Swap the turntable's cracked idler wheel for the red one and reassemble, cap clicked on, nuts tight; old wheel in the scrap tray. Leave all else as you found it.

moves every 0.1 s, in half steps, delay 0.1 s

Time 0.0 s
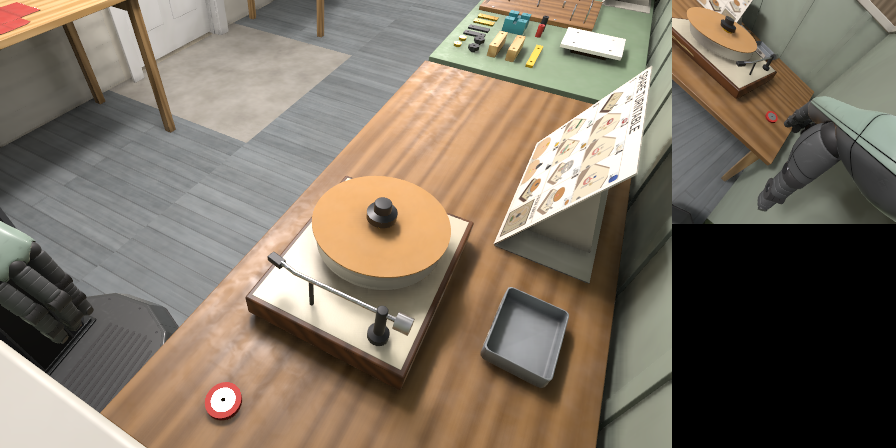C546 R403620331500600500595500468115t519487648i527625649m505626650r484626645e338626381

hold
B500500501
B500500505
B499500511
B498500516
B498500521
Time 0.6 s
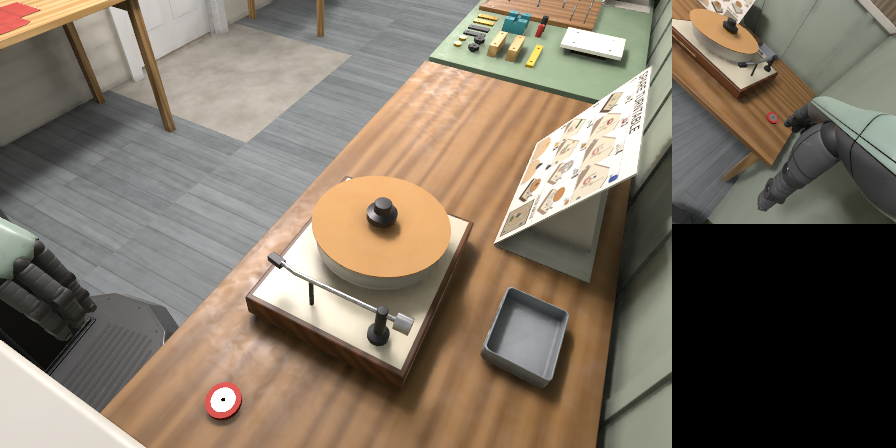C546 R404620332500600500595500469115t519487648i527625649m505626650r484626645e338626382

B498500526
B498500530
B497500535
R500500502 B496500539
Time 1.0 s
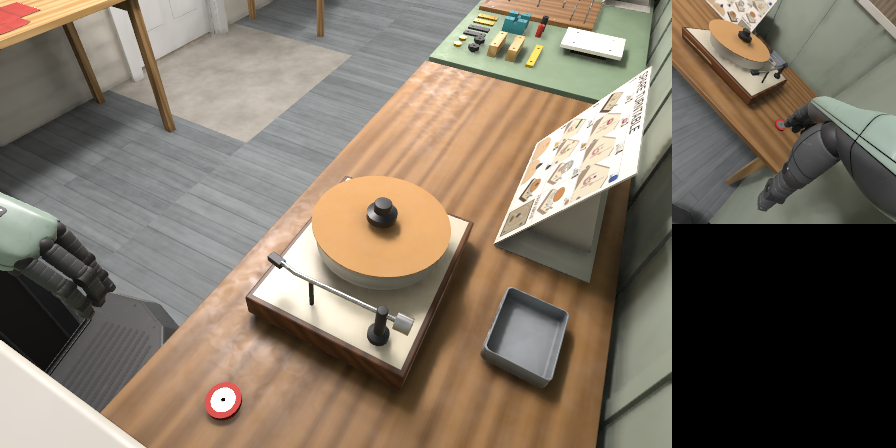C546 R407620340500600500597500477115t519487648i527625649m505626650r484626645e338626384

R500500502 B496500543
B496500547
B496500551
B495500554
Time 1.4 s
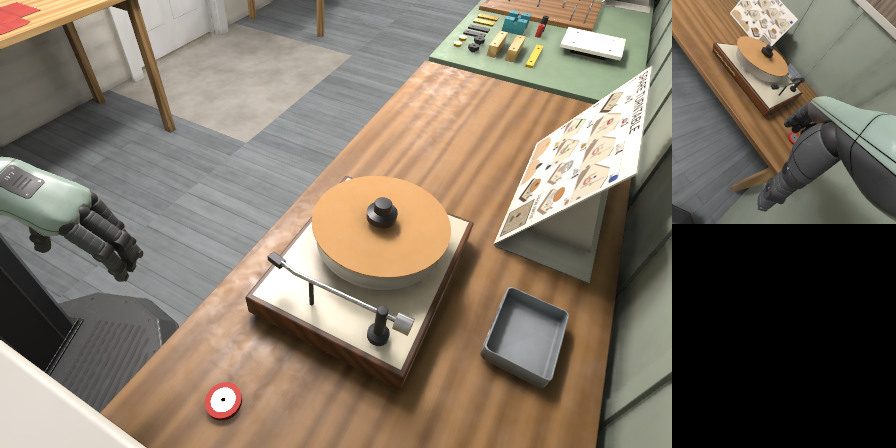C546 R411620351500600500599500488115t519487648i527625649m505626650r484626645e337626388

B495500557
B495500560
B495500563
B494500565
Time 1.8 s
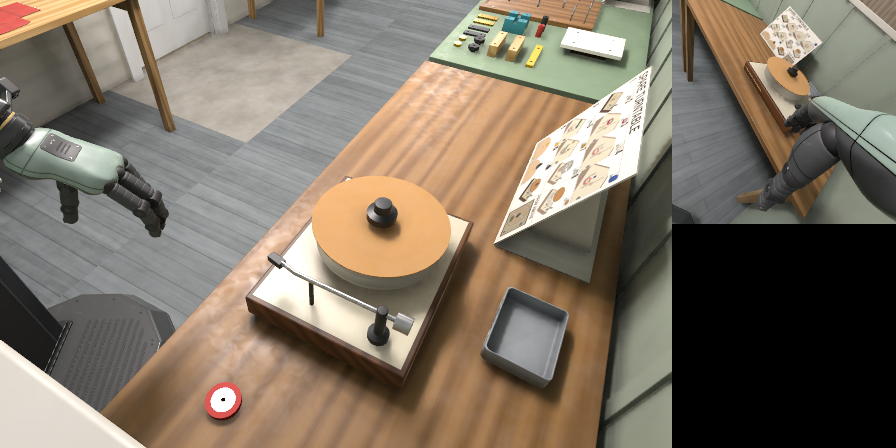C546 R416620372500600500600500508115t519487648i527625649m505626650r484626645e336626392

B494500566
B494500567
R500498502 B494500568
B494500569
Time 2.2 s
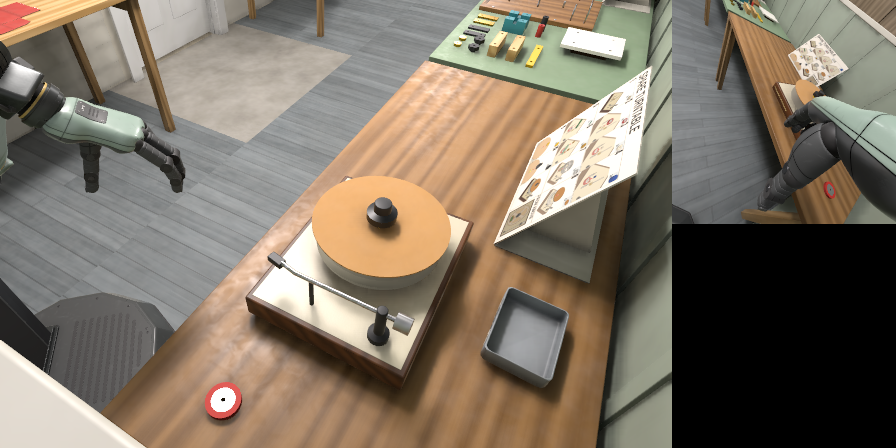C546 R415620393500600500596500528115t519487648i527625649m505626650r484626645e333626397

R500500500 B494500569
B494499569
B494499569
B494499567
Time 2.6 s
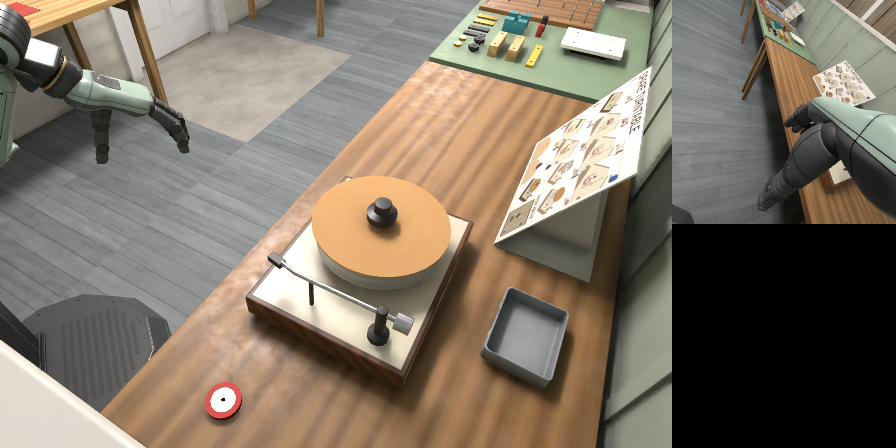C546 R411620416500600500588500548115t519487648i527625649m505626650r484626645e329626402

B494500565
B494500564
B495500562
B495500560
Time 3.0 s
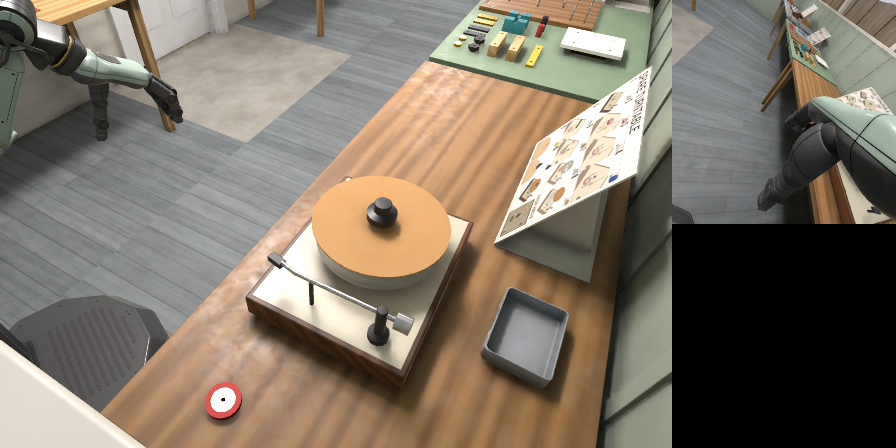C546 R402620436500600500576500565115t519487648i527625649m505626650r484626645e325626405

B495500557
B495500554
B496500550
B496500546
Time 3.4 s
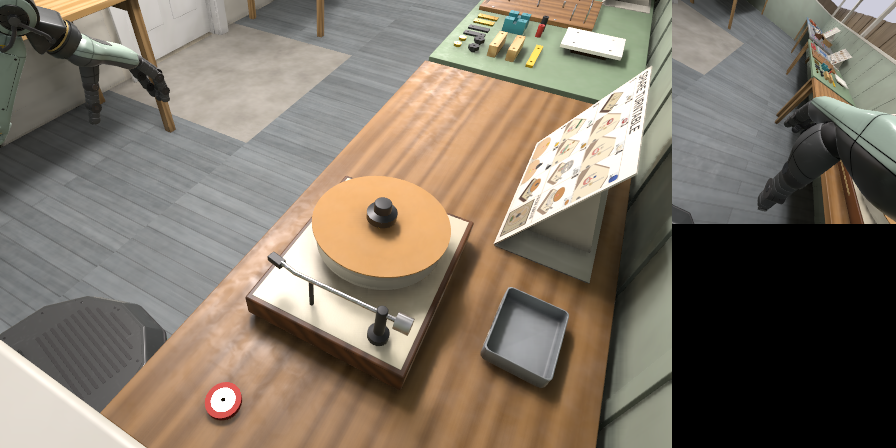C546 R392620450500600500565500576115t519487648i527625649m505626650r484626645e320626408

B496500542
B496500538
R500500498 B497500534
B498500530
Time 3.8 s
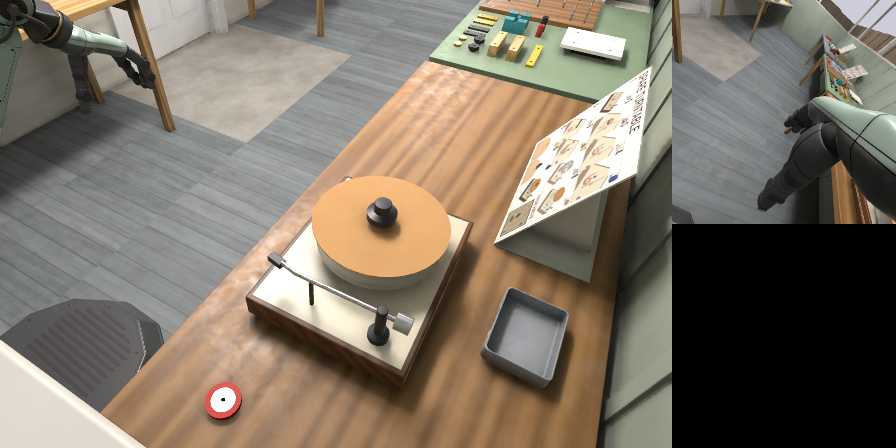C546 R381620461500600500553500585115t519487648i527625649m505626650r484626645e317626409

B498500525
B498500519
B498500514
R502500498 B499500510
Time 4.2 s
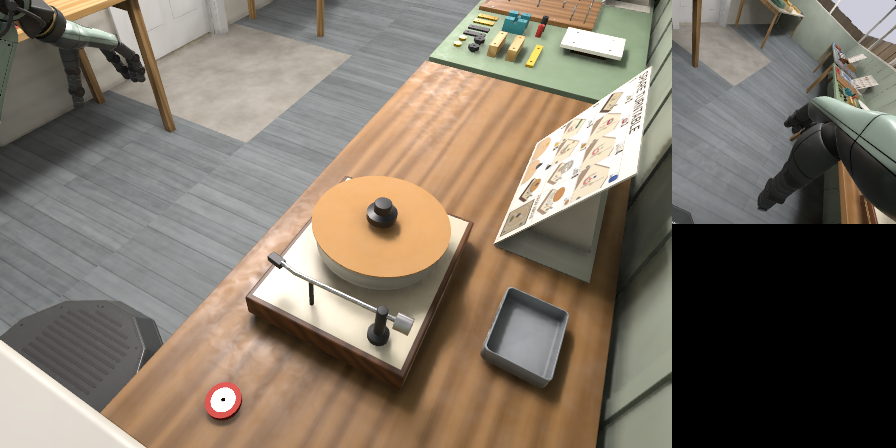C546 R375620466500600500546500589115t519487648i527625649m505626650r484626645e315626409

hold
B502500498
B505500491
B509500484
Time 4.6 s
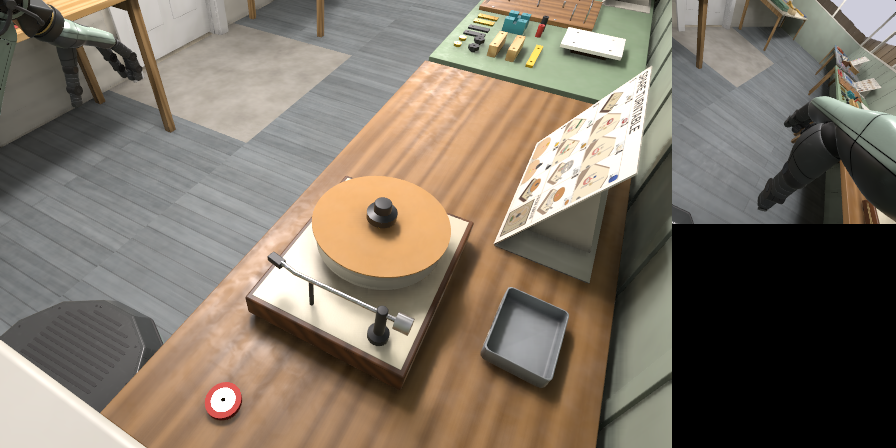C546 R373620468500600500544500590115t519487648i527625649m505626650r484626645e314626410

B513499476
B518499469
R502500500 B522499464
B526499458
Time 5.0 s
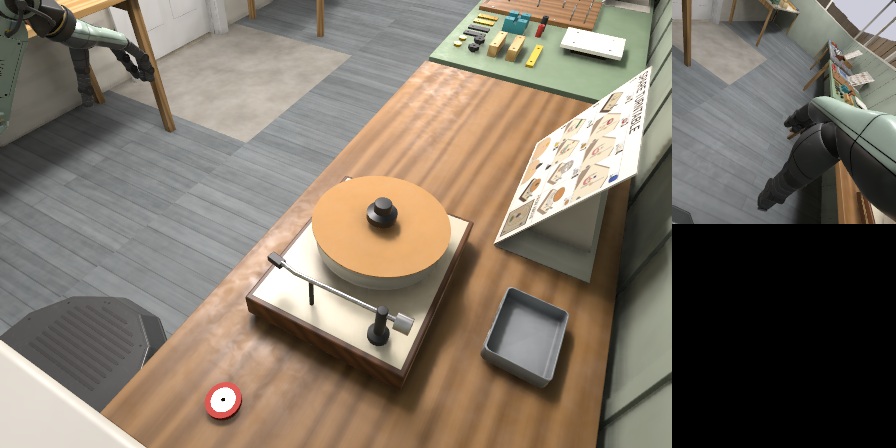C546 R381620467500600500550500587115t519487648i527625649m505626650r484626645e318626413

B529498452
B532498447
B534498445
B536498441
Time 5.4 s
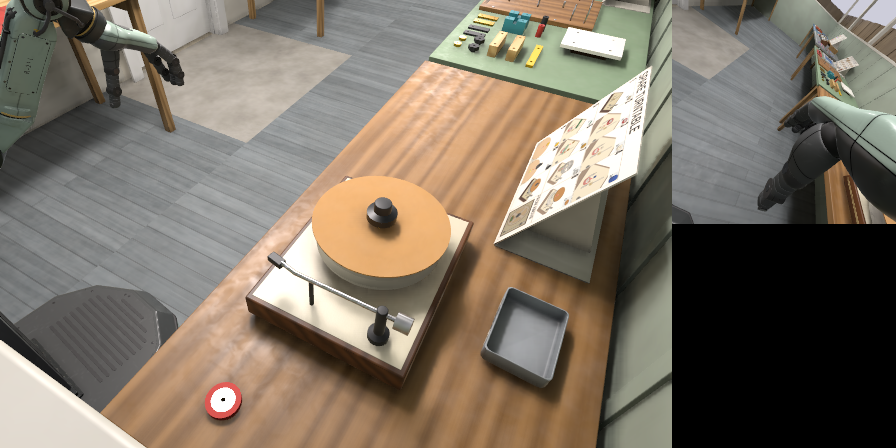C546 R398620465500600500562500578115t519487648i527625649m505626650r484626645e329626421

B538498438
B539497436
B540497434
B540497436
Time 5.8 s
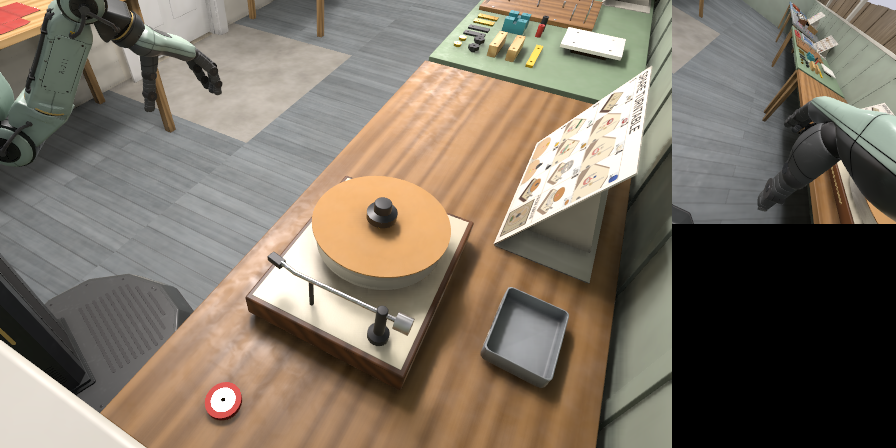C546 R420620459500600500576500565115t519487648i527625649m505626650r484626645e343626429

B540497437
B539497437
B537498439
R500500498 B535498443
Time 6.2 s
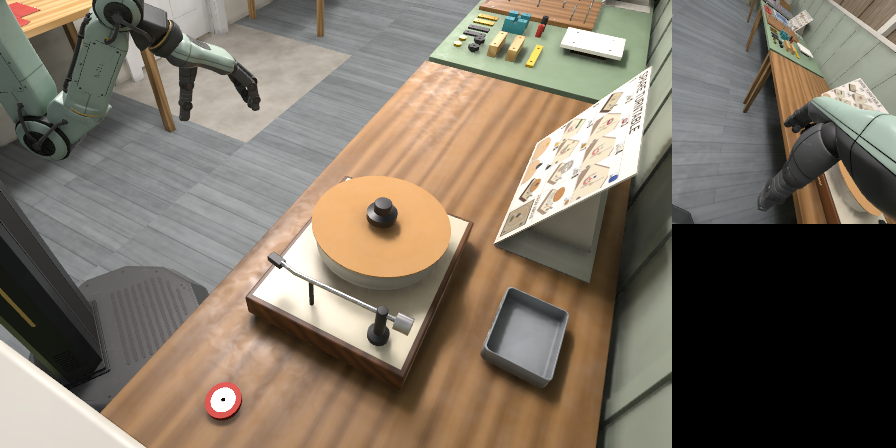C546 R442620448500600500588500548115t519487648i527625649m505626650r484626645e361626434

B534498445
B531498449
B528498455
B524499461
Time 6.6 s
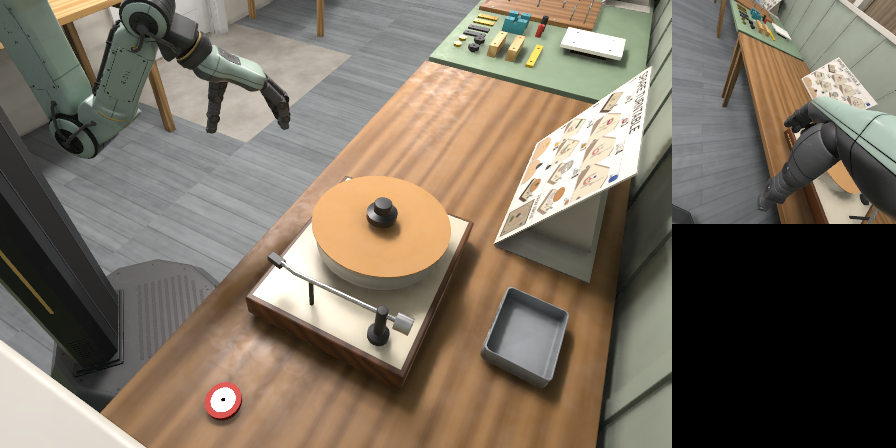C546 R458620435500600500595500532115t519487648i527625649m505626650r484626645e376626436

B521499467
R498498502 B517499472
B512499479
B508499486
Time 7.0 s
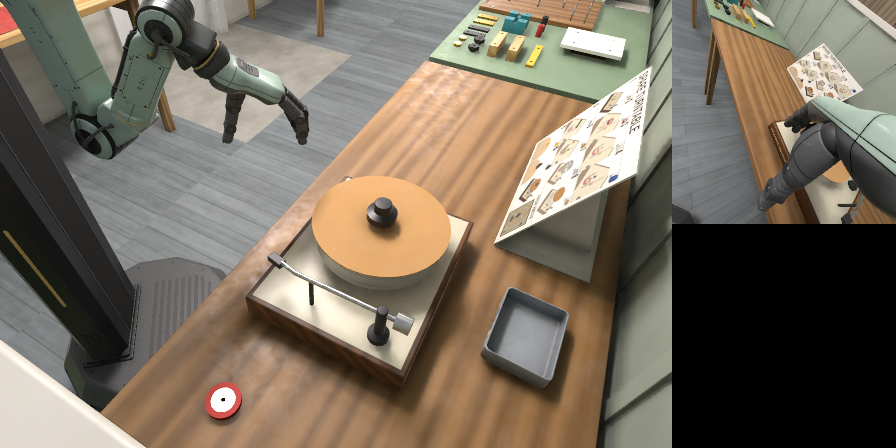C546 R467620426500600500598500521115t519487648i527625649m505626650r484626645e385626436

B504499492
R498500502
hold
hold
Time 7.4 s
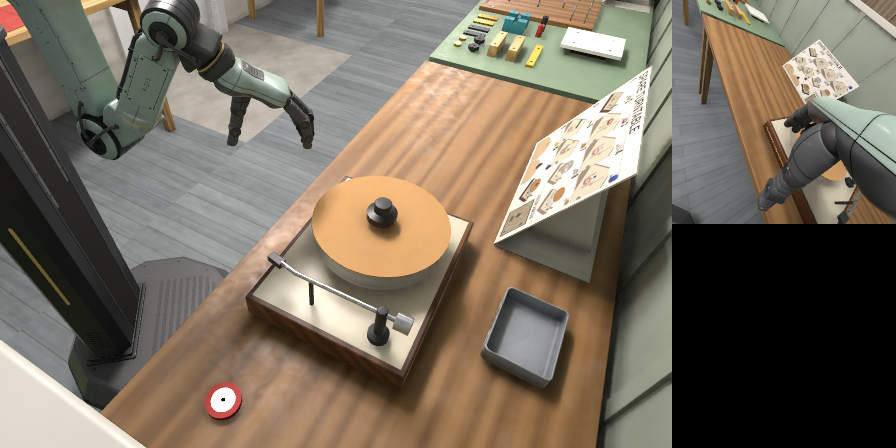C546 R469620424500600500598500519115t519487648i527625649m505626650r484626645e387626435

hold
hold
B500500500
Ri498500500m500489500r500496501
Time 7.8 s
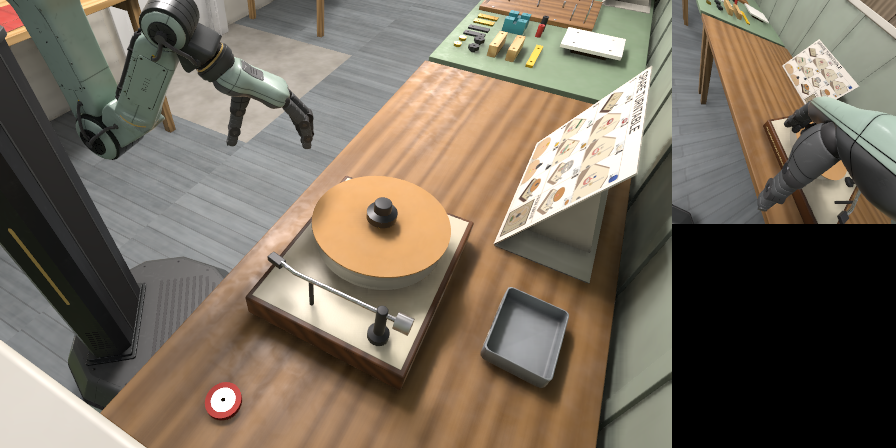C546 R469620424500600500598500519115t519487648i527625649m505626650r484626645e387626435

Ri496500500m500459491r499473498
Ri494500499m501435465r501432476
Ri494500499m503442447r503430446
Rm501469455r504455439
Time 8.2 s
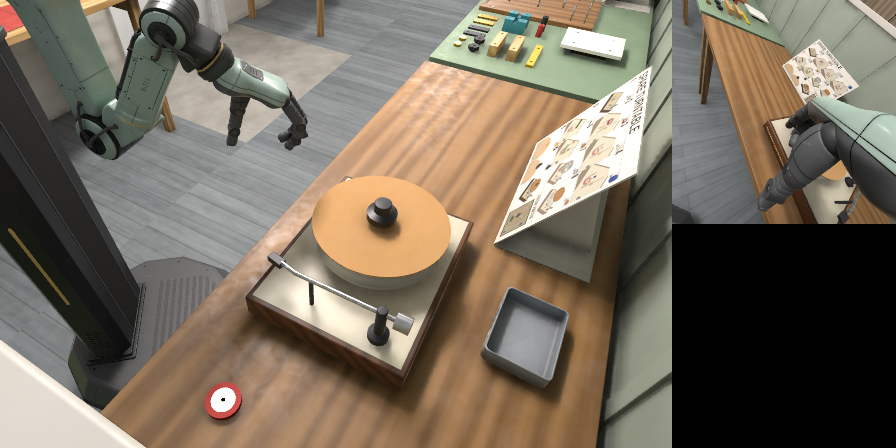C546 R469620424500600500598500519098t519487648i523625649m506583639r483593642e387626436

Rm501491474r502488458
Rm501499490r500501486
Rm500500495r500500495
R502498498t500501501i500492502
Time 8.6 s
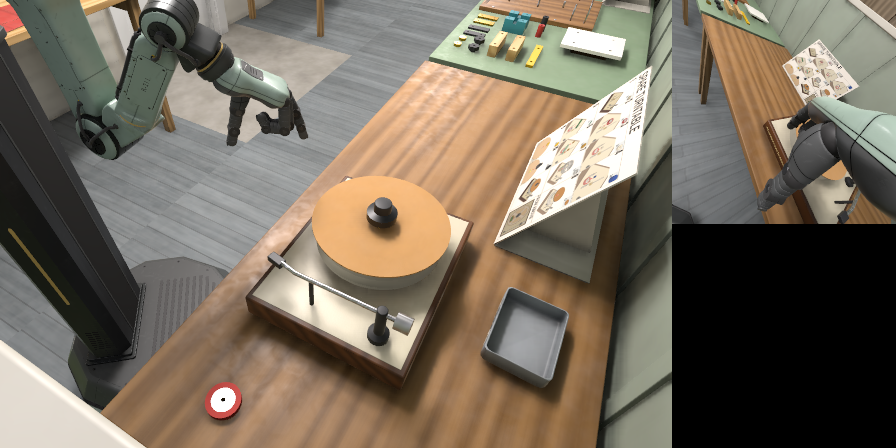C546 R469620424500600500598500519083t520487647i519625648m508553591r486549582e387626436

R515490490500506500500t500505501i500488502r500499498
R533484477500514500500t500508501i500486501
R552486465500520500500t500511501i500488500
R567490457500524500500t500510501i500490500
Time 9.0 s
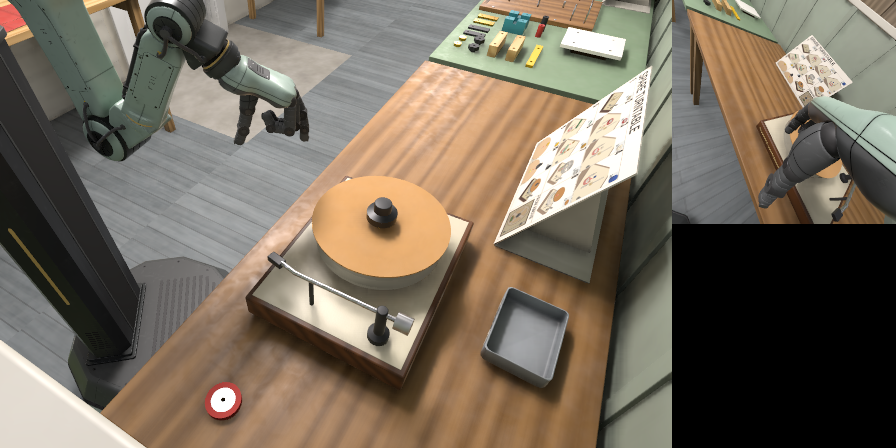C546 R474618420500600500599500512071t520492648i520611650m507553590r486548580e392626434

R574494450500526500500t500507499i500490496
R578496446498528498500t500505498i500490490
R580500446498528498500t499507499i501490485
R580502446498528498500t500509500i502491485
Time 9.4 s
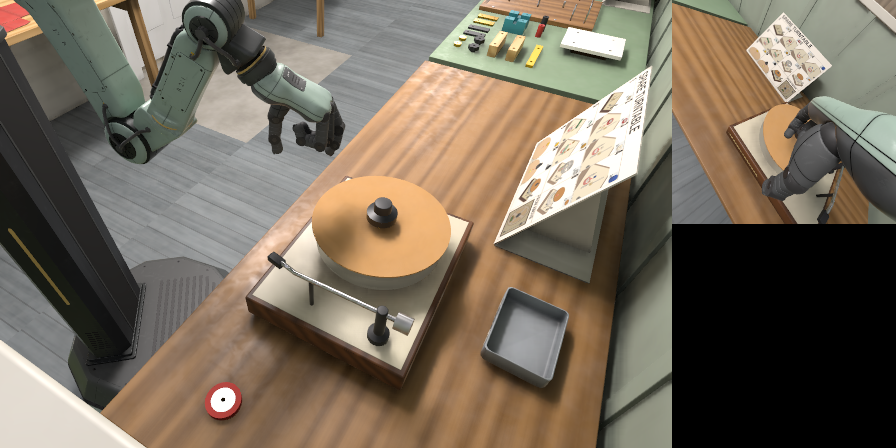C546 R491616409499600500600501491052t520503649i520596643m507553590r486548580e405623428

R580504446498528498500t500509495i501496492
R578508446498528498500t501511488i501497496
R576510448498528498500t502512481
R572512451498528498500t501511489i500498499
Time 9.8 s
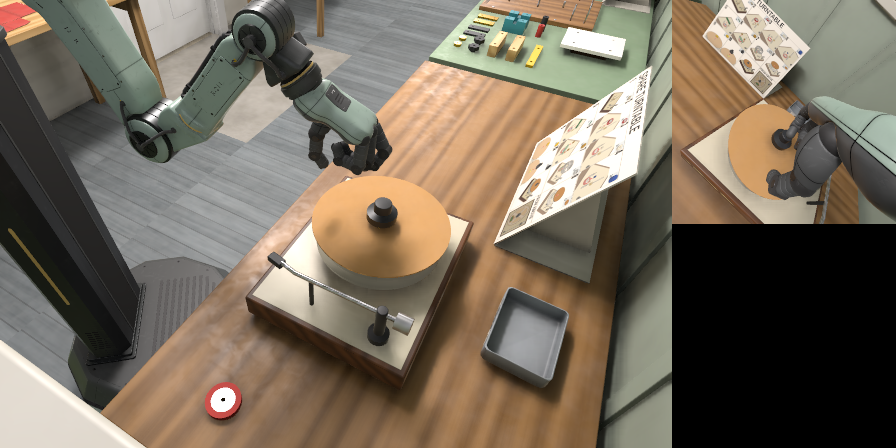C546 R506617398499600501596501473038t520514644i522590632m507553590r486548580e417619424

R563514459498524498500t500513500i502488495m500500497r500500498
R550516467498518498500t500499499i500500499m501500500r500501500
R530516479498512498500t500500498i500500499r500500501
R517514490498508498500t501496493i499507502m500500501
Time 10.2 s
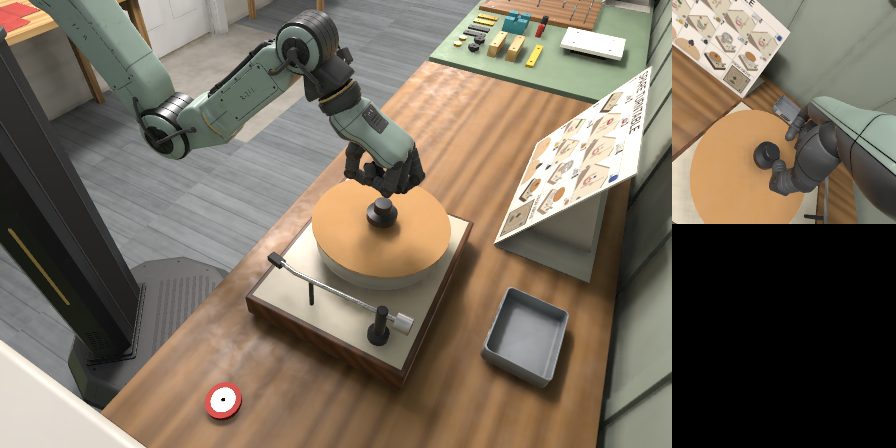C546 R521621388499600501589501455023t521526634i523584629m508553589r486549579e426614421

R506510497t501499496
hold
hold
R500500500
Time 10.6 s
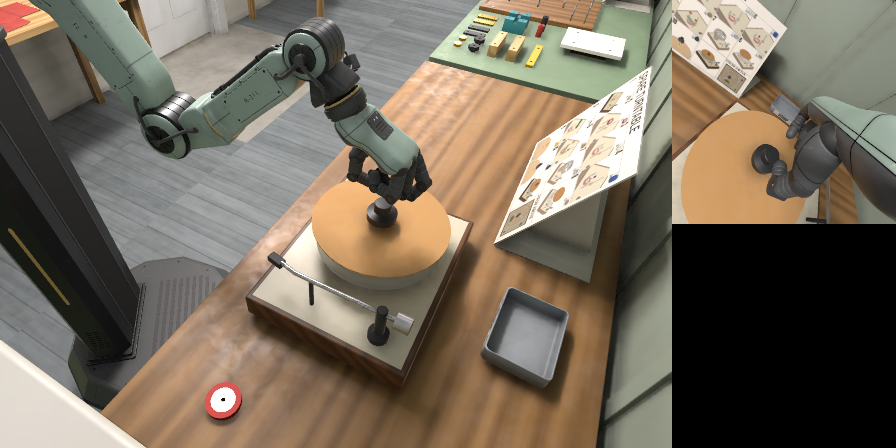C546 R522622387500600500588500453028t522524629i522589630m508553589r486548580e427614421

R500502500
R502512500
R502524502
R500534502
R500538502
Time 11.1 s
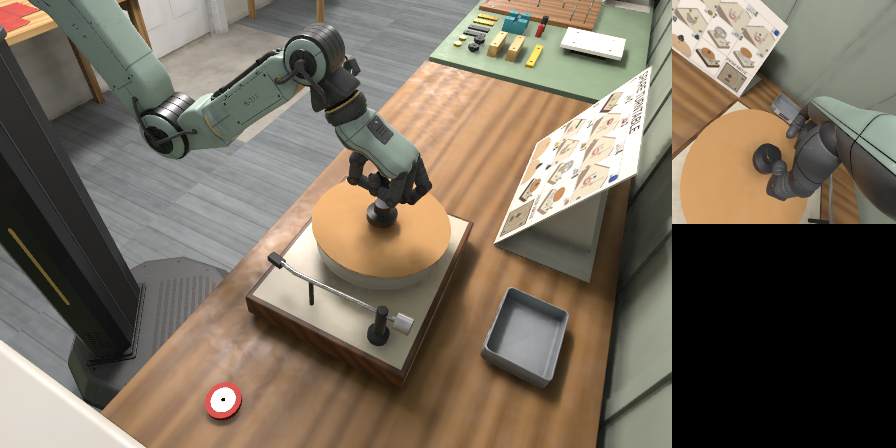C546 R523625387500600500588500453028t522524629i522589630m508553589r486548580e426615422

R502536500
R500532500
R498522500
R500512500
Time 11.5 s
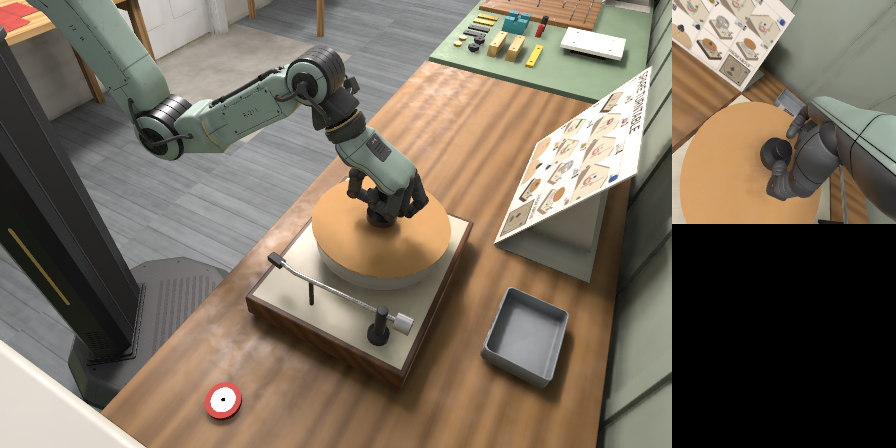C546 R523633388500600500588500453028t522524629i522589630m508553589r486548580e422616423

R500506500
hold
hold
hold
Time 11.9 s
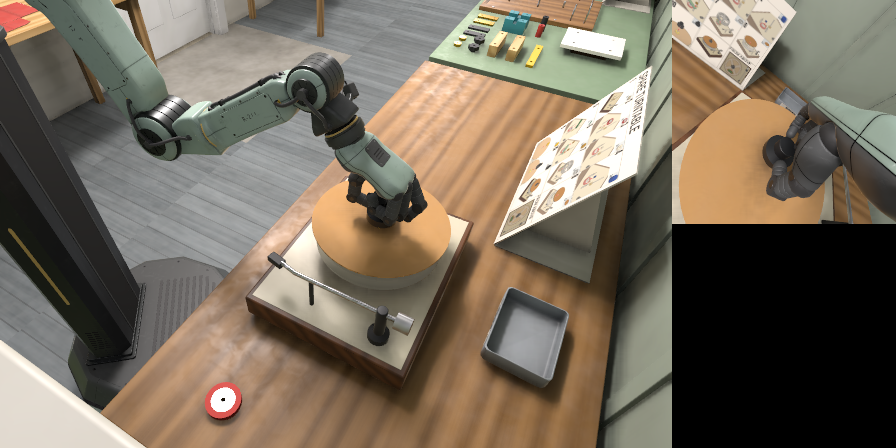C546 R523635387500600500588500453028t522524629i522589630m508553589r486548580e422617424

Rt500503500i500497500
Rt500505500i500495500
hold
Rt500504500i501495500
Ri501495500
Rt500502500
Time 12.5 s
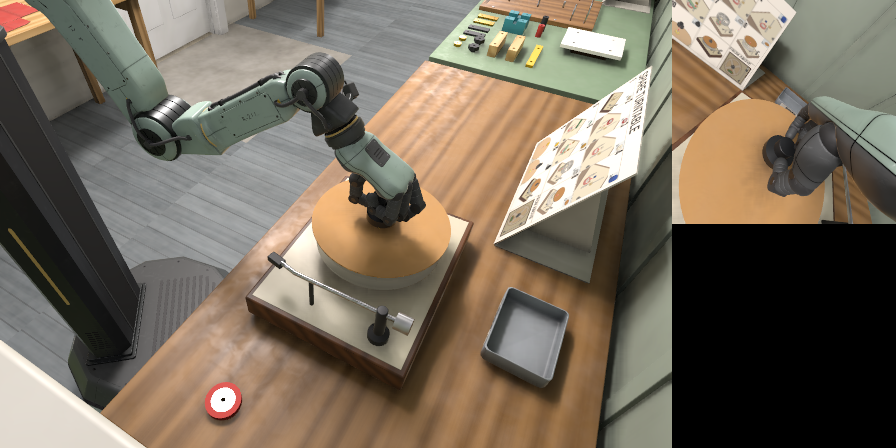C546 R523635387500600500588500453021t522529629i523584630m508553589r486548580e422617424

Rt500502500i500496500
Rt500503500i500496500
Rt500503500i500496500
Rt500501499i500499499
Rt501505498i501494498m500500498r500500497
Rt501510496i502490496m500500496r500500496
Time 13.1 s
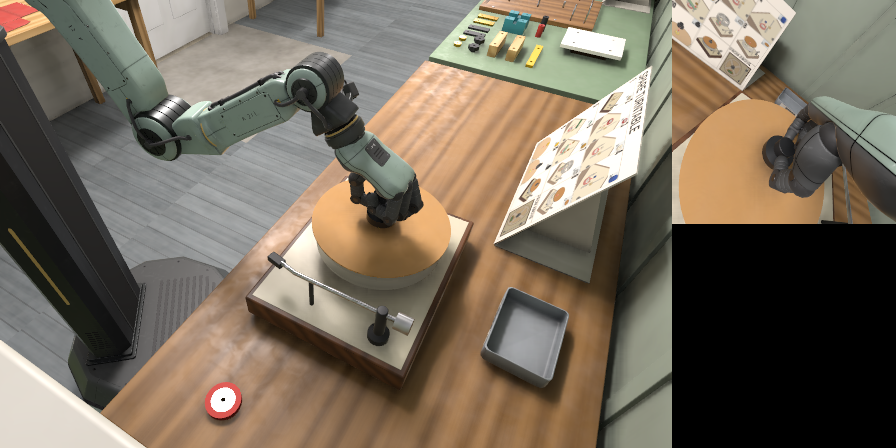C546 R523635387500600500588500453015t522531629i523579630m508553589r486548580e422617424

R500498500t501511496i502489496
R500492502t501513495i502488495m500500496r500500496
R500482502m500500496
R500468500i502488495r500500497
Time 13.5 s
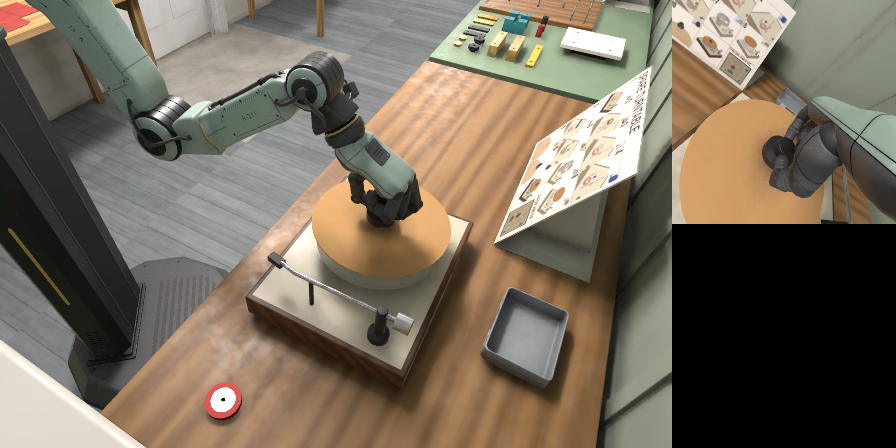C546 R523634388500600500588500453013t522533629i523577630m508553584r486548575e422617424

R505460507m500500496r500501497
R514456520500496500500
R526468539500490500500t501512495m500500496r500501497
R540486557500486500500
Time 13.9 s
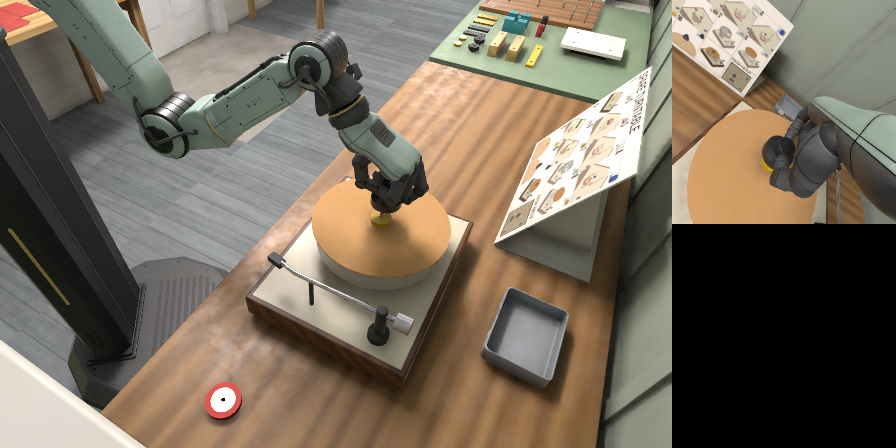C546 R525626391500600500589500455013t522534629i523578630m508553580r486549572e425615423

R551502572500484500500m500501497r500501497
R556512580500484500500
R559520583500482500500
R557526583500482498500i502487494r500502499
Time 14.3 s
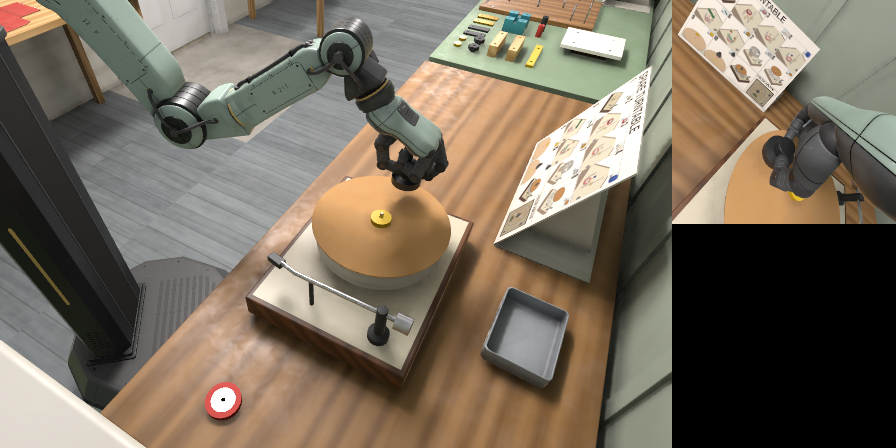C546 R537628407499600500594501466013t522534629i523578630m508554577r486550568e432612427

R558530581500482498500
R556536580500482498500
R556538580502482498500
R554542578502482498500
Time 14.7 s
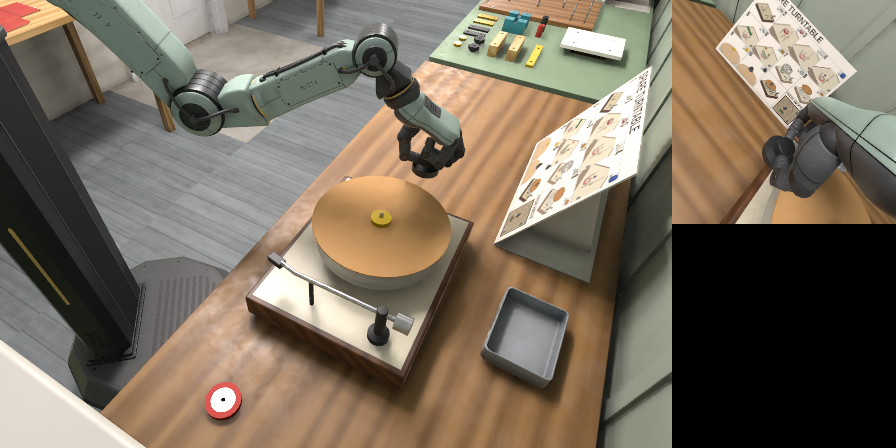C546 R550636425499600499598501480013t522534629i523578630m508554576r486552568e438609433

R554546574500482496500
R550552574500482496500
R547554569500484498500
R544558561500484498500
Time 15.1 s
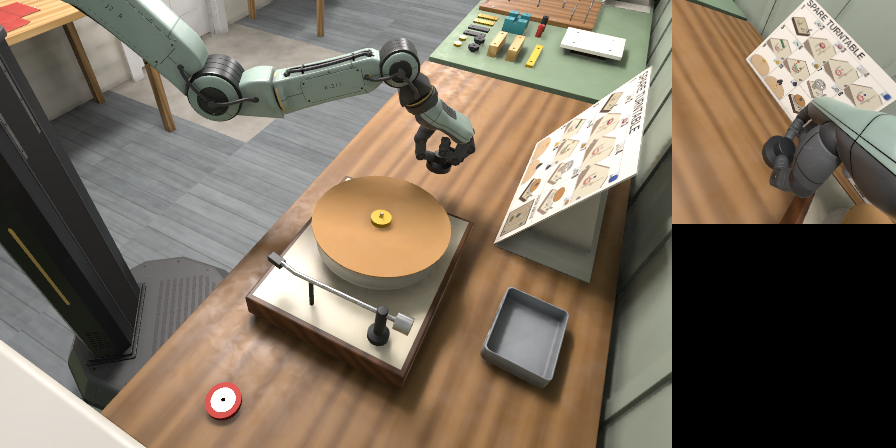C546 R561648442499600499600501493013t522534629i523578630m508554576r486552568e445604438

R535562550502484496500
R522560535502486496500
R512550517500490496500
R506532505
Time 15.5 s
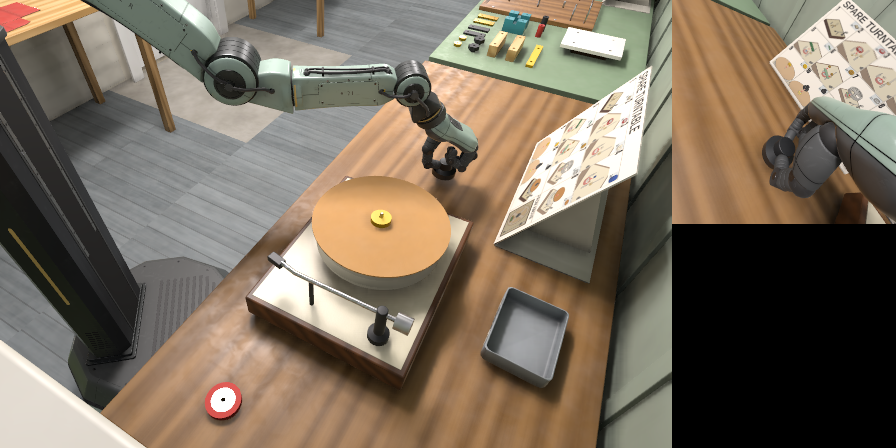C546 R568662452499600500600501505013t522534629i523578630m508554576r486552568e452597442

R500518498
R500506498
R500502498
hold
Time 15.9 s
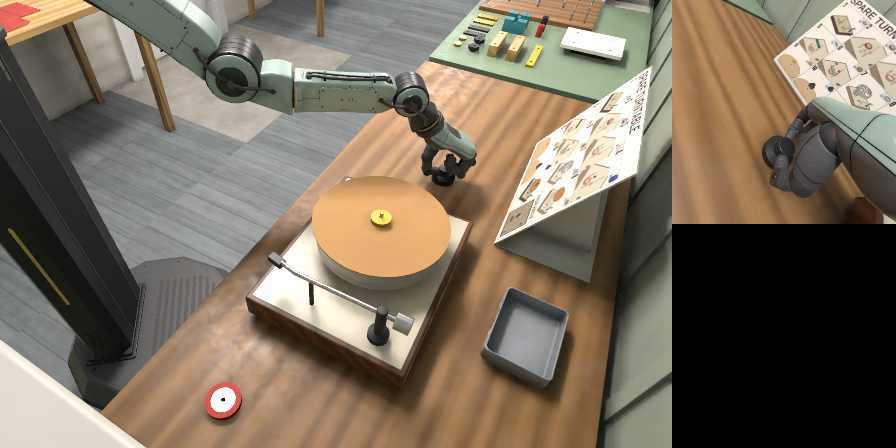C546 R569666452500600500600500506013t522533629i523578630m508554576r486552568e453596442

hold
R500500500t500507497i501493497
Rt500501500i500499500
R500498500t500499500i500501500
R500496500
R500492500t500499499i500500499
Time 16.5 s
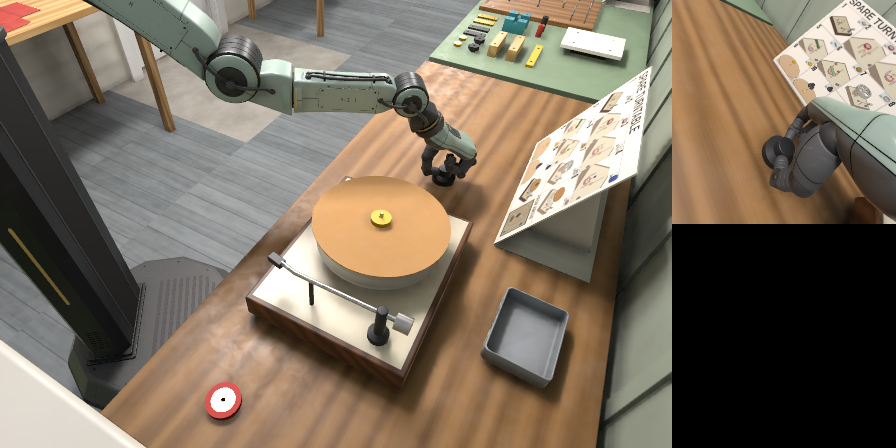C546 R569666452501600500600499505015t522532630i523579631m508554576r486552568e453596442

R500484500t500499499i500501499
R498476500t500495501i499504500
R496468498500502502500t500491500i499509500m500499506r500498505
R489456487500506502500t500491500i499509500m500498509r500497508
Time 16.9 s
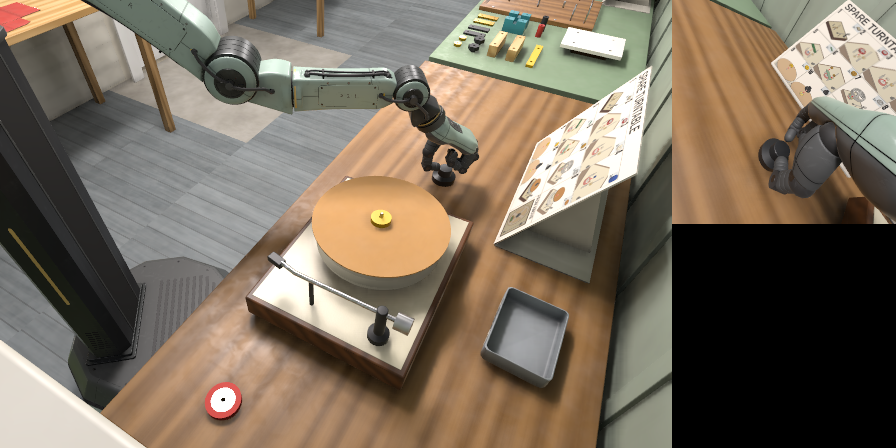C546 R569662452501600500600499505020t522529629i523582630m508554576r486552568e453597442

R481448472500510500500t500496499m500498509r500497508
R465446450500514500500m500500507r500499506
R453448435500518502500r500499504
R448452426500518502500m500501503r500500503
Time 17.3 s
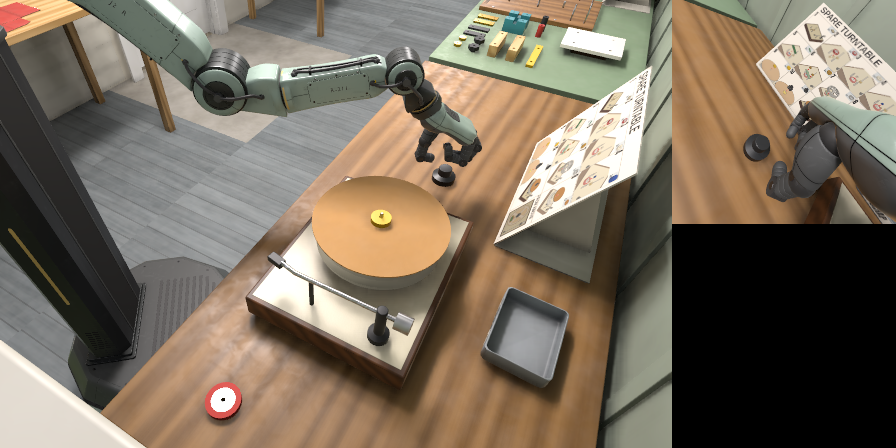C546 R564652446501600500600499498029t522523629i522589630m508552586r486549576e447602440

R446458422500518502500
R444464422500520502500r500500501
R444466420500520502500
R443468417500518502500
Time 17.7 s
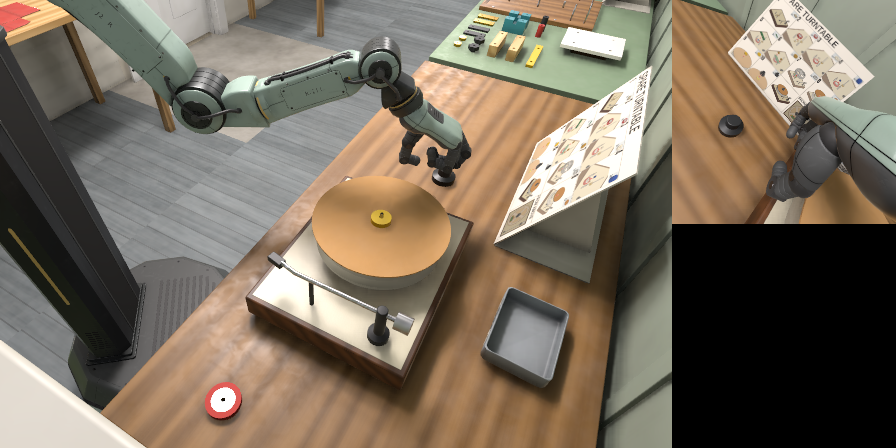C546 R551641427501600500598499481029t522523629i522589630m508553589r486549579e438609435

R441472417500518504500
R441474417500520504500
R443476417500520502500
R443480417500518502500
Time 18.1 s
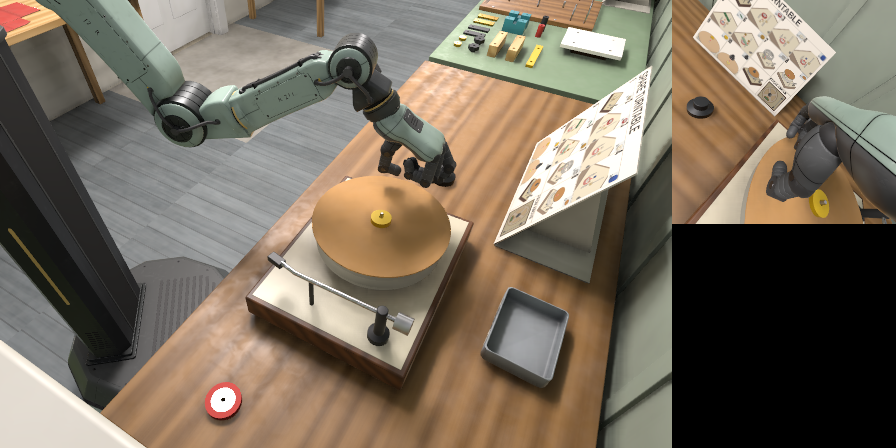C546 R538634409501600500594499467029t522523629i522589630m508553589r486548579e431613429

R444482420498518502500
R451490428498516502500
R460496443500512502500
R472504461500508502500
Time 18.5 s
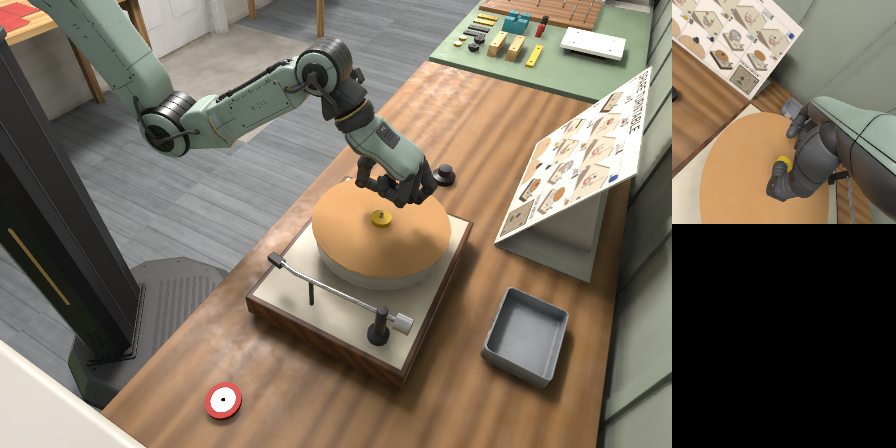C546 R526631392501600500590499456029t522523629i522589630m508553589r486548579e425616425

R482508476500506502500
R493504487
R498500496
hold
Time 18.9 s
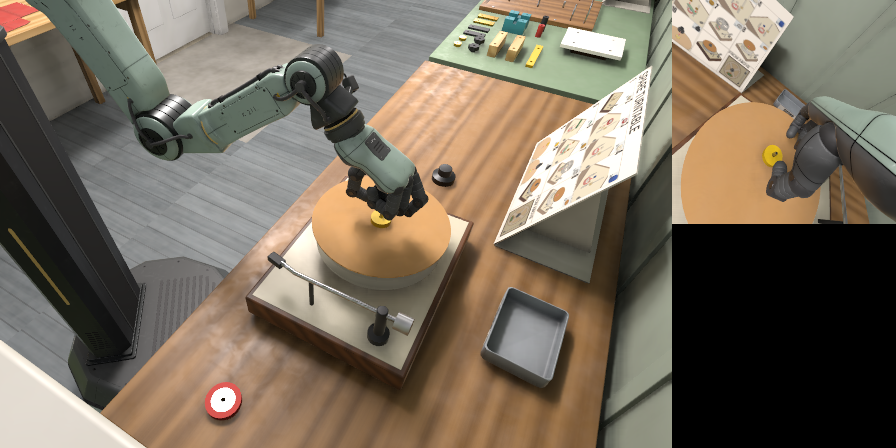C546 R523632388500600501588500452029t522523629i522589630m508553589r486548579e423616423

hold
R500520500
R500540500
R500542500
R500534500498500500500
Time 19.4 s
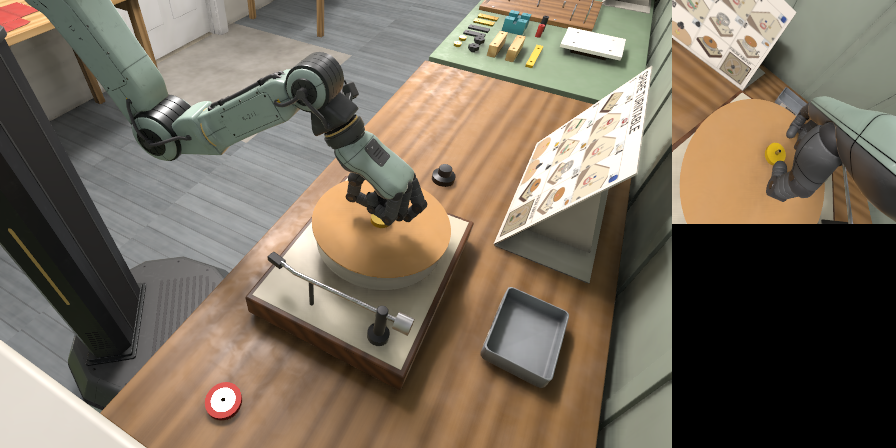C546 R523636388500600500588500453029t522523629i522589630m508553589r486548579e421617424

R500522500
R500514502
hold
hold
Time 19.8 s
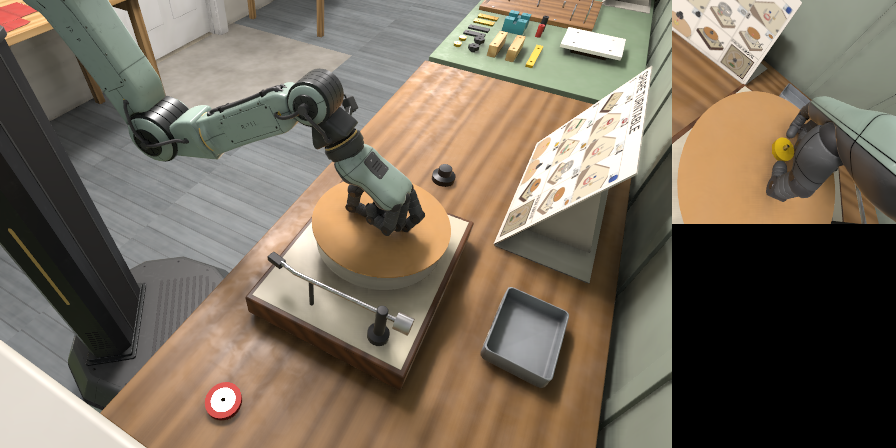C546 R523641388500600500588500453029t522523629i522589630m508553589r486548580e419618425

Rt500501500i500499501
Rt500504500i500496501
hold
Rt500505500i500495500
R498504500t500504500i501495500
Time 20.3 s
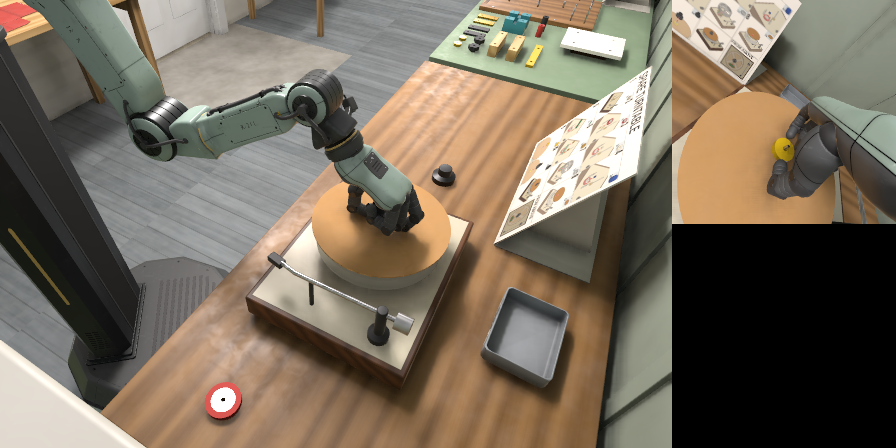C546 R523641388501600499588499452025t522526629i522587630m508553589r486548580e419618425

Ri501495500
Rt500497500i500495500
Rt500499500i500499500
Rt500502499i500498499m500500498r500500498
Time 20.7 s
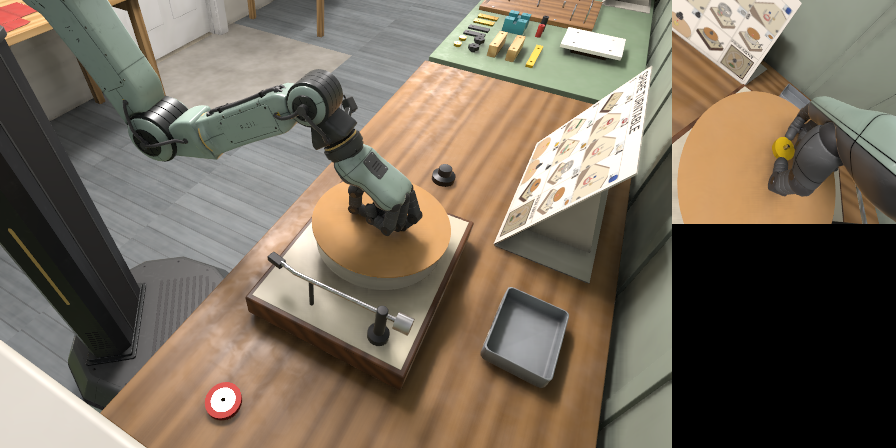C546 R523642388501600499588499452020t522528629i523582630m508553589r486548580e419618425

Rt501505499i501497499m500500496r500500496
hold
R500498500t501504499i501495499m500500496r500500496
R500494500t500504499m500500496r500500497
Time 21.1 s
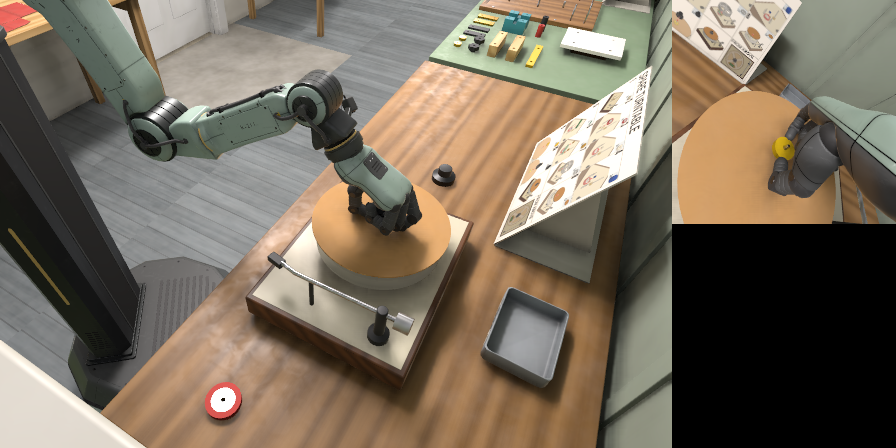C546 R523642388500600499588499452019t522529628i523582630m508553586r486548576e419618425

R500484500m500500496r500500497
R500476500t499501500i500497500m500500496r500501497
R500468500
R502462502r500501499
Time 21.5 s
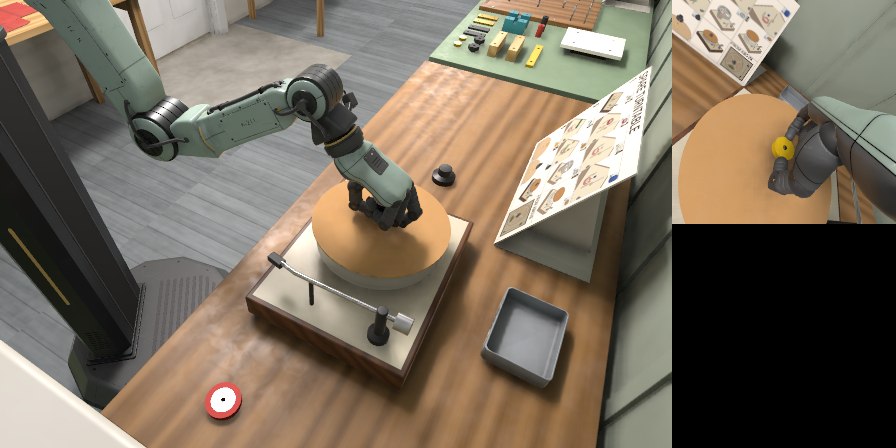C546 R523639388500600499588500452019t522530629i523582630m508553581r486549572e420618424

R509460511500496500500t500501499m500500501
R518464524500492502500r500500501
R530474541500490502500
R542488559502486500500
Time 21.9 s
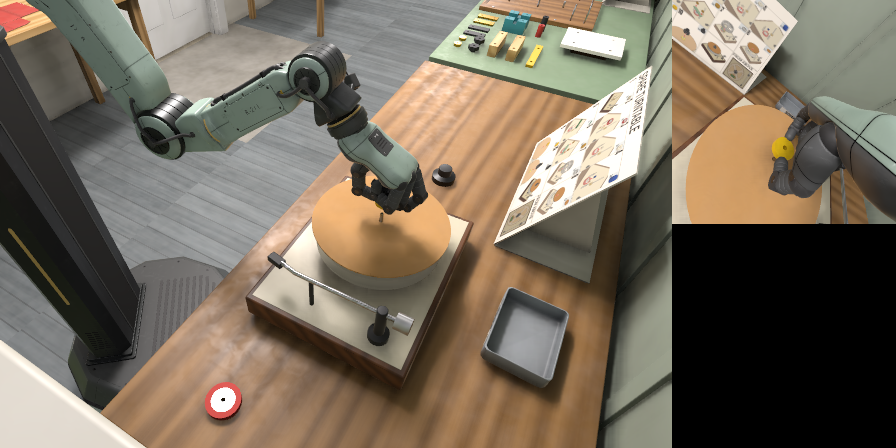C546 R525630390500600499589500455019t522530629i523582631m508553581r486550571e424616424

R551506572502484500500
R554518578500482500500
R556530578500482500500m500500501
R554540576500482498500i501496498m501500500
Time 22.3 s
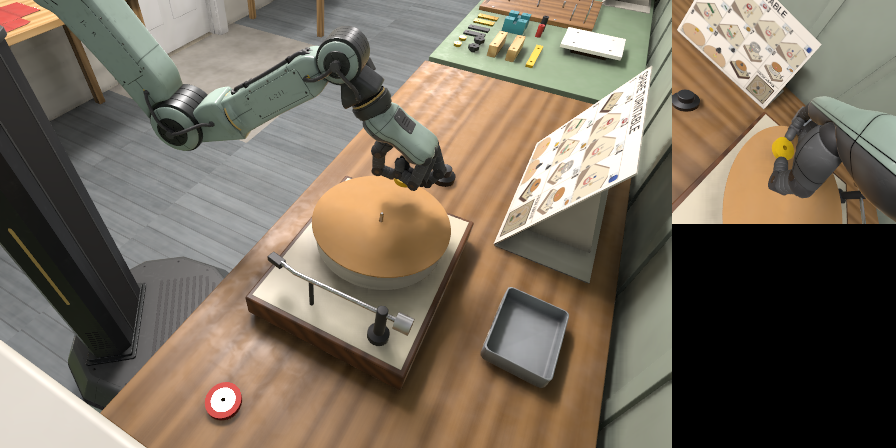C546 R535631405499600500594501466019t522530629i523582631m508553581r486550572e431613427

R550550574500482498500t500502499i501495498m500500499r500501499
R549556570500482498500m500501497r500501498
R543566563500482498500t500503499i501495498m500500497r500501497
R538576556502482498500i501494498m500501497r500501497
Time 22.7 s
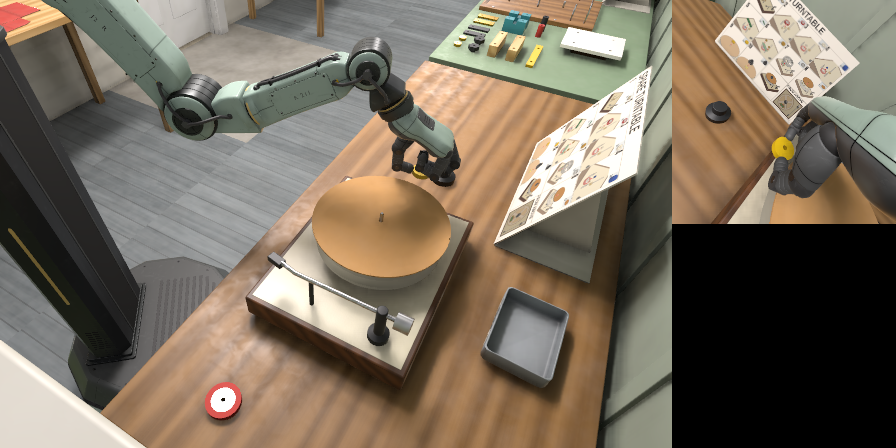C546 R547641422499600499598501480019t522530629i523582630m508553580r486550571e436610432

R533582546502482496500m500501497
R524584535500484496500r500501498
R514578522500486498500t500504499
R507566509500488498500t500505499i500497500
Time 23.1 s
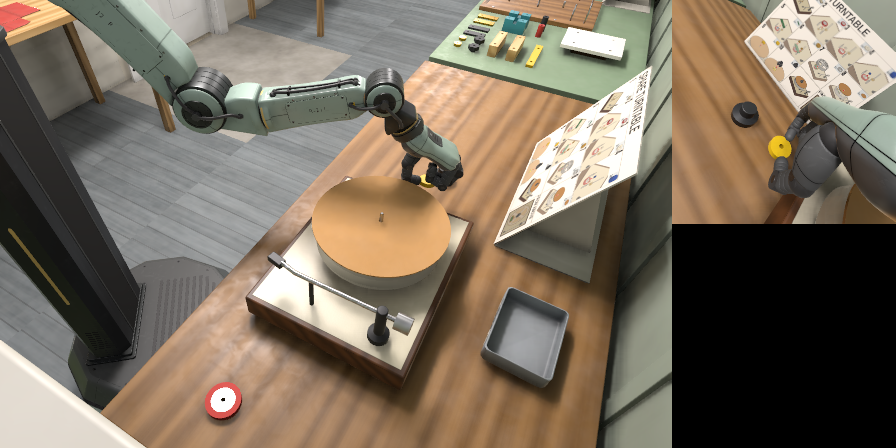C546 R554659432499600500600501493016t522531628i524578629m508554576r486551568e439608435

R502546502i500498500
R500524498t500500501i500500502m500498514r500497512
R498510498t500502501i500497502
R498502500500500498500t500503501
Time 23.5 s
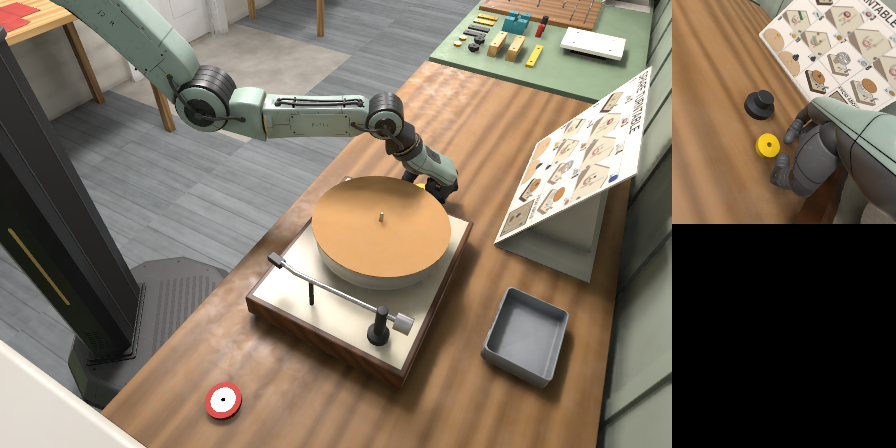C546 R556669434499600500600501499010t522536627i524575629m508554576r486552568e440608435

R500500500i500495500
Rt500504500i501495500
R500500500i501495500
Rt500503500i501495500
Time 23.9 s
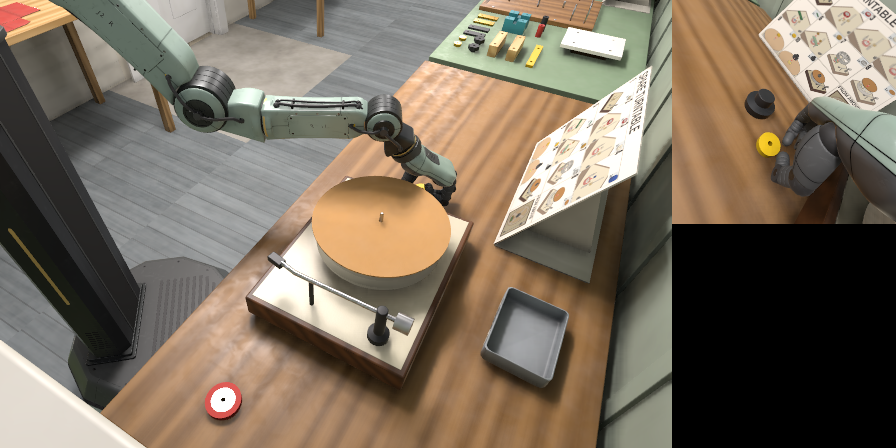C546 R555670434500600500600500499004t522539629i524570631m508552590r486549579e439608435

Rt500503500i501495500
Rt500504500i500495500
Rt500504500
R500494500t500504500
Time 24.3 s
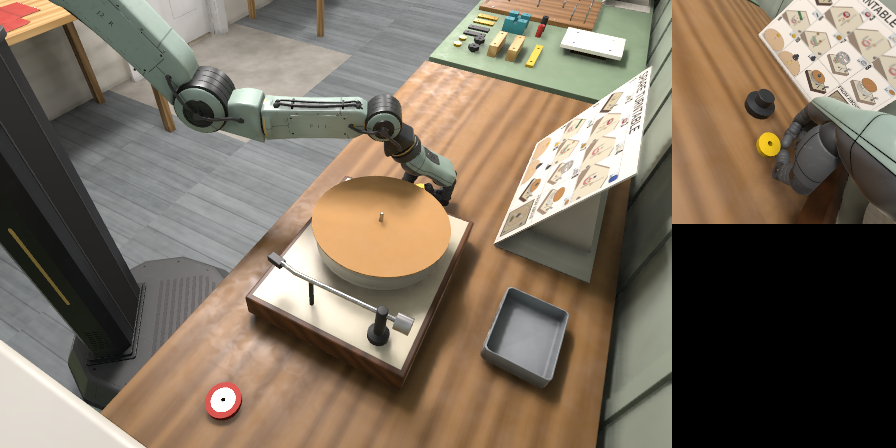C546 R555670434500600500600500498000t522542629i525564631m508552590r486549579e439608435

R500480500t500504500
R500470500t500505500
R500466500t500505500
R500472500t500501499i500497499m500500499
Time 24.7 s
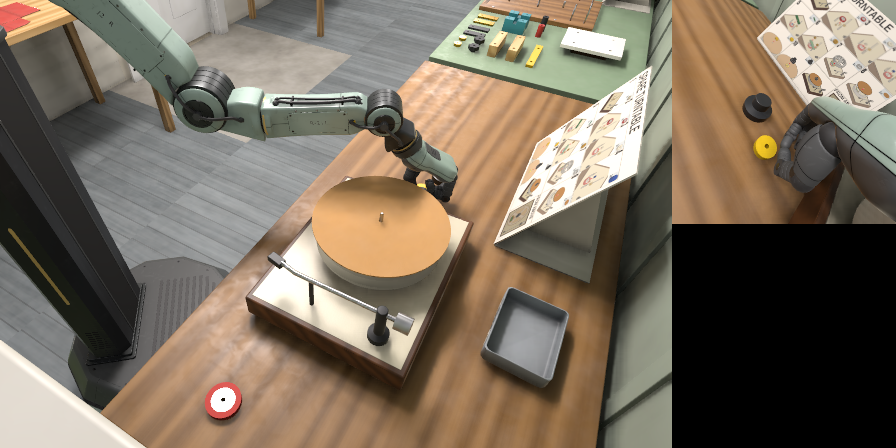C546 R555666434500600500600500498000t522547629i525563631m508552590r486549579e439608435

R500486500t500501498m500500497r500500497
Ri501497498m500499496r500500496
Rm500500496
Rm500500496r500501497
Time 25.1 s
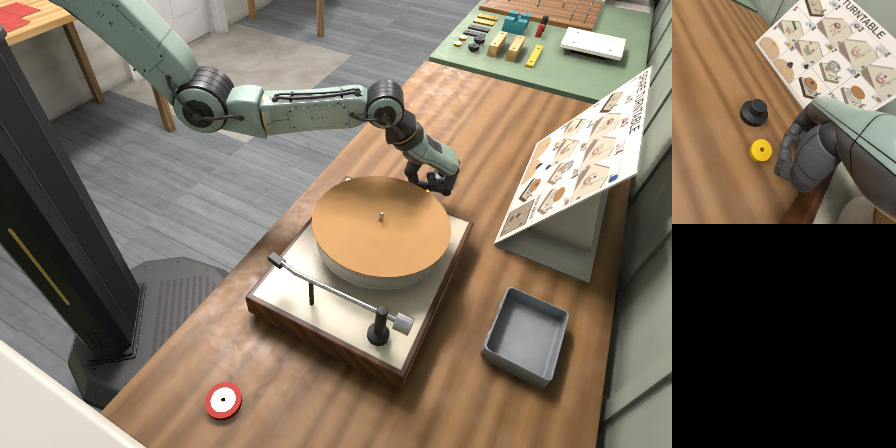C546 R555662434500600500600500498000t522547629i525562631m508552587r486549577e439608435

Rt500502500i500500501m500500498
Rt501495507i498511512m499499508r500500499
Rt499473520i499534521m498507536r500499501
Rt496452520i503553517m498546561r500499504
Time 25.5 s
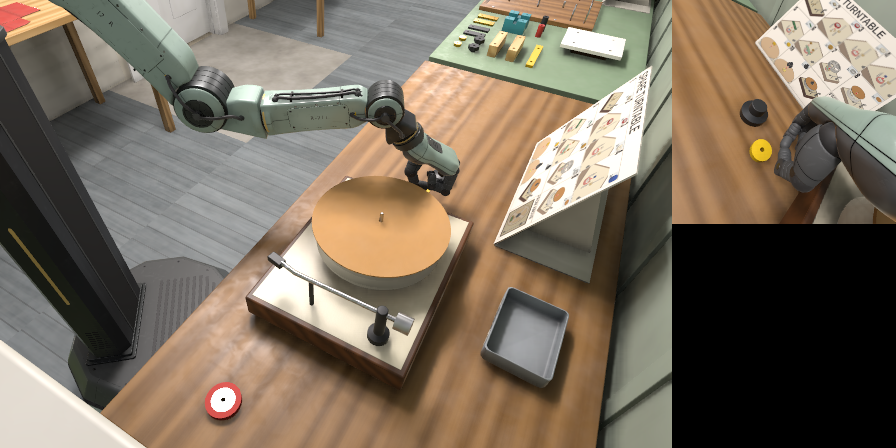C546 R555662434500600500600500499000t522546630i525565634m508551586r486550574e439608435

Rt498451511i506546506m499563554r500499505
Rt500467501i506525499m500556528
Rt500484497i503510498m504530505r500500502
Rt499493498i502506498m502518499
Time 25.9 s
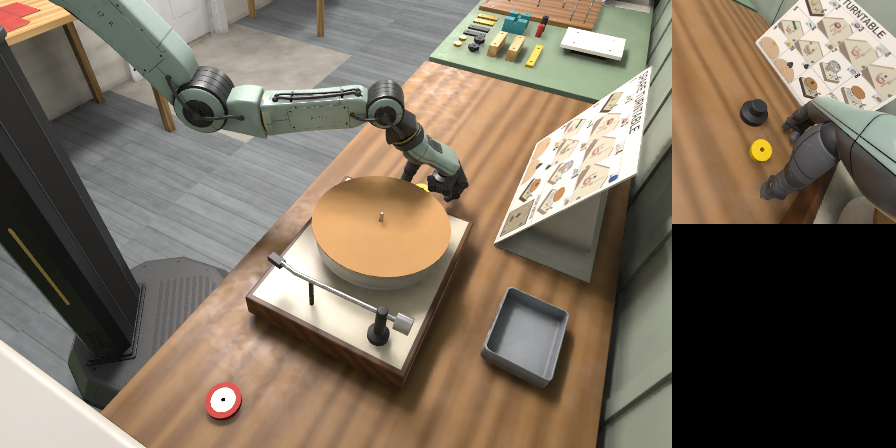C546 R555662434500600500600500499092t520498650i528617651m505600649r486548578e439608435

Ri501504499m502511500
R496496502496496502500t500505501i501499500m501496500
R483482510479480504500t500510501i500496500m500488500
R468470517461466506500t500512501i500493500
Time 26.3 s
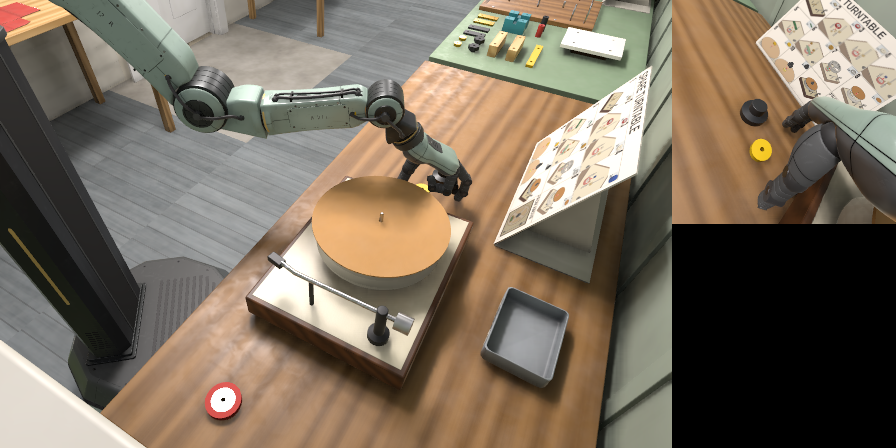C546 R555662434500600498600500500115t520489648i531622650m508623650r486548579e439608435

R455468521455458509500t500512500i500494499m500492500
R447472522453456511500t500511500m500492500
R446474518453456511500t500511500i500495499m500490500
R444478516452456513500t500511500i500493499m500489500
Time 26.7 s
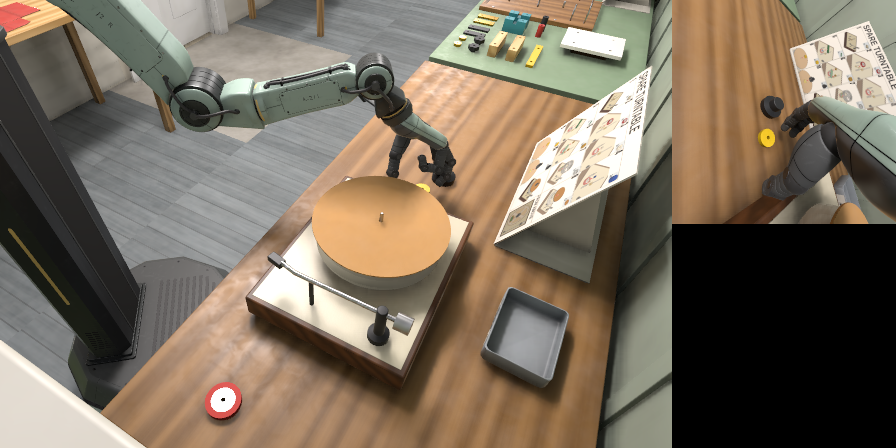C546 R546655437500594467596510528087t520504649i530612651m508609650r486548579e434612440

R444478514452458515500t500511500i500490499m500489500
R443478510450458515500t500510500i500490500m500489500
R439480505450458517500t500510500i500490500m500489500
R437482501452460519500t500509500i500490500m500489500
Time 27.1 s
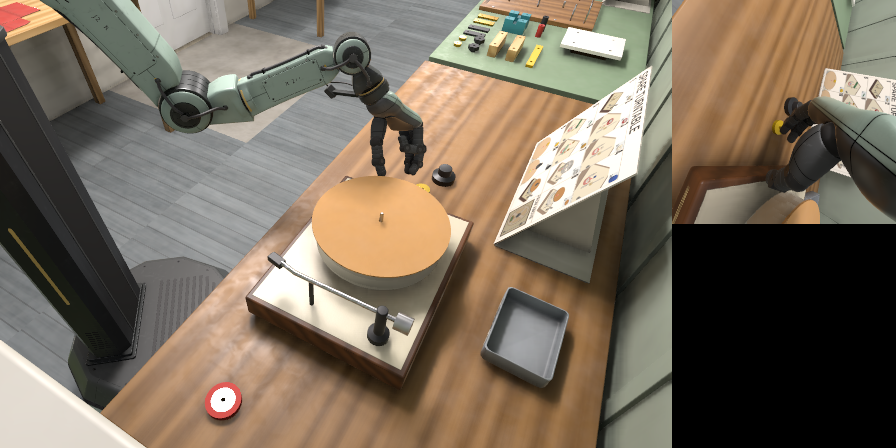C546 R534649438509576436580532550062t520517649i530602650m508595650r486548579e425616445

R438482497452460519500t500508500i500489500m500489500
R439482491452460519500t500509500i500489500m500489500
R437482485451460521500t500509500i500489500m500493500
R438484481449462521500t500510500i500489500m500495500
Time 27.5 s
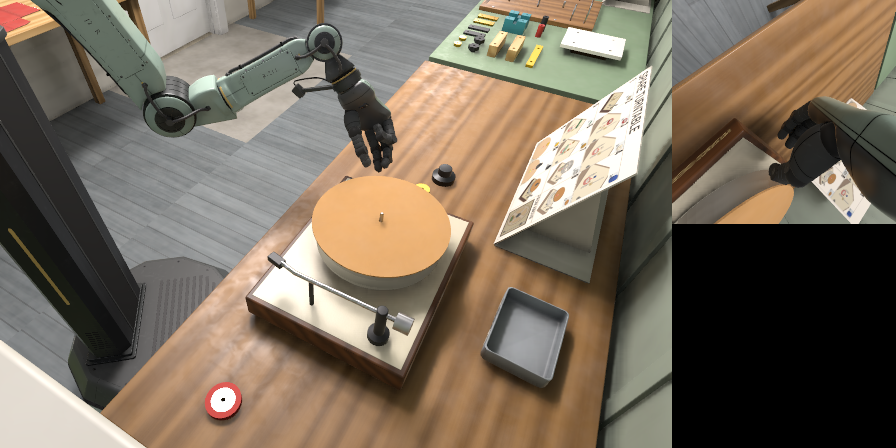C546 R521644437524551418557561555038t520527649i530588650m508581650r486548579e414621447

R438486475449464523500t500503500i500490500m500496500
R439486471449464525500t500504500i500495500
R439488465449466525500t500500499i500499500m500499500
R440492461449466525500t501511497i500496499m500495498r500500499
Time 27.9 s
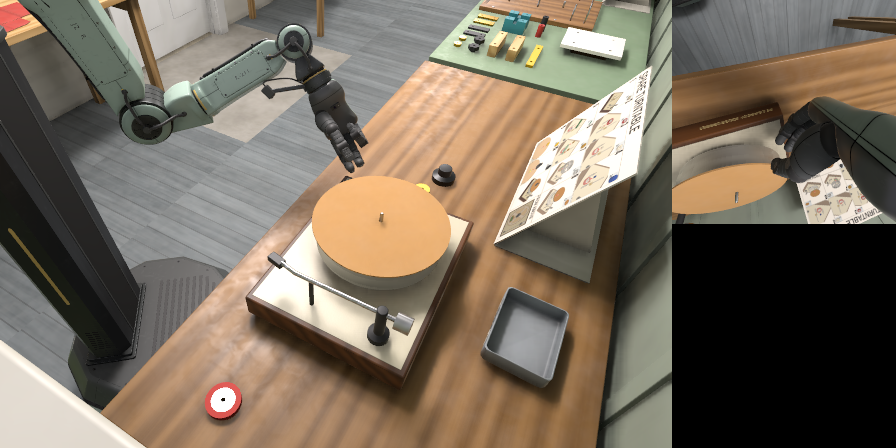C546 R508639432544525414530587540022t520535649i530576650m508575650r486548579e401624445

R442496458451468525500t500501500i500498500m500500499r500500501
R450502460455474523500t500505499i500497499m500497499r500500499
R465510470466482518500t501513496i499493498m500494498r500500497
R480514482477488512500t499498501i500501500m500502501r500500501
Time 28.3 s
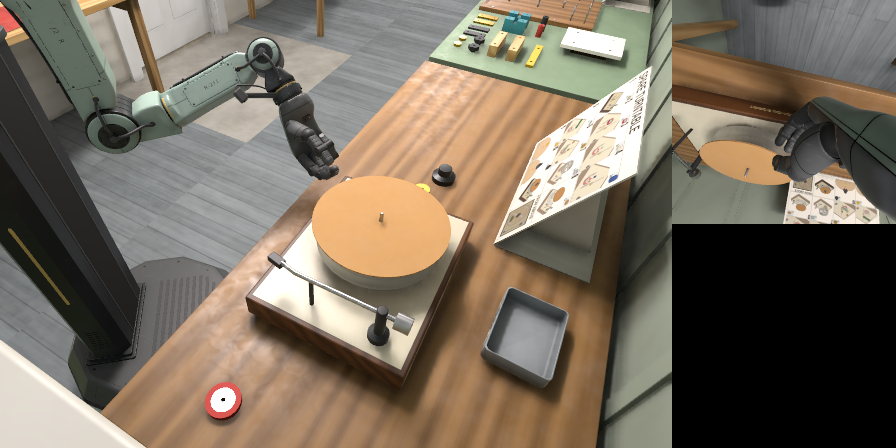C546 R497637423562505422506599510015t520540648i530574650m508573649r486548580e385627440

R491510493489494507500r500500501
Rr500500502
hold
hold
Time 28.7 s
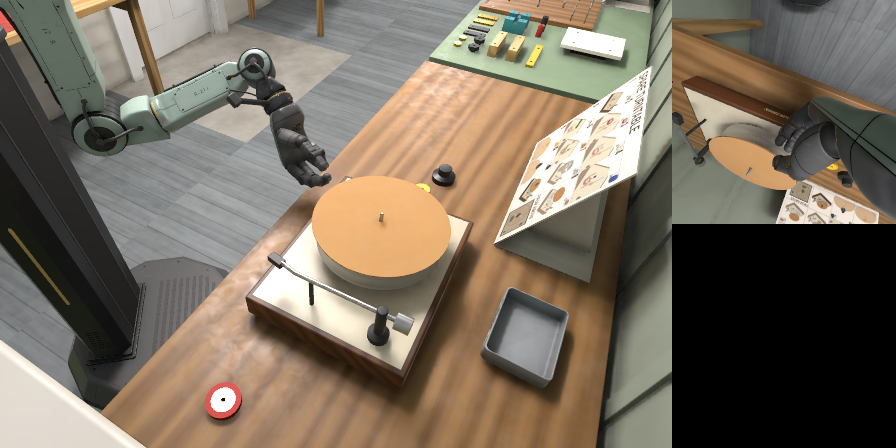C546 R494639421567500425500600500017t519539649i530574649m508575650r486548579e381627439

R509504495
R517506488
R520506484
R516506482
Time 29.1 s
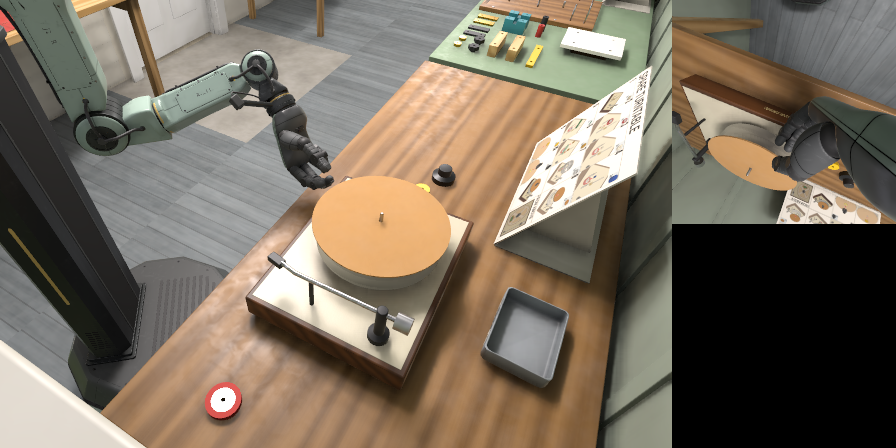C546 R496640420566500425500600500018t519538649i530575650m508575650r486548579e382627439

R514502483
R511500487500500498500
R507502491
R505500494
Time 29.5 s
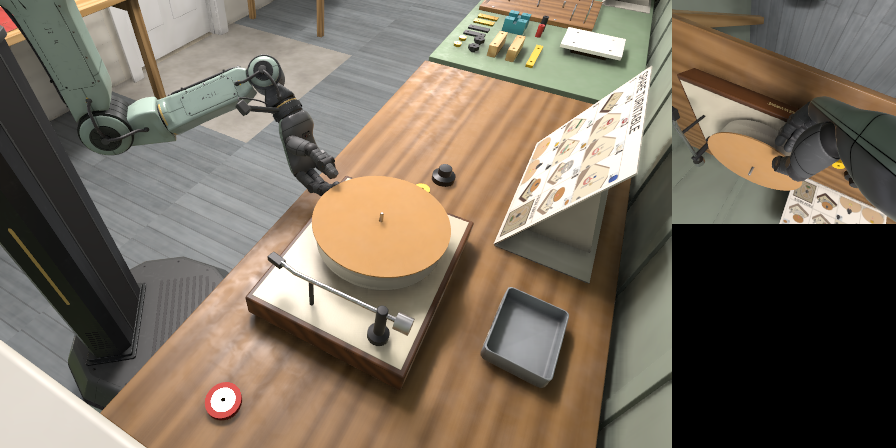C546 R499640416566500425500600500018t519538649i530575650m508575650r486548580e384627439

R502494496
R502486498
R500482500
R500478500
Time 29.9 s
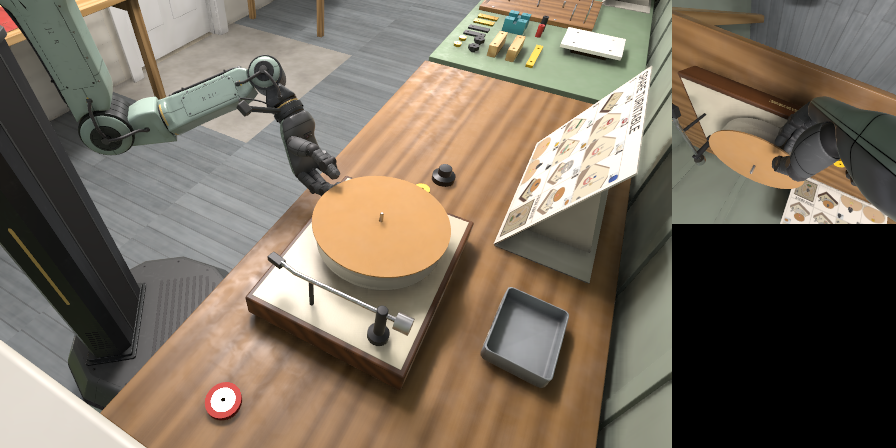C546 R500639415566500425500600500018t519538649i530575650m508575650r486548580e385627440

R500478500
R500480500
R502484498
R504492496
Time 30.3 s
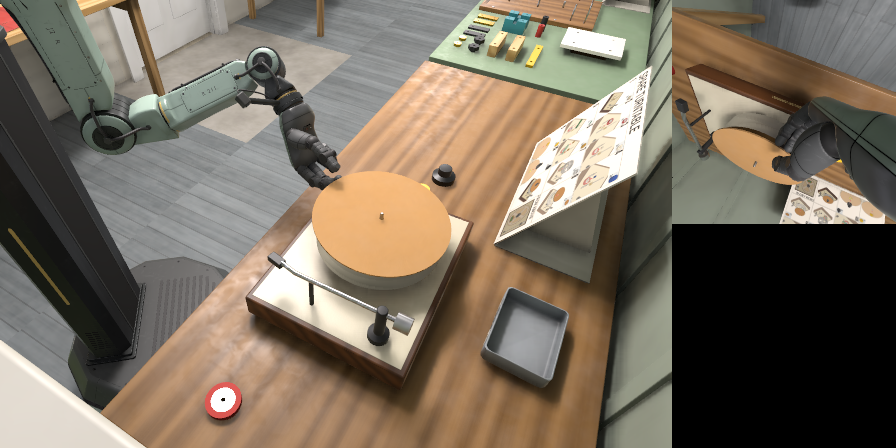C546 R500635415566500425500600500018t519538649i530575650m508575650r486548580e386627440

R507498493
R507500491
R507500491
R507500493
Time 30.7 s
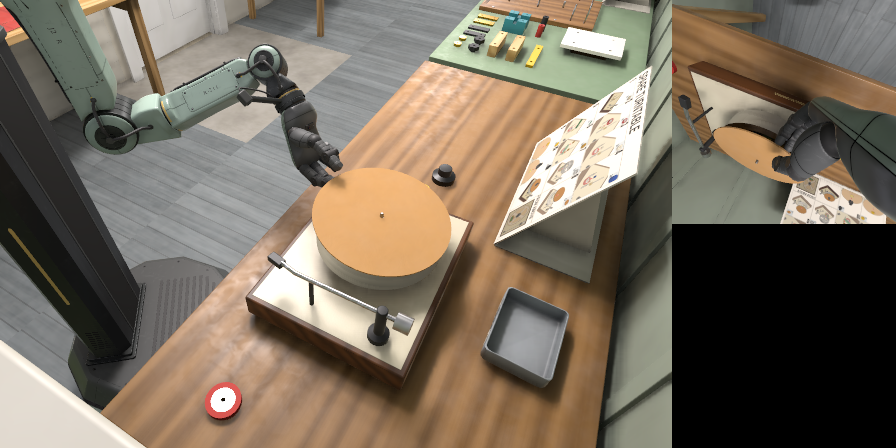C546 R501634414566500425500600500018t519538649i530575650m508575650r486548580e387627440

R505500494
hold
R500500500
hold
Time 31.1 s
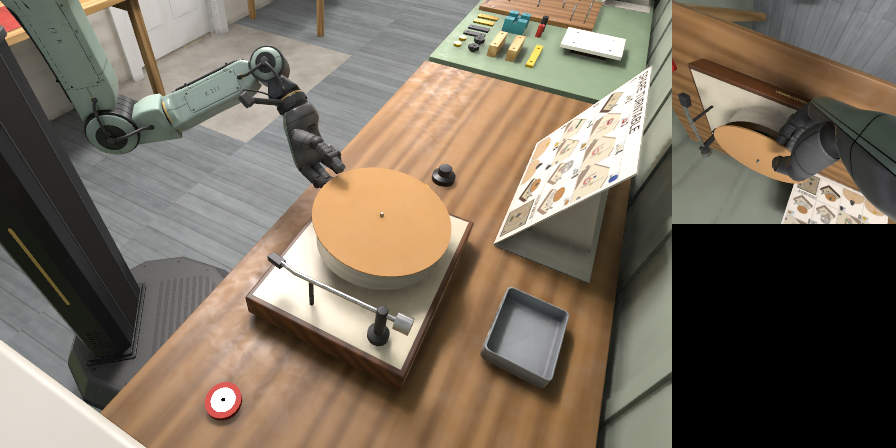C546 R502634413566500425500600500018t519538649i530575650m508575650r486548580e387626440

Rt500503500m500499500
Rt500506500i500496500m500495500
hold
Rt500505500i500496500m500495500
Rt500505500i500496500m500495500
Rt500505500i500496500m500495500
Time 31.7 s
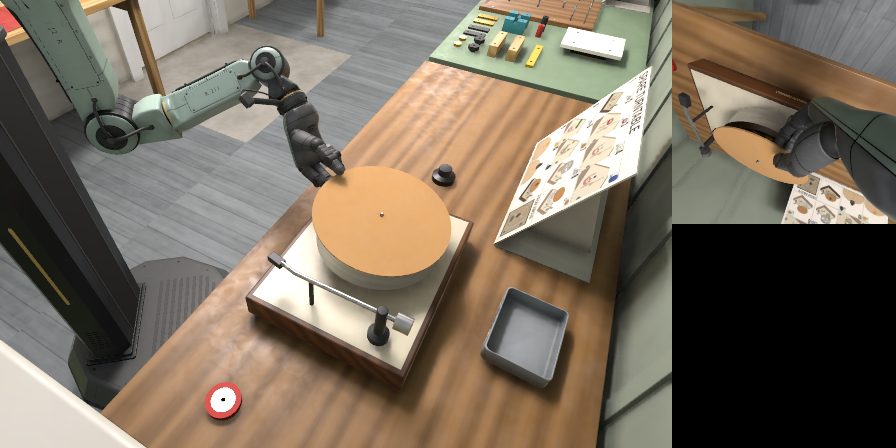C546 R502634413566500425500600500008t519544649i530571650m508570650r486548580e387626440

Rt500505500i500496500m500495500
Rt500502500i500496500m500499500
Rt500500499i500495500
Rt501510496i499496498m499495497r500500499
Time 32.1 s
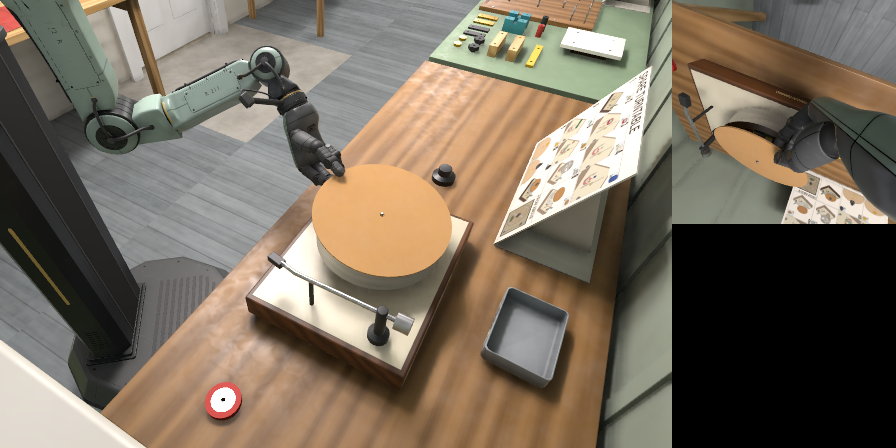C546 R502634413566500425500600500001t519547649i531567650m508567651r486548580e387626440

Rt502520492i498493497m499490495r500500496
Rt503528489i498491496m499486494
Ri498490496m499487494r500500496
R500494500t503525490r500500497
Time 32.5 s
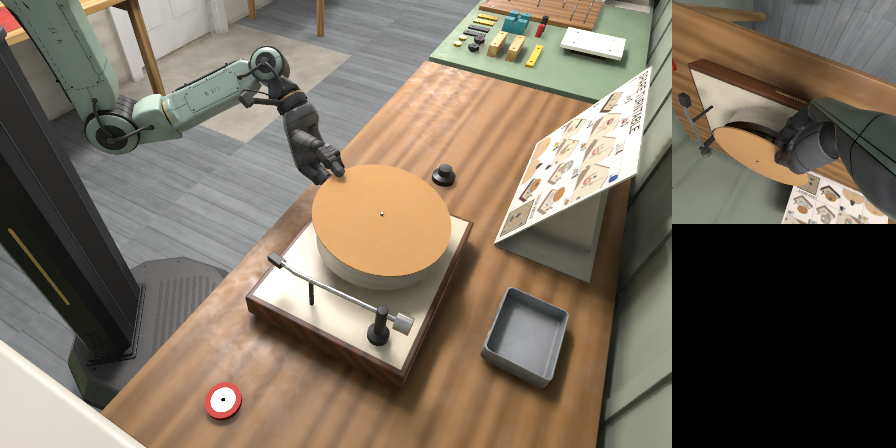C546 R502634413566500425500600500000t519549648i530566650m508566650r486548577e387626440

R500488500i498489495r500500497
R500480500r500501497
R502470502
R505462511498496500500r500501497
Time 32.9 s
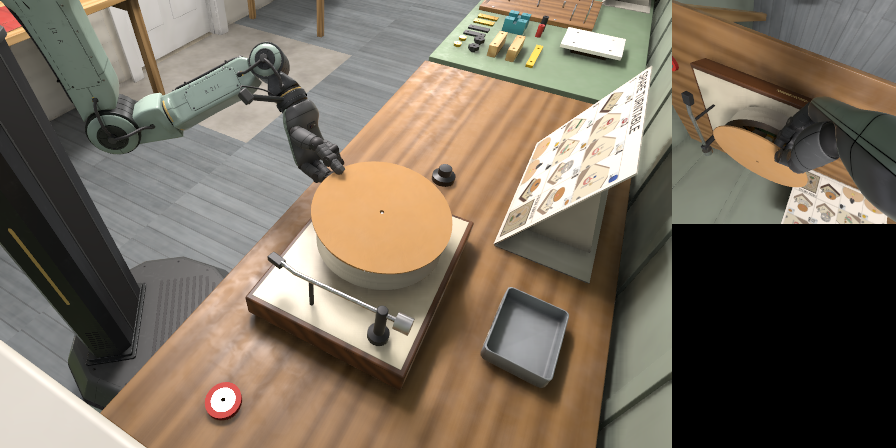C546 R502631413566500425500600500000t519549648i531566649m508566650r486549573e388626440

R509460525498494500500
R514468542498492500500r500501497
R520474558498488498500
R522484577498486498500
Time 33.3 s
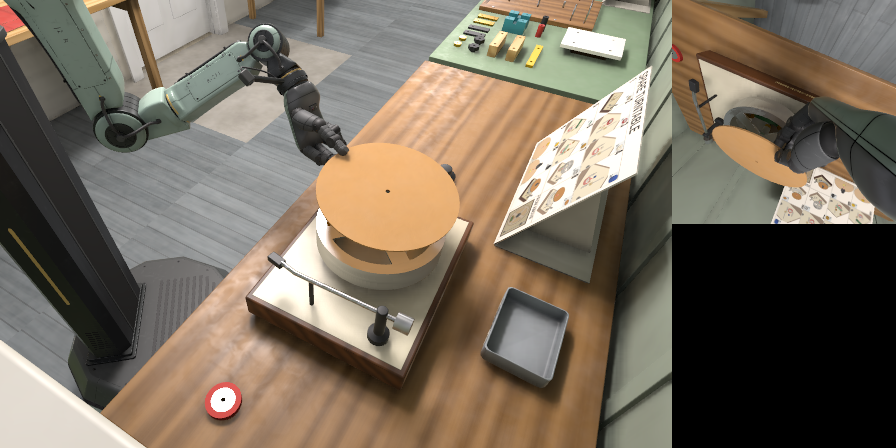C546 R504623418570500428500600500000t519549648i531566649m508566650r486550569e392626442

R521492589498486498500r500501499
R516502594500484498500
R508512597500484500500
R496522596498484498500
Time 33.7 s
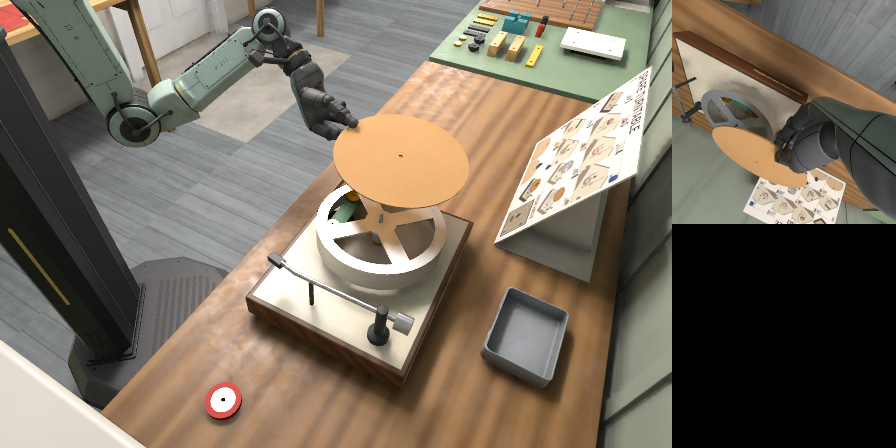C546 R509621438577498436502600499000t519549648i531566649m508566650r486551568e396625445

R488530593498482498500
R480540588500482498500
R475550582500482498500
R470560573498482500500
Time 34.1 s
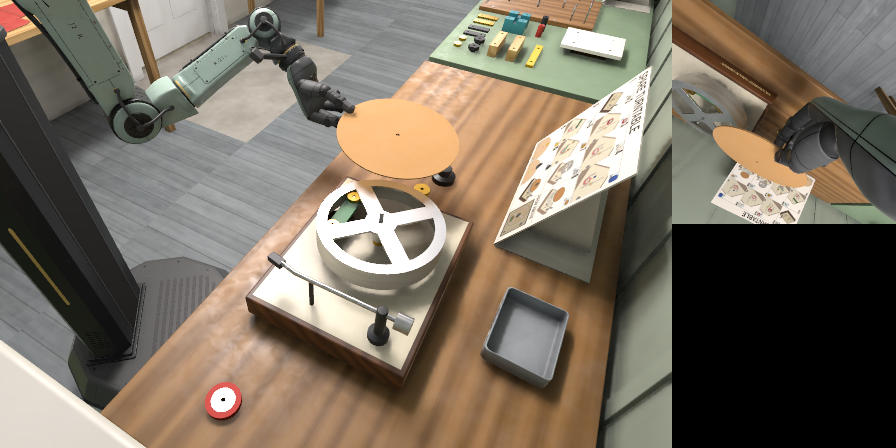C546 R507628459584497446503600499000t519549648i531566649m508566650r486551568e394625448

R467568565498482500500
R468576555500482498500
R471584545500484500500
R478586532500484500500
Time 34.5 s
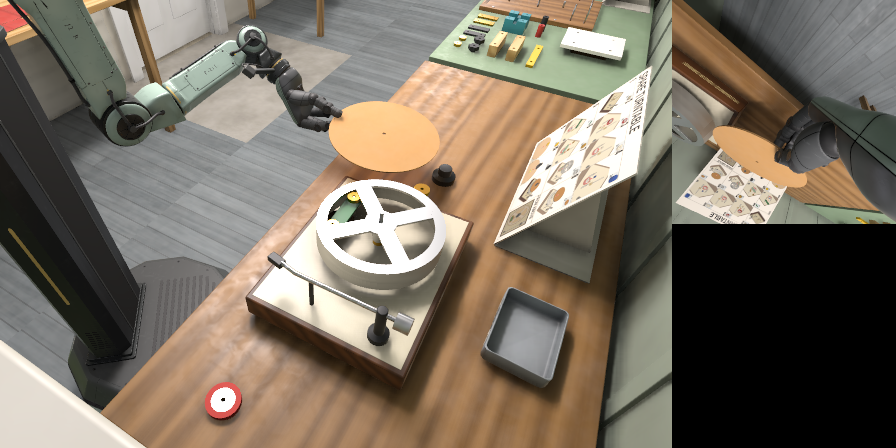C546 R500642475590495457504600498000t519549648i531566649m508566650r486551568e388626445

R484588520500484500500
R489580511500486500500
R493568505500488500500
R496552500
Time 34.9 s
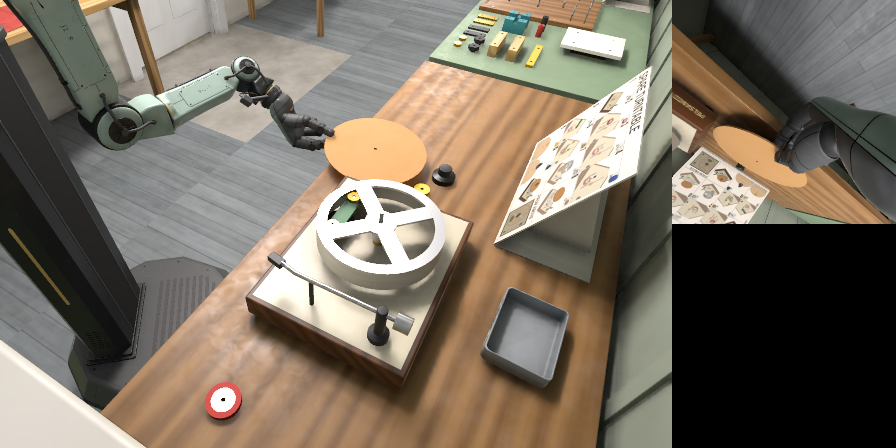C546 R497661481594494467505600498000t519549648i531566649m508566650r486551568e384627443

R498536498500496502500
R500520498
R500510500
hold
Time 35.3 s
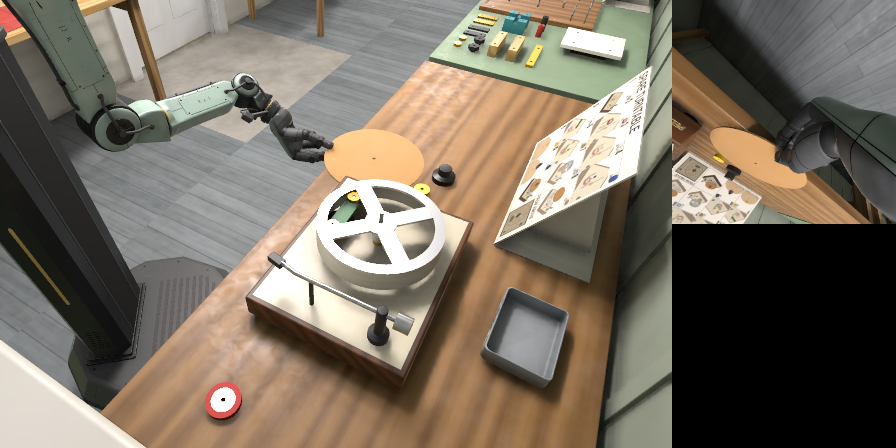C546 R497669481595494470505600498000t519549648i531566649m508566650r486551568e384627442

hold
Rt502518493i498492497m500490495
R498500500t500506498i499497499m500497498
Rt500499500i500501500m499500500
R498500500m499500500
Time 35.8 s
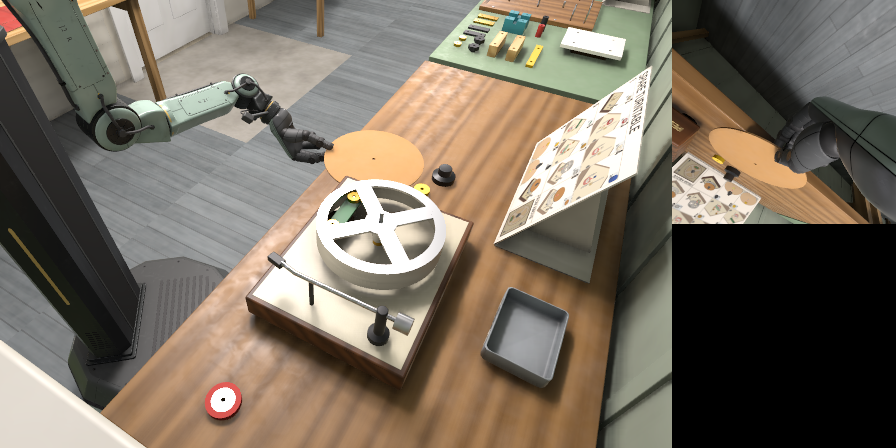C546 R496670481595495471505600498000t519549648i531566649m508566650r486551568e384627442

R498500502i500501500m500501500
R496500502t500500499i500501500
R494500501t500498500i500503500m500503500
R490500503t500491500i500507500m500507500r500499503
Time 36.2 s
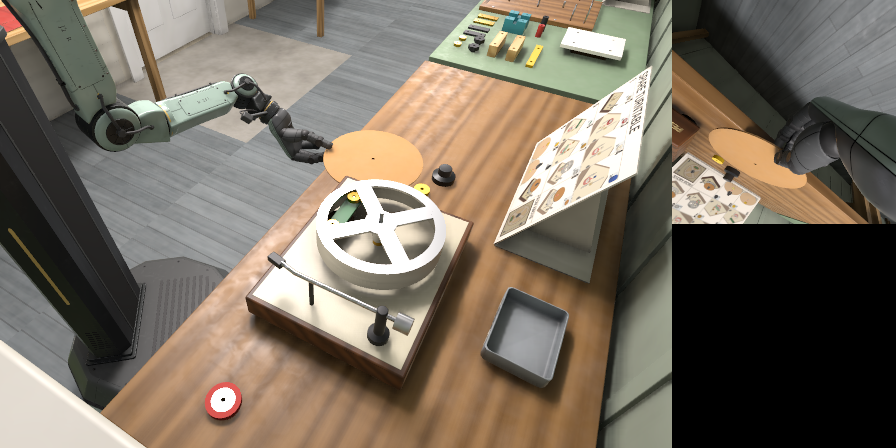C546 R496670482595495471505600498002t519547649i531568649m508568650r486551568e384627442

R483500504t501487500i500510500m500509499r500498507
R477500506t501487500i500512500m500510499r500497508
R469500509t500488500i500512501m500510500r500498508
R465496510504504498500t500489500i500512500m500511500
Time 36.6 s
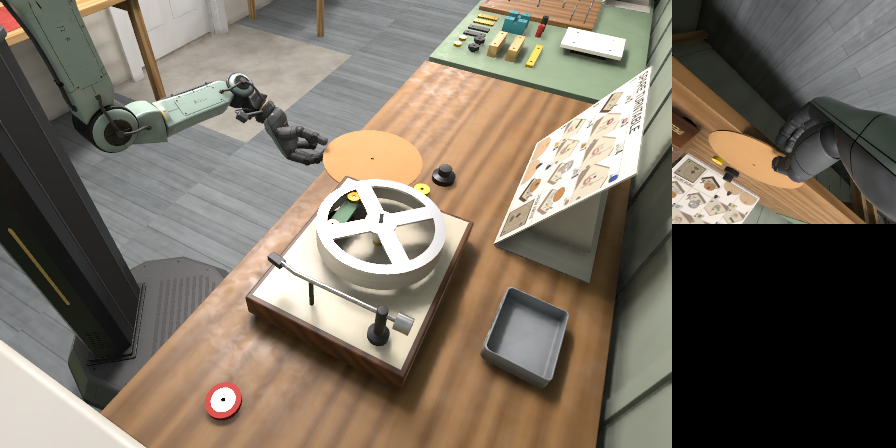C546 R492670483595495471505600498023t520535648i531578649m508577649r486549574e382627441

R475468505518520498500t500489500i500512500m500511500r500500503
R488440495534538498500t500489500i500512500m500511500
R500432480543548495500t500488500i500511500m500511500r500500501
R508436467543550495500t500488500i500511500m500511500
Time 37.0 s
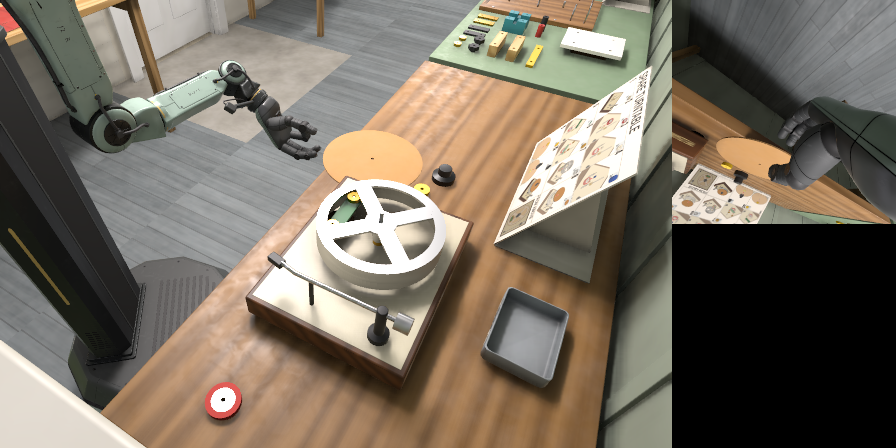C546 R486663483590499456507599511051t520522648i531593650m508590650r486548579e382627441

R517442456543550493500t500491500i500508500m500509500
R522448448543550491500i500504500
R526454442541550490500i500500501
R531458439539550490500i500499500
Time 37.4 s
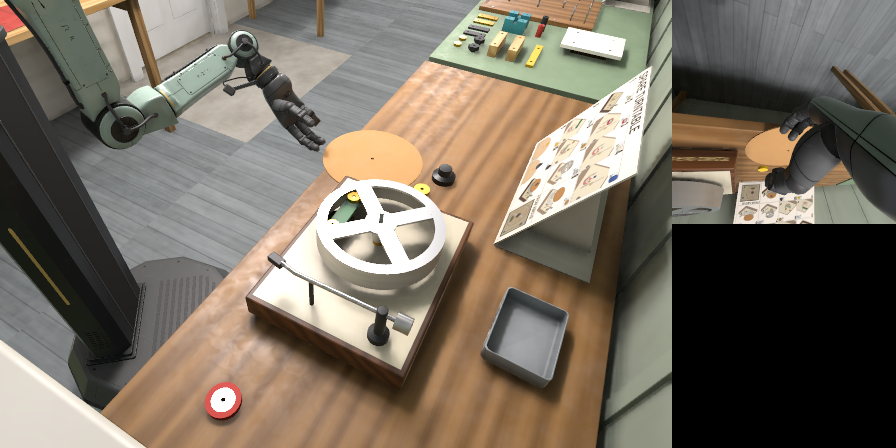C546 R488651472568515428521590539074t519511648i531604650m508602650r486548579e386626444

R531462437539550488500
R531464435539550488500
R531466433539550488500
R535468433538550486500
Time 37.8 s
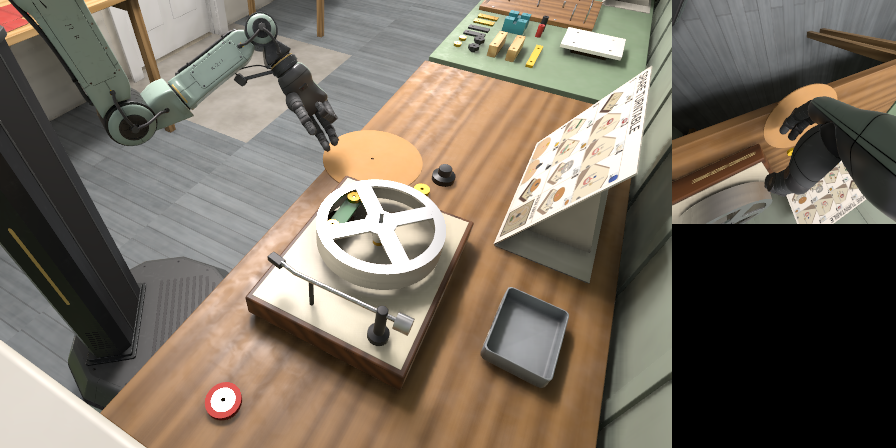C546 R494643457539536415546573551074t519510648i531603650m508603650r486548579e393626446

R536470429536550484500
R536472427538550484500
R534474427538550484500
R534474425536550482500
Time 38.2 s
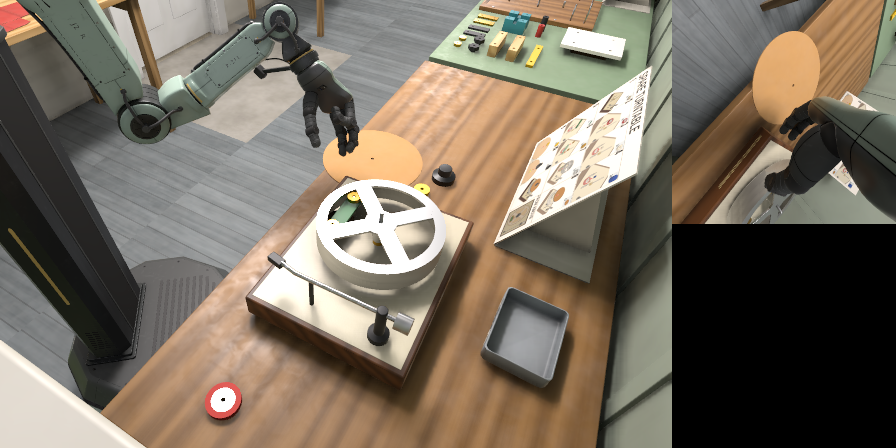C546 R500638442511558420573550547074t519510648i531603650m508603650r486548579e402624446

R534476423534550482500
R535478421534550482500
R535480419536548480500
R535482417534548480500
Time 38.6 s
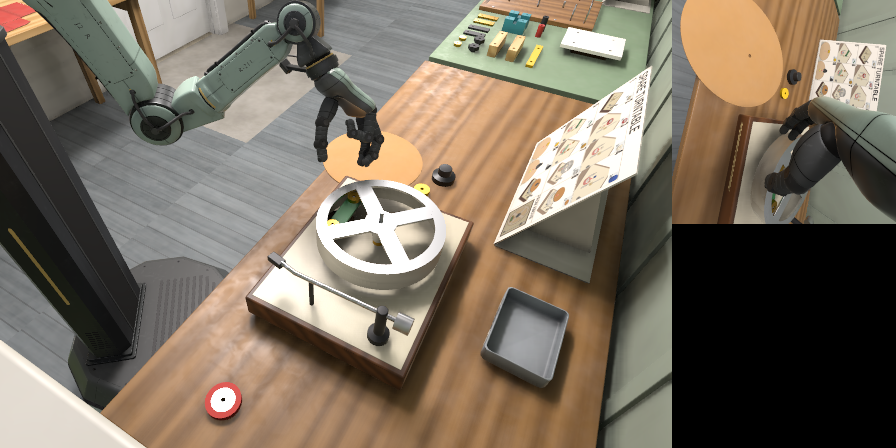C546 R507633425492579439593529525074t519510648i531603650m508603650r486548579e412622442

R535484417534550480500
R535486417535550478500
R533488415533550477500
R533490417533548477500
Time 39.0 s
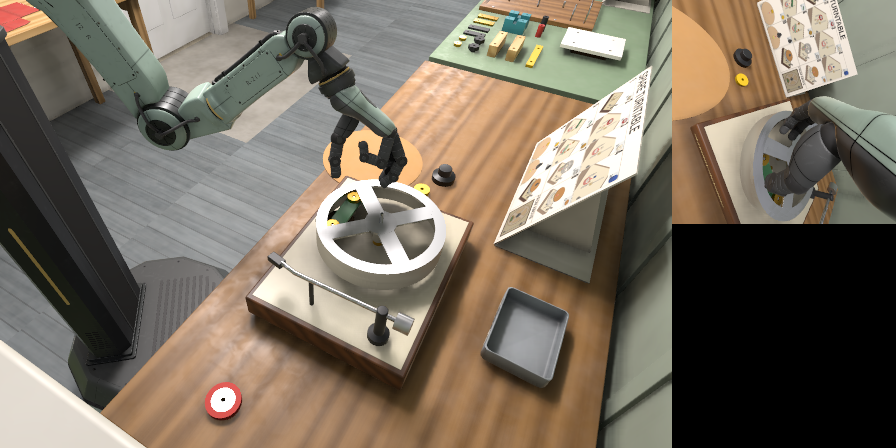C546 R515630408487594468599511492074t519510648i531603650m508603650r486548579e420619433

R530496423530544479500
R525500434524538480500
R519504454518528484500
R511508473511516489500
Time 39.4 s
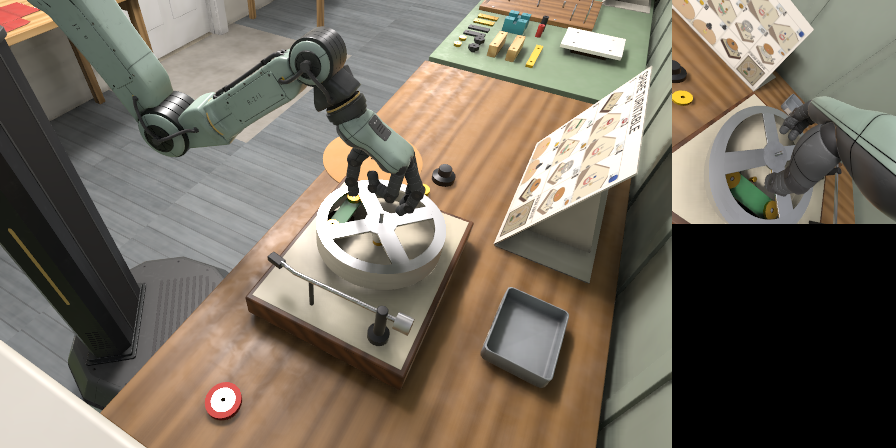C546 R522629392496600494592502460074t519510648i531603650m508603650r486548579e424616425

R503508488505508494500
hold
hold
hold
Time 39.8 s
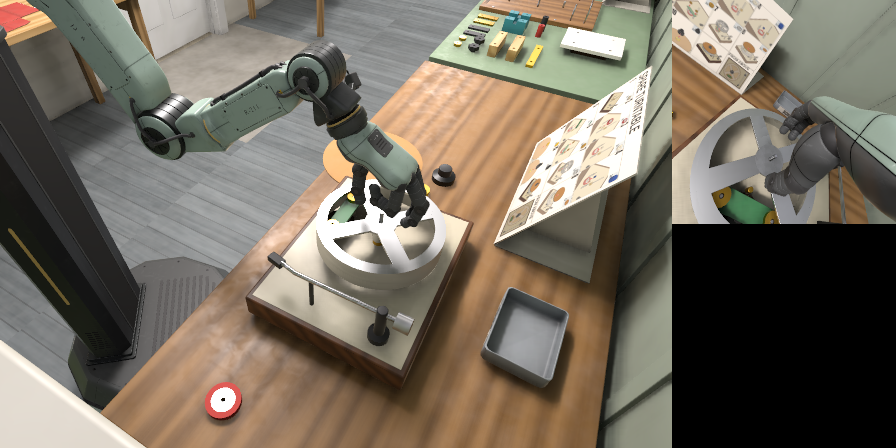C546 R524631388500600501588500452074t519510648i531603650m508603650r486548579e424616423

R500520502
R500538502
R500540500
R500532500
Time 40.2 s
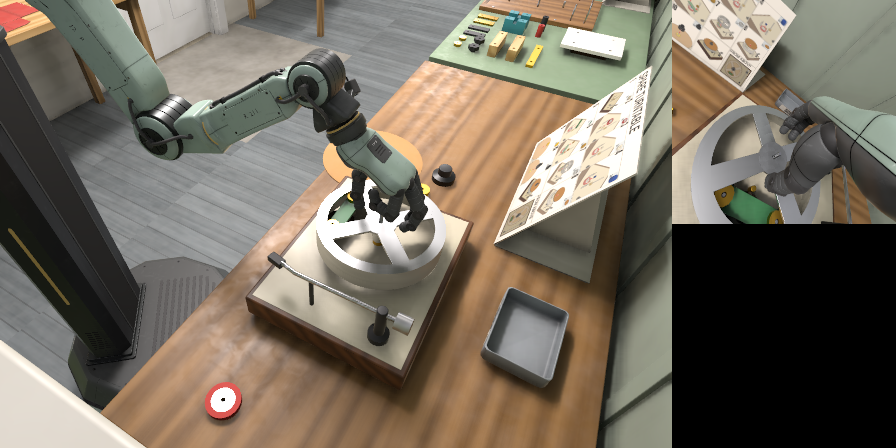C546 R524635388500600500588500453074t519510648i531603650m508603650r486548579e422617424

R500524500
R500514500
hold
R500500500
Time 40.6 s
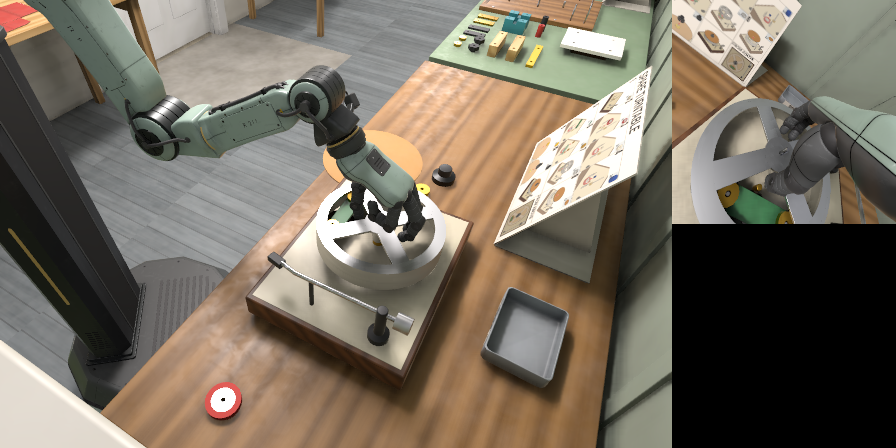C546 R524640388500600500588500453074t519510648i531603650m508603650r486548579e420618424

hold
R500500500
Rt500503500i500498500m500498500
Rt500506500i500495500m500495500
Ri500495500
Rt500505500i500495500m501500500
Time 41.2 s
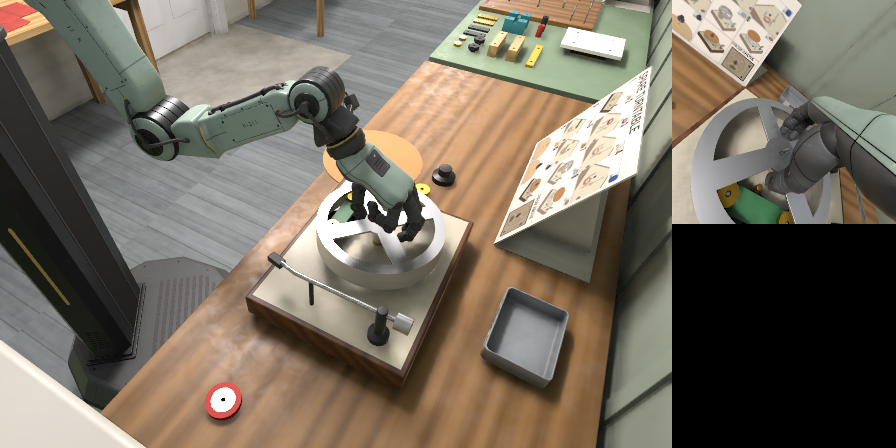C546 R524641388500600500588500453068t519513648i531600650m508601650r486548579e420618425

Rt500504500i500495500m500501500
Ri500498500m500497500
Rt501516499i499493500m499491499r500501498
Rt502528495i499487498m499485497r500500496
Rt502532494i499485498m499485497
R500494500t503533493i500483497m499483496r500500497
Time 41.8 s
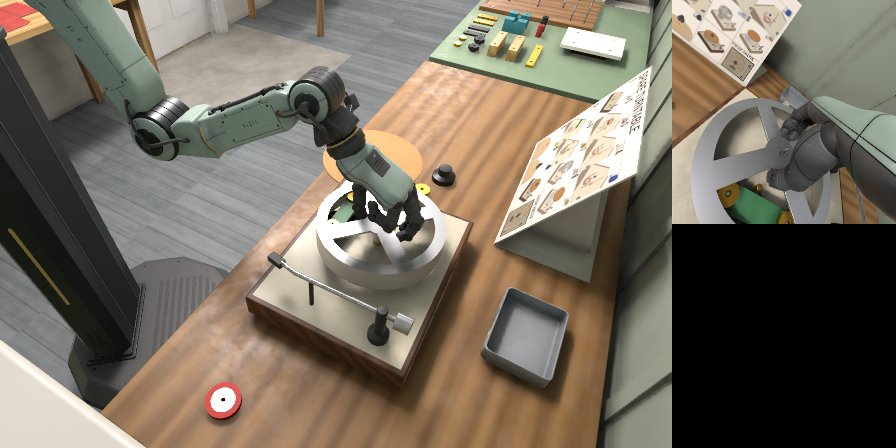C546 R524641388500600500588500453061t519517649i530596650m508599650r486549578e420618425

R500486500i500484498r500500497
R502474500r500500497
R502460500498500500500t502532493r500501497
R500446502m499484497r500501497
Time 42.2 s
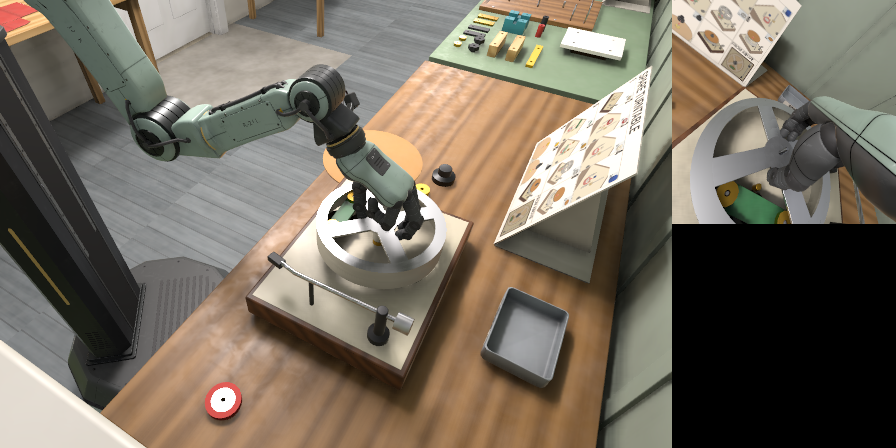C546 R524640388500600500588500453059t520518649i529595650m509597650r486549574e420618424

R500428502
R502420500r500501497
R502418502
R501432510500496500500
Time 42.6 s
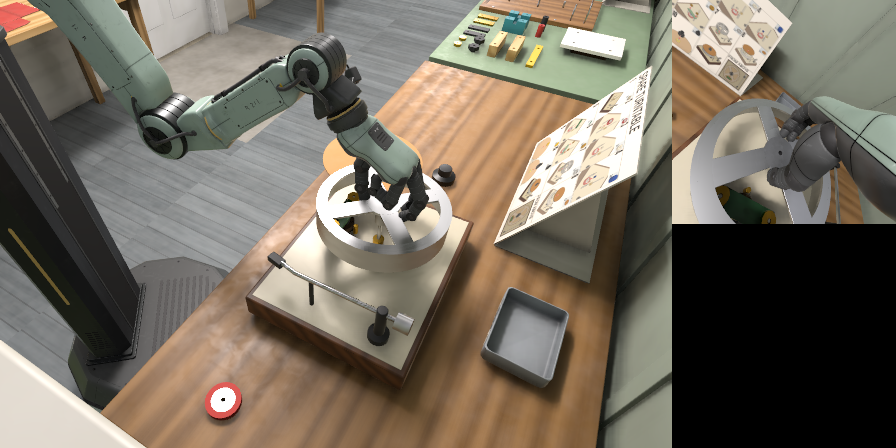C546 R524626388500600499588499453058t519518649i529594650m510597650r486550570e426615423

R500448520500492500500r500501498
R501462532502492500500
R501472546502492500500
R501482563500488500500
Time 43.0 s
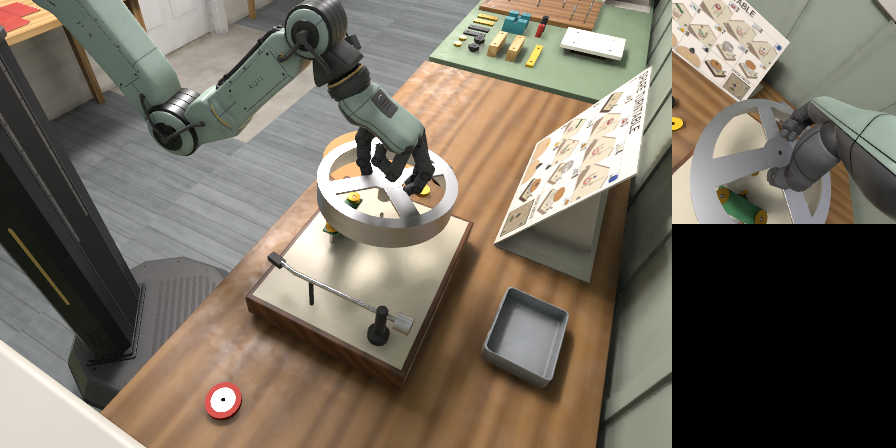C546 R524615392500600500590499457058t519518649i529594650m510597650r486551568e430612422

R502490575500486500500
R503500587500486502500
R504508593500484502500
R504516595502482500500
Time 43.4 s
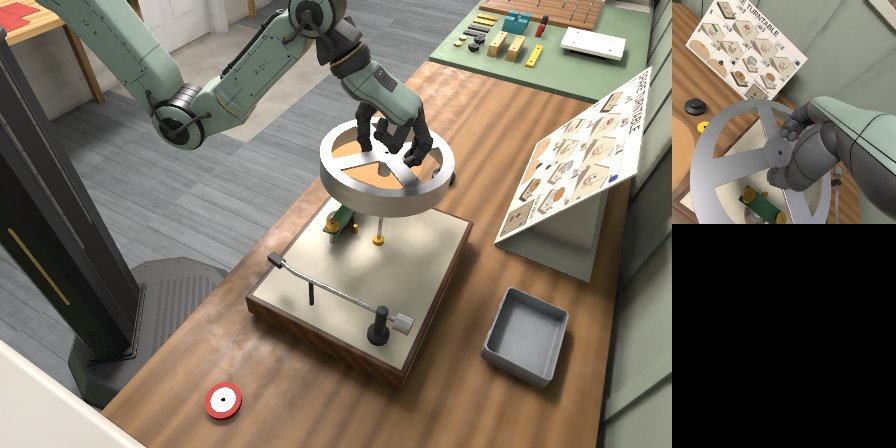C546 R525614409500600499594500466058t519518649i529594650m510597650r486551567e430613428

R504520595502484498500
R502526593500484500500
R502528593500482500500
R502532591502482500500
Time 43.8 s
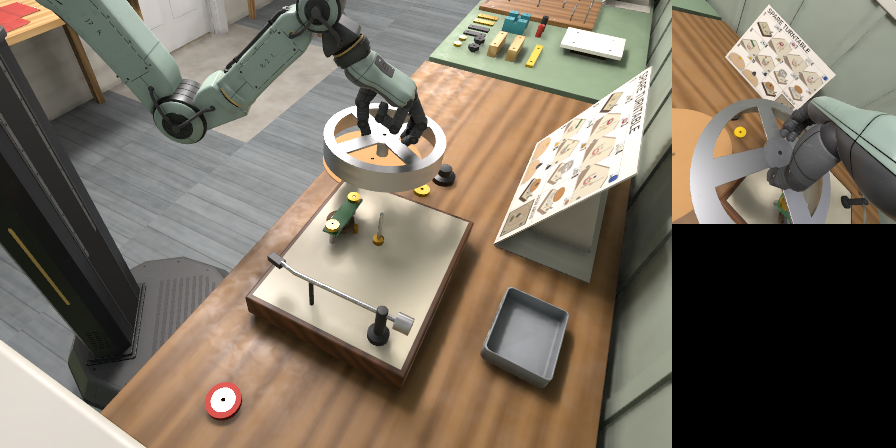C546 R526620430500600499598500478058t519518649i529594650m510597650r486551567e427615436

R502536589502482500500
R503540585502484498500
R503546583502484498500i502486498m497484496r500501500
R502552579502482500500
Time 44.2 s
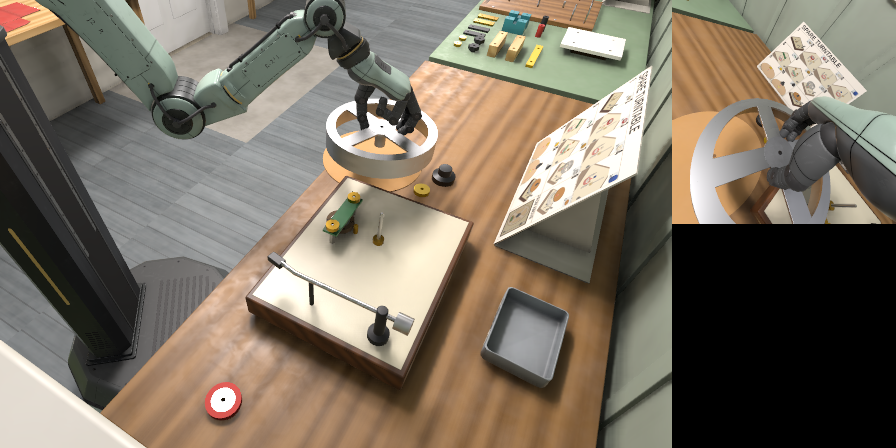C546 R527630450500600499600500491058t520518649i529594650m510597650r486551567e423617442

R502554573500482500500
R502558561500484498500
R501558546502486498500
R499554530502488498500
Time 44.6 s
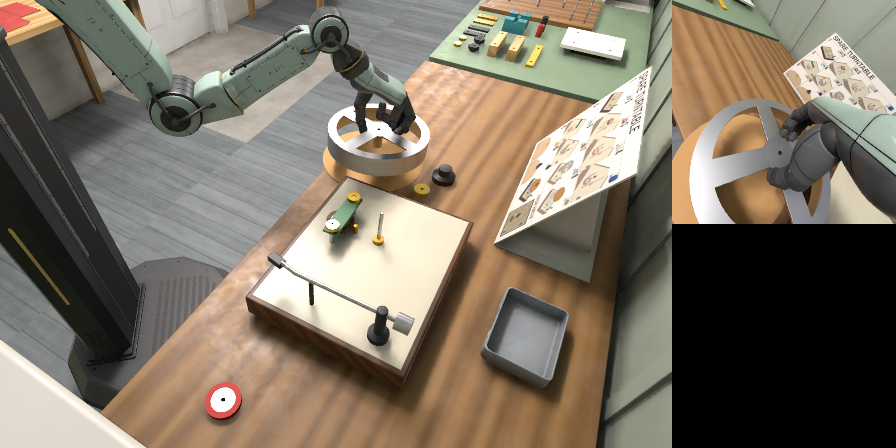C546 R528643466499600498600501505058t520518649i530594650m510597650r486552567e419619446

R500546516502492498500
R500532504
R500518500
R498508498
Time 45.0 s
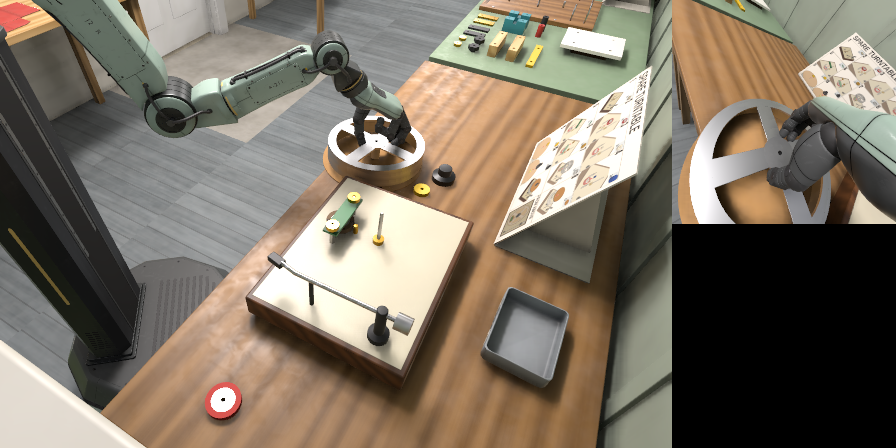C546 R528655471500600499599500511058t520518649i530594650m510597650r486552567e417620446

R498500500500498500500
R498498500
hold
hold
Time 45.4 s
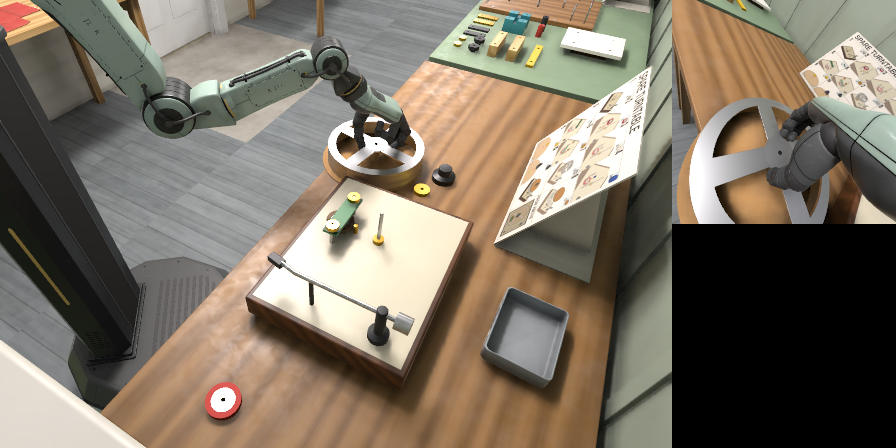C546 R528657471500600500599500512058t520518649i530594650m510597650r486552567e416620446

R498502500t500517497i501493499m498492498
R500500498t501500500i500499500m500499500
Rt500499500i500501500m500501500
R500498500
R498498500t499500500i500501500m500501500
R498496500i500501500
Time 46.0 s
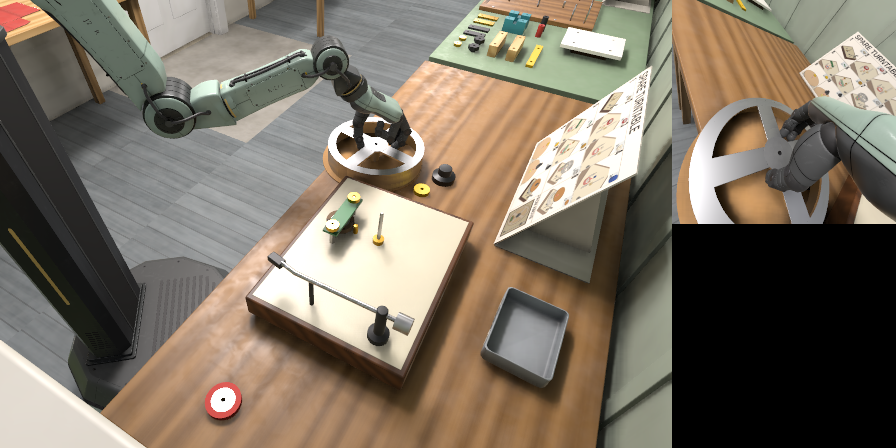C546 R528656471500600499599500512063t520516649i529596650m510599650r486552567e416620446

R498488500t500496500i500505500m499505500r500500501
R500480500t499491500i501509500m498508500r500498505
R500476500t500493500r500499506
R500478500t500497500i501503500m499502500r500499506
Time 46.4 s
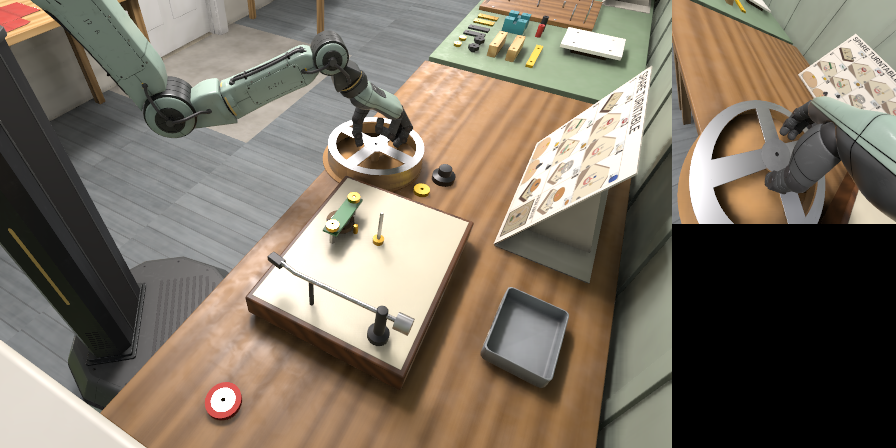C546 R528653471500600499599500512075t520510649i530603650m509605650r486551570e417620446

R500488500i501499500m500498500r500499506
R500496500t500501500m500496500r500498505
Rr500498505
hold
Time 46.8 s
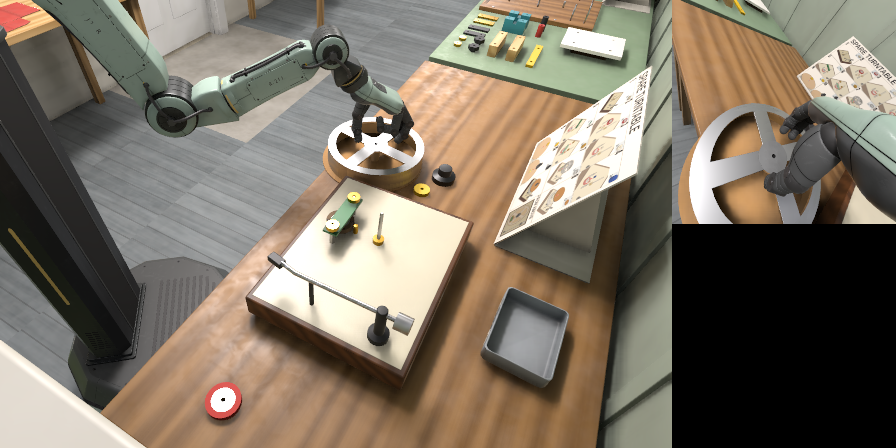C546 R528651471500600499599500512076t520509649i531603650m508604650r486549577e418619446

R498496498500504500500t500501500i500498500m500498500
R496484481500516500500t500504500i500494500m500495500
R492472465500528500500t500508500i500491500m500492500
R487470454500534500500t500510500i500489500m500490500
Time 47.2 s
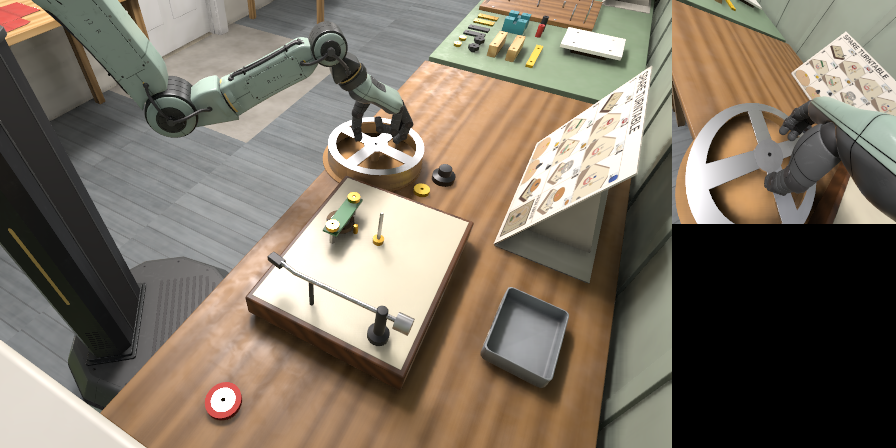C546 R527649468500600500600500503070t520511649i531599650m508600650r486548580e417620446

R485474450500536500500t500511500i500489500m500489500
R485476448500536500500t500510500i500489500m500489500
R486478446498536500500t500509500i500495500m500494500
R486480444498538502500t500503500i500496500m500495500
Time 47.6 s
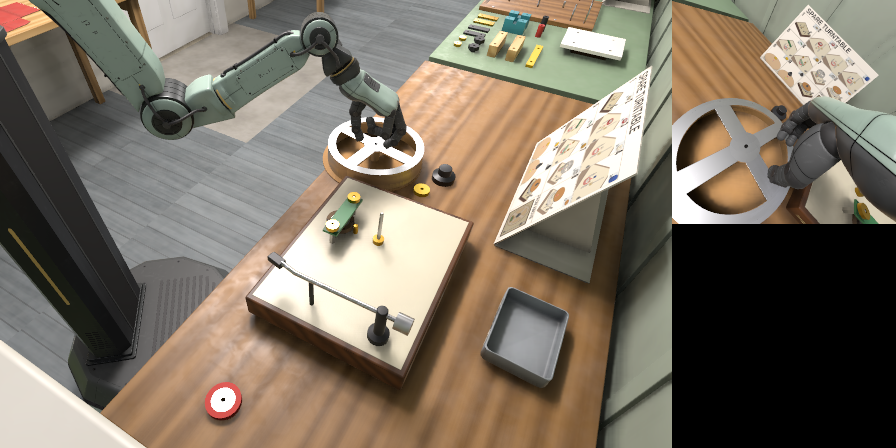C546 R524643457500600500597500476044t520524649i531586650m508587650r486548580e416620445

R486480444500538502500t500503500
R486480444500536500500t500503499i500497500m500496499
R486482444498536500500t500513497i499493499m500493498r500501497
R486482444498536502500t499501500i500501500m500501500r500500501
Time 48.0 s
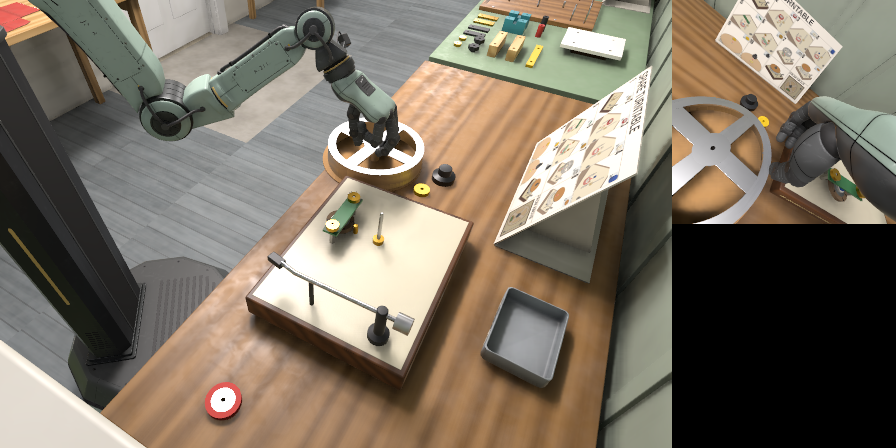C546 R520638445500600501586500449035t520529648i531583650m508582650r486548580e416620444

R486482446498536502500i500502500r500500501
R486484444498538500500m500504501
R486484444500538500500
R486486444500536502500
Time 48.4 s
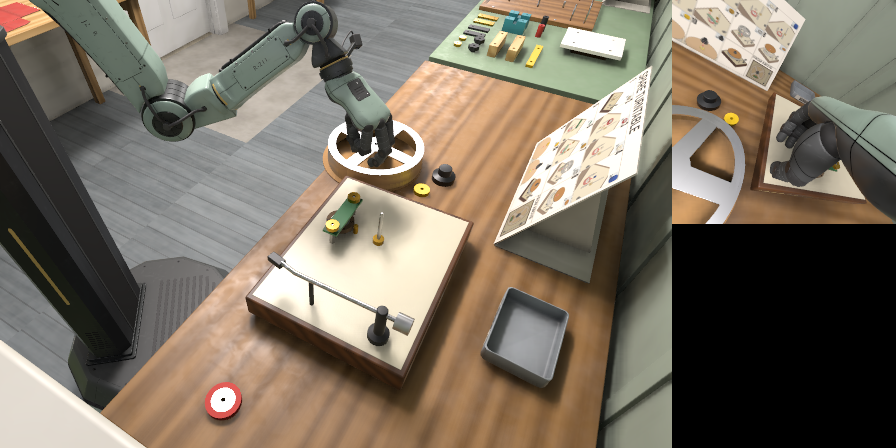C546 R518635434501600500571499429035t519529649i531583650m508584650r486548580e417620443

R486486444498536502500
R486488444498536502500
R484490444500536502500
R484492442500536500500
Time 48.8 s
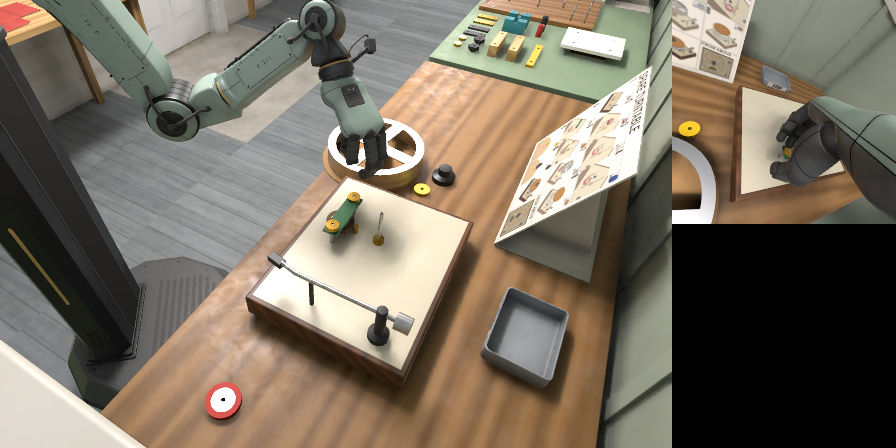C546 R514632420500600500545500411036t519529649i531583650m508584650r486548580e421618441

R486494446498534500500
R490500459498528502500
R493508473500520502500
R495506487
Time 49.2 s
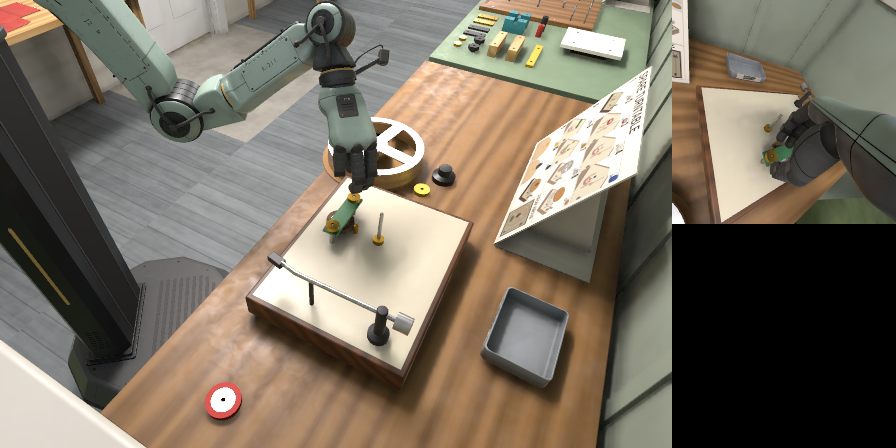C546 R511631409500600500523500403036t519529649i531583650m508584650r486548580e424617438

R498502498498502500500
R500500500
hold
hold
R502508502492500499500
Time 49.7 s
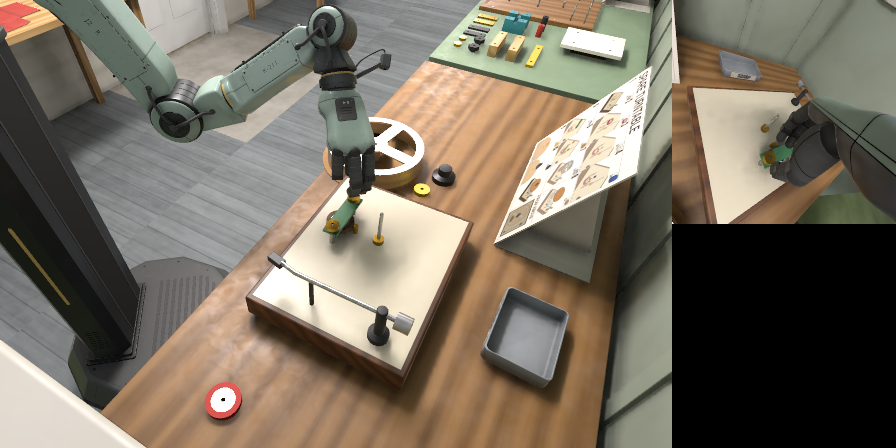C546 R511632408500600499520499402036t519529649i531583650m508584650r486548580e425617438

R502518504484500496500
R499524506484500496500
R500526504488500497500
R500528502
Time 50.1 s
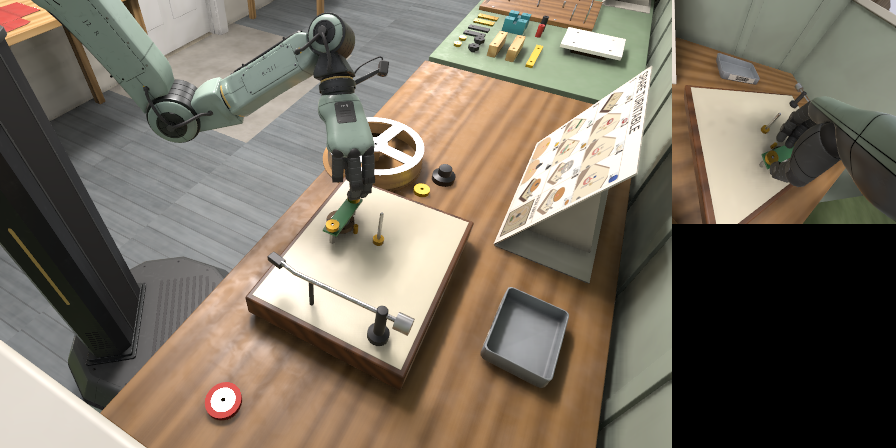C546 R511635408501600492520492402036t519529649i531583650m508584650r486548580e421618440

R500530500498500500500
R500522500
R500514500
hold
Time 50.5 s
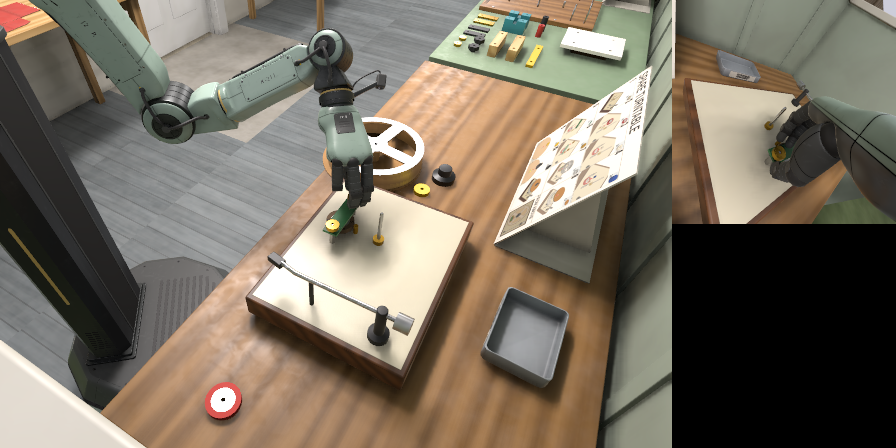C546 R511641408502599488520488403036t519529649i531583650m508584650r486548580e419619440

hold
hold
Rt501505500i500497500m500496500
Rt501507500i500496500m500495500
Ri500496500m500495500
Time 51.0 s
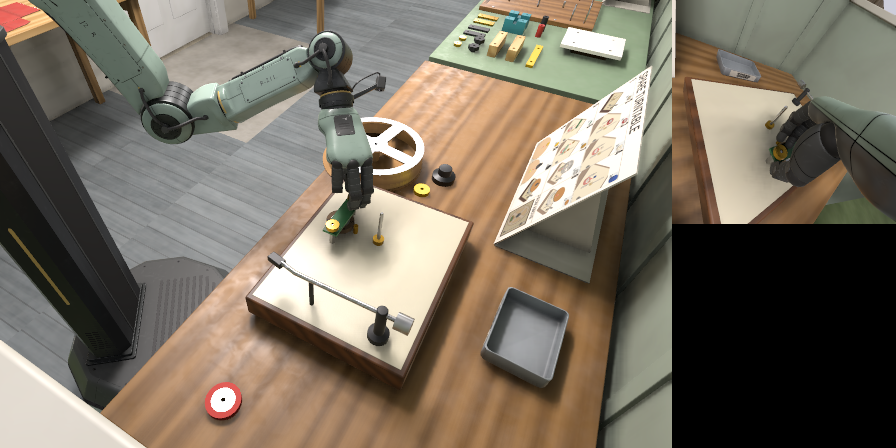C546 R511642408502599488520488403035t519529649i531583650m508583650r486548580e418619440

Rt500505500i500496500m500495500
Rt500504500i500496500m500495500
Rt500504500i500496500m500495500
Rt500505500i500496501m500499500
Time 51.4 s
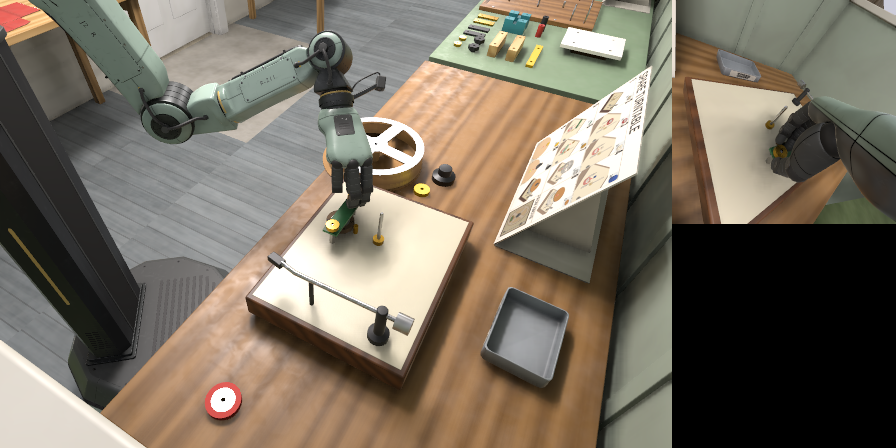C546 R511642409502599488520488403022t520536649i531578650m508577650r486548580e418619440

Rt500501499i500495500
Rt500510497i499496499m500494498r500500498
Rt501519494i499493497m499489496r500500496
Rt501519494i498493497
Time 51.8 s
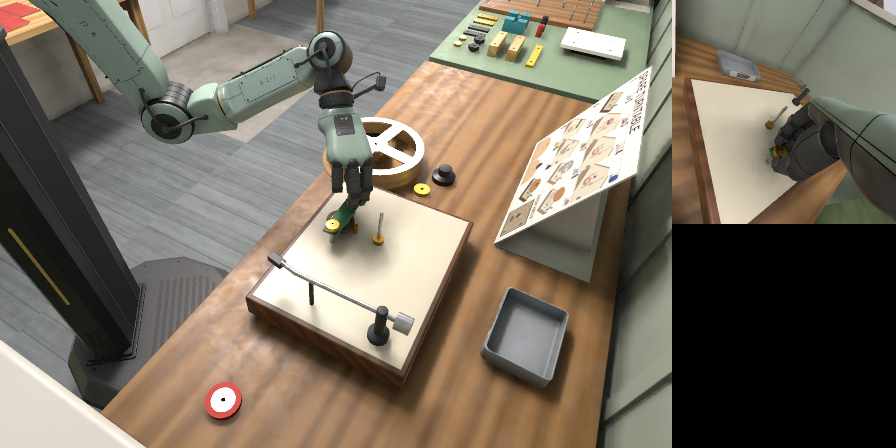C546 R511642408502599488520488403018t520538649i531575650m508575650r486549579e419619440

Rt501519494i499492497m499489496r500500496
R500500500500492500500r500500497
R498500500500478500500t501519494i499491497r500500497
R498498500500468500500m500489495r500501497
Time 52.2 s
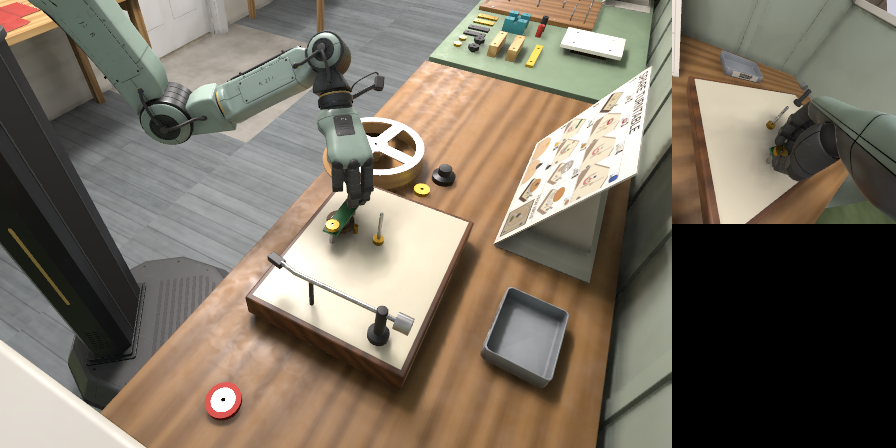C546 R511642409503599488525488404016t520539648i531575650m508575650r486549574e418620440

R498500500500464500500t501521493i498490497m500488495r500501497
R498500500500464500500t501523492i498489496m500487494r500501497
R498500500500466498500t500525491i498488496m499486494r500501497
R500500500498466498500r500501497
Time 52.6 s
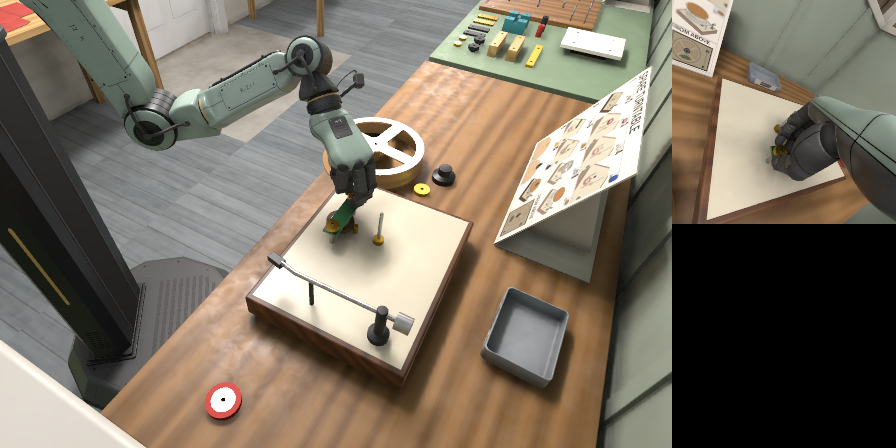C546 R511642408505599490550489414016t521540648i531575650m508575650r486550570e410622439

R500500500498466500500
R500500500500466500500r500501498
R498500500500466498500
R498500498500466498500
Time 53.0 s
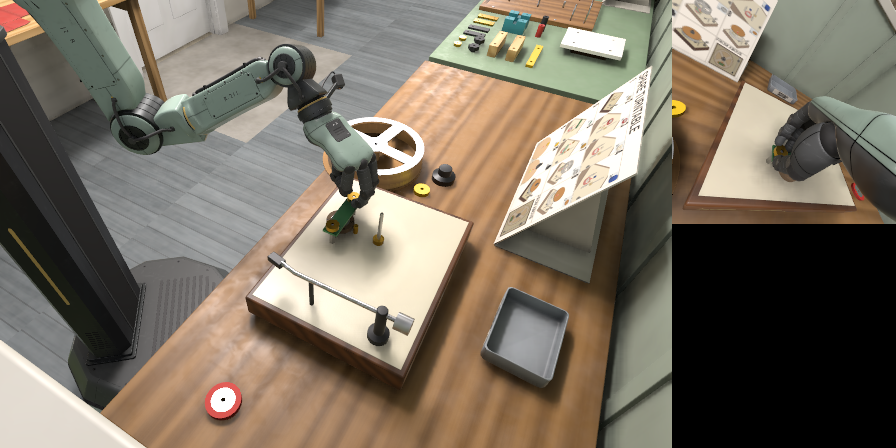C546 R511642408508599491571488430015t519540648i531574649m507575650r486551567e404624437

R498500498500466500500
R500500500500466500500
R500500500500466498500
R500498500500474498500
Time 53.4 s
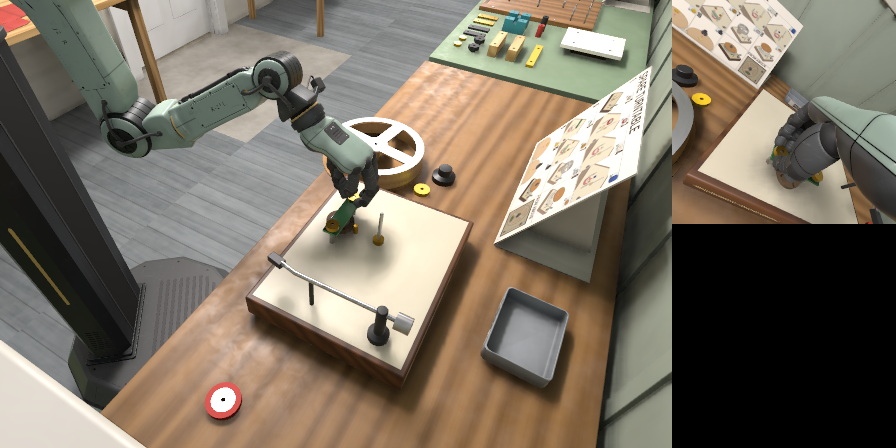C546 R511642408510599494587488451015t519540648i531574649m507575650r486551567e399625435

R500498500500488500500
hold
hold
R500500500500484500500
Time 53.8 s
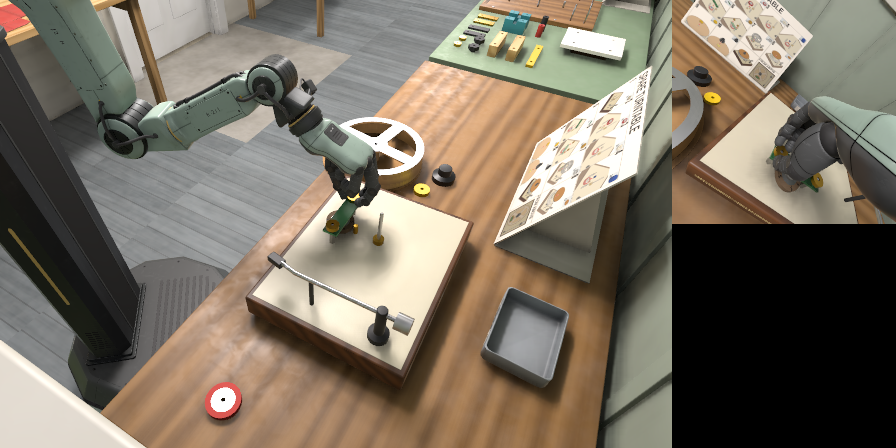C546 R511642408511599495591488459015t519540648i531574649m507575650r486551567e398625435

R500500500500468500500
R500500498502464500500t504525491
R500500498502468498500
R500500500500480498500
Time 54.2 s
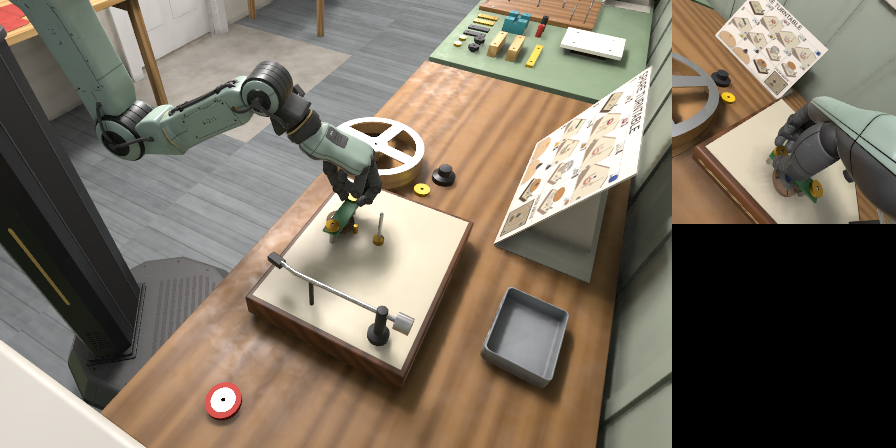C546 R511642408512599498597488480015t519540648i531573649m507574650r486551567e398625433

hold
hold
Rt502519494i498492497m500489495
R504498500500500502500t501507498i499497499m500496498
R506498501501500508500t500499500i500501500m500501500
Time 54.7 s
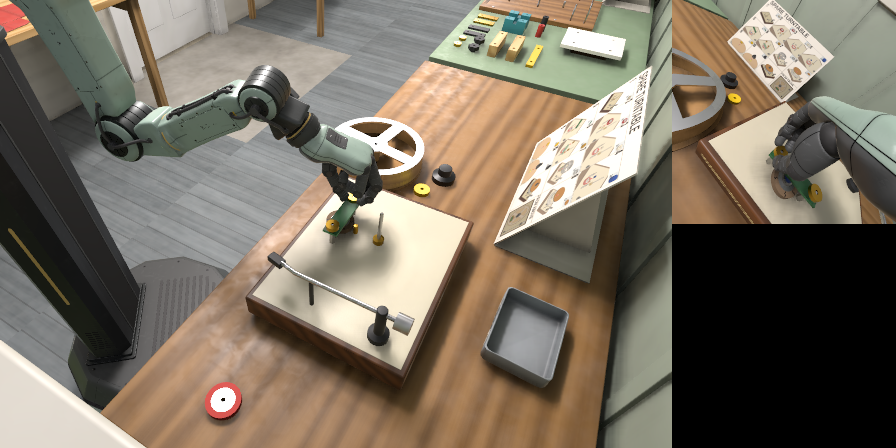C546 R510642408512599498598487486016t519540648i531574649m507574650r486551567e398625432

R508498501503500512500
R508496499502500514500i500501500m500501500
R511496495502502514500t501501499i500502500m500501500
R518496480501512510500t501500499i500504500m500503500
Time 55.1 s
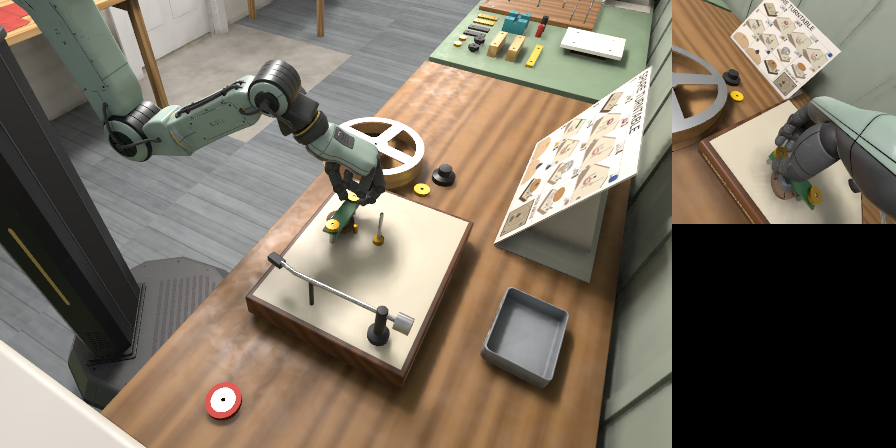C546 R511642408504600500599496486021t518536649i531574649m507576650r486551567e404624431

R528496467500518504500t500496499i500507500m500507500r500499504
R537496470500512500500t500498499i500508501m500507500r500499506
R544498485i500505501m501505500r500499508
R542500507t503506499r500499507
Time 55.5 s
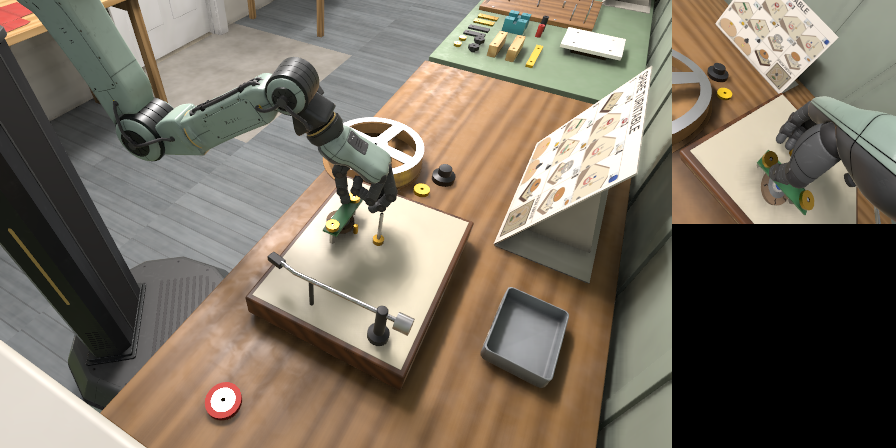C546 R516641403500600500598501478040t517523649i530581649m507582650r486550570e412621428

R533502528t505508499r500499506
R514502540t508506500r500499504
R493502546t512504500
R472500533t509499501
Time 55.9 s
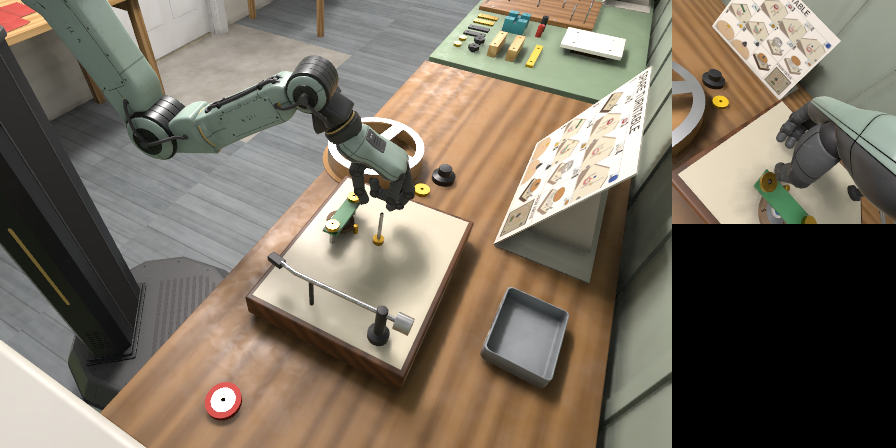C546 R523641405500600500598500478034t512531647i531583650m508584650r486549578e417620429

R462500512t502497501
R463500490500502500500t498497501
R473500475t496498501
R490502465t496499500
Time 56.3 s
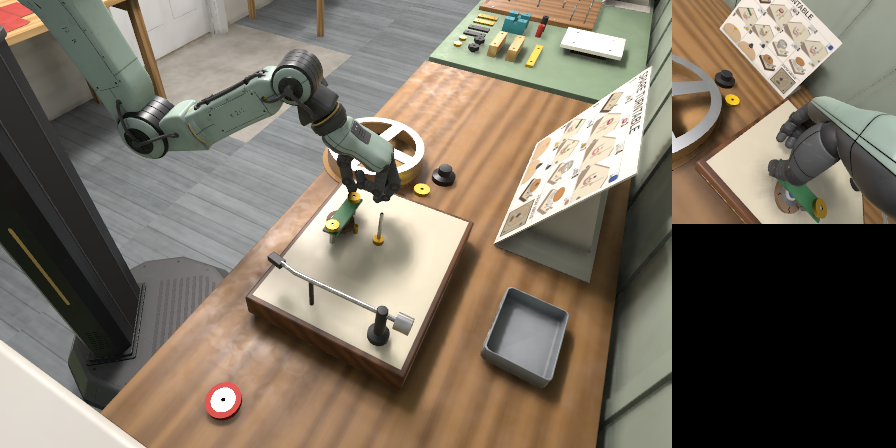C546 R516641410500600500597500477035t523530649i531583650m508584650r486549579e410622431

R506502460t494500500
R526500467t494503499
R540500482t495507499
R542500505t499509499
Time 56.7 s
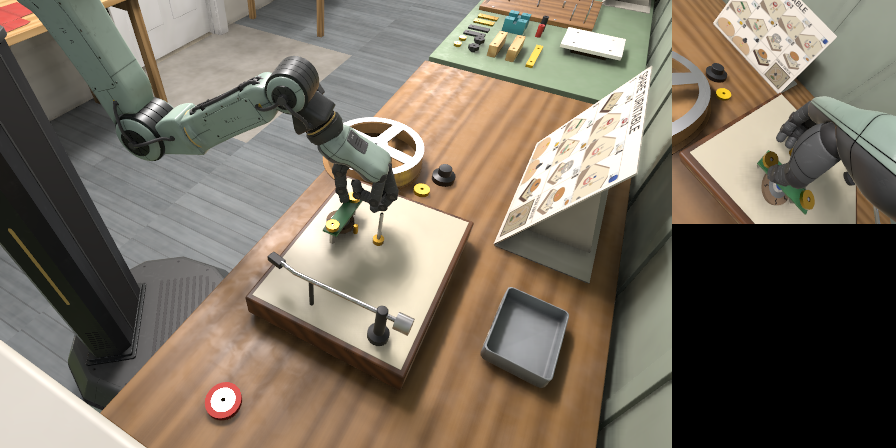C546 R516641403500600500597500477043t518521649i531583650m508584650r486549579e412621428

R535500528t503510499
R516500540t506507499
R493500544t508503500
R475500529t505498501
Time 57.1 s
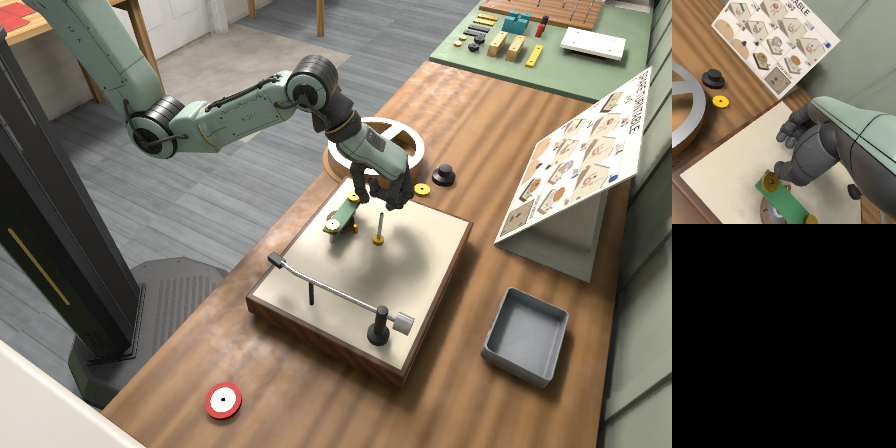C546 R523641407500600500597500477031t516533648i531583650m508584650r486549579e416620429

R464500512t504495501
R465500492t501494501
R471500475t498493501
R488502462t496495501
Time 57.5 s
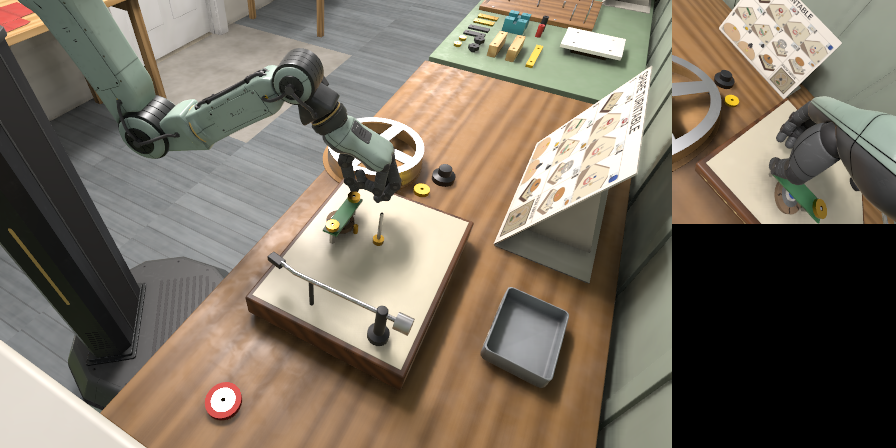C546 R516641410500600500597500477032t524532648i531583650m508584650r486549579e410622431

R507502458t494497501
R528500467t494501500
R540500482t495505499
R542500505t499509499
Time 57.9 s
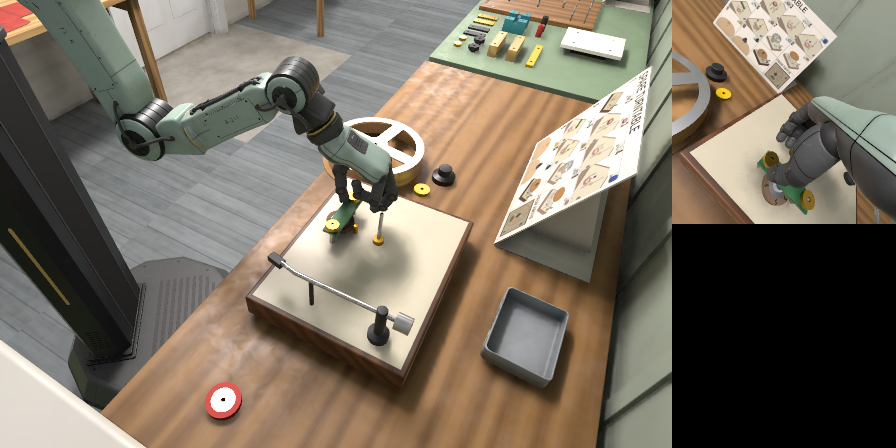C546 R516641403500600500597500477045t518520650i531583650m508584650r486549579e412621429

R535498526t503511499
R516498540t507510499
R495500544t511506500
R476500536t513499501
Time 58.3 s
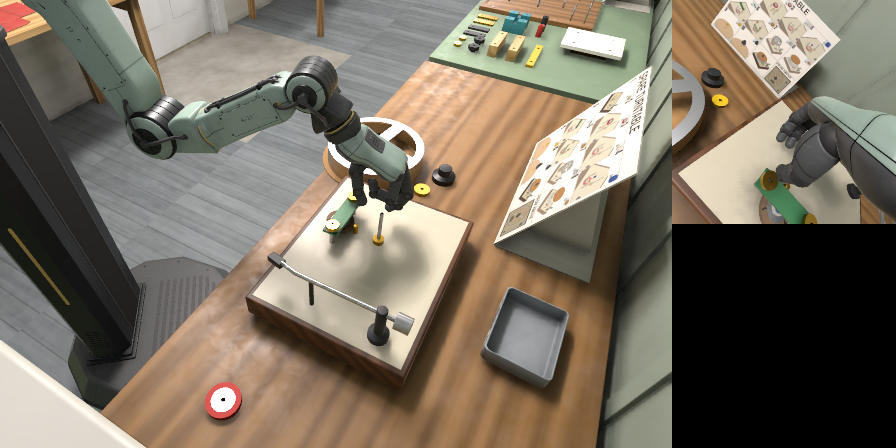C546 R523641406500600500597500478031t510534647i531583650m508584650r486549579e416620429

R464500516t508495501
R463500492t503493501
R471500475t498495501
R490502465t495495501
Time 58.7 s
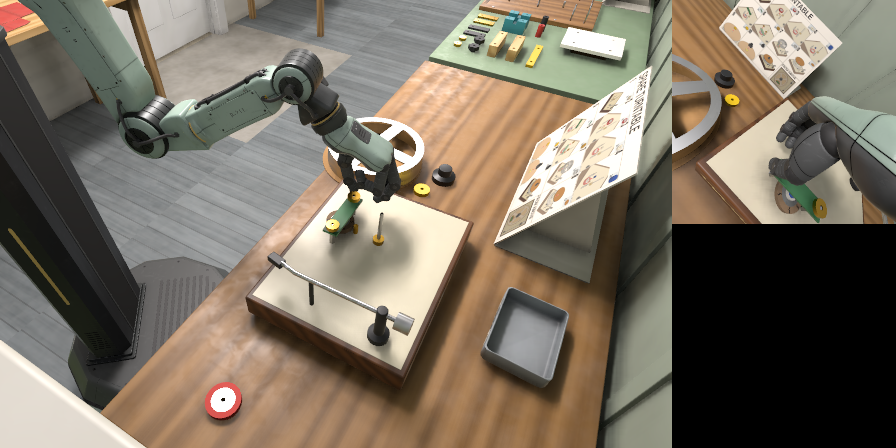C546 R516641410500600500597500477032t525532648i531583650m508584650r486549579e410622431

R508500459t493497501
R528500467t493501500
R540500482t494506499
R542500505t498510499
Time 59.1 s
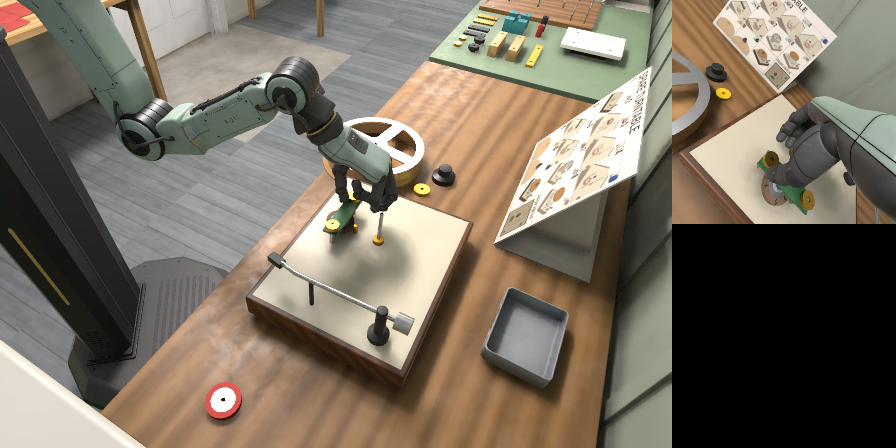C546 R516641403500600500597500477045t518520650i531583650m508584650r486549579e412621428

R535498526t502511499
R516498540t507510499
R495500544t509505500
R474500531t509499500
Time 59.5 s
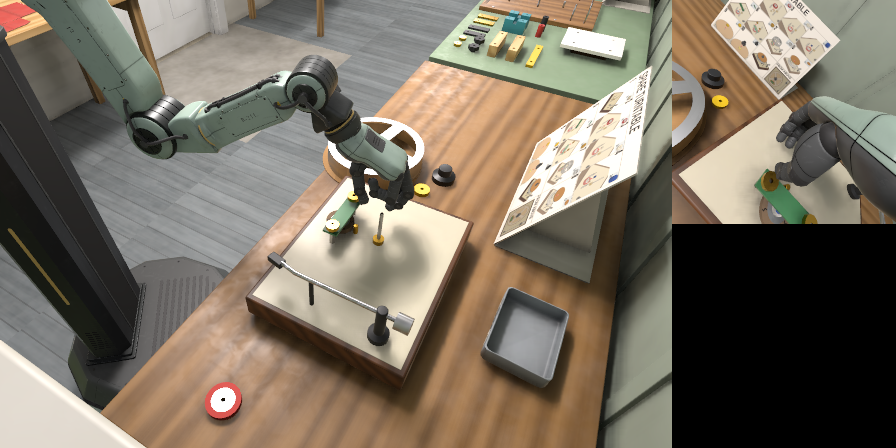C546 R523641405500600500597500477033t512532648i531583650m508584650r486549579e416620429

R462500516t506495501
R454500495t503491502
R456500479t499491502
R474502481t497493501
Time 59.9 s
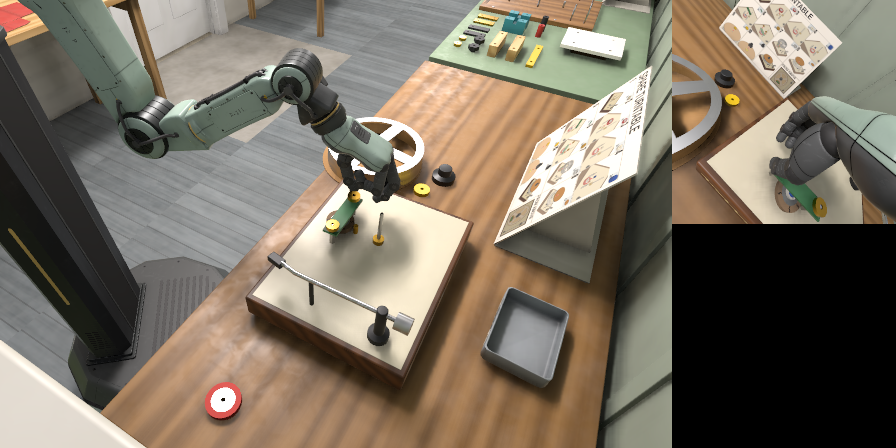C546 R515641410500600500597500477031t524534648i531583650m508584650r486549579e410622431

Rt497497500
Rt497500500
hold
R502498498
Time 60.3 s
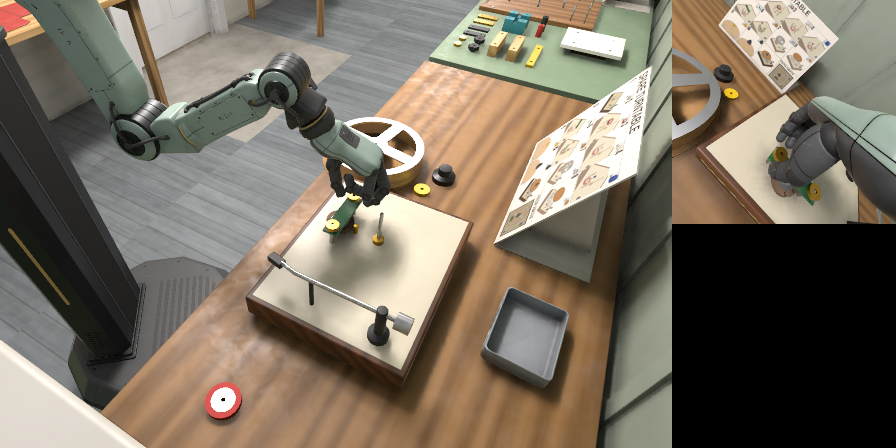C546 R512641408500600500597500477037t521528649i531583650m508584650r486549579e407623431

R512498481
R526500467
R535500472
R542500486t500505499
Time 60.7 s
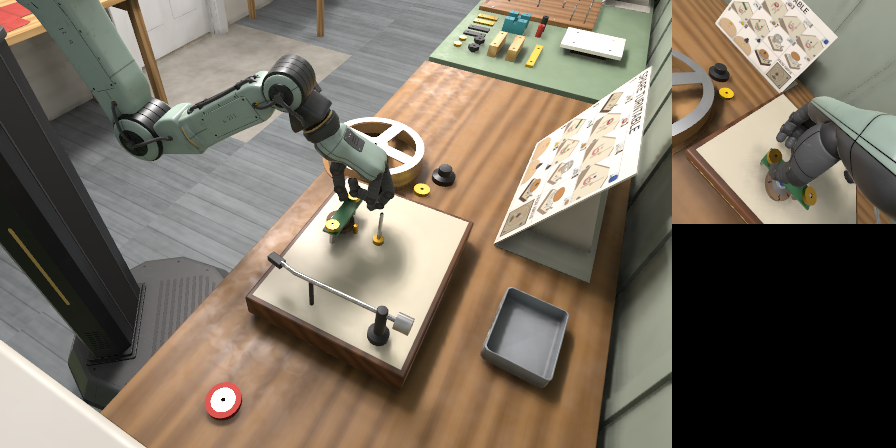C546 R514641405500600500597500477038t519526649i531583650m508584650r486549579e410622429

R539500508t502508499
R533500528t505509499
R514498542t508507500
R493500546t509502500
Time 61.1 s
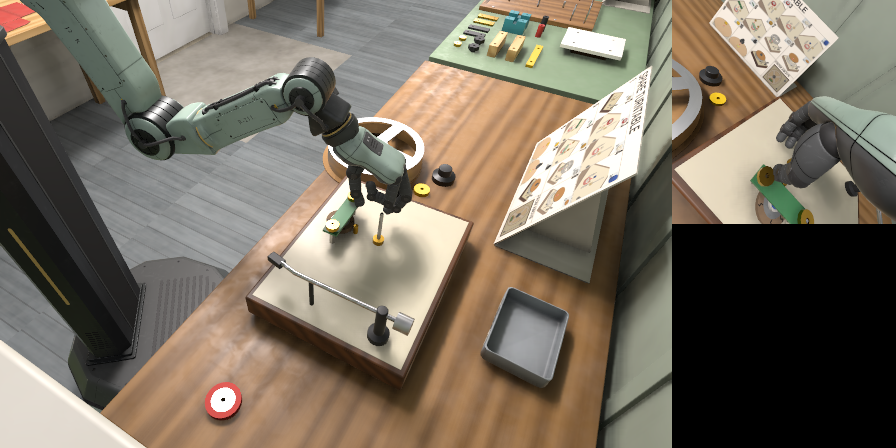C546 R522641404499600500597501477034t514530648i531583650m508584650r486549579e417620428

R472500531
R462500512t501497501
R465500492t498496501
R473500475t497496501
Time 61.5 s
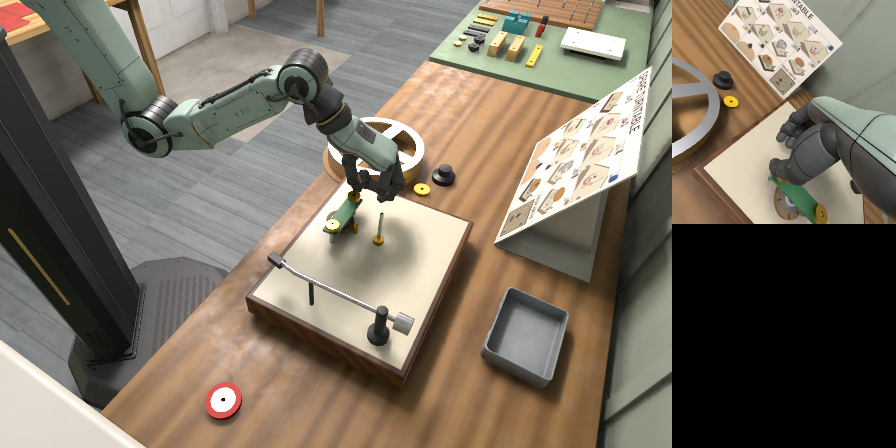C546 R518641411500600500597500477032t523532648i531583650m508584650r486549579e412622431

R490502463t495496500
R507500458t493498500
R526500467t493503499
R540500484t495507499
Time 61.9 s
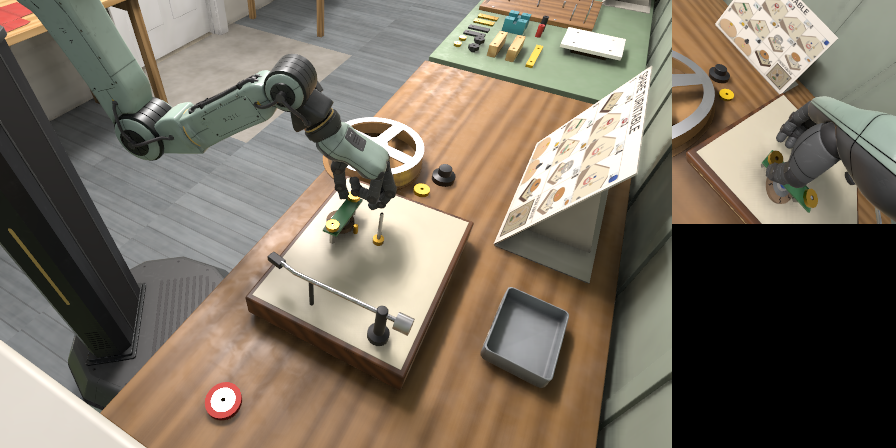C546 R515641405500600500597500477042t521522650i531583650m508584650r486549579e410622429

R542500507t499509499
R533498526t503509499
R516498538t506507499
R493500542t507501500
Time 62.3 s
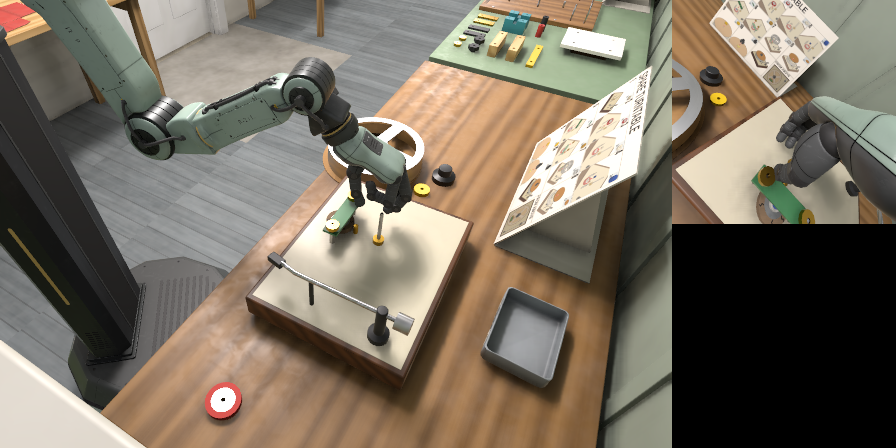C546 R522641404500600500597500477033t513532648i531583650m508584650r486549579e416620428

R473500529t505498501
R462500512t503496501
R456500493t501495501
R458500479t499495501
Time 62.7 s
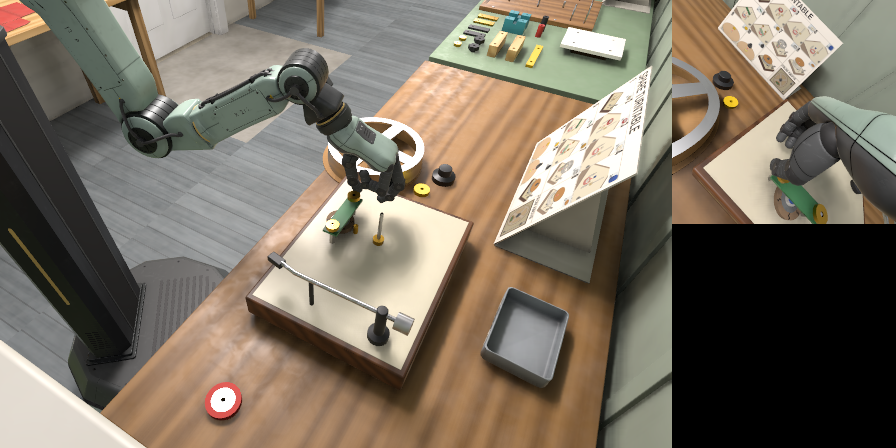C546 R518641411500600500597500477032t522533648i531583650m508584650r486549579e412622431

R470500483
R485500494t498498500
Rt498500500
hold
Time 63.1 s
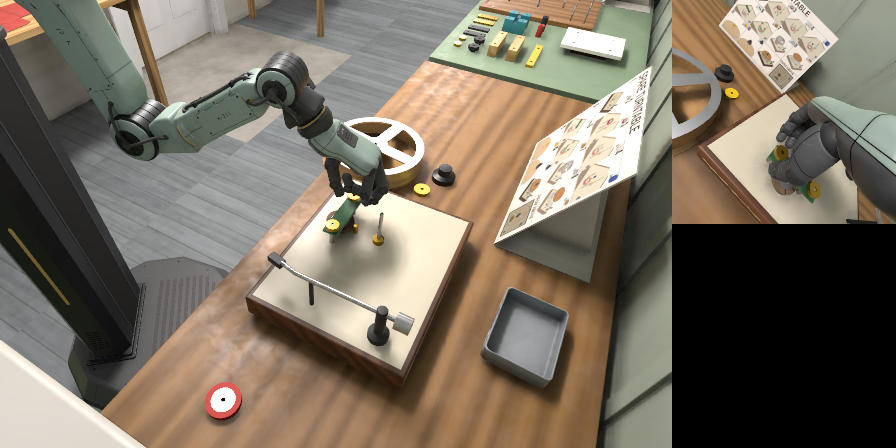C546 R511641408500600500597500477036t521528649i531583650m508584650r486549579e406623431

hold
hold
Rt500504500i500495500m500496500
Rt500506500i500494500m500494500
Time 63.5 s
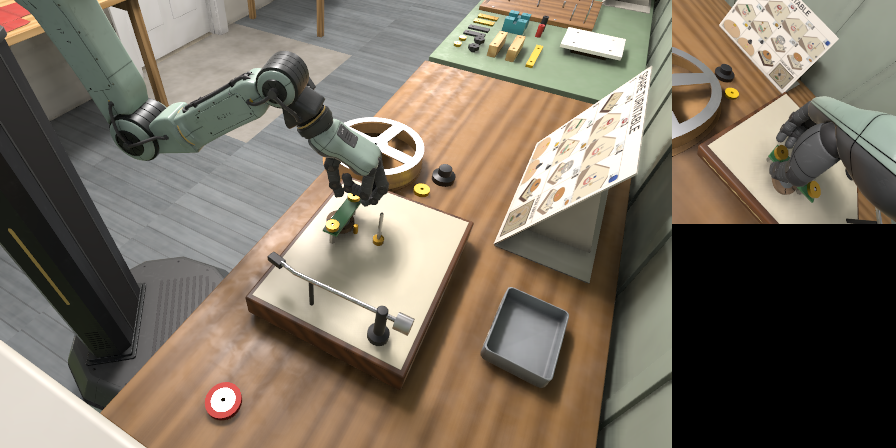C546 R511641408500600500597500477036t519528649i531583650m508584650r486549579e407623431

Rt500506500i500494500
Rt500505500i500494500m500494500
Rt500505500i500494500m500494500
Rt500505500i500494500m500494500
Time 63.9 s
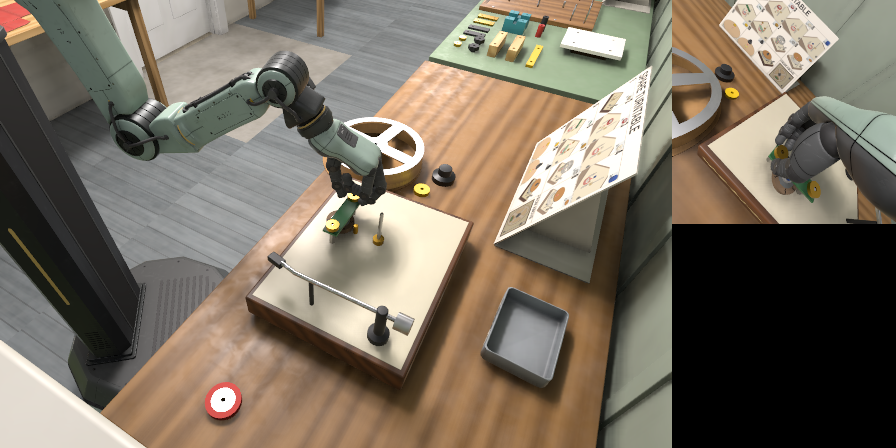C546 R511641408500600500597500477023t520535649i531576650m508577650r486549579e407623431

Rt500505499i500498499m500499499
Rt500504499i500497499m500497498
Rt501508497i499495498m500495497r500500498
Rt501512496i499493498m499492497r500500496
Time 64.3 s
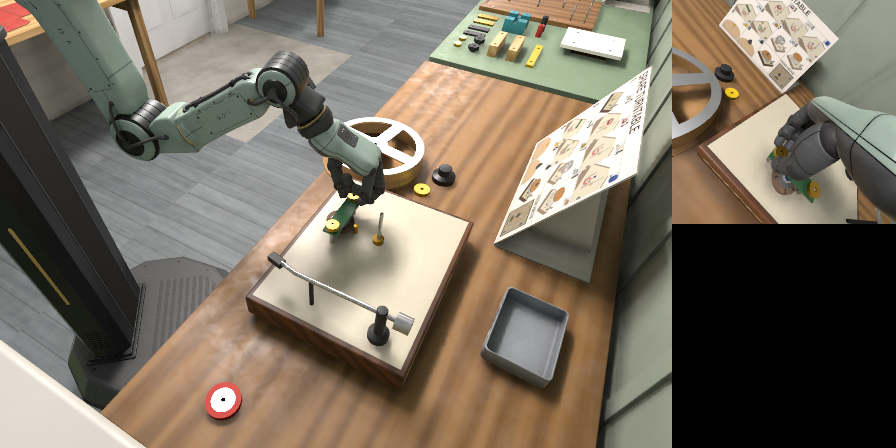C546 R511641408500600500597500477018t520537649i531573650m508575650r486549579e407623431

R500498500500492500500t501512496i499493498
R500498500500476500500r500500497
R500496500500466500500r500500497
R498496500500466500500r500500497
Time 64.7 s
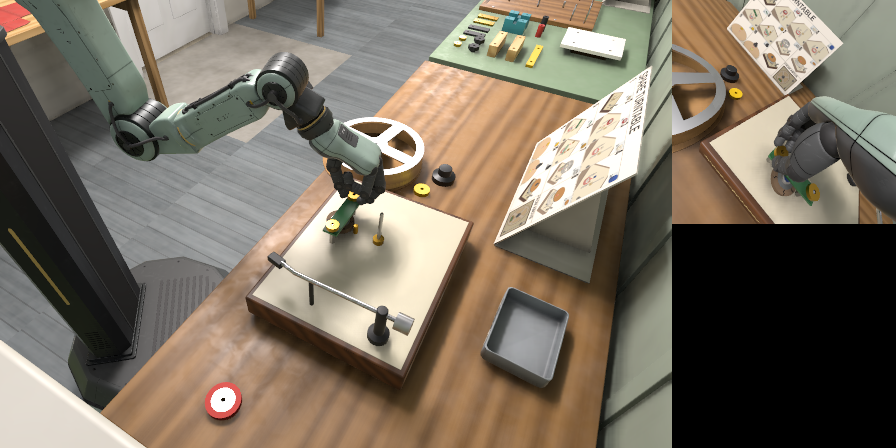C546 R511641408500600500599500486016t520538648i531572650m507574650r487549575e407623430

R498498500500474500500r500501497
R500496500502488500500r500501497
R500488500
R500482500500500500500r500501497
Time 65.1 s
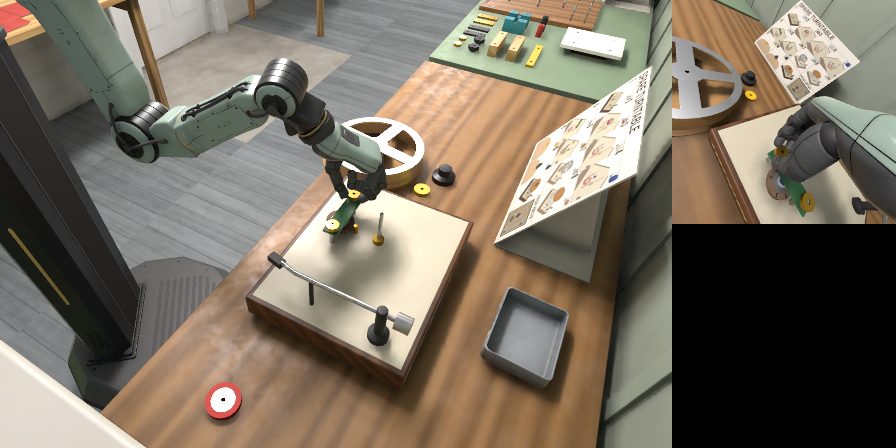C546 R511640408500600500600500505015t520539648i531572650m507574650r486550571e409622428

R508476501500504500500
R522472502500510500500
R542478505500518500500t500511497r500501498
R564492507500526500500
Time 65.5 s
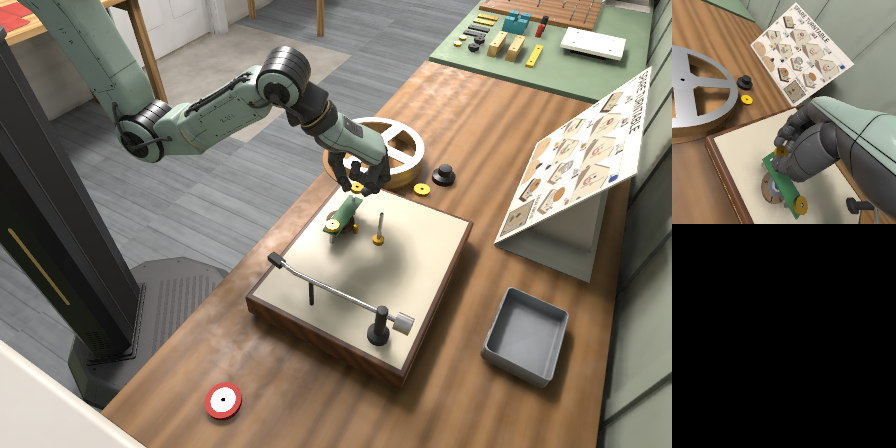C546 R513635408500600500600500501015t520539648i531572650m507574650r486551569e412621427

R582506509500530500500
R591518510500532500500
R593530510498534498500
R587540509498536498500
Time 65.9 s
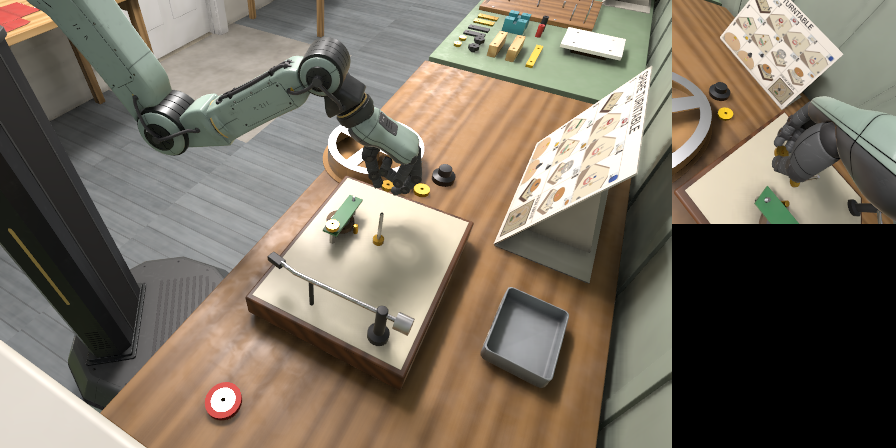C546 R530636410499600501598501479015t520538648i531572650m507574650r486551567e424616428

R572546508498532498500
R552548506498526498500
R530544503498518498500
R510532501498508496500
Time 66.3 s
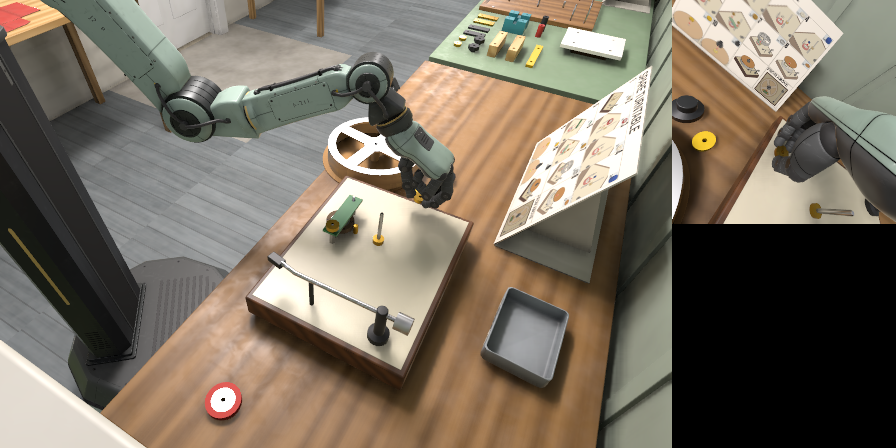C546 R546646411498600501590502456015t520538648i531572650m507574650r486551567e435611431

R500520500
R498512500
hold
hold
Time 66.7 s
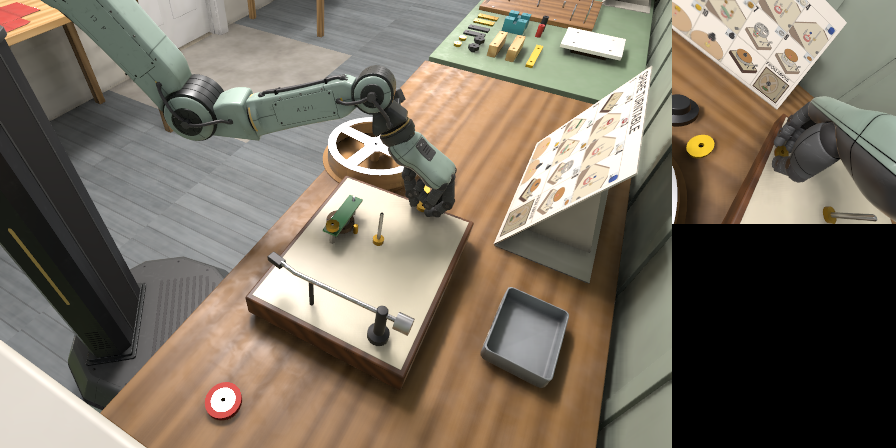C546 R548651412500600500588500453015t520538648i531572650m507574650r486551567e435611432

hold
Rt500506499i499497499m500497499
R500500500t501500500i500499500m500499500
R500498500t500499500i500501500m500501500
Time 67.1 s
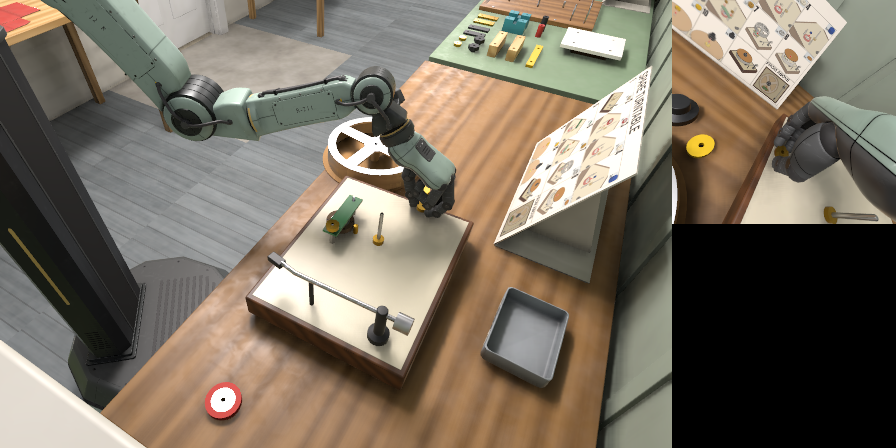C546 R548651412500600500588500453016t519538648i531572650m507574650r486551567e435611432

R500496500i500501500
R500492500t500500499i500501500m500501500
R500488500t500499500i500502500m500501500
R500480500t500495500i500506500m500505500r500500501
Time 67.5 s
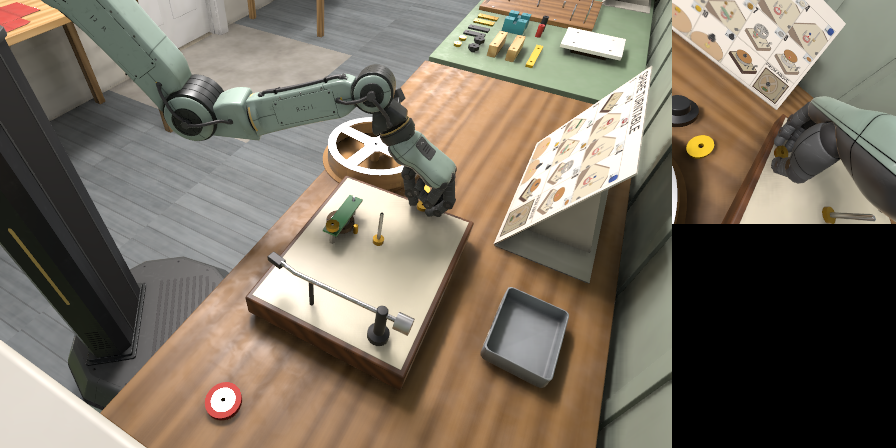C546 R548650412500600500588500453019t520536648i531573650m507576650r486551567e435611432

R498472500500502500500t500491500i500512499m500510499r500498506
R487458495500508500500t500493501i500509500m500507500r500497508
R473448487500514500500t500497500m501504500r500497508
R452444475500520502500r500499506
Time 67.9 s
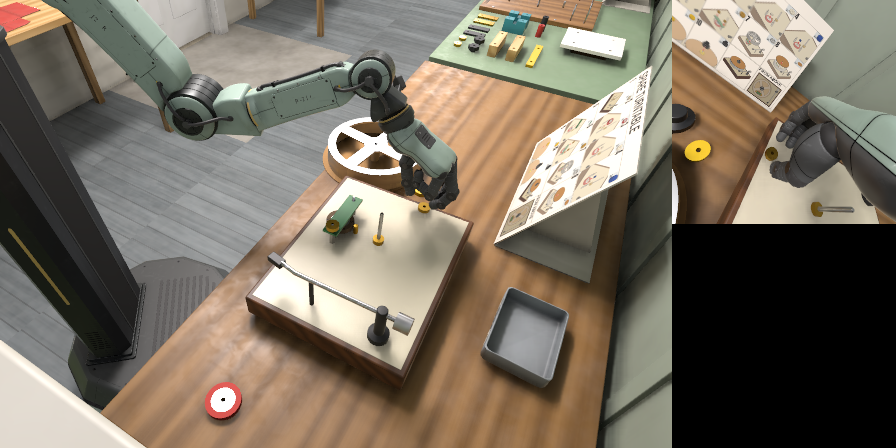C546 R546642411501600500586499449037t519528649i531584650m507584650r487549573e435611432

R433446467500524502500i499499500r500500505
R420452461500526502500
R414460459500528502500
R412468456500528502500
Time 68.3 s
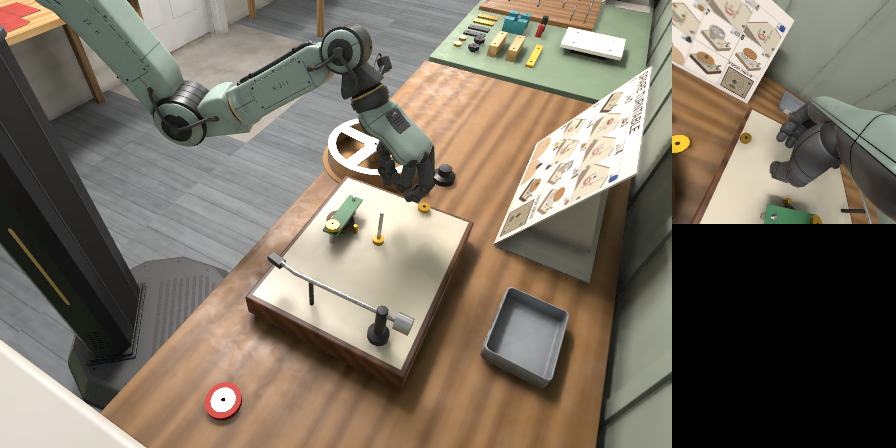C546 R530631403501600500575499434036t520529648i530584650m508584650r486548579e430614431

R410476456502526502500
R410486456502526504500
R416496459500526504500
R431510466500522502500
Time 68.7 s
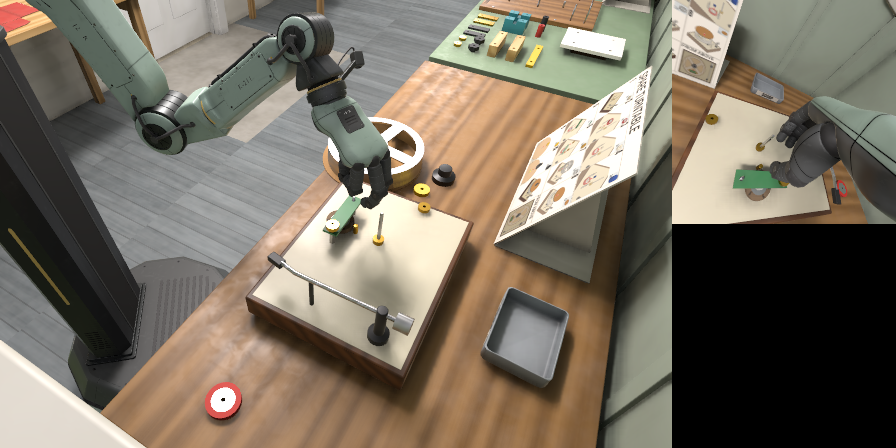C546 R511626394501600500560500420036t520529648i530583650m508584650r486548579e420618430

R448524474500516502500
R467528484500512504500
R487524493500508502500
R496514498
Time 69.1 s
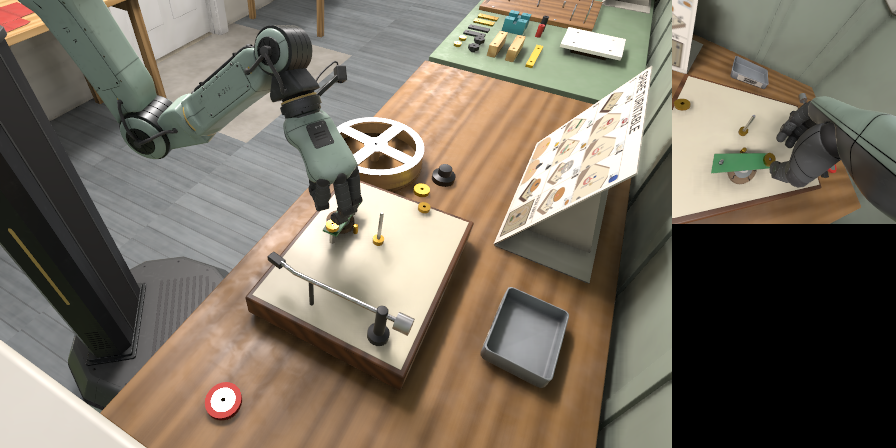C546 R501631389500600501551500414036t520529648i530583650m508584650r486548579e412621430

hold
hold
R500508502490500497500
R500518504485500492500
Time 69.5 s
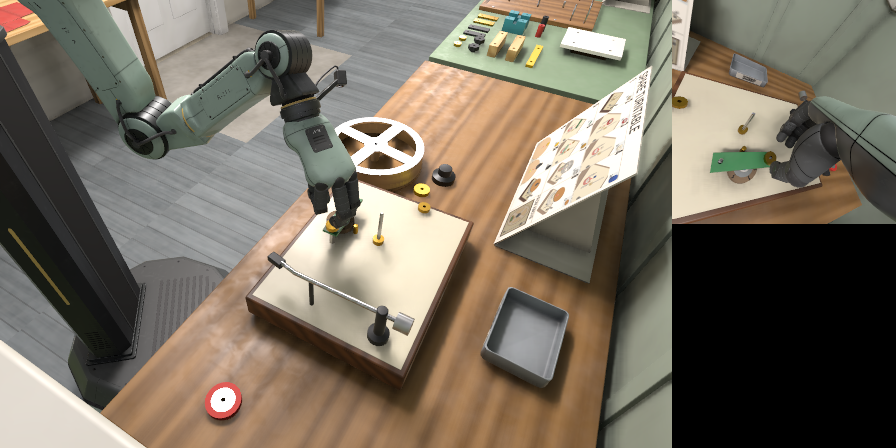C546 R500632389500600500550500413036t520529648i530583650m508584650r486548579e411622430

R497524506485500492500
R498526504489500493500
R500530502
R500532500
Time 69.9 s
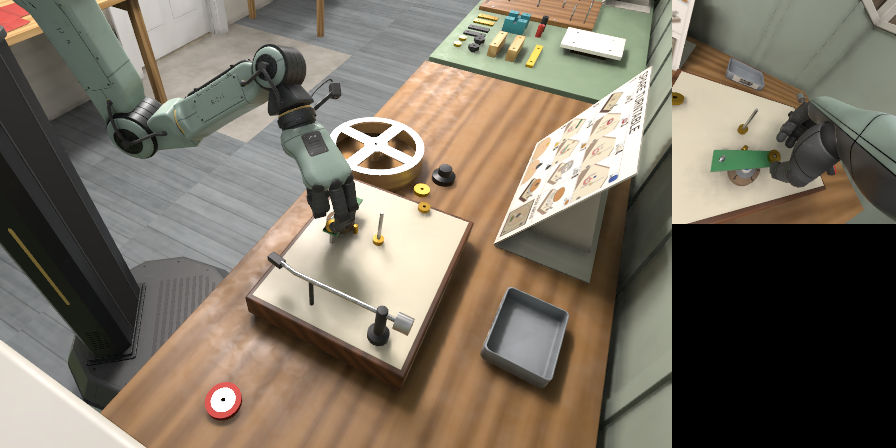C546 R500637389505599490549488414036t520529648i530583650m508584650r486548579e404624434

R500524500
R500512500
R500504500
R500502500
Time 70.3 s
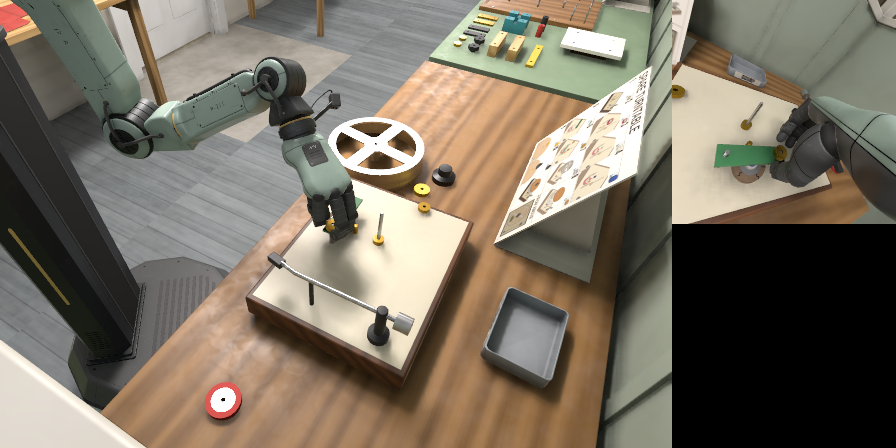C546 R501642389506599490549488414036t520529648i530583650m508584650r486548579e401625434

hold
hold
Ri500498500m500498500
Rt500504500i500495500m500495500
Rm500495500
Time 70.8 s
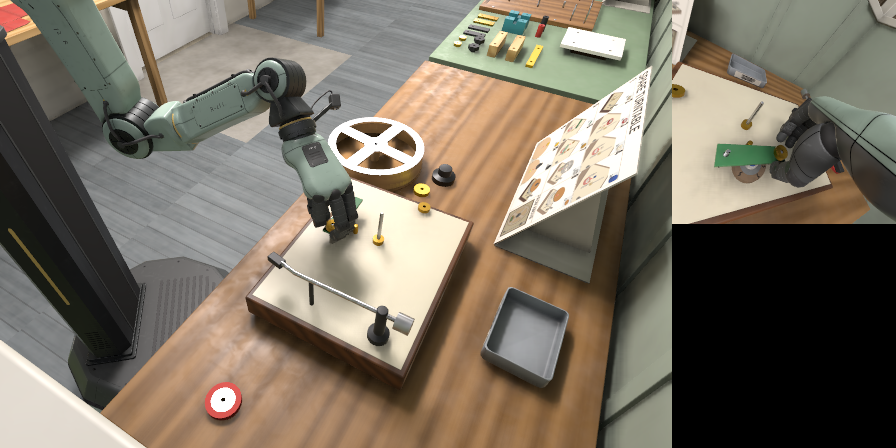C546 R501642389506599490549488414035t520529648i530583650m508584650r486548579e401625434

Ri500495500m500495500
Rt500503500i500495500m500495500
Rt500503500i500495500m500495500
Ri500495500m500495500
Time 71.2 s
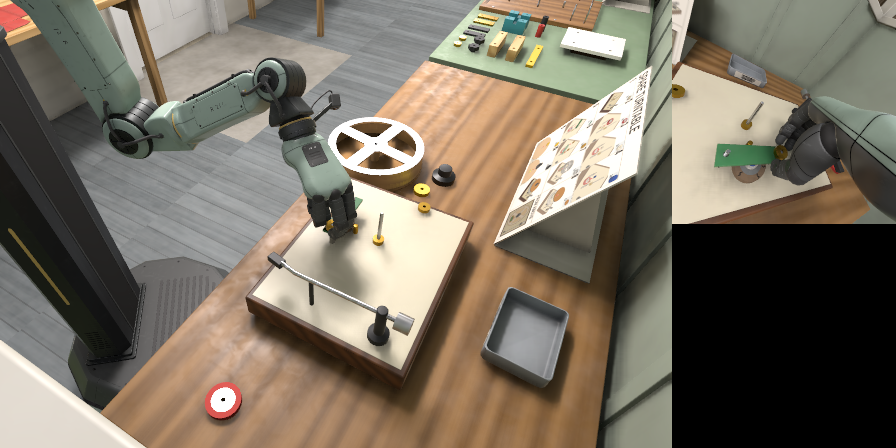C546 R501642389506599490549488414025t520533648i530577650m508577650r486548579e401625434

Rt500503501i500500499m500499500
Rt500504500i500500499
Rt500505500
Rt500506499
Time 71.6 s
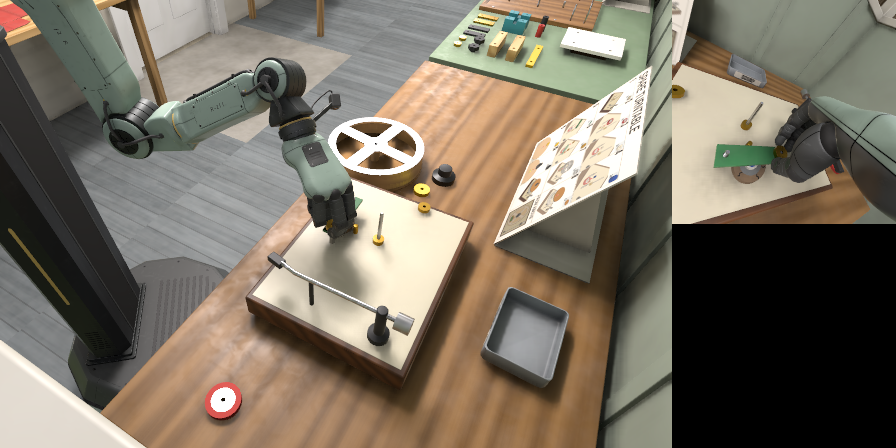C546 R501642389506599490549488414021t520536649i531576650m508576650r486548579e401624434

Rt500506500i500501500
Rt500506498i500498499m500496498
Rt501515495i499492498m499491496r500500497
Rt503524491i498487496m499486494r500500496
Rt503525491m499486494
R500500500498498500500r500500497
R500500500498486500500r500500497
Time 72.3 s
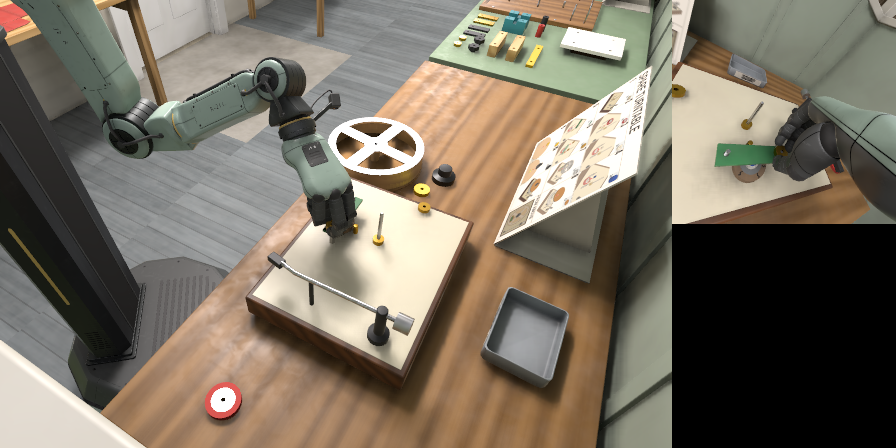C546 R501642389506599490550488414015t519540648i531574649m508574650r486549576e401625434

R498500498500472500500i498489497r500500497
R498500498500466500500r500501497
R500500498500466500500m500488495r500501497
R500500498500466498500
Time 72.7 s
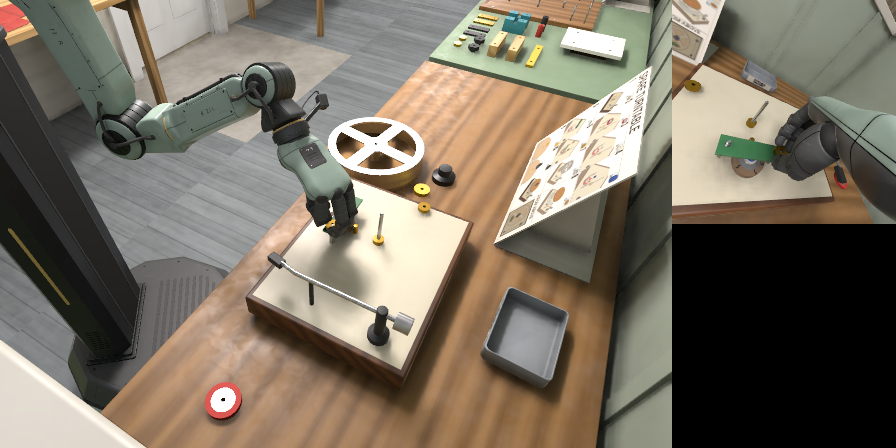C546 R500642389507599490564488424015t522540648i531574649m508573649r487549572e397625434

R500500500500466498500t500524491r500501497
R500500500500466500500
R500500500500466500500
R500500500500466500500t499524491i498489496m499489495r500502498
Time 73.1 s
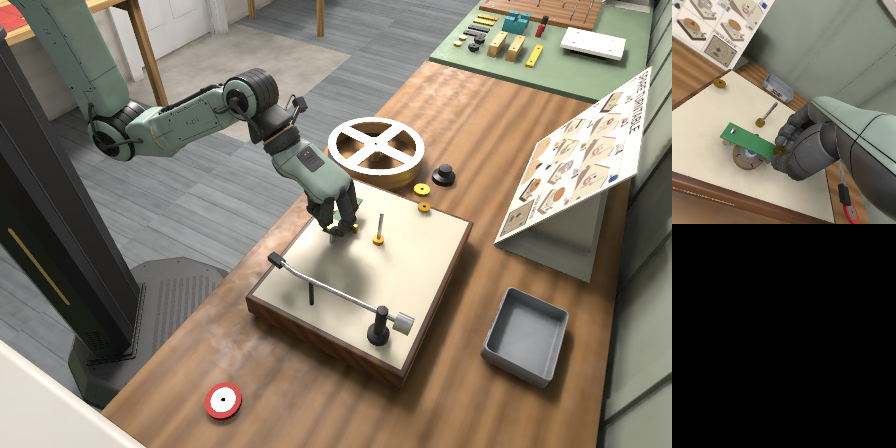C546 R500642389510599493582488444015t522540648i531574650m508573649r486550569e394626433

R500500500500466500500
R502500500500466500500
R500500498502466500500
R500500498502466500500
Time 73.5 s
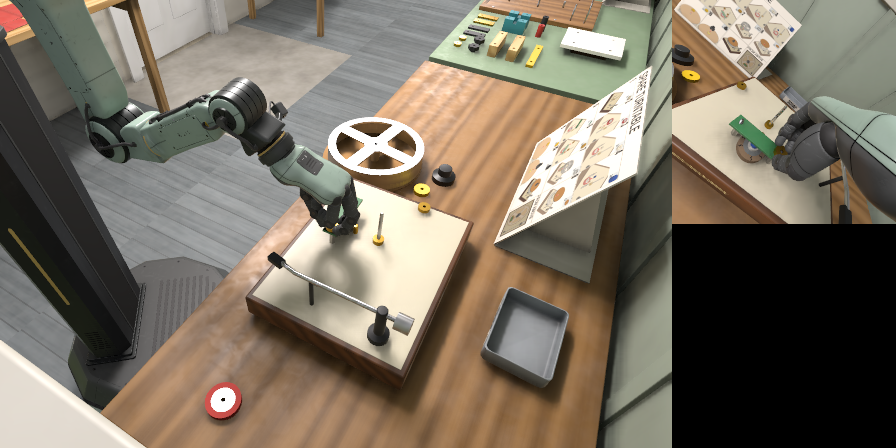C546 R500642389511599495593488465014t521540648i530574649m507573649r486552567e394626432

R502500498500468500500
R502500500500480500500
hold
hold
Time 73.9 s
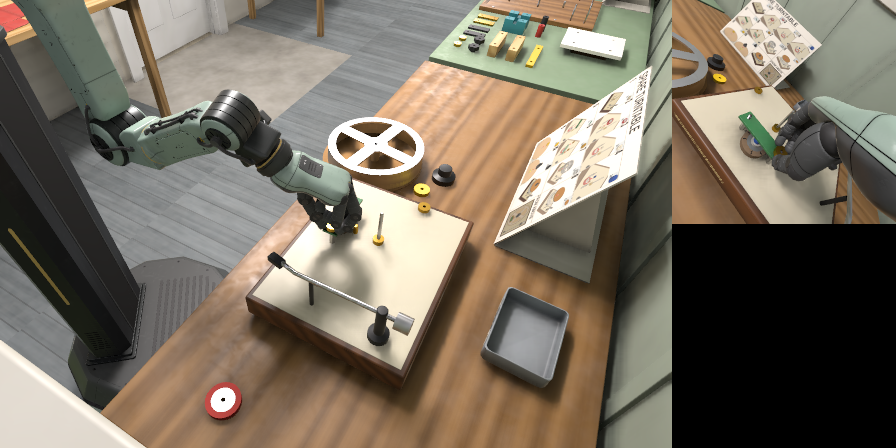C546 R500642388512599498599488489014t520540648i530574649m507573649r486552567e396625429

R502500500500486500500
R502500500500470500500t499524491
R502502498502466500500
R502502498502468502500
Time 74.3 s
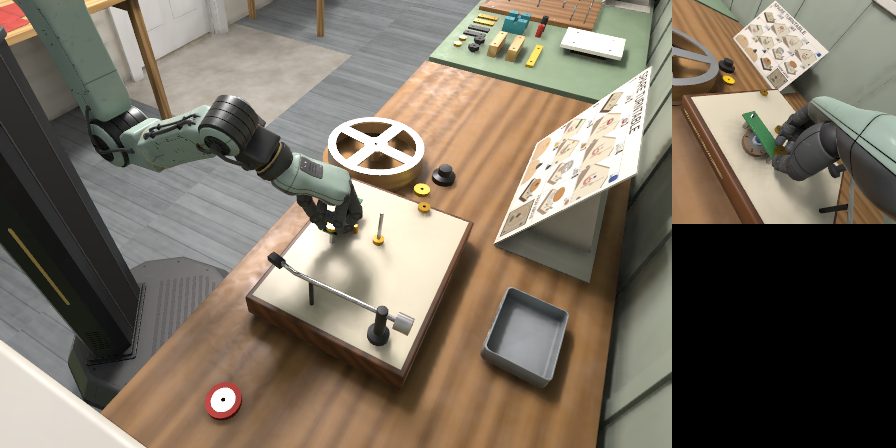C546 R500642388513599499599487498014t520540648i530574649m507573649r486552567e398625427

R502500500500480502500
R502500500500492500500
hold
hold
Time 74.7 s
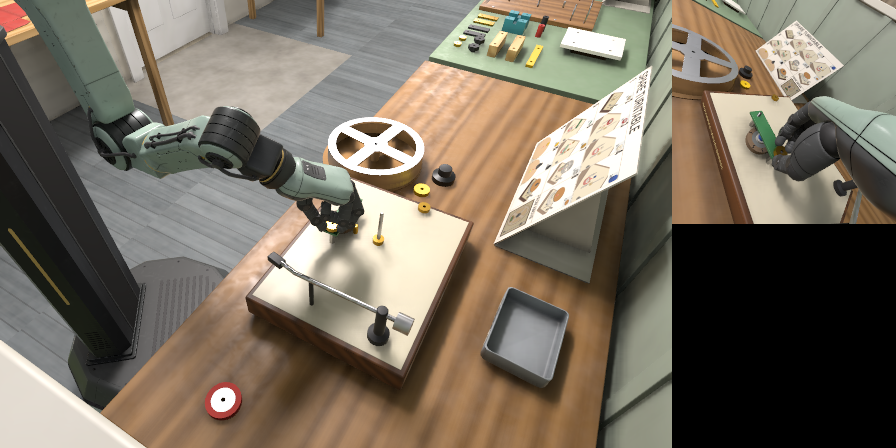C546 R500642388512599502598488517014t520540648i530574649m507573649r486552567e401624424

Rt499519494i499492498m500492497
Rt499506498i500497499m500497499
Rt500499500i500501500m500501500
hold
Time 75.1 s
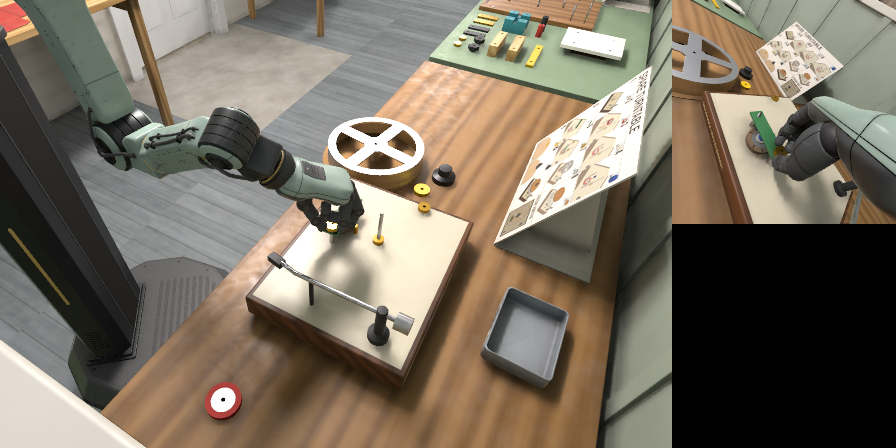C546 R500642388512599502598487518016t520539648i531574649m507573650r486552567e401624423

Ri500501500m500501500
Rt500500499i500501500m500501500
Rt500498500i500503500m500503500
Rt500493500i500508500m500508500r500498504
Rt499490500i500509500m501509500r500498506
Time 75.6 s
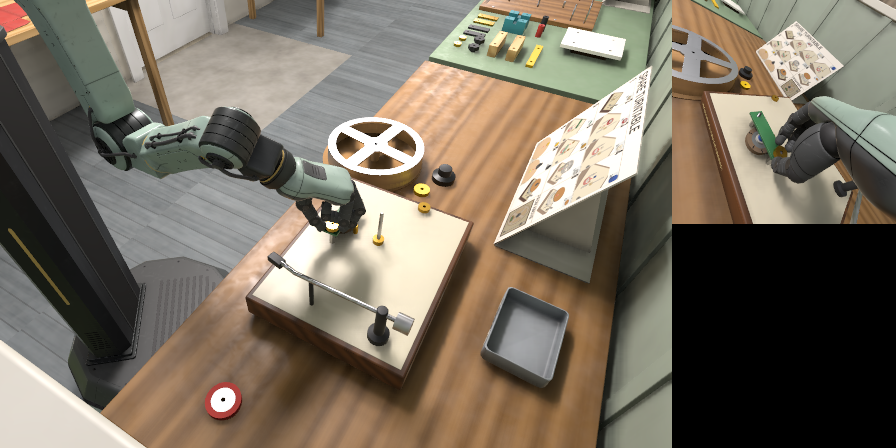C546 R500642388512599502598488517020t520536648i531576649m507575650r486552567e401624423

R500502500t499490500i500506500m501506500r500499506
Rt500496500i500501500r500499507
Rt500501500r500499506
R500500500500504502500t500502500r500498505
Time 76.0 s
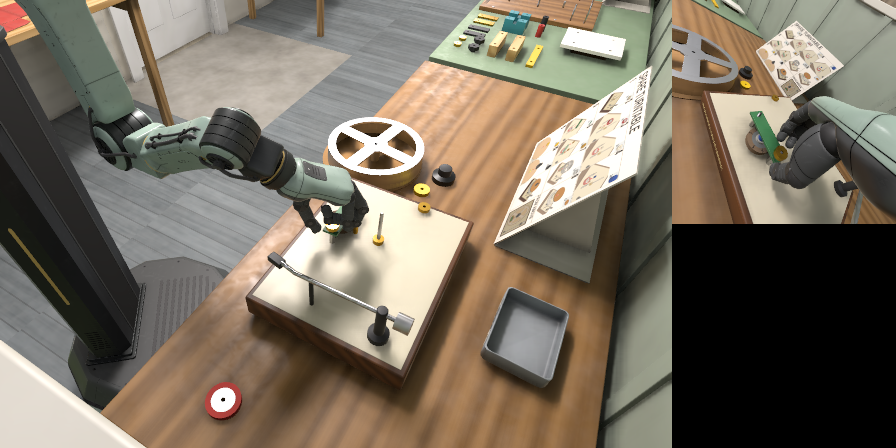C546 R500642388512599502598488517038t519527648i531584649m508583650r487550575e401624423

R502498500500514504500r500499503
R502498500500524504500
R502498500501530506500
R502498502501532506500
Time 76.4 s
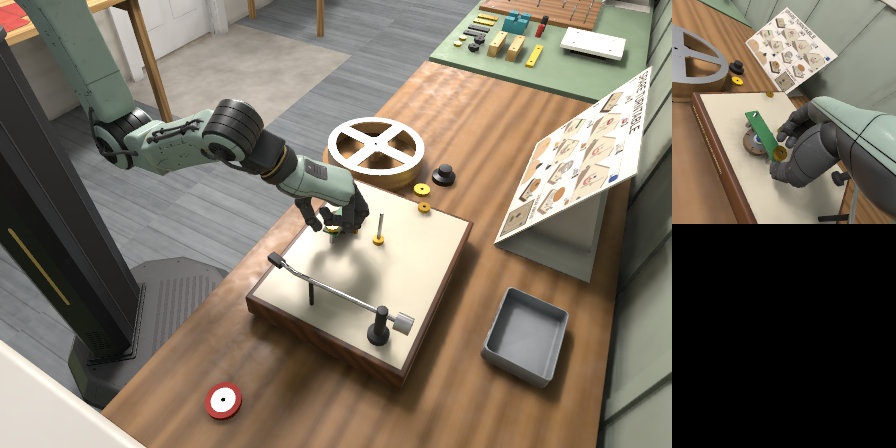C546 R501642388509600501599491504036t519528648i531583649m508583650r487548579e400624425

R502498500499532506500
R504498500499530506500
R504498500499530506500
R504498500499532506500
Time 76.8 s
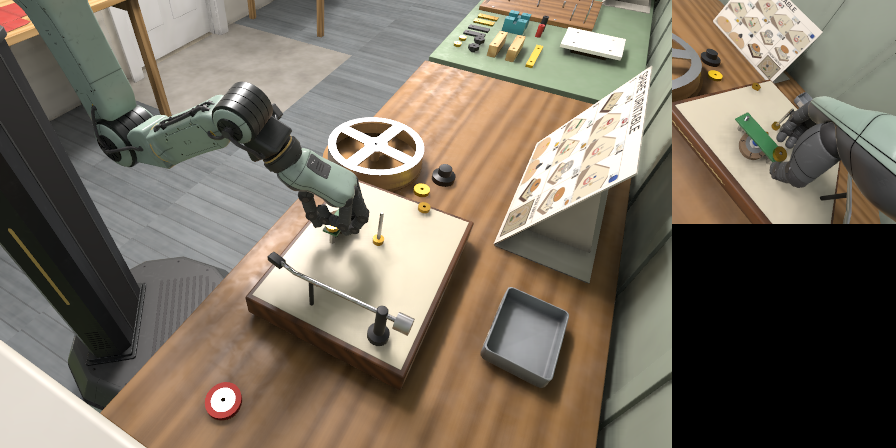C546 R501642388504600500598496479036t519528648i531583649m508583650r487548579e400624427

R504498500501532506500
R504498496501530506500
R507498477500530504500
R512498459498532500500
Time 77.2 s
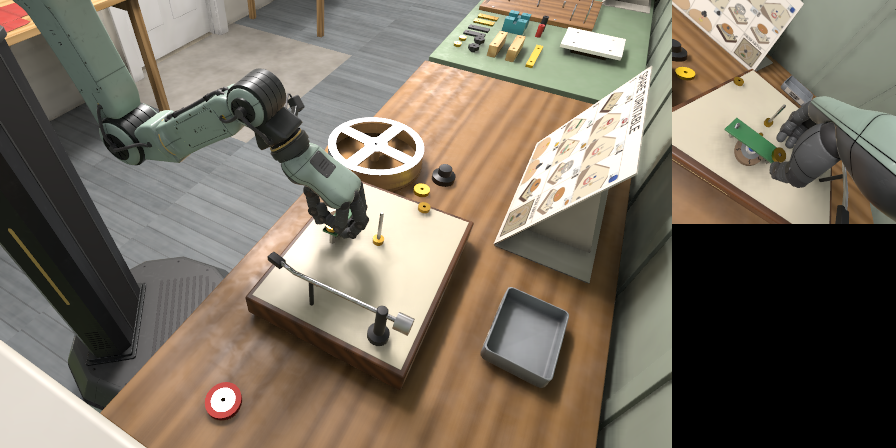C546 R502641387500600500590500456036t519528648i531583649m508583650r487548579e403624428

R518500460500534500500
R525500471500532500500t501503500i500501501
R535500490498518500500
R539502510t504506500
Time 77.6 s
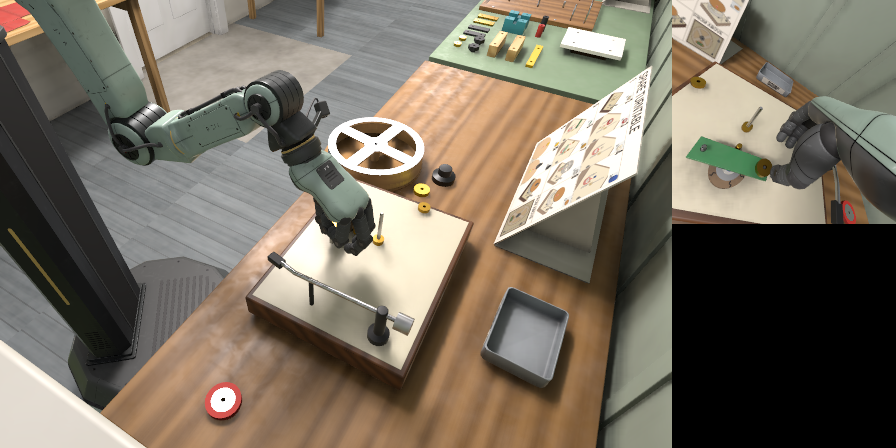C546 R506641379500600500577500436039t516525649i531584650m508583650r487548579e408622426

R529502529t507505500
R516502542t511503501
R492504541t509499501
R472502531t504497501
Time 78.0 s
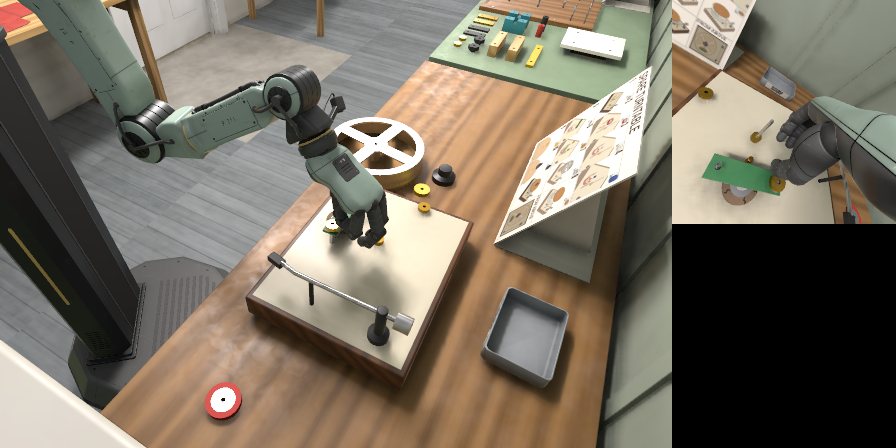C546 R511641385500600499576500436031t521534648i531584650m508583650r487548579e412621427

R463500510t499496500
R463500490t496497500
R475500473t495497500
R488502461t493499500
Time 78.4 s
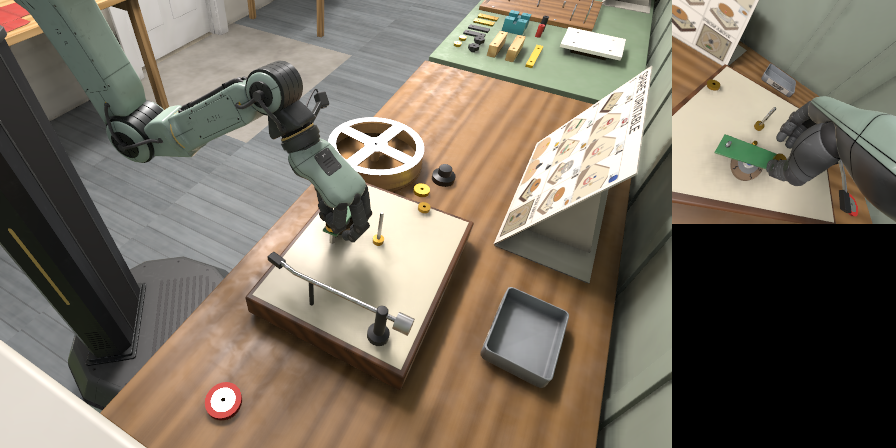C546 R503641387500600500576500436037t525527649i531584650m508583650r487548579e406623429

R510502459t493502499
R530500467500500500500t495506499
R539500488t499508499
R541500508t502509499
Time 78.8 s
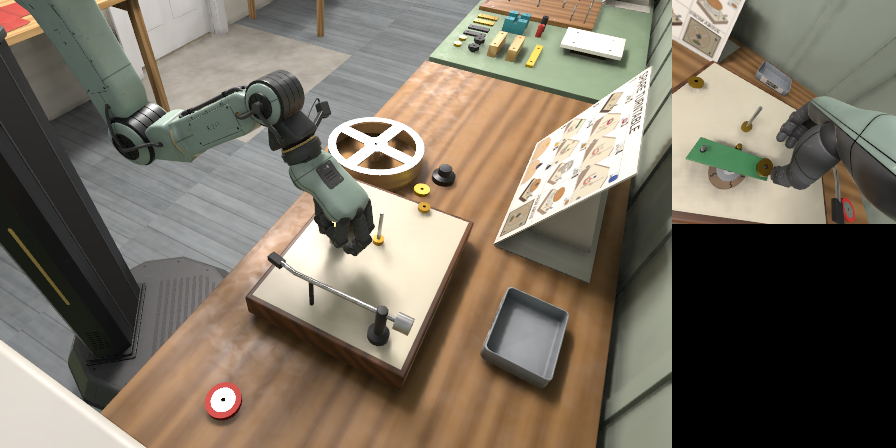C546 R506641379499600500576500435041t514524649i531584650m508583650r487548579e408622426

R529500527t505507499
R514500540t508503500
R492498539t508498501
R474500531t506495502
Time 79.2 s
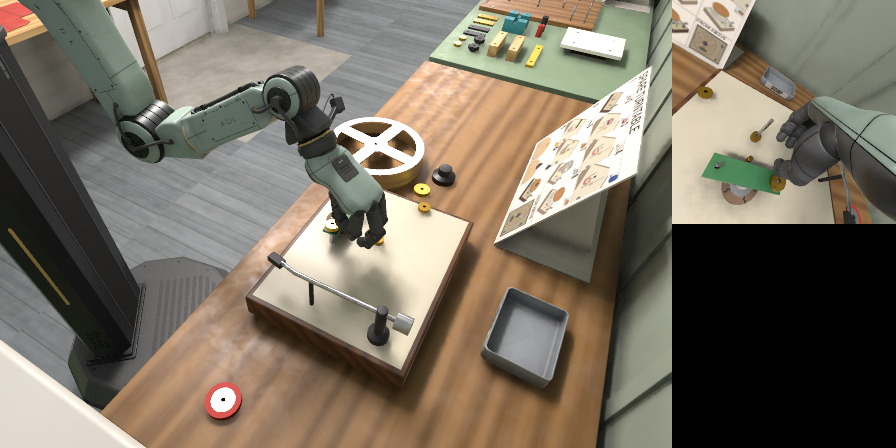C546 R511641385500600499576500435028t518537647i531584650m508583650r487548579e412621427

R462504514t503491502
R460504494t500489502
R471504473t496489502
R486504458t493492501
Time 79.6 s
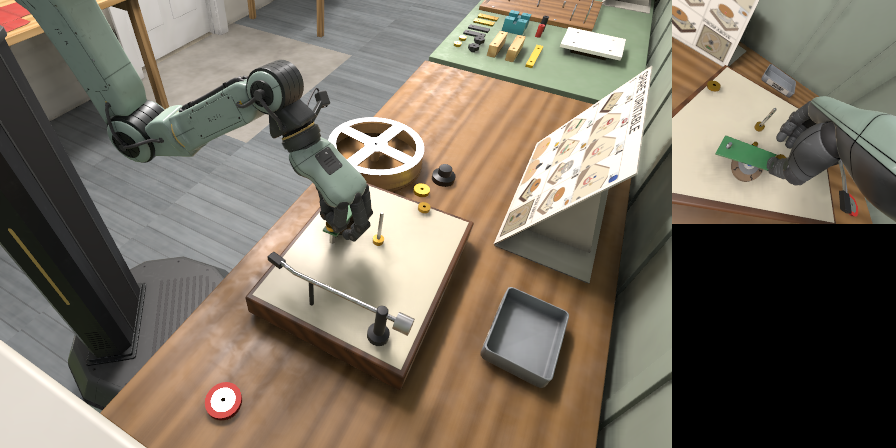C546 R504641387500600500576500435035t527530648i531584650m508583650r487548579e406623429

R508502459t492498500
R530500467t493504500
R539500488t497508500
R541500508t501510500
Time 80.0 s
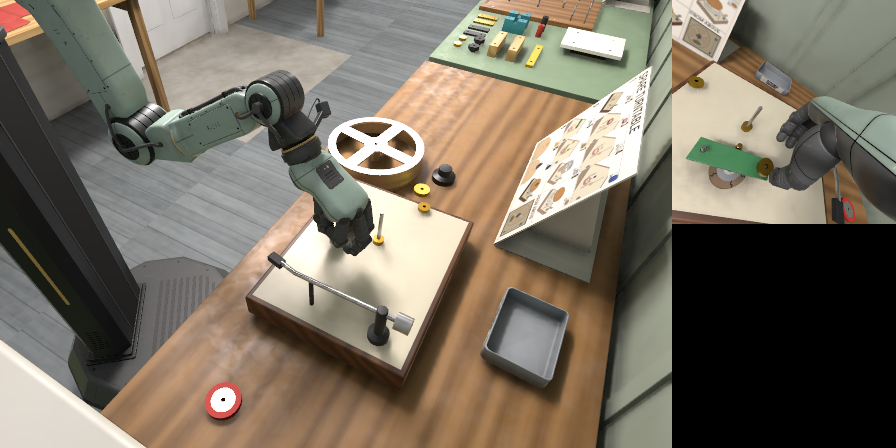C546 R506641379499600500576501435046t514519649i531584650m508583650r487548579e408622426

R531500528t506510499
R516500542t511507500
R497500544t515502501
R476500538t512494502
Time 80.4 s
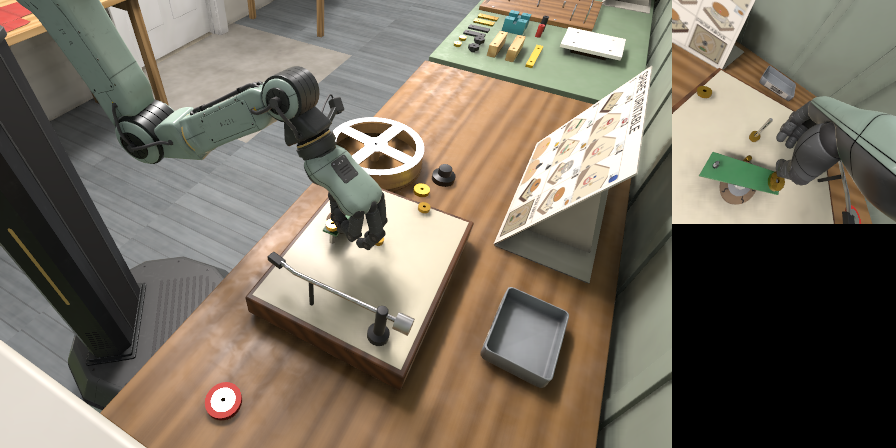C546 R510641385500600500577500436027t516538647i531584650m508583650r487548579e412621427

R462500514t507490502
R461500490t501491501
R473500471t496495500
R490500461t494498500
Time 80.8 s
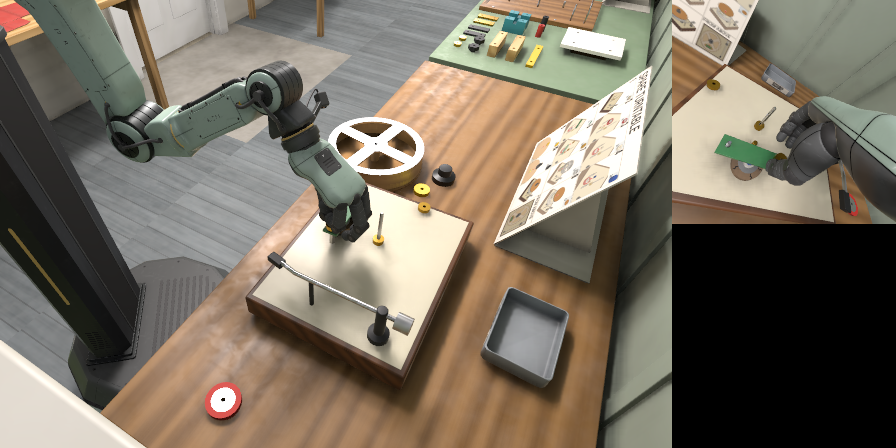C546 R503641387500600500576500435037t527528649i531584650m508583650r487548579e406623429

R510500461t492502500
R530500469t493506499
R540500486t497510499
R544500507t502512499
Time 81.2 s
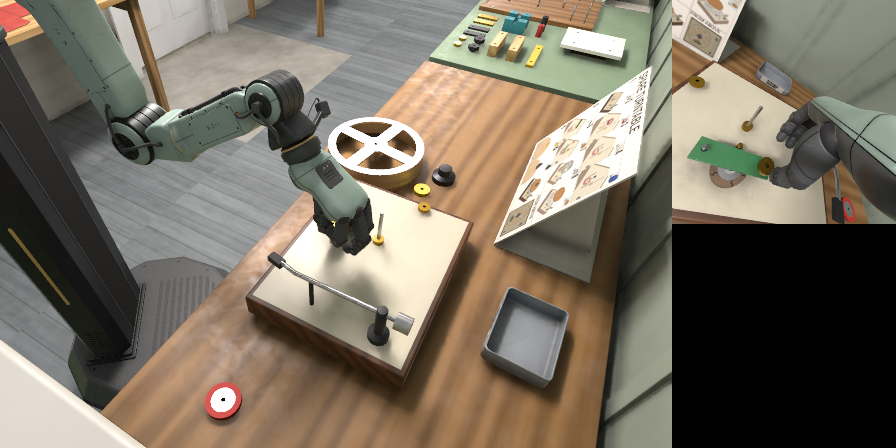C546 R505641380499600500576500436044t514521649i531584650m508583650r487548579e408622427

R533498528t506510499
R516500542t509505500
R492500541t508499501
R472500531t506495501
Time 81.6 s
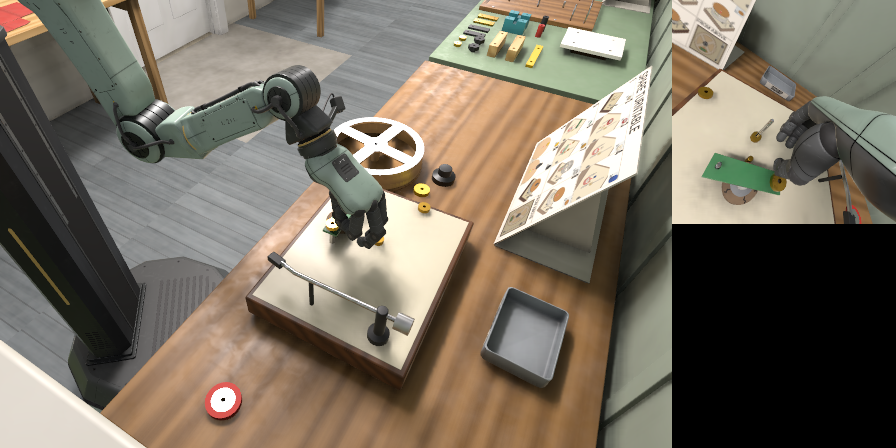C546 R511641385500600500576500436028t518537647i531584650m508583650r487548579e412621427

R458500516t503492502
R451502503t499490502
R466502496t496491501
Rt495495500
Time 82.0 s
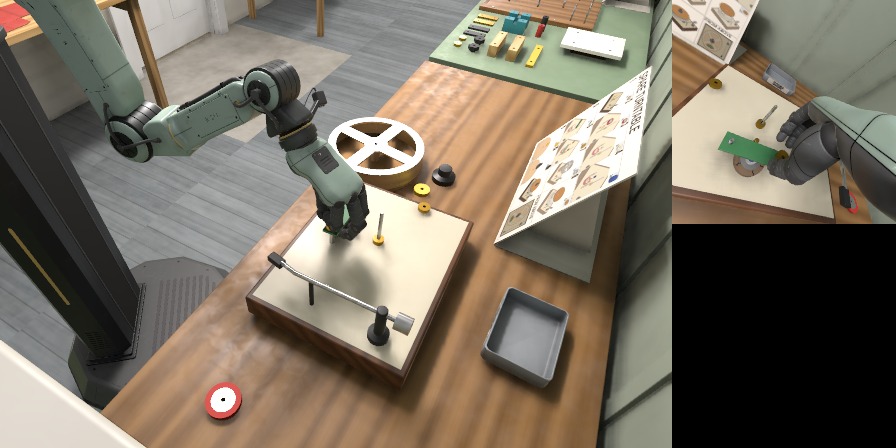C546 R502641388500600499576500435035t523530649i531584650m508583650r487548579e404624430

Rt497499500
Rt498501500
hold
hold
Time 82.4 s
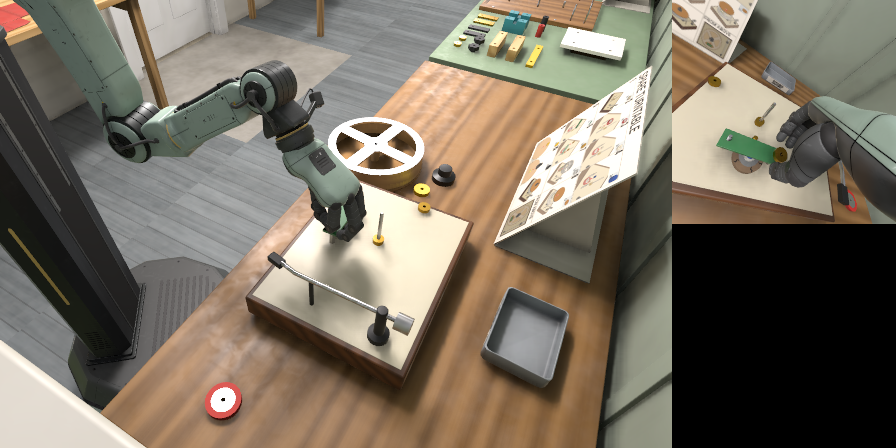C546 R502641388500600500576500435037t520528649i531584650m508583650r487548579e403624430

R502500478
R507500456
R519500458
R530500469t500504499
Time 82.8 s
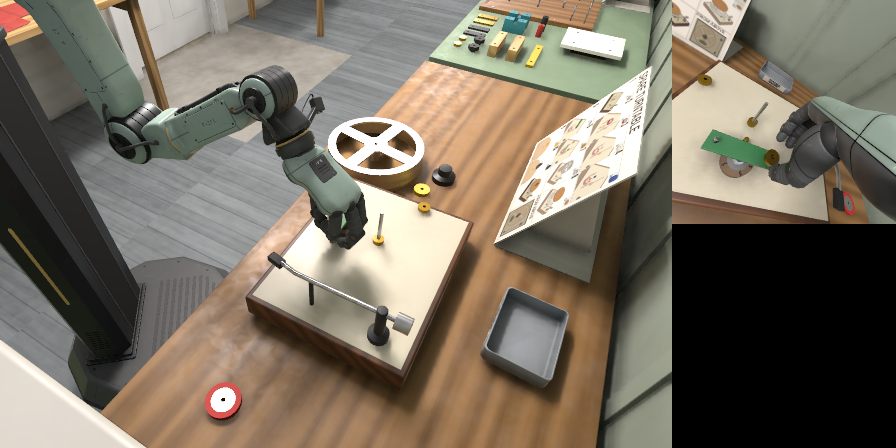C546 R502641382499600500576500435041t519524649i531584650m508583650r487548579e405623428

R537500490t502507499
R541498510t504508499
R531498530t507507500
R514502542t508502501
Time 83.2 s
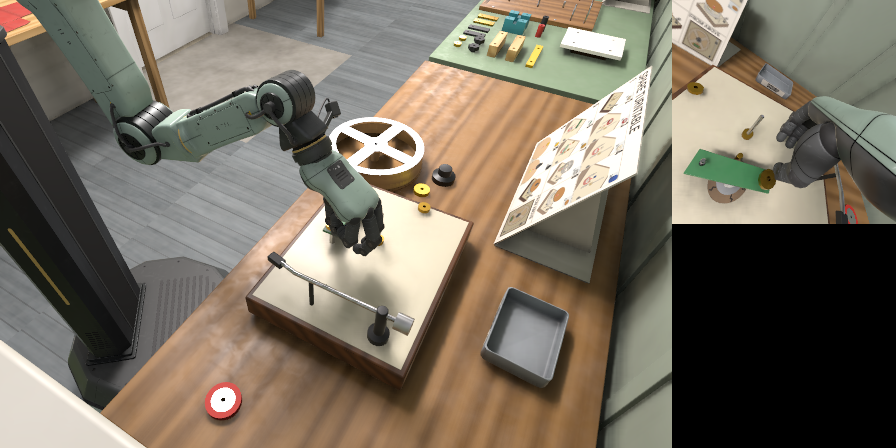C546 R510641380499600500577500436033t515532647i531584650m508583650r487548579e411621426

R490502541t506498501
R470500531t503496501
R458500514t500496501
R452500501t497495501
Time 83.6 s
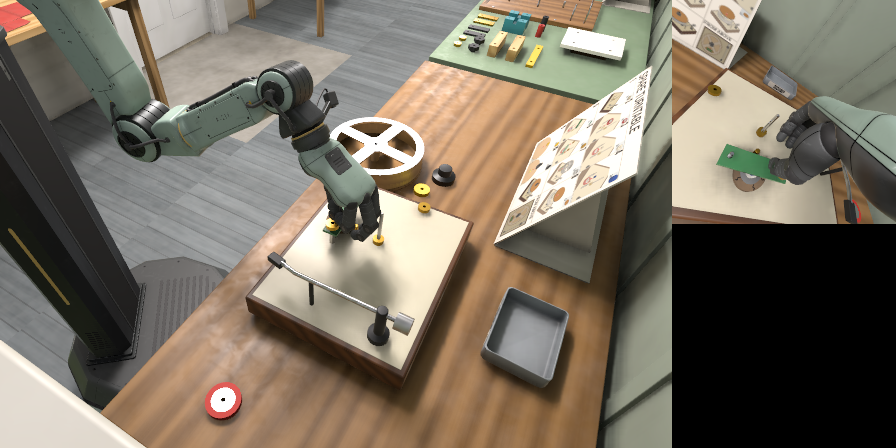C546 R507641388500600499576500436032t524532648i531584650m508583650r487548579e409622429

R466500500t496496500
R484500502t497498500
Rt498499500
Rt499500500
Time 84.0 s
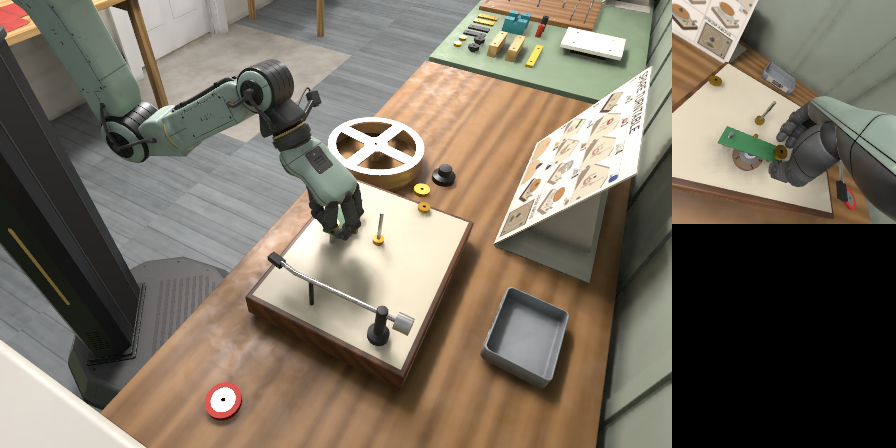C546 R500641389500600500576500435037t521528649i531584650m508583650r487548579e403624430

hold
hold
Rt500503500i500497500m500499500
Rt500506500i500494500m500496500
Ri500494500
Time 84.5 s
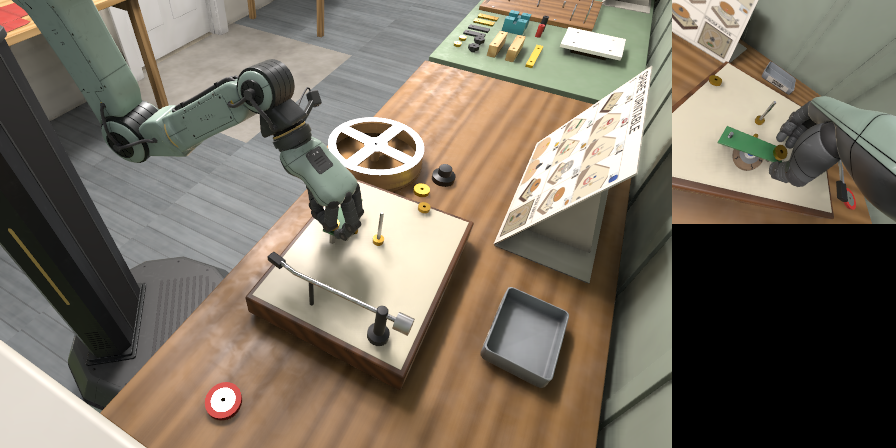C546 R500641388500600500576500435036t520528649i531583650m508583650r487548579e403624430

Rt499505500i500494500m500496500
Rt499505500i500494500m500496500
Ri500494500m500496501
Rt500505500i500493500m500496501
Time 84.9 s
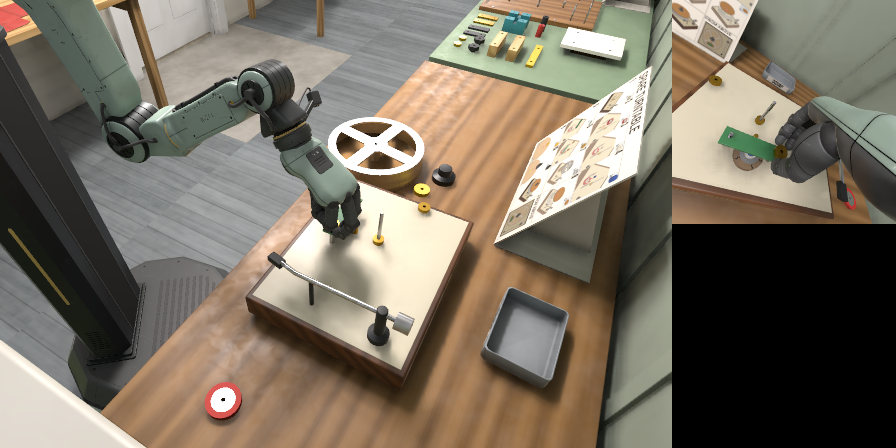C546 R501641388500600500576500435023t519535649i531576650m508578650r487548579e403624430

Rt500500499i500499499m500495500
Rm500494499
Rt500504499i499494499m500498499
Rt501510498i499492498m500497498r500500498
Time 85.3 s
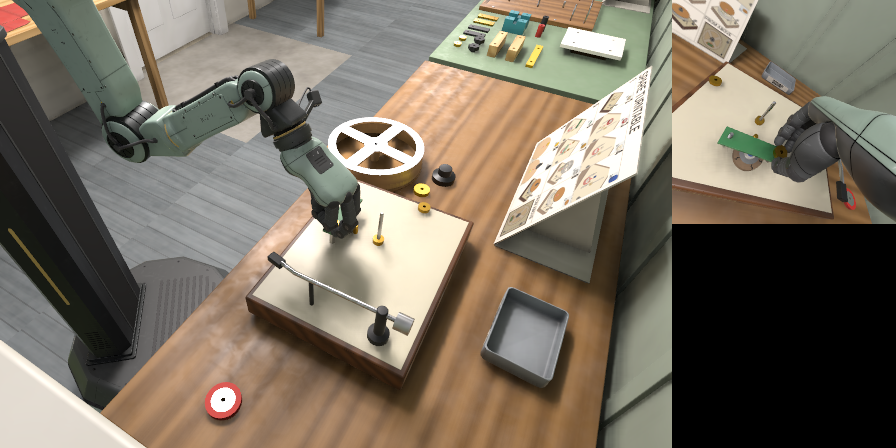C546 R501641388500600500576500435020t519536649i531575650m508574651r487548579e403624430

Rt501514497i499490498m500496498r500500496
R498500502500498500500t502516496i499490497m500494497
R498498502500484500500i498490497r500500496
R500498502500470500500r500500497
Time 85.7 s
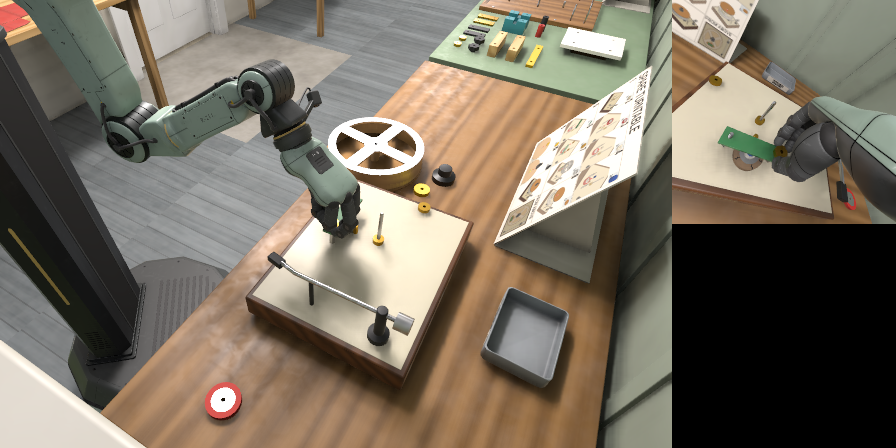C546 R501641388500600500577500436017t519538649i532573651m508574650r487548576e403624430

R500496502500466500500t501514496r500500497
R500494500500466500500r500501497
R500492500500478500500
R500488502t502514496r500501497
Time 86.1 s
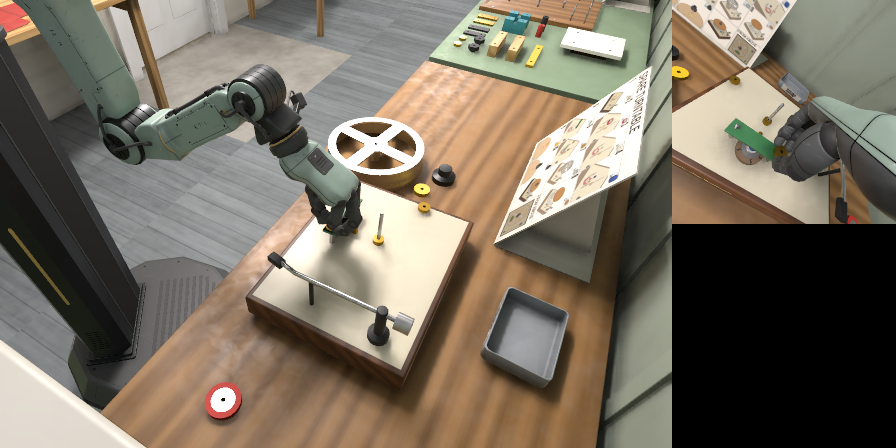C546 R501641388499600499590500456017t519538649i531573651m508574650r487549572e402624429

R500482502
R500472502r500501497
R508460503t501510497
R524456505502502500500i500499500r500501498
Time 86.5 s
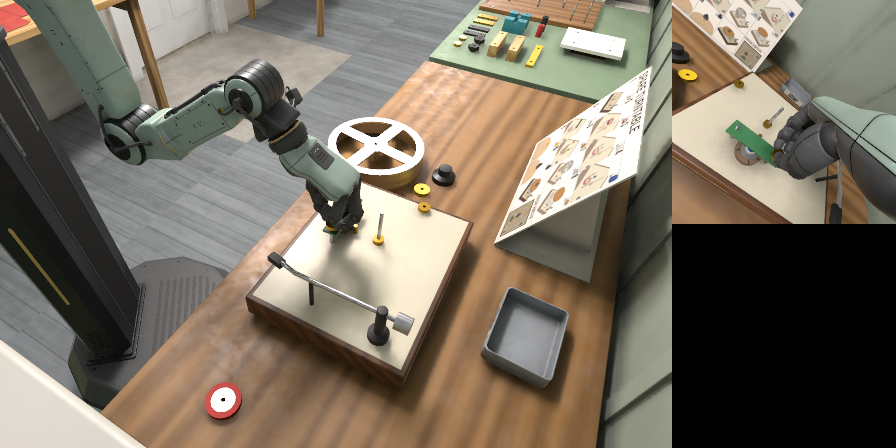C546 R501637389500600499591500459000t521549646i530565648m508570648r487550569e403624428

R547458509502504500500t500502500i500499500m500499500r500501499
R553470512t499492504i501502502m500502503r500498512
R529486507t499496503i501500501m500500502
Rt499498502i501498501m500498502
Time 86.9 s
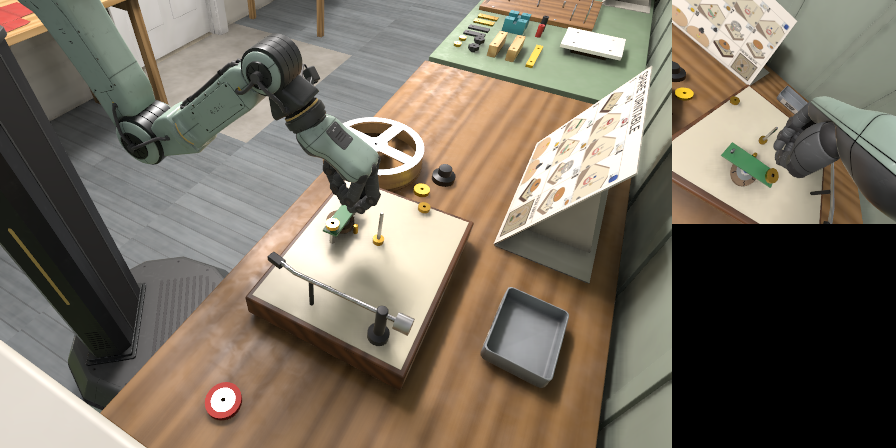C546 R509629391500600500591500458000t520549646i530565649m508568648r487550570e414620425

Rt500504500i500496500m500496500
R494500499500504500500t500497500i500506500m500502500
R484506496500512500500t500492500i500510500m500507500
R471512493500522500500t500488500i500514500m500511500
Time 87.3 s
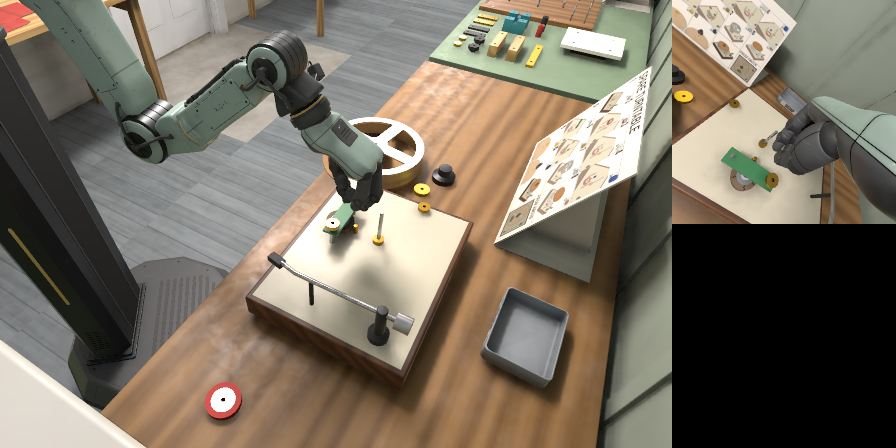C546 R510628391500600500590500457000t519547648i531563650m508567650r487549580e414620425

R463518492500528500500t500488500i500513500m500511500
R465520492500526500500t500489500i500511500m500510500
R474518495500520500500
R486512497498514500500
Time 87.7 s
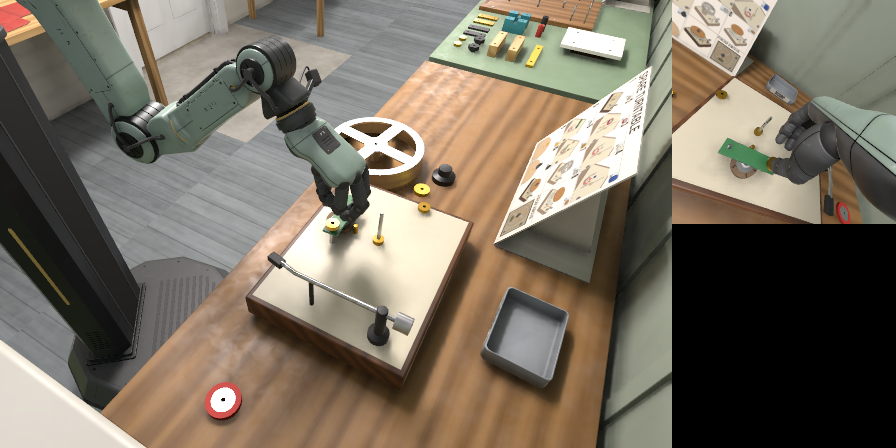C546 R502632389500600500580500440029t519533649i531580650m508580650r487549580e408622428

R494508499
R498502500
hold
hold
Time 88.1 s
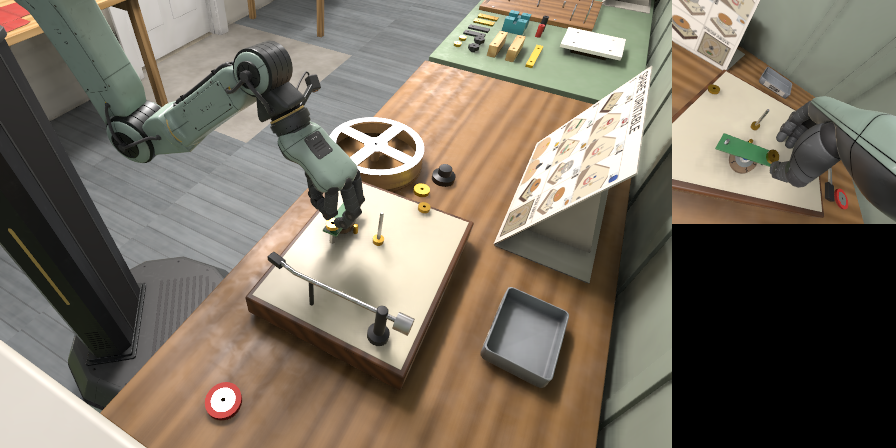C546 R500634389500600500576500436035t519529648i531583650m508583650r487549580e406623429

R502512500502500500500
R502522500
R500528500
R500530500
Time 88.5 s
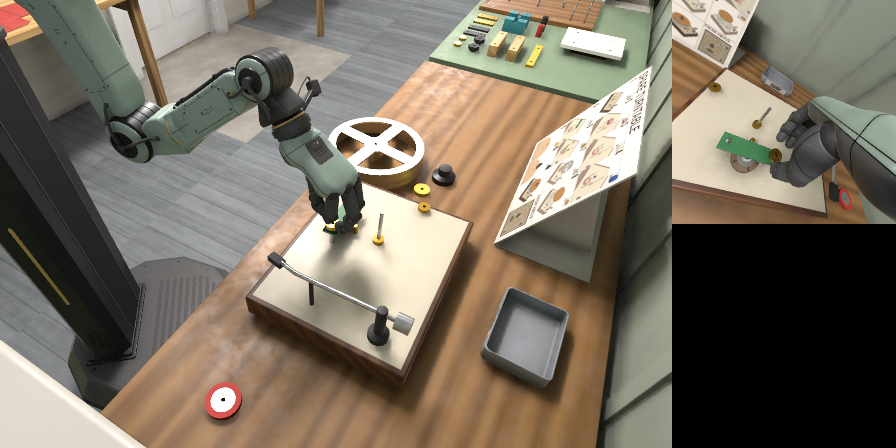C546 R501637389500600501576500436036t519529648i531583650m508583650r487549580e405623429

R498524502
R500512502
R500506500
hold
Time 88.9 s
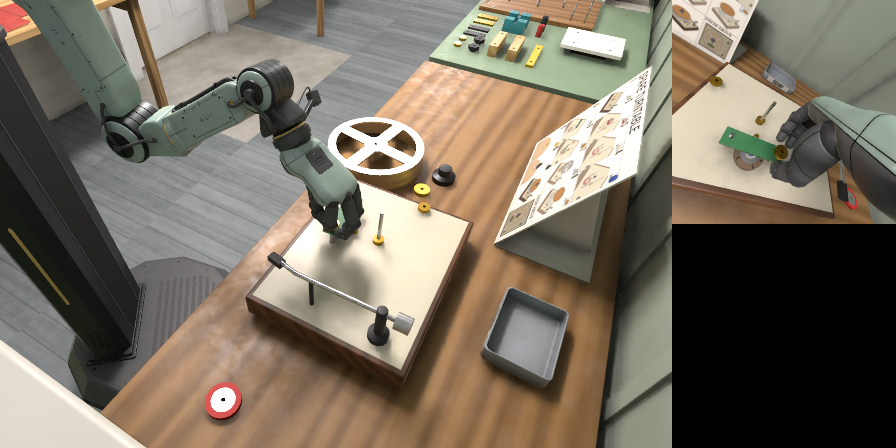C546 R501641389500600500576500436036t519529648i531584650m508583650r487549580e403624430

hold
hold
R504498498
R507498493
R507498473
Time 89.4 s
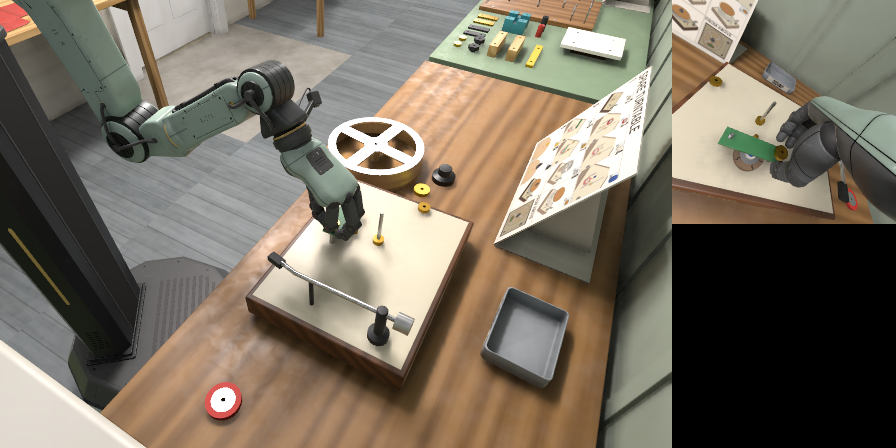C546 R501641388500600500576500436036t519529648i531584650m508583650r487549580e403624430

R509500457
R518500460
R531500471
R539500490t502507500
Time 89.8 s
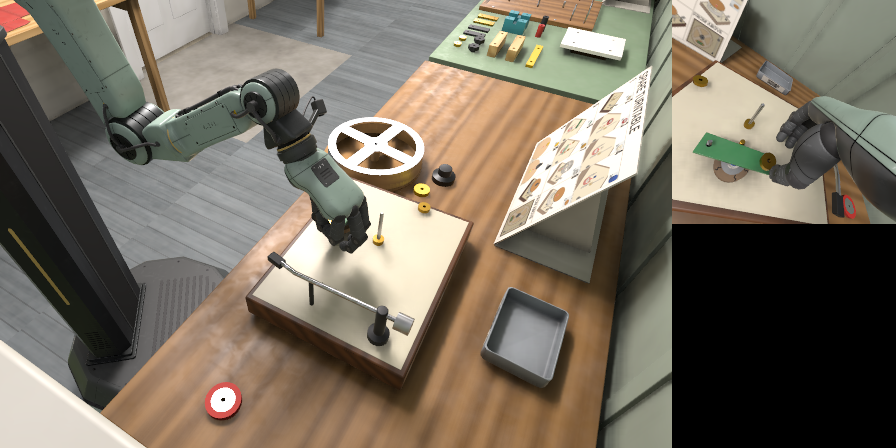C546 R504641380500600501577501436041t516523649i531584650m508583650r487549580e406623427

R541500510t505507500
R527500529
R510500541t505499500
R490498539t503498500
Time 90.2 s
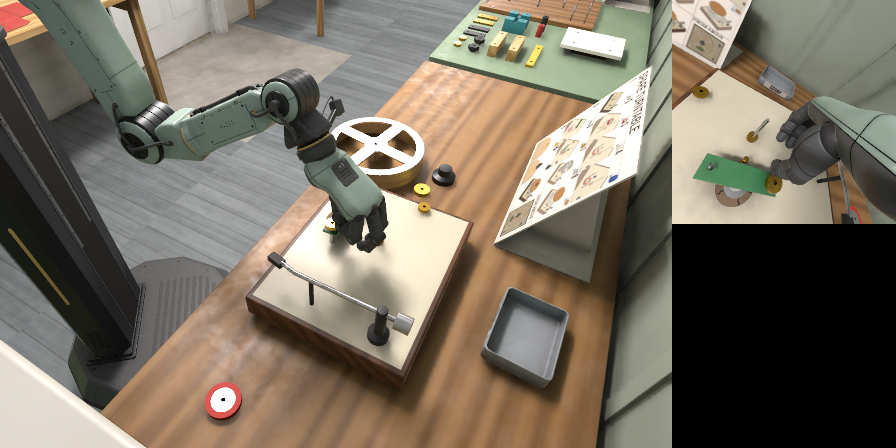C546 R511641383500600501577501436031t520533648i531584650m508583650r487549580e412621426

R471500529t501496500
R458500514t499496500
R452500501
R466500498t497498500
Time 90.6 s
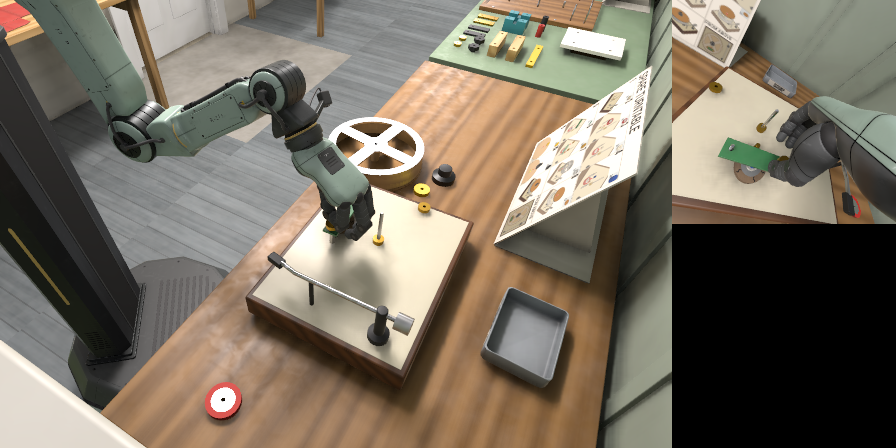C546 R504641388500600500576500435036t522529648i531584650m508583650r487549580e406623429

R484500502
Rt498500500
hold
hold
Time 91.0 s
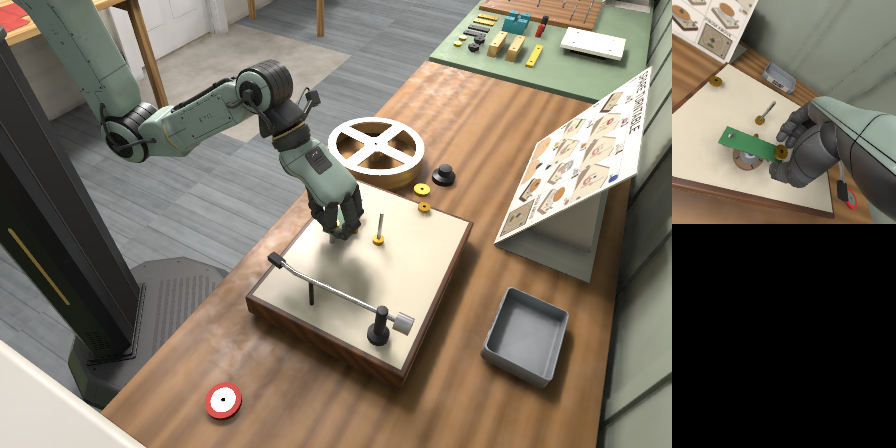C546 R500641389500600500576500435037t520528648i531584650m508583650r487549580e402624430

hold
Rt500501500i500499500m500498500
Rt500504500i500496500m500495500
hold
Rt500504500i500496500m500495500
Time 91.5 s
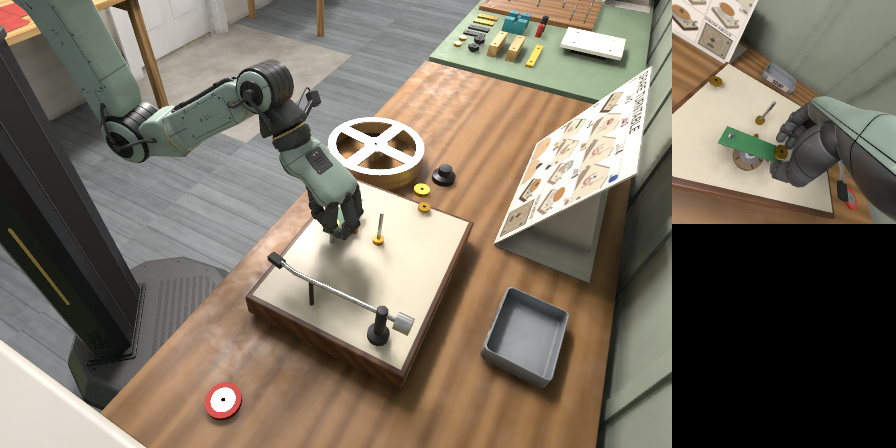C546 R500641389500600500576500436032t519530648i531581650m508580650r487549580e403624430

Rt500503500i500496500m500495500
Rt500503500i500496500m500495500
Rt500503500i500495500m500495500
Rt500504500i500495500m500495500
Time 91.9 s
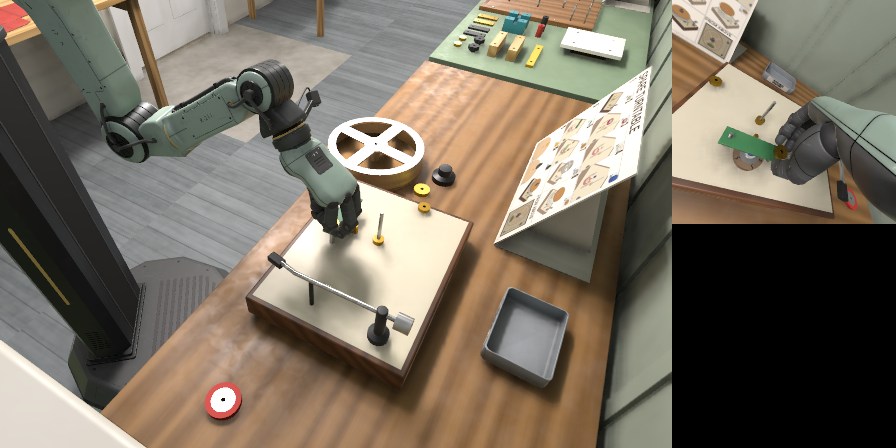C546 R500641388500600500576500436023t519534648i531577650m508575650r487549580e403624430

Ri500499500m500500499
Rt500504500i500501499m500501499
Rt500502499i499497499m500497499
Rt500506499i499494499m500493499r500500497
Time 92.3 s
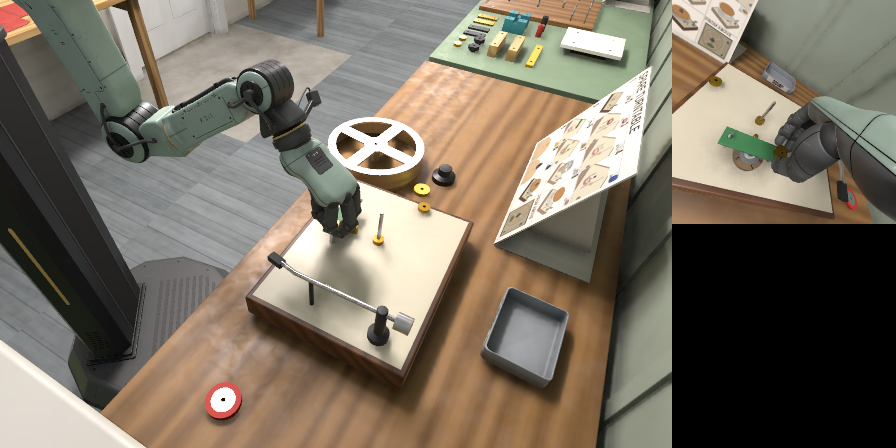C546 R501641388500600500576500436020t520536649i531576650m508574650r487549580e403624430

Rt501510497i499491498m500491497r500500496
hold
R500500502500498500500t501511497r500500497
R500498502500484500500i499494498m499494498r500500497
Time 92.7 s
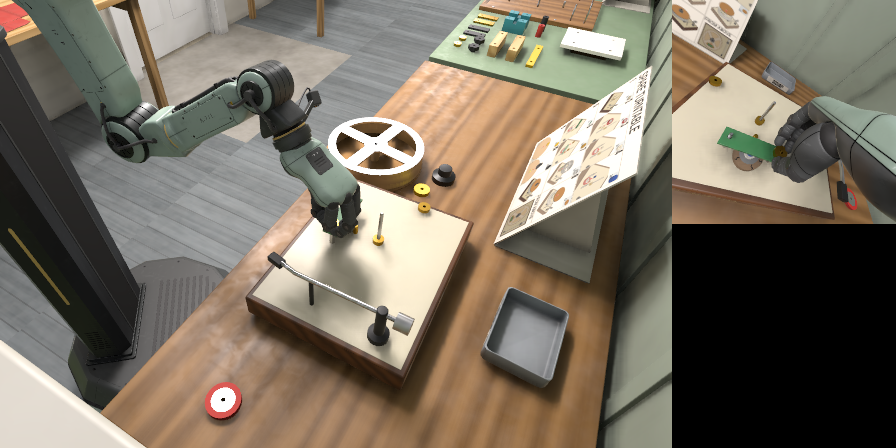C546 R501641388500600500577500436016t520537648i531573650m508572650r487549576e403624430

R498496502500470500500r500500497
R498496502500466500500r500501497
R500496502500468500500r500501497
R500494502500480500500
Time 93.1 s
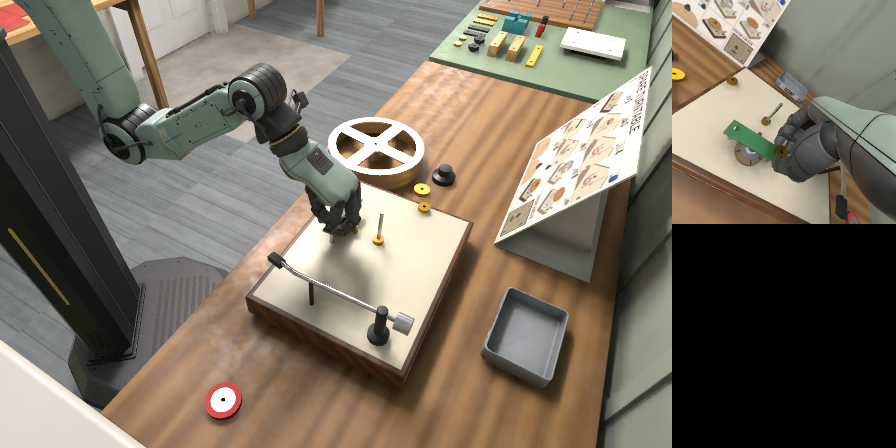C546 R501641388500600500588500453016t520538648i531573650m507572650r487549572e402624429

R500492502500492500500m500493497r500501497
R500486500
R500476500
R510464503t500510497r500501498
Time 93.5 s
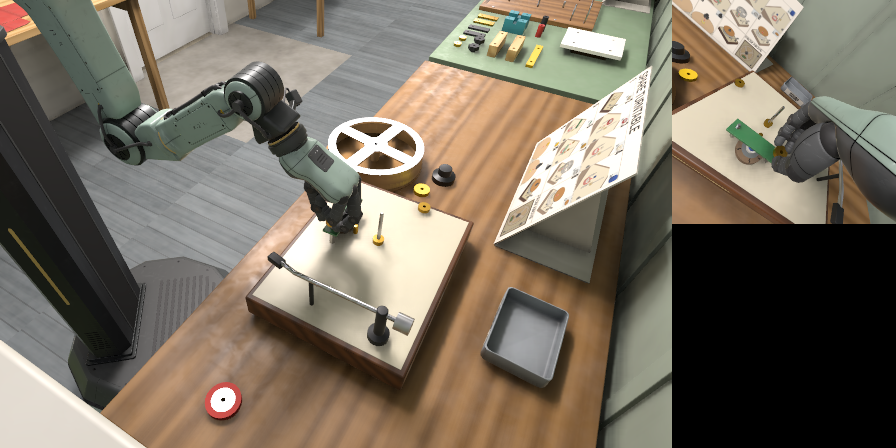C546 R501638389500600500591500459016t520538648i531573650m508572650r486550569e403624428

R524454505500502500500
R547456509500504500500
R571466516
R586482519500502500500
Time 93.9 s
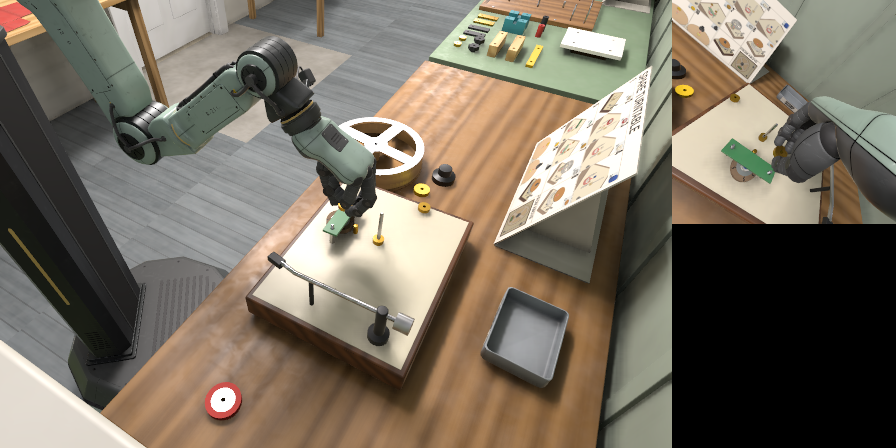C546 R508629390500600500591500457016t520538648i531573649m508572650r486551567e411621426

R596498522500504500500
R594518522500504500500
R588538520500504498500
R572558518
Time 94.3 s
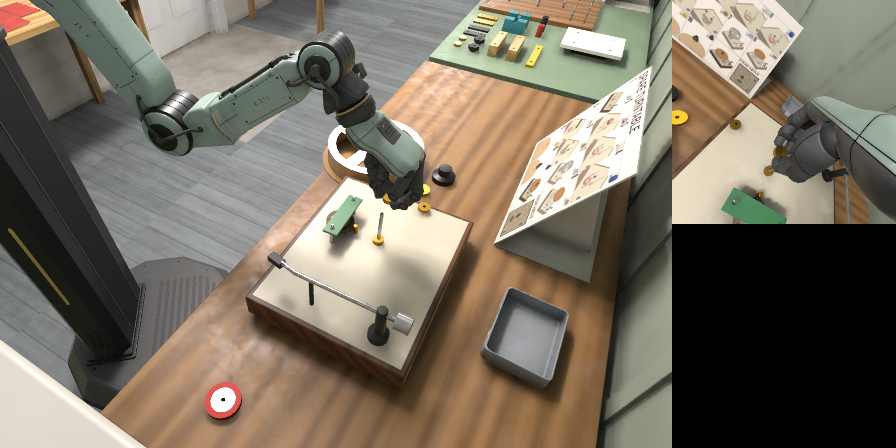C546 R529631395499600500589501455016t520538648i531573649m508572650r486551567e426615425

R553570514498502498500
R533570508498504498500
R516564504
R504548502
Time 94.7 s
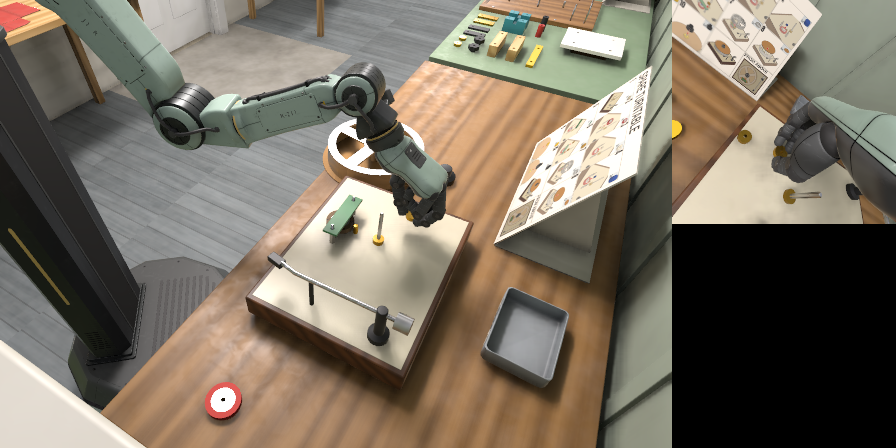C546 R539643397498600500588502453016t520538648i531573649m508572650r486551567e432612426

R498530500
R498516500
R498508500500500498500
hold
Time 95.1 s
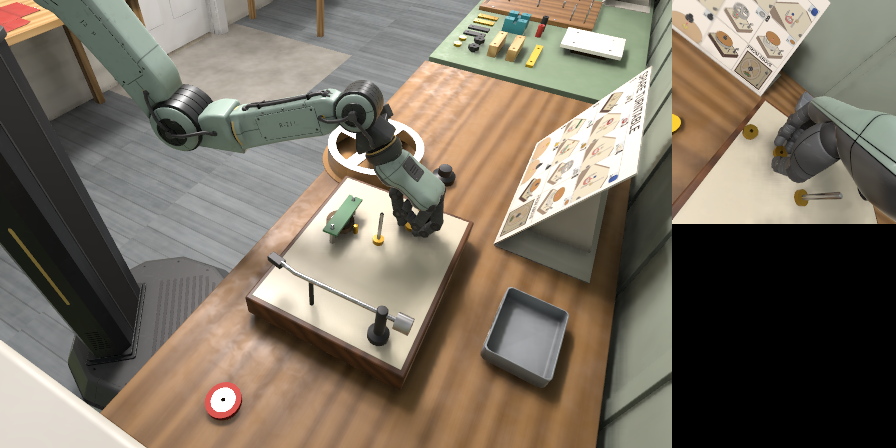C546 R540651398499600500588501453016t520538648i531573649m508572650r486551567e430613427

hold
Rt499508498i499496499m500496498
Rt500503500i500499500m500499500
R500498500t500499500i500501500m500501500
R500496500
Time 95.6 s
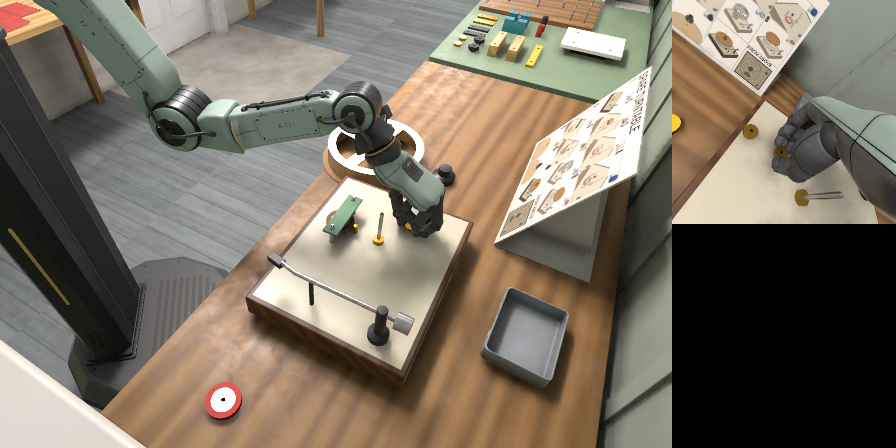C546 R540651397500600500588500453016t520537648i531573650m508572650r486551567e429614427

R500492500t500499500i500501500m500501500
R500488500t500499500i500501500
R500480500t500497500i500503500m500503500
R498472500t500493500i500507500m500509500r500499504
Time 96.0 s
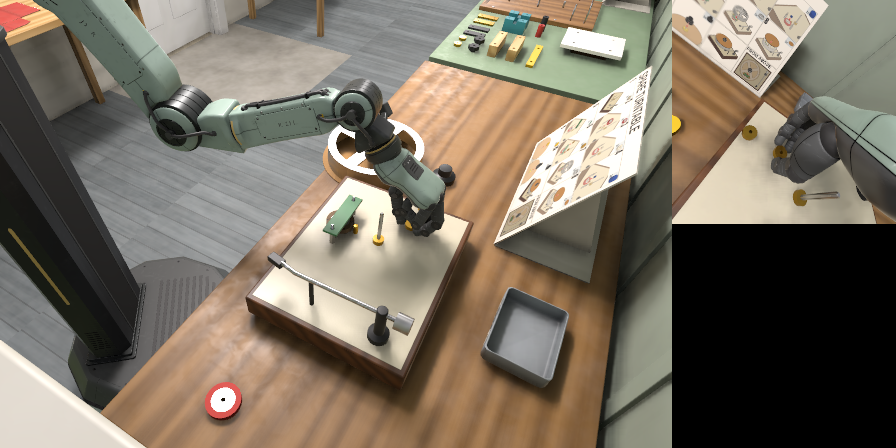C546 R540650397500600500588500453020t520535649i531575650m508574650r486551567e430613427

R490458499t500490500i500510500m500512500r500497507
R480444500i499509500m500510500r500497508
R458438501t500496500r500499507
R436440501r500500505
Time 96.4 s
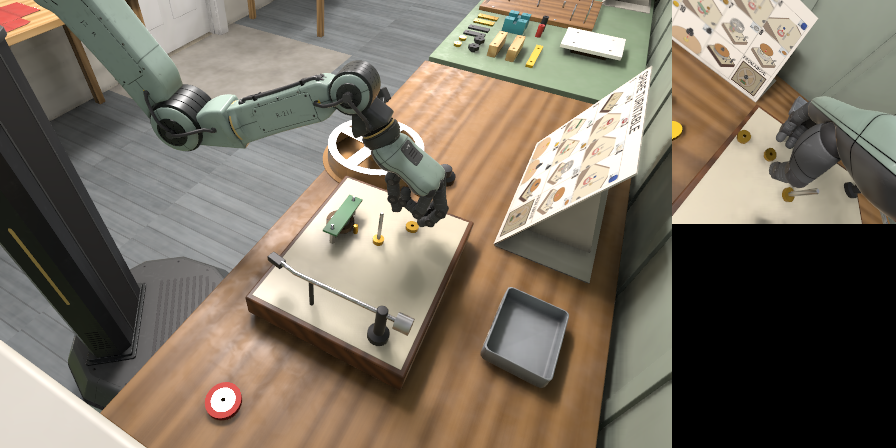C546 R538640397500600500588500453039t520526649i531584650m508585650r487549574e430613426

R421450502r500500504
R413462501m501500500
R413482501
R421498502
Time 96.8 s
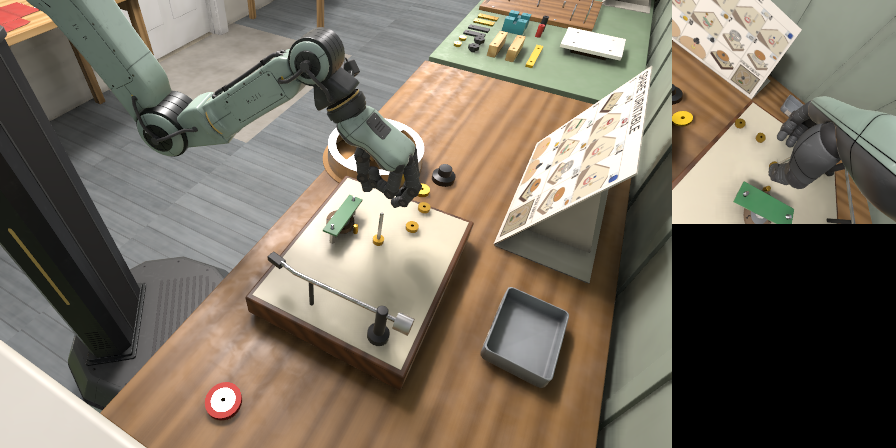C546 R524630398501600500588499453042t520525649i530587650m508587650r487548579e421618427

R437516501
R458530501
R476532499
R490526499
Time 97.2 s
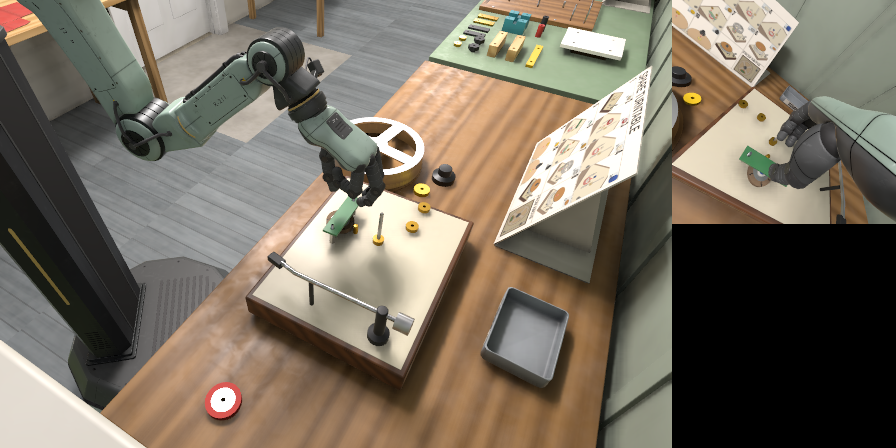C546 R507631398501600500588499453042t520525649i530587650m509587650r487548580e410622429

R498514500
hold
hold
R498520500
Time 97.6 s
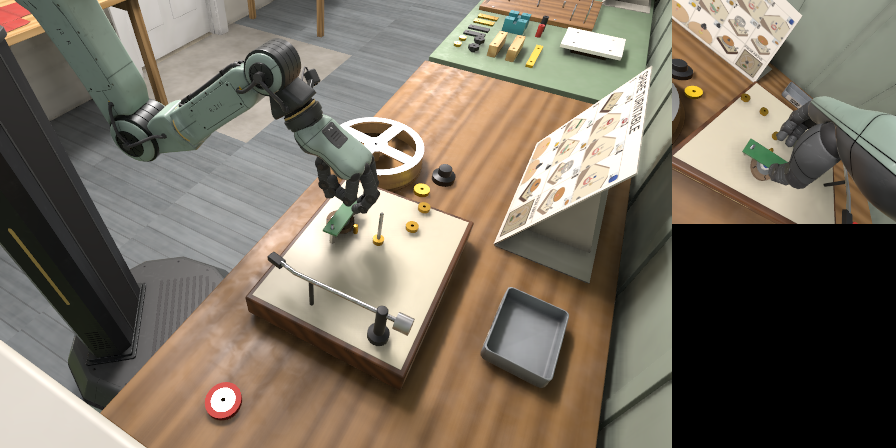C546 R506635398500600500588500453042t520525649i530587650m509587650r487548580e407623430

R498540500
R500542500
R500534500
R498522500
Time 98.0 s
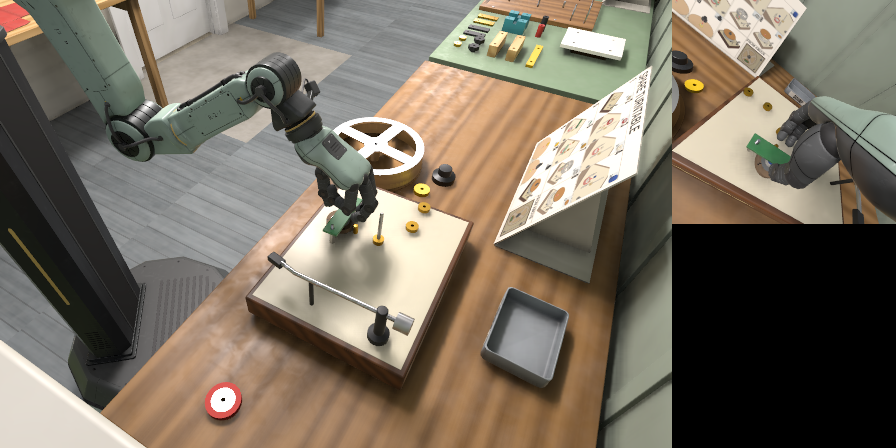C546 R506641398500600500588500453042t520525649i530587650m509587650r487548580e404624431

R500512500
R500506500
hold
hold
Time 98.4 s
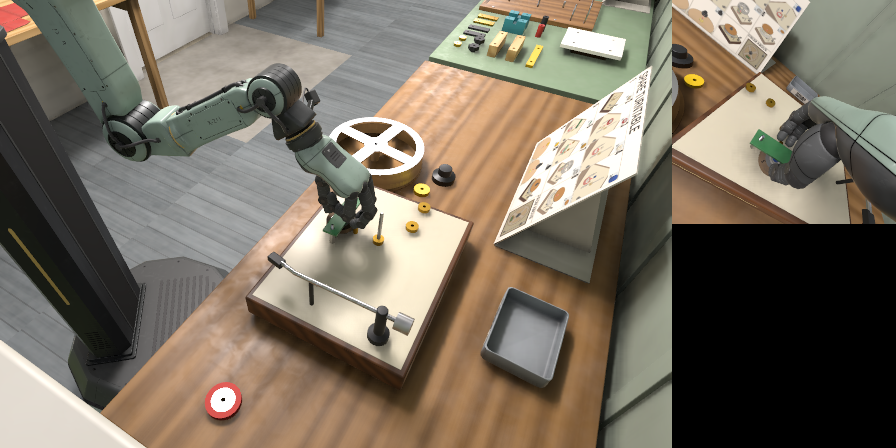C546 R506645398500600500588500453042t520525649i530587650m509587650r487548580e403624431

hold
Rt500503500i500497500m500496500
Rt500505500i500496500m500494500
Ri500496500
Rt500504500i500496500m500494500
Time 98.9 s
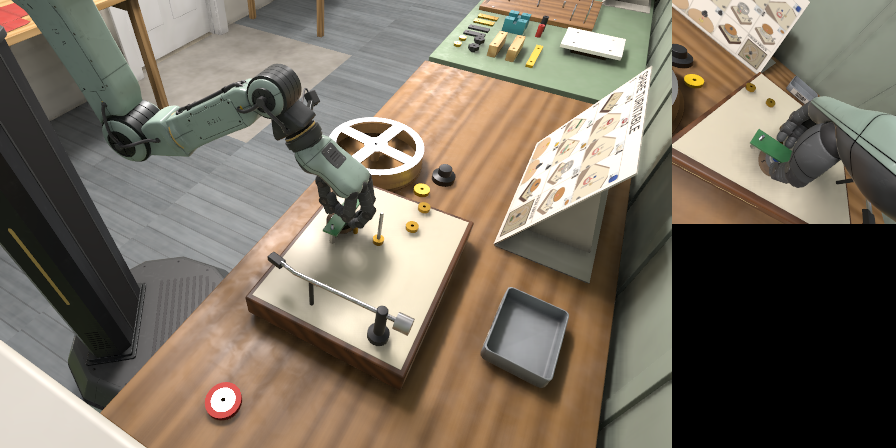C546 R506645398500600500588500453035t520529649i530583650m509582650r487548580e403624431

Rt500504500i500496500m500494500
Ri500496500m500494499
Rt499504500i500496500m500499499
Rt499499500i500496500
Rt500501500i501500500m499497499
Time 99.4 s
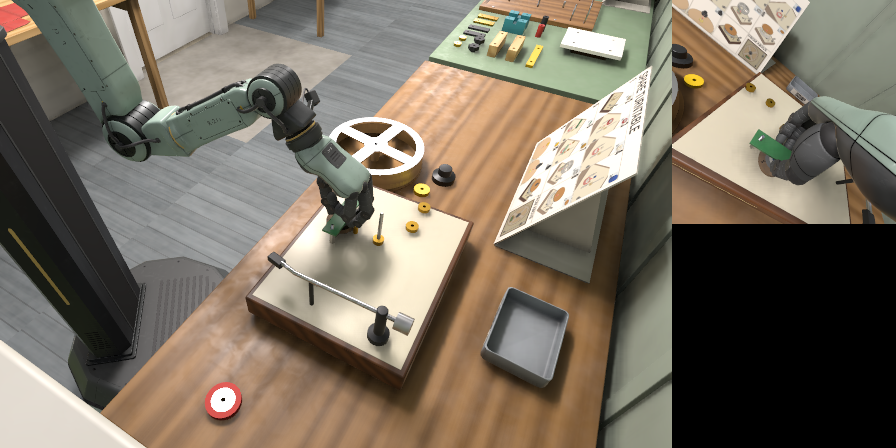C546 R506645398500600500588500453028t520532649i531579650m509579650r487548580e403624431

Rt500505499i500499500m499495499r500500499
Rt501510498i499497499m499493498r500500496
Rt501511498i499496499
R500496500i499495499m500493498r500500496
R500490500r500500497
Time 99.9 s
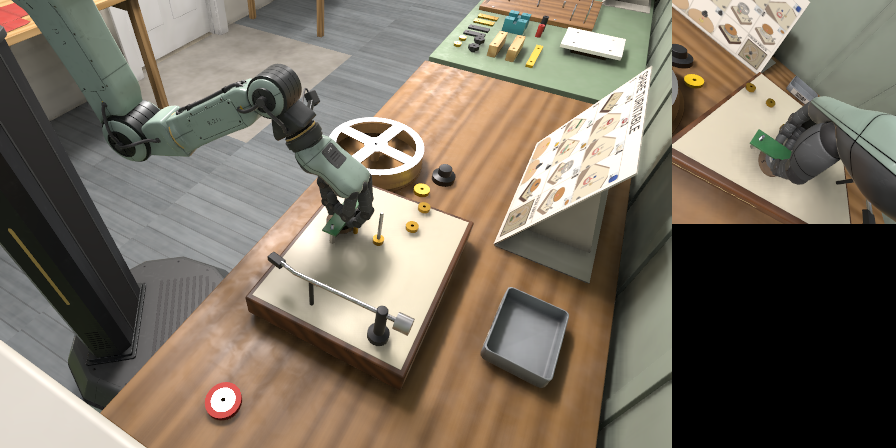C546 R506645398500600500588500453026t520533649i530578650m508578650r487548576e403624431

R500480500r500500497
R500468500r500501497
R506456501t501510497r500501497
R516448504
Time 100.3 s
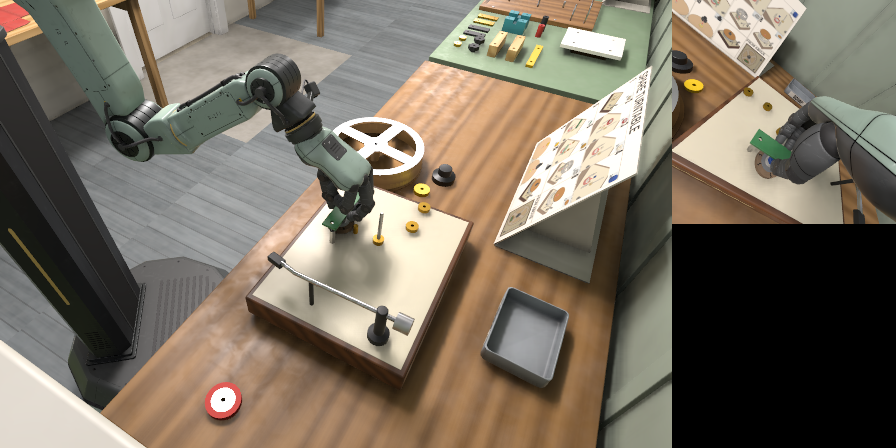C546 R506639398500600500588500453026t520533649i530578650m508577650r487549572e404624431

R536448506r500501497
R557454510
R577468512
R589484514r500501498
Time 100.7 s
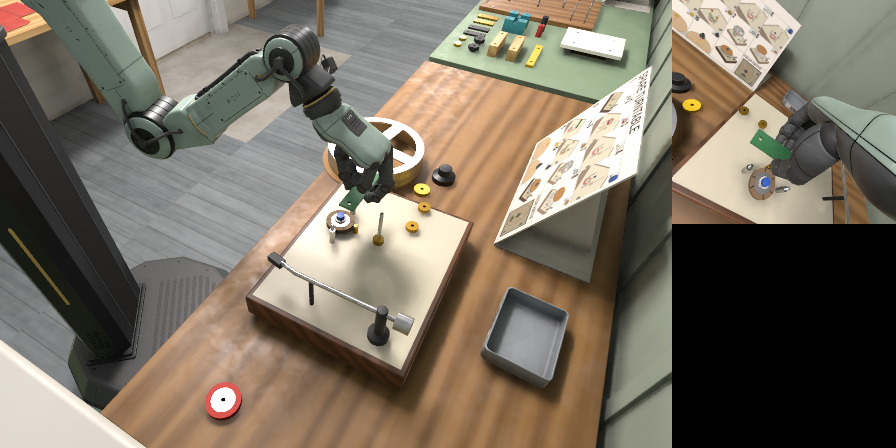C546 R516629400500600500588500453026t520533648i530578650m508577650r487550569e416620429

R593502516
R587522515
R575540514
R559556510
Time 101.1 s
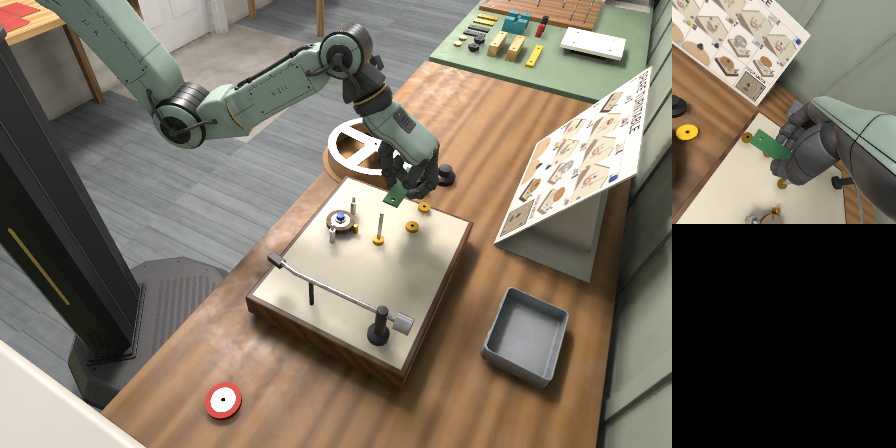C546 R536631403499600500588501453026t520533648i530578650m508577650r486551567e431613428

R542566507
R524568505
R510558503
R500544500
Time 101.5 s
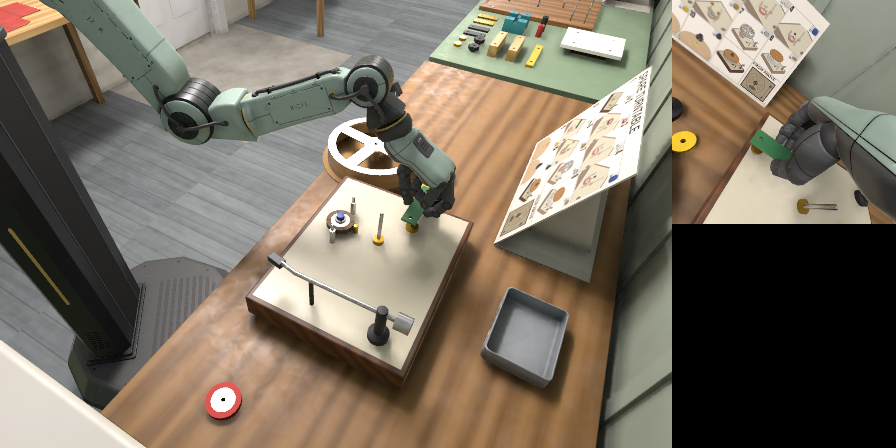C546 R544645404499600500588501453026t520533648i530578650m508577650r486551567e434611429

R498528500
R498516500
hold
hold
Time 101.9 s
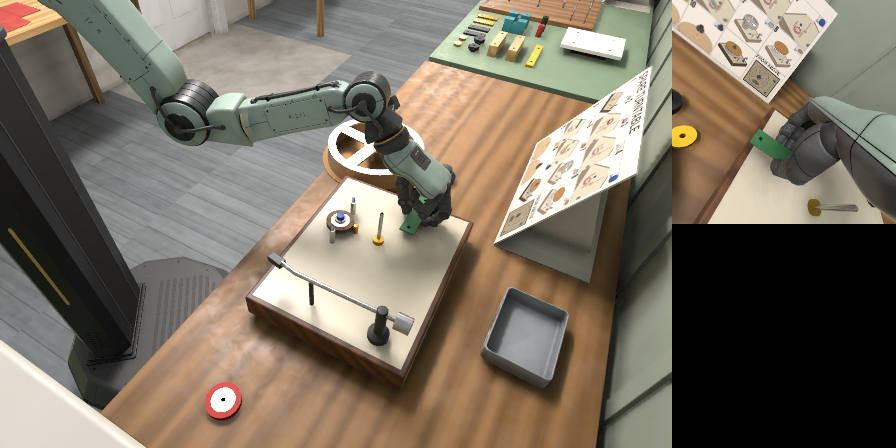C546 R544650404500600500588500453026t520533648i530578650m508577650r486551567e432612429

hold
Rt500508499i500496499m500495499r500501500
Rt500503500i500499500m500498500r500501500
R500498500t500499500i500501500m500501500r500499500
R500496500r500499500
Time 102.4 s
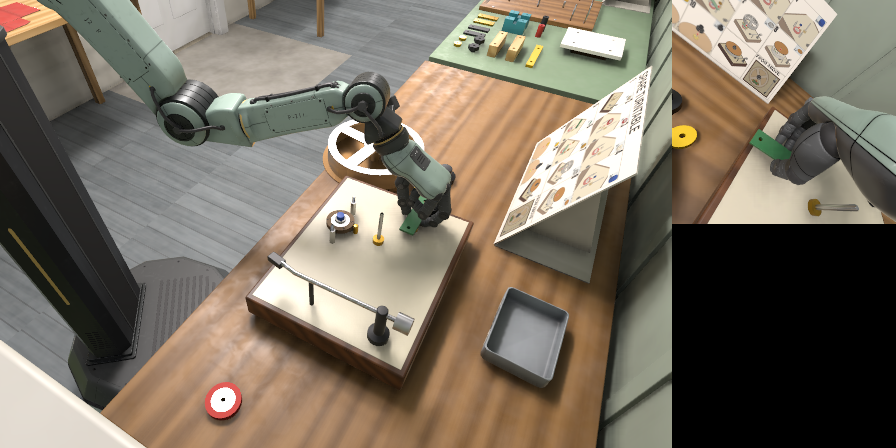C546 R544650404500600500588500453027t520532649i531578650m508577651r486552567e432612429

R500484500i500501500
R500472500t500499500i500501500m500501500
R500478500t500497500i500503500m500503500
Rt500493500i500507500m500509500r500499504
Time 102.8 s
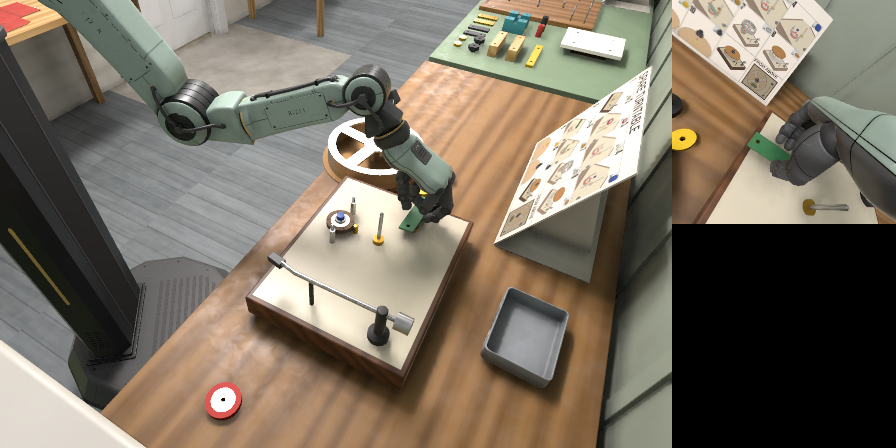C546 R544646404500600500588500453029t520531649i531580650m508579651r486551567e433612429

Rt500495500i500507500m500508499r500499506
Rm500505499r500497508
Rr500499506
Rt500497501i500504501m500497499
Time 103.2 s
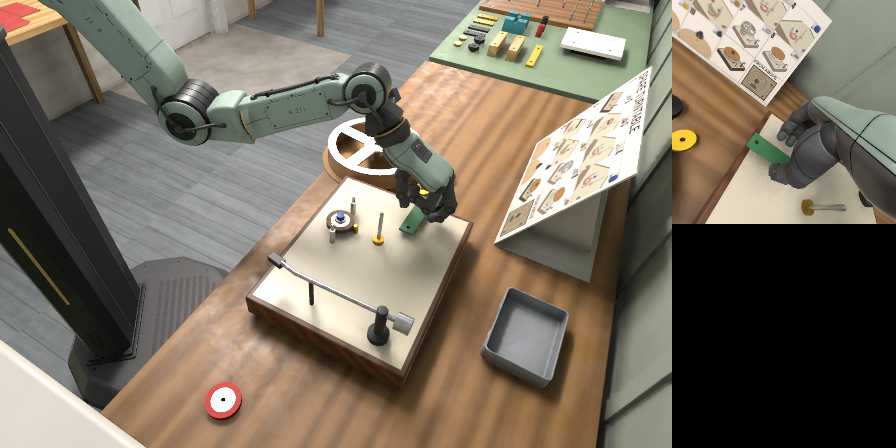C546 R544646404500600500588500453042t520526649i531587650m508587650r487548574e433612429

Rt499487502i497515502m498482488
Rt500474501i495528501m498470469r500500502
Rt500468499i491531498m499472454r500500503
Rt501474497i493523496m501484459
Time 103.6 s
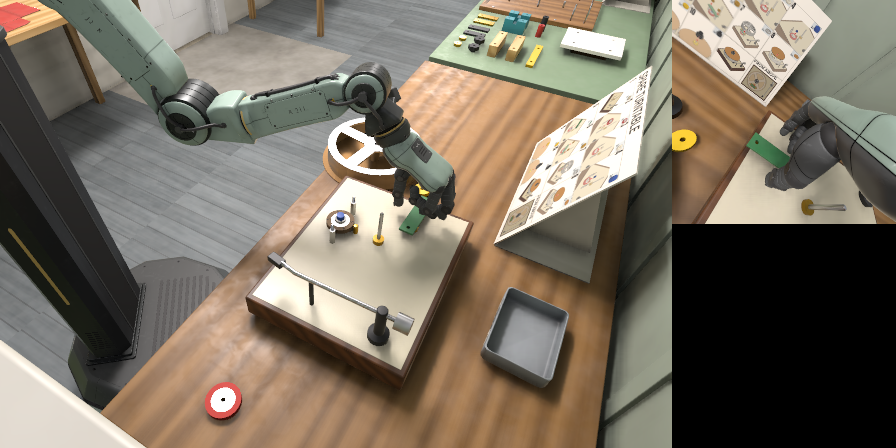C546 R544646404500600500588500453053t519513651i528602653m507568636r487549577e433612429

Ri494511497m501495476
Rm501498490
Rm500499493
R498498500t499500500i500495501m500500495
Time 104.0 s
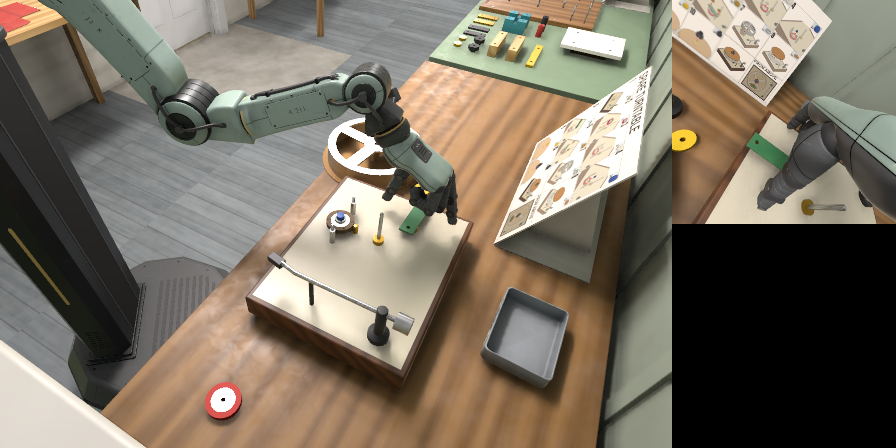C546 R544646404500600500588500453082t520487648i520625648m508552594r487549579e433612429

R486486498t500504501i500491502
R472468495t500507501i500489501
R452454493t500510501i500489501
R435452491t500510500i500489500
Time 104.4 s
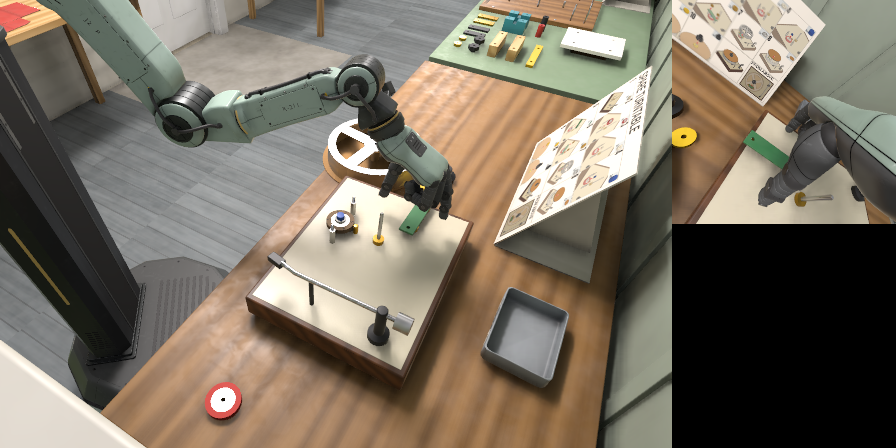C546 R540641403500600500588500453071t520493649i520614650m507552590r487549579e431613429

R425454488t500511500i500489500
R417456487t500511500i500490495
R415468487t500510499i500490489
R417480489t499510494i501491484
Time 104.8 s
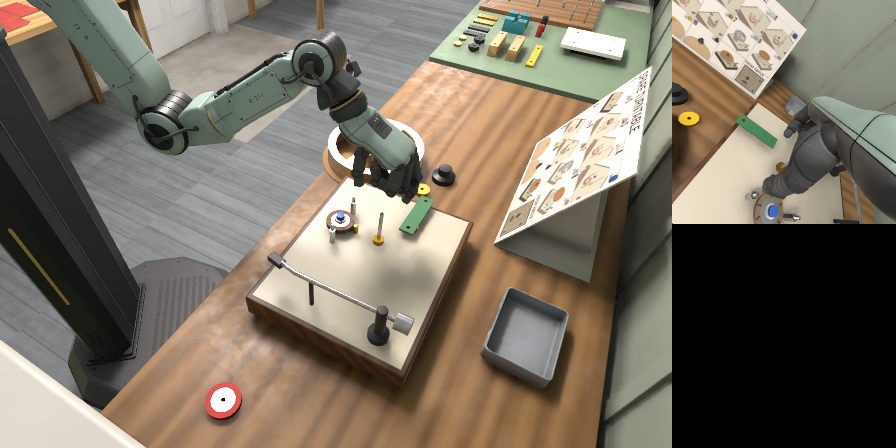C546 R522631401501600500588499453051t520506649i520599648m507552590r487549579e422617429

R427498490t500511486i502491485
R443518492t501510483i502491491
R460534494t502508486i502491497
R474544495500502502500t502508492i501497499
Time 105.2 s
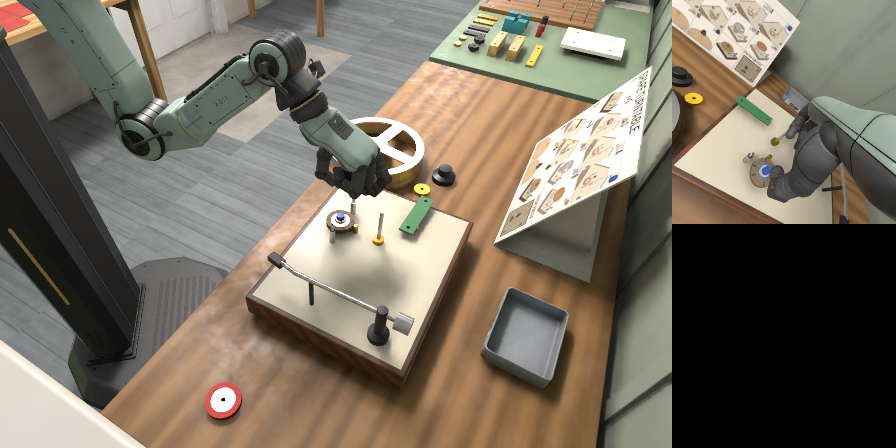C546 R508632399501600500588499453030t521520634i522587631m507552590r487549579e410622429

R486540498t501509497i500496500
R494530499t500503501i501495498m500500499
R498516500t500496501i500499500
Rt500497499i500499500
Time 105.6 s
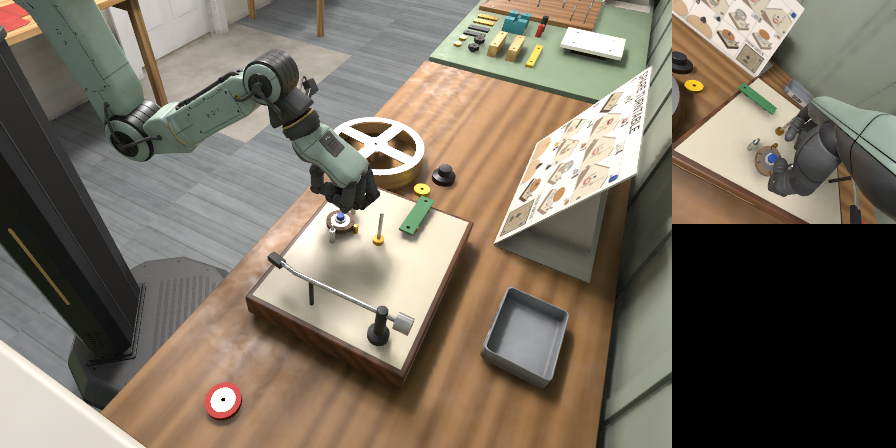C546 R505640398500600500588500452020t522528630i523581630m508552590r487549579e404624431

Rt500502499
Rt500505499
Rt500505500
R500504500t501506498i501494498
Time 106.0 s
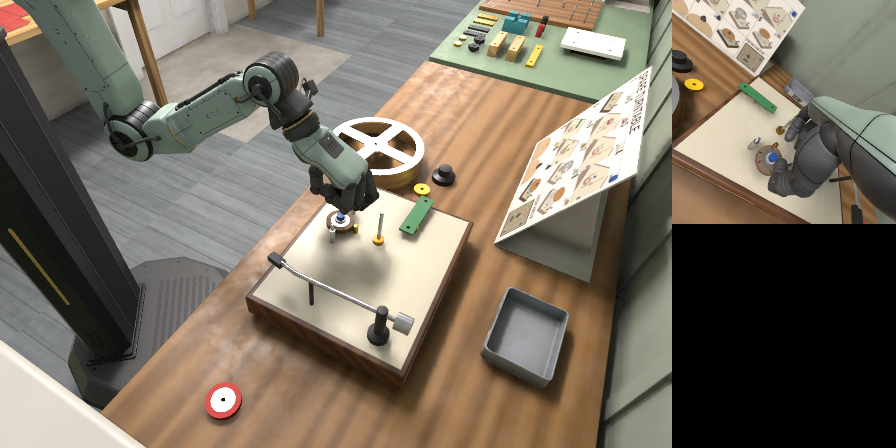C546 R505640398500600500588500452019t522528629i523581630m508552589r487549579e404624431

R500522500t500501500i500499500
R500538500t500502499i500497499
R500538500500498500500t500500501i500503501
R500532500i500502501
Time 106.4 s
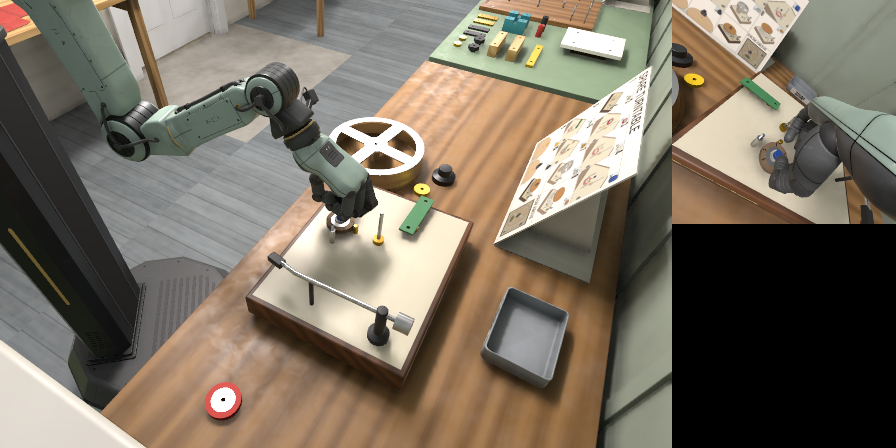C546 R505646398500600500588500452015t522532628i523579630m508552589r487549579e402624432

R500522500
R500512500
hold
R500502500
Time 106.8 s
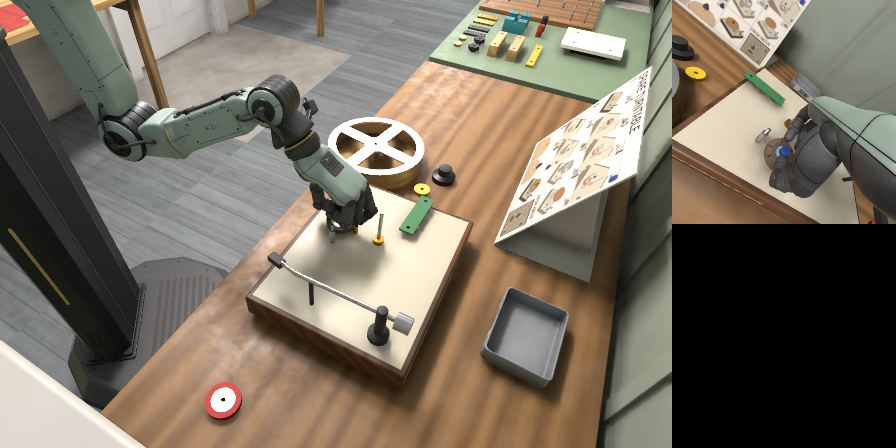C546 R505650398500600500588500453015t522532629i523581631m508552589r487549579e400625432

hold
hold
Rt500502500i500498500
Rt500505500i500495500
hold
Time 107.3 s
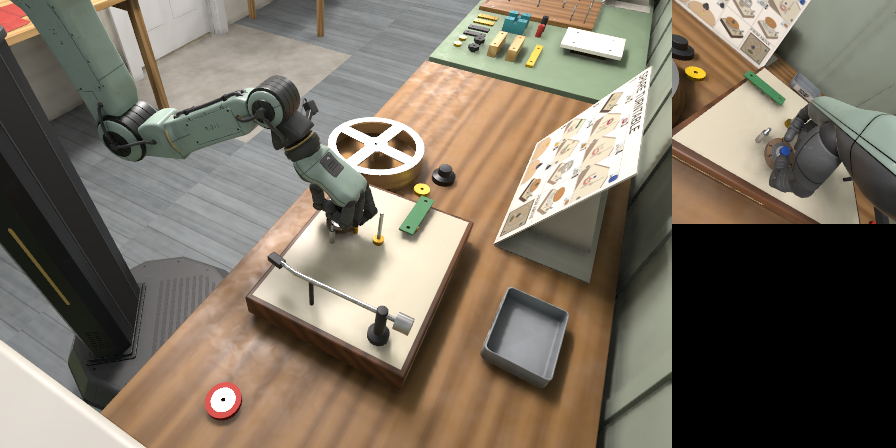C546 R505650398500600500588500453014t522533629i523580631m508552589r487549579e400625432

Ri501495500
Ri501495500
Rt500501500i501495500
Rt500502500i500495500
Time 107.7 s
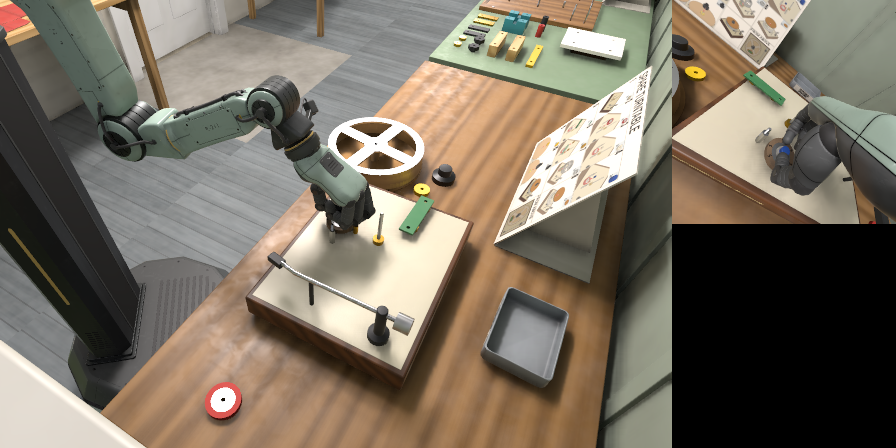C546 R505650398500600500588500453007t522537629i524574631m508552589r487549579e400625432

Rt500503500i500495500
Rt500503500i500495500
Rt500499499i500499499
Rt500503498i501496498m500500499r500500499
Rt500506497i501493496m500500496r500500496
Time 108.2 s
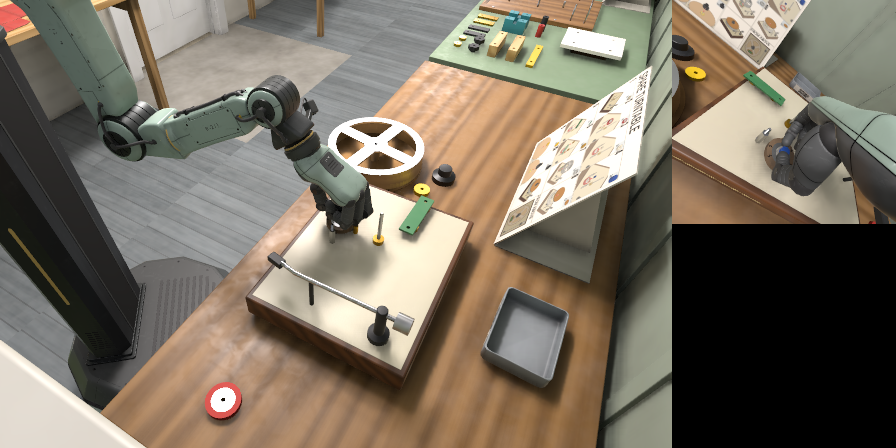C546 R505650398500600500588500453003t522538629i524569631m508552589r487549579e400625432

Rt501509496i502491495
R498496500m500500496r500500496
R498494500t501507498i502493497m500500496r500500497
R500490500t500505498i501493497r500500497
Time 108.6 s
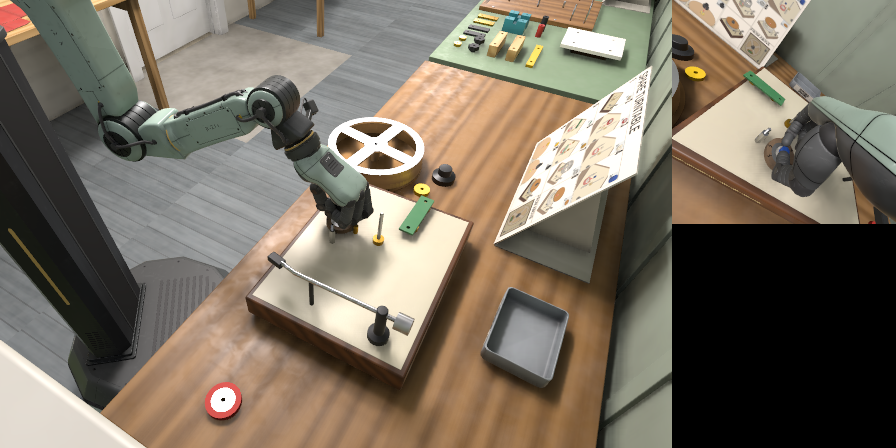C546 R505650398500600500588500453002t523540628i525569631m508552584r487549575e400625432

R500486502t500506497i501492496m501500496r500501497
R500486502t501507496i501491495m501500496r500501497
R500488500t501508496r500501497
R500484500t501509496i502490493m500500497r500501497
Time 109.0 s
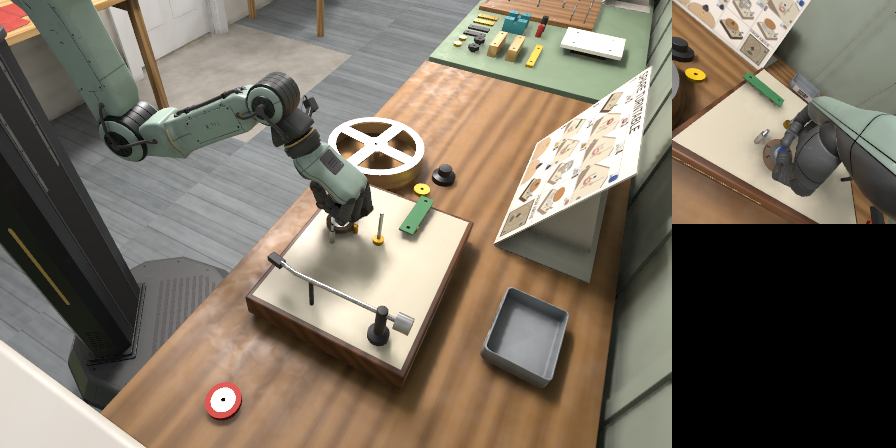C546 R505648398500600500588500453002t522540628i525568631m509552579r486550571e400625432

R498490502i502490494m500501497r500501497
R500492500t501506497i501493496r500501498
R500492500t501504498i500496498m500501498r500501499
R500492500t500501500i500499501m500501499
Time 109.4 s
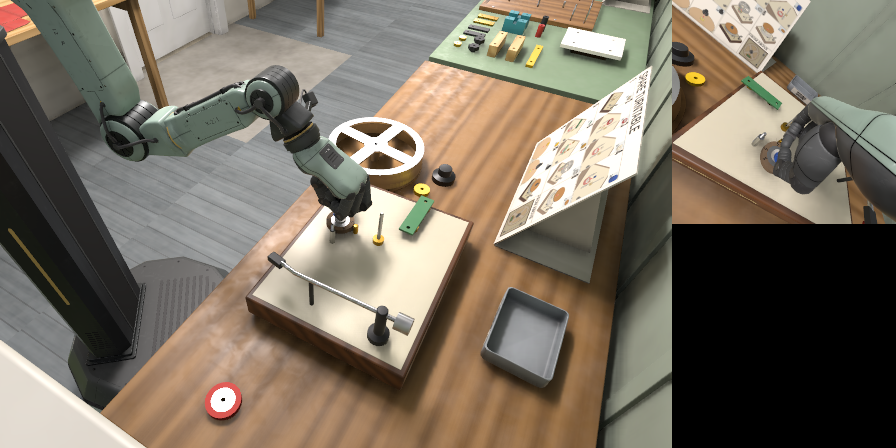C546 R505645398500600500588500453000t523545626i526562627m509553576r486551568e401624432

R500492500t499498502i499502503m499499514r500497512
Rt499502502i500500502
Rt499503502
R500500500t500505501
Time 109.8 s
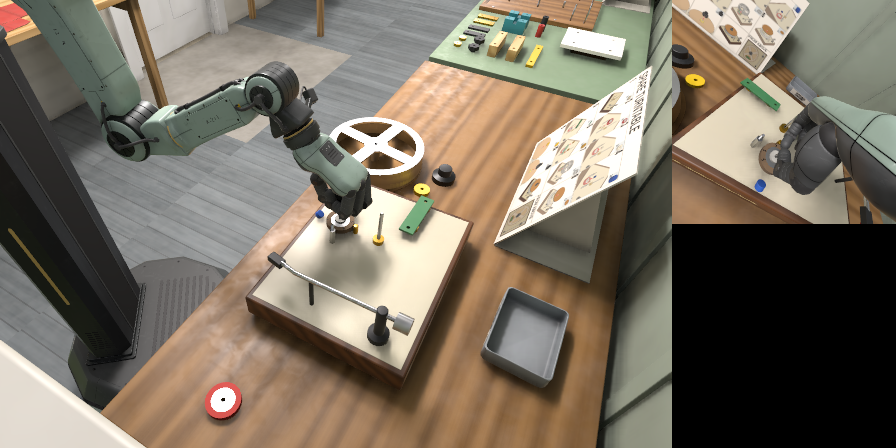C546 R505644398500600500588500453000t522545628i525563630m508552588r487548578e402624432

Rt500505500
Rt500502499i500497499m500500499
R498496498t500500499i500499499
R496488496t500493500i499507500
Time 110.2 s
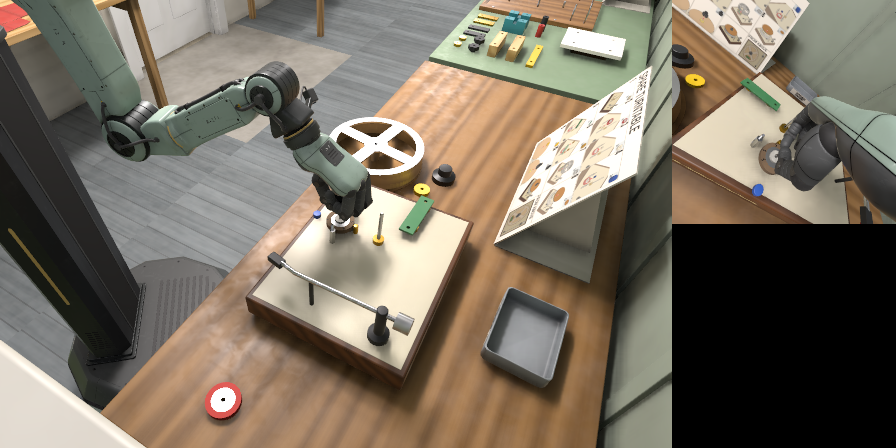C546 R505644398500600500588500453000t522548629i525563631m508552589r486548580e402624432

R496488496t500486500i498516500m500500501
R498494498t501484501i498518500
R500498500t500488501
Rt500495500i499505500
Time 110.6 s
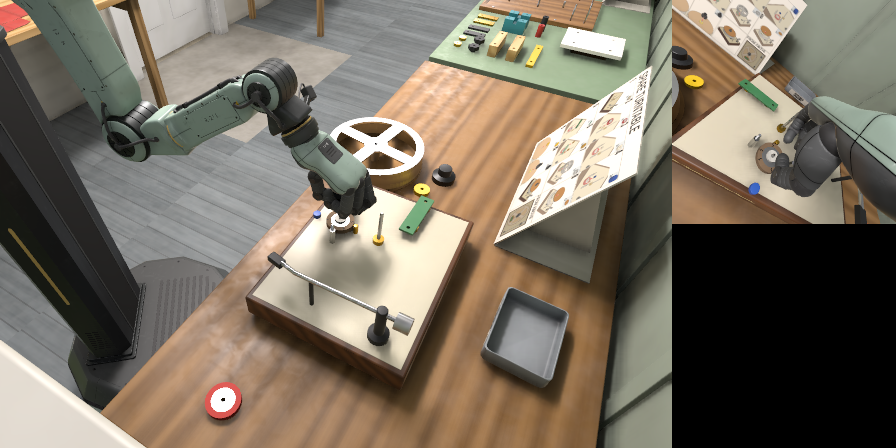C546 R505642398500600500588500453013t522534629i523579631m508552590r486548580e402624431

hold
R500510500
R500530500
R500540500
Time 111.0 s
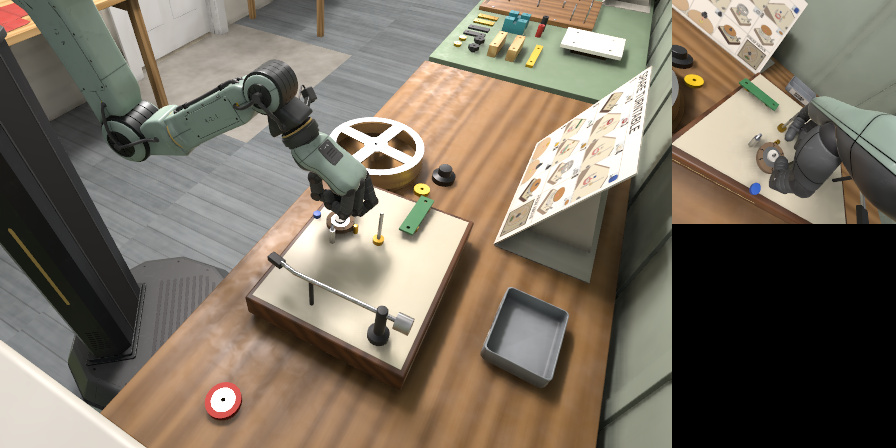C546 R505643398500600500588500453017t522531629i523582631m508552590r486548580e402624431

R500538500
R500528500
R500518500
R500508500
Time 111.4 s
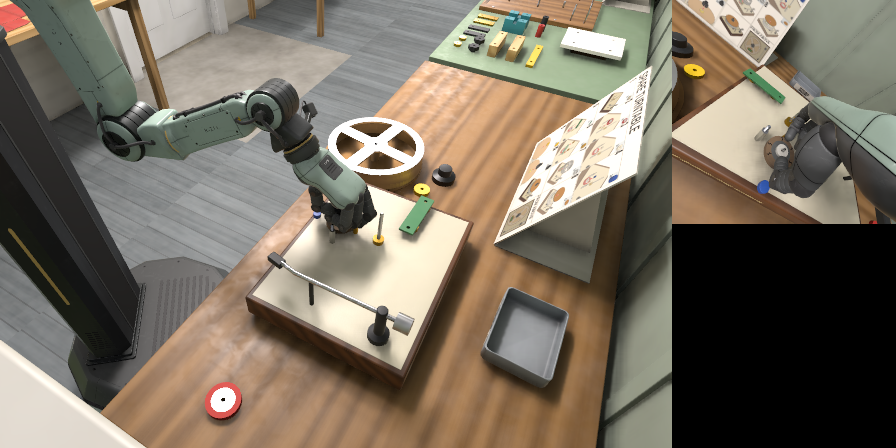C546 R505651398500600500588500453017t522531629i523582631m508552590r486548580e399625432

hold
hold
Rt500504499i500497500
Rt500505499i500495500
Rt500505500
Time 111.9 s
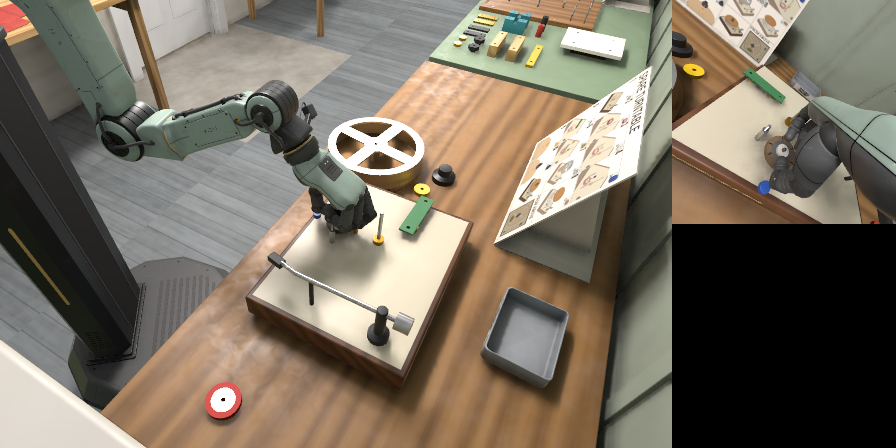C546 R505652398500600500588499453016t522531629i523581630m508552590r486548580e399625432

Ri500495500
Ri500495500
Rt500501500
Rt500497500i500496501
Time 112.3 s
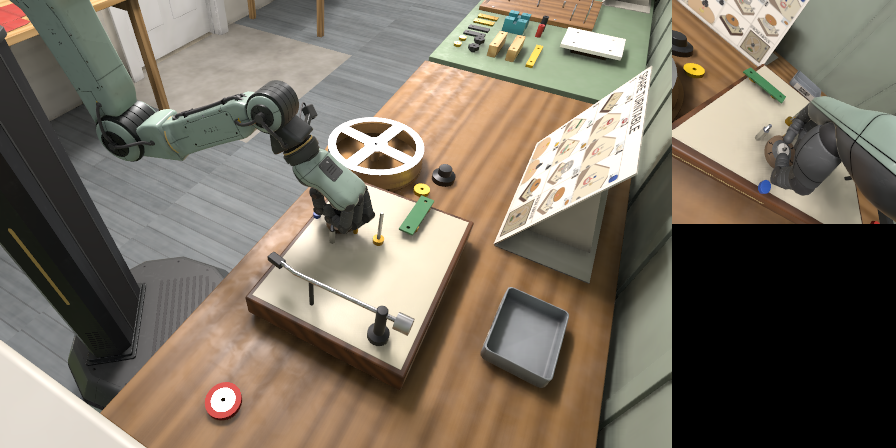C546 R505652398500600500588500453008t522536629i524575630m508552590r486548580e399625432

R500502500i500495501
Rt500501499i500499499m500500499
Rt501504498i501498498m500500497r500501497
R498500502m500500496r500500496
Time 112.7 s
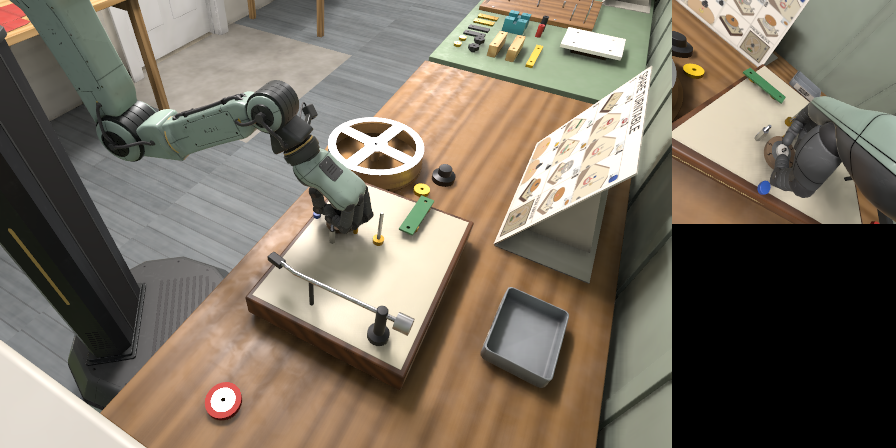C546 R505652397500600500588500453009t522534629i524572631m508552590r486548580e399625432

R498494502t500504499i500497499m500500496
R500484500i500497499m500500496r500500497
R500470500i500496499m500500496r500500497
R504464502t500503499i501495498m500500496r500500497
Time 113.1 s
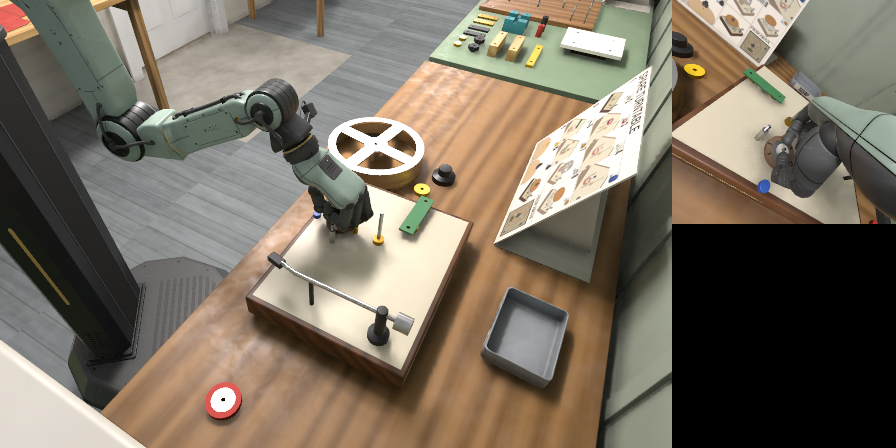C546 R505650398500600500588500453006t522537628i524572630m508552585r486548575e399625432

R509464507t501504499m500500496r500501497
R519468514m500500496r500501497
R530476523m500500496r500501497
R541484533
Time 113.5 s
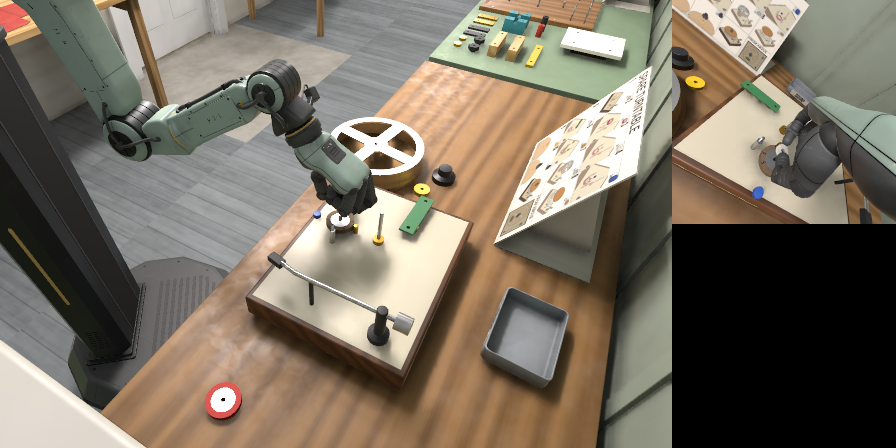C546 R507643399500600500588500453006t522537629i524572630m508552579r486549571e404624431

R548492539t500505498m500501498r500501498
R554504544
R554516544
R546526539m500501499r500502498
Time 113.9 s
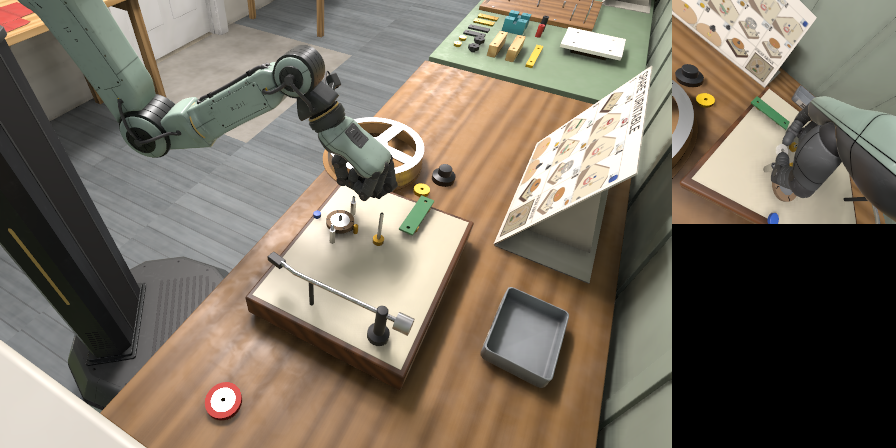C546 R517641408500600500588500453006t522537629i524572630m508553576r486550569e412621432

R537532530
R526540521
R517544514
R507540507
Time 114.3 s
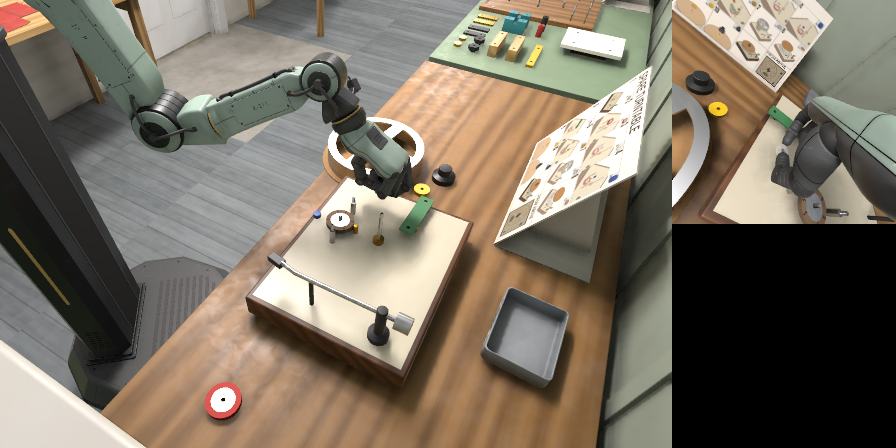C546 R526648415499600500588501453007t522537629i524572630m508554576r486552567e417620434

R502530502
R500518500
R498510500
hold
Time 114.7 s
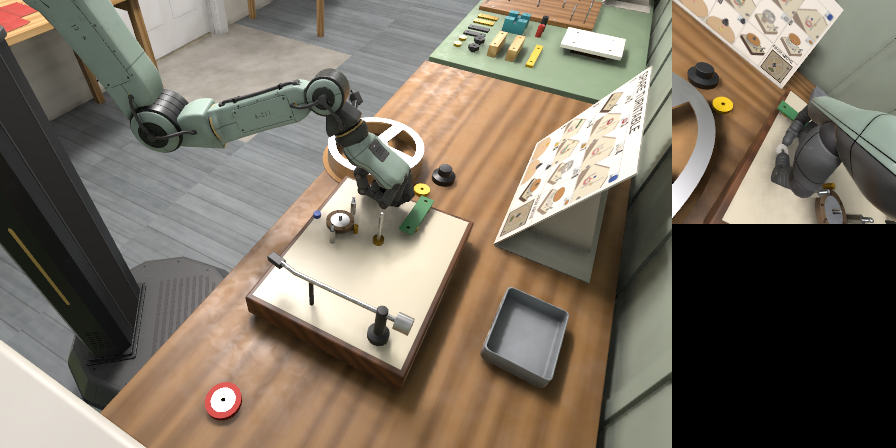C546 R527655416500600500588500453007t522537629i524572630m508554575r486552567e415621435

R500502500
hold
hold
R500500500t500503499i500497499
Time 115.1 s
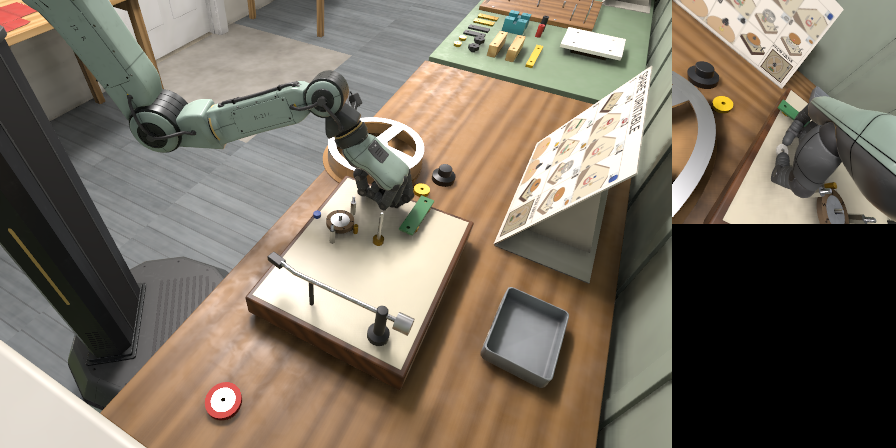C546 R527656416500600500588500453007t522537629i524572630m508554575r486552567e415621435

Rt500501500i500499500
R500498500t500499500i500501500
R500494500
R500480500t500498500i500502500
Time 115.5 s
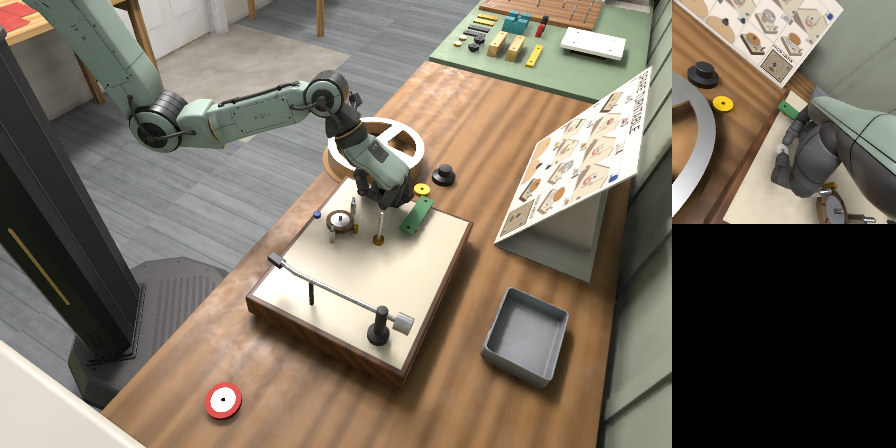C546 R527655416500600500588500453007t522537629i524572630m508554575r486552567e415621435

R500464500t500496500i499505500m500499505r500498505
R500454500t500493501i499508500m500498509r500498506
R500454500t500495500i499508500m500499510r500499506
R500472500m500500507r500499507
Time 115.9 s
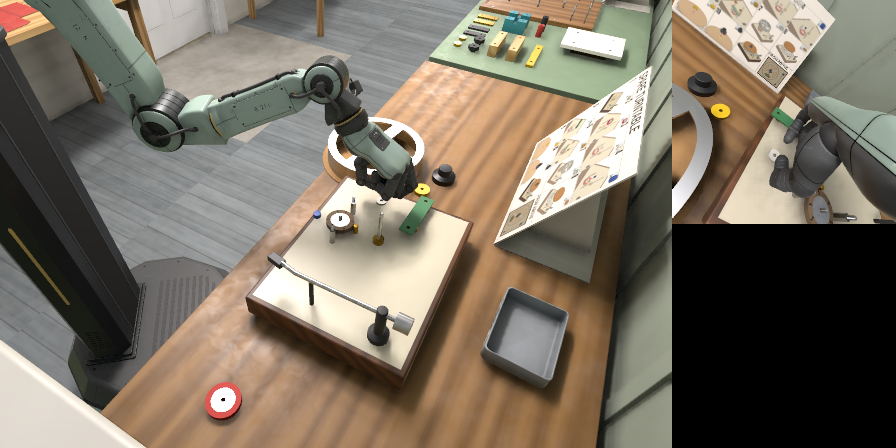C546 R527647416500600500588500453015t522531629i523578630m508552582r486550572e417620435

R500492500m500500505r500499506
Rr500498505
Rm500500502
hold
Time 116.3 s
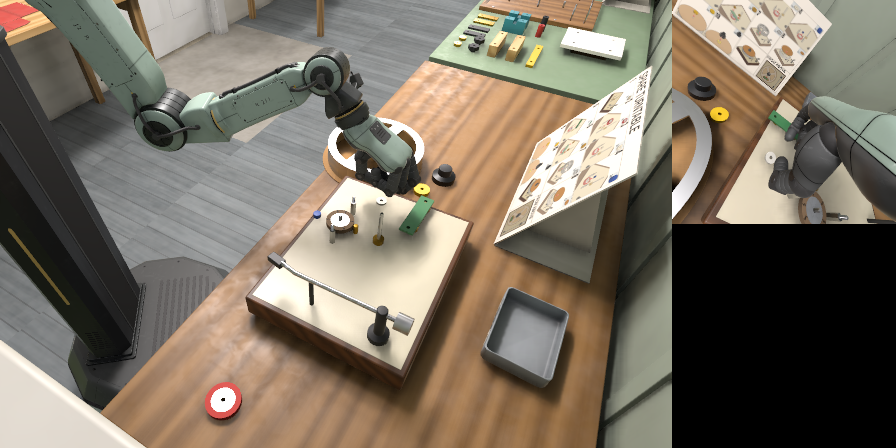C546 R527645416500600500588500453018t522530629i523582631m508552589r486548579e418620434

Rt501498505i500505507m500500506
Rt500486515i501518517m499506527
Rt502470520i503533519m498533552
Rt498465514i504532511m499563552r500500501
Rt498472504i507523501m499560532
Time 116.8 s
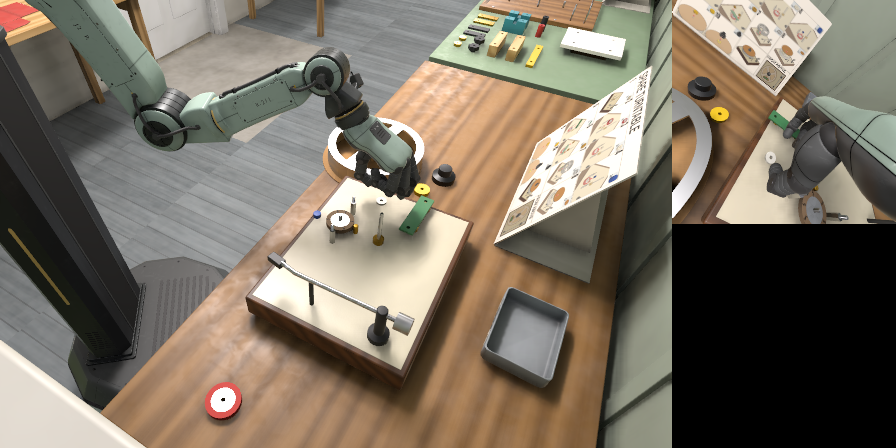C546 R527645416500600500588500453045t523516644i523602648m507558618r486548579e418619434

Rt497486498i506510498m503543508
Rt498493498m502519500
hold
R498498498500502500500t499505501i500497501m501498500
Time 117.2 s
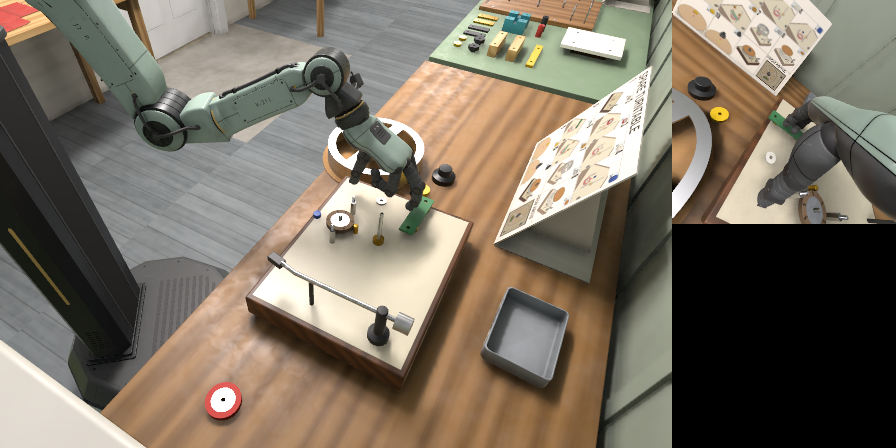C546 R527645416500600500588500453115t520489648i531625649m508623650r486548580e418619434

R489482491500510500500t500510501i500493501m500492500
R478462482500520500500t500512501i500490501m500489500
R465450472500528500500t500511500i500489500m500489500
R454446465500534500500t500511500i500490500m500489500
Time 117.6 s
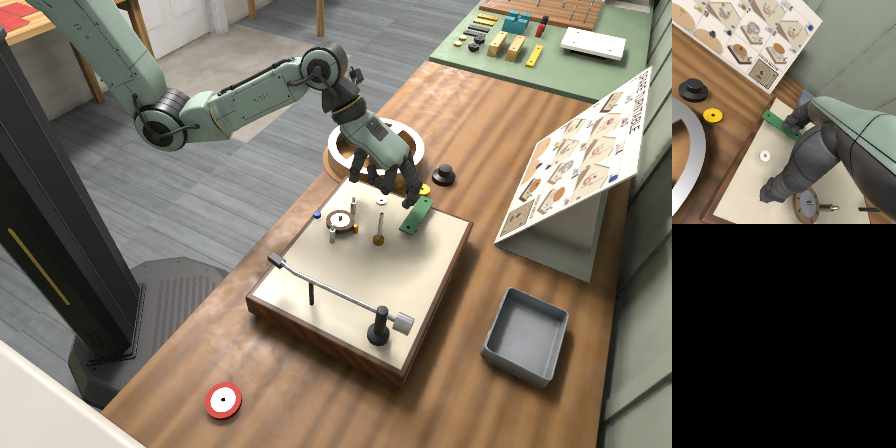C546 R524641414500600500584500446102t520497649i531617650m508618650r486548580e418619434

R446450460500536500500t500511500i500490500m500489500
R442460456500536502500t500506500i500489500m500489500
R446482458500532502500t500505500i500491500m500495500
R456502465500526502500t500504500i500497500m500495500
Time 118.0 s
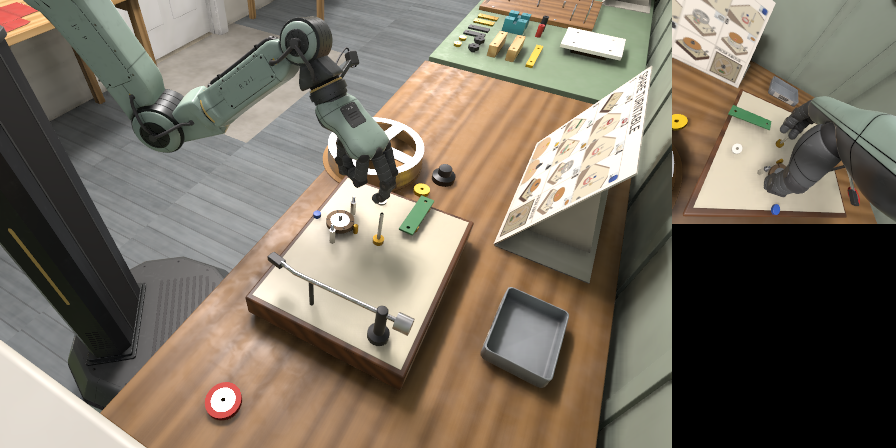C546 R513630405501600500567499426076t520509649i531604650m508604650r486548580e417620434

R469526474500524502500i500498500
R480546484500524502500i500498500m500498500
R489544491500520502500t501514499i499491499m500493499r500500497
R494532495500514502500t500501500i500499500m500499500r500500499
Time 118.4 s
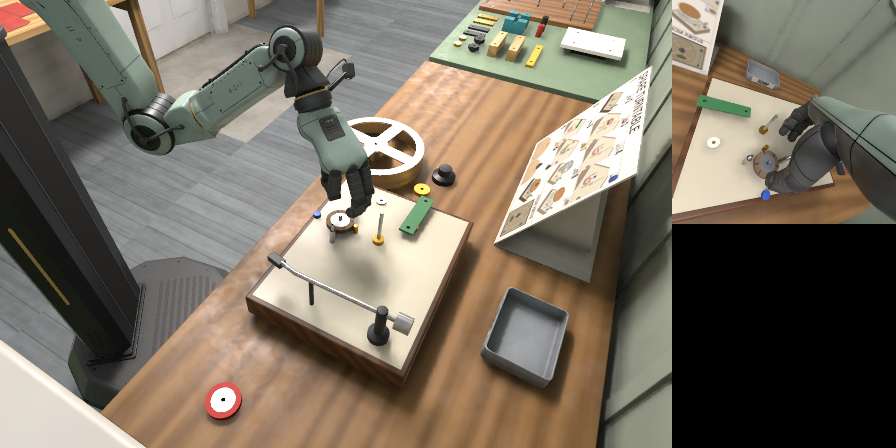C546 R505635399501600501551500414068t520513649i531599650m508599650r486548580e412622434

R498518500500508500500i500502500m500501500r500500501
Rr500500502
R500500500r500500501
hold
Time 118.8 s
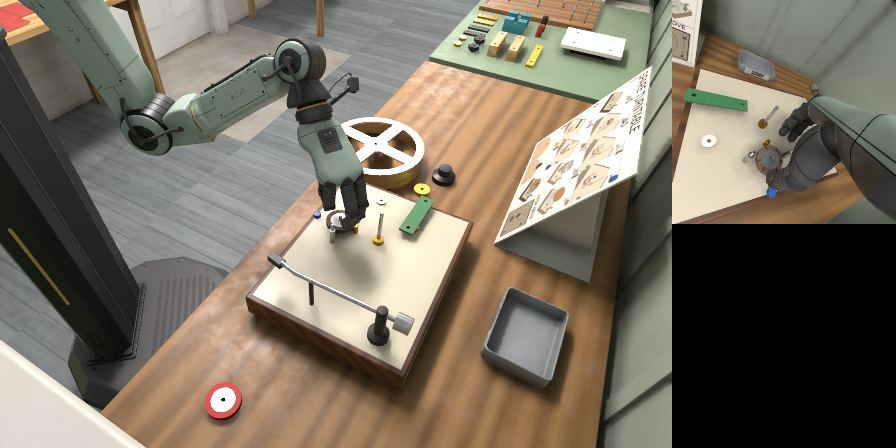C546 R505640399500600501545500411065t520514649i531598650m508599649r486548580e411622434

R500502500
R500516500
R500536500498500502500
R500540500
R500534502
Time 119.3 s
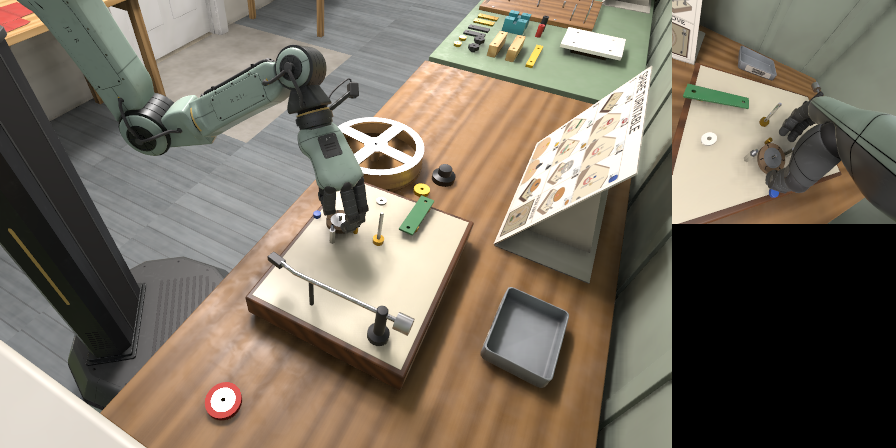C546 R505644398500600500545500411066t520514649i531599650m508599649r486548580e409622434

R500526502
R500516500
R500506500
hold
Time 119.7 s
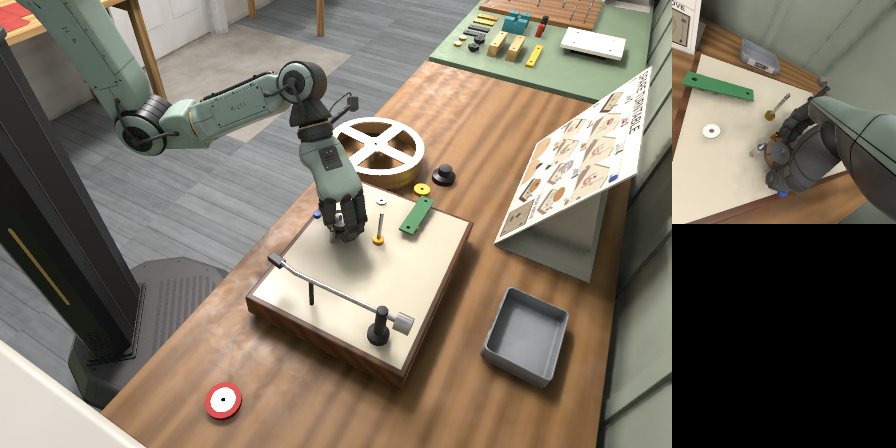C546 R505650398499600500545500411066t520514649i531599650m508599649r486548580e407623435

hold
Rt500503500i500497500m500498500
Rt500506500i500495500m500495500
hold
Rt500504500i500495500m500495500
Rt500504500i500495500m500496500
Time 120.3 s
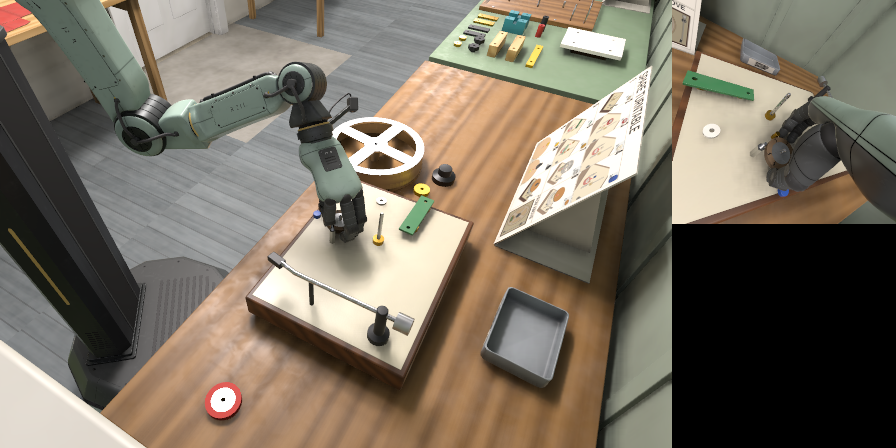C546 R505650398500600500545500411057t520518649i531595650m508595649r486548580e407623435

Ri500495500m500496500
Rt500499500i500501500m500496500
Ri500501500m500496501
Rm500496501
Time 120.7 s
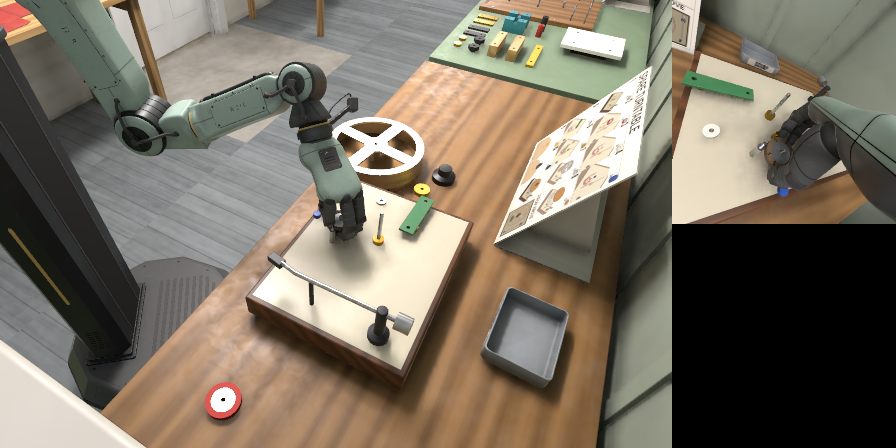C546 R505650398500600500545500411053t520519649i530593650m508589650r486548580e407623435

Rt500504500i500497500m500499500r500500499
Rt500509499i500495499m500498498r500500497
Rt500509499i500495499r500500496
Rt500508499i500495499m500496499
R500496500r500500496
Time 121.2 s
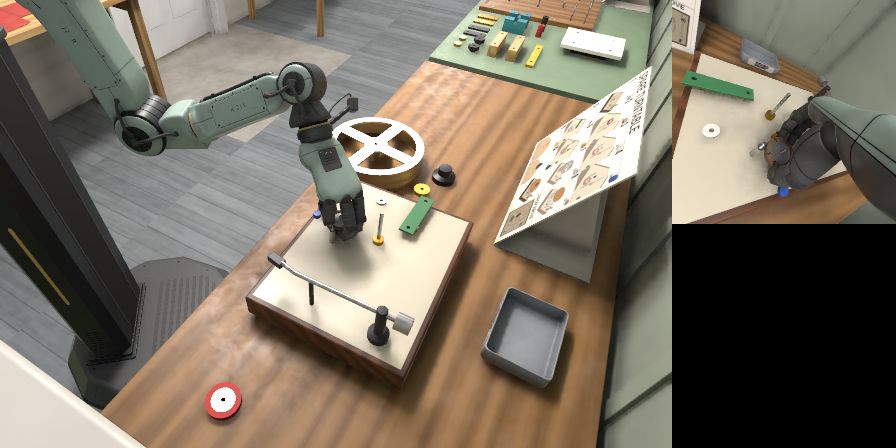C546 R505650398500600500545500411050t520521649i530591650m508589649r486548577e407623435

R500488500
R502480500r500500497
R502474500r500501497
R500468500
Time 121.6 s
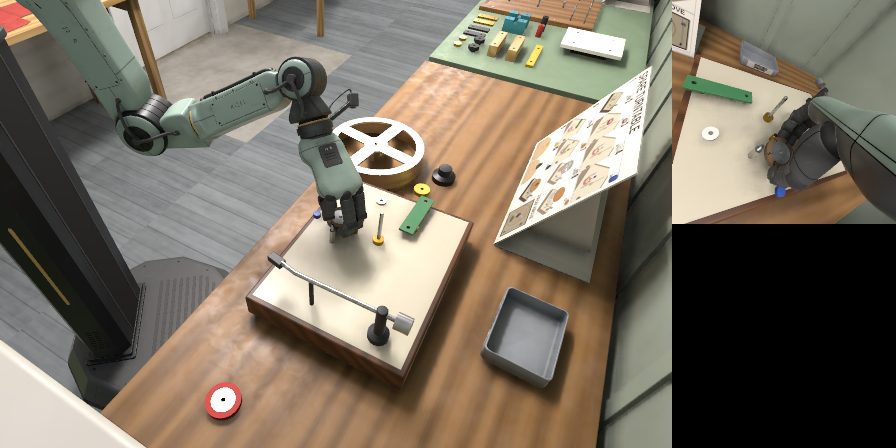C546 R505647398500600500545500411050t520521649i531590650m508589650r487548573e408623435

R502460496r500501497
R506454485500506500500
R512448467500510500500r500501497
R520446448502512500500
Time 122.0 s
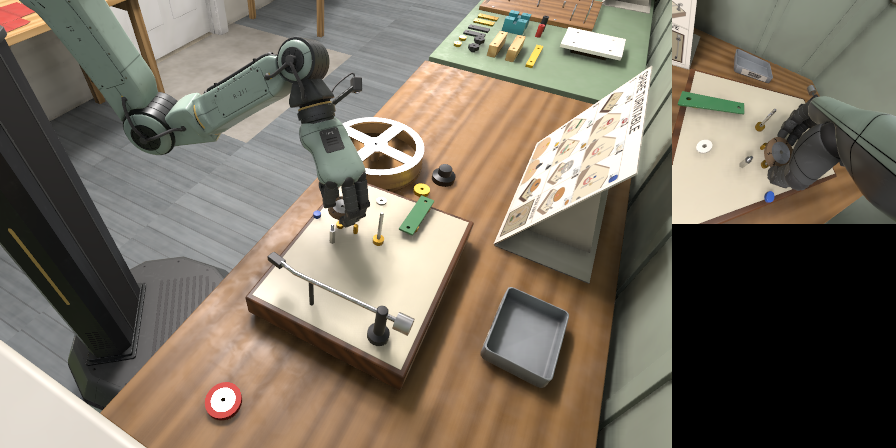C546 R505639397500600499543499410050t519521649i531590650m508589650r486549570e412622434

R525450438500514500500
R523458438500514502500r500502499
R520468446500512500500
R517480456498510500500
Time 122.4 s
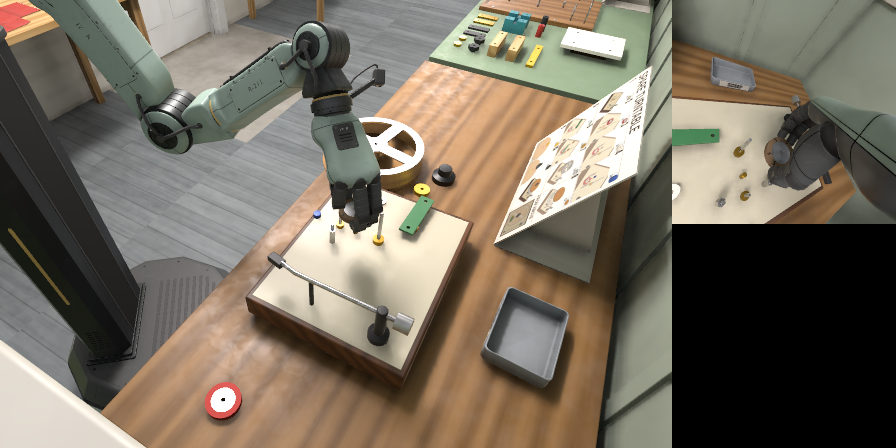C546 R511627383500600500533501406050t519521649i531590650m508589650r486551568e424616428

R511492469498506500500
R505498487
hold
hold
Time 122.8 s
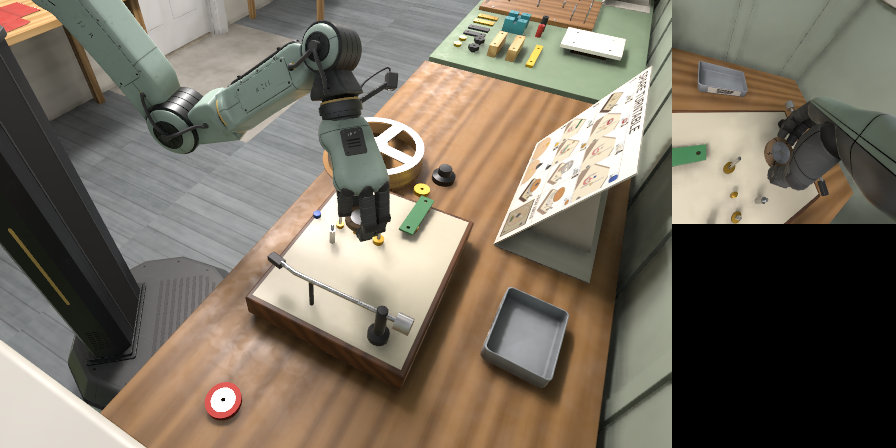C546 R513626377500600500529500404050t519521649i531590650m508589650r486552567e429614425

hold
B505500500
B515500500
B526500500
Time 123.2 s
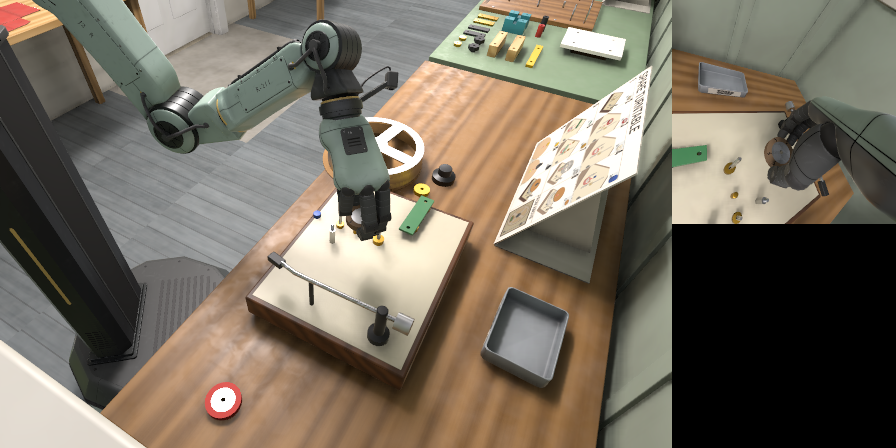C546 R514625378500600500529500404050t519521649i531590650m508589650r486552567e429614425

B536500500
B545500500
B551500500
B554500500
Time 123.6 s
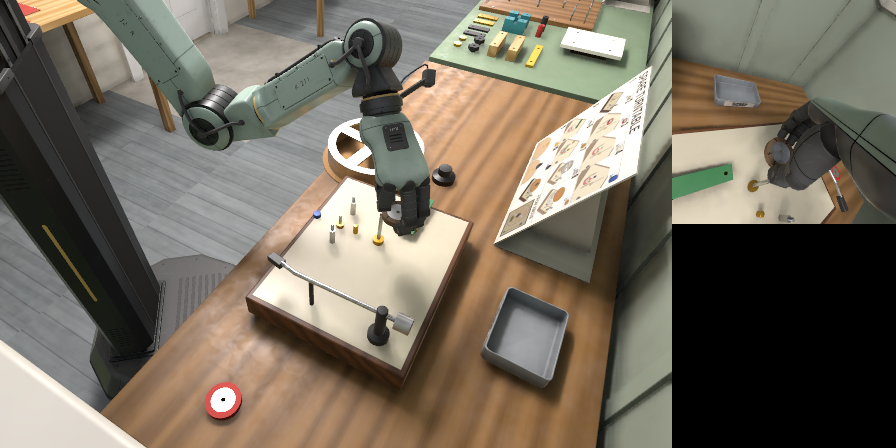C546 R531626381500600500529500404050t519521649i531590650m508589650r486552567e444614428

B555500501
B553500501
B547500500
B539500500
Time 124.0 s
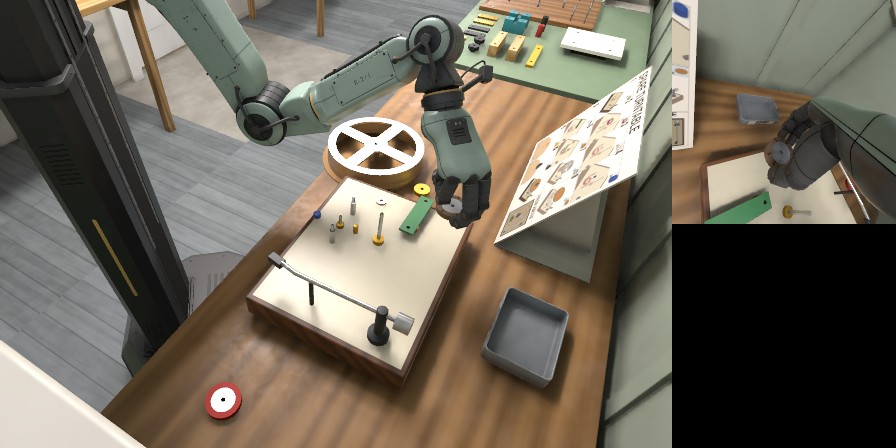C546 R555626386500600500530500404050t519521649i531590650m508589650r486552567e468614433

B530500500
B520500500
hold
hold
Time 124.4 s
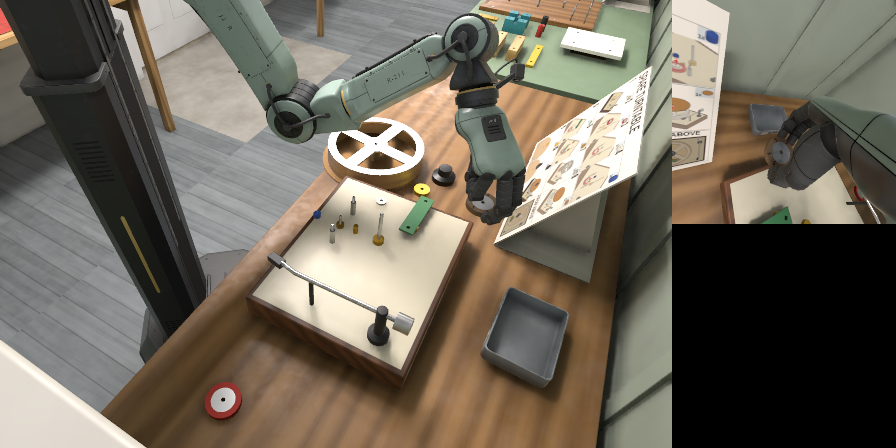C546 R567626388500600500530500404050t520521649i531590650m508589650r486552567e482614435

hold
hold
hold
hold
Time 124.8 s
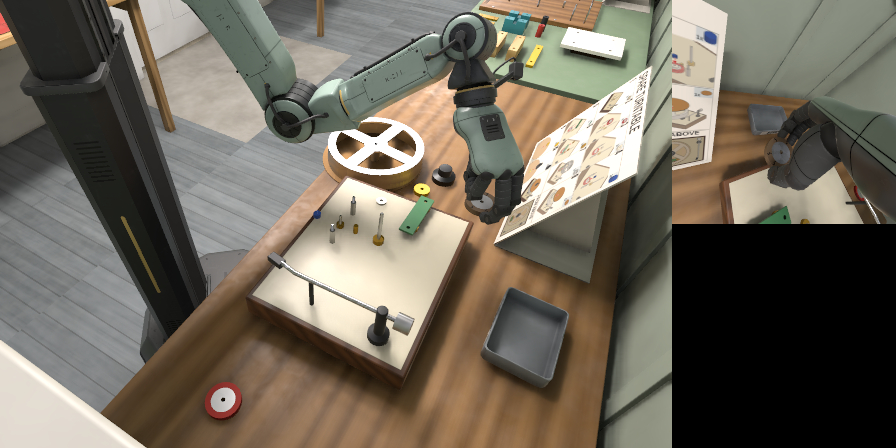C546 R566626388500600500530500404050t519521649i531590650m508589650r486552567e482614435

hold
hold
R503498488500502500500
R511500475500506500500
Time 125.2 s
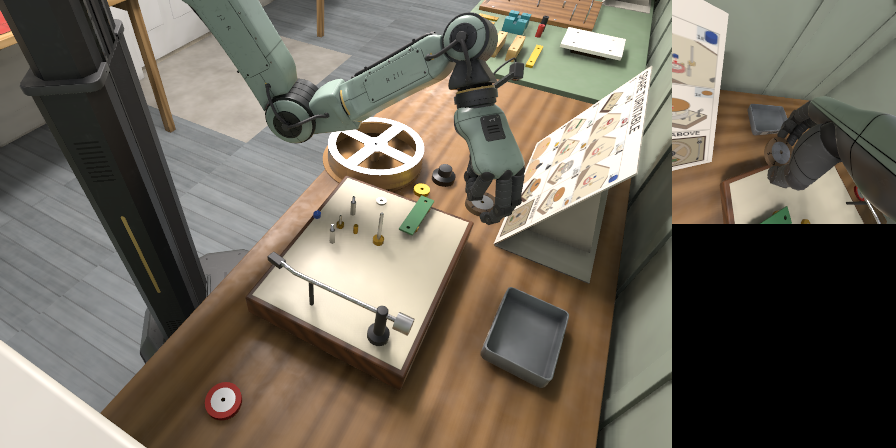C546 R566626388500600500529500404050t519521649i531590650m508589650r486552567e482614435

R519512458500510500500t501508499
R522524442500512500500
R526536428500514500500
R531544421500518498500
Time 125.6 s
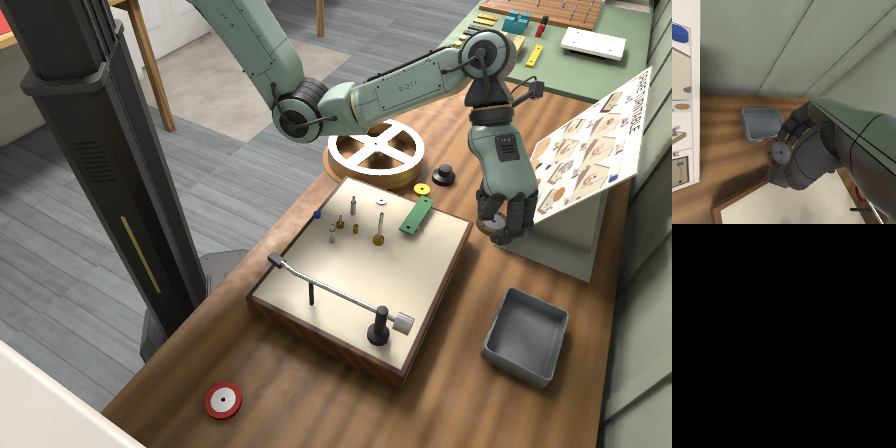C546 R570629379499600500523500403049t520521649i531590650m508589650r486552567e486611431

R533548417498520498500
R533552419498518498500
R528550425498516498500
R526548430498516498500
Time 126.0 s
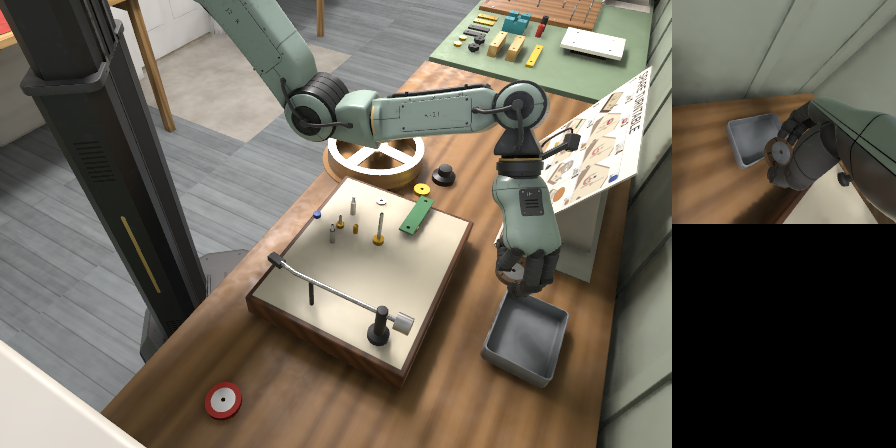C546 R578641359499600501508501400049t520521649i531590650m508589650r486552567e493604423

R522546442498516498500
R519542452498512498500
R514532467498508498500
R508522483498506498500
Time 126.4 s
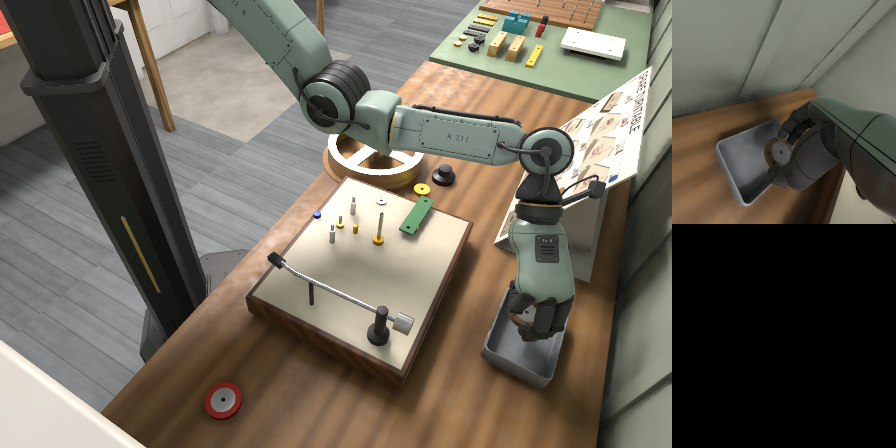C546 R582650348499600501498501400049t520521649i531590650m508589650r486552567e501594416

R503512492
R500504498
hold
hold
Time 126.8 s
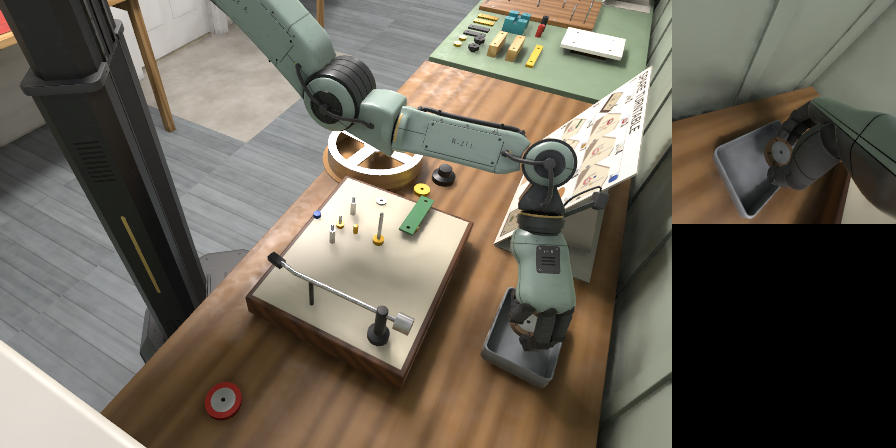C546 R583653345500600500495500400049t520521649i531590650m508589650r486552567e503591414

R502518500
R502536500500502500500
R502538500
R502534500
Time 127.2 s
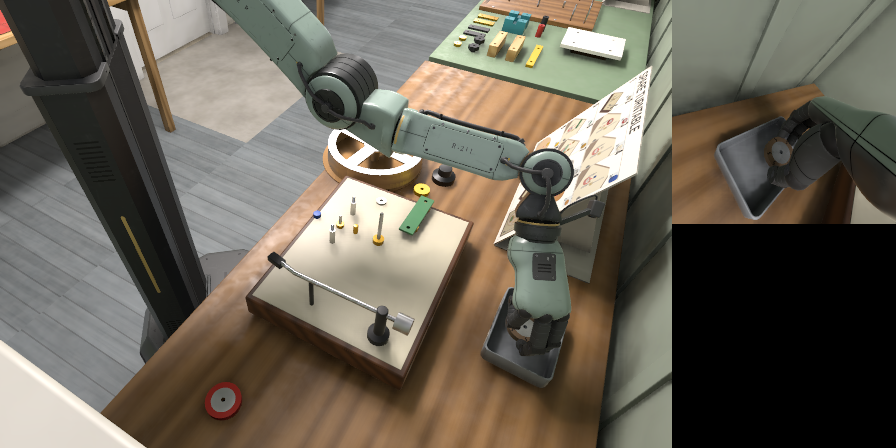C546 R583658345500600500494500400049t520521649i531590650m508589650r486552567e504591414

R500528500
R498520500
R500512500
R500508500
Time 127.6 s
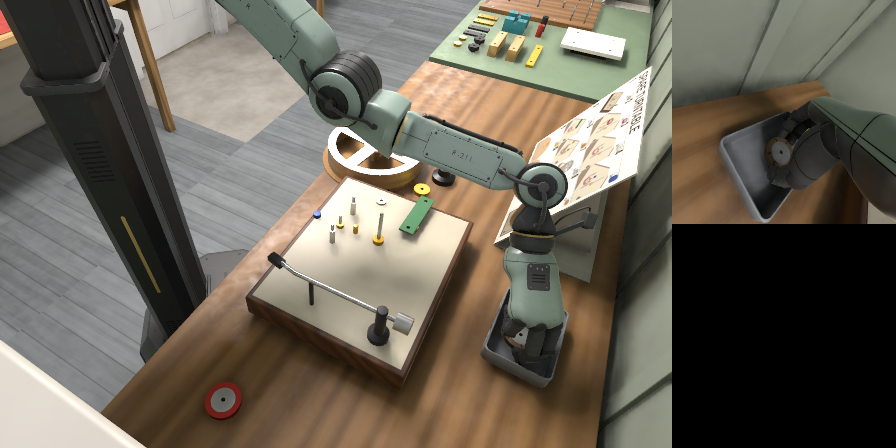C546 R583664345500600500494500400049t520521649i531590650m508589650r486552567e505589413

hold
hold
Rt500506499i499497500m500498500
R500500500t500502500i500499500m500499500
Rt500499500i500501500m500501500
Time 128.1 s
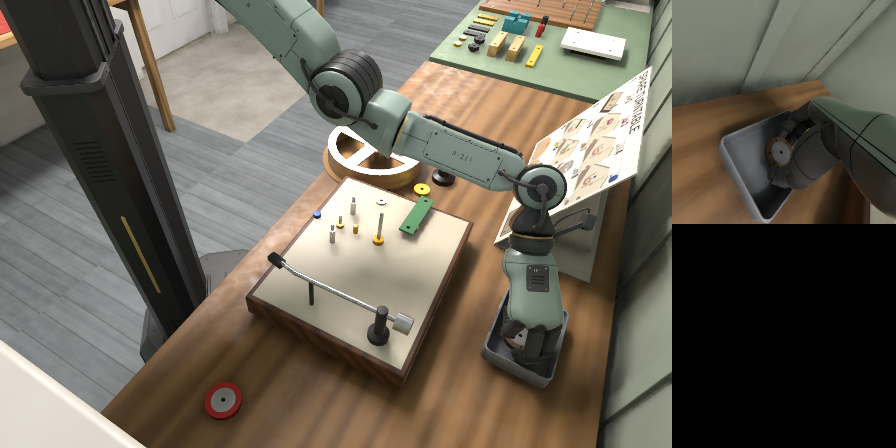C546 R583664345500600500494500400049t520521649i531590650m508589650r486552567e505588413

R500496500
R500482500t500499500i500501500m500501500
R500468500t500499500i500501500m500501500
R500460500t500497500i500503500m500504500r500500501
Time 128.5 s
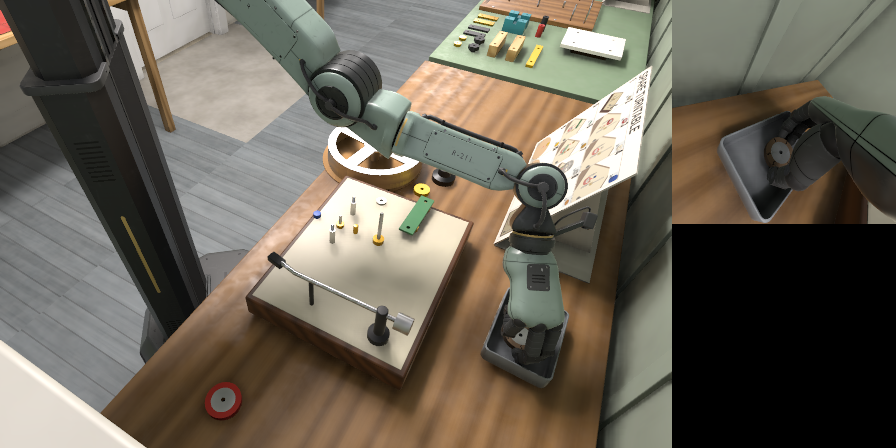C546 R583663345500600500494500400052t520520649i531592650m508590650r486552567e505589413

R498462502500500502500t500494500i500507500m500508500r500498505
R500476500r500499506
Rm500505500r500499506
R500500500r500499506
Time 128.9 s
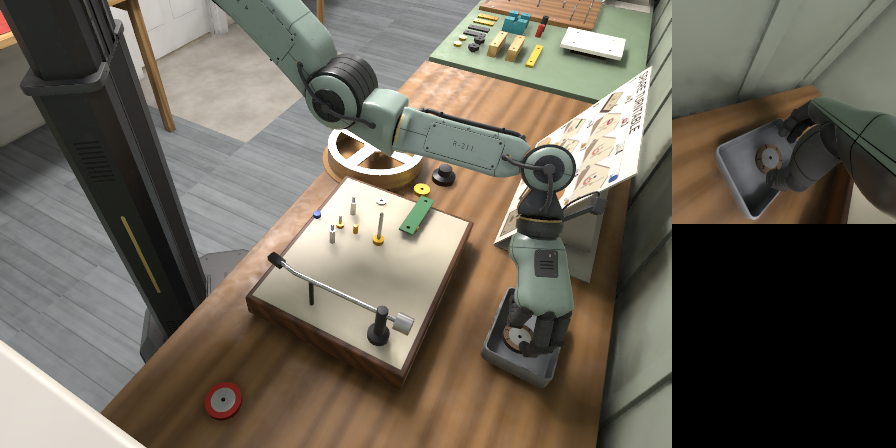C546 R583655345500600500494500400063t520515649i531597650m508597650r486551571e504590414

Rr500498505
Rr500499504
Rt500497500i499504501m500494498
Rt500489501i496513502m498478487r500500501
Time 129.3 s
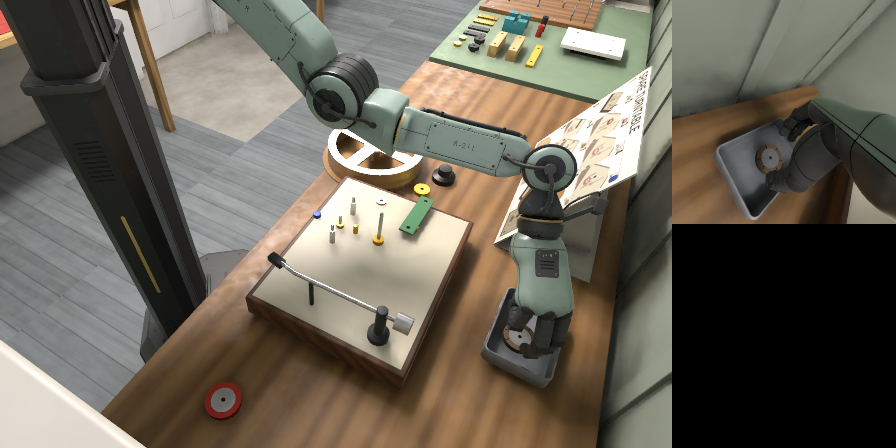C546 R583655345500600500494500400066t520514649i531598650m508599650r486549578e504590414

Rt500480500i493521500m498462467
Rt500478499i493520498m500462453r500499501
Rt500484498i493513497m498477458
Ri493509497
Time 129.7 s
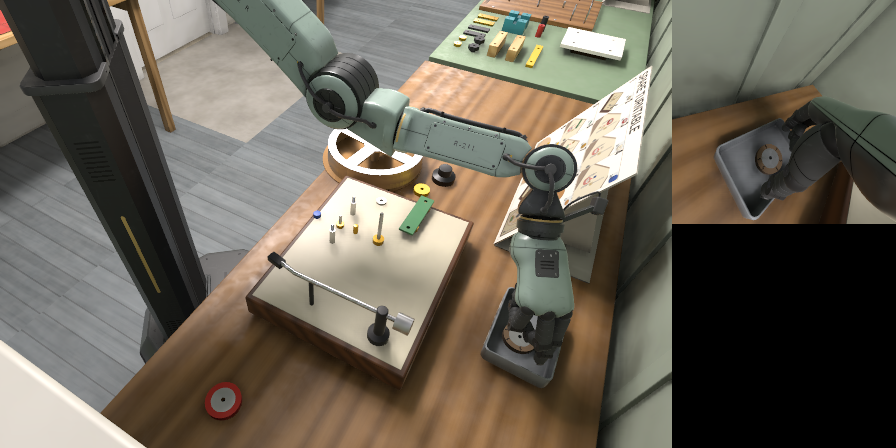C546 R583655345500600500494500400076t520495649i528616651m507562619r486549579e504590414

Ri496502499m502497491
Rm501500494
R498496500t500501500i499499500
R488478497500496500500t500505501i500495501
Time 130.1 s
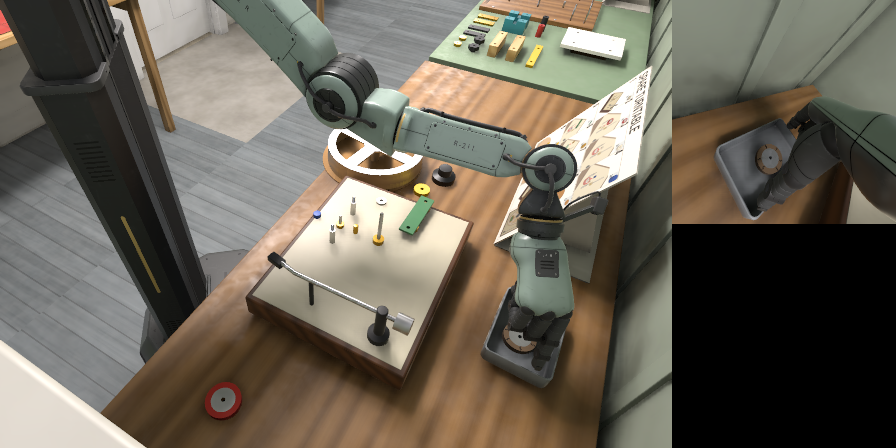C546 R583655345500600500494500400082t519487648i520625649m508552593r486548580e504590414

R479460494500494500500t500508501i500492501
R467446490500492500500t500510501i500491501
R459440490500490500500t500510500i500490500
R451438487500490500500t500511500i500490500
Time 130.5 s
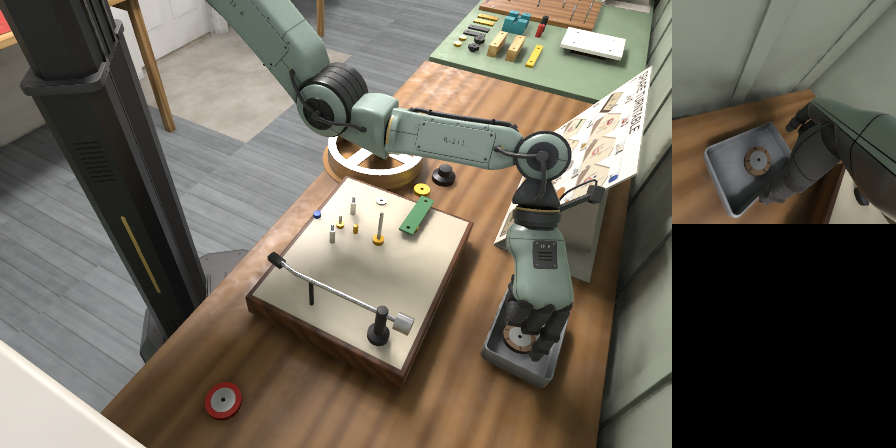C546 R579647343500600500499500400070t520495649i520616650m508553590r486548580e499596414

R445434486502490500500t500511500i500490500
R445436486502490502500t500510498i500490496
R449444486500490502500t500510493i500489490
R459460488500492502500i500495494
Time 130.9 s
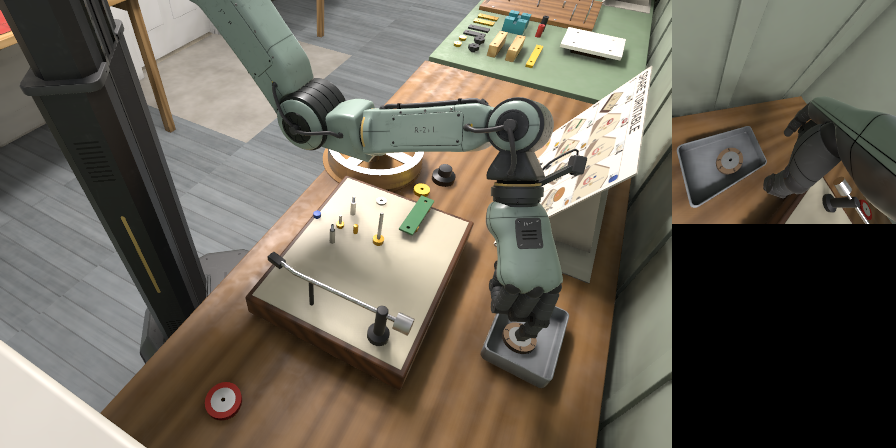C546 R567633341501600500507500400050t520509649i520603649m508553590r486548580e490602414

R469474491502494502500t500503494i500497495
R481488494t500502495i500500498
R492496497t500503499i500497499
R500500500500500500500t497501498i500500499
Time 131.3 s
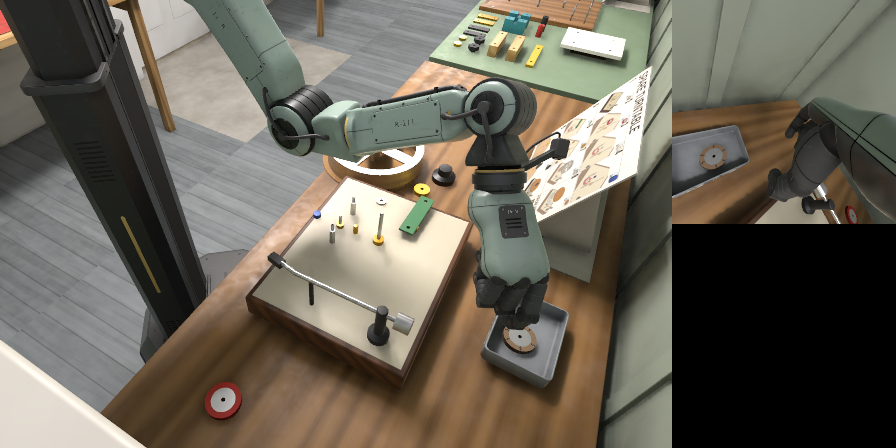C546 R560627339500600500512500401039t520516641i520596641m508553590r486548580e487604413

Rt500500499
hold
B496500500
R500498500 B487500500
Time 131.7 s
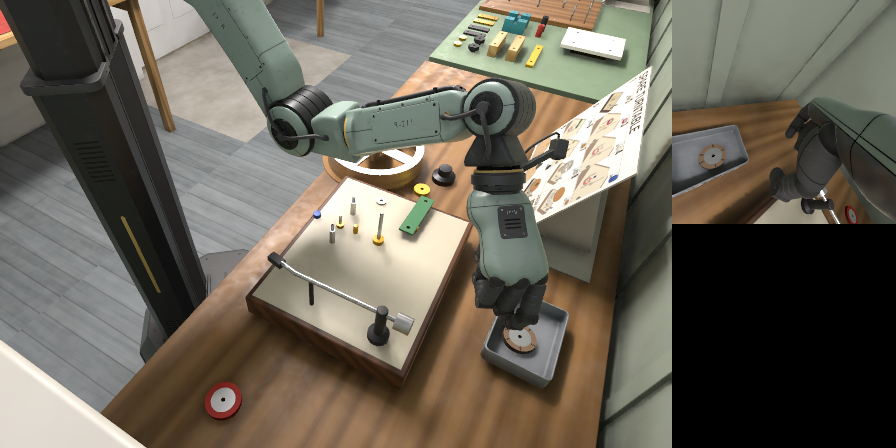C546 R560627338500600500512500401038t519517639i520595640m508553590r486548580e487604413

B476500500
B465500500
B456500500
B450500500
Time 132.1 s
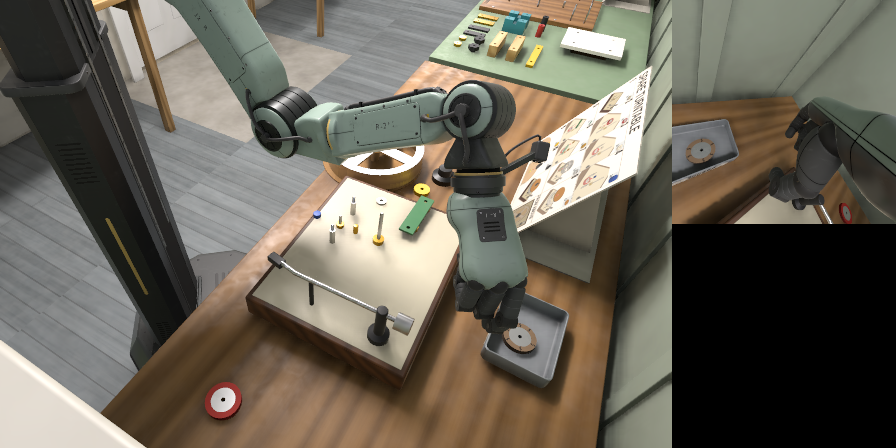C546 R551627337499600500512500401038t520517639i520595640m508553590r486548580e477604411

B446500500
B445500500
B446500500
B450500500
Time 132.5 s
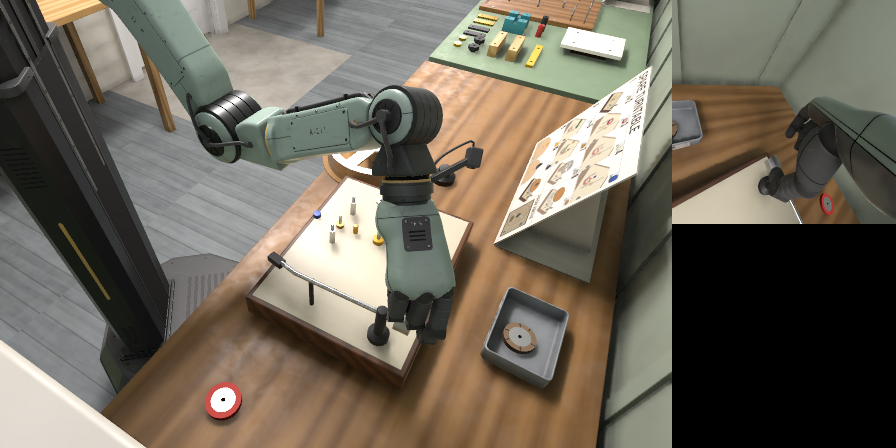C546 R527627332500600500512500401038t520517639i520595640m508553590r486548580e454604406

B457500500
B466500500
B475500500
B487500500
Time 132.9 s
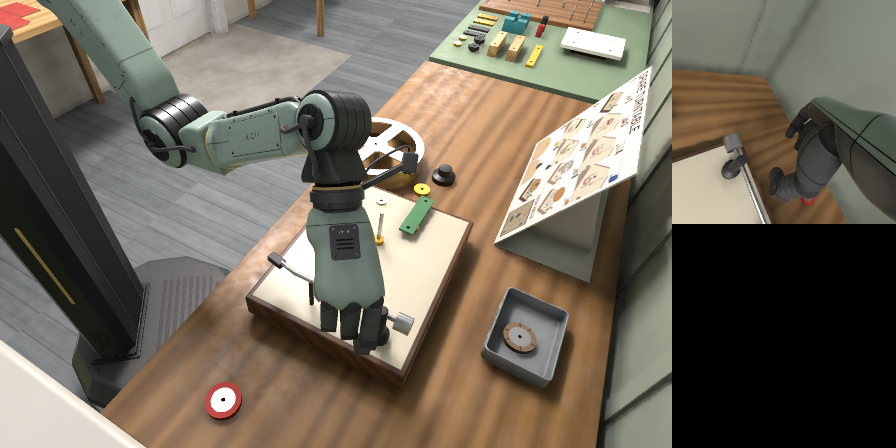C546 R509626329500600500512500401038t520517639i520595640m508553590r486548580e435604403

hold
hold
R486504497500496500500
R463506490500492500500
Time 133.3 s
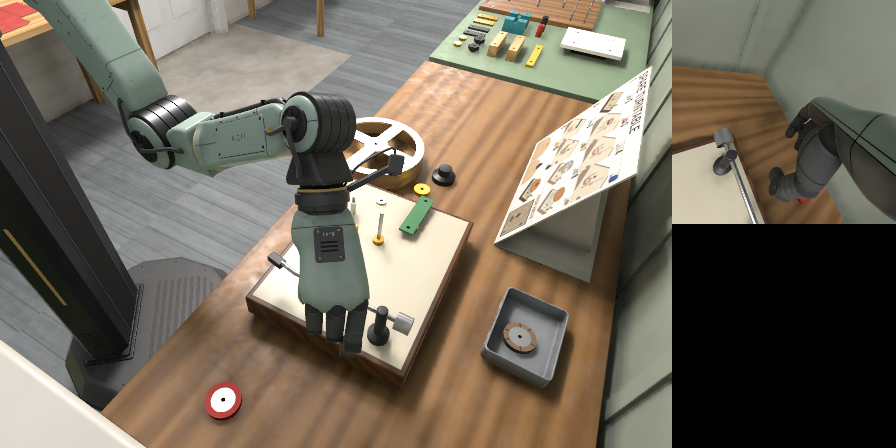C546 R505627328500600500512500401038t520517639i520595640m508553590r486548580e431604402

R441518486500490500500
R431532483500488500500
R426548480500484500500
R420556479500484500500
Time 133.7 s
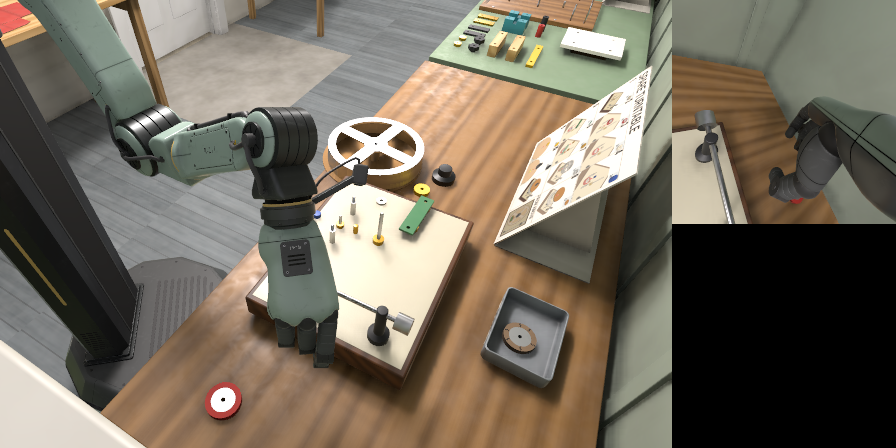C546 R493631325500600500519500402038t520517639i520595640m508553590r486548580e422610403

R416558479500484500500
R416558477500482500500
R422560479500482500500
R428562482500484500500
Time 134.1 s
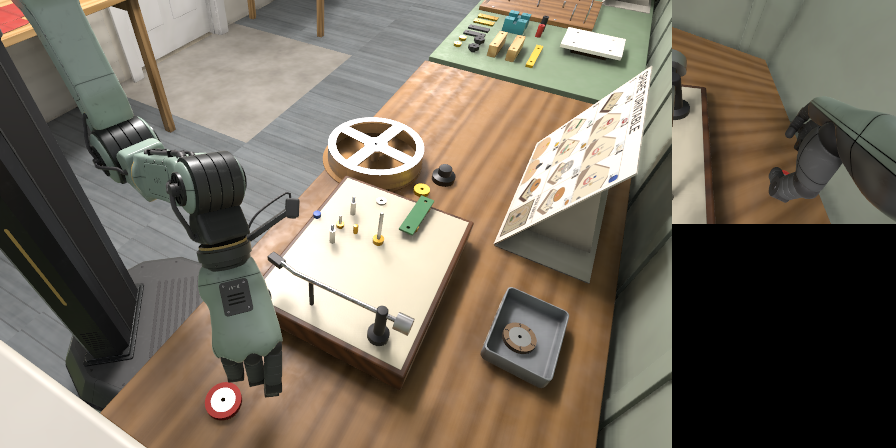C546 R475643320500600500533500405038t520517639i520595640m508553590r486548580e407618407

R437556483500488502500
R451548487500490502500
R469534493500492500500
R482524496500494500500
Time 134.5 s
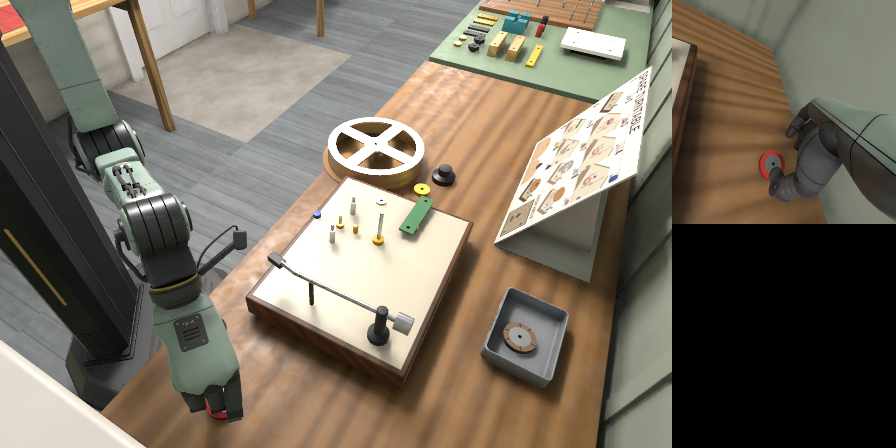C546 R462656316499600500543500410038t520517639i520595640m508553590r486548580e398621410

R494512497
R498504500
hold
hold
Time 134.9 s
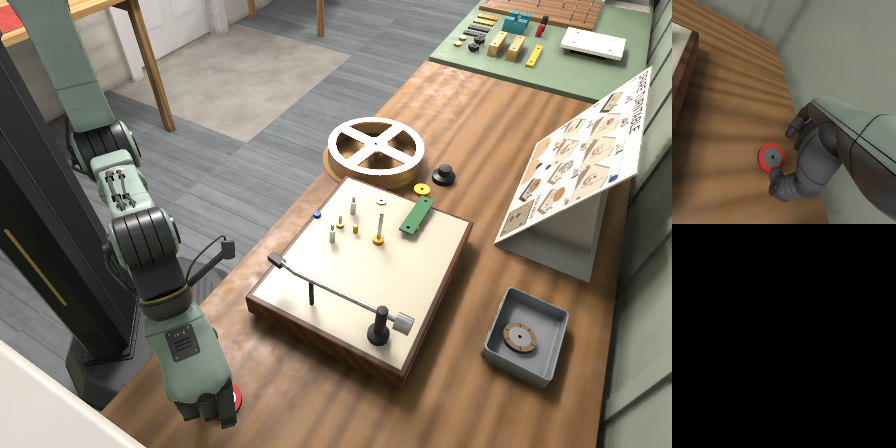C546 R459659316500600500545500411038t520517639i520595640m508553590r486548580e396622411

R500520502
R502540502
R502542502
R500532500
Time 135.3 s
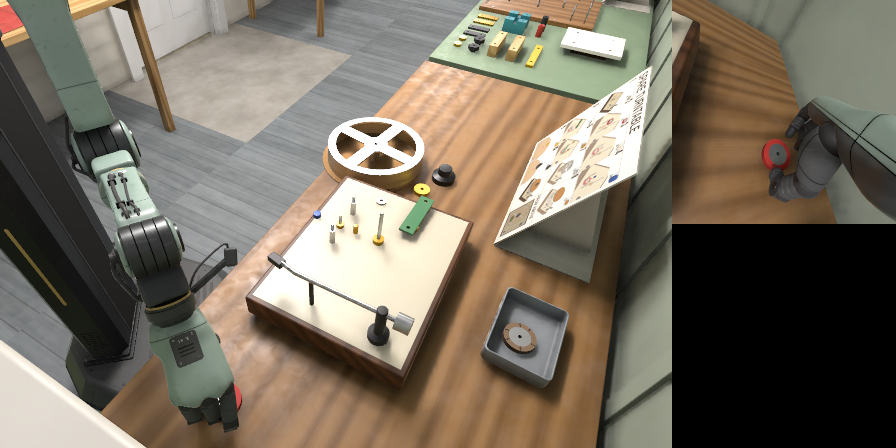C546 R459665316499600500545501411038t520517639i520596640m508553590r486548580e396622412

R500520500
R500512500
hold
R500508500
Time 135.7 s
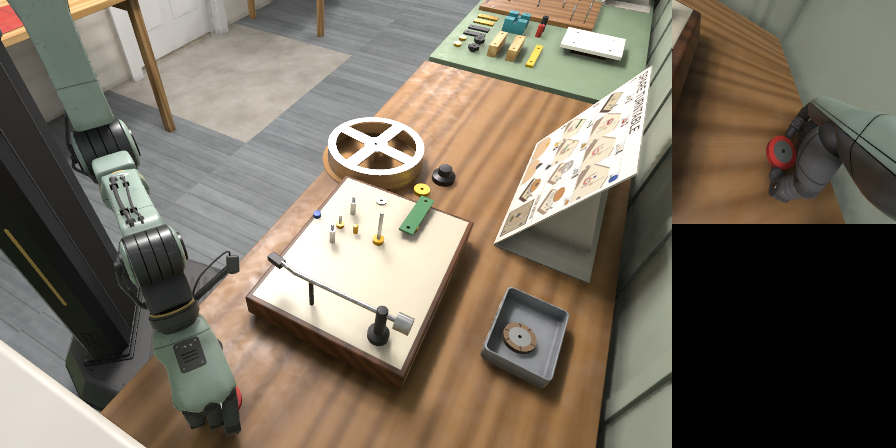C546 R459668316500600500545500411038t520517638i520596640m508553590r486548580e395622412

hold
hold
R500514500t501503494i501497494
R500520500t502505492i502495492
Rt502505492i502495492
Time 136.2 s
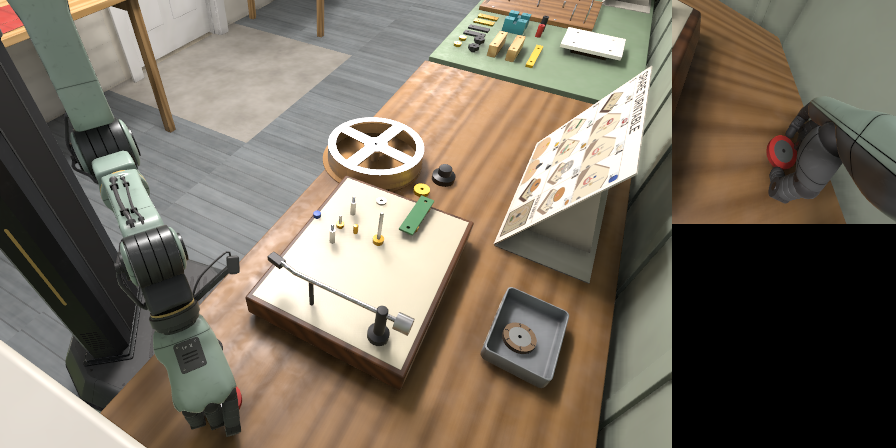C546 R459669316499600500545501411036t520519635i521593636m508553590r486548580e395622412

Rt501502499i500499500
R500500502t500501503i500497502m500500499r500500499
R498496502t499504503i500495502m500500496r500500497
R498492500t499505501i500494500r500500496
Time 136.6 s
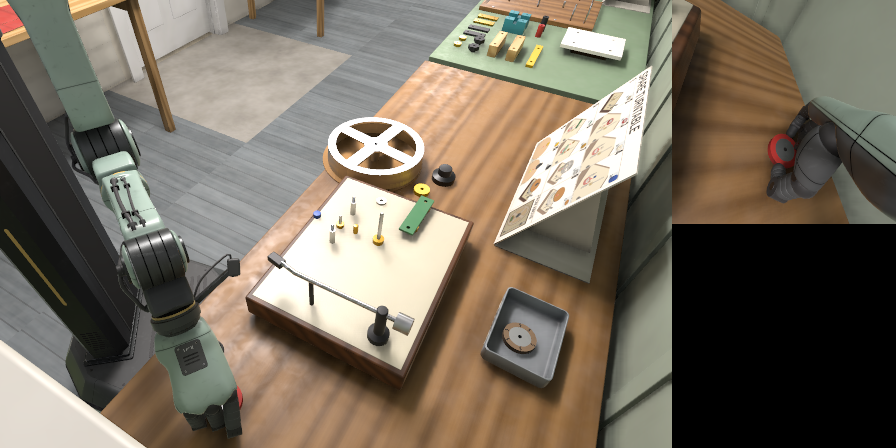C546 R459670316500600500545500411033t521521633i521592634m508553589r486548579e395622413

R500482500t500506499i501494498m500500496
R502458502t500506498m501500496r500500497
R505438509r500500497
R510422519m500500496r500500497
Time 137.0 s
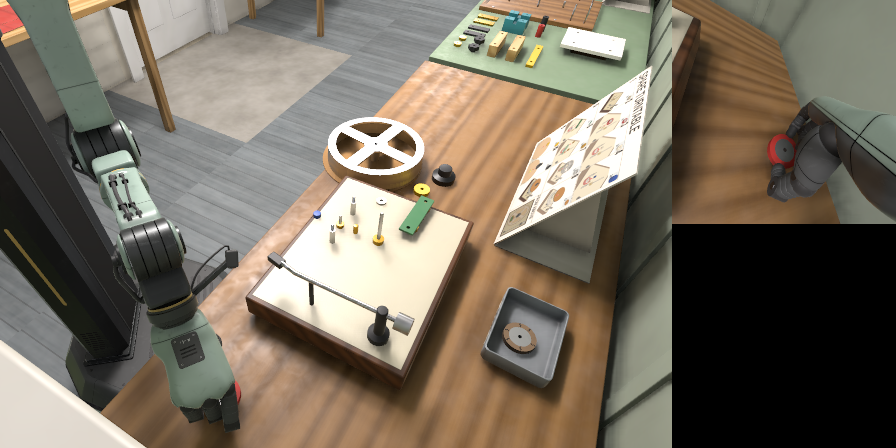C546 R459663316500600500545500411032t521521633i521591634m508553583r487548575e395622412

R517414530500500500500m500500496r500501497
R527414545r500501497
R534422560m500500497r500501497
R540434573m500500497r500501497
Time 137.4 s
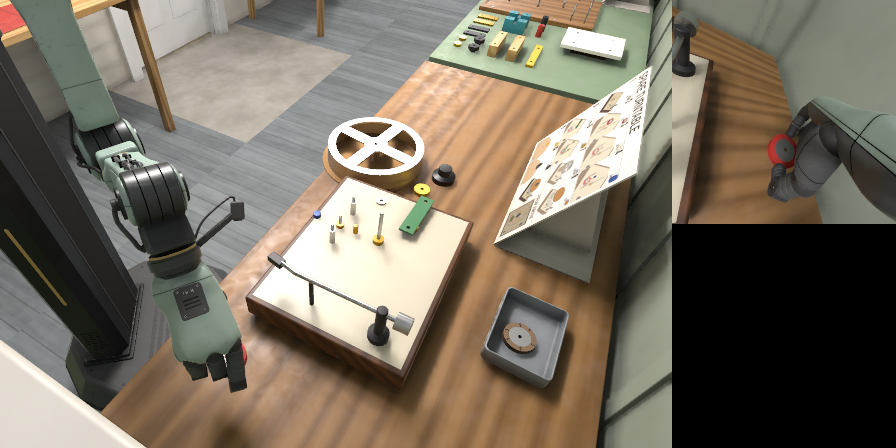C546 R464645324500600499545499411032t521521633i521591634m508553579r486549571e397622413

R546444581
R547456588m500501498r500501498
R549466590
R550476592
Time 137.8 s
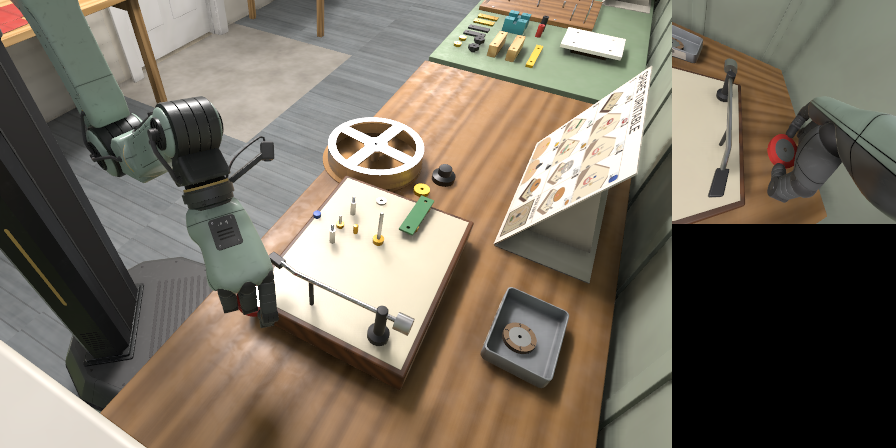C546 R474633342500600499545499411032t521521633i521591634m508553576r486550568e401622416

R552484594
R552490594
R552496594
R552504594
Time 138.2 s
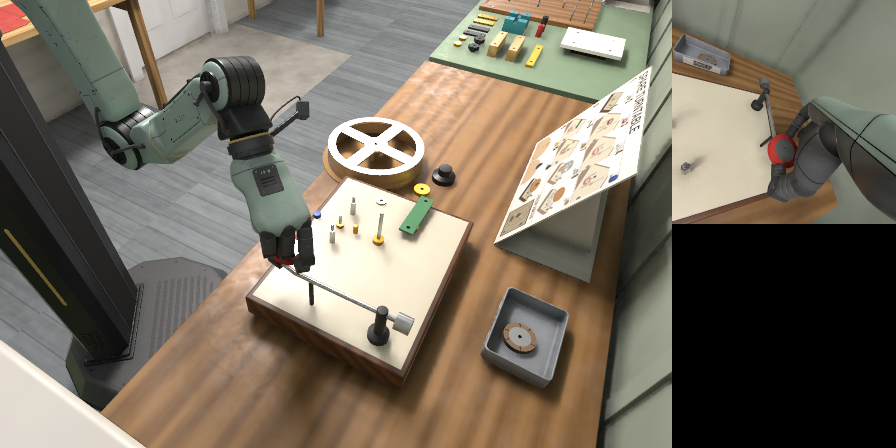C546 R485630363500600499545499411032t521521633i521591634m508554576r486551568e405622422

R552510594
R550518594
R549526590
R546536581
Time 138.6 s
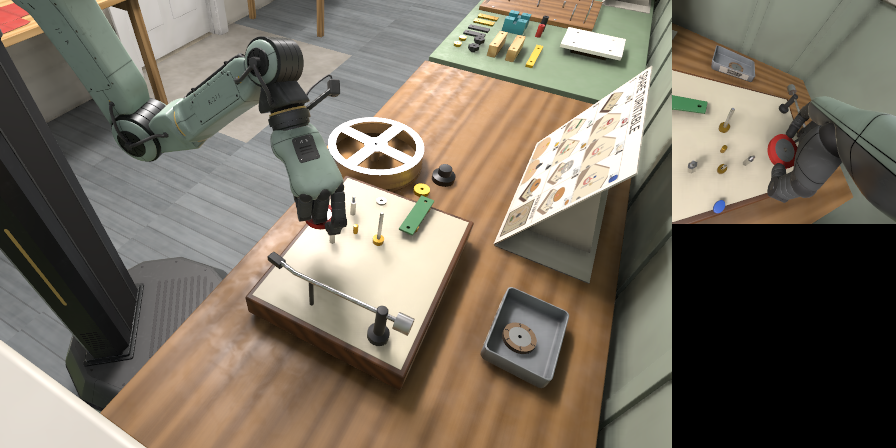C546 R497633384499600499545500411032t521521633i521591634m508554576r486551568e409622429

R539544571
R525548549
R515546528
R507532513
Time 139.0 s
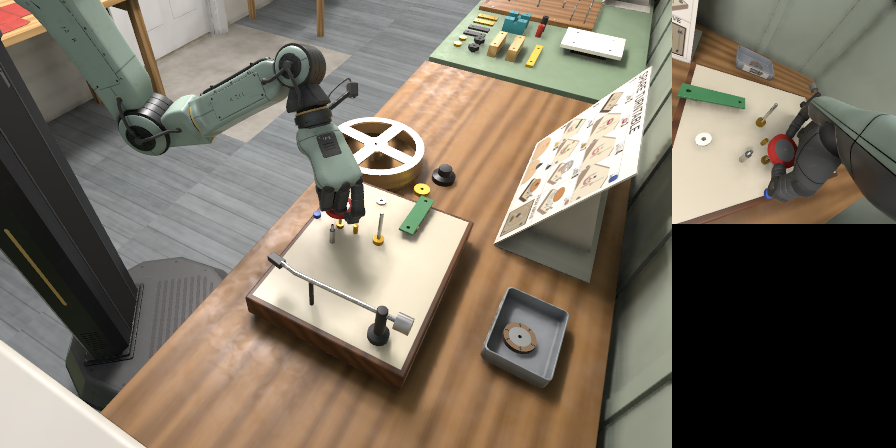C546 R504643398499600499545500411032t521521633i521591634m508554576r486551568e410622434

R502514504
R500504500
hold
hold
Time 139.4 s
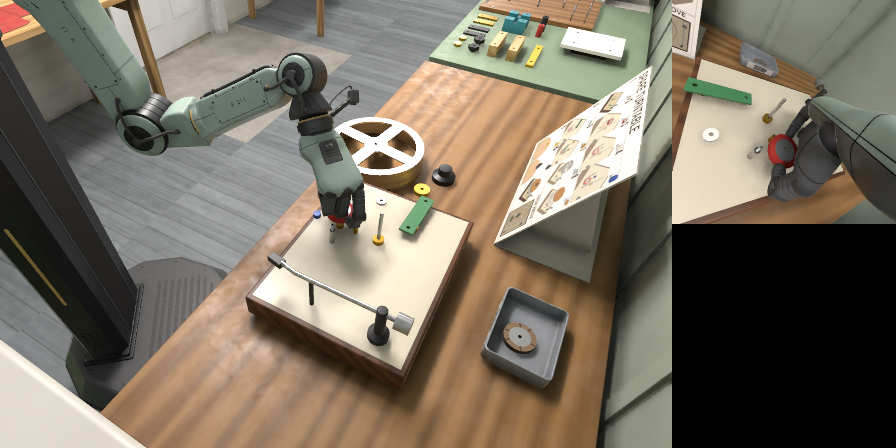C546 R505646399499600500545500411032t521521633i521591634m508554576r486551568e408622434

R500498500500500498500
R500500500502500498500
R498504500
R498506500
R500508500
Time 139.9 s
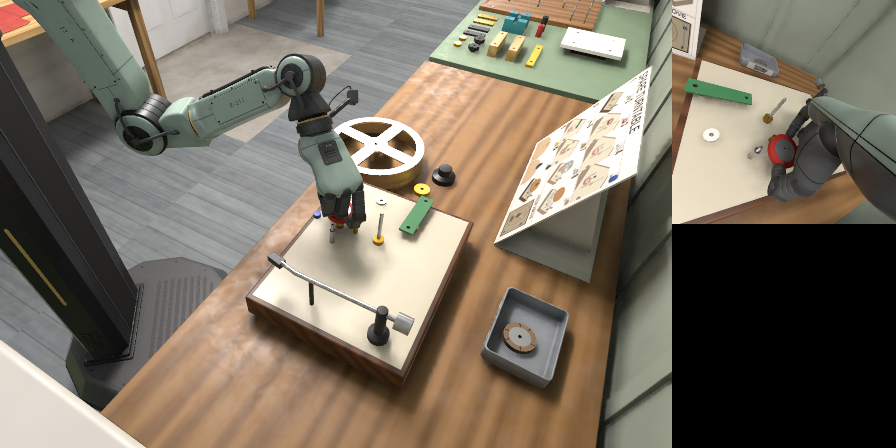C546 R505647399500600501545501411032t521521633i521591634m508554576r486551568e408622434

R500510500
R500510500
R500508500
R500508500
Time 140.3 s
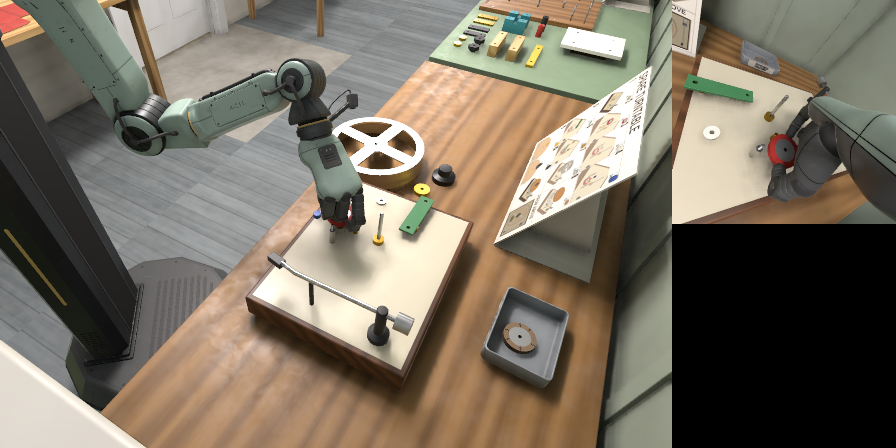C546 R505649399500600501545501411032t521521633i521591634m508554576r486551568e407623434

R500510500
R500510500
R500508500
R500508500
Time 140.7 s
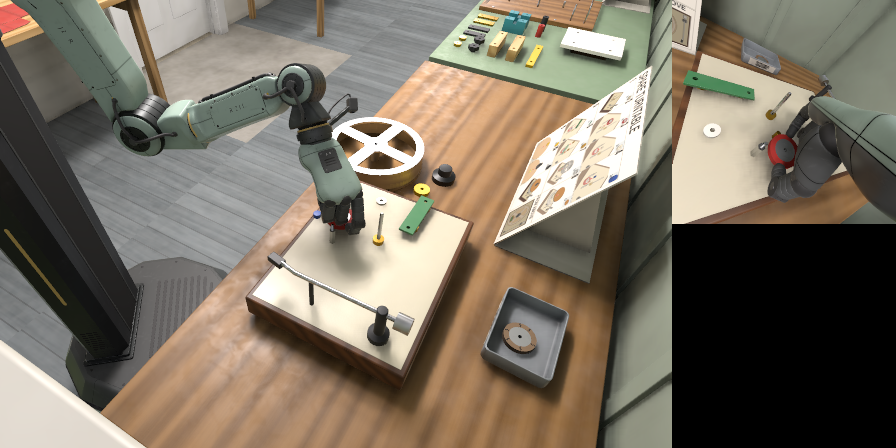C546 R505650399500600501545501411032t520521633i521591634m508554576r486551568e407623434

R500510500
R500510500
R500506500
R500506500
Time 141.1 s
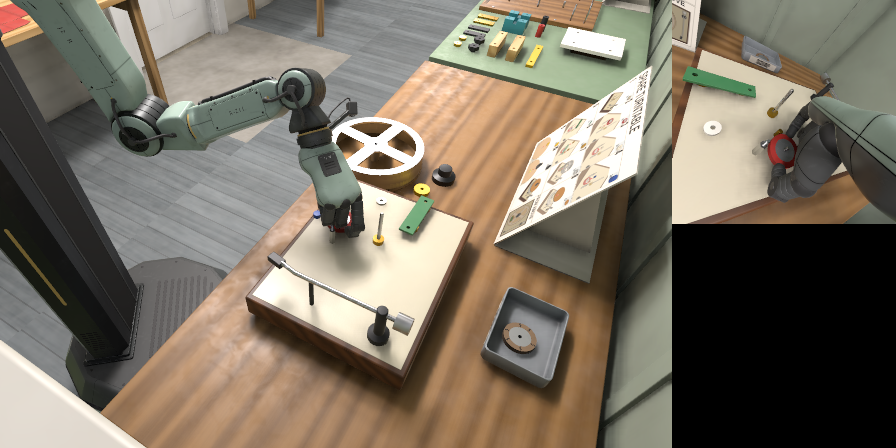C546 R505653399500600501545501411032t520521633i521591634m508554576r487550567e406623434

hold
hold
hold
R502500500t501503500i500497500r500501500
R502498500t500500501i500499500r500500499
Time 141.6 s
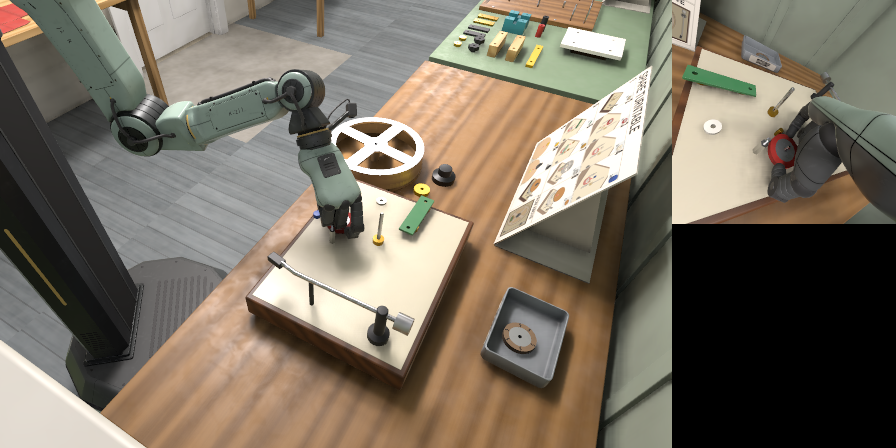C546 R504653399500600500545500410032t520521633i521591633m508554576r487550567e405623434

Rt500499501i500500501r500499500
R500496500t499499502i500501502r500499500
R500488500t498499503i500501503
R500478500i499501503
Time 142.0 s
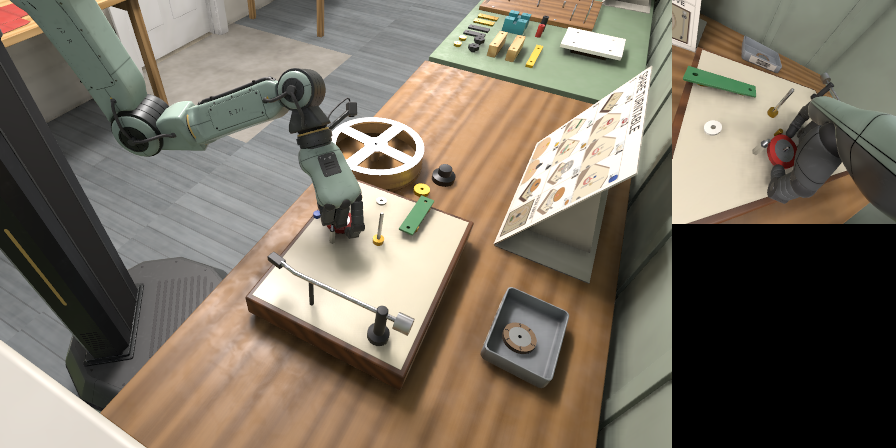C546 R504652399500600501545501411035t520520635i521593635m508554576r487550567e406623434

R500472500t499499503i499502504m500499502r500500502
R500472500t501498502i499502503m500499507r500499506
R500482500t501498502m500498509r500499509
Rm500499509r500499509
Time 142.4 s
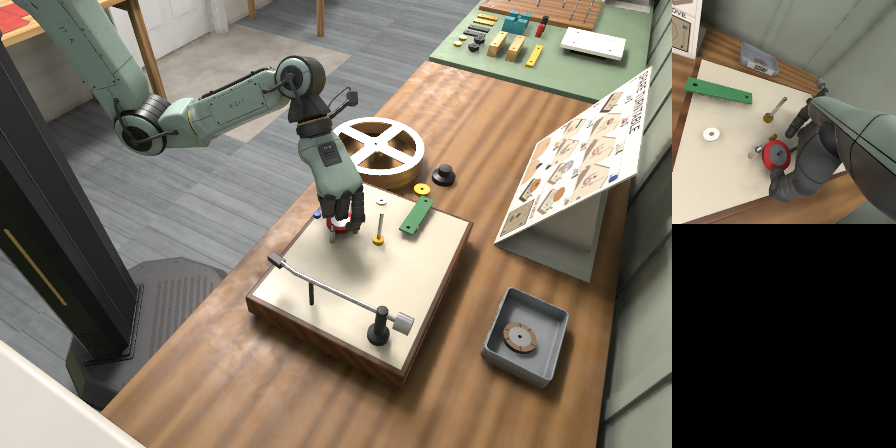C546 R505647399500600501545500411037t519518638i520595640m508553580r487549571e408622434

Rm500500507r500500506
Rr500500504
R502496500500498500500t501502496i501499497m500501503
R504478502500488500500t502505490i502495491
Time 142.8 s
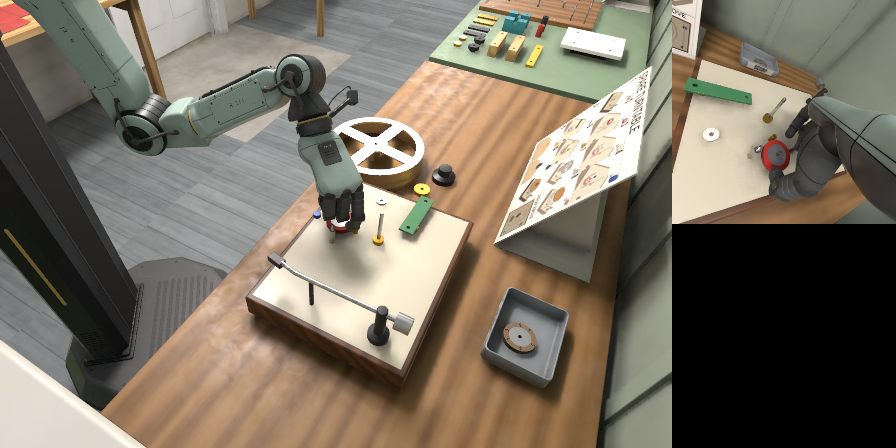C546 R505646399500600501545501411038t520517639i520595640m508552589r487549579e408622434

R509458507500480500500t502508490i502492491
R520458516500476500500t502510494i502491494
R532468524500474500500t500503501i500499500
R543486533500470500500t501510497i502490496m500500497r500500498
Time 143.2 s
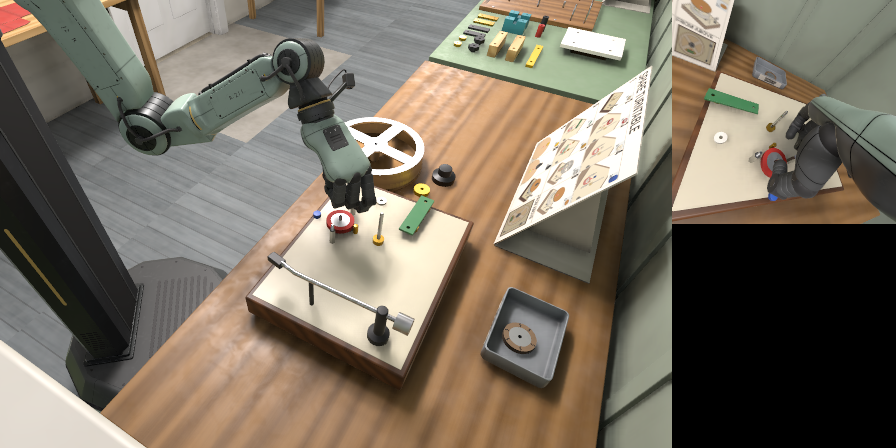C546 R508639401500600501559500419024t522527629i523586630m508553590r487549579e410622434

R550502540500468500500t500496500i500497500m499500500r500500501
R552516542500468500500t500498499i500497500r500500501
R552526540500468498500t500499501m500500501
R544530535500470498500t501505498i501494498r500500499
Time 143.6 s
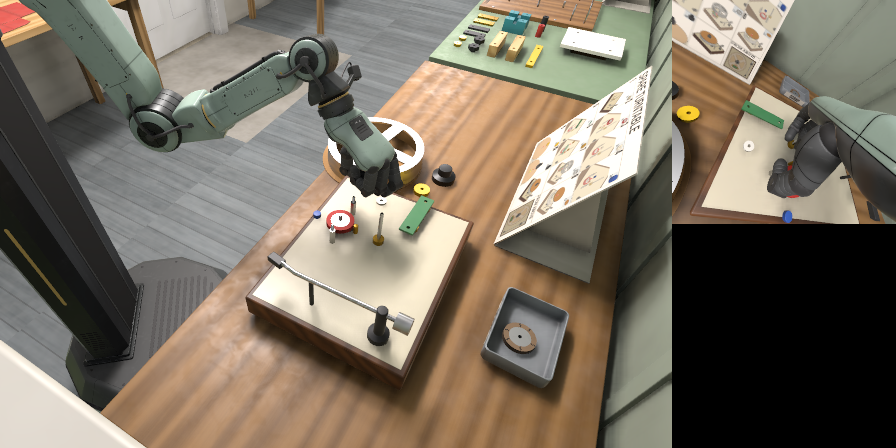C546 R519640410499600500577500436022t522526629i523582630m507553589r487549580e415620434

R537532530500472498500t502517494i503484493m501500496r500500496
R526526521500478498500t500501500i500501500m500500501r500499500
R515520512500486498500m500500501r500500501
R506510505t499493503
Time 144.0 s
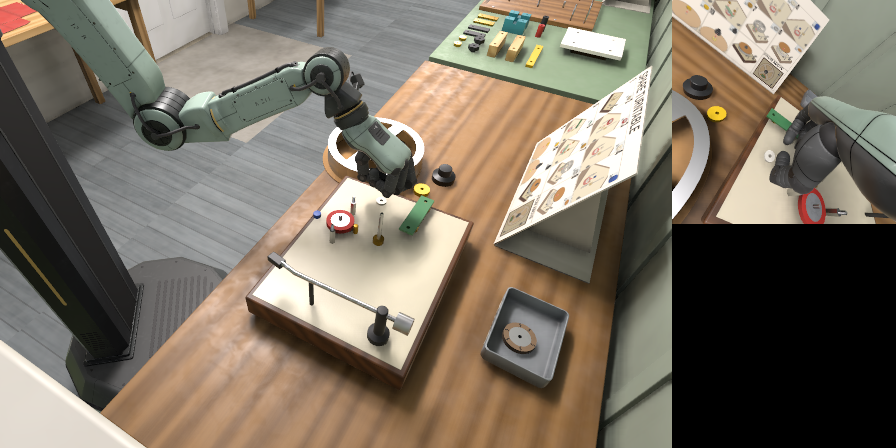C546 R526646415500600499587500451009t523536627i524575628m508553588r487548578e418619434

hold
R500500500
hold
R500504500
R498520500
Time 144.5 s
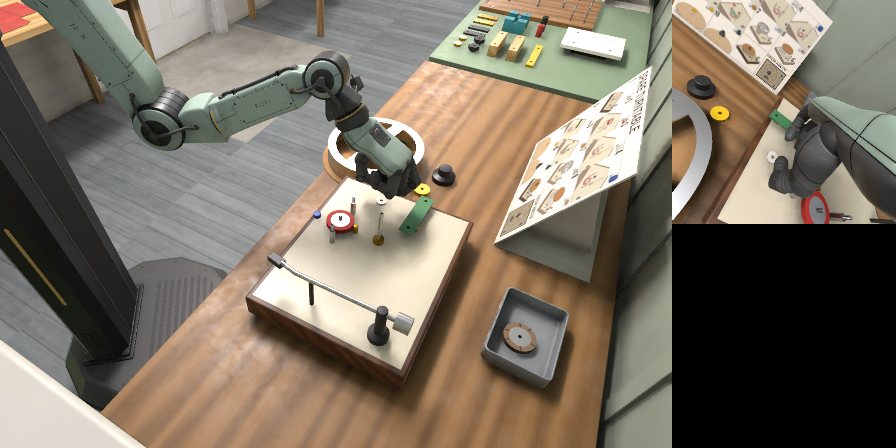C546 R527647416500600500588500452018t522531629i523582630m508553589r487549579e417619434

R498538500
R498540500
R500534500
R500522500
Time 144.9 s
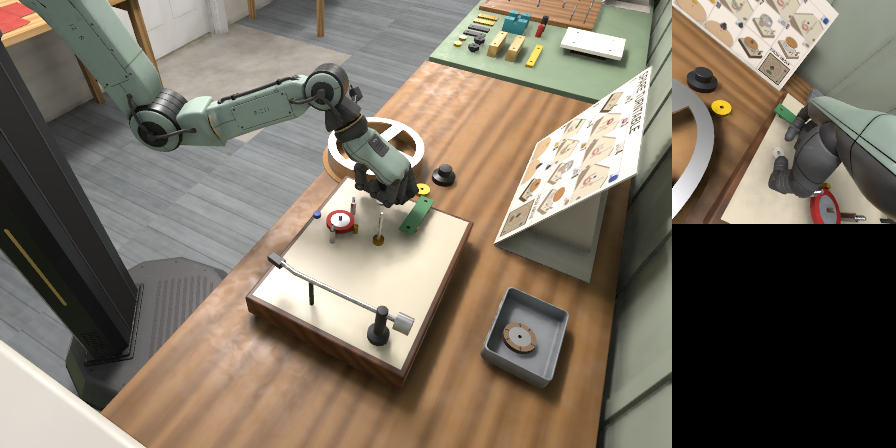C546 R527653416500600500588500452018t522531629i523582630m508553589r487549579e415620434

R500514500
hold
hold
Rt500502500i500499501
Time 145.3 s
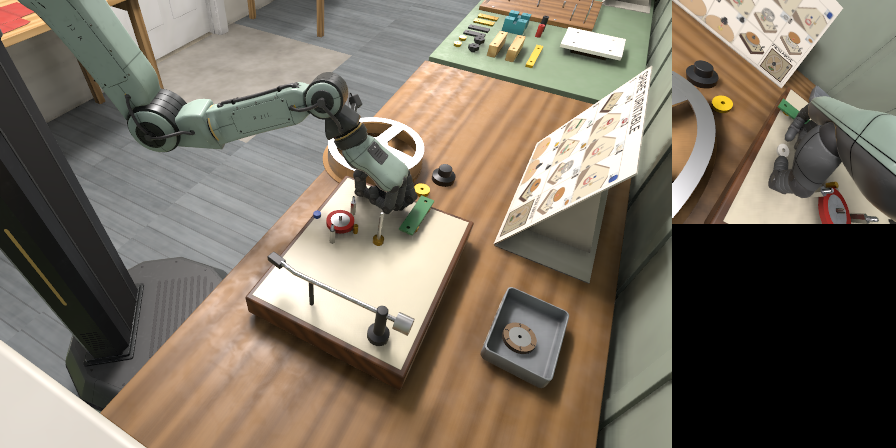C546 R527656416500600500588500452018t522531629i523582630m508553589r487549579e414620434

Rt500505500i500496501
hold
Ri501495500
Ri501495500
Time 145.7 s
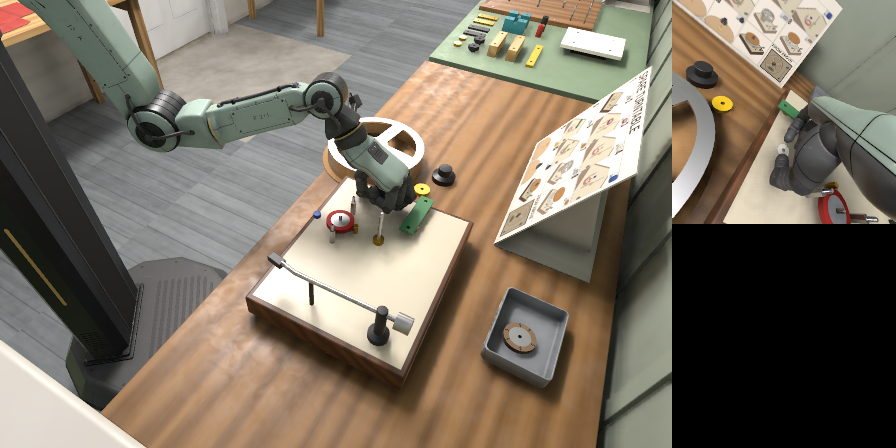C546 R527656416501600500588499452012t522535629i523579630m508553589r487549579e414620434

Rt500501500
Rt500502500i500496501
Rt500503500i500496501
Rt500503500i500496501
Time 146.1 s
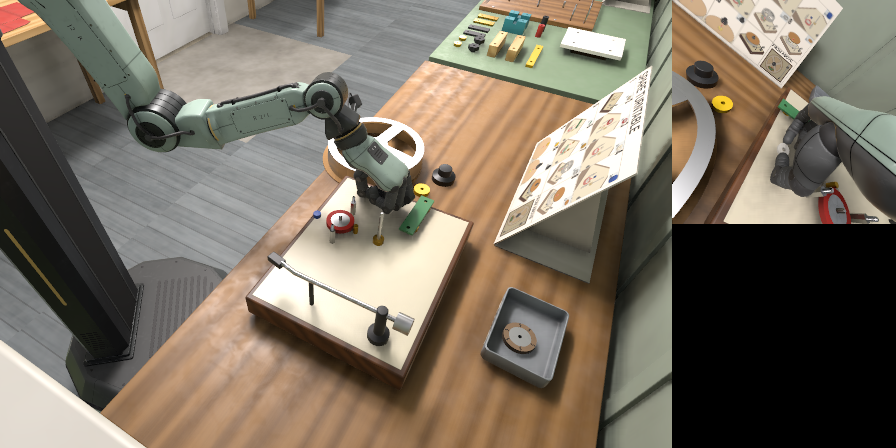C546 R527656416501600500588499452008t522537629i524574630m508553589r487549579e414620434

Rt500500499i500499499
Rt500502498i500498498m500500497r500500497
Rm500500496r500500496
Rt500503499i500497499
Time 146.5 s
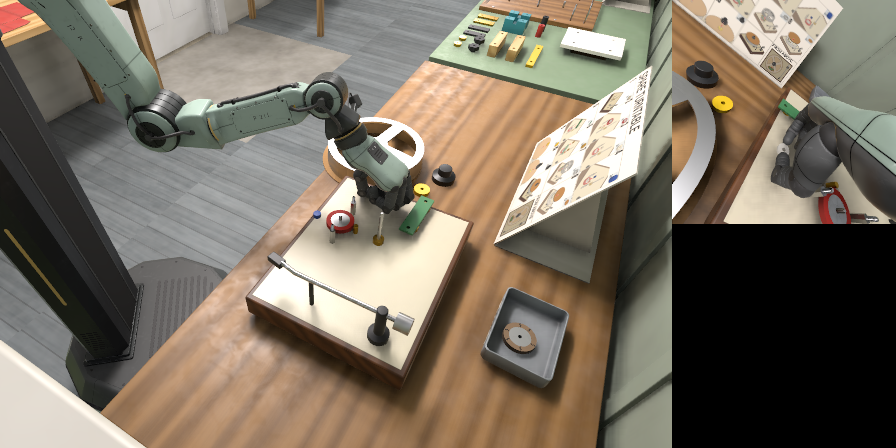C546 R527656416500600500588500452007t522537628i524573630m508553589r487549579e414620434

R500496500m500500496r500500497
R500488500m500500496r500500497
R498472498i500497499m500500496r500500497
R494456495t501504499i501496499m500500496r500501497
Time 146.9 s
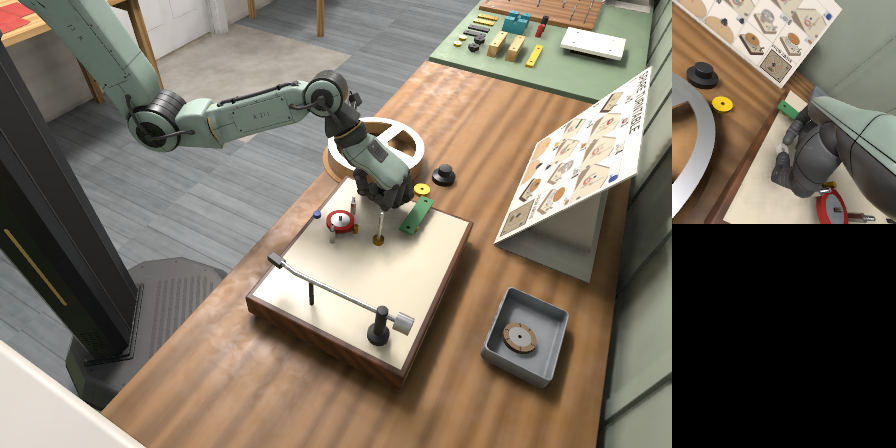C546 R527655416500600500588500452006t522538628i524572630m508553583r487549574e415620434

R485450488m500500496r500501497
R476452479t500504499r500501497
R465460470t500504499i501496499m500501497r500501497
R457468465
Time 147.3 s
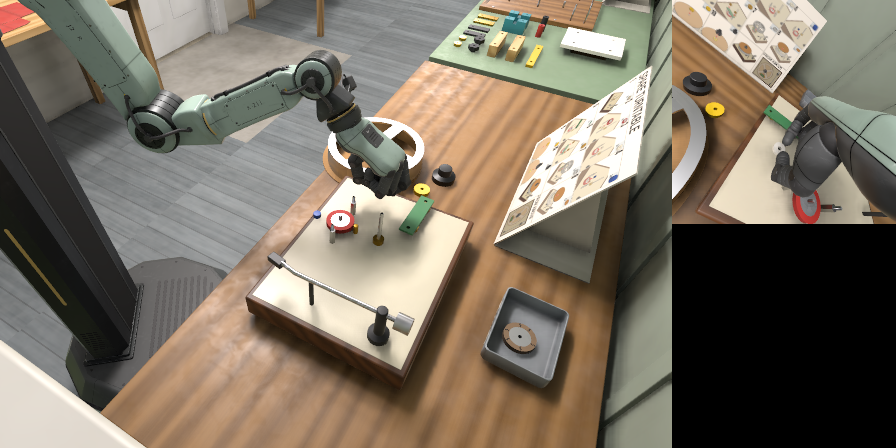C546 R522644412501600500588499452005t523538628i525571630m508553578r487550570e415620433

R450480458m500501498r500501498
R445492454t500505498i500495498r500501499
R448506458
R456516463
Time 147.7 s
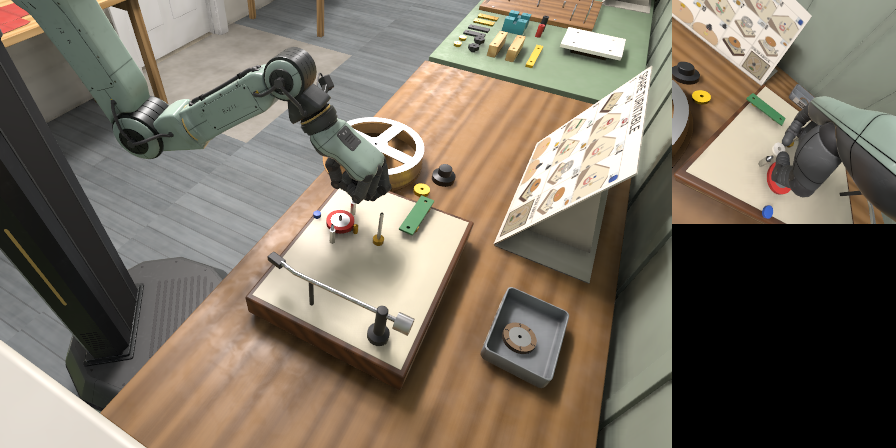C546 R511641403501600500588499452005t522538629i524571631m508554576r487551568e408622431

R469524474
R482528484
R491522493500500502500t501504499i501496498
R498512498t501503499i501497498m500500501r500500501
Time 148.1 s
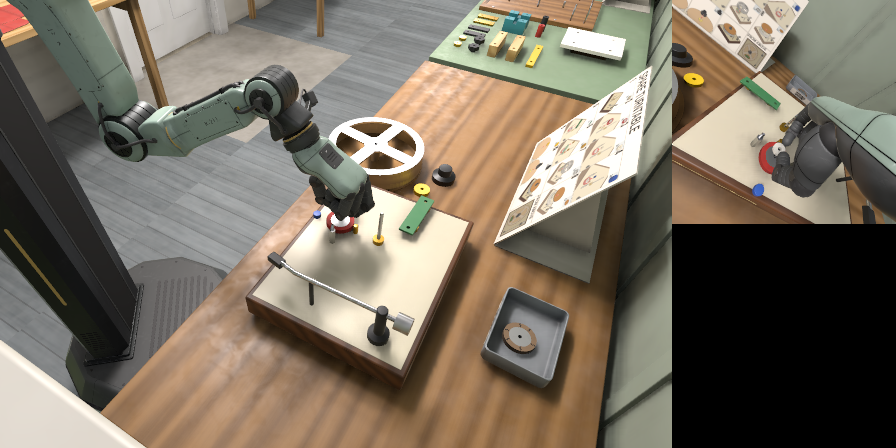C546 R505645398501600500588500452005t522539629i524571631m508554576r487551568e401624431

Rm500499503r500499503
Rm500499504r500499504
Rm500499504
hold
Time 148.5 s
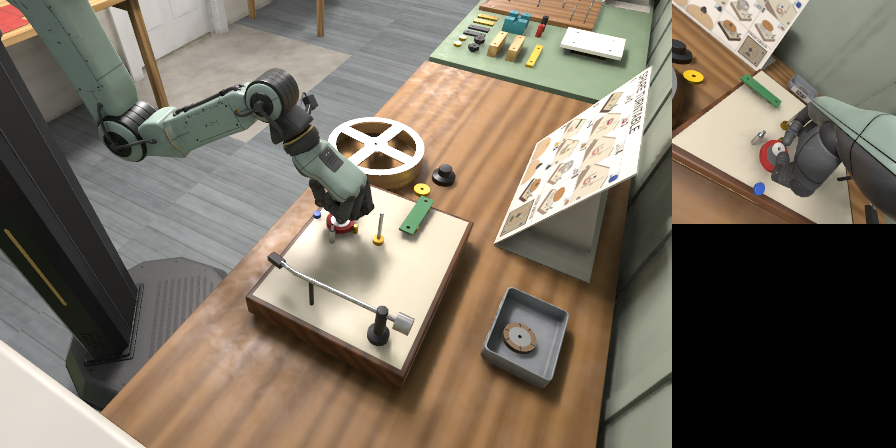C546 R505647398500600500588500452005t522538629i525571631m508553579r487550571e401624431

R500498500
R502486502
R506474505
R513470509
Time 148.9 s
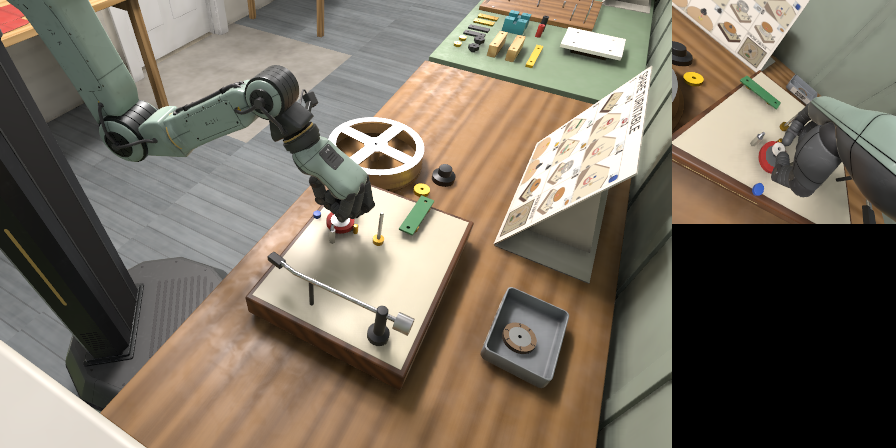C546 R505645398500600500588500452004t522538629i525571630m508553581r487550572e401624431

R520472516m500500501r500499501
R531482526
R543492533
R550508540
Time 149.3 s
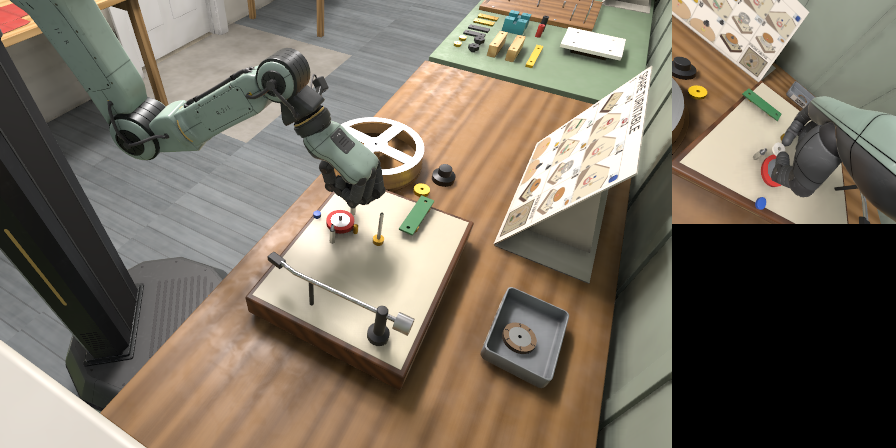C546 R511640402500600500588500452004t522538629i525571630m508553582r487549573e407623431

R556520542
R552532540
R544540535
R531544526m500500499r500501499
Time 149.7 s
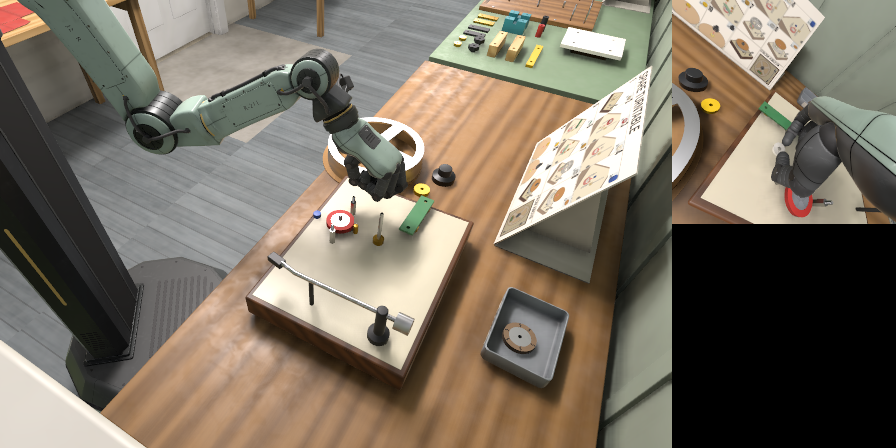C546 R522645411499600500588501452005t522538629i525571630m508553582r487549573e414620433

R518544516t500504498i500496498m500500498
R507536507t501505498m500500497r500501498
R502526500i501495498m500501497r500501497
R500514500i501496498m500501497
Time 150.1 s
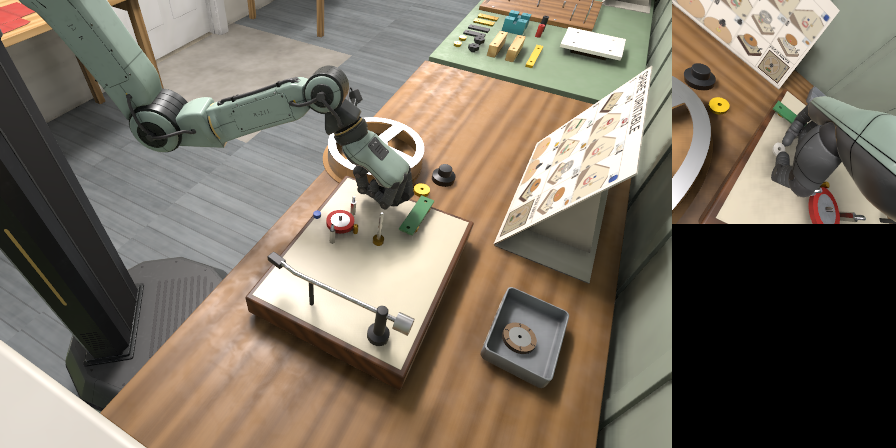C546 R526654414499600500588500452004t522538629i524571630m508553579r487550571e415620434

R498508500t500503499i500497499m500500499r500500499
Rm500499502r500499501
Rm500499503r500499503
Rm500500503
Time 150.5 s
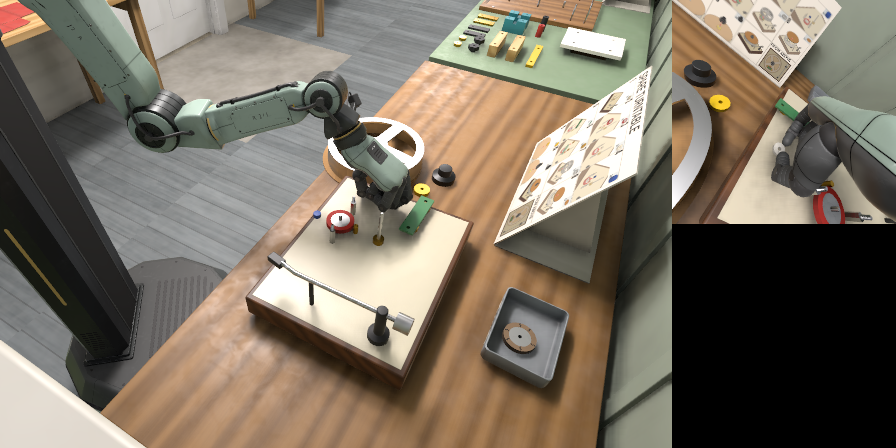C546 R526655414500600500588500452004t522538629i524571631m508553579r487550570e414620434

hold
Rt500502499i500498499m500500501
R500498500t500501500i500499500m500500499
Rt500499500i500501500r500500499
R500498500
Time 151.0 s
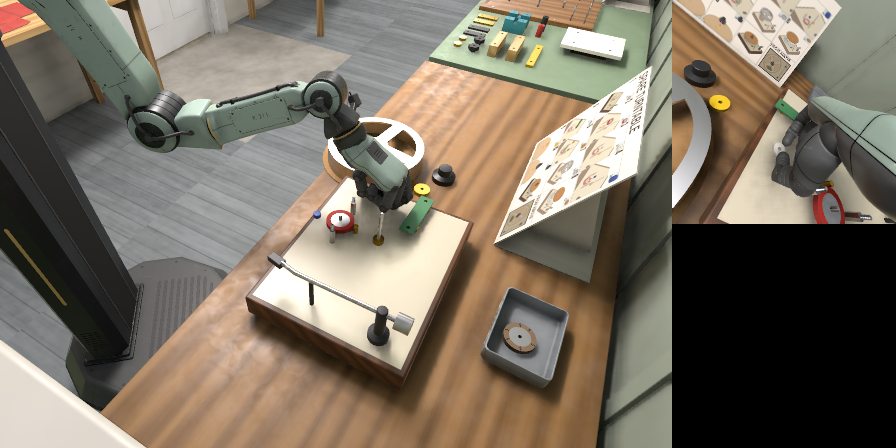C546 R526655414500600500588500452004t522538629i524571631m508553581r487550572e414620434

R500496500t500498500i500502500
R500492500t500496500i499505500m500499504r500499503
R500486500t500494500i499508500m500499506r500499506
R502474502t500492501i499509500m500500507r500499506
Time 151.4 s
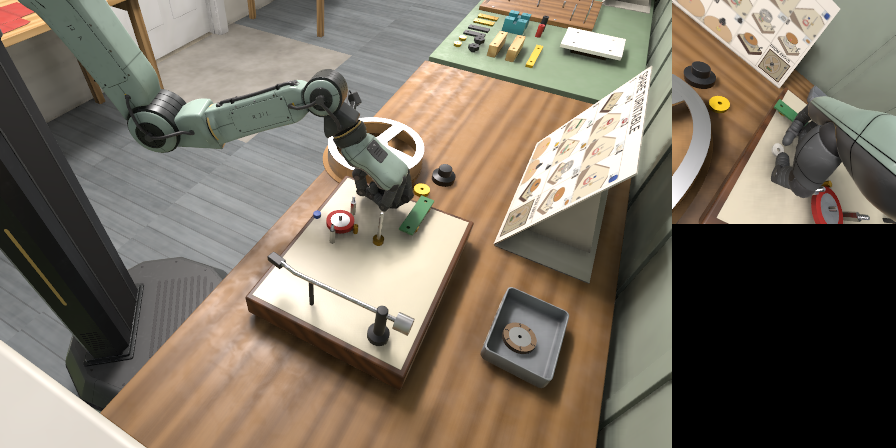C546 R526654414500600500588500452008t522536629i524573631m508553581r487550572e415620434

R503466506t500496500m500500505r500499505
R503468508m500501504
R501478506
R502488502r500500501
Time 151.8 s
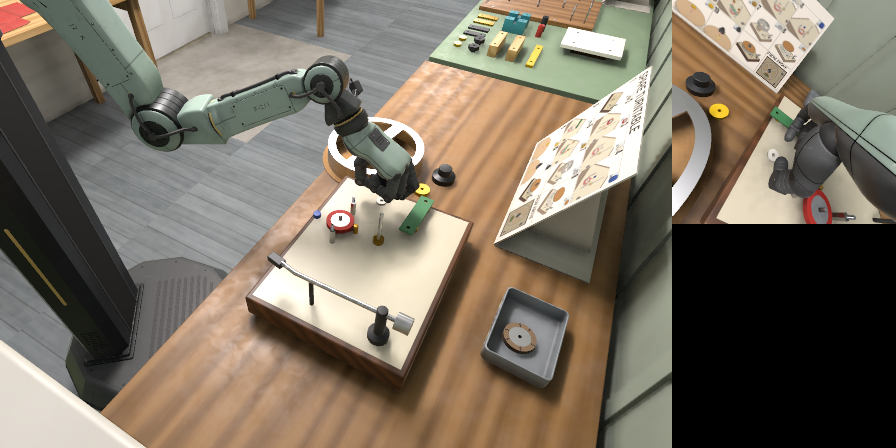C546 R527648415500600500588500452018t522530629i523582631m508552588r487548579e417619434

hold
hold
hold
R498520502
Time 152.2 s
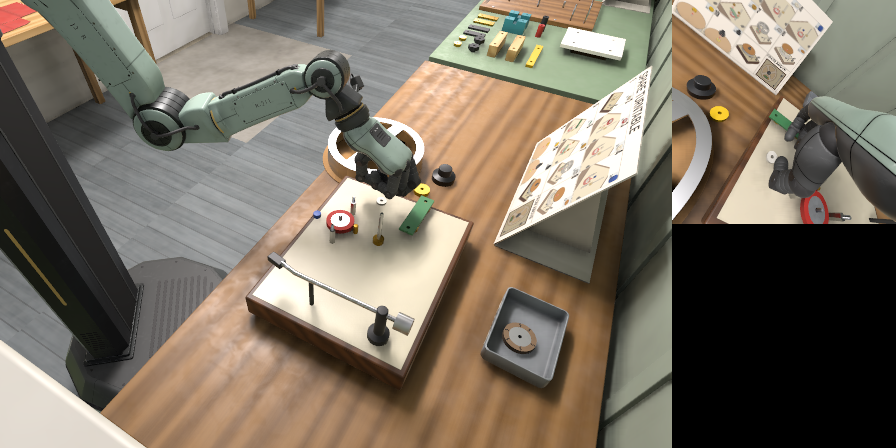C546 R527646416500600500588500452018t522530629i523582631m508553589r487548580e417619434

R498540502
R500542502
R500534500
R498522500
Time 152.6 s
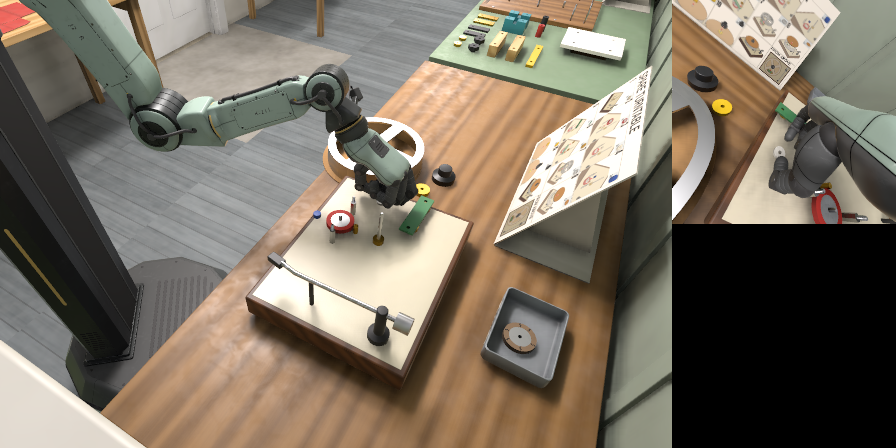C546 R527654416500600500588500452018t522530629i523582631m508553590r487548580e416620434

R500512500500498498500
R500506500
hold
hold
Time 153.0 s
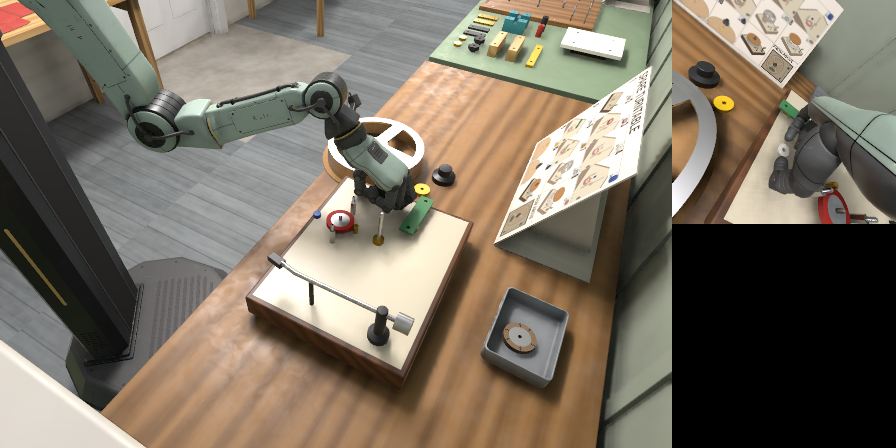C546 R527656416500600500588500453018t522530629i523582631m508553590r487548580e414620434

Rt500504500i500496500
Rt500505500i500495500
hold
Ri501495500
Ri501495501
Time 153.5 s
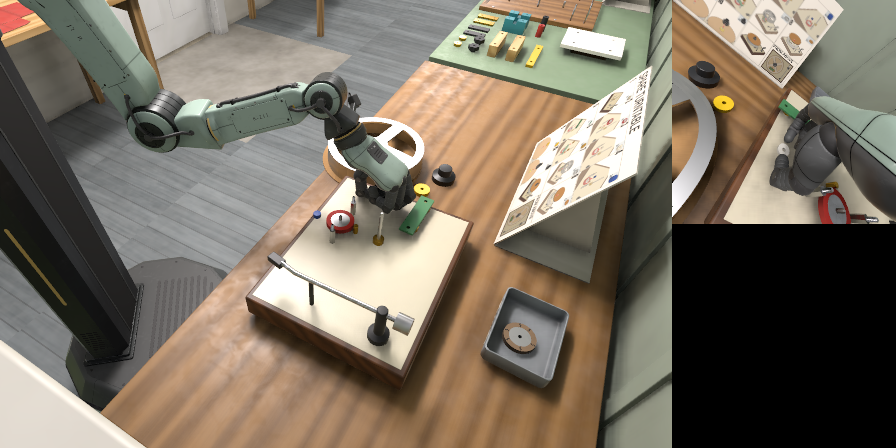C546 R527656416501600500588499453012t522535629i523578630m508553590r487548580e414620434

Rt500502500
Rt500503500i500495501
Rt500503500i500495500
Rt500501500i500498500
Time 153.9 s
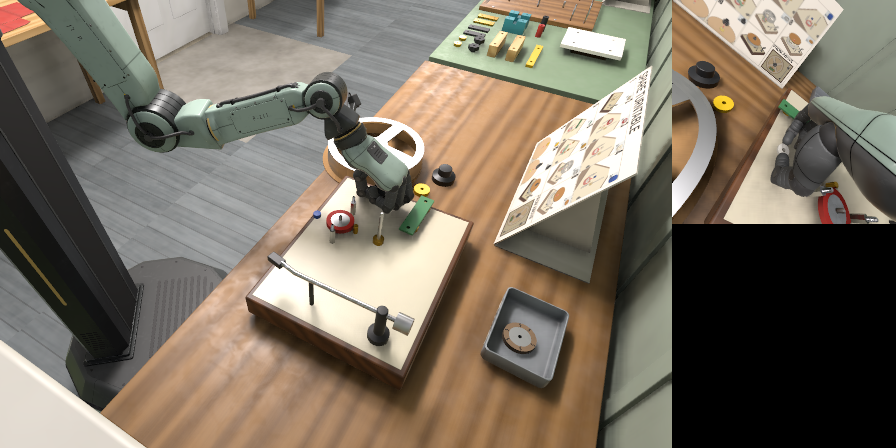C546 R527656416501600500588499453007t522537629i524572631m508553590r487548580e414620434

Rt500501499i500498499m500500499r500500499
Rt501503498i501497498m500500496r500500497
Rr500500496
R500498500t501504498i501496498m500500496
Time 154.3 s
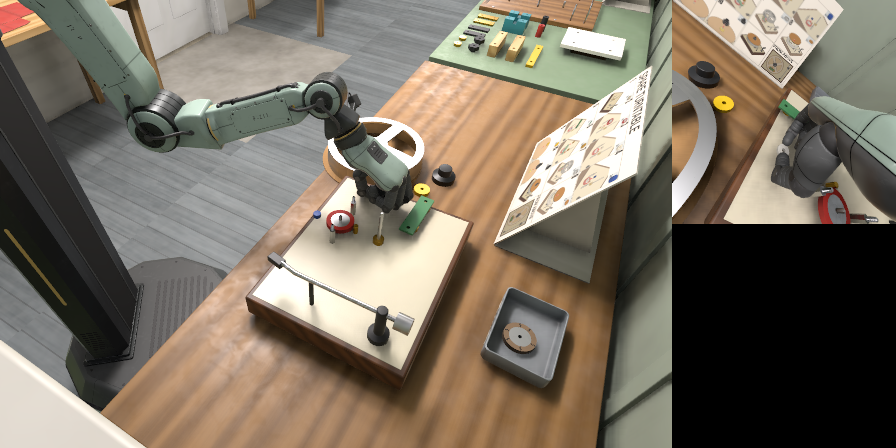C546 R527656416501600500588500453006t522537629i524571631m508553587r487548578e414620434

R500492500t500504499m500500496r500500496
R498480500m500500496
R494466495t500505498i501495498m500500496r500500497
R487456489m500500496r500501497
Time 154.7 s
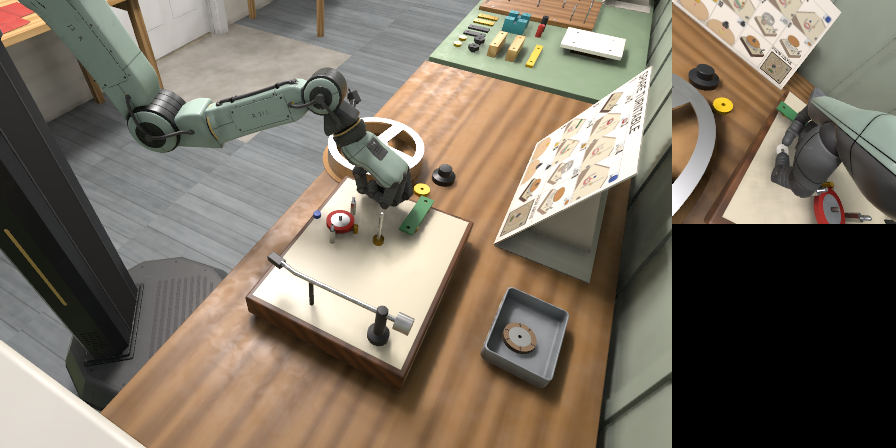C546 R526653416500600500588500453006t522537629i524571630m508553582r487548573e414620434

R478452480
R467458470i500495498m500500497r500501497
R454464463m500501497r500501497
R446474456
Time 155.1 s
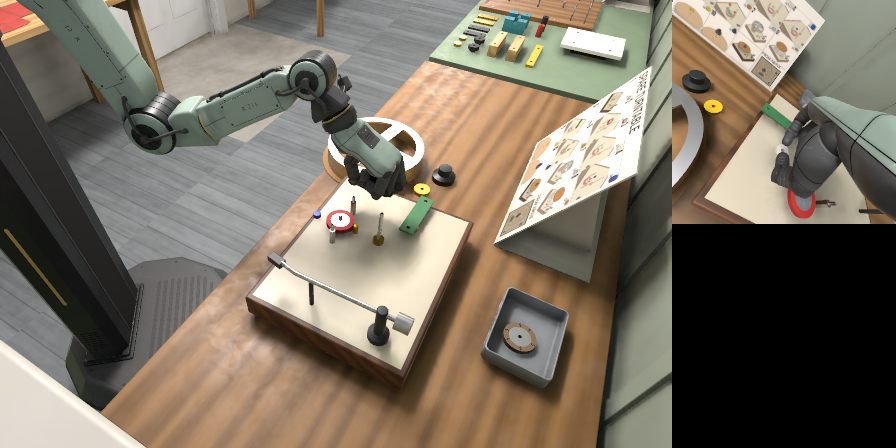C546 R520643410501600500588499453006t522537629i524571631m508553578r487549570e413621433

R447486454
R450498458m500500499r500502499
R457508465
R469518474500502502500
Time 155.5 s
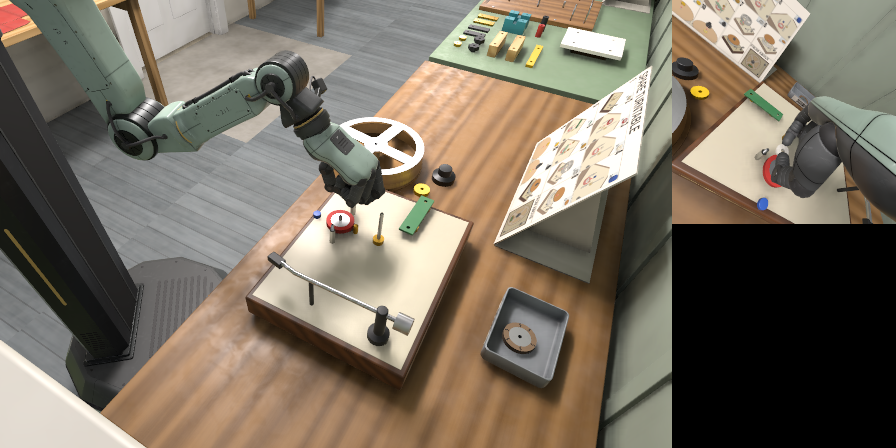C546 R510641402501600500588499453006t522537629i524571631m508554576r487550568e406623431

R482526484
R489526493
R496518498
R500508498
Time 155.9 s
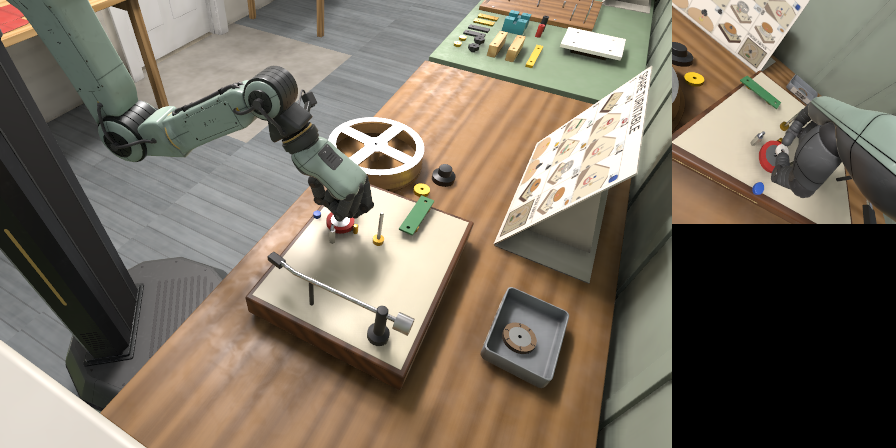C546 R505646398500600500588500453006t522537629i524571631m508554576r487552567e401624431

hold
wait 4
R498500502
hold
hold
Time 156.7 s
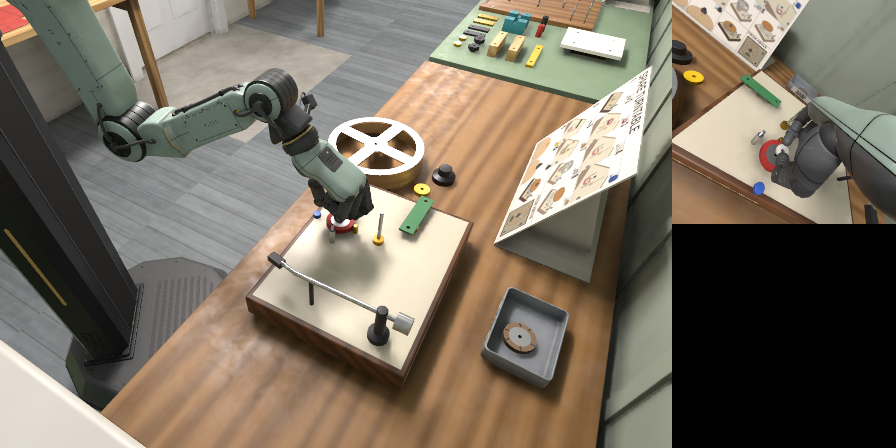C546 R505647398500600500588500453006t522537629i524571631m508554576r487552567e400624431

hold
R500502498508500499500
R502502496521500496500
R502502496521500494500
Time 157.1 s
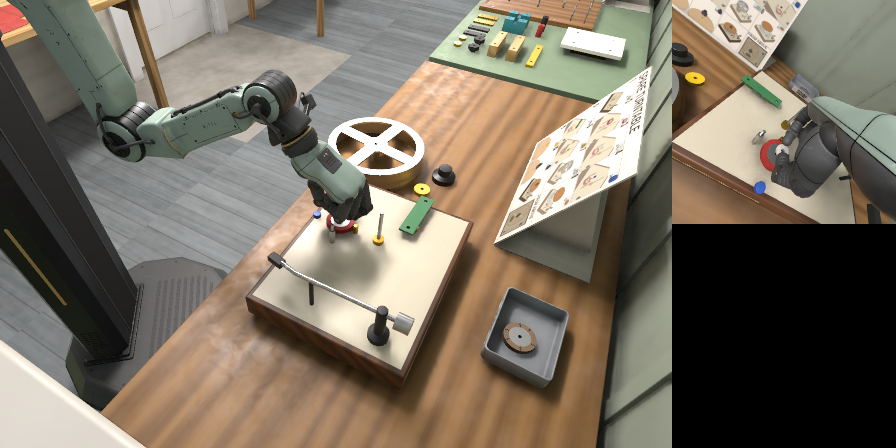C546 R505647398501600505588501453006t522537629i524571631m508554576r487552567e400624431

R500502496510500497500
R500504500
R500506502
R500508502
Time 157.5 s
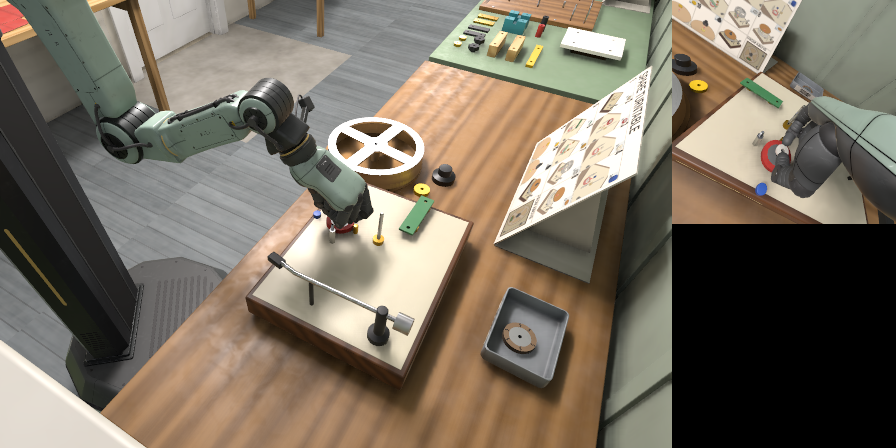C546 R505648398503599512588503453006t522537629i524571631m508554576r487552567e400624430

R500508500
R500508498
R500510500
R500510500
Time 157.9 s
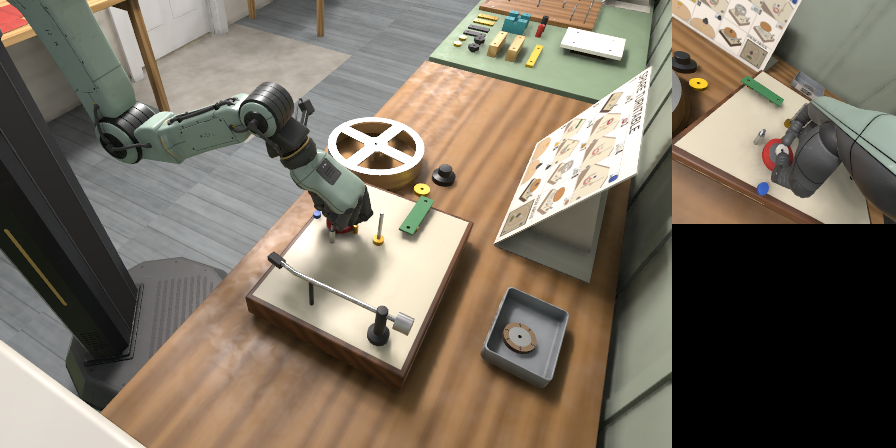C546 R505650398503599512588503453006t522537629i524571631m508554576r487552567e400624430

R498510500
R498508500
R500506500
hold
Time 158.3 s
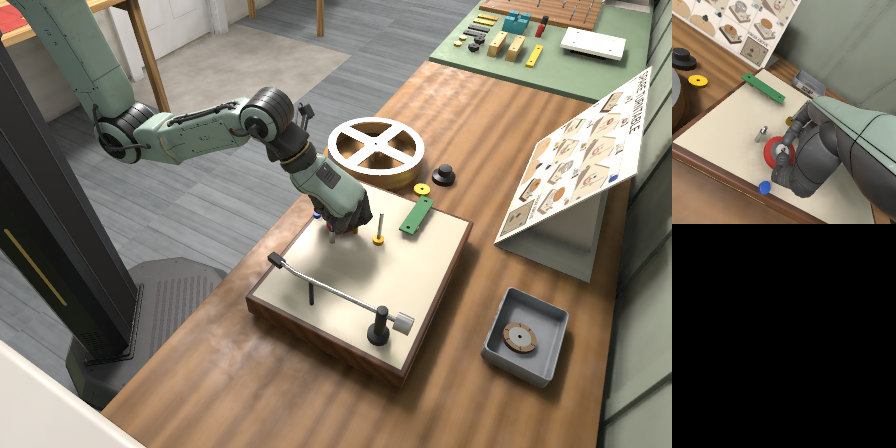C546 R505652398503599512588503453006t522537629i524571631m508554576r487552567e399624430

hold
Rt500503499i501496498
R500500500t500501500i500499500
R500498502t500499500i500501500
R500496502
R500490500t500498500i500501500
R500484500500496500500t500498500i500502500
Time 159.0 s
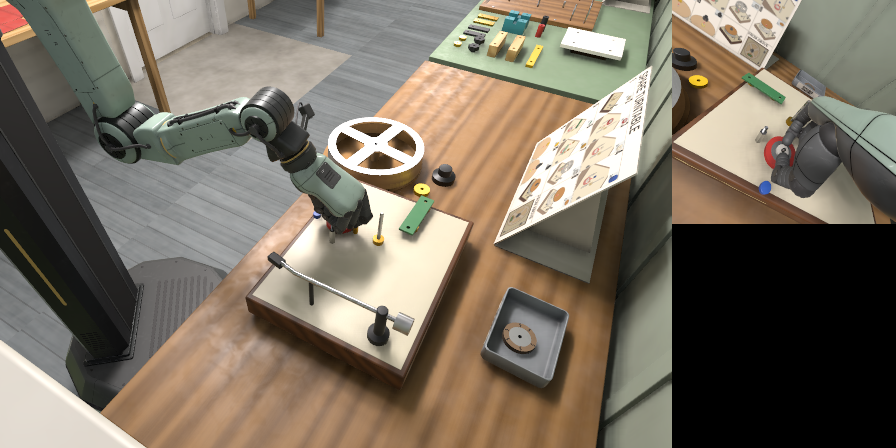C546 R505651398503599512588503453007t522537629i524572631m508554576r487552567e399624430

R500484500500484500500t500496500i499506500m500499505r500498504
R498486502498472498500t500494500i499509499m500498508r500497507
R496488504496466498500m500499510r500497508
R494488503498464498500t500498500m500500507r500499507
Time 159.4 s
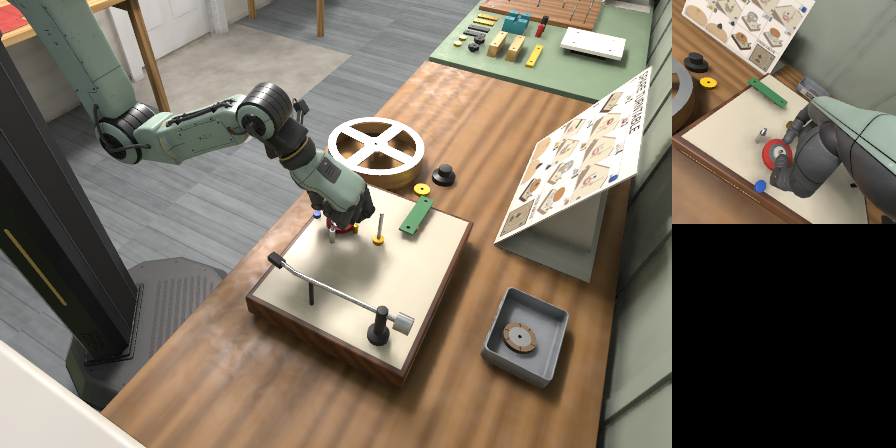C546 R505648398502599511593502464013t522533629i523577631m508553580r487550571e400624429

R493490505498464498500t500501500i500501500m500500506r500500505
R493492505498464500500
R491494507498464500500r500500502
R489496507498466500500
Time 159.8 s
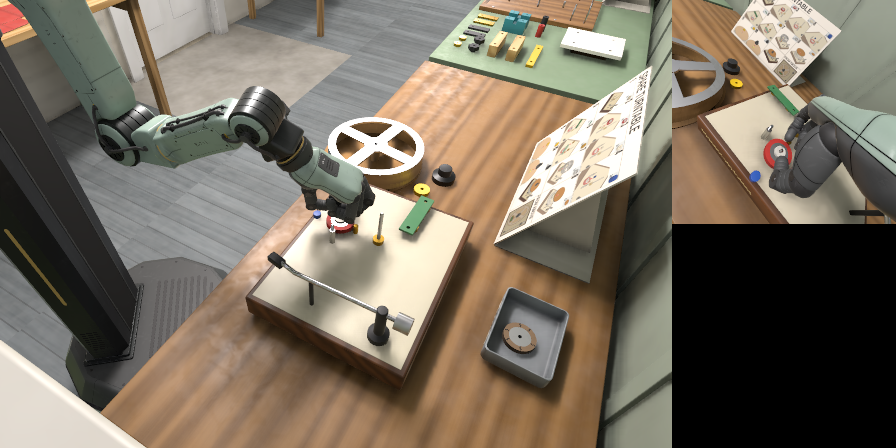C546 R503646399501600509600500491016t522531629i523581630m508552589r487549579e401624427

R489498509498466498500
R489498509498464498500
R489498507498464500500
R491498507498464500500
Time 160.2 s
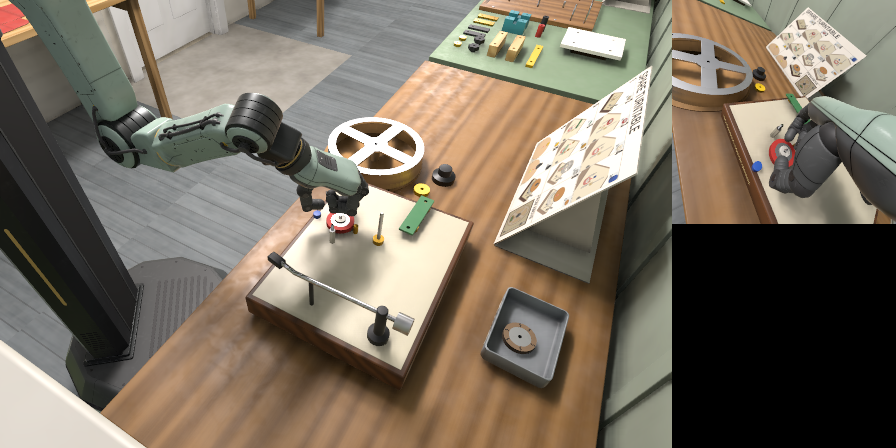C546 R500645401500600507598499519016t522532629i523581630m508552589r487549579e403623425

R491500507498464500500
R489498509498466498500
R489498509498466498500
R489502509498464500500
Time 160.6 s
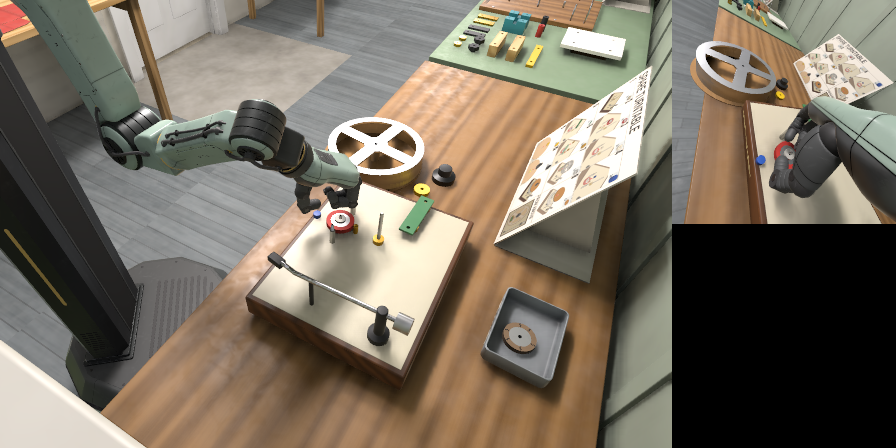C546 R498645402499600505589498545016t522532629i523581630m508552589r487549579e405622422

R489502509498464500500
R489502507498466500500
R489502507498466500500
R489504509498464500500
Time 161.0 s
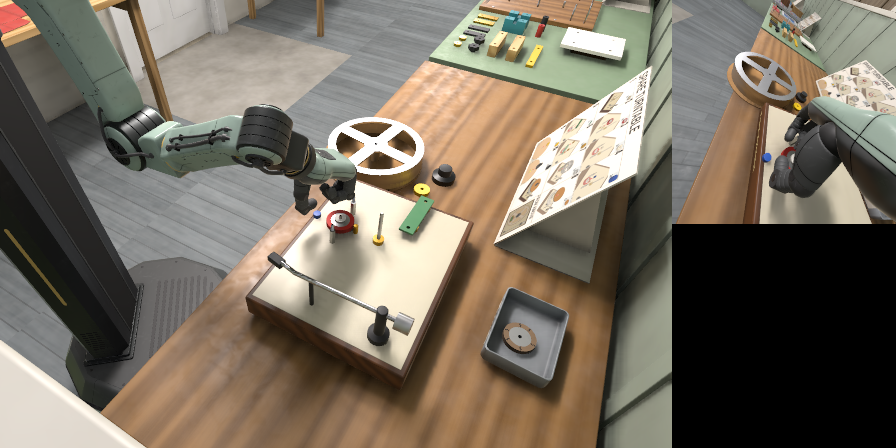C546 R496645404500600502573499568016t522532629i523581630m508552589r487549579e409621420

R491504509498464500500
R491506507498468500500
R496504504500480500500
R500500500500494500500
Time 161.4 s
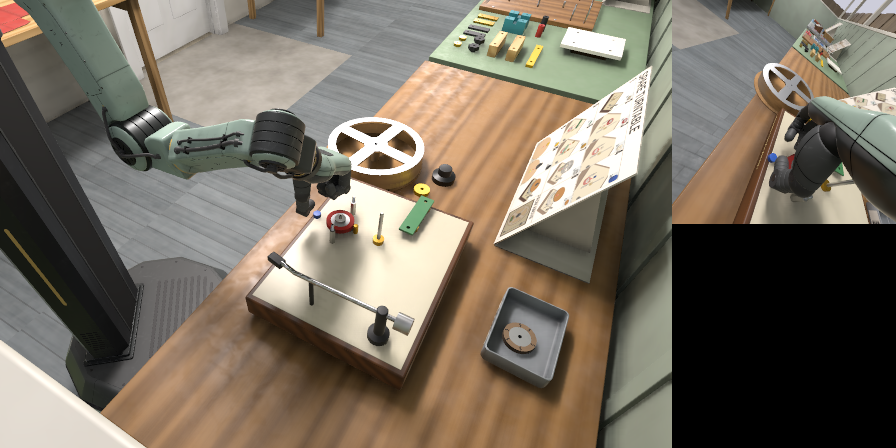C546 R493646406500600500553500585016t522532629i523581630m508552589r487549579e412619418

hold
hold
R498520500
R498538498
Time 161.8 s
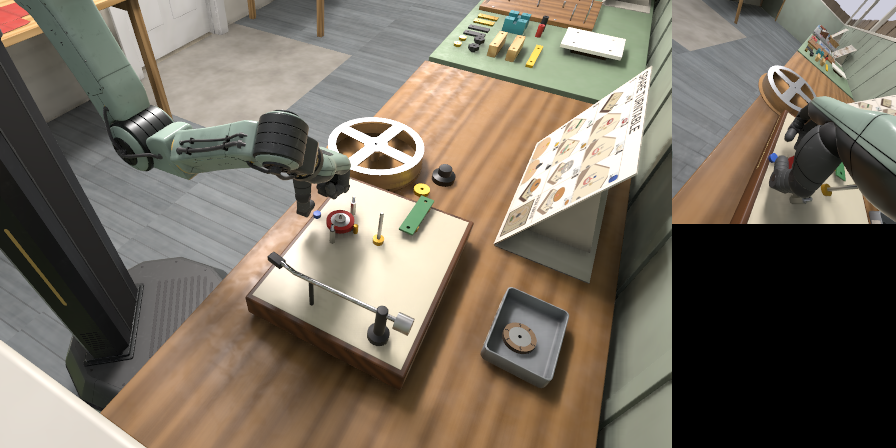C546 R493646406500600500550500586016t522532629i523581630m508552589r487549579e413619418

R500540498
R500532500
R500522502
R500514502
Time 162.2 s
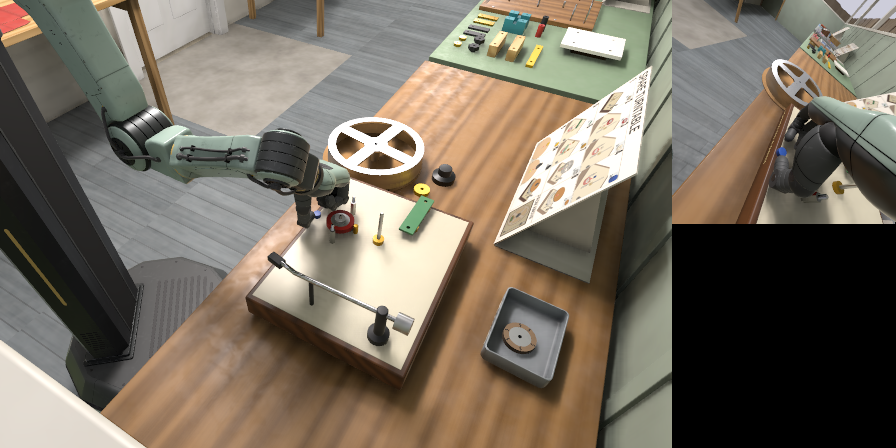C546 R493654405500600501550500586016t522532629i523581630m508552589r487549580e411620419

hold
hold
hold
Rt500503500i500497500
Rt500505500i500496500
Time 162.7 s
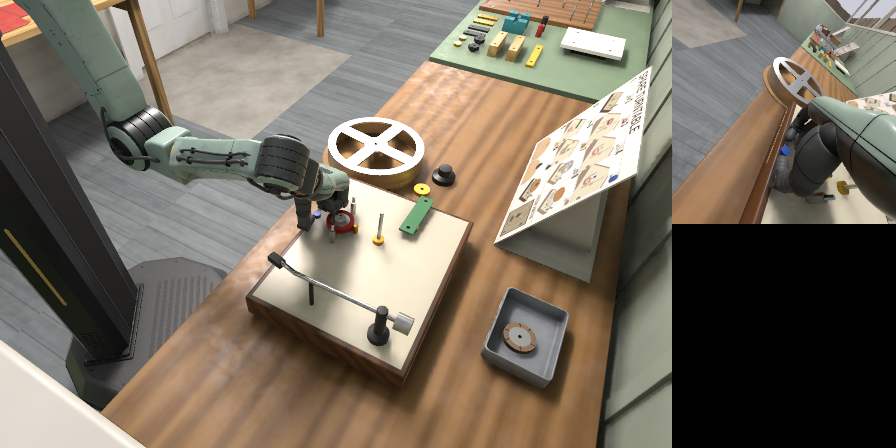C546 R493656406500600500550500586016t522532629i523581630m508552589r487549580e410620419

Ri500496500
Ri500496500
Ri500496500
Rt500501500i500496500
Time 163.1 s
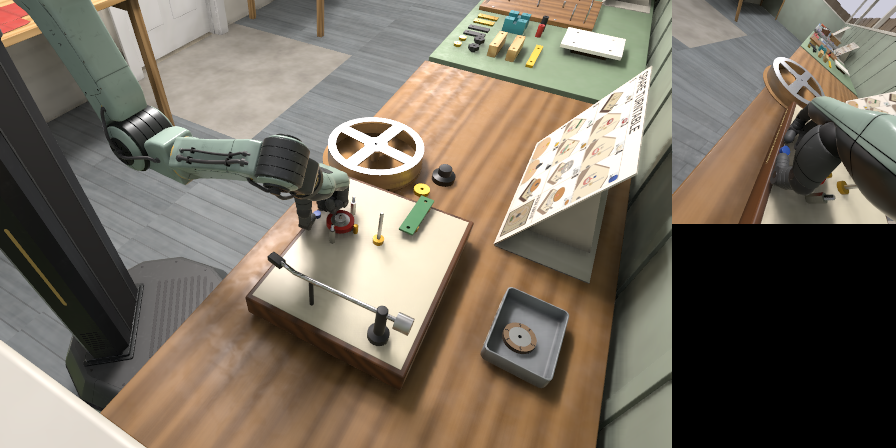C546 R493656406500600500550500586010t522536629i523577630m508552589r487549580e410620419

Rt500502500i500495500
Rt500503500i500495500
Rt500503500i500495500
Rt500503500i500495500
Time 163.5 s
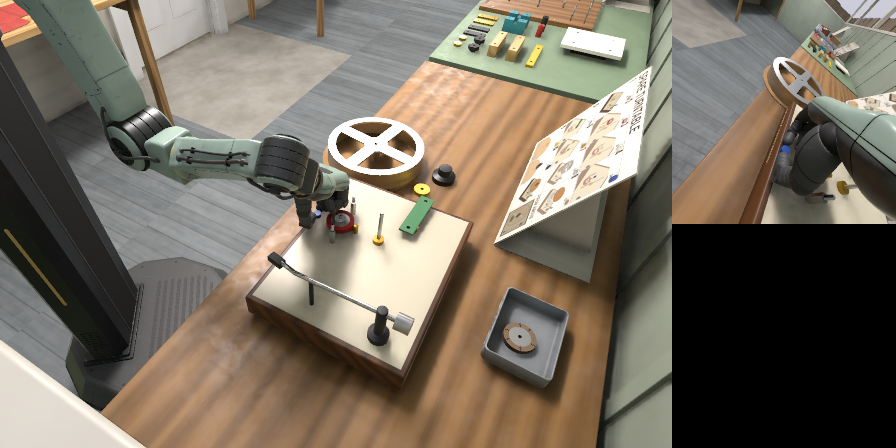C546 R493656406500600500550500586004t522538629i524571630m508552589r487549580e410620419

Rt500500499i500499499
Rt501502498i501498498m500500498r500500498
Rt501505497i501496497m500500496r500500496
hold
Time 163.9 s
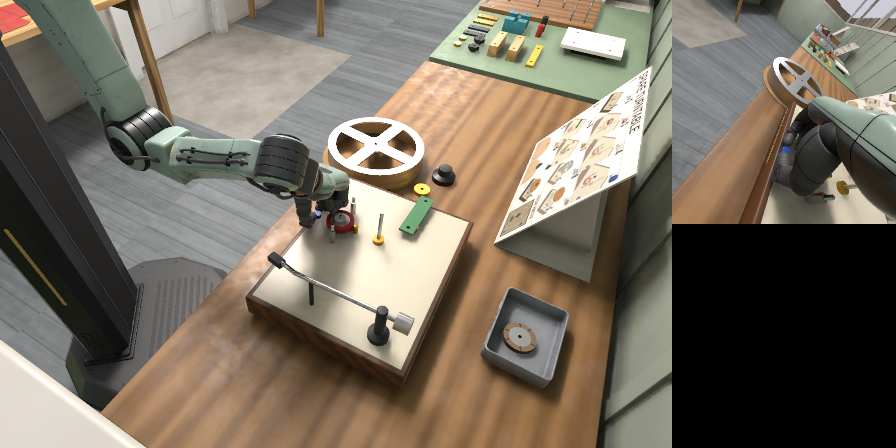C546 R493656406500600500550500586003t522539628i524569630m508552589r487549579e410620419

R500498500t501506498i501493498m500500496r500500496
R500492500t500506498i501493497m500500496r500500497
R500486498500508500500m500500496r500500497
R500484498500524500500t500507498i501493497m500500496r500501497
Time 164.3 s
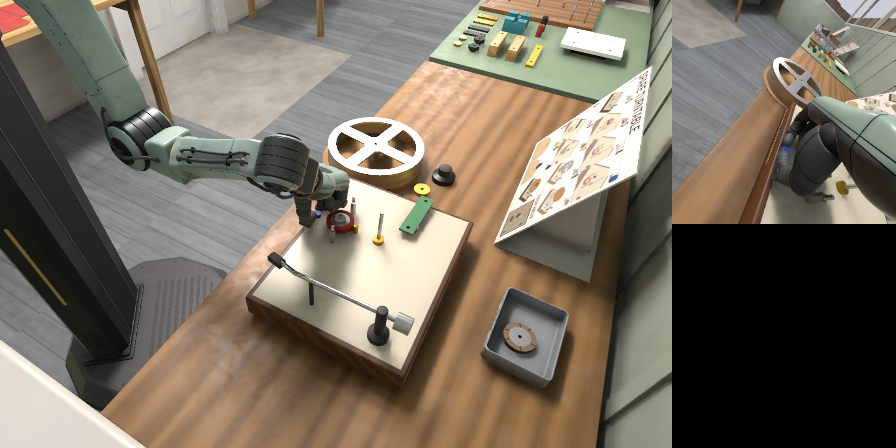C546 R493655406500600500550500586002t523540628i525569631m508552584r487549574e411620419

R502484498500534500500t500505499i501495498m500500496r500501497
R504486498500534500500t500504499m500500496r500501497
R506486497500534500500t500505498m500501497r500501497
R509486495500536500500t501506498i501494497m500501498
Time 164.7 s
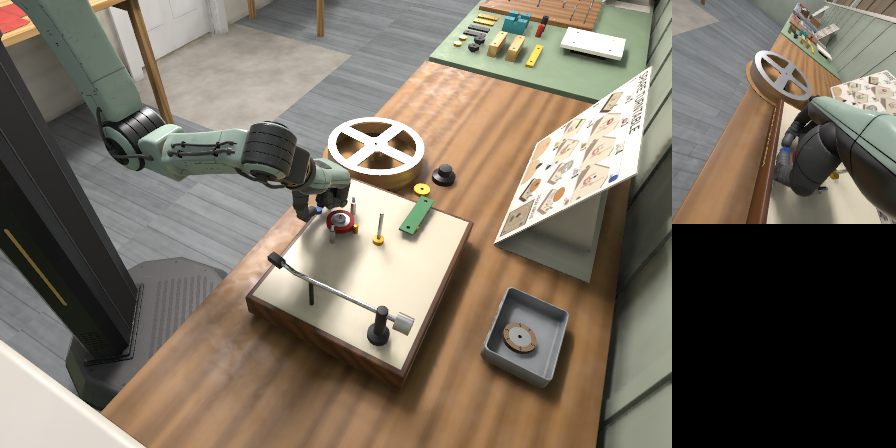C546 R494652405500600501568500573002t522540629i524569631m508552578r487550570e407621421

R509488495500536500500t501506497i501493496m500502498r500501498
R509490495498536500500t501507497i501492496r500501499
R509490495498536500500
R509490495500534498500
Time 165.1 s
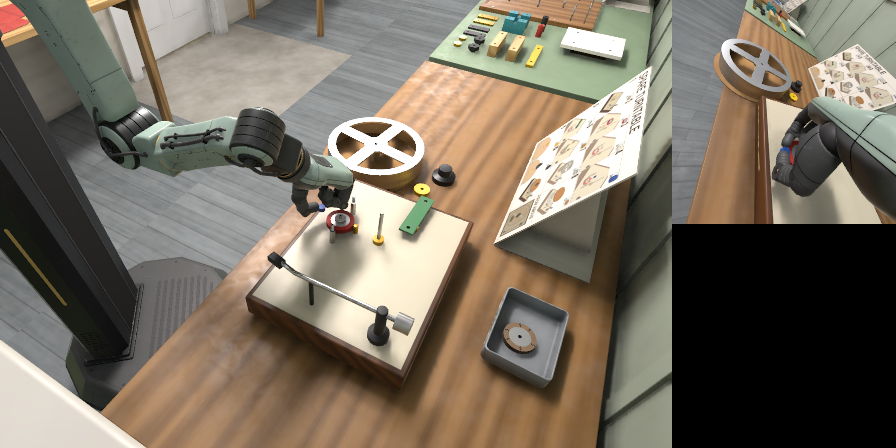C546 R496649404500600500586500551003t522540629i524569631m508554576r487551568e403623424

R511490495500534498500
R511490495500536500500
R511492495498536500500
R511492493498536500500
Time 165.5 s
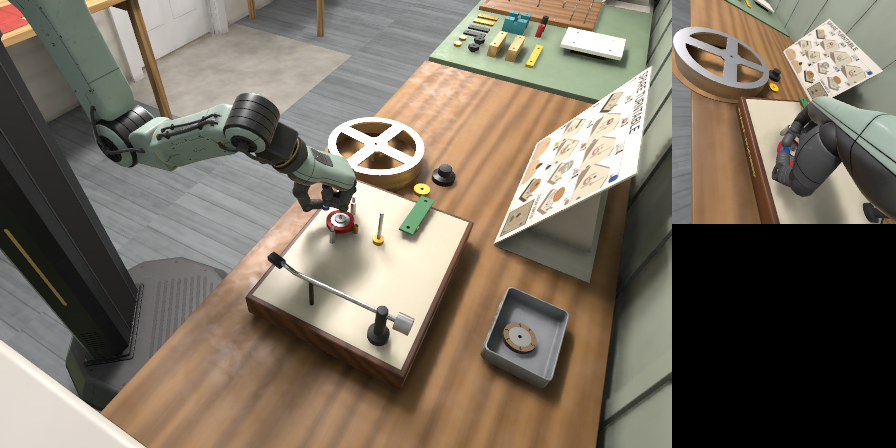C546 R498647403500600501597500526003t522540629i524569631m508554575r487551568e400624427

R511492493500534500500
R511494493500534500500
R513494493498536500500
R513494493498536498500
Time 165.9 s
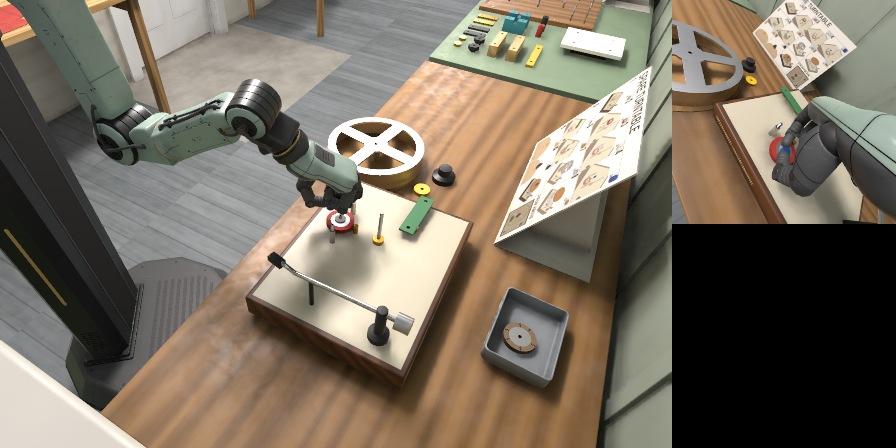C546 R500646401499600501600501502003t522540629i524569631m508554575r487551568e399624429

R513496493498534498500
R511498493500534500500
R511500493500536500500
R511506493498536500500
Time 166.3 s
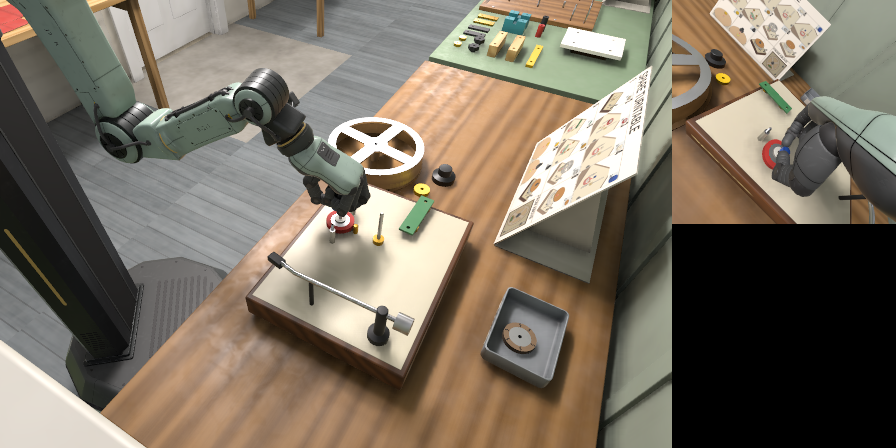C546 R503644399500600501596500471003t522540629i524569631m508554575r487551568e400624430

R508510497498526500500
R502510500500512500500
R500506500t500506498
Rt500503499i501495497
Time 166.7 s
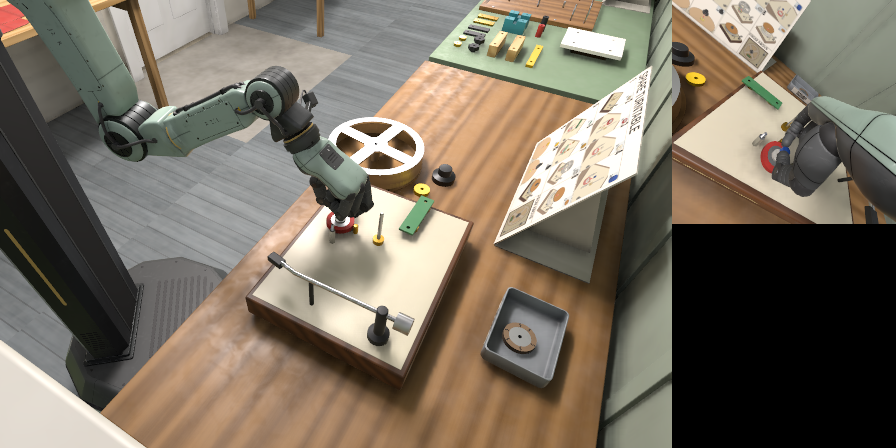C546 R505646399500600500588500452003t522540629i524569631m508554575r487551568e401624431

Rm500499501
Ri501496497m500499502r500500501
Rr500499502
R500502500m500500502
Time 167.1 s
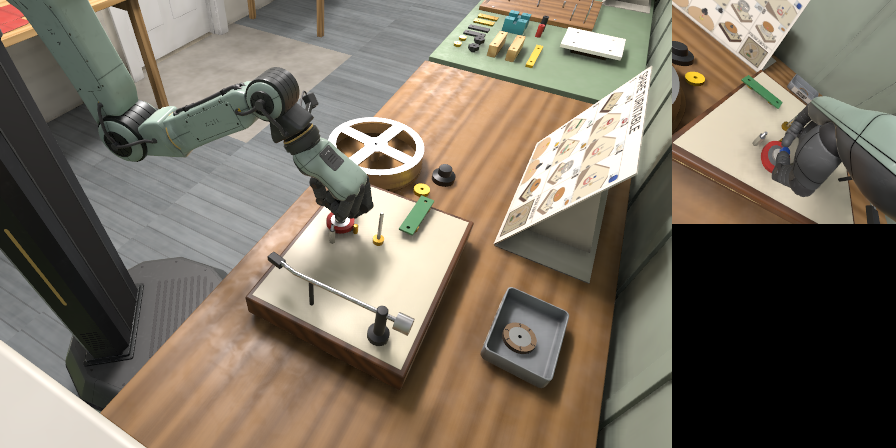C546 R505647399500600500588500452003t522539629i524568631m508554576r487551568e401624431

R500504500
R500506500
R500506500i501495498m500500499r500501499
R500506500t500504499
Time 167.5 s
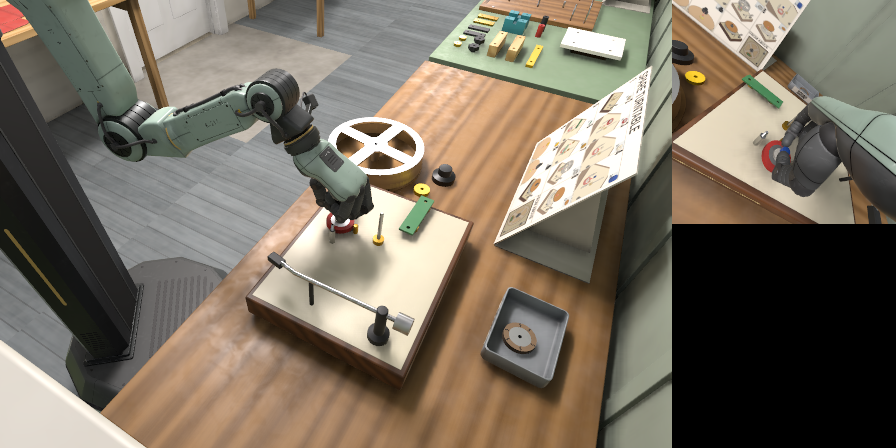C546 R505647399500600500588500453003t522539629i525569631m508554578r487550570e400624431

R500506500i501495497
R500508500m500500499r500500499
R500508500i501495497
R500508500t501505498
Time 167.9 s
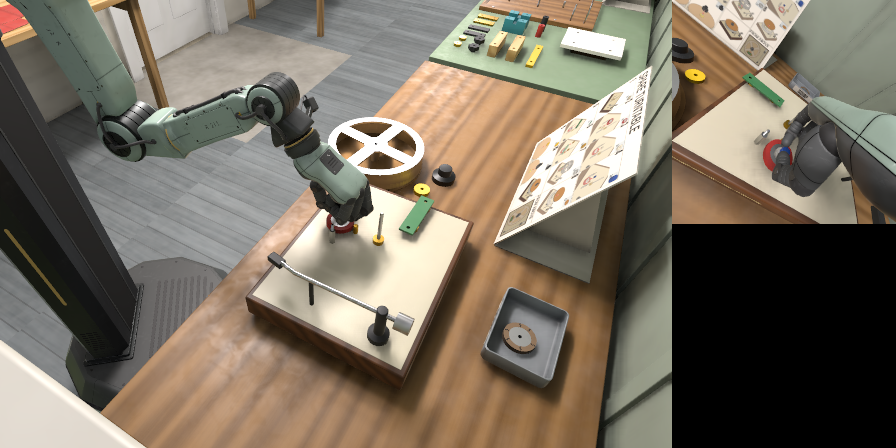C546 R505649398500600500588500453003t522539629i525568631m508554577r487551568e400624432

R500506500
Ri501494497m500501499
hold
hold
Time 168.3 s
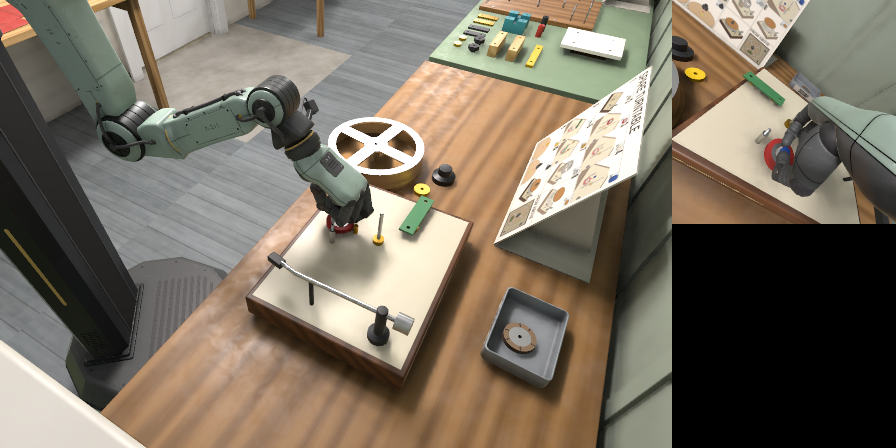C546 R505650398500600500588500453003t522540629i525568631m508554576r487551568e400624432

R500500500t500503499i500497498
R500498500t499500500i500500501m500499501
Rt500499500i500501500
R500496500
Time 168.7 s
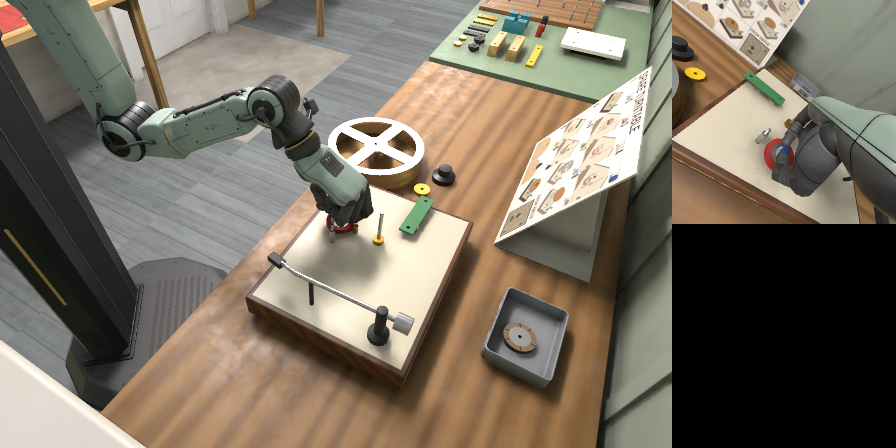C546 R505650398500600500588500453003t522539629i524569631m508554576r487551568e400624432

Rt500499500i500501499
R500494500t500498500i500502500
R498492502t500495500i499506500r500500501
R494488501t500493500i499509500m500499506r500498505
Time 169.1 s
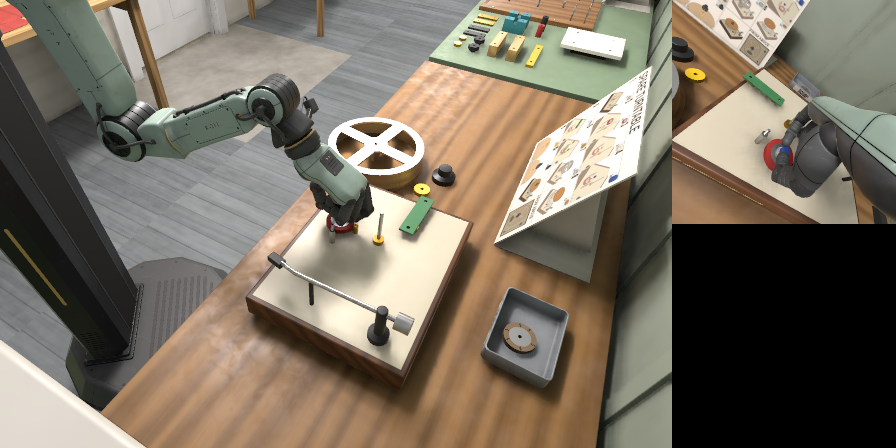C546 R505649398500600500588500453005t522538629i525570631m508554577r487551568e400624432

R490488503t500496500m500500507r500497508
R486490502t500499500i499504500m500500507r500497508
R481494504t500501500m499500507r500499506
R479498504m499499506r500500504
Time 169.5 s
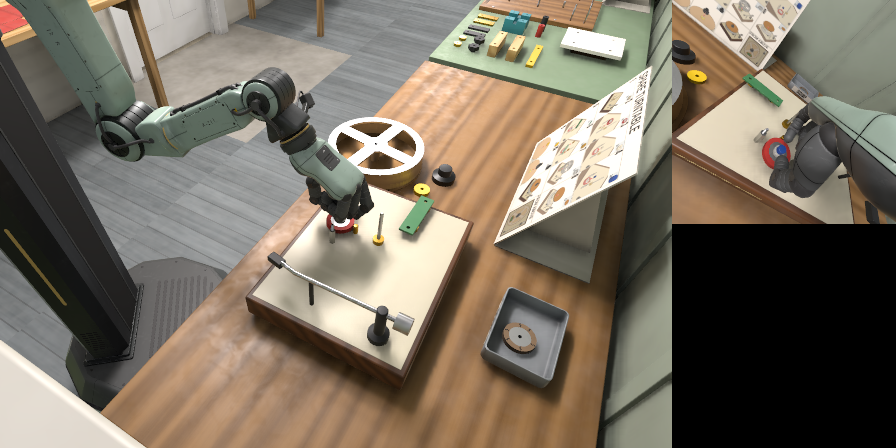C546 R503647399500600500588500453015t522532629i524579631m508553583r487548575e399625432

R486506502
R492510501m500500502
R498512500
R500512500
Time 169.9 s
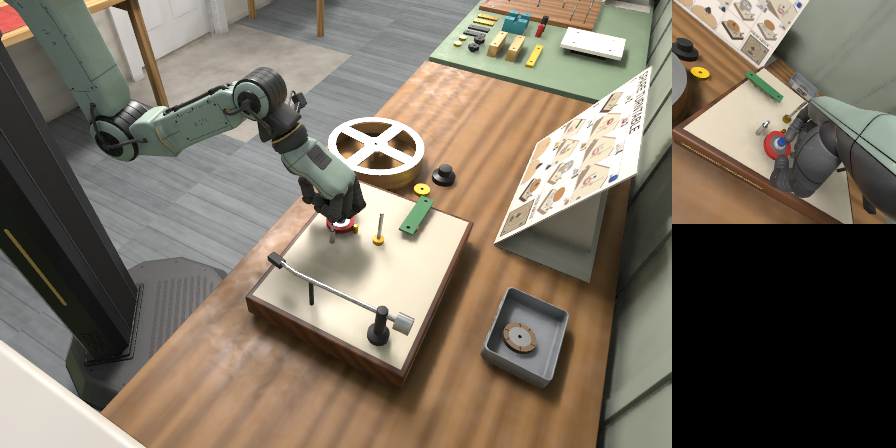C546 R500647400500600500588500453014t522533629i523579631m508552589r487548579e395625433

R500512500
R500512500
R500514502
R498514502i499502502
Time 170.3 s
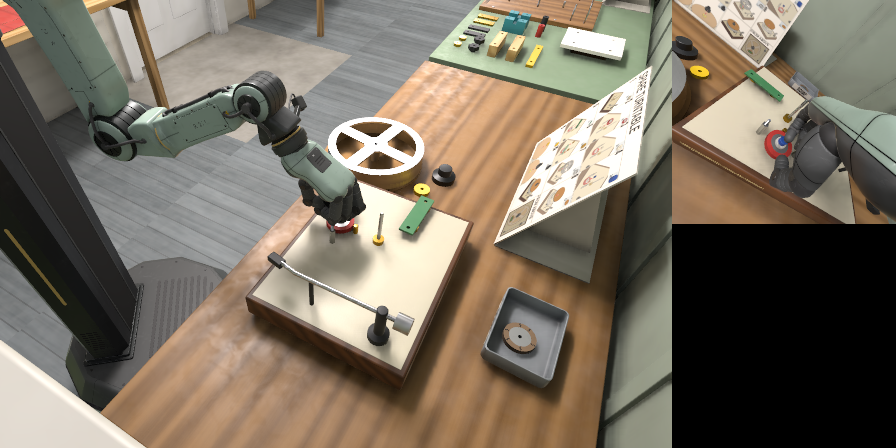C546 R500649399501600500588499453013t522533629i523578629m508552589r487548579e395625433

hold
Ri499502503
Ri499503503
hold
Ri499503504
R500502502
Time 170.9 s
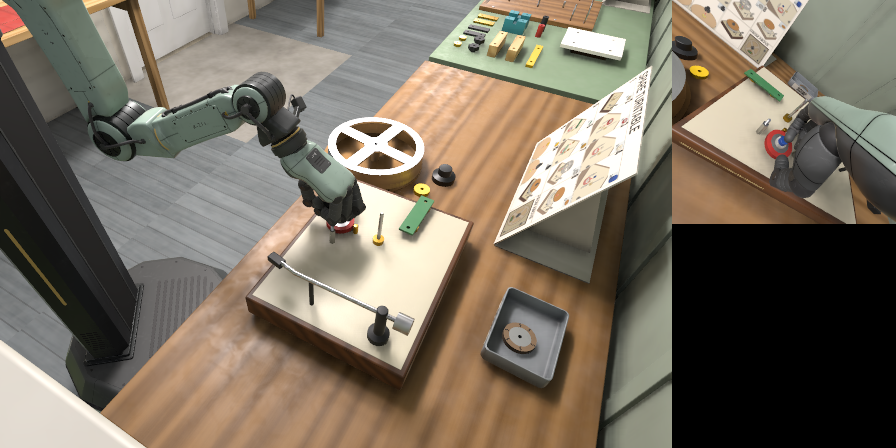C546 R500649399501600500588499452013t522533629i523578629m508552589r487548579e395625433

R500490502
R500476502i499503503
R502462500i500501501
R500460500i500499499
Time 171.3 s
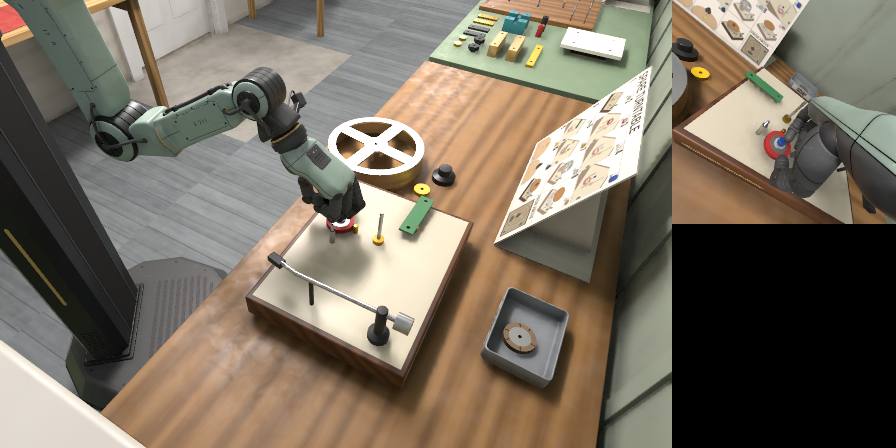C546 R500646400500600500588500453014t522533629i523581633m508552589r487548579e396625433

R498468500i501498498
R500482500
hold
hold
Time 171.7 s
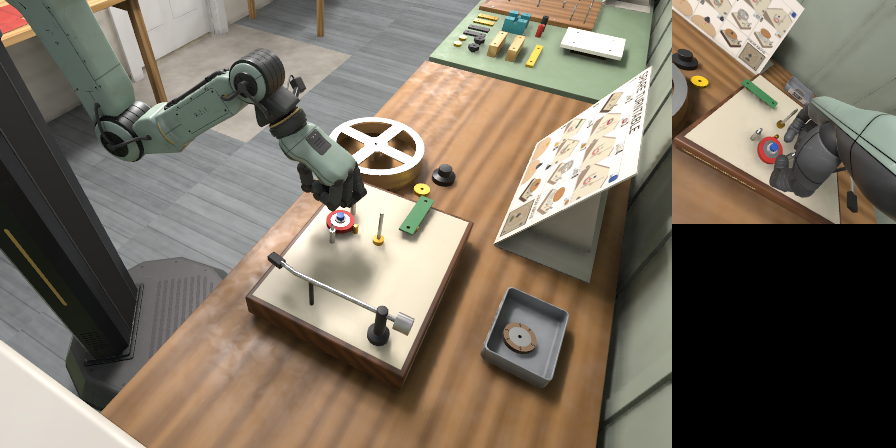C546 R500639400500600500588500453014t522533629i523580631m508552589r487548579e399625432

Ri500500499
hold
Rt500497504i499505506m500500505
Rt500485515i500519517m499506526
Rt499468520i503535519m498526549
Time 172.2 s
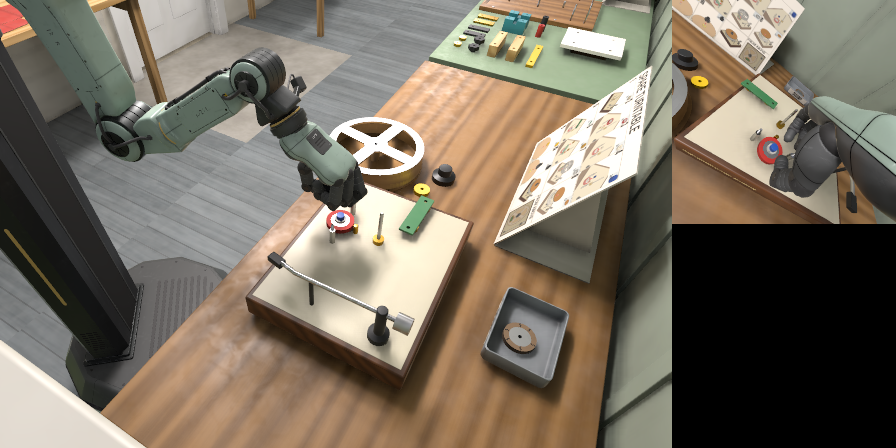C546 R500639400500600500588500453017t522531631i523583635m508552593r487548579e399624432

Rt498462514i506537511m500563552
Rt499471504i507525502m500557534
Rt499485498i505511498m503545510
Rt499493498m502521500
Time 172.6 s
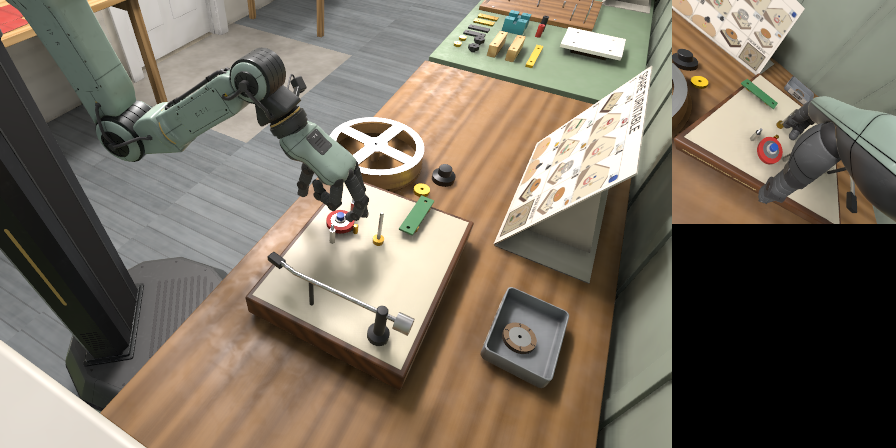C546 R500639400500600500588500453106t521492649i529623650m507610651r487548579e399624432

hold
R500498500t499504501i500496501m500499500
R506482501t500510501i500492501m500492500
R514462502t500513501i500490501m500488500
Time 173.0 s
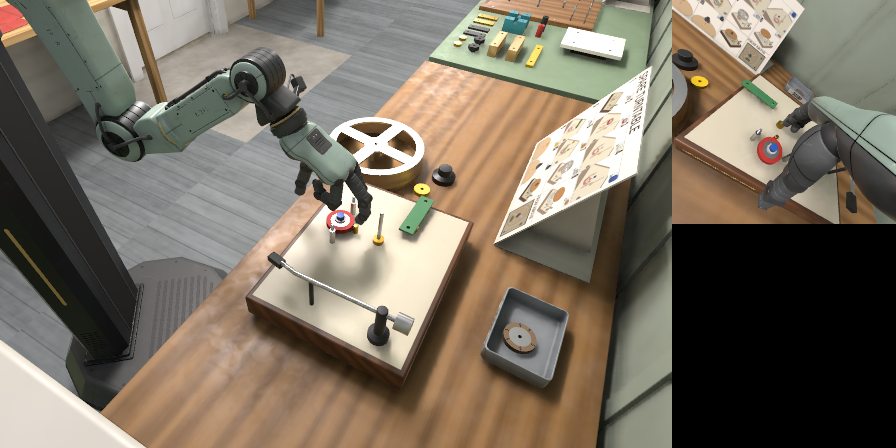C546 R500639400500600500588500453114t519490648i530623650m508622650r487548579e399624432

R530456503t500512500i500490500m500488500
R548460505t500511500i500490500m500489500
R570472508500502502500t500511500i500490500m500489500
R586484509t500511500i500490500m500489500
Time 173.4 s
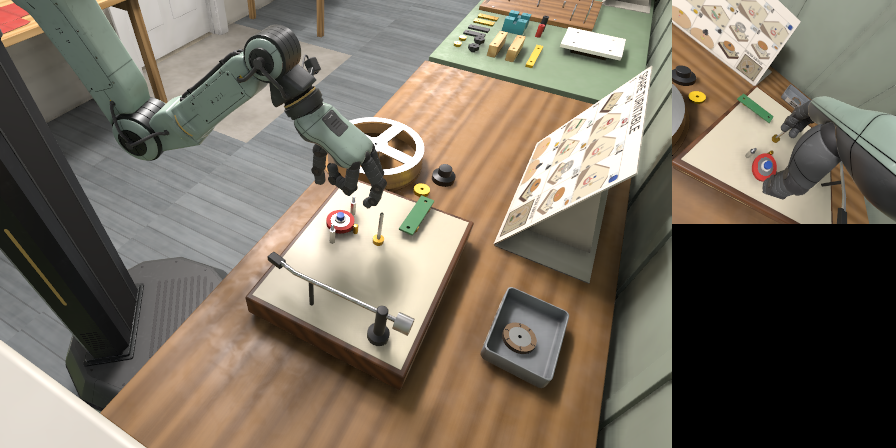C546 R508630400500600500588500452084t520505649i530609650m508608650r487548579e409622430

R593498512t500511500i500489500m500489500
R593510512t500511500i500489500m500489500
R589522510498502498500t500510500i501489500m500489500
R584530509t500508500i500489500m500495500
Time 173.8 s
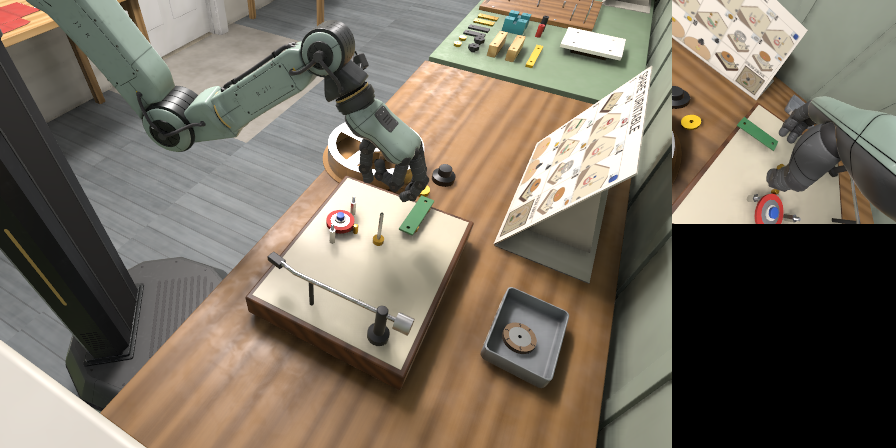C546 R529630403498600500587502452057t520519649i530596650m508594650r487548579e425615428

R569536510t500502500i500495500m500495500
R552538506t500502500i500496500
R532532503m500498500
R516524502500502496500t501513497i499491498m500493498r500501498
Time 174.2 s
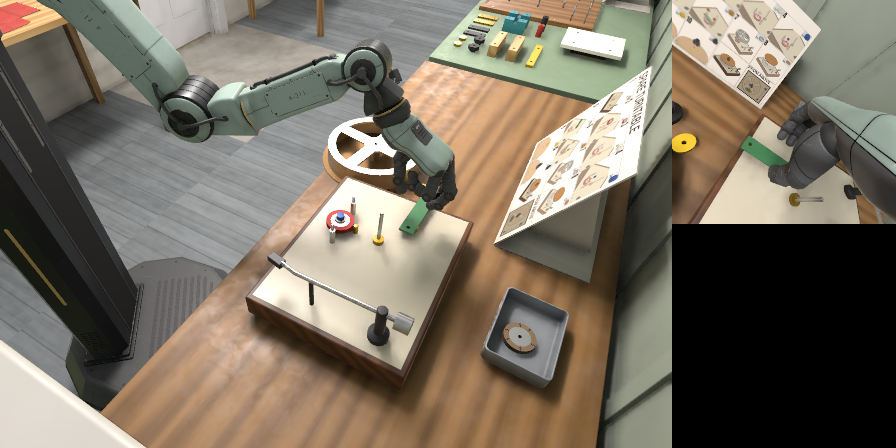C546 R543638404498600500587501451045t520524649i531588650m508587650r487548579e435610429

R504516500t500501500i500499500m500499500r500500501
Rr500500501
Rm500503501
hold
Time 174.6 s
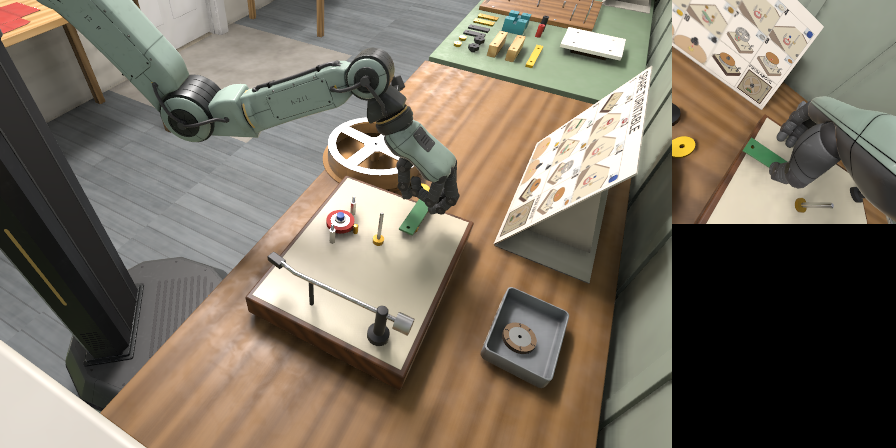C546 R544640404500600500587500450040t520527648i531586650m508586650r487548580e435609429

R500502500
R500516500
R500534500500502500500
R498540500
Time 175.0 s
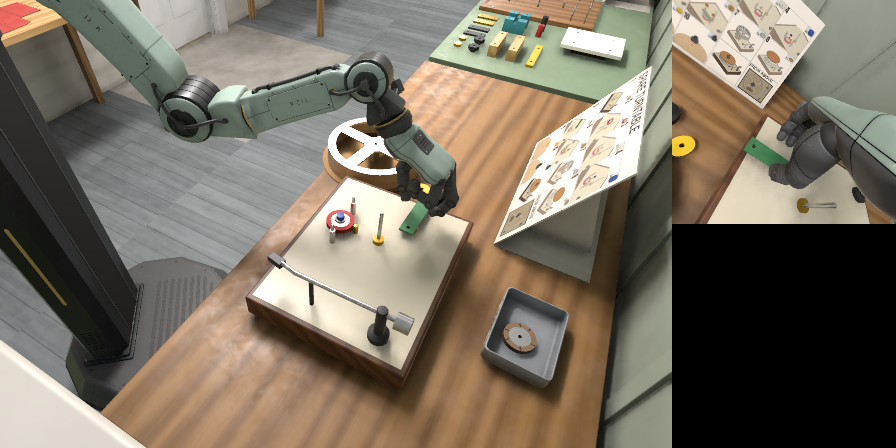C546 R544643404500600500587500450042t520525649i531586650m508586650r487548580e434610429

R500534500
R500526500
R500516500
hold
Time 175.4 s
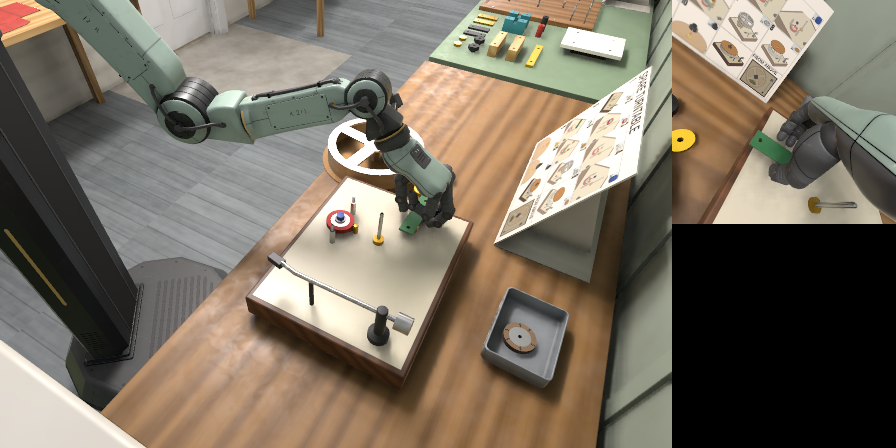C546 R544650404499600500586500449042t520525649i531586650m508586650r487548580e433611429

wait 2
Rt500504500i500496500m500497500
Rt500506500i500494500m500495500
Ri500494500m500495500
Rt500505500i500494500m500495500
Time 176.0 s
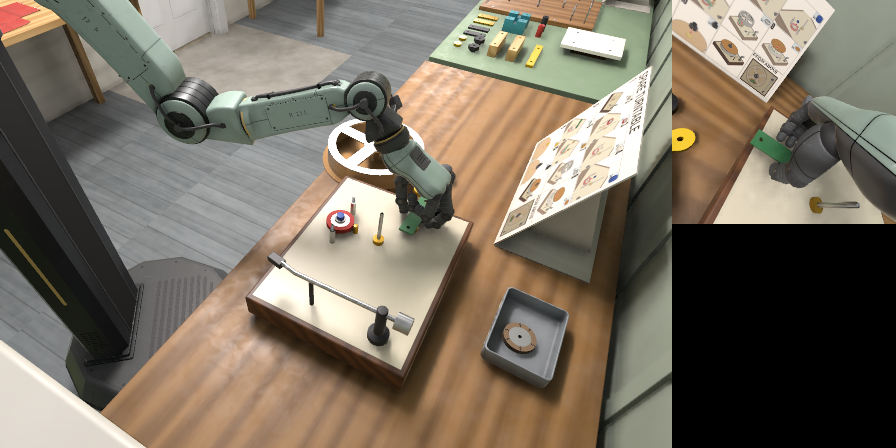C546 R544650404500600500586500449036t520528649i531583650m508584650r487548580e432611429

Rt500504500i500494500m500495500
Rt500504500i500494500m500495500
Rt500499500i500499500m500495500
Rt500503499i500497499m500499499
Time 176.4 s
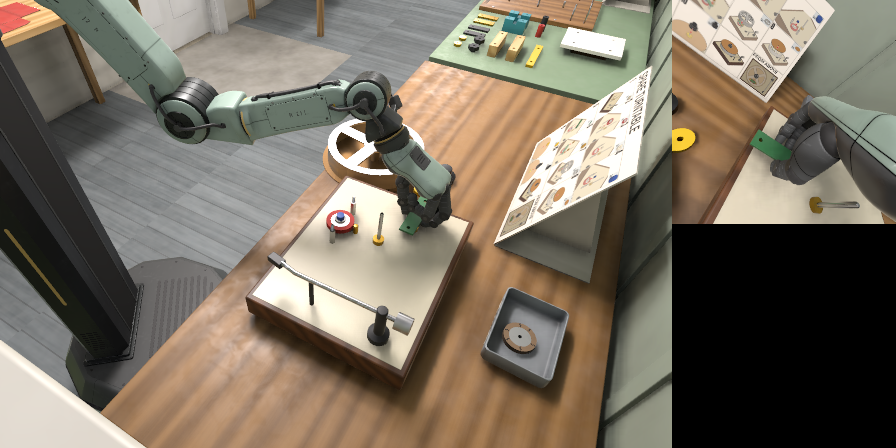C546 R544650404500600500586500449027t520531649i531577651m508578650r487548580e432611429

Rt501508498i499496498m500499498r500500498
Rt501513497i499494498m500498498r500500496
Rm500496499
R500492500r500500496
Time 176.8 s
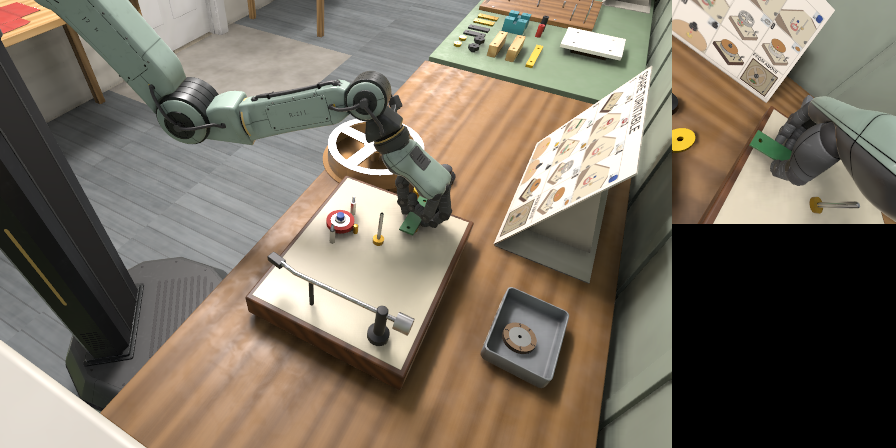C546 R544650404500600500586500449026t519532648i531577650m508578649r487548578e432611429

R498480500r500500497
R496460500r500500497
R488442499r500501497
R476426495500498500500
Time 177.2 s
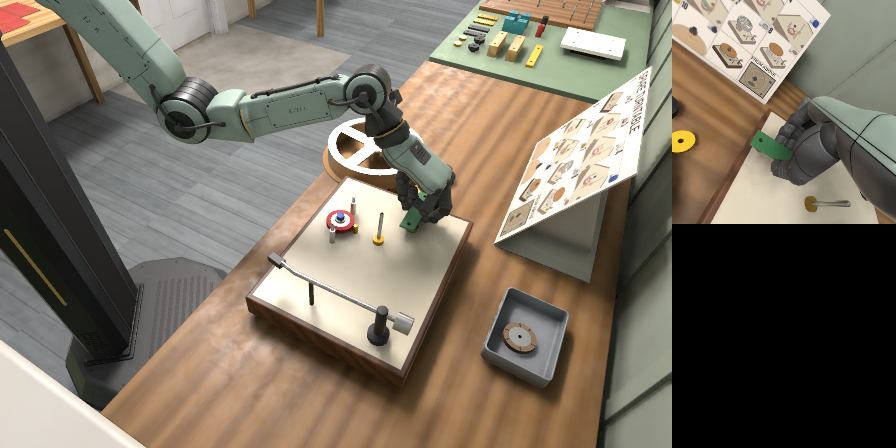C546 R544646404500600500586500449026t519533648i531577650m509578650r487548574e433611429

R458426493t502510498r500501497
R441440490
R423460486500498502500r500501497
R407482484500496502500
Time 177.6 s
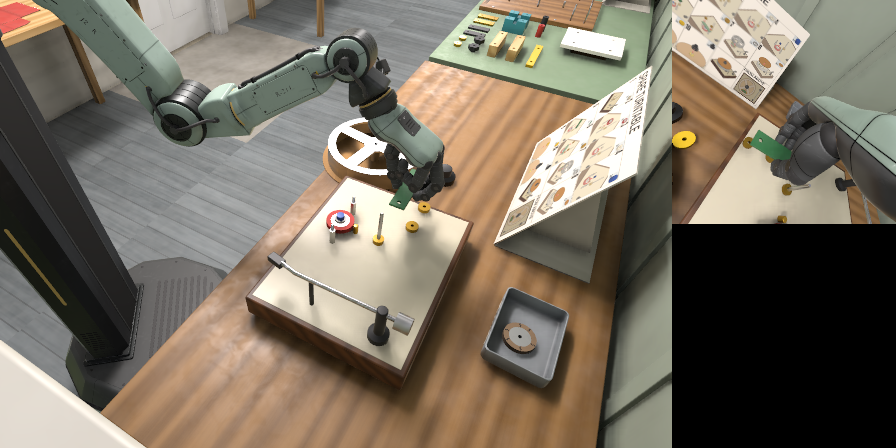C546 R535631403501600500587499450026t520532648i531577650m509578650r487550570e430612428

R401504483
R405524482502498502500r500501499
R421538485
R447546490500498502500
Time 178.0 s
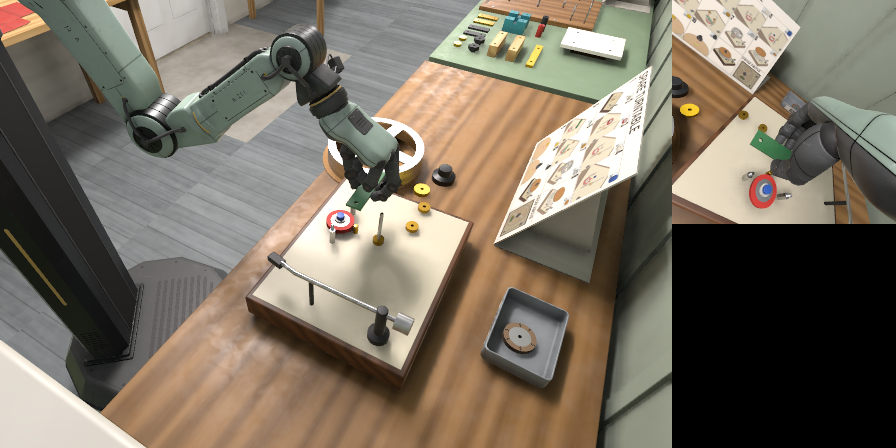C546 R514630399501600500588499452026t520532648i531577650m509578650r487551568e414620429

R470542495
R488526499
R496512500
R500504500
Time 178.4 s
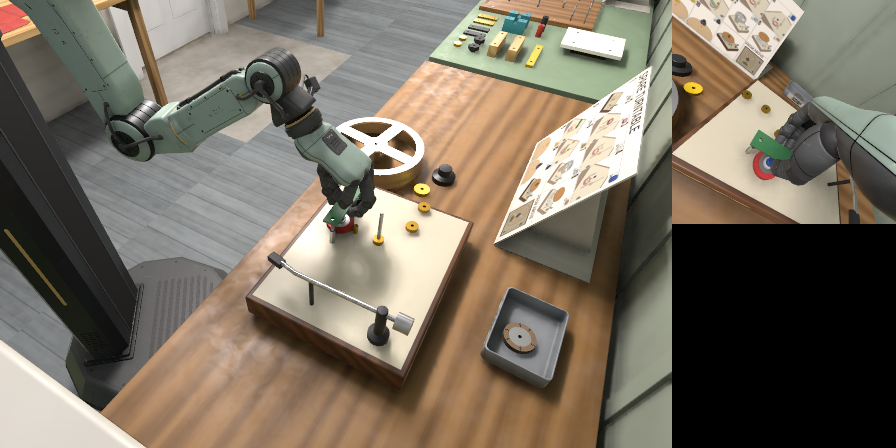C546 R506639398500600500588499453026t520532648i531577650m509578650r487551568e405623430

hold
hold
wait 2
R502502500502502502500
hold
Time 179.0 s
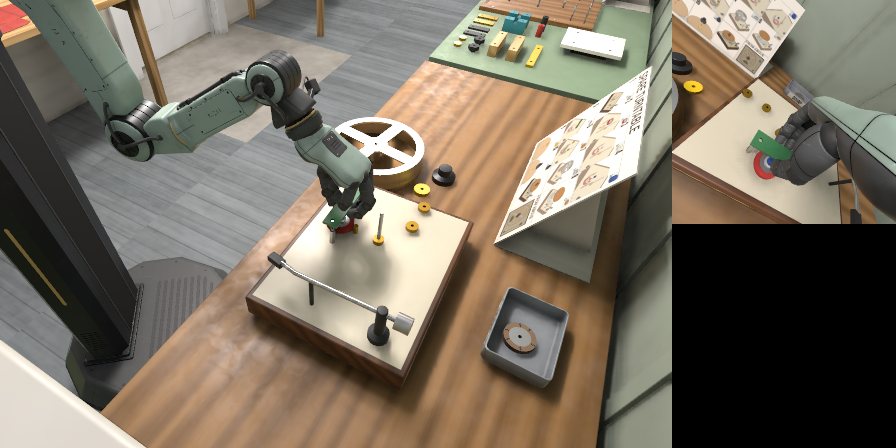C546 R506639398500600500588500453026t520532648i531577650m509578650r487551568e405623430

hold
R500506502
R500510502
R498510500
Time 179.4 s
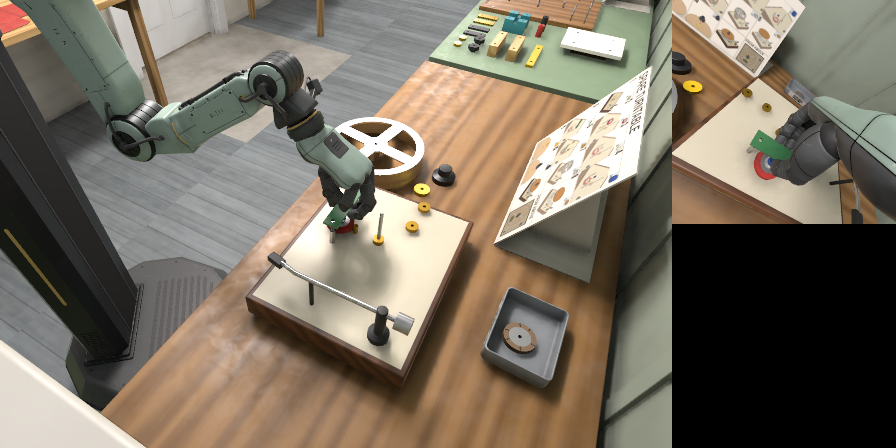C546 R507640398499600500588501452026t520532648i531577650m509578650r487551568e405623430

R500508500
R500510500
R500510500
R500510500
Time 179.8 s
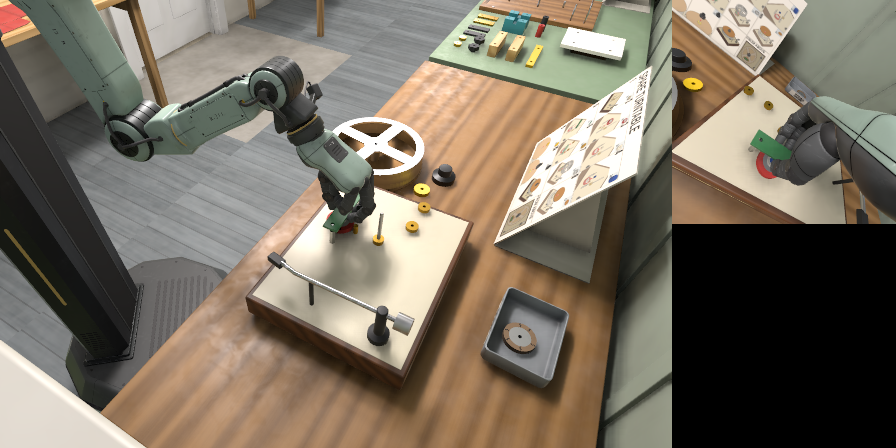C546 R506642398499600500588501452026t520532648i531577650m509578650r487551568e404623430

R500510500
R500508500
R500506500
hold
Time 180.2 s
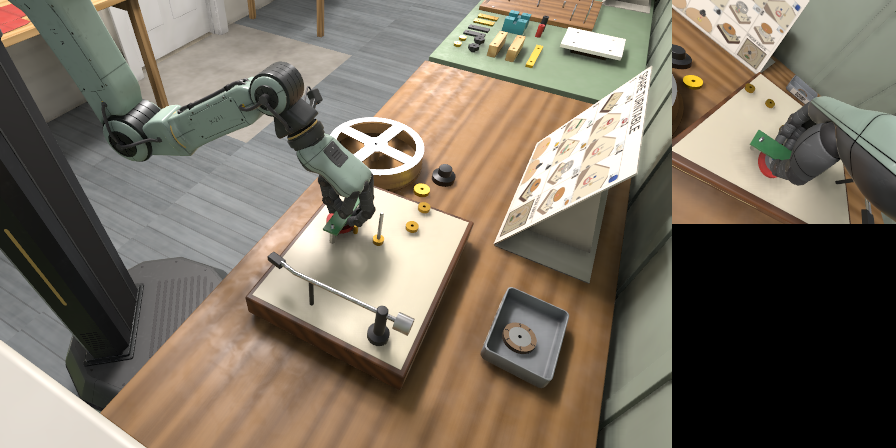C546 R507644398499600500588501452026t520532648i531577650m509578650r487551568e403623431

hold
hold
Rt501506499i500497499m500497499
R498498500t500501500i500499500m500499500
Rt500499500i500501500m500501500
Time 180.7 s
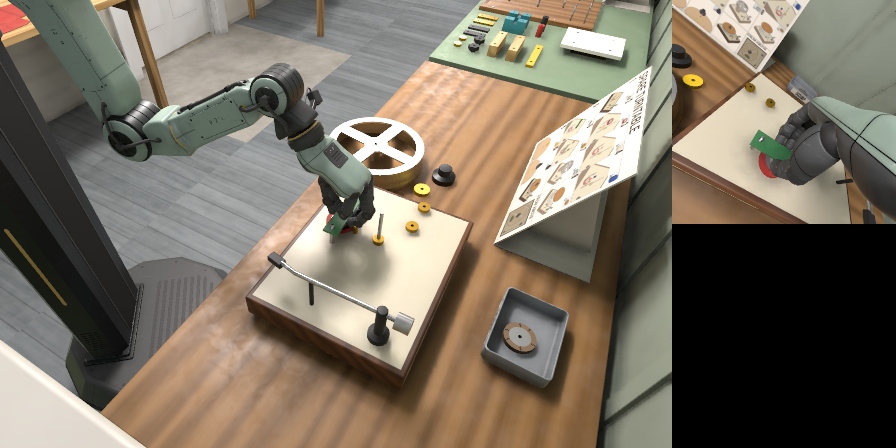C546 R507645398499600500588501452026t520532649i531577650m509578650r487551568e403623431

R500494502
R500482502t500499500i500501500m500501500
R500468500t500499500i500501500m500501500
R500456500t500496500i500504500m500504500
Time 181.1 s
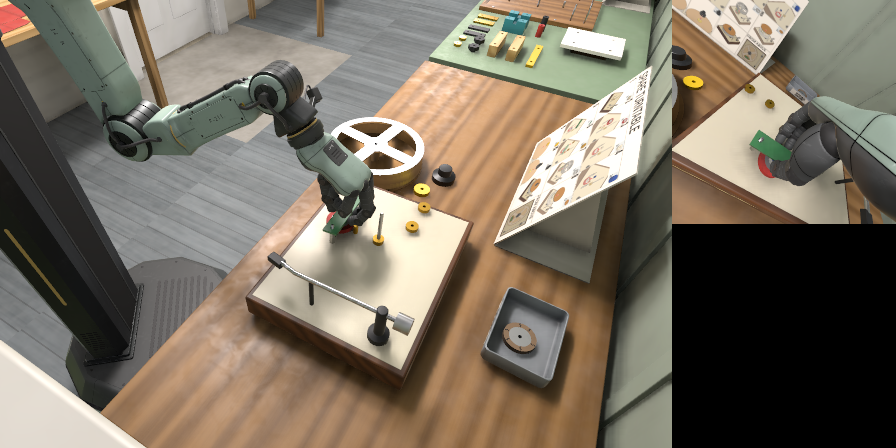C546 R506643398499600500588501452029t520531649i531579650m509579650r487551568e404623431

R500446500t500494500i500508500m500508500r500498505
R500448500t500496500r500499506
R502458500r500499507
R500478500r500499507
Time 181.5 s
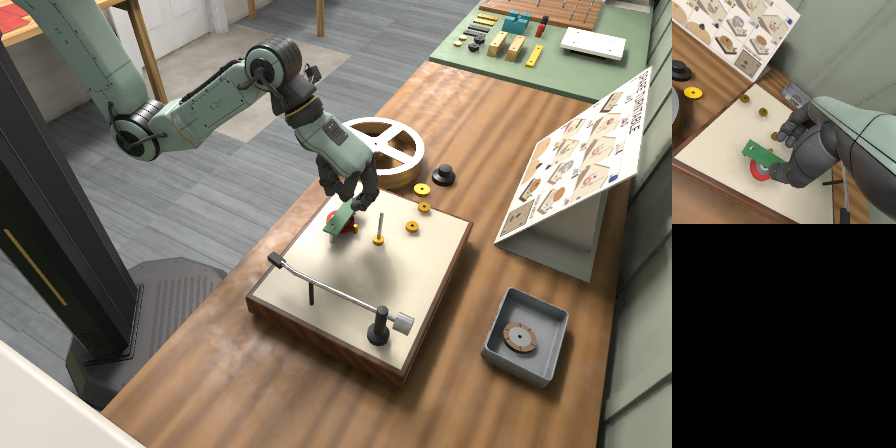C546 R506632398500600500588501452041t520526649i531585650m509586650r487550572e409622429

R500494500
Rr500499504
hold
hold
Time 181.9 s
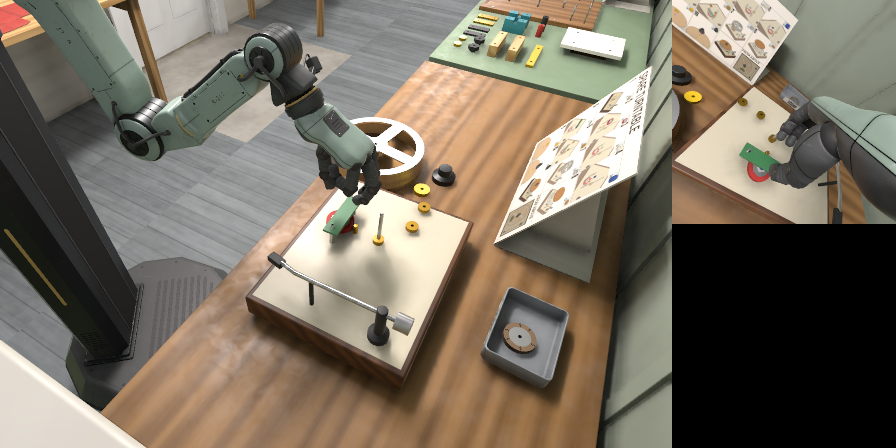C546 R506629398499600500588501452042t520526649i531587650m509587650r487549579e410621429

Rt500496501i499506501m499495497
Rt500484502i496518502m498480484
Rt500471501i495530501m498468463
Rt500468498i492530497m500472453
Rt500476497i493520496m501486461
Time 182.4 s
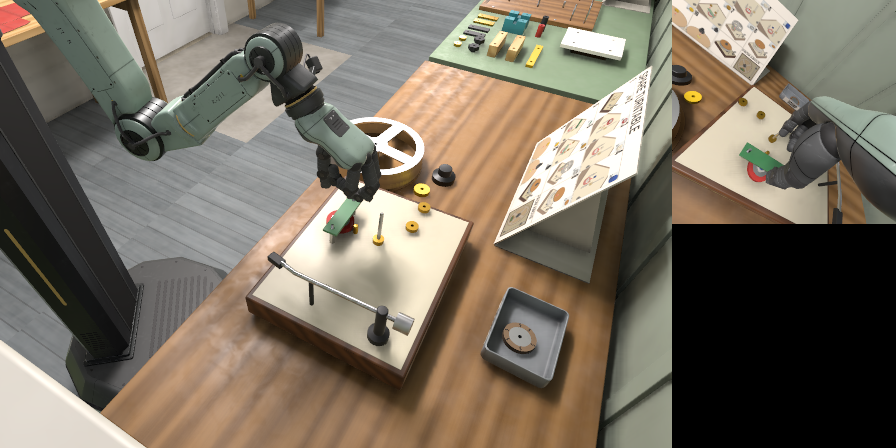C546 R506629398499600500588501452056t519511651i528605653m507566632r487548579e410621429

Ri494508497m501496480
Rm501498492
Rm500500495
R502498500t500501501i499498501m500501496
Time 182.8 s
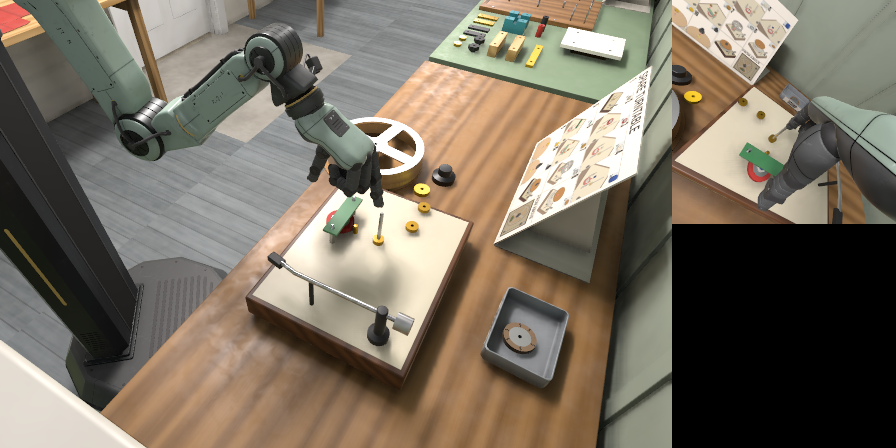C546 R506629398499600500588501452082t519487648i520624649m508551594r487548579e410621429

R514492500t500505501i500494501
R530488499t500508501i500491501
R551494497t500511501i500490501
R569506497t500510500i500490500
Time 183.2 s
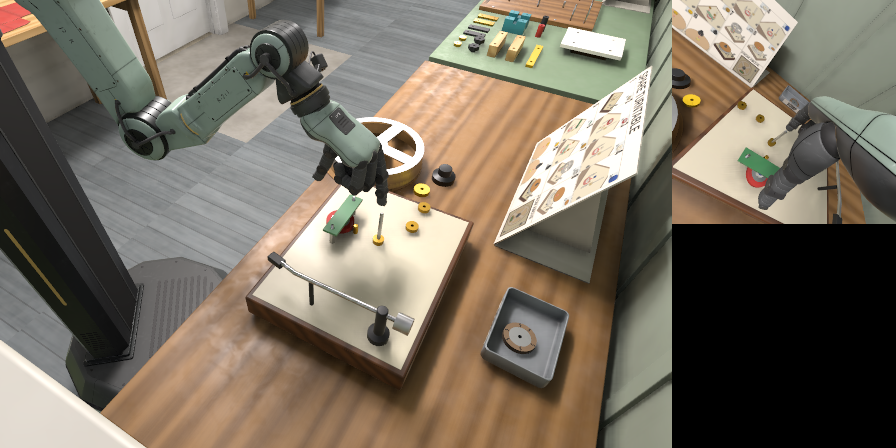C546 R509628398499600500588501452078t519489648i520620650m508552590r487548579e414620428

R579520496t500507500i500490500
R585532497498500498500t500505499i500489499
R581544497t500503498i500489493
R571550498t500506500i501489488
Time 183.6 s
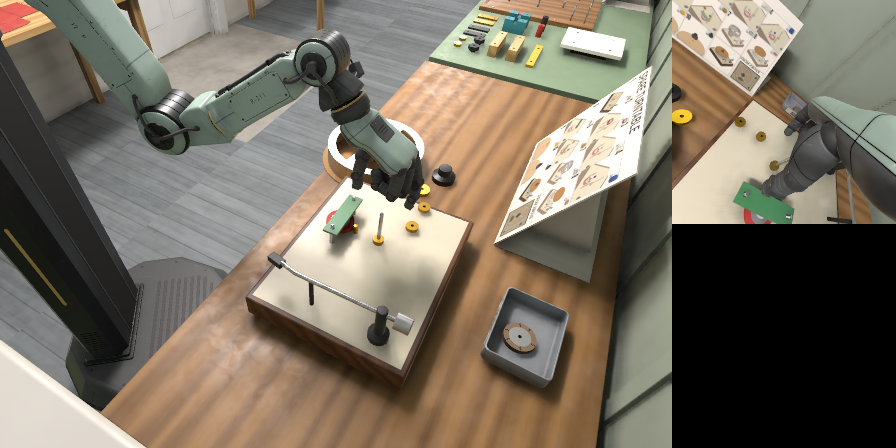C546 R524631397498600501588502452059t519502649i520607650m508552590r487548579e425615426

R553552498t500508499i502491483
R534550500t500509495i502491487
R518540500t501511488i501497493
R506526501t502511482i501496498
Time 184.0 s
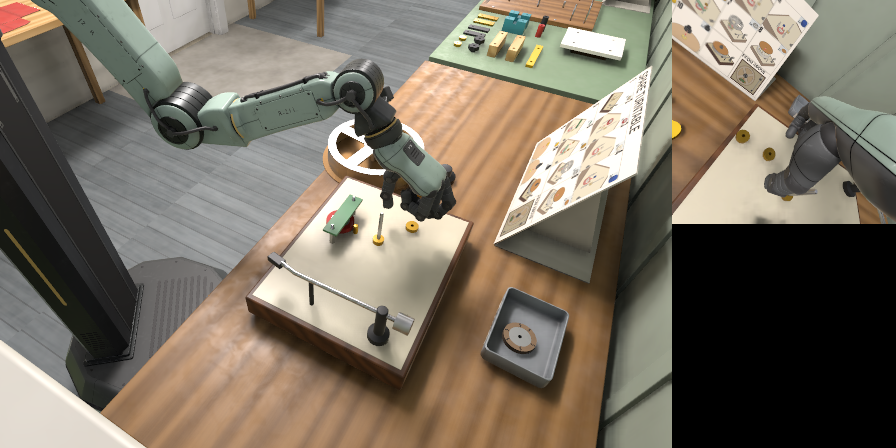C546 R539643397498600500588502452041t520511648i522590632m508552590r487548579e431611426

R500512500t502510485i500497500
Rt501508493i500499500
Rt500506501i501492497m500500498r500500499
Rt500498500i500499500m500500499r500500501
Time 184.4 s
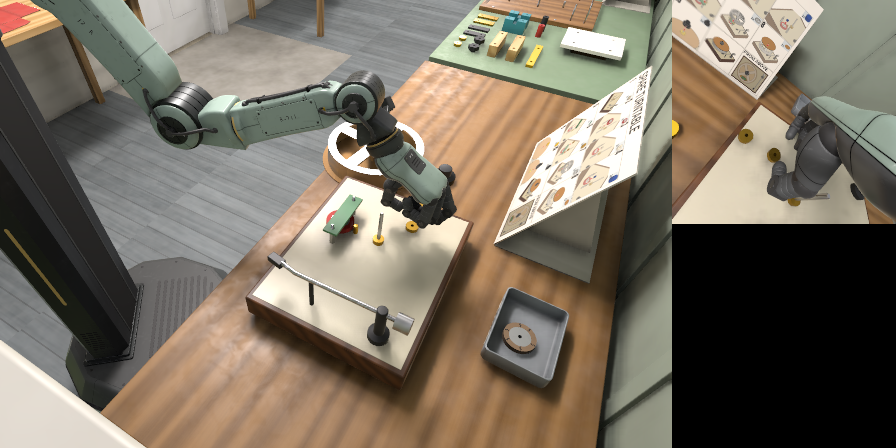C546 R540646397499600500588500452026t522524630i522586631m508552590r487548579e430612426

Rt500499498
R500504500500498500500t500500497m500500501r500500501
R502522500i500501500
R502538498t501504499i501496499r500500499
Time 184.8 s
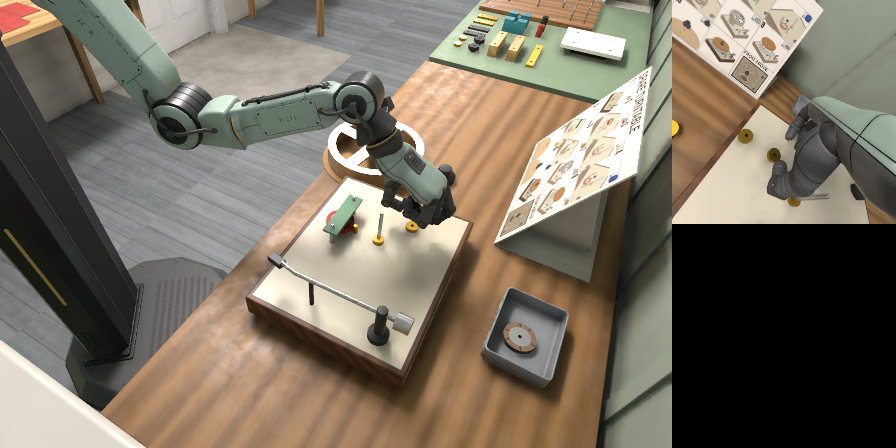C546 R540647397500600500588500453025t522525629i522585631m508552589r487548580e430612426

R502540498500500498500t500502500i500500499
R500532500i500501500
R498522502
R500514500
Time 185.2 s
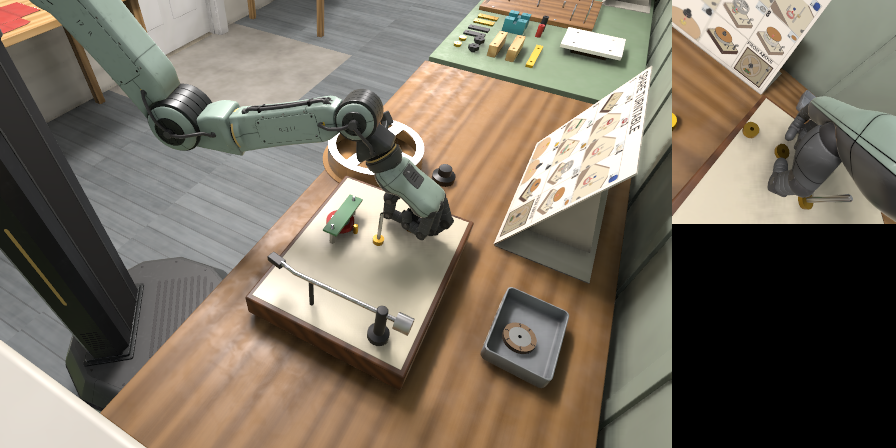C546 R541654397500600500588500453021t522528629i523583630m508552590r487548579e429613426

R500506500
hold
R500502500
hold
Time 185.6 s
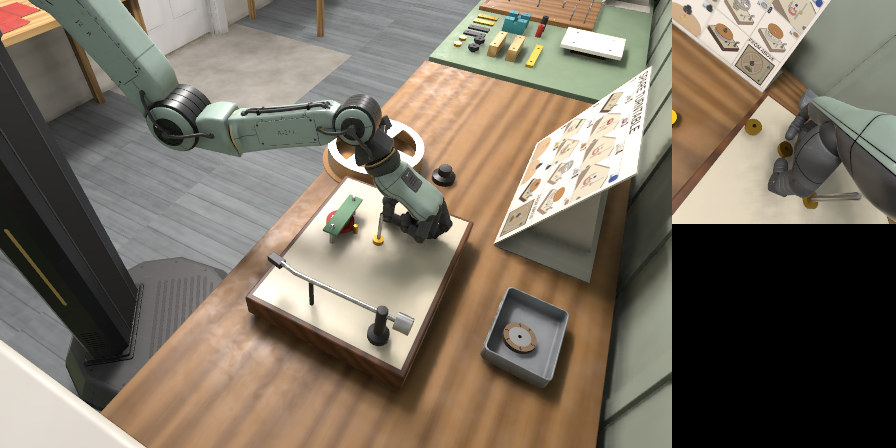C546 R541656397501600500588499453022t522528629i523585630m508552590r487548579e428613426

Rt501501500i500499501
Rt500505500i500496501
hold
Rt500504500i500495500
Ri500495500
Rt500501500i500495500
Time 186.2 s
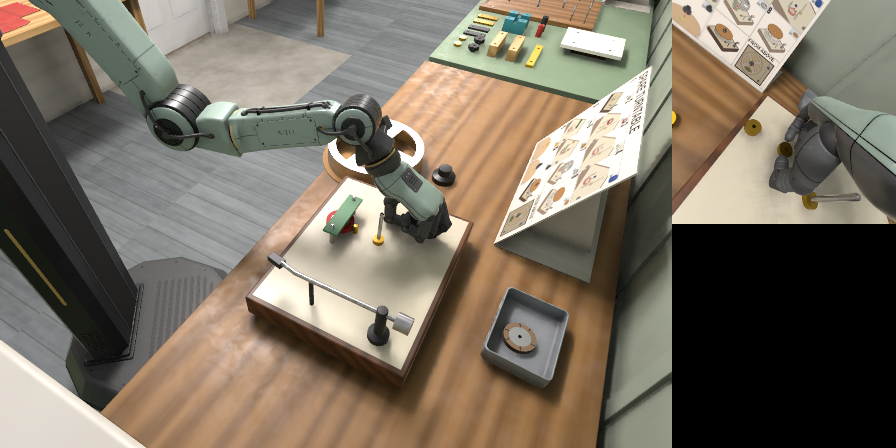C546 R541656397501600500588499453015t522532629i523581630m508552590r487548579e429613426

Rt500501500i500496501
Rt500503500i500496501
Rt500503500i500495501
Rt500500499i501495500
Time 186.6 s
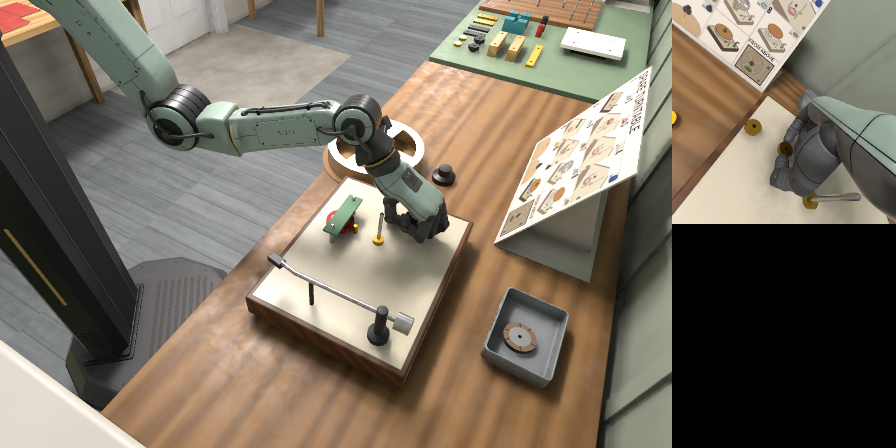C546 R541656397501600500588499453012t522534629i523576630m508552590r487548579e429613426

Rt500501499i500499499
Rt501503498i501497498m500500497r500500497
Rt501505498m500500496r500500496
R500496500i501496499
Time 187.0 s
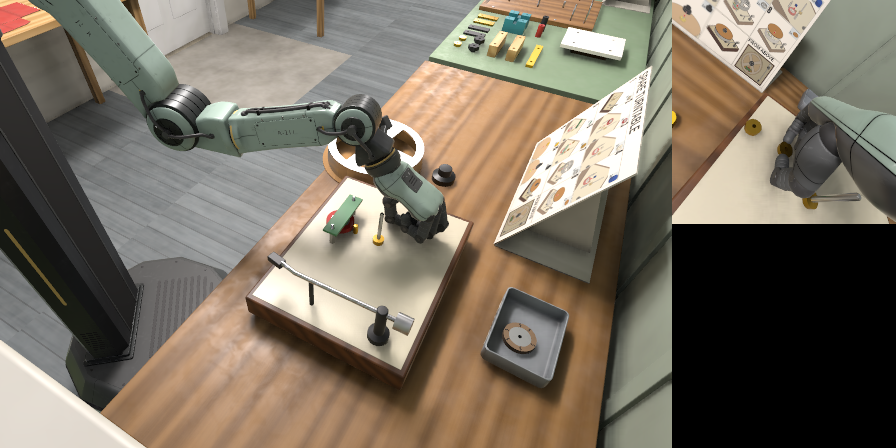C546 R541656397501600500588499453010t522535628i524574630m508552589r487548579e428613426

R500486500t500504499i500495499m500500496r500500497
R498464500500496500500t500504499m500500496r500500497
R492444499500492500500i501494498r500500497
R478428496500490500500m500500496r500501497
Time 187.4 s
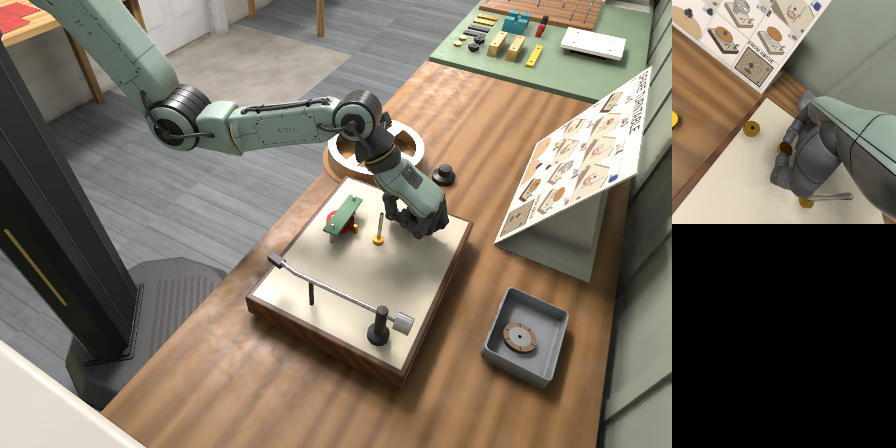C546 R540653397500600500589500454009t523536628i524574631m508552583r487549574e429613426

R461422490500490502500m500500496r500501497
R441430486500488502500
R424446482500486502500m500500497r500501497
R406470478502486502500
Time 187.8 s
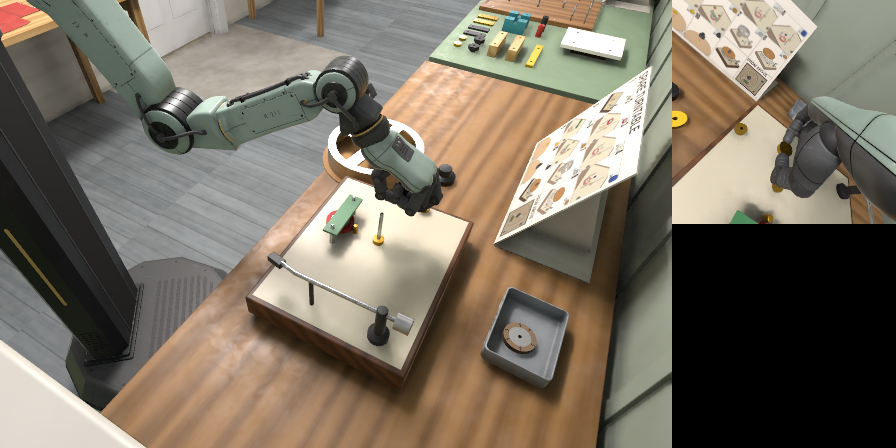C546 R532637395501600499592499461008t523536629i524574631m508552579r487550570e426614424

R398492475502486502500m500501498
R402514475502486502500r499502499
R414530479502488502500
R437542485500490502500
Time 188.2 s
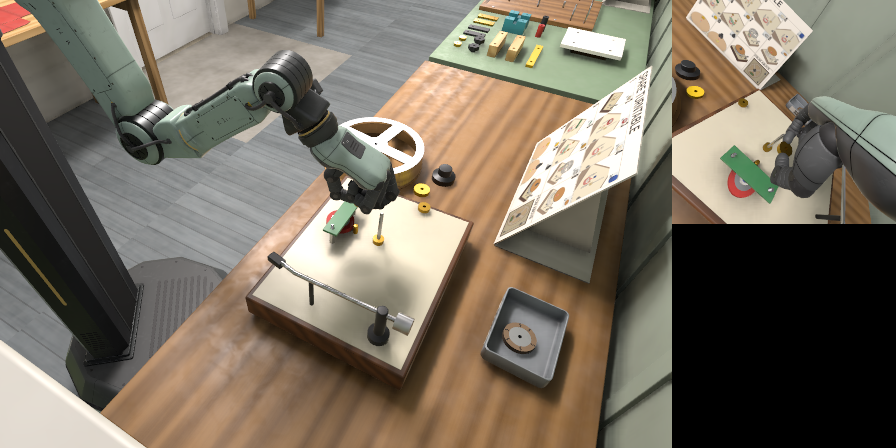C546 R511634390501600500596499472009t523536629i524574631m508553576r487551568e411620424

R461544492500492502500
R482530496
R496516500
R500506500
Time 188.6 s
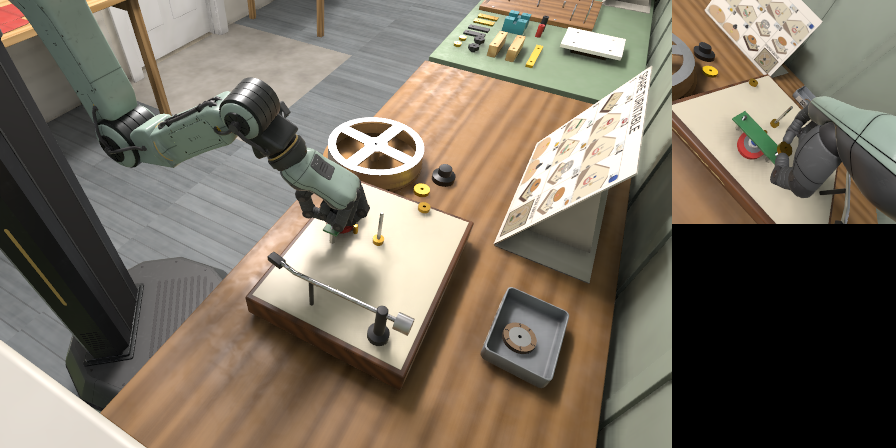C546 R501642388500600500597500477009t523536629i524574631m508553576r486552568e402623426

hold
hold
R500500500
R500502498
R500506498
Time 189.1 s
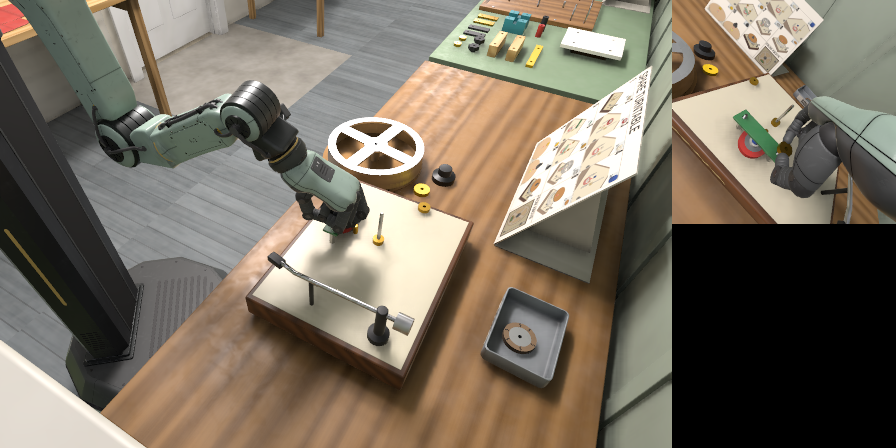C546 R501643388500600500597500477009t523536629i524574631m508553576r486552568e402623426

R500508500
R500508500
R500508500
R500508500
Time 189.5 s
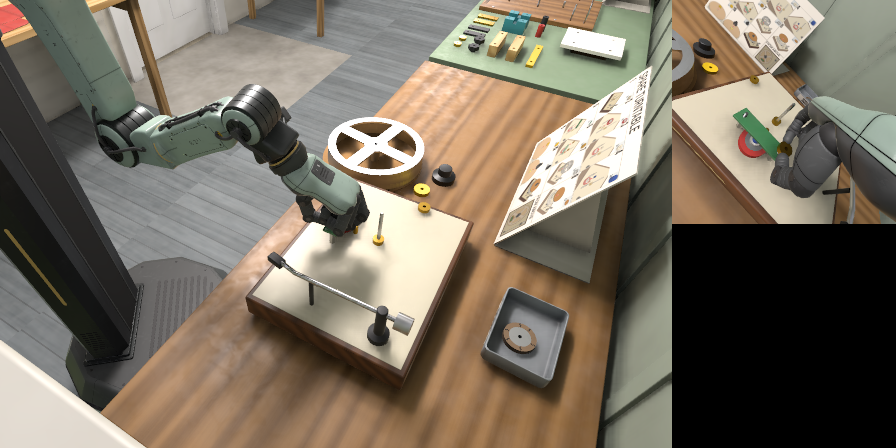C546 R501645387500600500597500477009t523536629i524574631m508553576r486552568e401623426

R500506500
hold
hold
R500502500500514500500
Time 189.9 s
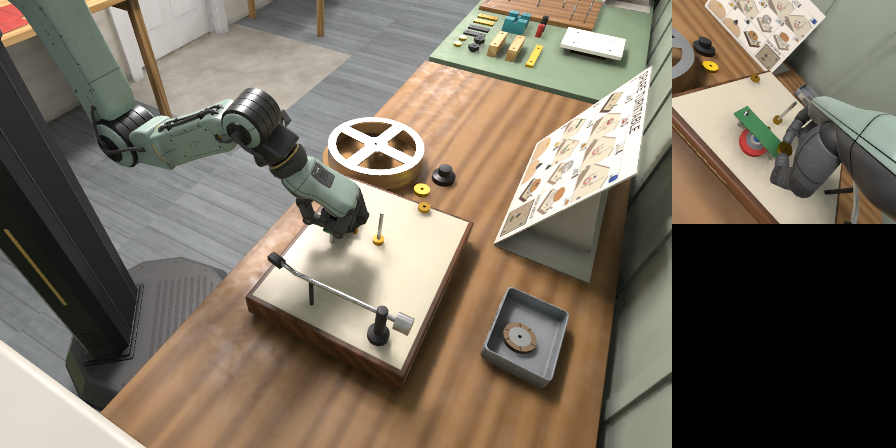C546 R501646387500600500597500477009t523536629i524574631m508553576r486552568e401624426

R500502500500530500500
R500502500500534500500
R500502500500534500500
R500502500500532500500
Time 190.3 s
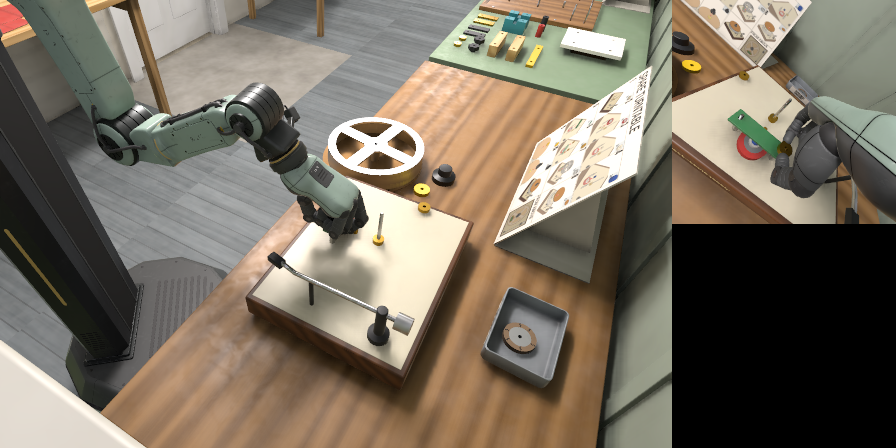C546 R501646387500600500592500460009t522536629i524574631m508553576r486552568e400624428

R500502500500532500500
R502502500500534500500
R502502500500532500500
R502502498500518502500
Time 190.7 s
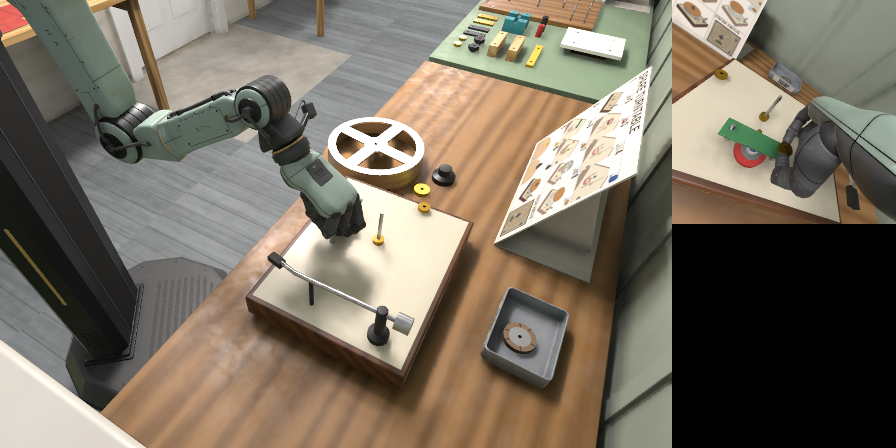C546 R501646387501600500580500441009t522536629i524574631m508553576r486552568e400624430

R502502498500506502500
hold
hold
Rt501502499i500498499
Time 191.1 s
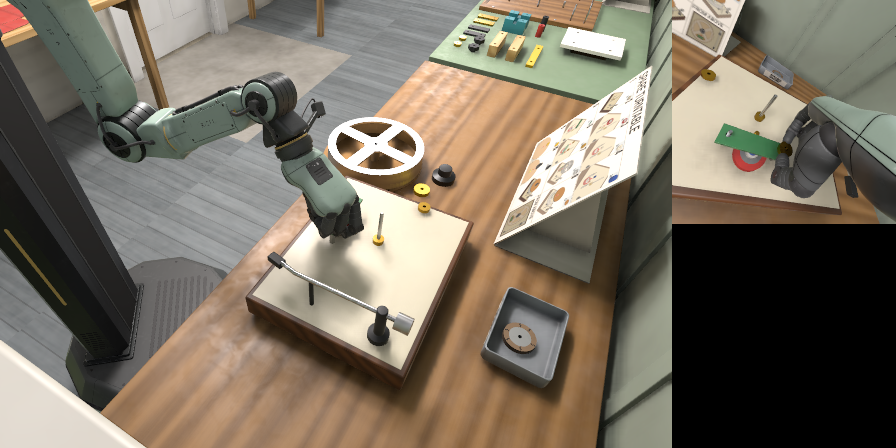C546 R501646387500600500572500431009t522536629i524573630m508553576r486552568e401624430

R502500500t499500500i500499500
Rt500499500i500501500
R502498498t500499500
R502494498t500499500i500501500
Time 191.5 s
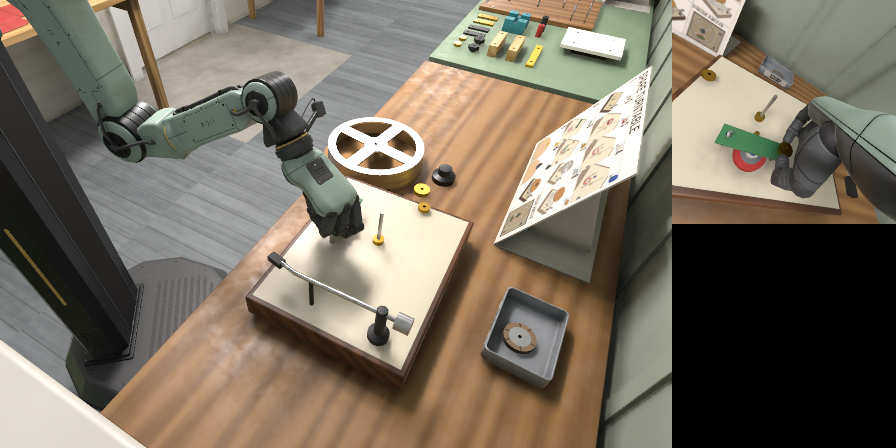C546 R501646387500600500573500431011t522534629i524575631m508553576r486552568e401624430

R502488500t500499500i500501500
R500482500t500494501i499505500m500500501r500500501
R502476500500498500500t501490500i499510499m500499506r500498505
R510464505500496500500t501493500i499509500m500498509r500499506
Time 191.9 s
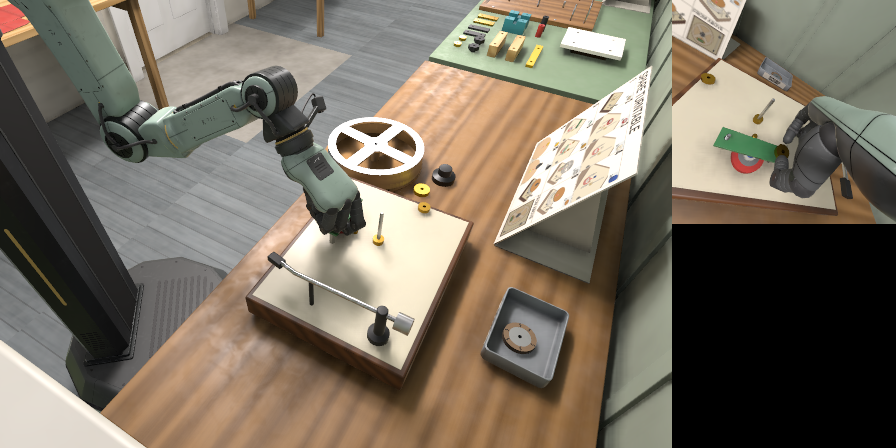C546 R501643387500600500573500431016t522530630i524578631m508553577r486552568e402624430

R519454510500494500500t500499499i499505500m500499509r500499506
R538460518500492502500m500500507r501499506
R559472529500490502500r501498505
R576488538500488500500r501498504
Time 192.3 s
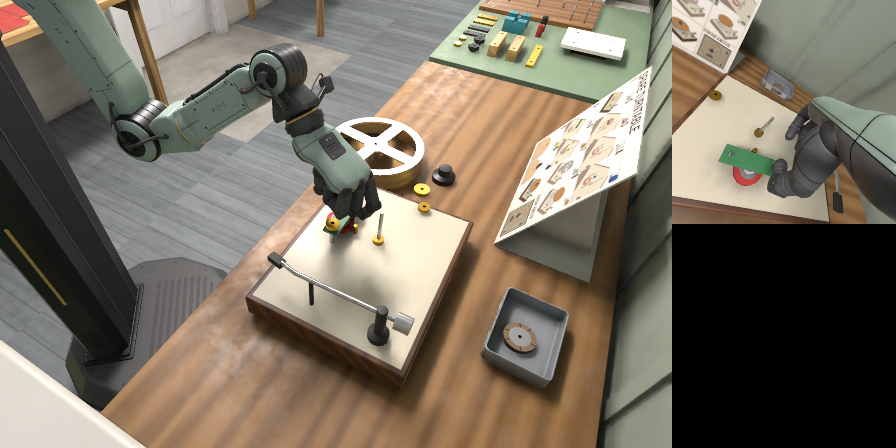C546 R508634391500600500576500435022t522527629i523585630m508552588r486550576e409622428

R588500544500488500500m500501501
R592512544500488498500
R590522544500486498500m500500501
R586530543500486498500
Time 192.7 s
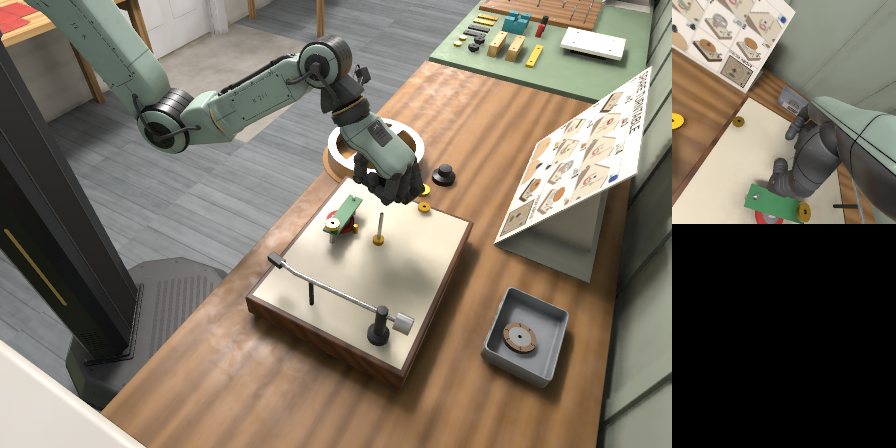C546 R527635400499600500582500443022t522527629i522585630m508553589r487548579e422616429

R582534543500488498500
R569536536500490498500
R553536528500492496500
R535530516500494496500
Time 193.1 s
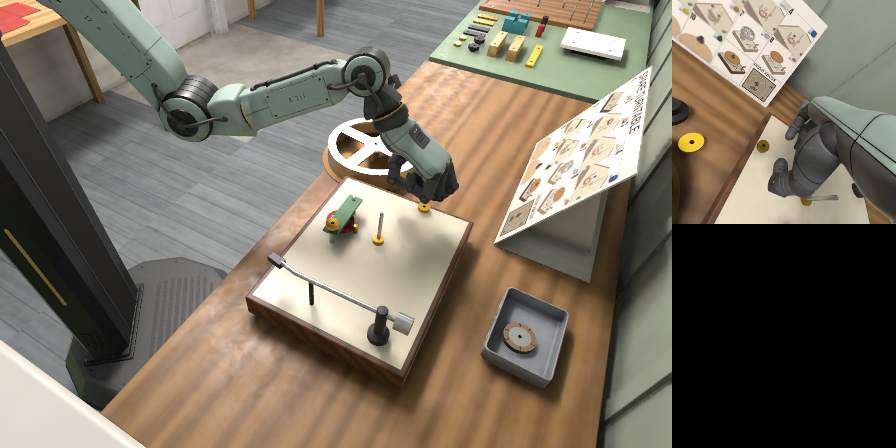C546 R544642408499600500587501450022t522527629i522585630m508552590r487548579e433611430

R519522508500496498500
R508512503
hold
hold
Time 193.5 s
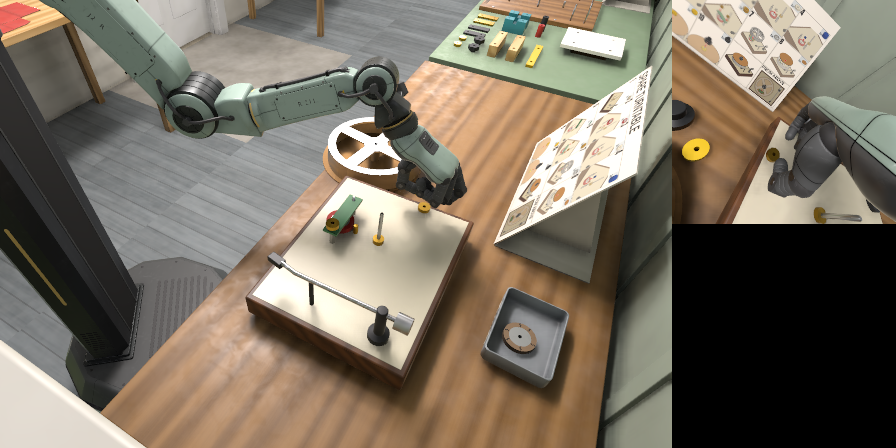C546 R548646410499600500588500453022t522527629i522585630m508552590r487548579e436609431

R500522502
R504540502
R504542502
R502532500500498498500
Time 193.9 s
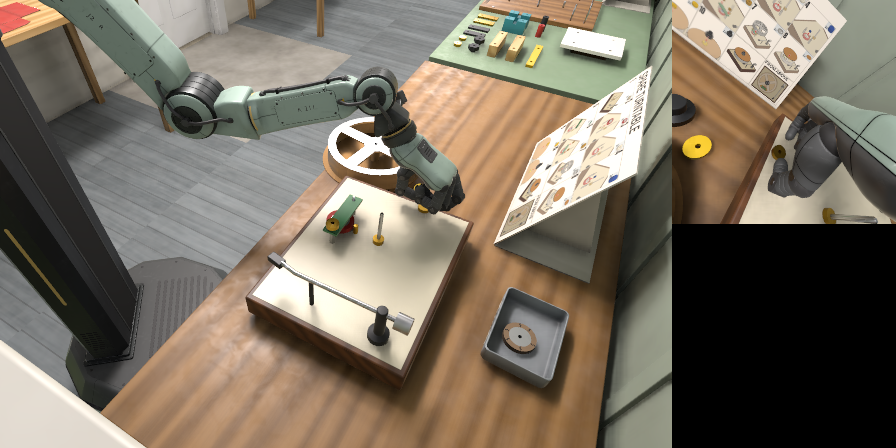C546 R548651411500600500588500452022t522527629i522585630m508552590r487548579e435609431

R498522500
R498512500
R500504500
hold
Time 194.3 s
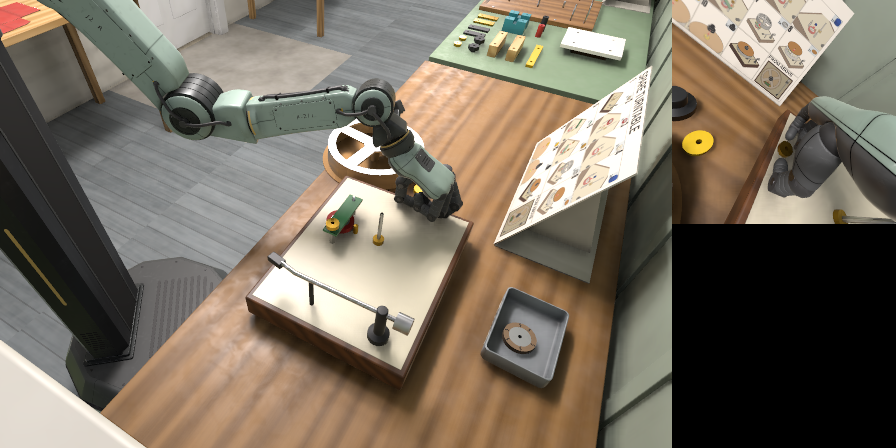C546 R548656411500600500588500453022t522527629i522585630m508552590r487548579e434610431

hold
R500502500t500504500i500497501
Rt500505500i500495501
hold
Rt500503500i500495500
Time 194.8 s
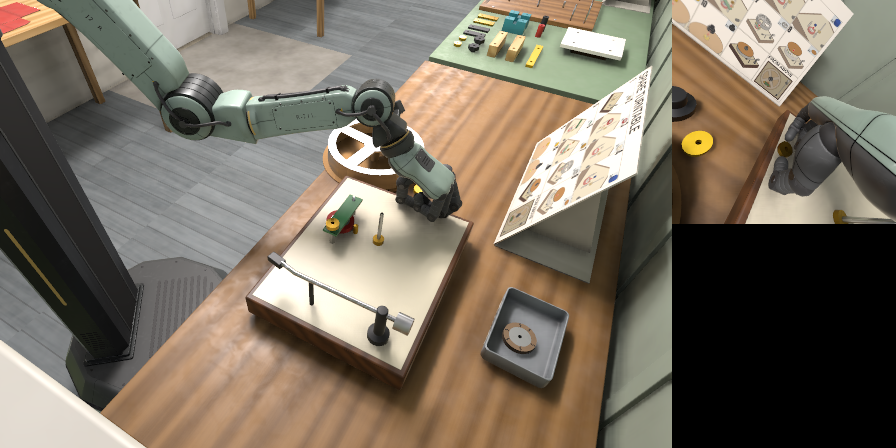C546 R548656411501600500588499453017t522531629i523581631m508552590r487548579e434610431

Ri500495500
Ri501495500
Rt500502500i500495500
Rt500503499i500495500
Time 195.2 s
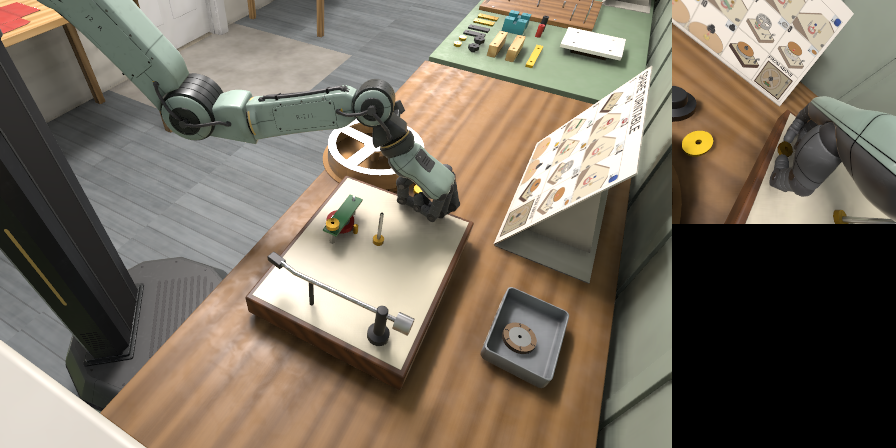C546 R548656411501600500588499453012t522533629i524576630m508552590r487548579e434610431

Rt500504500i500500501
Rt500501499i500499499m500500499
Rt501503498i501497498m500500497r500500497
Rt501503498i501495498m500500496r500500496
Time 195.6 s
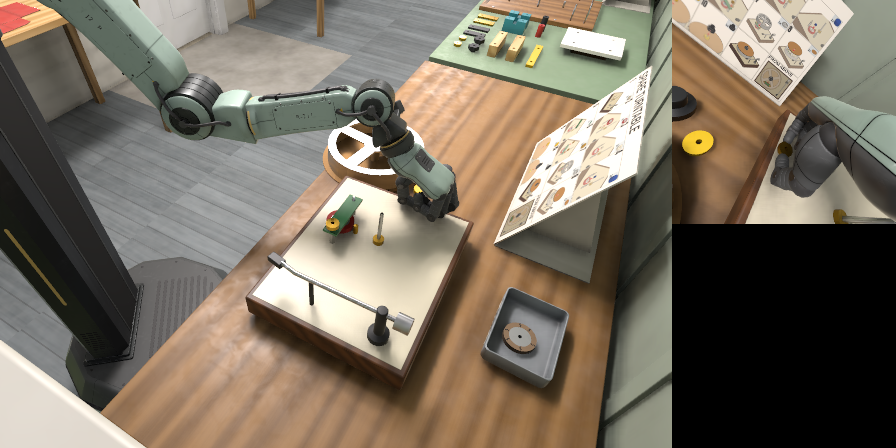C546 R548656411501600500588499453010t522535629i524575630m508552589r487548579e434610431

R500498500m500500496
R500492500t500504499i501495499m500500496r500500497
R494478499500498500500m500500496r500500497
R482460498500494500500i501495498m500500496r500500497
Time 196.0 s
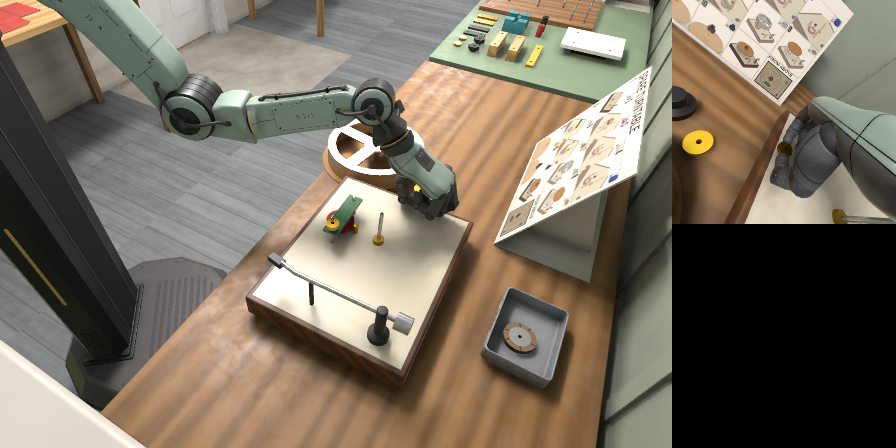C546 R548655411500600500588500453009t523536629i524574630m508552584r487548575e434610431

R458450495500490500500m500500496r500500497
R432448493500486500500m500500496r500501497
R413452491502484502500
R403458489502482502500m500501497r500501497
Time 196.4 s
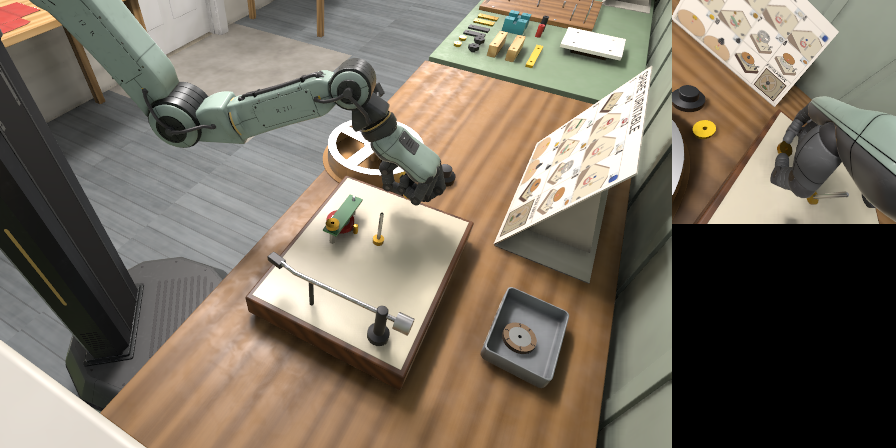C546 R537644409501600500592499461009t522536629i524574630m508552579r487549571e427614430

R402470491500482502500
R410484492500484502500m500501498r499501498
R428502492502486502500
R450518495502490502500
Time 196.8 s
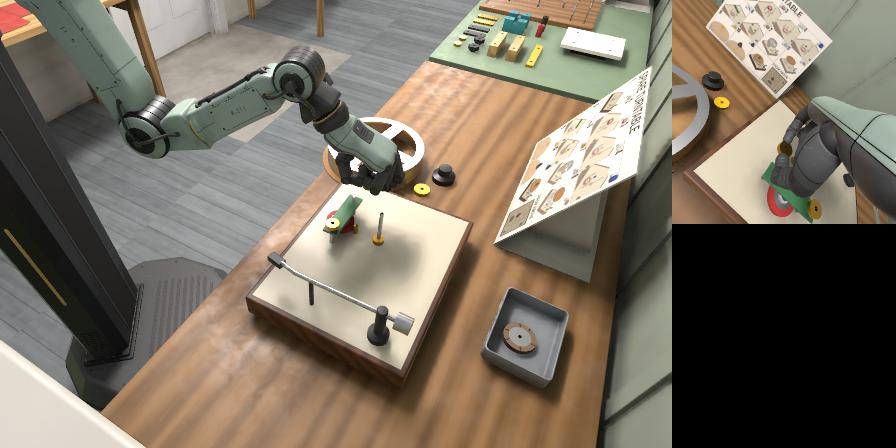C546 R517639408502600500596498473009t522536629i524574630m508553576r486550568e412621430

R472524497502494504500r500502499
R490518499
hold
R500502500
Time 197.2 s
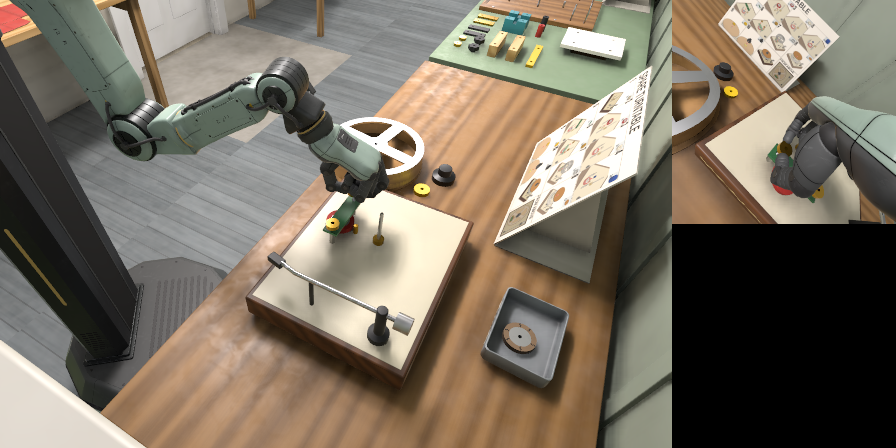C546 R511643407500600500597500477009t522536629i524574630m508554576r486552567e406623430

hold
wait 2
R500502500
R500504500498500500500
R500506500
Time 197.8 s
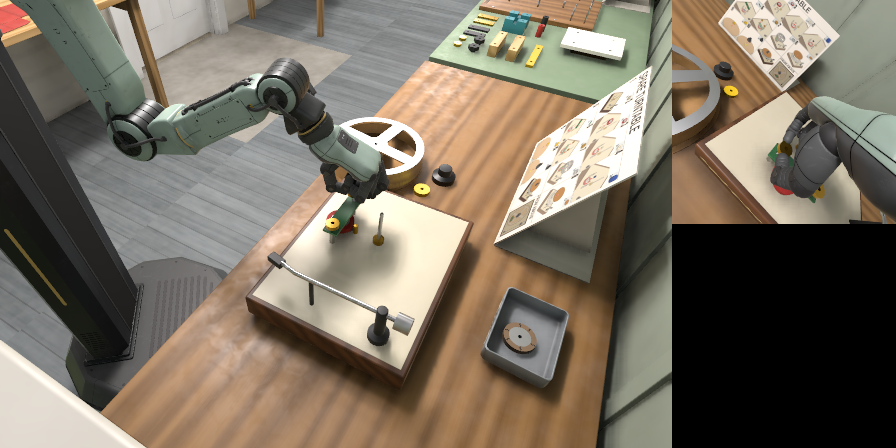C546 R511643407500600501597500477009t522536629i524574630m508554576r486552567e406623430

R500508500
R500510500
R500508500
R500506500
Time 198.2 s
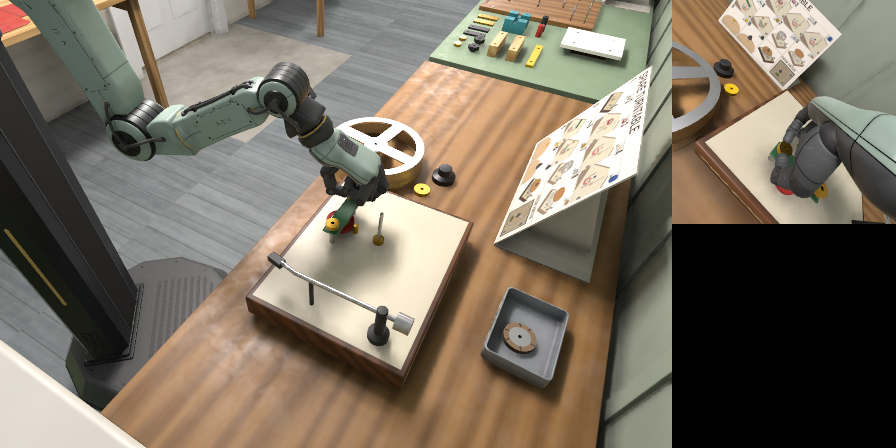C546 R511645407500600500597500477009t522536629i524574630m508554576r486552567e405623431

R500504500
hold
hold
R500502500500514498500
R500502500500528498500
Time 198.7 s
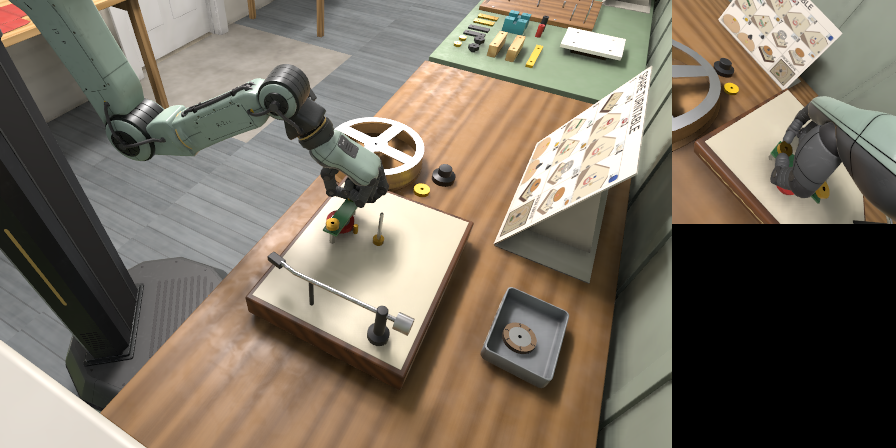C546 R511646407500600500597500477009t522536629i524574630m508554576r486552567e405623431

R500500500500534500500
R500502500500534500500
R500502500500534500500
R500502500500534500500
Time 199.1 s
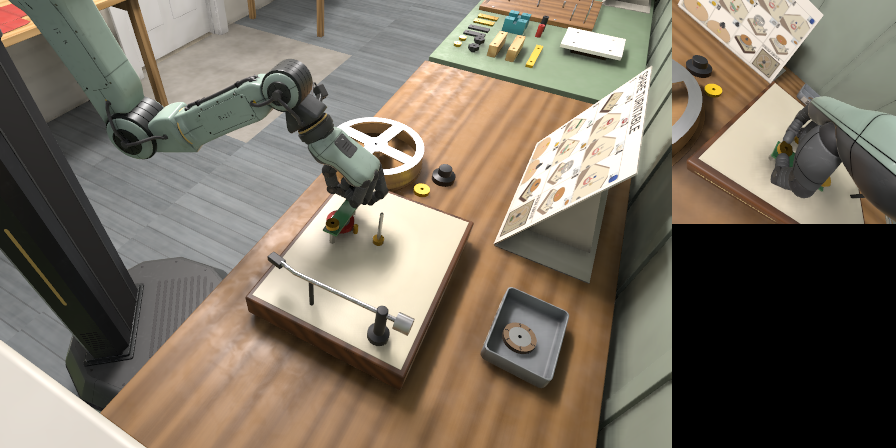C546 R511646407501600500589499454009t522536629i524574630m508554576r486552567e404623433

R500502500500532502500
R502502500500530502500
R502502500500520500500
hold
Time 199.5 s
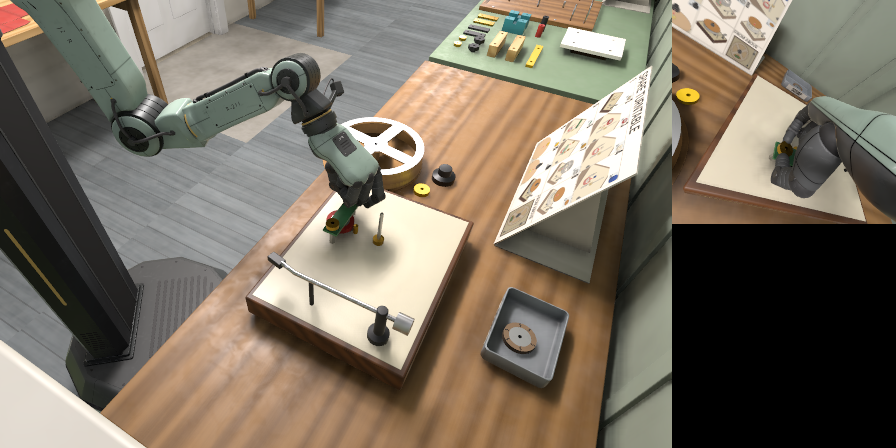C546 R511646407500600500575500434009t522536629i524574630m508554576r486552567e407623434

hold
Rt501503499i500496499
R502500500t500501500i500499500
R502498500t500499500i500501500
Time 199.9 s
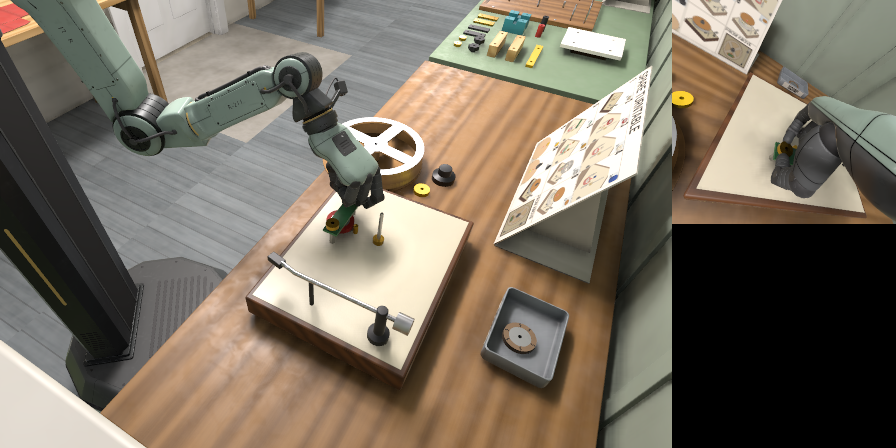C546 R511646407501600500573499431009t522536629i524574630m508554576r486552567e407623434

R500496500
R500484500t500499499i500501499
R500470500t500499499
R500456500t500497500i500503500m500500501r500500501
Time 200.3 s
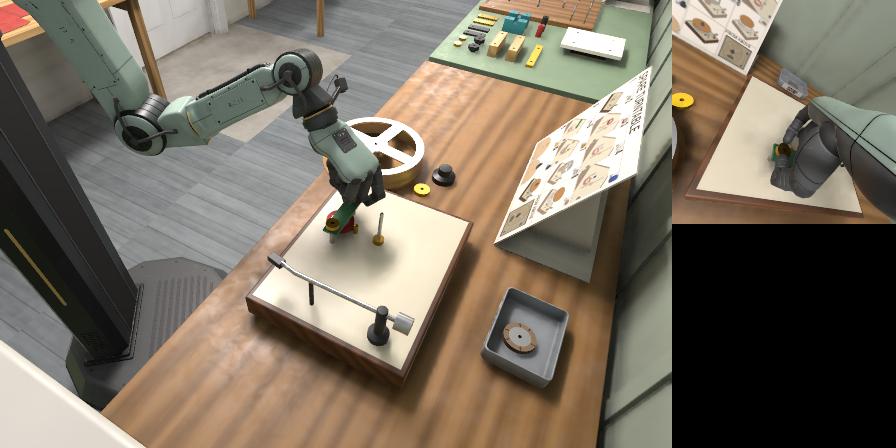C546 R511643407501600500573499431011t522534629i524575630m508554576r486552567e407623434

R500448500t500494500i499508500m500499506r500498505
R500450500m500500507r500496508
R500460500t501497500i499506500m500500507r500497508
R502476500m500500507r500499507
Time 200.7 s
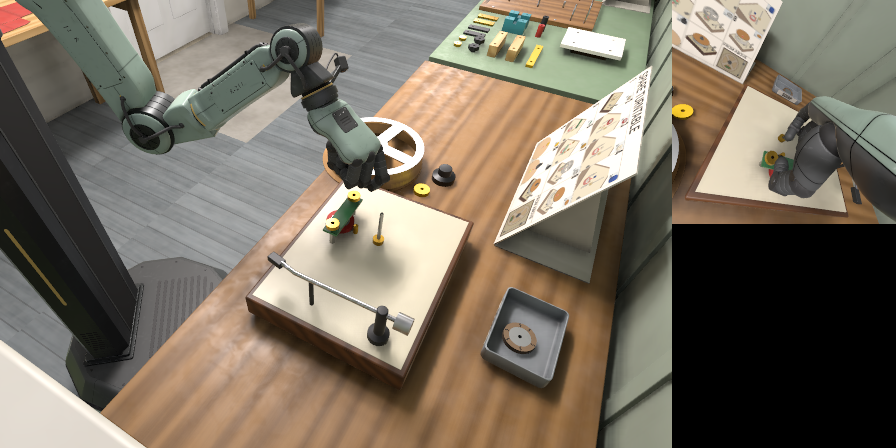C546 R511633407501600500573499431020t522528628i523583630m508553582r486549573e412621434

Rm500499506r500500505
hold
Rm500500502
Ri499500501
Rt500498505i499504507m500500506
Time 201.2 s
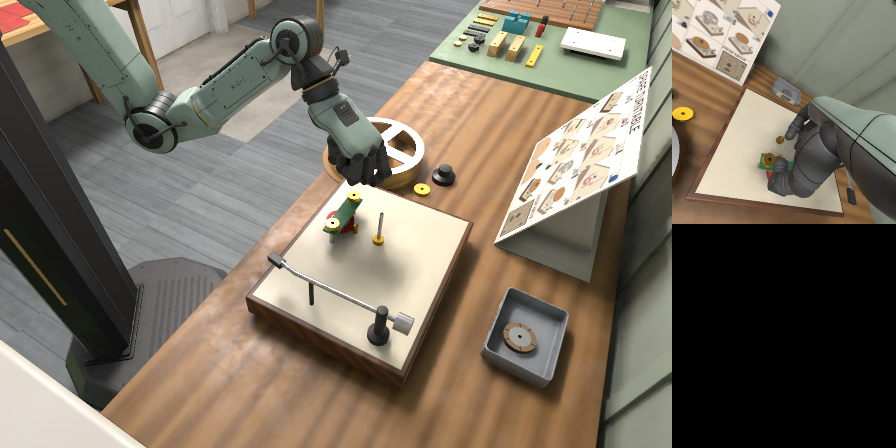C546 R511631407501600500573500431021t522528629i523584630m508552589r486549579e414620434

Rt500487515i501517517m499506527
Rt501471519i503531518m498533551
Rt498465513i505533511m498563552
Rt499472504i506518503m499559533
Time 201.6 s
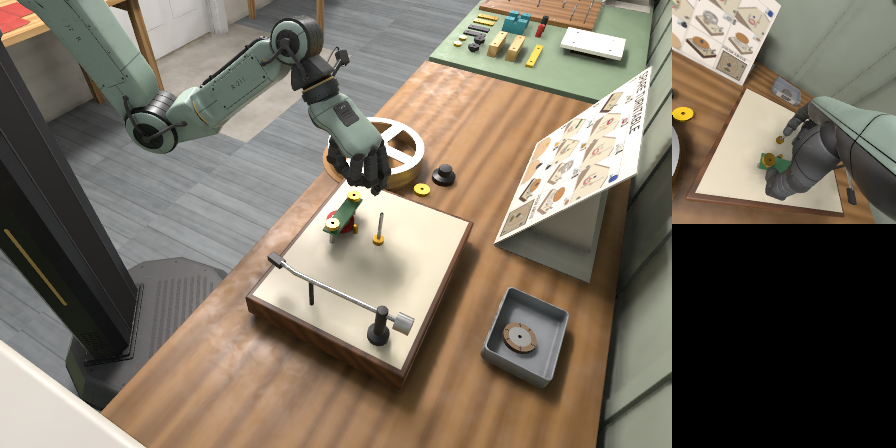C546 R511631407501600500573500431062t523508647i524610649m505568630r486549579e414620434

Rt497486499i506508499m503542509
Rt498494499i504503499m503519500
hold
R500500500500498500500t499506501i501503499m501499500
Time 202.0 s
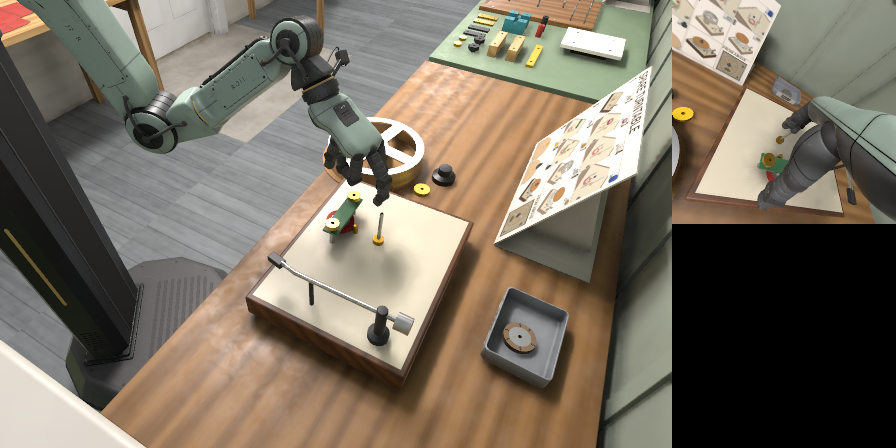C546 R511631407501600500573500431115t520487647i530620651m508624650r486549579e414620434

R498504500500488500500t500511502i500498500m500493500
R498508502500476500500t500513501i500494500m500489500
R498510502500468500500t500512500i500493499m500489500
R500508502500466500500t500510500m500489500
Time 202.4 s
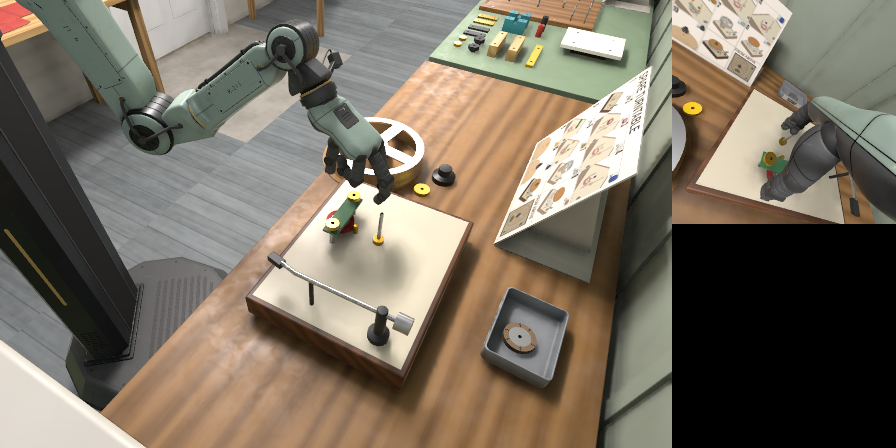C546 R511632407500600500581500442098t520499649i530615652m508616650r486549579e412621433

R500508502500466500500t500510500i500495499m500489500
R500510502500468500500t500510500i500493499m500489500
R500510502500468500500t500511500i500490500m500489500
R498510500500468500500t500510500i500489500m500489500
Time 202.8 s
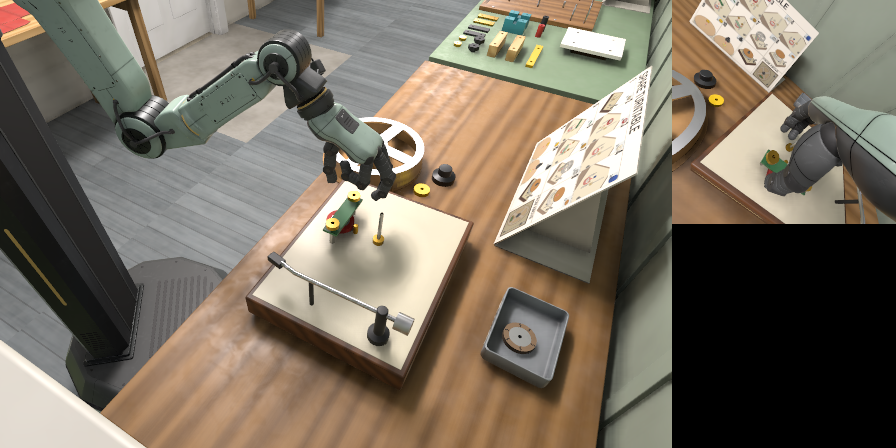C546 R511634408500600500594500465074t519511649i530607650m508602650r486549579e409622431

R498506500500478500500t500509500i500489500m500489500
Rt500508500i500489500m500489500
Rt500508500i500489500m500495500
Rt500507500i500489500m500495500
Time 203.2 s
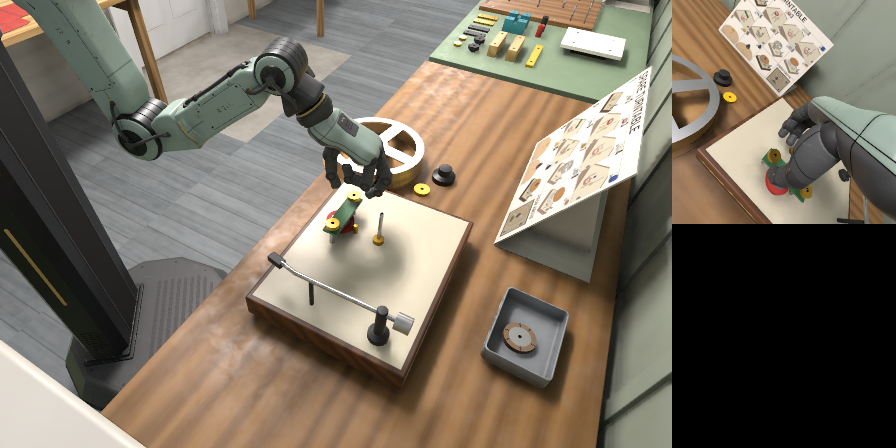C546 R511635408500600499597500477049t519522649i530593650m508588650r486549579e409622430

Rt500502500i500495500m500496500
Rt500499500i500499500m500499500
Rt501510498i500495499m500494499r500500499
Rt500501500i500498500m500499500r500500501
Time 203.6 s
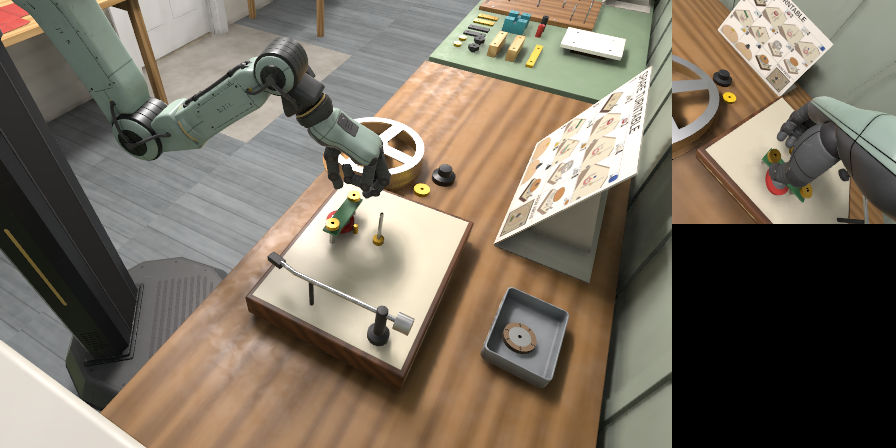C546 R511635408500600500597500477041t519526649i530586650m508585650r486549579e409622430

Rt500505499i500497499m500497499r501500500
Rt499497500i500501500m500502500r500500501
Rt500498500
hold
R500506500
R500514500
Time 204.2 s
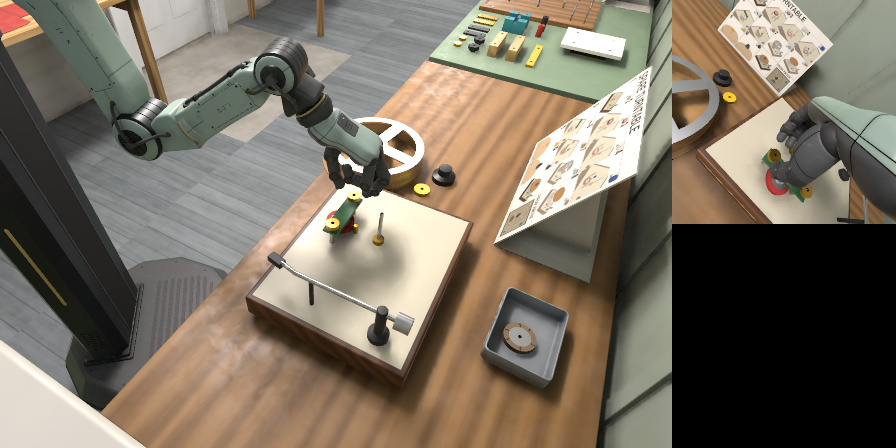C546 R511635408500600500597500477036t520529648i530583650m508584649r486549580e409622430

R500520500
R500520500
R502516500
R506514499
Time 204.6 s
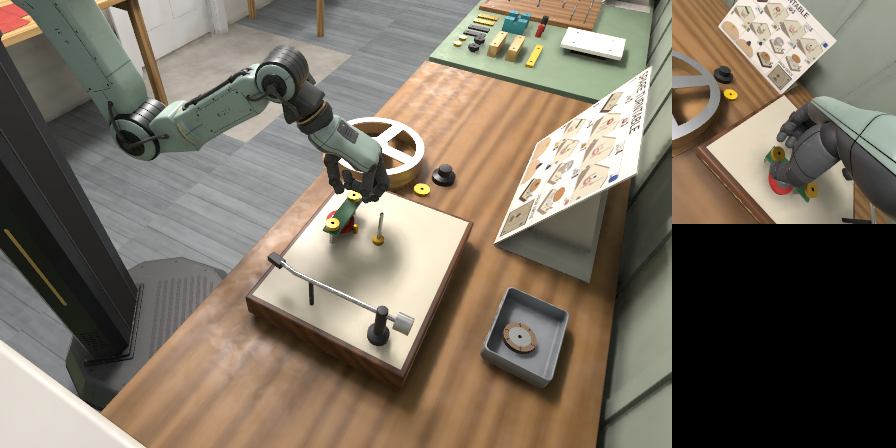C546 R511639408500600500597500477036t520529648i530583650m508584649r486549580e407622430

R517510506
R533502516
R543498515
R544500503t500502500
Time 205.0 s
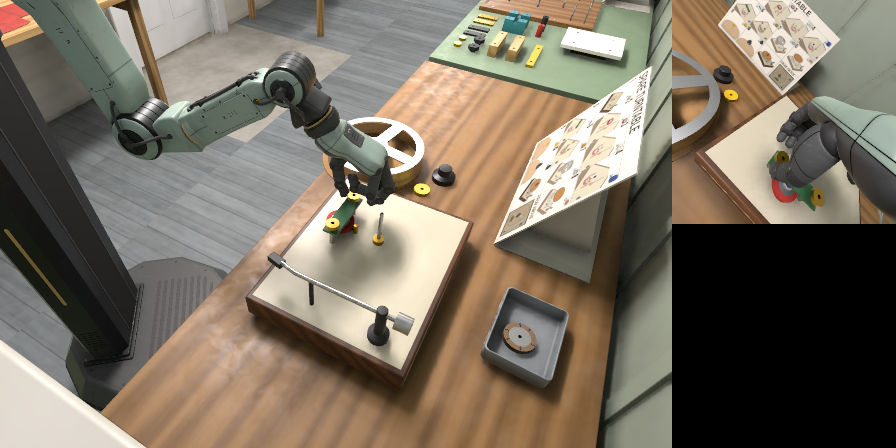C546 R515641409500600500597500477038t520526649i530583650m508584649r486549580e409622430

R538500484t499506500
R526500467t497508499
R505498458t495507499
R482500460t493503499
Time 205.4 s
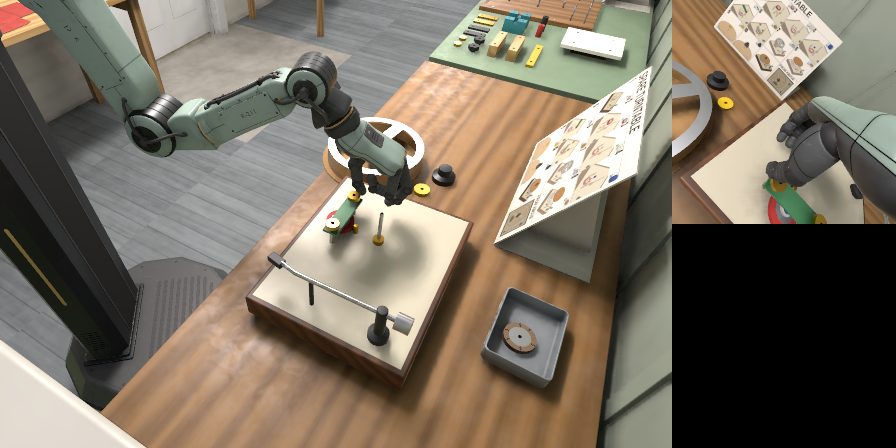C546 R523641407500600500597500477036t525529649i530583650m508584649r486549580e416619429

R467500474t493499500
R458502493t495496501
R464500514t498496501
R476500532t501495501
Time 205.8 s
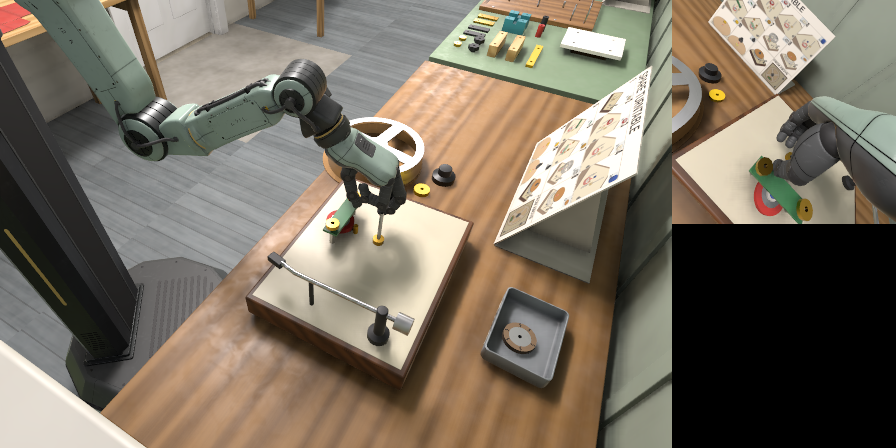C546 R518641401500600500597500477031t517534648i530583650m508584649r486549580e412621428

R496500538t503496501
R516500538502500500500t506496501
R531500526t508500500
R541500508t508505500
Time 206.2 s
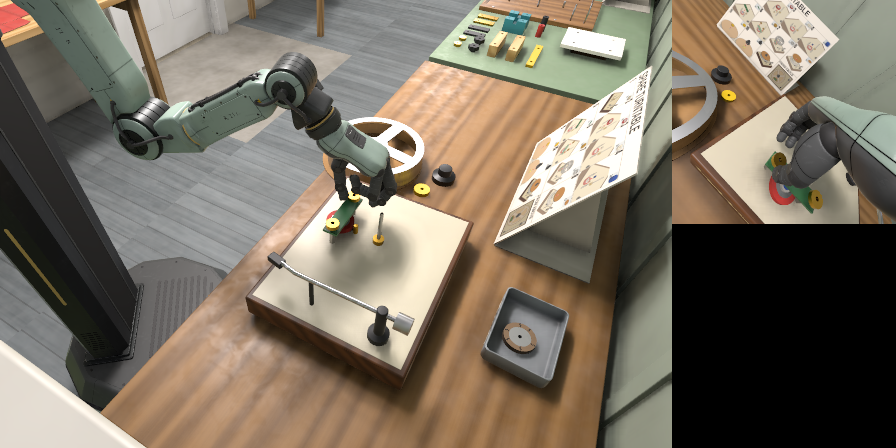C546 R515641408500600500597500477042t513523649i530583650m508584649r486549580e410622430

R540500486t505509499
R528500467t501511499
R507498458t498510498
R484498460t494505499
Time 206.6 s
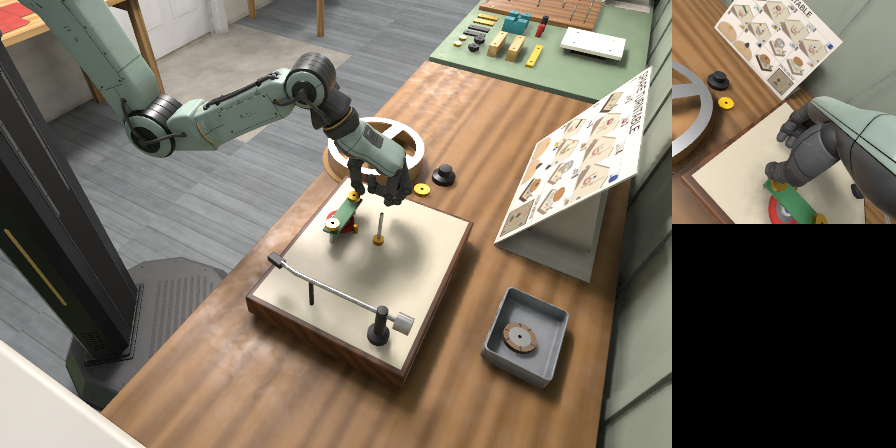C546 R523641408500600500597500477037t526528649i530583650m508584649r486549580e416619429

R469500472t493500500
R461502492t493496501
R462502514t495492501
R474502531t498490502
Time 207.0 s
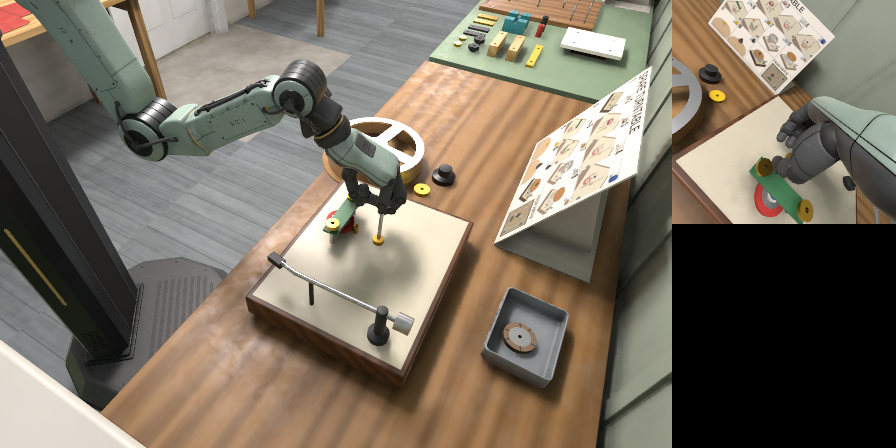C546 R518641402501600500597500477026t519538647i530583650m508584649r486549580e412621427

R494502540t502489502
R514502542t506492502
R531502528t508497501
R544500507t508503500
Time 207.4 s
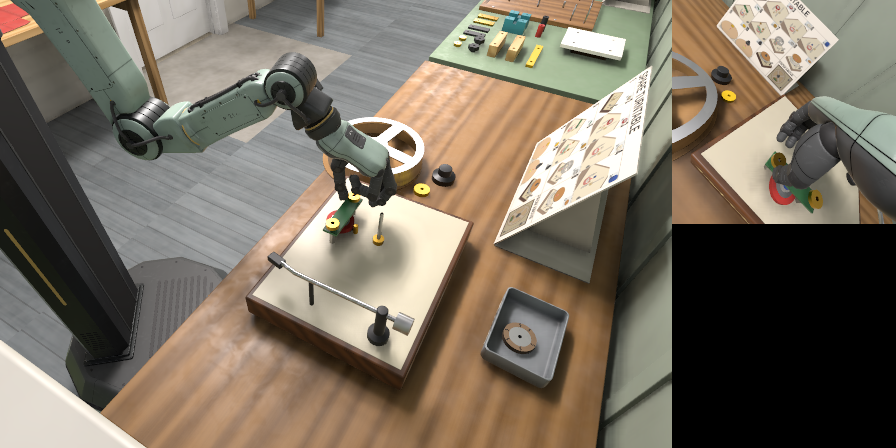C546 R515641409500600500597500477042t514523649i530583650m508584649r486549580e409622430

R540498486t505507500
R526498469t502510499
R507498458t498510499
R486500458t492509499
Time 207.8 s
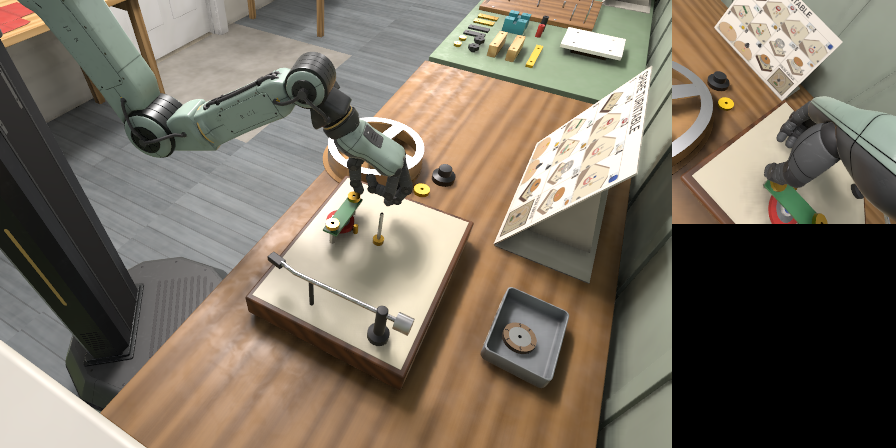C546 R522641408500600501597500477042t528523650i530583650m508584649r486549580e416619429

R469500469
R459500490t489497500
R458502514t492492501
R462502536t496489501
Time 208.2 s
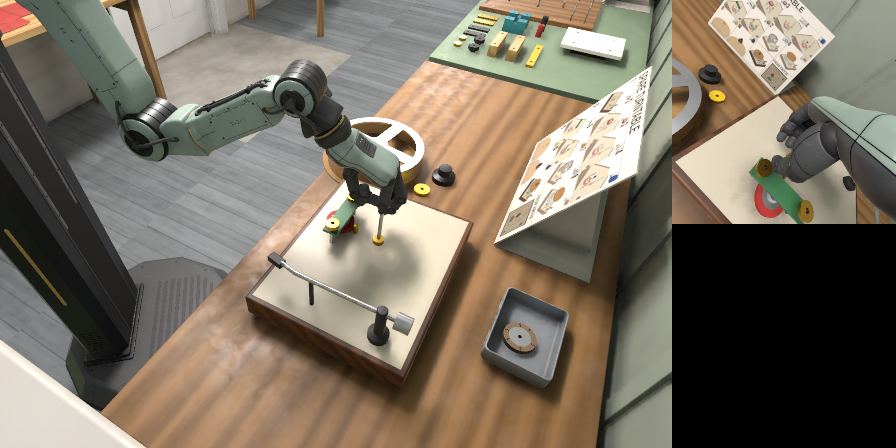C546 R519641402501600500597500477026t521539647i530583650m508584649r486549580e412621427

R474502537t501489501
R490502521t504492501
Rt504498501
Rt503501500
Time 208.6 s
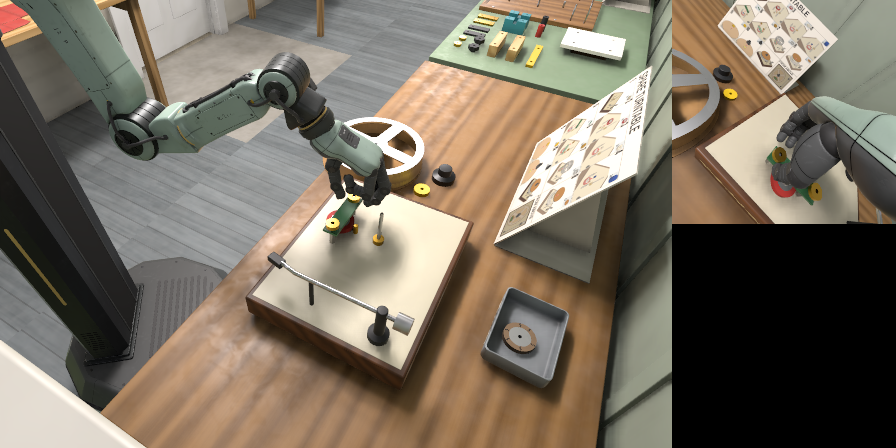C546 R512641408501600500597499477038t516527648i530583650m508584649r486549580e407623430

hold
R509498507t501502500
R528498517
R543500515
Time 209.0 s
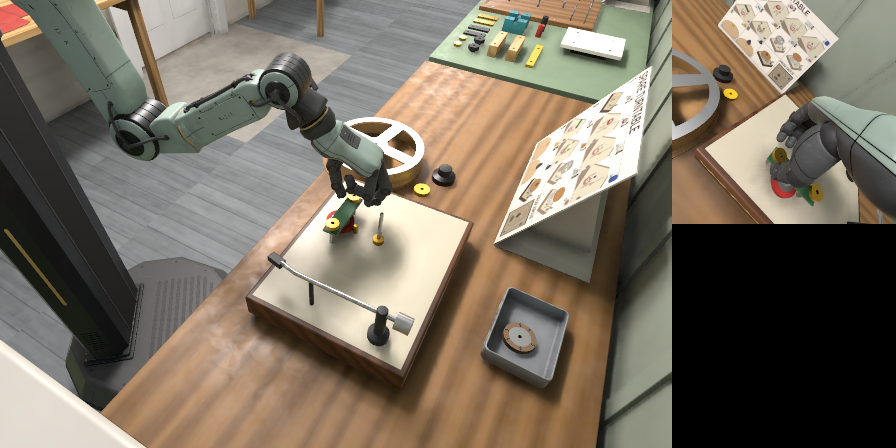C546 R513641408500600500597500477037t519528648i530583650m508584649r486549580e407622430

R546502503
R538500484t500506499
R524500466t498507499
R505500458t496507499
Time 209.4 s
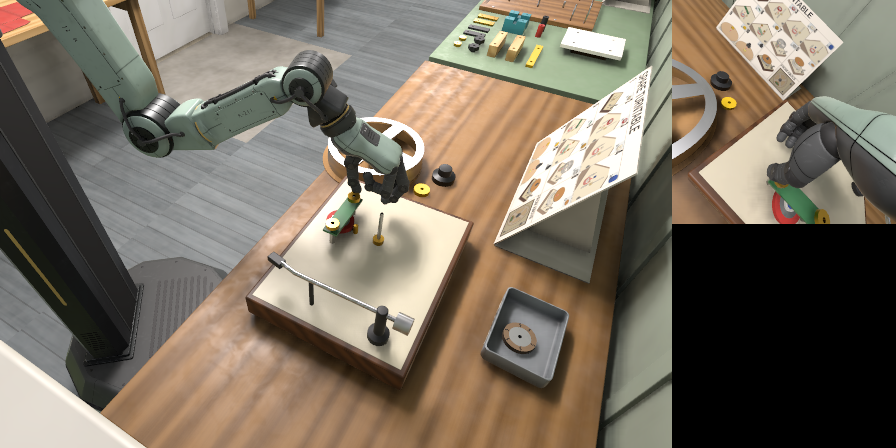C546 R521641409500600500597500477040t523525649i530583650m508584649r486549580e415620429

R484500458t491505499
R469498472t492500500
R458500493t495497500
R464500514t499496501
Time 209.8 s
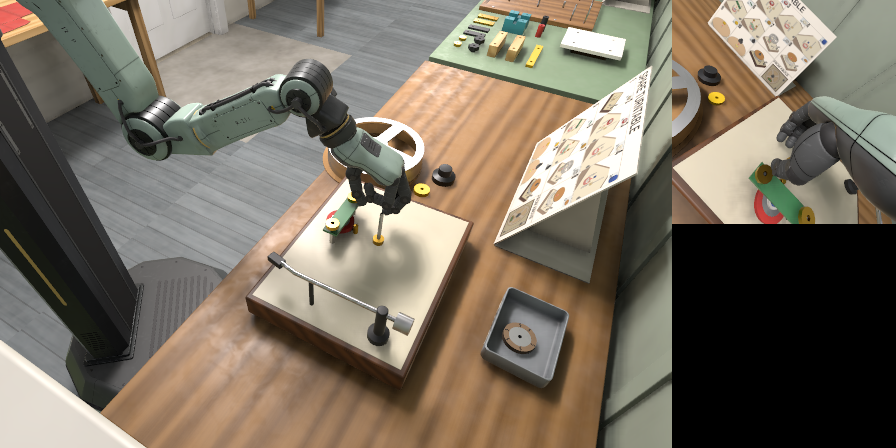C546 R520641402500600500597500477031t518534648i530583650m508584649r486549580e414620427

R477500530t502495501
R496502538t504494501
R516504540t506495501
R521504530t508500501
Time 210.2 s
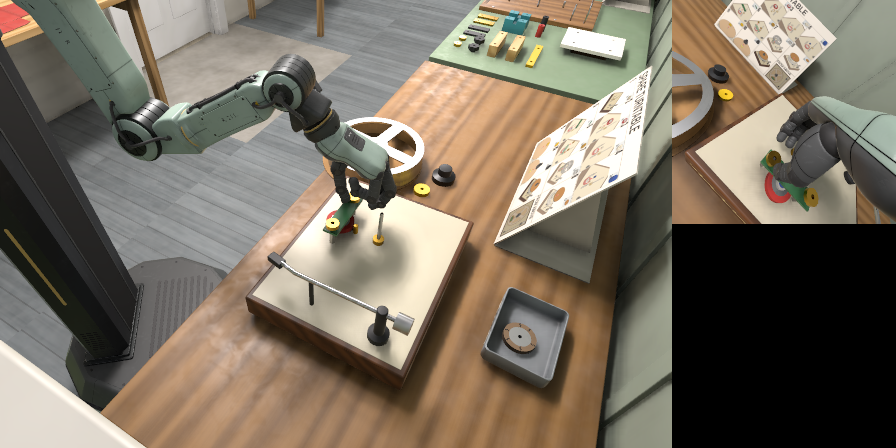C546 R514641406500600500597500477038t513527648i530583650m508584649r486549580e409622430

R515502514t508505500
R508500503500500500500t505506500
Rt502504499
Rt500503499
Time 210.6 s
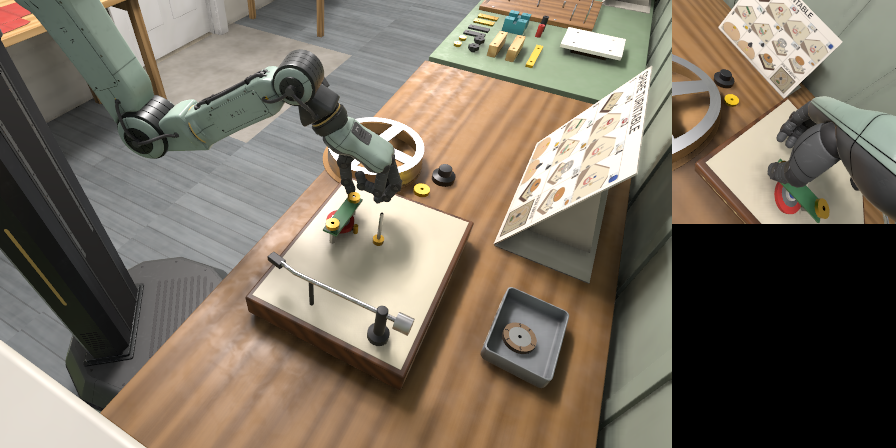C546 R517641411500600500597500477038t522527649i530583650m508584649r486549580e411621430

hold
Rt498502500
R504500498t497501500
R508500497
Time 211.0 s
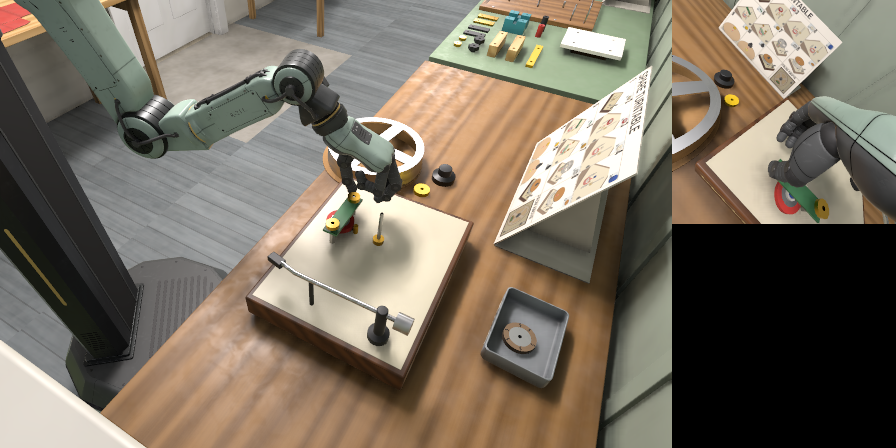C546 R517641411500600500597500477036t522529648i530583650m508584649r486549580e411621430

R513500495t497502500
R513500495t496503500
R513500495
R511502493
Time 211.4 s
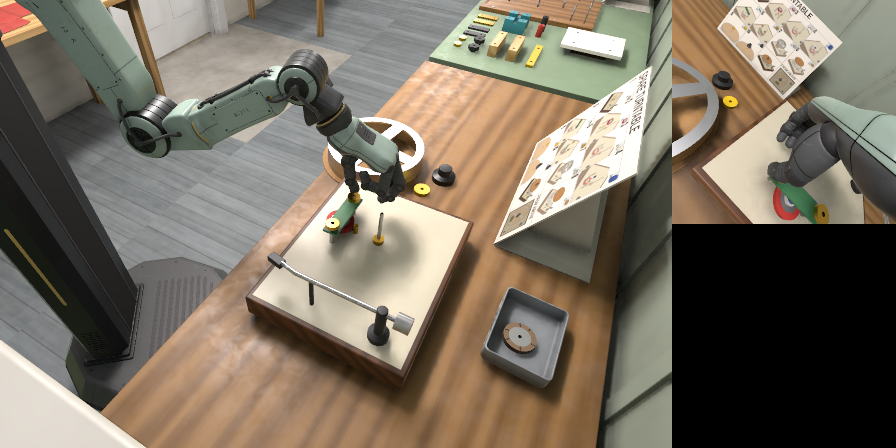C546 R519641410500600500597500477038t522527649i530583650m508584649r486549580e413621430

R511502491t495504499
R509500489
R507500487t494504499
R506500485t493503499
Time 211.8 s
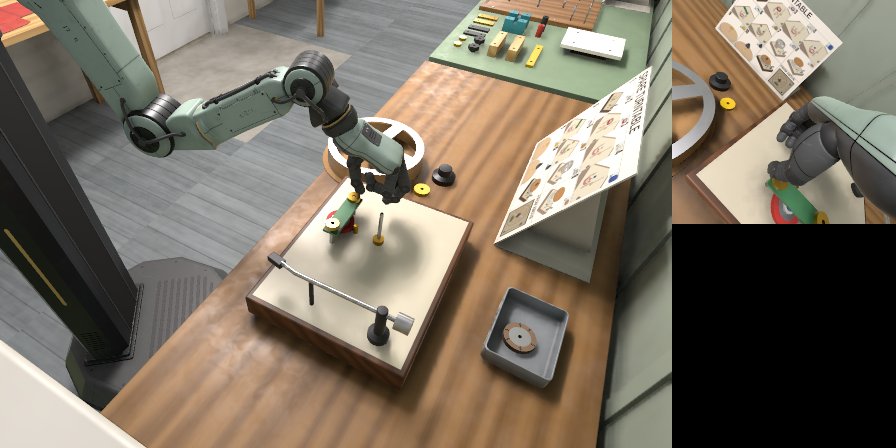C546 R522641409500600500597500477036t523528649i530583650m508584649r486549580e415620429

R502500484t492502499
R500500484t492499499
R500500486
R499500490t498496500
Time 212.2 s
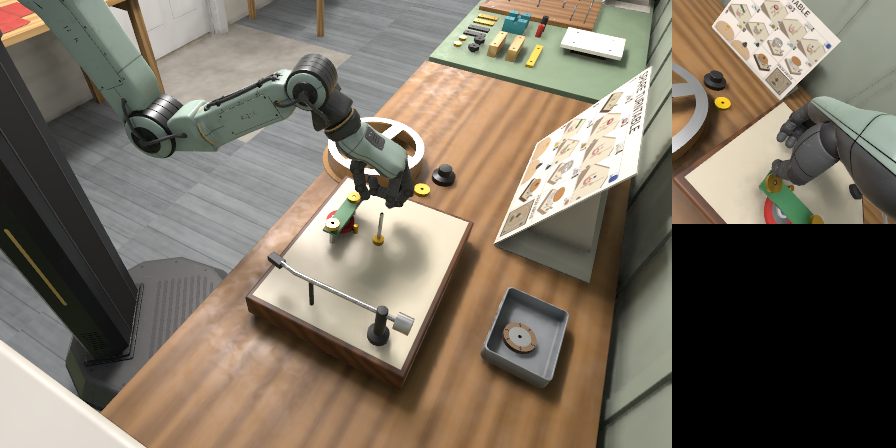C546 R523641406500600500597500477031t517533648i530583650m508584649r486549580e416619428

R497500490t499495500
R495500489t501495501
R493500489t502495501
R491500491t502495501
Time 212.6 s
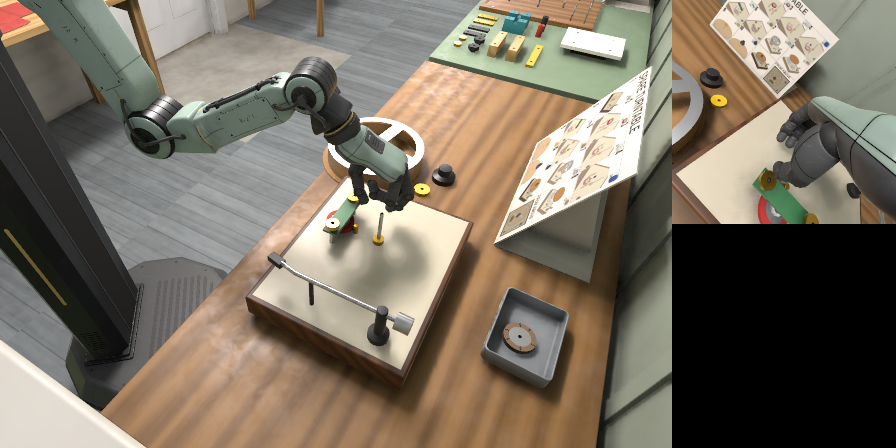C546 R522641404500600500597500477033t515532647i530583650m508584649r486549580e416619427

R489500493t501494501
R488500495t501494501
R488500497t501493501
R486500498t502493502
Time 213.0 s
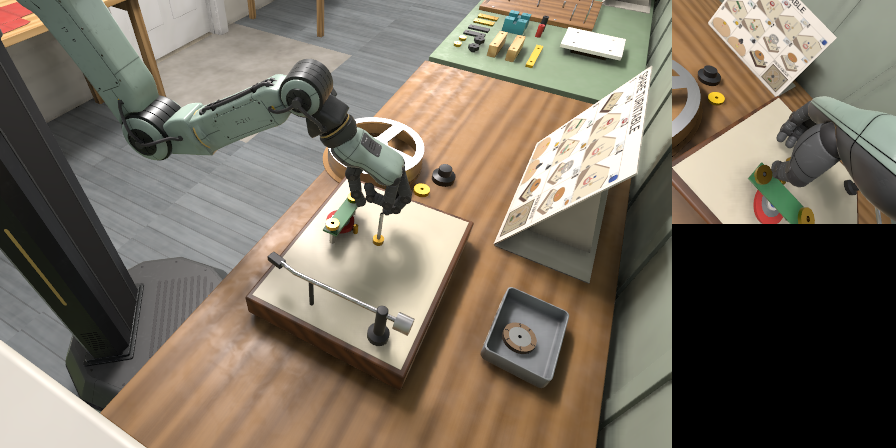C546 R521641402500600500597500477034t518531648i530583650m508584649r486549580e415620427

R486502500
R486502502
R485502504t503493501
R487502507
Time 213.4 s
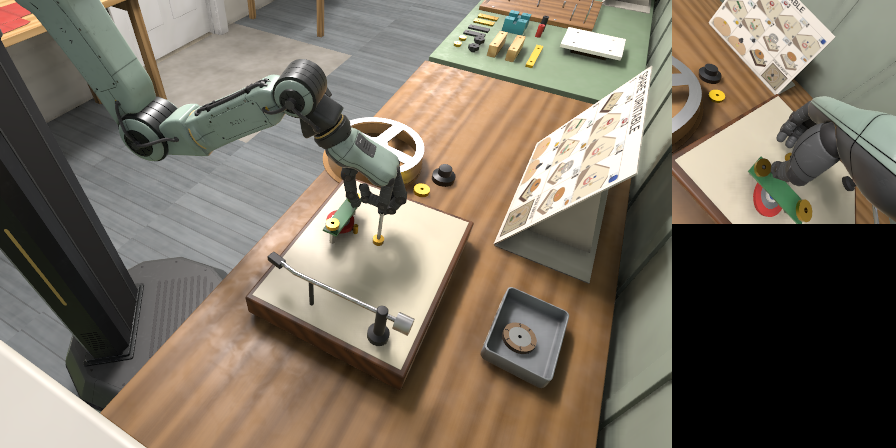C546 R518641401500600500597500477035t518530649i530583650m508584649r486549580e413620427

R489502509t504492501
R489502509
R489502509t504498500
R491500507t504501500
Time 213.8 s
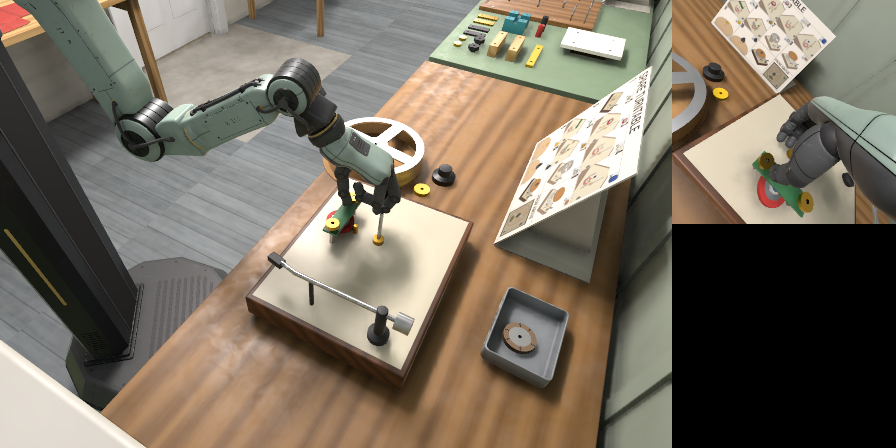C546 R516641402500600500597500477042t519523650i530583650m508584649r486549580e411621428

R491500507t503502500
R493500507t502504500
R493500509t500504499
R493500509t498504499
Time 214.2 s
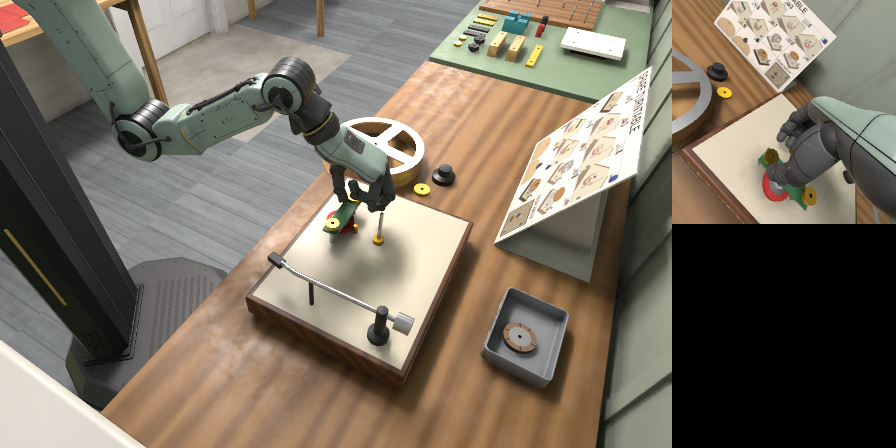C546 R514641404500600500597500477041t522524650i530583650m508584649r486549580e409622429

R493500509
R495500510t498502500
R497500512
R497500510
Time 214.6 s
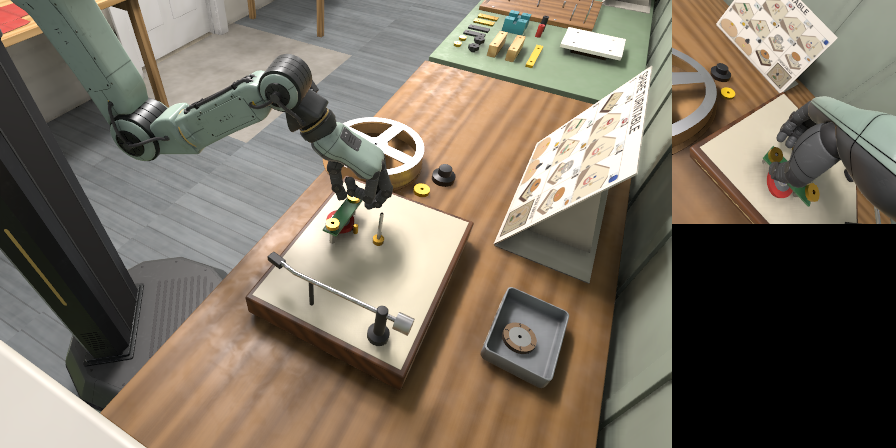C546 R512641406500600500597500477037t520528649i530583650m508584649r486549580e407622430

R499500506
hold
hold
hold
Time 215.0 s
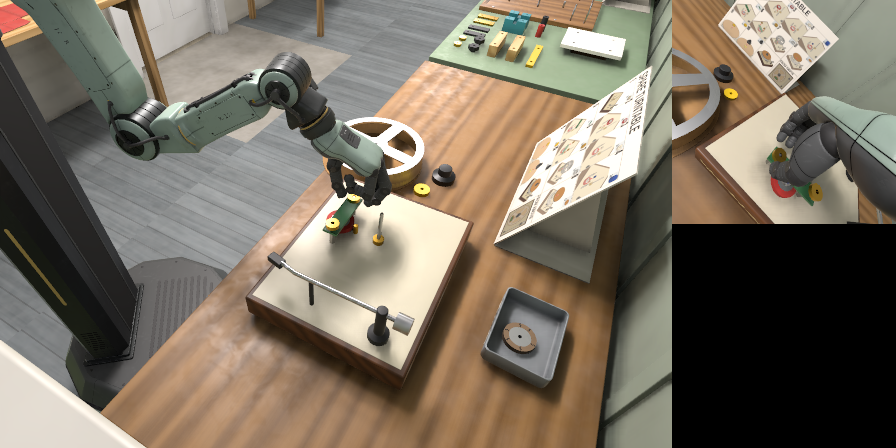C546 R512641408500600500597500477036t520529649i530583650m508584649r486549580e407622430

R492502501497490488500
R486504500495482475500
R488504501498488482500
hold
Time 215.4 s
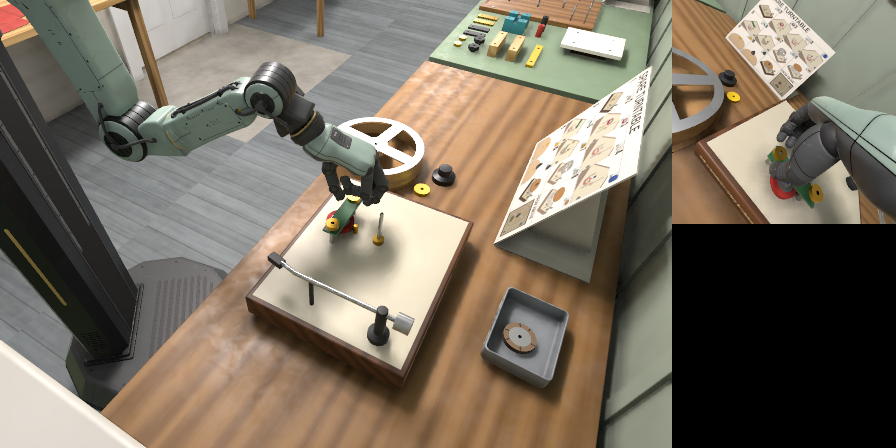C546 R511642408511599498598489485036t520529649i530583650m508584649r486549580e401624431

R500502500
hold
hold
hold
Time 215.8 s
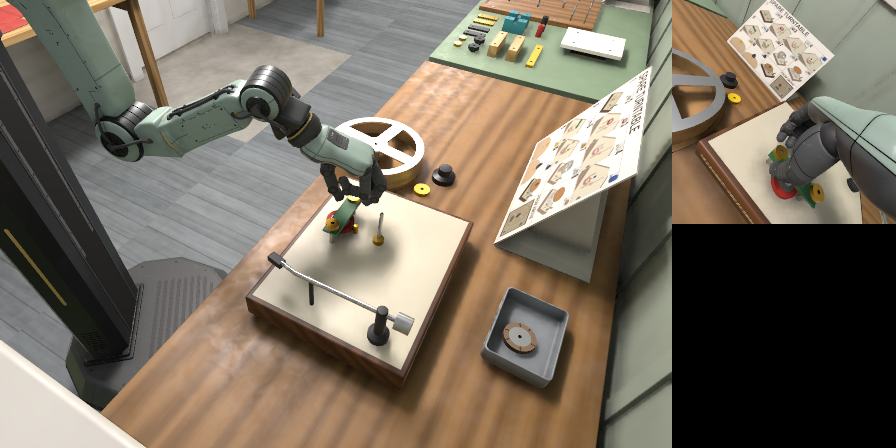C546 R511642408512599499598488486036t520529649i530583650m508584649r486549580e399625432

Rt500504500i500498501m500497501
Rt500505500i500497501m500496501
Rt500505500i500496500m500495500
Rt500505500i500493500m500494500
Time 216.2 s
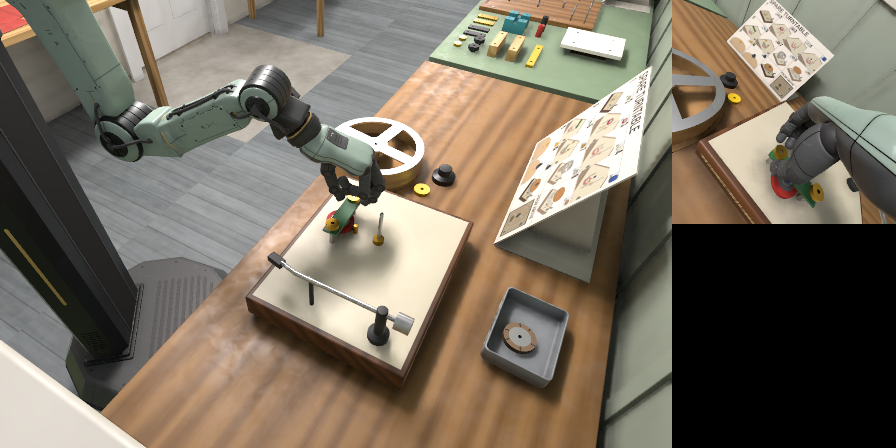C546 R511642408512599499598488486030t520532649i530581650m508581650r486549580e399625432

Rt500504500i500494500m500494500
Rt500504500i500494500m500495500
Rt499504500i500498500m500494500
Rt500501499i500497499m500498499
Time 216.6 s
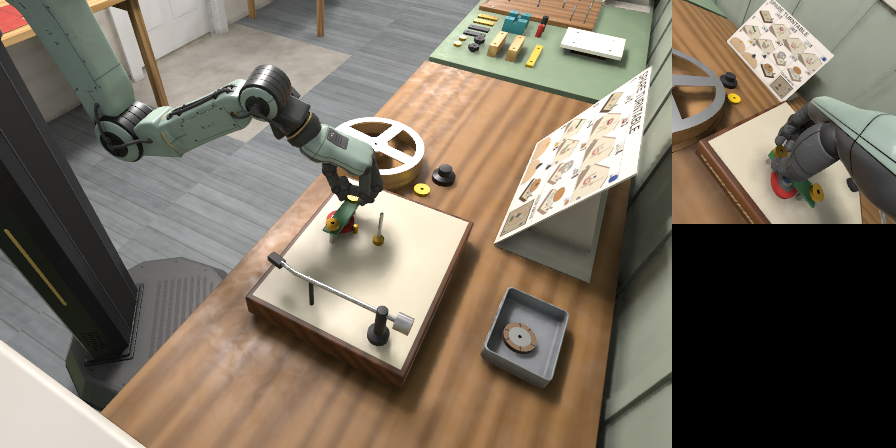C546 R511642408512599499598488486020t520536649i531576651m508575651r486549580e399625432

Rt501510497i499493498m500495498r500500498
Rt502519494i499489497m499491496r500500496
Rm499491496
Rt502518494i499490497m499491496r500500496
R500500500498506500500t502519494i498489496m500490496r500500497
R500500500498520498500t502520494r500500497
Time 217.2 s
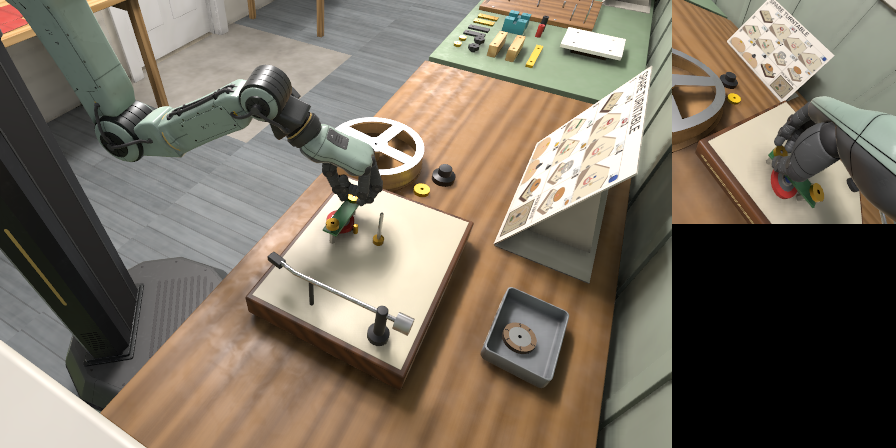C546 R511642408512599499598488486016t520538648i531574650m508574650r486549576e399625432

R500500502500528498500t502521493i498488496m500489495r500501497
R500500502500532500500t503522493r500501497
R500500500500532500500r500501497
R500498500500532500500t505523492m499487494r500501497
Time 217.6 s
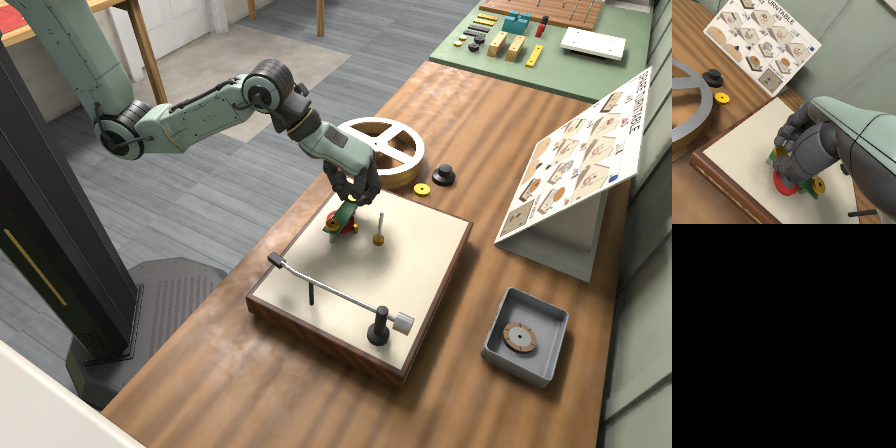C546 R511642408512599496594488467016t518539648i532573650m509574650r486550572e398625434

R500498500498524500500t506523492i497489496r500501497
R500500500498510500500t507524492r500501498
Rm498486494r500501499
Ri498489496r500501499
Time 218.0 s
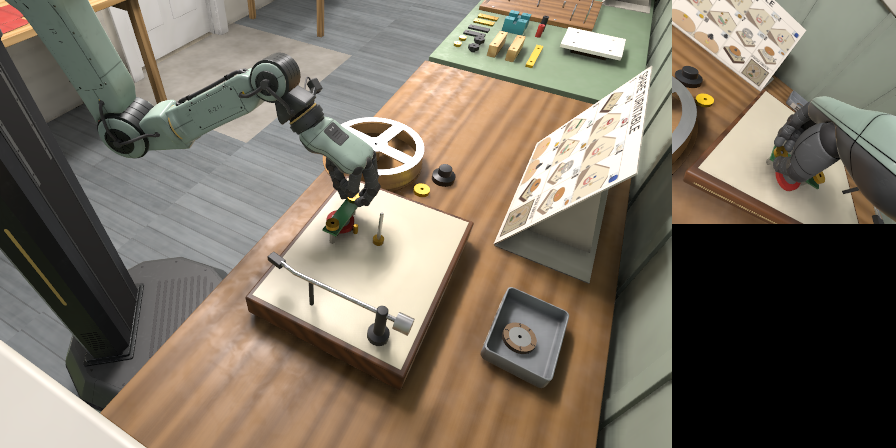C546 R511642408511599494587487452016t518538648i531572650m509575650r486551568e398625435

hold
R498500498500508500500
R498500498500522500500
R500500500500530500500
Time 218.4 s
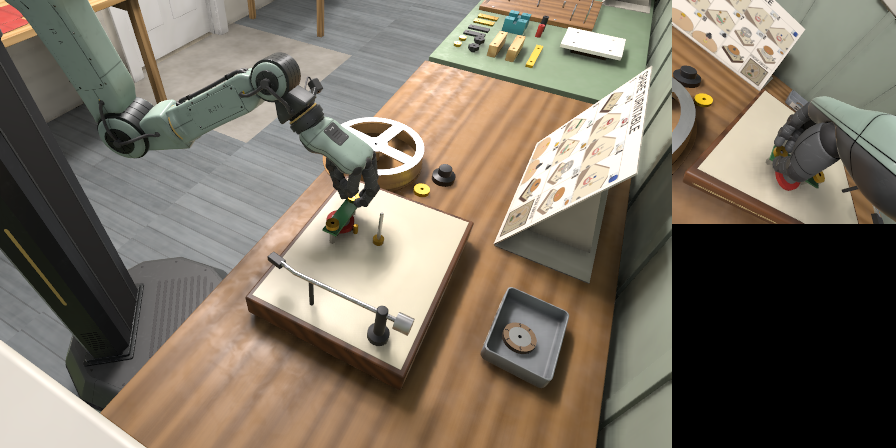C546 R511642408511599494586487450016t518539648i531573650m507574650r486552567e399625435

R502498500500530500500
R502498500500530500500t507524492i497487496m500489495
R500500500500532500500
R500500500500524500500
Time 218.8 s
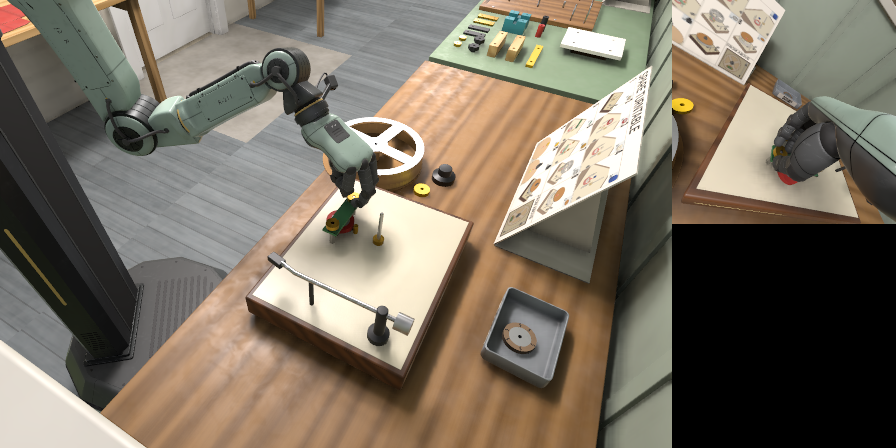C546 R511642408509599492572488432014t519539648i531572650m507573650r486552567e402624436

R500500500500512500500
hold
hold
Rt505518494i498491497m500491496
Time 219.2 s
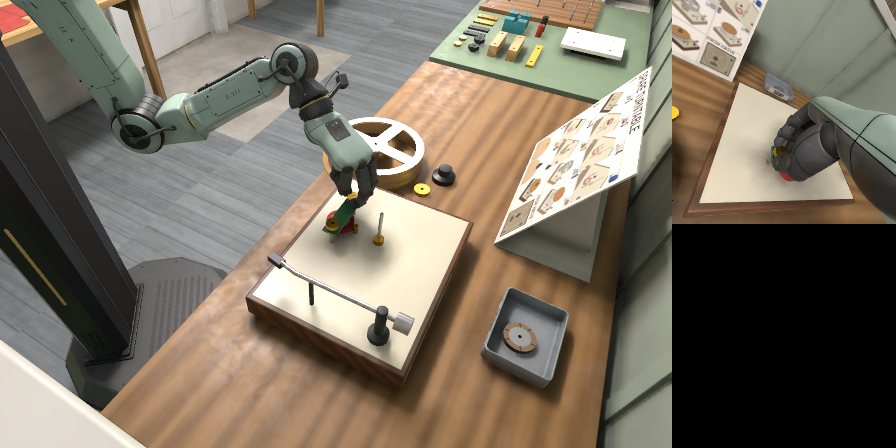C546 R511642408508599491563487424014t519540648i531572650m507573650r486552567e404623437

R498498498t502506498i499497499m500497499
Rt500499500i500501500m500501500
R498496500
R498492500i500501500m500501500
R500486500t500499500
R500480500t500497500i500502500m500503500
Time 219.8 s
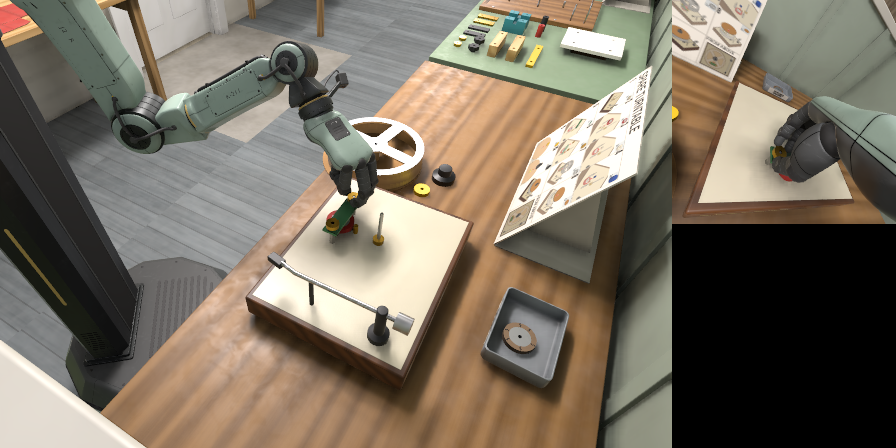C546 R511641408508599491563487424018t519537648i532574650m507574650r486552567e405623437

R500476498t500493500i500507500m500507500r500499504
R494472485502496502500t501492500i499510500m501509500r500499506
R485474470503490506500r500499506
R477482451507486507500r500499506
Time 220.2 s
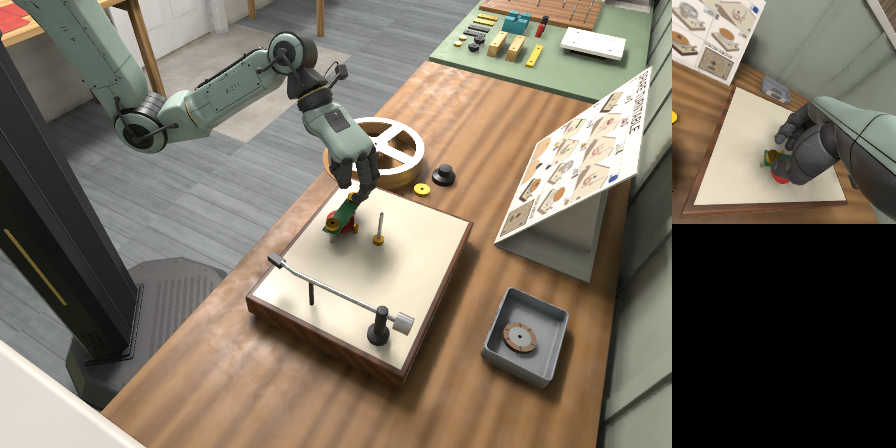C546 R510637408508599491564488424026t519533648i532578650m507579650r486551569e406623436

R469492436509486507500r500499506
R467500436507486507500r500498505
R472504445505488507500r500499503
R480508460503490506500
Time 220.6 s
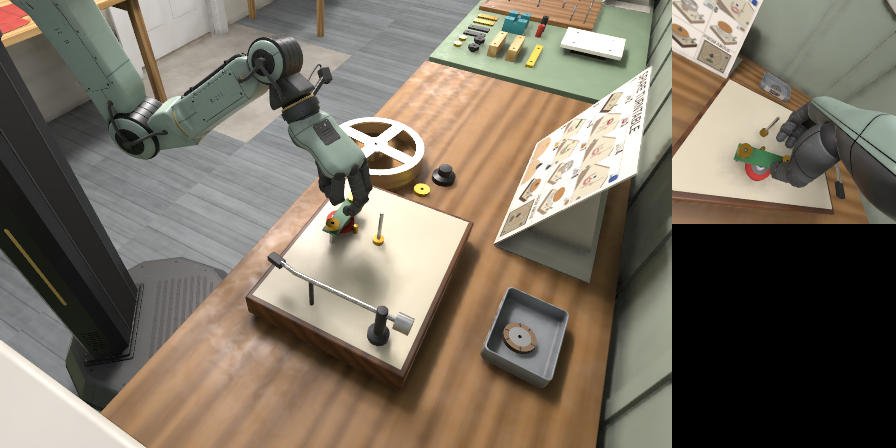C546 R504634395503600497573496432036t519529648i531584650m508584650r486549578e405623431

R488510477504494504500r500500501
R495506489
hold
R500500500
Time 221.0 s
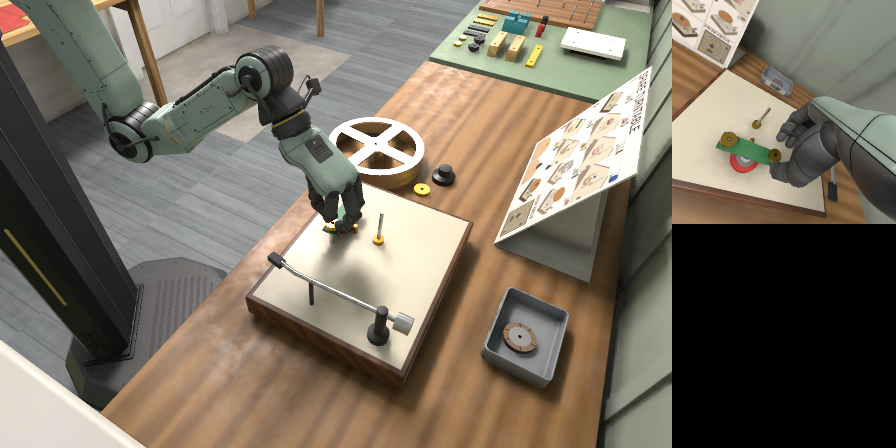C546 R500635389500600500576500435036t519529648i531584650m508584650r486549580e405623429

hold
R500502500
R500508500
R500516502
R500520502
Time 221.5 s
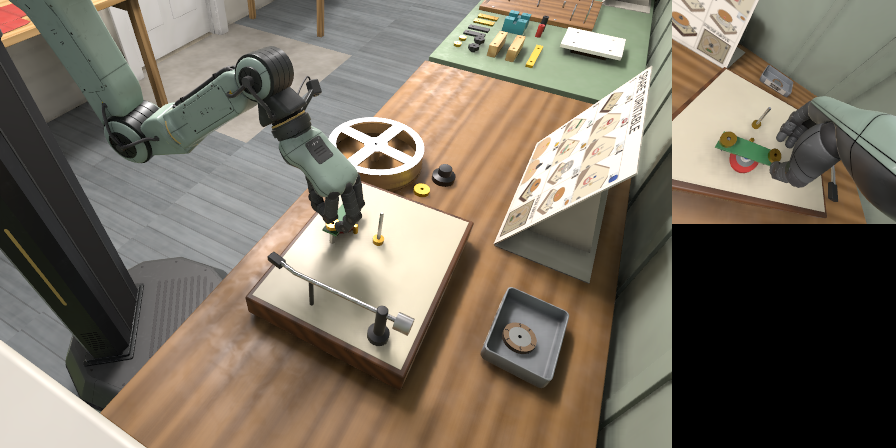C546 R500636388500600500576500435036t519529648i531584650m508584650r486549580e404623429

R502520500
R504516496
R509512495
R526506497
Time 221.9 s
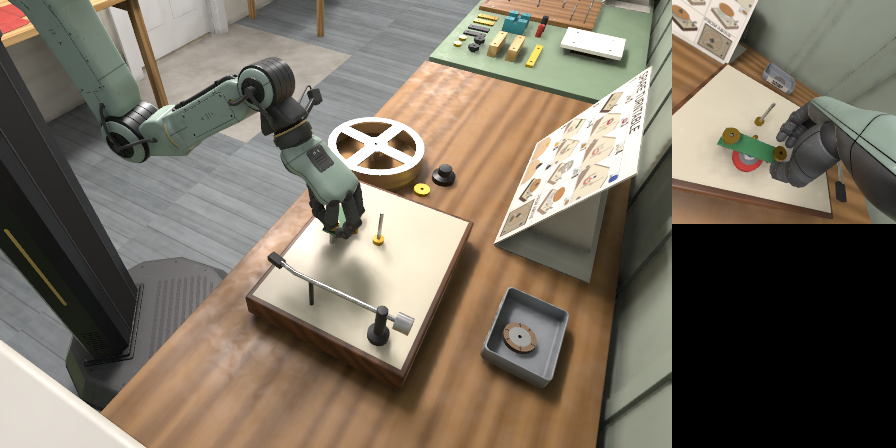C546 R501640388500600500576500435036t519529648i531584650m508584650r486549580e403623429

R542500499
R543498489
R535500476
R516500464t498506500
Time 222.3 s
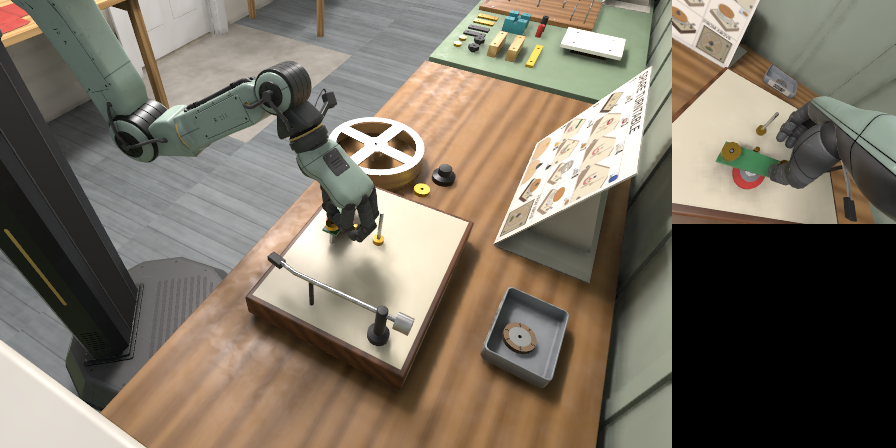C546 R508641387500600500576501435041t521524649i531584650m508584650r486549580e409622428

R497498457t497507500
R476498465t493506499
R462500480498498500500t492501499
R457502503t493497500
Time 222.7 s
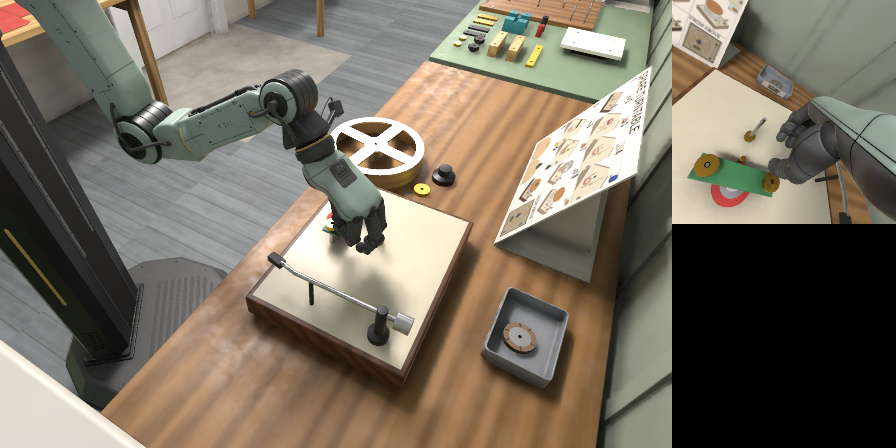C546 R509641380500600500576500435031t523534648i531584650m508584650r486549580e411621425

R465500522t496496500
R484502535t499494501
R504500539t501496501
R523502533t504496501
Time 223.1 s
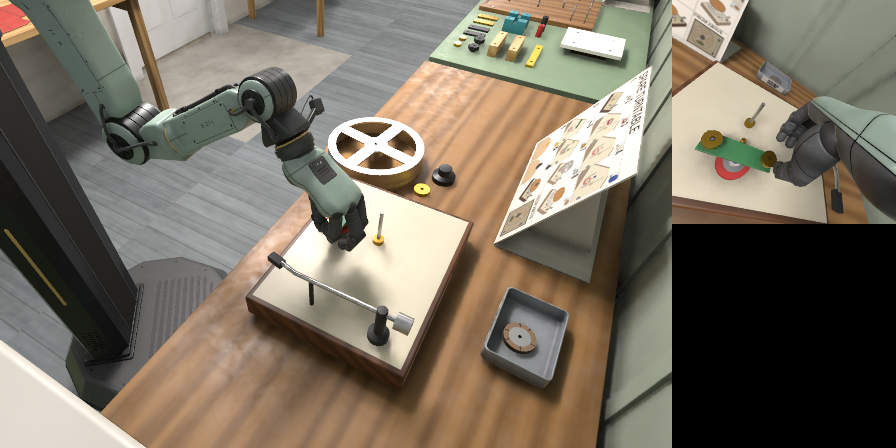C546 R502641383500600499576499436034t513531648i531584650m508584650r486549580e404623428

R536500518t506499501
R540500498t508503500
R537498478t507507499
R520498462t504510499
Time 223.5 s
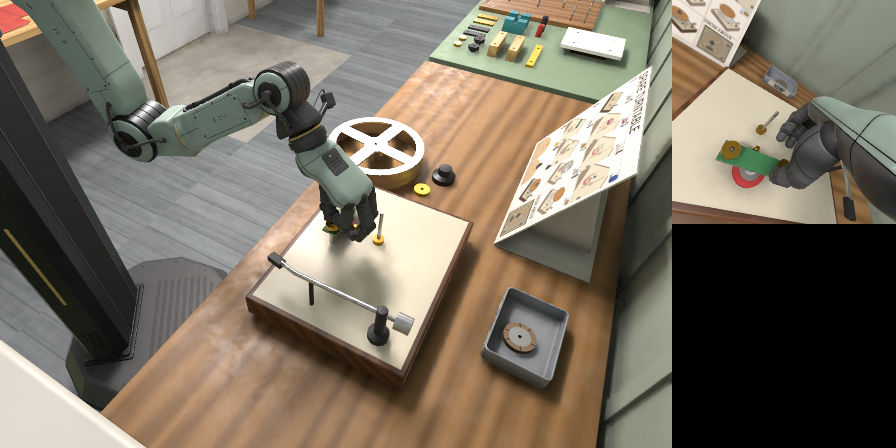C546 R508641388500600500577500436045t518520650i531584650m508584650r486549580e408622428

R499498456t500511499
R478498463t495508499
R462500480t492503499
R460502502t493499500
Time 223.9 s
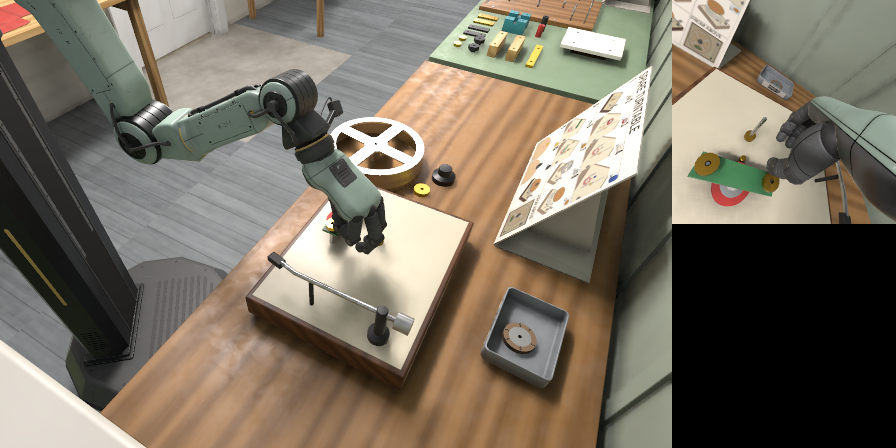C546 R509641380500600500576500435031t526534648i531584650m508584650r486549580e411621425

R466502520t494495501
R482502534t497492501
R502502540t499490502
R522502535t504490502
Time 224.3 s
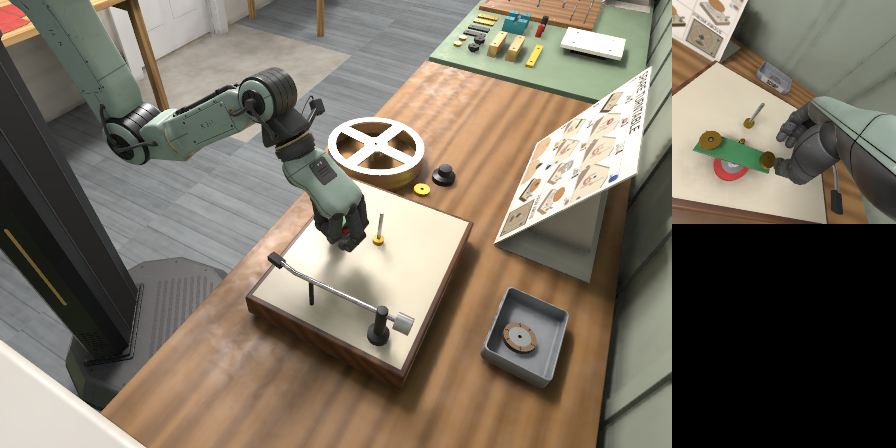C546 R502641383500600499576499435029t514536647i531584650m508584650r486549580e404623428

R538502522t508493502
R542502501t510499501
R537500478t508505500
R518500464t504509499
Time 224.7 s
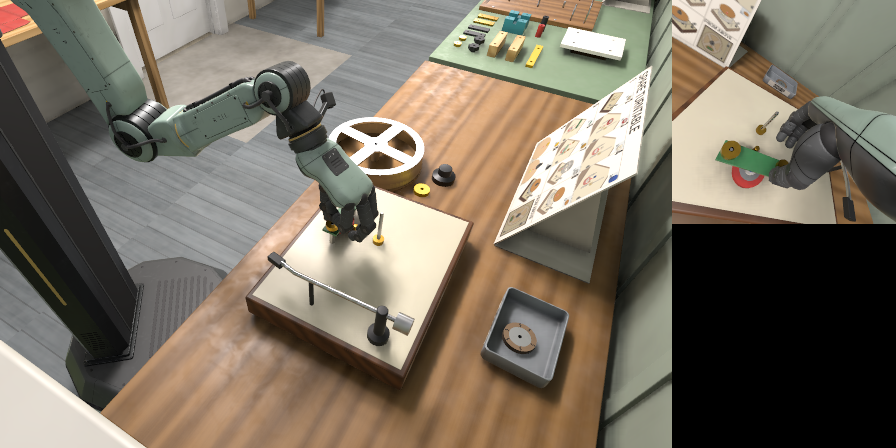C546 R508641387500600500577500436046t519519650i531584650m508584650r486549580e409622428

R499498458t500511499
R478498465t496510499
R462498476t491507499
R458498497t489500500
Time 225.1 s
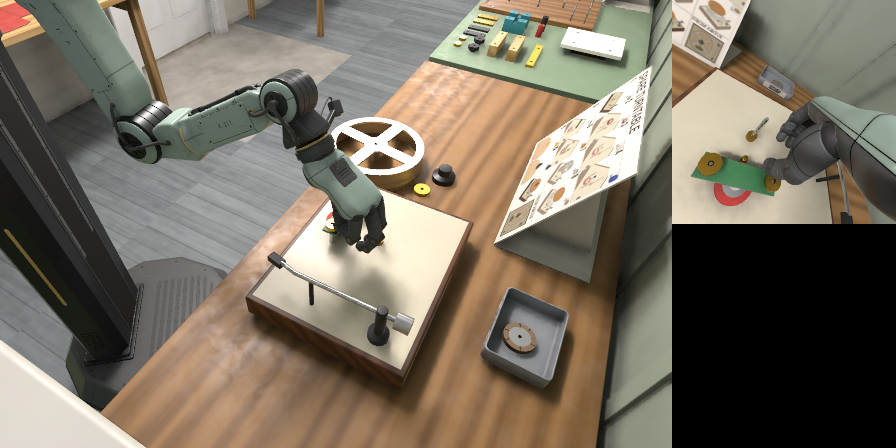C546 R509641381500600500576500435033t531532648i531584650m508584650r486549580e410621426

R462502520t489494500
R475502542t491489502
R488502551t496487502
R498502536t501488502
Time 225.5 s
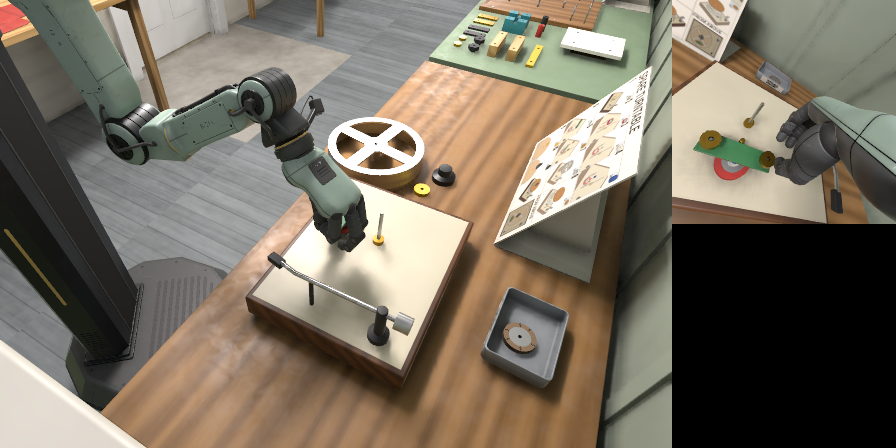C546 R502641383501600499576499435029t514536647i531584650m508584650r486549580e404623428

Rt504494501
Rt504500501
R498500498t504502500
Rt503503500
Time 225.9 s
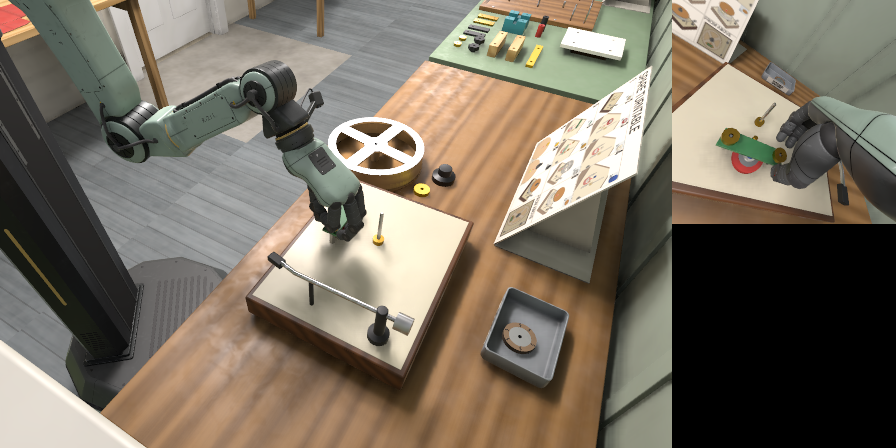C546 R502641388500600499577500436039t516525649i531584650m508584650r486549580e403623430

hold
R512500501
R534500500
R545500495
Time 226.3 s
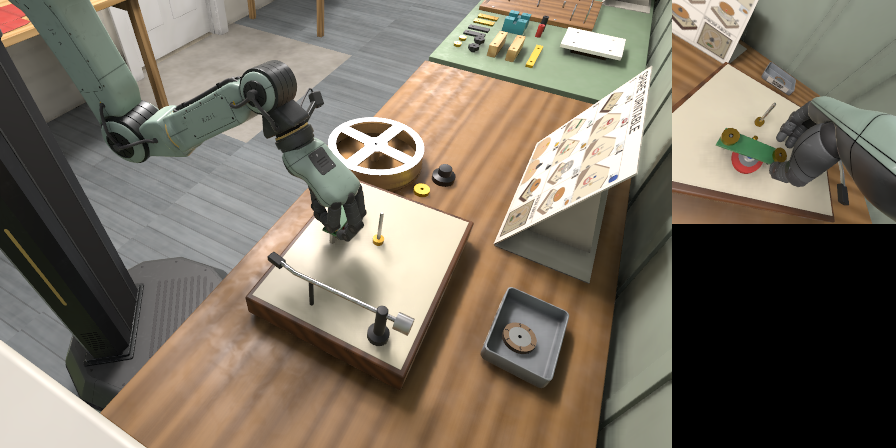C546 R502641388500600500577500436037t520528649i531584650m508584650r486549580e404623429

R542500482
R528500469t499506499
R506500460t497507499
R484498460t495506499
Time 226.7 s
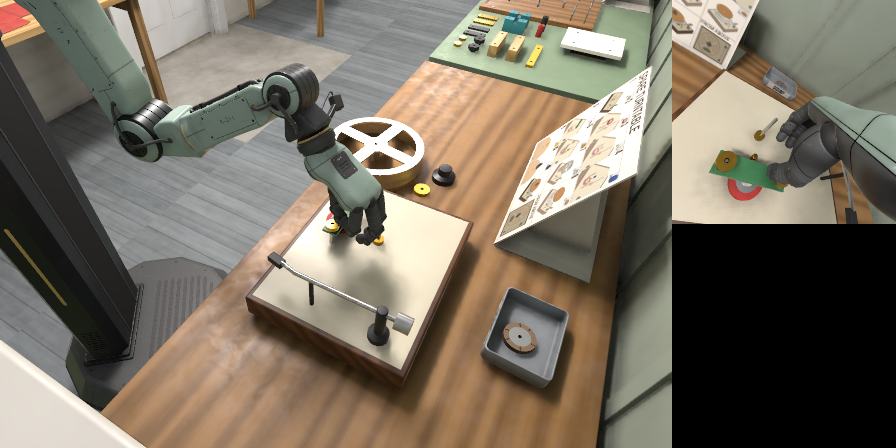C546 R511641385499600500577500436040t523525649i531584650m508584650r486549580e411621427

R467500470t493503499
R459500492t494499500
R462500514t497498500
R475500529500500500500t498495501
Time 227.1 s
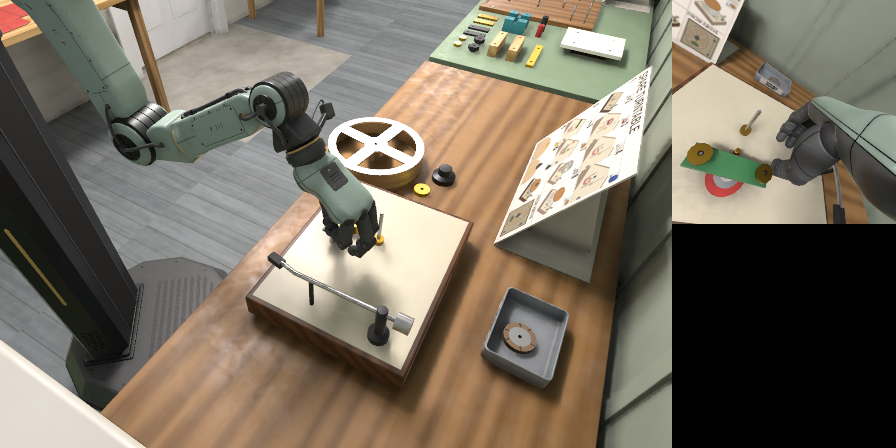C546 R505641379500600500576500435031t519534648i531584650m508584650r486549580e408622426

R494500538t501495501
R512502536t503494501
R531502528t506496501
R541502510t508499501
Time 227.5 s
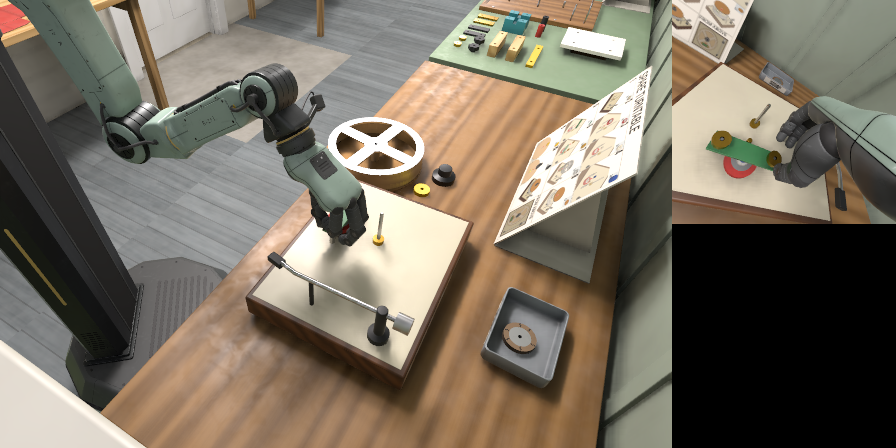C546 R503641386500600500576500435038t513527648i531584650m508584650r486549580e405623428

R541502488t508504500
R530500479t505508499
Rt501510499
R503498494t499509499
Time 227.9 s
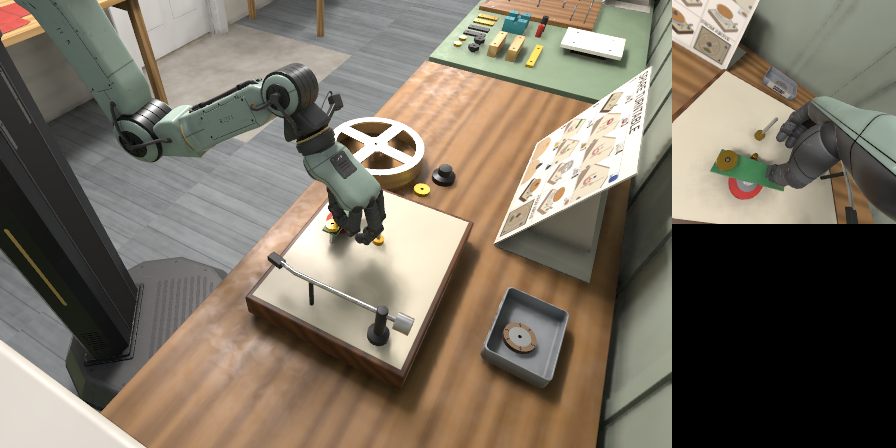C546 R511641386499600500576500436042t523523649i531584650m508584650r486549580e411621427

Rt498505499
Rt497504499
R500500496t497499500
R499500492t498497501
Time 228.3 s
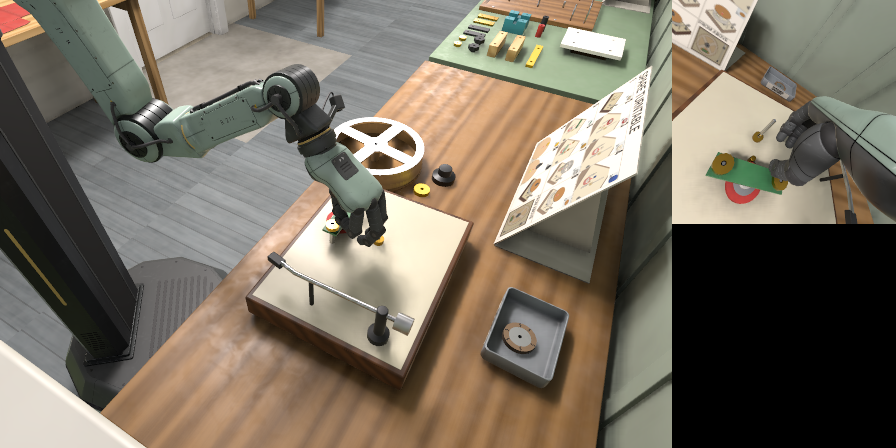C546 R511641385500600500576500435033t521532648i531584650m508584650r486549580e411621427

R497500490t498496501
R495500487
R495502487t495497500
R495502487t493496500
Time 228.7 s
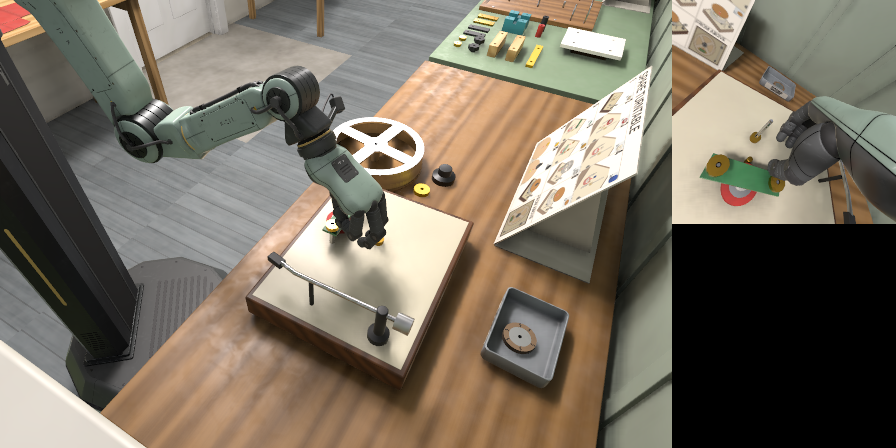C546 R511641384500600500576500435035t524530649i531584650m508584650r486549580e411621426

R493502487t492496500
R489500489t493495500
R489500491t494495500
R489502493
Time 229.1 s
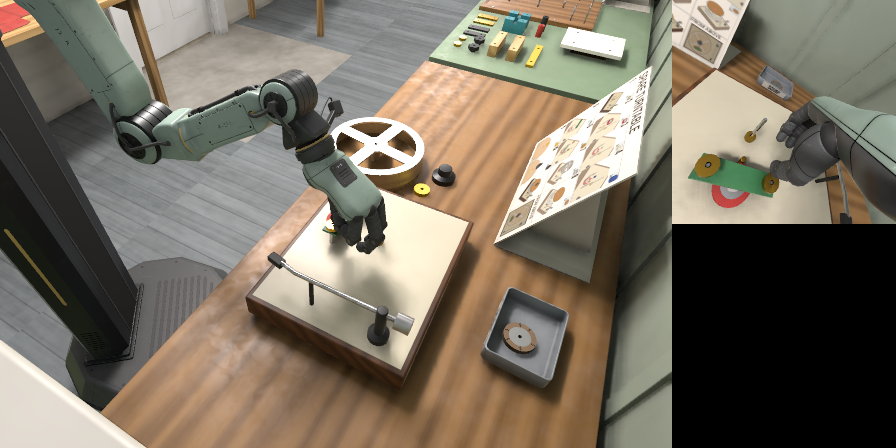C546 R510641381500600500576500435034t519531648i531584650m508584650r486549580e411621425

R486502497t496493501
R486502498t498493501
R486500498t499492501
R486500500t501493501
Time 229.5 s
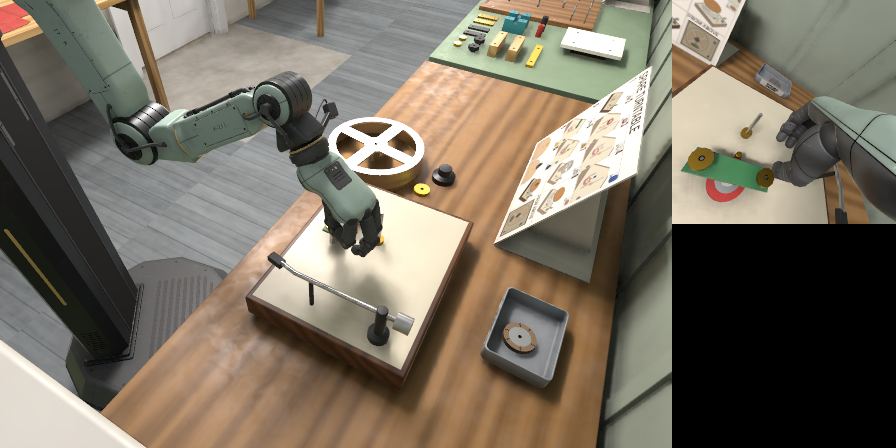C546 R508641379500600500576500435035t516530648i531584650m508584650r486549580e409621425

R488500503t502494501
R489502505t503494501
R489502507t503495501
R489500509t504496501
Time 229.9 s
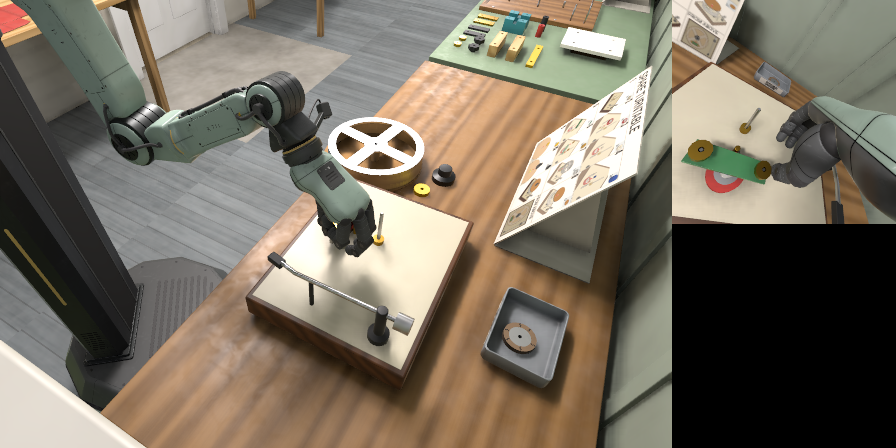C546 R505641379500600500576500435038t516527649i531584650m508584650r486549580e408622426

R491500509
R493500511t504497500
R495500512t505498500
R495502512t505499500
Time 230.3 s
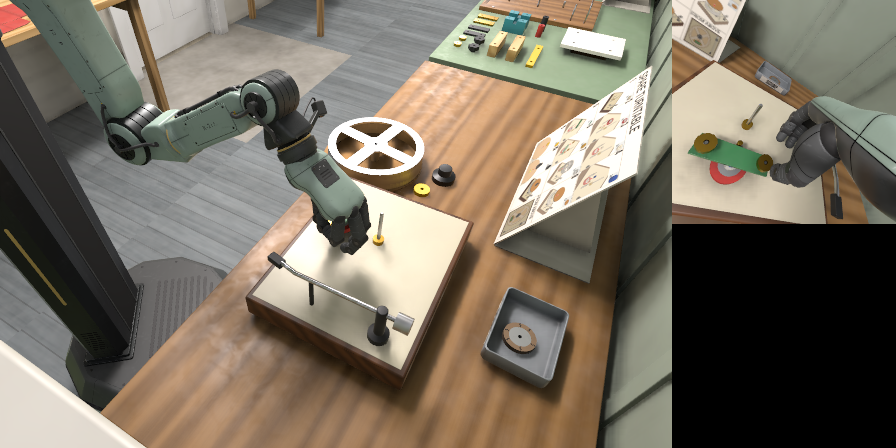C546 R503641381500600500576500436039t517526649i531584650m508584650r486549580e406622427

R495502513t505500500
R495500513t504501500
R497500514t504502500
R499500512
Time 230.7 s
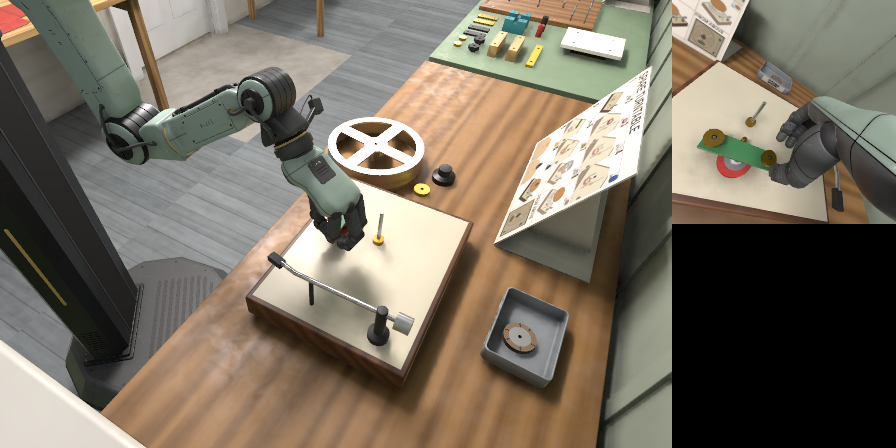C546 R502641383500600500576500436040t520525649i531584650m508584650r486549580e404623428

R499500510t502503500
R499500510t500503500
R499500512
R501500512t498501500
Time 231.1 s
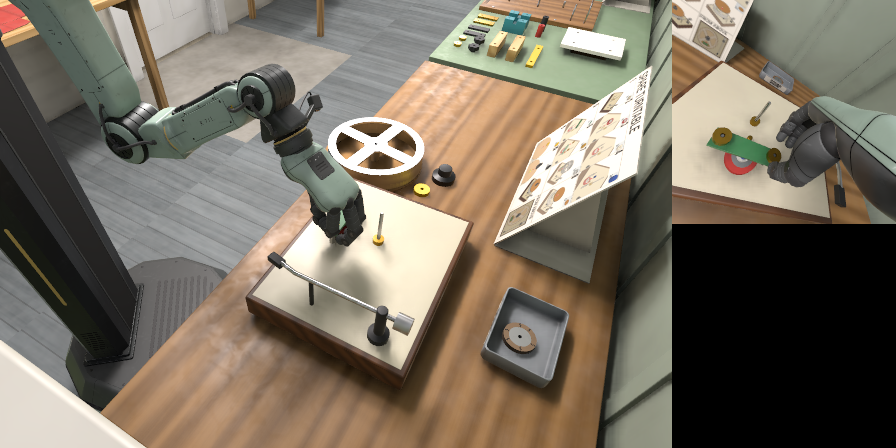C546 R501641386500600500576500436038t522527649i531584650m508584650r486549580e403623429

R501500510t498500500
R501500508t498500500
hold
R500500502
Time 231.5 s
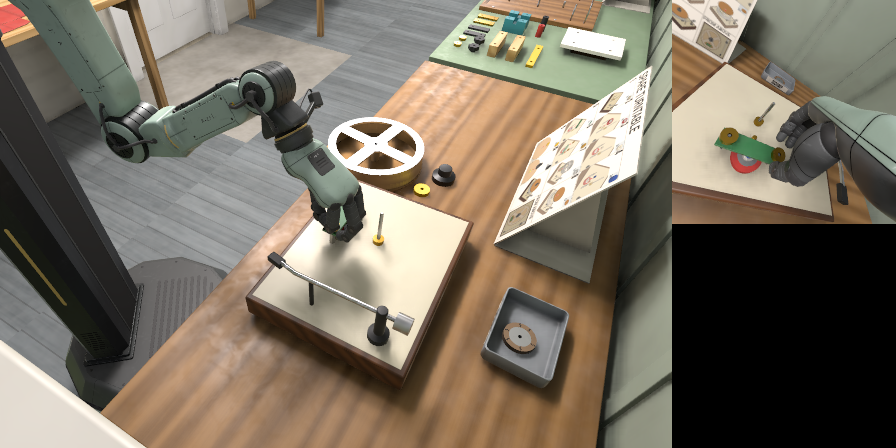C546 R501641388500600500576500435036t520529649i531584650m508584650r486549580e403623429

hold
hold
R500500500500480498500
R498502500499462494500
R496502500499456494500
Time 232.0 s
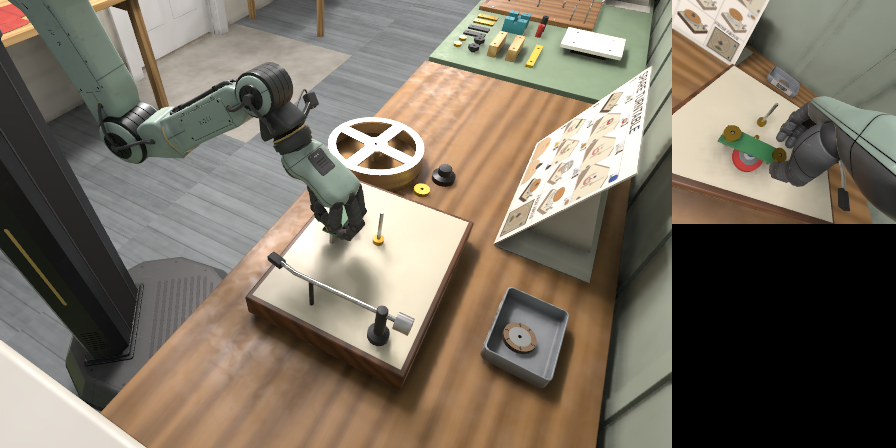C546 R502641388501600500580499440036t520529649i531584650m508584650r486549580e402624429

R496500502499456494500
R498500500499456492500
R496502500499456494500
R496502500499456494500
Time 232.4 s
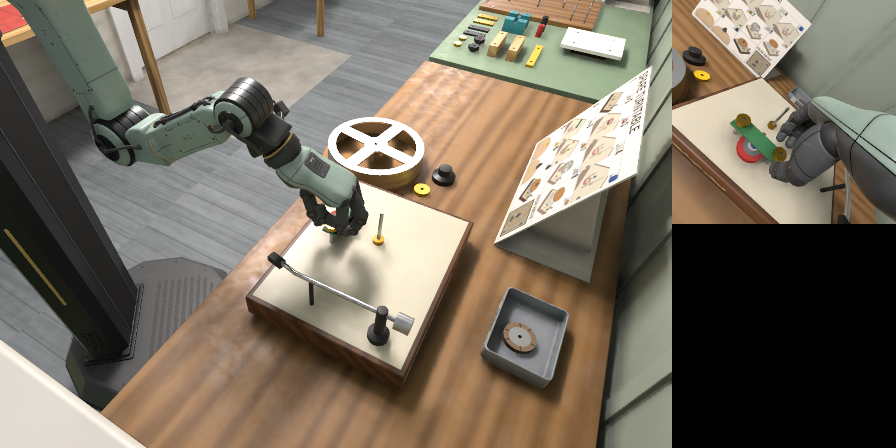C546 R501642388507600499597493475036t520529649i531584650m508584650r486549580e398624428

R498502500499456494500
R498502500499456494500
R498502500501458494500
R498502500500474496500
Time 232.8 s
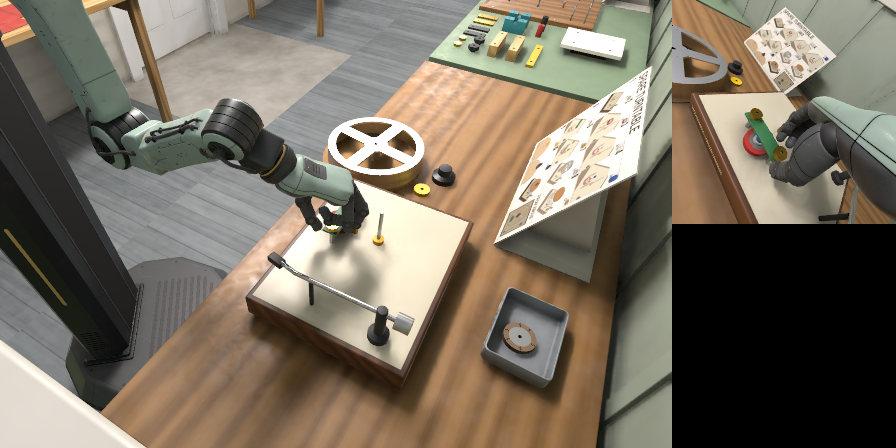C546 R501642388511599501599489510036t520529649i531584650m508584650r486549580e399624425

hold
hold
Rt500502500i500498500m500498500
Rt500506500i500494500m500495500
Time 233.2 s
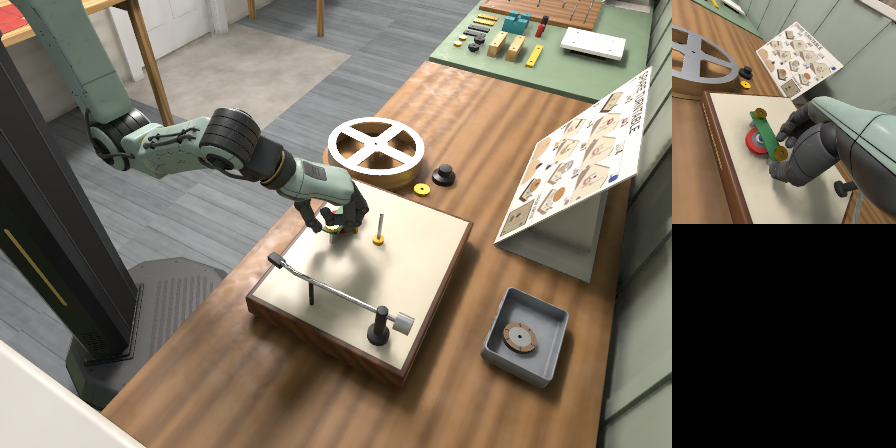C546 R500642388513599502598487517036t520529649i531584650m508584650r486549580e400623423

Rm500495500
Rt499505500i500494500m500495500
Rt499500500i500494500m500495500
Ri500494500m500495500
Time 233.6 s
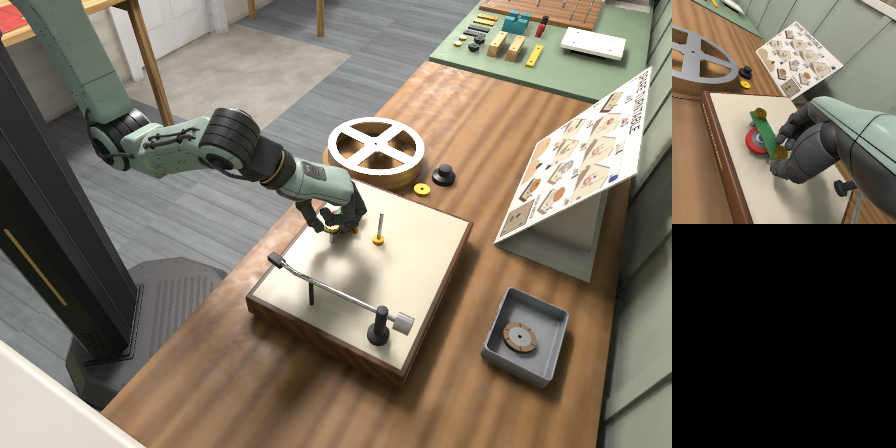C546 R500642388512599502598487517026t520533649i531577650m508578650r486549580e400623423

Ri500494500m500495500
Ri500499500m500494500
Rt500505499i500498499m500499499
Rt501514497i499494498m500496498r500500498
Rt502522494i498490497m500492496r500500496
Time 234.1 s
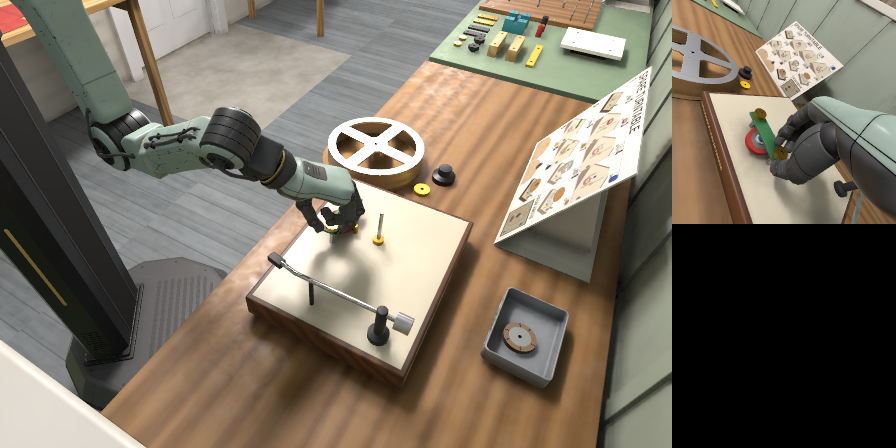C546 R501642388512599502598487517022t519532649i531573650m508574650r486549580e400623423

Rt503526492i497487496m499488495
R500502500500502500500i498487495r500500496
R500500500500514500500i498486495m499487495r500500497
R500500500500526500500t502522493r500500497
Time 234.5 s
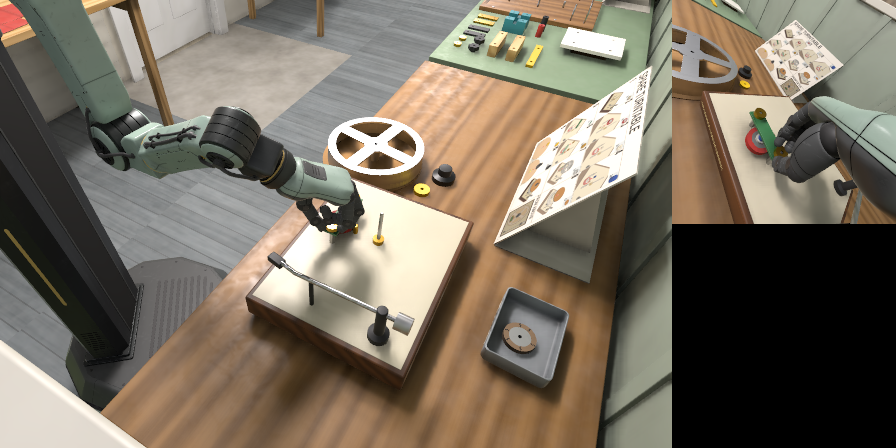C546 R500642388512599502598488515015t520538648i531572650m508573650r486549575e400623423

R500500502500532500500r500501497
R500500502500532500500
R500500502500532498500t502519494i497488496m500489495r500501497
R498500500500530498500t502518494i497489496m500490495r500501497
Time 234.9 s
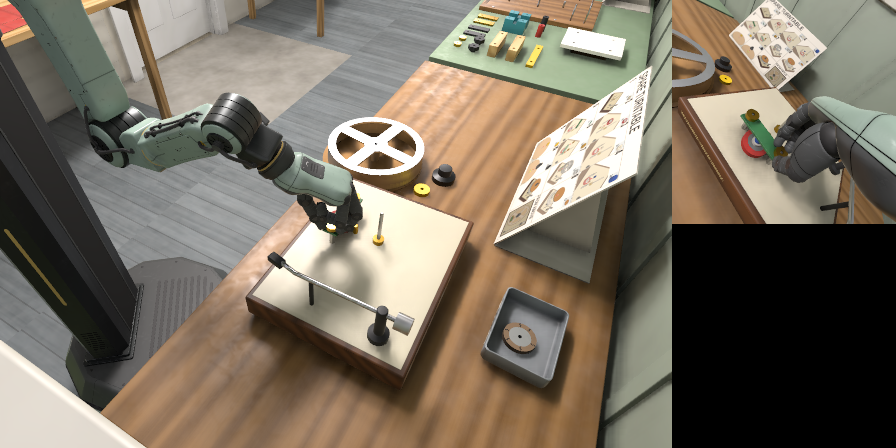C546 R500642389511599499599488491015t519538648i532571650m508573650r486550571e397625427

Rt502520494m500489495r500501497
R498500500500504500500t502522492i497487495m499487494r500501498
Rr500501498
Rr500501499
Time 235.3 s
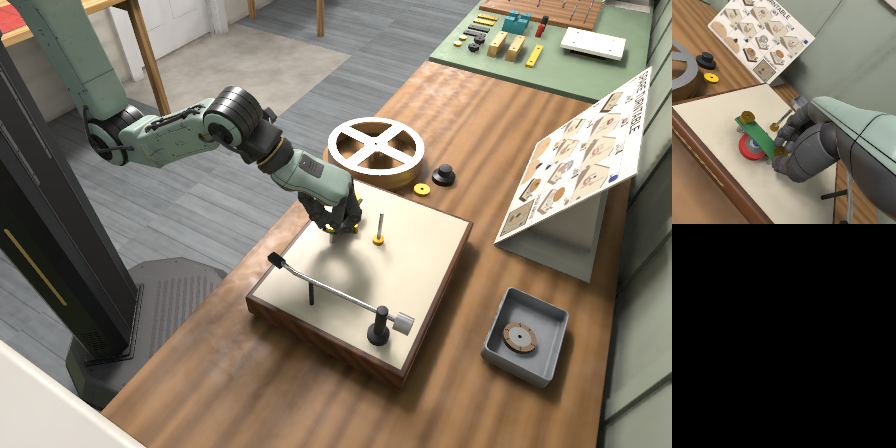C546 R500642389512599498597488480015t520538648i531571650m508573650r486551568e395625429

R498500500498502500500t502521493
R500500500498514500500
R500500500500526500500
R498500500500530500500
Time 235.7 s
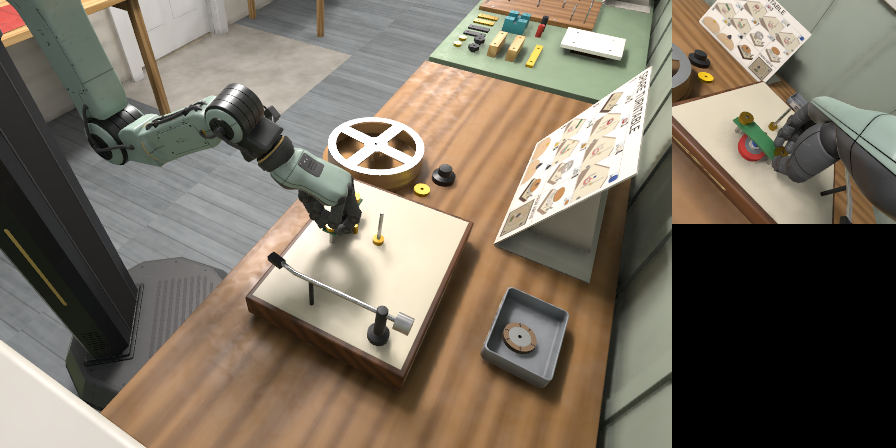C546 R500642389512599497596488473014t520539648i531571650m507573650r486552567e394625430

R500500502500530500500
R500500502500532500500
R498498500500530500500t501518494i498488496m500489495
R498498500500518500500t501515496i498489497m500491496
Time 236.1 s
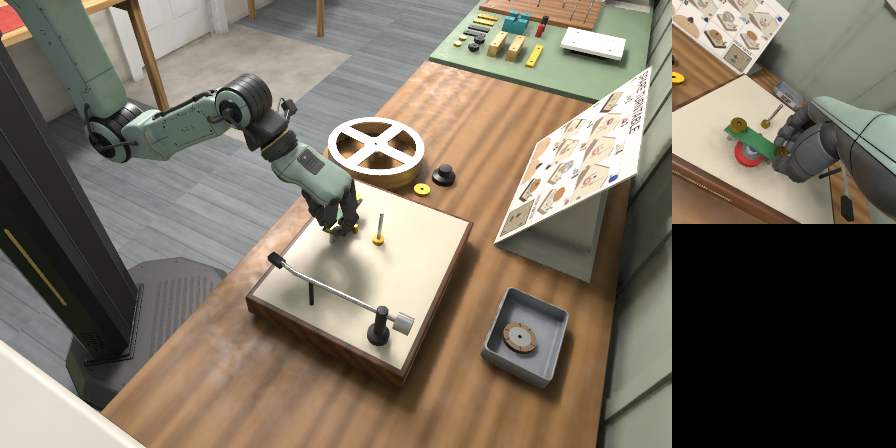C546 R501642389511599494586488451014t520539648i531571650m507573650r486552567e393625432

Rt501518494i497488496m500489495
Rt501516495i497489496m500490495
R498500500t501518494m500489495
Rt502522493i497486495m500488494
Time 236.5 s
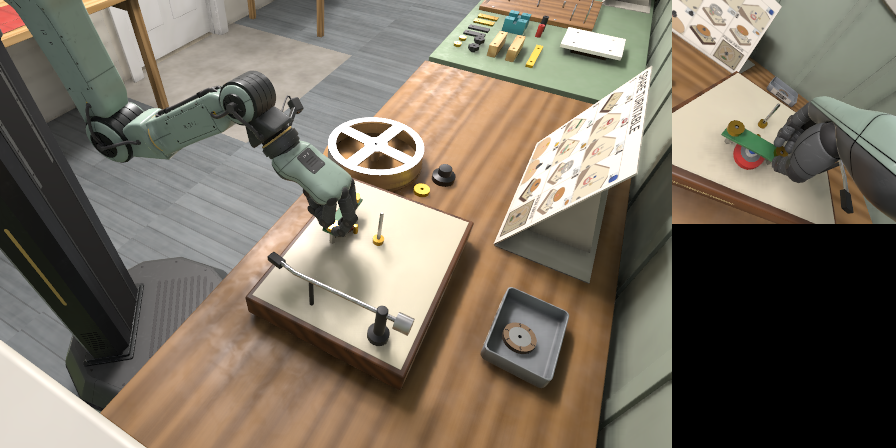C546 R501642389510599494584488446015t520538648i531571650m507573650r486552567e394625432

R498500500500512500500
R498500500500526500500
R498500502500532502500
R498500502500532502500
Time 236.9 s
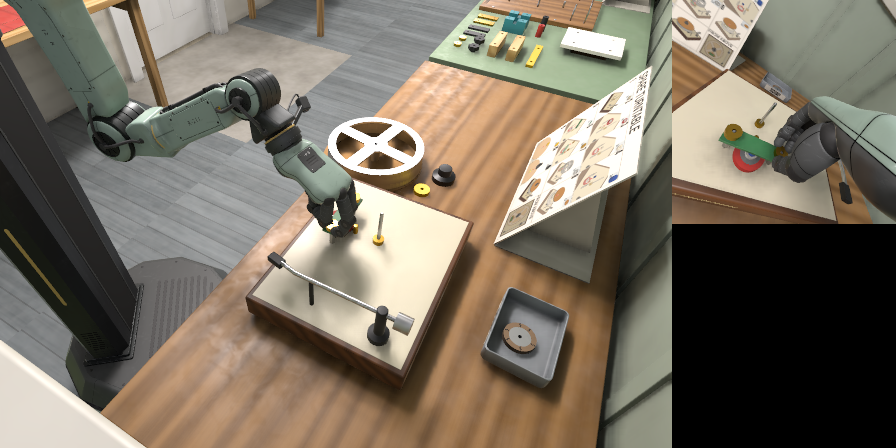C546 R501642389510599493576488436015t520538648i531571650m508573650r486552567e394625433

R498500502498530500500
R498500502498528500500
R498500500500518502500
hold
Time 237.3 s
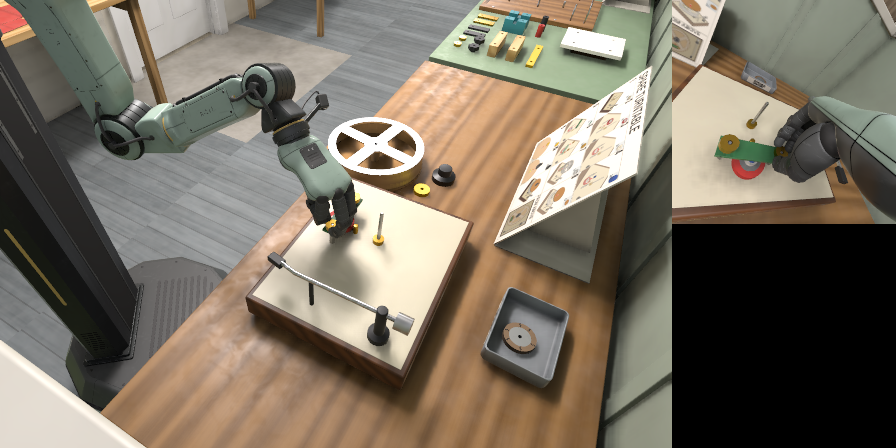C546 R501642389508599490560487421015t519539648i531571650m508573650r486552567e397625434

R498500500500502500500
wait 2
R498498500t502516495i498490496m500490496
Rt501506499i499496499m500497499
Rt500499500i500501500m500501500
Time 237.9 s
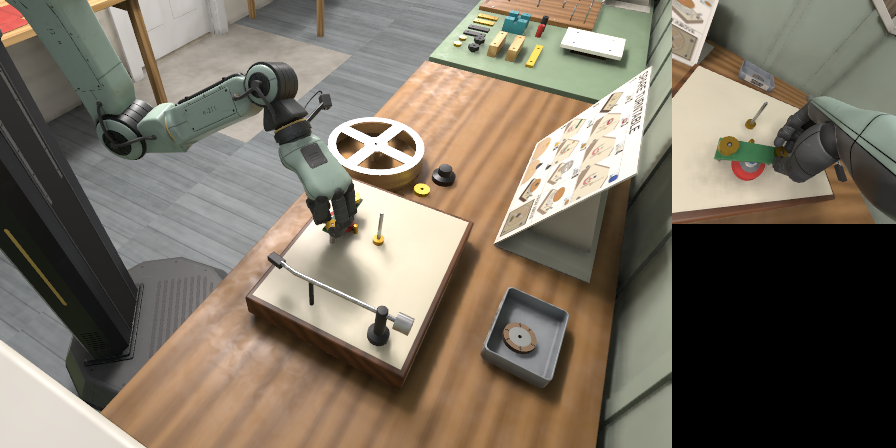C546 R501642389507599490559488420016t519538648i531572650m508573650r486552567e398625434

R496496500
R498494500t500499500i500501500
R498496500500496502500m500500499
R498498500500476502500t500497500i499502500m500503500
R498500500502454500500t500494500i499507499m500507500r500499503
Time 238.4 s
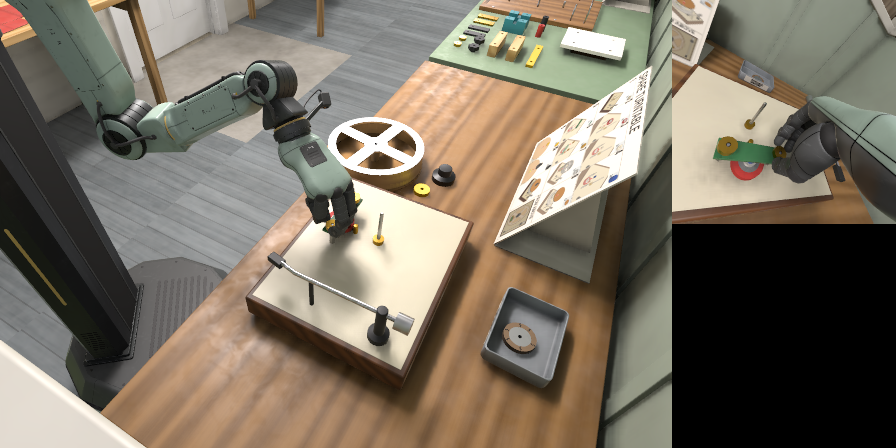C546 R500641389507599490560488421019t519536648i532574651m508575650r486552567e398625433

R498502498502444500500t500492500i499512498m500508500r500499506
R498502498500442498500i500508499m500506500r500499506
R500500498500442498500t501497500i500503500r500499507
R500502498500444500500r500499506
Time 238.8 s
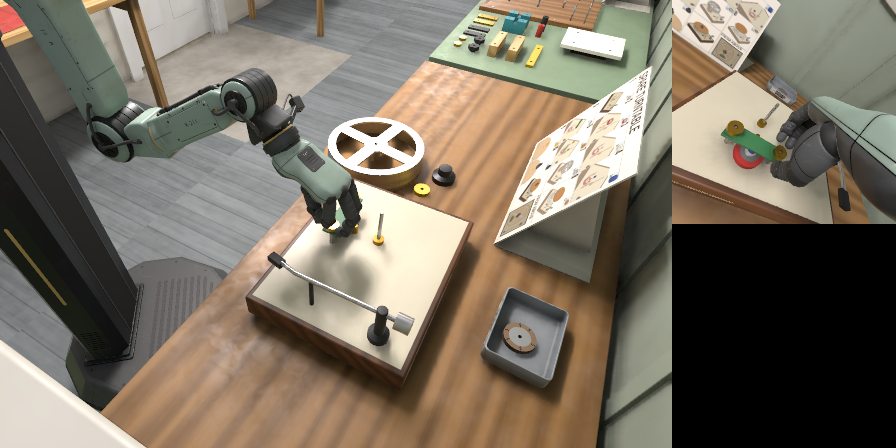C546 R500642389510599494586488450036t519529648i531584649m508583650r486550572e394625432

R500502498502444500500r500498505
R498502498502444500500r500499503
R500500496502444498500
R500502496502446498500
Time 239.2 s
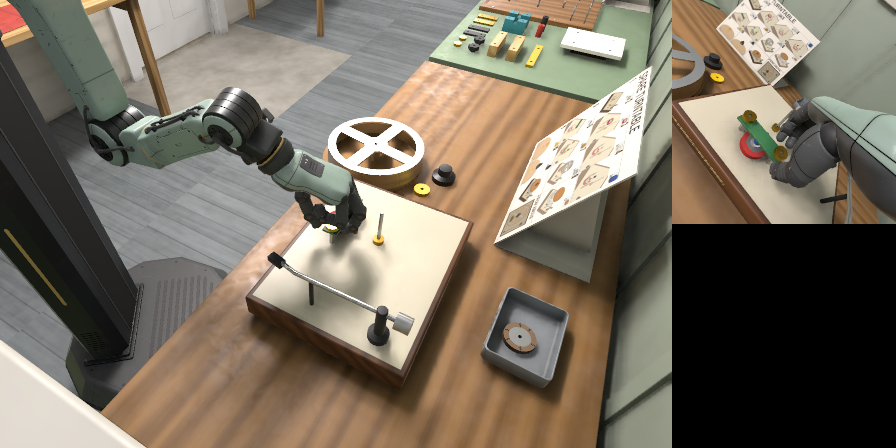C546 R500642389511599499599489491037t519528648i531584650m508584650r486548579e396625427

R500500498500466500500
hold
hold
Rt500501500i500499500m500498500
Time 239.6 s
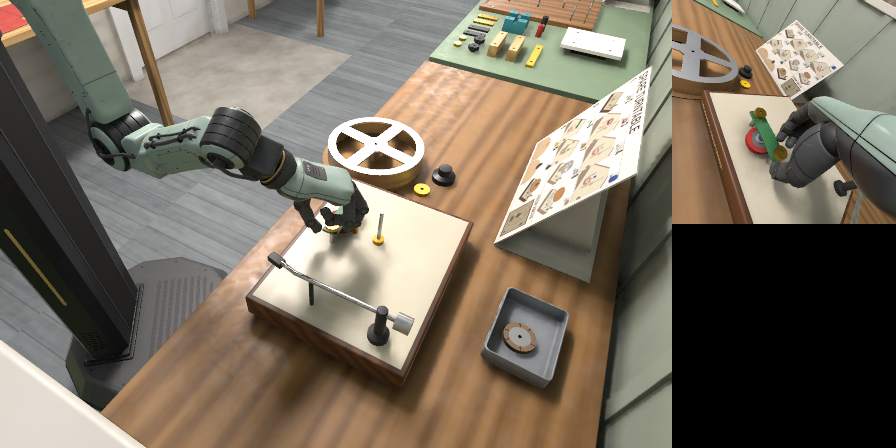C546 R500642388512599502598488517037t519528648i531584650m508584650r486549579e400623423

Rt500504500i500496500m500495500
Ri500496500
Rt500504500i500496500m500495500
Rt500503500i500496500m500495500
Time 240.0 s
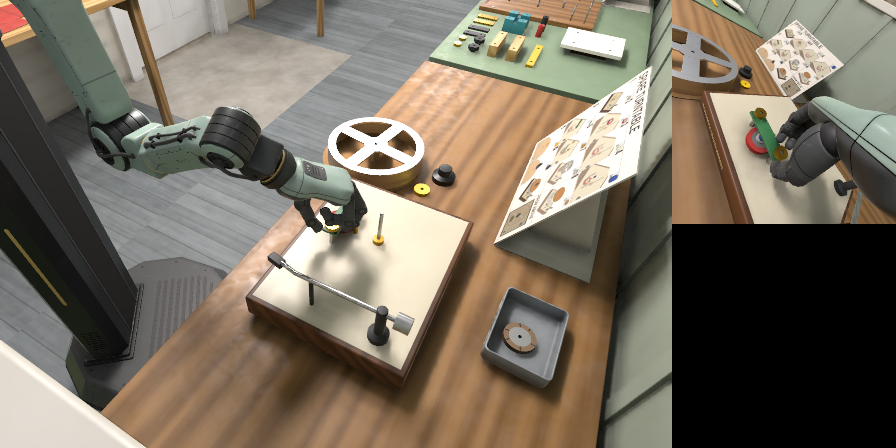C546 R500642388512599502598488517030t520531648i531581650m508580650r486549579e400623423

Rt500503500i500496500m500495500
Rt500503500i500496500m500495500
Rt500504500i500496500m500500499
Rt500504500i500496500m500501499
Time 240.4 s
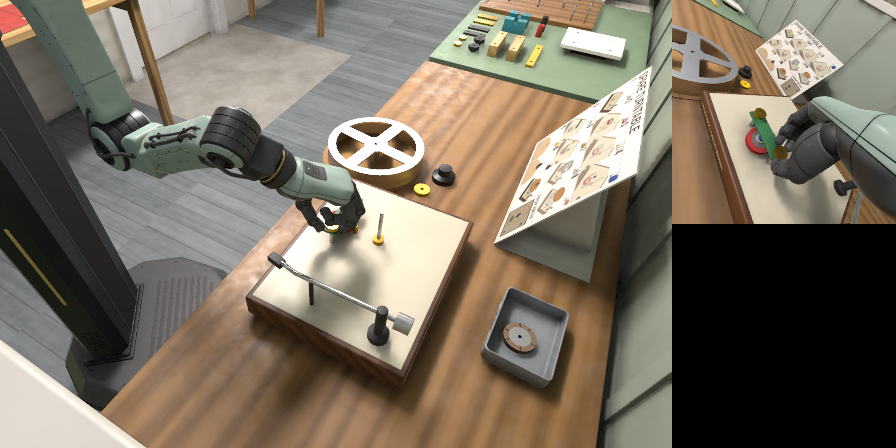C546 R500642388512599502598488517022t520534649i531575650m508575651r486549579e400623423

Rt500504500i500495500
Rt500505500i499500500
Rt500505500i500501500
Rt500506500
Rt500506498i500495499m500498499
Rt501514495i499489497m500493497r500500497
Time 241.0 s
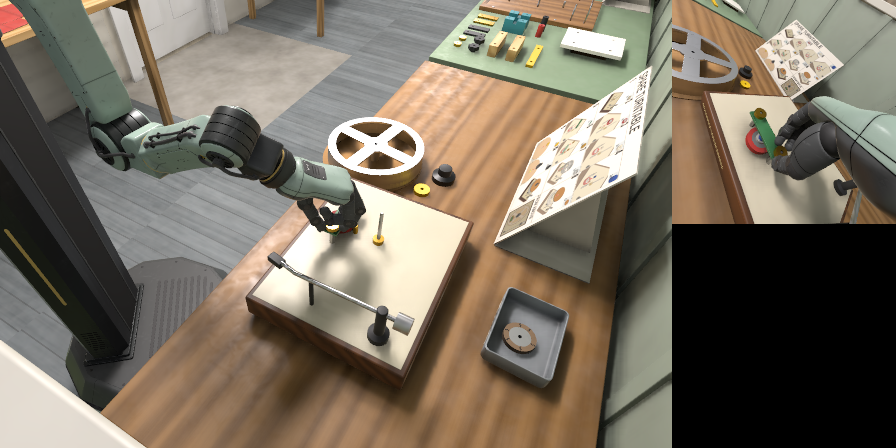C546 R500642388512599502598488517019t520538649i531575650m508577650r486549579e400623423

Rt502523491i498485495m500488495
R502502500500502500500t502524491r500500496
R500502500500514500500r500500497
R500502502502526498500r500500497
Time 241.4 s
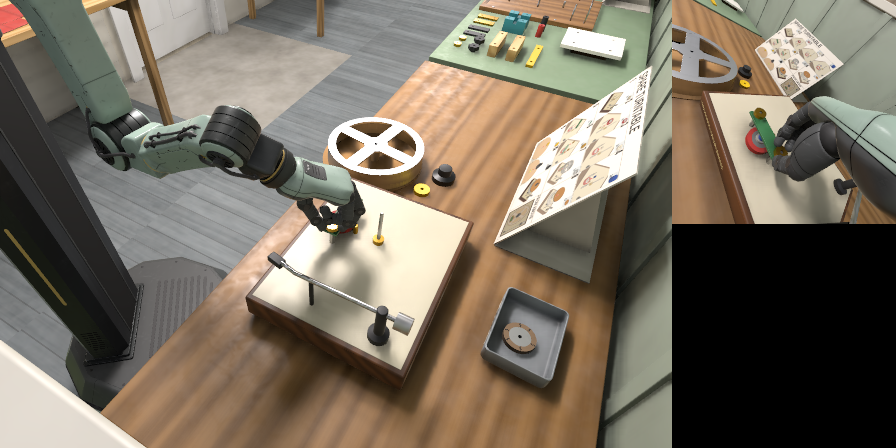C546 R500642388511599502598488514015t520540648i532572650m508575649r486549576e400623423

R500502502500530498500t503523492m499490496r500500497
R502500502500530500500r500501497
R502500500500532500500
R502500500500530500500t507523492r500501497
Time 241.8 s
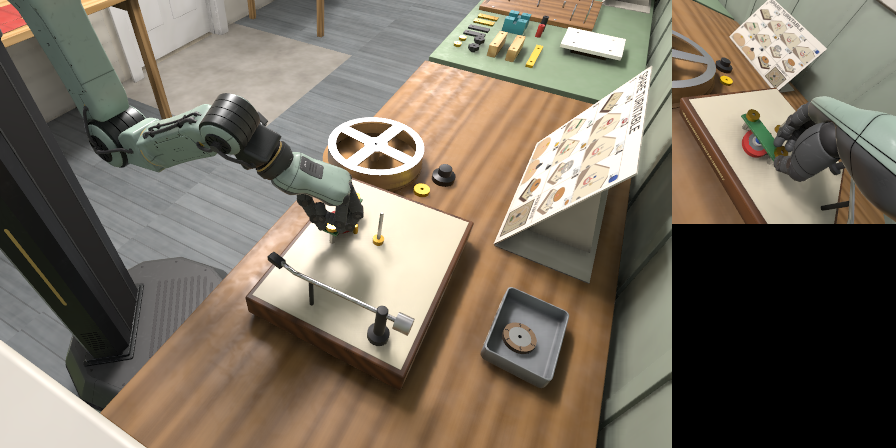C546 R500642389512599500599488491014t516540648i532571649m508575649r486549572e396625427

R500500500498518500500
R500500498t508523492r500501497
hold
hold
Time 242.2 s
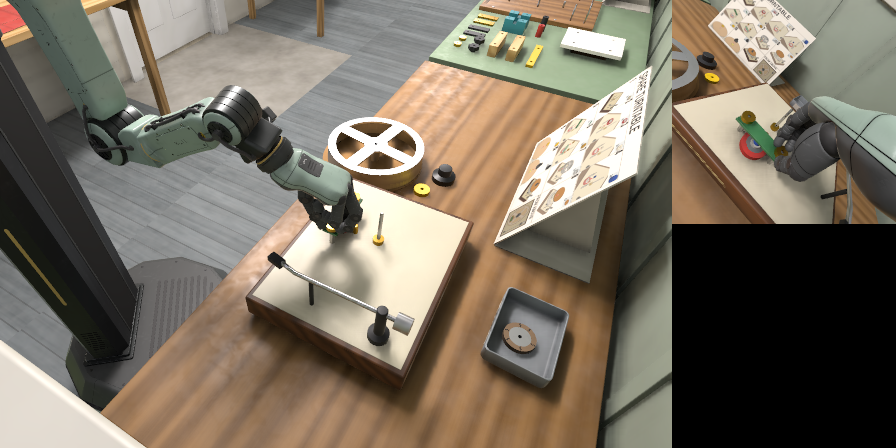C546 R500642389512599498597488481014t517540648i532571649m508575649r486550569e395625429

R500500498500514500500t509523492i497488496r500501499
R502500500500528500500
R502500500500532500500
R500500500500532500500
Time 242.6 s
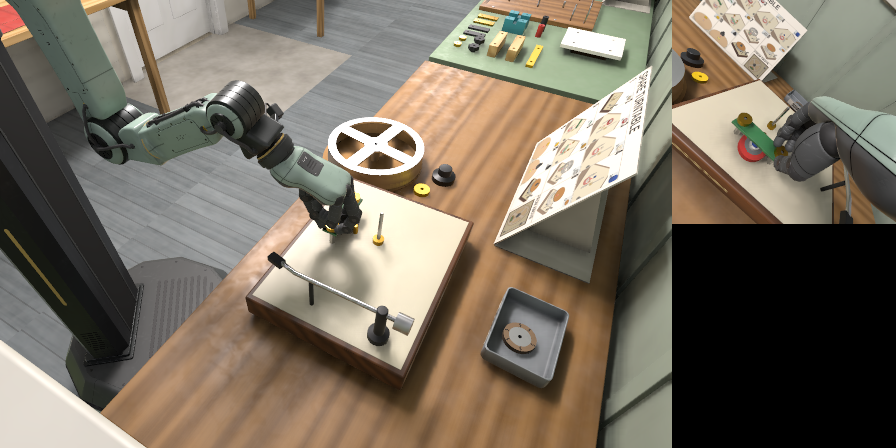C546 R500642389511599496594488468014t517540648i532570650m508575649r486551568e394625430

R500500500500532500500
R500500498500530500500
R500500498500518500500
Rt509524491i496487495
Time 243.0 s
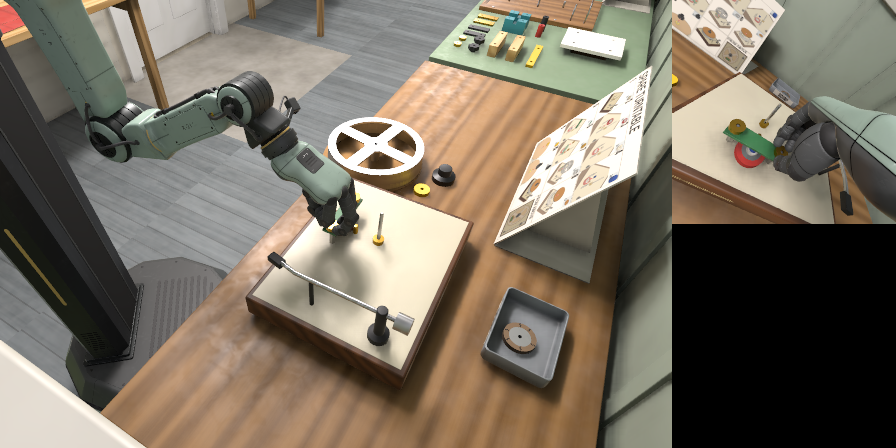C546 R500642389511599494584488448014t518540648i532571650m508575649r486552567e393626432

hold
hold
R500500498500514500500
R500500498500528500500
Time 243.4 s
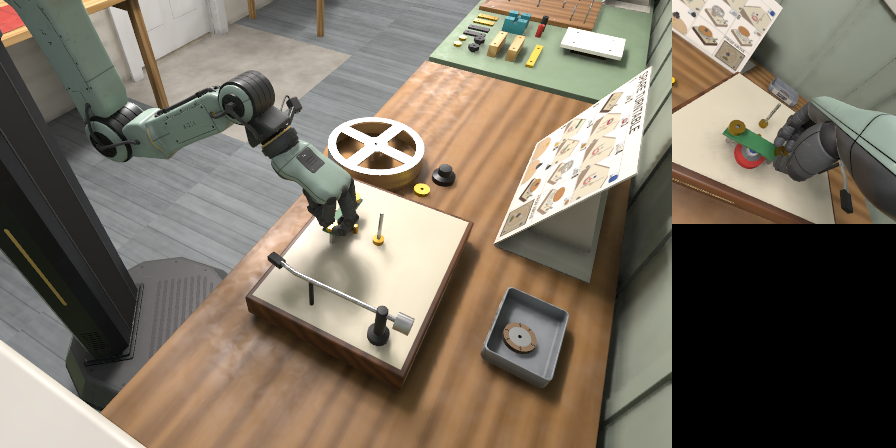C546 R500642389511599494583488446014t518540648i531571650m508575649r486552567e394625432

R500502500500532502500
R500502498500532502500
R500500498500534500500t510524491
R498500498500532500500
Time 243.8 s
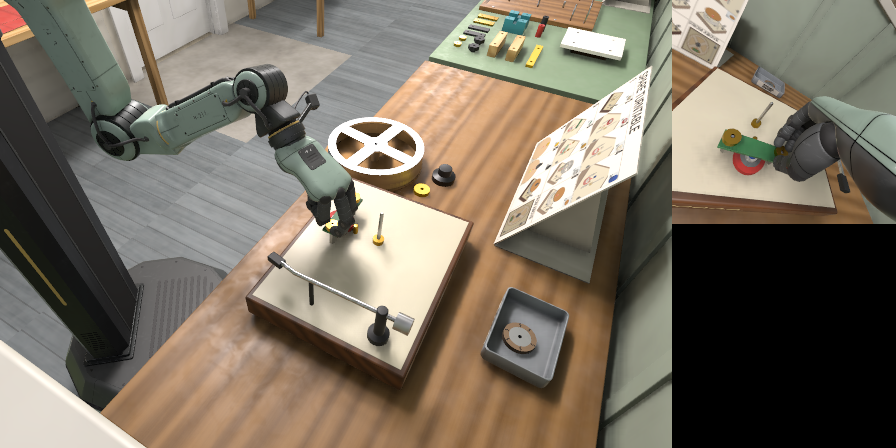C546 R501642389509599492568488428014t518540648i531571650m508575649r486552567e396625433

R498502498500518502500
R498502498500506502500
hold
hold
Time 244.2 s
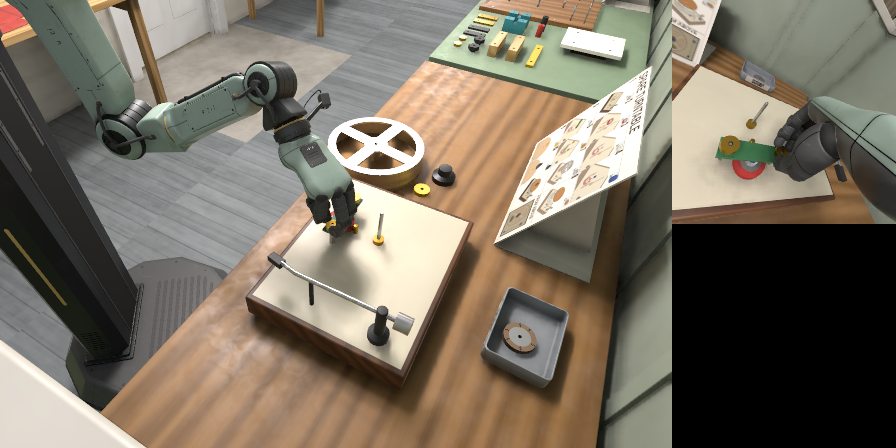C546 R501642389508599490560488421014t518540648i531571650m508575649r486552567e398625434

Rt506512497i498493498m500495498
R498500498t500499500i500499500m500499500
R498498498i500501500m500501500
hold
R498498498t501500500i499501500m500501500
R498496498500496500500t501500500i499501500m500501500
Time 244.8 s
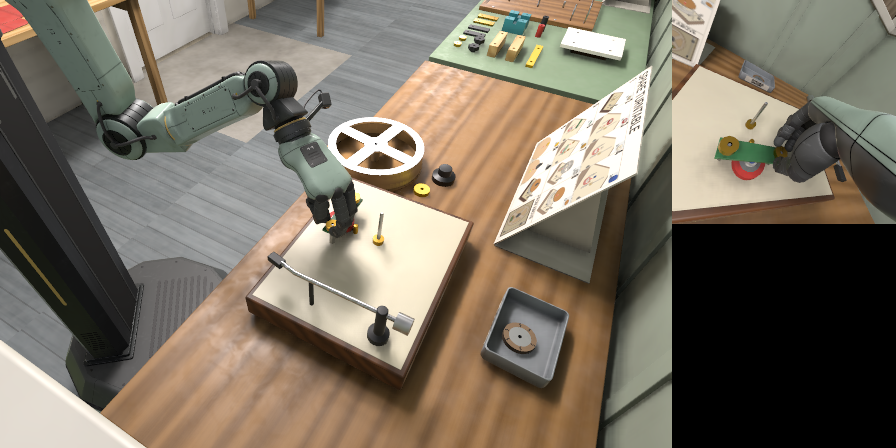C546 R501642389507599490559488420018t517538648i532573650m508576649r486552567e398625433

R498498498500476500500t501496500i499505500m500505500r500500501
R498500498502454502500t501491499i499511499m500509500r500498505
R496502498502446500500t501490500i500511500r500497508
R498502500500444498500t501494500i500506500m500504501r500497508
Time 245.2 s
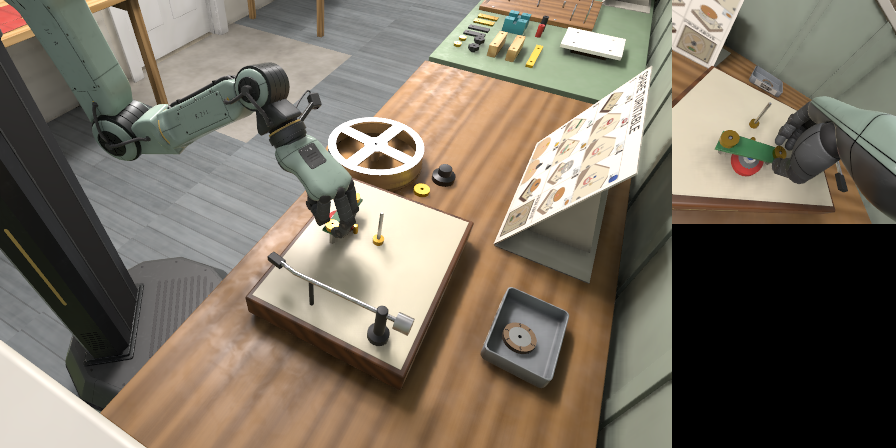C546 R500641389508599492573489432027t518534648i531578650m508581649r486551569e396625433

R498502500500442500500m500500501r500499506
R498502498500442500500i500499500r500500504
R500502498502444498500t500501500r500500503
R500502498502444498500
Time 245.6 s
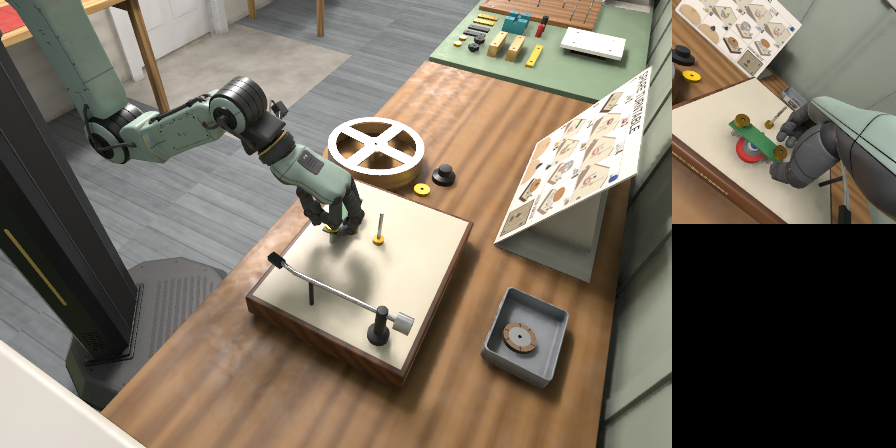C546 R500642389511599496595488470038t519528648i531584650m508584650r486548578e394625430

R500500496500444500500
R500502498500446500500
R500500500502466500500
hold
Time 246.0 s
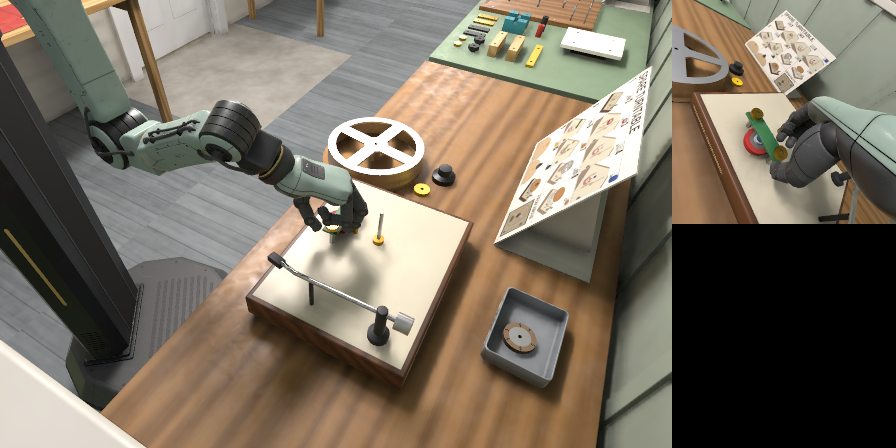C546 R500642388512599501599488512036t519529648i531584650m508584650r486548579e399624424

hold
R500500500i500498500m500498500
Rt500504501i500495500m500495500
Ri500495500m500495500
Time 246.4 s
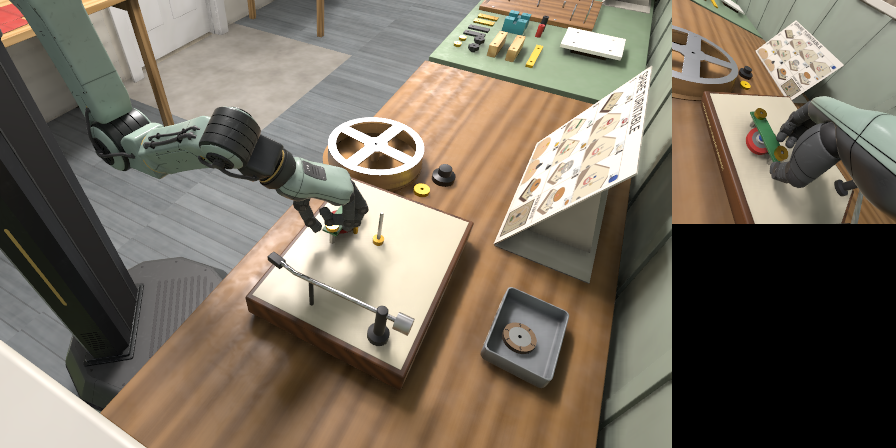C546 R500642389512599502598488517036t519529648i531583650m508584650r486548580e400623423

Rt500504500i500495500m500495500
Rt500506500i500495500m500495500
Rt500501500i500495500m500495500
Ri500495500m500495500
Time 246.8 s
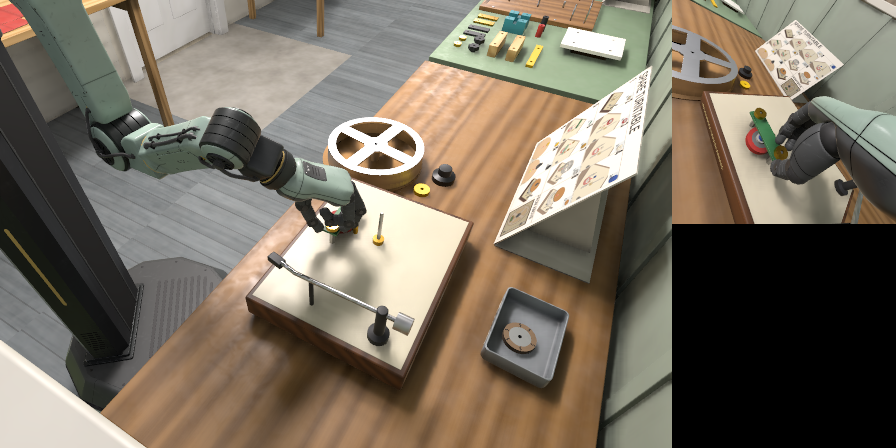C546 R500642388512599502598488516026t519533649i531577650m508577650r486548580e400623423

Ri500495500m500500499
Ri500497500
Rt501509498i499498499m500496498r500500499
Rt501517495i499494497m500491497r500500497
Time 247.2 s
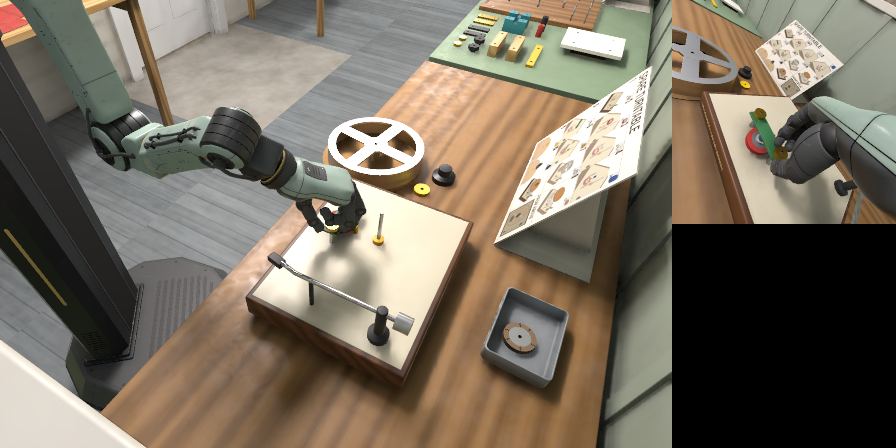C546 R500642388512599502598488516023t519533649i531573651m508576650r486548579e400623423

Rt502525493i498489496m500487496r500500496
Rt502523493i498488496m499487495
Rr500500497
R500502500500502500500r500500497
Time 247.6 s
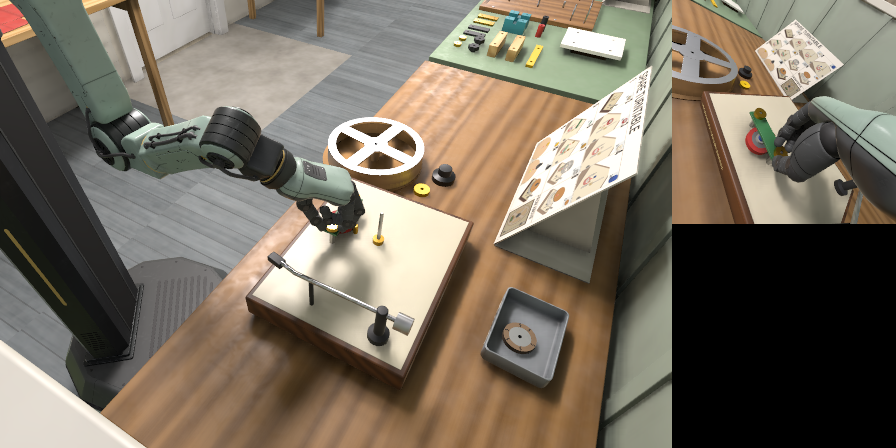C546 R500642388512599502598488516015t520539648i531572650m507574650r486548576e400623423

R500502500500514500500m500488495r500500497
R500502500500526500500r500501497
R500502502500530500500r500501497
R500500502500532498500
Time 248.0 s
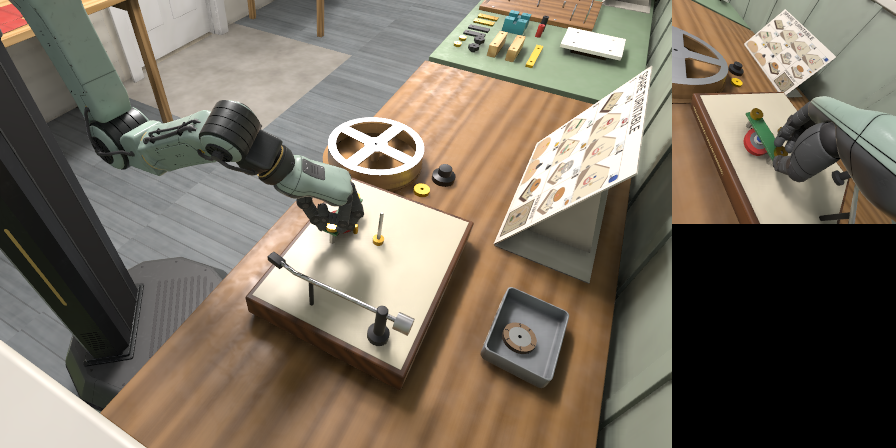C546 R500642388512599501599488506014t519540648i531572650m507574650r486548572e398624425

R500500500500532498500t505521493r500501497
R500500500500530500500
R500500498498518500500
Rt509521493m500486494r500502499
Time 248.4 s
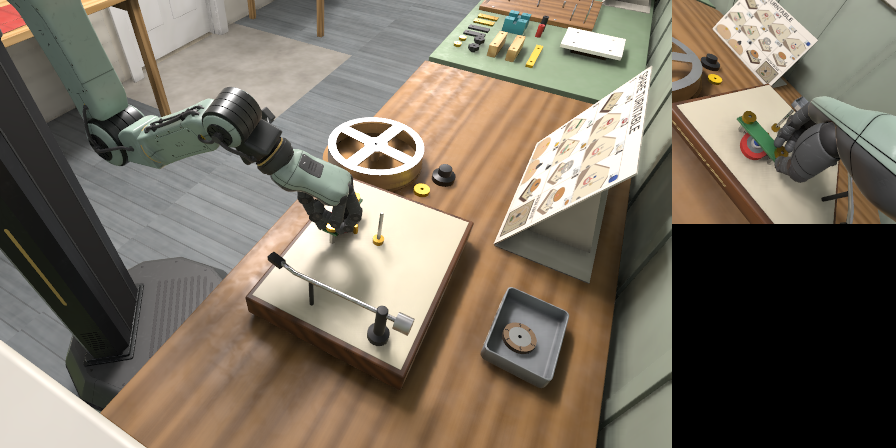C546 R500642389512599499598488482014t515540648i531570649m508575650r486550569e395625429

R500500496500502500500
hold
R500500498500504500500
R500500498500514500500t510521493
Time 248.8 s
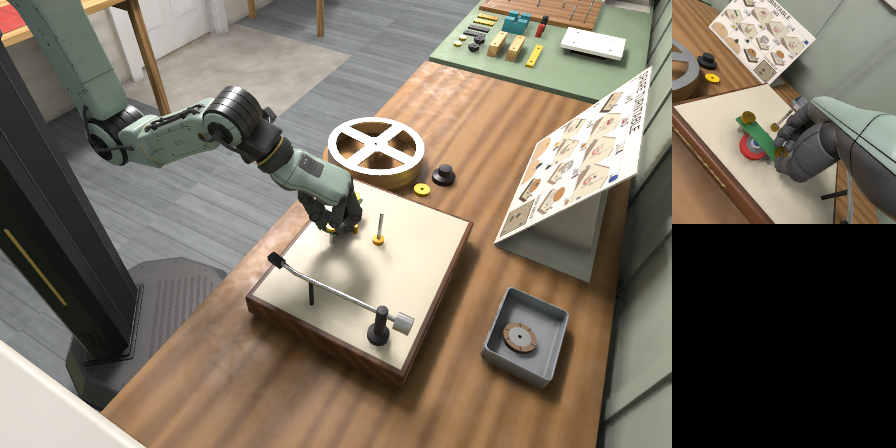C546 R500642389512599498597488481014t515540648i531570649m508574650r486552568e395625429

R500500498500524500500
R500500498500530500500t512522492
R498500498500532500500
R498500498500532500500
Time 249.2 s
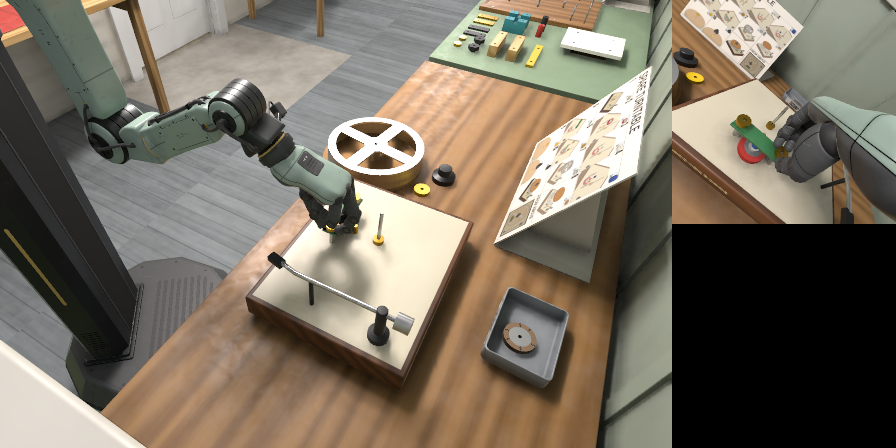C546 R500642389511599496592488464014t515540647i531570649m509575650r486552568e394625431

R498500498500530500500
R498500498498520500500t514522492m499485493
hold
Rt515522493
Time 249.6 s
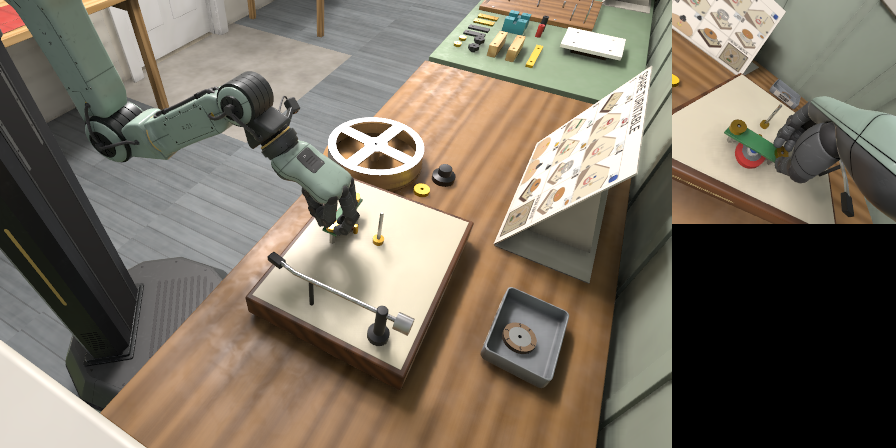C546 R501642389511599494585487449014t519540648i531569649m509576650r486552568e393626432

Rt504520493i497490496m498482492
Rt500514496i498493498m499486495
Rt500505498i499498499m500495498
R495500493502502502500t500500499i500501500m501500500
Rt500499500m500501500
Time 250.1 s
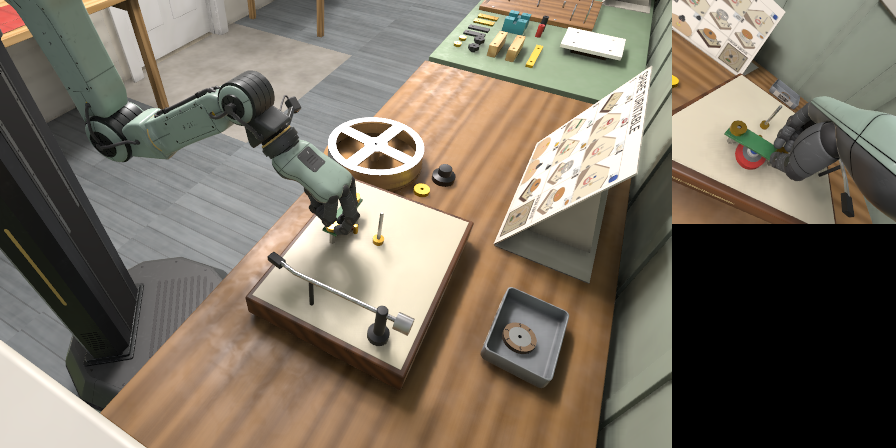C546 R501642389511599494585487449011t526542647i531568649m508575650r486552568e393626432

R497498494i500501500
R496494496t500499500m500501499
R496488498t500498499i500502499m500503499
R498482498t498492500i500508499m500506499r500499503
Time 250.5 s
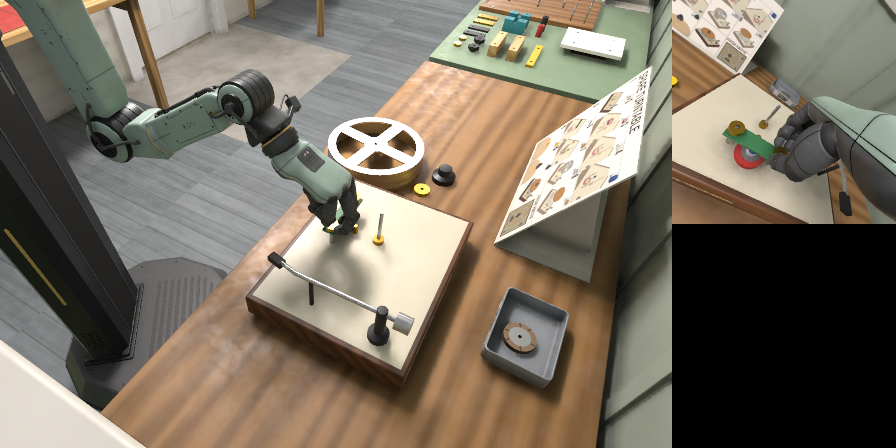C546 R501641389510599494585488449016t526539647i531572650m508577651r486552568e394625432

R502474502t496488501i499514500m500508500r500499506
R506468517500494502500t495485502i500515501m500510500r500499506
R513466532500490502500t496486501i500513501m500511500r500499506
R518474552500488502500t497487501i500512501m500511500r500498505
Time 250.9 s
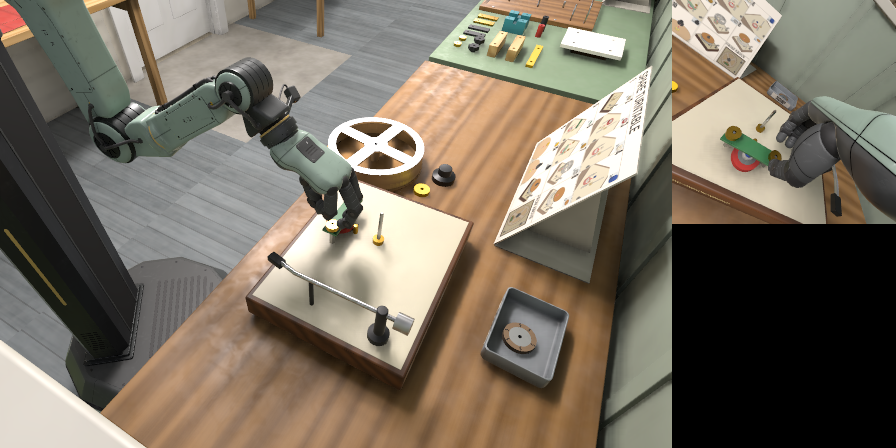C546 R501636390510599495586489450038t523528648i531584649m509586650r486551573e397625431

R525484571502484504500t498488500i500511500m500511500r500498505
R529494584502482504500t499488500i500511500m500510500
R532500592502480504500t499493500i500507500
R532506594502480504500
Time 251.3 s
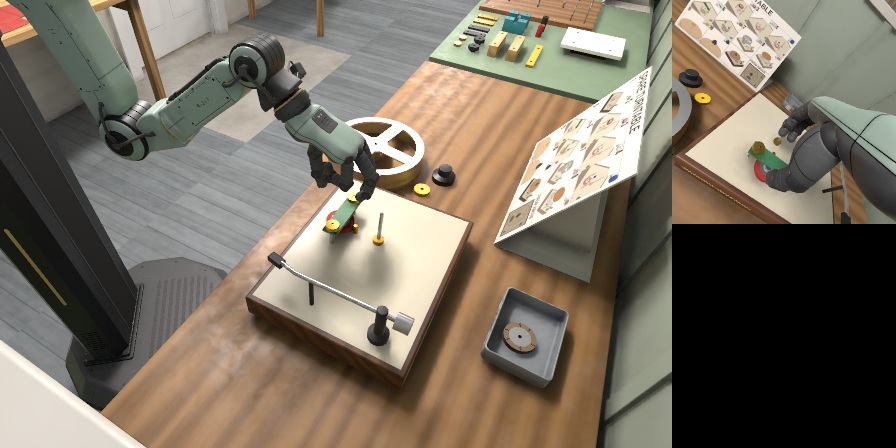C546 R506632405508600495591491460067t520513649i531599650m509599650r486548579e401624432

R532508594502480502500
R532512594504480502500
R532514592504480504500
R532516592502480504500
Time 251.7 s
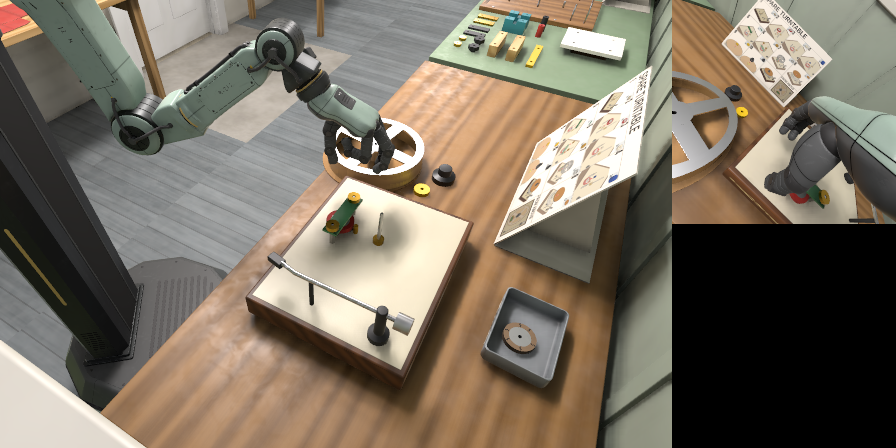C546 R513633426506600497596494474074t519509649i531602650m509602650r486548579e406623436

R532518594502480502500
R532520592504480502500
R531522590504480502500
R531524588502480502500
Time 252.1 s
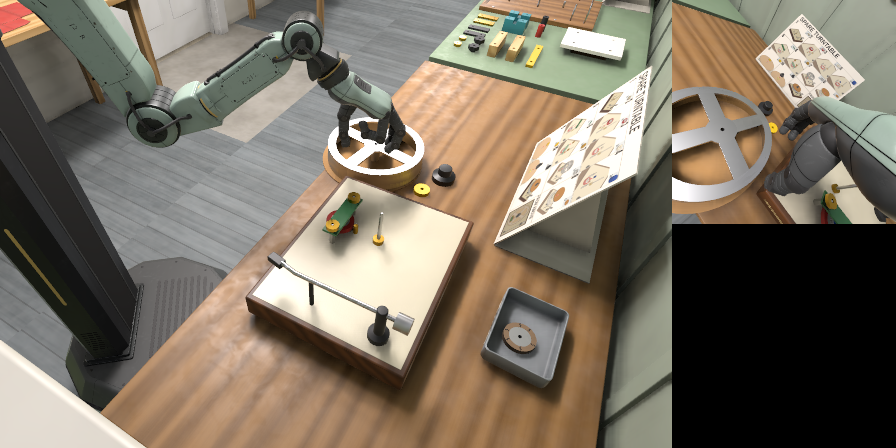C546 R520638447503600499599497490074t519509649i531602650m509603650r486548579e412621441

R529526586502480502500
R524524573502484502500
R520524556502488500500
R514520536502490500500
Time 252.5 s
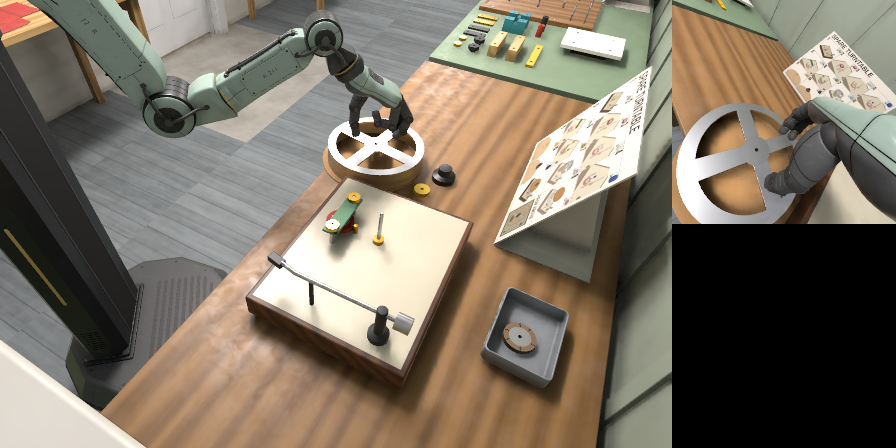C546 R526643466500600499600500504074t519509649i531602650m509603650r486548579e418619445

R506516519502494500500
R503510508
hold
hold
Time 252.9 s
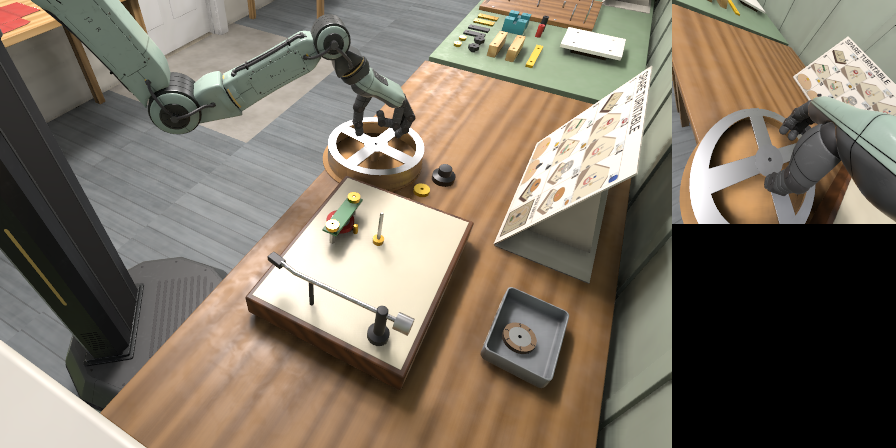C546 R528647471499600500600501509074t519509649i531602650m509603650r486548579e419618447

hold
R500520498
R500540500500498500500
R500542500
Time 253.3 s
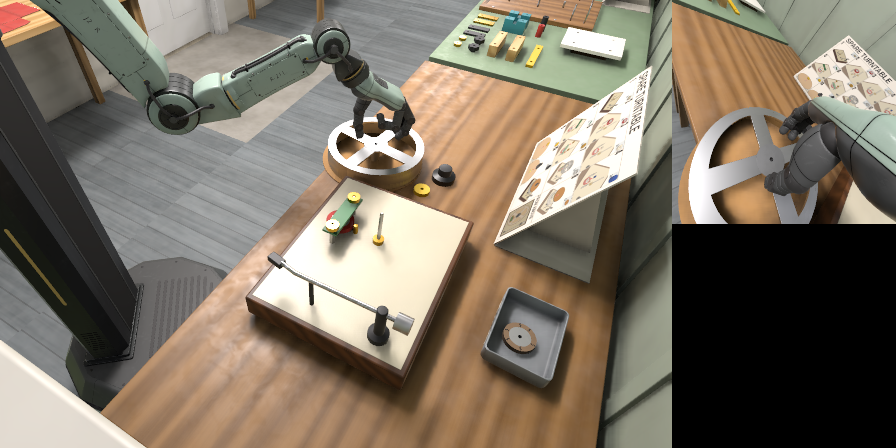C546 R528650471499600500600501509074t519509649i531602650m509603650r486548579e419618447

R500532500
R498522500
R498512500
R500506500
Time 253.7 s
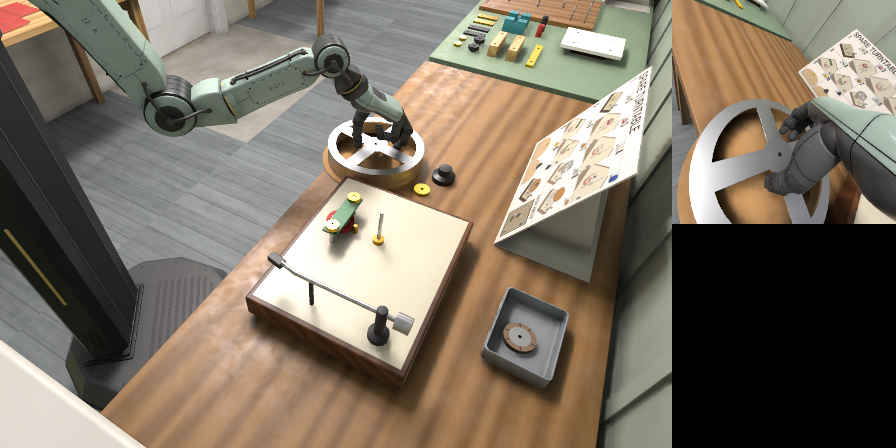C546 R528656471500600500600500509074t519509649i531602650m509603650r486548579e417619446

hold
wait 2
Rt500505500i500497500m500497500
Rt500506500i500495500m500495500
Rt500506500
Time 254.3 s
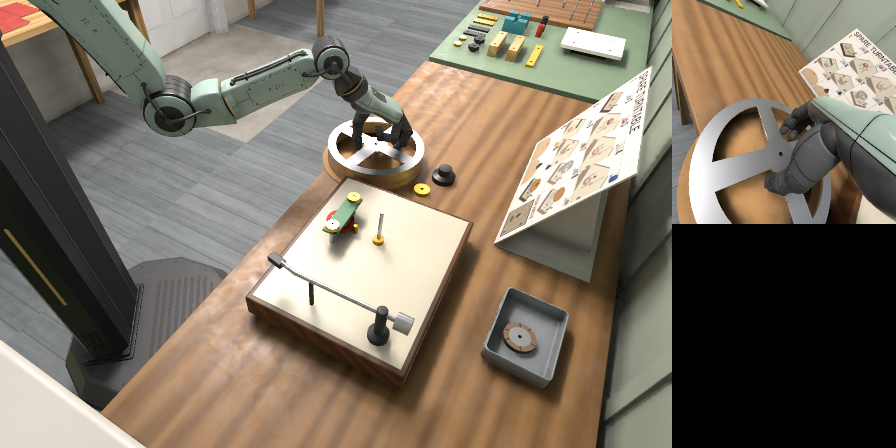C546 R528657471500600500600500509073t519510649i531602650m509602650r486548579e417619446

Rt500504500i500495500m500495500
Rt500499500i500495500m499500500
Ri500495500
Rt501511499m499495499r500500499
Rt502524497i499491499m500488498r500500497
Rt502534494i499486498m500483497r500500496
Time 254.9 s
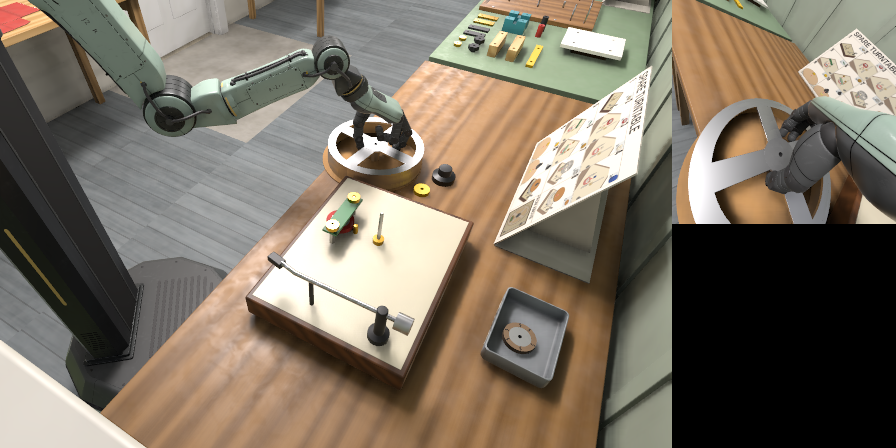C546 R528657471500600500600500509065t519513649i531595650m508598650r486548579e417619446

hold
R500496500t503533493i499483497m499482496r500500497
R500490500r500500497
R500476498500502500500r500500497
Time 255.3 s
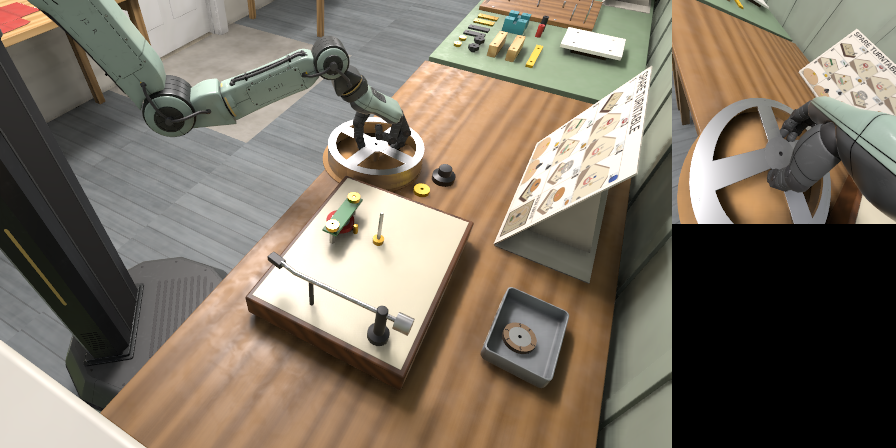C546 R528657471500600500600500510059t518517648i530594650m510596650r486548575e416619446

R501456494500506498500r500501497
R502438486500510498500r500501497
R499426476500512500500
R498422460502512500500r500501497
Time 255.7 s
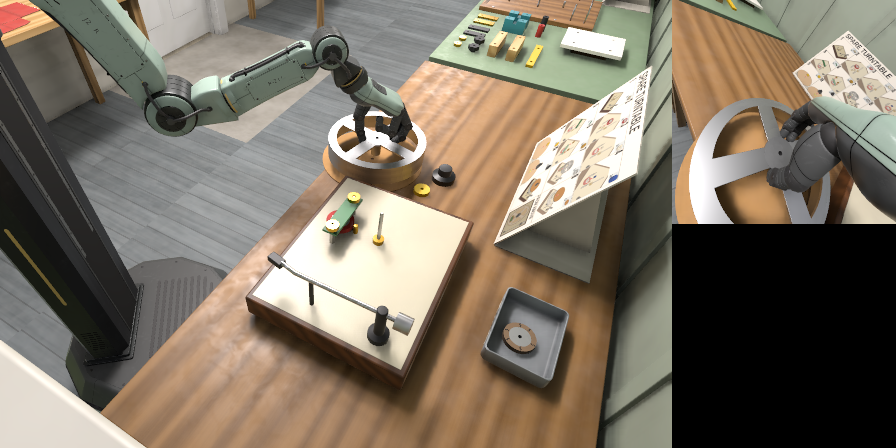C546 R528650470500600500600500505058t520517649i529593650m510595650r486549571e417619446

R498424443500514500500
R496428429500516502500
R497430419500516502500r500502499
R495438413500516500500
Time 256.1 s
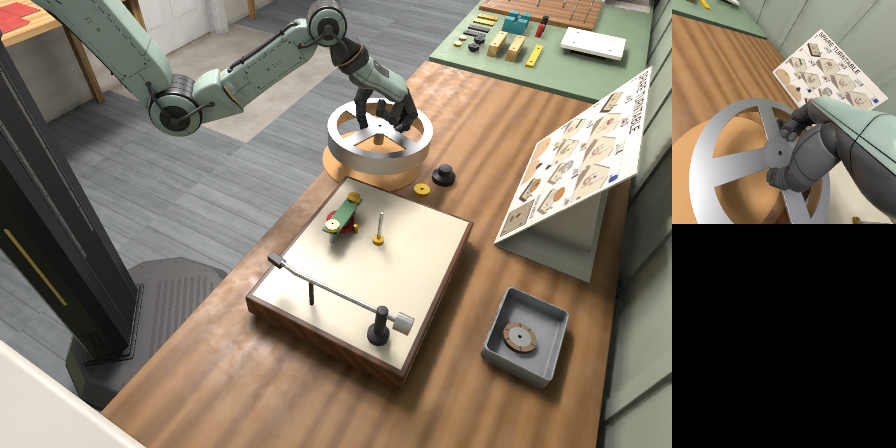C546 R528634458500600501600500494058t520517649i529593650m510595650r486550568e421617444

R494444409500518500500
R494450407498518502500
R496454405498516502500
R494460403500516502500
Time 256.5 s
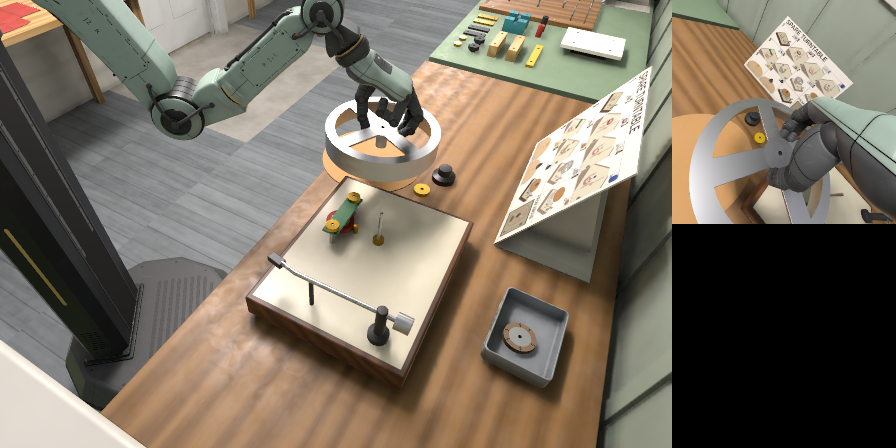C546 R527623438500600501598500481058t520517649i529593650m510595650r486552568e425616438

R495464401500518500500
R495470399498518500500t501532493i501485498m497483496
R493474401498516500500
R494480405500516500500
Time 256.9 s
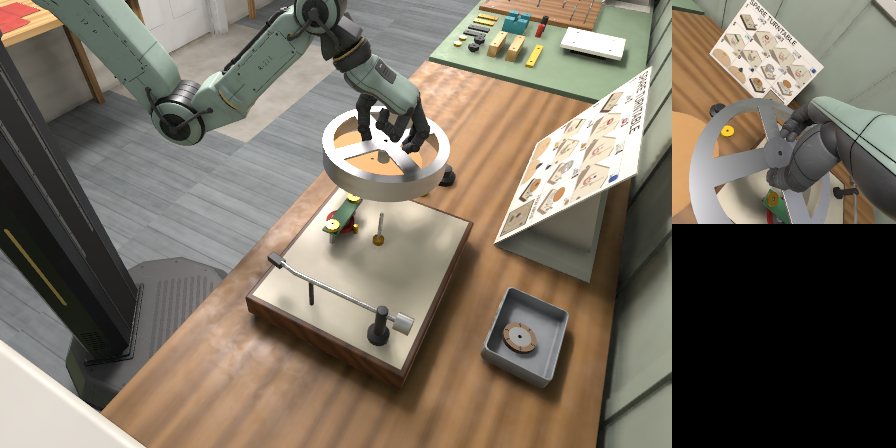C546 R526616416500600501595500468058t520517649i529593650m510595650r486552568e429613430

R496488411500516500500
R494496423498514500500
R495502437498510500500
R495512453498508500500
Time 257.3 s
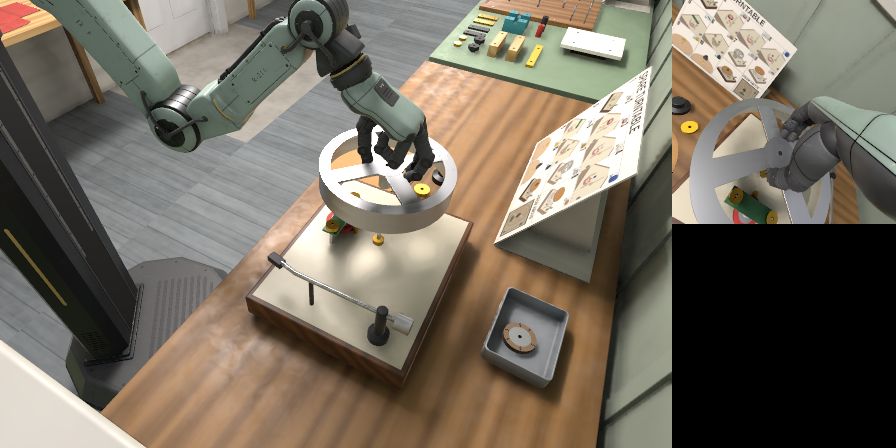C546 R525615396500600501591500458058t519518649i529594650m510595650r486552568e430611423

R497518468498508500500
R498518482500506500500
R499510494
R498502500
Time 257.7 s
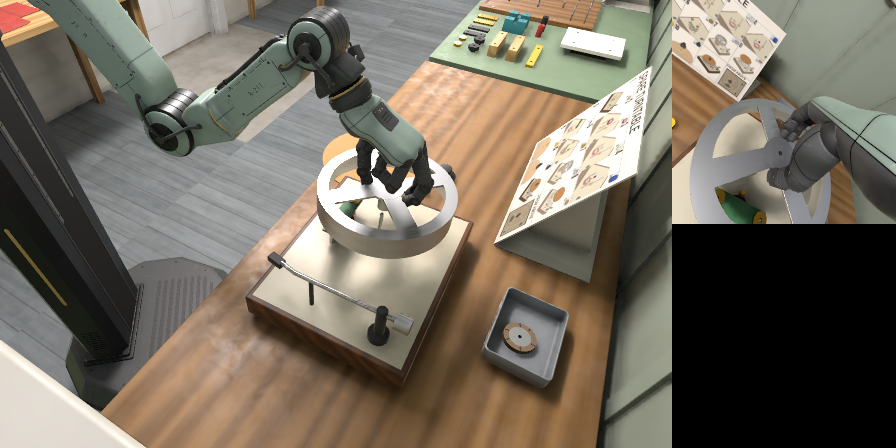C546 R524620388500600501588501453058t519517649i529594650m510595650r486552568e429612421

R498496502
hold
hold
hold
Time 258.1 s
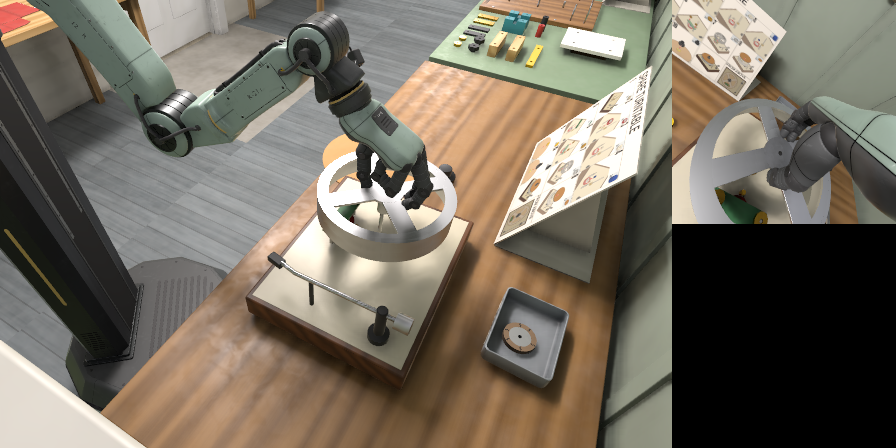C546 R524621388500600501588500453058t519518649i529594650m510595650r486552568e428612421

hold
hold
R498492502t500532494i502485498
hold
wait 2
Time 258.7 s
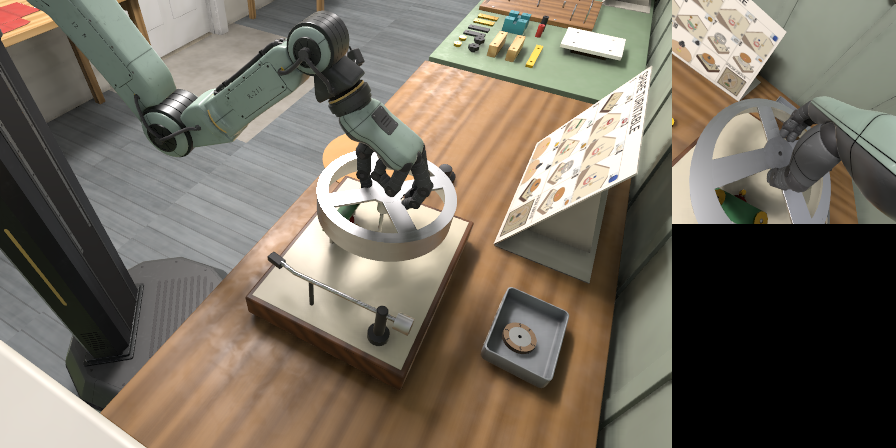C546 R524621388500600501588500453058t518517649i530593650m510595650r486552568e428612421

R496494500
hold
R496496500502500498500t502533493i502486498m497483496
hold
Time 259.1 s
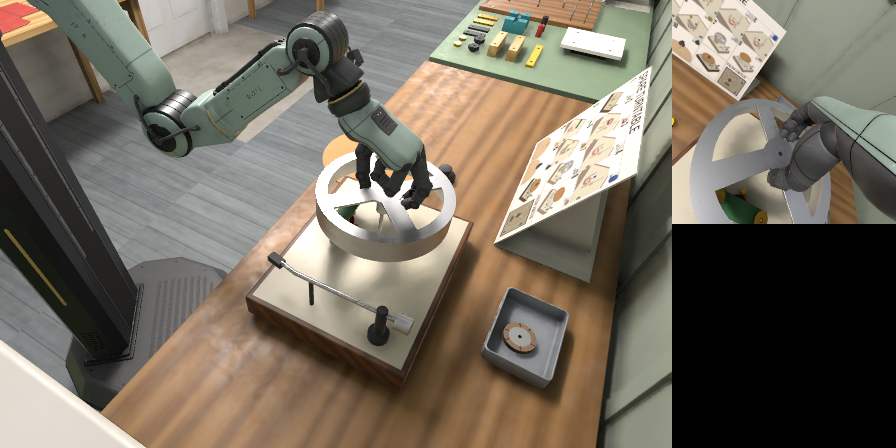C546 R524621388500600501588500453058t518517649i530593650m510595650r486552568e428612421

R498498500
R498500500
R498502502
R498504502
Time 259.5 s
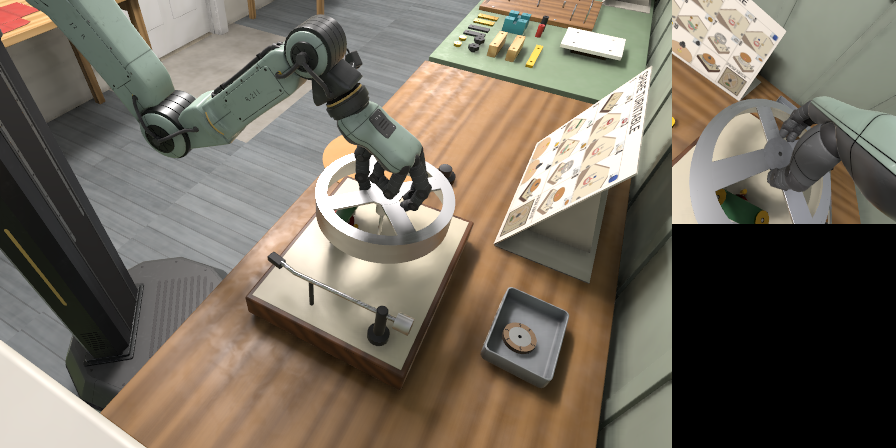C546 R524622388501600502588500453059t518517649i530593650m510596650r486552568e427613421

R498504500
R498504500
R500504500t503533493m497482495
R500504500
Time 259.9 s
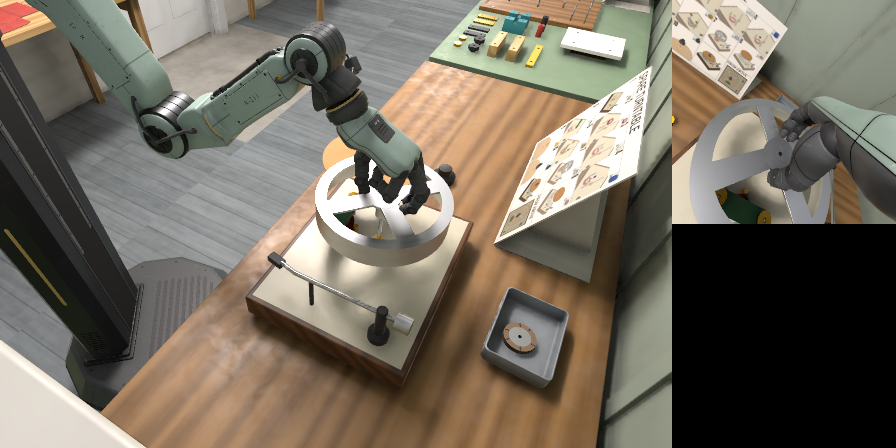C546 R524624388501600502588500453059t518517649i530593650m510596650r486552568e426614421

R498502502
R498500502
hold
R498494500
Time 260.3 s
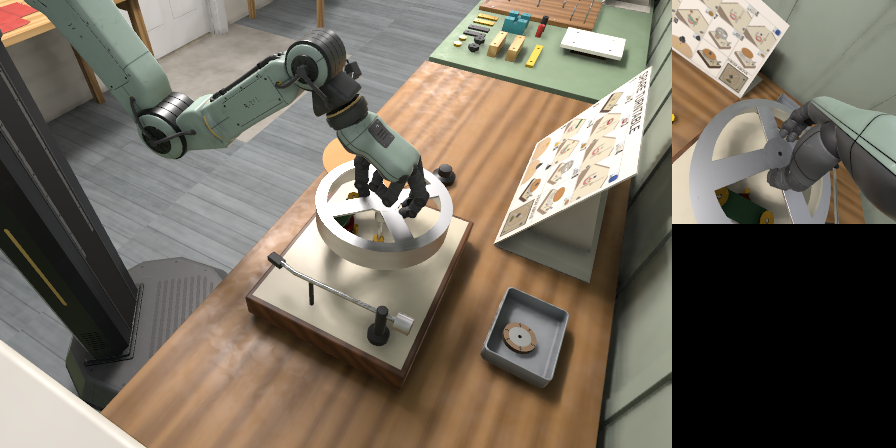C546 R524626388501600502588500453059t518517649i530593650m510596650r486552568e425614422

hold
hold
hold
R498502500
R498510500
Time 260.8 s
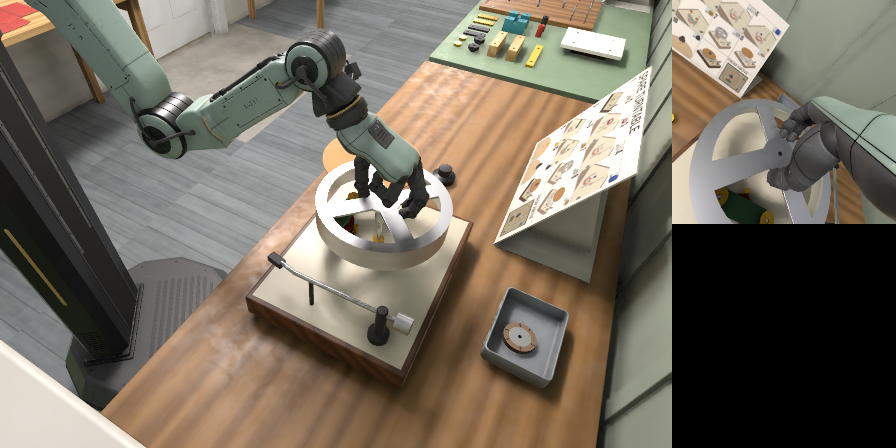C546 R524626388501600502588500453059t519517649i530593650m510596650r486552568e425614422

R498516502
R498518502
R498522500
R498524500
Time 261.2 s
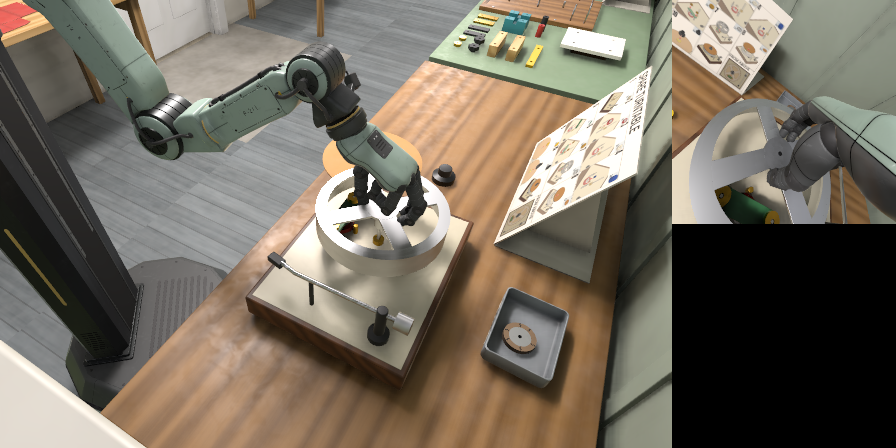C546 R524632388501600502588500453059t519517649i530593650m510596650r486552568e423615422

R498522502t504533493m496482495
R498518502
R498514500
R498512500
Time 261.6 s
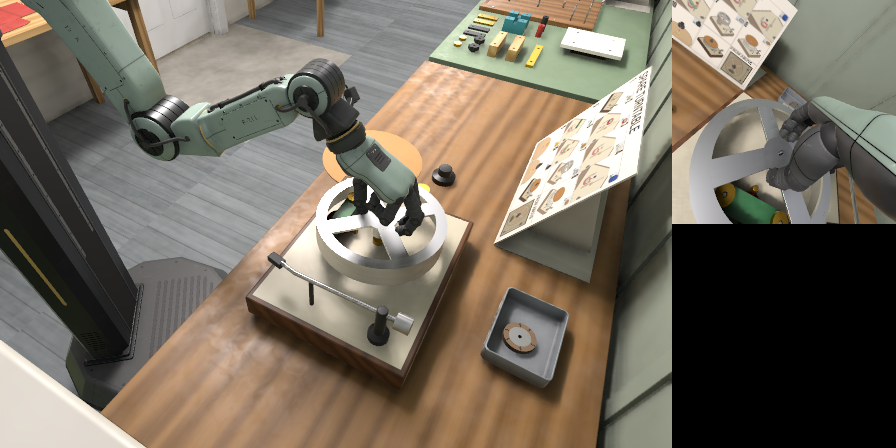C546 R524638388501600502588500453059t520517649i530594650m509595650r486552568e421617423

R498506502
R498502502
hold
Rt501533493m497483496
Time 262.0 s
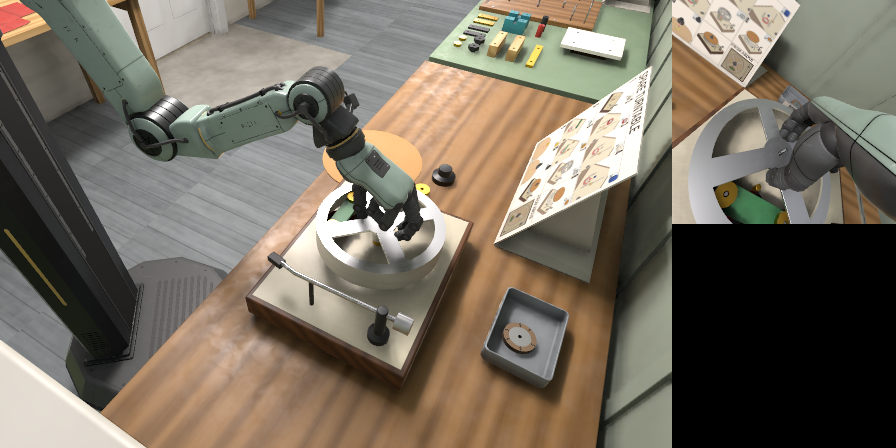C546 R524640388501600502588500453059t520517649i530594650m509595650r486552568e419617424

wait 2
R498498502t500517498i501493499m498491498
Rt501500500i500499500m500499500
R498496500t501499500i500501500m500501500
hold
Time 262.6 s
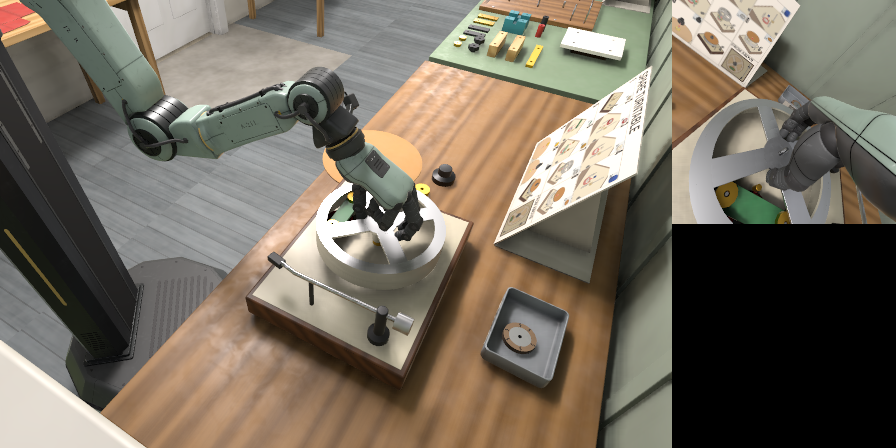C546 R524640388501600502588500453060t520516649i529595650m509596650r486552568e419617424

R498496500t500499500i501501500m499500500
R498494502m499500500
R500492502t500496500i501505500m499504500r500500501
R500488500t499495500i501506500m499506500r500498505
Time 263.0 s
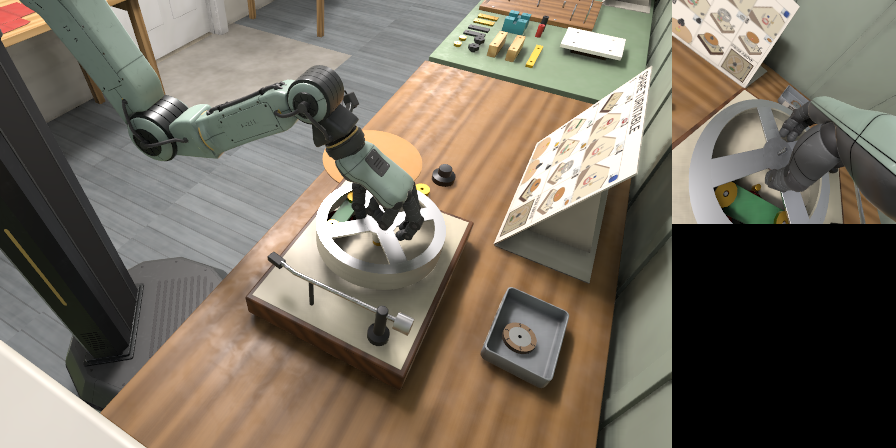C546 R524639388501600502588500453064t521514649i530597650m509598650r486552568e420617423

R498482500t499497499m500505499r500499506
R498474504498498502500i500501500m500501500r500499506
R496466520489484507500t500501500m500498500r500499506
R490464539480470514500t500501500m500497500r500498505
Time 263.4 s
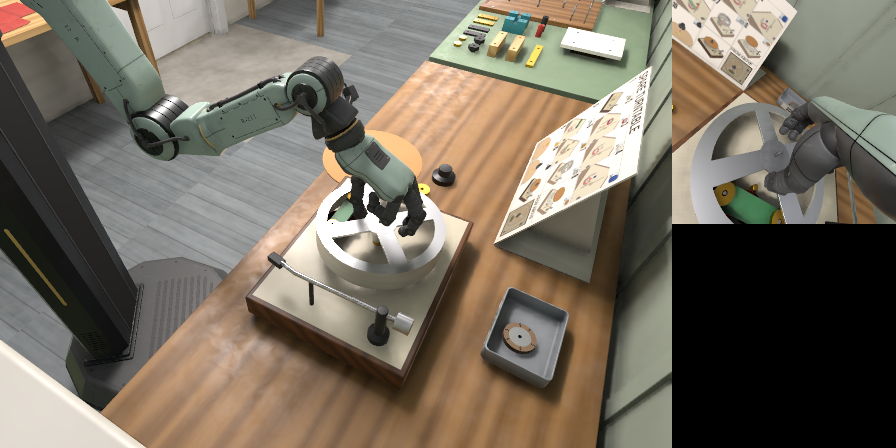C546 R523635388501600501588500453073t520511648i531602650m508604650r486551573e421616423

R481472562472460519500r500498504
R475484580468452521500
R472496588465448522500
R470502587465448522500r500500501
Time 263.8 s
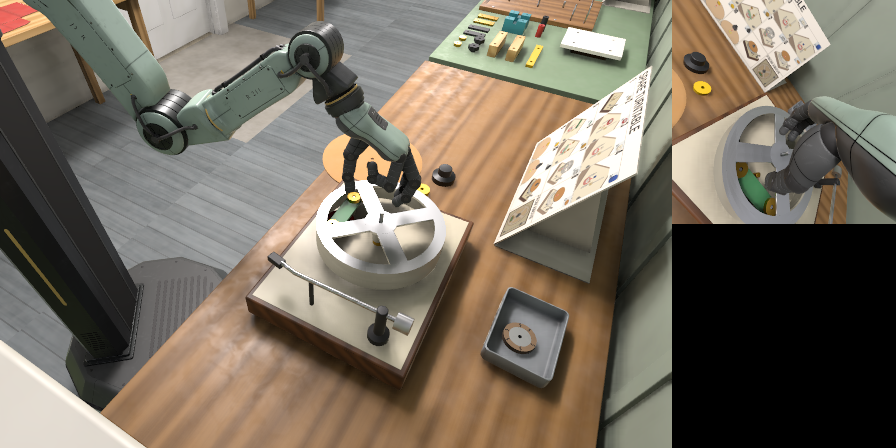C546 R519629400491597479598505481071t520512649i531601650m508601650r486548579e422617429

R468506587465448522500
R468510587464448520500
R469514585464448520500
R467516583466450520500
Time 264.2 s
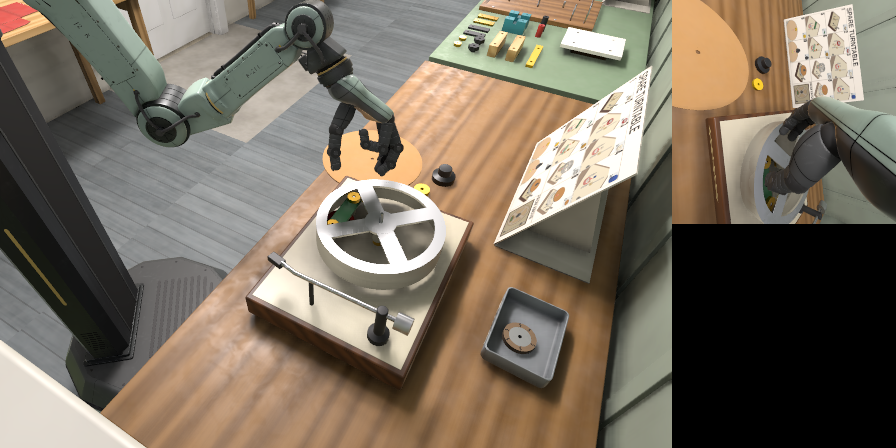C546 R512630418491586449596520517070t520512648i531601650m508601650r486548580e417619438

R467518581466450518500
R467520579464448516500
R468522577464448516500
R466524577464450516500
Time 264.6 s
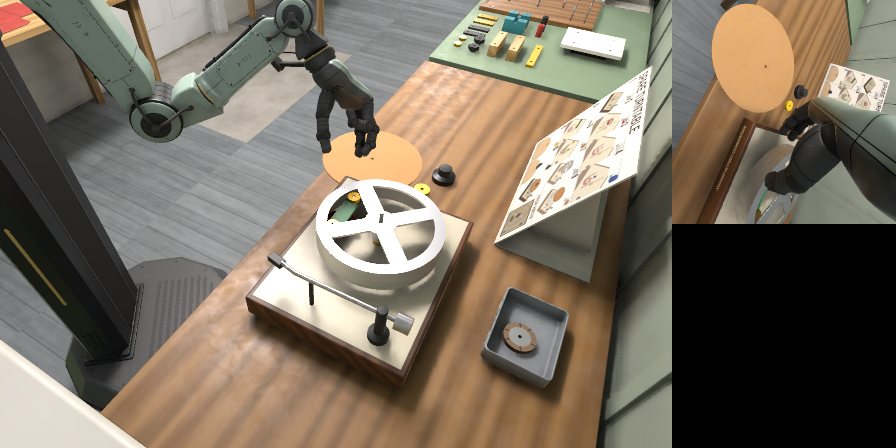C546 R506633435506567426579542544070t520512648i531601650m508601650r486548580e409622445

R466528575462450516500
R466530573462450516500
R466532569462450514500
R467534567462450512500
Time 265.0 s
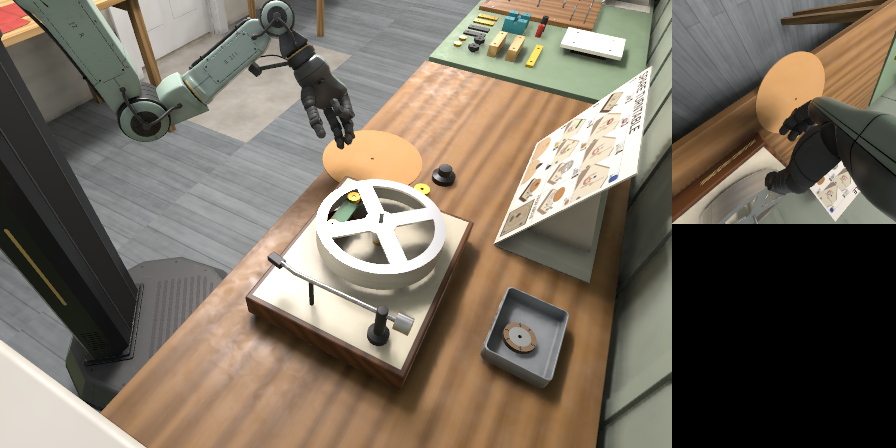C546 R499638452531545416553565555070t520512648i531601650m508601650r486548580e399624448

R467538565461450512500
R469538561461450512500
R470542557461450510500
R470548555461450510500
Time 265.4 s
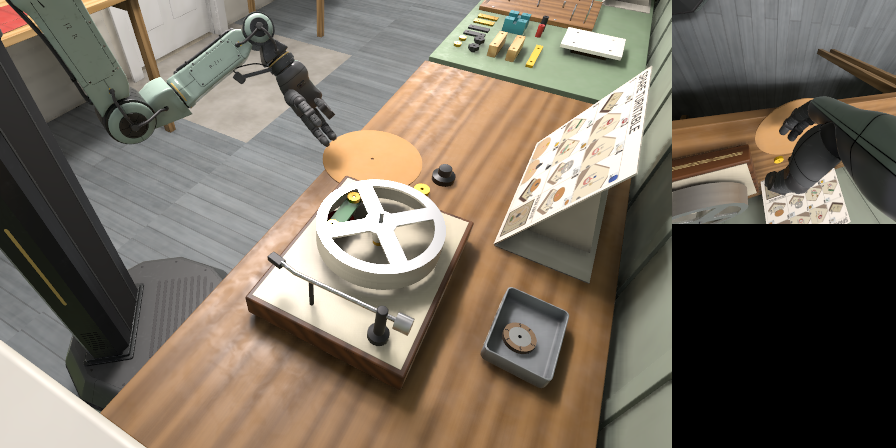C546 R493645467560524423525585546070t520512648i531601650m508601650r486548580e390626447

R473554549459450508500
R477558544459450506500
R480562532461452506500
R486560521463456506500
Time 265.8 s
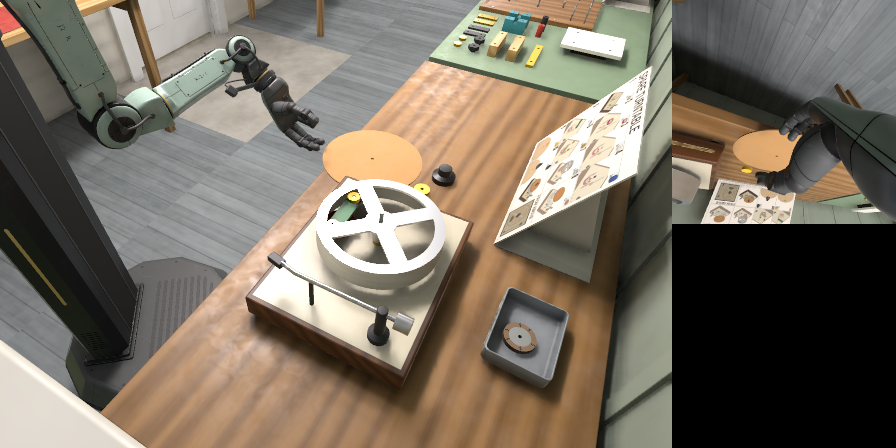C546 R488656479584507447506597522070t520512648i531601650m508601650r486548580e383627443

R491548509472468503500
R496532504484480502500
R498518500494488503500
R498504500498496502500
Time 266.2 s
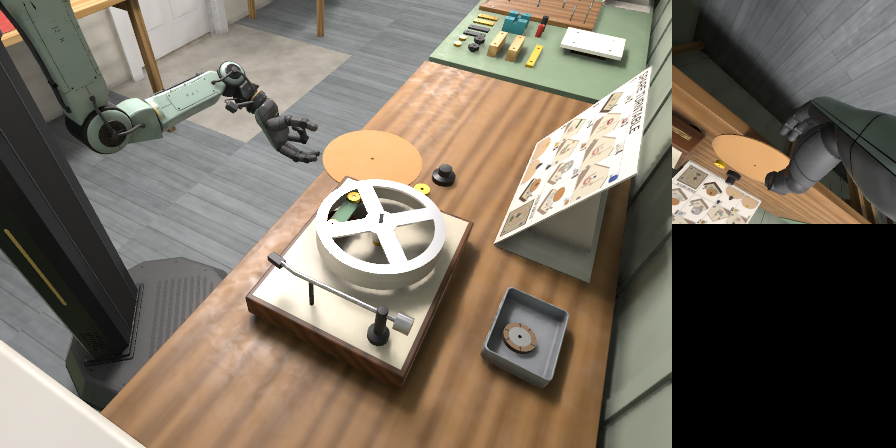C546 R486666483595500469501600501070t520512648i531601650m508601650r486548580e380627439

hold
R500500500
hold
hold
R502500498
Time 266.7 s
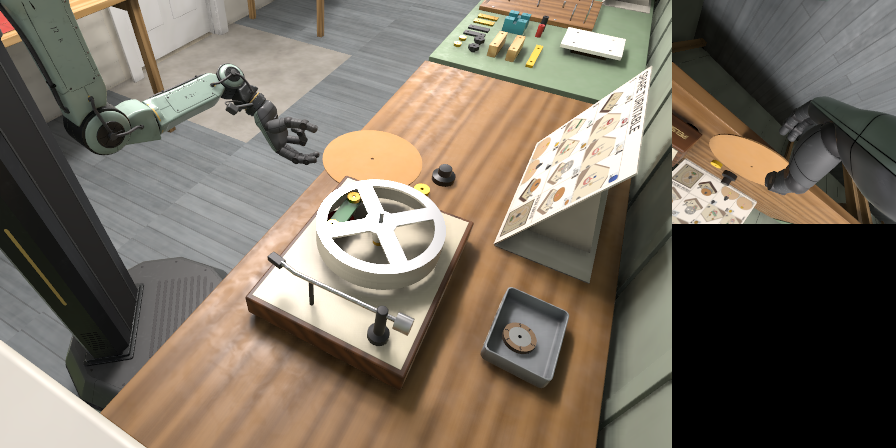C546 R486667484596500471500600500070t520512648i531601650m508601650r486548580e379627439

hold
hold
hold
R508506499t500504500i500497500m500496500
R517510496t500507500i500494500m500493500
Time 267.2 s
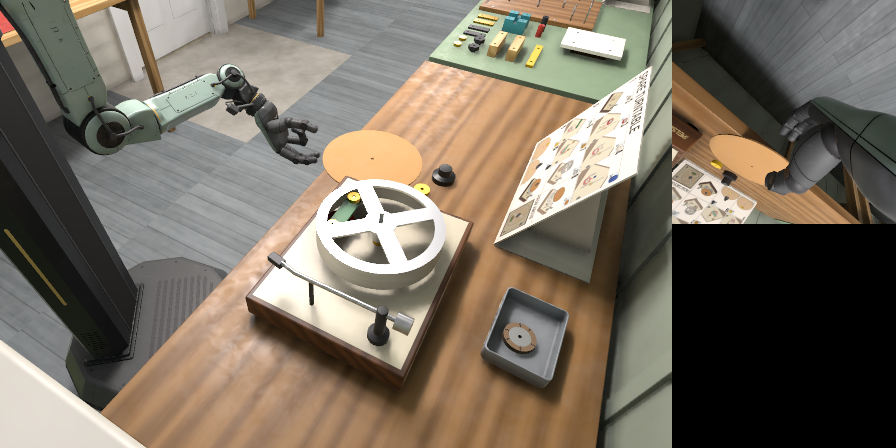C546 R487667483596500470500600500070t520512648i531601650m508601650r486548580e379627439

R521510494t500510500i500491500m500490500
R523508494t500511500i500490500m500489500
R523506492t500510500i500489500m500489500
R521504492t500509500i500489500m500489500
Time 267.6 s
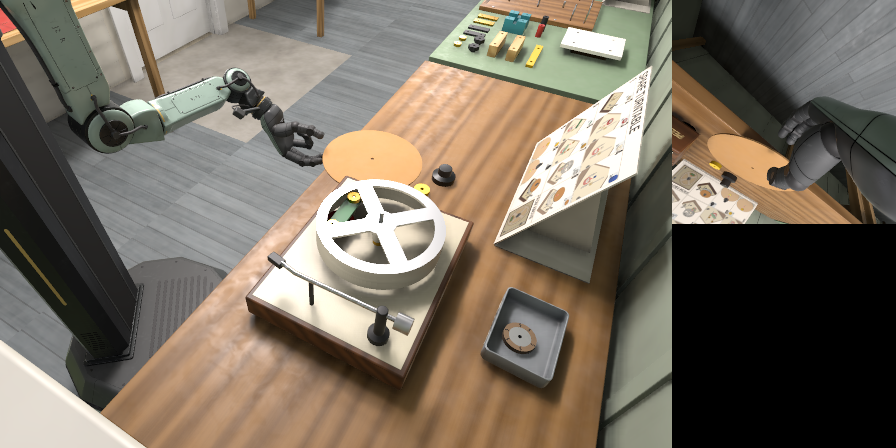C546 R491669482596500470500600500051t520521649i530592650m508591650r486548580e381627441

R517502494t499509500i500489500m500489500
R515500496t499509500i500494500m500495500
R510498497t500508500i500494500m500495500
R508498499t500503500i500495500m500497500
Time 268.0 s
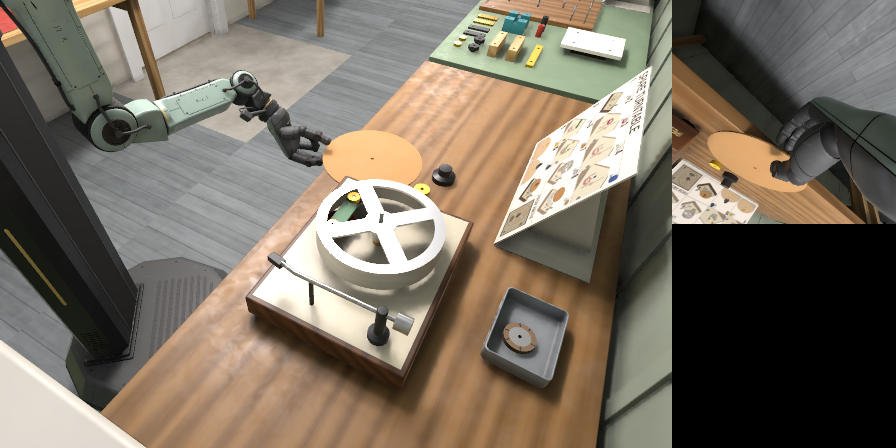C546 R495670481596500470500600500027t519532649i531579650m508578650r486548580e382627442

Rt500499500i500498500m500499500
Rt501509497i499494498m500494498r500500498
Rt500501500i500499500m500499500r501500500
Rt500503499i500497499m500498499r501500500
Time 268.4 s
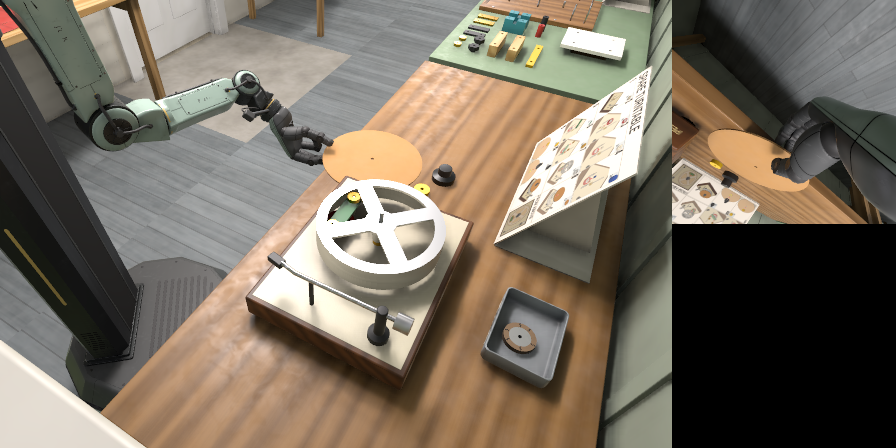C546 R496670481596500470500600500020t520536648i530575650m508575650r486548579e383627442

Rt499496502i501501501m500500501r500500501
Rt500501501i500497500m500496500
Rt500502501i500496501
Rt500506500i500495500m500495500
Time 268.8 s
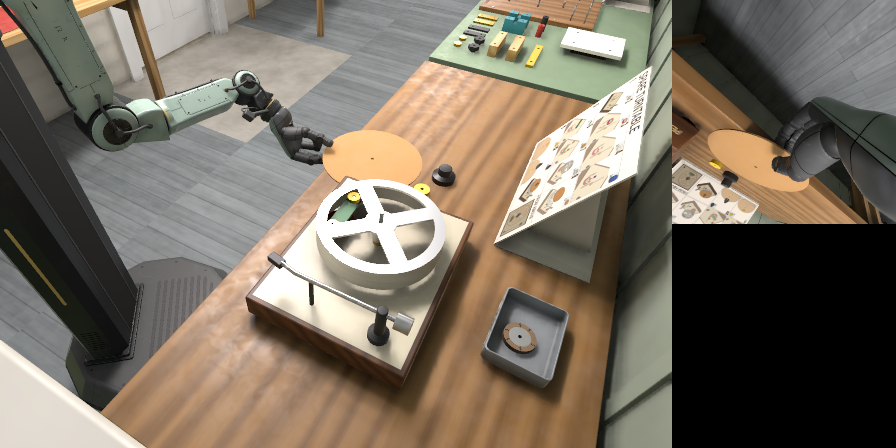C546 R496670481596500470500600500015t519538649i531572650m508571650r487548580e383627442

Rt500506500i500494500m500496500
Rt500505500i500494500m500496501
Rt500505500i500494500m500495500
Rt500505500m500495500
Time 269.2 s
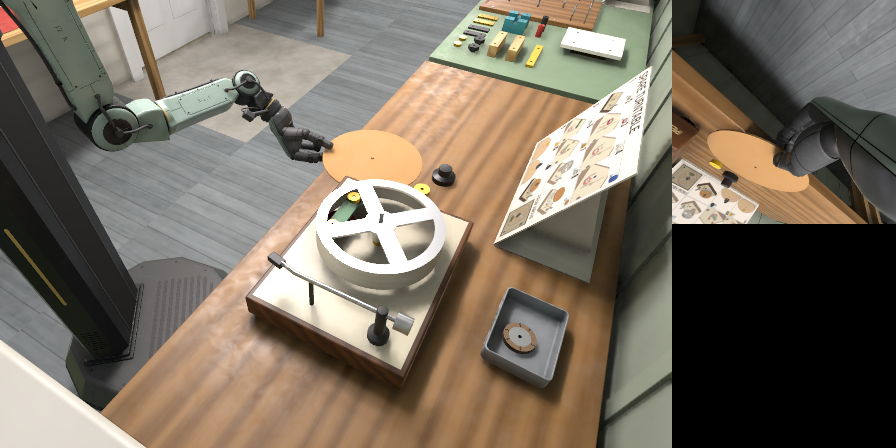C546 R496670481596500470500600500003t520544649i531566651m508566650r487548580e383627442

Rt500502499i500497499m500499499
R500498500t501511496i498494497m499496497r500500498
R500494500t502521492i497490496m499491495r500500496
R500490500t503526489i497487494m499489494
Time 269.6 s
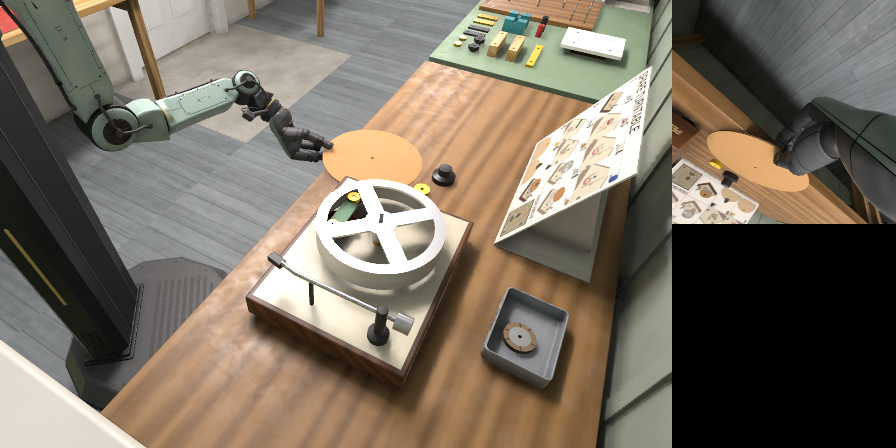C546 R496669481596500471500600500000t520546649i531564650m508564649r487548579e383627442

R500482500t503524490r500500496
R502466498500502500500t503524490m499489495r500500497
R507450495500506500500r500500497
R511434493500510498500r500501497
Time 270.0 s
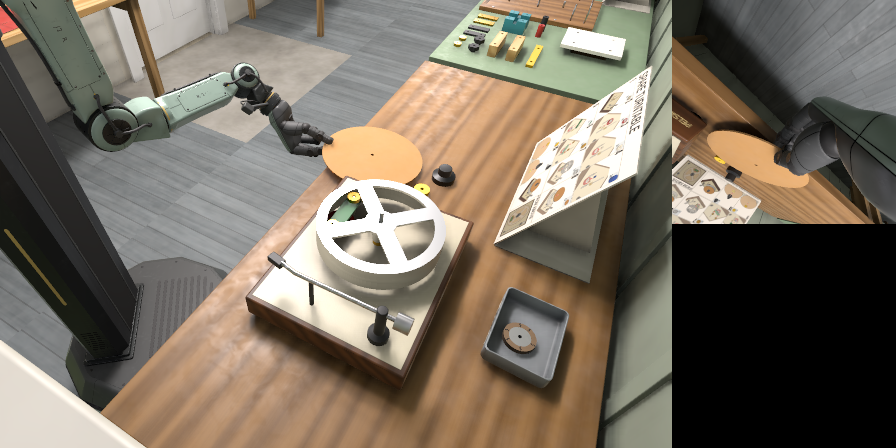C546 R496664480595501470499600500000t520547648i531563650m508564649r487548574e382627442

R517424488500512498500
R526418481500512500500m499489494r500501497
R535414472500514500500
R544414465500514500500r500501497
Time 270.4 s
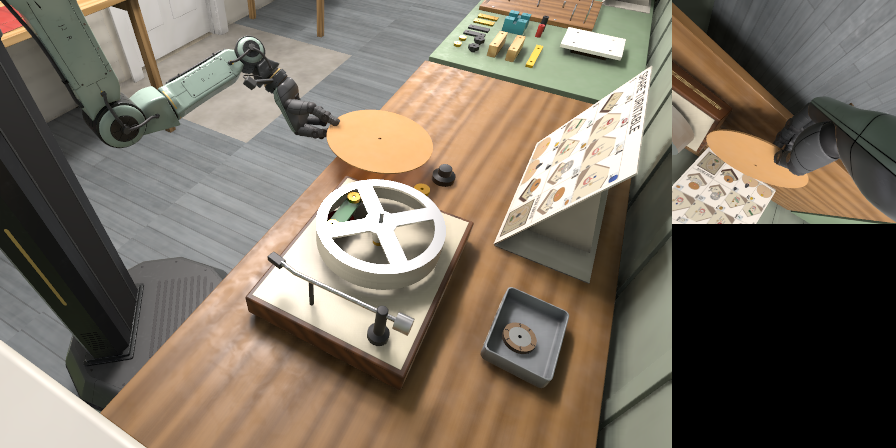C546 R501646476592501462499600501000t520547648i531563650m508564649r487550570e386626445

R549416457500514500500
R550420449498516498500
R548426443498516498500r500501499
R543434436500514500500
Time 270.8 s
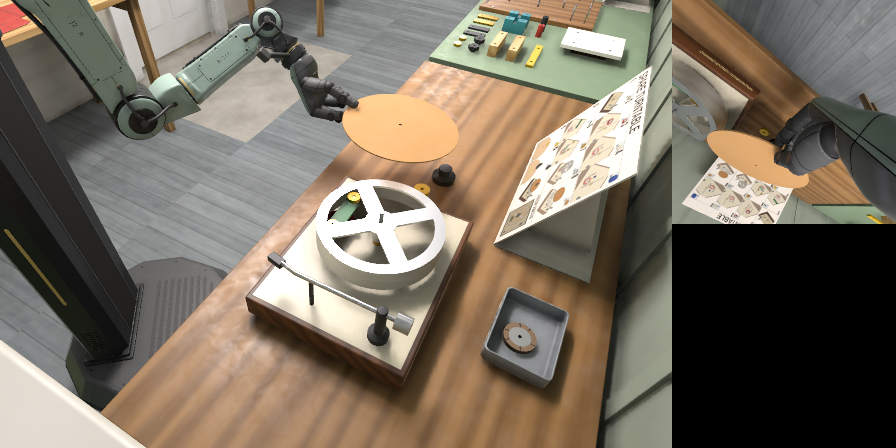C546 R511628466588501452499600501000t520547648i531563650m508564649r487550568e395625450

R537438434500514500500
R528446431500514500500
R518454428500512498500
R504464426500512498500
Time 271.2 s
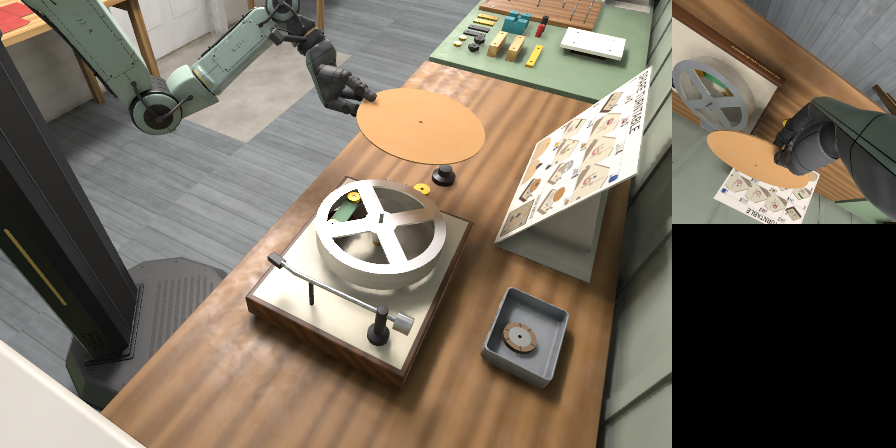C546 R519615450583502444498600502000t520547648i531563650m508564649r487551567e405622452

R494472425500512500500
R482482424498512500500
R472492423498512500500
R464502426500512500500
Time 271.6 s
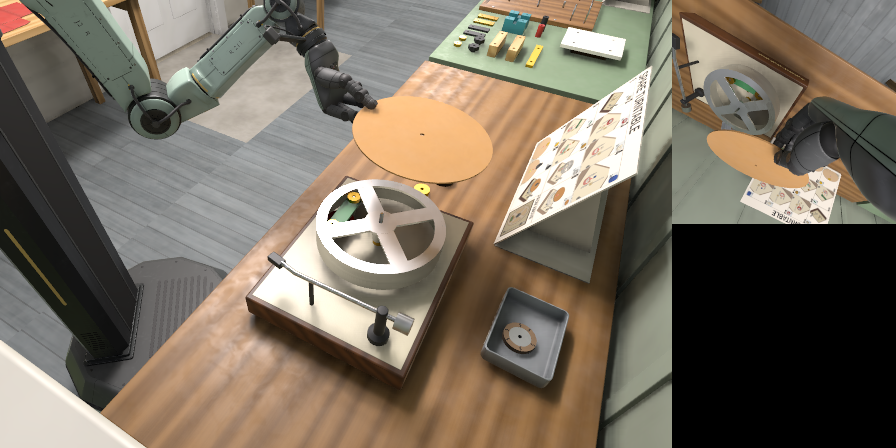C546 R516610432578502437498600502000t520547648i531563650m508564649r487551567e406622448

R459514431500512500500
R460528441498512500500
R463538452498512500500
R470548463500510500500
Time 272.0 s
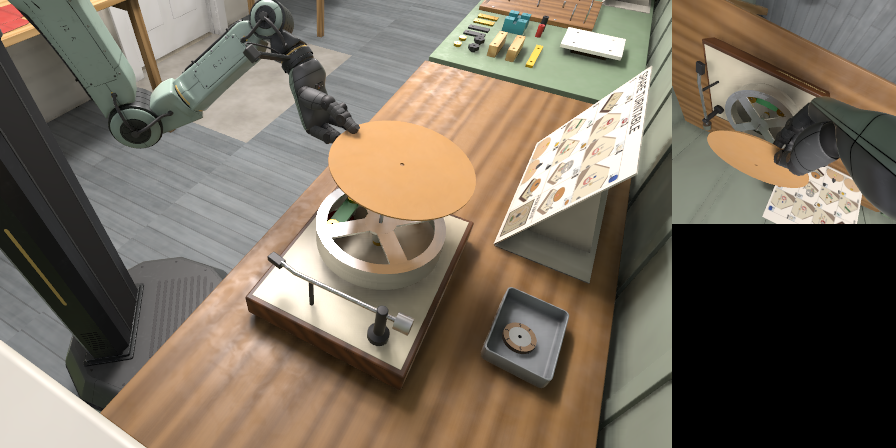C546 R507615418572502431498600502000t520547648i531563650m508564649r487551567e399625443

R479554474500508500500
R488554485500508500500
R493548493500508500500
R496534498
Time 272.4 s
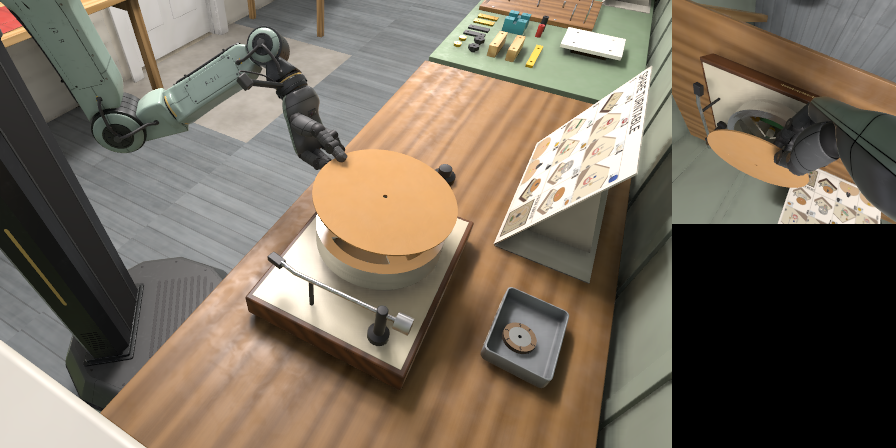C546 R503626412567503426498600502000t520547648i531563650m508564649r487551567e391626441

R498518500
R500506500
R500502500
hold
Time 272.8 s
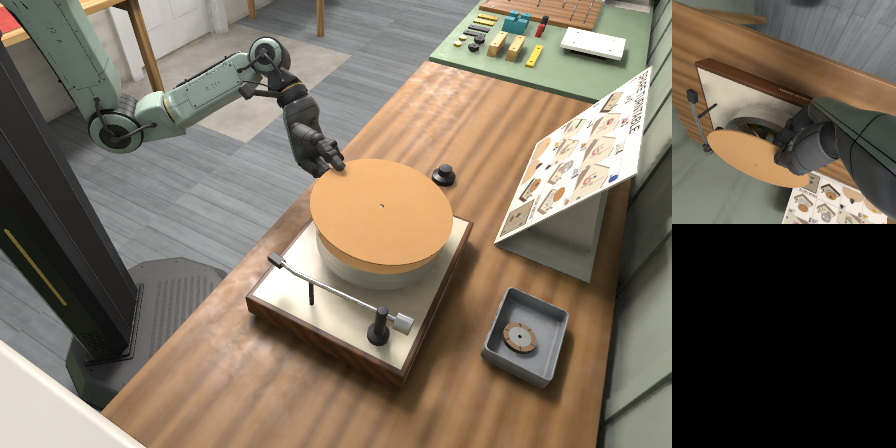C546 R503630412566502425498600502000t520547648i531563650m508564649r487551567e389626440

hold
hold
R502500502502500498500
R504502502504500496500
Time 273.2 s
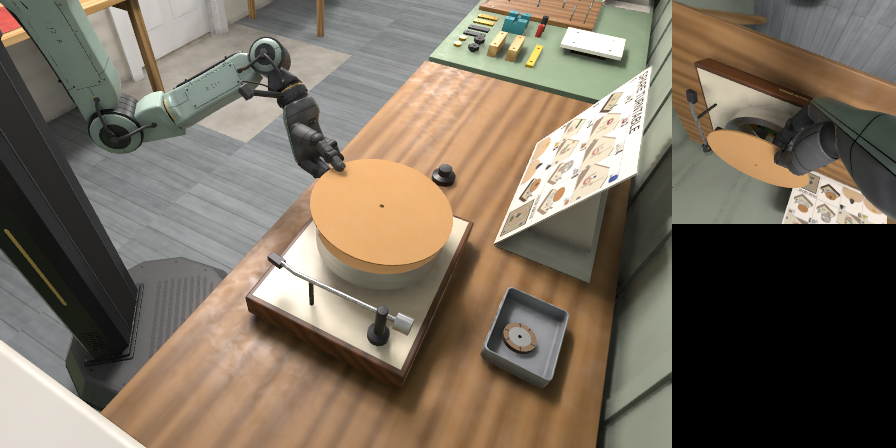C546 R503630412567503425498600502000t520547648i531563650m508564649r487551567e389626440

R504502502502500496500
R502502500
R500504500
R500508500
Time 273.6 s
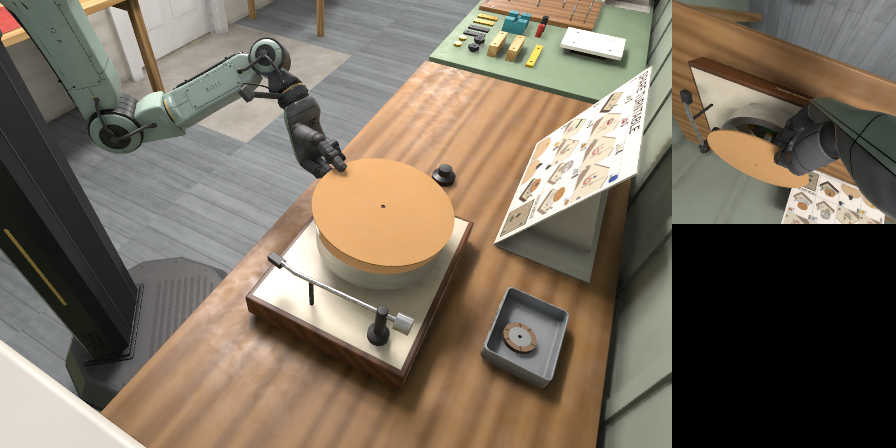C546 R503630412567503425500600504000t520547648i531563650m508564649r487551567e389626440

R500510500
R498510500
R498510500
R500510500
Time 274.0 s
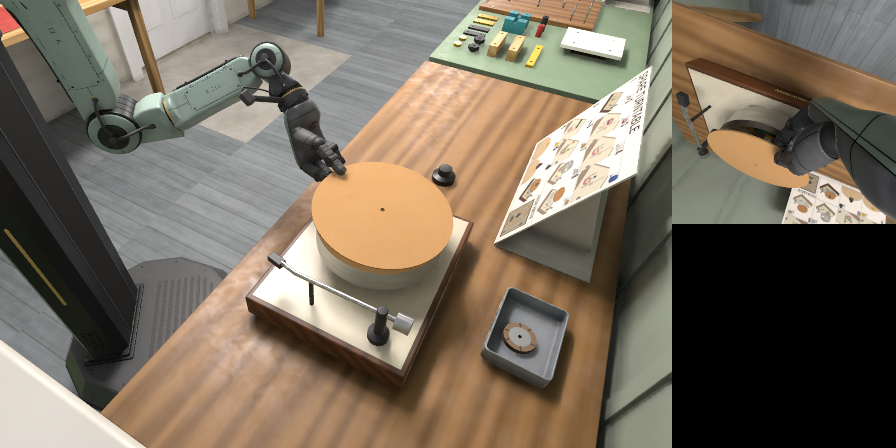C546 R503633412566503425500600504000t520547648i531563650m508564649r487551567e389626440

R500510500
R500510500
R500508500
R500506500t504525490i496487495m499490495
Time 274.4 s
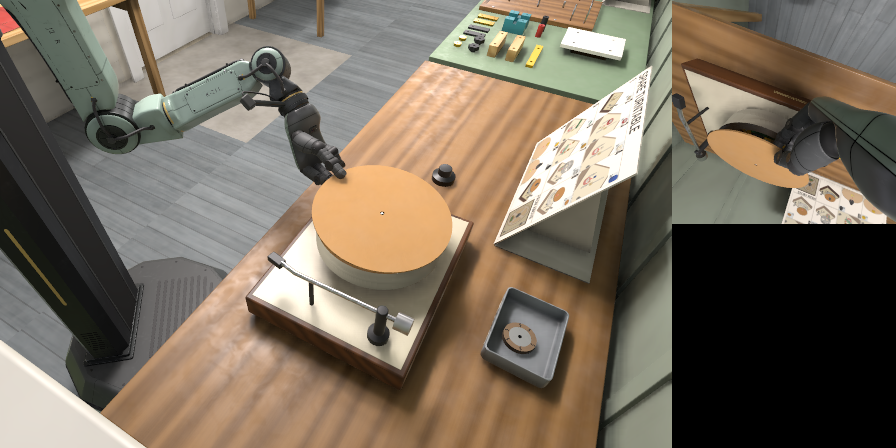C546 R503635412567503425500600504000t520547648i531563650m508564649r487551567e388626440

hold
hold
hold
Rt503519493i498490496m500492496
R500496500t501507498i499497499m500497499
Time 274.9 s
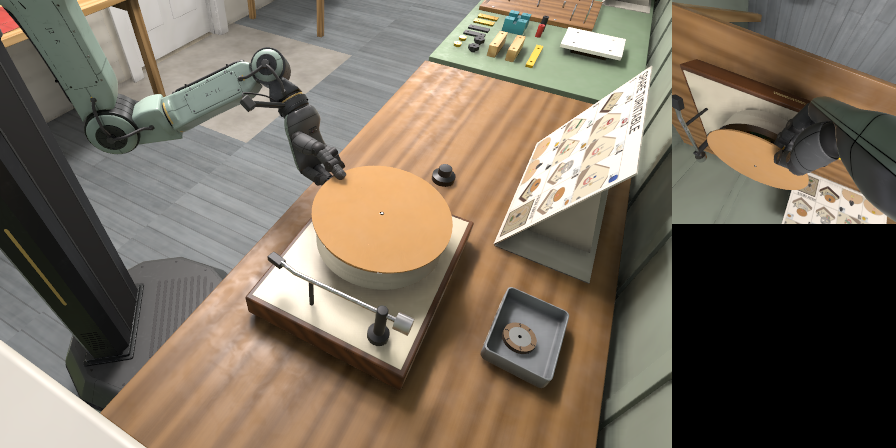C546 R503635412566503425500600504000t520547648i530563650m507563649r487551567e388626440

R500494500t500499500i500501500m500501500
R500494500
R500494500i500501500m500501500
R498494504t500500499i500501500
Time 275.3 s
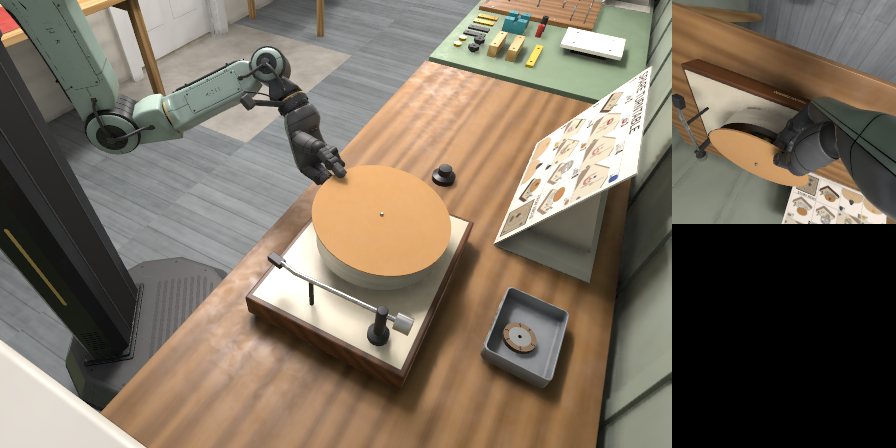C546 R503634412567503425500600504001t519544649i530564650m508565650r487551567e388626440

R493496507t500498500i500503500m500503500
R491498511t500493499i500509499m500508499r500499503
R491502511496500500500t500492500i500510499m500510499r500498507
R491508509492500499500t500495500i500507500m500507500r500498509
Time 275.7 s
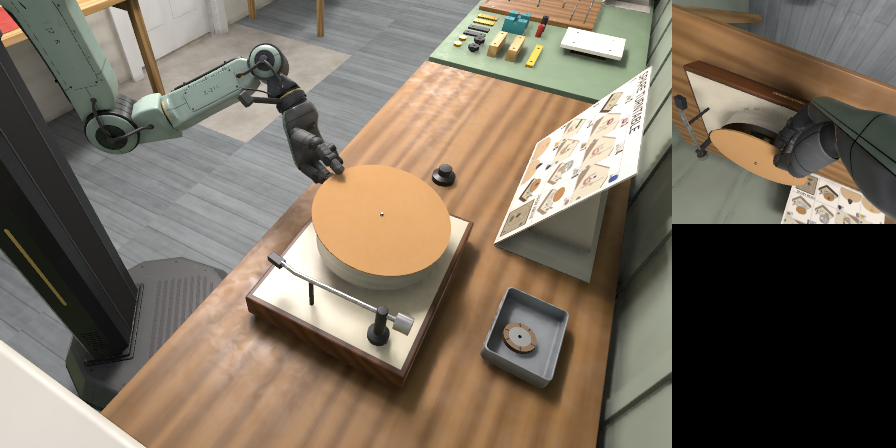C546 R502634414567503425500600504007t519542648i530568650m508568650r487551568e387626440

R495518506m500502501r500498508
R498524502r500499505
R498526500r500500503
R498524502
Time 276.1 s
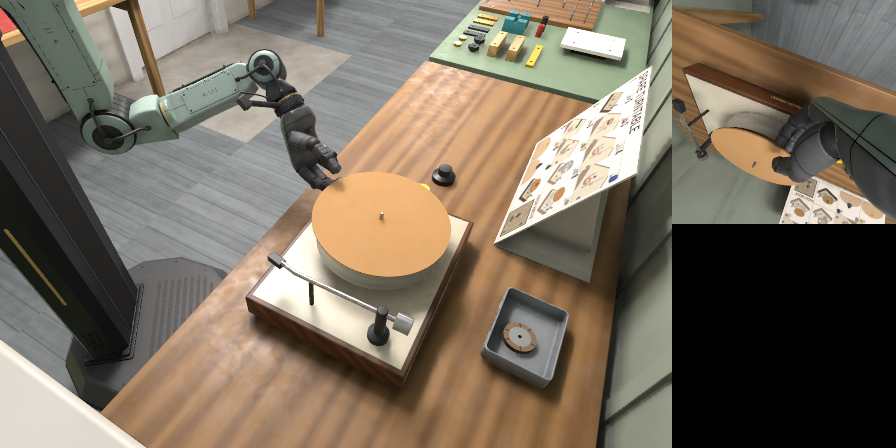C546 R501637415567500425501600500019t519537648i530575650m508575650r487548578e385627440

R493516509r500500501
R486506517
R479494524
R475482527
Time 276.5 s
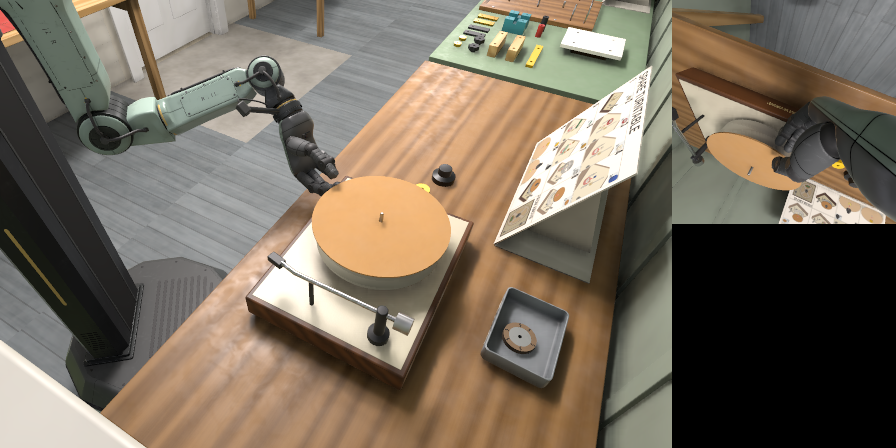C546 R499641417566500425500600500019t519537648i530575650m508575650r487548580e383627439

R475470525
R480464522
R489476513
hold
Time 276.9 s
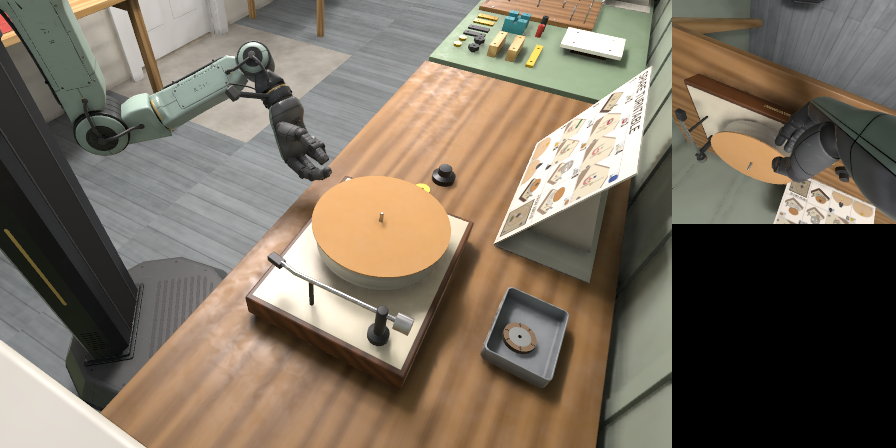C546 R494635423567500426500600500019t519537648i530575650m508575650r487548580e381627439

hold
hold
hold
Rt500495502i500507502m500496497
Rt500480503i498524503m499483483
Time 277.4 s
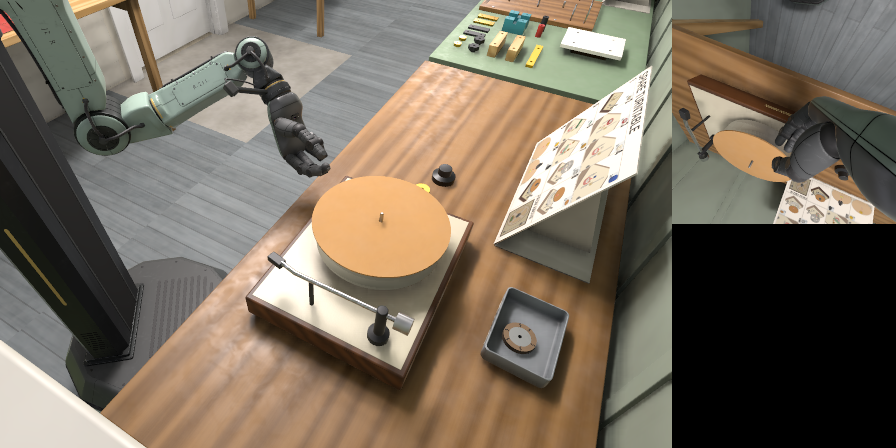C546 R493634423567500425500600500019t519537648i530575650m508575650r487548580e382627439

Rt500463501i495539501m499478462
Rt500458498i491540497m499485451
Rt500468496i491527495m501495463
Rm501499481
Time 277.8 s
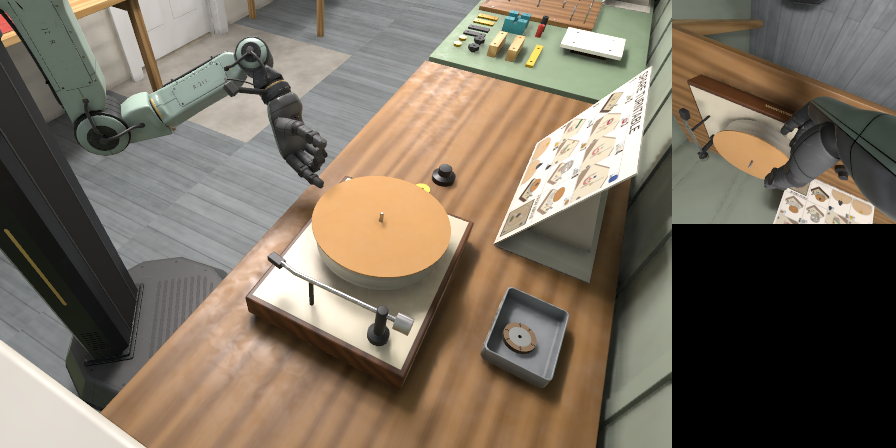C546 R493634423567500425500600500060t519504651i525613652m507552612r487548580e382627439

Rm501499493
Rm500500495
R504498500502502498500t500506501i500499500m500501496
R517492506513512489500t500509501i500495501
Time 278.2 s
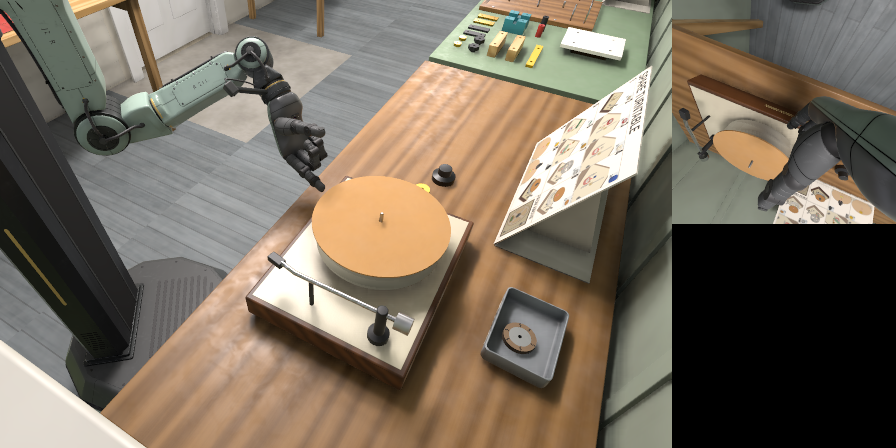C546 R493634423567500425500600500082t519487647i520625648m508552592r487548580e382627439

R535486512528522479500t500512501i500492502
R550494518537530472500t500511500i500490501
R558506518541534470500t500511500i500490501
R560510519544536469500t500511500i500490500
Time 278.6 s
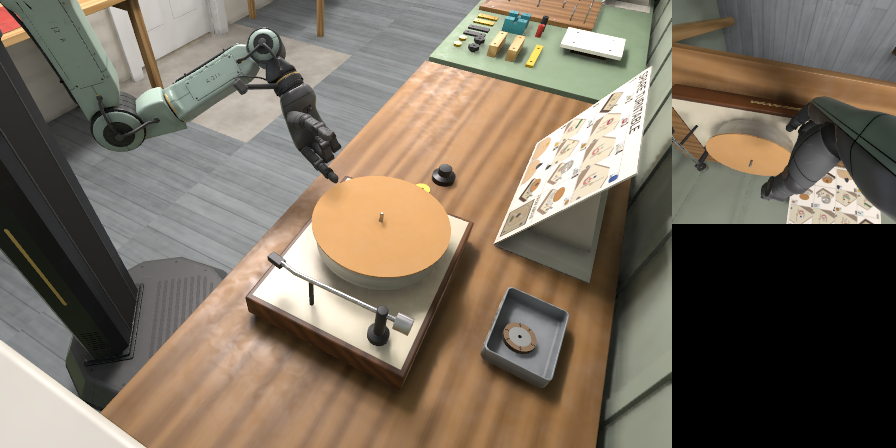C546 R500633425555506416516597517066t519500649i520617650m508553590r487548580e391626443

R558512518544536469500t501509497i500490500
R557514516543536470500t501510490i500490497
R557516516545536473500t502511483i500490491
R557518514545536473500t501508485i501490486
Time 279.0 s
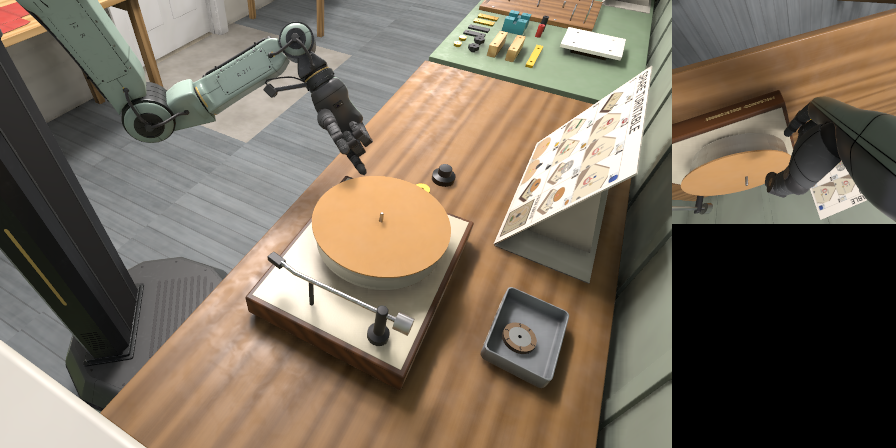C546 R512636429532524408546580538045t520513646i520603650m508553590r487548580e406623446

R555518512543538472500t501505490i502491483
R553518512543540474500t500503495i501497492
R553518512545540475500i500499498
R553518512545540475500t500504498i499498503m500500499r500500499
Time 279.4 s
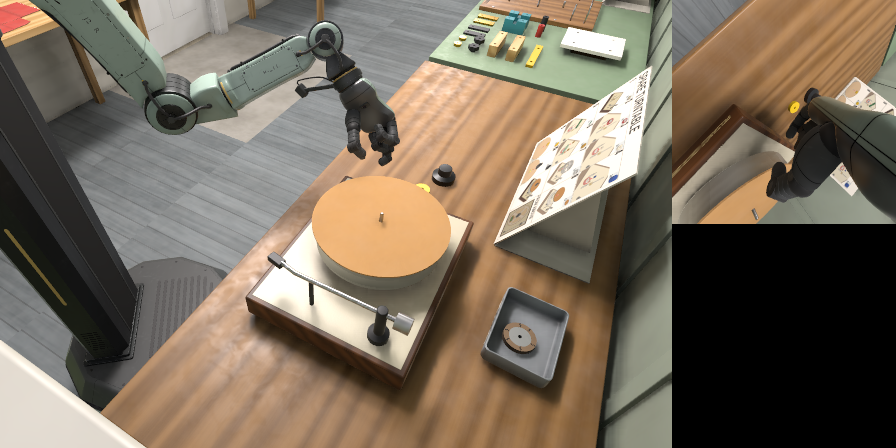C546 R523641432511550414573555541030t522522630i522591632m508553589r487548580e418618448

R549520509543540476500t500499500i500498498m501500500r500500501
R549520507543540476500t500502502i501496499r500500499
R548522505543542476500t501508500i502490496m500500497r500501497
R548522507545542477500t501516496i502484494m500500496r500500496
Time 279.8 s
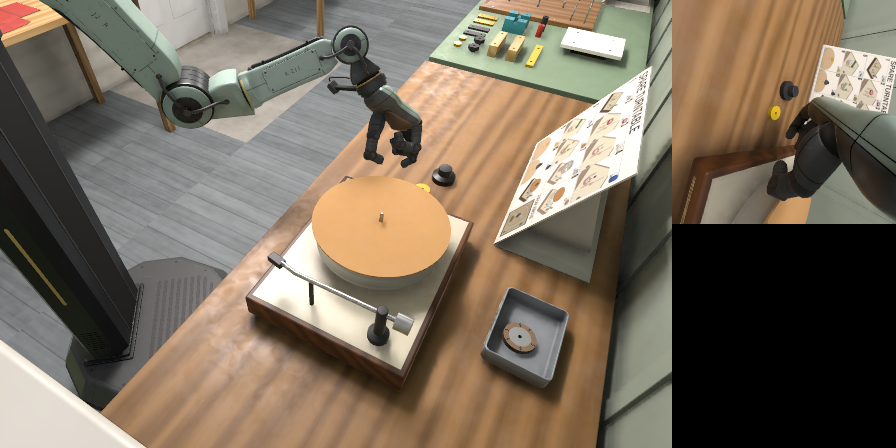C546 R534647435497575433592528527028t522524629i522589632m508553589r487548580e428614447

R546524507545542479500t501514495i502486493r500500496
R544526505542544480500t500491500i499509500m500500503r500499503
R542528505542544480500m500500503r500500504
R540530504542544480500m500500503
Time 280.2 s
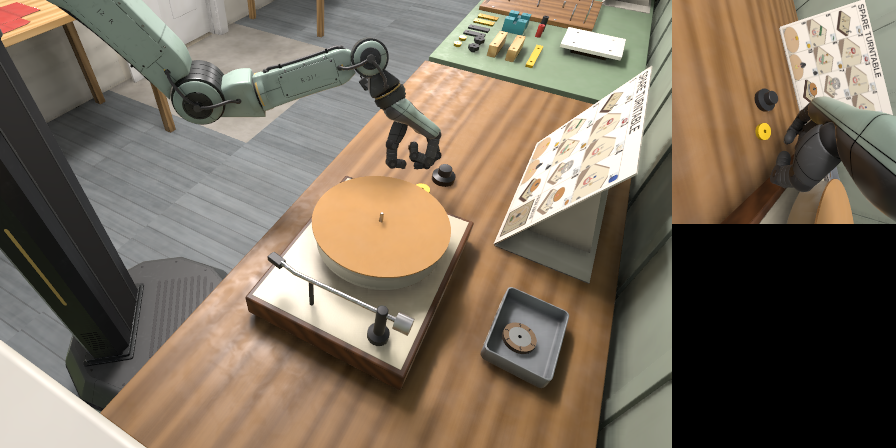C546 R545653438492593463600508499009t522536626i524576627m508552586r487548576e435610445

R536530502542544482500m500500501
R526528503534536486500
R516522502523526488500
R506514501513514493500
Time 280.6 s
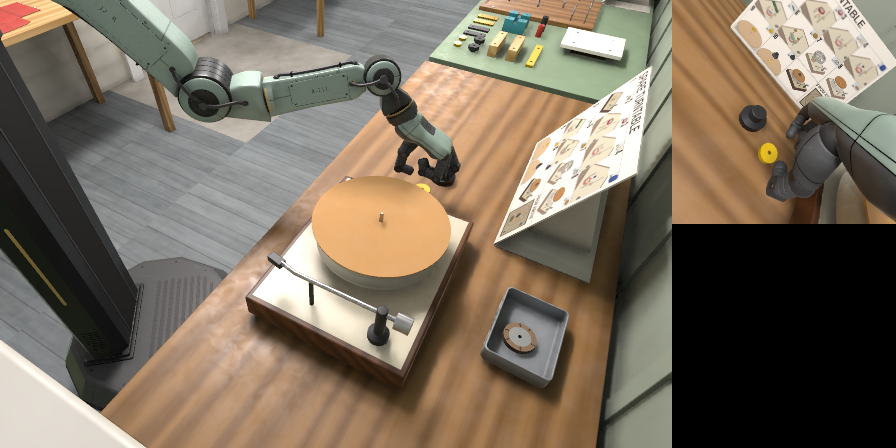C546 R553659440497600494595501468029t522523628i522589630m508552589r487549580e438607442

hold
hold
hold
R498522502
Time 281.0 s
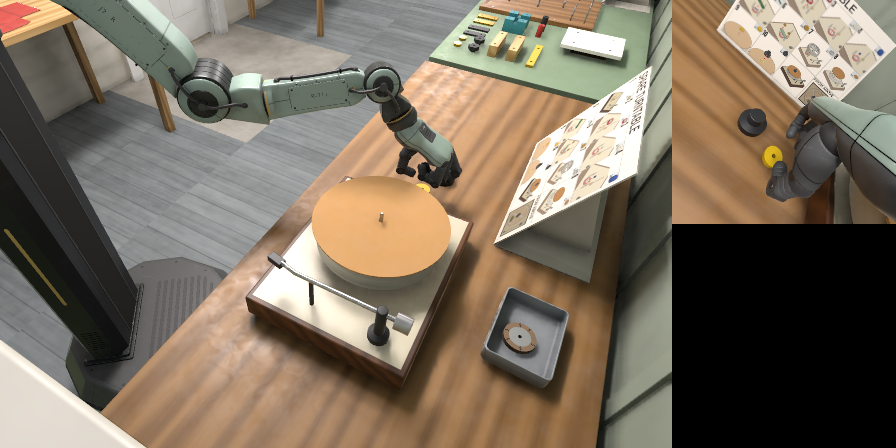C546 R554661440500600500593500462029t522523628i522589630m508552589r487549580e438608442

R498540504
R500542504
R502532500500498498500
R500522500
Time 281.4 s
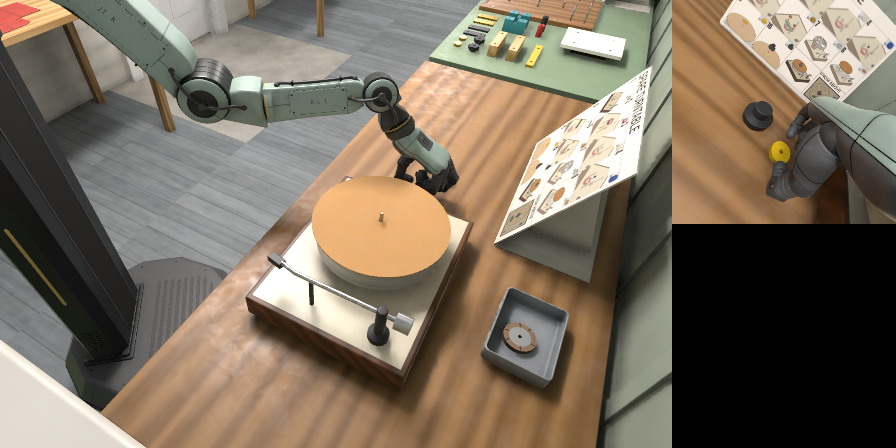C546 R554668441500600500593500462029t522523628i522589630m508552589r487549580e438608442

R498514500
hold
Ri500501501
hold
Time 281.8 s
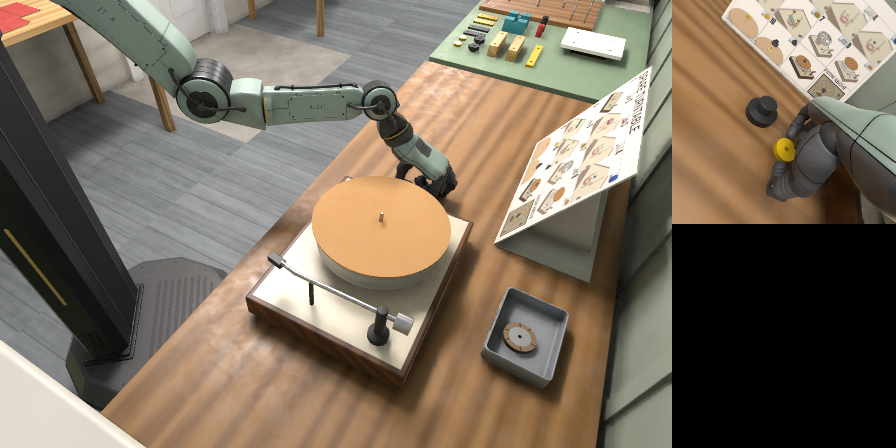C546 R554671441501600500593499463029t522523628i522589630m508552589r487549580e438608442

hold
Rt500503500i500497500
Rt500505500i500495500
Rt500504500
Rt500504500i501496500
Rt500503500i500496500
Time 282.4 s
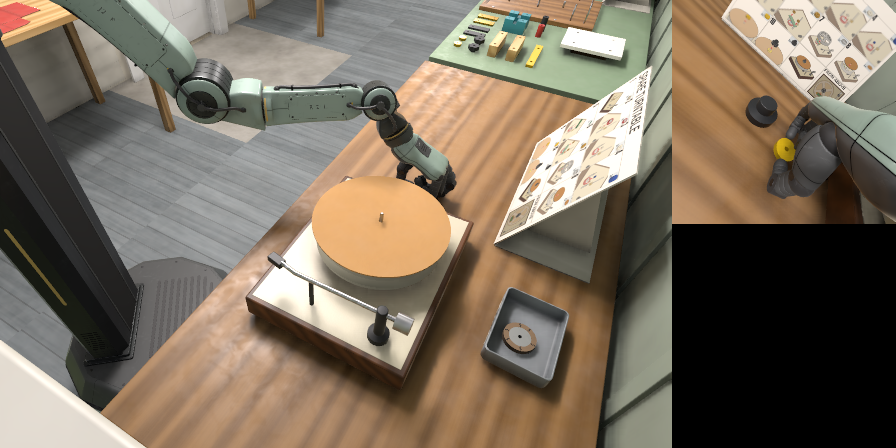C546 R554671441501600500593499463023t522527628i522585630m508552589r487549580e438608442

Rt500503500i500496501
Rt500503500i500496501
Rt500499500i500499500
Rt500501499i500498499m500500497r500500497
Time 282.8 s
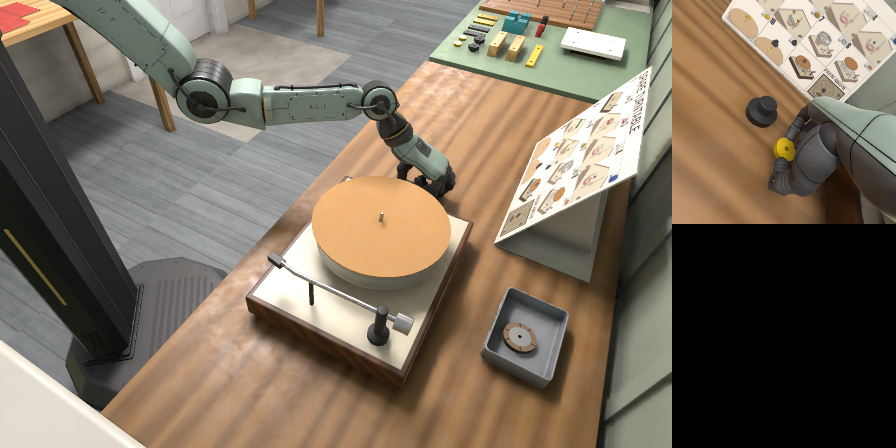C546 R554671441501600500593499463019t522529629i523582630m508552589r487549580e438608442

Rt501503498i501497498m500500496r500500496
R500498500
R500492500t500505499i501495499m500500496r500500497
R500478498m500500496r500500497
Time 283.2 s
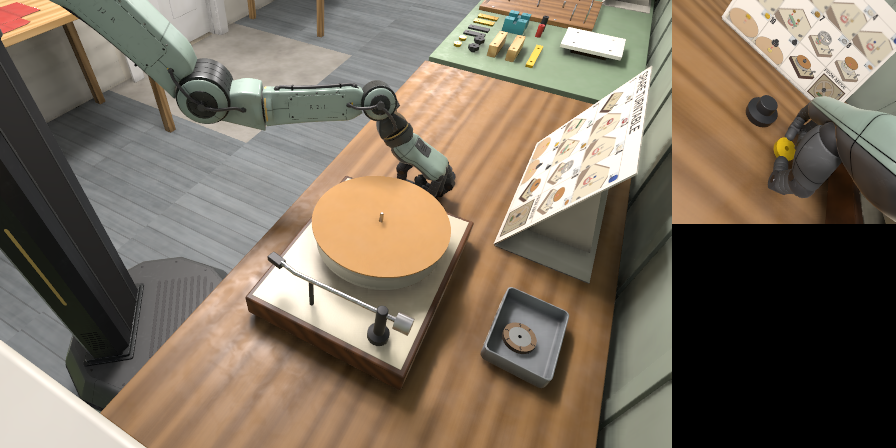C546 R554671441500600500593500463018t523530628i523582630m508553586r487549577e438608442

R498460496500502500500m500500496r500500497
R493442489m500500496r500500497
R488428479500504500500m500500496r500501497
R482422466
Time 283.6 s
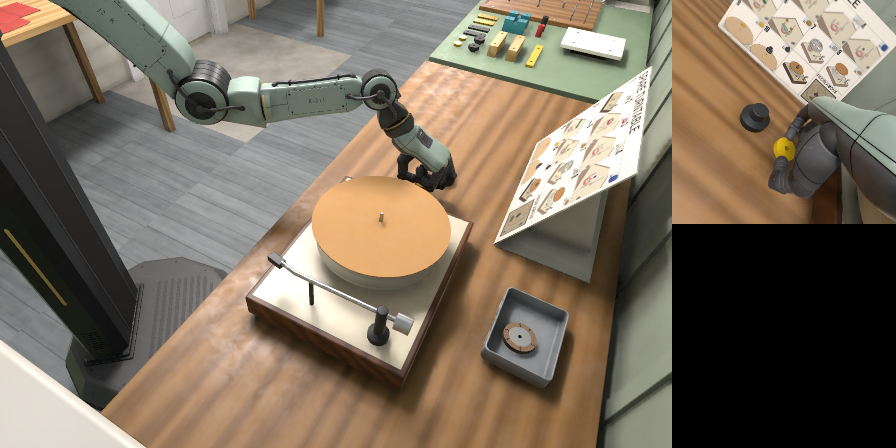C546 R553663440501600500593499462017t523531628i523582630m508553581r487549573e437609442

R475422453500504502500i501494498m500501497r500501497
R468428444500504502500
R464434438500504502500
R461442429500504502500m500501499r500501498
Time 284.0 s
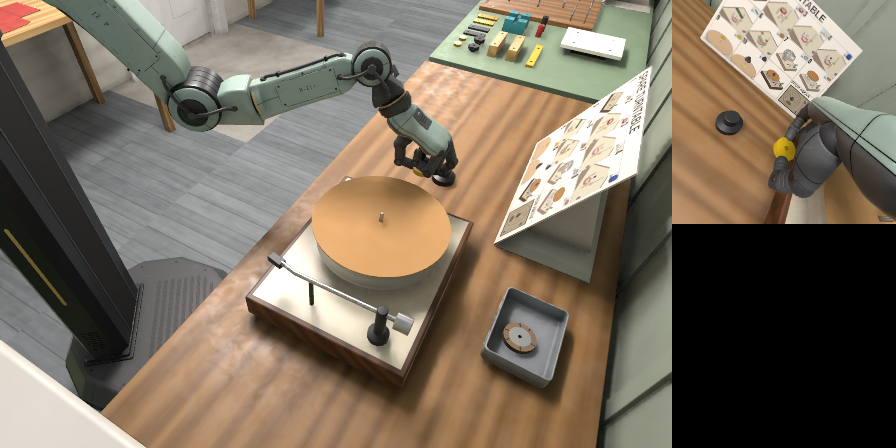C546 R547646430501600500591499459018t523531628i523581630m508553577r487550569e434611438

R458448427
R456454423500504502500
R454460421
R454470419500504502500
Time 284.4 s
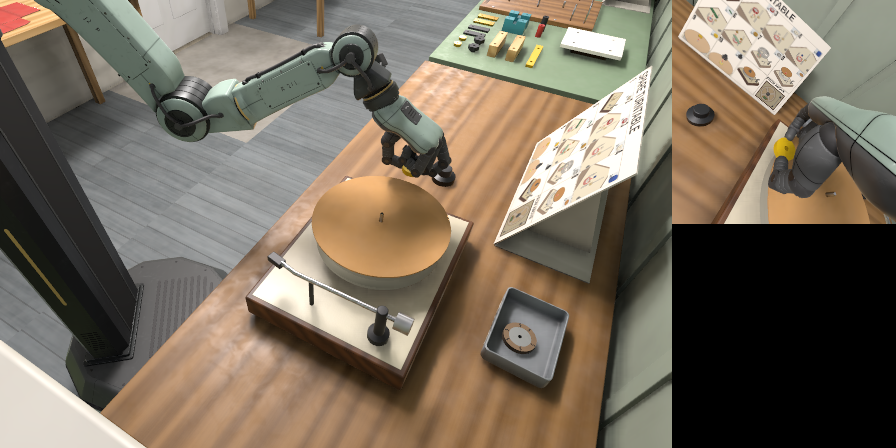C546 R538634414501600500590499457018t523531628i523581630m508554576r487551567e430613432

R453478416500504502500
R456488421500504502500
R463500432
R471514451500502502500
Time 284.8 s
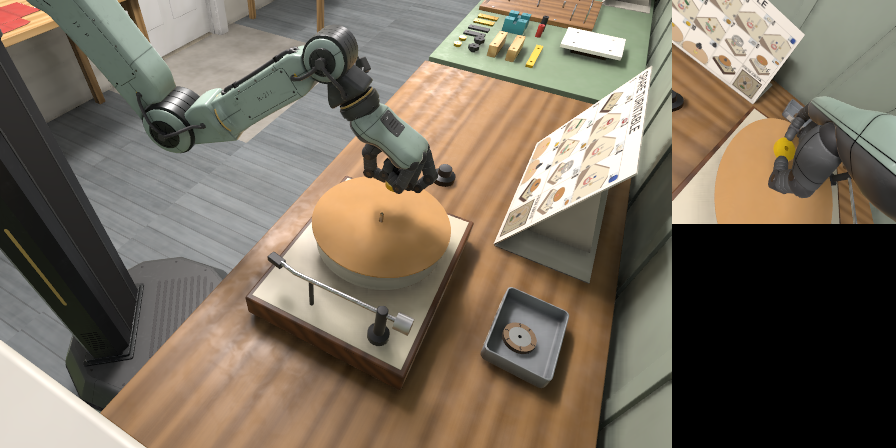C546 R528628396501600500589499454018t523531628i523581630m508554576r487551567e426614425

R479528468
R490528483498502500500
R497518494
R500508500
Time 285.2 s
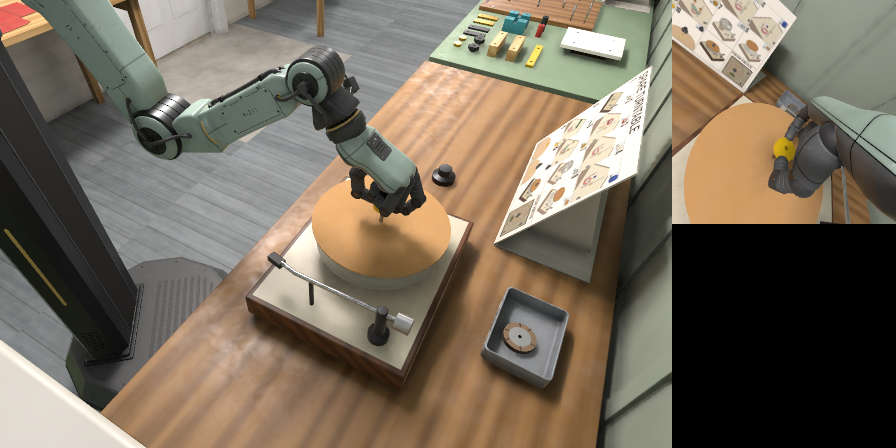C546 R523633388500600500589500453018t523531628i523581630m508554576r487551567e422616423

R500502500
hold
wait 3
R500502502
R500506502
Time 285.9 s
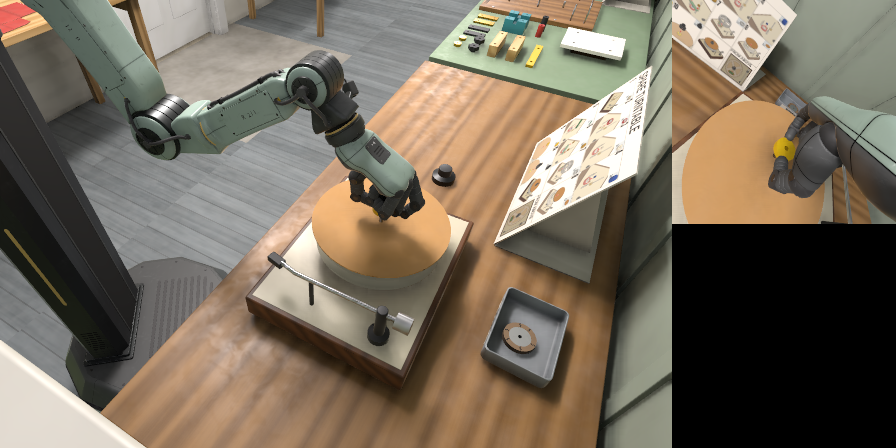C546 R523634388500600500588500453018t523531628i523581630m508554576r487551567e421616423

R498508500
R498508500
R500510500
R500510500
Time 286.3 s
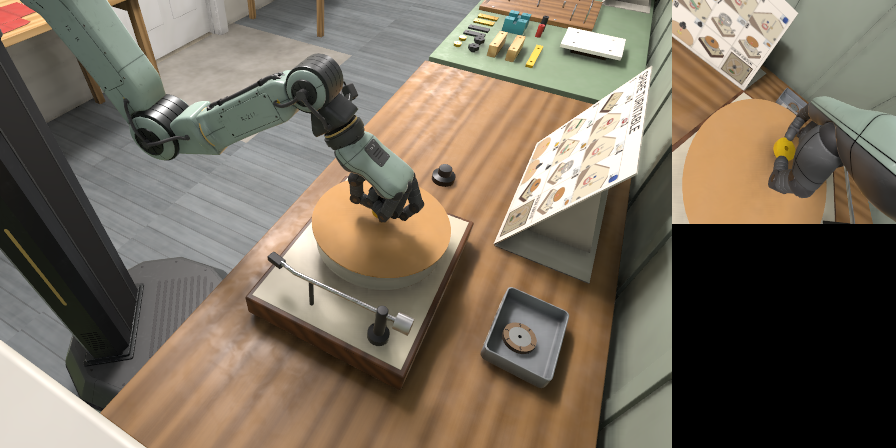C546 R523636388500600500588500453018t523531628i523581630m508554576r487551567e420617424

R500510500
R500510500
R500510500
R500508502
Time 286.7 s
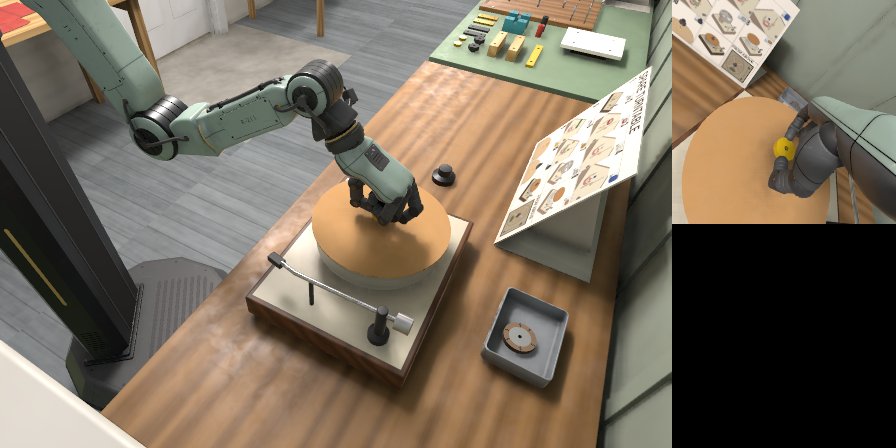C546 R523638388500600500588500453018t523531628i523581630m508554576r487551567e420617424

R500508502
R500510500
R500510500
R500508500
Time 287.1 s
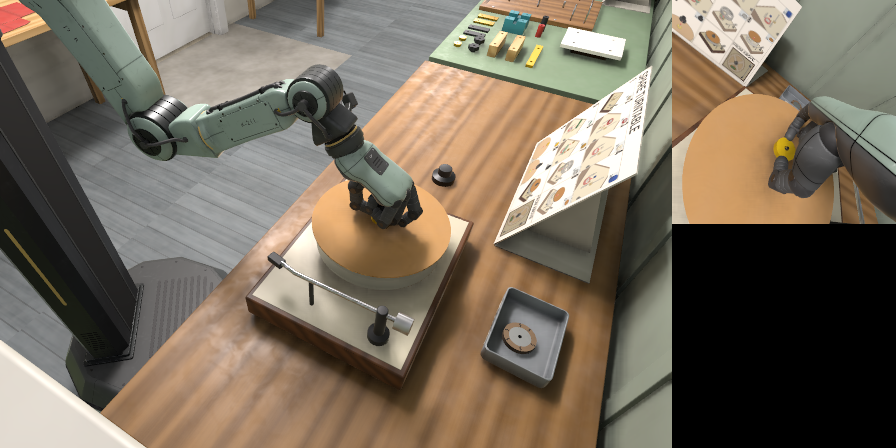C546 R523640388500600500588500453018t523531628i523581630m508554576r487551567e419617424

R500506500
hold
hold
Rt500502499i500495498r500501500
R500500500t500501500i500498500r500501500
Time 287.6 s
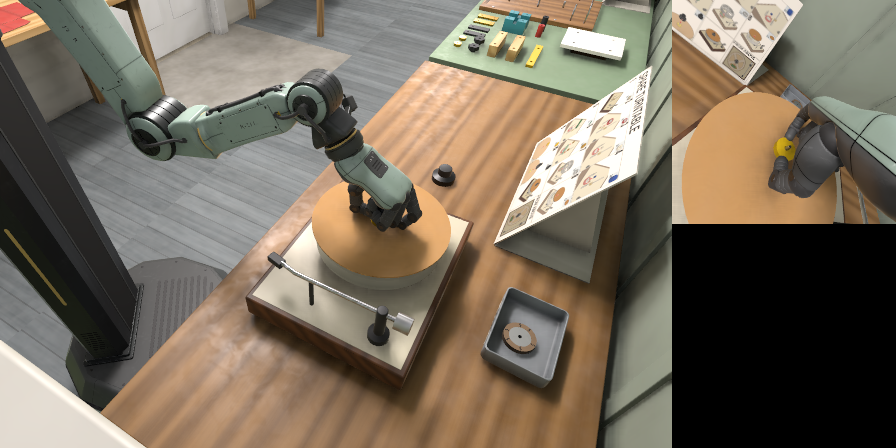C546 R523642388500600500588499453018t523531628i523581630m508554576r487551567e419618424

R500498500t500499500i500501500r500499500
R500496500r500499500
R500494500t500499500i500501500
R500490500t500499500i500501500
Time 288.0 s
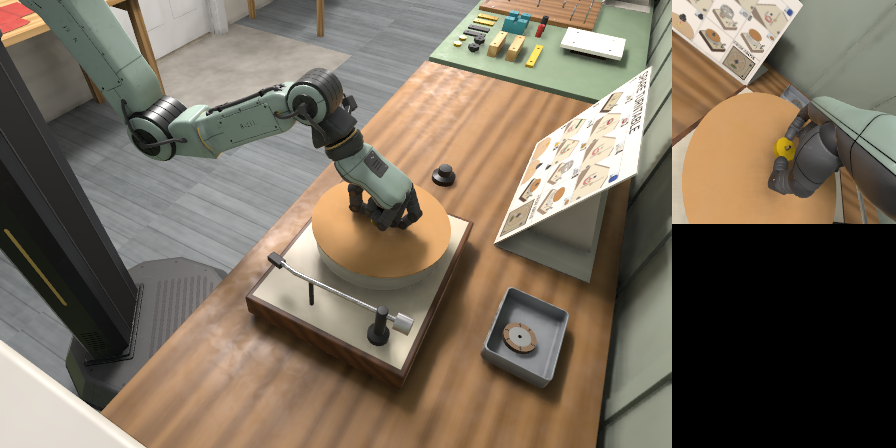C546 R523641388500600500588500453020t523530629i523583631m508554576r487551567e419618424

R500484500t500496500i500503500
R502478502t499493500i499507500m500499504r500499504
R509472513500496500500t499495500i499505500m500498508r500499506
R519470528500492502500m500498509r500498509
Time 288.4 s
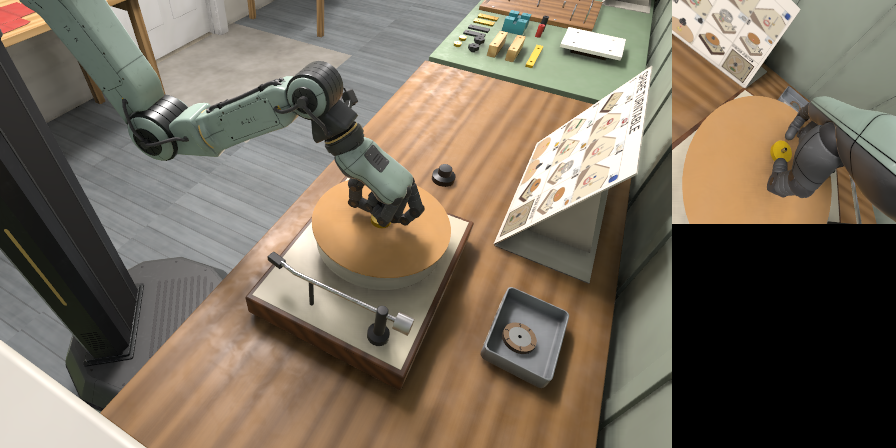C546 R523638388501600500588499453025t523526629i523586631m508554577r487550568e420617424

R533480548500488502500m500499508r500499507
R545494563502484500500m500500506r500499506
R556506576502482500500
R560514581500482500500
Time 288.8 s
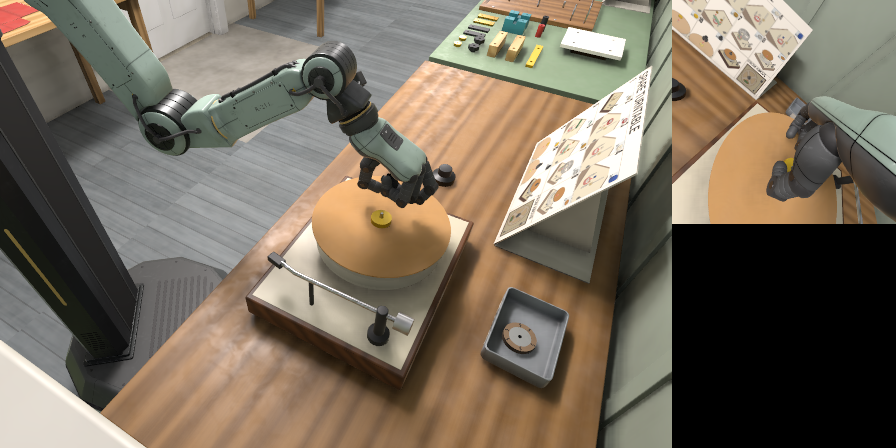C546 R530634398500600500592500461028t522523629i522589631m508552587r487548577e426614426

R559522583500482498500r500500501
R559524585500480498500
R559528583500480498500
R560530581500482498500
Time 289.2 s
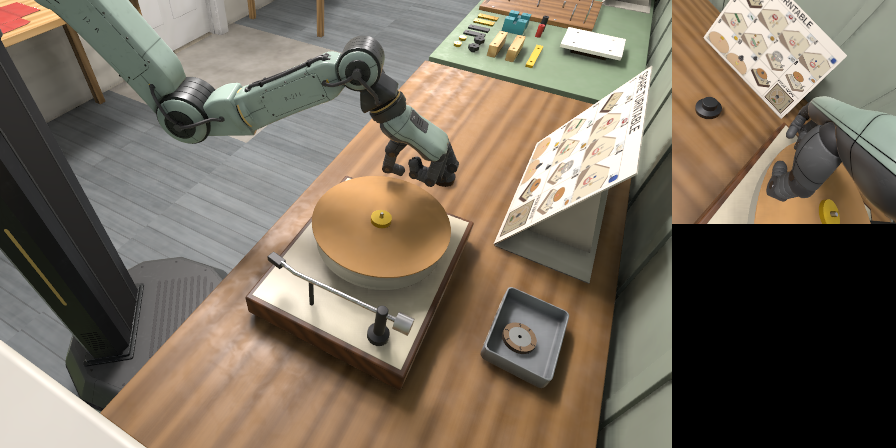C546 R544638417499600500597501475028t522523629i522589631m508552589r487548579e433611431

R558534581500480498500
R558536581500480498500
R556538580502482498500
R554538576502482498500
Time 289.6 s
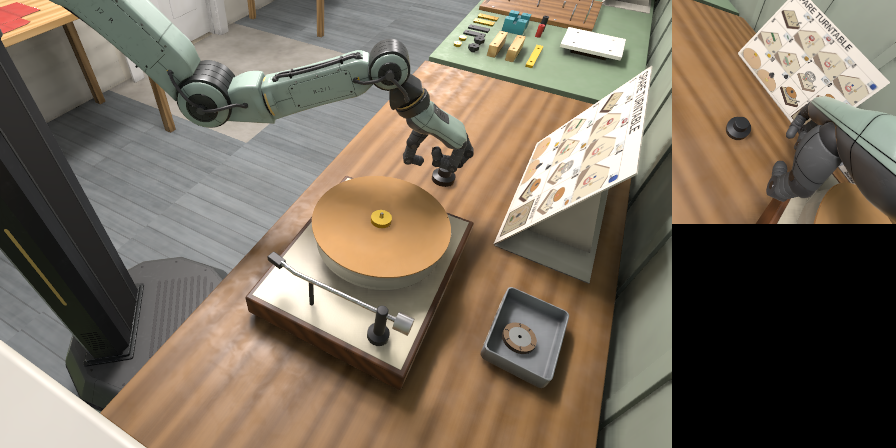C546 R557645435499600499600501490028t522523629i522589631m508552589r487548580e442605436

R547538563500484496500
R537534550500486496500
R523528533500490498500
R512520517500494498500
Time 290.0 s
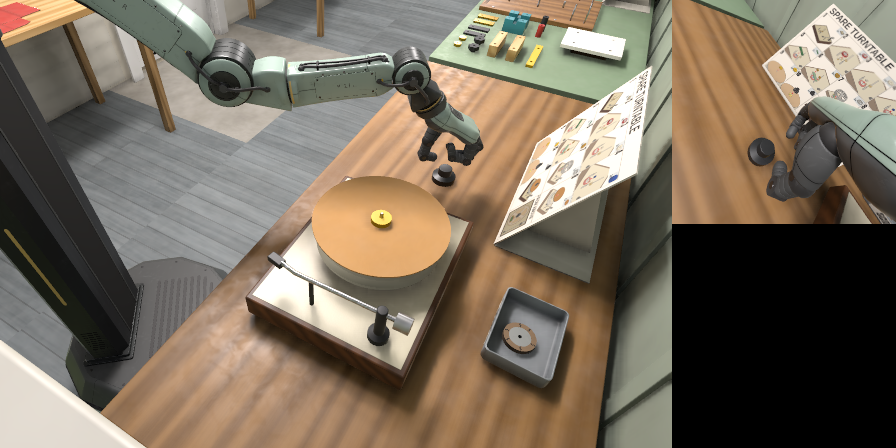C546 R567654450499600500600501503028t522523629i522589631m508552589r487548580e451596441

R505510507
hold
hold
R500522502
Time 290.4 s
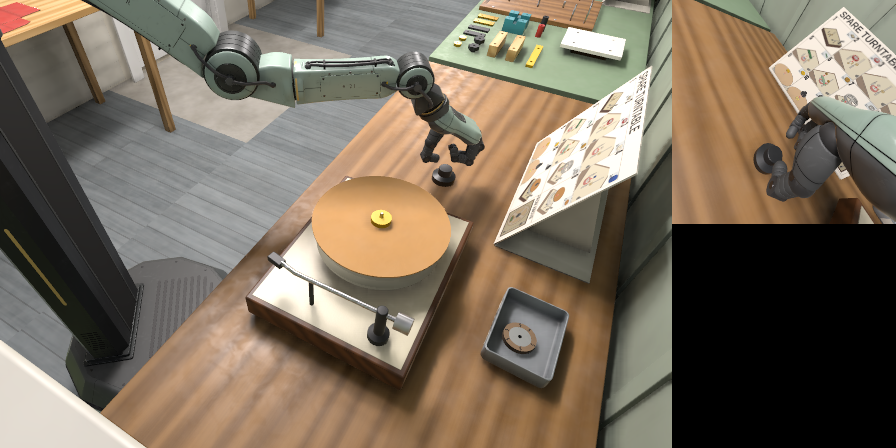C546 R569656452500600500600500506028t522523629i522589631m508552589r487548580e453594442

R500542504502500498500
R500542504
R500532502
R500520500
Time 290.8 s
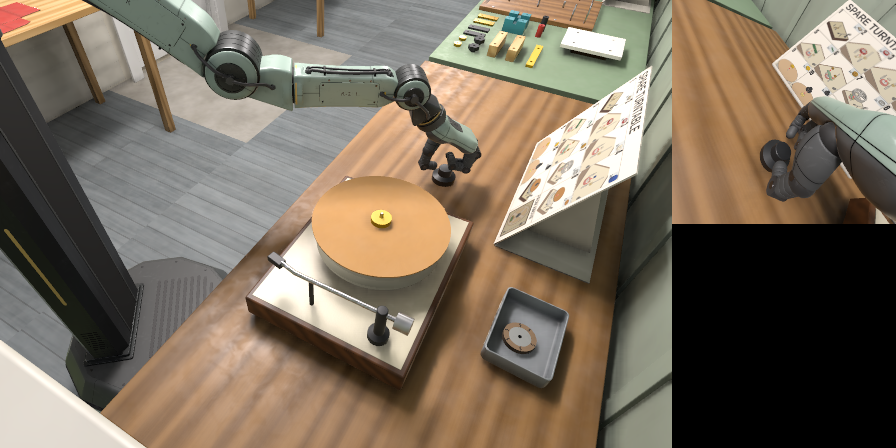C546 R569663453500600501600500506028t522523629i522589631m508552589r487548580e454594442

R500512500
hold
R500502500
hold
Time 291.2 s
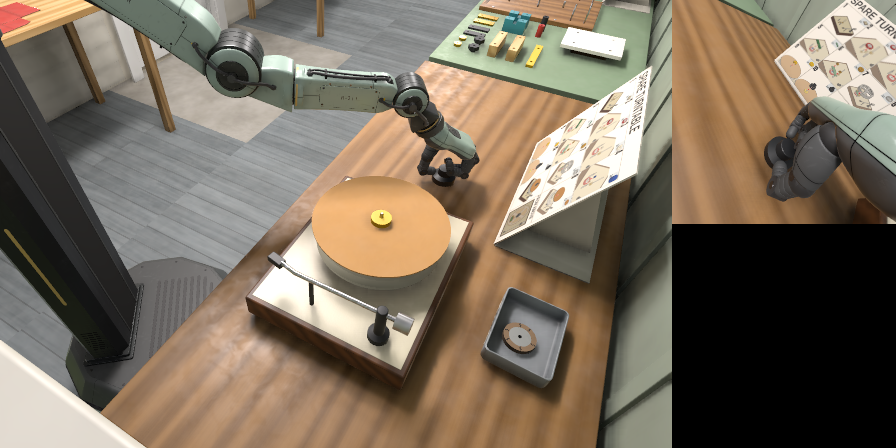C546 R569666453500600501600500506028t522523629i522589631m508552589r487548580e454593442

hold
Rt500501500i500498500
Rt501504500i501495500
Rt501505500i501495500
Rt500505500i500495500
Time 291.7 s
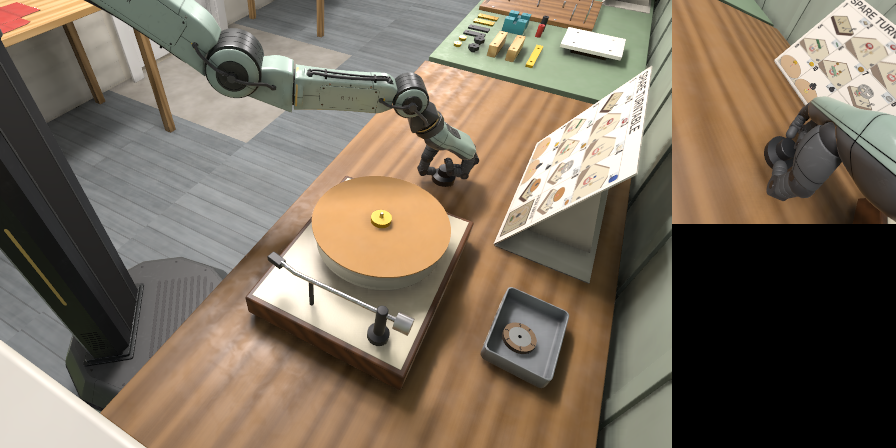C546 R569667453500600501600499506026t522524629i522587631m508552589r487548580e454593442

Ri500495500
Rt500502500i501495500
Rt500502500i501495500
Rt500503500i501495500
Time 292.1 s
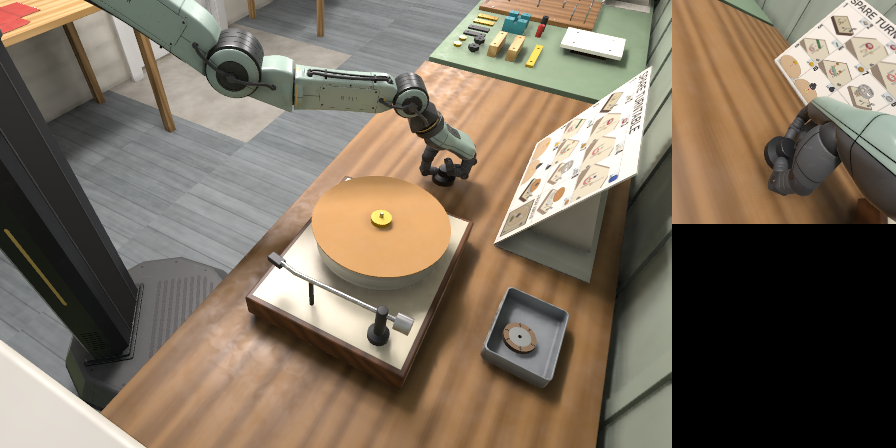C546 R569667453500600501600499506018t522529629i523581631m508552589r487548580e454593442

Rt500503500i500495500
Rt500500499i500499500
Rt500504498i500495497m500500499r500500499
Rt501509496i502491495m500500496r500500496
Rt501512496i502488494
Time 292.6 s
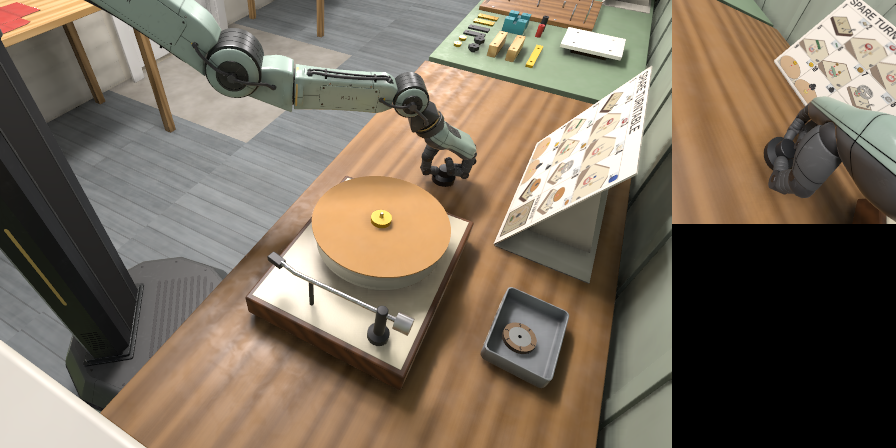C546 R569666453501600501600499506015t522531628i523578631m508552589r487548579e454593442

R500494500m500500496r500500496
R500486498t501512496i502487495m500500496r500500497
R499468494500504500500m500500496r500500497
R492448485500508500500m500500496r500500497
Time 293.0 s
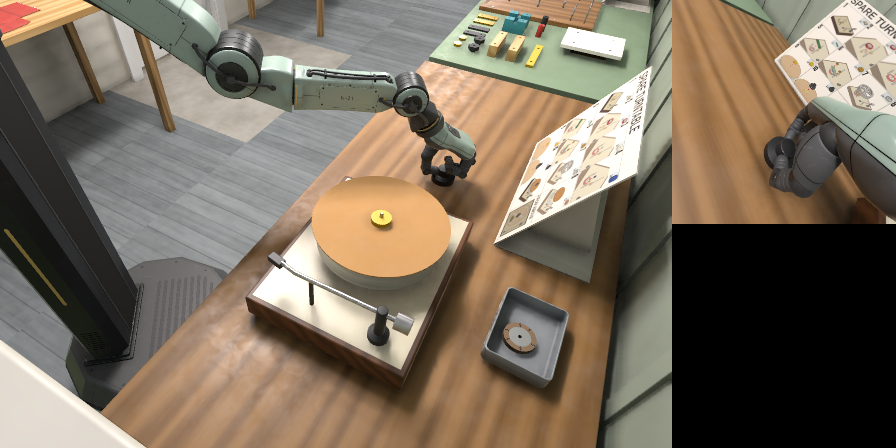C546 R569666453500600501600500506013t523533629i523578630m508552584r487548575e454594442

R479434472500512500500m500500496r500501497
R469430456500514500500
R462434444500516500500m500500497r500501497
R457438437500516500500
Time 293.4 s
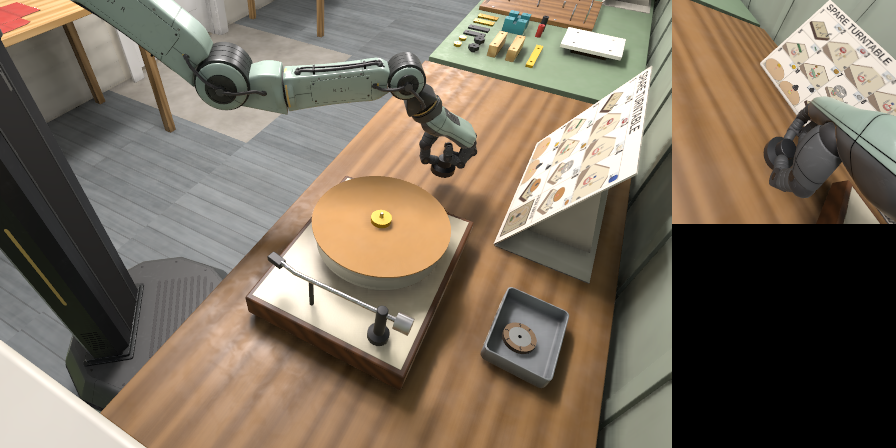C546 R565653447501600501600499497013t523533629i523578631m508552579r487549571e447600440

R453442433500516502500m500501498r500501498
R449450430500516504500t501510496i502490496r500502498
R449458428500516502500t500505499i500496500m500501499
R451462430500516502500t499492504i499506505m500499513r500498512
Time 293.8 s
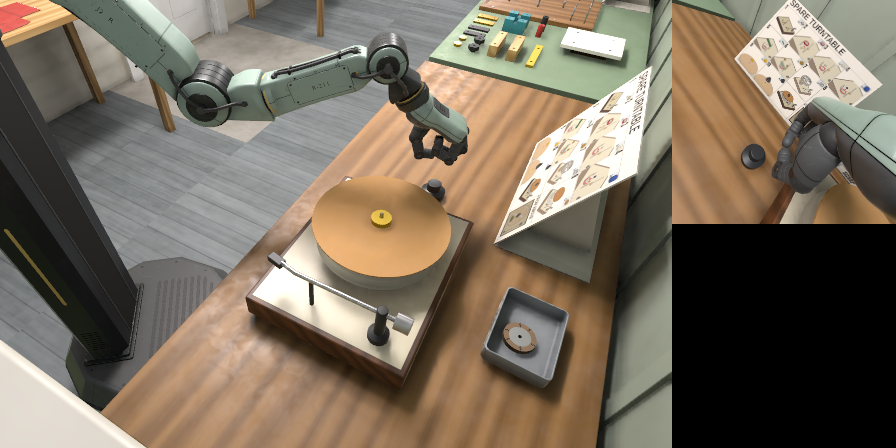C546 R554640432501600501599499485000t524544624i526565625m508553576r487550568e440606435

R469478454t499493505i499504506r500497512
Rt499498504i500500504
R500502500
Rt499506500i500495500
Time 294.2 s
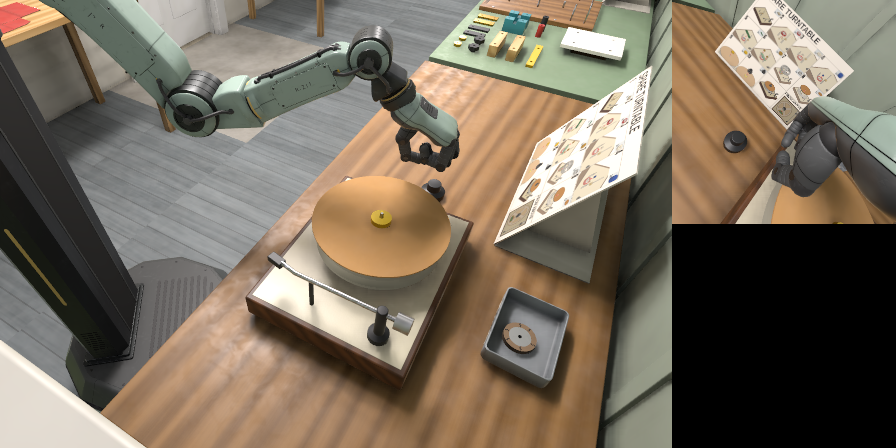C546 R547635422501600501597499478001t523540629i525567631m508552589r487548579e436609432

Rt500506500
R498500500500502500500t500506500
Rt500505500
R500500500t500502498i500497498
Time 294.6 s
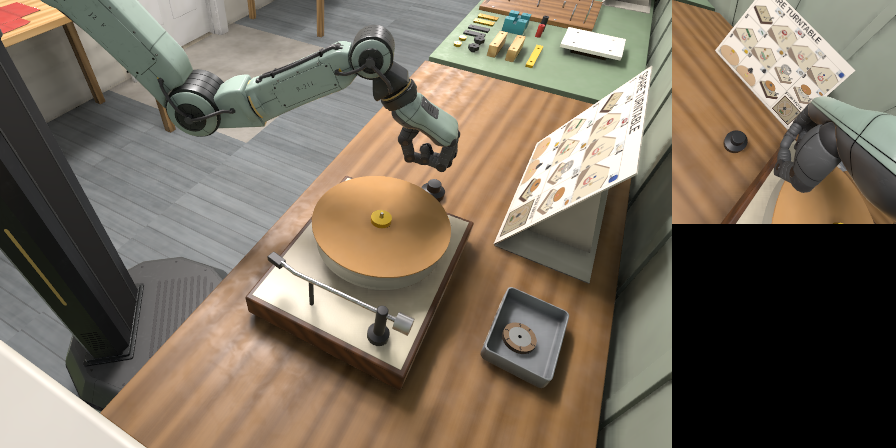C546 R547635423501600501597499477000t522546629i525563631m508552589r487548579e436609432

Ri501497498m500500497r500501497
R500500500t501499501i500500502m500500499
Rt501489512i497517515m499500514r500500498
Rt498467521i500539522m498517544r500500501
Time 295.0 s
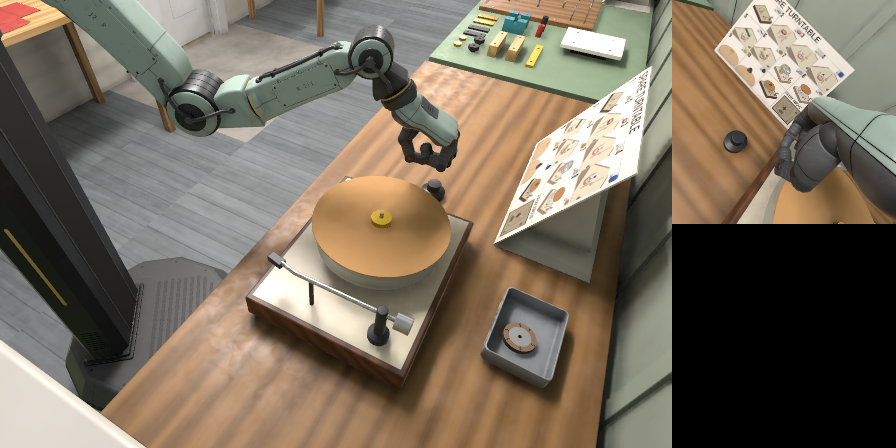C546 R547635423501600501597500477000t522547629i525563631m508552587r487549577e436609432

Rt496450517i501552515m496555558r500499502
Rt498453507i504539504m498569545r500500503
Rt501474500i507524496m502557518
Rt500489498i506511497m503523501r500500501
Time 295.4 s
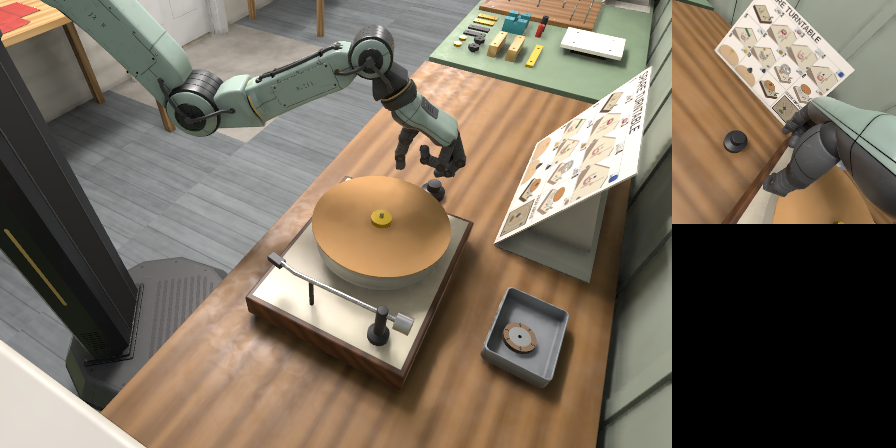C546 R547635423501600501597500477070t520507650i525609653m505584642r487548578e436609432

Rt499495499i504506498m503509499
hold
R503502506500502500500t499505500i500499499m500497500
R512508517500504500500t500510501i500496500m500491500
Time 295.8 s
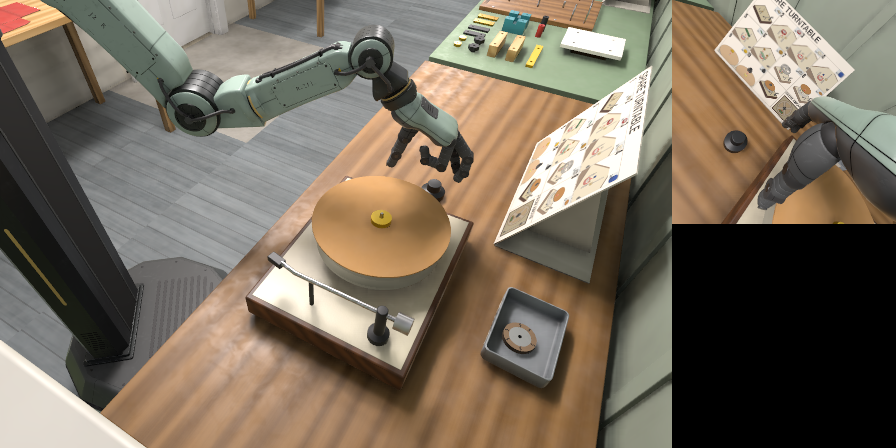C546 R547635423501600501597500477115t520488648i531621650m508625650r487548580e436609432

R521516528500506500500t500513501i500493499m500488500
R526526537500508500500t500511500i500495498m500489500
R530538543500510500500t500511500m500489500
R531544546498510500500t500511500i500497499m500489500
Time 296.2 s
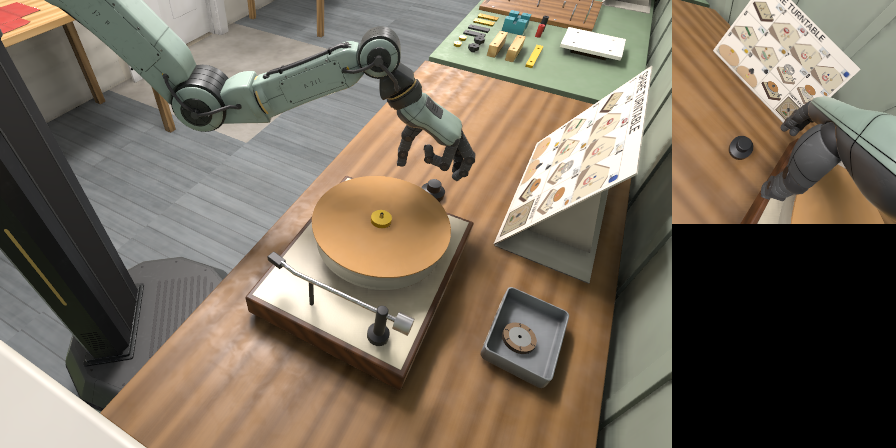C546 R552639428500600501596500472092t520501649i530612651m508613650r487548580e439607435

R530542543498510500500t500511500i500494500m500489500
R524538535500510498500t500511500i500491500m500489500
R518532524500508498500t500510500i501489500m500489500
R510522515t500509500i501489500m500490500
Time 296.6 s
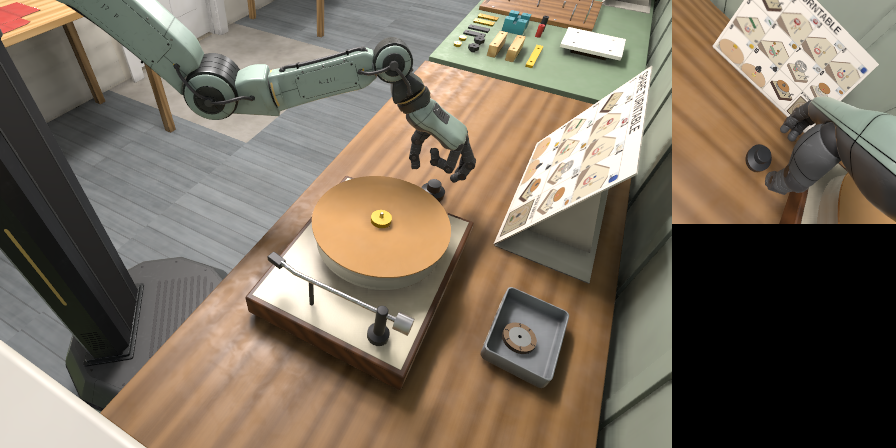C546 R558648437500600500594500465069t520514649i530605650m508599650r487548580e443604440

R505512507500502500500t500501500i500489500m500495500
Rt500501500i500495500m500497500
Rt500502500i500495500
Ri500496500
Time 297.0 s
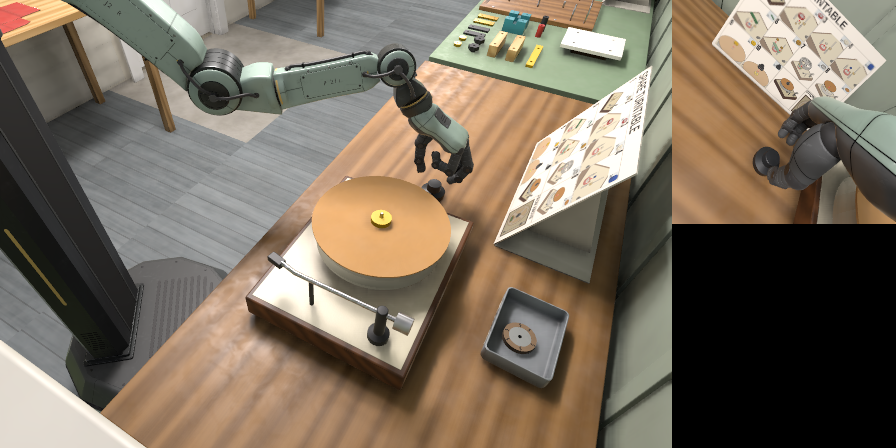C546 R560652439499600500593501463052t520520649i531593650m508590650r487548580e444603442

Rt500504499m500497499
R500512500t500501500i500499500m500499500
R500532500500500498500i500499500
R500540500
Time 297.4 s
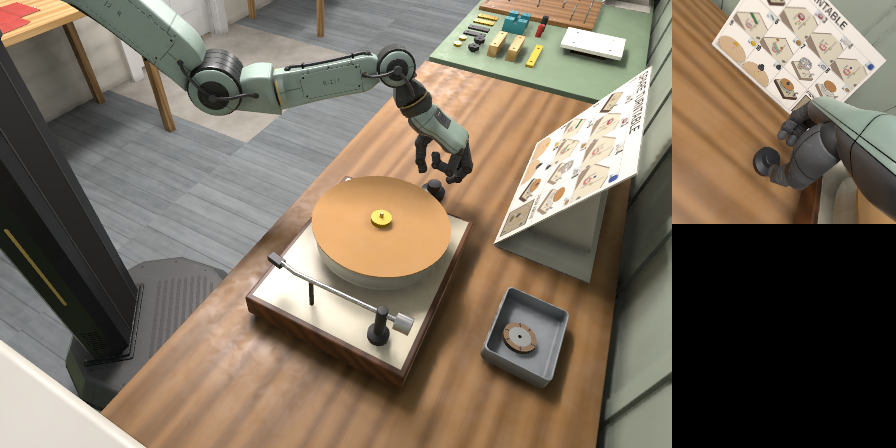C546 R560652439500600500593500463045t520524648i531589650m508588649r487548580e444603442

R500536500
R500528500
R498518500
R498508500
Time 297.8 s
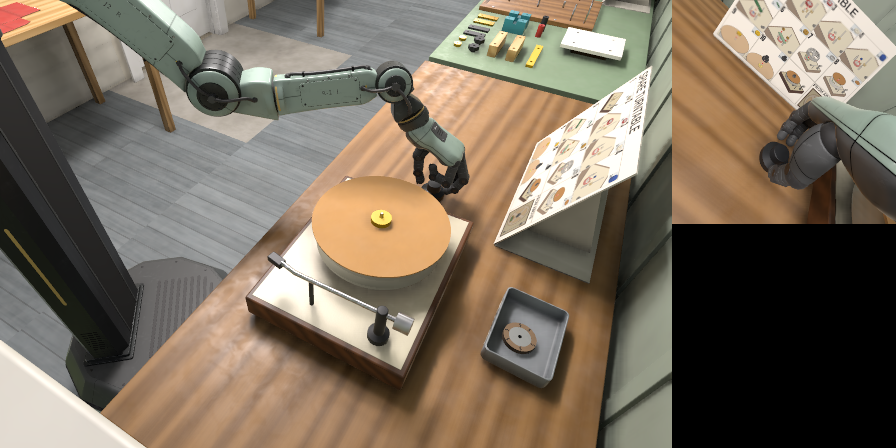C546 R560660439500600500593500463046t520523649i531588650m508588650r487548580e444603442

R500504500
hold
hold
R500498500
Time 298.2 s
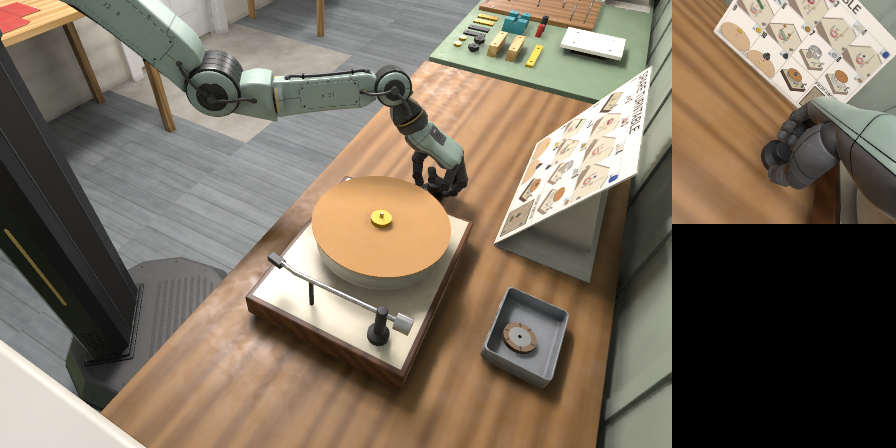C546 R560662439500600500593500463046t520523649i531588650m508588650r487548580e443603442

hold
Rt500502500i500498500m500498500
Rt500505500i500495500m500495500
Rt500505500i500495500
Rt500505500i500495500m500495500
Rt500504500i500495500m500495500
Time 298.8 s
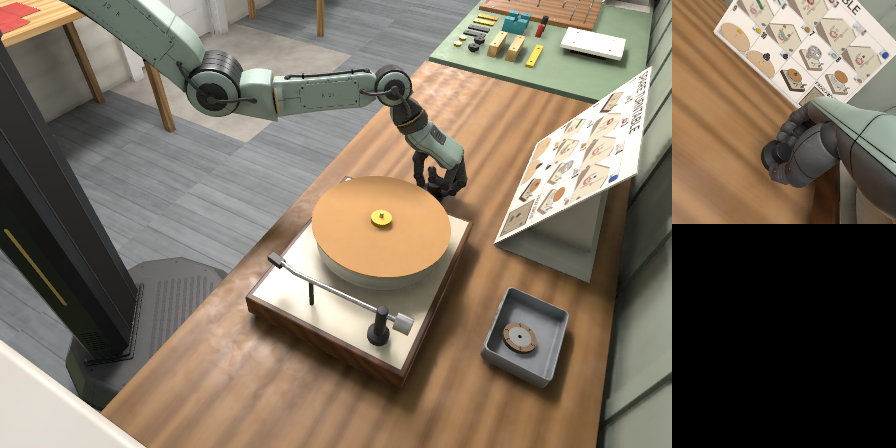C546 R560662439500600500593500463039t520527649i531584650m508584650r487548580e443604442

Rt500504500i500495500m500495500
Rt500505500i500494500m500495500
Rt500505500i500494500m500495500
Rt500505500i500494500m500495500
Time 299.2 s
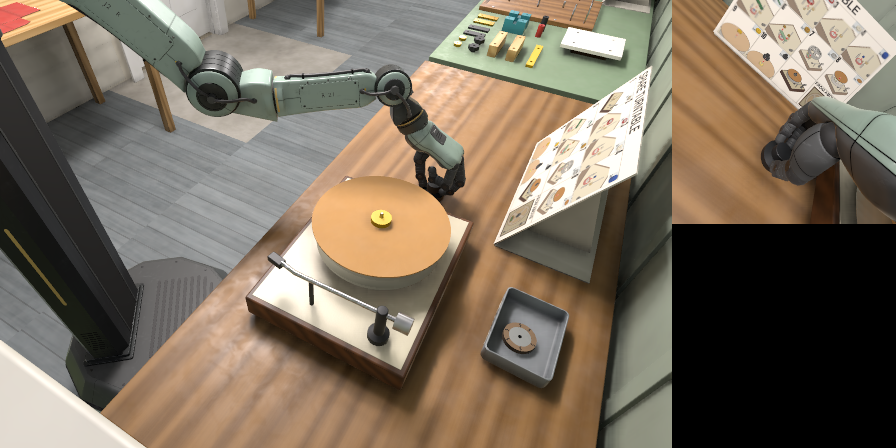C546 R560662439501600500593499463028t520532649i531578650m508579650r487548580e443604442

Rt499500500i500499500m500494500
Rt500500499m500493499
Rt500510497i499494498m500495497r500500499
Rt502521495i498489497m500493496r500500496
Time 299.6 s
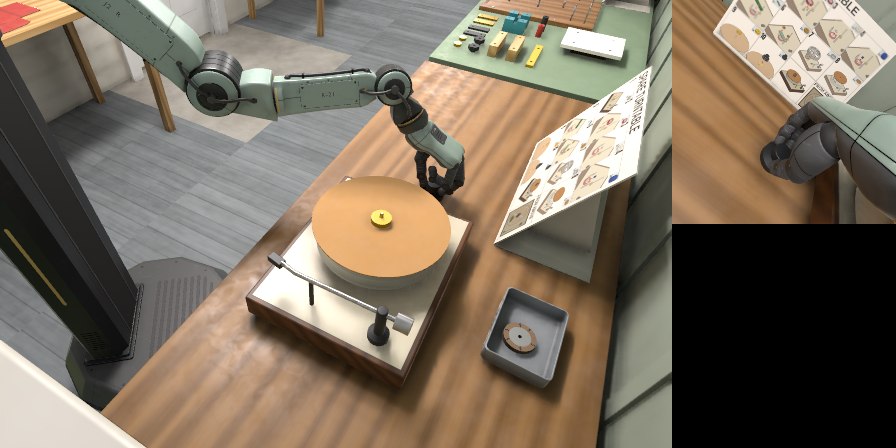C546 R560661439501600500593499463026t520532649i531576651m508577651r487548580e443603442

Rt502527492i498487496m499490495
Rr500500496
R500496500r500500497
R500488498r500500497
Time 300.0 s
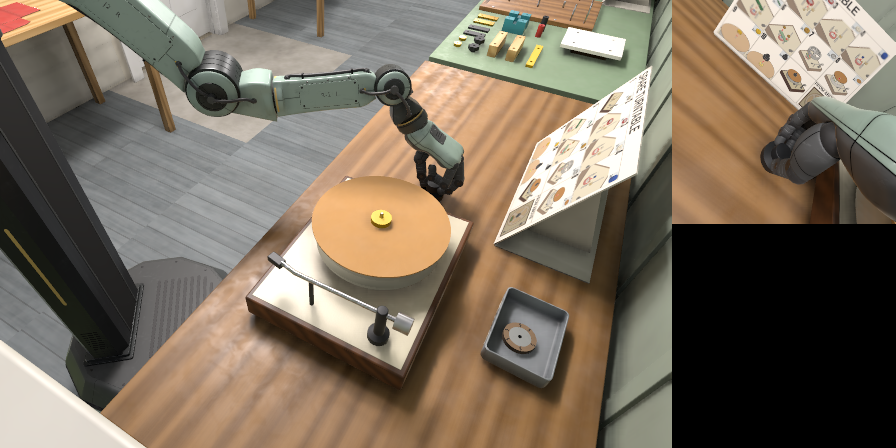C546 R560661440501600500593499463022t519534649i531574650m508576650r487548576e443604442

R498468496t503524493i498487496r500500497
R497446494500502500500r500501497
R489426487
R482420476500504500500m500489496r500501497
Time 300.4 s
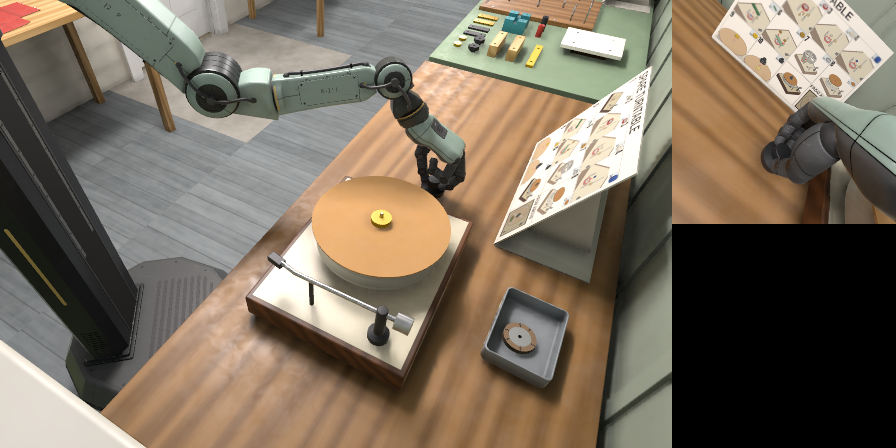C546 R559656439500600500593500462022t519535649i531574650m507576650r487549572e443604441

R474418461
R465418448500504502500
R457422437500504502500r500501498
R449428430500504502500
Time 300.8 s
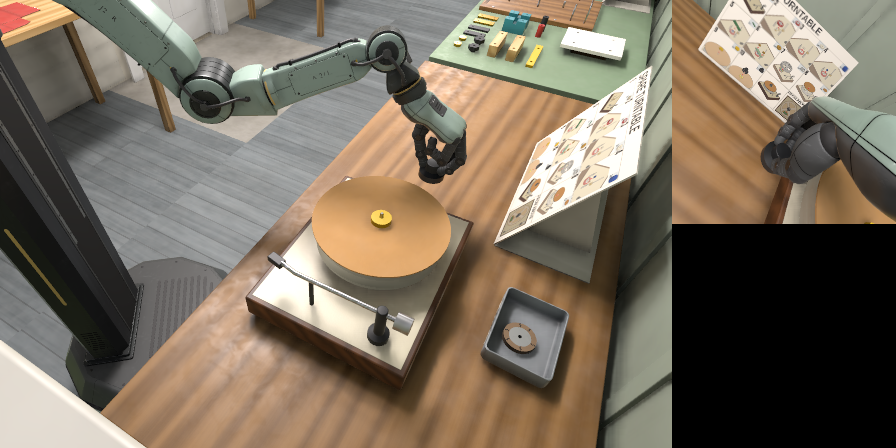C546 R554641432501600500592499460022t519535649i531574650m508576650r487550569e440606438

R446436426500504502500
R444446422500504502500
R442454419500504502500
R441462417500504502500
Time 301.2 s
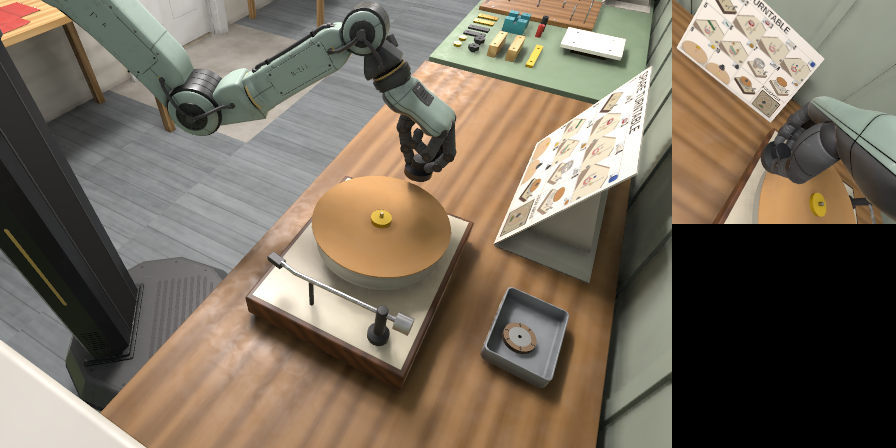C546 R541625415501600500590499457022t519535649i531574650m508576650r487551567e436609432

R444474422500504502500
R448484426500504500500
R456496439500504500500
R465508450
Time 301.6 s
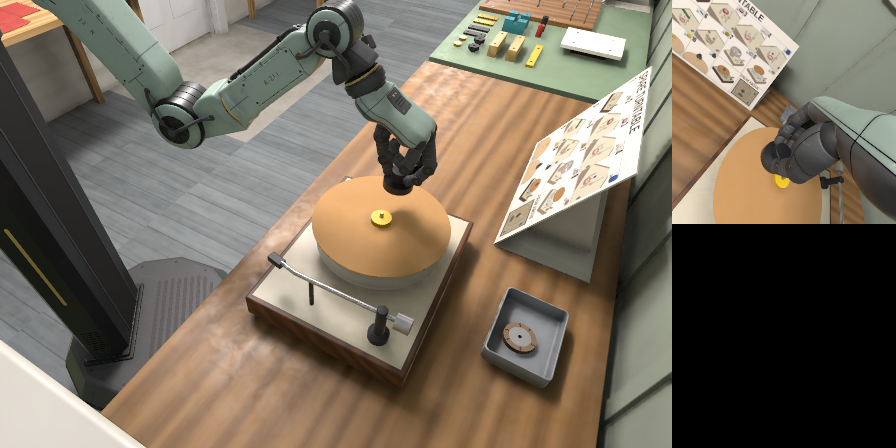C546 R529619398501600500589499455022t519535649i531574650m508576650r487551567e431611425

R476518465500502502500
R484526480
R493520491
R498510498
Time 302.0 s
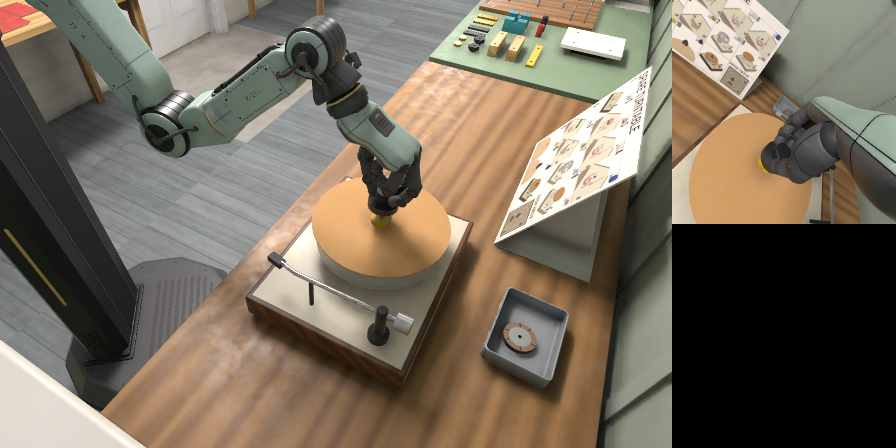C546 R523624389500600501588500453022t519535649i531574650m508576650r487551567e426614422

hold
hold
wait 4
R500496502
hold
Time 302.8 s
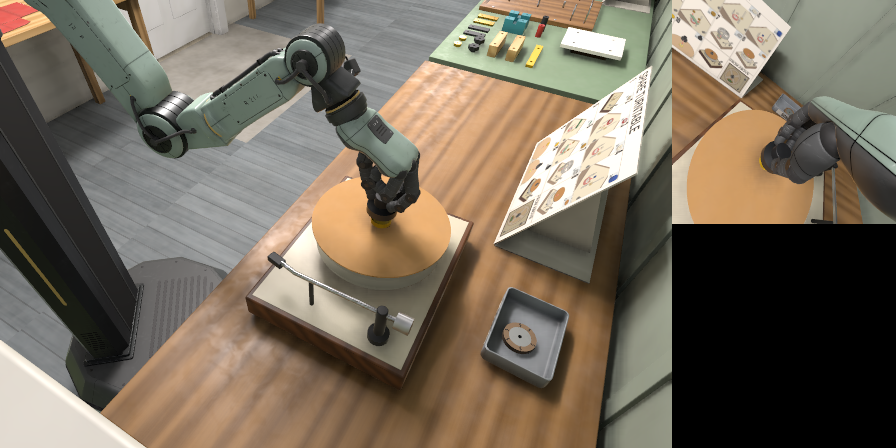C546 R523625389500600500588500453022t519535649i531574650m508576650r487551567e425614422

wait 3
R500500500498500498500t504523493i497486495r499501500
R500502500
R498506500
R500508500
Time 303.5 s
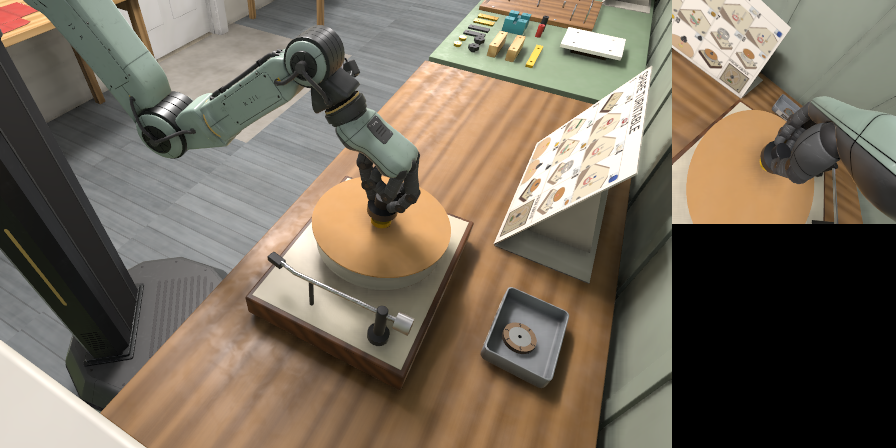C546 R523626389501600500588499453022t520534649i531574650m508576650r486551567e424615423

R500508500
R500506500
R498508500
R498506500
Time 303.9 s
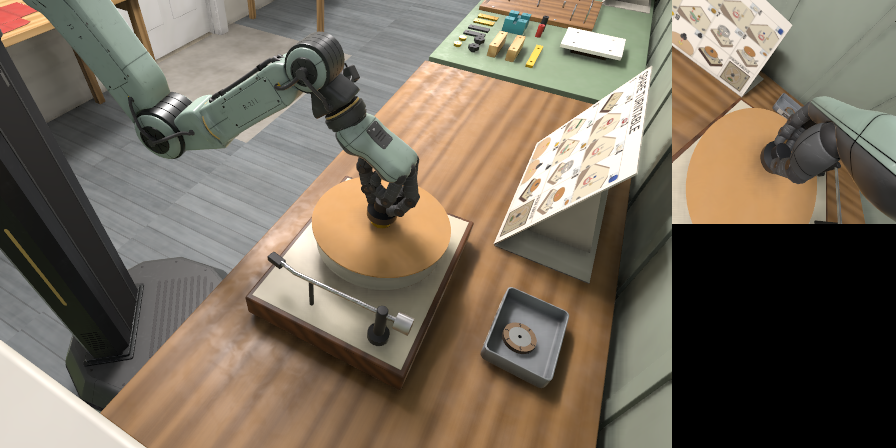C546 R523628389501600500588499453022t520534649i531574650m508576650r486552567e423615423

R500504500
hold
hold
R498500502t502518495i498489497m500493497
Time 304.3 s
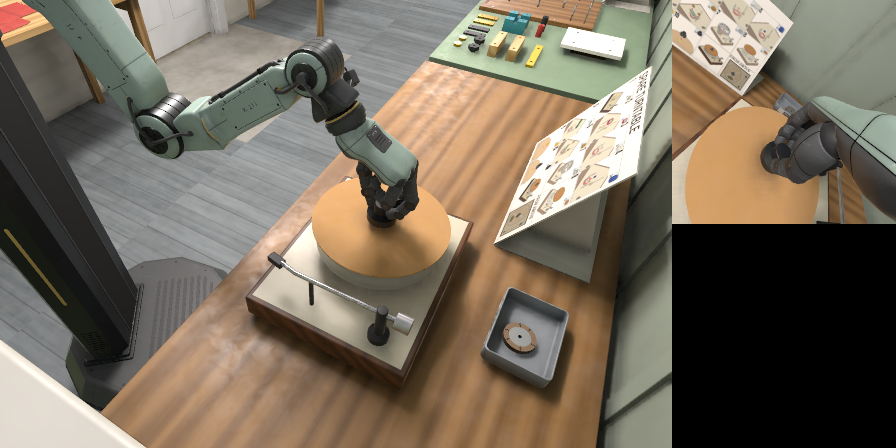C546 R523630389501600500588499453022t520534649i531574650m508576650r486552567e423615423

Rt501506499i499496499m500497499
R500498500t500499500i500501500m500501500
R500496500
R500490500i500501500m500501500
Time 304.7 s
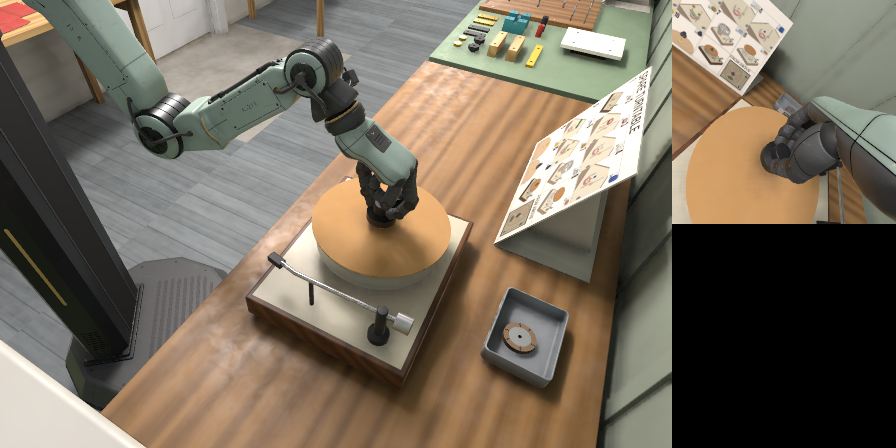C546 R523629389501600500588499453024t520533649i531575651m508576650r486552567e423616423

R500482500t500500499i500501500m500501500
R498472500t500498500i500503500m500503500
R496464502t500494500i500508500m500506500r500499503
R485456506496500496500t500491500i500510499m500509499r500499506
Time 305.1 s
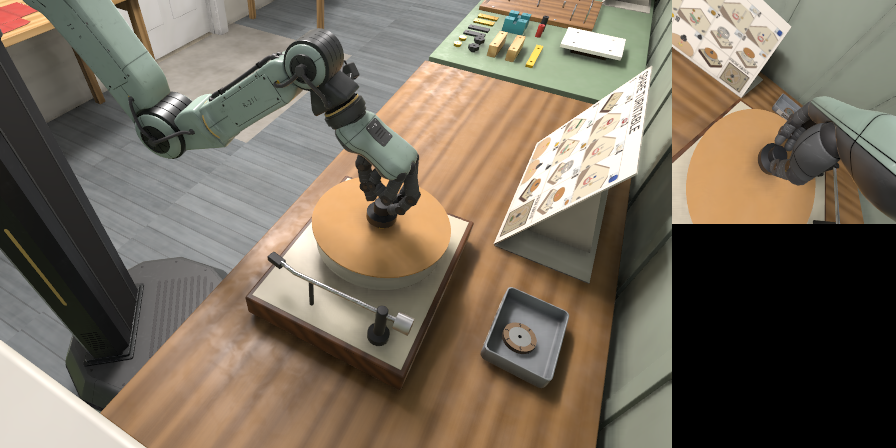C546 R523626389501600500588499453027t520532648i531577650m508578650r486552567e424615423

R466448514495500491500t500490500i500511500m500510500r500499506
R441446526493500487500t499490500i500511500m500511500r501499507
R424448534492500485500t499489500i500511500m500511500r501499506
R418456535493500487500t500489500i500511500m500511500r501498505
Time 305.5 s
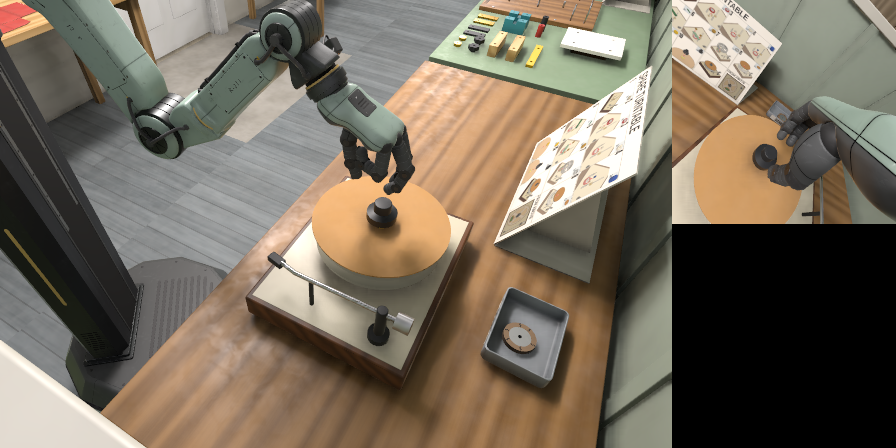C546 R516615392508600496588491453050t520521649i531590650m508590650r486550574e420617425

R424462532495500489500t500494500r500499503
R441472524495500491500
R458480518497500494500
R479488510
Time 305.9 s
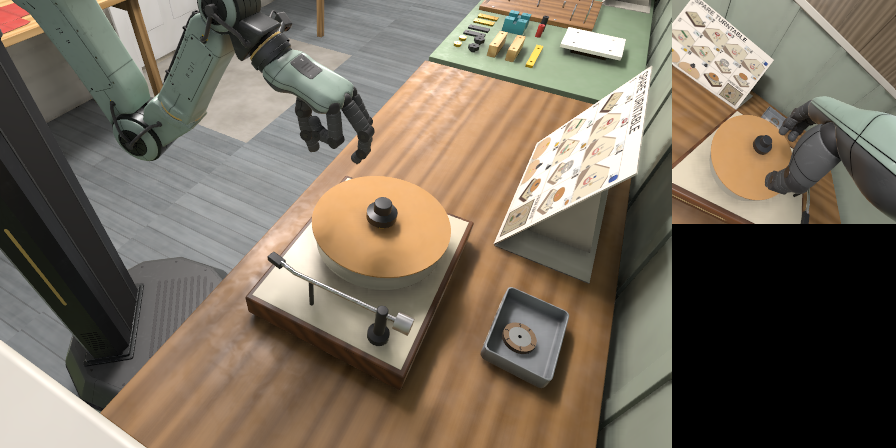C546 R500606399519598490586479454070t519512649i531601650m508601650r487548579e408622429

R494496503
hold
hold
hold
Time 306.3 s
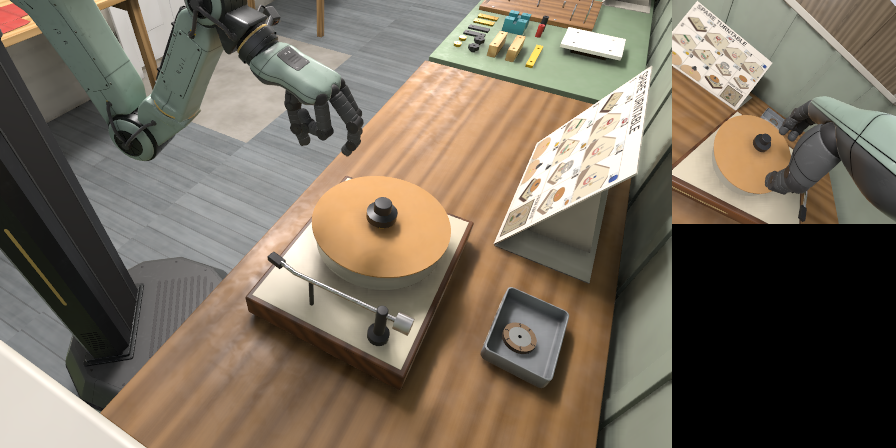C546 R497604400520598490586478454070t519512649i531601650m508601650r487549580e407623430

hold
hold
hold
hold
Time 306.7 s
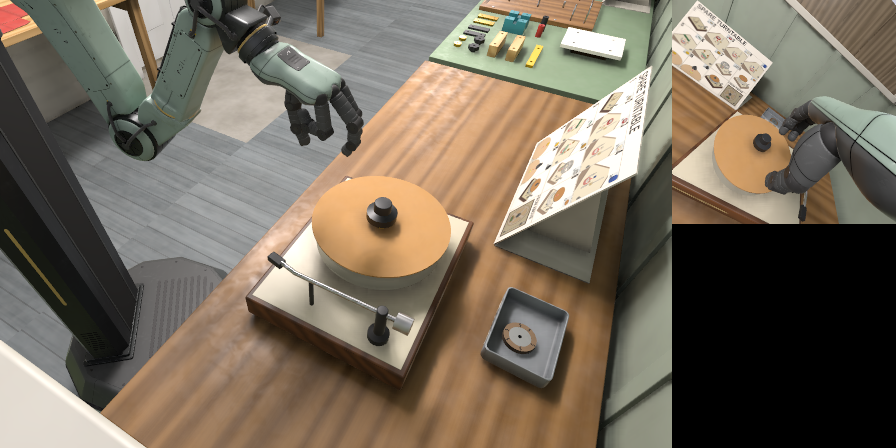C546 R497604400519598490586478454070t519512649i531601650m508601650r487549580e407622430

hold
R500500500
hold
hold
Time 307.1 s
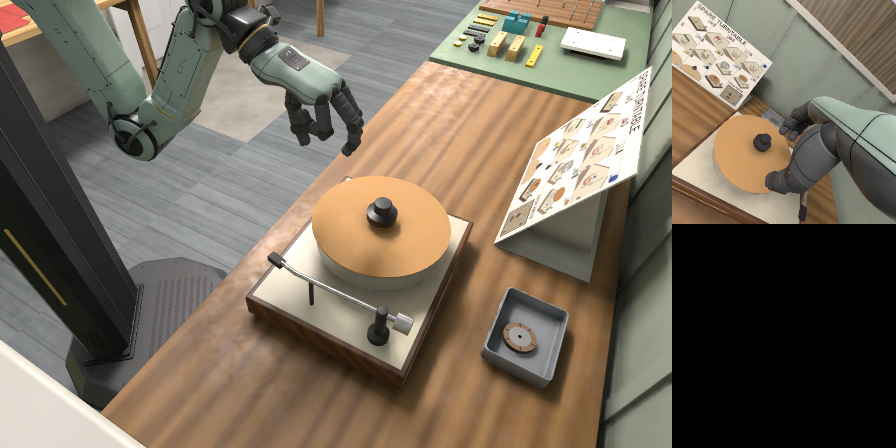C546 R497604400519598490586478454070t519512649i531601650m508601650r487549580e407622430

hold
hold
hold
hold
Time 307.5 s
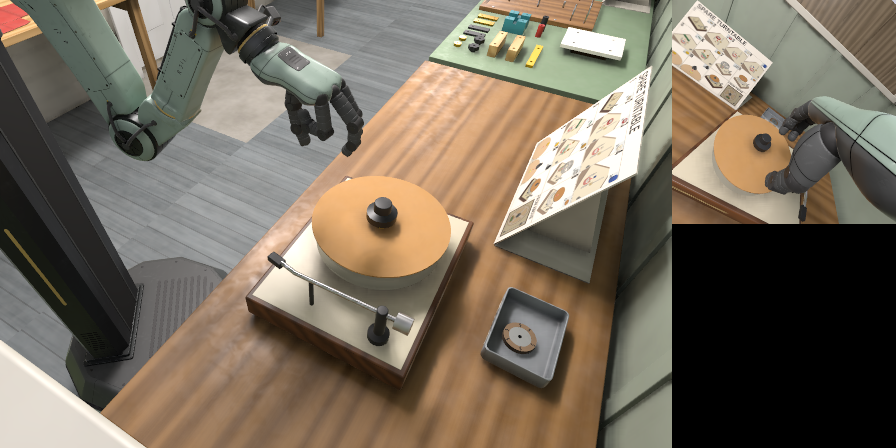C546 R497604400519598490586478454070t519512649i531601650m508601650r487549580e407622430

done
